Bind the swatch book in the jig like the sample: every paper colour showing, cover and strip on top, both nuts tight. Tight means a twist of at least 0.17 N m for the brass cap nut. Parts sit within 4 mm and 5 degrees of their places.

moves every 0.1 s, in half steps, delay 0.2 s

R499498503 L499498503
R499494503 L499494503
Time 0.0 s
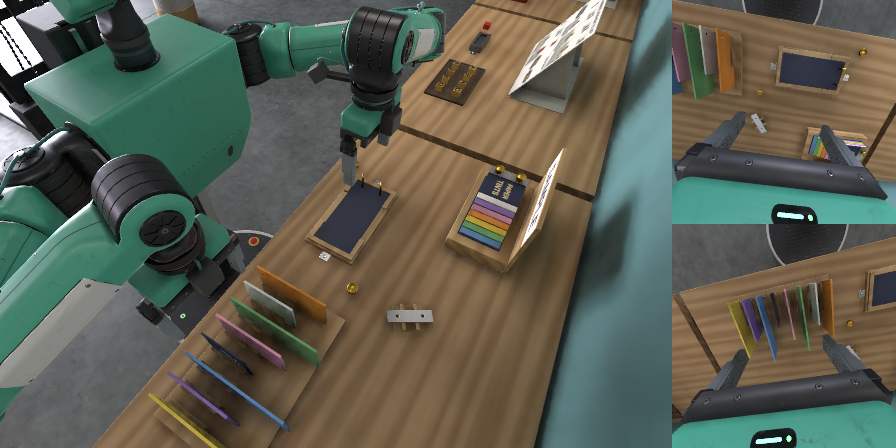C554 R456620301499600500556500583110e389605252 L515615365500600500556500583110e546596445

R498484501e503488501 L499486503e500488500
R498472501e500474500 L497472502e500474500
R498458504e503464501 L497458502e501464497
R498448504e506458501 L498448504e499458496
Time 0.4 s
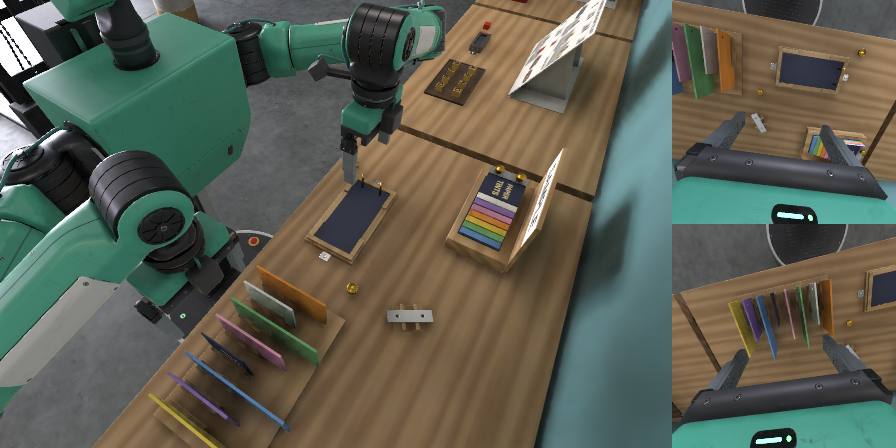C554 R456618301499600500556500583110e389604252 L515613365500600500556500583110e546595445

R499450503e506458501 L499450503e501458497
R499454503e503458501 L499454503e501458497
R498454504e503456501 L499454503e499456498
R498460504e503462501 L499458503e500462500
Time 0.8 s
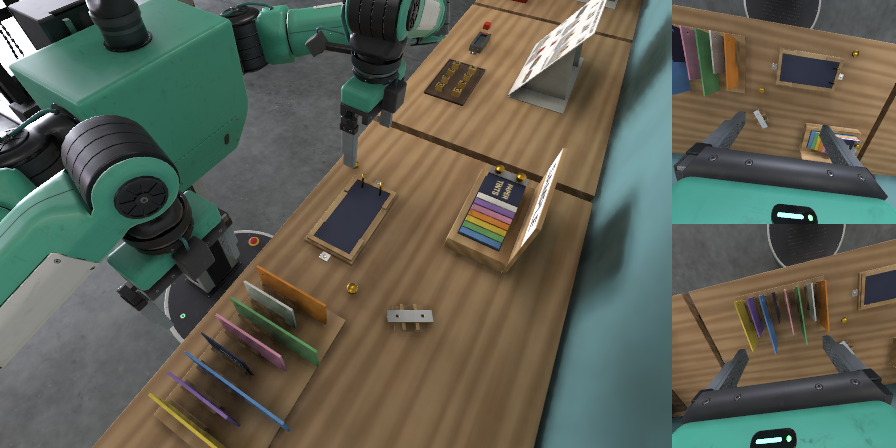C554 R456608301499600500556500583110e389595252 L515603365500600500556500583110e546586444

R499460503e503464501 L499460503e501464497
R499458503e503460501 L498460501e501462497
R499456503e503460501 L498458501e502460499
R497456502e502458499 L498456504e500458500
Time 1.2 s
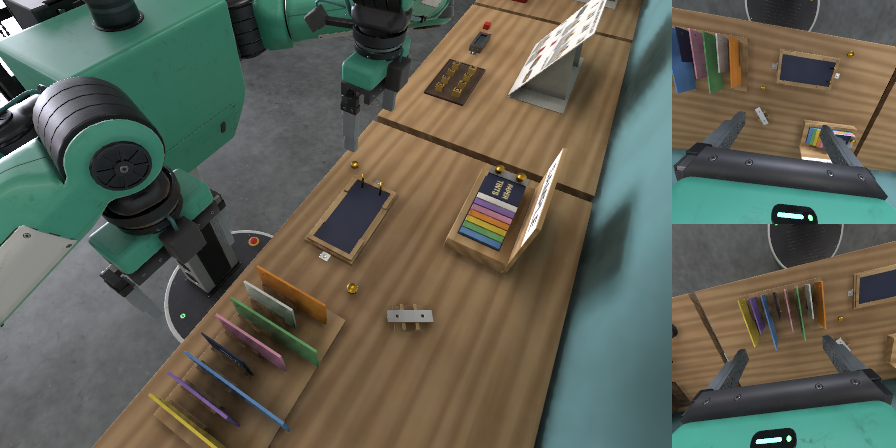C554 R456600301499600500556500583110e389586252 L515594365500600500556500583110e546577445

R497452502e503456501 L498452504e500456500
R499456503e503458501 L498454504e500460500
R499460503e503462501 L499460503e501464497
R499464503e502464499 L499464503e502464499
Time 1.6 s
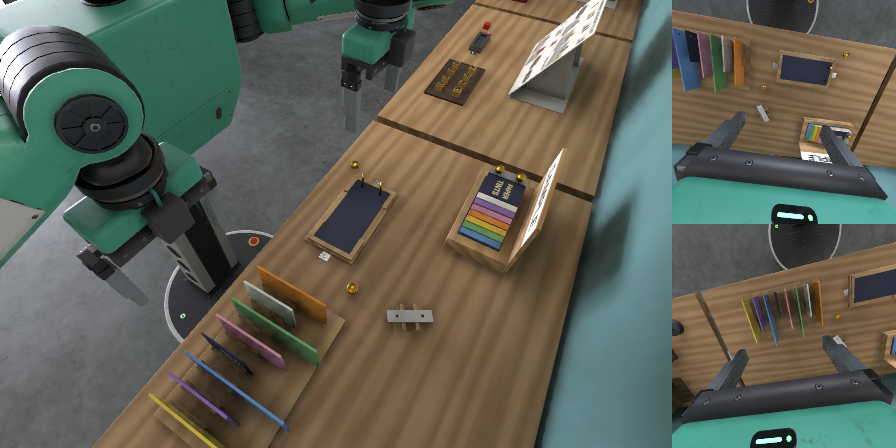C554 R456590301499600500556500583110e389577252 L515585365500600500556500583110e546568445

R499470503e499466498 L498470501e503466501
R498482504 L498482504
L498494504
R498498501
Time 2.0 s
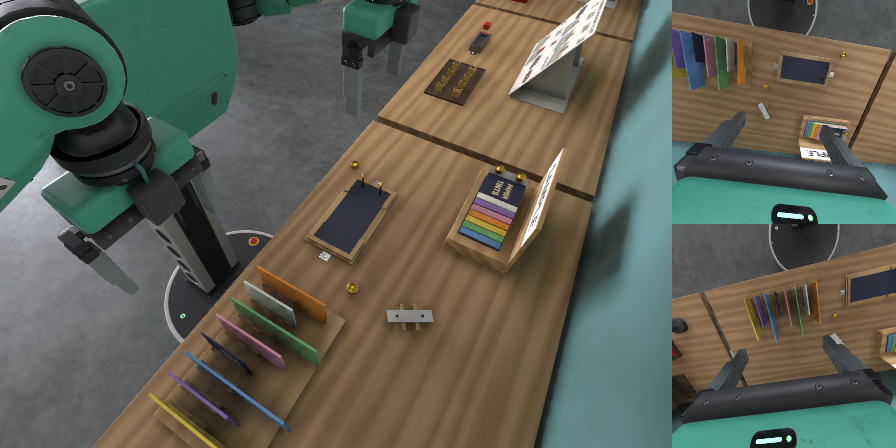C554 R456584301499600500556500583110e389568252 L515578365500600500556500583110e546559445

hold
hold
hold
B500496500
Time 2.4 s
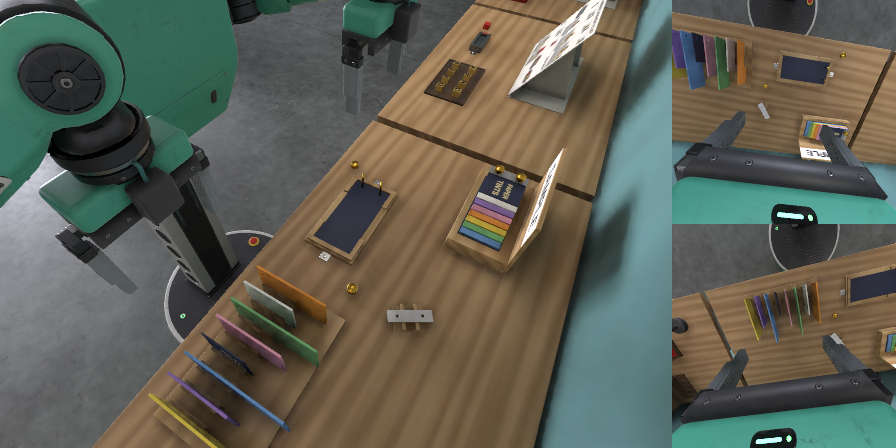C554 R456584301499600500556500583110e389568252 L515578365500600500556500583110e546559445

B501485502
L497498499 B503470504
B505457505
B506447506
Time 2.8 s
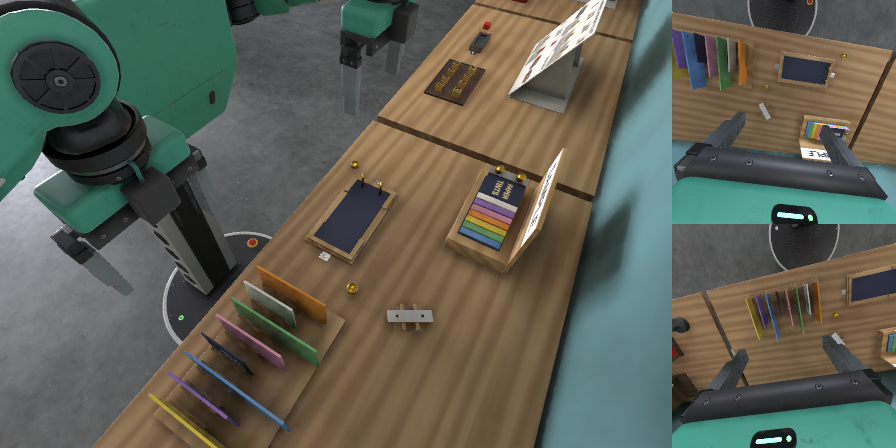C554 R455583299499600500555501583110e388568250 L514578364500600500555500583110e545559443

B506440507
B506437507
B506441507
B506447506
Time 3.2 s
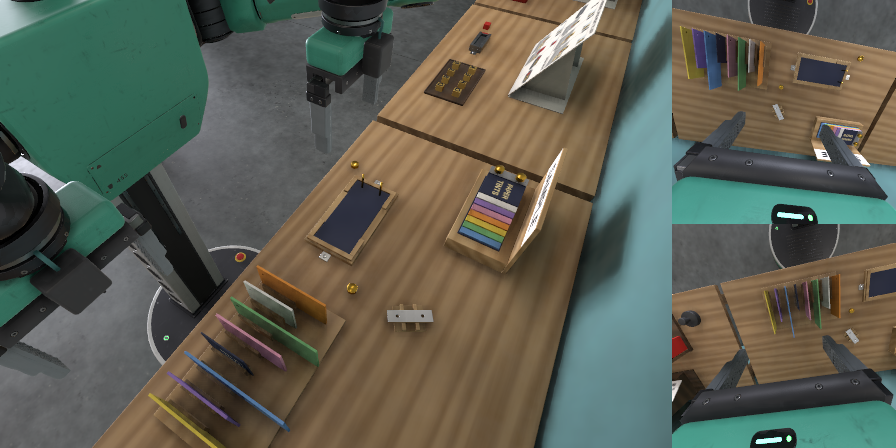C554 R446584278499600500554500584110e381568231 L503578343500600500554500584110e535559426

B505457505
B503470503
B501486502
hold
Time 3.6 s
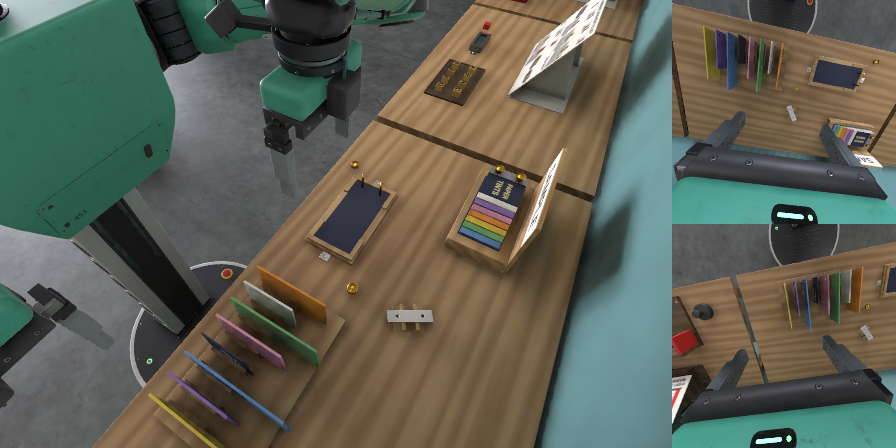C554 R438584260499600501553500585110e374568211 L495578326500600501552499585110e524559410

hold
hold
hold
hold
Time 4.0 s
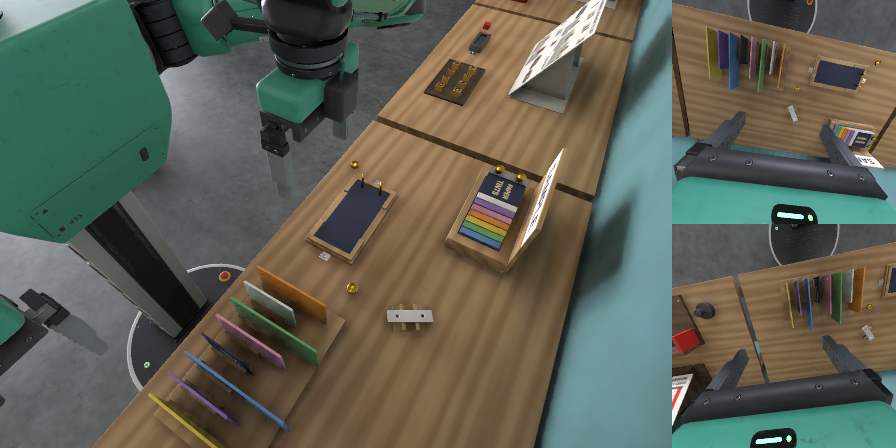C554 R438583261499600500552501585110e374568208 L495578327500600500552500585110e523560408

hold
hold
hold
hold
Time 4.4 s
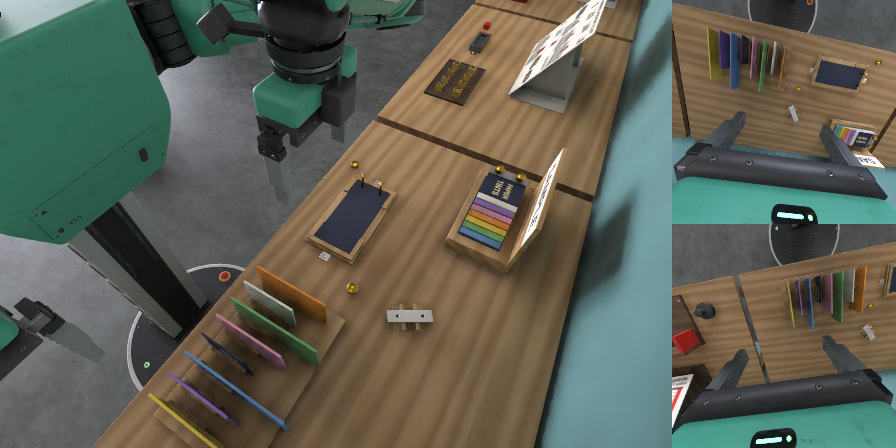C554 R438584259499600500552500585110e373568207 L494578325500600501552500585110e523559407

hold
R503510508e501494502 L499498506500492500500e499486513
R509524518500500500460e501484502 L502498513500480500500e494466528
R522546533500500500460e508476504 L506498527500460500500e490446550
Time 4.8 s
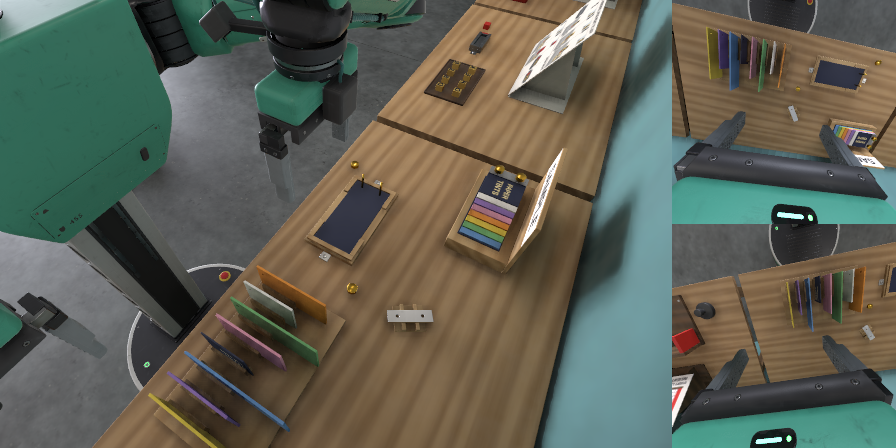C554 R438584259499600500552500585110e373568208 L494578326500600500552500586110e523559407

R532568548499500498460e521476506 L508498538500444500500e482428567
R540590560499500498460e544498509 L512498547498428501500e475424577
R545602564500500500472e565524512 L514498553498420501500e477448573
R548610564502500499500e575540515 L517498554500414500500
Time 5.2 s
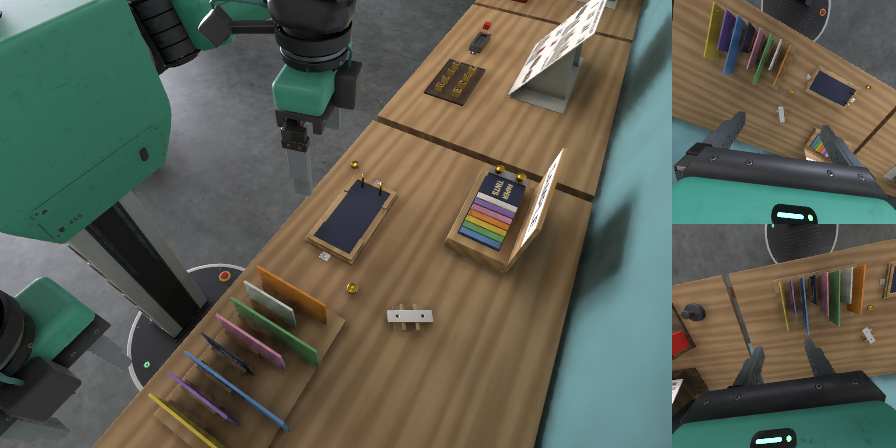C554 R443596266499600500553501585049e375564208 L496578331500600501522499598110e520548416

R547610563e574550518 L518498553500414500500
R537608552e562554517 L516498552500414500500
R527608540 L514498553500414500500
R514608524 L512498554500414500500
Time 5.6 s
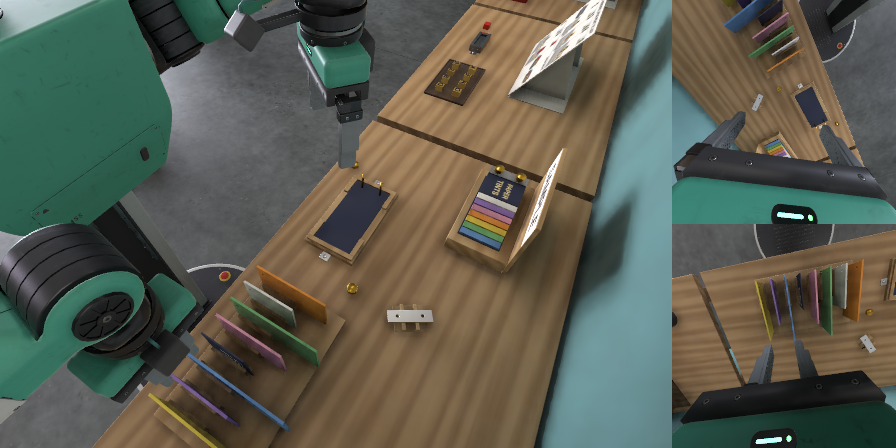C554 R453619279499600500552501585032e389570211 L500578342499600500461500592110e516541431

R506608513 L514496553500414500500
R501602504e499568506 L513498552500414500500e482496553
R500592500e496564505 L514498550502414499500e481496551
R500574500 L516500552502414499500e480500549
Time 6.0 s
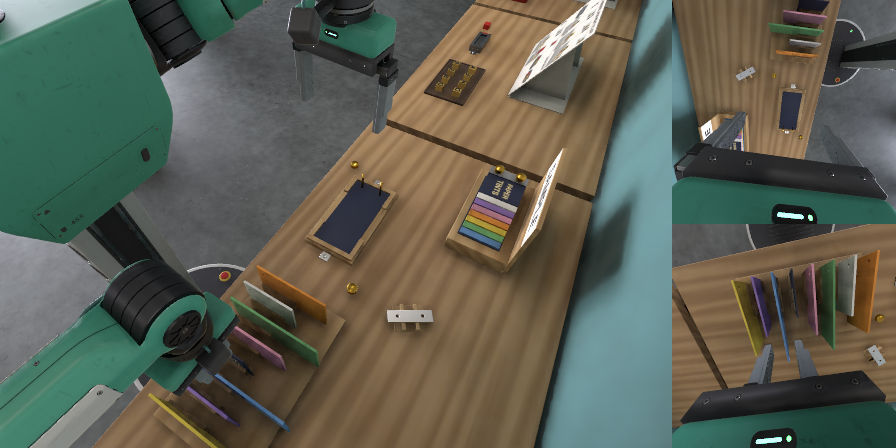C554 R456642283499600500552500585032e395582213 L503578353499600499414500552110e513542443

R498556501 L516502552500414500500e480508549
R498534501 L516510552500414500500e482512548
R498520501 L514528553500414500500e482520548
R498510501 L514554553500414500500
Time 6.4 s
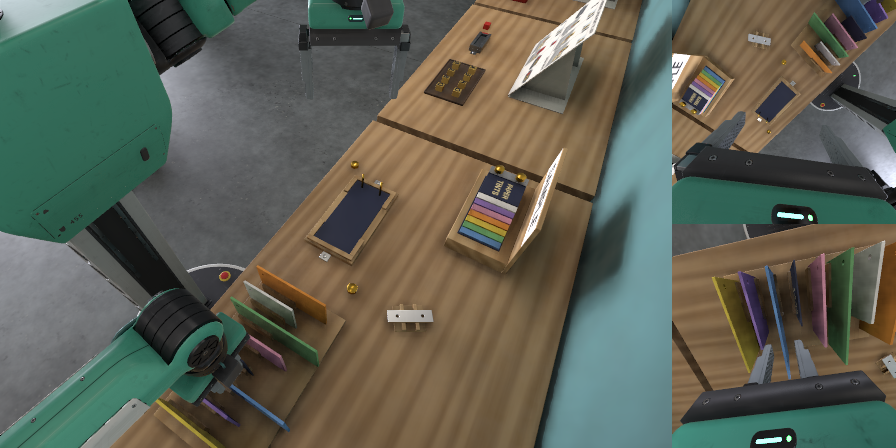C554 R456656283499600500552500585032e395593214 L507579364500600499400500492110e508541455

R498504501 L516576552500414500500
L516594552502414499500
L514604550502412499500
L514608550500414500500
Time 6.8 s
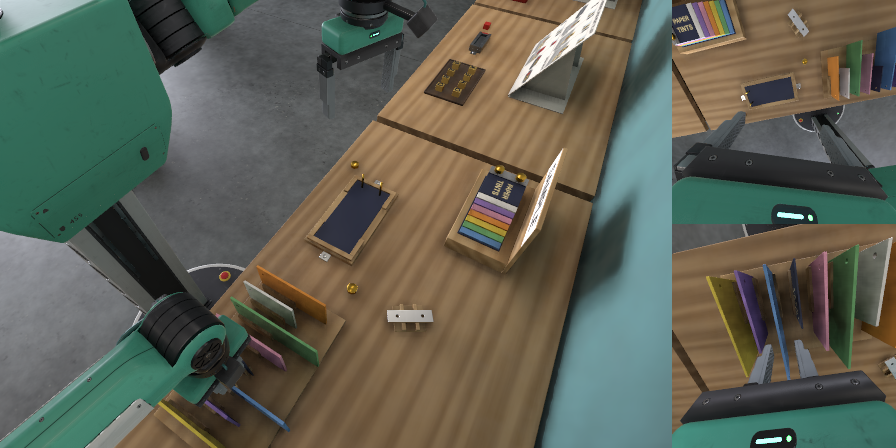C554 R456658283500600500552500585032e395594215 L511592375500600499424499435110e504548466

L514608550500414500500
L516608552500414500500
L516608552500414500500
L516608552500414500500
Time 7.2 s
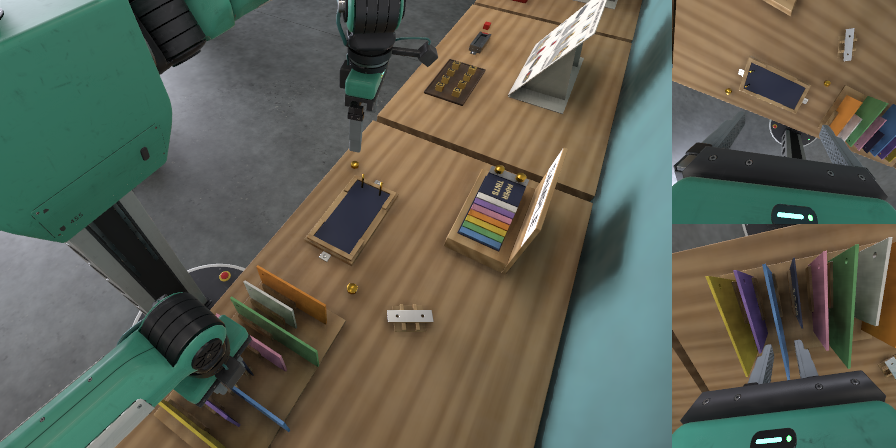C554 R456658283500600500552500585032e395594215 L515615386500600500477500403110e500560477

L514606550502414499500
L514608550502414499500
L514608550499414498500
L513604544499422498500e483516514
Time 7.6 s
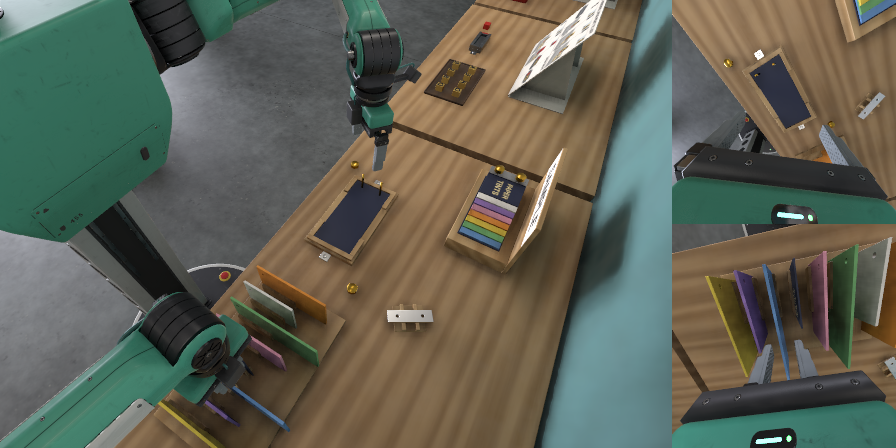C554 R456658283500600500552500585032e395594215 L518638397499600500539500408110e494570485

L511598538500434500500
L508580526502454499500
L504564517502472499500
L500542507499486498500
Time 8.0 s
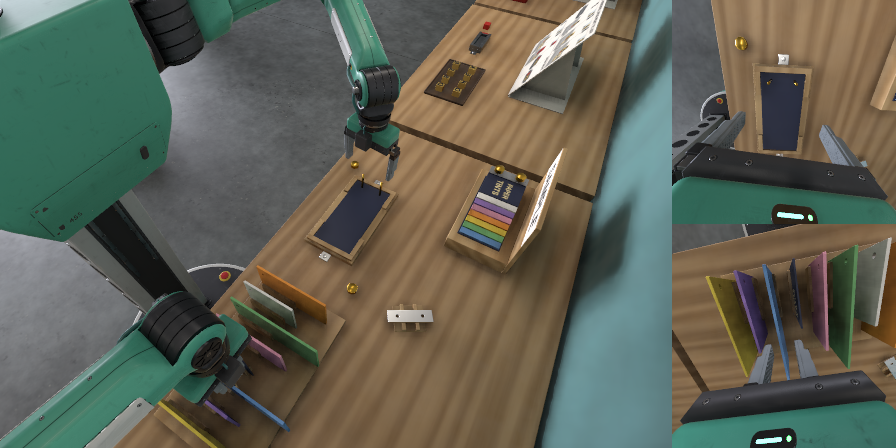C554 R456658283500600500552500585032e395594215 L521660406499600500580501440110e490575489

L498528504
L496514501
hold
L499500498
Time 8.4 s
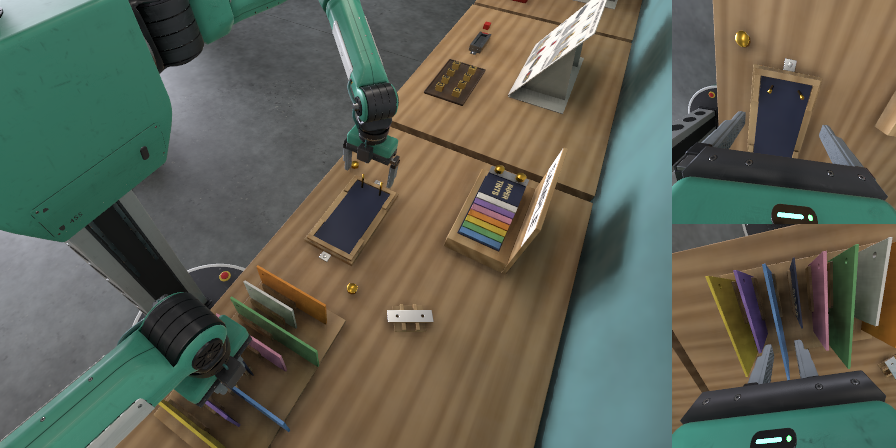C554 R456658283500600500552500585032e395594215 L522669408500600500585500448110e491576488

hold
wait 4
R494498499 L494496499
L494494499
R494498499
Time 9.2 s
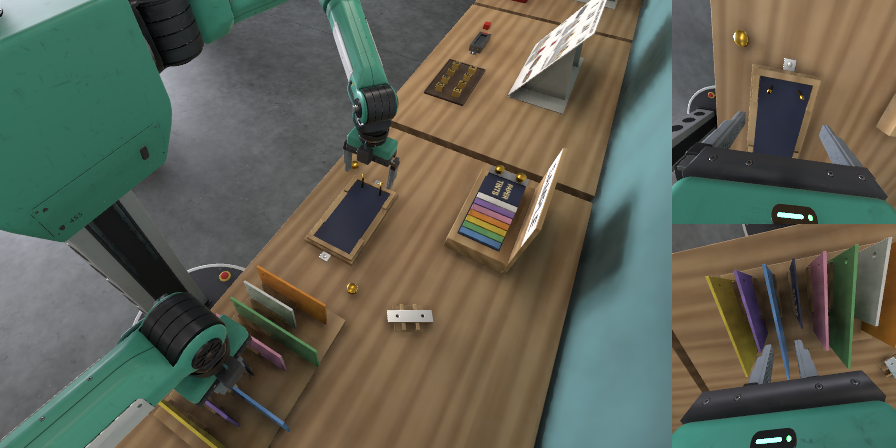C554 R456658283500600500552500585032e395594215 L522670407500600500585500448110e491576487

hold
hold
R491510494
R488524489
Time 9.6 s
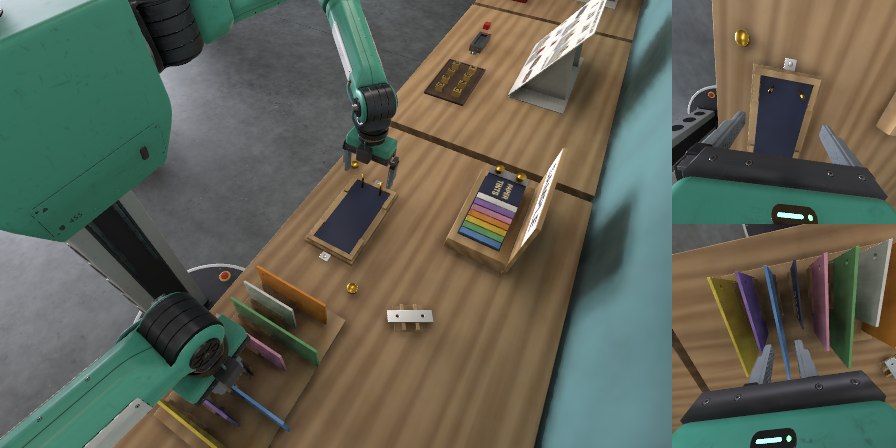C554 R456658283500600500552500585032e394594214 L522669407500600500585500448110e491576488

R489546491 L496498498
R495560496
R497566499
R498562501
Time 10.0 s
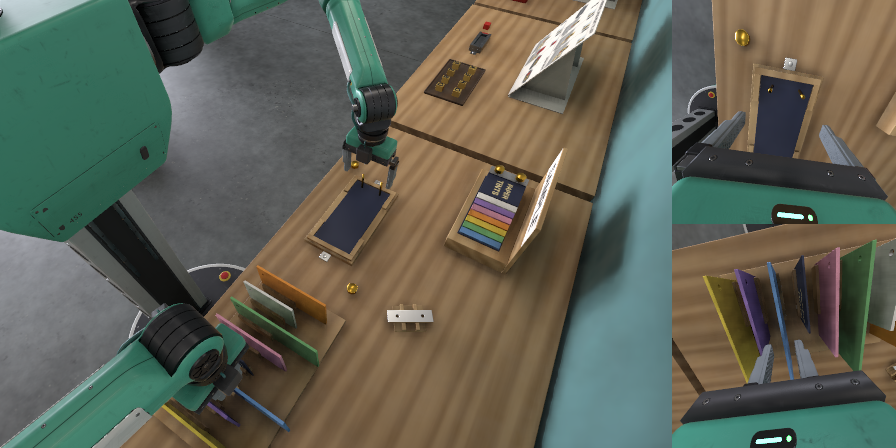C554 R454665282500600500552500585032e392596214 L521669407500600500585500448110e491576488

R497546499
R497526499
hold
R497502499
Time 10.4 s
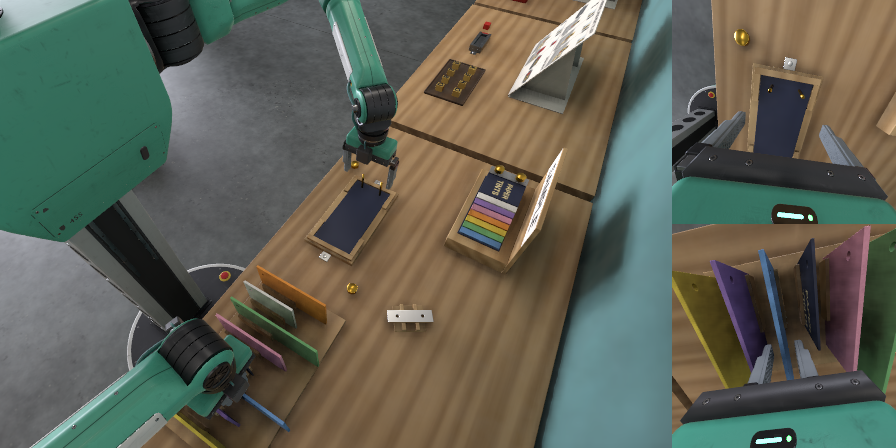C554 R454677282499600500552500585032e392603216 L522669407500600500585500448110e491576487

hold
R497500499500500500468
hold
hold
hold
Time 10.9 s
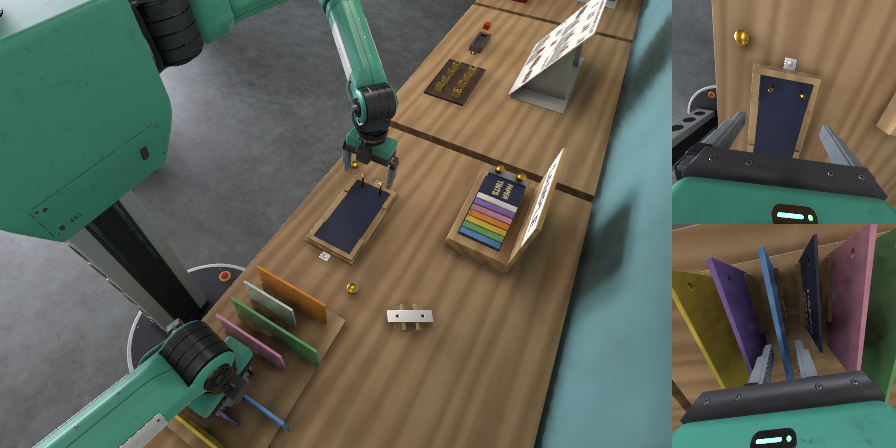C554 R454677281500600500552500585021e392603216 L521669407500600500585500448110e491576487

R497498499
hold
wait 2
R497478499
R497452499 L497496499
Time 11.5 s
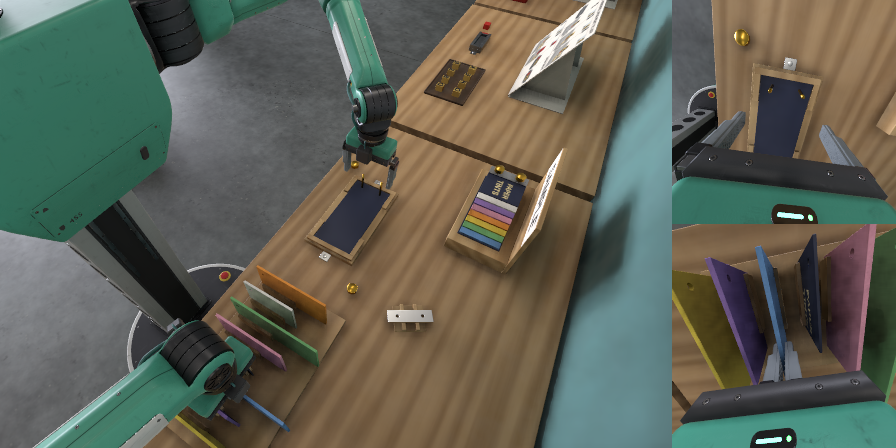C554 R454677282500600500552500585005e392603216 L522669407500600500585500448110e491576487

R497418499 L497486499
R494394499 L497474499
R496388501500502500500 L497456499
R499400503500506500500 L497442502
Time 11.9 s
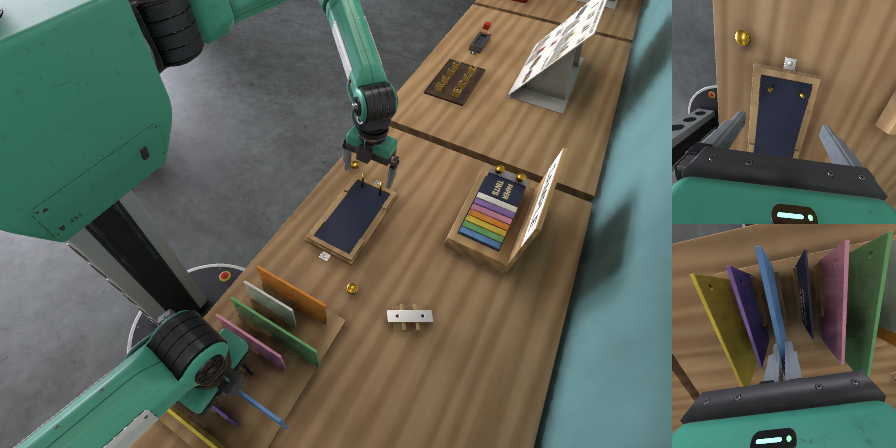C554 R454662282500600500552500585005e392596214 L522667407500600500585500448110e490576488

R508434512498518501500 L496434501
R517468522494532506500 L497432499
R529490536487550513500 L497434499
R536498546481564522500e609498555 L498434497
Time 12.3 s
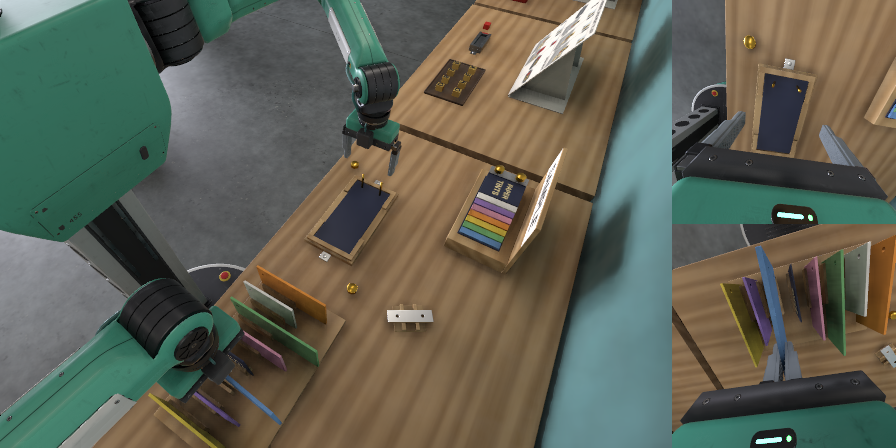C554 R456648283499600499560501580005e394590214 L521656407500600499585500448110e487576491

R536500553477572534500e625482573 L496434486501506502500
R533496557477572544500e629450585 L490434471500512500500
R533494560481574551500e614444588 L483440446500518500500
R533492560485576553500e593462585 L479450425500524500500
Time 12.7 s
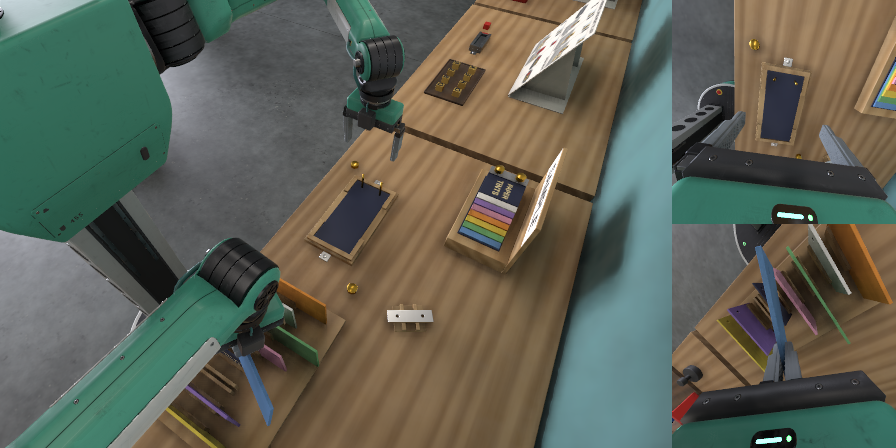C554 R463648293476597490586526543005e415589224 L521642405500600500584500445110e486575492

R532494563496574555500e569502574 L474470407502530499500
R534494566503574555500e553516565 L471488399502534499500
R539488570512576554500e542530556 L471494395500536500500
R543488572518576553500e525552541 L470498397498536501500
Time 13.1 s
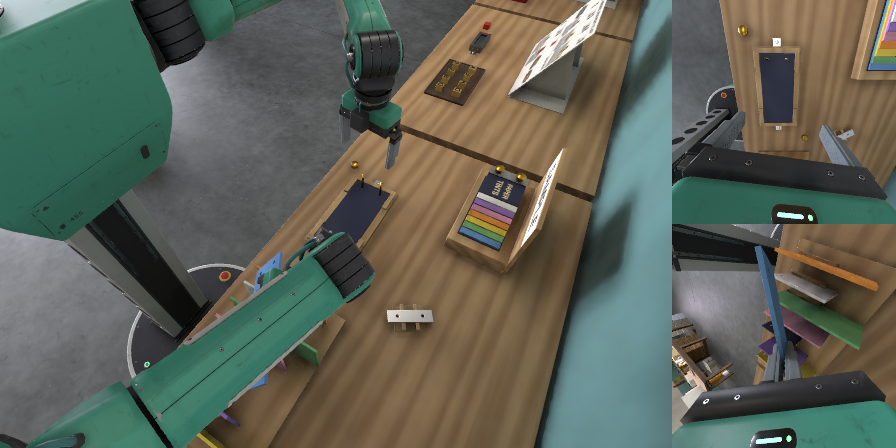C554 R471647306438579506578562493005e435582241 L517634389500600500572500431110e496569482

R544488574526576550500 L471498399498536501500
R549486573534576547500 L470496397500534500500e556480397
R553484568541576540500 L472496396500534500500e550478387
R553484561545574535500e458602487 L471498399500534500500e543484392
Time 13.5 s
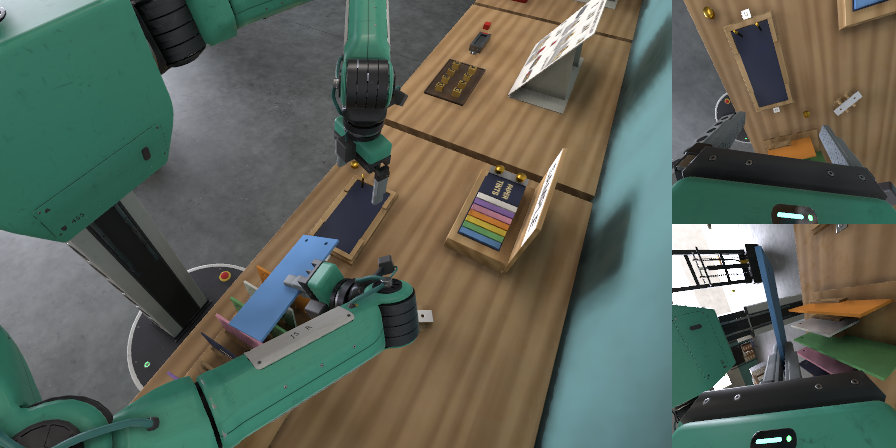C554 R481645321430548553538587470005e440591250 L512634368500600500552500414110e510565463

R545486549545568528500 L473498410497532499500e531492402
R536488536541560518500 L477498422497526499500e523496420
R522488522529544512500 L484498448499518498500e515498440
R508492509519528507500 L489498469500512500500e509502463
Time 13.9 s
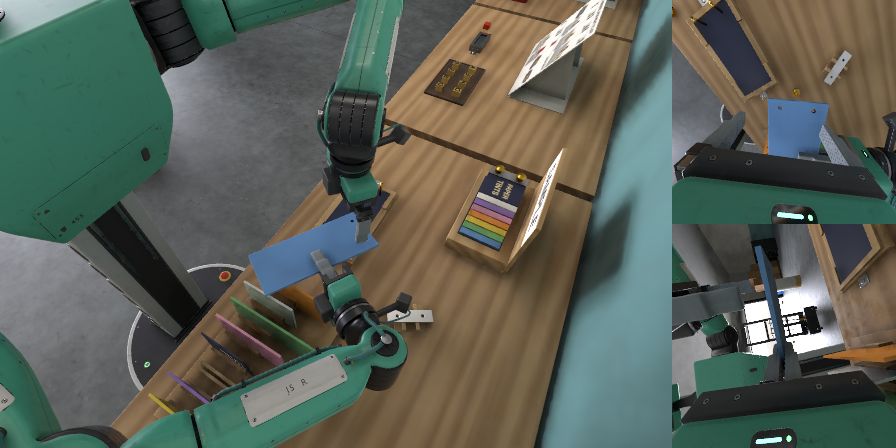C554 R493642334464509593503600492005e430613247 L506634346500600500529500404110e520560437

R502494503 L494496487e503500483
R498498501503504498500 L497498495
hold
hold
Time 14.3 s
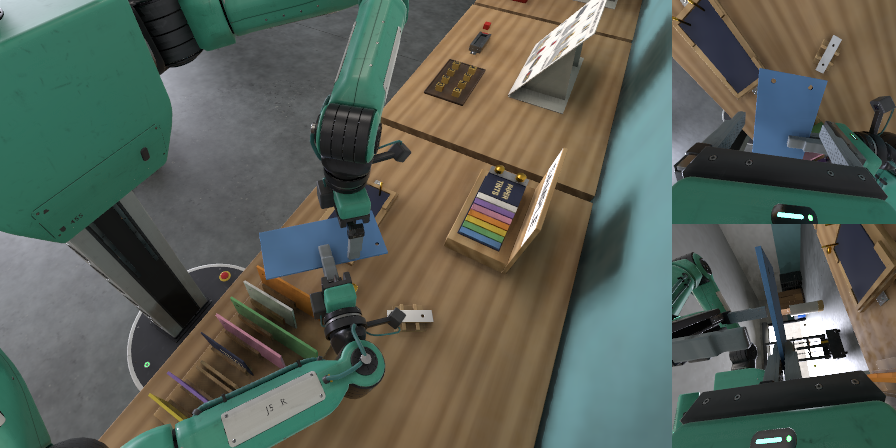C554 R495642335476500597500600500005e426618245 L505634342500600500523500403110e521560432

R496498501500500500500
hold
L497500499
L497506499
L498512497
L498522497
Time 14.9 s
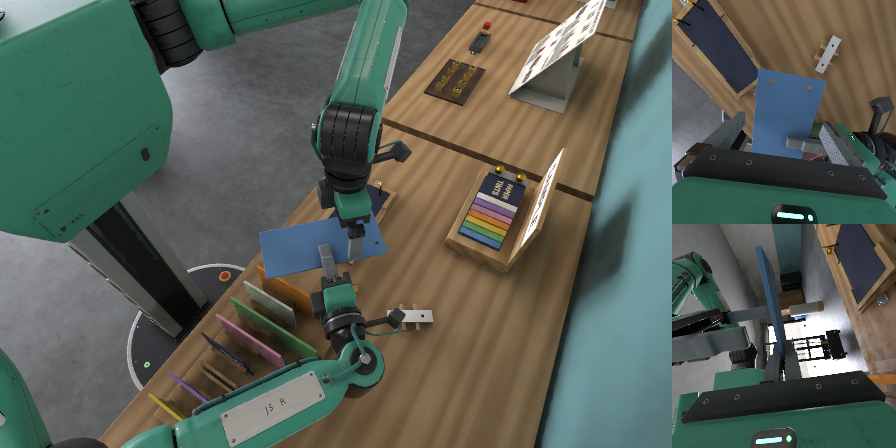C554 R495642336476500597500600500005e426619245 L505634342500600500523500403110e521560432

L498530497
L497530499
L497520499
L497510499
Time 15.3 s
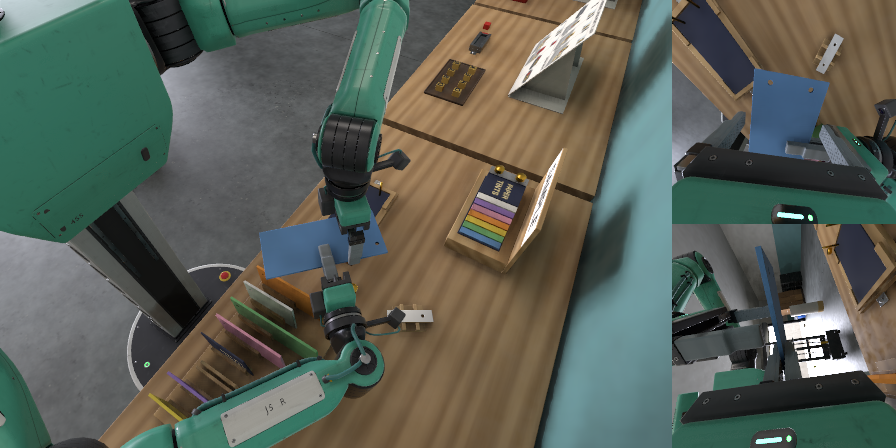C554 R495642336476500597500600500005e426619245 L505639341500600500523500403110e522562431

L497502499499500498460
L497498499499500498460
L497498499500500500460
L497496499500500500490
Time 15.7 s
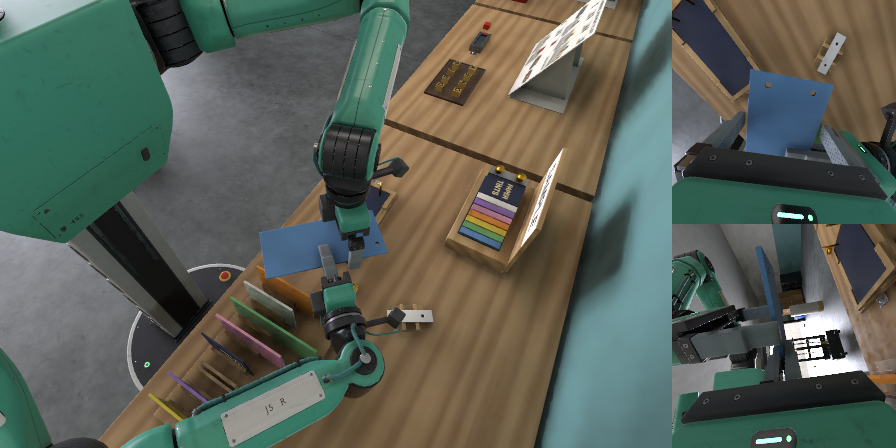C554 R495642336476500597500600500005e426619245 L505642341500600500523500403104e522564430

L497498499500500500490
L497498499500500500490
R497498499500500500528
R498498497
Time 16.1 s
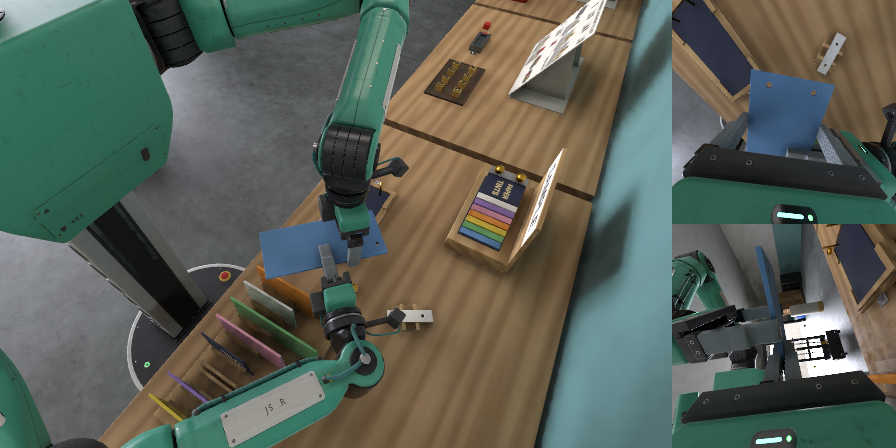C554 R495642335477500597500600500005e426619245 L505642341500600500523500403099e522564430

R501498487
R505498461
R511498437
R509500431500498500500 L498500504500498500500
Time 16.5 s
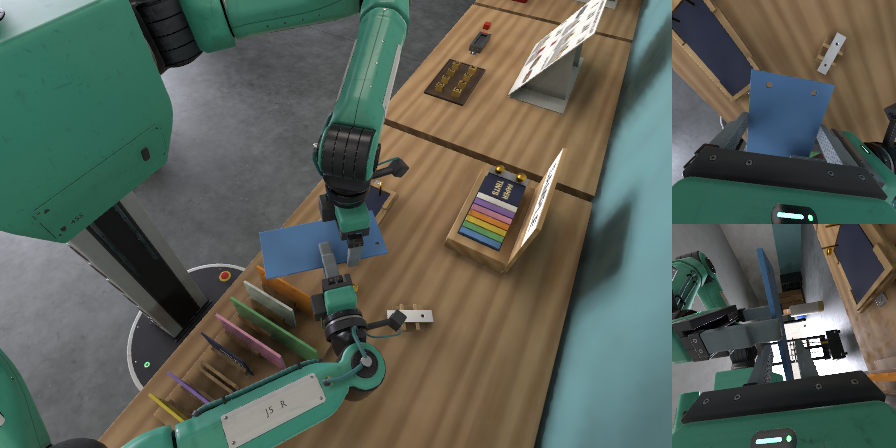C554 R496642334476500597500600500033e426619245 L505642341500600500523500403099e522564430

R501500444496494498500 L500504514500494500500
R483502468487482494500 L506514537500486500500
R467504486477468491500 L509524561500478500500
R455508494466450484500 L513536585500472500500e481518580
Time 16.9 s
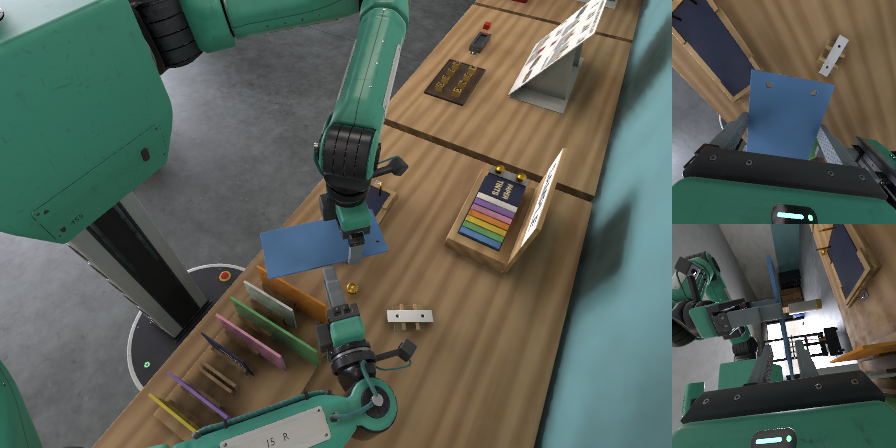C554 R497642321474502596501600498033e425617243 L506643343500600500526500404099e522565432

R450512490457436476500 L519544600500466500500e472520595
R448512484456426467500 L522546608500462500500e463524597
R451512480457424461500 L522546608500460500500e456528597
R454512475463422455500e542424530 L519546608500460500500e453526596
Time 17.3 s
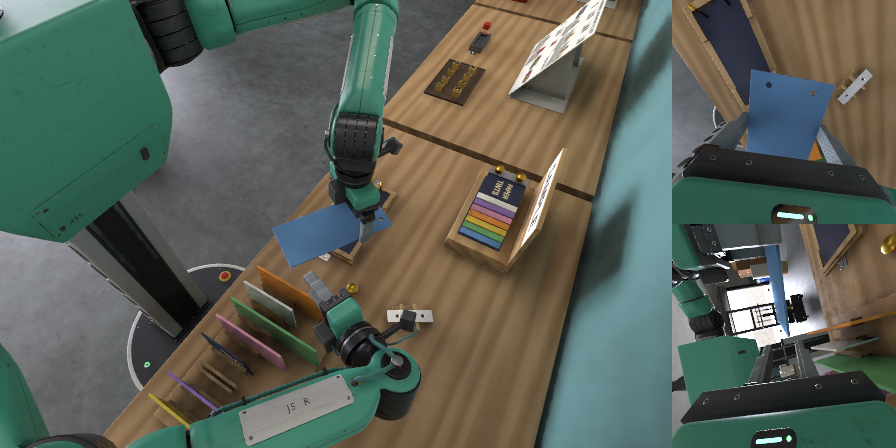C554 R488644318443530576519595477033e433606246 L510651361500600500547500412099e518568448

R459510475468422449500e527422518 L518546606500462500500
R462510475478422445500e517430508 L518546606502462499500
R466510477484424443500 L518546603502462499500
R471508478493424442500 L516542588500468500500
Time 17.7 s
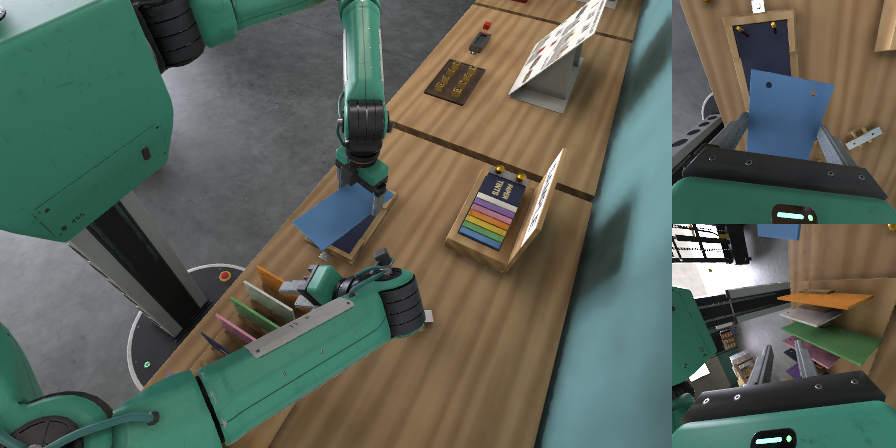C554 R480647313430566527562575477033e441590251 L515661384500600500570500428099e507573469

R473510482500424442500 L513540570500474500500
R476518485508424444500 L508538545502484499500
R478526488517426446500 L503534522502492499500
R481536493524426453500 L500528507500496500500
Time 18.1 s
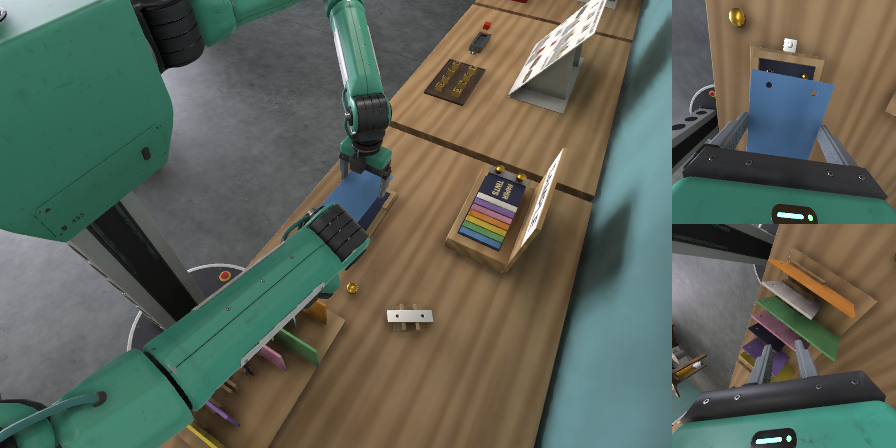C554 R474649309458590491588543519033e439579246 L518671402500600500584500446099e496578483

R483540497527426461500e448518448 L498520501
R488540501522434471500e459520460 L497510499e509496492
R491534501517444482500 L497504499
R494526502509460492500
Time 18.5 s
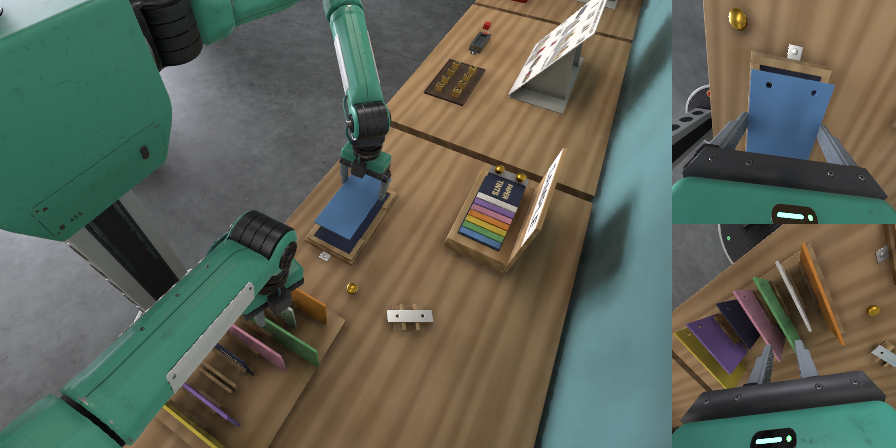C554 R471657308494600495572508568033e429579235 L519676403500600500585500448099e496578483

R500510500503476498500
R498506501500490500500
hold
hold
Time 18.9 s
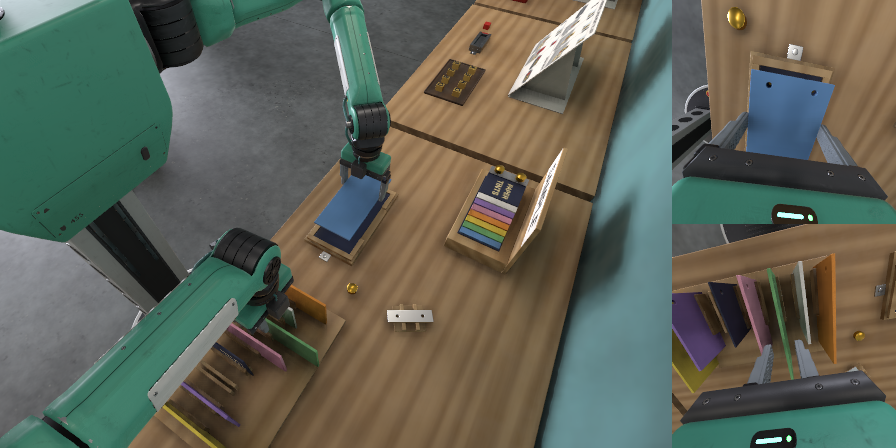C554 R470662309500600500553500585033e425582232 L519677403500600500585500448099e496578483

R496498498502500499500 L497500499
L497502499
R497500499500500500500 L497504499
R497502499 L497506499
R496518501 L497514499
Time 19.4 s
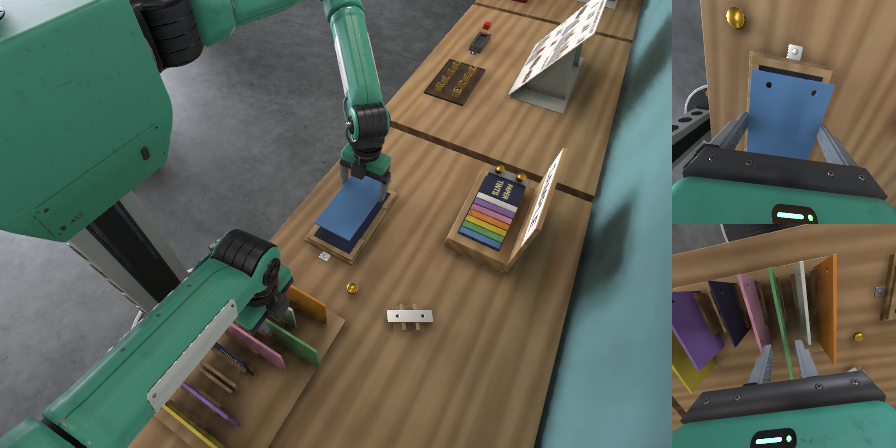C554 R470662309500600500552500585033e425583231 L519678403500600500585500447099e496578483

R497534499500498500500 L497520499
R497552499 L499526498
R499560498 L499528498
R497554499 L497530499
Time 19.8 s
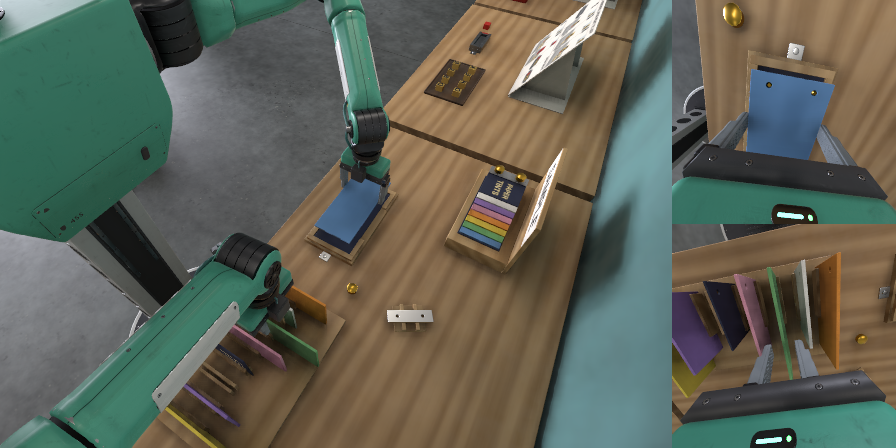C554 R470666309500600500552500585033e425585232 L519681403500600500585500448099e497579481

R497538499 L497528499
R496518501 L496526501
R497504499 L497520499
L497512499
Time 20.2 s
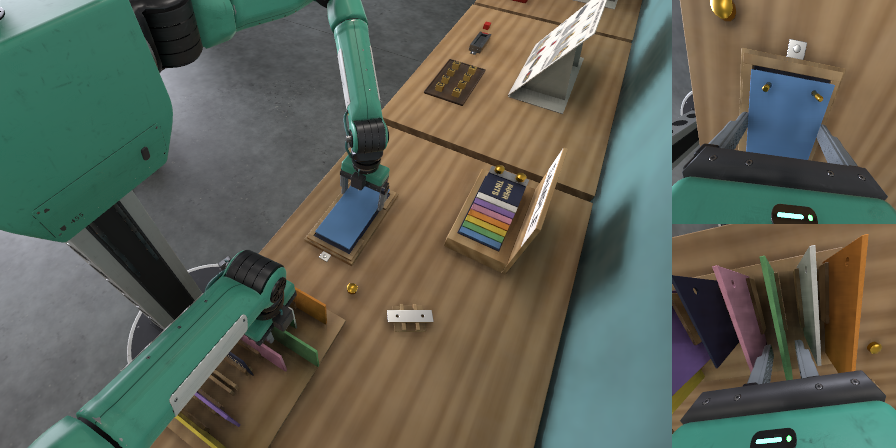C554 R470677309499600500551500586033e426591233 L519688403500600500585500447099e499581479

hold
hold
R497500499502500499468
hold
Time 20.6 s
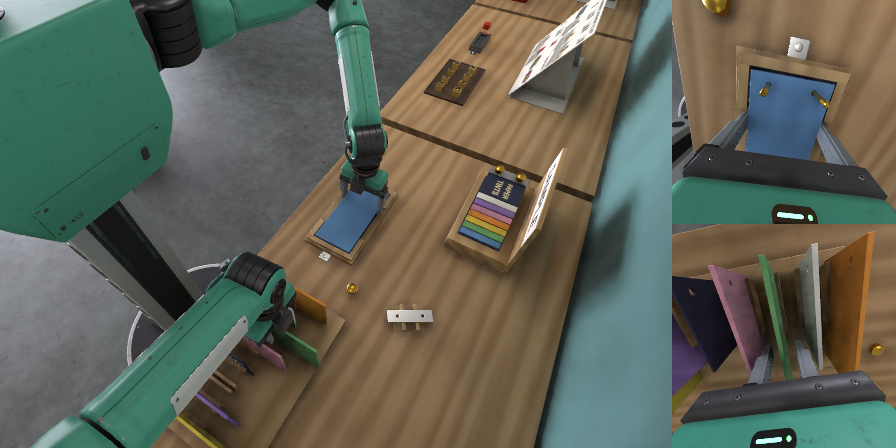C554 R470677309500600500551500586033e426592233 L519691403500600500585500447099e500582478

hold
hold
hold
hold
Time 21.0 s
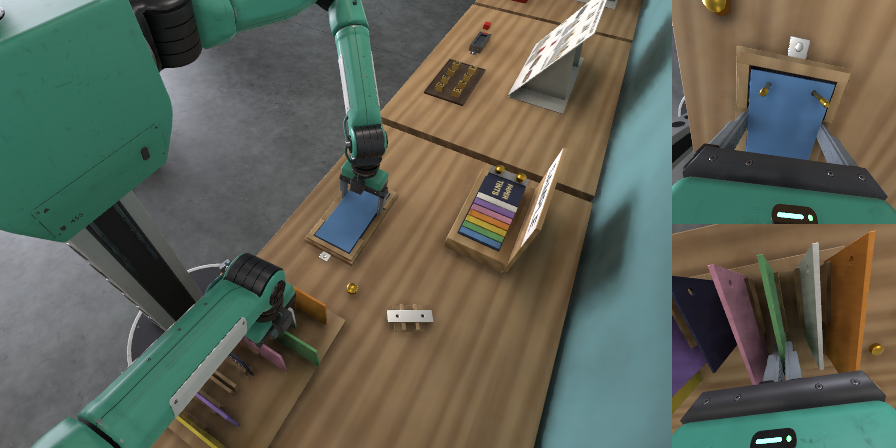C554 R470678309500600500552500586005e425592233 L519691403500600500585500447099e500582478

L497498499498500501514
hold
hold
hold
hold
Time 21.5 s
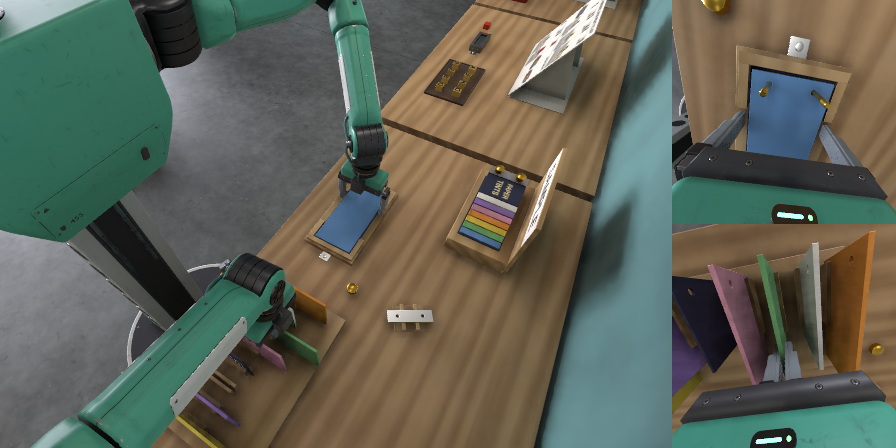C554 R470678309500600500552500586004e426592233 L519691403499600499585500447110e500582478

hold
R497478499
R497452499 L497496499
R497418499 L497480499
R496394501 L497462499
R496386501498502501500 L497434499
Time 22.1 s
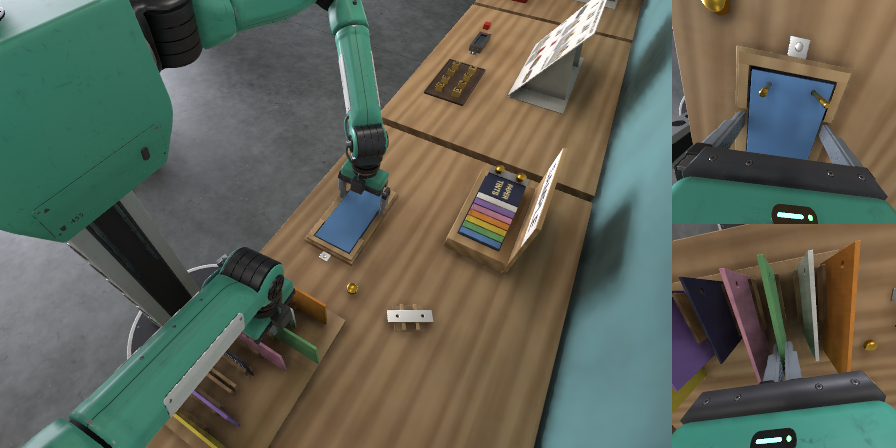C554 R470671309500600500552500586004e425590233 L519691403499600499585500447110e500582478

R497400499498506501500e502438496 L496412501
R505434504497518502500 L497398499
R510468508493532504500 L496398501
R516490513487548513500 L497398499
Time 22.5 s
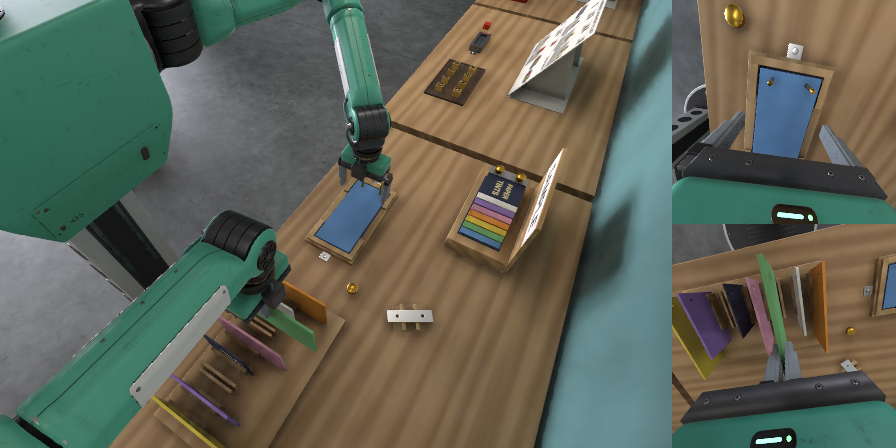C554 R471649309500600499557501582004e425575231 L519673403500600499585500448110e494578485

R518498517481562522500 L497398499
R518500519477572534500 L496396493500504500500
R516498521476574543500 L492396484500506500500
R514496524480574549500 L489402462502514499500e520476479
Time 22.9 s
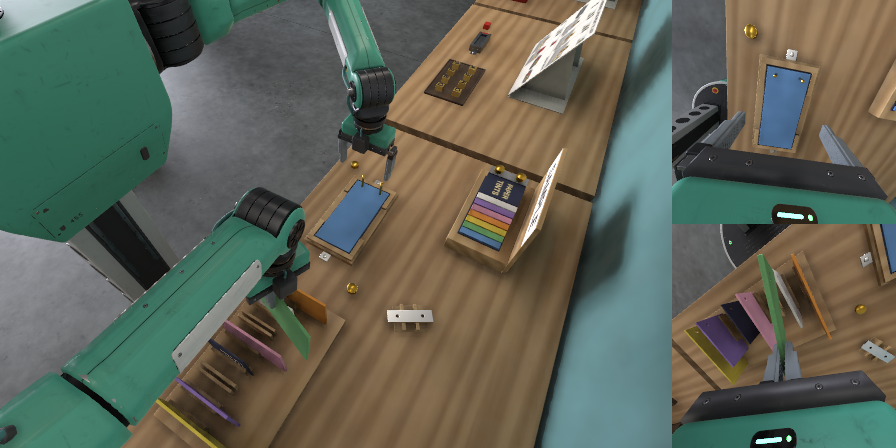C554 R475648312481598490584521550004e436574242 L518652403500600499585500447110e489576490

R513494527486574555500 L484412441502522499500e543468459
R516492530494576557500 L481434417502528499500e564464433
R519492533503574555500 L476464403501534502500e573466418
R522490536512574554500 L473486395501536502500
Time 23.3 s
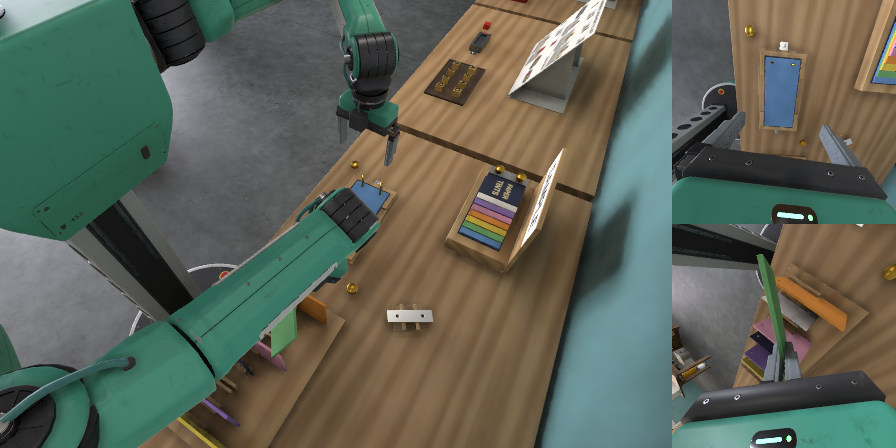C554 R478647317447585498584553505004e443578252 L517636394500600499578499438110e493572486

R524490539518574553500 L476494396500536500500
R527488540526574550500 L474496397499538498500
R531486539531574547500 L474498397500538500500e556480397
R536486539538576542500 L474498397500536500500e550480387
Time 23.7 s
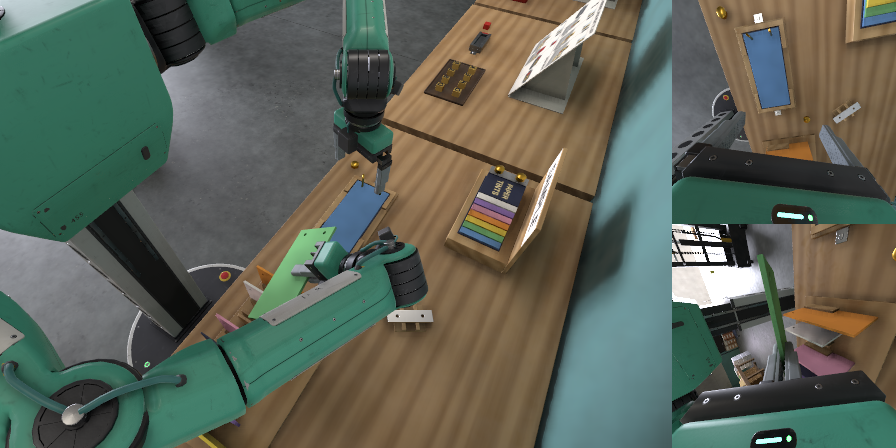C554 R484646325428557540550582473004e445591258 L512633373500600500559500420110e507566468

R538484535543576536500 L477496397499536498500e542484393
R534484525545570528500 L477498407497532499500e531492402
R528486517539560519500 L479498422498528501500
R518490512529542512500 L483498446500520500500
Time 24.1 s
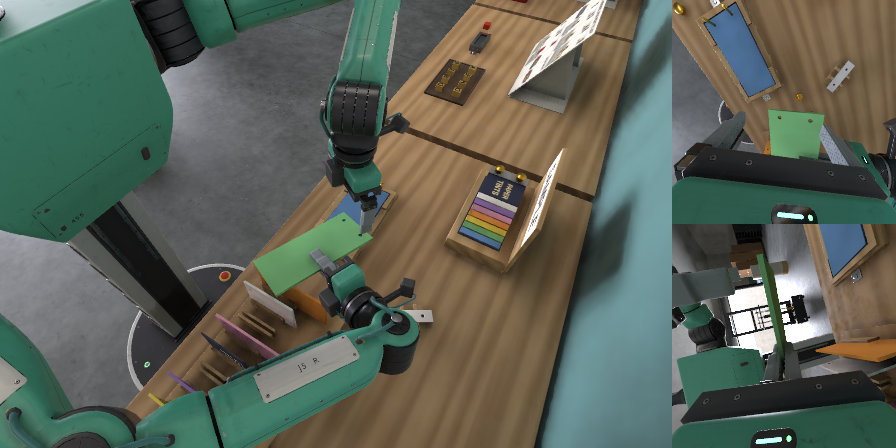C554 R493643334456517588508599485004e434612250 L507633349500600500534500406110e519561440

R507492507519526504500 L491498468500512500500
R501494504510514501500 L496498486
L497498495497502499500
hold
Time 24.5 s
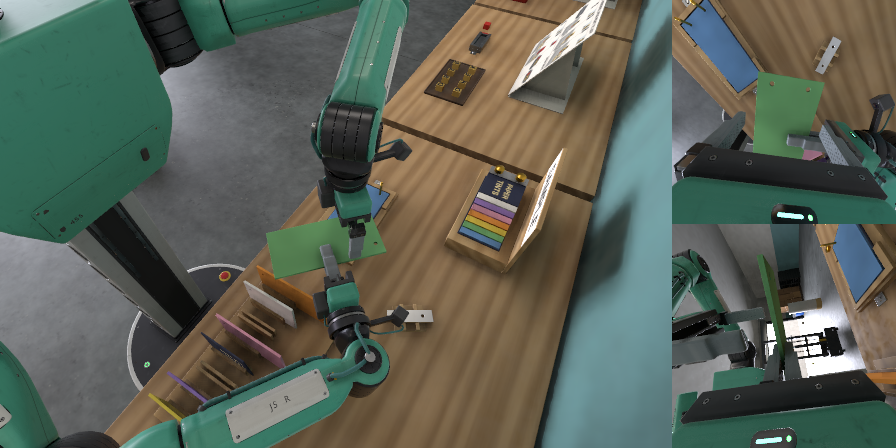C554 R496642335476500597500600500004e426620246 L505633341500600501524501403110e521561431

hold
hold
L496504498
L492512496502500499500
L493524497
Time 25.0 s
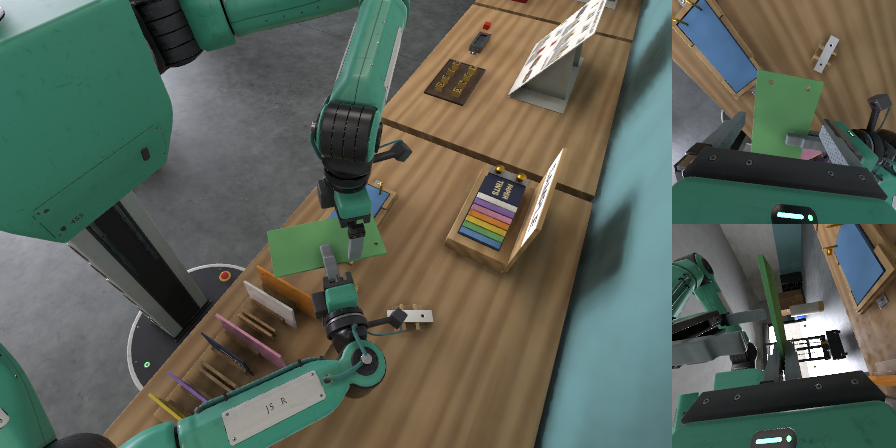C554 R496642336477500597500600500004e425621246 L505633341500600500523500403110e521561432

L494532499
L497532499
R498498501 L496526501
L497516499
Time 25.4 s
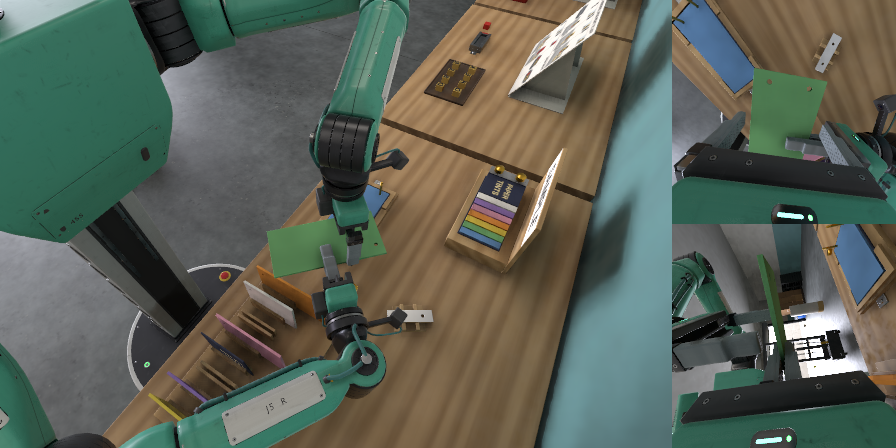C554 R496642336476500597500600500004e426620246 L505638341501600500523500403110e522563430

L497506499500500500460
L497500499500500500460
L497498499500500500460
L496496498500500500490
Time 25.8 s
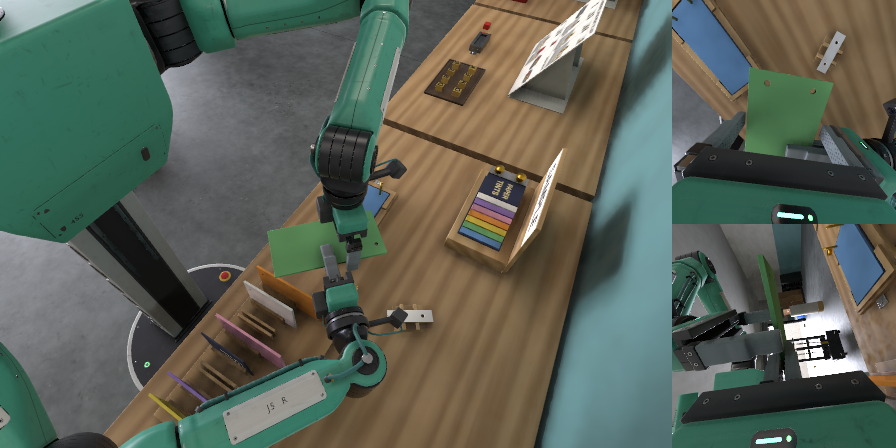C554 R496642335477500597500600500004e426620246 L505642341500600501523501403099e522565430

L496496498500500500490
L496496498499500498490
R496498501500500500528
R496498498
R499498488 L497498499
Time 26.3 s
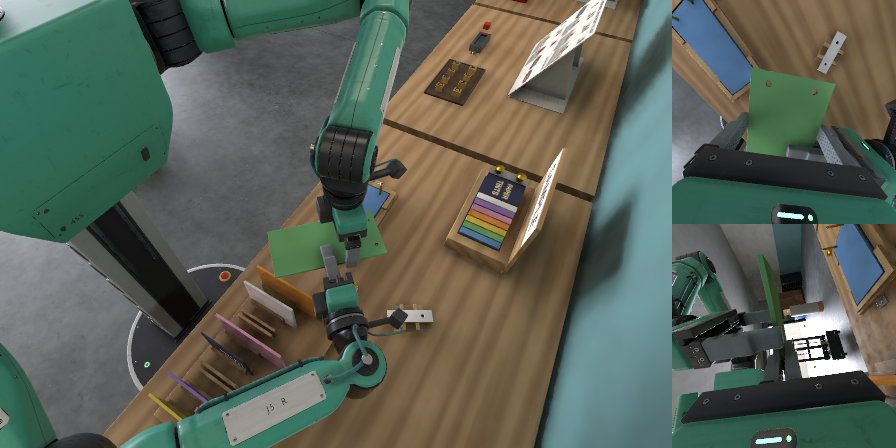C554 R496642335477500597501600500013e425620246 L504642341501600501523500403099e522565429

R506498462e504488495
R511498437
R504500427500498500500 L499500506500498500500
R492500431496494498500 L500504514500494500500
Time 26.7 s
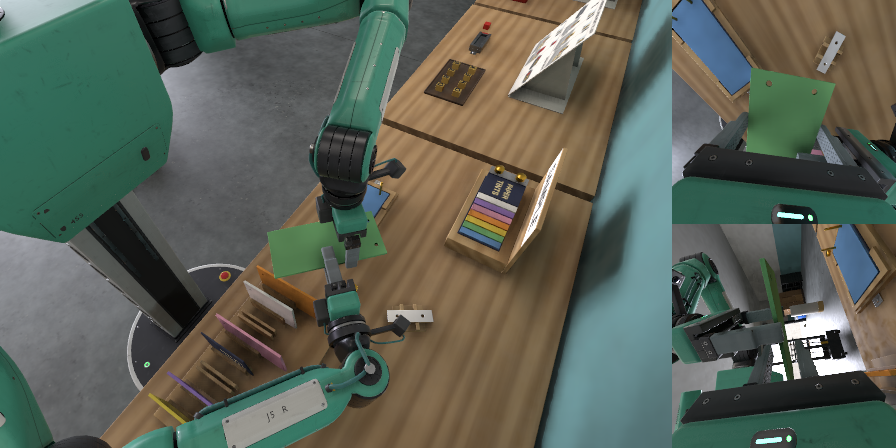C554 R497642330477500597500600500032e425620245 L504642341501600500523500403099e522565430

R468502442487482494500 L506514537500486500500
R445504450477466491500 L511524560500480500500e489510555
R424510447466450484500 L516536585500472500500e481516583
R416512438457436476500 L520542602500464500500e471522594
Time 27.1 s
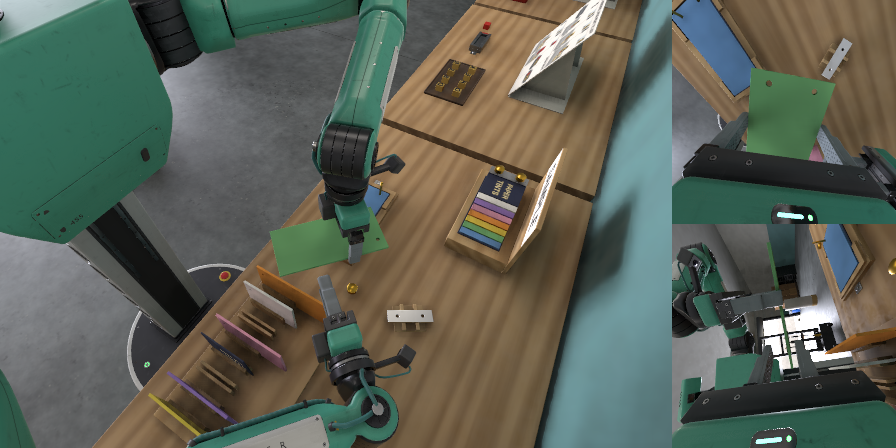C554 R494642317468506595503600494032e424616242 L506644346501600500530500405099e522566433

R413512431453426466500 L522546608500460500500e463526604
R415512427456422460500 L522546608500460500500e457526601
R418512425463422455500e508404480 L522548608500462500500e453526599
R422514422469422451500e499386474 L520548609500462500500e447524593
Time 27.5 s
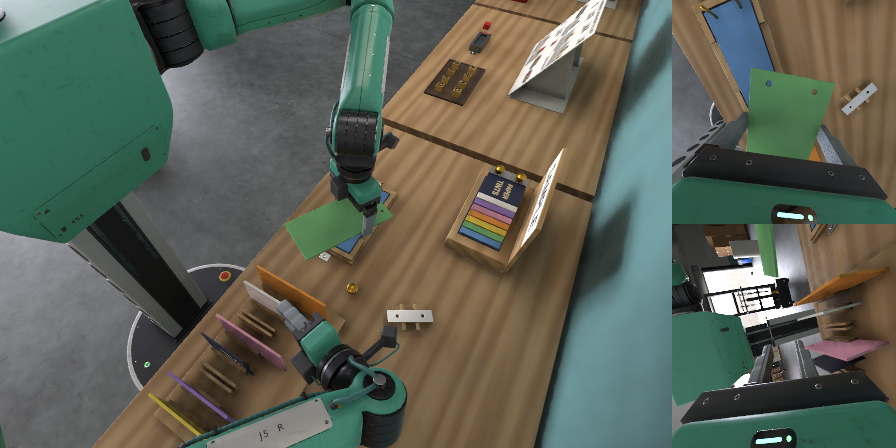C554 R477645303435540565529592473032e427602238 L511654367501600500553500415099e516570453

R427510419476422446500e479388466 L522546608500462500500e442522589
R431510421484422443500e457414457 L520544605500462500500e441516578
R434510424493422442500 L517542590500468500500
R437512427500422442500 L513540570502474499500
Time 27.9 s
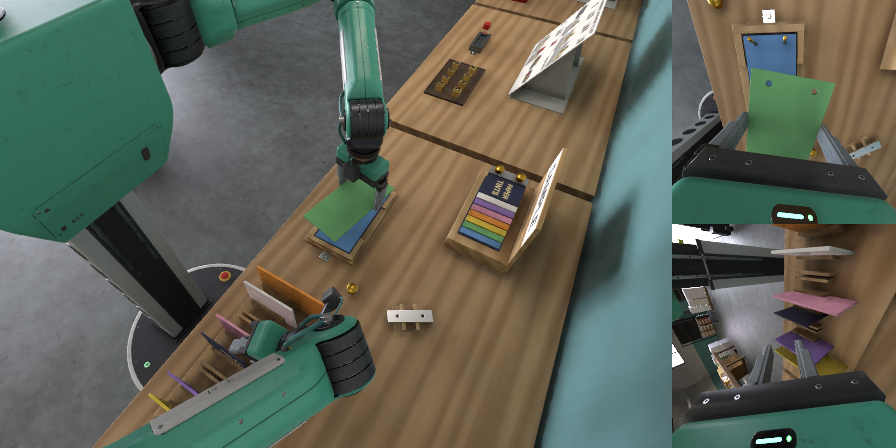C554 R462647287433573516571569484032e425581231 L516664389500600500574500433099e504576474

R440518432508424444500 L508536545502482499500
R442526435515424447500 L504534524
R449536445521424452500 L501528509500498500500
R457542457524426460500 L498522501
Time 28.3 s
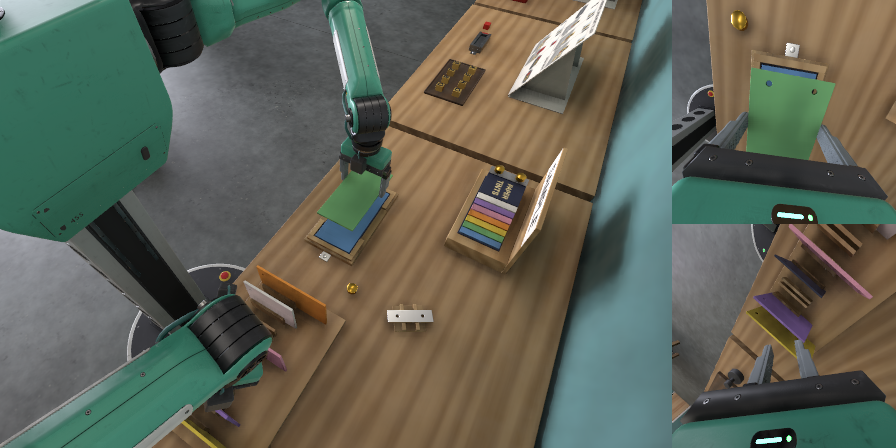C554 R449651273468594490589534532032e407572218 L518673403500600500585500447099e495578484

R468540473522432471500 L497512499
R480534484517442482500 L498504501
R491524494509458492500
R496516498503476498500 L500500500
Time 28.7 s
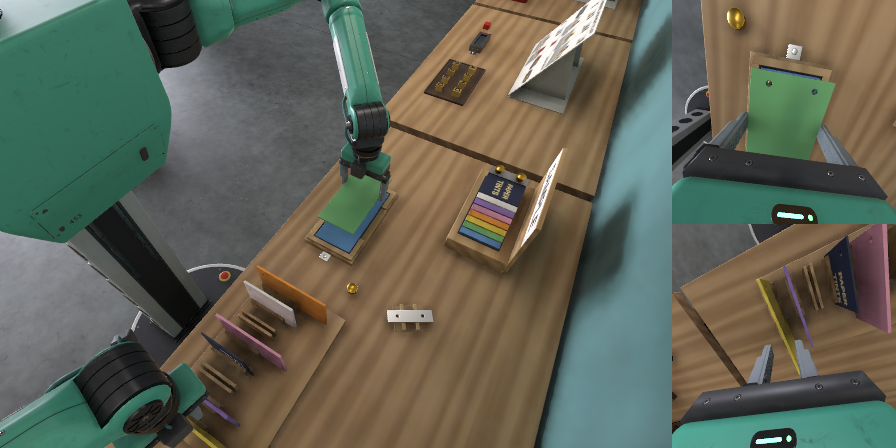C554 R441659266497600497565504576032e379577208 L518677403500600500585500447099e495579483

R500506500500488500500
R498502501500496500500
hold
R496498501
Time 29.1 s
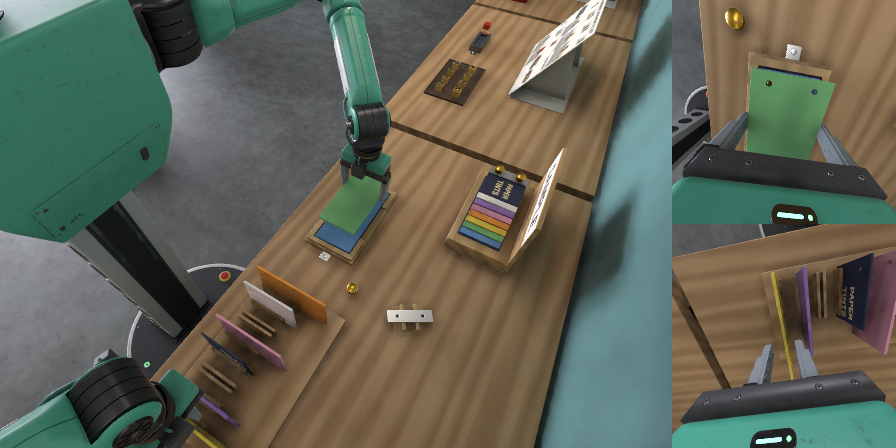C554 R441662265500600500551500586032e374579207 L519678403500600500585500447099e496579483

hold
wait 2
L496498498
L496500498
L497502499
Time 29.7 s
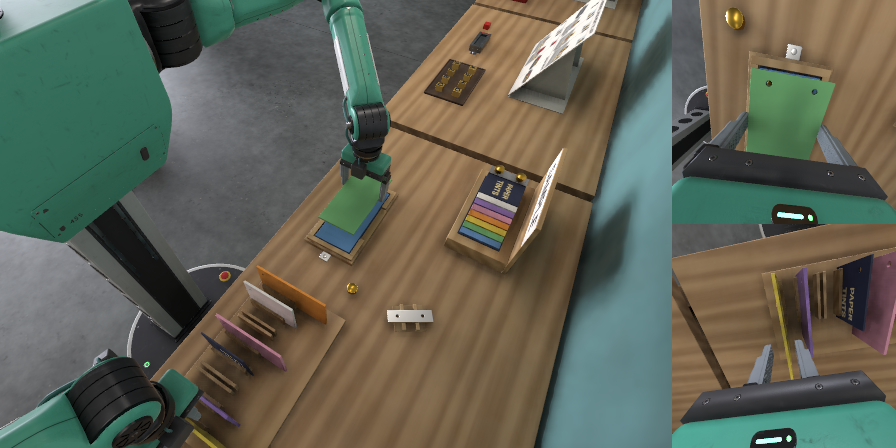C554 R440662265500600500552500586032e374579207 L519677403500600500585500447099e496579483

R497500499 L497506499
R497504499 L497508499
R498518501 L497514499
R499534503500502500500 L498520501
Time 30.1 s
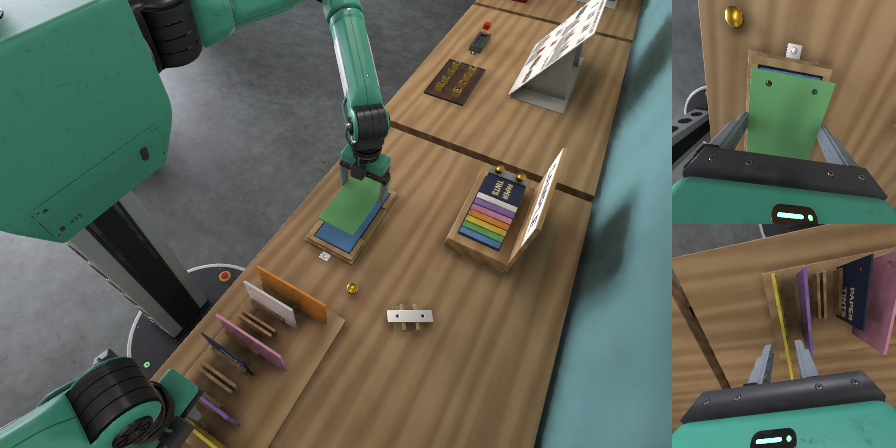C554 R440662265500600500552500586032e374579207 L518679403500600500585500447099e496580482

R498552501 L498526501
R498560501 L497528499
R498552501 L497530499
R498536501 L497528499
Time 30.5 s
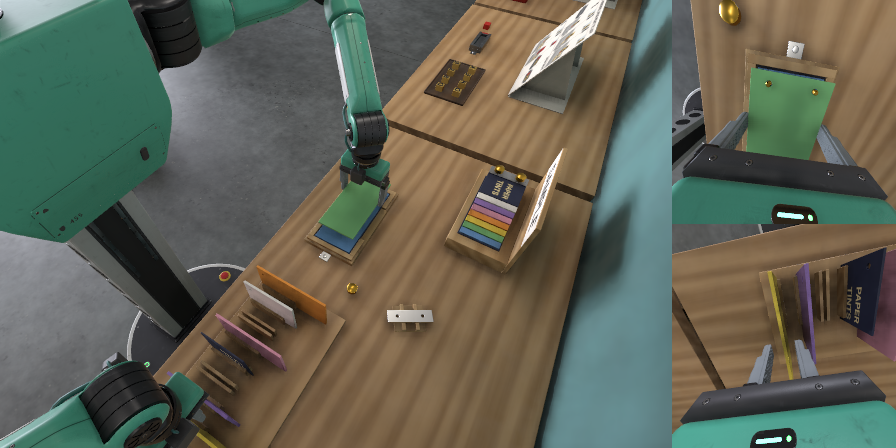C554 R440671265499600500552500585032e376584208 L518684403500600500585500447099e498581480

R497518499 L498522501
L498514501
hold
hold
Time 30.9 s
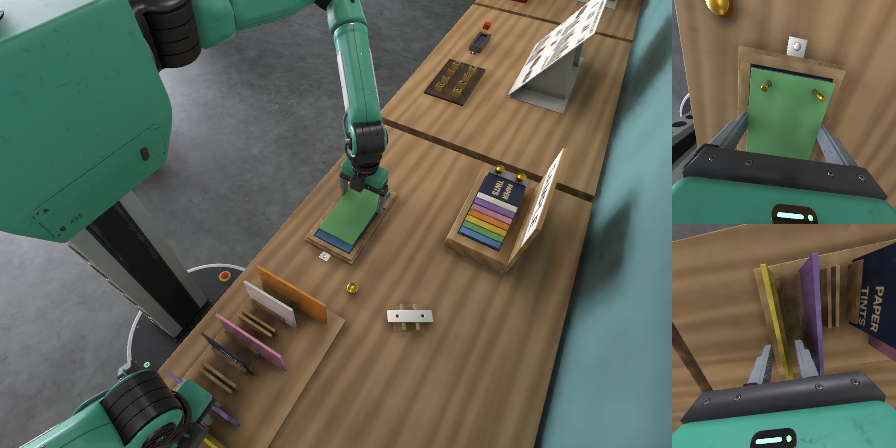C554 R440677265499600500552500585032e377587208 L518689403500600500585500447099e499582479

R498498501500500500468 L497500499500498500514
hold
hold
hold
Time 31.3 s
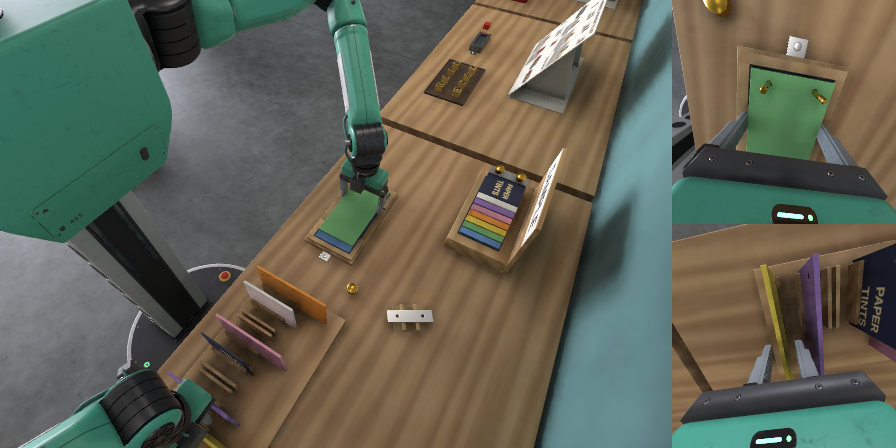C554 R440677265500600500552500585031e377587208 L518690403500600500585500447103e500583478

hold
R497498499
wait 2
R497478499
R497454499e493472497 L498494501e507494496
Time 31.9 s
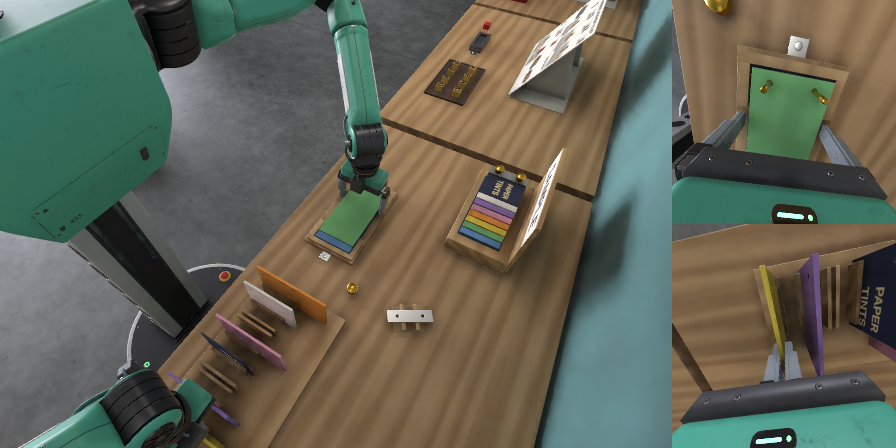C554 R440677265500600500552500585004e377587208 L518690403500600500585500448110e500583478

R497418499e486458493 L498480501
R497394499e484450494 L497462499
R497388502500502500500e484448494 L497436499
R500400507500506500500 L497412499
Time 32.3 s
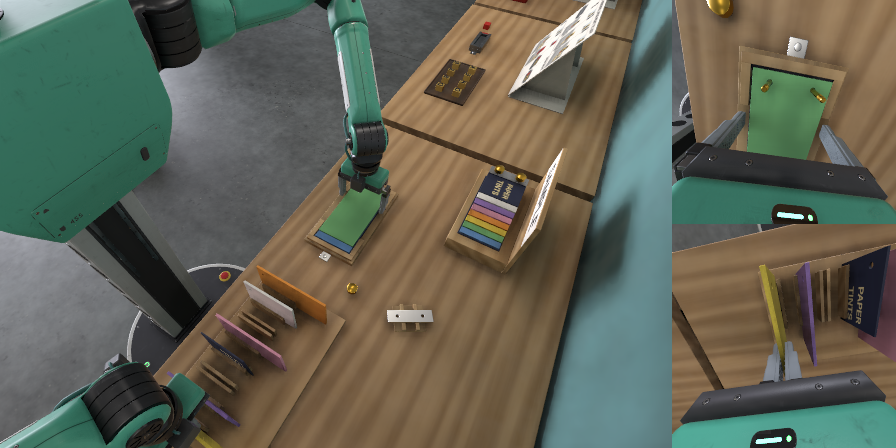C554 R441666265500600500552500585004e375582208 L519688403500600500585500447110e500582479

R512436518498518501500 L497400499
R526470531494532506500 L497400502
R541490547487550513500 L498400501
R551496562481564522500e652486548 L500398500500502500500
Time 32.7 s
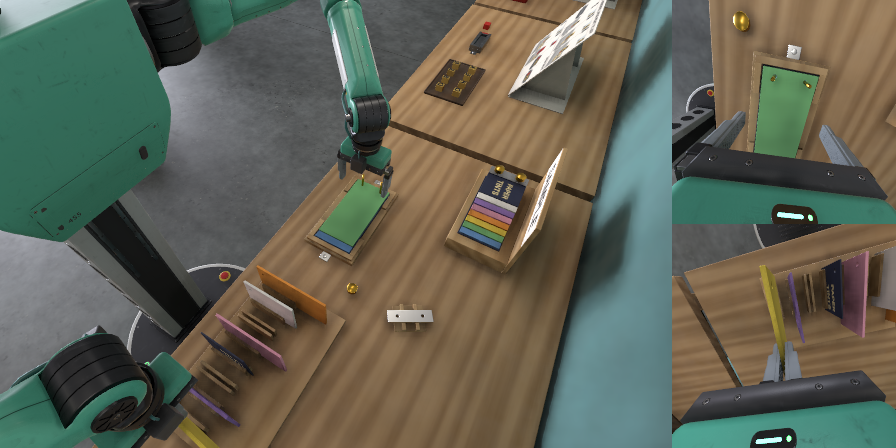C554 R442649268499600499560501580004e374573207 L518670403500600500585500448110e494578484

R553500573477570534500 L497398495500504500500
R552496578477574544500 L492400484500506500500
R549494580481574551500 L486404461501514502500
R549494580488574554500 L482412437501522502500e544468458
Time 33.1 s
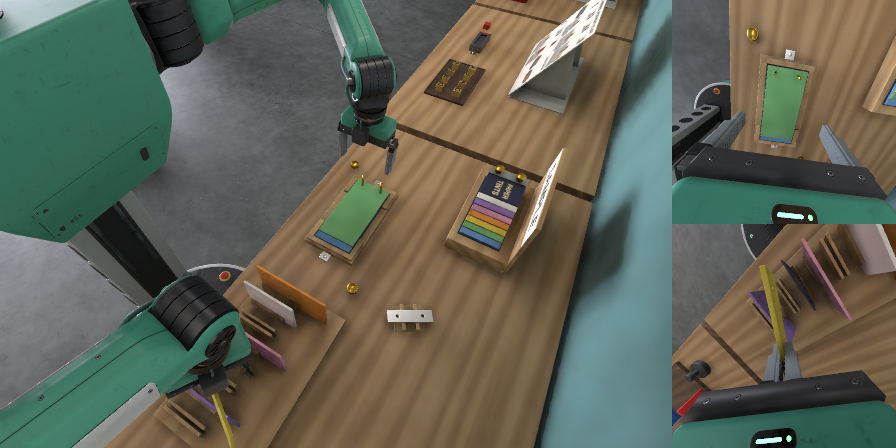C554 R453648280476597490586526544004e403571216 L518649402500600500584499446110e489576489

R550494582496574555500 L478438413500530500500
R552492585503576555500 L477466400500534500500
R556490590512576554500 L473488395500536500500
R559488593518576553500 L474496397500536500500
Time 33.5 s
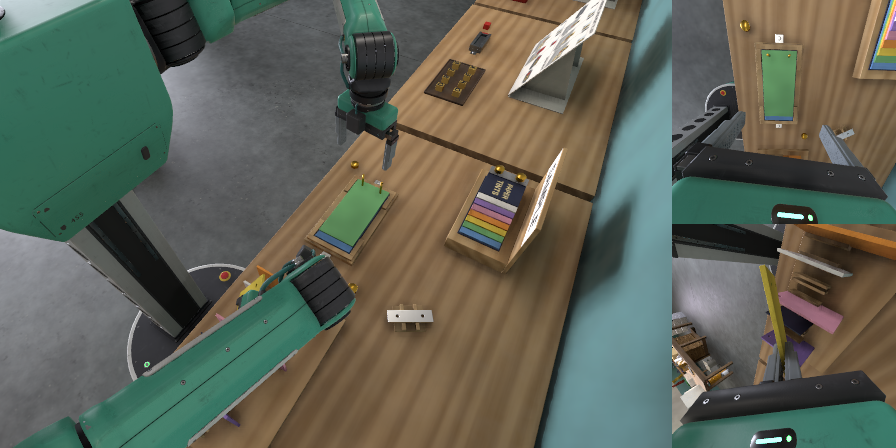C554 R465647298438579506578562493004e429577234 L515634388500600500574500432110e497570482

R562488593526576550500 L474498397500536500500e564478397
R566488591533576545500 L474498397500536500500e556476390
R569486586541576540500 L472496396500538500500e549482390
R571484580545576535500 L473498398500536500500e542490393
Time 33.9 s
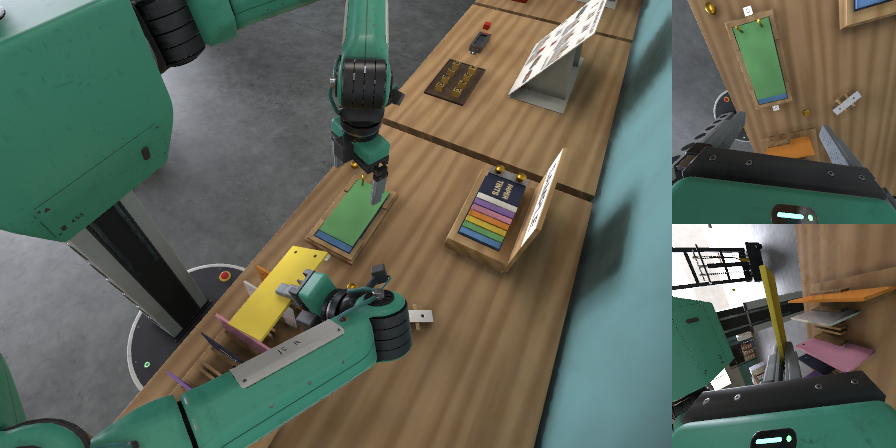C554 R481645320432544559533590471004e437595247 L510633364500600501551500414110e514564456

R562484564545570528500 L477498407497532499500e531492402
R547488545539560519500 L479498422497528499500
R527490525529542512500 L484496448499520498500
R512494511518528505500 L489496469500512500500
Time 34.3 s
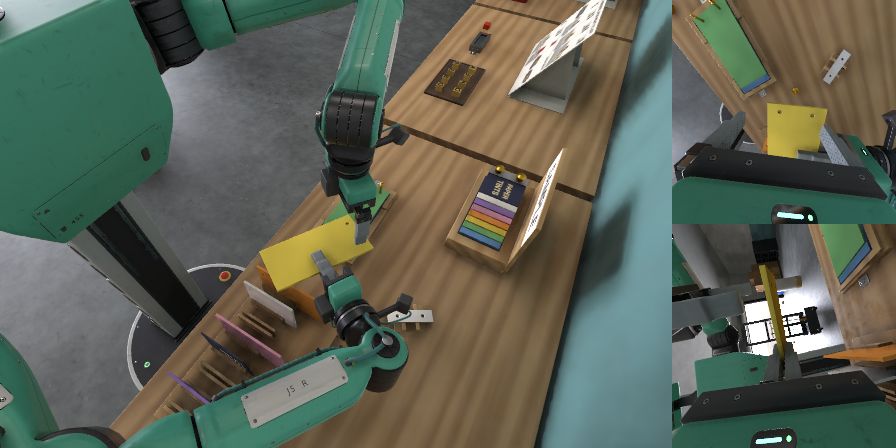C554 R493642333460512591505599489004e433609248 L506633347500600500531500405110e520562439

R502496503508514502500 L496498486
hold
hold
hold
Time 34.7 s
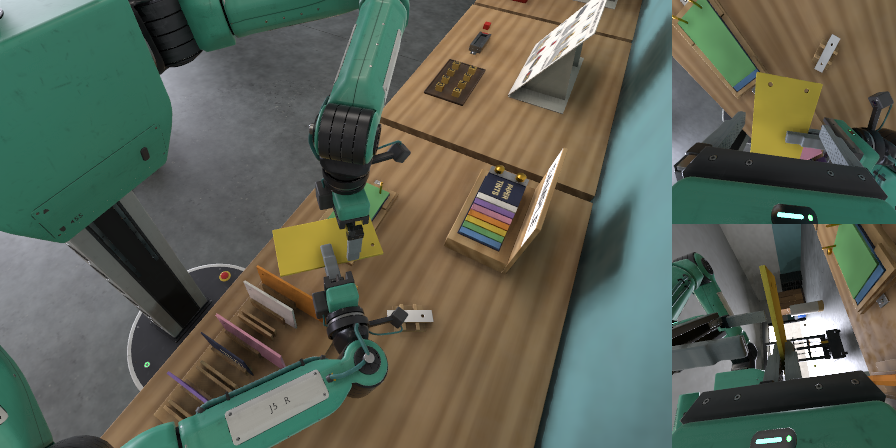C554 R496642336476500597500600500004e427617246 L505633341500600500524500403110e522562431

hold
hold
L501502502
L505508504
L505518504
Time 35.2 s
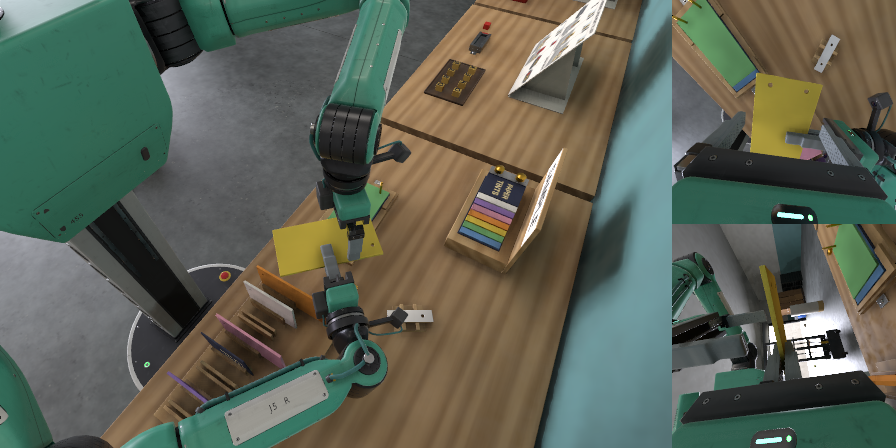C554 R496642336476500597500600500004e427617246 L505633341500600500524500403110e522562431

L501528502
L498532501
L497530499
L497520499
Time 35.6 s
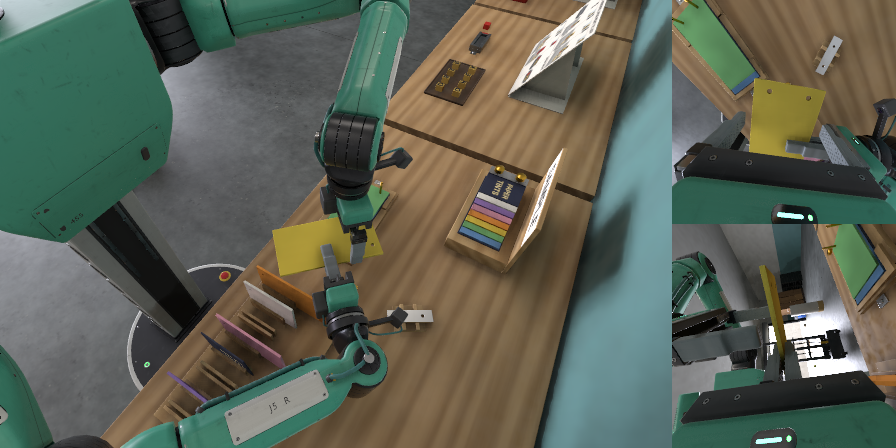C554 R496642336476500597500600500004e427617246 L506638341500600500524500403110e522564431

L497508499499500498460
L497500499500500500460
L496498501500500500460
L497498499500500500490
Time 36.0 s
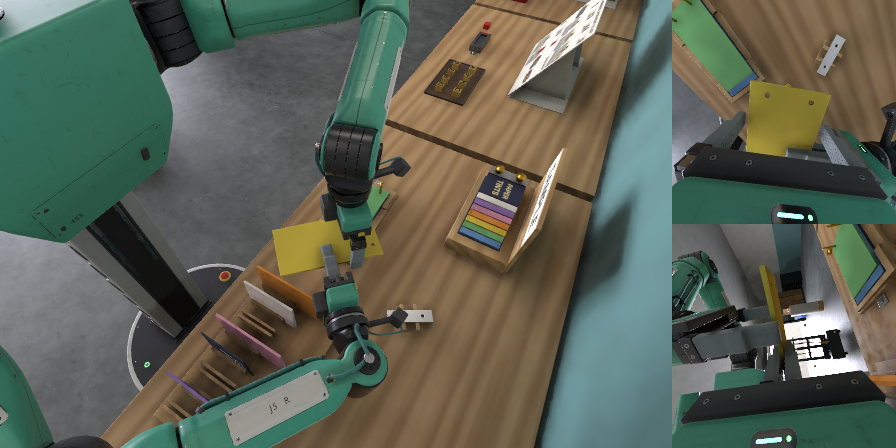C554 R496642336476500597500600500004e427617246 L506642341500600500524500403099e522566431

L497498499500500500490
L497498499500500500490
R497498499500502500528
R498498497
R499498488
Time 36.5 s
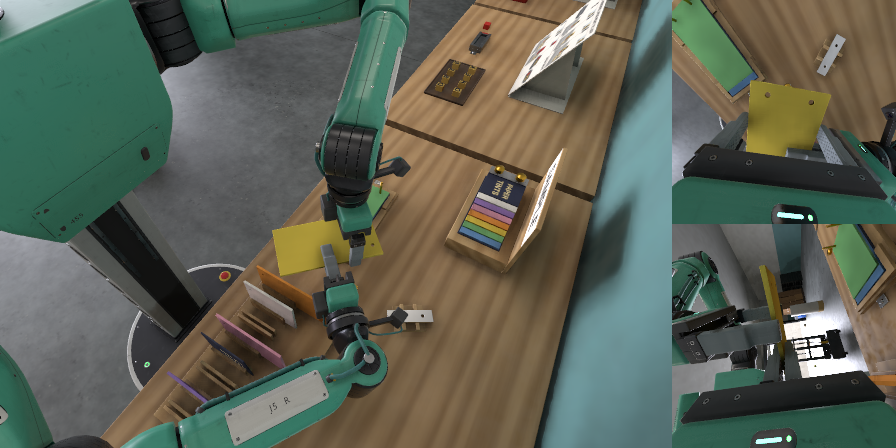C554 R496642336476500597500600500004e427617246 L506642341500600500524500403099e522567431

R506498462
R511498437
R509498434499498498500e506484494 L499500506500498500500
R502500448496492498500 L500504514500494500500
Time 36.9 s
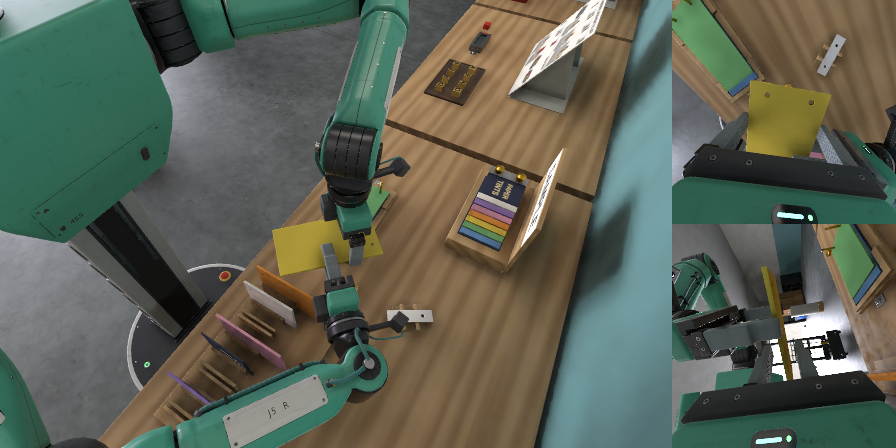C554 R497642332477500597500600500032e426617245 L506642342500600500524500403099e522567431

R489502476487480494500 L504514538500486500500
R474506501477468491500 L511526563500480500500
R463508513464450483500 L517536587500472500500e478516579
R458512513457436476500 L521544604500466500500e469518598
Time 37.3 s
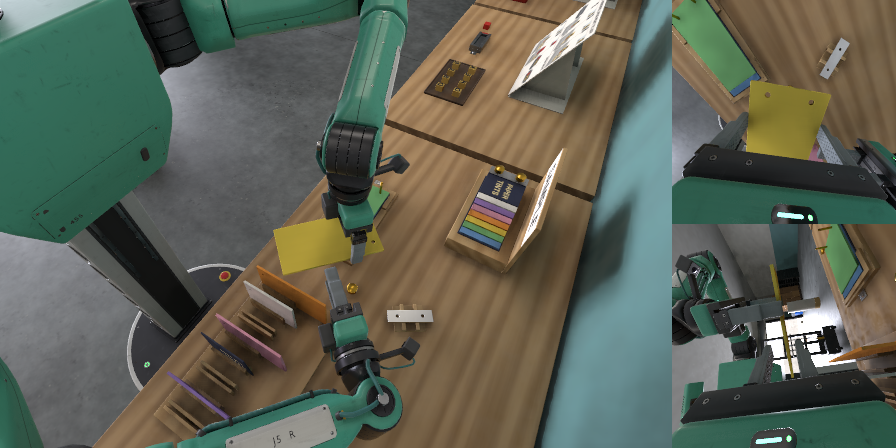C554 R497642321468507594503600494032e430611245 L507644347500600500530500405099e520569439

R458512509456428467500 L521546611500462500500e460522606
R459512503459424460500 L521548614500460500500e452524602
R462512501463422455500 L521548611502460499500
R467510498469422451500 L522546608502462499500
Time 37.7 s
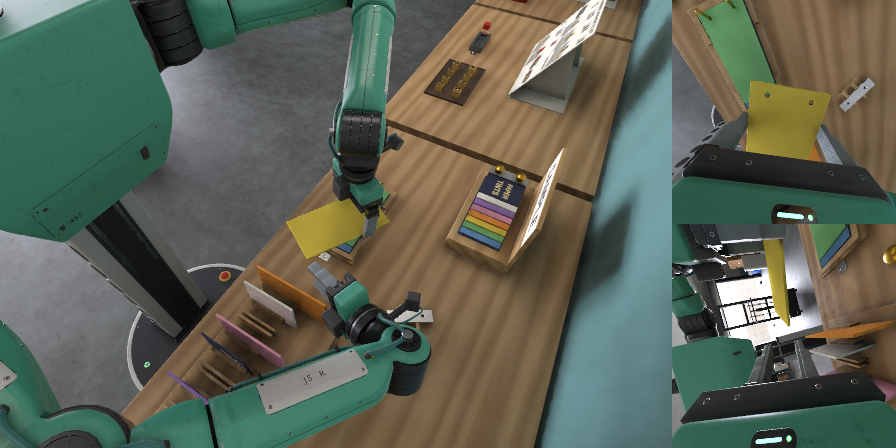C554 R490645323439535571524594474032e440600253 L511652365500600500550500413099e515572455

R473508499478424445500 L522544608500462500500
R476510499484424443500e517428518 L519546608500464500500
R479510504493424442500e506436506 L516544593502468499500e449508561
R483510507500424442500 L513540573502474499500
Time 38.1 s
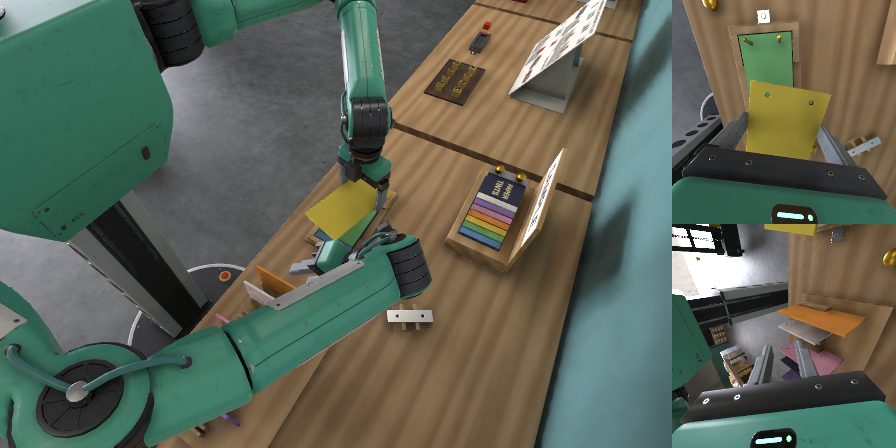C554 R484647323431569521567572481032e447585260 L517663388500600500572500431099e502576475

R486516507510426443500 L508536545500484500500
R485528510517426446500 L504536524500490500500
R487534513523424451500 L501528509
R491540516525426459500 L498520501
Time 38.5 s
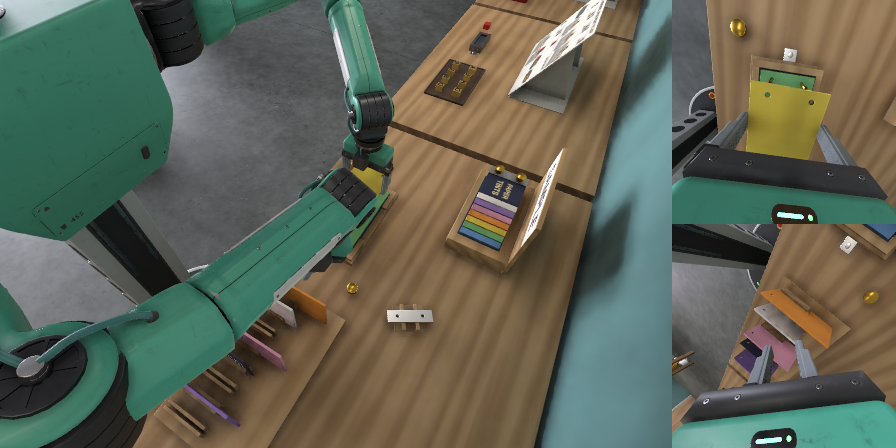C554 R481650325463592490589538525032e447574258 L520672404500600500584500446099e494578485

R493540514523434470500 L497512499
R494534509517444482500
R496522505509460492500
R498514501503476498500
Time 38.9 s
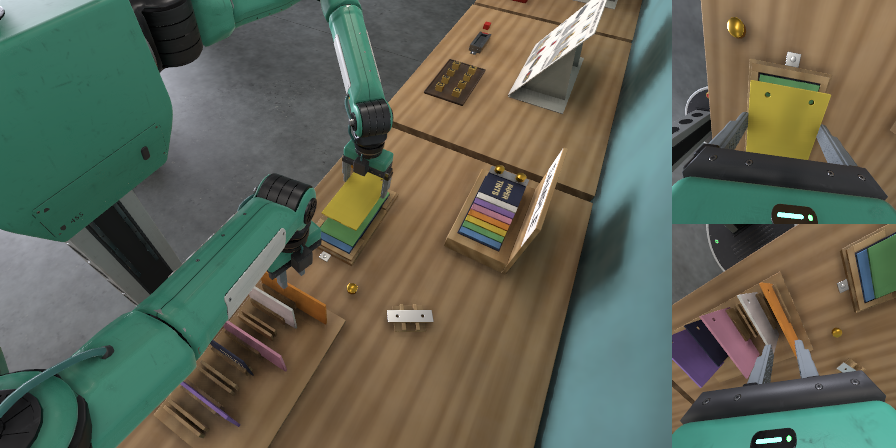C554 R479659328498600497565503576032e441578249 L520678406500600500585500447099e494579485

hold
hold
R496498498500500500500
hold
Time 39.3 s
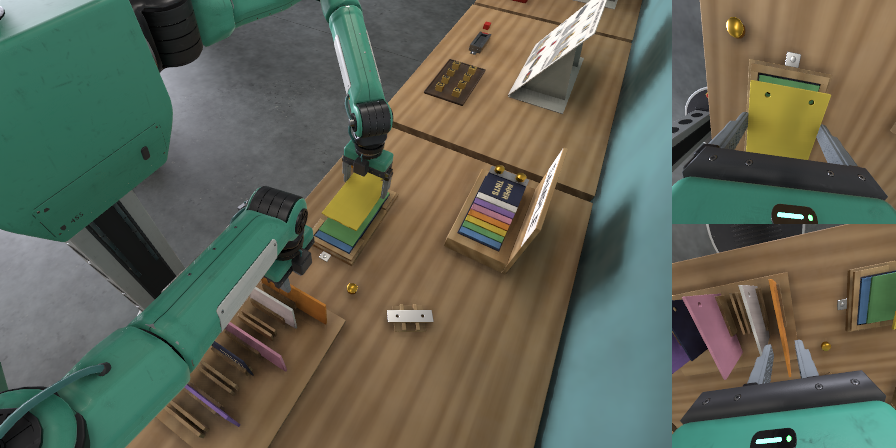C554 R479662328500600500552500585032e441579249 L520678406500600500585500447099e494579485

hold
L497498499
hold
L498498501
hold
L498500501
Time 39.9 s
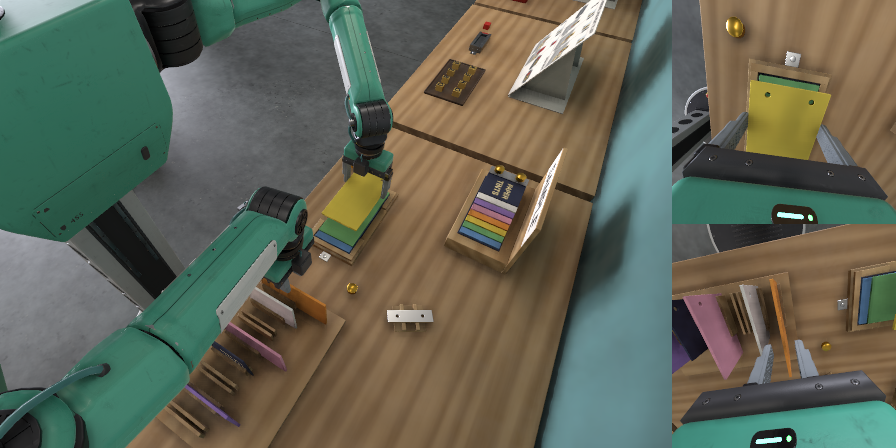C554 R479662328500600500552500585032e441579249 L520678406500600500585500447099e494579485

L498502501
L497506499
R497502499 L497508499
R498518497 L497514499
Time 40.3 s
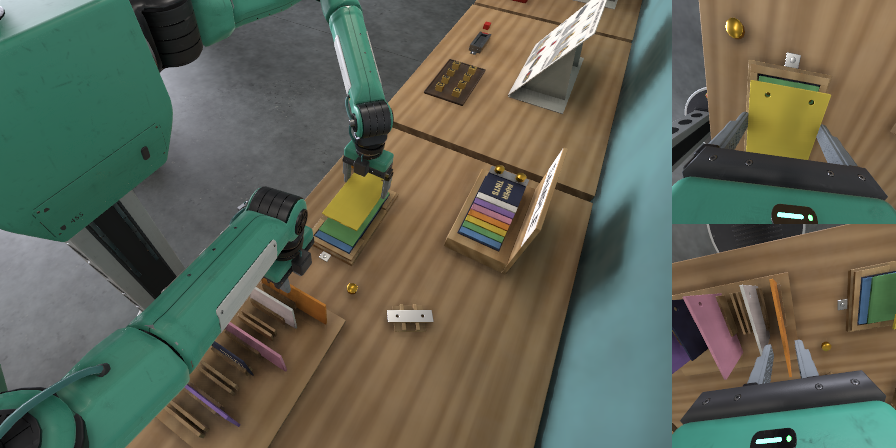C554 R479662328500600500552500585032e441579249 L520678406500600500585500447099e494579485

R498534494 L497520499
R499552496e503530508 L497526499
R499560498e504532509 L497528499
R497552499 L497528499
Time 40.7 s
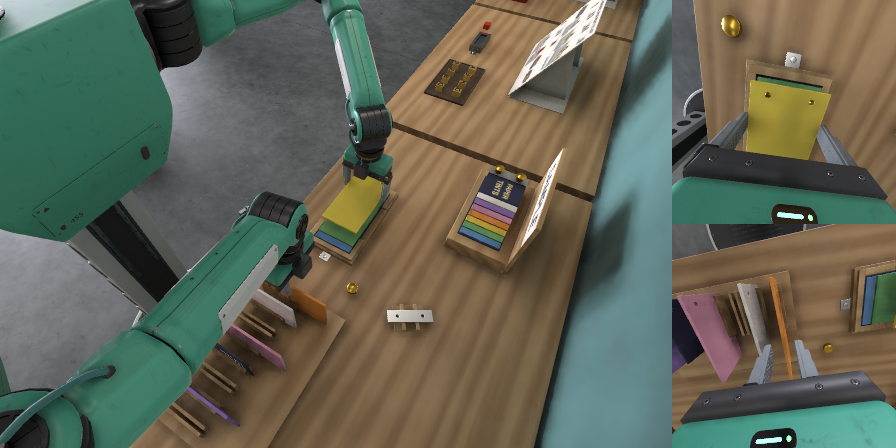C554 R479667327500600500552500585032e441583249 L520682406500600500585500447099e496580483

R497536499 L497524499
R498516501 L497516499
L497508499
hold
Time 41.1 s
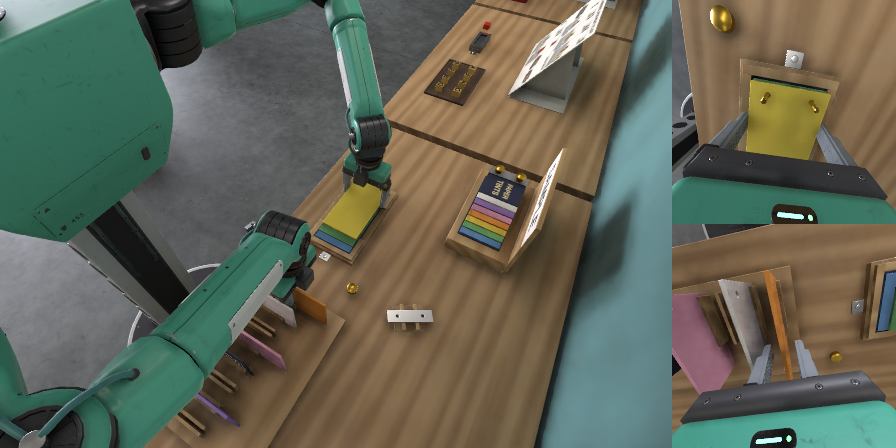C554 R479676327500600500552500585032e441587250 L520688406500600500585500447099e497582481

hold
R497498499500500500468 L497500499499500498514
hold
hold
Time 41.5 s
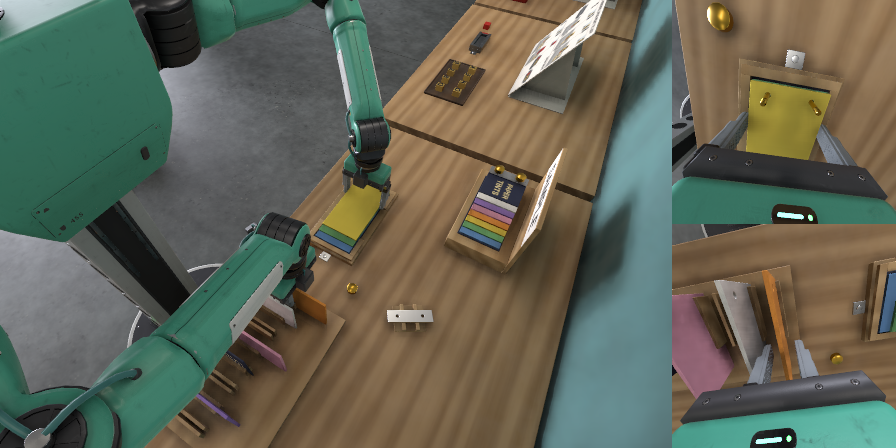C554 R479677328500600500552500585032e441588251 L520689406500600500585500447099e498582481

hold
hold
hold
R497478499
R497454499 L499494498
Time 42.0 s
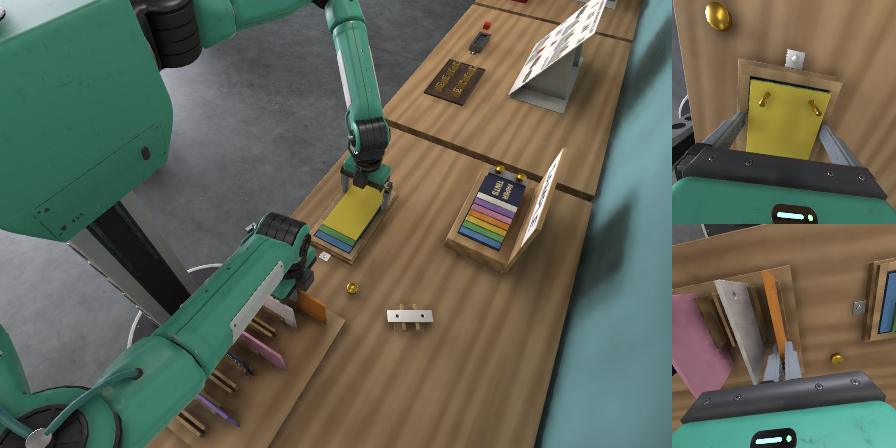C554 R479677328500600500552500585004e441588251 L520689406500600499585499447110e497582481

R496420498 L497480499
R496394498 L497462499
R496388498500502500500 L496434501
R497402499500506500500 L496412501
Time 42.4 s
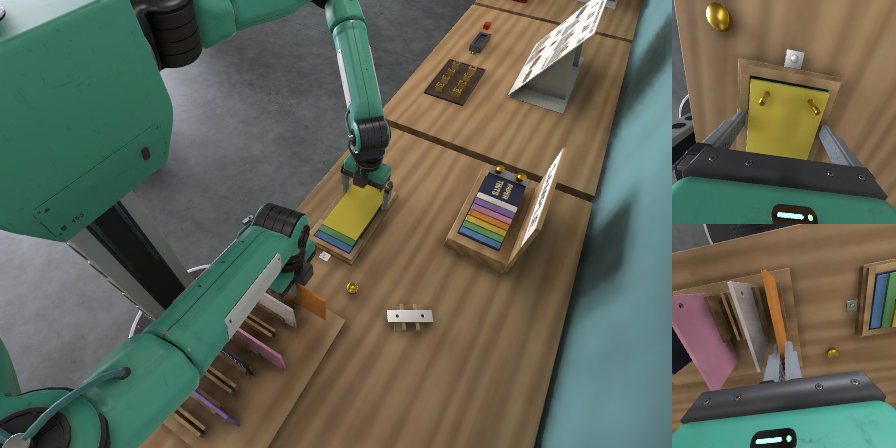C554 R479668328500600500552500585004e441582249 L520688406500600500585499447110e497582482

R500436500498518501500 L497398499
R506470498494532506500 L497396499
R509492496487550513500e521484532 L497396499
R509498496479564523500e531492547 L496396498501502502500
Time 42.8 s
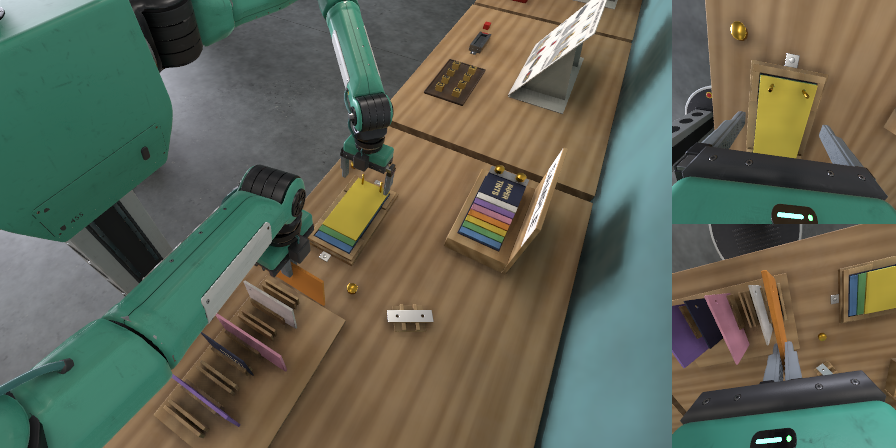C554 R479648328500600499560501580004e440571248 L520668406501600499585499447110e490578489

R508498497476572536500e536506558 L494396487501504502500
R506498501475574546500e537518562 L491398472500510500500e506494498
R504496502481574551500 L486408450500518500500
R505492504488574554500e514524529 L480420427502524499500e553470450
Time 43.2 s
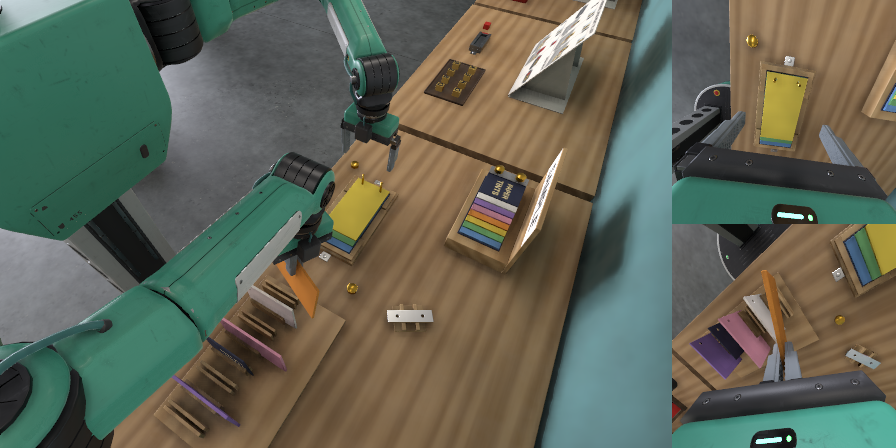C554 R482648327476597489587526543004e447571259 L520647404500600499584499446110e488576491

R506492506496574555500e514552532 L477450407503530501500e570462432
R508492509503574558500 L476476399501534502500e574466420
R511492517512574557500 L474494397501536502500
R517488518519576554500 L474496397500536500500
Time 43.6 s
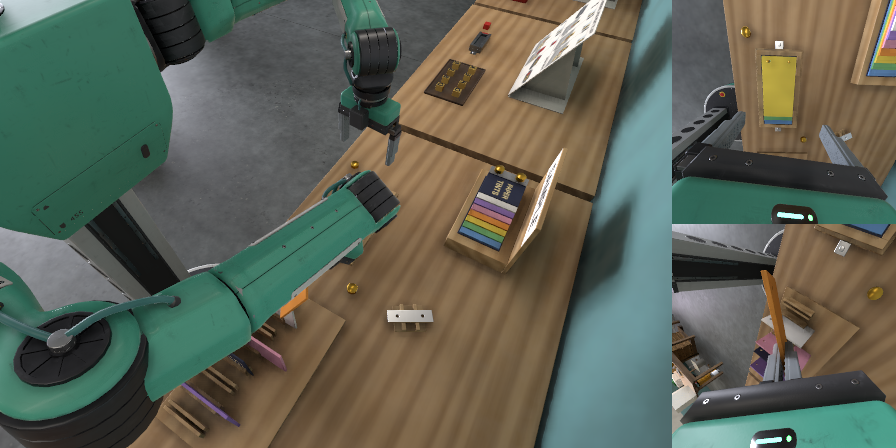C554 R484647328443582502582557498004e450577265 L517634392501600500574499433110e497571482

R517488518526576550500 L474498397500536500500
R520486516533574545500 L473498398500534500500
R524486515539574541500e449578450 L472498396497534499500
R528486513543574536500e439582445 L473498398497534499500
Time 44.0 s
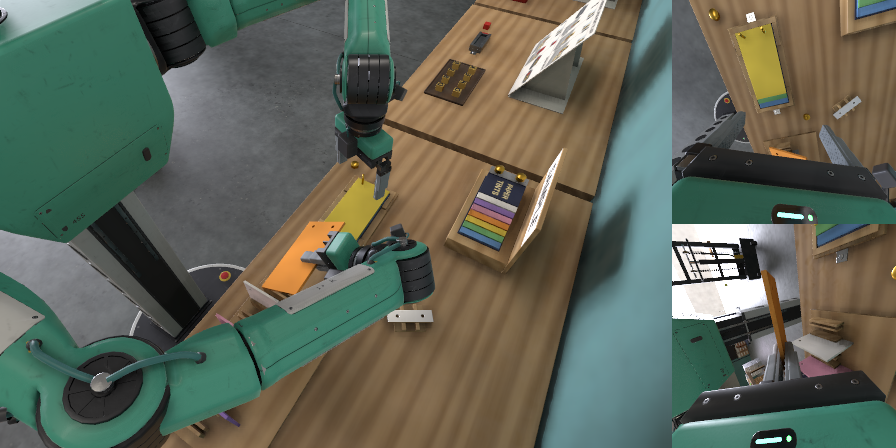C554 R487645332429552548544585471004e447593262 L512633370500600501555501416110e511567462

R528486510543568529500e430580446 L478498409500532500500
R523486506539558519500e431574455 L479498422500526500500
R513488506528542510500e448554470 L486496447498518501500
R505492504518526505500e467534483 L490496471497512499500
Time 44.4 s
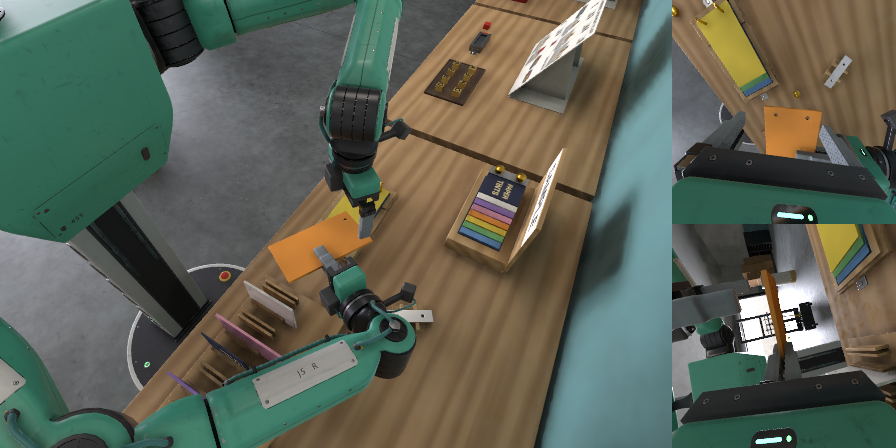C554 R493643335456516589507599486004e435609250 L508633349500600501533501406110e520564441

R501496504510512501500 L495498489
hold
L499498498500500500500
hold
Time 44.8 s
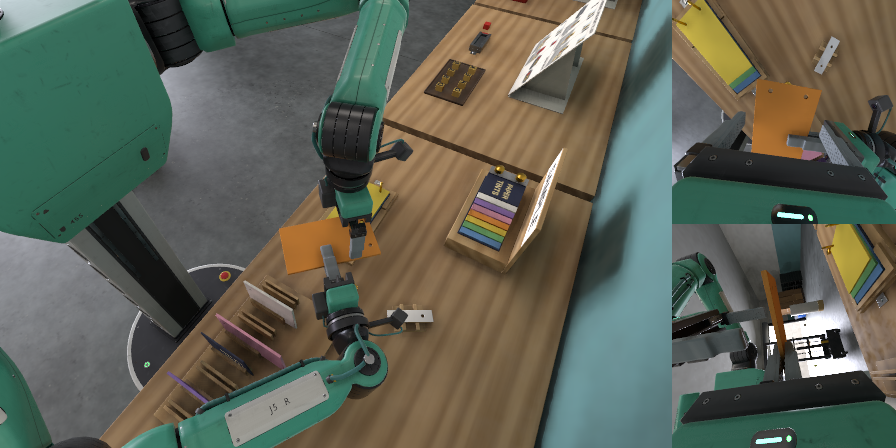C554 R496642335476500597500600500004e427617245 L506633342500600500523500403110e522564433

hold
hold
hold
hold
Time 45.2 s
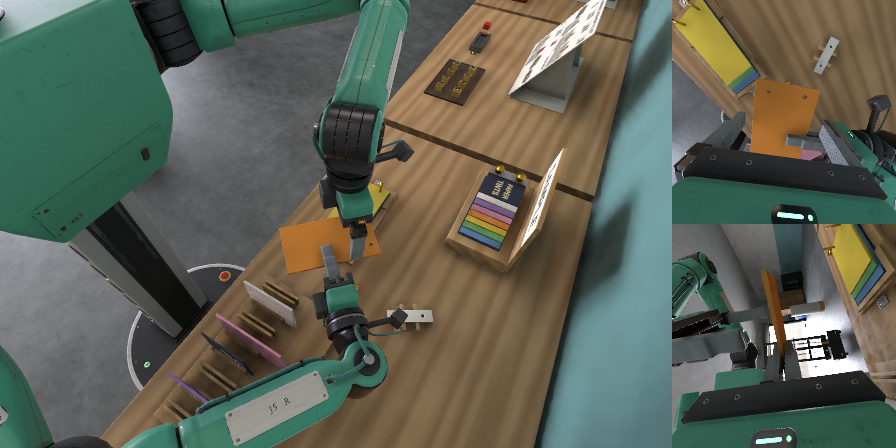C554 R496642335476500597500600500004e427617246 L506633341500600500523500403110e522564432

L493506500
L490514499
L490524499502500499500
L493532500
L496532501
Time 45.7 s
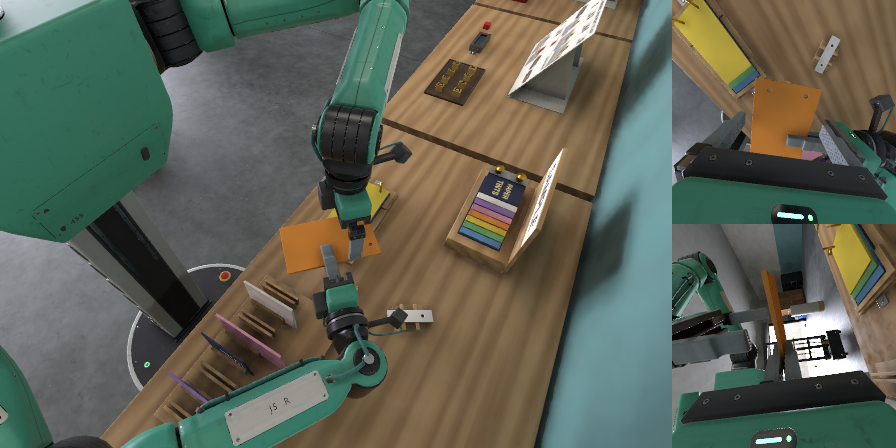C554 R496642336476500597500600500004e427617246 L505635341500600500523500403110e522564432

L497524499
L497514499
L497506499500500500460
L497500499500500500460
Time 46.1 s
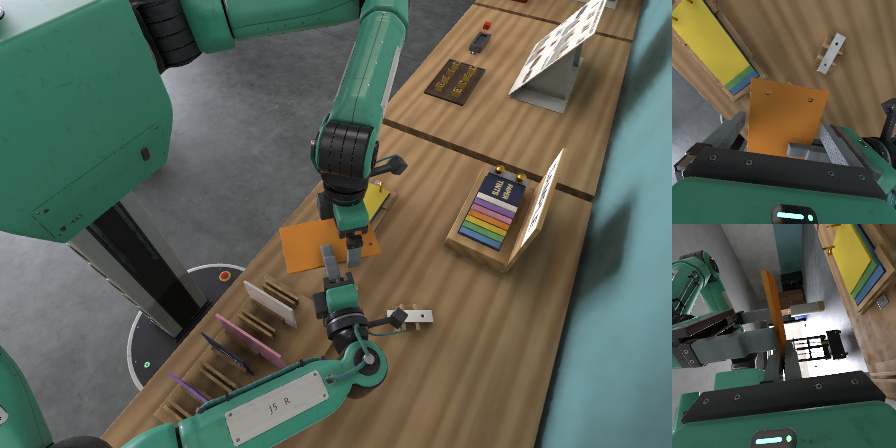C554 R496642336476500597500600500004e427617246 L505641341500600501523500403110e522567431

L497498499500500500460
L497496499500500500490
L497496499500500500490
L497498499500500500490
R497498499500500500528
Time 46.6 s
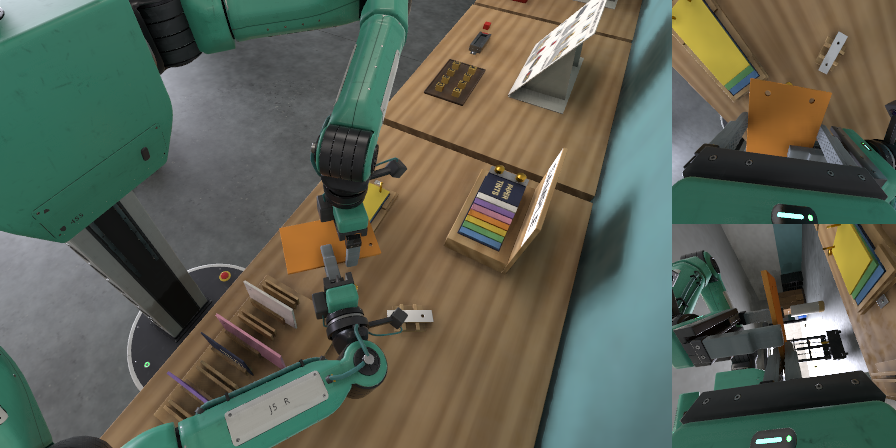C554 R496642335476500597500600500004e427617246 L505642341500600501523501403099e522568431

R498498497
R499498488
R505498461
R510498436
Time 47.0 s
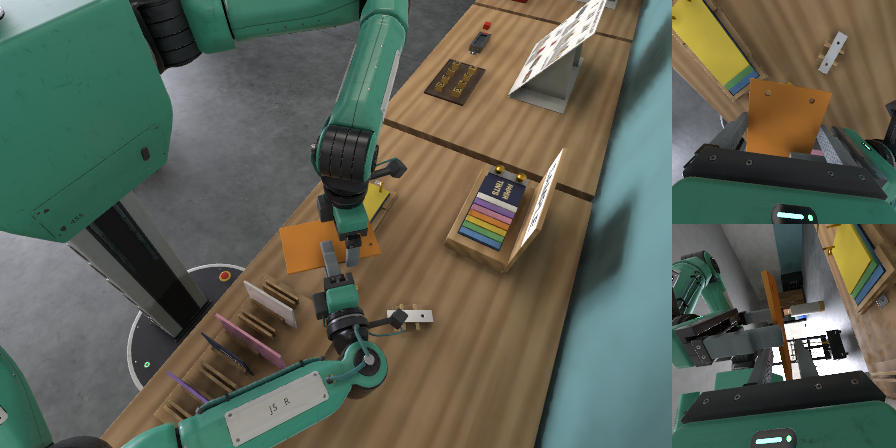C554 R496642335476500597500600500032e427617246 L505642341500600501523501403099e522568431

R508498432499500498500 L499500506500496500500
R498500443496494498500 L500504514500494500500
R479502461487482494500 L506514537500488500500e493504533
R461506478476466492500 L512524562499480498500e487508559
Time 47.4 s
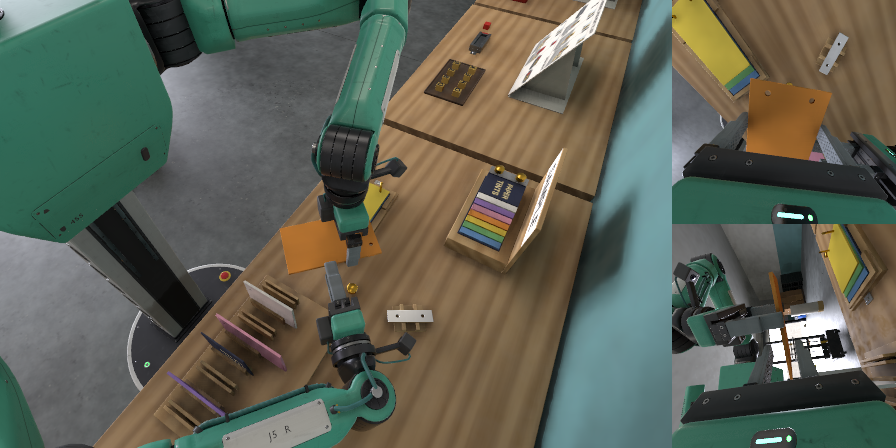C554 R498642323476500597500600500032e426616244 L505642342500600501525501403099e522568431

R447508485464450483500 L517534587499470498500e477518585
R440512482457436476500 L522544605500464500500e468524603
R439512473456428467500 L524548611500462500500e460524602
R441512470457424461500 L524548611500462500500
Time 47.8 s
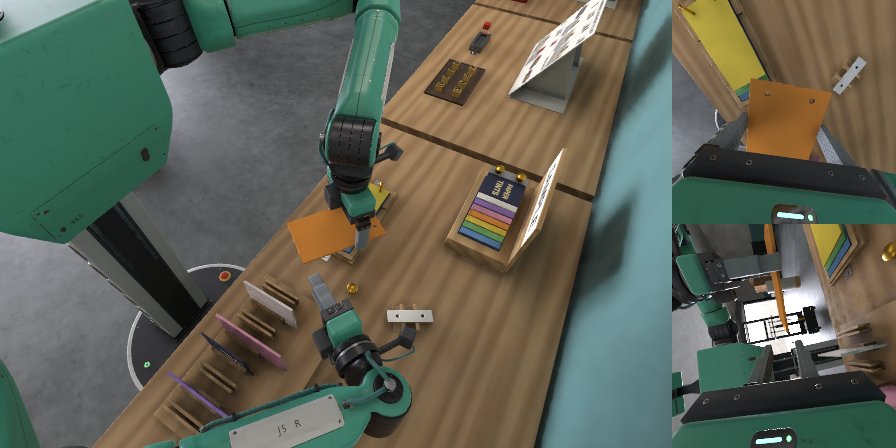C554 R488644317447525581515597479032e432604244 L509650359500600500544500410099e517572449

R443514466463422455500e535422520 L523546610500462500500
R448510465468422449500 L523544610500462500500
R452510467478422445500 L523546610502462499500
R456510467484422443500 L523546607502462499500
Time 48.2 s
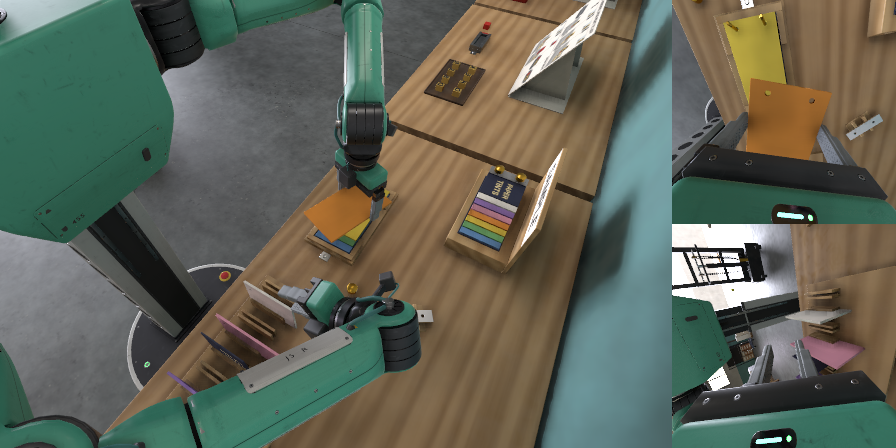C554 R477647310429562534556579475032e439588247 L515660383500600500567500426099e506576471

R462510468493424442500 L519544593500466500500
R464512471500424442500 L516542574500474500500
R466518475508424444500 L509538547502484499500
R468524478515424447500e448484443 L504534524502492499500
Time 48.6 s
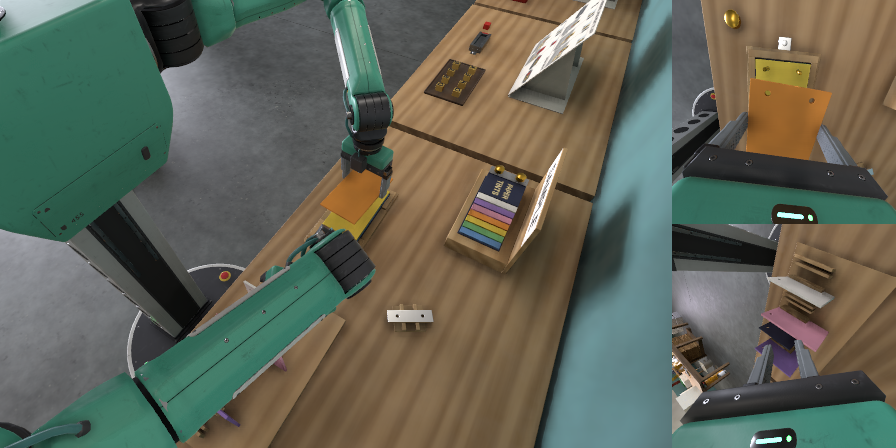C554 R470649305448586498585552506032e436579243 L519669401500600500582500442099e496578483

R472534483523426451500e439500442 L501528509
R476540489525428459500 L498520501
R482540495522434471500 L497512499
R488532501517442482500
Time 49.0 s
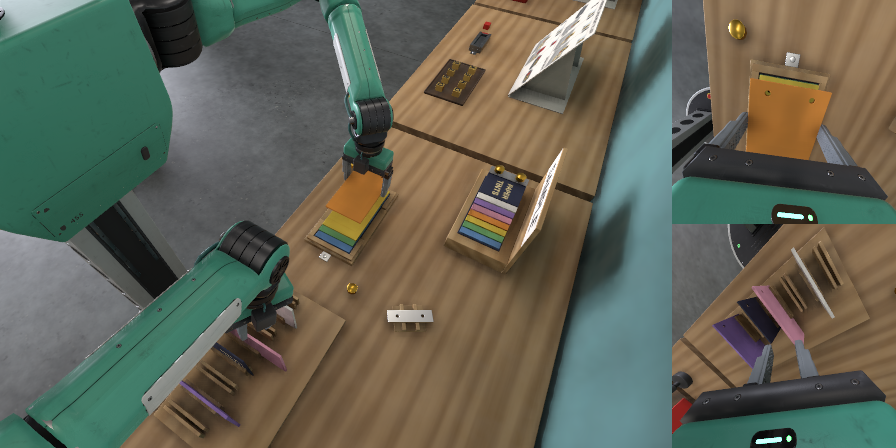C554 R464655301487599492580515558032e425576231 L520676406500600500585500447099e493580485

R494522502509460492500 L498500501
R496514501503476498500 Le507494493
R497506499
hold
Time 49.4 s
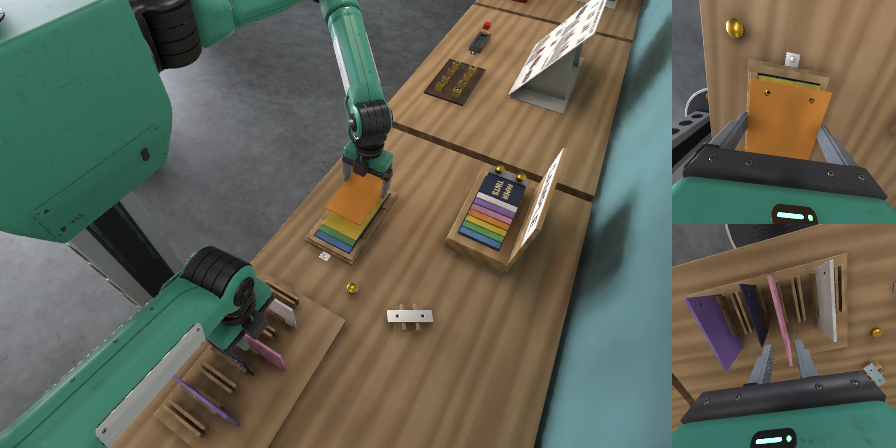C554 R462661301500600500555500584032e417581225 L520678406500600500585500447099e494580485

R496498498500500500500
R497498499
hold
hold
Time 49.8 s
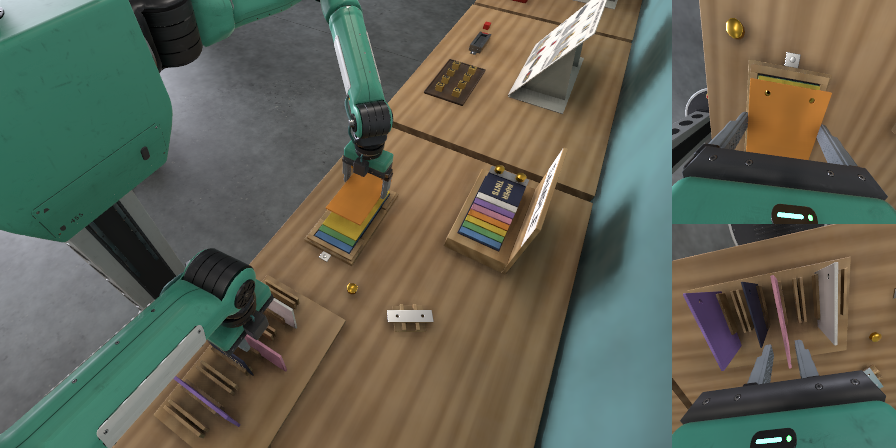C554 R462662301500600500552500585032e417581225 L520678406500600500585500447099e494580485

L497500499
L496504498
L496506498
R497504499 L496508498
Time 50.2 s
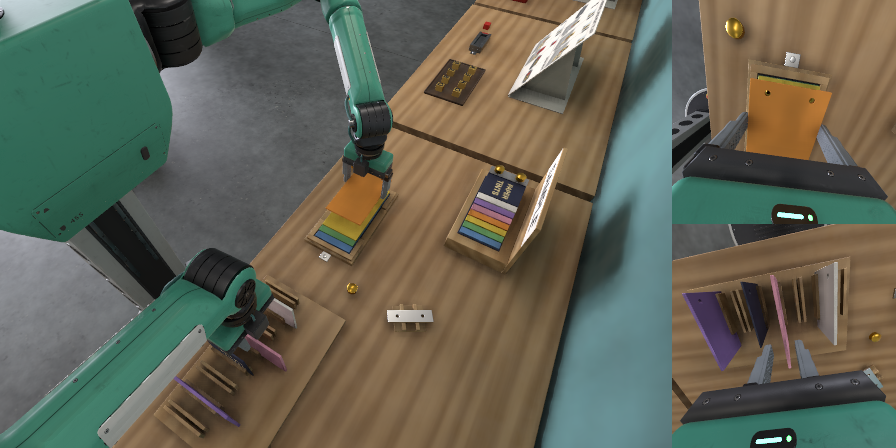C554 R462662301500600500552500585032e417581225 L520678406500600500585500447099e494580485

R497518499 L497514499
R500534500 L497520499
R500552500 L498526501
R498562501 L500528500
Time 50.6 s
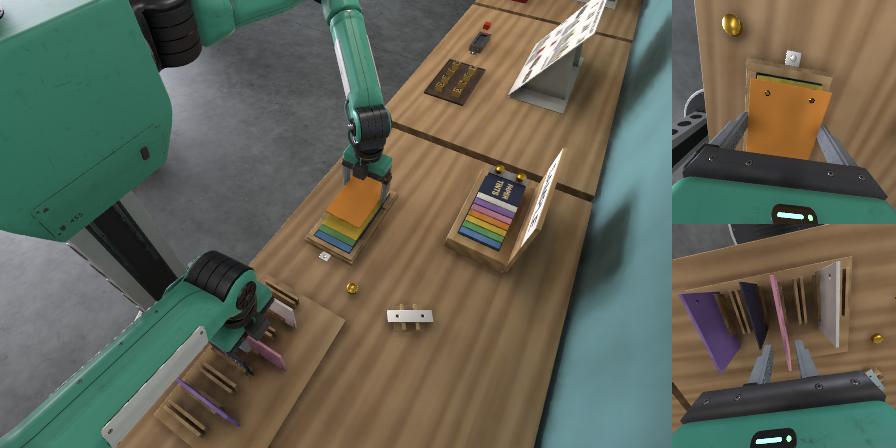C554 R462664301500600500552500585032e417582225 L520681406500600500585500447099e495580484

R497554499 L499524498
R499536498 L497518499
R497518499 L497510499
hold
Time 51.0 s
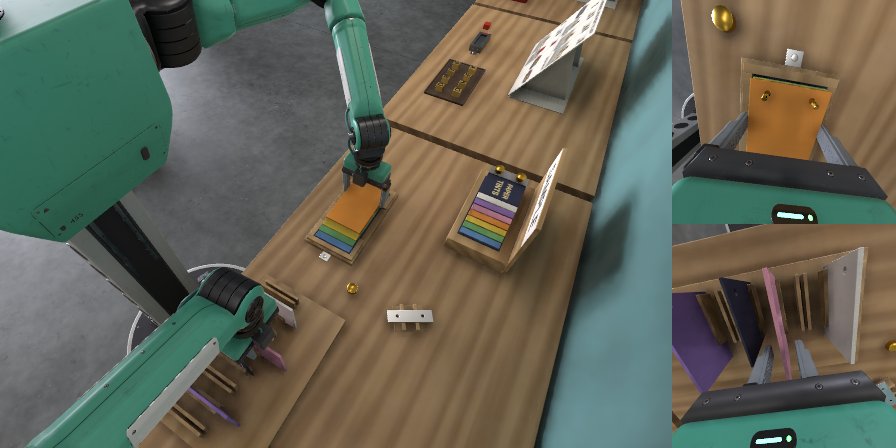C554 R463676301500600500552500585032e418590226 L520687406500600500585500447099e497582481

hold
R497498499500500500468 L497502499499500498514
hold
hold
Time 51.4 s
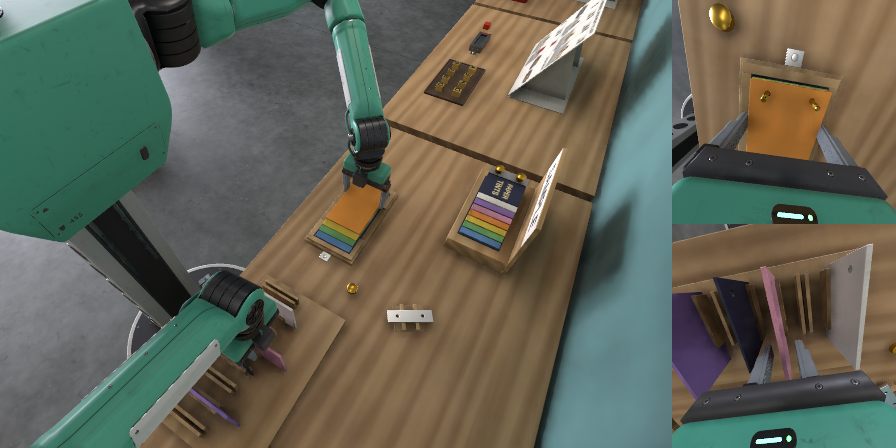C554 R463677301500600500552500585024e418590227 L520687405500600500585500447103e497582481

L497498499500500500500
hold
R497498499 L497496499
hold
hold
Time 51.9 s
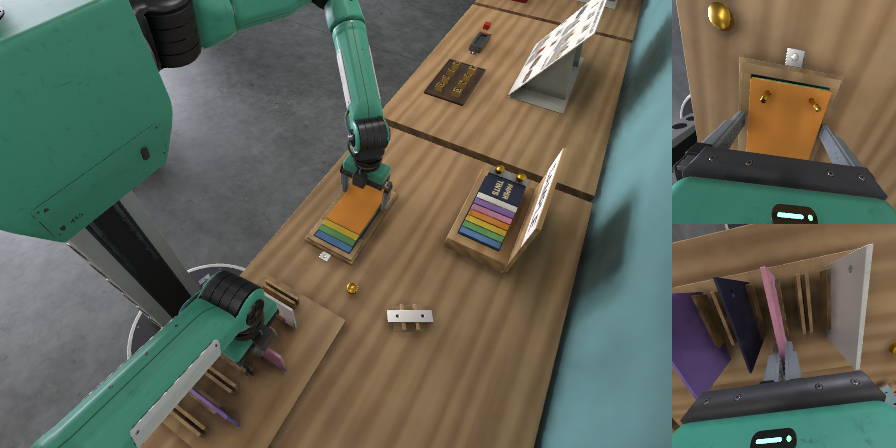C554 R463677301500600500552500585004e418590227 L520688406500600500585500447110e497582481

R497478499
R497452499 L497494499
R497418499 L497480499
R496394501e496434491 L497462499
R497388499500502500500 L496436501
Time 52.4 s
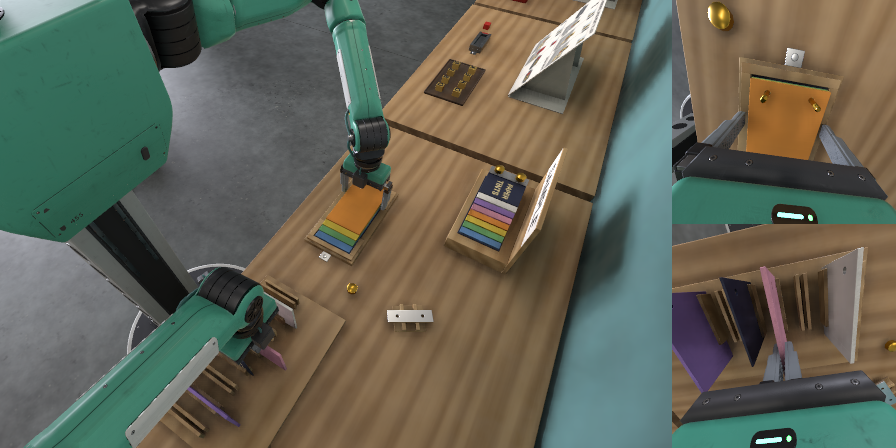C554 R463673301500600500552500585004e417588226 L520688406500600500585500447110e497582481

R498402501500506500500 L496414501
R504436507499518503500 L497400499
R513468513494532506500 L497398499
R522492519487550513500 L497400499
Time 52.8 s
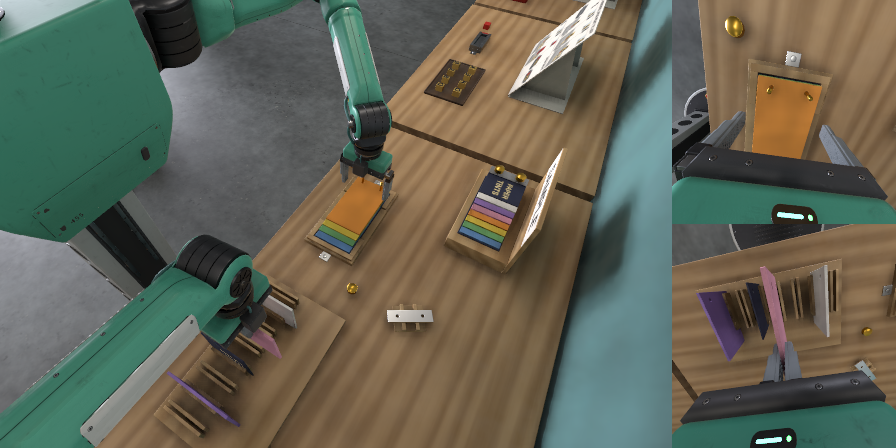C554 R463652301500600500554500584004e416575224 L520676406501600500585499447110e493580486

R527498525479564523500 L497400499
R527498530476572536500 L495400489500504500500
R524498532477574544500 L491400475500508500500e511482491
R522496533481574551500 L484408451501516502500
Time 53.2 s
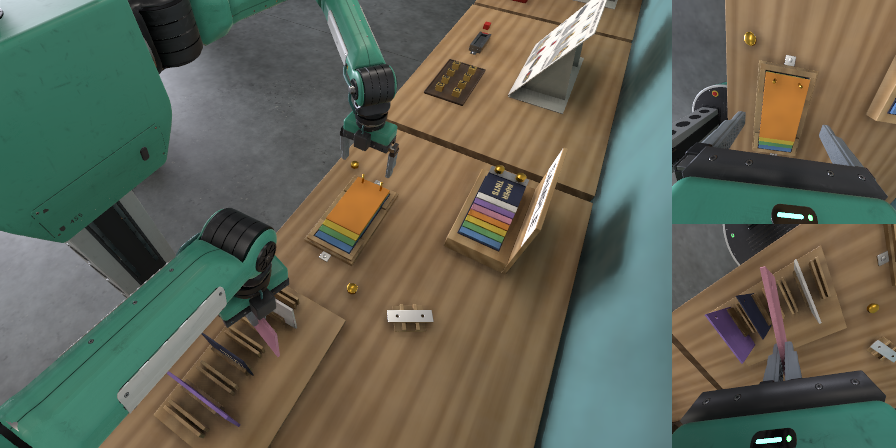C554 R468648305489599493578513561004e426573232 L520655405501600500585499447110e487577491

R522494536488574554500 L480422427501524502500
R524494539496574555500 L478452409500532500500e565474432
R527492544503574555500 L474476400500534500500
R531490547512574554500e515564533 L473490398502534499500
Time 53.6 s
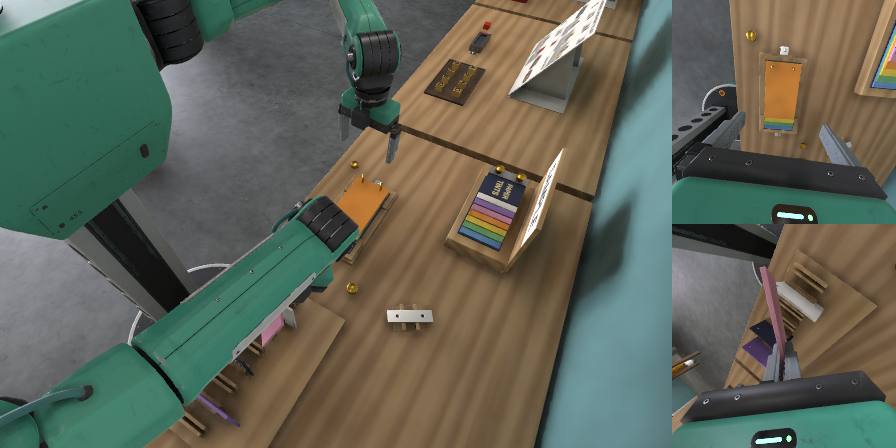C554 R473647312451587495587549510004e440577248 L518636396500600500578500438110e493574486

R535486549518574553500e507564524 L472496396500536500500
R536488550527576552500e491574508 L472498396498536501500
R541488550534576547500e481580496 L472498396498536501500
R544486545539576541500 L472496396500534500500
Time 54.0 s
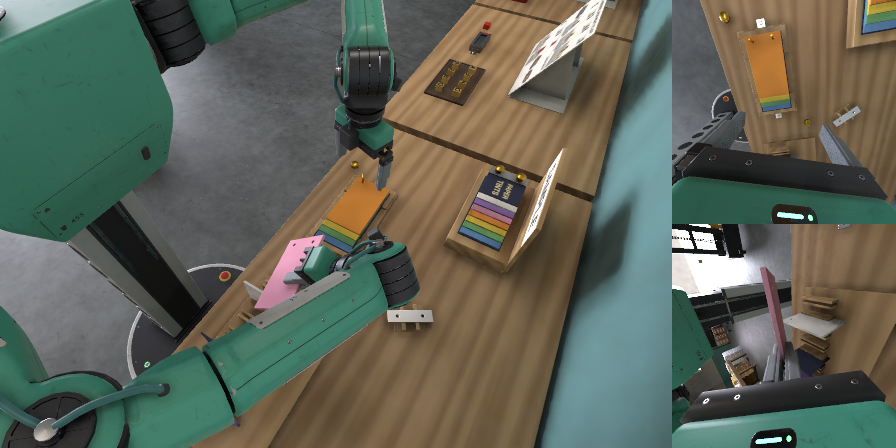C554 R481646322428561534555579474004e444589255 L513633375500600501560500420110e508568468

R545484542545574535500 L473498398500534500500
R538486532544568526500 L475498408500532500500
R533488524539560519500 L478498423497526499500
R519490514529544512500 L484498448497518499500
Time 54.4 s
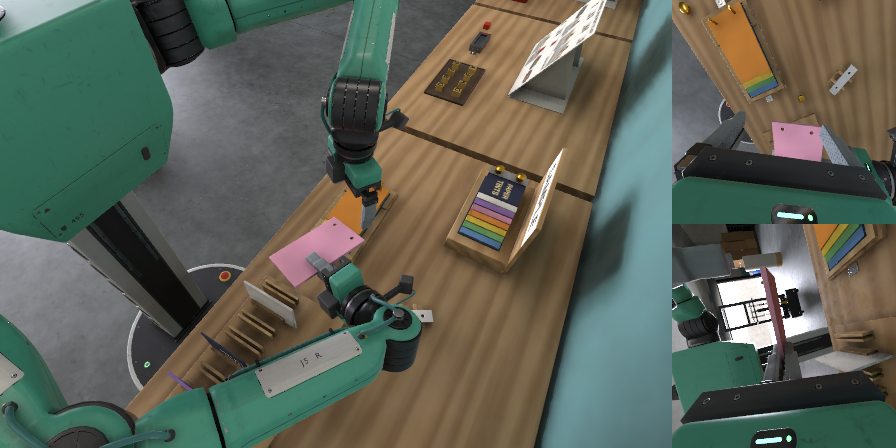C554 R491643332447524581514597480004e437606251 L508633354500600501538501408110e518565445

R507492507518526505500 L490498471499512498500
R501494504507512500500 L496498486
hold
R498498501502502499500
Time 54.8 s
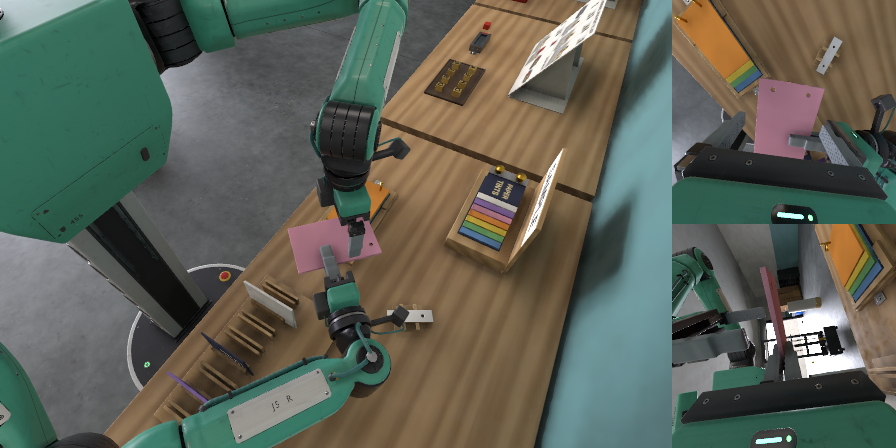C554 R496642335474501597500600499004e427618246 L505633342500600500524500403110e522565433

hold
hold
hold
L500504500
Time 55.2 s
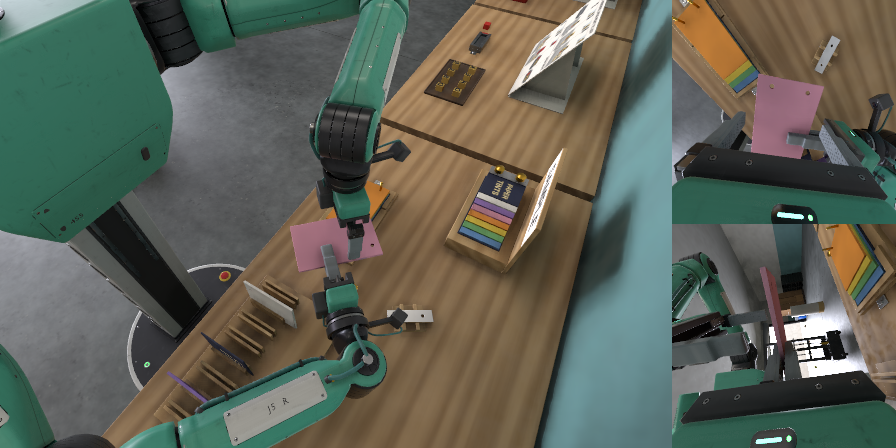C554 R496642336477500597500600500004e426619246 L505633341501600500523500403110e522565432

L502512499
L500524500
L499532498
L497532499
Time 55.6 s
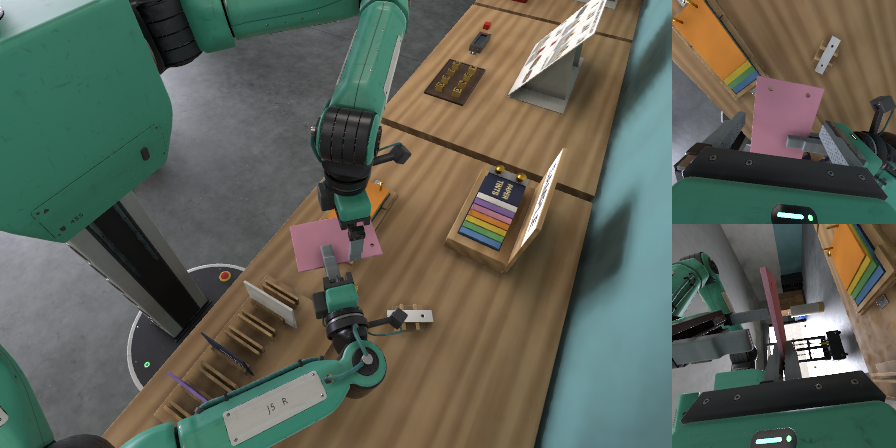C554 R496642336477500597500600500004e426619246 L505635341501600500523500403110e522566432

L497526499
L497514499500500500500
L497504499500500500460
L497498499500500500460
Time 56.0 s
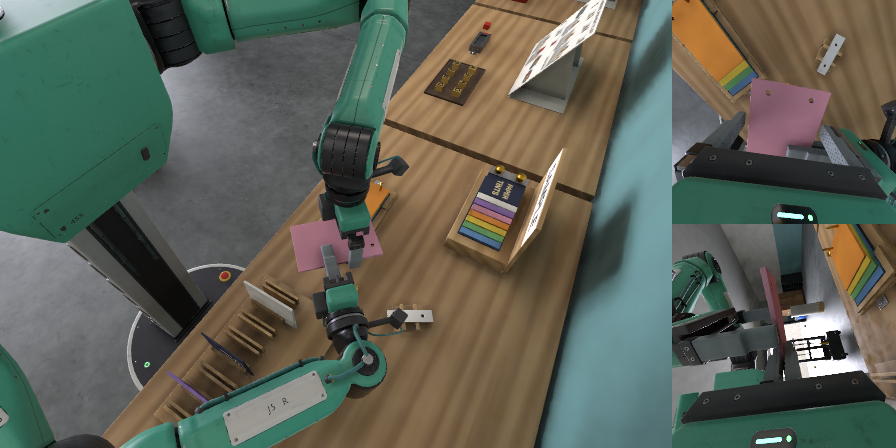C554 R496642336477500597500600500004e426619246 L505642341500600500523500403110e522569431

L497498499500500500460
L497498499500500500490
L497498499500500500490
L497498499500500500490
R496498501500500500528
R497498495
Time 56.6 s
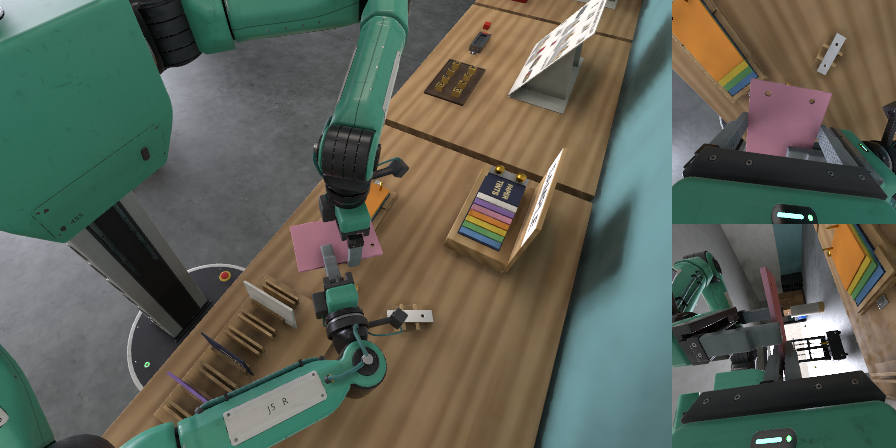C554 R496642336477500597500600500004e426619246 L505642341500600500523500403099e522570431

R498498487
R506498462
R511498437 L497498502
R507498428499498498500 L497500507500498500500e499494506
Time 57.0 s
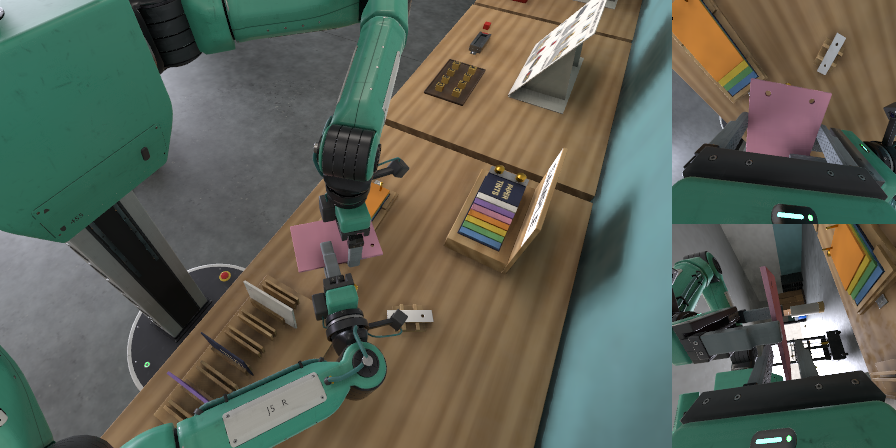C554 R496642334477500597500600500032e426619245 L505642341500600500523500403099e522570431

R493500435496494498500e501478487 L500504514500494500500
R469502446488480496500 L506512537500486500500
R448504455477466491500 L512524562500480500500
R431510457464450483500 L516538588500470500500
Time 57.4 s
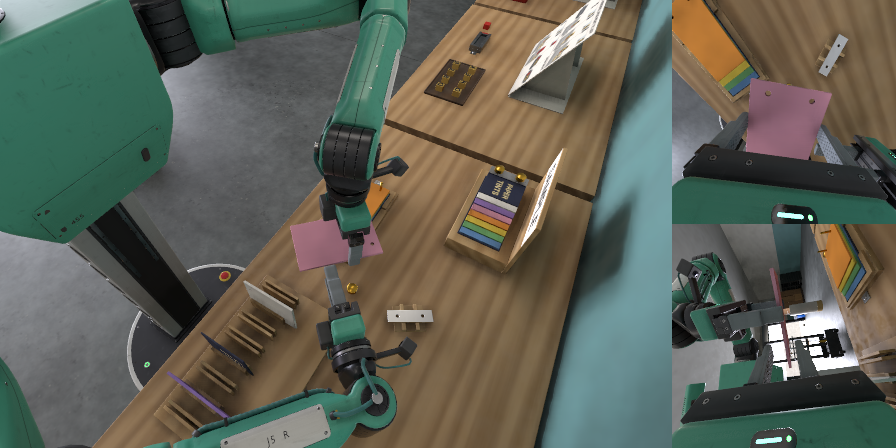C554 R497642321475501597501600499032e425616243 L506643343500600500525500403099e522569433

R421512450456436474500 L521544604500464500500
R420514441454426468500 L521546611500462500500
R422512437457422461500 L522546613500462500500
R425512435463422455500e511420488 L523546610502462499500
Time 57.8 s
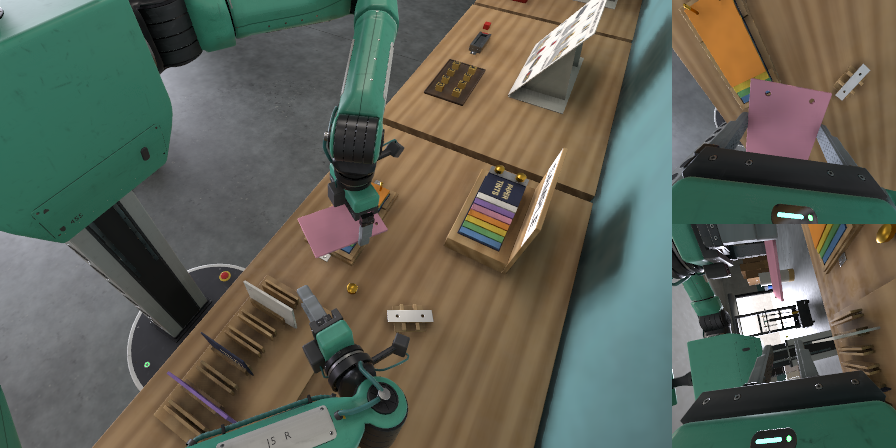C554 R485644311447525581515597479032e428605240 L509650359500600500544500410099e517573450

R428512432468422449500e500400478 L521548611502462499500e446512589
R433512432476422446500e486404471 L521548611502462499500e442508582
R438510433484422443500e467424462 L522546608500462500500
R441510436493422442500e447446449 L519542593500468500500
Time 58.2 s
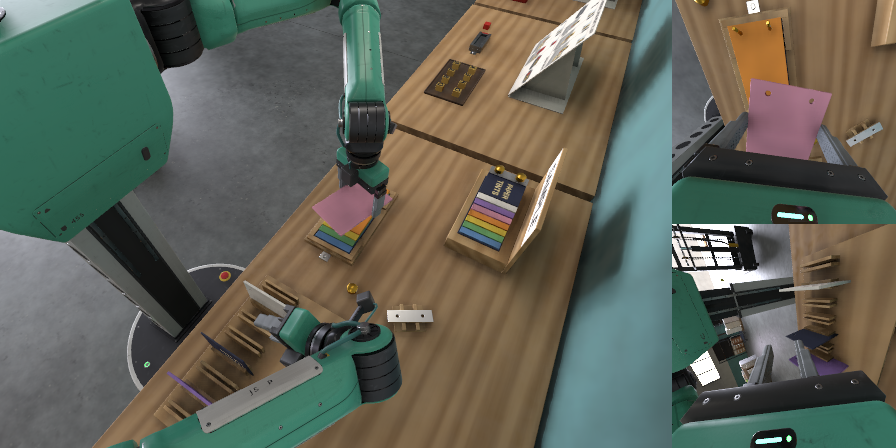C554 R470647298429561534556579475032e430588236 L515660383500600500567500426099e506577471

R444510438500424442500 L514538572502474499500
R447518442507424442500 L508536545502484499500
R449528445515424447500 L502536525500492500500
R456534455521424452500e375526435 L501528509499496498500e501504502
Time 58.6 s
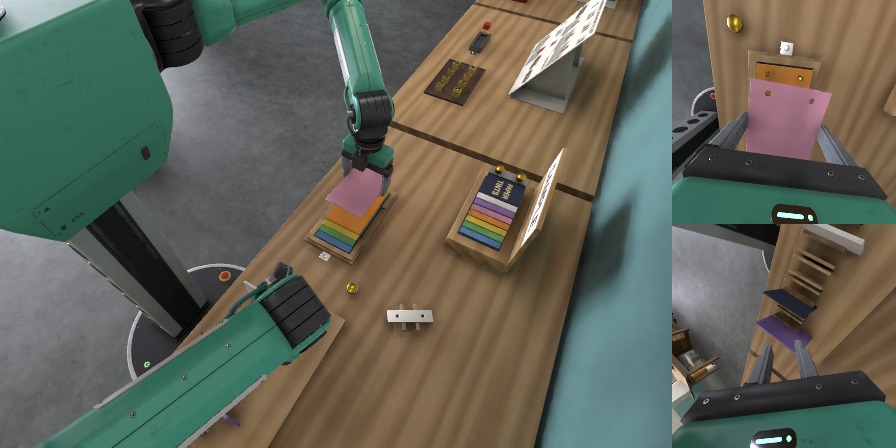C554 R458649284453588495587548512032e419575226 L519670402500600500583500444099e494578485

R461540466525426459500e371536444 L499522503
R471540478522432471500e401526463 L499512498
R482534488517442482500e433518480 L497504499
R493524497509460492500
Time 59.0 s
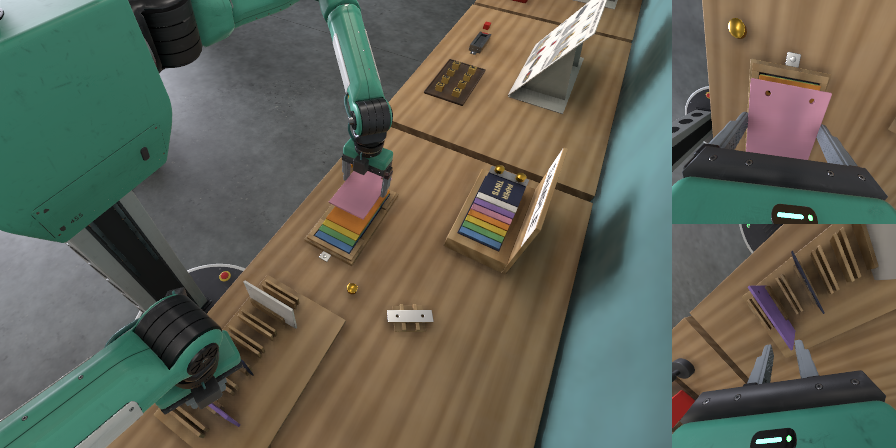C554 R448656275491599493577511563032e393578212 L520677406500600500585500447099e493579485

R497514499503476498500
R498504501500488500500
R497500499
hold
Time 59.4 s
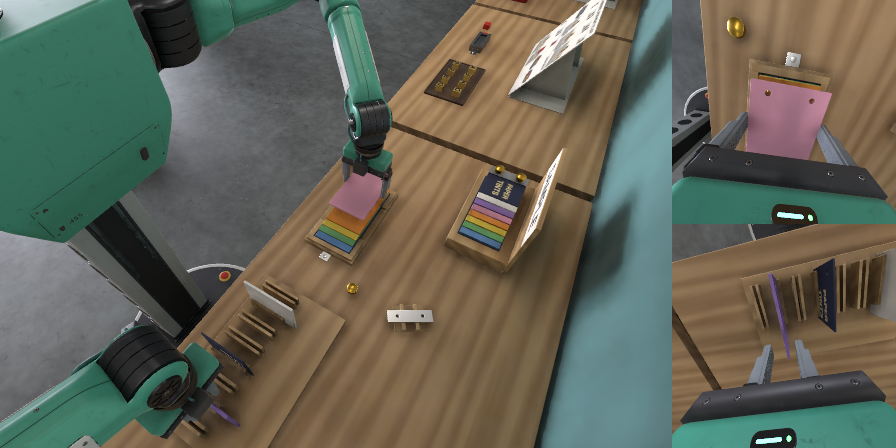C554 R446661274500600500553500585032e385581210 L520678406500600500585500447099e494580485

hold
L497500499
L497504499
R498500501 L497506499
R498504501 L499508498
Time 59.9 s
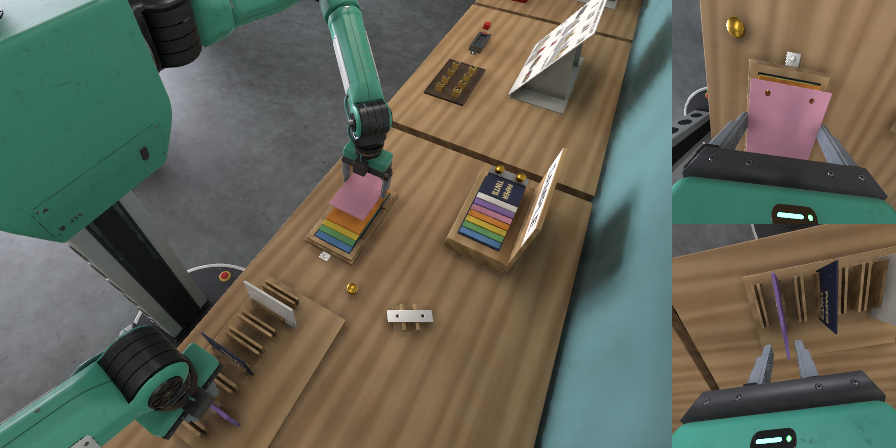C554 R446662274500600500552500585032e385581210 L520678406500600500585500447099e494580485

R498518501 L497514499
R497534502 L497522499
R497552502 L498526501
R497562499 L498526501
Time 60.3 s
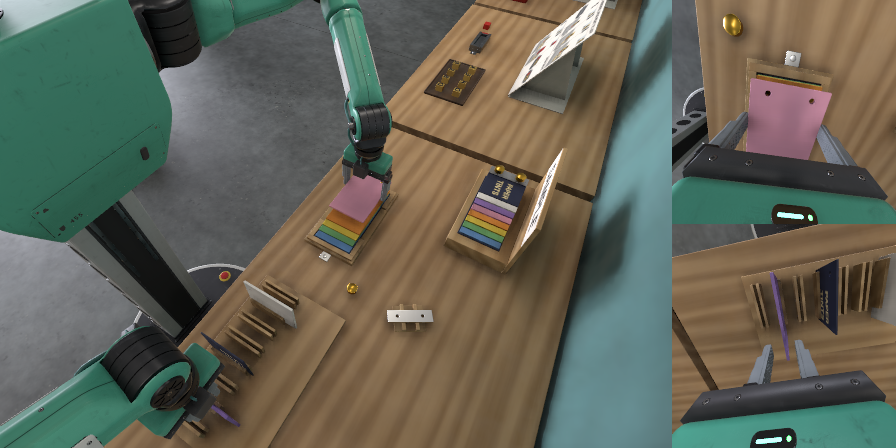C554 R446664274500600500552500585032e385583210 L520681406500600500585500447099e495581483

R497556499 L497522499
R498538501 L497512499500500500514
R497518499
R497506499 L498500501
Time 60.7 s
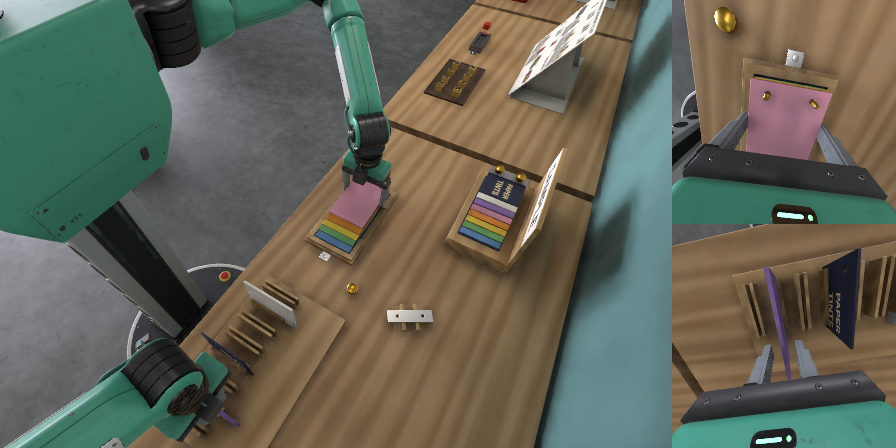C554 R446675274500600500552500585032e387588211 L520686406500600500585500447099e496582482

hold
R498498501500500500468
L497498499
R497498499
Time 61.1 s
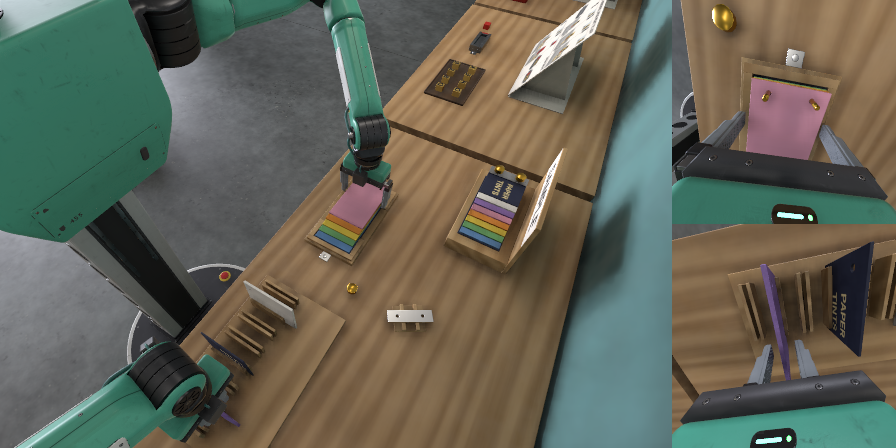C554 R446677274500600500552500585032e387590211 L520687406500600500585500447110e497582482

hold
hold
hold
R497478499
R497454499 L497494499
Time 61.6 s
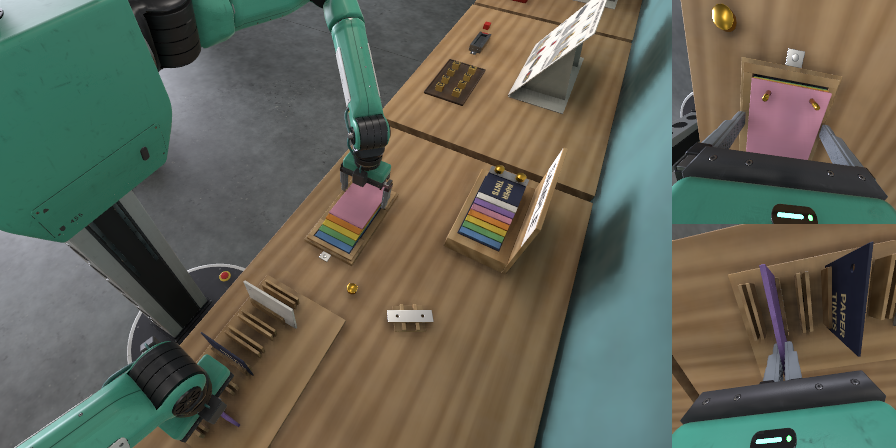C554 R446677274500600500552500585004e387589211 L520687406500600500585500447110e497582482

R497418499e494456494 L497482499
R496394501e490442492 L497464499
R496388501500502500500e492438496 L497436499
R501402504500506500500 L496414501
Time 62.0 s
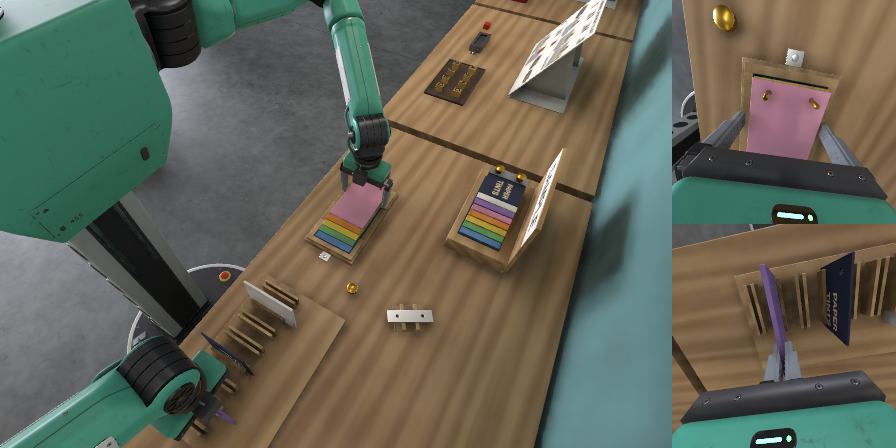C554 R446669274500600500552500585004e386585210 L520685406500600500585500447110e496582482

R510434515498518504500 L498404501
R522468526494532506500 L498402501
R535492542487550513500 L498402501
R544498552481564522500 L499404498
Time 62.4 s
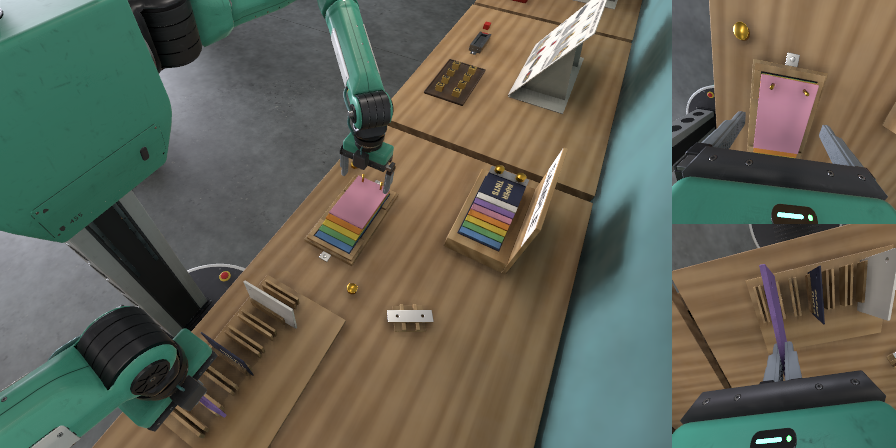C554 R448648276499600499560502580004e389574211 L520667406501600500585499447110e490578489

R548498562477572534500 L496404491500504500500
R546496565477574544500 L492404477500508500500
R543496568481574551500 L485410452500516500500
R541494572488574554500e600526585 L481424428500524500500e552476451
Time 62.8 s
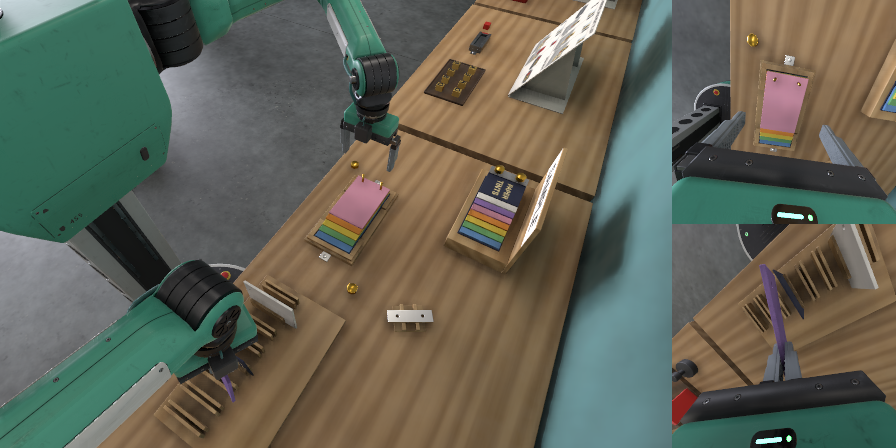C554 R456648285481598490584521550004e410574220 L520649405501600499584499447110e487577491

R543492572496574555500e580536581 L478450409501532502500e568470433
R546492575503574555500 L476474399501534502500
R549492578512576554500 L473492395500536500500
R553490580518576553500 L472498396500536500500
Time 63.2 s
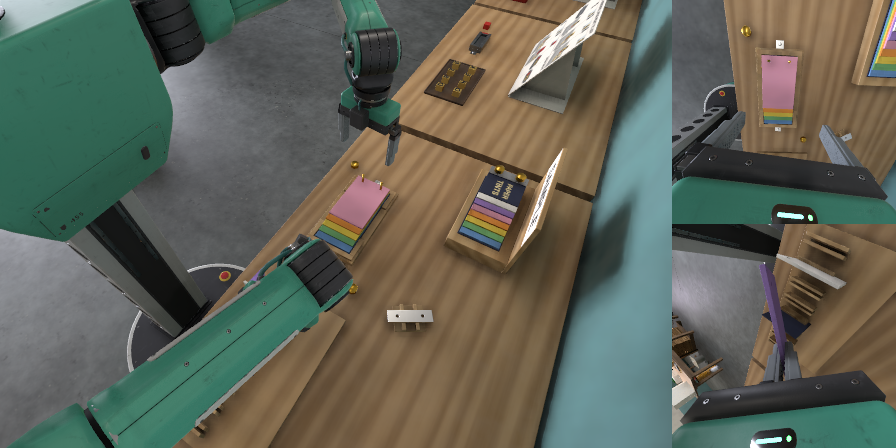C554 R466647300442582502582558499004e432579238 L517634392500600499575499434110e496572483

R556486580526576550500 L473498398500536500500
R559486581533576545500 L473496398500534500500e557482395
R562486579539576541500 L473496395497536499500
R564486570545576535500e471586500 L474496397499536498500
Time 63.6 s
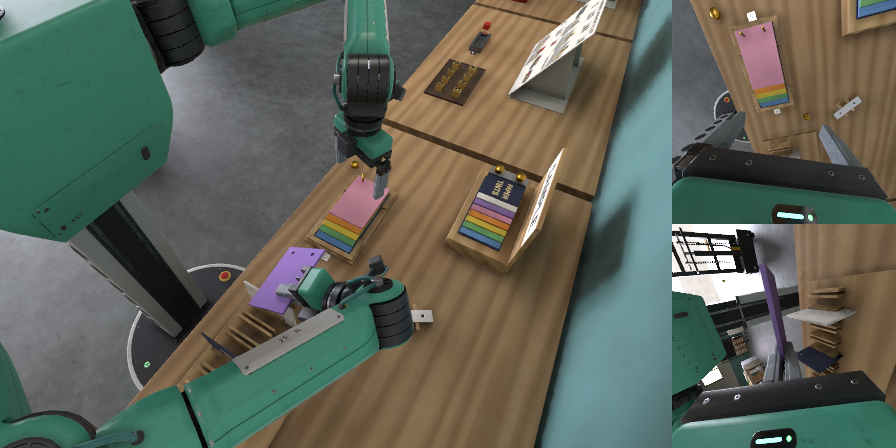C554 R478645317429552546544585472004e439593248 L512633370500600500555500417110e511569463

R557486556545570528500 L475498408500532500500
R544486540539560519500 L478498423500526500500
R526490524528544510500 L483498446498518501500
R511492509518528505500 L491498468497512499500
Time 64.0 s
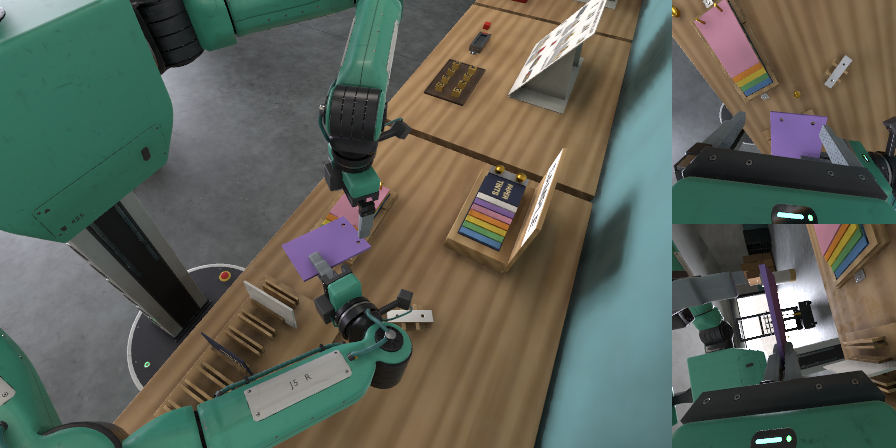C554 R492643332456516588507599486004e433610249 L507633349500600501533501406110e520566441

R502496503510514501500 L496498486
hold
L497498499500500500500
hold
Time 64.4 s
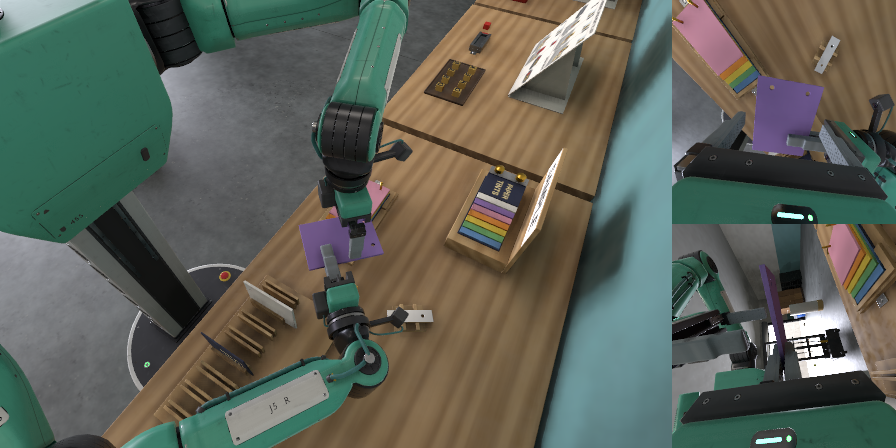C554 R496642335476500597500600500004e427618246 L505633341500600500523500403110e522566433

R496496498500500500500
hold
L497500499
L500504500
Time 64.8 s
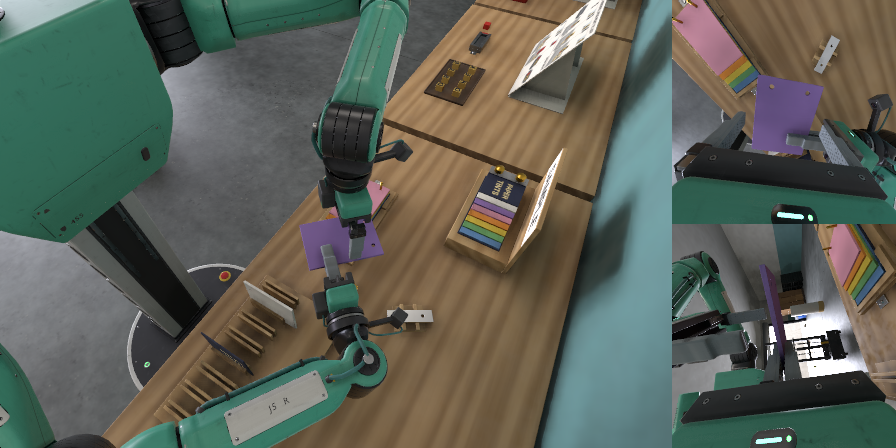C554 R496642336476500597500600500004e426619246 L505633341500600500523500403110e522566433

L502512499
L500524500
L497532499
L497532499
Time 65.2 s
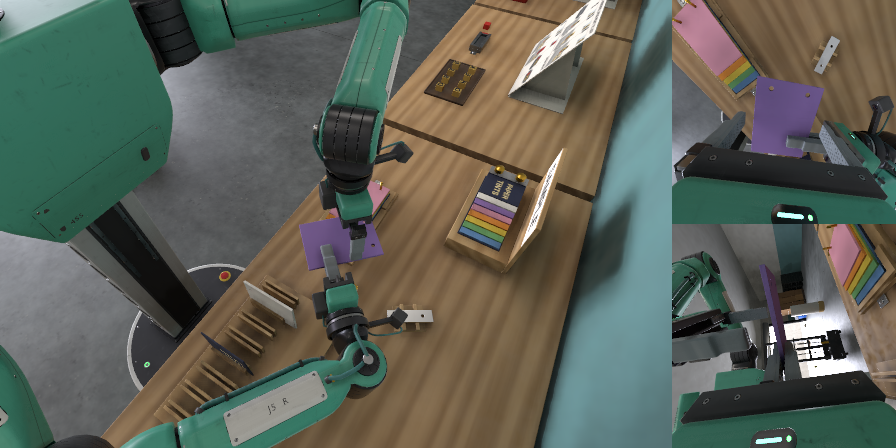C554 R496642335477500597500600500004e426619246 L506635341500600500523500403110e522567433

L497524499
L497514499
L497504499502500499460
L497498499502500499460
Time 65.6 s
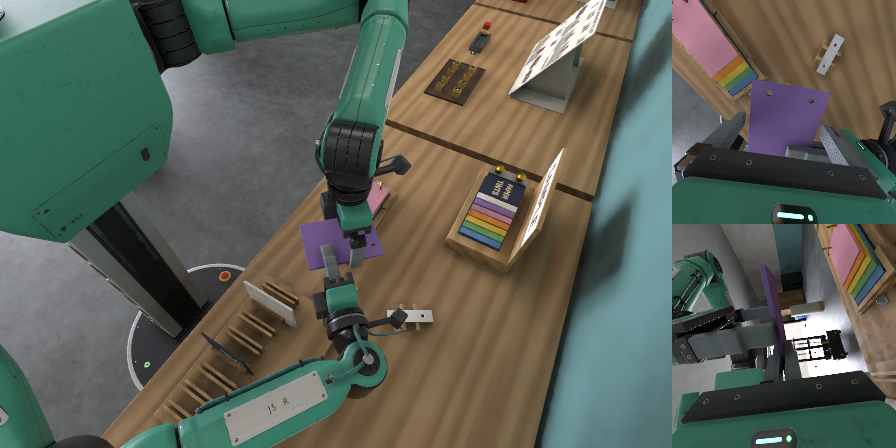C554 R496642335476500597500600500004e426619246 L506641341500600500523500403110e522570432

L497496499500500500460
L497496499500500500490
L496498501500500500490
L496498501500500500490
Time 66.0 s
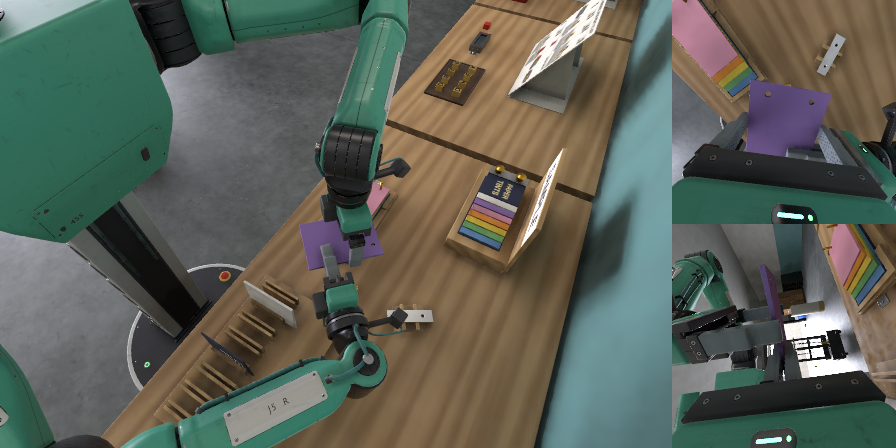C554 R496642336476500597500600500004e426619246 L506642341500600500523500403099e522571432

R497500499500500500528
R499498496
R501498487
R506498462
R509500438
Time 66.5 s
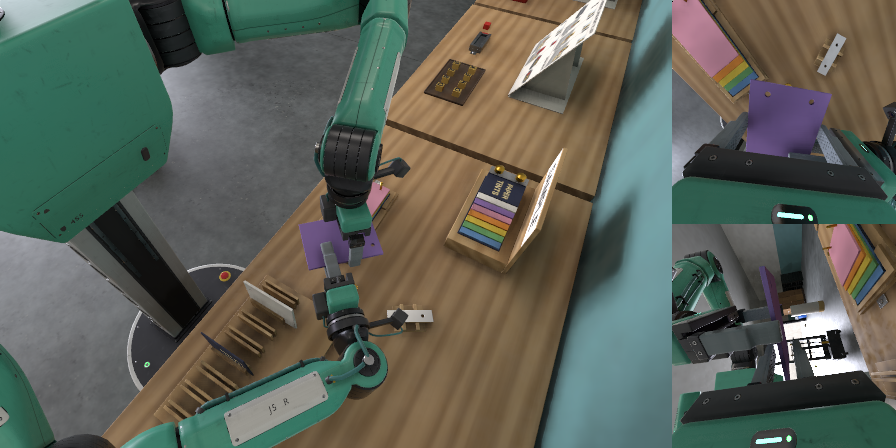C554 R496642335476500597500600500032e426619246 L506642341500600500523500403099e522571432

R509498434499500498500 L499500506
R501500447496494498500 L500504514500496500500
R484502472487482494500 L506514537500486500500e493504536
R469506494476466492500 L512526562500478500500e487506559
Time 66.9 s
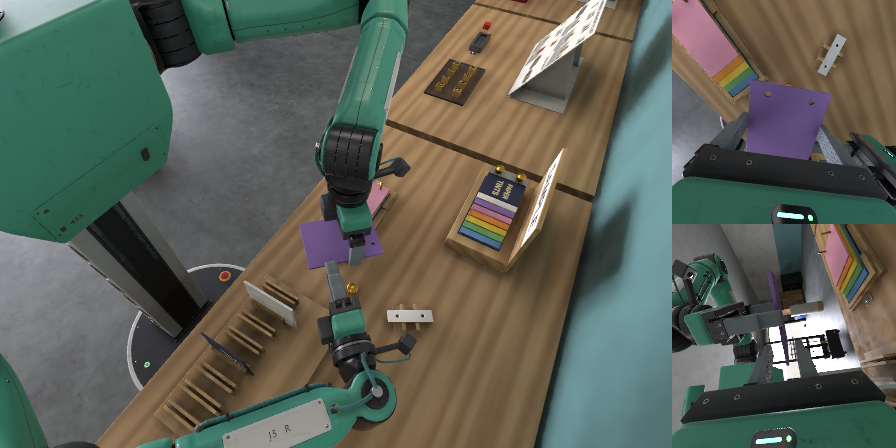C554 R498642323476500597500600500032e426617244 L506642342500600500524500403099e522571432

R458506502466450484500 L517536587499470498500
R453510502457436476500 L520544605499464498500
R450514497456428467500 L521548614500462500500
R454512492457424461500e561418548 L522548613500462500500
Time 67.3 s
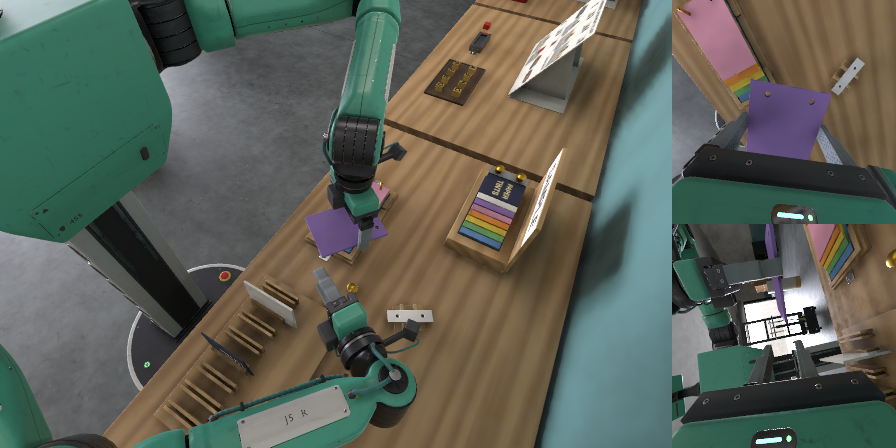C554 R492643321452520585511598483032e432609246 L509648356500600500540500408099e519572444

R456512488463422455500 L521548611502462499500
R461510488468422449500 L520548609502460499500e443510588
R465510487478422445500 L520546609500460500500
R469510489484424443500 L521544606500462500500
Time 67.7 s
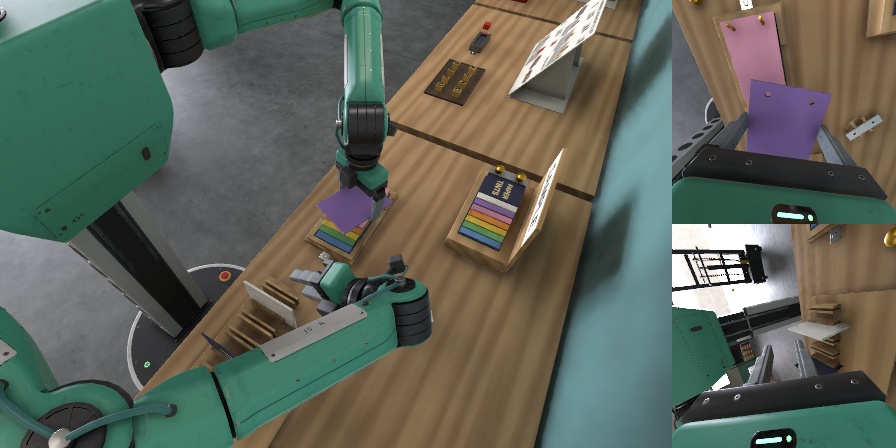C554 R483646319428557540551582473032e443593254 L514659380500600500564500423099e509578467

R473510492493424442500 L517544594500468500500
R477510494500424442500 L516540574502474499500
R479518497510424443500 L508538545502484499500
R481526501517424446500 L504534524500490500500
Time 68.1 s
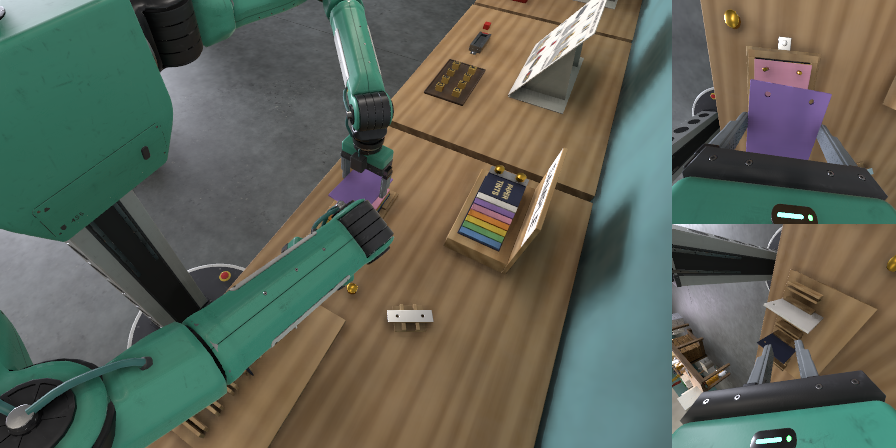C554 R478648317448585497585552506032e444580254 L519669401500600499581500442099e495579483

R483534504523426451500e470498455 L499528510500496500500
R486540507525428459500 L498522501e509504492
R488540508523434473500 L497512499e511496491
R492534506518442483500 L499502498e507496493
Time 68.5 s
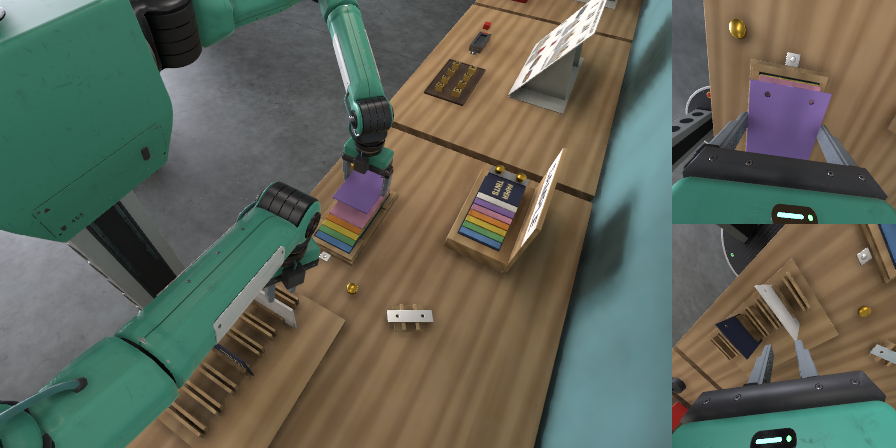C554 R474655318487599491580515558032e439576246 L520676406500600500585500447099e493581486

R497524502509460492500
R498512501504476495500
R497504499502490499500 L497498499
hold
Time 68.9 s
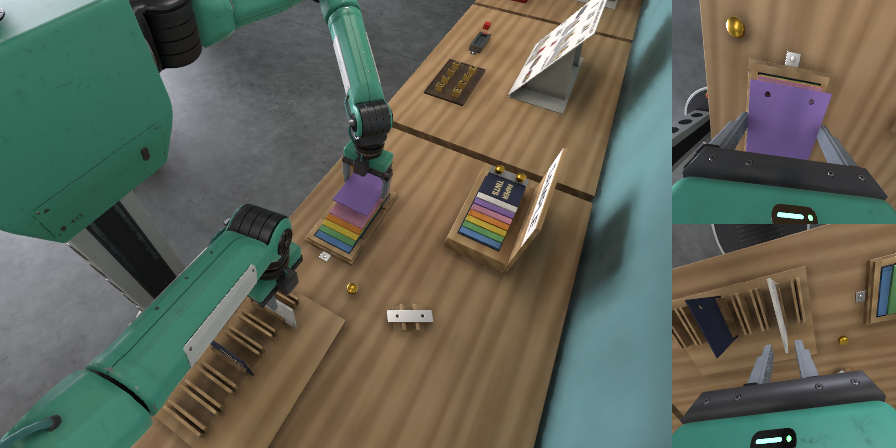C554 R474661319500600500555500584032e434580240 L520678406500600500585500447099e494580485

hold
R497498499500500500500
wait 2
L498500501
L498502501
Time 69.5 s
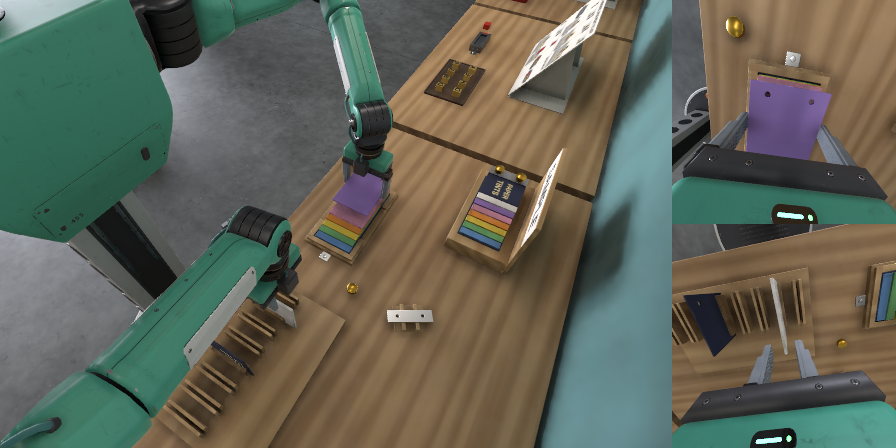C554 R473662319500600500552500585032e433581240 L520678406500600500585500447099e494580485

L497506499
R497502499 L497508499
R498518497 L497514499
R498536497 L497518499
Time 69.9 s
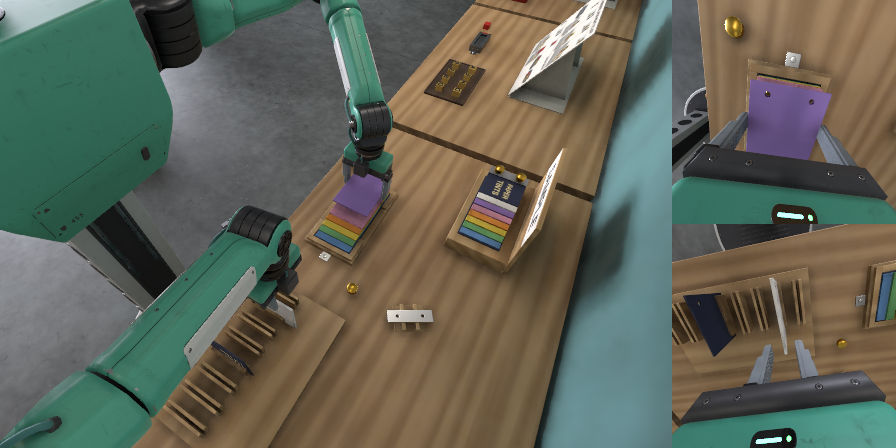C554 R473662319500600500552500585032e434581240 L520679406500600500585500447099e494581485

R499552498 L497522499
R497560499 L497522499
R497552499 L497514499
R497538499 L497506499500500500514
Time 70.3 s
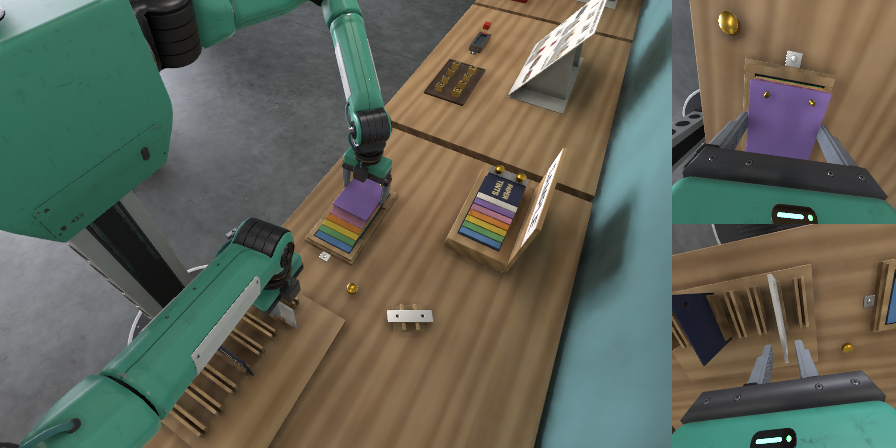C554 R474672319500600500552500585032e434587241 L520684406500600500585500447099e496582483

R497518499
hold
hold
R497498499500500500468 L497498499
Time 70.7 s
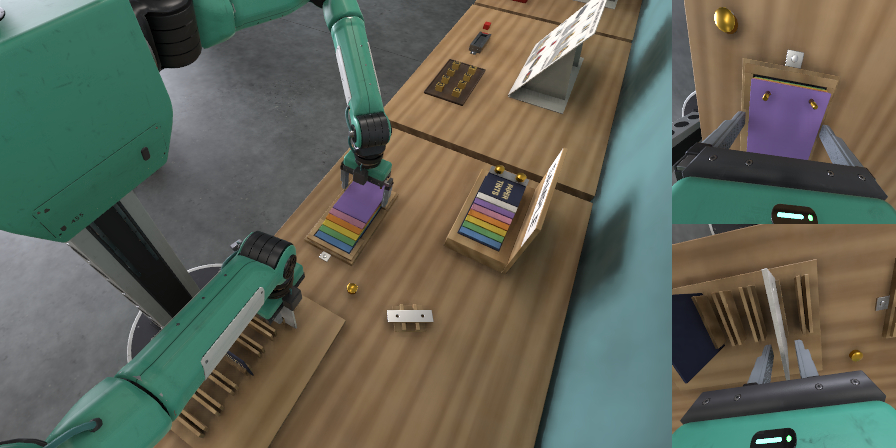C554 R473677319500600500552500585032e434590241 L520685406500600500585500447110e496582483

hold
hold
hold
hold
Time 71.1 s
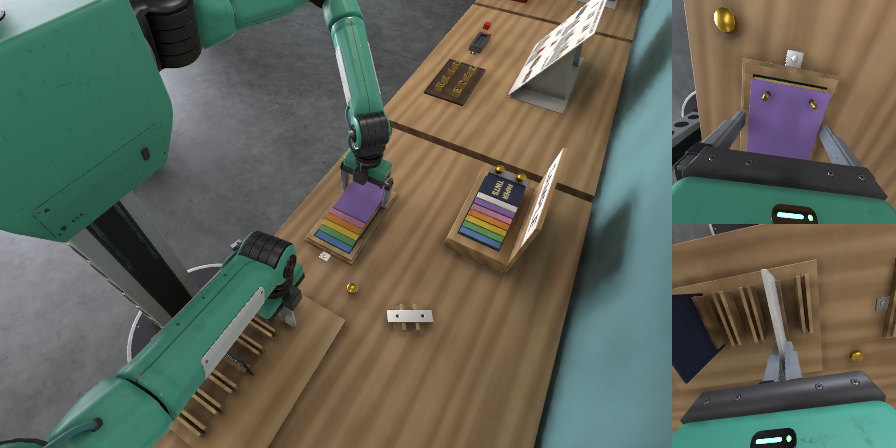C554 R473677319500600500552500585005e434590241 L520685406500600500585500447110e496582483

hold
R497478499
R497452499 L497496499
R497418499 L497482499
R496394501 L497464499
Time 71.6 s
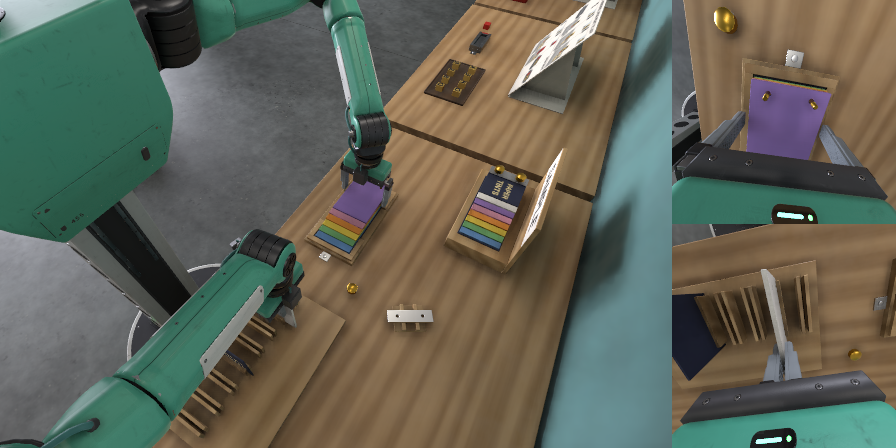C554 R473675319500600500552500585004e434590241 L520685406500600500585500447110e496582483

R496388501500502500500 L496438501
R497400499498506501500 L496416501
R503436501497518502500 L497404499
R507470503494532506500 L497402499
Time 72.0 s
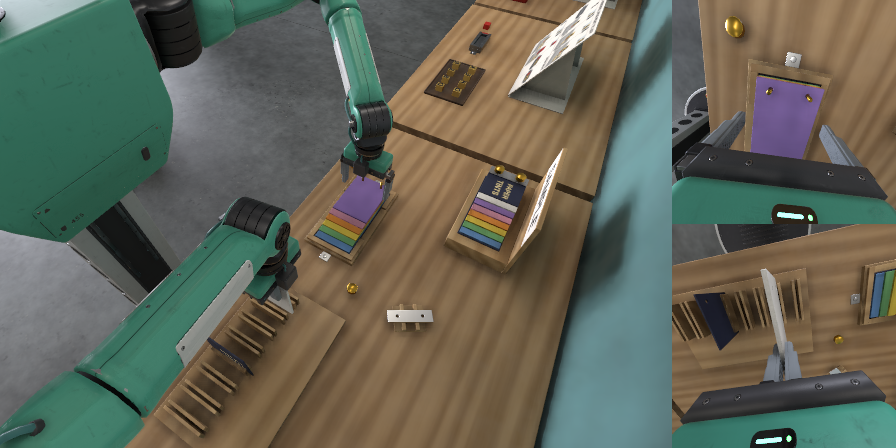C554 R474652319500600500554500584004e433576239 L520674406500600500585500447110e492580487

R512492504487550513500 L497404499
R516498506481564522500e543490553 L498404497e493492507
R516500509476572536500 L495404489500504500500e497488502
R512496511475574546500 L491404475500510500500e511486491
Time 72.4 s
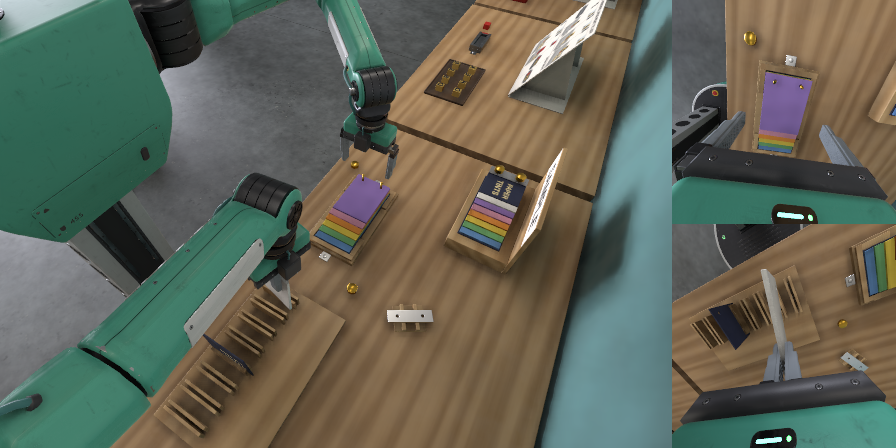C554 R476648319492600494574510566004e436573242 L520656406500600500585500447110e488578490

R511494512481574551500 L487414451500516500500e530482470
R510496515488574554500 L483426427500524500500e553480450
R513494516496574555500 L478452409502530499500e568478433
R513492520503574555500 L476478399500534500500
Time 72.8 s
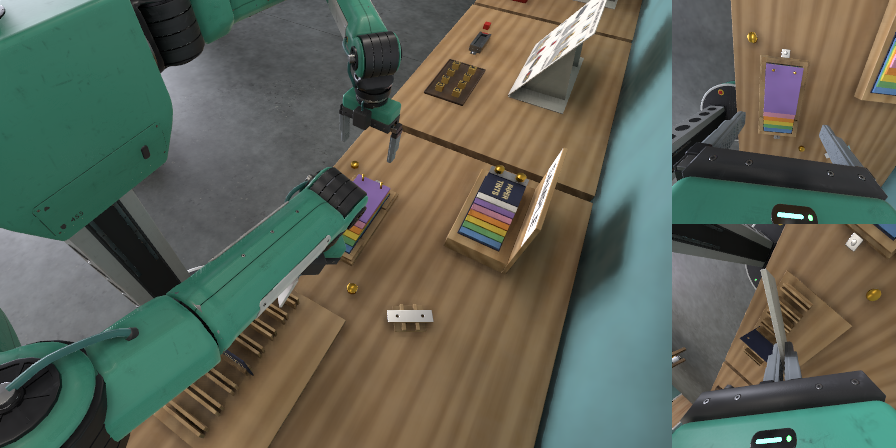C554 R479647322456589493588545516004e445574255 L519638399500600499580499440110e490575489

R517490525511574555500 L473494395500536500500
R521488527518574553500 L474496397500536500500
R526486528526576550500 L473498398500536500500
R528486527533576545500 L474498397500536500500e557486395
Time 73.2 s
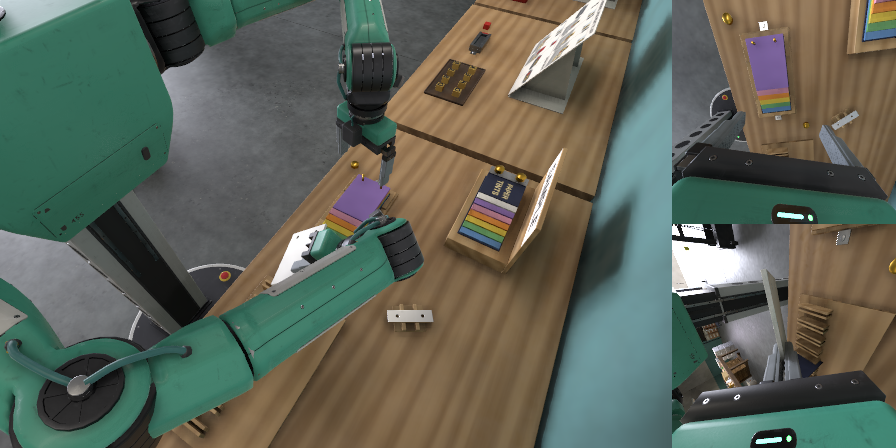C554 R484646328428561534555579474004e447590261 L514633375500600500560500420110e508571468

R531486525539576541500 L473498395500534500500e551488393
R534486523543574536500 L476496399500534500500e543488395
R531486518545568528500 L475496408498532501500
R525488512539560519500 L479498422498526501500
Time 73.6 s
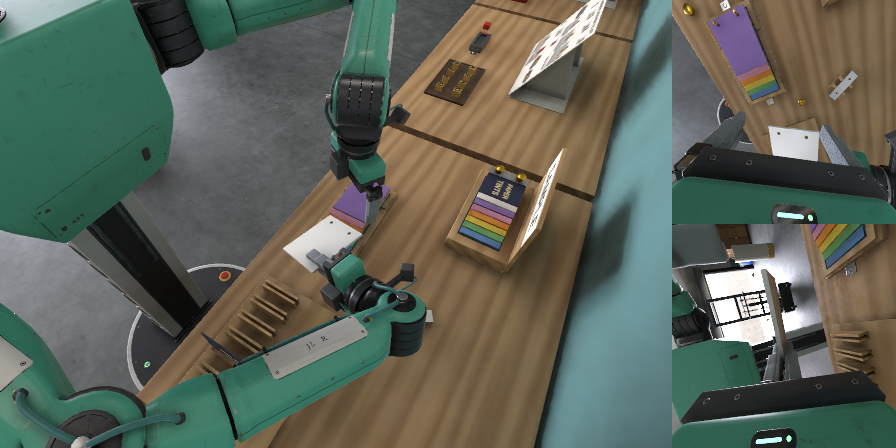C554 R492643333447525581514597479004e438606253 L509633354500600501538501408110e518568446

R517488508528542510500 L486498447499518498500
R506492506518526505500 L492498469499512498500
R501494504510512501500 L494498487
hold
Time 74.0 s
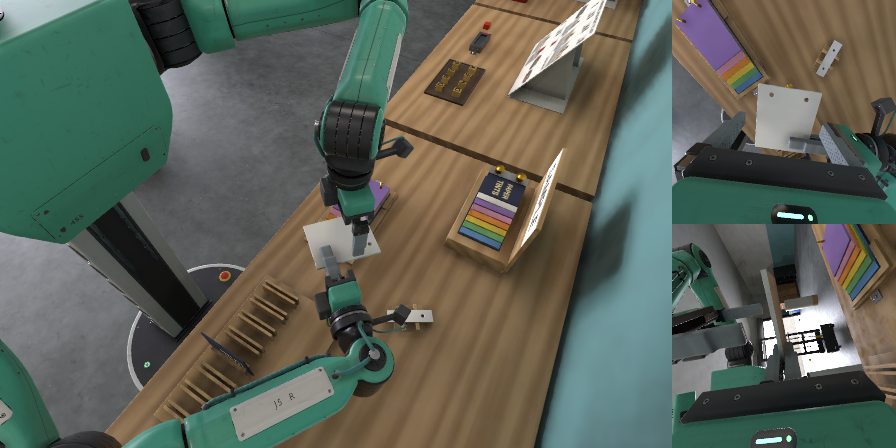C554 R496642335473503596501600497004e429617247 L506633342500600501525500403110e522567434

hold
R496498501500500500500
R496498501
hold
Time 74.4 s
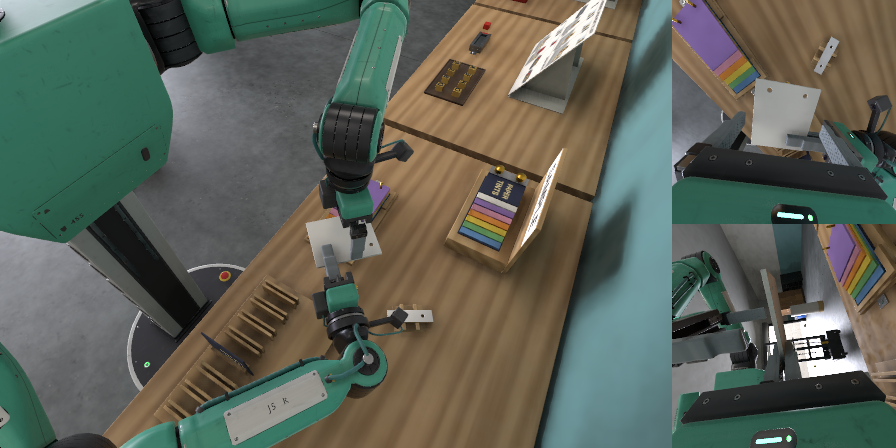C554 R496642336476500597500600500004e426620246 L506633341500600500524500403110e522568433

hold
L494504499
L493514500
L493524500
L494532499
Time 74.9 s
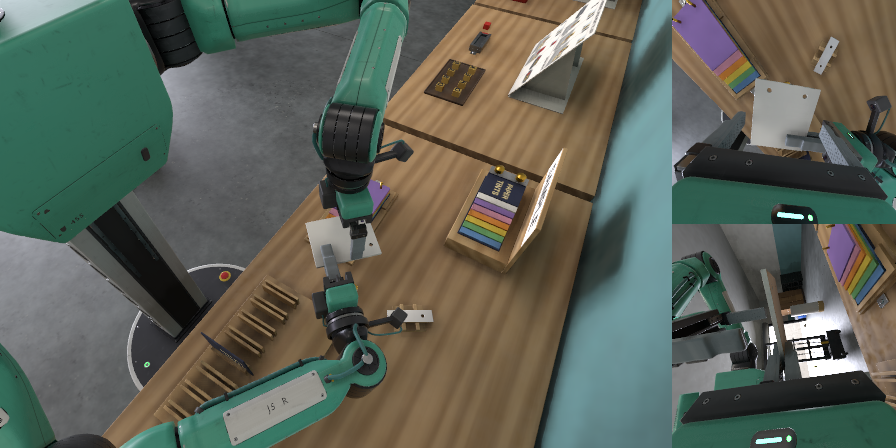C554 R496642336476500597500600500004e426620246 L506634341500600500524500403110e522568432

L494530499
L496524501
L497512499
L497504499500500500460
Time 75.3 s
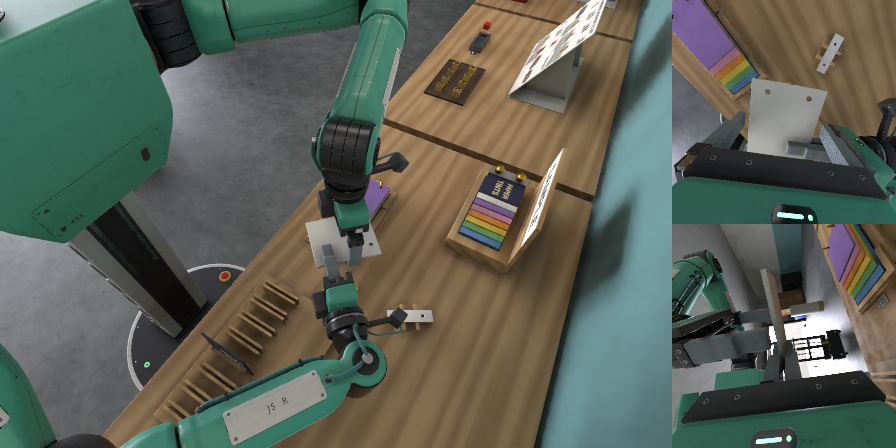C554 R496642336476500597500600500004e426620246 L505640341500600500524500403110e522571432

L497498499500500500460
L497496499500500500460
L497498499500500500490
L497498499500500500490
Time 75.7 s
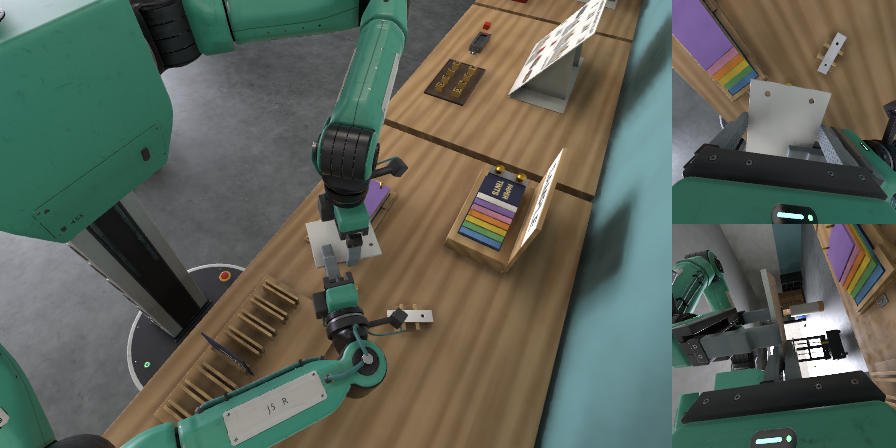C554 R496642336476500597500600500004e426620246 L505642341500600500524500403099e522572432

L497498499500500500490
R497498499500500500528
R498498497
R499498488
R506498462
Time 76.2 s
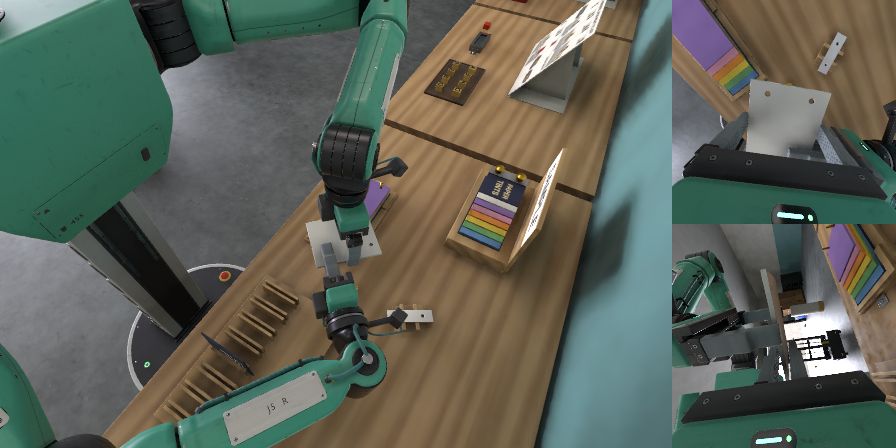C554 R496642336477500597500600500026e426620246 L505642341500600500523500403099e522572432

R511498437
R507498431499498498500 L499500506500496500500
R495500438496494498500 L500504514500494500500
R476502456487482494500e512468492 L506516537500488500500
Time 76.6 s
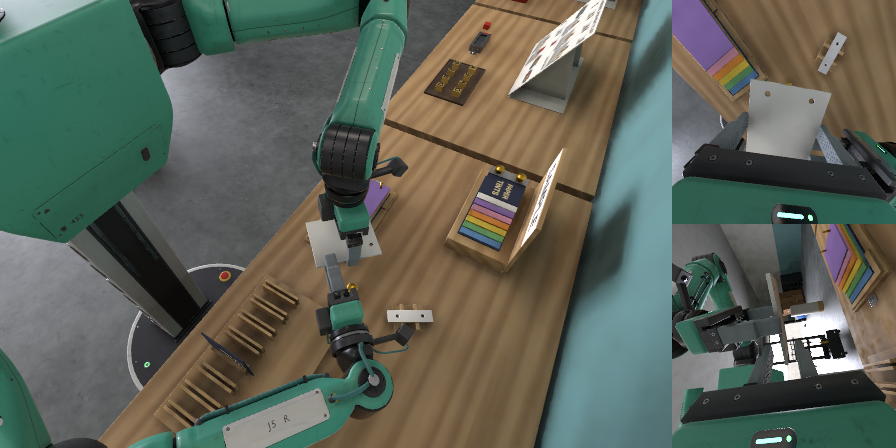C554 R498642325476500597500600500032e425618244 L505642342500600500525500403099e522572432

R455506472477468491500e521452496 L512526562500480500500
R440508478464450483500 L518536589499470498500
R431512472457434476500 L522542605499464498500e466518600
R431512465454426468500 L522548613500462500500e460514602
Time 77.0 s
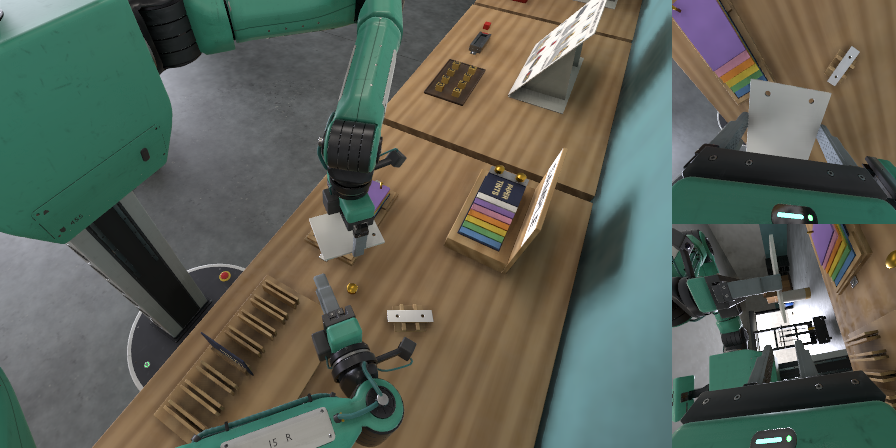C554 R492643318461512591505599489032e427612242 L507646350500600500535500406099e521574440

R433512461457424461500 L524548611500462500500
R437512456462422453500 L523548610502462499500
R440512453468422449500 L523548610502462499500
R444512456476422446500e505414489 L523548610502462499500
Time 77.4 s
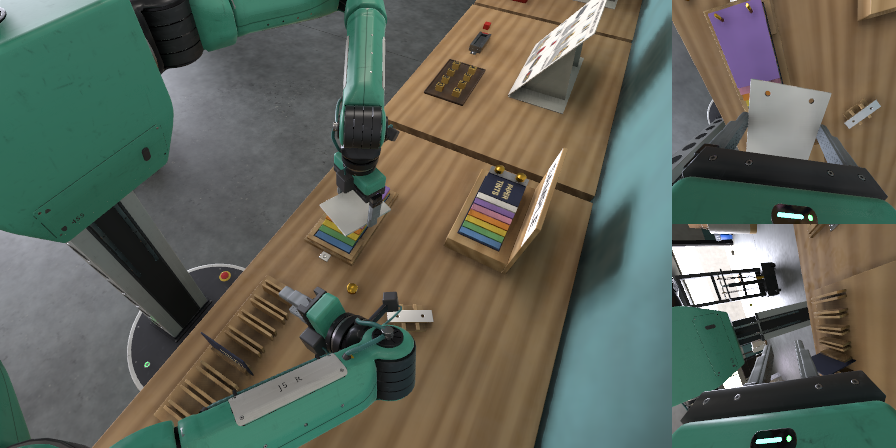C554 R479646310430549553539587471032e434598244 L513656374500600499559499419099e512577462

R448510458484422443500e495410482 L522546608500462500500
R452508460493422442500e478422467 L517542594500468500500
R454512463501424444500 L514540575500474500500
R457518464508424444500 L509538547502484499500
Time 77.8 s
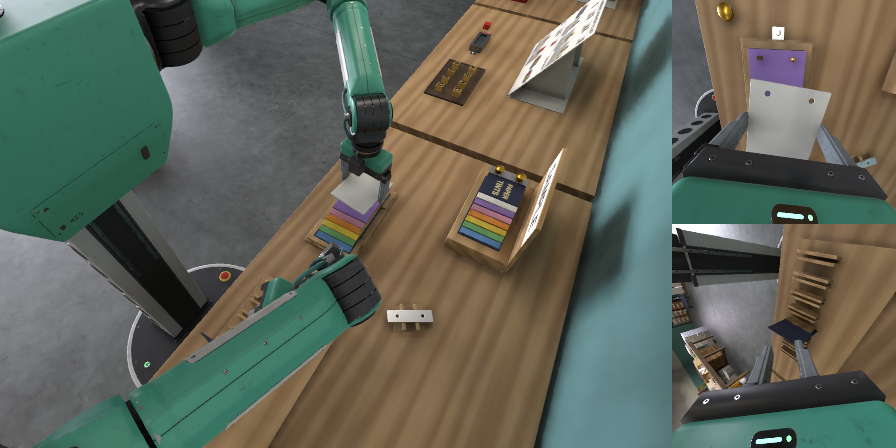C554 R468648301440580505580560494032e434580240 L518667397500600500579500438099e498579480

R460526469517424446500e428504435 L506536523502490499500
R464534476523424451500e417526433 L500528507e507502493
R471540481524426460500 L498520501
R478540488522434471500 L498512501
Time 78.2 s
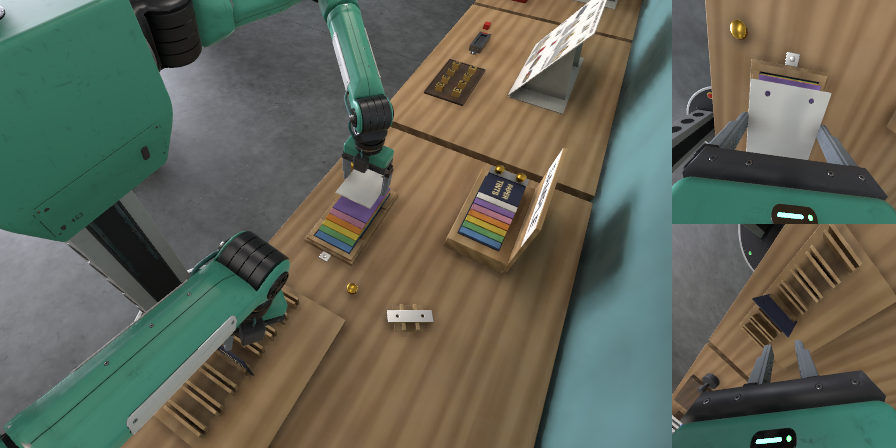C554 R459652295478597489586524546032e422575229 L520675406500600500585500447099e493581486

R485536496517444482500 L497506499
R493524500509460492500
R497514499503476498500
R500506500502488499500
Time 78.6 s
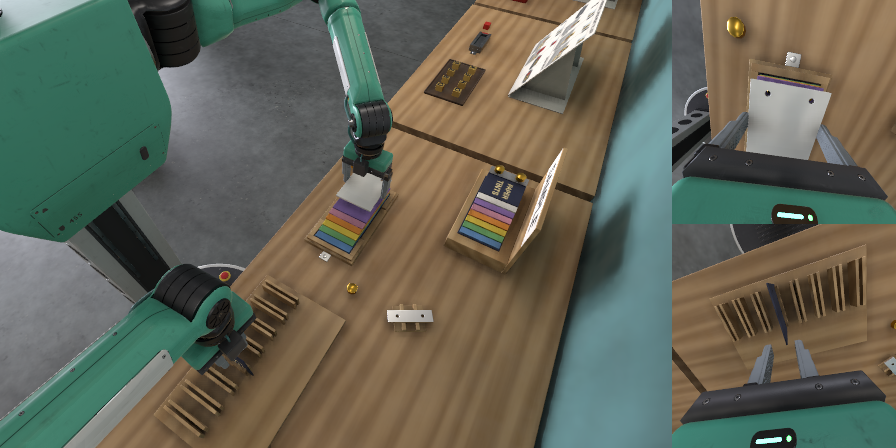C554 R455661293500600499559501581032e408581219 L520678406500600500585500447099e493581485

R497502499500496500500
hold
hold
hold
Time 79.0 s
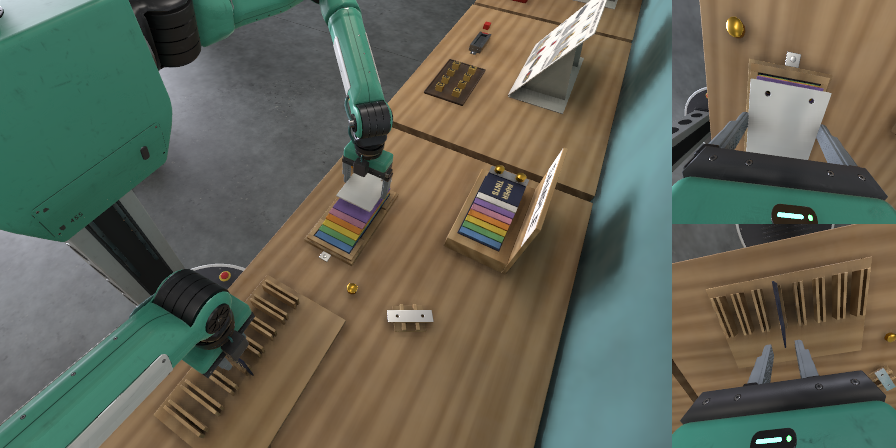C554 R455662293500600500552500585032e407582218 L520678406500600500585500447099e494581485

L498500501
L498502501
L497504499
R497502499 L497506499
R497516499 L497510499
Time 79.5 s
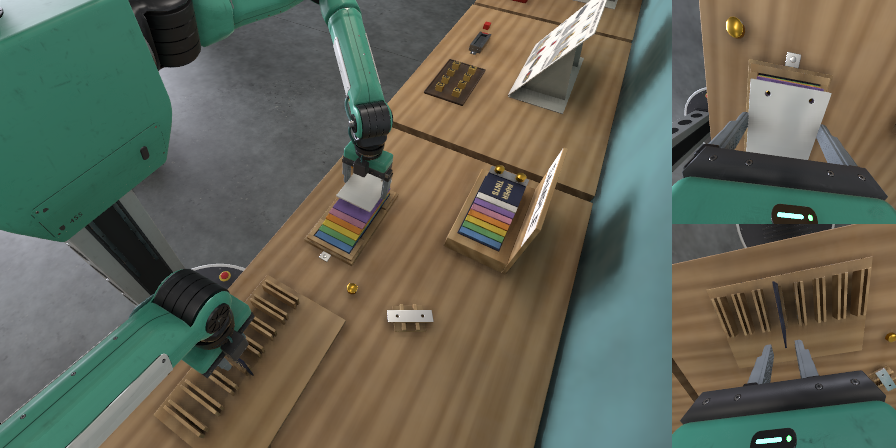C554 R455662293500600500552500585032e407582219 L520678406500600500585500447099e494581485

R497534499 L497514499
R497552499 L499518498
R498560501 L499518498
R498554501 L497514499
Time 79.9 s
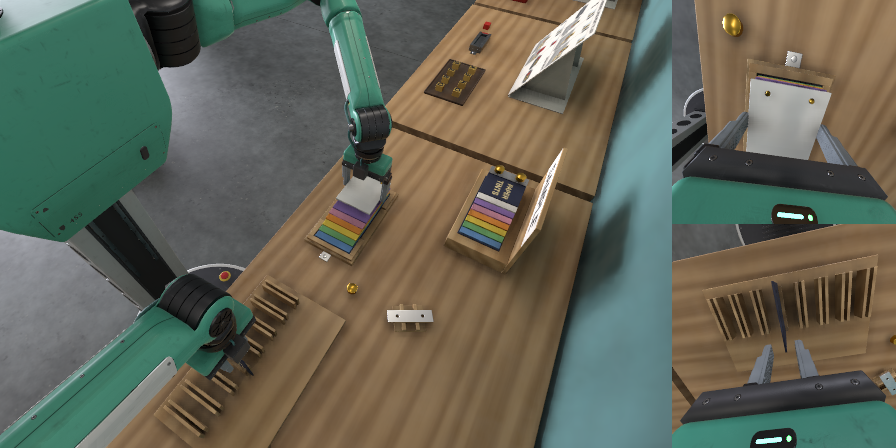C554 R455668293500600500552500585032e407586219 L520682406500600500585500447099e495582484

R497538499 L497506499499500498514
R497518499
R497506499
hold
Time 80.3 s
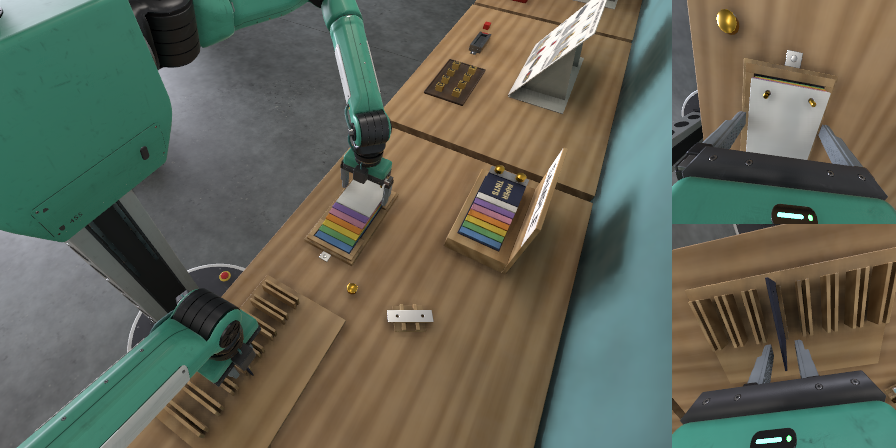C554 R455677293500600500552500585032e408591220 L520684406500600500585500447110e495582483

R497498499500500500468
hold
R497498499
hold
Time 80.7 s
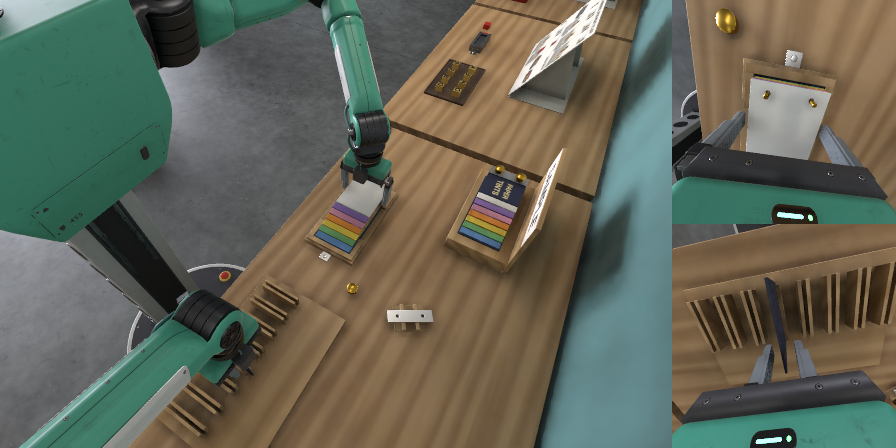C554 R455677293500600500552500585020e408591220 L520684406500600500585499447110e495583483

hold
hold
R497478499e499484496
R497454499e497470492 L497496499
R497418499e496450491 L497482499
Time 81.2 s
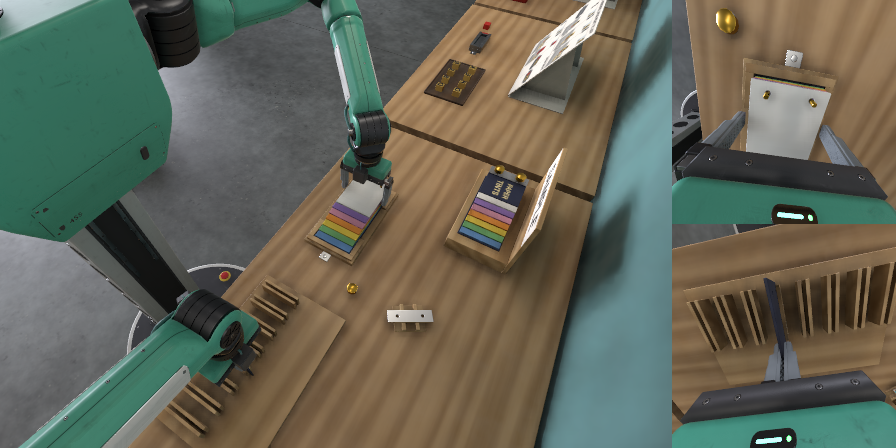C554 R455676293500600500552500585002e408590220 L520684406501600500585499447110e495583483

R496394498e494438492 L496464501
R496388501500502500500e492438491 L496438501
R498402504501506502500e497448495 L496418501
R508436509499518503500e516464509 L497408499e490486507
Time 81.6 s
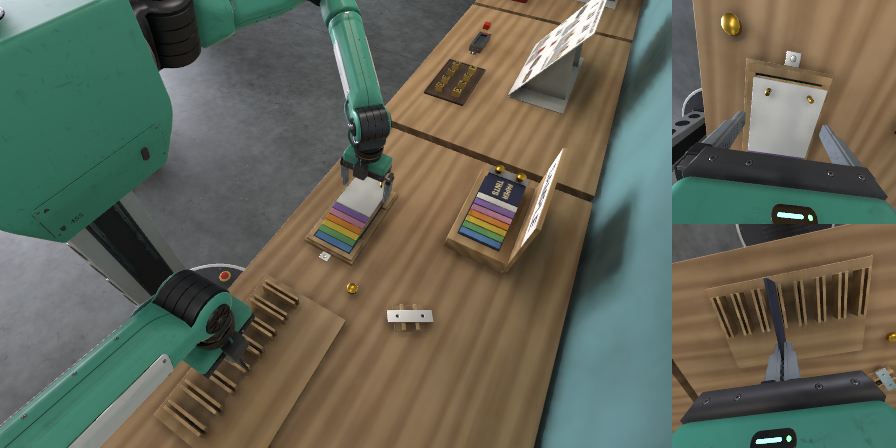C554 R455659293500600500552500585002e407582219 L520679406501600500585499447110e494582485

R518470517494532506500 L497408499
R528490524487550513500 L500406500
R534496533481564522500 L497404499501502502500
R536500539475572534500 L495406489501506502500
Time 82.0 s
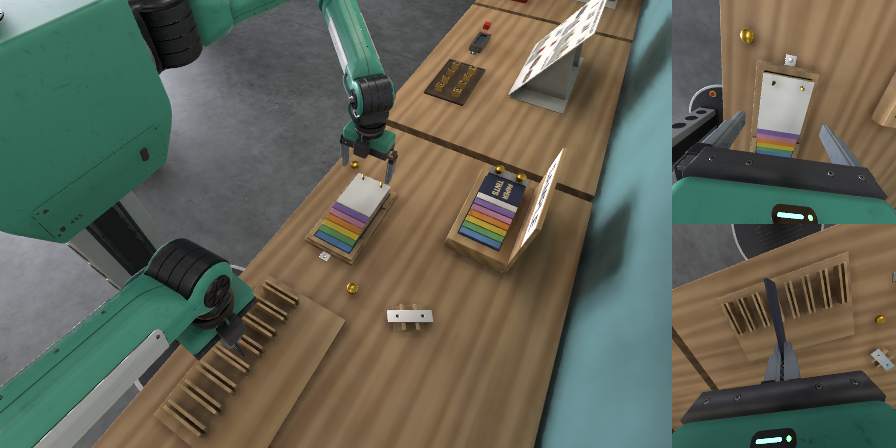C554 R458648295497600497566504575002e410574220 L520660406501600500585499447110e489578489

R533498543475574546500 L491408475500510500500
R532496544481574551500 L487416451500516500500
R531494547488574554500 L480426427500524500500
R532494548496574555500 L475452408501530502500
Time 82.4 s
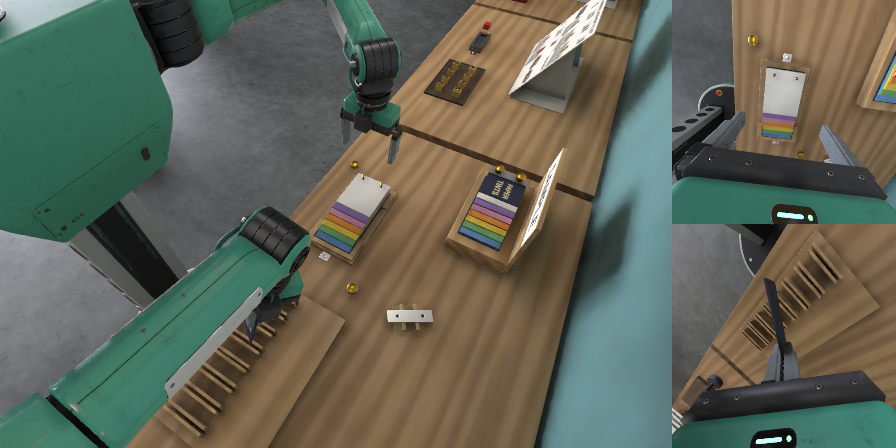C554 R467648305461592491589540523002e433575239 L519639401501600499581499442110e489575489

R536492553503576555500 L474478400501534502500
R539490555512576554500 L474494397500534500500
R543488558518574553500 L472496396500536500500e570484403
R546488558526574550500 L472496396500536500500e564482402
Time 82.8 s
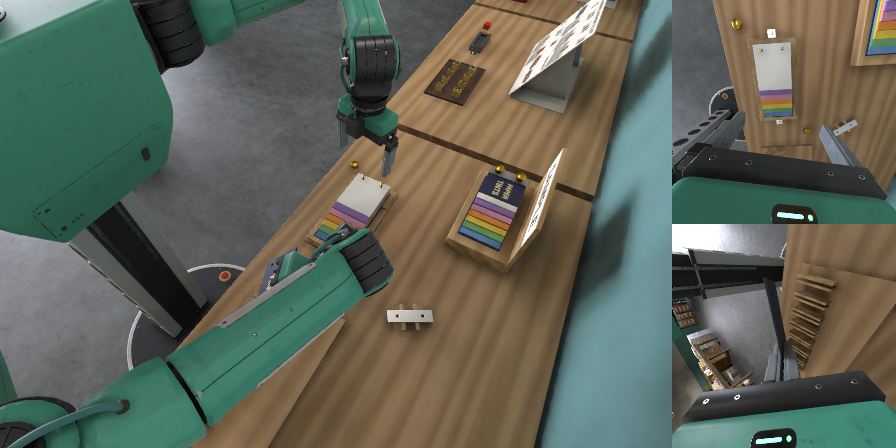C554 R474646314433572517570569483002e440583248 L515633383500600500568500426110e500573478

R549486559533576545500 L473496398500536500500
R552486557541576540500 L473498398498534501500
R553486551545576535500e459584482 L474498400498534501500
R547486541545570528500e450580476 L475498408499532498500
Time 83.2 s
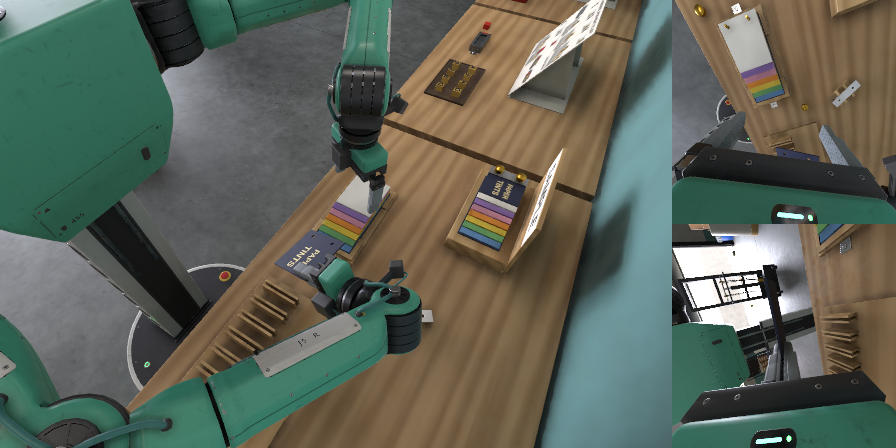C554 R485644327435539565528592472002e440598252 L510633362500600501546501411110e514570457

R538486528539560519500 L477498422499526498500
R523490516528544510500 L483498446499518498500
R510494508518526505500 L491498468498512501500
R501496504508512502500 L494498487
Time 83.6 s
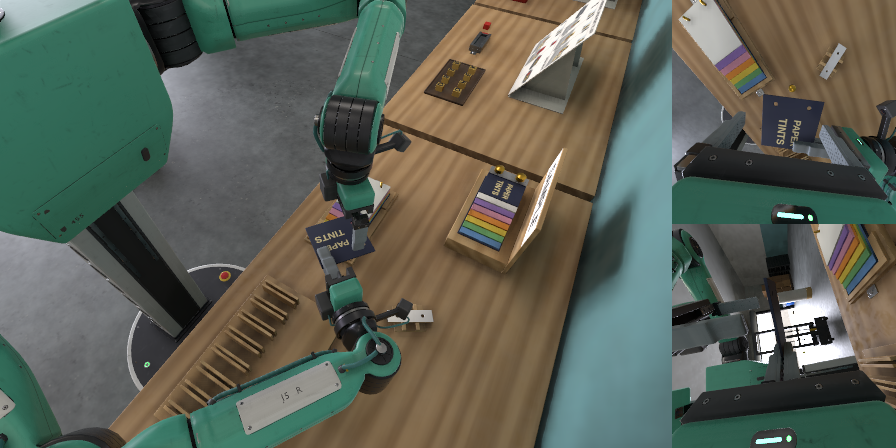C554 R495642335468506595502600495002e431614248 L505633344500600500527500404110e521569437

hold
R498498501502502499500 L497498499
hold
hold
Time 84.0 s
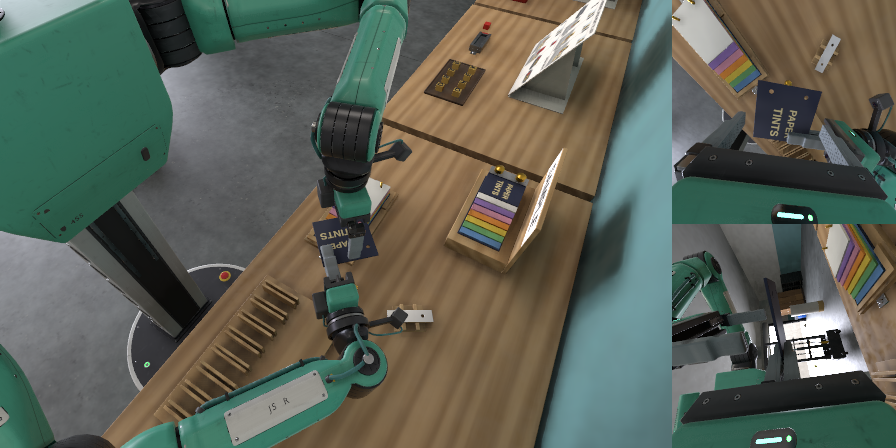C554 R496642336476500597500600500002e427619246 L505633341500600500523500403110e522569433

hold
R496496501 L499506498
L501514497
L501524497
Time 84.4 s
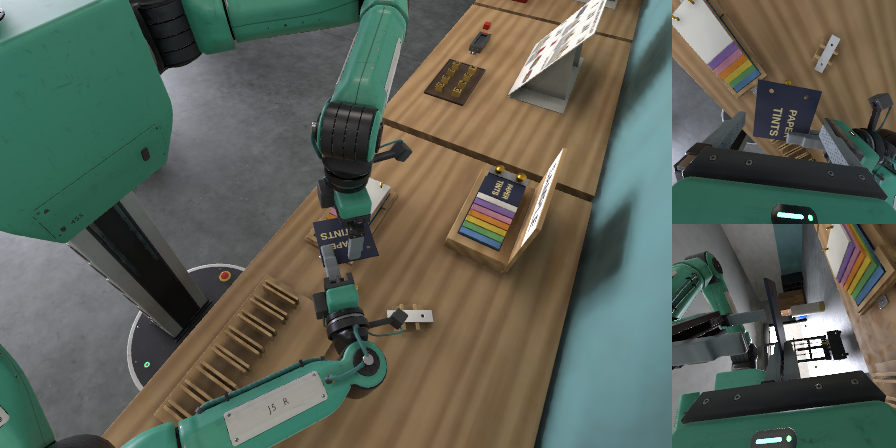C554 R496642336477499597500600501002e426619246 L505633341500600500523500403110e522569433

L499530498501500497500
L497530499e502508492
L496526501
L497514499500500500500
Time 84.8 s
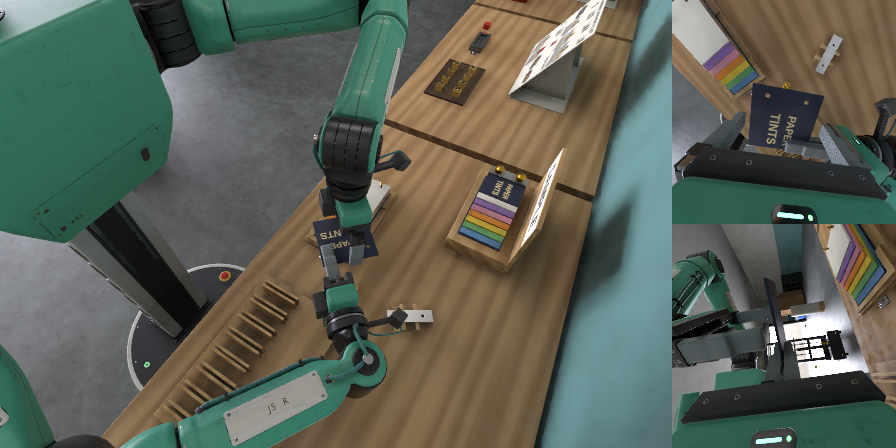C554 R496642336477500597500600500002e426619246 L505639341500600500523500403110e522572432

L497504499500500500460
L497498499500500500460
L497498499500500500460
L497498499500500500490
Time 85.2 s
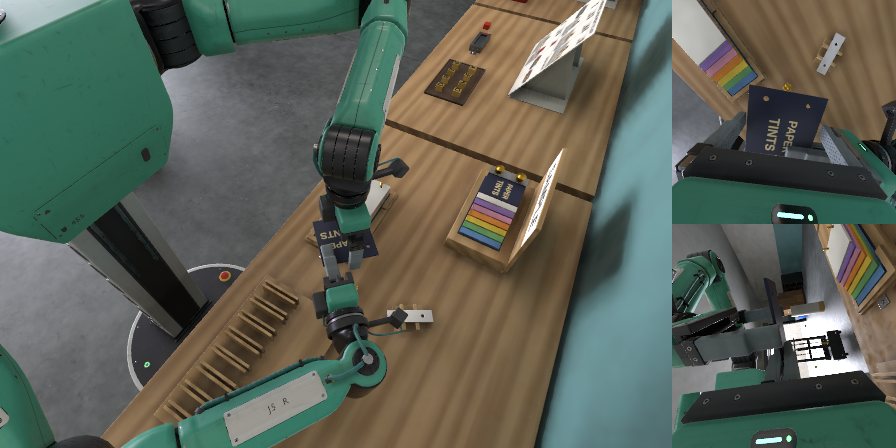C554 R496642335477500597500600500002e426619246 L505642341500600500523500403100e522573431

L497498499500500500490
L497498499500500500490
R496498501500500500530
R498498497
R499498488
R505498461
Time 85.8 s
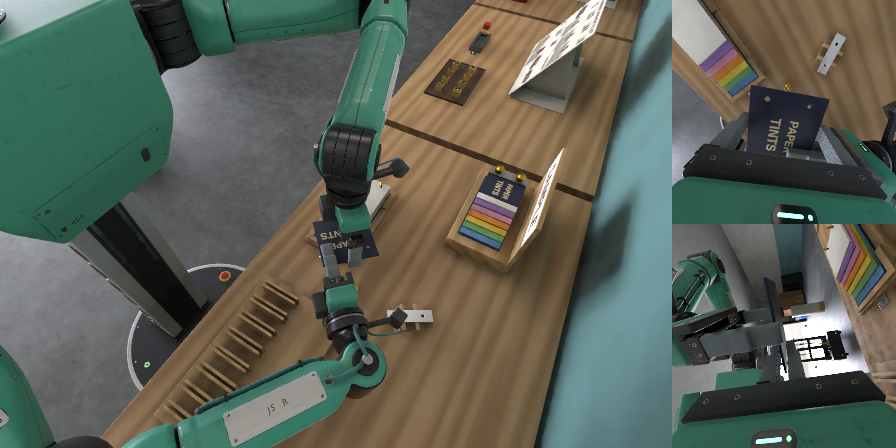C554 R496642336477499597500600501021e426619246 L505642341500600500523500403099e522573431

R509498434
R503494421 L499500506500498500500
R488488421 L501506516500494500500
R464478425e466478456 L506516542500486500500
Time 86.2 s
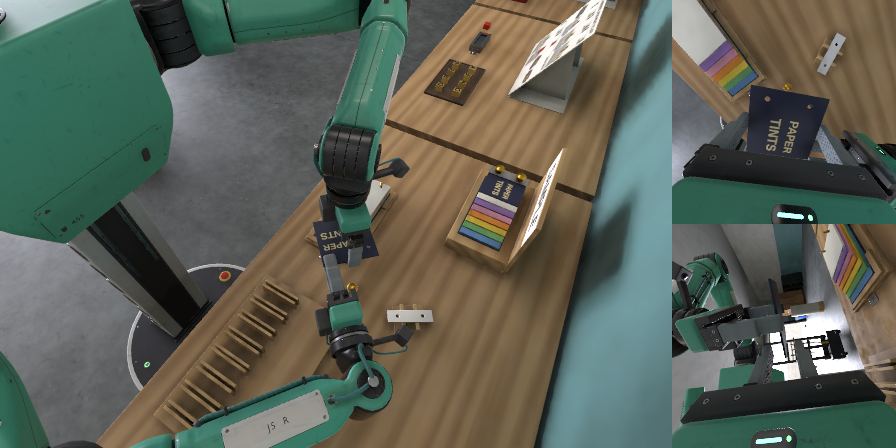C554 R498642326477500597500600500032e425618244 L505642341500600500523500403099e522573431

R442468428 L512528569499476498500
R426460422499498498500 L519540598499468498500
R421460418 L524548619500462500500
R420458416 L527550626500458500500
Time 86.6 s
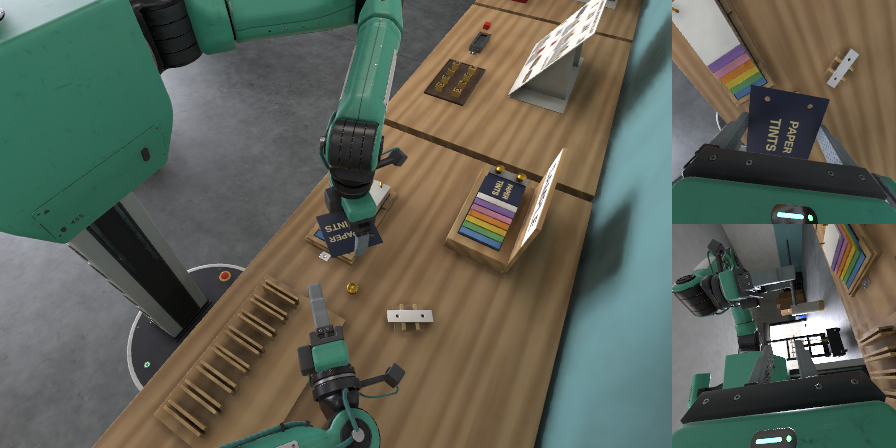C554 R488636308477500597500600500032e413613231 L509648354500600500539500408099e519576446

R425462420500500500500e424470447 L527554626500458500500e442514611
R437468431 L528554625502458499500e436508603
R451476448 L528552625502458499500e432506593
R471484471 L527550619500460500500
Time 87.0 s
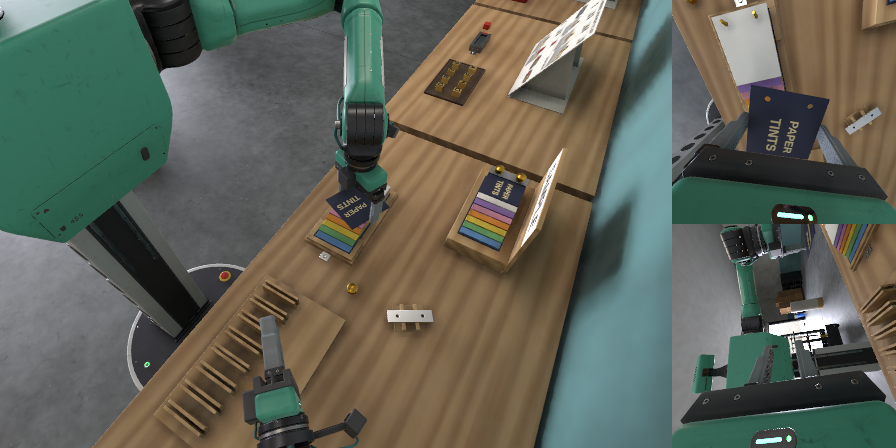C554 R474629294478500597500600500032e400608221 L514658378500600499562499421099e509579465

R487492487 L524550611500462500500
L519546586500472500500
L513540559502480499500
L506534530502490499500
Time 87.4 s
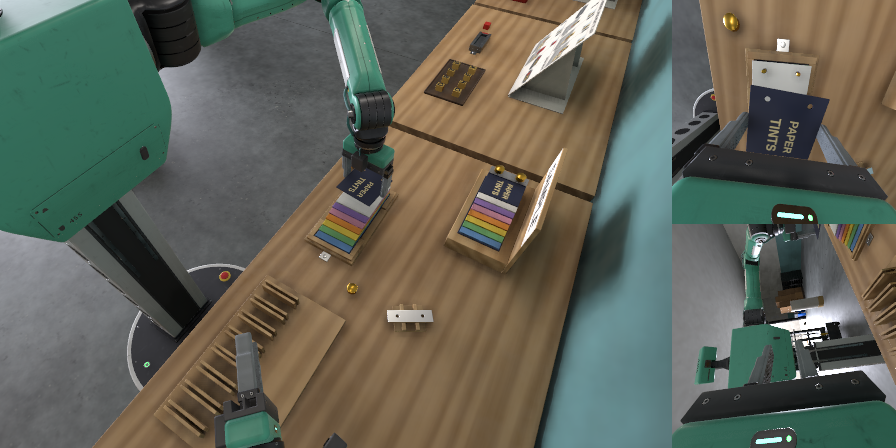C554 R469626288477500597500600500032e393605217 L520669402500600499581500442099e495580484

R496498498 L499530510
L498522501500500500500
L497514499
hold
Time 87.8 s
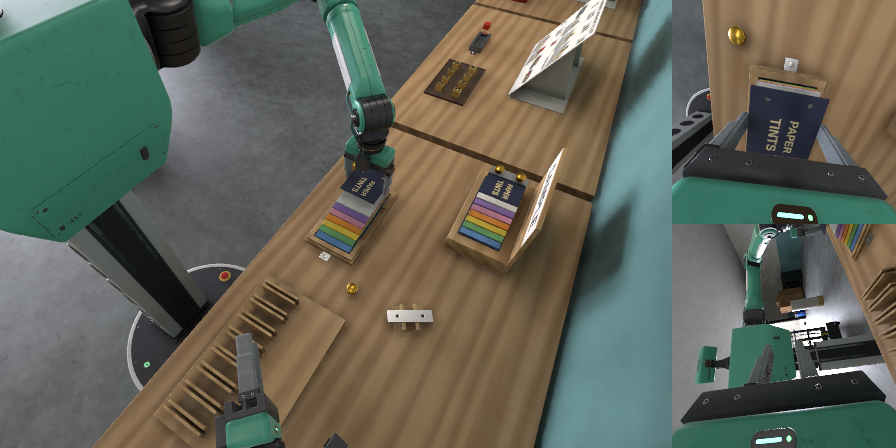C554 R469626288477500597500600500032e393605217 L521676407500600500585500447099e492581487

hold
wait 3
L497500499500498500500
L497504499
L497508499
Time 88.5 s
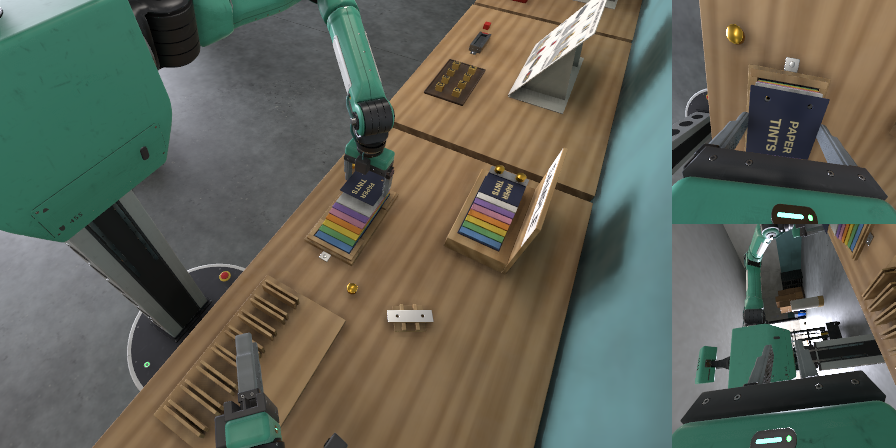C554 R469626288477500597500600500032e393605217 L521678407500600500585500447099e492581486

L497508499
L497508499
L497510499
L497512499
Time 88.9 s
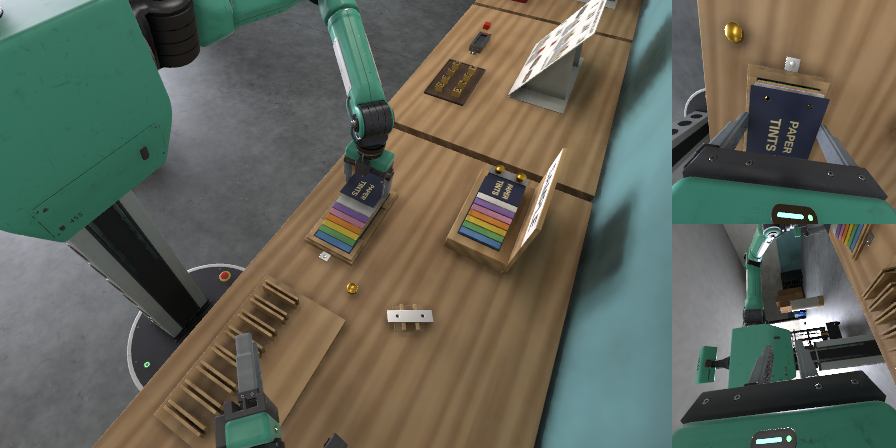C554 R469626288477500597500600500032e393605217 L521679407500600500585500447099e493582486

L497512499
L499508498
L499502498500500500514
hold
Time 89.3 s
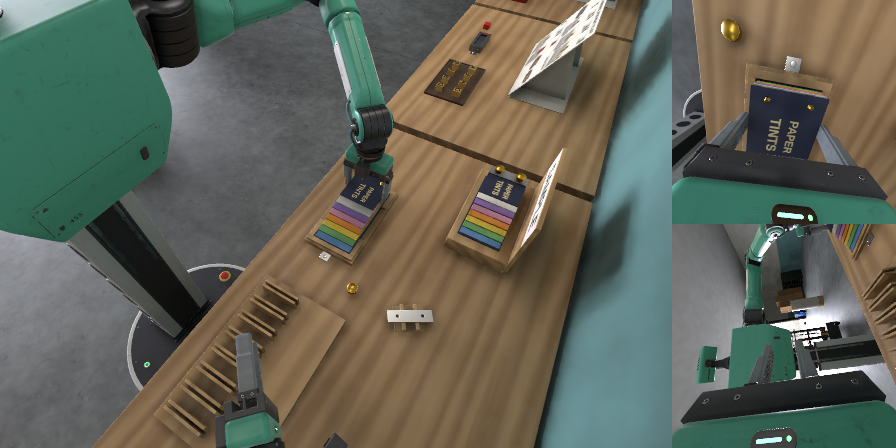C554 R469626288477500597500600500032e393605217 L521682407500600500585500447099e493582485

L498500501
hold
hold
hold
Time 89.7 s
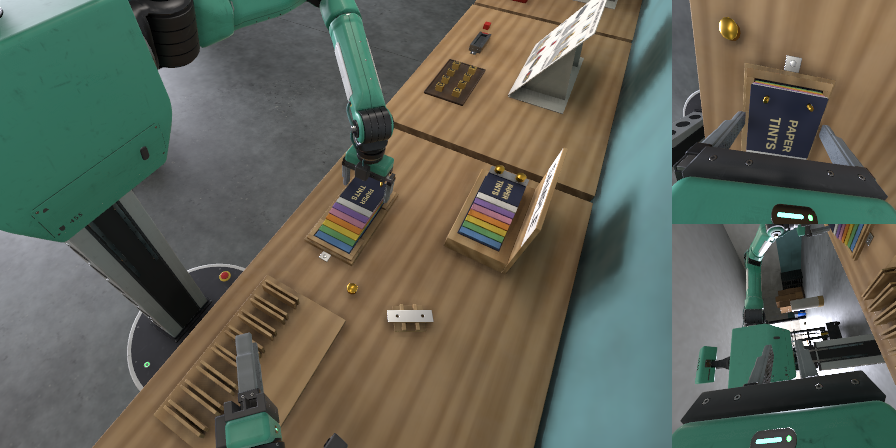C554 R469626288477500597500600500032e393605217 L521683407500600500585500447110e494583485

L497480499
L498460497
L499442491501506497500
L501440483502514499500
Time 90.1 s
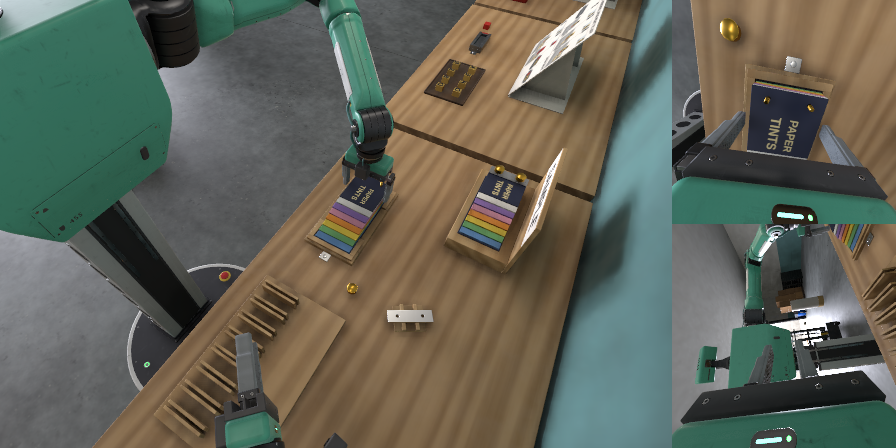C554 R469626288477500597500600500032e393605217 L521681407500600500585500448110e493582486

L507458460500536500500
L513482433500558500500e550498452
L521496409500580500500e570504422
L528496390500594500500e578502405
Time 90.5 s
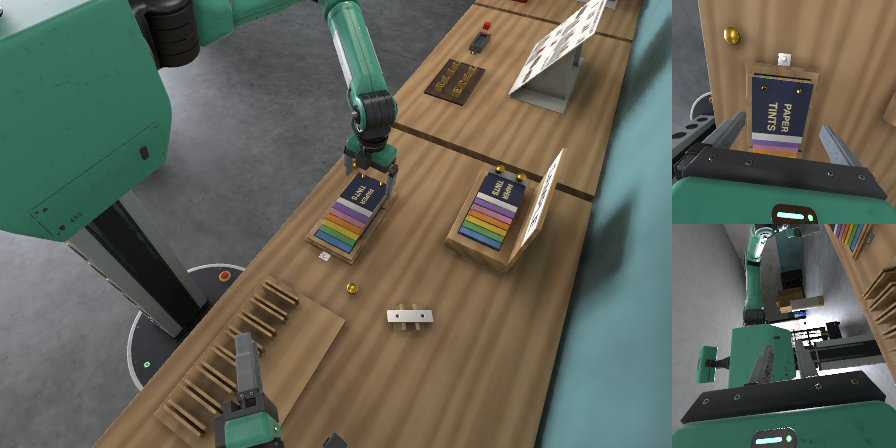C554 R469626288477500597500600500032e393605217 L522671403500600500578500437110e494581485

L527498381500602500500
L525496380500606500500
L524498381500606500500
L525498380500606500500e554500380
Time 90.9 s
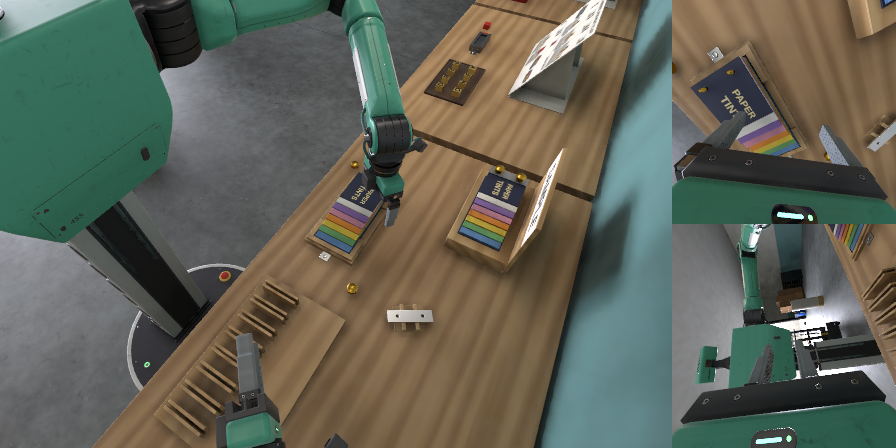C554 R469626288477500597500600500032e393606217 L528671379500600500515500401110e512582461

L525498380499606498500
L528496380499606498500
L527496381499606498500
L526498384500604500500
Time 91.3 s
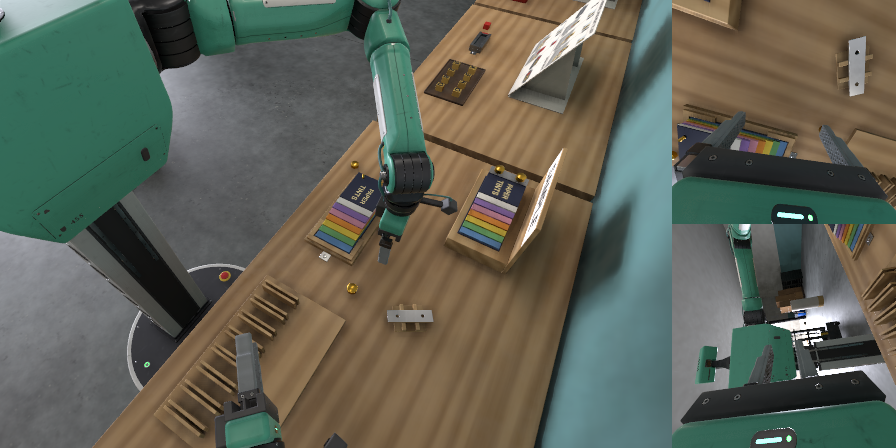C554 R469626288477500597500600500032e393606217 L533671357500600500450500414110e520582443

L524502392500594500500
L521510409497580499500e504514401
L513522436497558499500e499516426
L509530463499536498500
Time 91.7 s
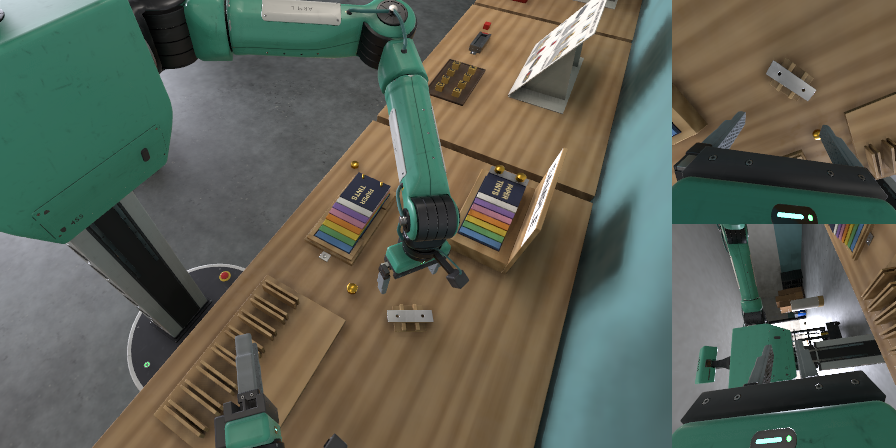C554 R469626288477500597500600500032e393606217 L539671332500600501405500470110e524584419

L503534486499516498500
L502532499
L499526503
L499516503
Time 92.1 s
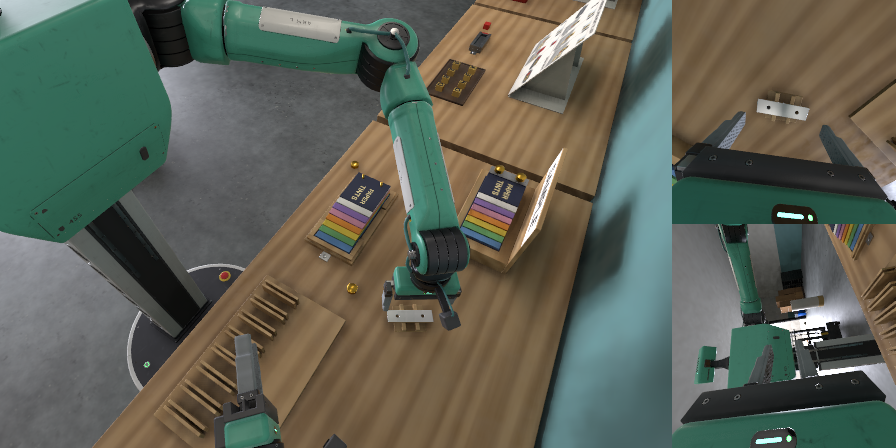C554 R469626288477500597500600500032e393605217 L542677322500600501400500499110e523587408

L498506501500500500500
hold
hold
hold
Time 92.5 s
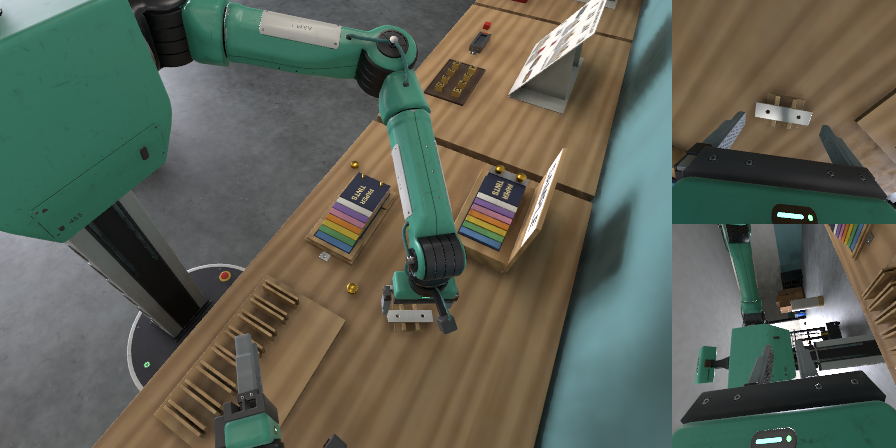C554 R469626288477500597500600500032e393605217 L542681322500600500400500500110e523590407

hold
hold
L499498506
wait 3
L499506503
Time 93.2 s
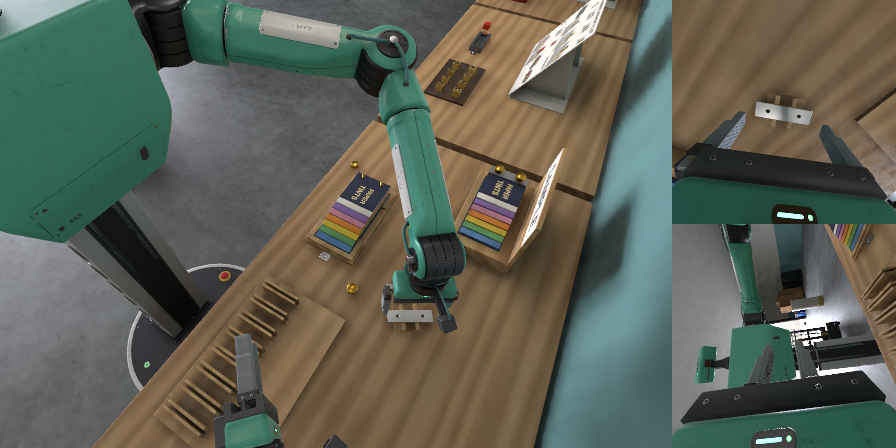C554 R469626288477500597500600500032e393605217 L542681323500600500400500500110e523590408

L499514506500502500500
L499526506
L499534506
L499538503
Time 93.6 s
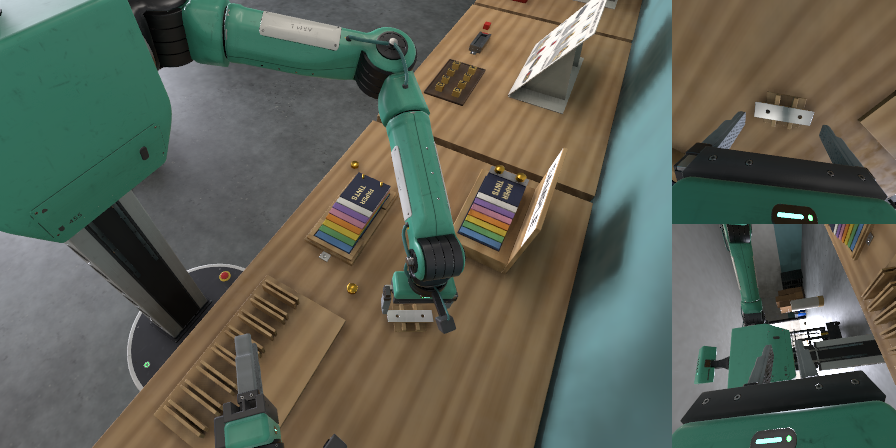C554 R469626288477500597500600500032e393605217 L542683323500600500400500500110e523591408

L499534503
L498522501
L498510501499500498460
L498504501500500500460
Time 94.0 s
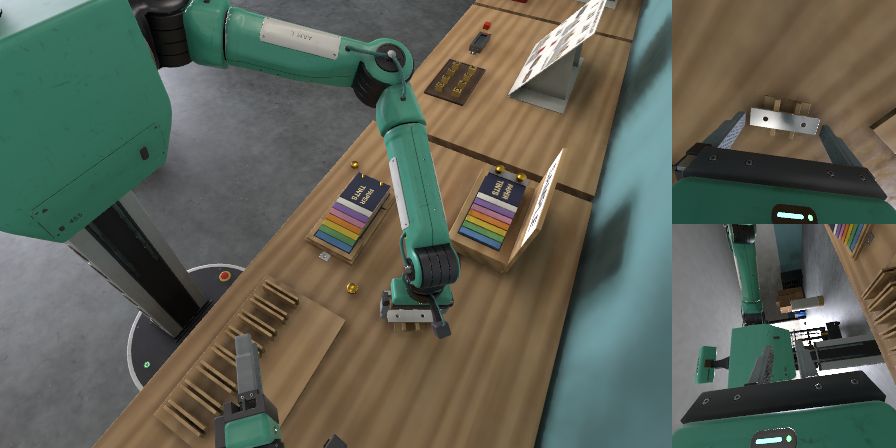C554 R469626288477500597500600500032e393605217 L542691324500600500400500500110e522595406

L498500501500500500460
L498498501500500500490
L498498501500500500490
L498494501500500500490
L498484501
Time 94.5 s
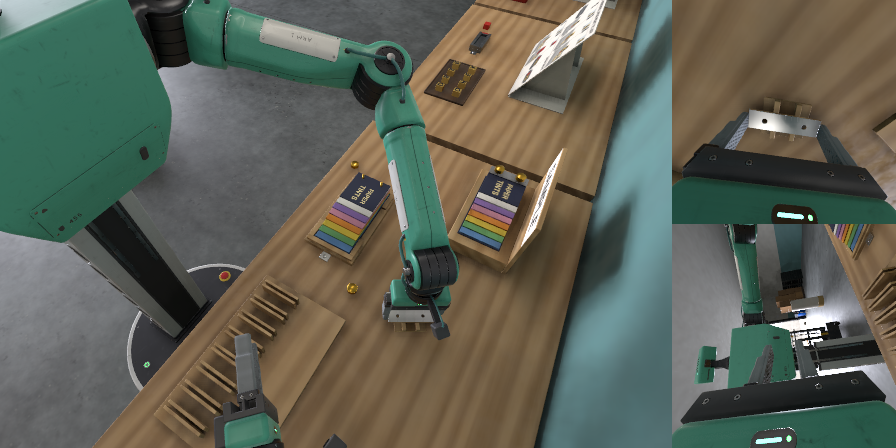C554 R469626288477500597500600500032e393605217 L542692324500600500400500500099e522596406

L498454501
L497424502
L497398509500494500500
L494392523500484500500e509440535
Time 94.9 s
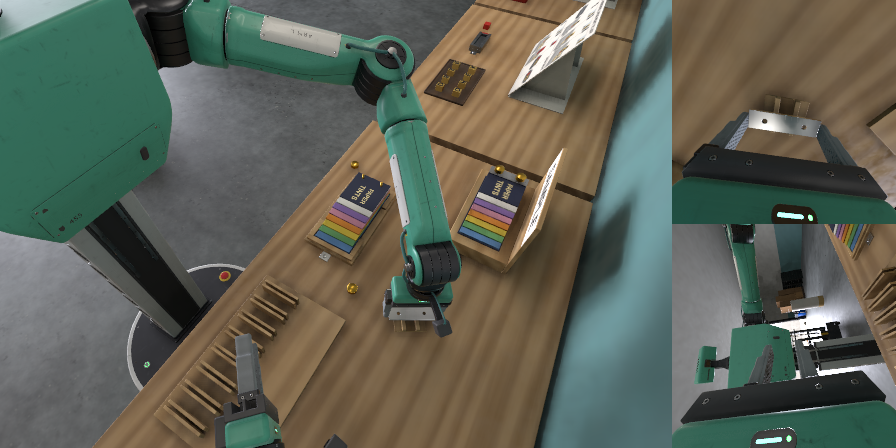C554 R469626288477500597500600500032e393605217 L542686323500600500400500501099e522594407

L491404547500462500500
L485428575500440500500
L480460603501418502500
L478484623501404502500
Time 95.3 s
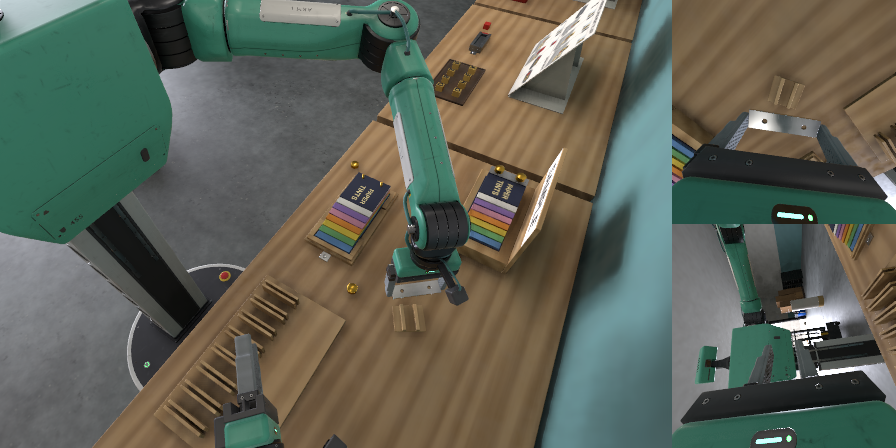C554 R469626288477500597500600500032e393606217 L540665332501600500403501475099e524580421

L477498631501396502500
L475500632500394500500e466498619
L474502630500394500500e458494617
L474500630500394500500
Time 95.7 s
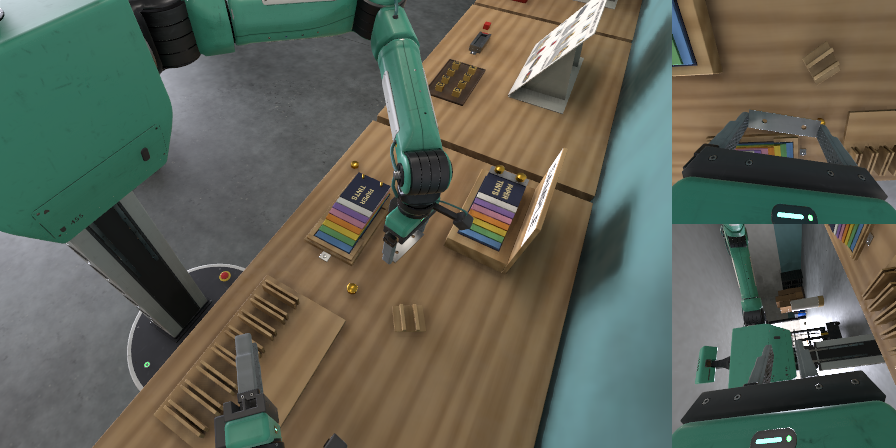C554 R469626288477500597500600500032e393606217 L537663355500600500437500423099e521579440

L474500630501394502500
L474500630501394502500
L474498630501394502500
L475498628500398500500
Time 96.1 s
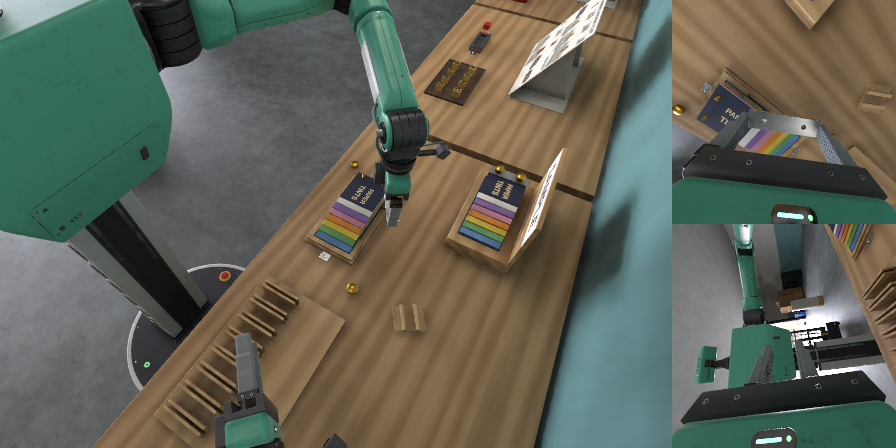C554 R469626288477500597500600500032e393605217 L532663382500600500508500400099e510578465

L477502614500406500500
L480506595500420500500
L487510567503444501500
L491516540503466501500
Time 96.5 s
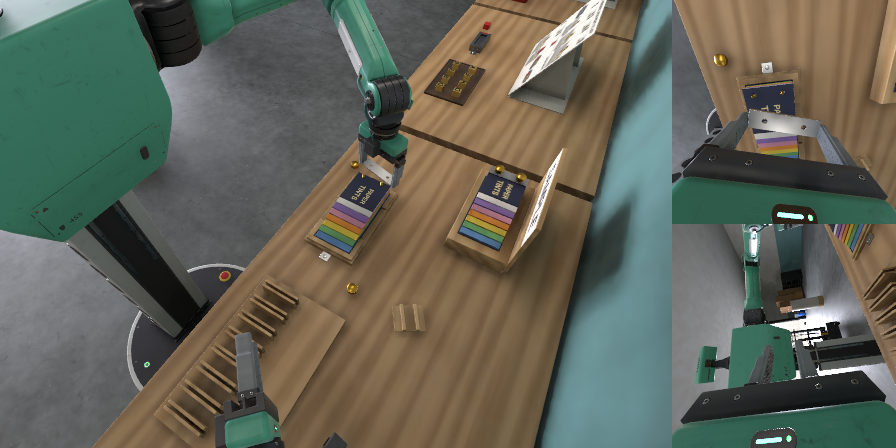C554 R469626288477500597500600500032e393605217 L527663407500600499571499430099e492578487

L497518517
L498516504500496500500
L497510499
L496506501
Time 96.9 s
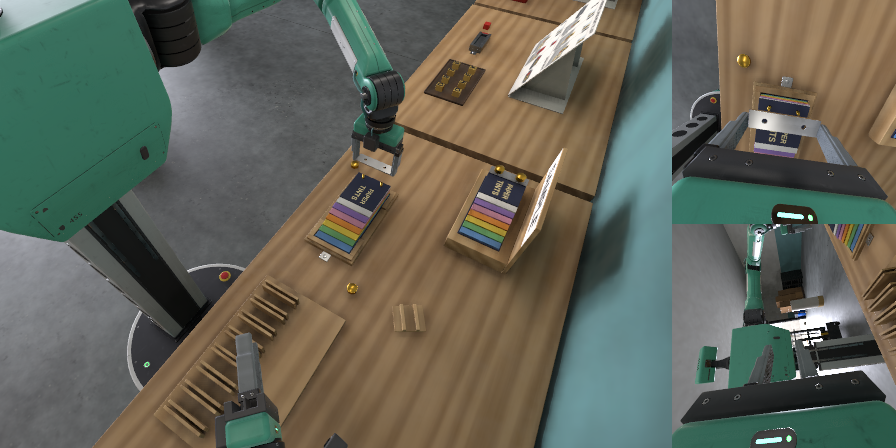C554 R469626288477500597500600500032e393605217 L526667415500600500585500447099e485578492

hold
hold
hold
hold
hold
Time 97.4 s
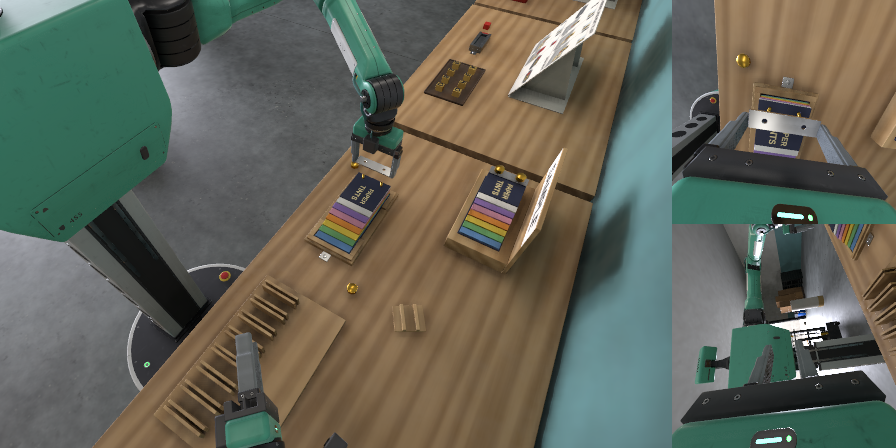C554 R469626288477500597500600500032e393605217 L526668415500600500585500447099e486578492

hold
hold
L498498497
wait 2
L497496499
hold
L497498499
L494506499
L493516497499498498500
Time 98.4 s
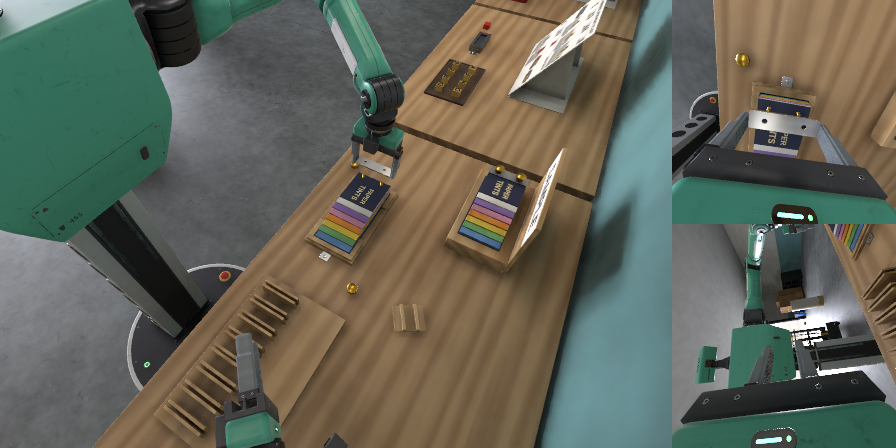C554 R469626288477500597500600500032e393605217 L526668415500600500585500447099e486579492

L495528496
L497536499
L497534499
L497526499
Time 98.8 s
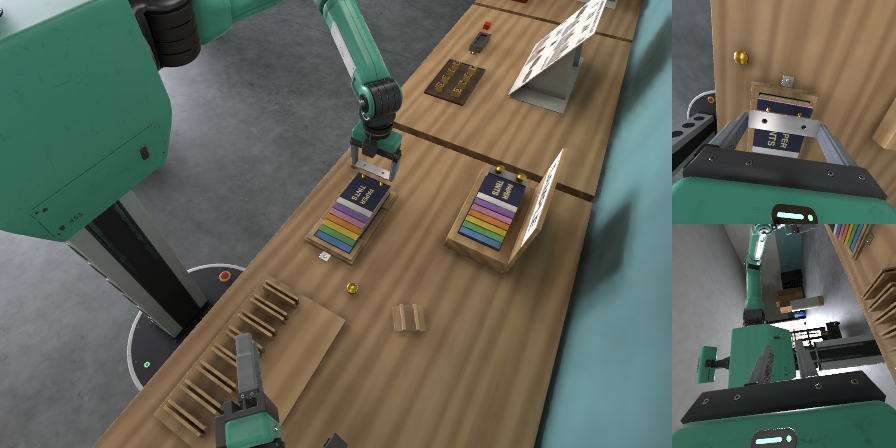C554 R469626288477500597500600500032e393605217 L525672414501600500585499448099e487579491

L497516499
L497510499
L497508499
L497508499
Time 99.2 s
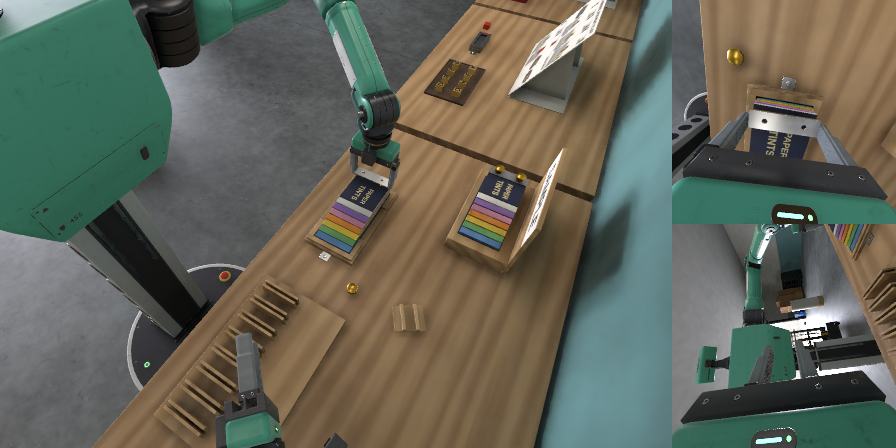C554 R469626288477500597500600500032e393605217 L525678414501600500585499448099e489580490

L497510499
L497510499
L497508499
L499504498
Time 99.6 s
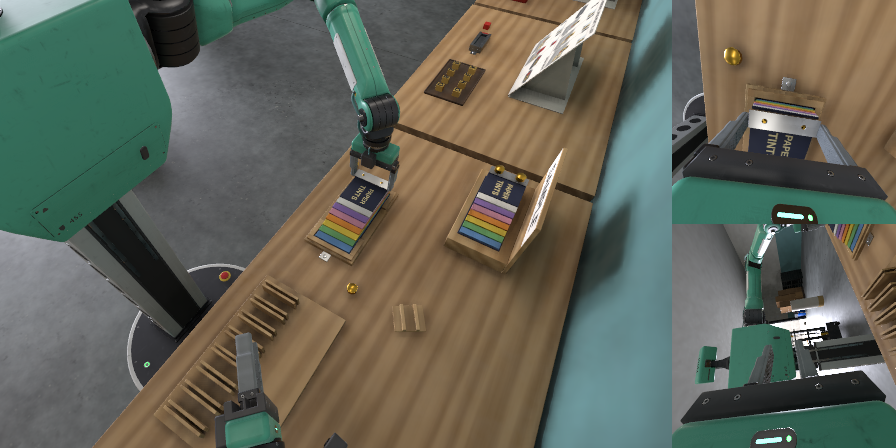C554 R469626288477500597500600500032e393605217 L525681414500600500585499448099e490581489

hold
L497500499500500500514
hold
hold
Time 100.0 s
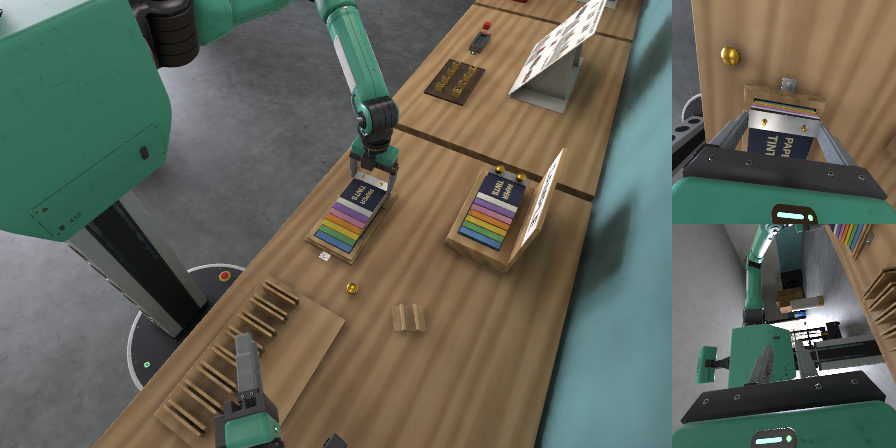C554 R469626288477500597500600500032e393605217 L525682414501600499585499448099e490581488

hold
hold
hold
L498480501
L499460498
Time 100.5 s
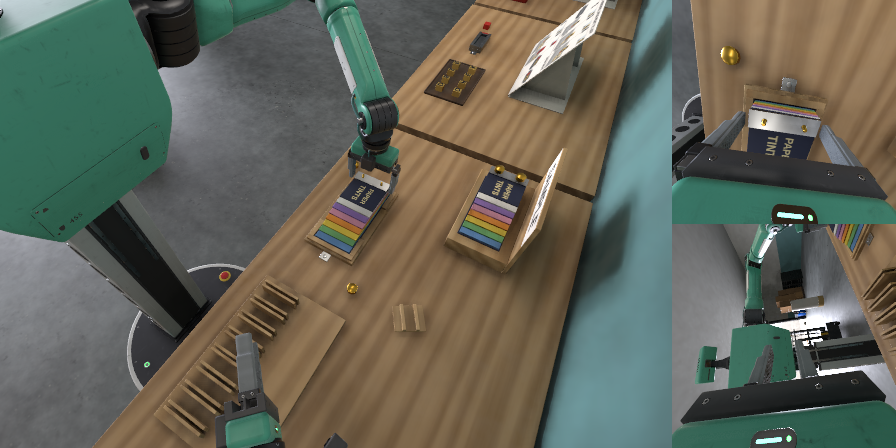C554 R469626288477500597500600500032e393605217 L525682414501600499585499448110e490581488

L496444491500502500500
L491444479500504500500
L488462453500508500500e528494477
L483484425500512500460e554498452
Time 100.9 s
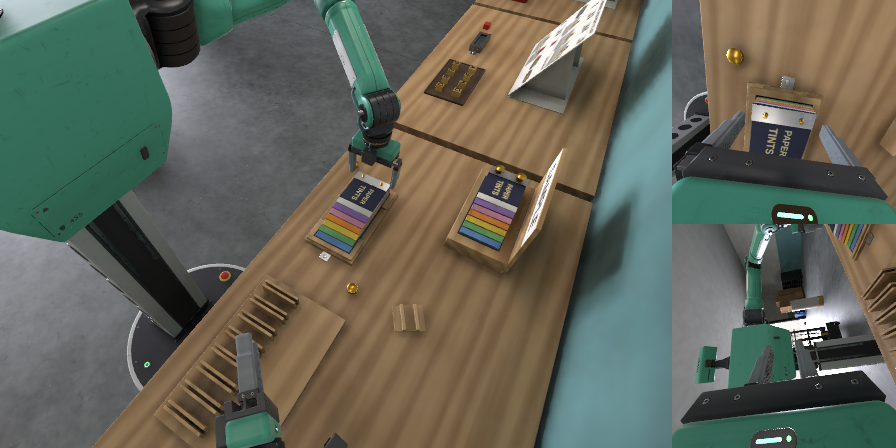C554 R469626288477500597500600500032e393605217 L525676413501600499585499447110e488580490

L478496395501516502460
L474498378503518501460
L470498369500520500464
L470498369499520498500
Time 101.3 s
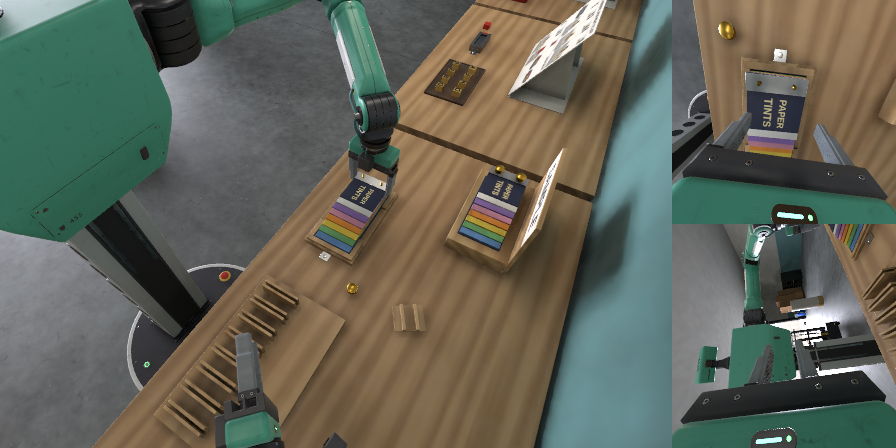C554 R469626288477500597500600500032e393606217 L522671399500600500581499441082e497580482

L470498369500520500500e572510377
L471498370500520500500e565504370
L474498371500520500500
L473502376498520501500
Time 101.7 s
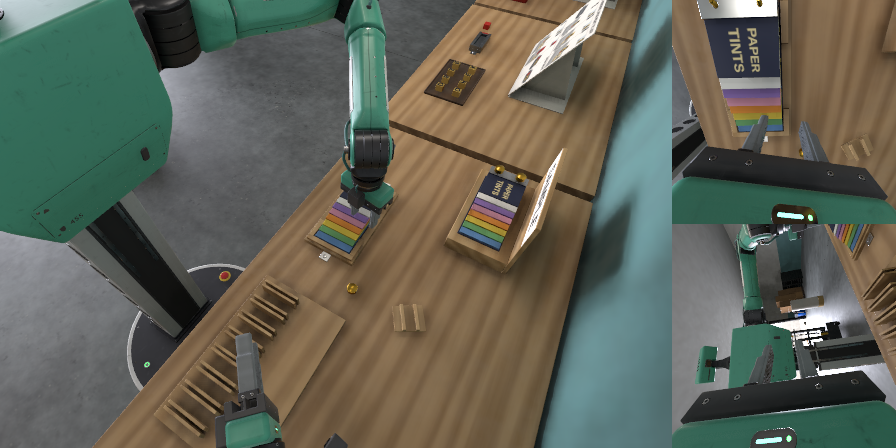C554 R469626288477500597500600500032e393605217 L516671368500600500570500429046e516582452

L476510396498516501500
L482520423500512500500
L489530455499508498500
L493536478
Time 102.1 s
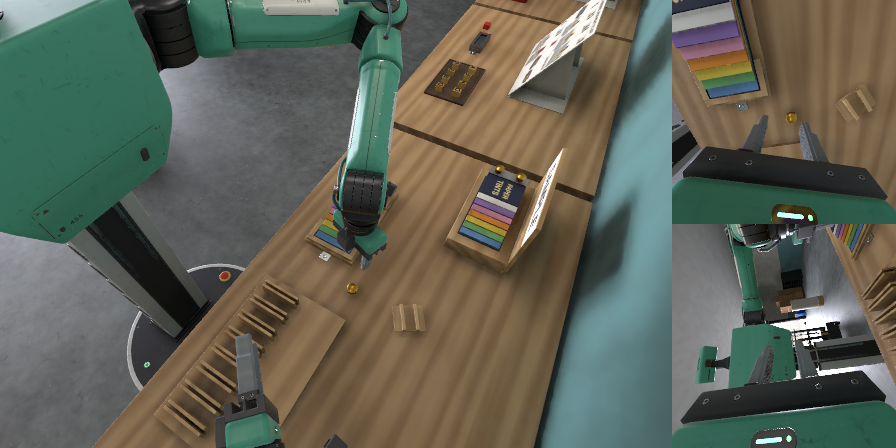C554 R469626288477500597500600500032e393606217 L512672347500600501561501421046e522585434

L497538495e501516483
L498534501
L499524503
L498514501
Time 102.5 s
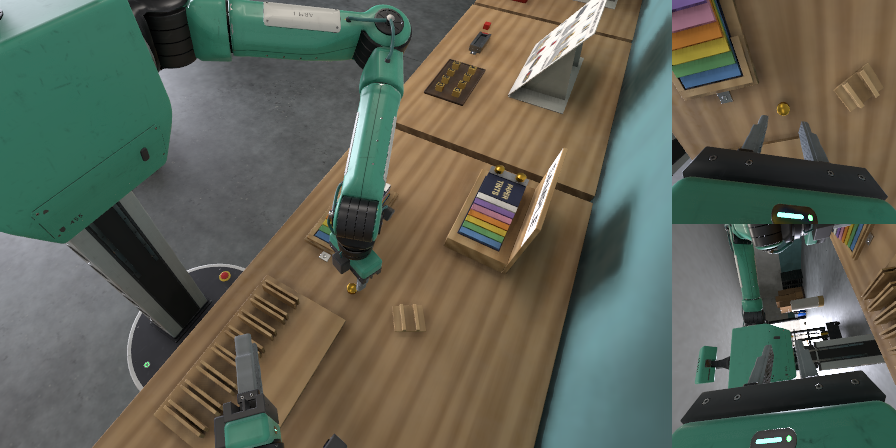C554 R469626288477500597500600500032e393606217 L510680340500600500558500419046e523590425

hold
L498500501
hold
hold
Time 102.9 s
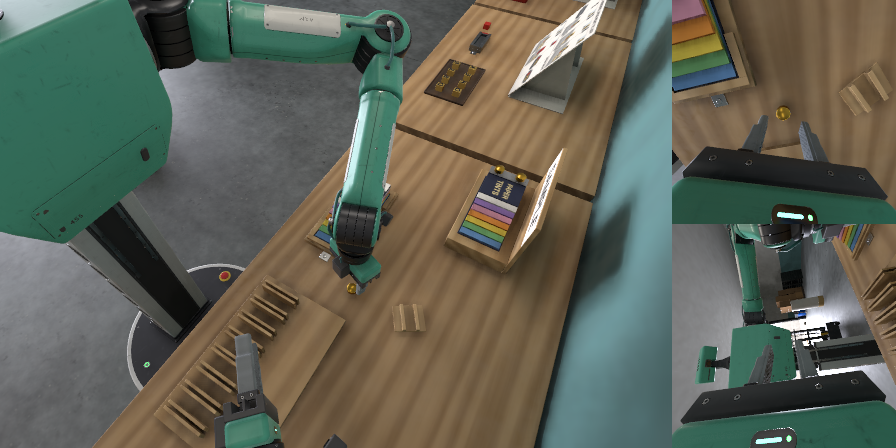C554 R469626288477500597500600500032e393606217 L510683340500600500558500419046e522591425

hold
hold
L499500503
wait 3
L498504501500510500500
L498510504500520500500
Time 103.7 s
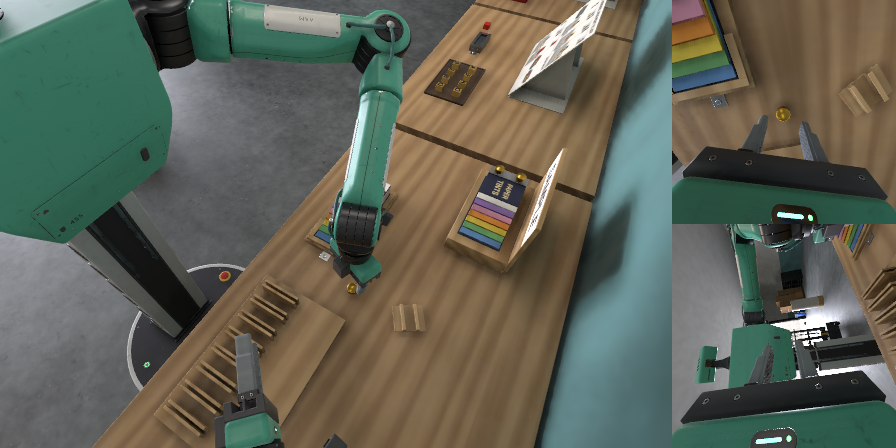C554 R469626288477500597500600500032e393606217 L510683340500600500558500419046e522591425

L498522504500518500500
L497532502
L498540501500502500500
L498538501
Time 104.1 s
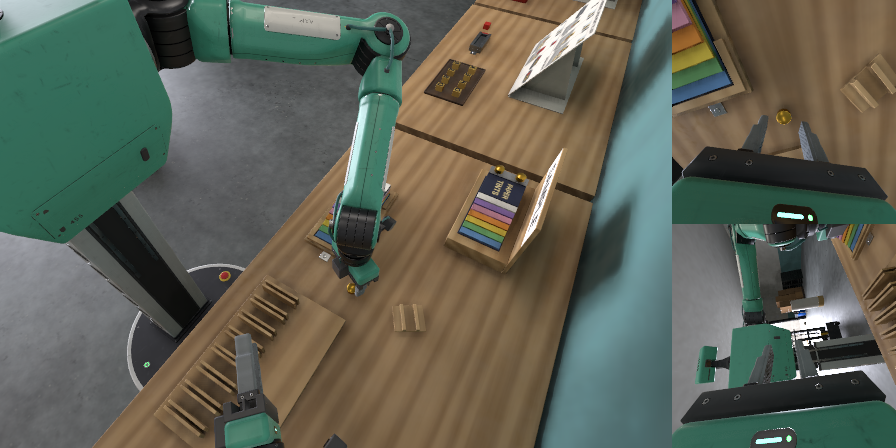C554 R469626288477500597500600500032e393606217 L510687340500600500549500413046e522592425

L498526501
L498514501500500500460
L498504501500500500460
L498502501500500500462
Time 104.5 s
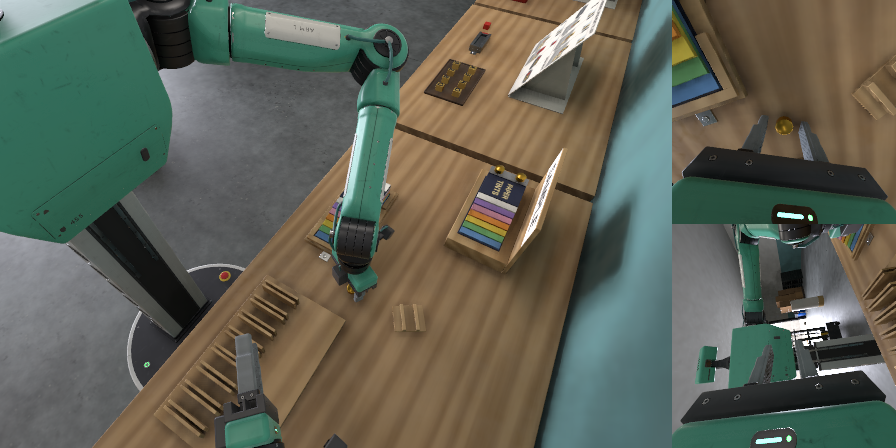C554 R469626288477500597500600500032e393606217 L510694340500600500549500413046e522596423

hold
L498498501
L498494501
L498484501
L498454501e505472504
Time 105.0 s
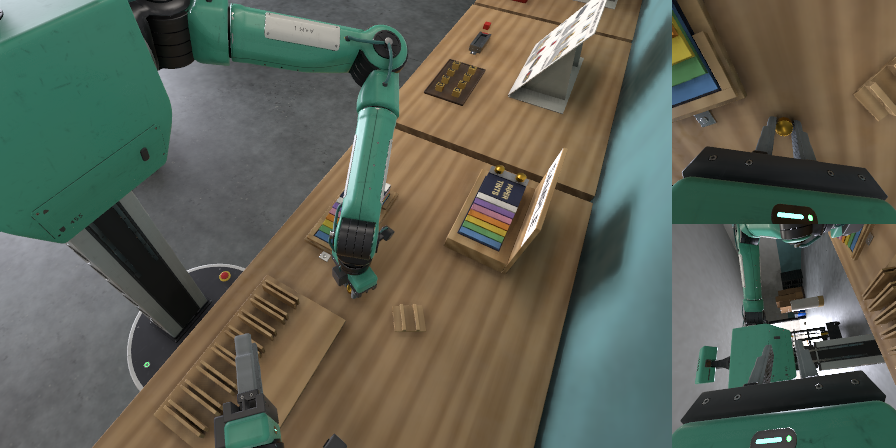C554 R469626288477500597500600500032e393606217 L510694341500600500549500413023e521597423

L499424503e506458513
L499400510500498500500e505448526
L500392522500494500500e501448538
L503398548500488500500e494448559
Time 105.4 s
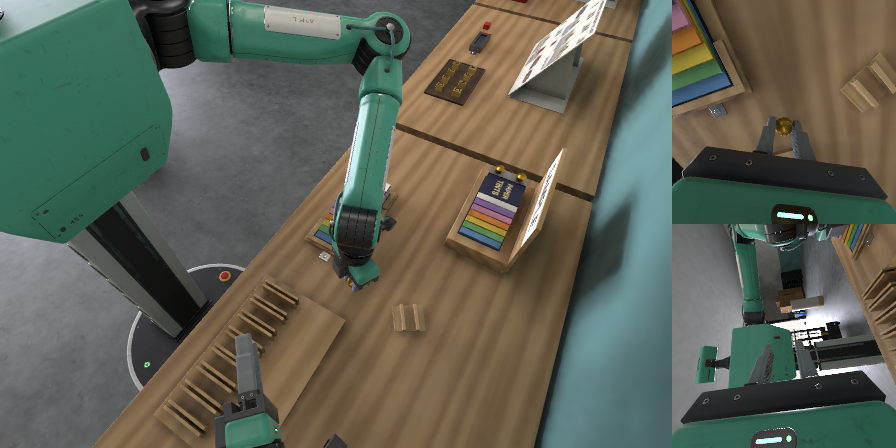C554 R469626288477500597500600500032e393606217 L510681341500600500550500413023e522589427

L507414575500480500500e485456585
L511446606500470500500e471472611
L514476625501464502500e458484624
L515494634501462502500
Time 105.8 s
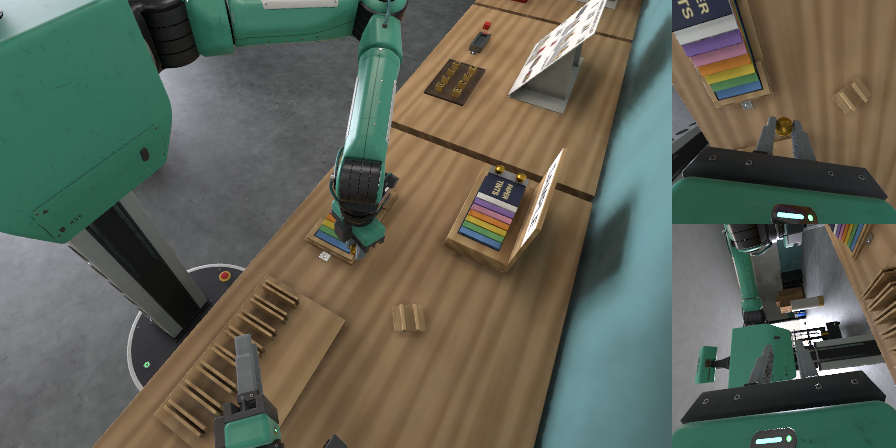C554 R469626288477500597500600500032e393606217 L512663355501600500561499421023e519580445

L513500635501462502500
L515498634502462499500
L514498633502462499500
L513498631500462500500
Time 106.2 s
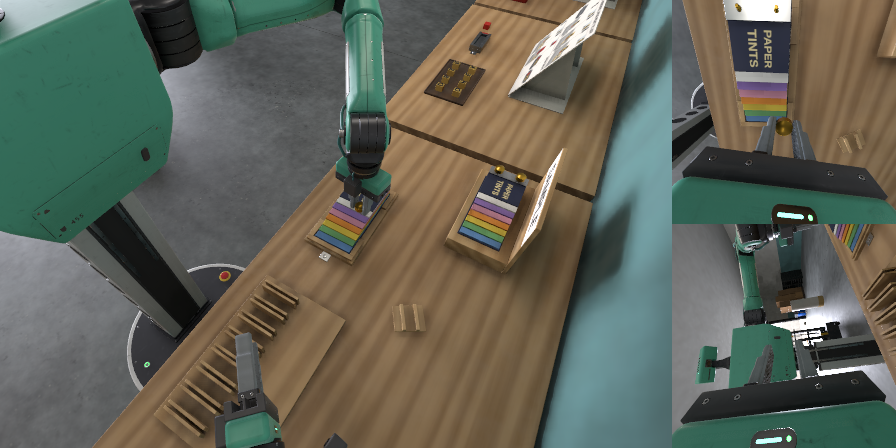C554 R469626288477500597500600500032e393606217 L515663380500600500578500438023e509579465

L512500629500464500500
L511502613502468499500
L509506593503474501500
L507512560501482502500
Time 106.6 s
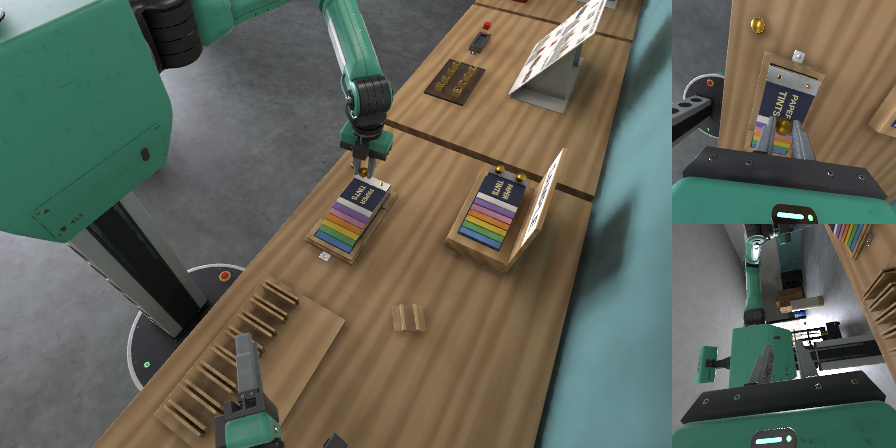C554 R469626288477500597500600500032e393606217 L518663407500600499592500461023e490579489

L503516534500490500500
L499518513
L497514502
L497510499
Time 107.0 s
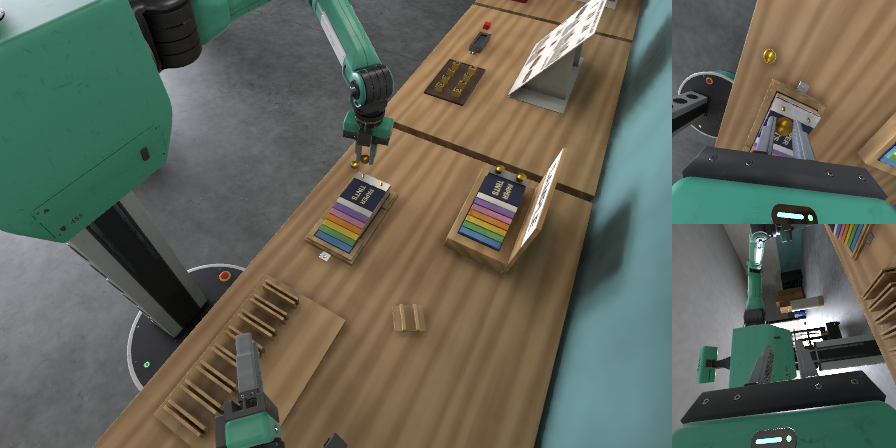C554 R469626288477500597500600500032e393606217 L520666419500600500596500472023e480578496

hold
L497500499
hold
hold
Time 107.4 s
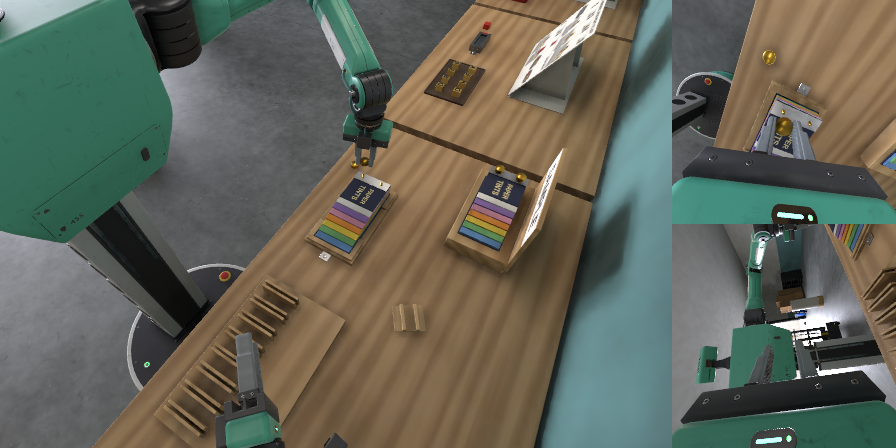C554 R469626288477500597500600500032e393606217 L520668419500600500596500472023e480578496

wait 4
L498498497
hold
L496496498
hold
hold
L497504499
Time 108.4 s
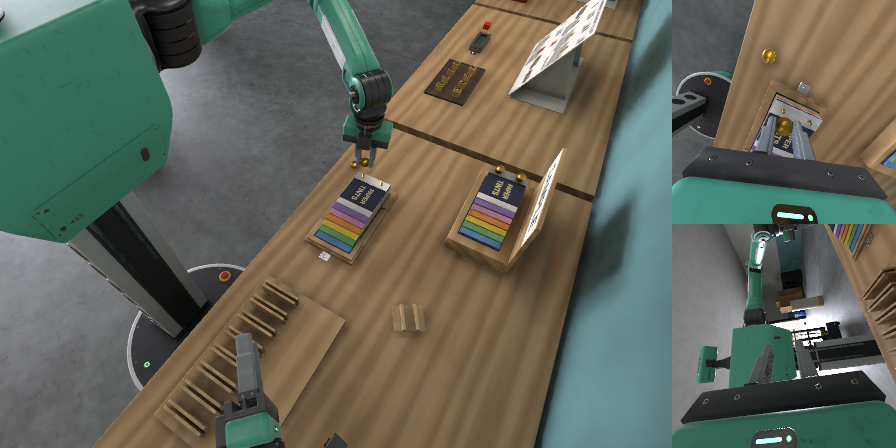C554 R469626288477500597500600500032e393606217 L520668418500600500596500472023e480578496

L497512499
L497522499
L497530499
L498532501
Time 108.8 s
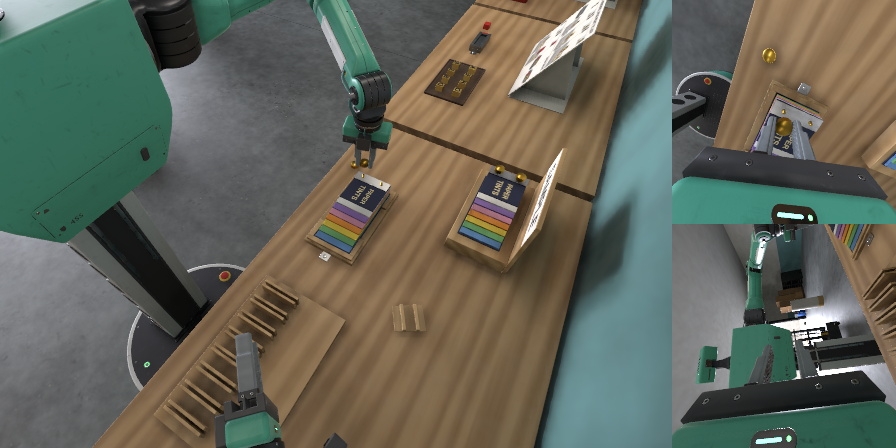C554 R469626288477500597500600500032e393606217 L520669418500600500596500472023e481579496

L497526499
L497520499
L497514499
L497508499
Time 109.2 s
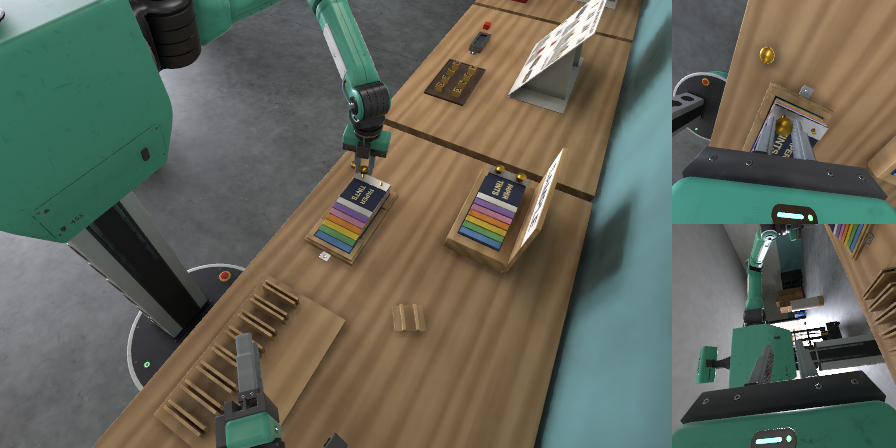C554 R469626288477500597500600500032e393606217 L520676418500600500596500472023e483579494

L497506499
hold
hold
hold
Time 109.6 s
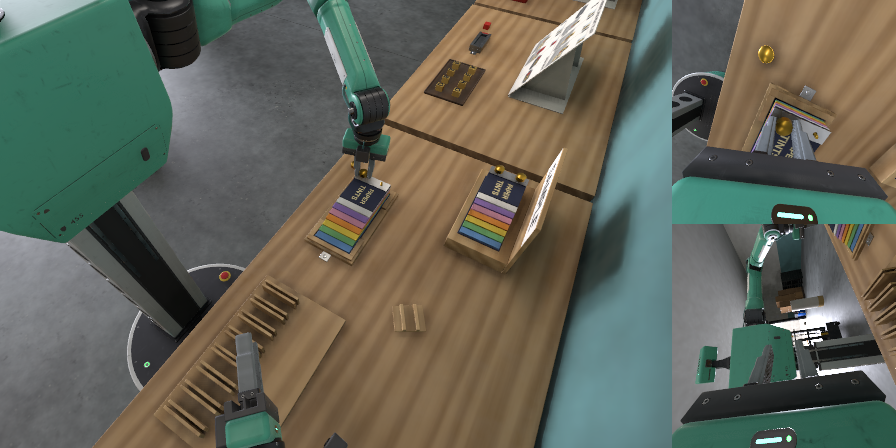C554 R469626288477500597500600500032e393606217 L520679418500600500596500472023e484580493

L499500498
L499502498500508500500
L497502499500548500500e510498493
L499500498502594499500
L499500498500620500500
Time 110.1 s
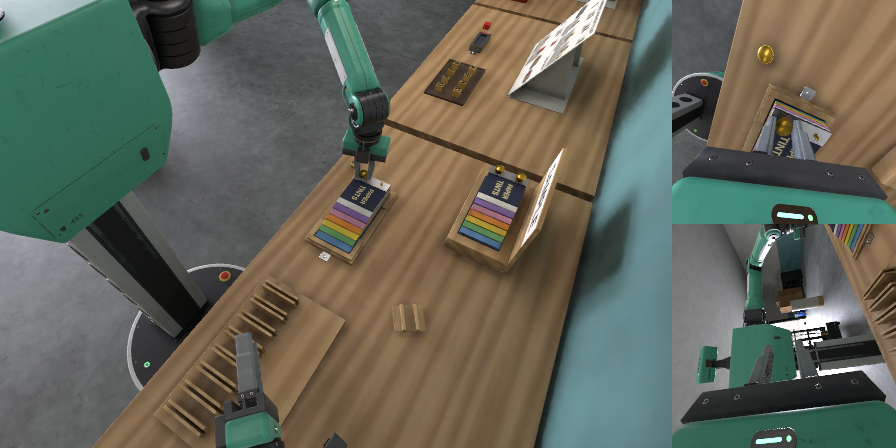C554 R469626288477500597500600500032e393606217 L520679418500600500595500470023e484580493

L499500498500624500500
L499500498500624500500
L499500498500624500500
L499500498500624500500
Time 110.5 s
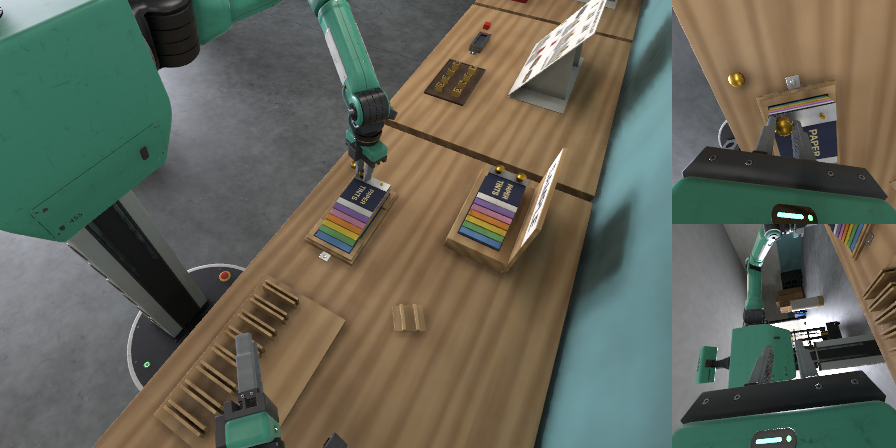C554 R469626288477500597500600500032e393606217 L520679418500600500548500412023e485580493

L499500498500624500500
L499500498500626500500e508496494
L499500498500626500500
L499500498500624500500
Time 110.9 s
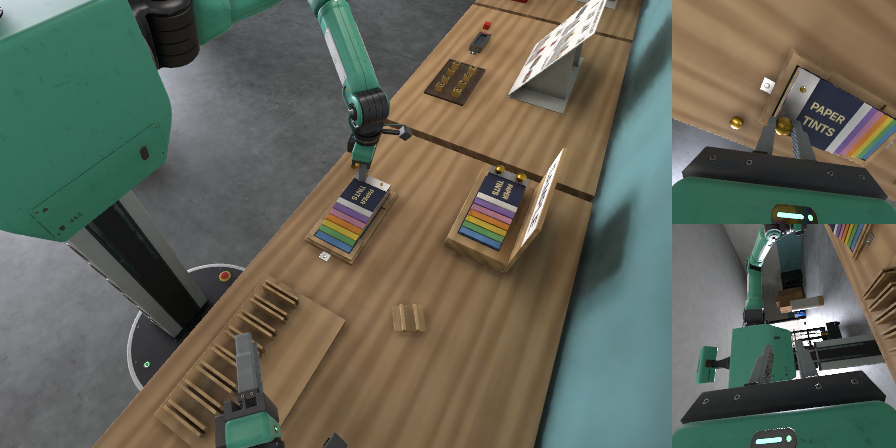C554 R469626288477500597500600500032e393606217 L520679418500600500462500407023e485580493

L499500498500624500500
L498500497500624500500
L498500497500624500500
L498500497500624500500
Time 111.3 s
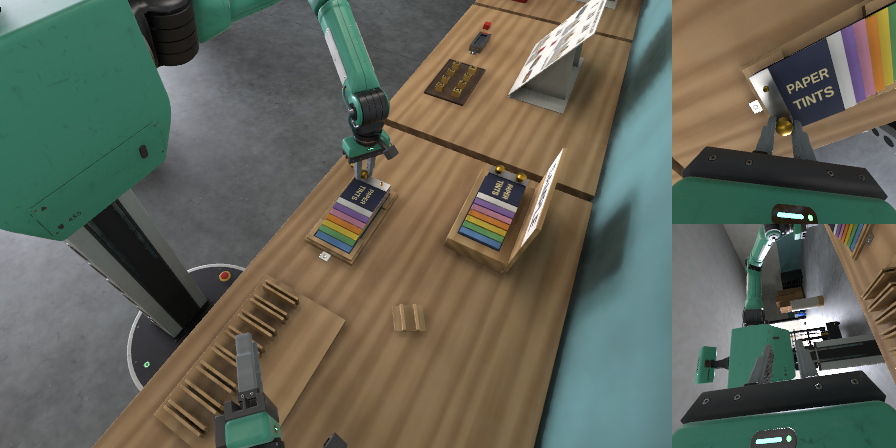C554 R469626288477500597500600500032e393605217 L520679418500600500404500472023e485579493

L498500497500626500500
L498500497500626500500
L498500497500624500500
L498500497502624499500
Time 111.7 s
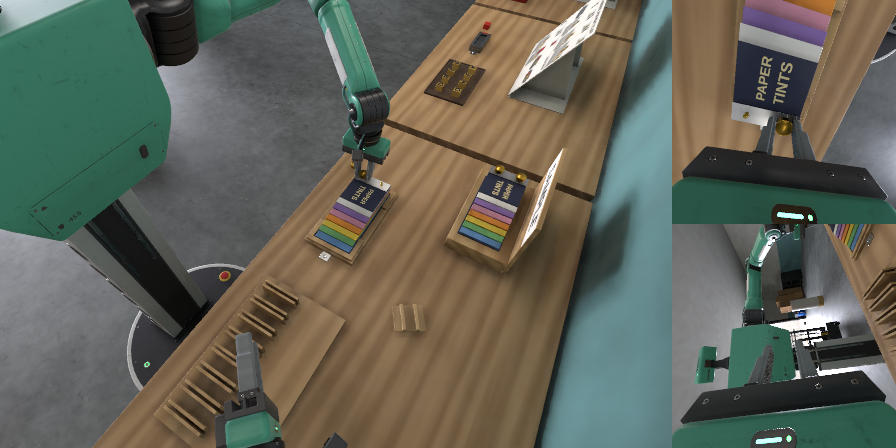C554 R469626288477500597500600500032e393605217 L520679418500600500418500557023e485579493

Re502500499 L498500497502624499500e508496494
L498500497500624500500
L498500497500630500500
L497500499500630500500
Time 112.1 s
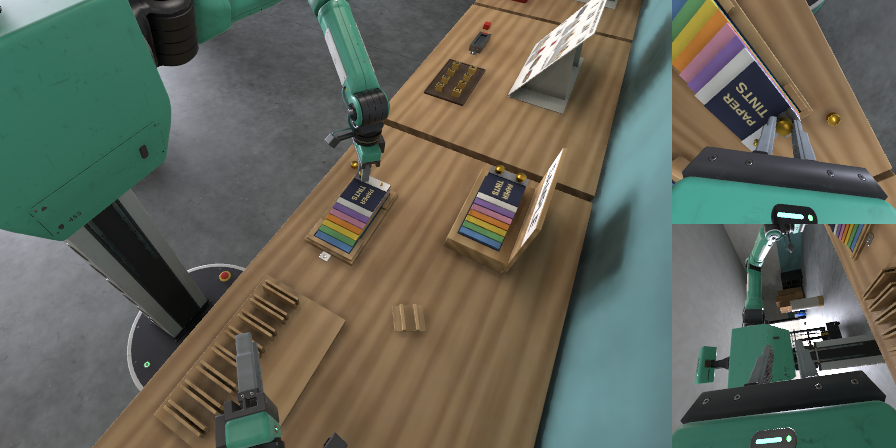C554 R469626288477500597500600500032e393605217 L520679418500600500500500600023e485579493

L497500499500618500500
L497500499500574500500
L499500498500528500500
hold
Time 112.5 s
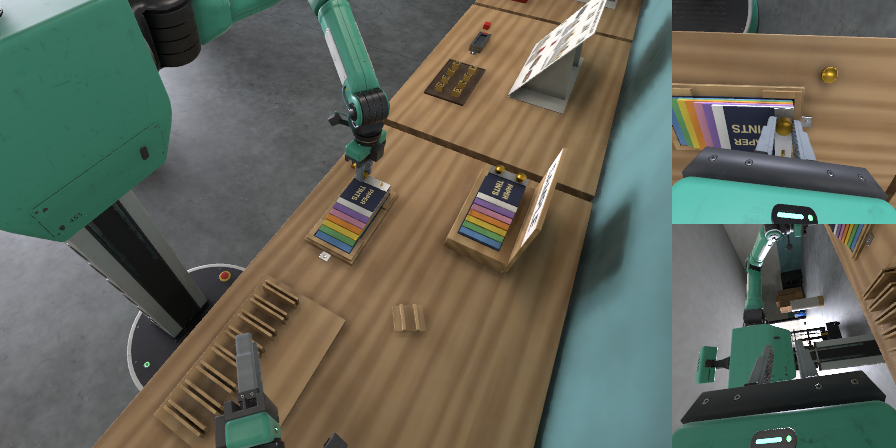C554 R469626288477500597500600500032e393605217 L520679418500600500572500569023e485579493

hold
L498496497502500499514
L498494497500492500513
L498494497500452500500
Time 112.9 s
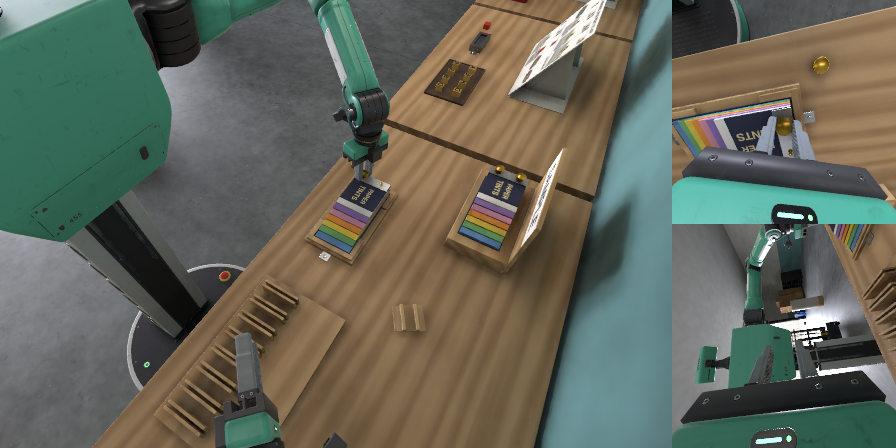C554 R469626288477500597500600500032e393605217 L520679418500600500580500560024e485579493

L496496501500408500500
L496496501500384500500
L496498501500378500500
L497498499500380500500
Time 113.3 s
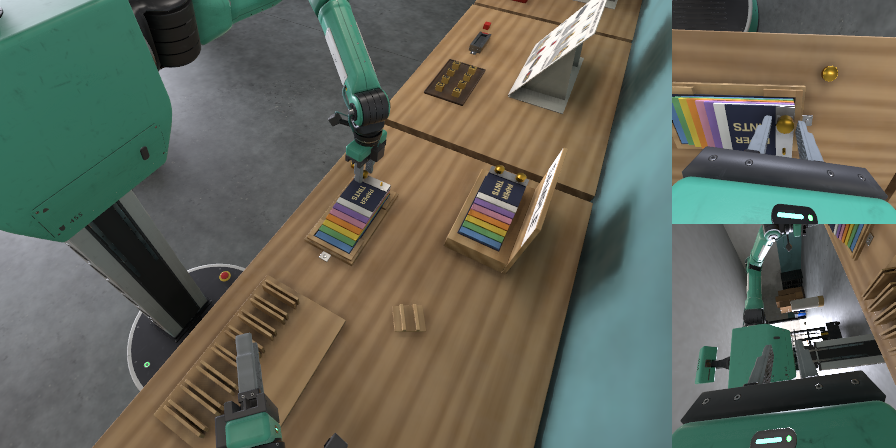C554 R469626288477500597500600500032e393605217 L520679418500600500557500582036e485579493

L497498499500380500500
Re506502501 L499496498499380498500e505496497
L497498499499378498500
L499496498499378498500
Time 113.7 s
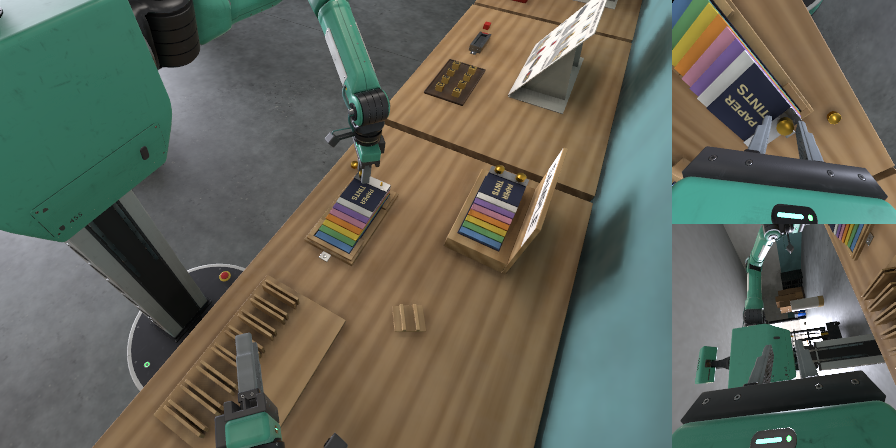C554 R469626288477500597500600500032e393605217 L520679418500600500463500593036e485579493

L497500502500380500500
L498498501500380500500
L497498499500380500500
L497498499499378498500
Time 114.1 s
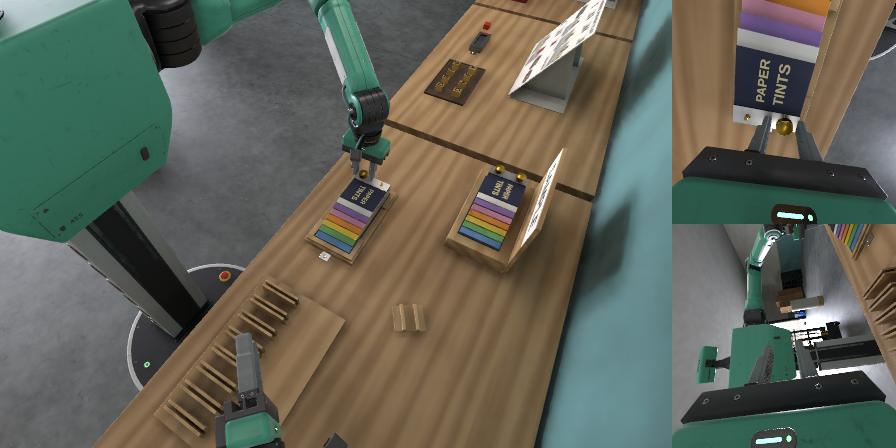C554 R469626288477500597500600500032e393605217 L520679418500600500409500541036e485579493

L497498499499378498500
L497498499499380498500
L497498499500380500500
L497498499500380500500e508498497
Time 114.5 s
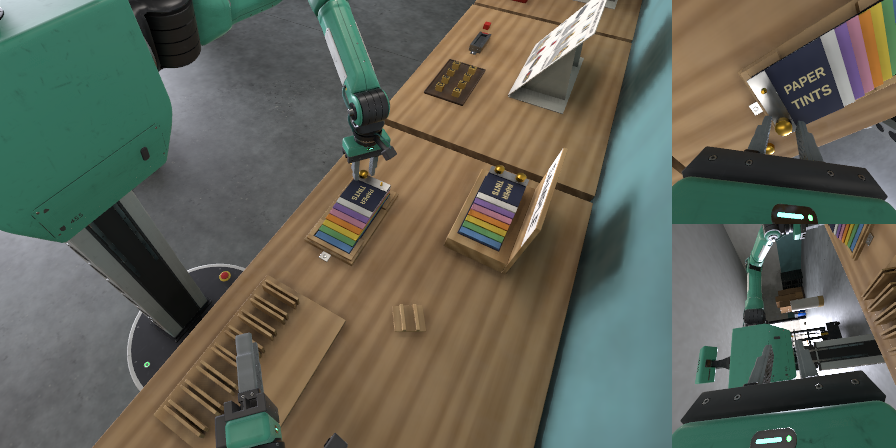C554 R469626288477500597500600500032e393605217 L520679418500600500415500447036e485580493

L497498499500380500500
L499496498499380498500
L497498499500378500500
L497498499500378500500
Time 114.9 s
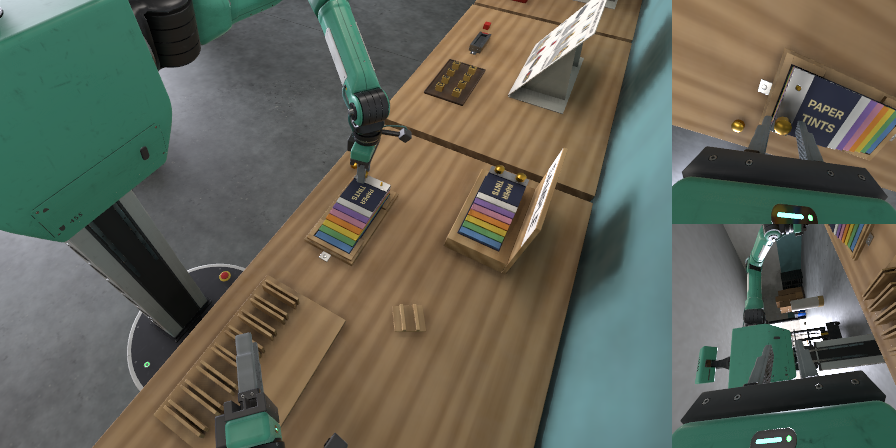C554 R469626288477500597500600500032e393605217 L520679418500600500475500403036e485579493

L497498499500380500500
L497498499500380500500
L497498499500388500500
L497498499500428500500
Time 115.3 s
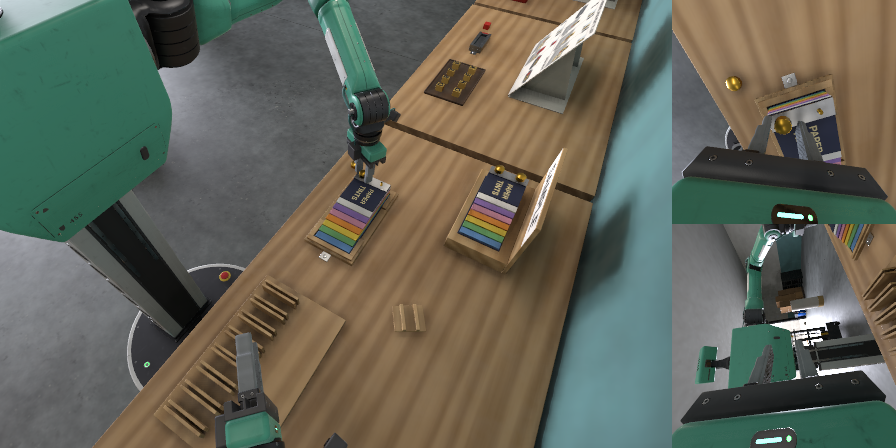C554 R469626288477500597500600500032e393605217 L520679418500600500567500425036e485580493

L497496499502472499500
hold
L497498499499500498500
hold
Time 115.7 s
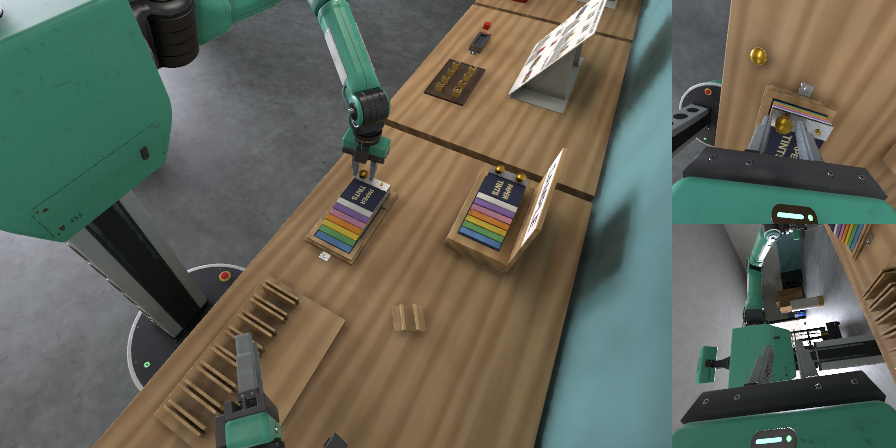C554 R469626288477500597500600500032e393605217 L520679418500600500592500460036e485580493

L498498501500500500500
hold
hold
L497498499500500500464
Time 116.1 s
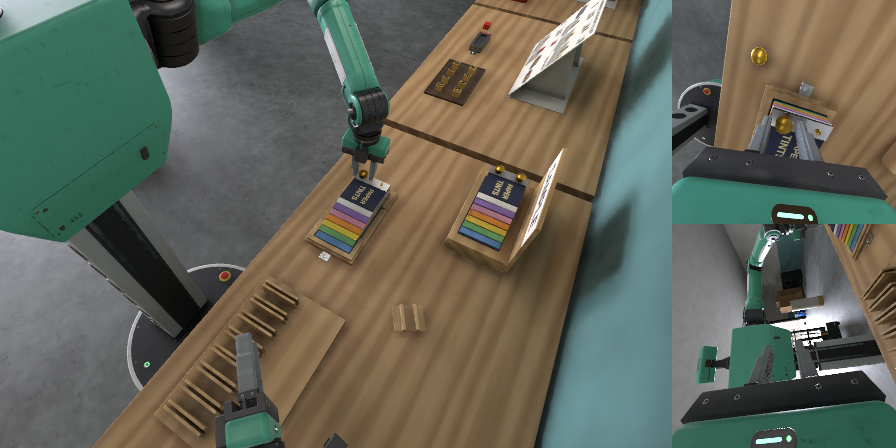C554 R469626288477500597500600500032e393605217 L520679418500600500592500461036e484580493

hold
hold
hold
hold
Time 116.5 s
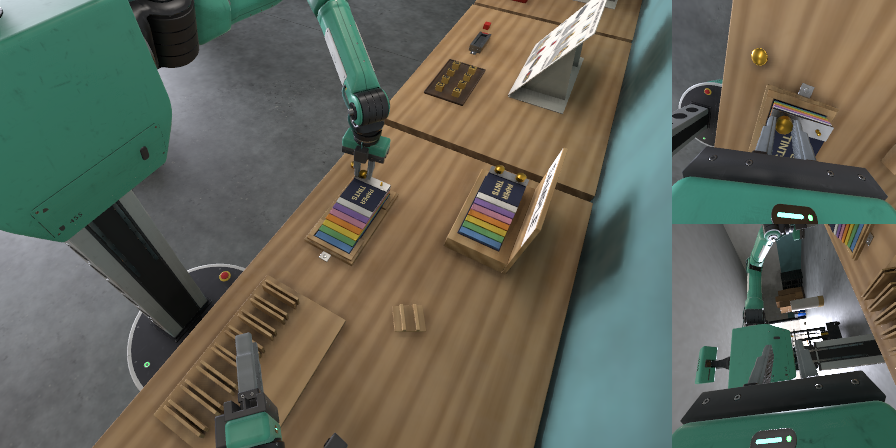C554 R469626288477500597500600500032e393605217 L520679418500600500592500461023e484580493

hold
L498498501500508500500
L498498501500548500500
L498498501500592500500
L499498498500618500500
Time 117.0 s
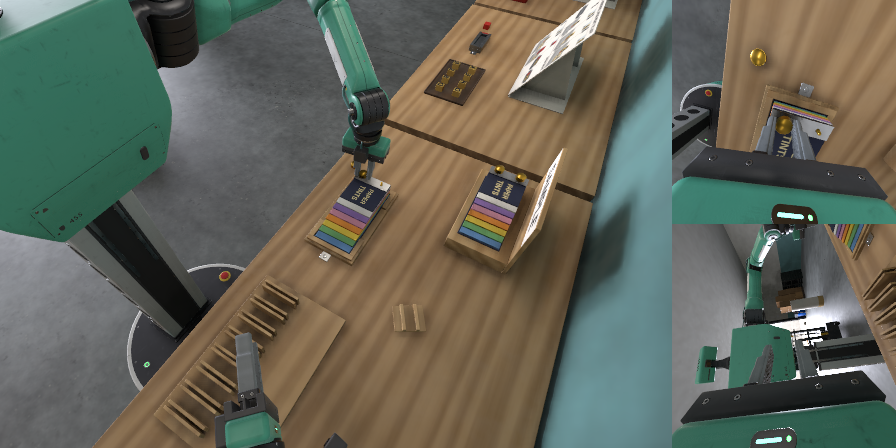C554 R469626288477500597500600500032e393605217 L520679418500600500586500449023e484580493

L499498498500622500500
L499498498500622500500
L499498498500622500500
L499498498500622500500
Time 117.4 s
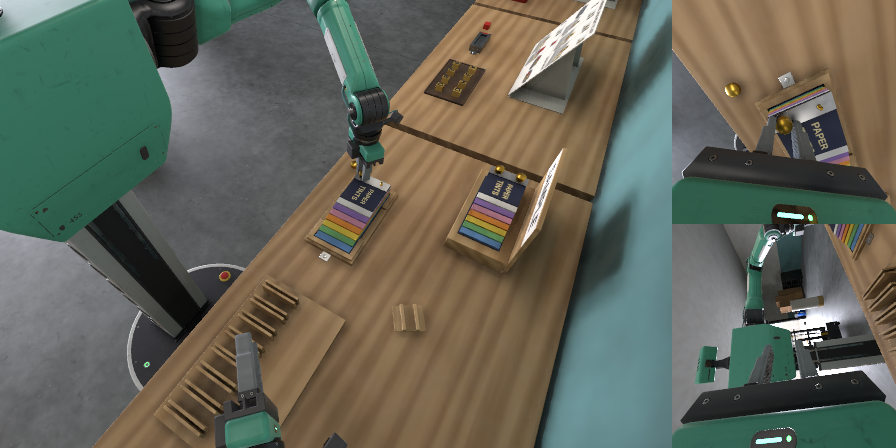C554 R469626288477500597500600500032e393605217 L519679418500600500528500404023e484580493

L499498498500620500500
L499498498500620500500
L501498497500622500500
L501498497500622500500
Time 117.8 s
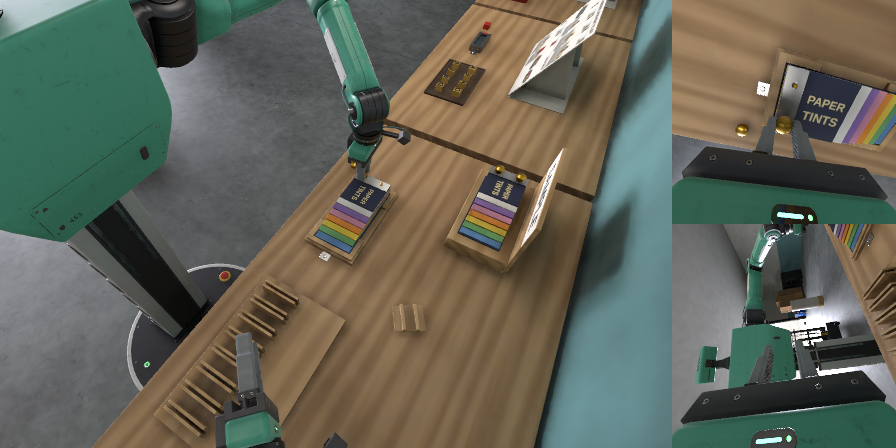C554 R469626288477500597500600500032e393605217 L519679418500600500444500417023e484580493

L499498496500622500500
L498498497500622500500
L498498497500622500500e507496496
L498498497500622500500
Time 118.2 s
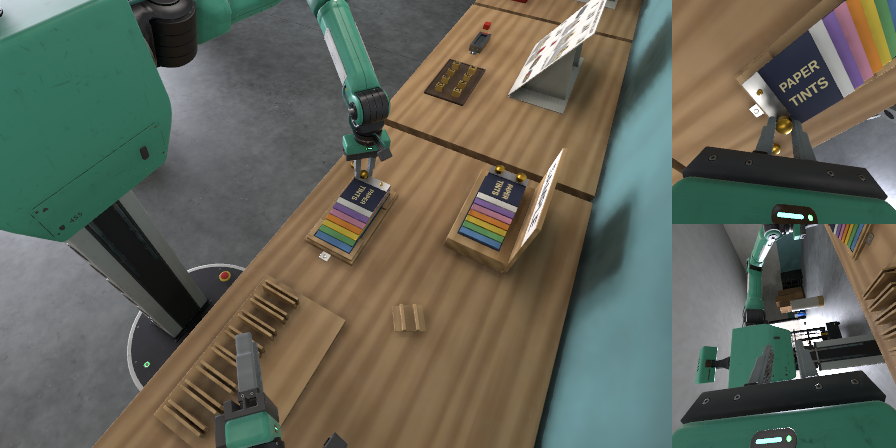C554 R469626288477500597500600500032e393605217 L520679418500600500401500490023e484580493

L498498497500622500500
L498498497500622500500
L498498497500622500500
L496498498500622500500
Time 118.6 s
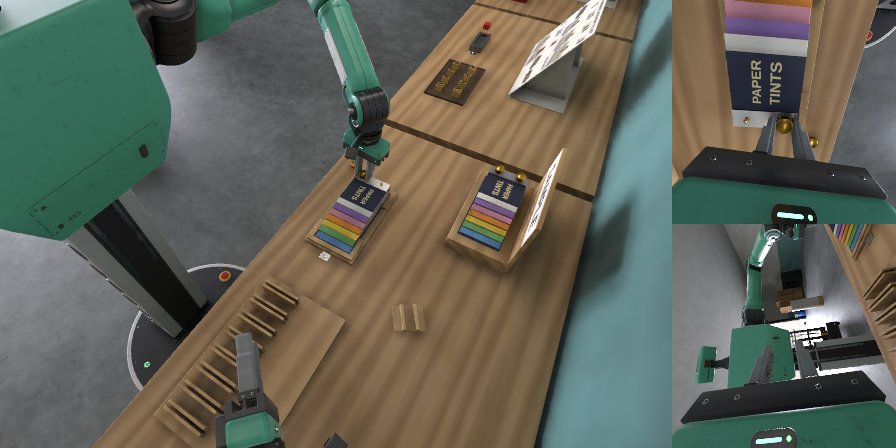C554 R469626288477500597500600500032e393604217 L520679418500600500429500570023e484580493

L496498498500622500500
L496498498500622500500
L496498498500622500500
L496498498502620499500
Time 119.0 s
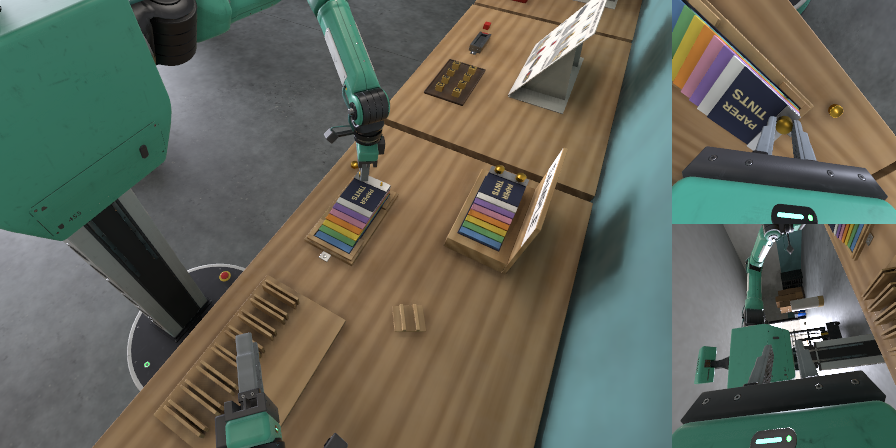C554 R469626288477500597500600500032e393604217 L520679418500600500509500600023e484580493

L496498498502614499500
L497498499502574499500
hold
L497498499
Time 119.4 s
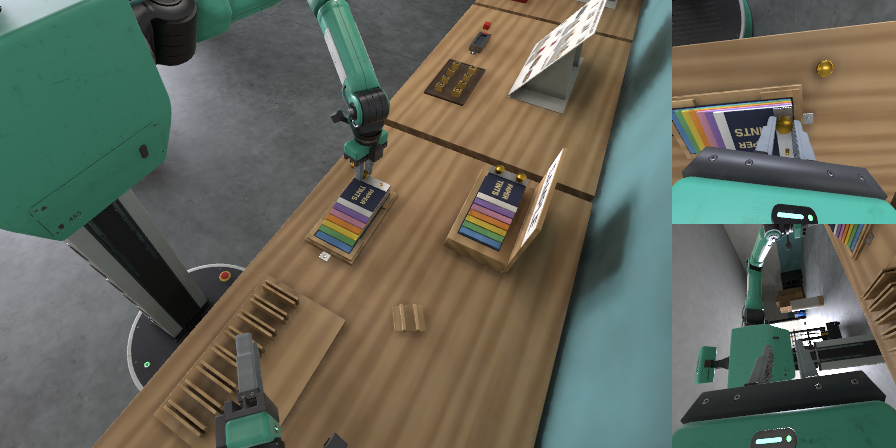C554 R469626288477500597500600500032e393604217 L520679418500600499579500561023e484580493

L497498499500500500500
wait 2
L497498499500500500514
L497498499500500500513
hold
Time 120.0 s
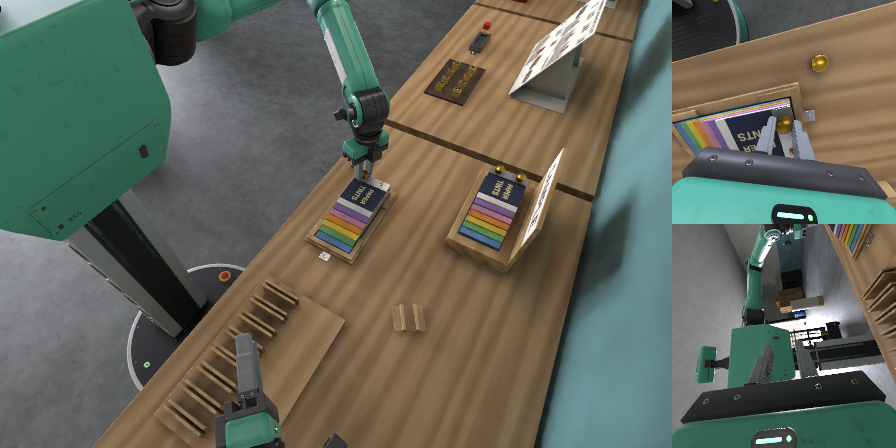C554 R469626288477500597500600500032e393604217 L520679418500600499582500558037e484580493

hold
L497498499502492499500
L497498499500452500500
L497498499500408500500
L498498501500384500500
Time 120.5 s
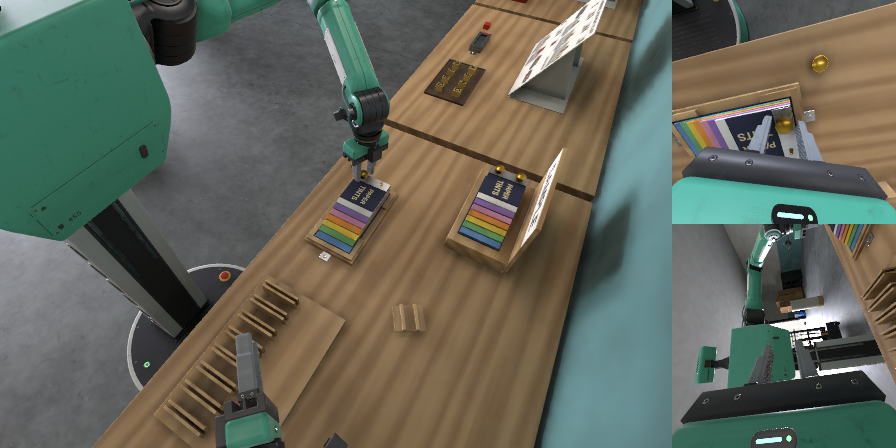C554 R469626288477500597500600500032e393604217 L520679418500600500581500559036e484580493

L497498499500380500500
L497496499499380498500
L497498499499380498500
L497498499500378500500
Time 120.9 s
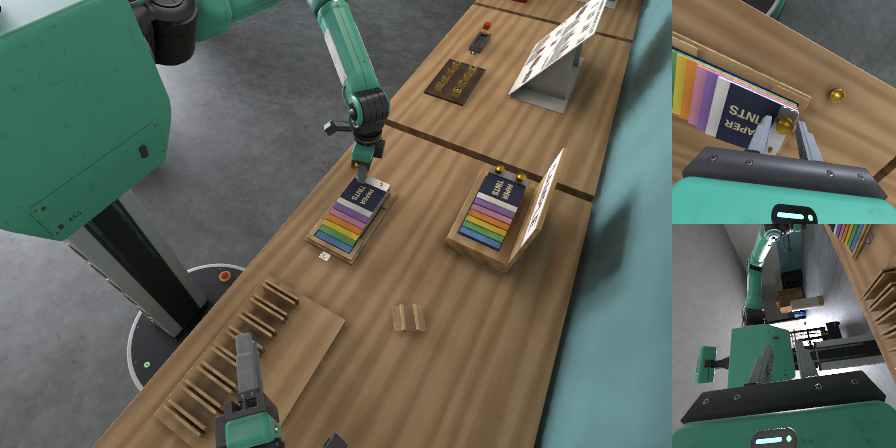C554 R469626288477500597500600500032e393604217 L520679418500600500508500600036e484580493

L497498499500380500500
L497498499499380498500
L497498499499380498500
L497496499499378498500
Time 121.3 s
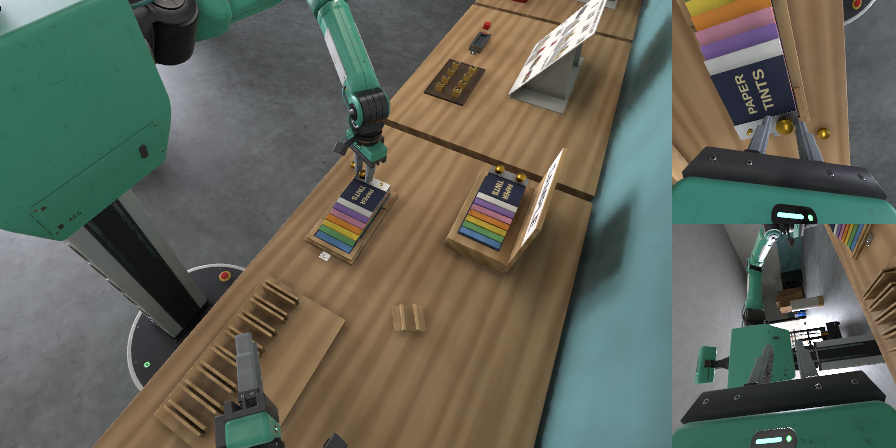C554 R469626288477500597500600500032e393604217 L520679418500600500437500578036e484581493

L497498499500380500500
L497498499500380500500
L497498499499378498500
L498498501499378498500
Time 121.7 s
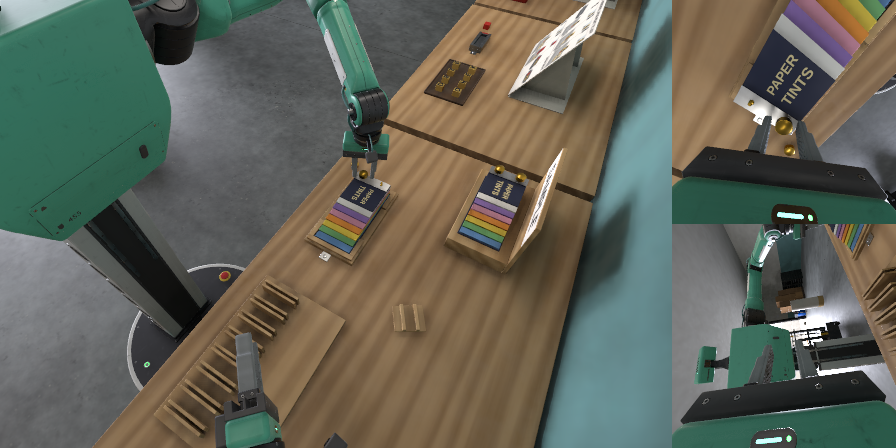C554 R469626288477500597500600500032e393604217 L520679418500600500400500491036e484581493

L497498499499380498500
L497498499500380500500
Re504504502 L499498498500380500500e507498496
L499498498500378500500
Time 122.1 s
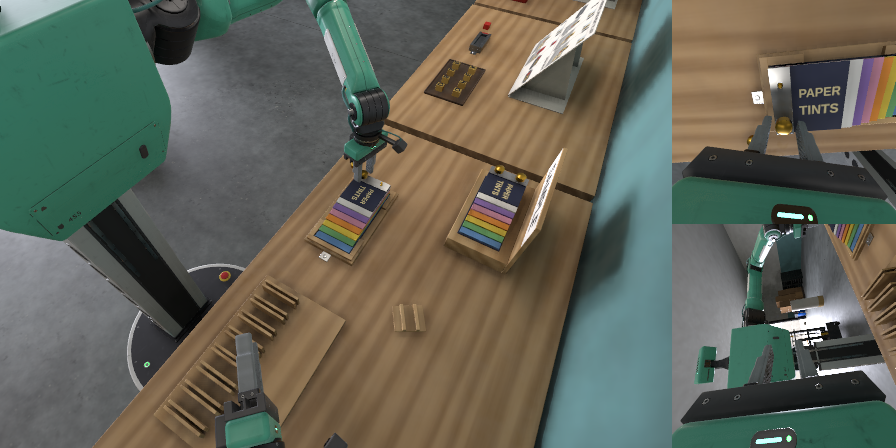C554 R469626288477500597500600500032e393604217 L520679418500600500435500424036e484581493

L499496498499378498500
L496498501500378500500
L497498502500380500500
L497498499500380500500
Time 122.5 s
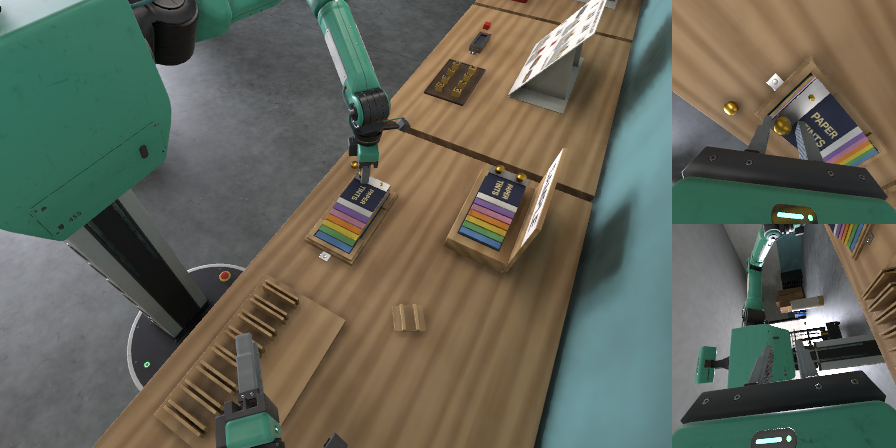C554 R469626288477500597500600500032e393605217 L520679418500600500516500401036e484581493

L497498499499386498500
L497498499500428500500
L497498499500472500500
hold
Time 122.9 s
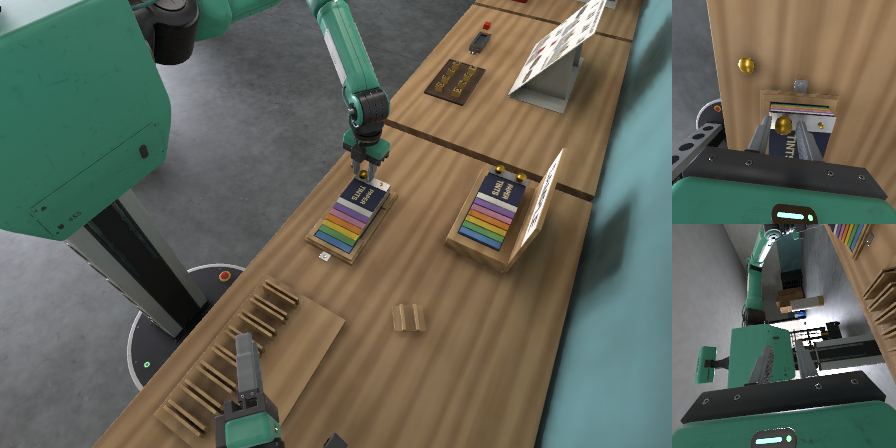C554 R469626288477500597500600500032e393605217 L520679418500600500589500454036e484581493

hold
L497498499500500500464
L496498498
hold
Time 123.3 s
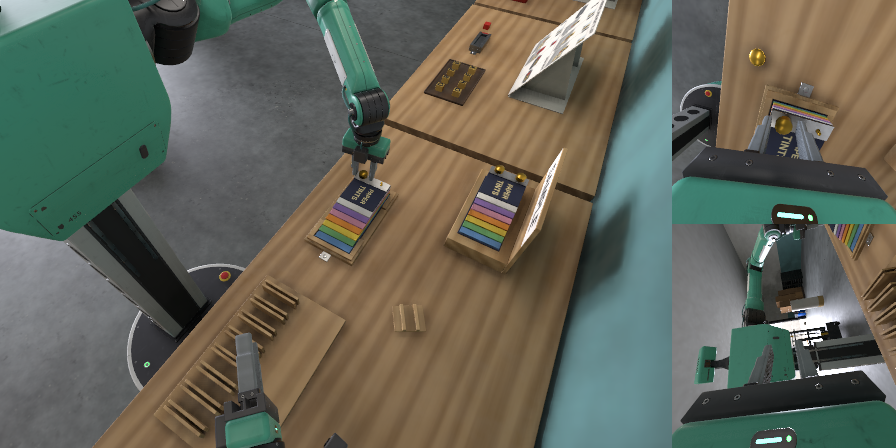C554 R469626288477500597500600500032e393605217 L520679418500600500591500458036e484581493

L496498498500508500500
L496498498502550499500
L498498497502594499500
L498498497500616500500
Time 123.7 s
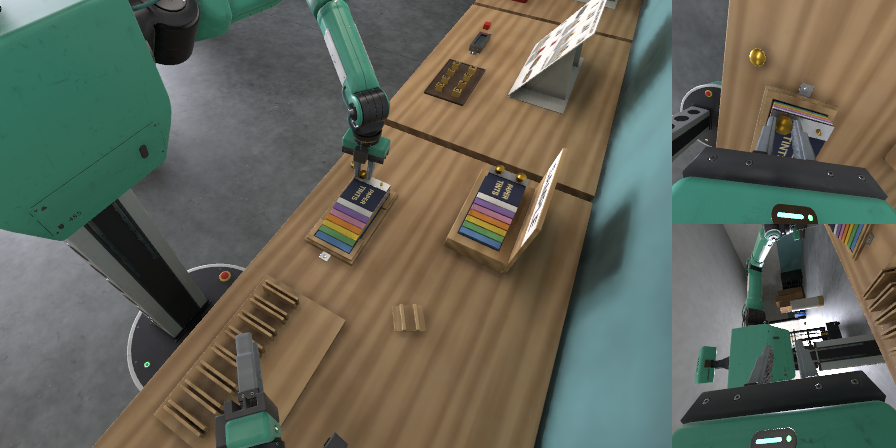C554 R469626288477500597500600500032e393605217 L519679418500600500590500457023e484581493

L498498497500620500500
L498498497500622500500
L498498497500622500500
L498498497500622500500
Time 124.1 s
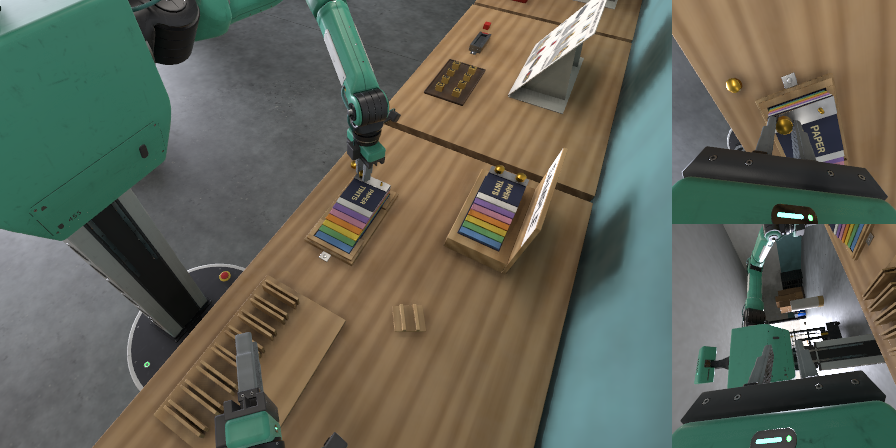C554 R469626288477500597500600500032e393605217 L519679418500600500527500404023e484581493

L498498497501622502500
L498498497500622500500e511498495
L499498496500622500500
L498498494500624500500
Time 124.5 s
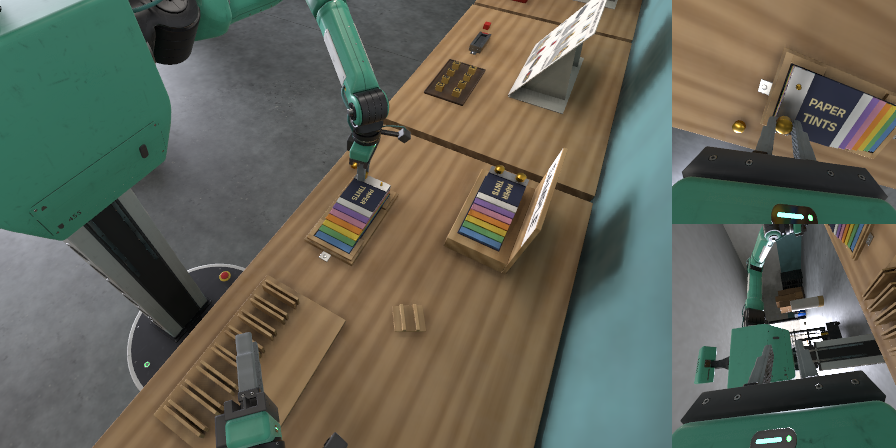C554 R469626288477500597500600500032e393605217 L519679418500600500444500417023e484581493

L498498494500622500500
L498498494500622500500
L497498495500622500500
L497498495498624501500
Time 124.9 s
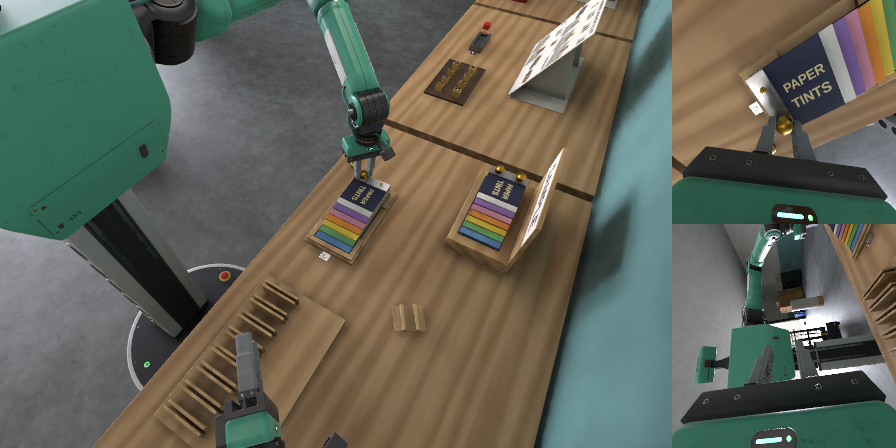C554 R469626288477500597500600500032e393605217 L520679418500600501402500480023e484580493

L496498493498622501500
L496498493498622501500
L496498493500622500500
L496498493501622502500
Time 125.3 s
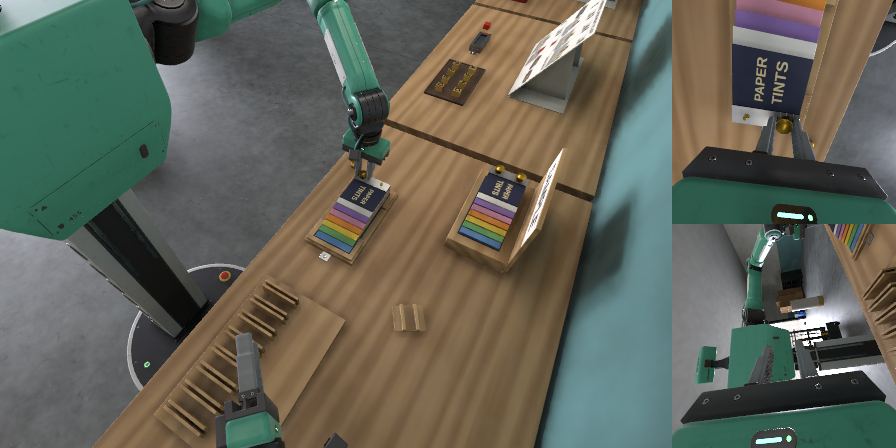C554 R469626288477500597500600500032e393605217 L520679418500600500429500570023e484581493

L496498493501622502500
L494498494501622502500
L495498496500622500500
L495498496501622502500
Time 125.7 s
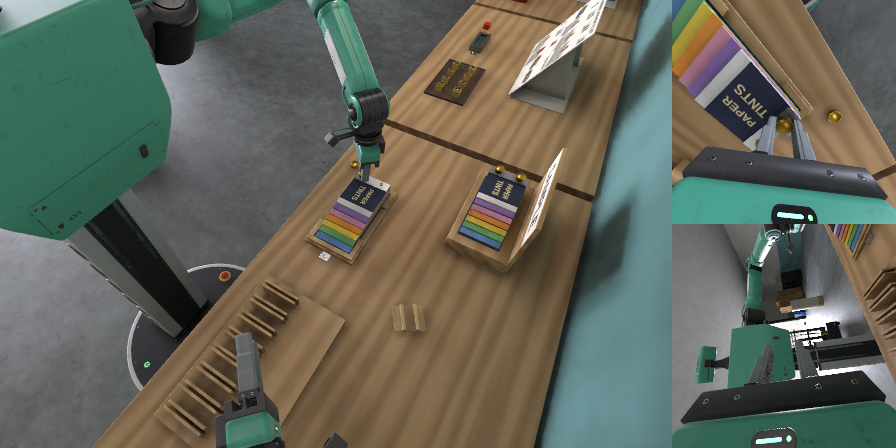C554 R469626288477500597500600500032e393605217 L520679418500600500497500600023e484581493

L495498496501614502500
L495498496500574500500
L495498496500530500500
hold
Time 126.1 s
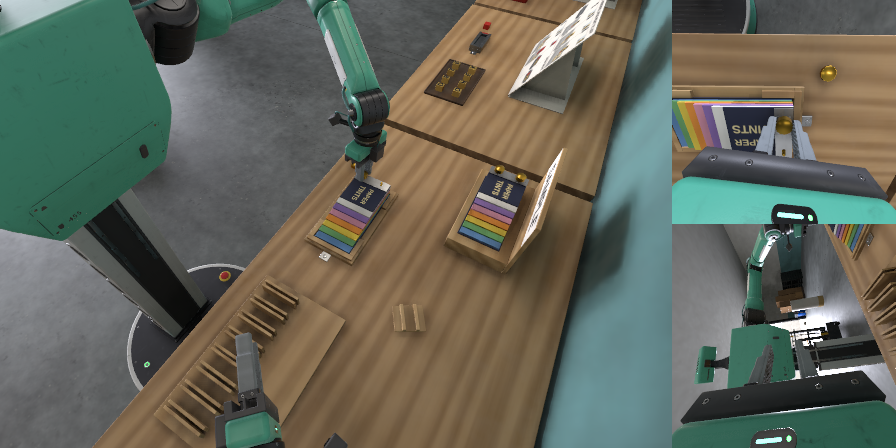C554 R469626288477500597500600500032e393605217 L520679418500600500573500568023e484581493

hold
L497498499
hold
hold
hold
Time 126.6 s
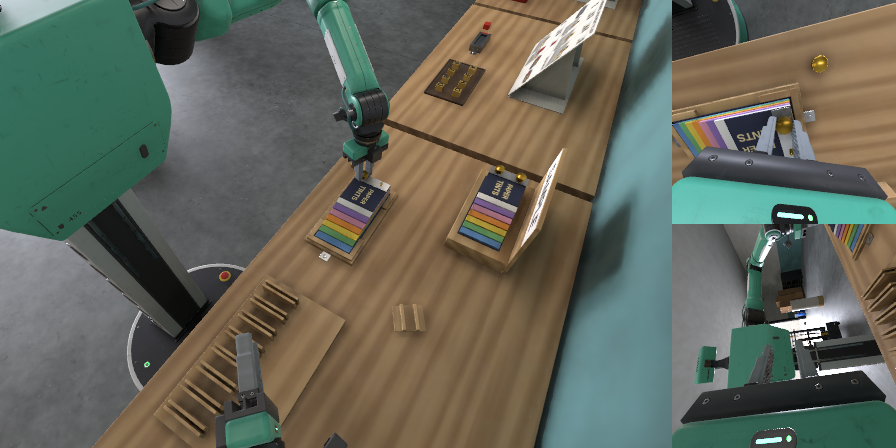C554 R469626288477500597500600500032e393605217 L520679418500600500581500558023e484581493

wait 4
L497498499500500500514
L497498499500500500513
L496498498
hold
hold
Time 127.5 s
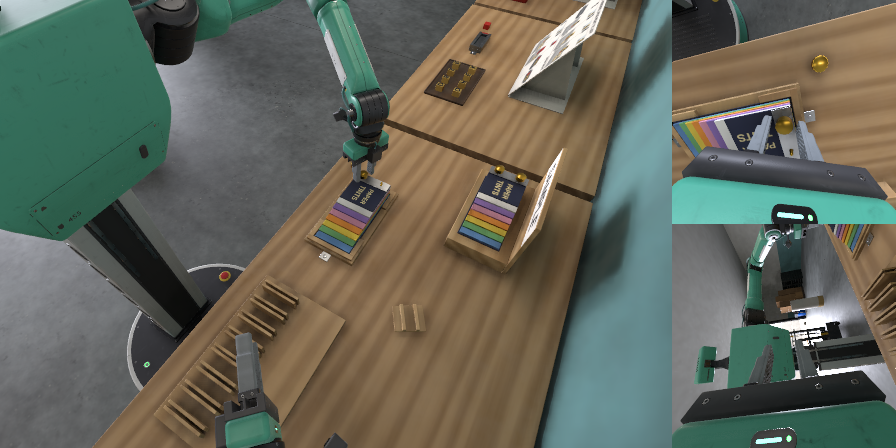C554 R469626288477500597500600500032e393605217 L520679418500600500581500558037e484581493

L497496499500470500500
L497496499500422500500
L497498499500390500500
L497498499499382498500
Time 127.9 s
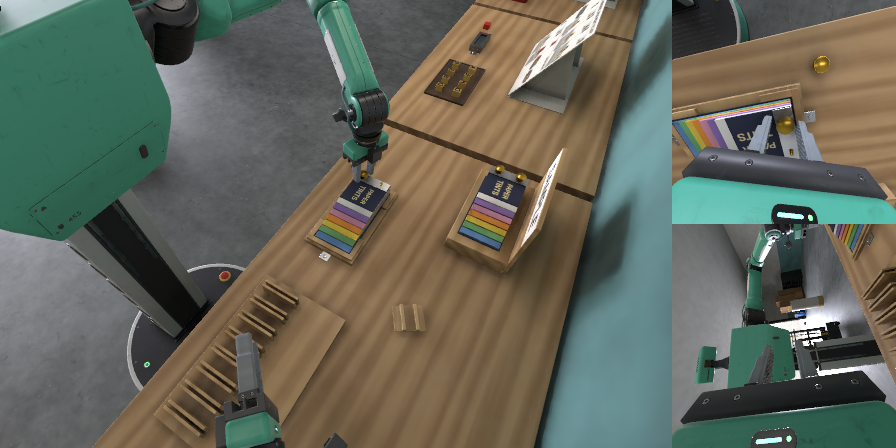C554 R469626288477500597500600500032e393605217 L519679418500600500577500564036e484581493

L497498499499380498500
L497498499499380498500
L497498499500378500500
L497498499498378501500
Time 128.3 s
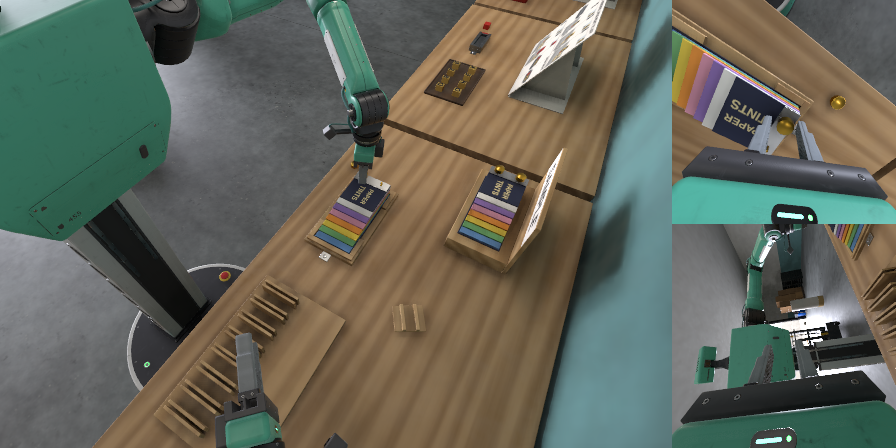C554 R469626288477500597500600500032e393605217 L519679418500600500494500600036e484581493

L497498499499380498500
L498498501499380498500
L497498499500380500500
L497498499500380500500
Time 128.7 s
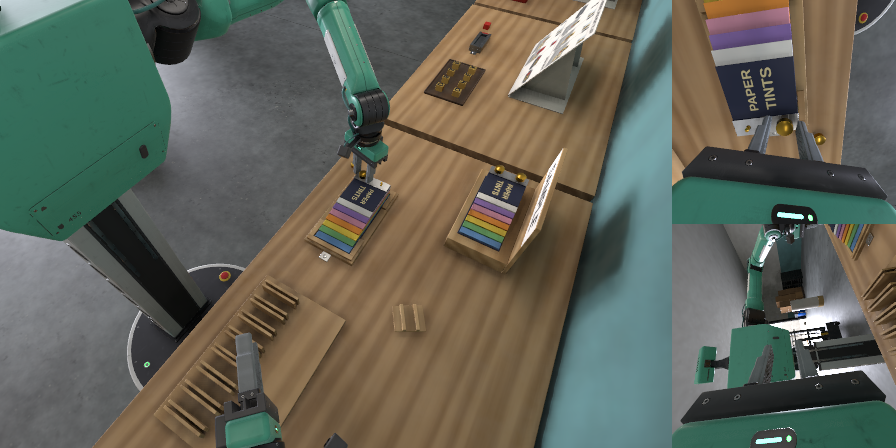C554 R469626288477500597500600500032e393605217 L519679418500600500420500560036e484581493

L497498499500380500500
L497496499499378498500
L498496501499378498500
L497498499499380498500
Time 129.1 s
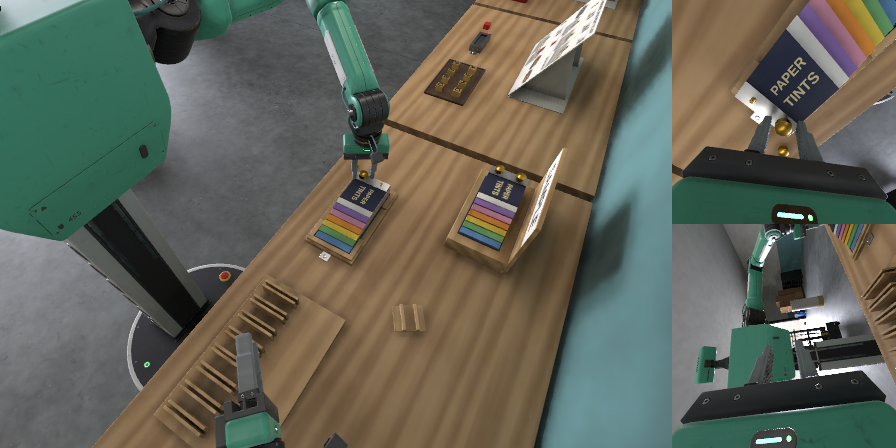C554 R469626288477500597500600500032e393605217 L519679418500600500401500488036e484582493

L497498499500380500500
L497498499500380500500
L497498499500380500500
L497498499500378500500e508498497
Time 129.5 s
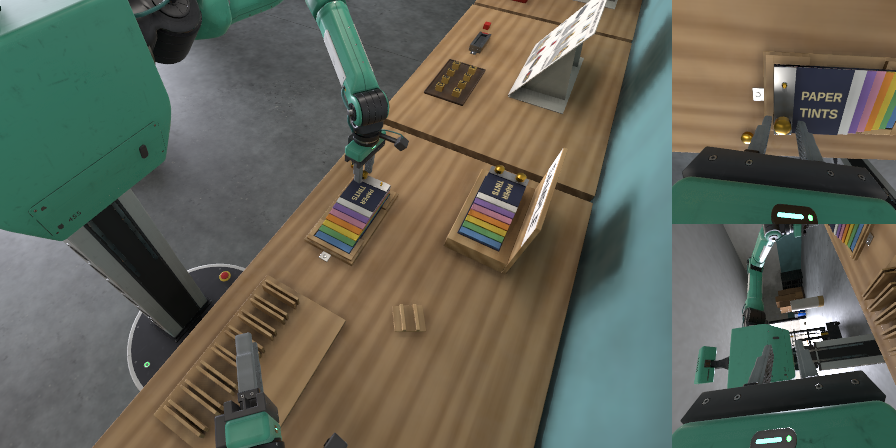C554 R469626288477500597500600500032e393605217 L519679418500600500445500416036e484582493

L497498499500378500500
L500496500499380498500
L497500499500380500500
L497498499500380500500
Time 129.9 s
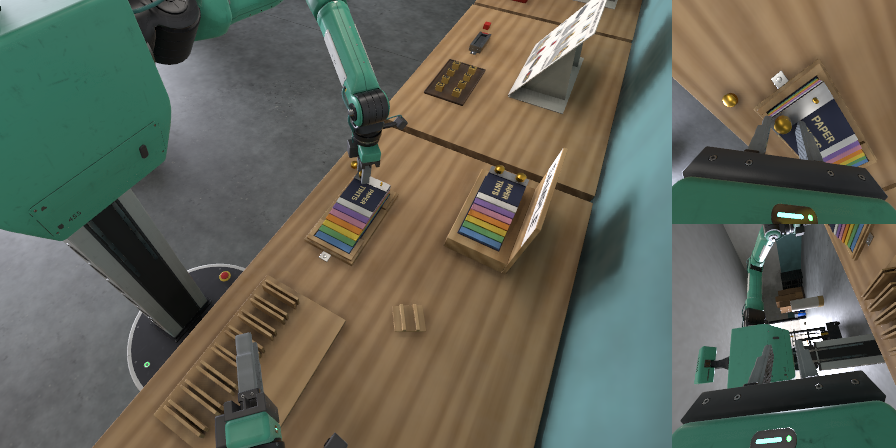C554 R469626288477500597500600500032e393605217 L519679418500600500540500408036e484581493

L497498499500410500500
L497498499500456500500
L497498499
hold
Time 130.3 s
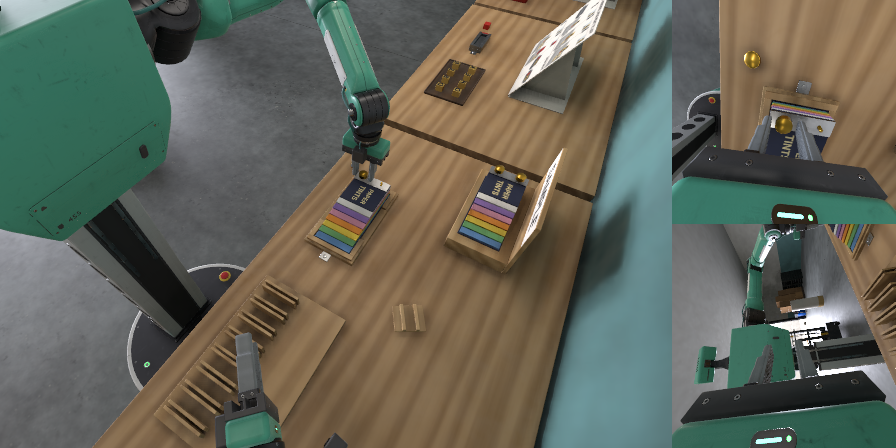C554 R469626288477500597500600500032e393605217 L519679418500600500589500454036e484581493

L498498501502502499464
hold
L497498499500500500500
hold
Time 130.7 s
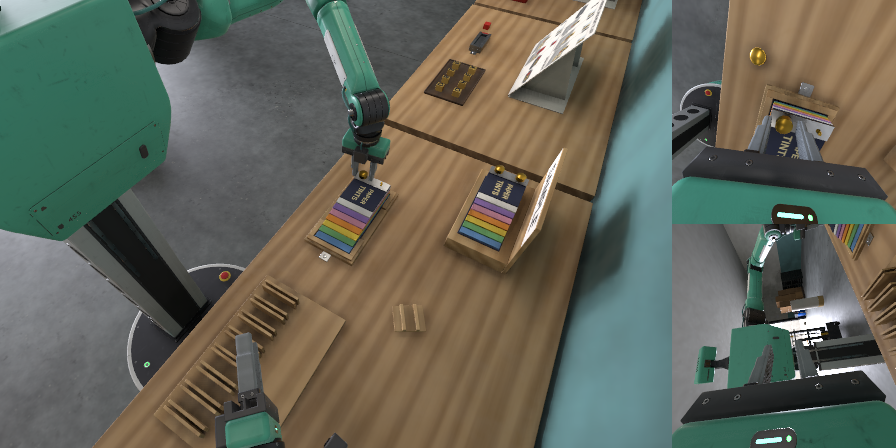C554 R469626288477500597500600500032e393605217 L519679418500600500591500458032e484581493

hold
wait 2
L497498499500530500500
L497498499500578500500
L499498498500610500500
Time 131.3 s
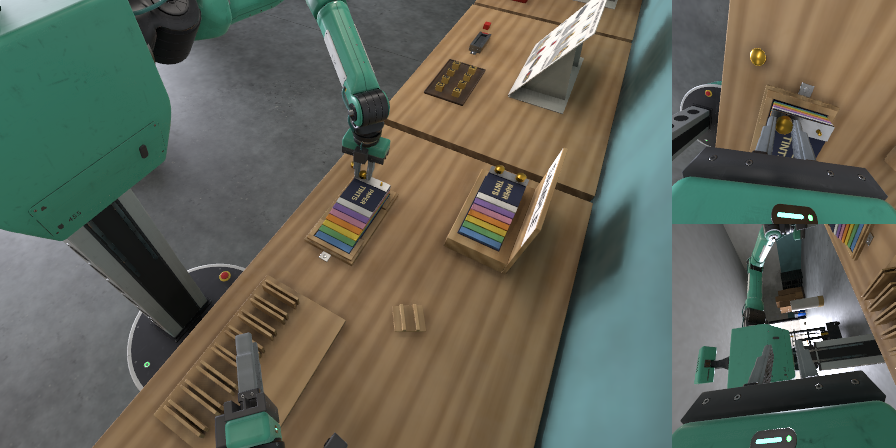C554 R469626288477500597500600500032e393605217 L519679418500600500590500457023e484582493

L499498498500620500500
L499498498500620500500
L499498498500620500500
L499498498500620500500
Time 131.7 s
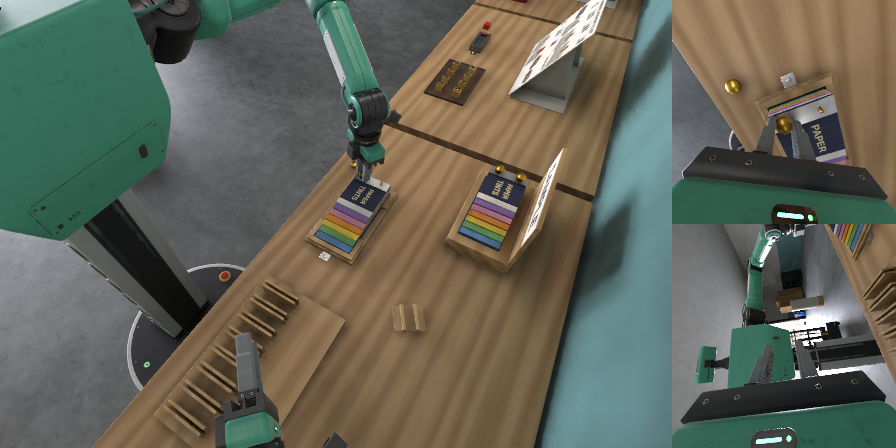C554 R469626288477500597500600500032e393605217 L519679418500600500534500406023e484582493

L499498496500622500500
L499498496500622500500
L499498496500622500500
L499498496500620500500
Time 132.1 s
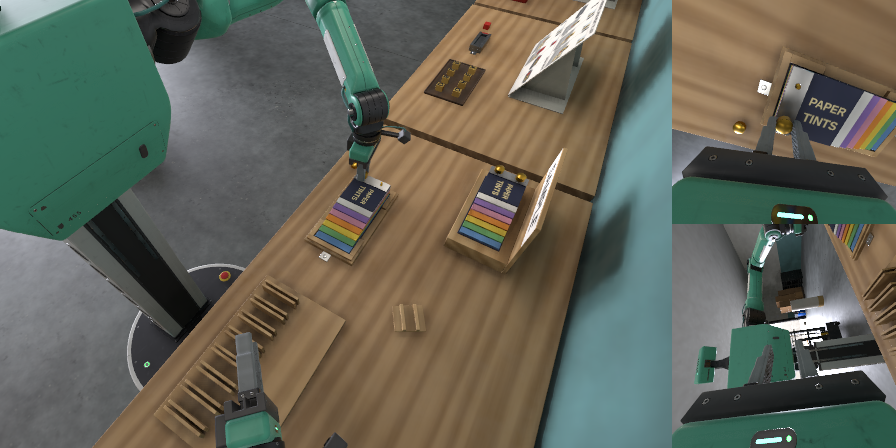C554 R469626288477500597500600500032e393605217 L519680418500600500441500419023e484582493

L499498496500622500500
L498498494500620500500
L498498494500620500500
Re503500501 L498498494500622500500e507496496
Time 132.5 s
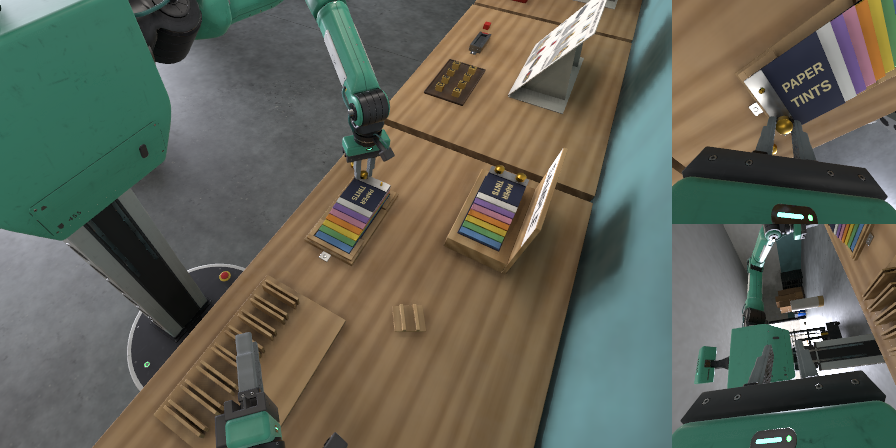C554 R469626288477500597500600500032e393605217 L519680418500600500402500482023e484582493

L497498495498622501500
L497498495498622501500
L497498495498622501500
L497498495500620500500
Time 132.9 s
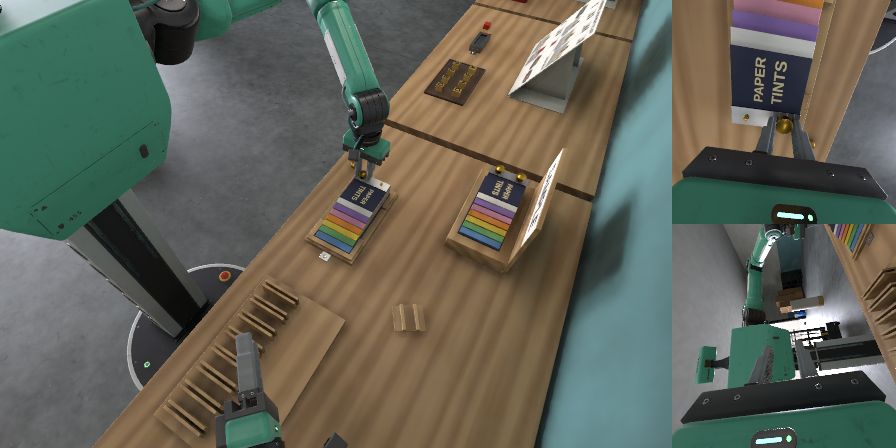C554 R469626288477500597500600500032e393605217 L520680418500600500431500572023e484581493

L495498496500620500500
L495498496501622502500
L495498496501622502500
L495498496501620502500
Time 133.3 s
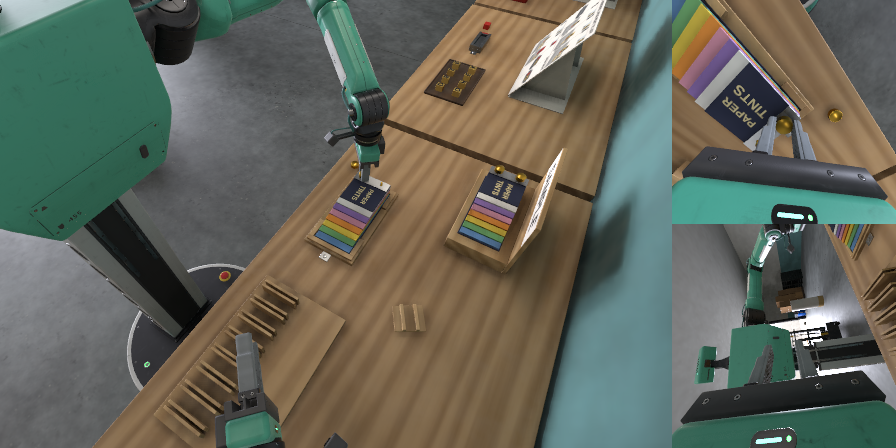C554 R469626288477500597500600500032e393604217 L520680418501600500499500600023e484581493

L496498498500620500500
L496498498500590500500
L496498498500546500500
hold
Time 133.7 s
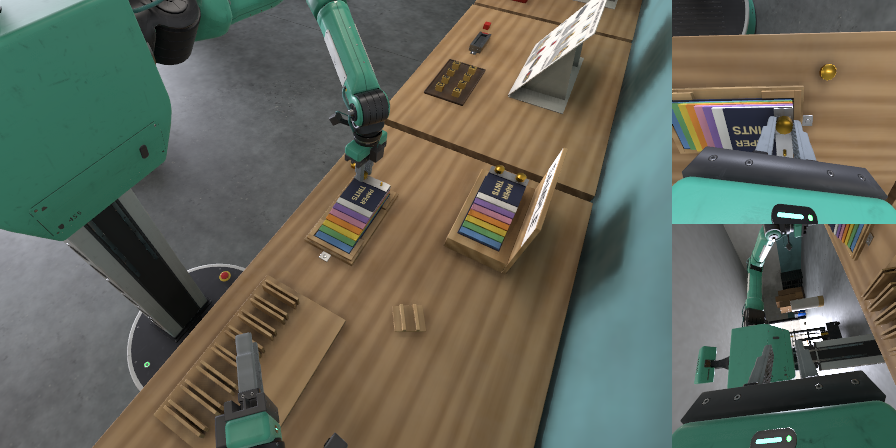C554 R469626288477500597500600500032e393604217 L520680418500600500575500566023e484581493

hold
L497498499500498500515
L496498498500498500513
hold
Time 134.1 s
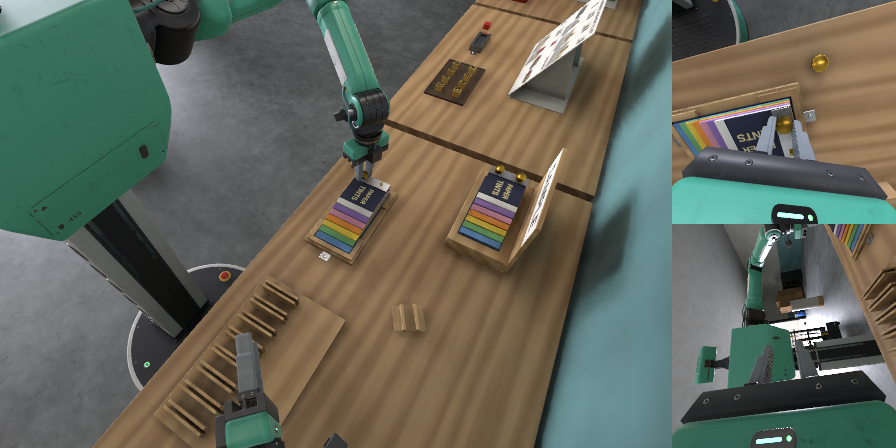C554 R469626288477500597500600500032e393604217 L520680418500600500582500558027e484581493

hold
hold
L497498499500470500500
L497498499500424500500
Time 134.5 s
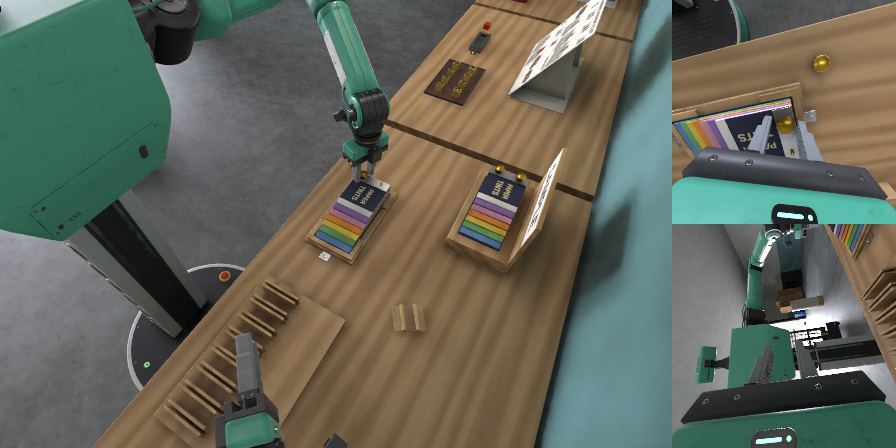C554 R469626288477500597500600500032e393604217 L520680418500600500581500558036e484581493

L497498499500392500500
L497498499500380500500
L497498499500378500500
L497496499500378500500
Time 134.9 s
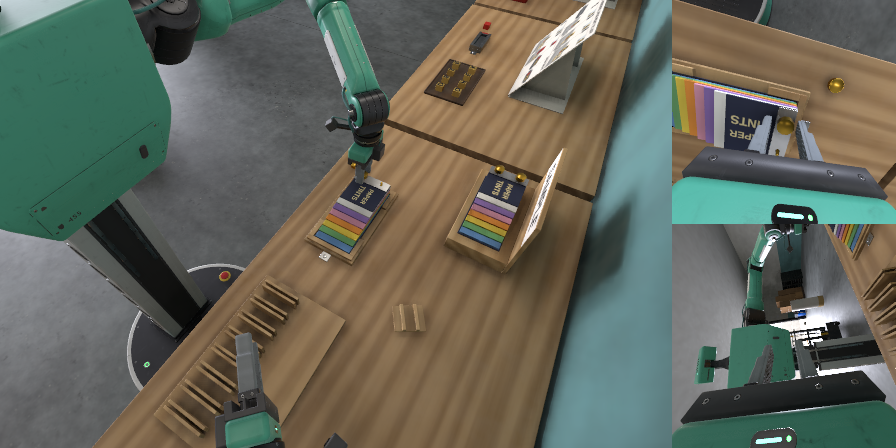C554 R469626288477500597500600500032e393604217 L519680418500600500538500593036e484582493

L498496501500380500500
L498498501499380498500
L497498499499378498500
L497498499500378500500
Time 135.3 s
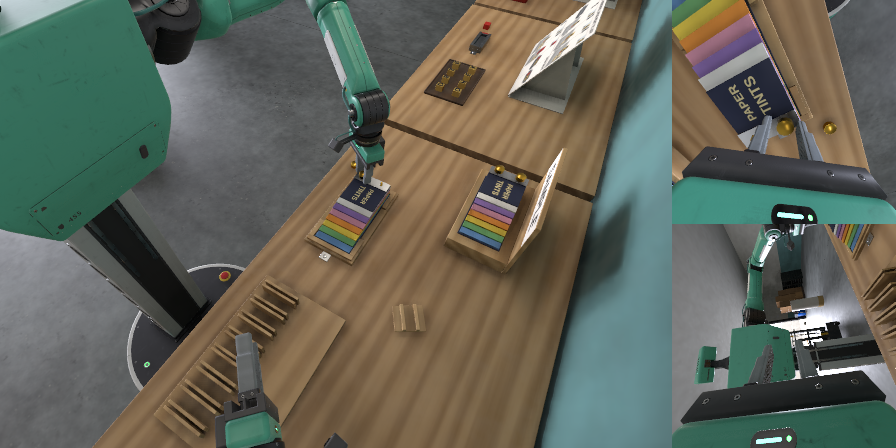C554 R469626288477500597500600500032e393604217 L520680418500600500453500588036e484582493

L497498499500380500500e508498497
L497498499500380500500
L499496498499378498500
L496500501500378500500
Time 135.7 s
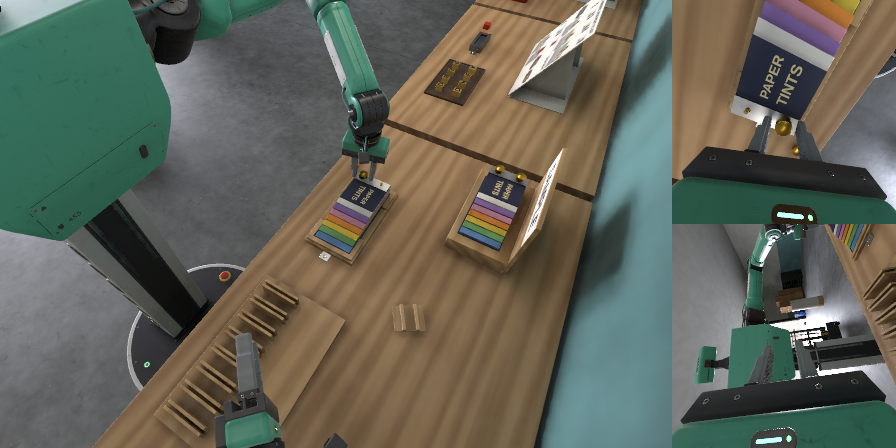C554 R469626288477500597500600500032e393604217 L520679418500600500400500510036e484581493

L497498499500380500500
L497498499500380500500
L497498499499380498500
L497498499499378498500
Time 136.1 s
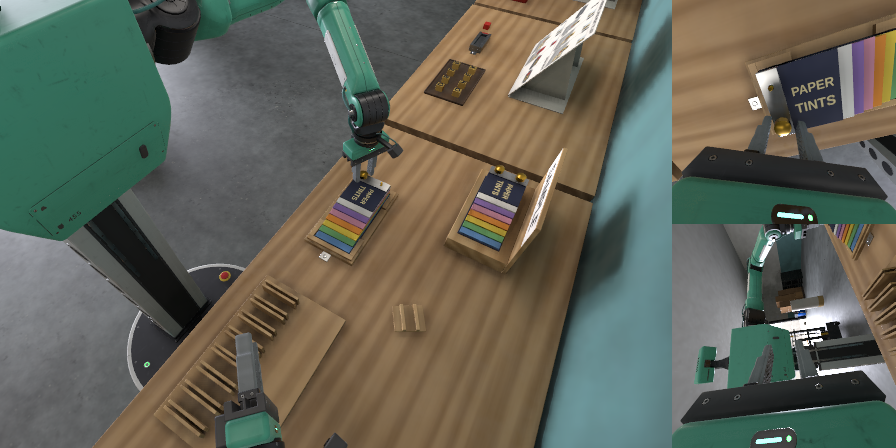C554 R469626288477500597500600500032e393604217 L519680418499600500429499430036e484582493

L497496499500380500500
L497498499500378500500
L497498499500378500500
L497498499500380500500
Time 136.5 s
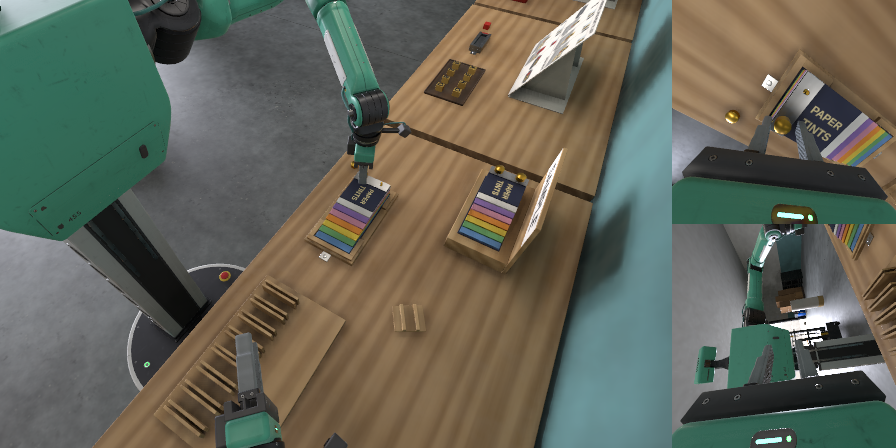C554 R469626288477500597500600500032e393604217 L519680418500600500508500400036e484582493

L498498501500380500500
L497498499500380500500
L497498499500410500500
L497498499500456500500
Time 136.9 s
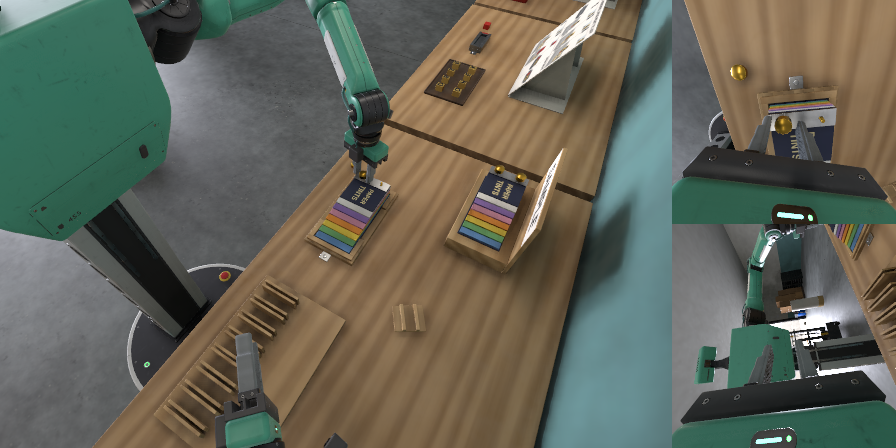C554 R469626288477500597500600500032e393604217 L519680418500600500575500434036e484582493

hold
hold
L497496499502502499464
hold
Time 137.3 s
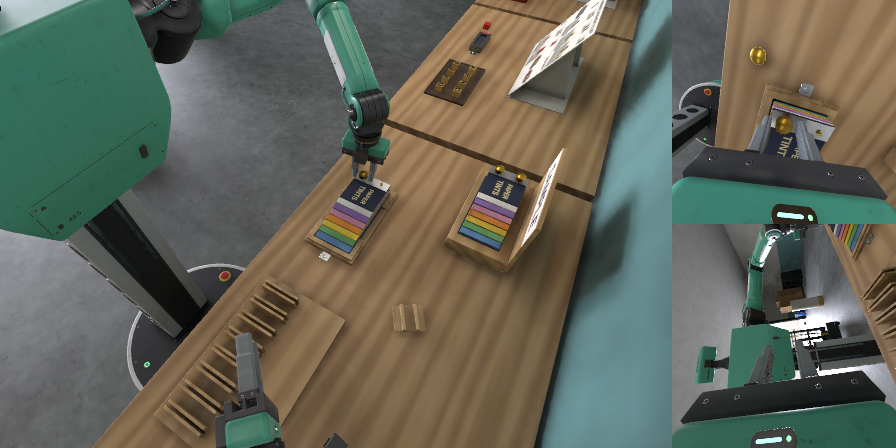C554 R469626288477500597500600500032e393604217 L519680418500600500591500459036e484582493

L498498501500500500500
hold
hold
hold
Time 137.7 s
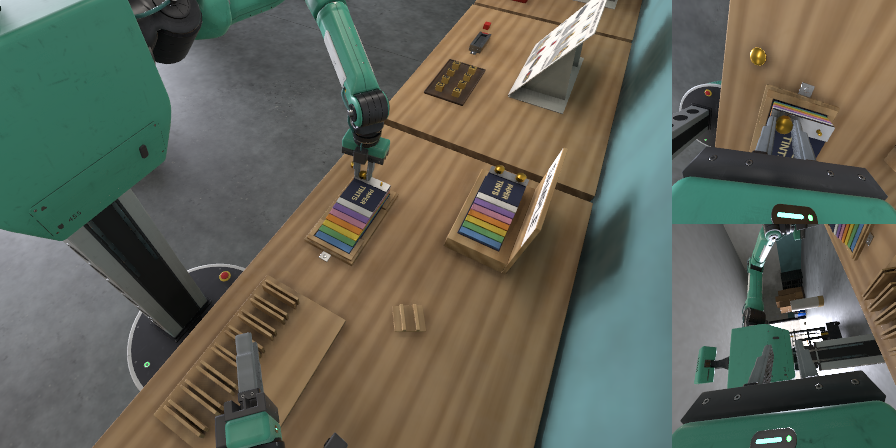C554 R469626288477500597500600500032e393604217 L519680418500600500591500459023e484582493

hold
L498498501500528500500
L498498501500572500500
L498498501500604500500
L500498500500614500500
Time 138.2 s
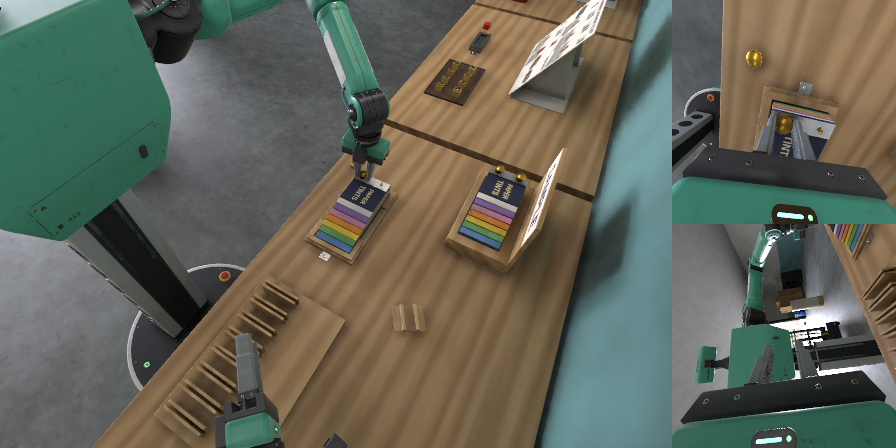C554 R469626288477500597500600500032e393604217 L519680418500600500585500447023e484582493

L500498500500614500500
L500498500500614500500e508498497
L502498499502614499500
L501498497502614499500
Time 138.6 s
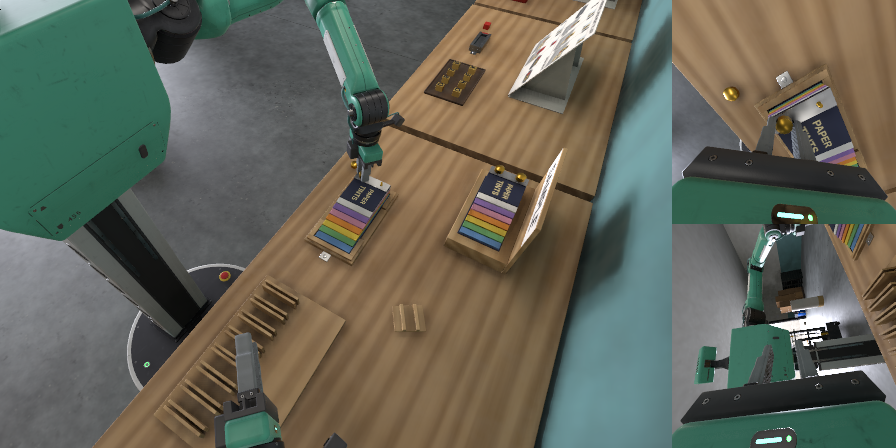C554 R469626288477500597500600500032e393604217 L519680418500600500521500402023e483582493

L501498497499614498500
L501498497500614500500
L501498497500614500500
L499498496500614500500
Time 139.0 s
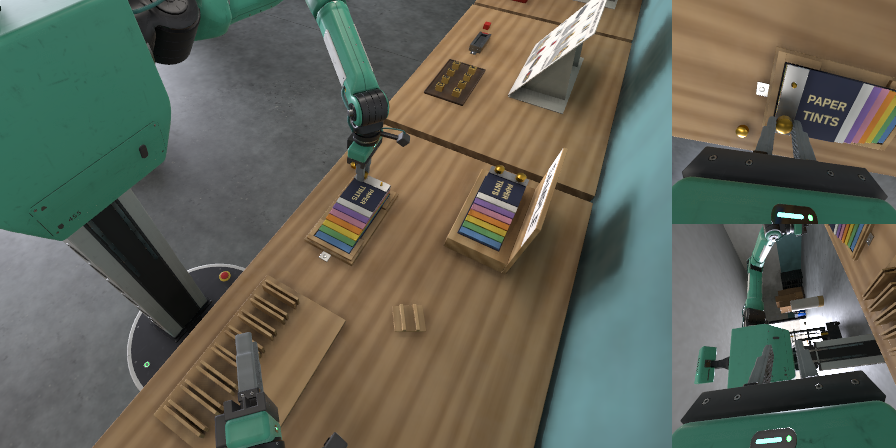C554 R469626288477500597500600500032e393605217 L519680418500600500443500418023e484581493

L499498496499616498500
L499498496500616500500
L498498494500614500500
L498498494498614501500
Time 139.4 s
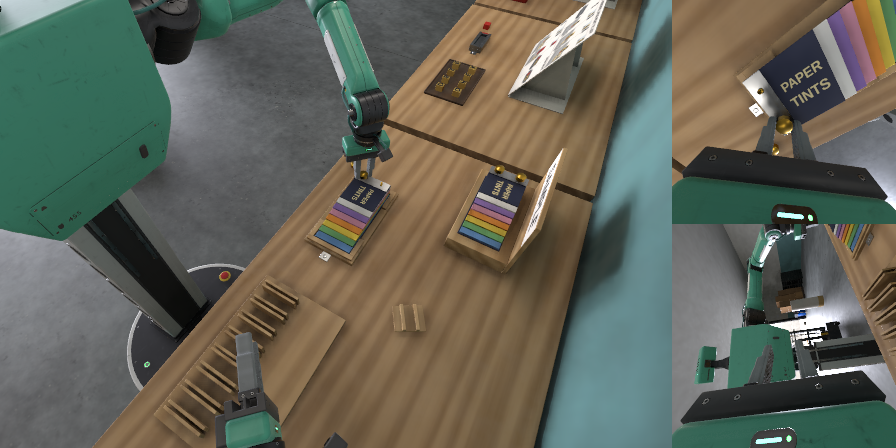C554 R469626288477500597500600500032e393605217 L520680419500600501401500486023e484581493

L498498494498614501500
L497498495498614501500
L497498495500614500500
L497498495500614500500
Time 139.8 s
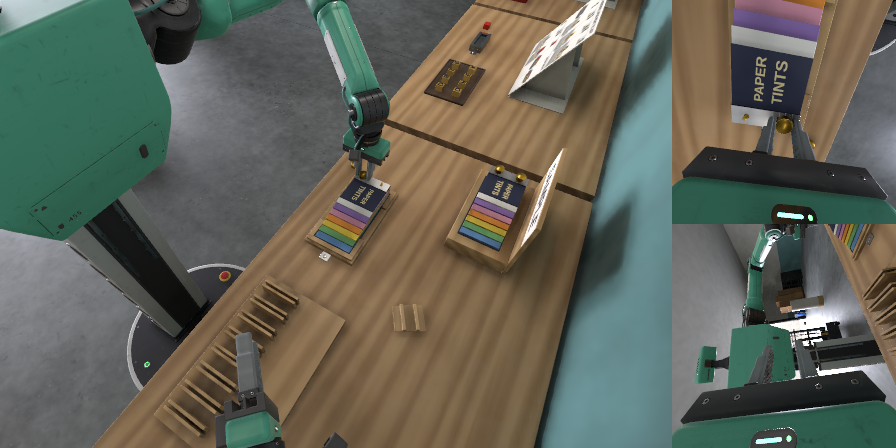C554 R469626288477500597500600500032e393605217 L520680418500600500428500570023e484582493

L495498496501614502500
L495498496501616502500
L496498498501604502500e509498496
L496498498500586500500
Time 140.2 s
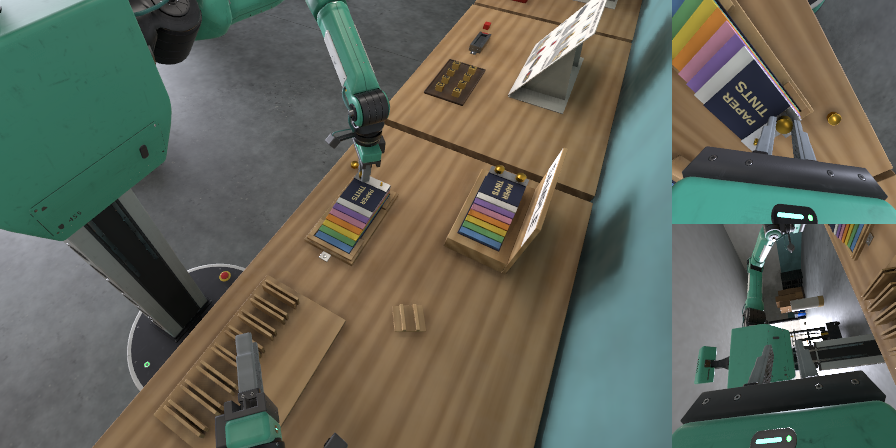C554 R469626288477500597500600500032e393605217 L520680418500600500491500600023e484582493

L496498498500562500500
L496498498500538500500
L497498499500520500500
L497498499500510500500
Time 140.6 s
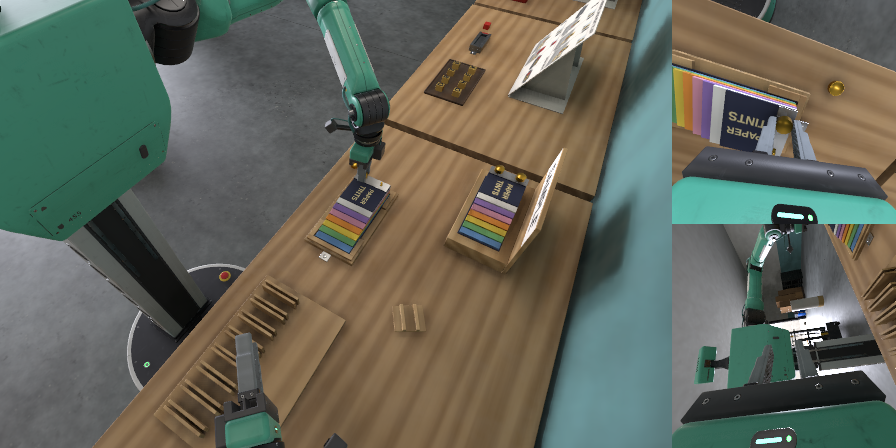C554 R469626288477500597500600500032e393604217 L520680418500600500544500590024e484581493

hold
hold
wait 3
L497496499500502500522
L497492499
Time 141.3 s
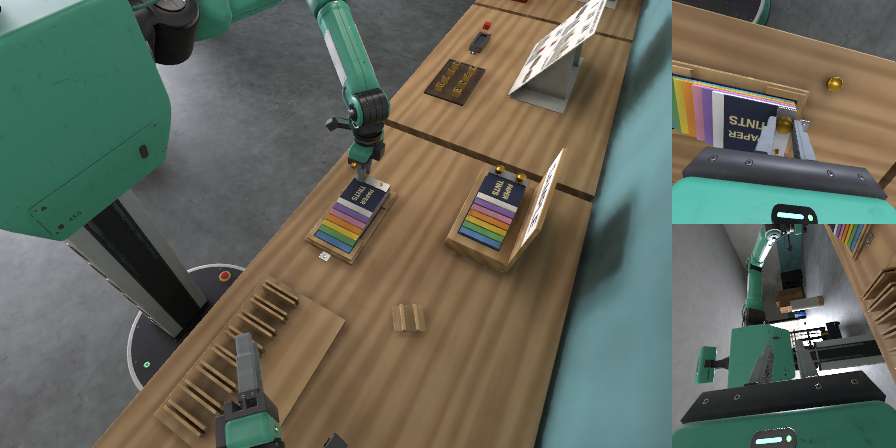C554 R469626288477500597500600500032e393604217 L520680418500600500549500587024e484581493

L497472499
L496454501500496500500
L496454505500484500500
L495468511500466500500
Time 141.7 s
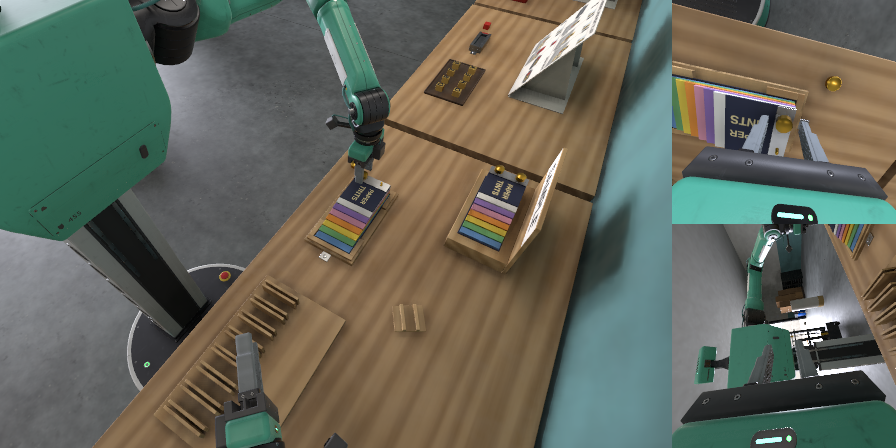C554 R469626288477500597500600500032e393604217 L520678418500600500550500587046e483580494

L492484517500440500500
L492492524500418500500
L493498529500406500500
L492498532500398500500
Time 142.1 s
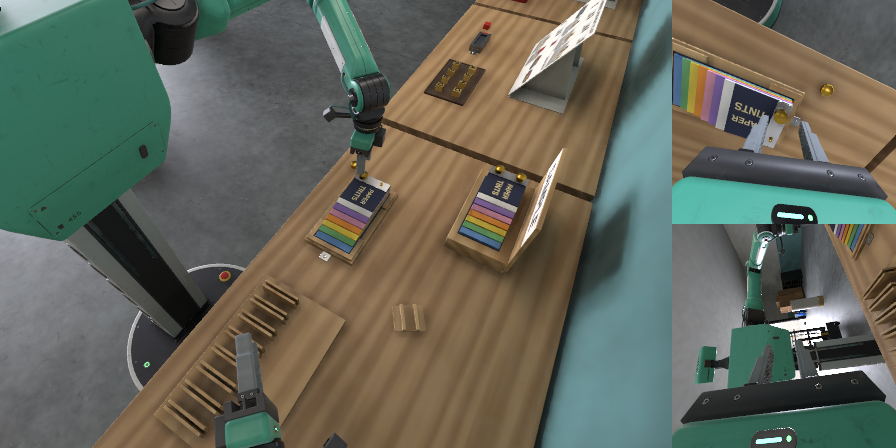C554 R469626288477500597500600500032e393604217 L519671421500600500519500598046e479576497

L492498532500394500500
L491498533500394500500
L491498533500394500500
L492498532499394498500
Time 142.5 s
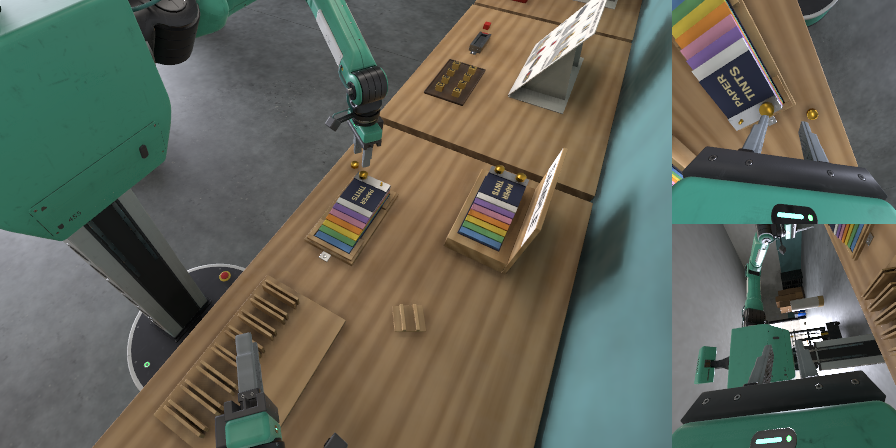C554 R469626288477500597500600500032e393604217 L518671427500600500448500585046e475573500

L492498532499394498500e479492512
L489498531500394500500
L491496530500394500500
L491500530500396500500
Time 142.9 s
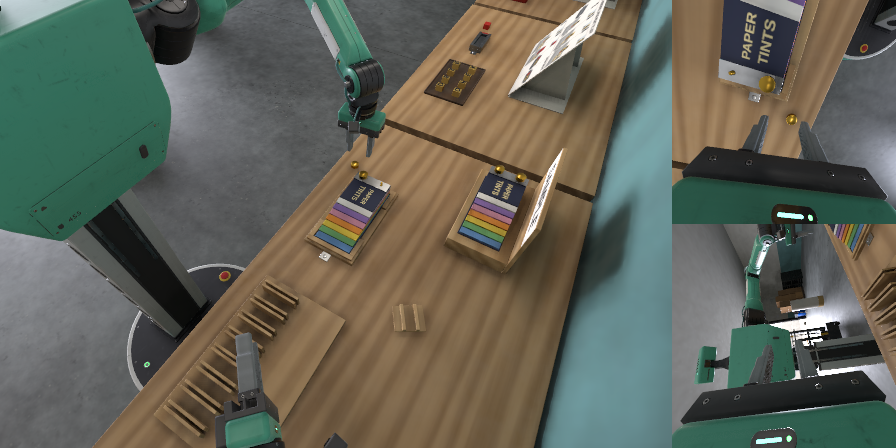C554 R469626288477500597500600500032e393605217 L517671433500600500406500535046e471570502

L492506527502408499500
L493516522500426500500
L496526515500452500500
L498534508500474500500
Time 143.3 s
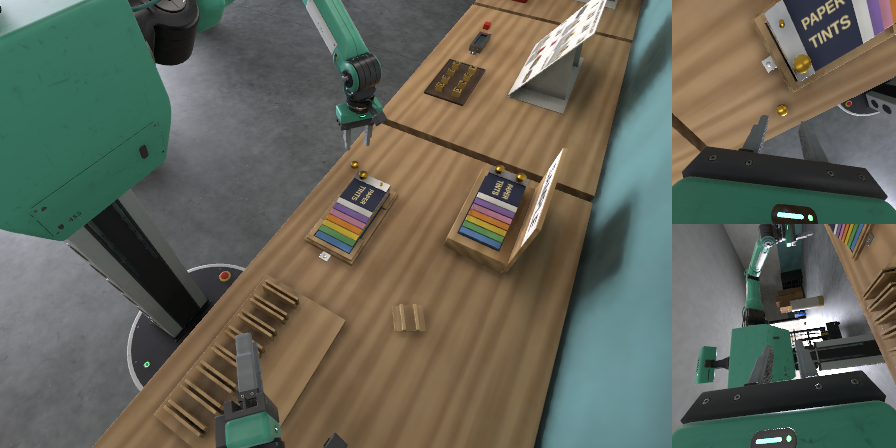C554 R469626288477500597500600500032e393605217 L516672440500600500407500463046e467568503

L497538502502490499500
L497538499
L497528499499500498500
L497516499
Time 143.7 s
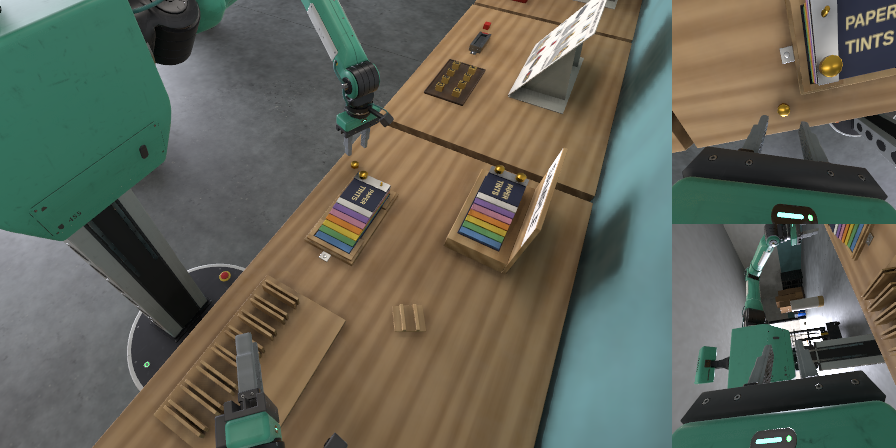C554 R469626288477500597500600500032e393605217 L515679442500600500419500442046e469569502

L497506499500500500500
hold
L497498499
hold
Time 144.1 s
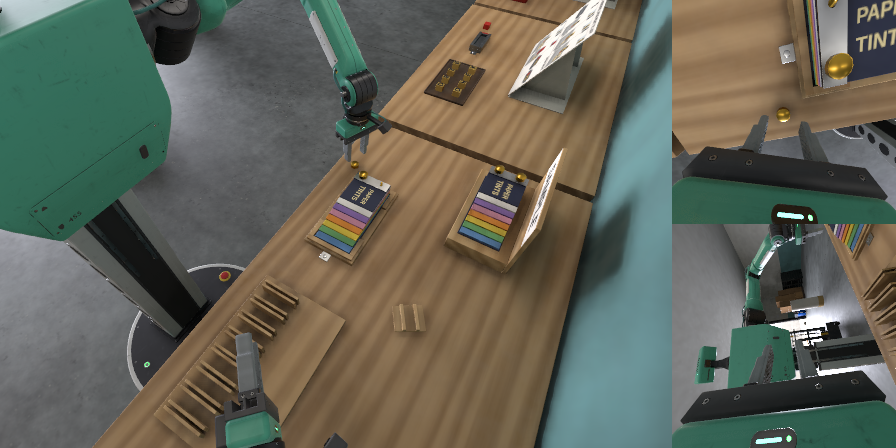C554 R469626288477500597500600500032e393605217 L515683442500600500419500442046e471571501

hold
hold
L496504501500492500500
L495514503500486500500
L495526503
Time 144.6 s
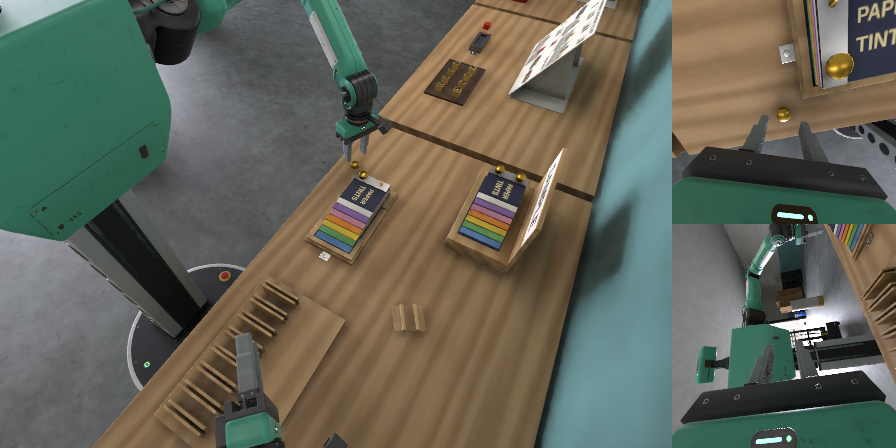C554 R469626288477500597500600500032e393605217 L515683442500600500419500442046e471571501

L497534502500496500500
L498536501
L497536499
L497524499
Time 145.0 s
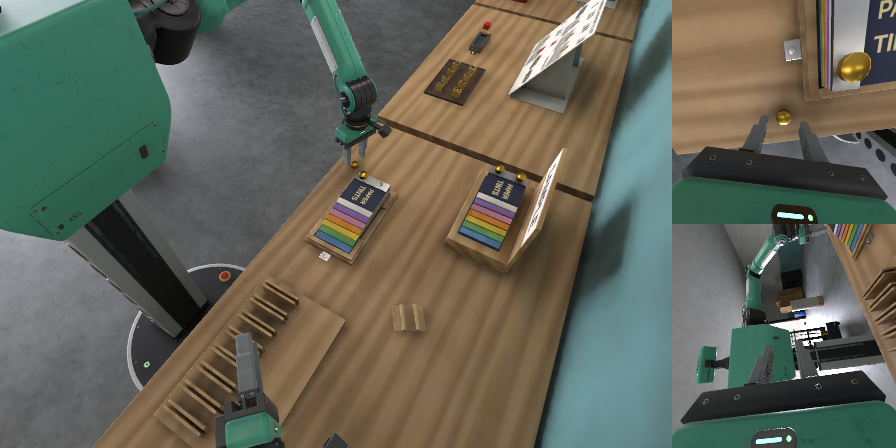C554 R469626288477500597500600500032e393605217 L515689443500600500423500436046e473573500

L498512497501500497460
L497504499501500497460
L497500499500500500467
hold
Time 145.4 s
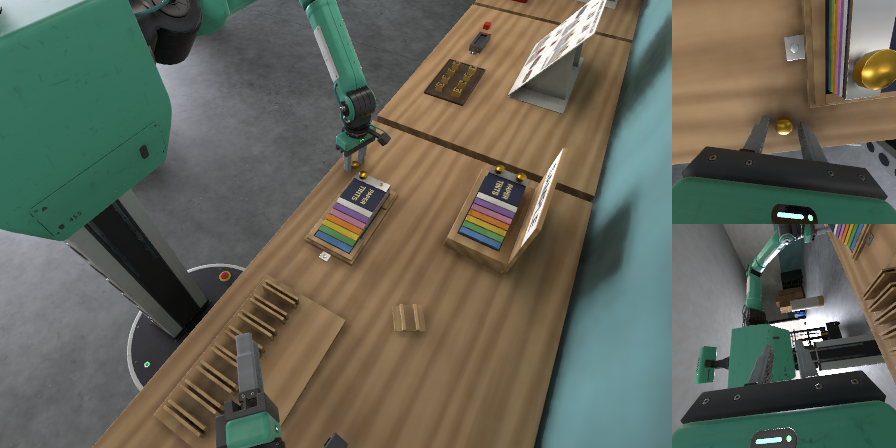C554 R469626288477500597500600500032e393605217 L515694442500600500423500436033e476575499

hold
L498494501
L498484501
L497454499
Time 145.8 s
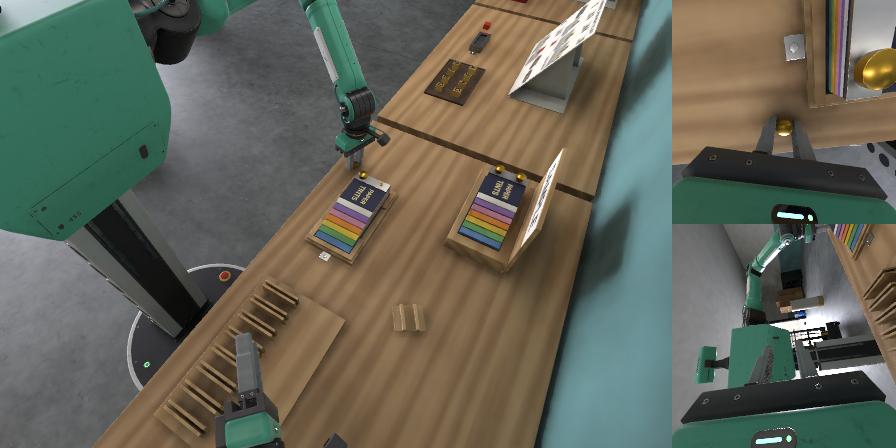C554 R469626288477500597500600500032e393605217 L515695442500600500423500436023e476575499

L496422498
L497398495500494500500e455470526
L501390490500484500500
L508398480500462500500
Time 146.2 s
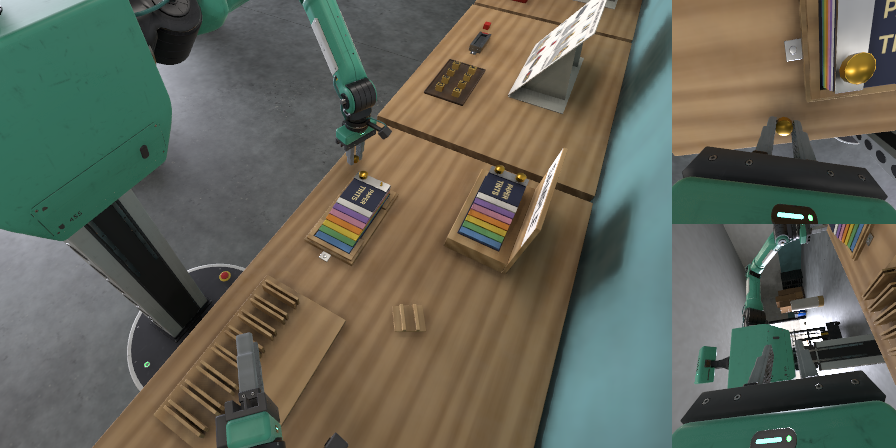C554 R469626288477500597500600500032e393605217 L515686443500600500423500436023e472571501

L512416471500440500500
L520446458500418500500
L524474450500404500500
L528492445500398500500
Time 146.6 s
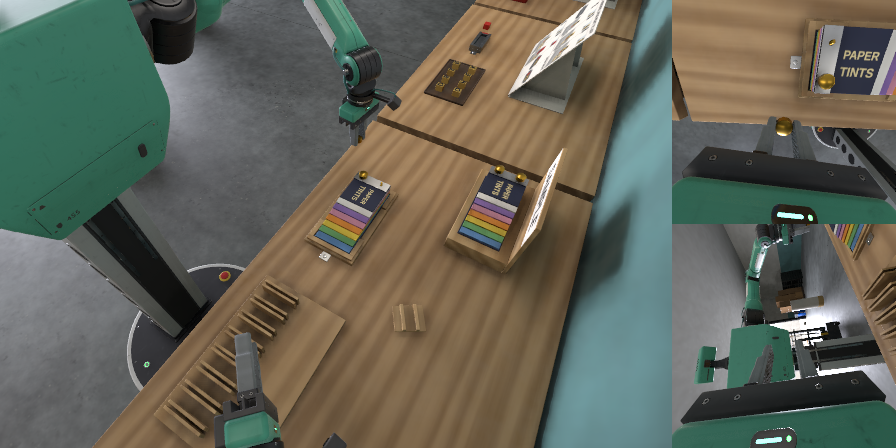C554 R469626288477500597500600500032e393604217 L517666439500600500442500419023e465568504

L528496445500394500500
L525498445499394498500
L524498446499394498500
L525498447499394498500
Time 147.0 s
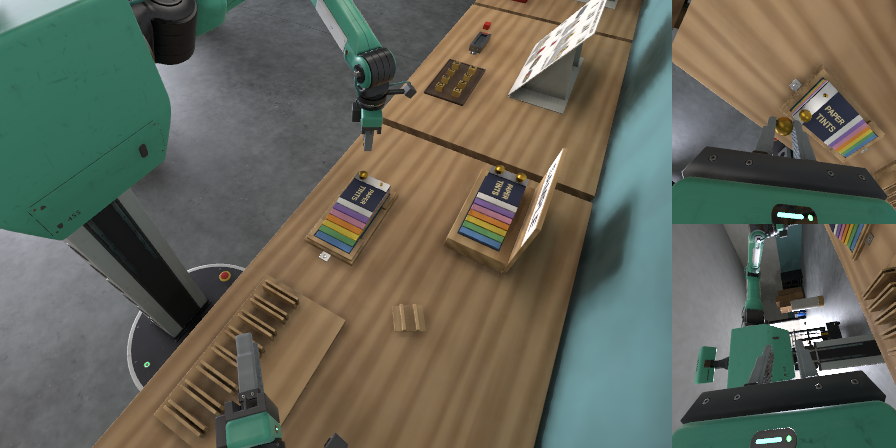C554 R469626288477500597500600500032e393604217 L523663428500600500510500401023e474573500

L525498447500396500500
L523500451500408500500
L518506459500424500500
L511512473499450498500
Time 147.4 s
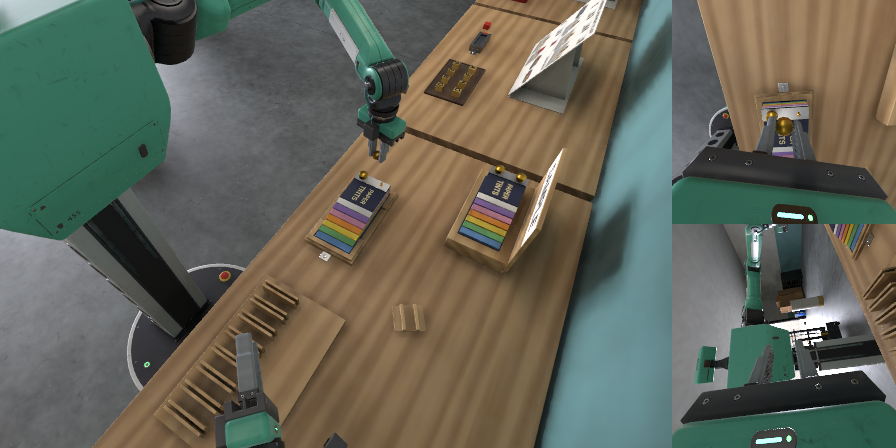C554 R469626288477500597500600500032e393604217 L528663417500600500576500435023e483578494

L504514485499470498500
L499516496
L497516499500496500500
L497510499
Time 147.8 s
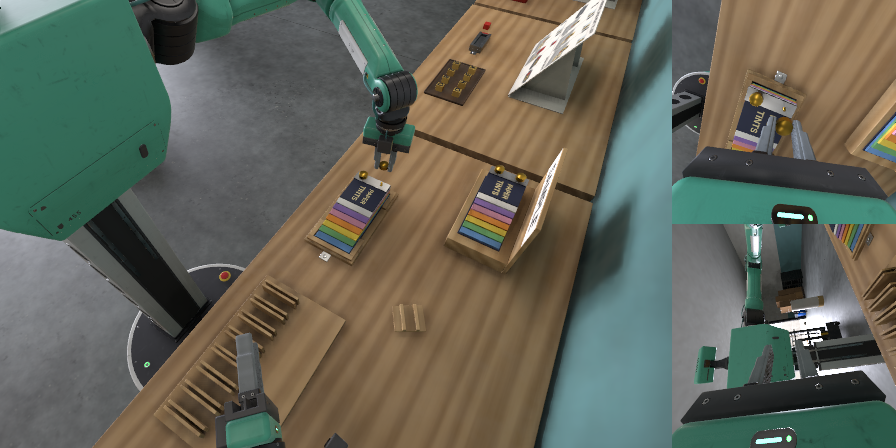C554 R469626288477500597500600500032e393604217 L532666411500600500596500471023e489582489

L499504498
hold
hold
hold
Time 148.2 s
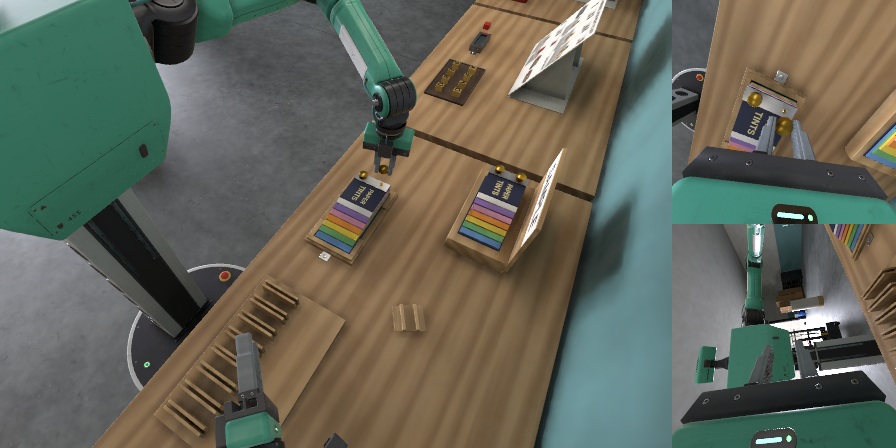C554 R469626288477500597500600500032e393604217 L532668411500600500596500472023e489583489

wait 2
L497504499
L496512498
L496522498
L497530499
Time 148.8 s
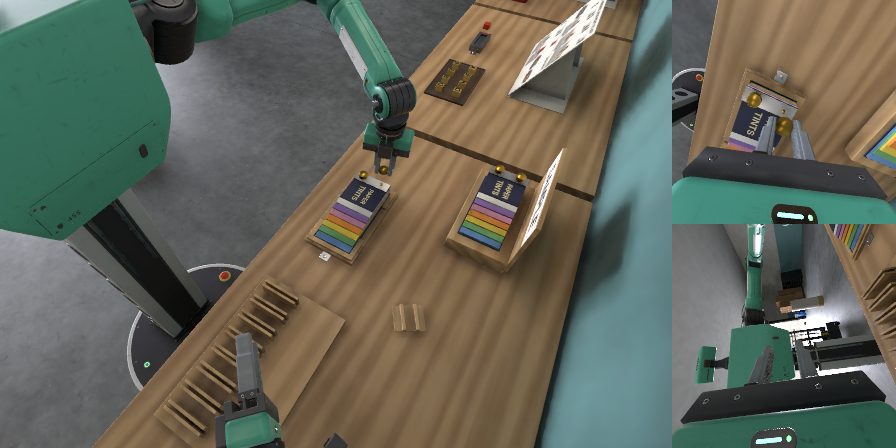C554 R469626288477500597500600500032e393604217 L532669411500600500596500472023e489583489

L497532499
L497528499
L497522499
L497514499
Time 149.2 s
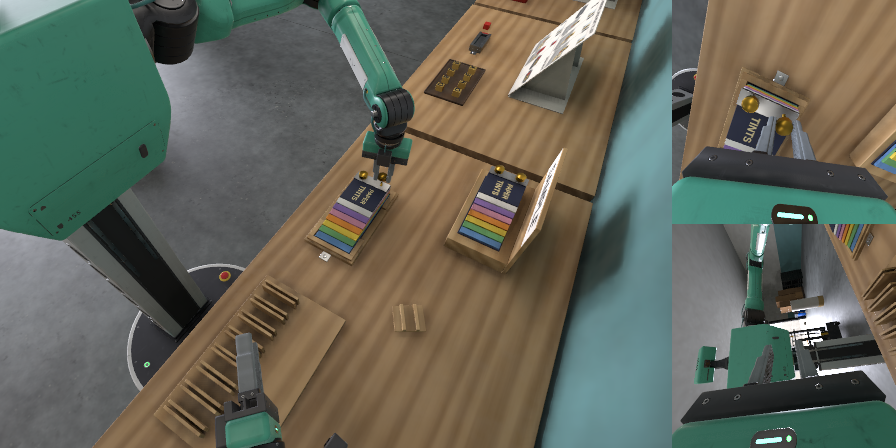C554 R469626288477500597500600500032e393604217 L531676410500600500596500472023e491585487

L497508499
L497506499
hold
hold
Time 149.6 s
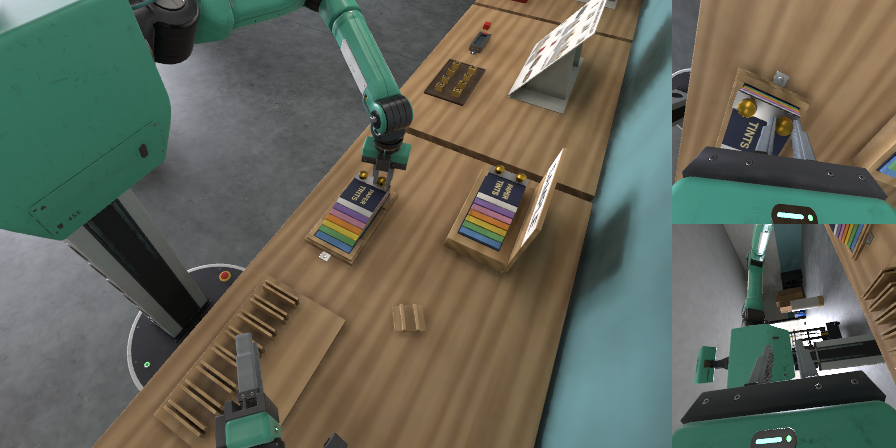C554 R469626288477500597500600500032e393604217 L531679410500600500596500471023e491586487

hold
L497502499
L497504499500508500500e509500492
L497504499500548500500e511496491
L497502499500594500500
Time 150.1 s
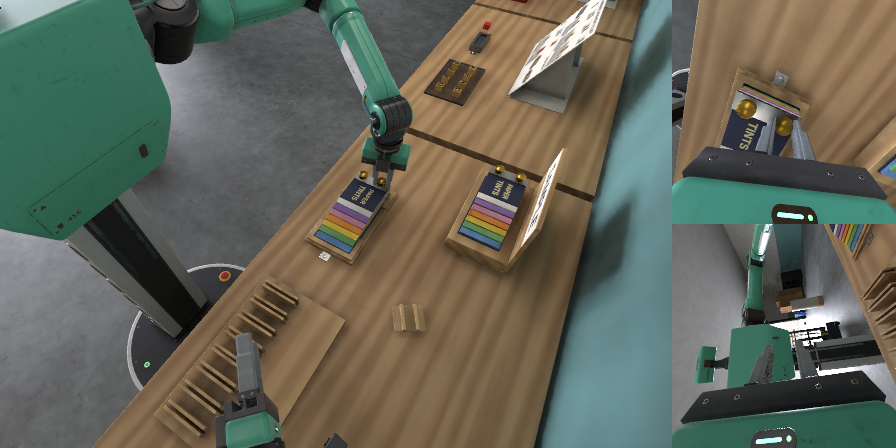C554 R469626288477500597500600500032e393604217 L531680411500600500596500472023e491586487

L497502499500618500500
L499502498500624500500
L499502498502624499500
L499502498502624499500
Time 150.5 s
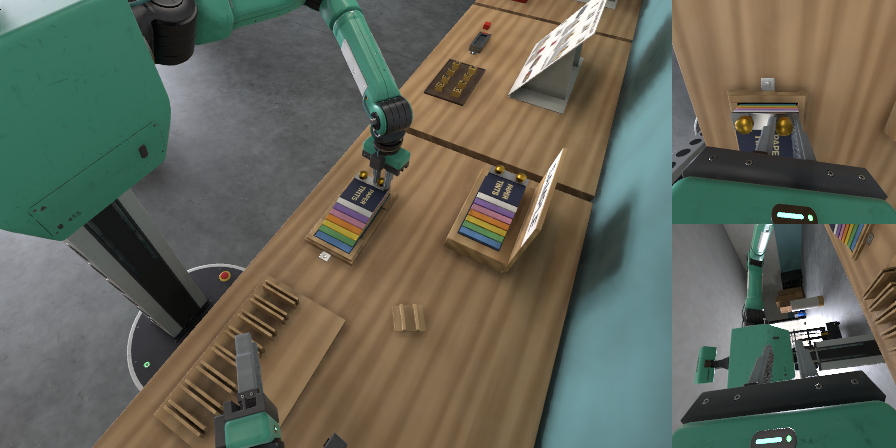C554 R469626288477500597500600500032e393604217 L531680411500600500558500419023e492585486

L499502498500624500500
L498502497500624500500
L498502497500626500500
L498502497500626500500e507500493
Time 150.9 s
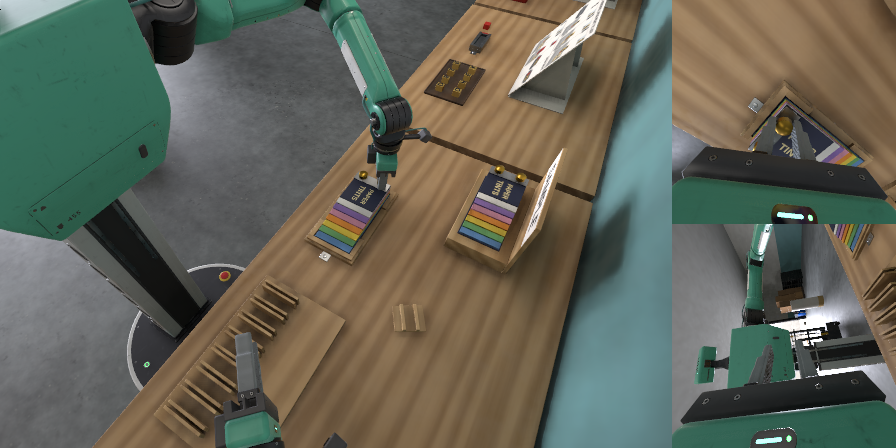C554 R469626288477500597500600500032e393604217 L531680411500600500474500403023e492585486

L498502497500624500500
L498502497500624500500
L497502495500624500500
L497502495500624500500
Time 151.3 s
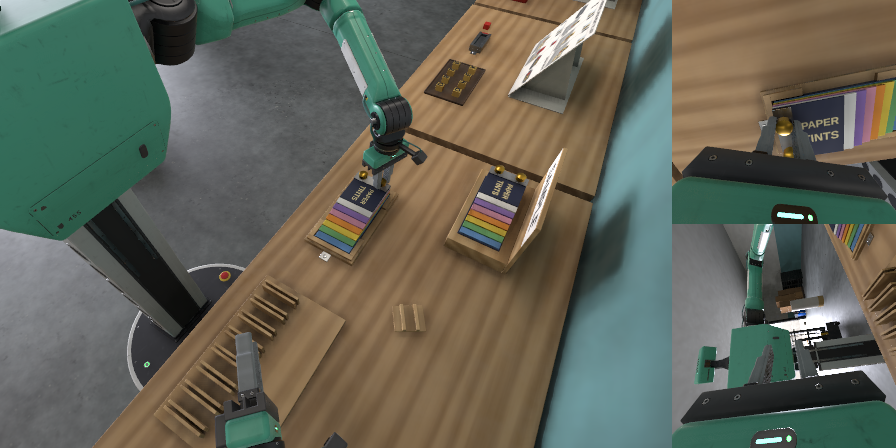C554 R469626288477500597500600500032e393605217 L531680411500600500414500450023e492585486

L497502495500626500500e509498492
L497502495500626500500
L497502495500624500500
L497502495500624500500
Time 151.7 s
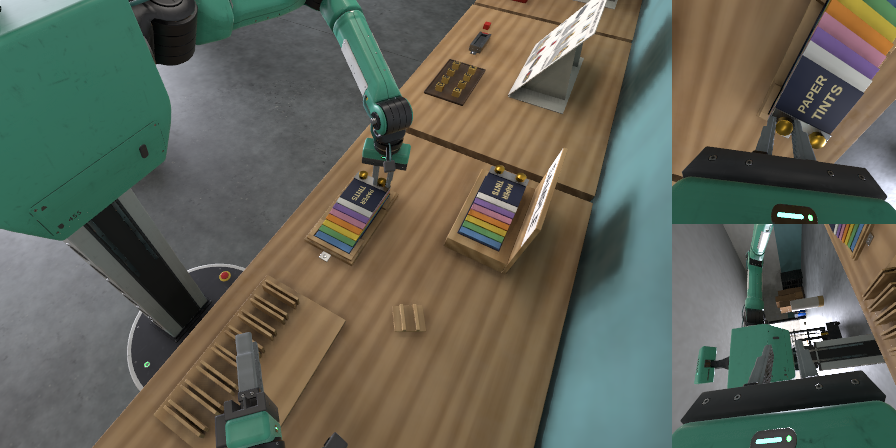C554 R469626288477500597500600500032e393604217 L532680411500600500406500535023e492585486

L495502496500624500500
L495502496500624500500
L495502496500626500500
L495502496500626500500
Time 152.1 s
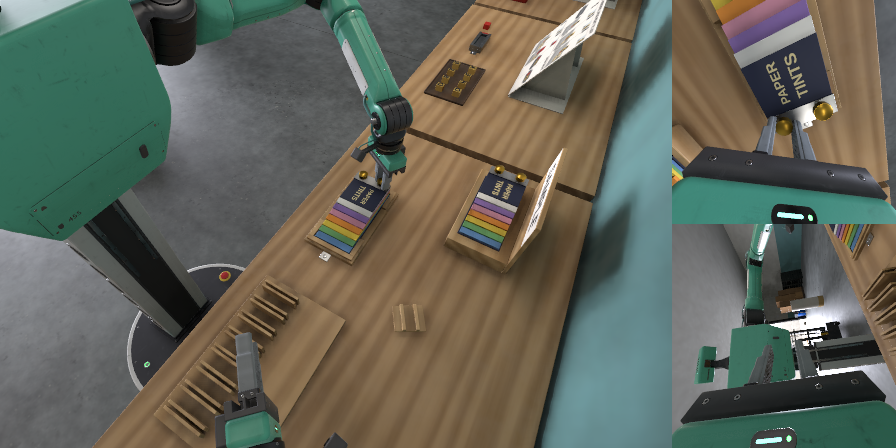C554 R469626288477500597500600500032e393604217 L532680411500600500468500595023e492584486

L495502496502624499500e509498492
L495502496502616499500
L495502496500576500500
hold
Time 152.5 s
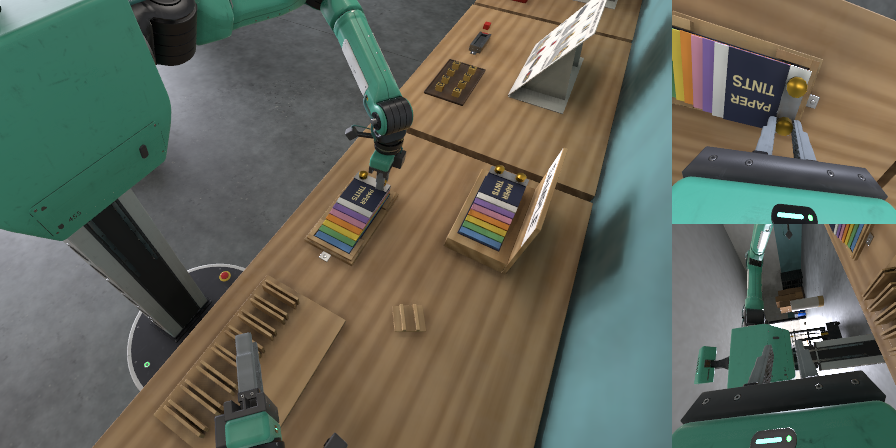C554 R469626288477500597500600500032e393604217 L532680411500600500554500584023e492584486

L496502498500506500500
hold
L496502498500500500515
L496498498500500500513
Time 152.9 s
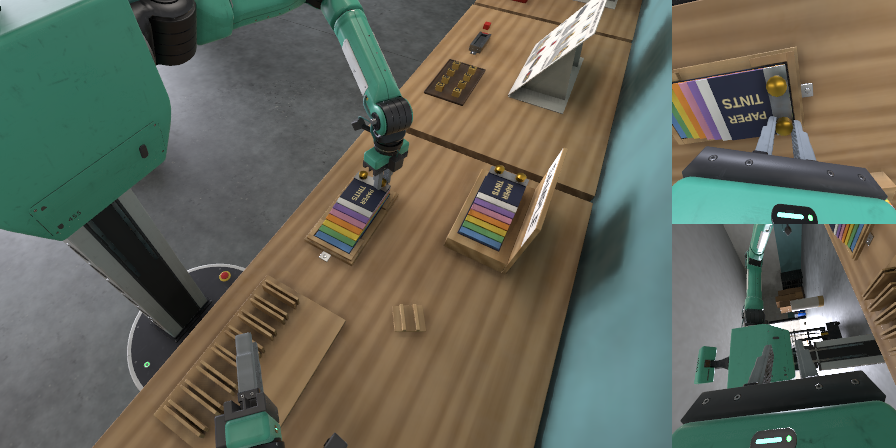C554 R469626288477500597500600500032e393604217 L532680411500600500578500562023e493584486

L496492498500494500500
L497490499500452500500
L497494499500408500500
L497498499500384500500
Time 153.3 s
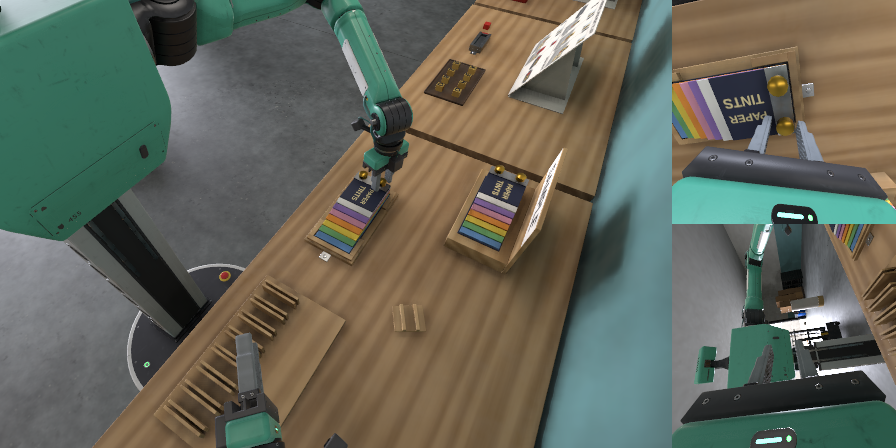C554 R469626288477500597500600500032e393604217 L532680410500600500577500563036e493584486

L498498501500380500500
L498498501500378500500
L497498499500378500500e503500498
L497498499500380500500
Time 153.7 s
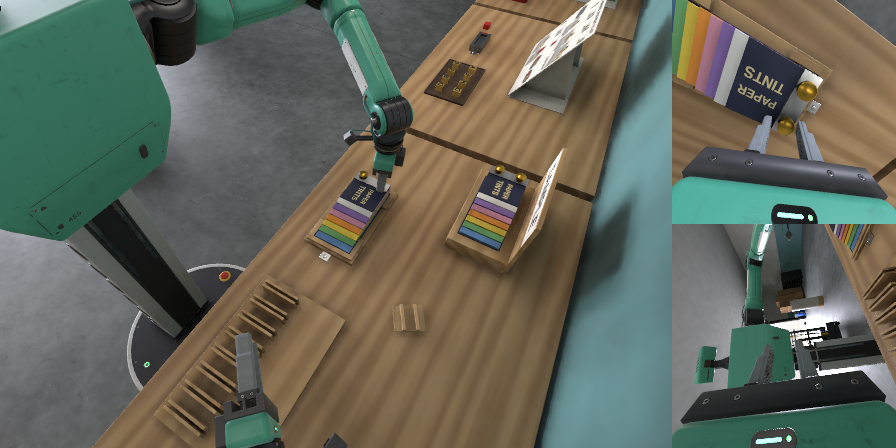C554 R469626288477500597500600500032e393604217 L532679410500600500514500599036e492584486

L497496499499380498500
L497498499500380500500
L497498499500380500500
L497498499500380500500e505496497
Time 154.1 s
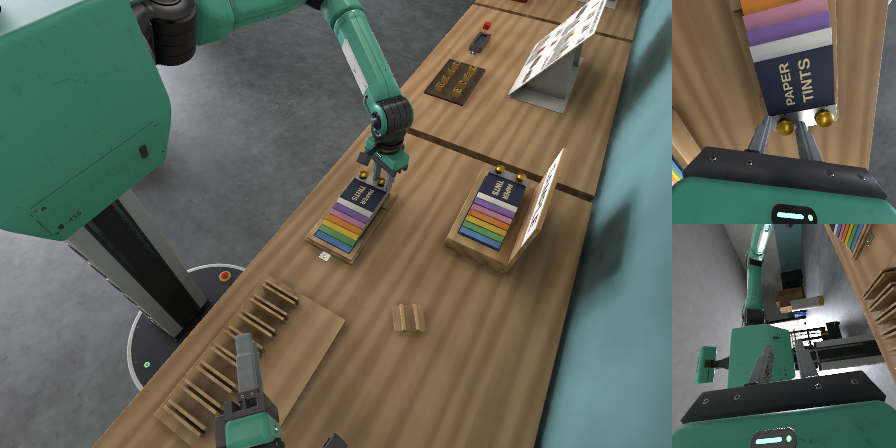C554 R469626288477500597500600500032e393604217 L532679410500600500433500574036e492584486

L497498499499380498500
L500496500501378497500
L497498499500378500500
L497498499500380500500
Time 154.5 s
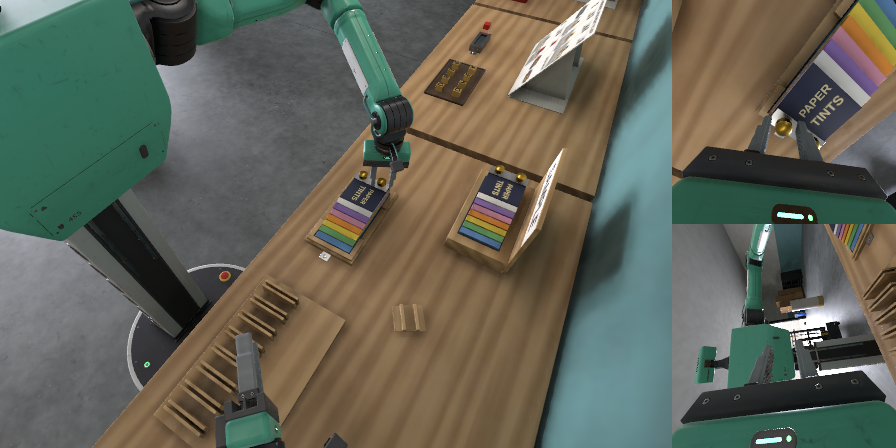C554 R469626288477500597500600500032e393604217 L532679410500600500400500496036e492584486

L497498499500380500500
L497498499500380500500
L497498499500380500500
L498498501501380497500
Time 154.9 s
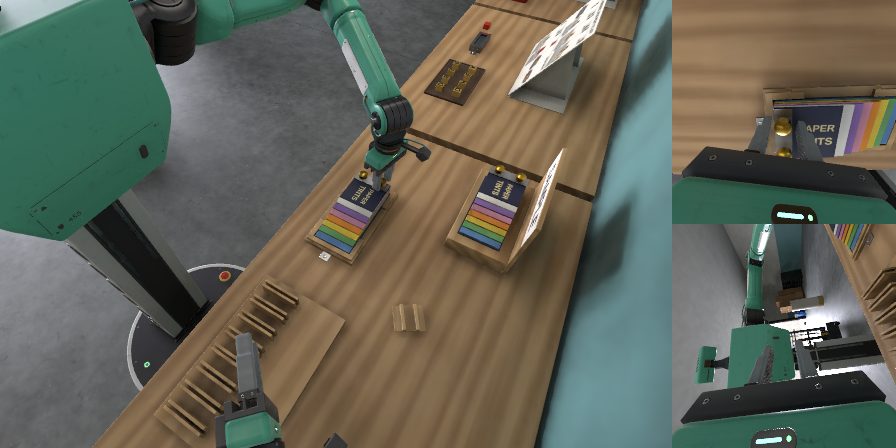C554 R469626288477500597500600500032e393604217 L532679410500600500439500421036e492585486

L497498499501378497500
L497498499500378500500e505498497
L497496499498380501500
L499496498500380500500
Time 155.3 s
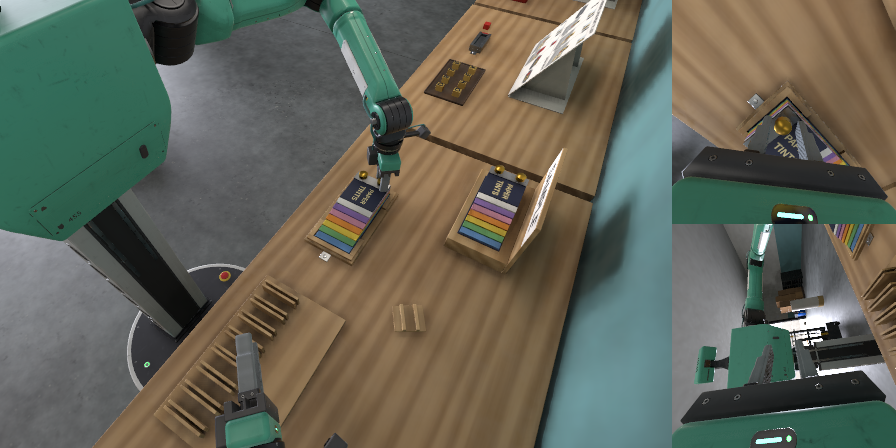C554 R469626288477500597500600500032e393604217 L532679410500600500521500402036e492586486

L496498501500388500500
L497498499500428500500
L498498501500472500500
hold
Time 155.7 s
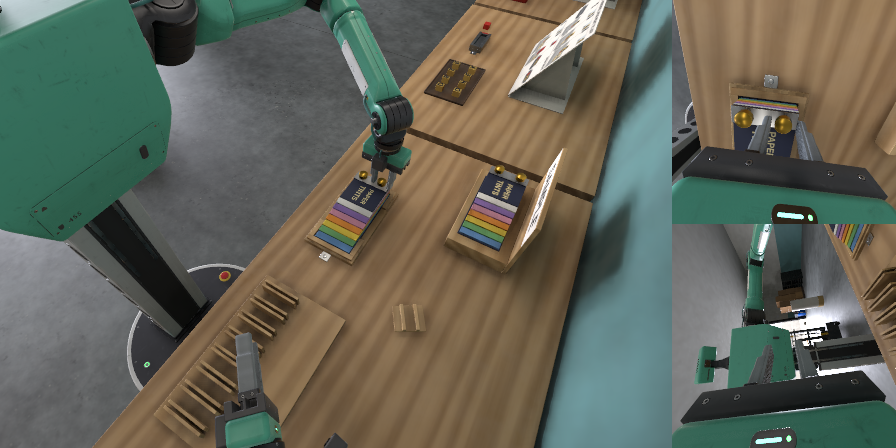C554 R469626288477500597500600500032e393605217 L532679410500600500591500458036e492586486

hold
L497498499500500500464
hold
hold
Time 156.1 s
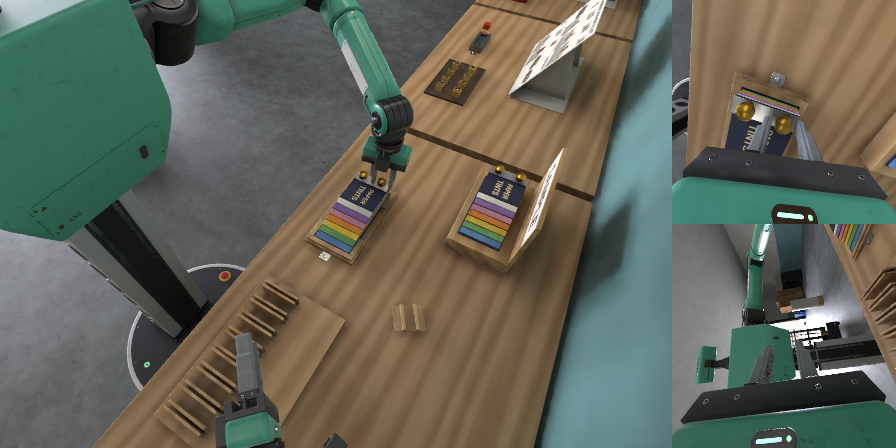C554 R469626288477500597500600500032e393605217 L532679410500600500593500463036e492586486

hold
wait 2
L500498500502508499500
L500498500502550499500
L500498500500594500500
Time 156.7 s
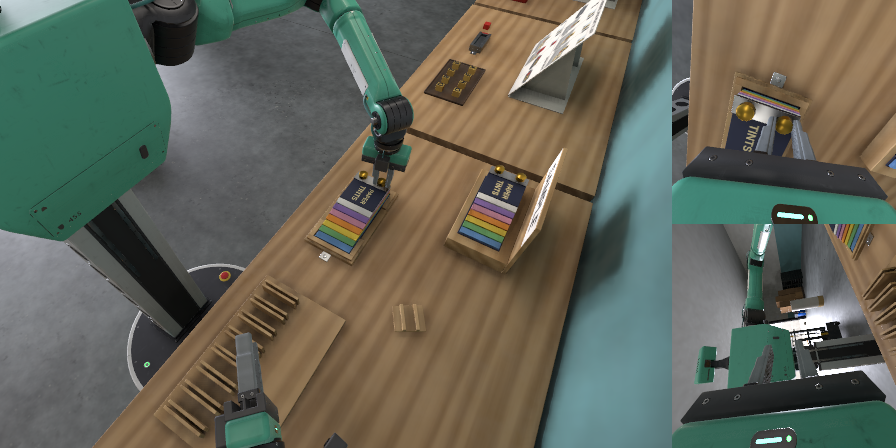C554 R469626288477500597500600500032e393605217 L531679411499600500593500463023e492586486

L500498500500616500500
L500498500500620500500
L500498500500622500500e505494497
L500498500500622500500
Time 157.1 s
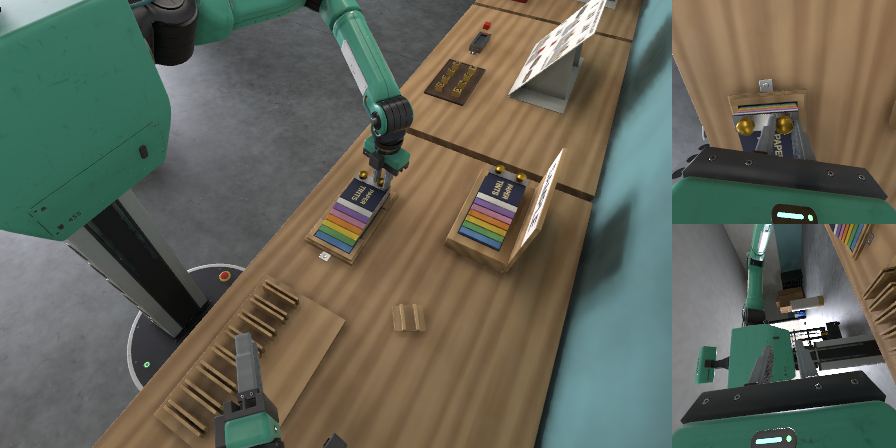C554 R469626288477500597500600500032e393605217 L531679411499600500560501420023e492586486

L501498497500622500500
L501498497499622498500
L501498497499624498500
L501498497500622500500
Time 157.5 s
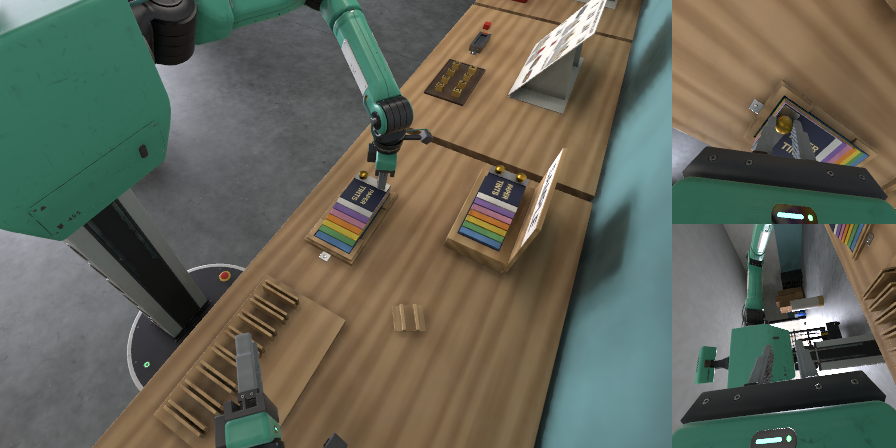C554 R469626288477500597500600500032e393604217 L531679411499600501478500402023e492585486

L501498497500622500500
L499498496500624500500e507494496
L499498496500622500500
L499498496500622500500
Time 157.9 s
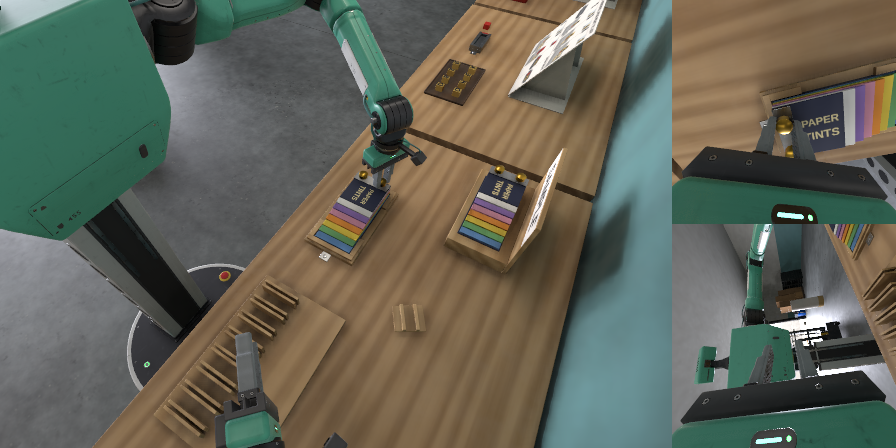C554 R469626288477500597500600500032e393604217 L531679411500600501411500454023e492585486

L498498497500622500500
L497498495498622501500
L497498495500624500500
L497498495500624500500
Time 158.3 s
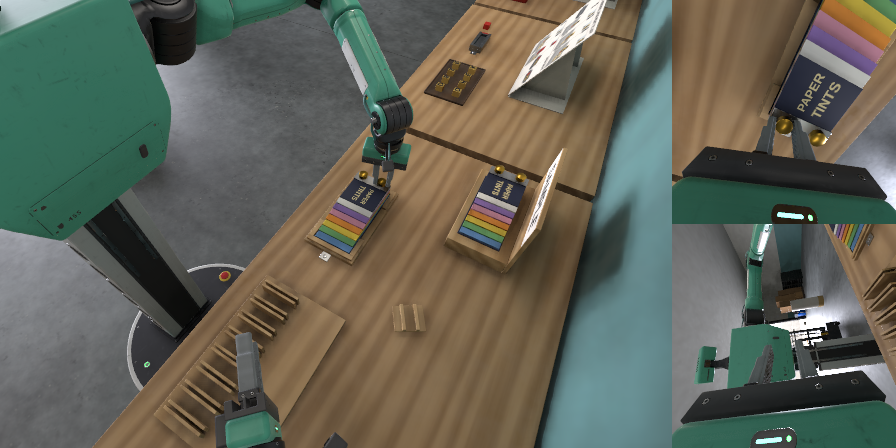C554 R469626288477500597500600500032e393604217 L532679411500600501408500539023e492584486

L497498495501622502500
L495498496501622502500
L495498496501622502500e509498492
L496498498501622502500
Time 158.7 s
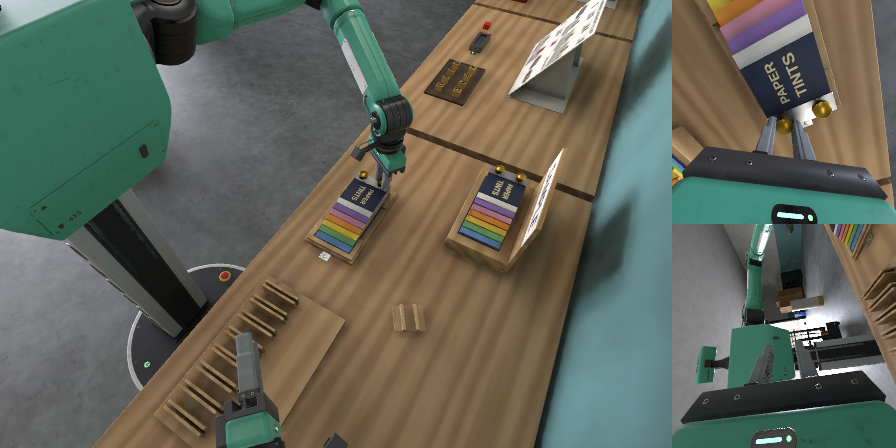C554 R469626288477500597500600500032e393604217 L532679411500600500471500596023e492584486

L496498498501622502500
L496498498500616500500
L496498498500574500500
L496498498500528500500
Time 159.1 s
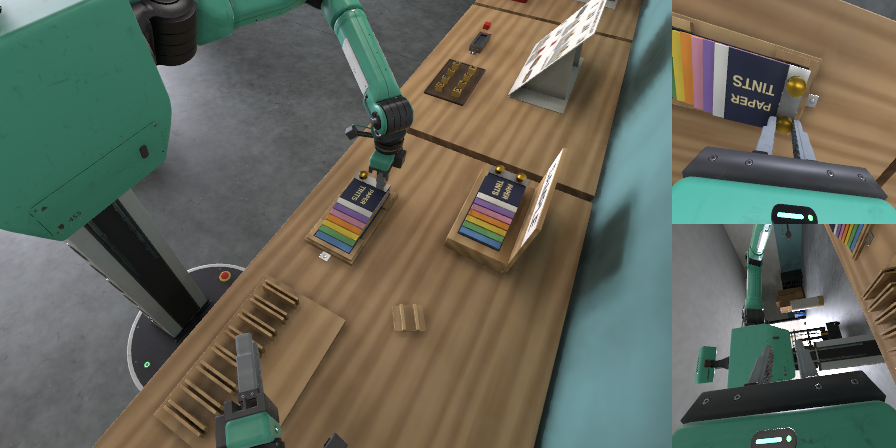C554 R469626288477500597500600500032e393604217 L532679411500600500555500584023e492584486

hold
hold
L497498499500500500514
L497498499500500500513
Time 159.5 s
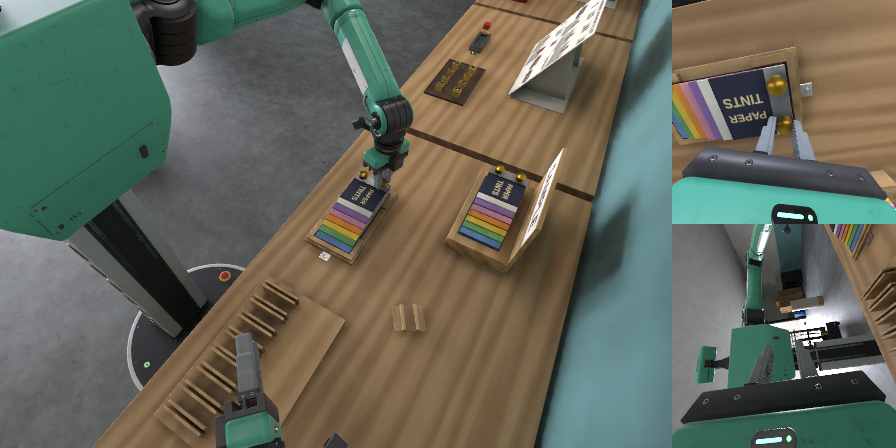C554 R469626288477500597500600500032e393604217 L532679411500600500579500562023e492584486

hold
hold
L497498499500492500500
L497498499500452500500
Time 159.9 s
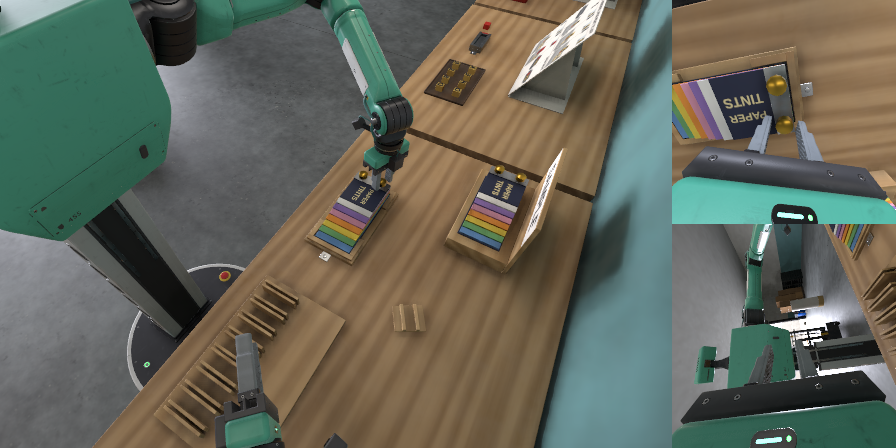C554 R469626288477500597500600500032e393604217 L532679410500600500579500562036e492584486

L497498499500408500500
L497496499500384500500
L497496499500380500500e503498498
L497498499499380498500
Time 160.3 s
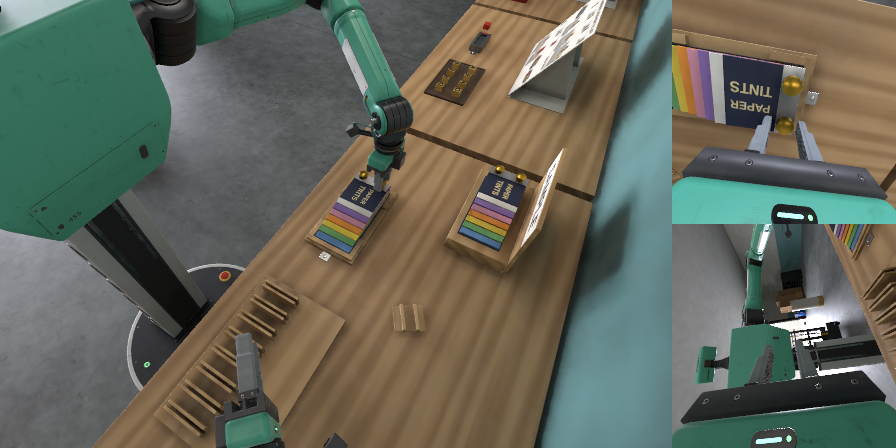C554 R469626288477500597500600500032e393604217 L532679410500600500545500589036e492584486

L498498501499378498500
L498498501500378500500
L497498499500378500500
L497498499500380500500
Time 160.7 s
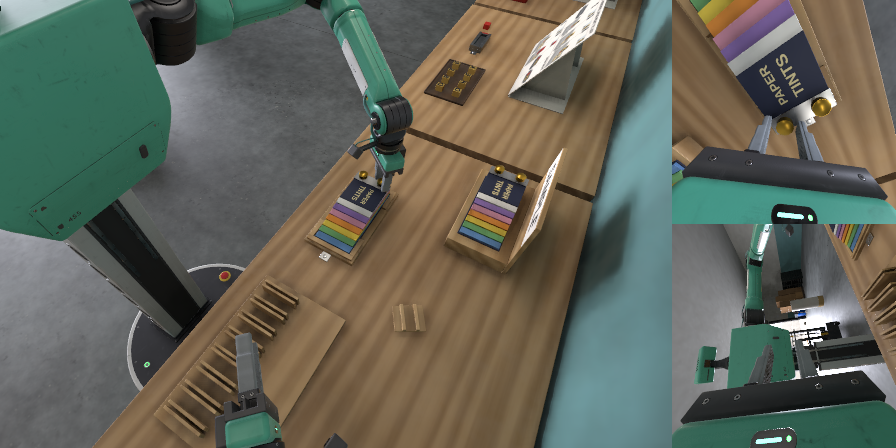C554 R469626288477500597500600500032e393604217 L532679411500600500450500587036e492584486

L497498499500380500500e503500498
L497496499500380500500
L497496499499380498500
L497498499499380498500
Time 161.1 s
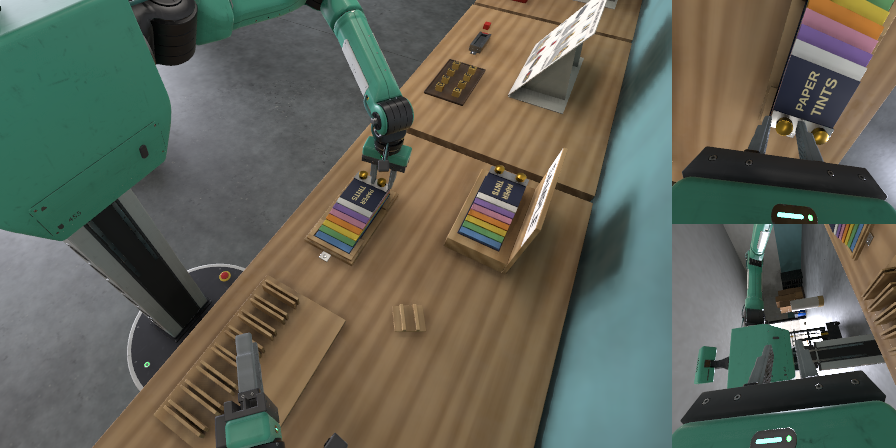C554 R469626288477500597500600500032e393604217 L532679411500600500404500529036e492585486

L497498499500378500500
L497498499500378500500
L498498501500380500500e503498498
L498498501502380499500
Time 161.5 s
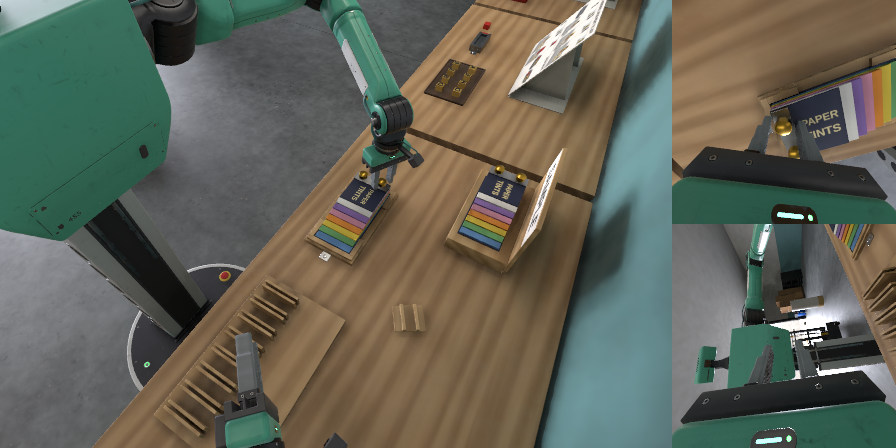C554 R469626288477500597500600500032e393604217 L532679411500600500417499445036e492585486

L497496499502378499500
L496498498500380500500
L497498499499380498500
L498498501499378498500
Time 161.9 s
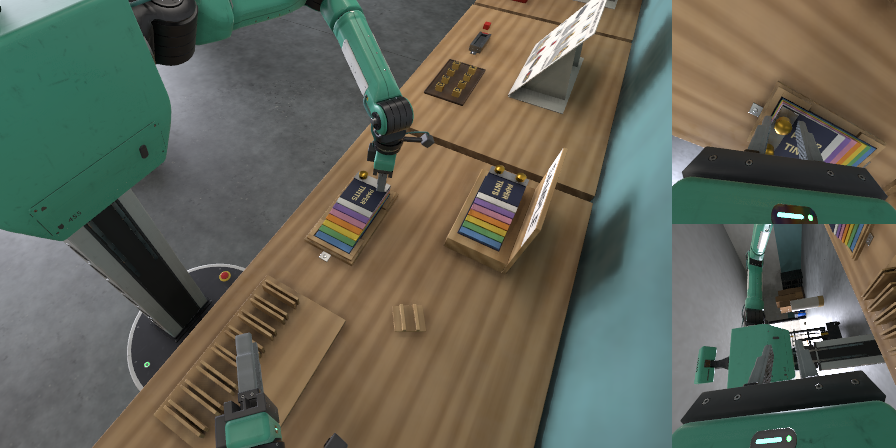C554 R469626288477500597500600500032e393604217 L532679411500600500489500401036e492585486

L497498499500378500500
L497498499500380500500e507500493
L497498499500388500500
L499496498500428500500
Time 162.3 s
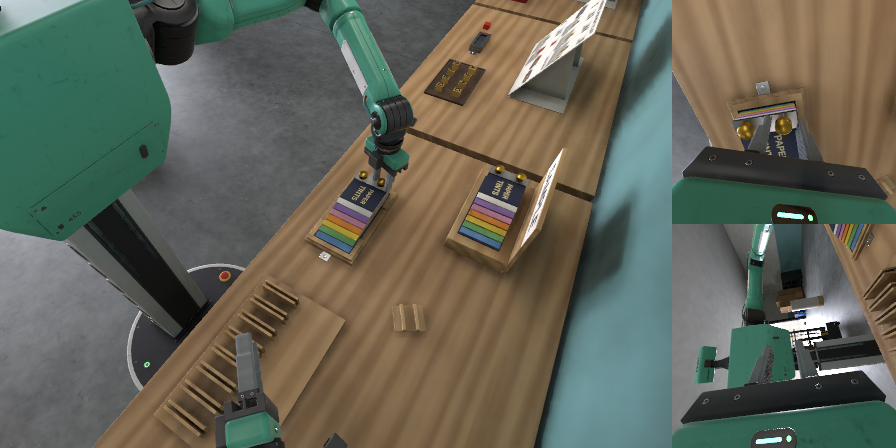C554 R469626288477500597500600500032e393604217 L532679411500600500569500428036e491586486

L497498499500472500500
hold
hold
L497498499500500500464
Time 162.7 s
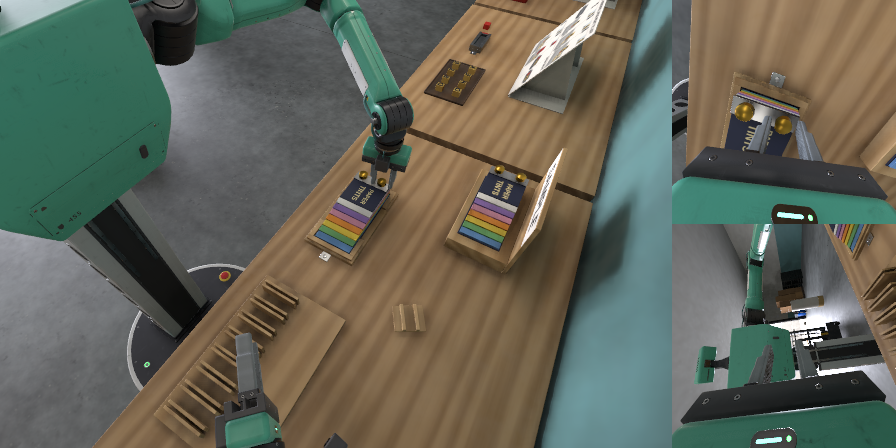C554 R469626288477500597500600500032e393604217 L532679410500600500593500463036e492585486

hold
hold
L497496499
hold
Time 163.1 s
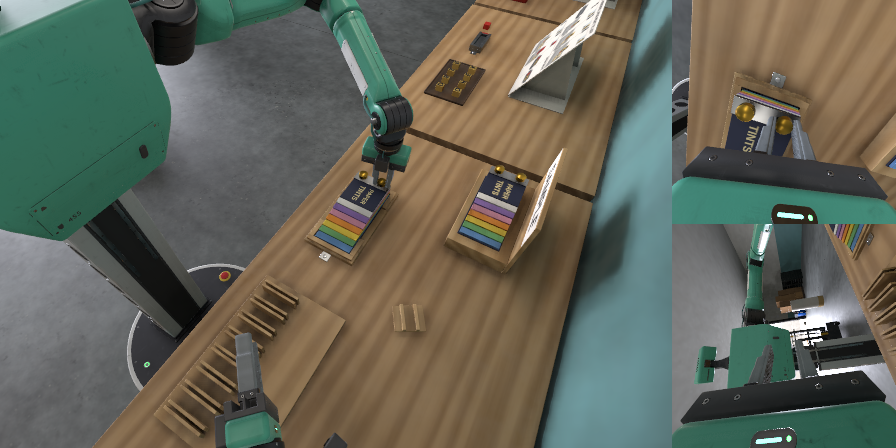C554 R469626288477500597500600500032e393604217 L531679411500600500593500463023e492585486

hold
L497496499500508500500
L497496499500548500500
L497496499500592500500
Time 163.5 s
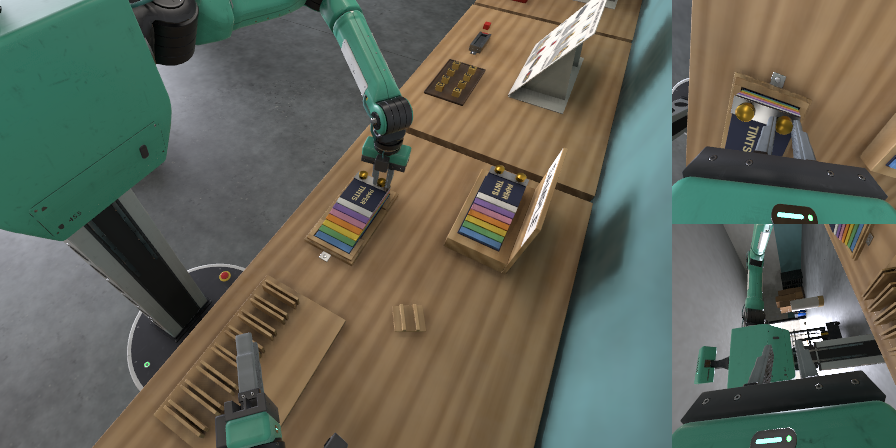C554 R469626288477500597500600500032e393604217 L531679411500600500592500461023e492585486

L499498498500616500500
L499498498502620499500
L499498498502622499500
L499498498500622500500
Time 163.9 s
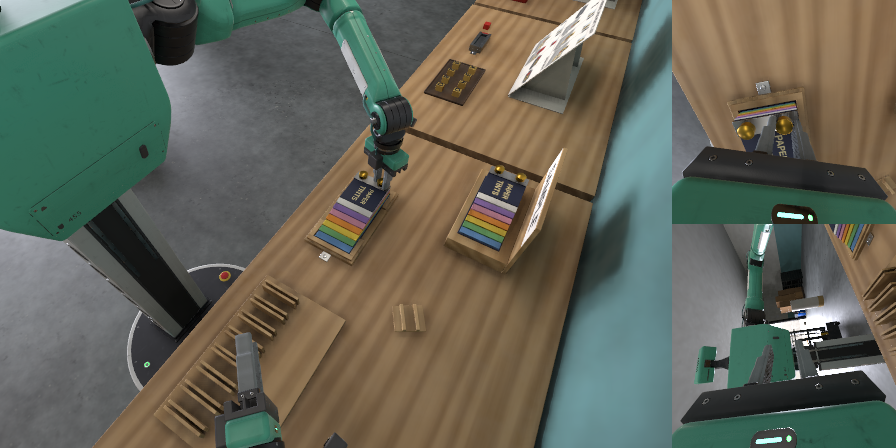C554 R469626288477500597500600500032e393604217 L531679411500600500541500409023e492586486

L499498498500622500500e507498493
L499498498500620500500
L499498496500620500500
L499498496500622500500
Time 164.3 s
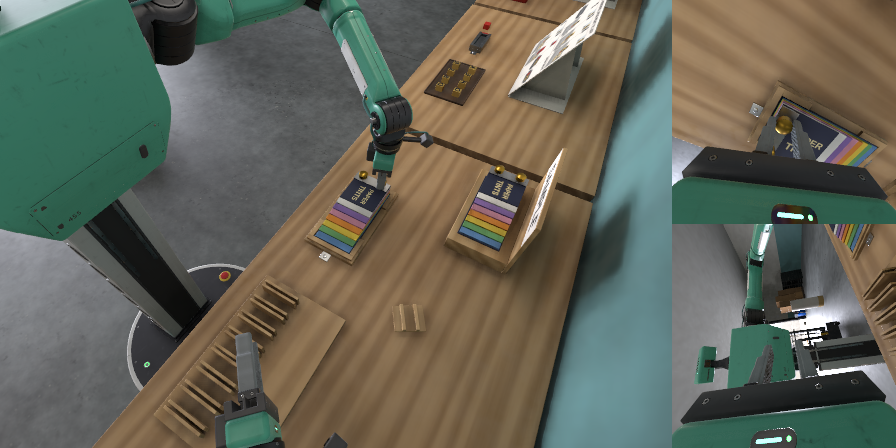C554 R469626288477500597500600500032e393604217 L531679411500600500466500406023e492585486

L499498496500622500500
L499498496500622500500
L497498495500620500500e507494496
L497498495500622500500
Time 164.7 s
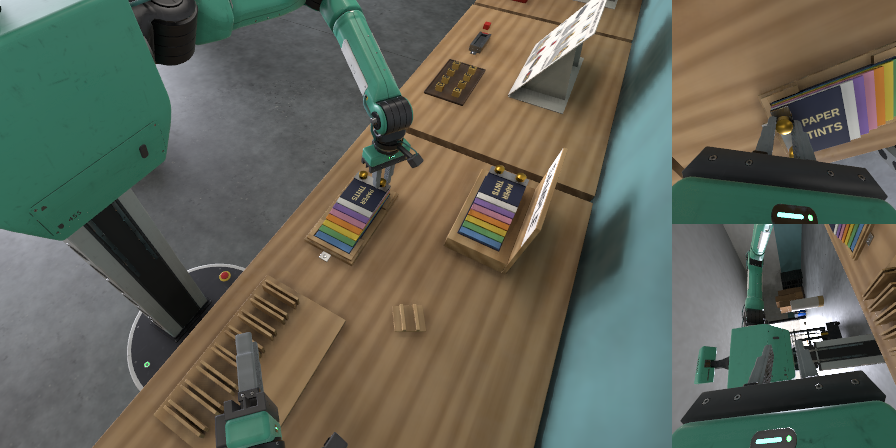C554 R469626288477500597500600500032e393604217 L531679411500600500406500465023e492585486

L497498495500622500500
L497498495500620500500
L497498495500620500500
L497498495500622500500
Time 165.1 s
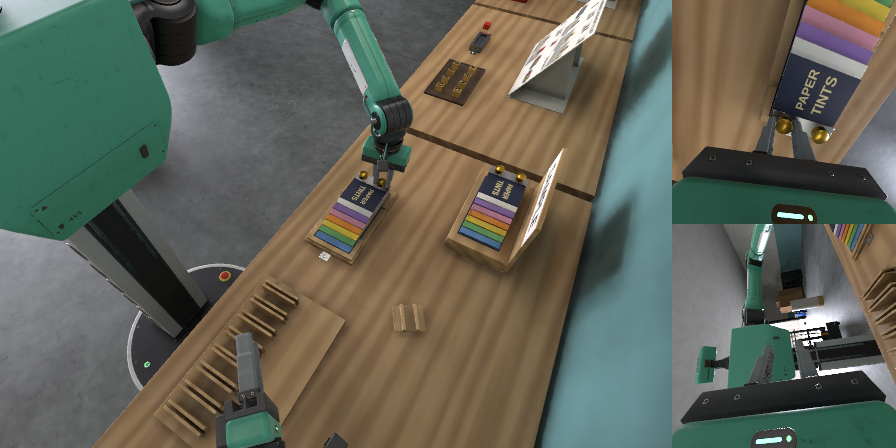C554 R469626288477500597500600500032e393604217 L532679411500600501419500559023e492584486

L497498495501622502500
L495498496501620502500
L495498496501620502500
L495498496501622502500e509498492
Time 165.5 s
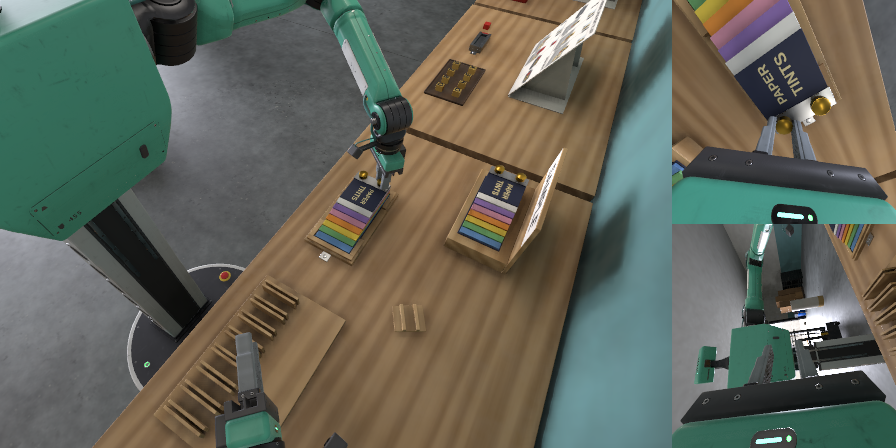C554 R469626288477500597500600500032e393604217 L532679411500600500493500600023e492584486

L495498496501622502500
L495498496500612500500
L496498498500572500500
L496498498500528500500
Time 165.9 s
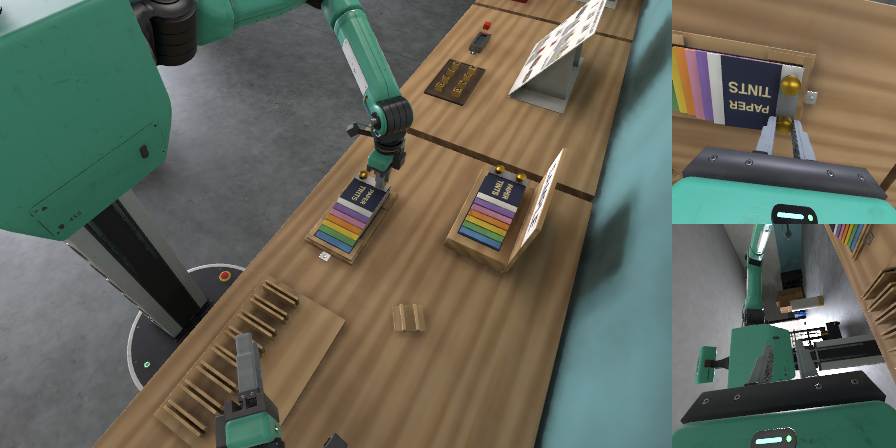C554 R469626288477500597500600500032e393605217 L532680411500600500564500577023e493584486

L496498498500506500500
hold
hold
L496498498500500500514
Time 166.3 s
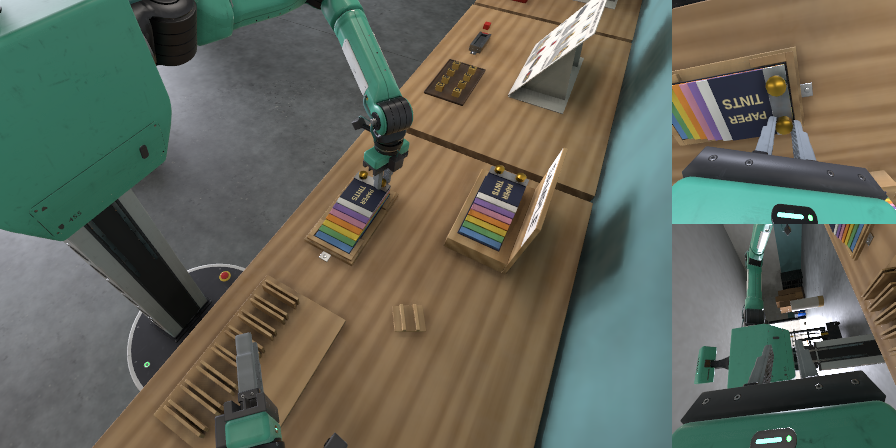C554 R469626288477500597500600500032e393604217 L532680411500600500579500561023e492584486

L496498498500500500513
hold
L497496499500498500500
L497496499500490500500
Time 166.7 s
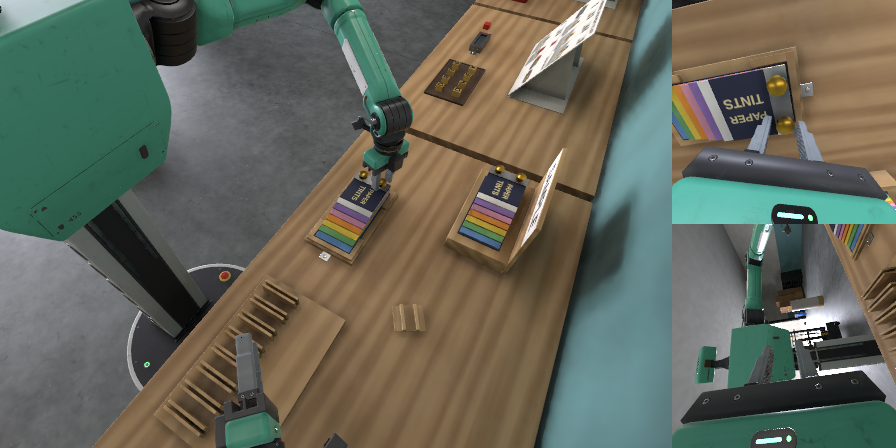C554 R469626288477500597500600500032e393604217 L532680410500600500579500561036e493584486

L497498499500452500500
L497498499500408500500
L498498501500384500500
L498498501500380500500e503498498
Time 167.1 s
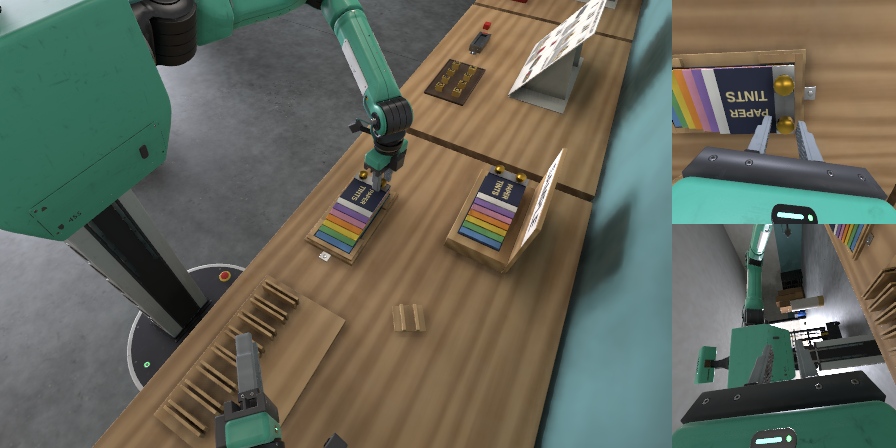C554 R469626288477500597500600500032e393604217 L531679410500600500554500584036e492584486

L497498499499380498500
L497496499499380498500
L496498501500378500500
L497498499500378500500
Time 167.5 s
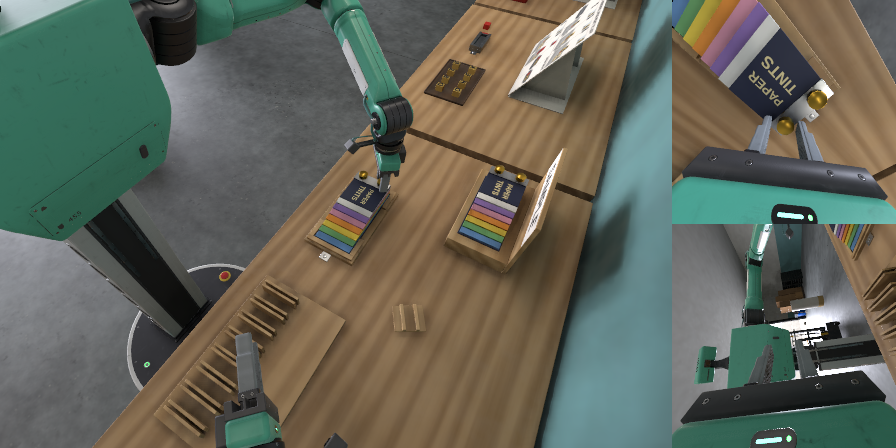C554 R469626288477500597500600500032e393604217 L532679410500600500482500598036e492584486

L497498499500380500500
L497498499500380500500
L497498499499378498500e503498498
L497498499499378498500
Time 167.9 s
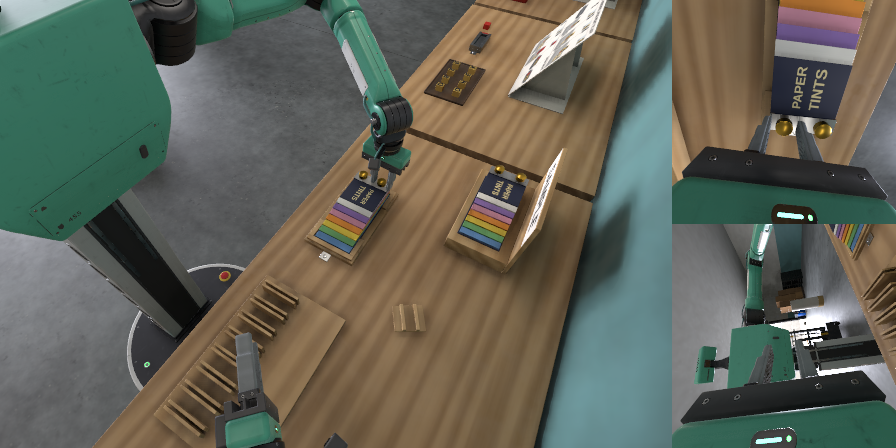C554 R469626288477500597500600500032e393604217 L531679410500600500413500549036e492585486

L498496501500378500500
L498498501500380500500
L497498499500380500500
L497498499500380500500
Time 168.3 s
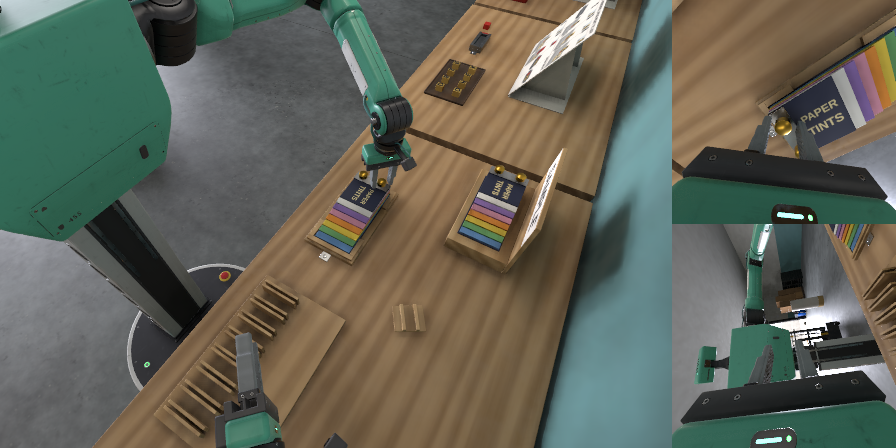C554 R469626288477500597500600500032e393605217 L531679411500600500407500464036e492585486

L497498499500380500500
L497498499502380499500
L497498499502380499500e505498497
L497498499499378498500
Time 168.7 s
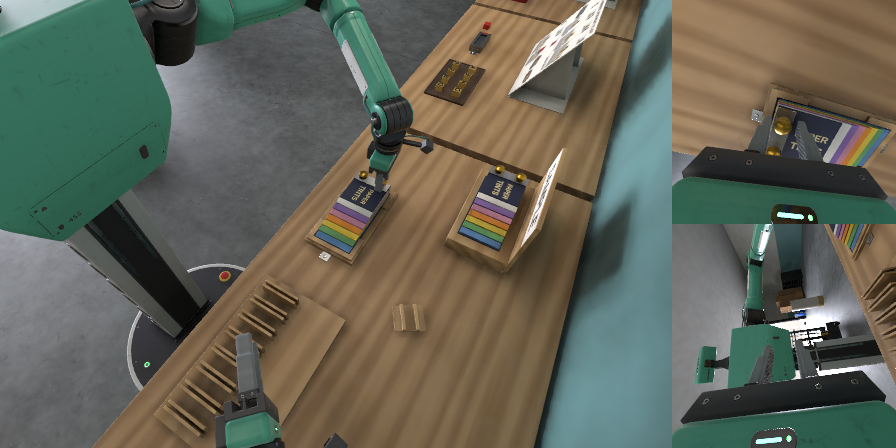C554 R469626288477500597500600500032e393605217 L531679411500600500477500403036e492586486

L499496498499378498500
L497498499500378500500
L497498499500380500500
L497498499500388500500
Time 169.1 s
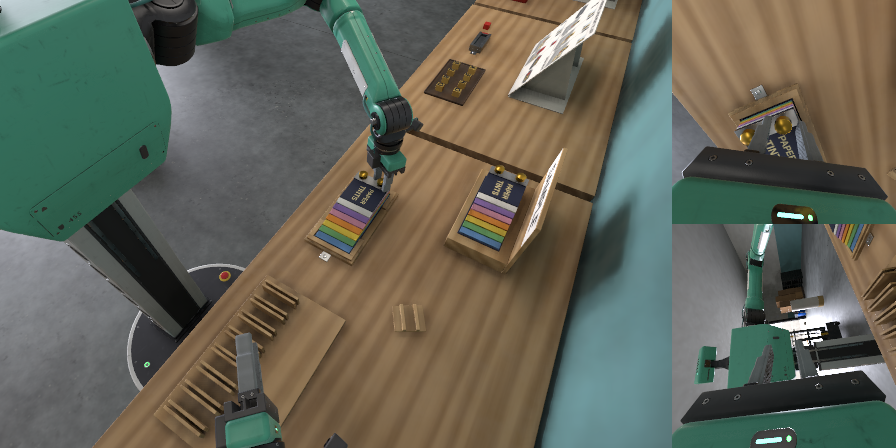C554 R469626288477500597500600500032e393605217 L531679410500600500561500420036e492586486

L497498499500428500500
L497496499500472500500
hold
L498498501
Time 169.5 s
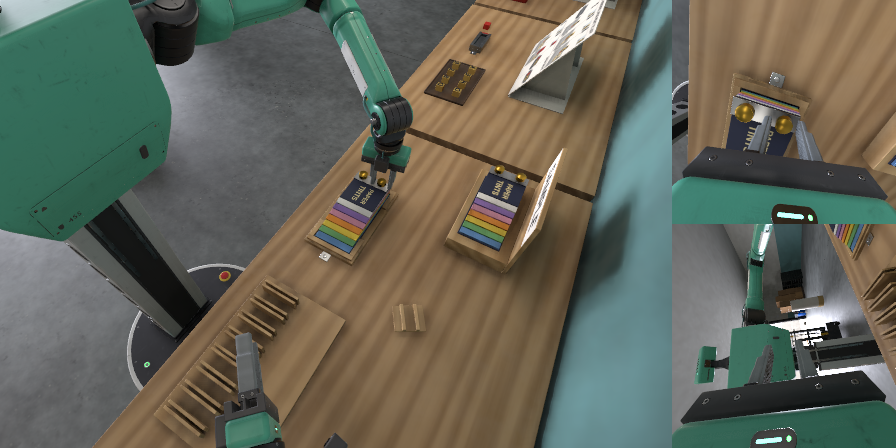C554 R469626288477500597500600500032e393605217 L531679410500600500593500463036e492586486

L498498501500500500464
hold
hold
hold
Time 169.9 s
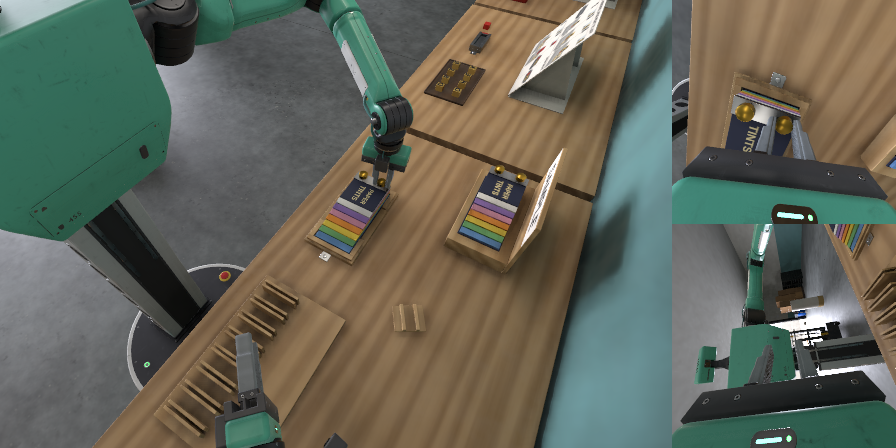C554 R469626288477500597500600500032e393605217 L531679411500600500593500463023e491586486

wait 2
L497498499500508500500
L497498499500550500500
L497498499500594500500e505496497
L497498499500616500500
L497498499500620500500
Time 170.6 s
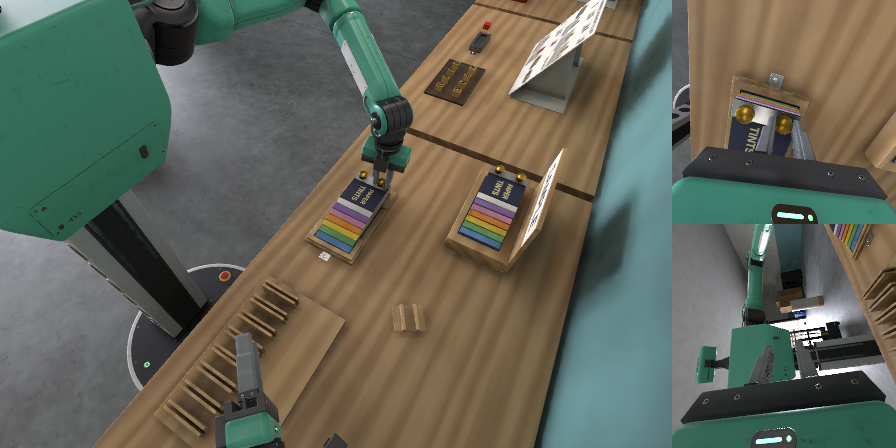C554 R469626288477500597500600500032e393605217 L531679411500600500582500442023e492586486

L499498498500620500500
L499498498500620500500
L499498498500620500500
L499498498500622500500
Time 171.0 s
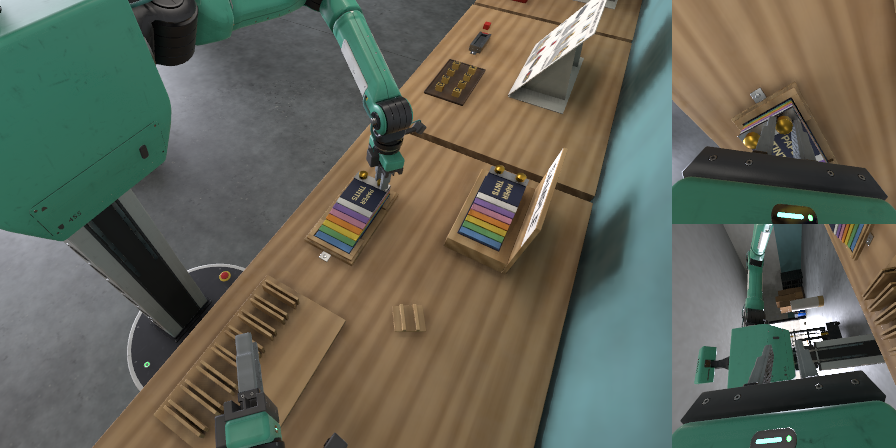C554 R469626288477500597500600500032e393605217 L531679411500600500509500400023e492585486

L499498498500622500500e507498493
L499498498500620500500
L498498497500620500500
L498498497500622500500
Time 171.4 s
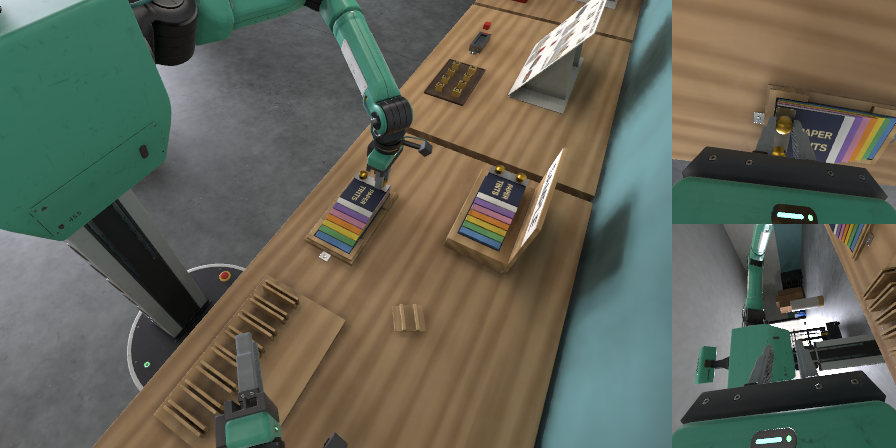C554 R469626288477500597500600500032e393605217 L531679411500600500438500422023e492585486

L498498497500622500500
L498498497500622500500
L498498497500620500500e509496492
L498498497500622500500
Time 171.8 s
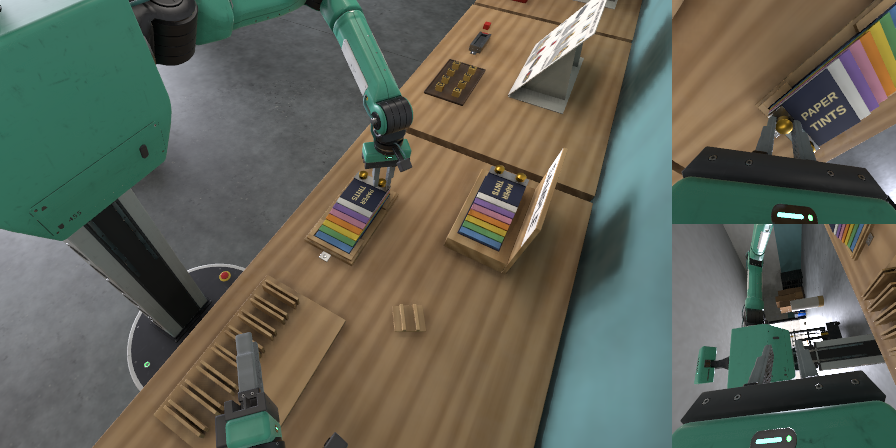C554 R469626288477500597500600500032e393604217 L532680411500600500400500497023e492585486

L498498497500622500500
L496498498500622500500
L496498498500620500500
L496498498500620500500
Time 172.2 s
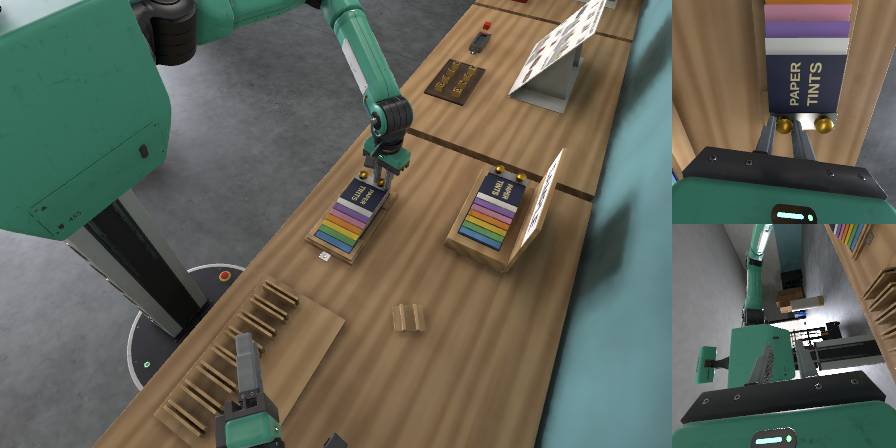C554 R469626288477500597500600500032e393604217 L532680411500600500434500575023e492584486

L496498498500622500500
L496498498500620500500
L496498498502620499500e509496492
L496498498502612499500
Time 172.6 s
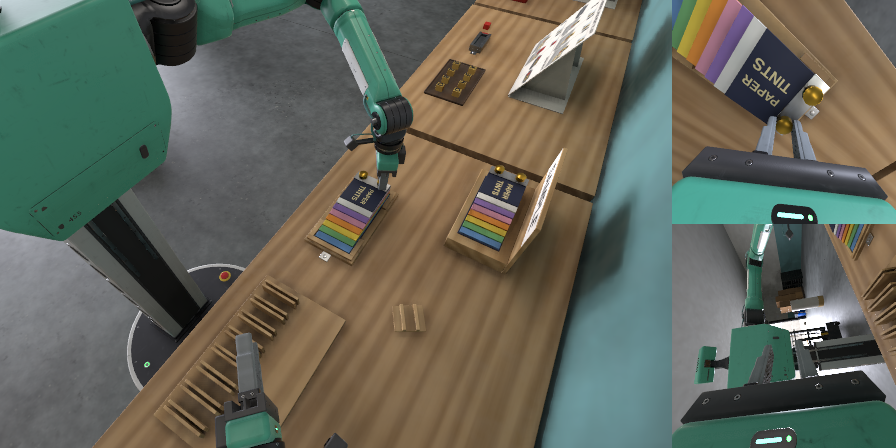C554 R469626288477500597500600500032e393604217 L532680411500600500515500599023e492584486

L497498499501574502500
hold
hold
L497498499500500500500
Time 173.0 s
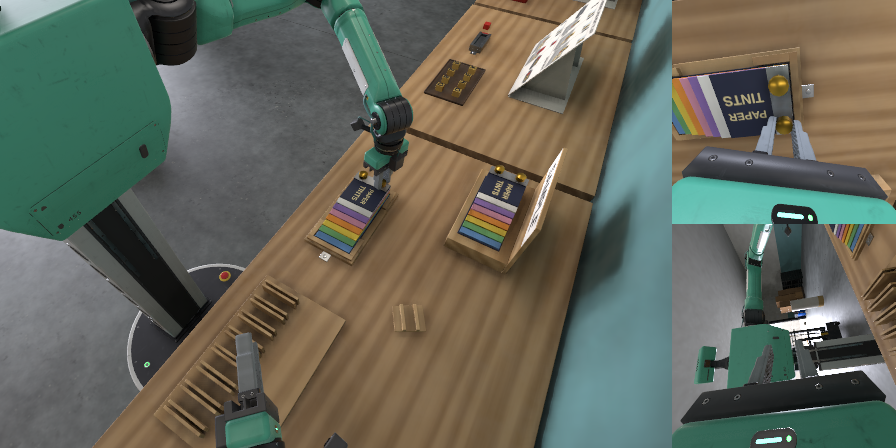C554 R469626288477500597500600500032e393604217 L532680411500600500578500563023e493583486

L497498499500500500514
L494498499500500500513
L494498499500492500500
L497498499502452499500
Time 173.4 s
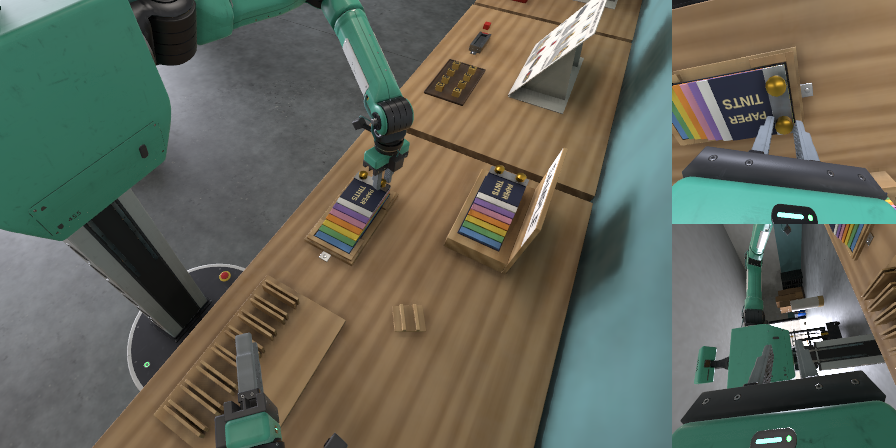C554 R469626288477500597500600500032e393604217 L532680411500600500579500561037e493583486

L497496499502408499500
L499496498499384498500
L497498499499380498500
L498498501500380500500
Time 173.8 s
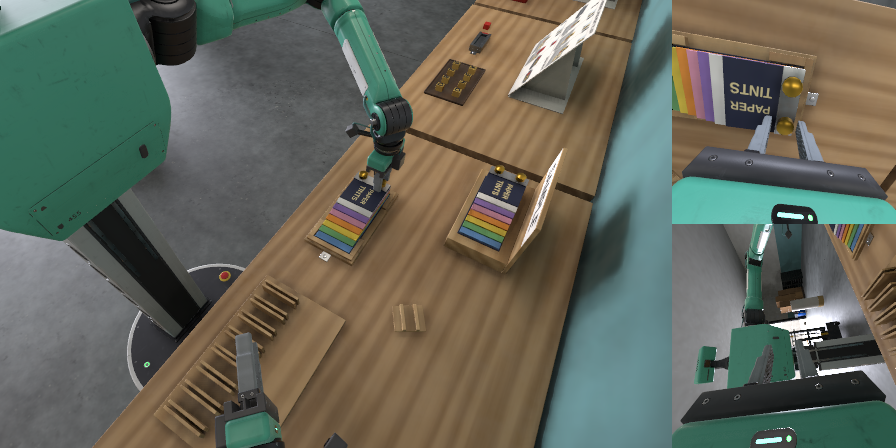C554 R469626288477500597500600500032e393604217 L531679410500600500545500589036e493584485

L497498499500380500500
L497498499499378498500
L497498499499378498500e503498498
L497498499500378500500
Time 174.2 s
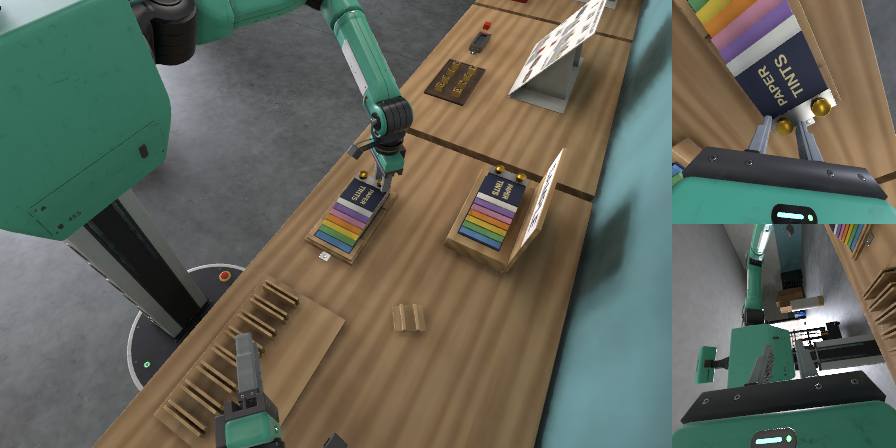C554 R469626288477500597500600500032e393604217 L531680411500600500461500592036e492585486

L499496498500380500500
L497498499500380500500
L498498501499380498500
L498498501499380498500
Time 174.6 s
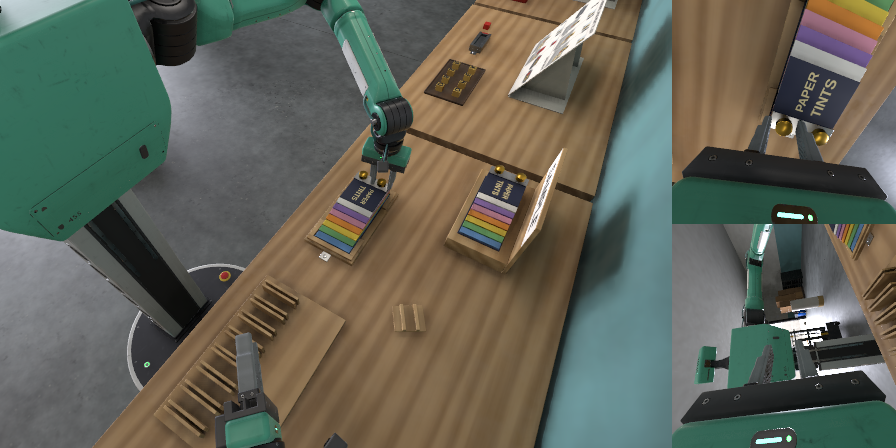C554 R469626288477500597500600500032e393605217 L531680410500600500404500529036e492585486

L497496499500380500500
L497498499500380500500e506502494
L497498499500380500500
L497498499499378498500
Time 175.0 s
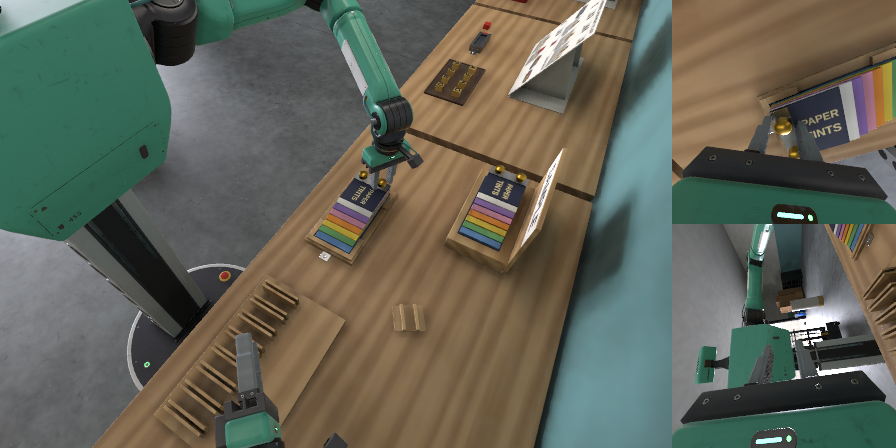C554 R469626288477500597500600500032e393604217 L531679411500600500416500446036e492585486

L496498501502378499500
L497496499500380500500
L497498499500380500500
L498498501500380500500e503498498
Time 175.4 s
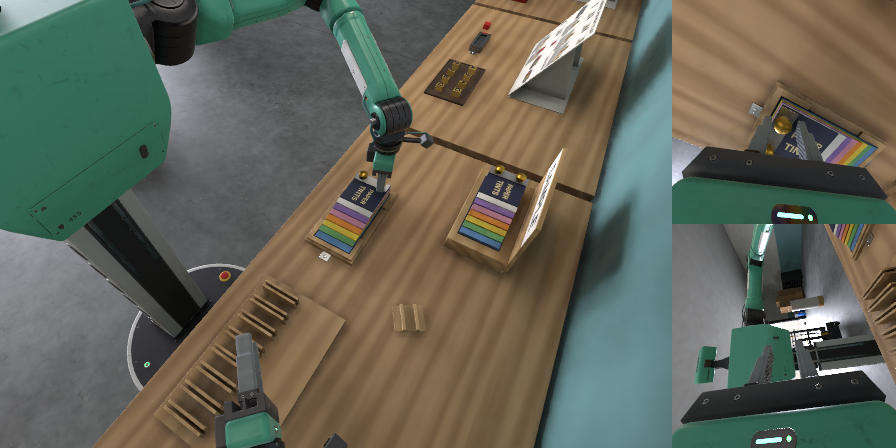C554 R469626288477500597500600500032e393604217 L531680411500600500487500401036e492585486

L497498499500380500500
L499496498499380498500
L497498499500388500500
L498498501500428500500
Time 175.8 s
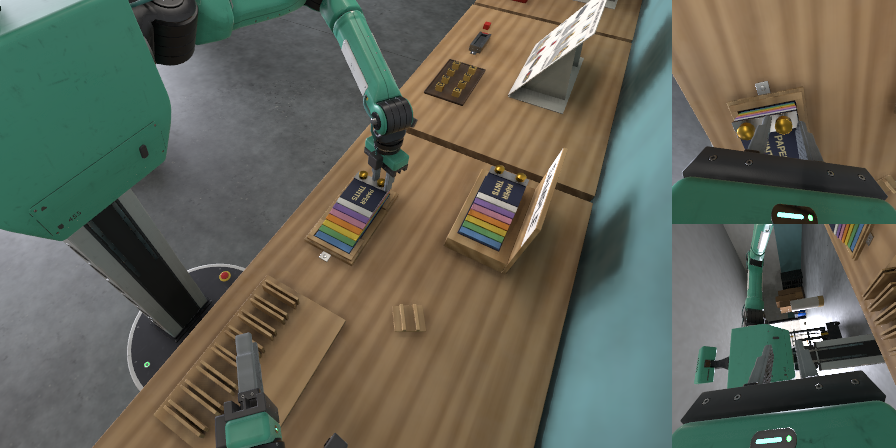C554 R469626288477500597500600500032e393604217 L531680410500600500575500434036e492586486

L497498499500472500500
hold
hold
L497498499502500499464
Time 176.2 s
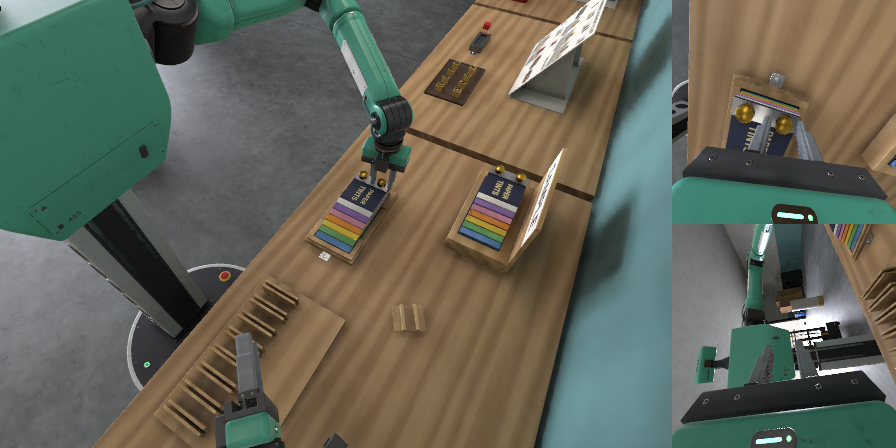C554 R469626288477500597500600500032e393604217 L531680411500600500592500461036e491586486

hold
L497498499500500500500
hold
hold
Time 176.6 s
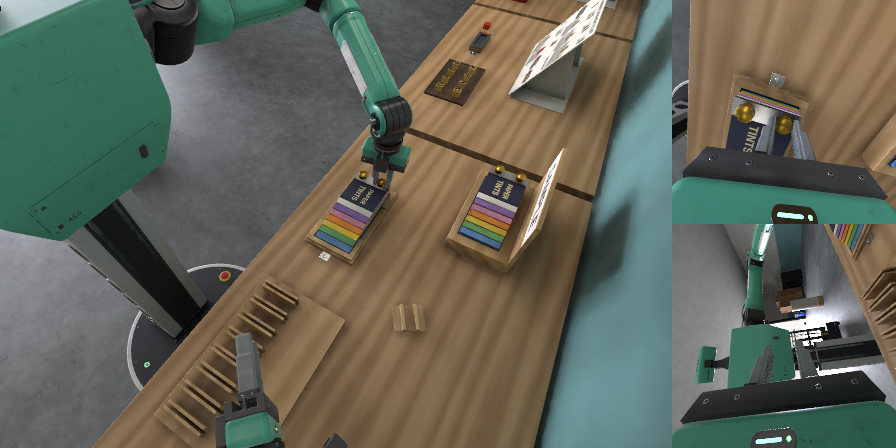C554 R469626288477500597500600500032e393604217 L531680411500600500592500462023e492586486

hold
L497498499500508500500
L497498499500550500500
L497498499500594500500
L497498499500618500500
L499498498500622500500e509496492
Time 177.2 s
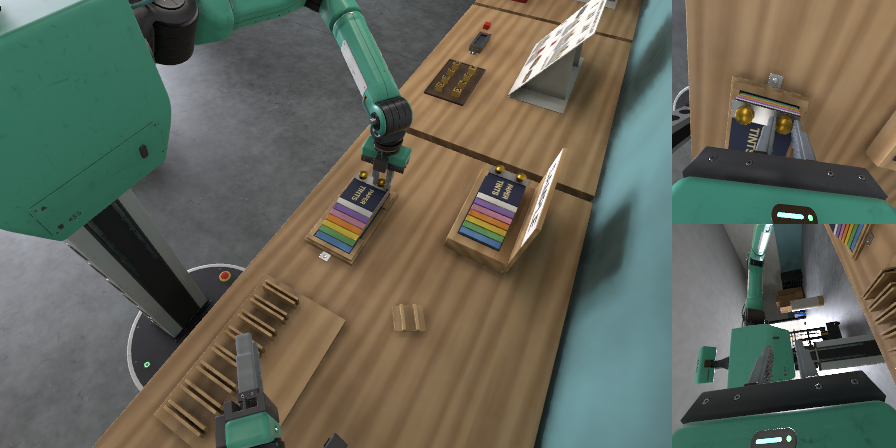C554 R469626288477500597500600500032e393604217 L531680411500600500586500449023e492586486

L499498498500624500500
L499498498500624500500
L499498498502624499500
L499498498502624499500
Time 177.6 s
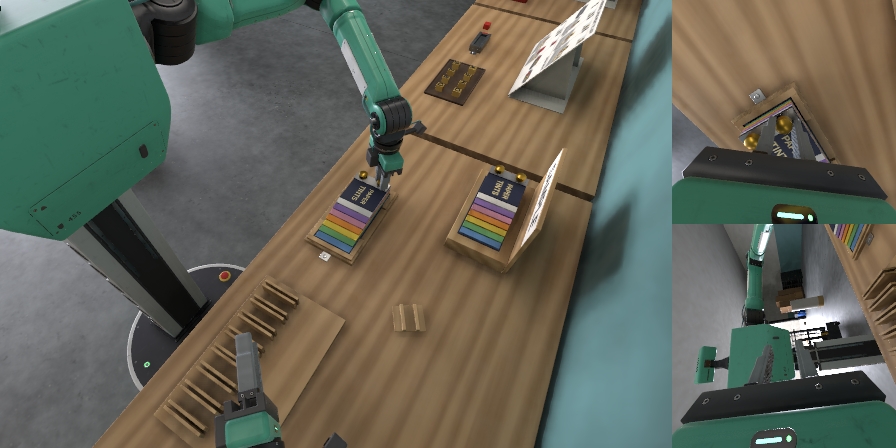C554 R469626288477500597500600500032e393604217 L531680411500600500517500401023e492585486

L501498497500624500500
L501498497500624500500
L501498497500624500500
L499498496500624500500e509498492
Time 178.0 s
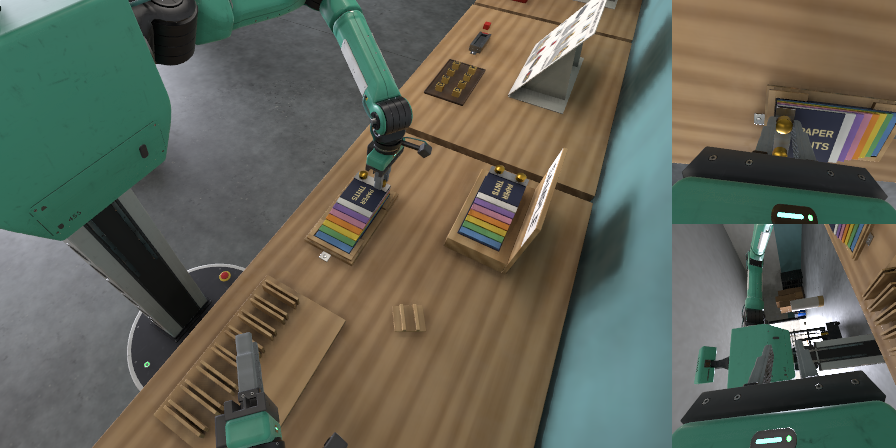C554 R469626288477500597500600500032e393604217 L531680411500600500434500425023e492585486

L499498496500624500500
L499498496500624500500
L498500497500624500500
L498500497500624500500
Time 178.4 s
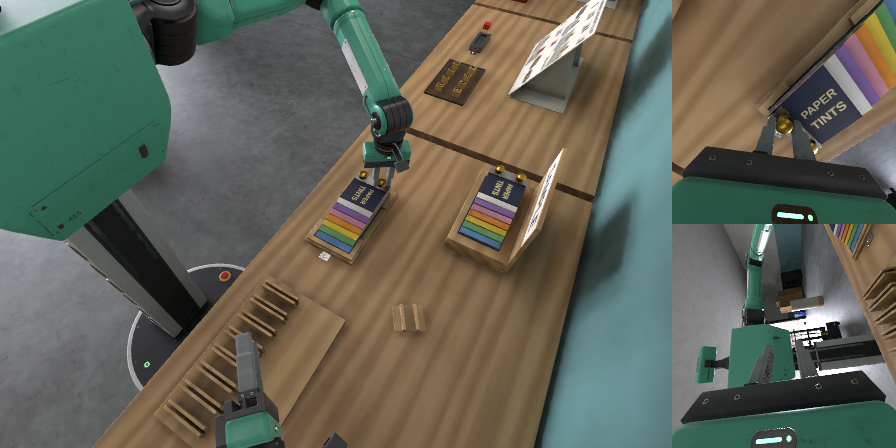C554 R469626288477500597500600500032e393605217 L532680411500600500401500516023e492585486

L498500497500624500500
L498500497500624500500
L498500497500622500500e509496492
L496500498500620500500
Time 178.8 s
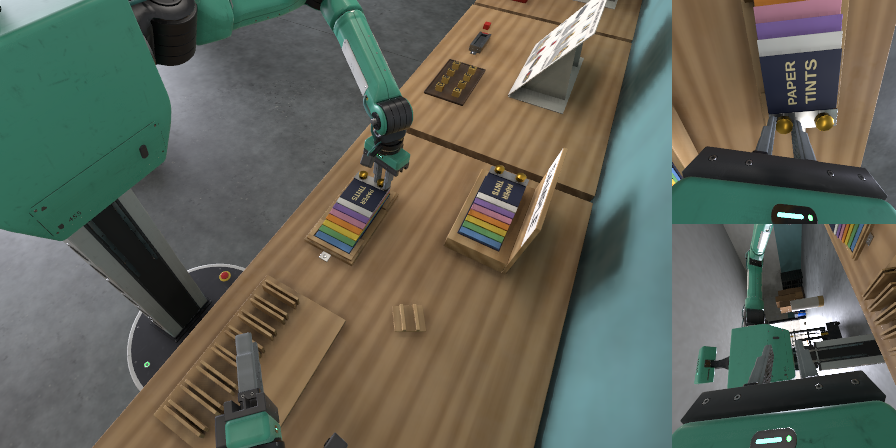C554 R469626288477500597500600500032e393604217 L532680411500600500441500581023e492585486

L496500498500602500500
L496500498501578502500
L496500498500550500500
L497500499500530500500
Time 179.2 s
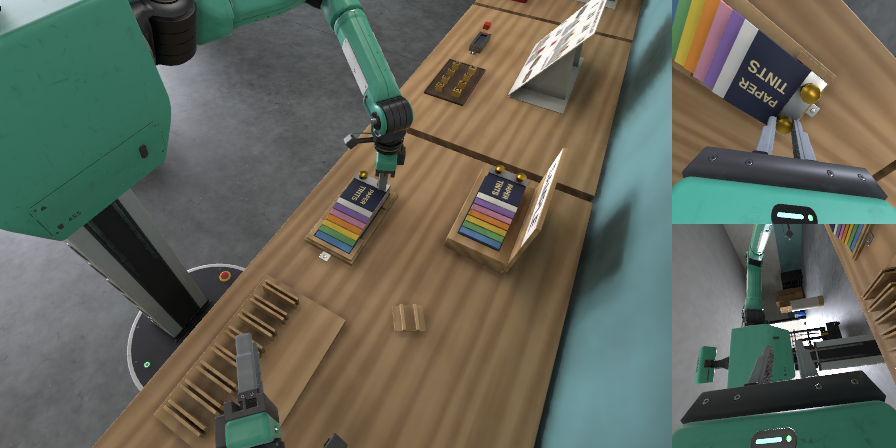C554 R469626288477500597500600500032e393604217 L532680411500600500519500598023e492584486

L497500499500516500500
hold
hold
hold
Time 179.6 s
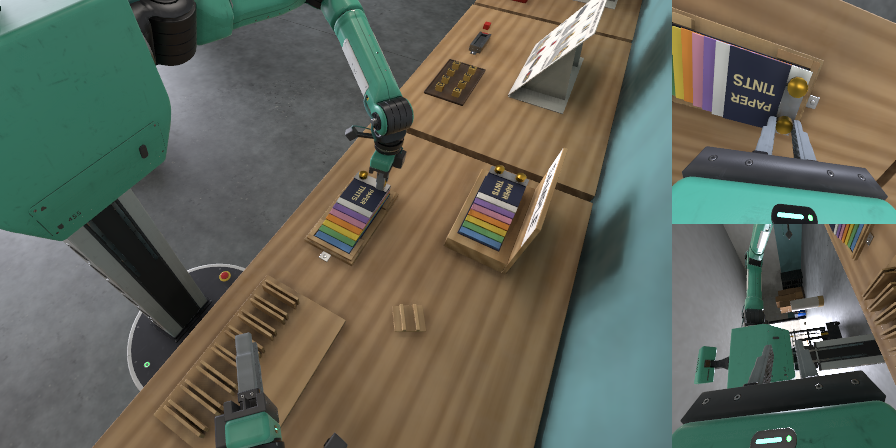C554 R469626288477500597500600500032e393604217 L532680411500600500543500590023e493584486

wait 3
L497500499500502500514
L497500499500502500513
hold
hold
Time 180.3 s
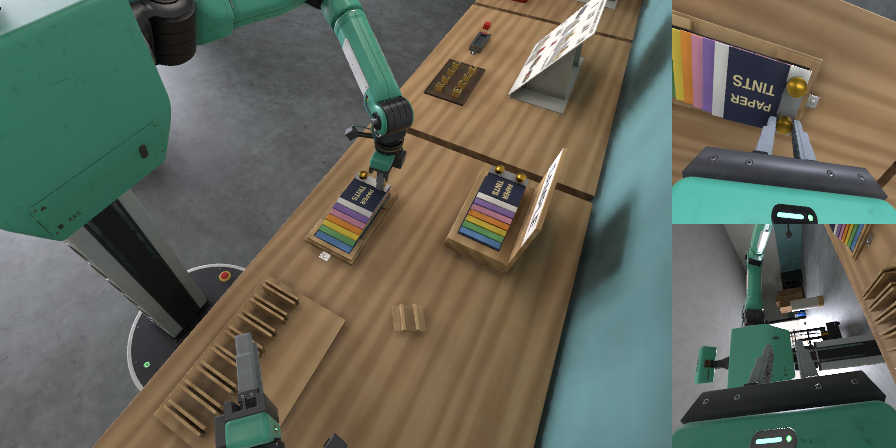C554 R469626288477500597500600500032e393604217 L532680411500600500544500590037e493584486

L497488499
L497474499
L494468502502494499500
L487474506502484499500
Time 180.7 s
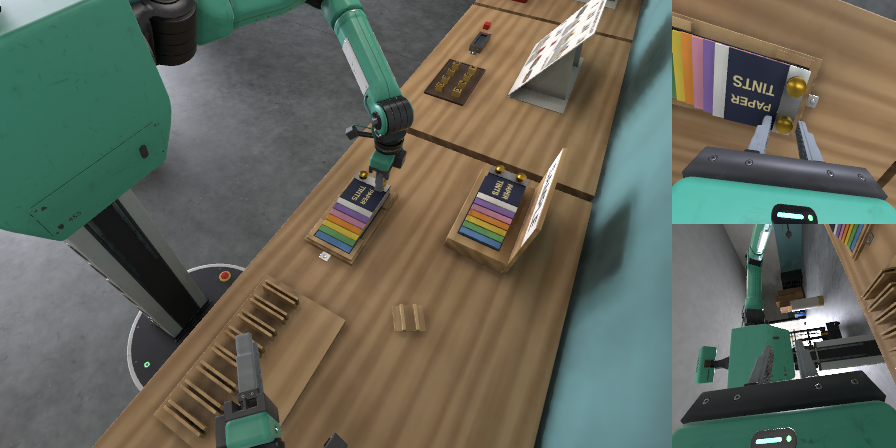C554 R469626288477500597500600500032e393604217 L532679411500600500545500589036e492584486

L473484513500464500500
L456492524500440500500
L448496530499430498500
L451498528499434498500
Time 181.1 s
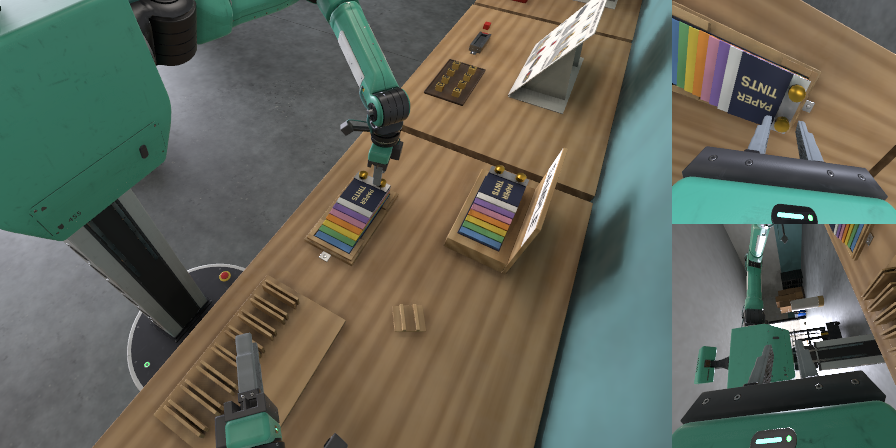C554 R469626288477500597500600500032e393604217 L528675413500600500527500596036e490582488

L463504520500452500500
L481512508500476500500
R499500498 L494520502500492500500
L497524499
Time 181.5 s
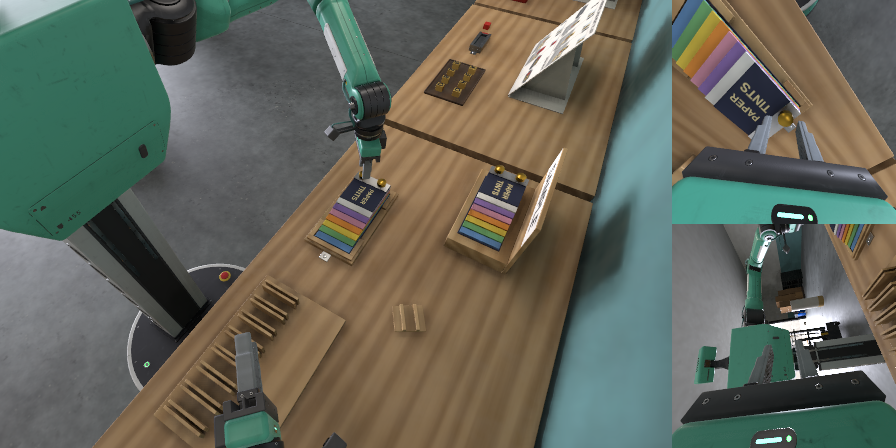C554 R469626288477500597500600500032e393604217 L520675418500600500487500599036e483579494

L497518499
L497508499
L497502499
hold
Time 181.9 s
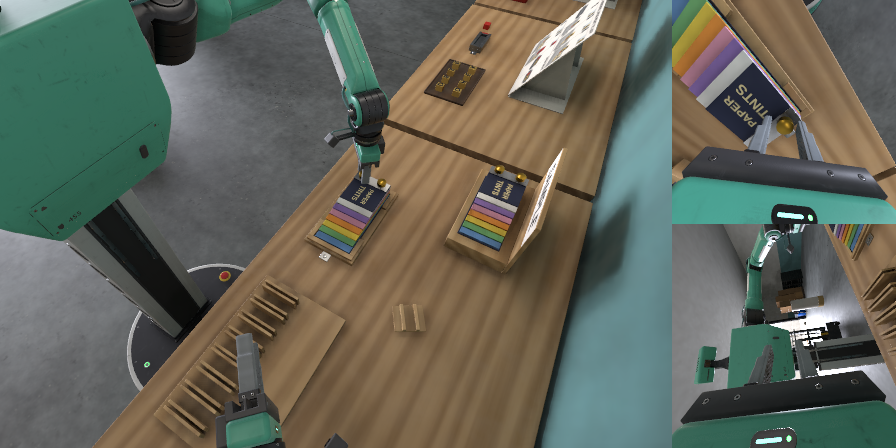C554 R469626288477500597500600500032e393604217 L520680418500600500485500599036e484580493

hold
hold
L498498501500500500464
L498498504
hold
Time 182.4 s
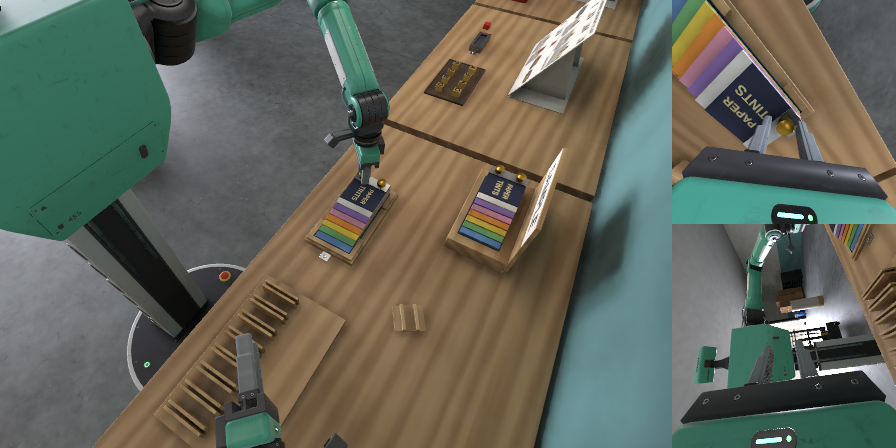C554 R469626288477500597500600500032e393604217 L520680418500600500485500599036e485580493

hold
hold
L498498501500506500500
L498498501500528500500
L498498501500550500500
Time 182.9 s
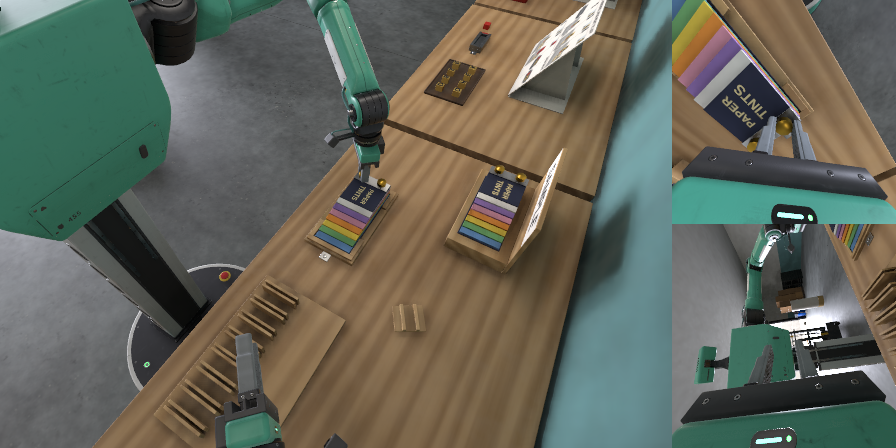C554 R469626288477500597500600500032e393604217 L520680418500600500486500599023e484580493

L497500499500546500500
L497500499500530500500
L497500499500516500500
L497498499500508500500
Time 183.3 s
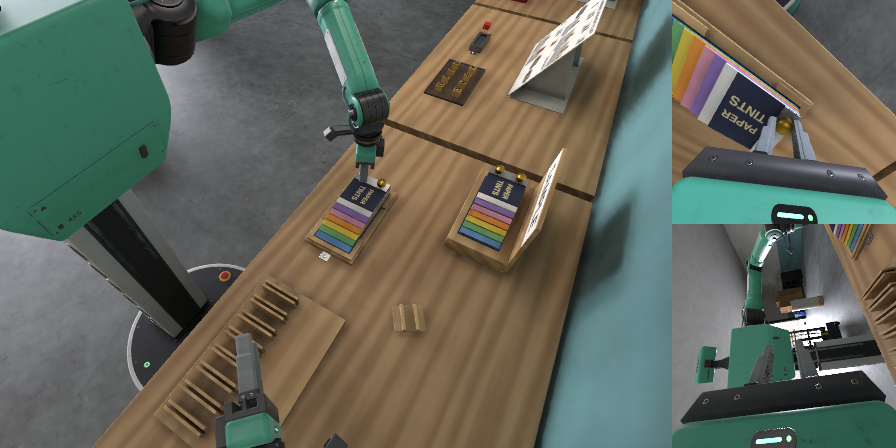C554 R469626288477500597500600500032e393604217 L520680418500600500511500599024e484580493

hold
hold
L498498501500502500514
L498498501500502500512
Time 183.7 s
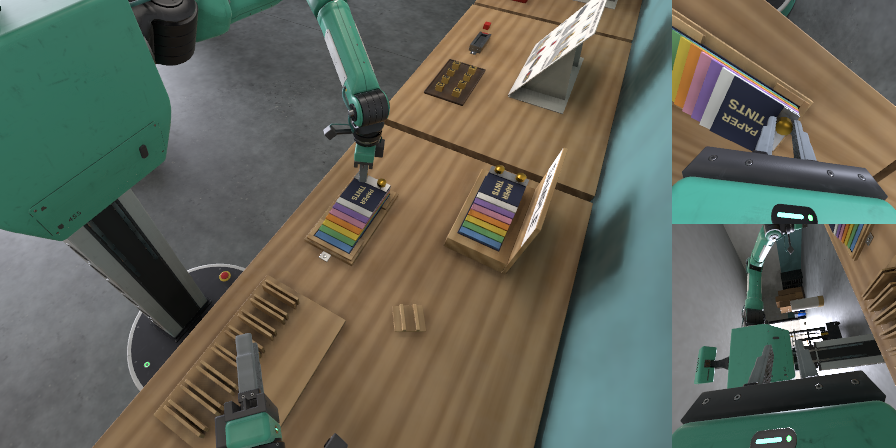C554 R469626288477500597500600500032e393604217 L520680418500600500516500599024e484580493

hold
L499498498
L499490498
L497476499
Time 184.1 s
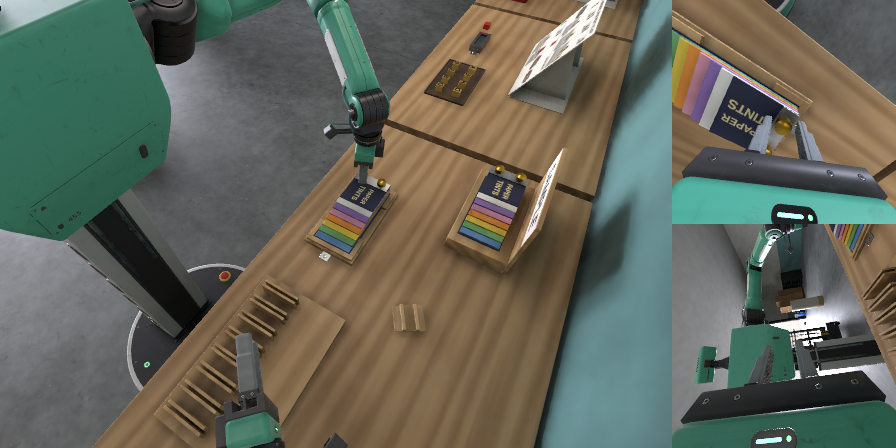C554 R469626288477500597500600500032e393604217 L520680419500600500517500599036e484580493

L501470497502498499500
L506474491500492500500
L521482484500482500500
L538490474500470500500
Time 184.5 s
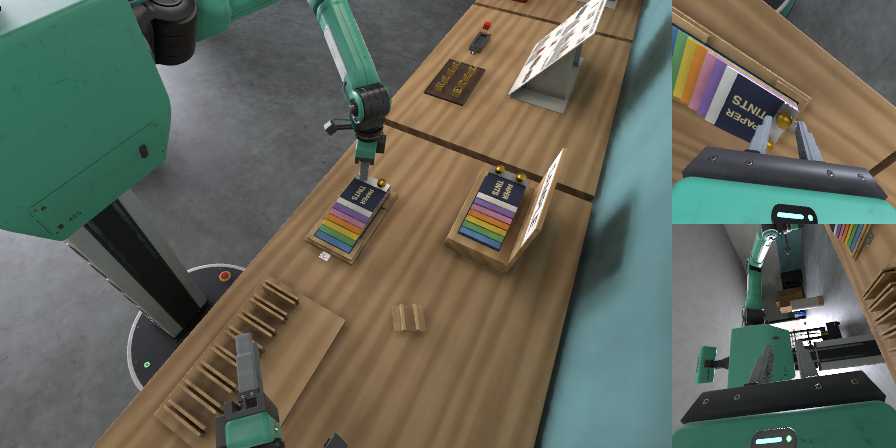C554 R469626288477500597500600500032e393604217 L521675418500600500515500599036e484579493

L547496469500466500500
L543500471500468500500e538512467
L530504480500476500500
L512510489
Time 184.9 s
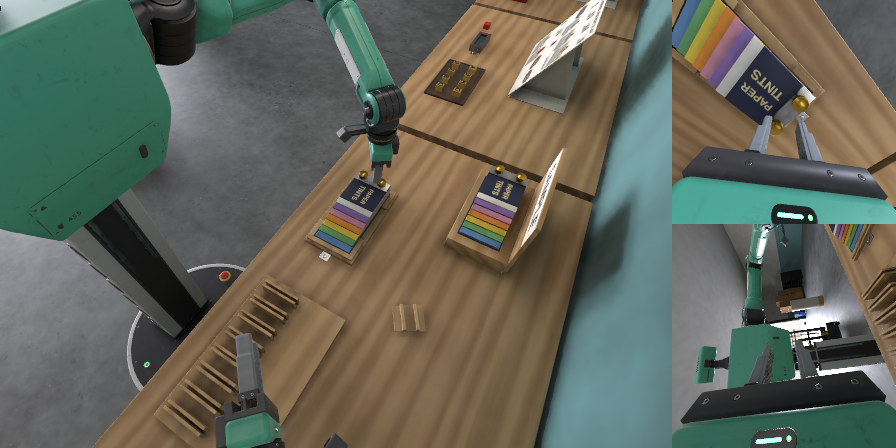C554 R469626288477500597500600500032e393604217 L530675412499600500493500600036e490582488

L501520497
L497522499499500498500
L498518501
L498510501
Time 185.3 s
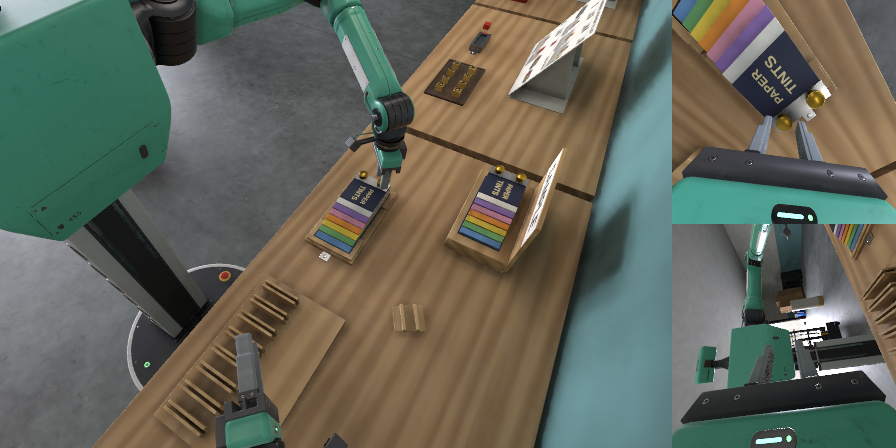C554 R469626288477500597500600500032e393604217 L532679411499600500487500599036e492583486

hold
hold
hold
L498498501502500499464
L500500500
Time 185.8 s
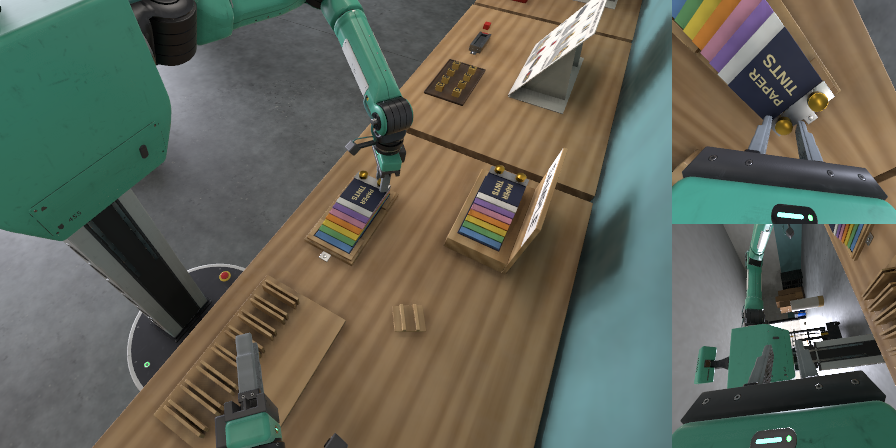C554 R469626288477500597500600500032e393604217 L532680411500600500487500599036e492584486

hold
L500500500500504500500
L500500500500526500500
L500502500500546500500
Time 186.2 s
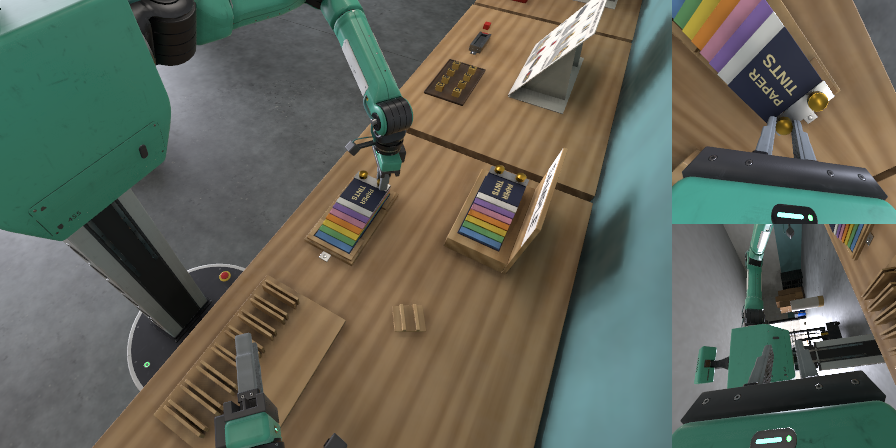C554 R469626288477500597500600500032e393604217 L532680411500600500487500599023e492584486

L497502499500544500500
L497502499500530500500
L497502499500518500500
hold
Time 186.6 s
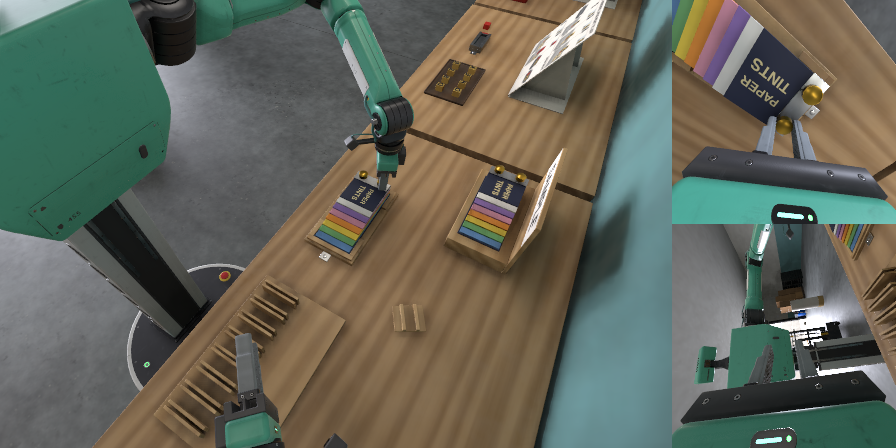C554 R469626288477500597500600500032e393604217 L532680411500600500509500600024e492584486

hold
L497500499502502499536
L497494499
L497472499500502500500
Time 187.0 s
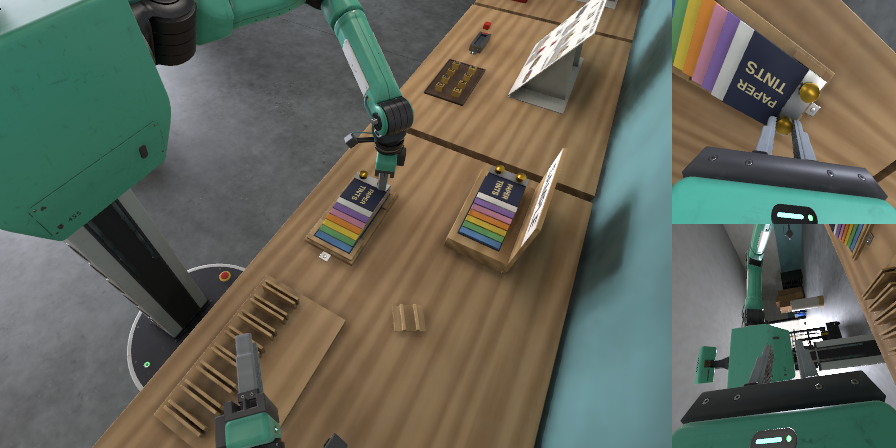C554 R469626288477500597500600500032e393604217 L532680411500600500516500599024e493584486

L496444501
L496418501
L497402499
L497404499
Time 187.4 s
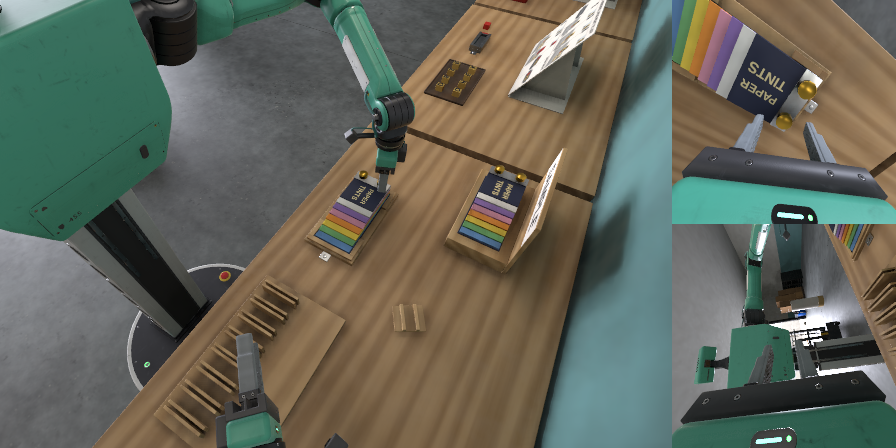C554 R469626288477500597500600500032e393604217 L532675411500600500517500599060e491583487

L497418499
L497446499
L497474499
L497490499
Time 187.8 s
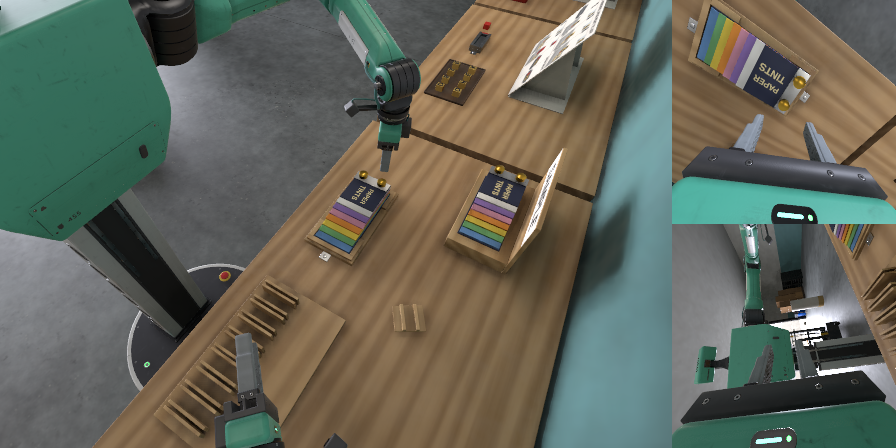C554 R469626288477500597500600500032e393604217 L532655411500600500517500599060e487578491

hold
hold
hold
hold
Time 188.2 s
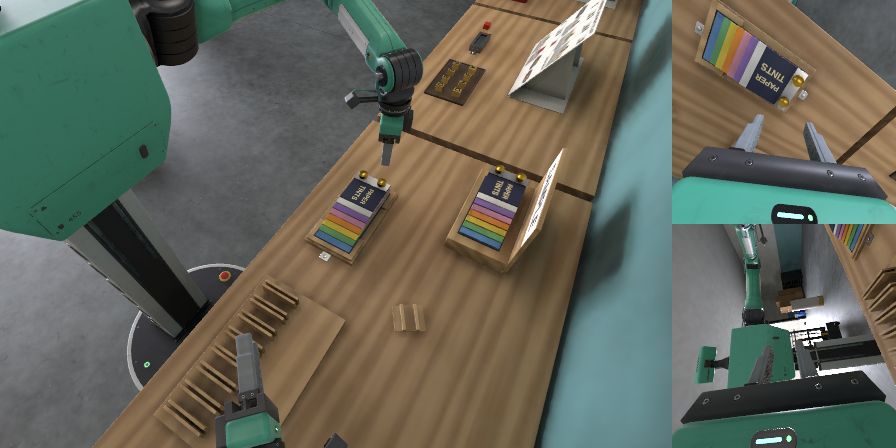C554 R469626288477500597500600500032e393604217 L532653411500600500517500599060e487578491

hold
hold
hold
hold
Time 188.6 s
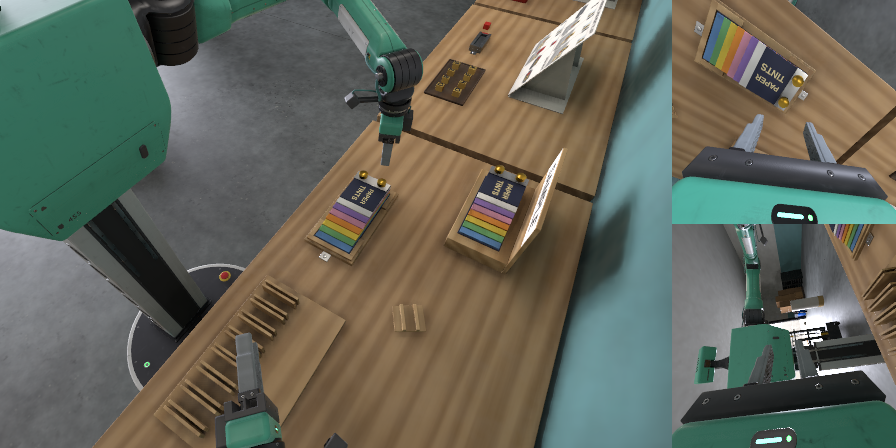C554 R469626288477500597500600500032e393604217 L532653411500600500517500599060e487578491

hold
hold
hold
hold
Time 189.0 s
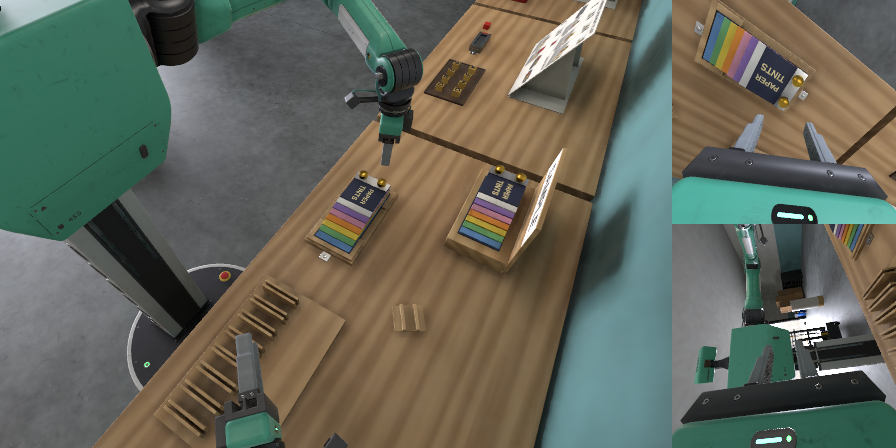C554 R469626288477500597500600500032e393604217 L532653411500600500517500599060e487578491

done
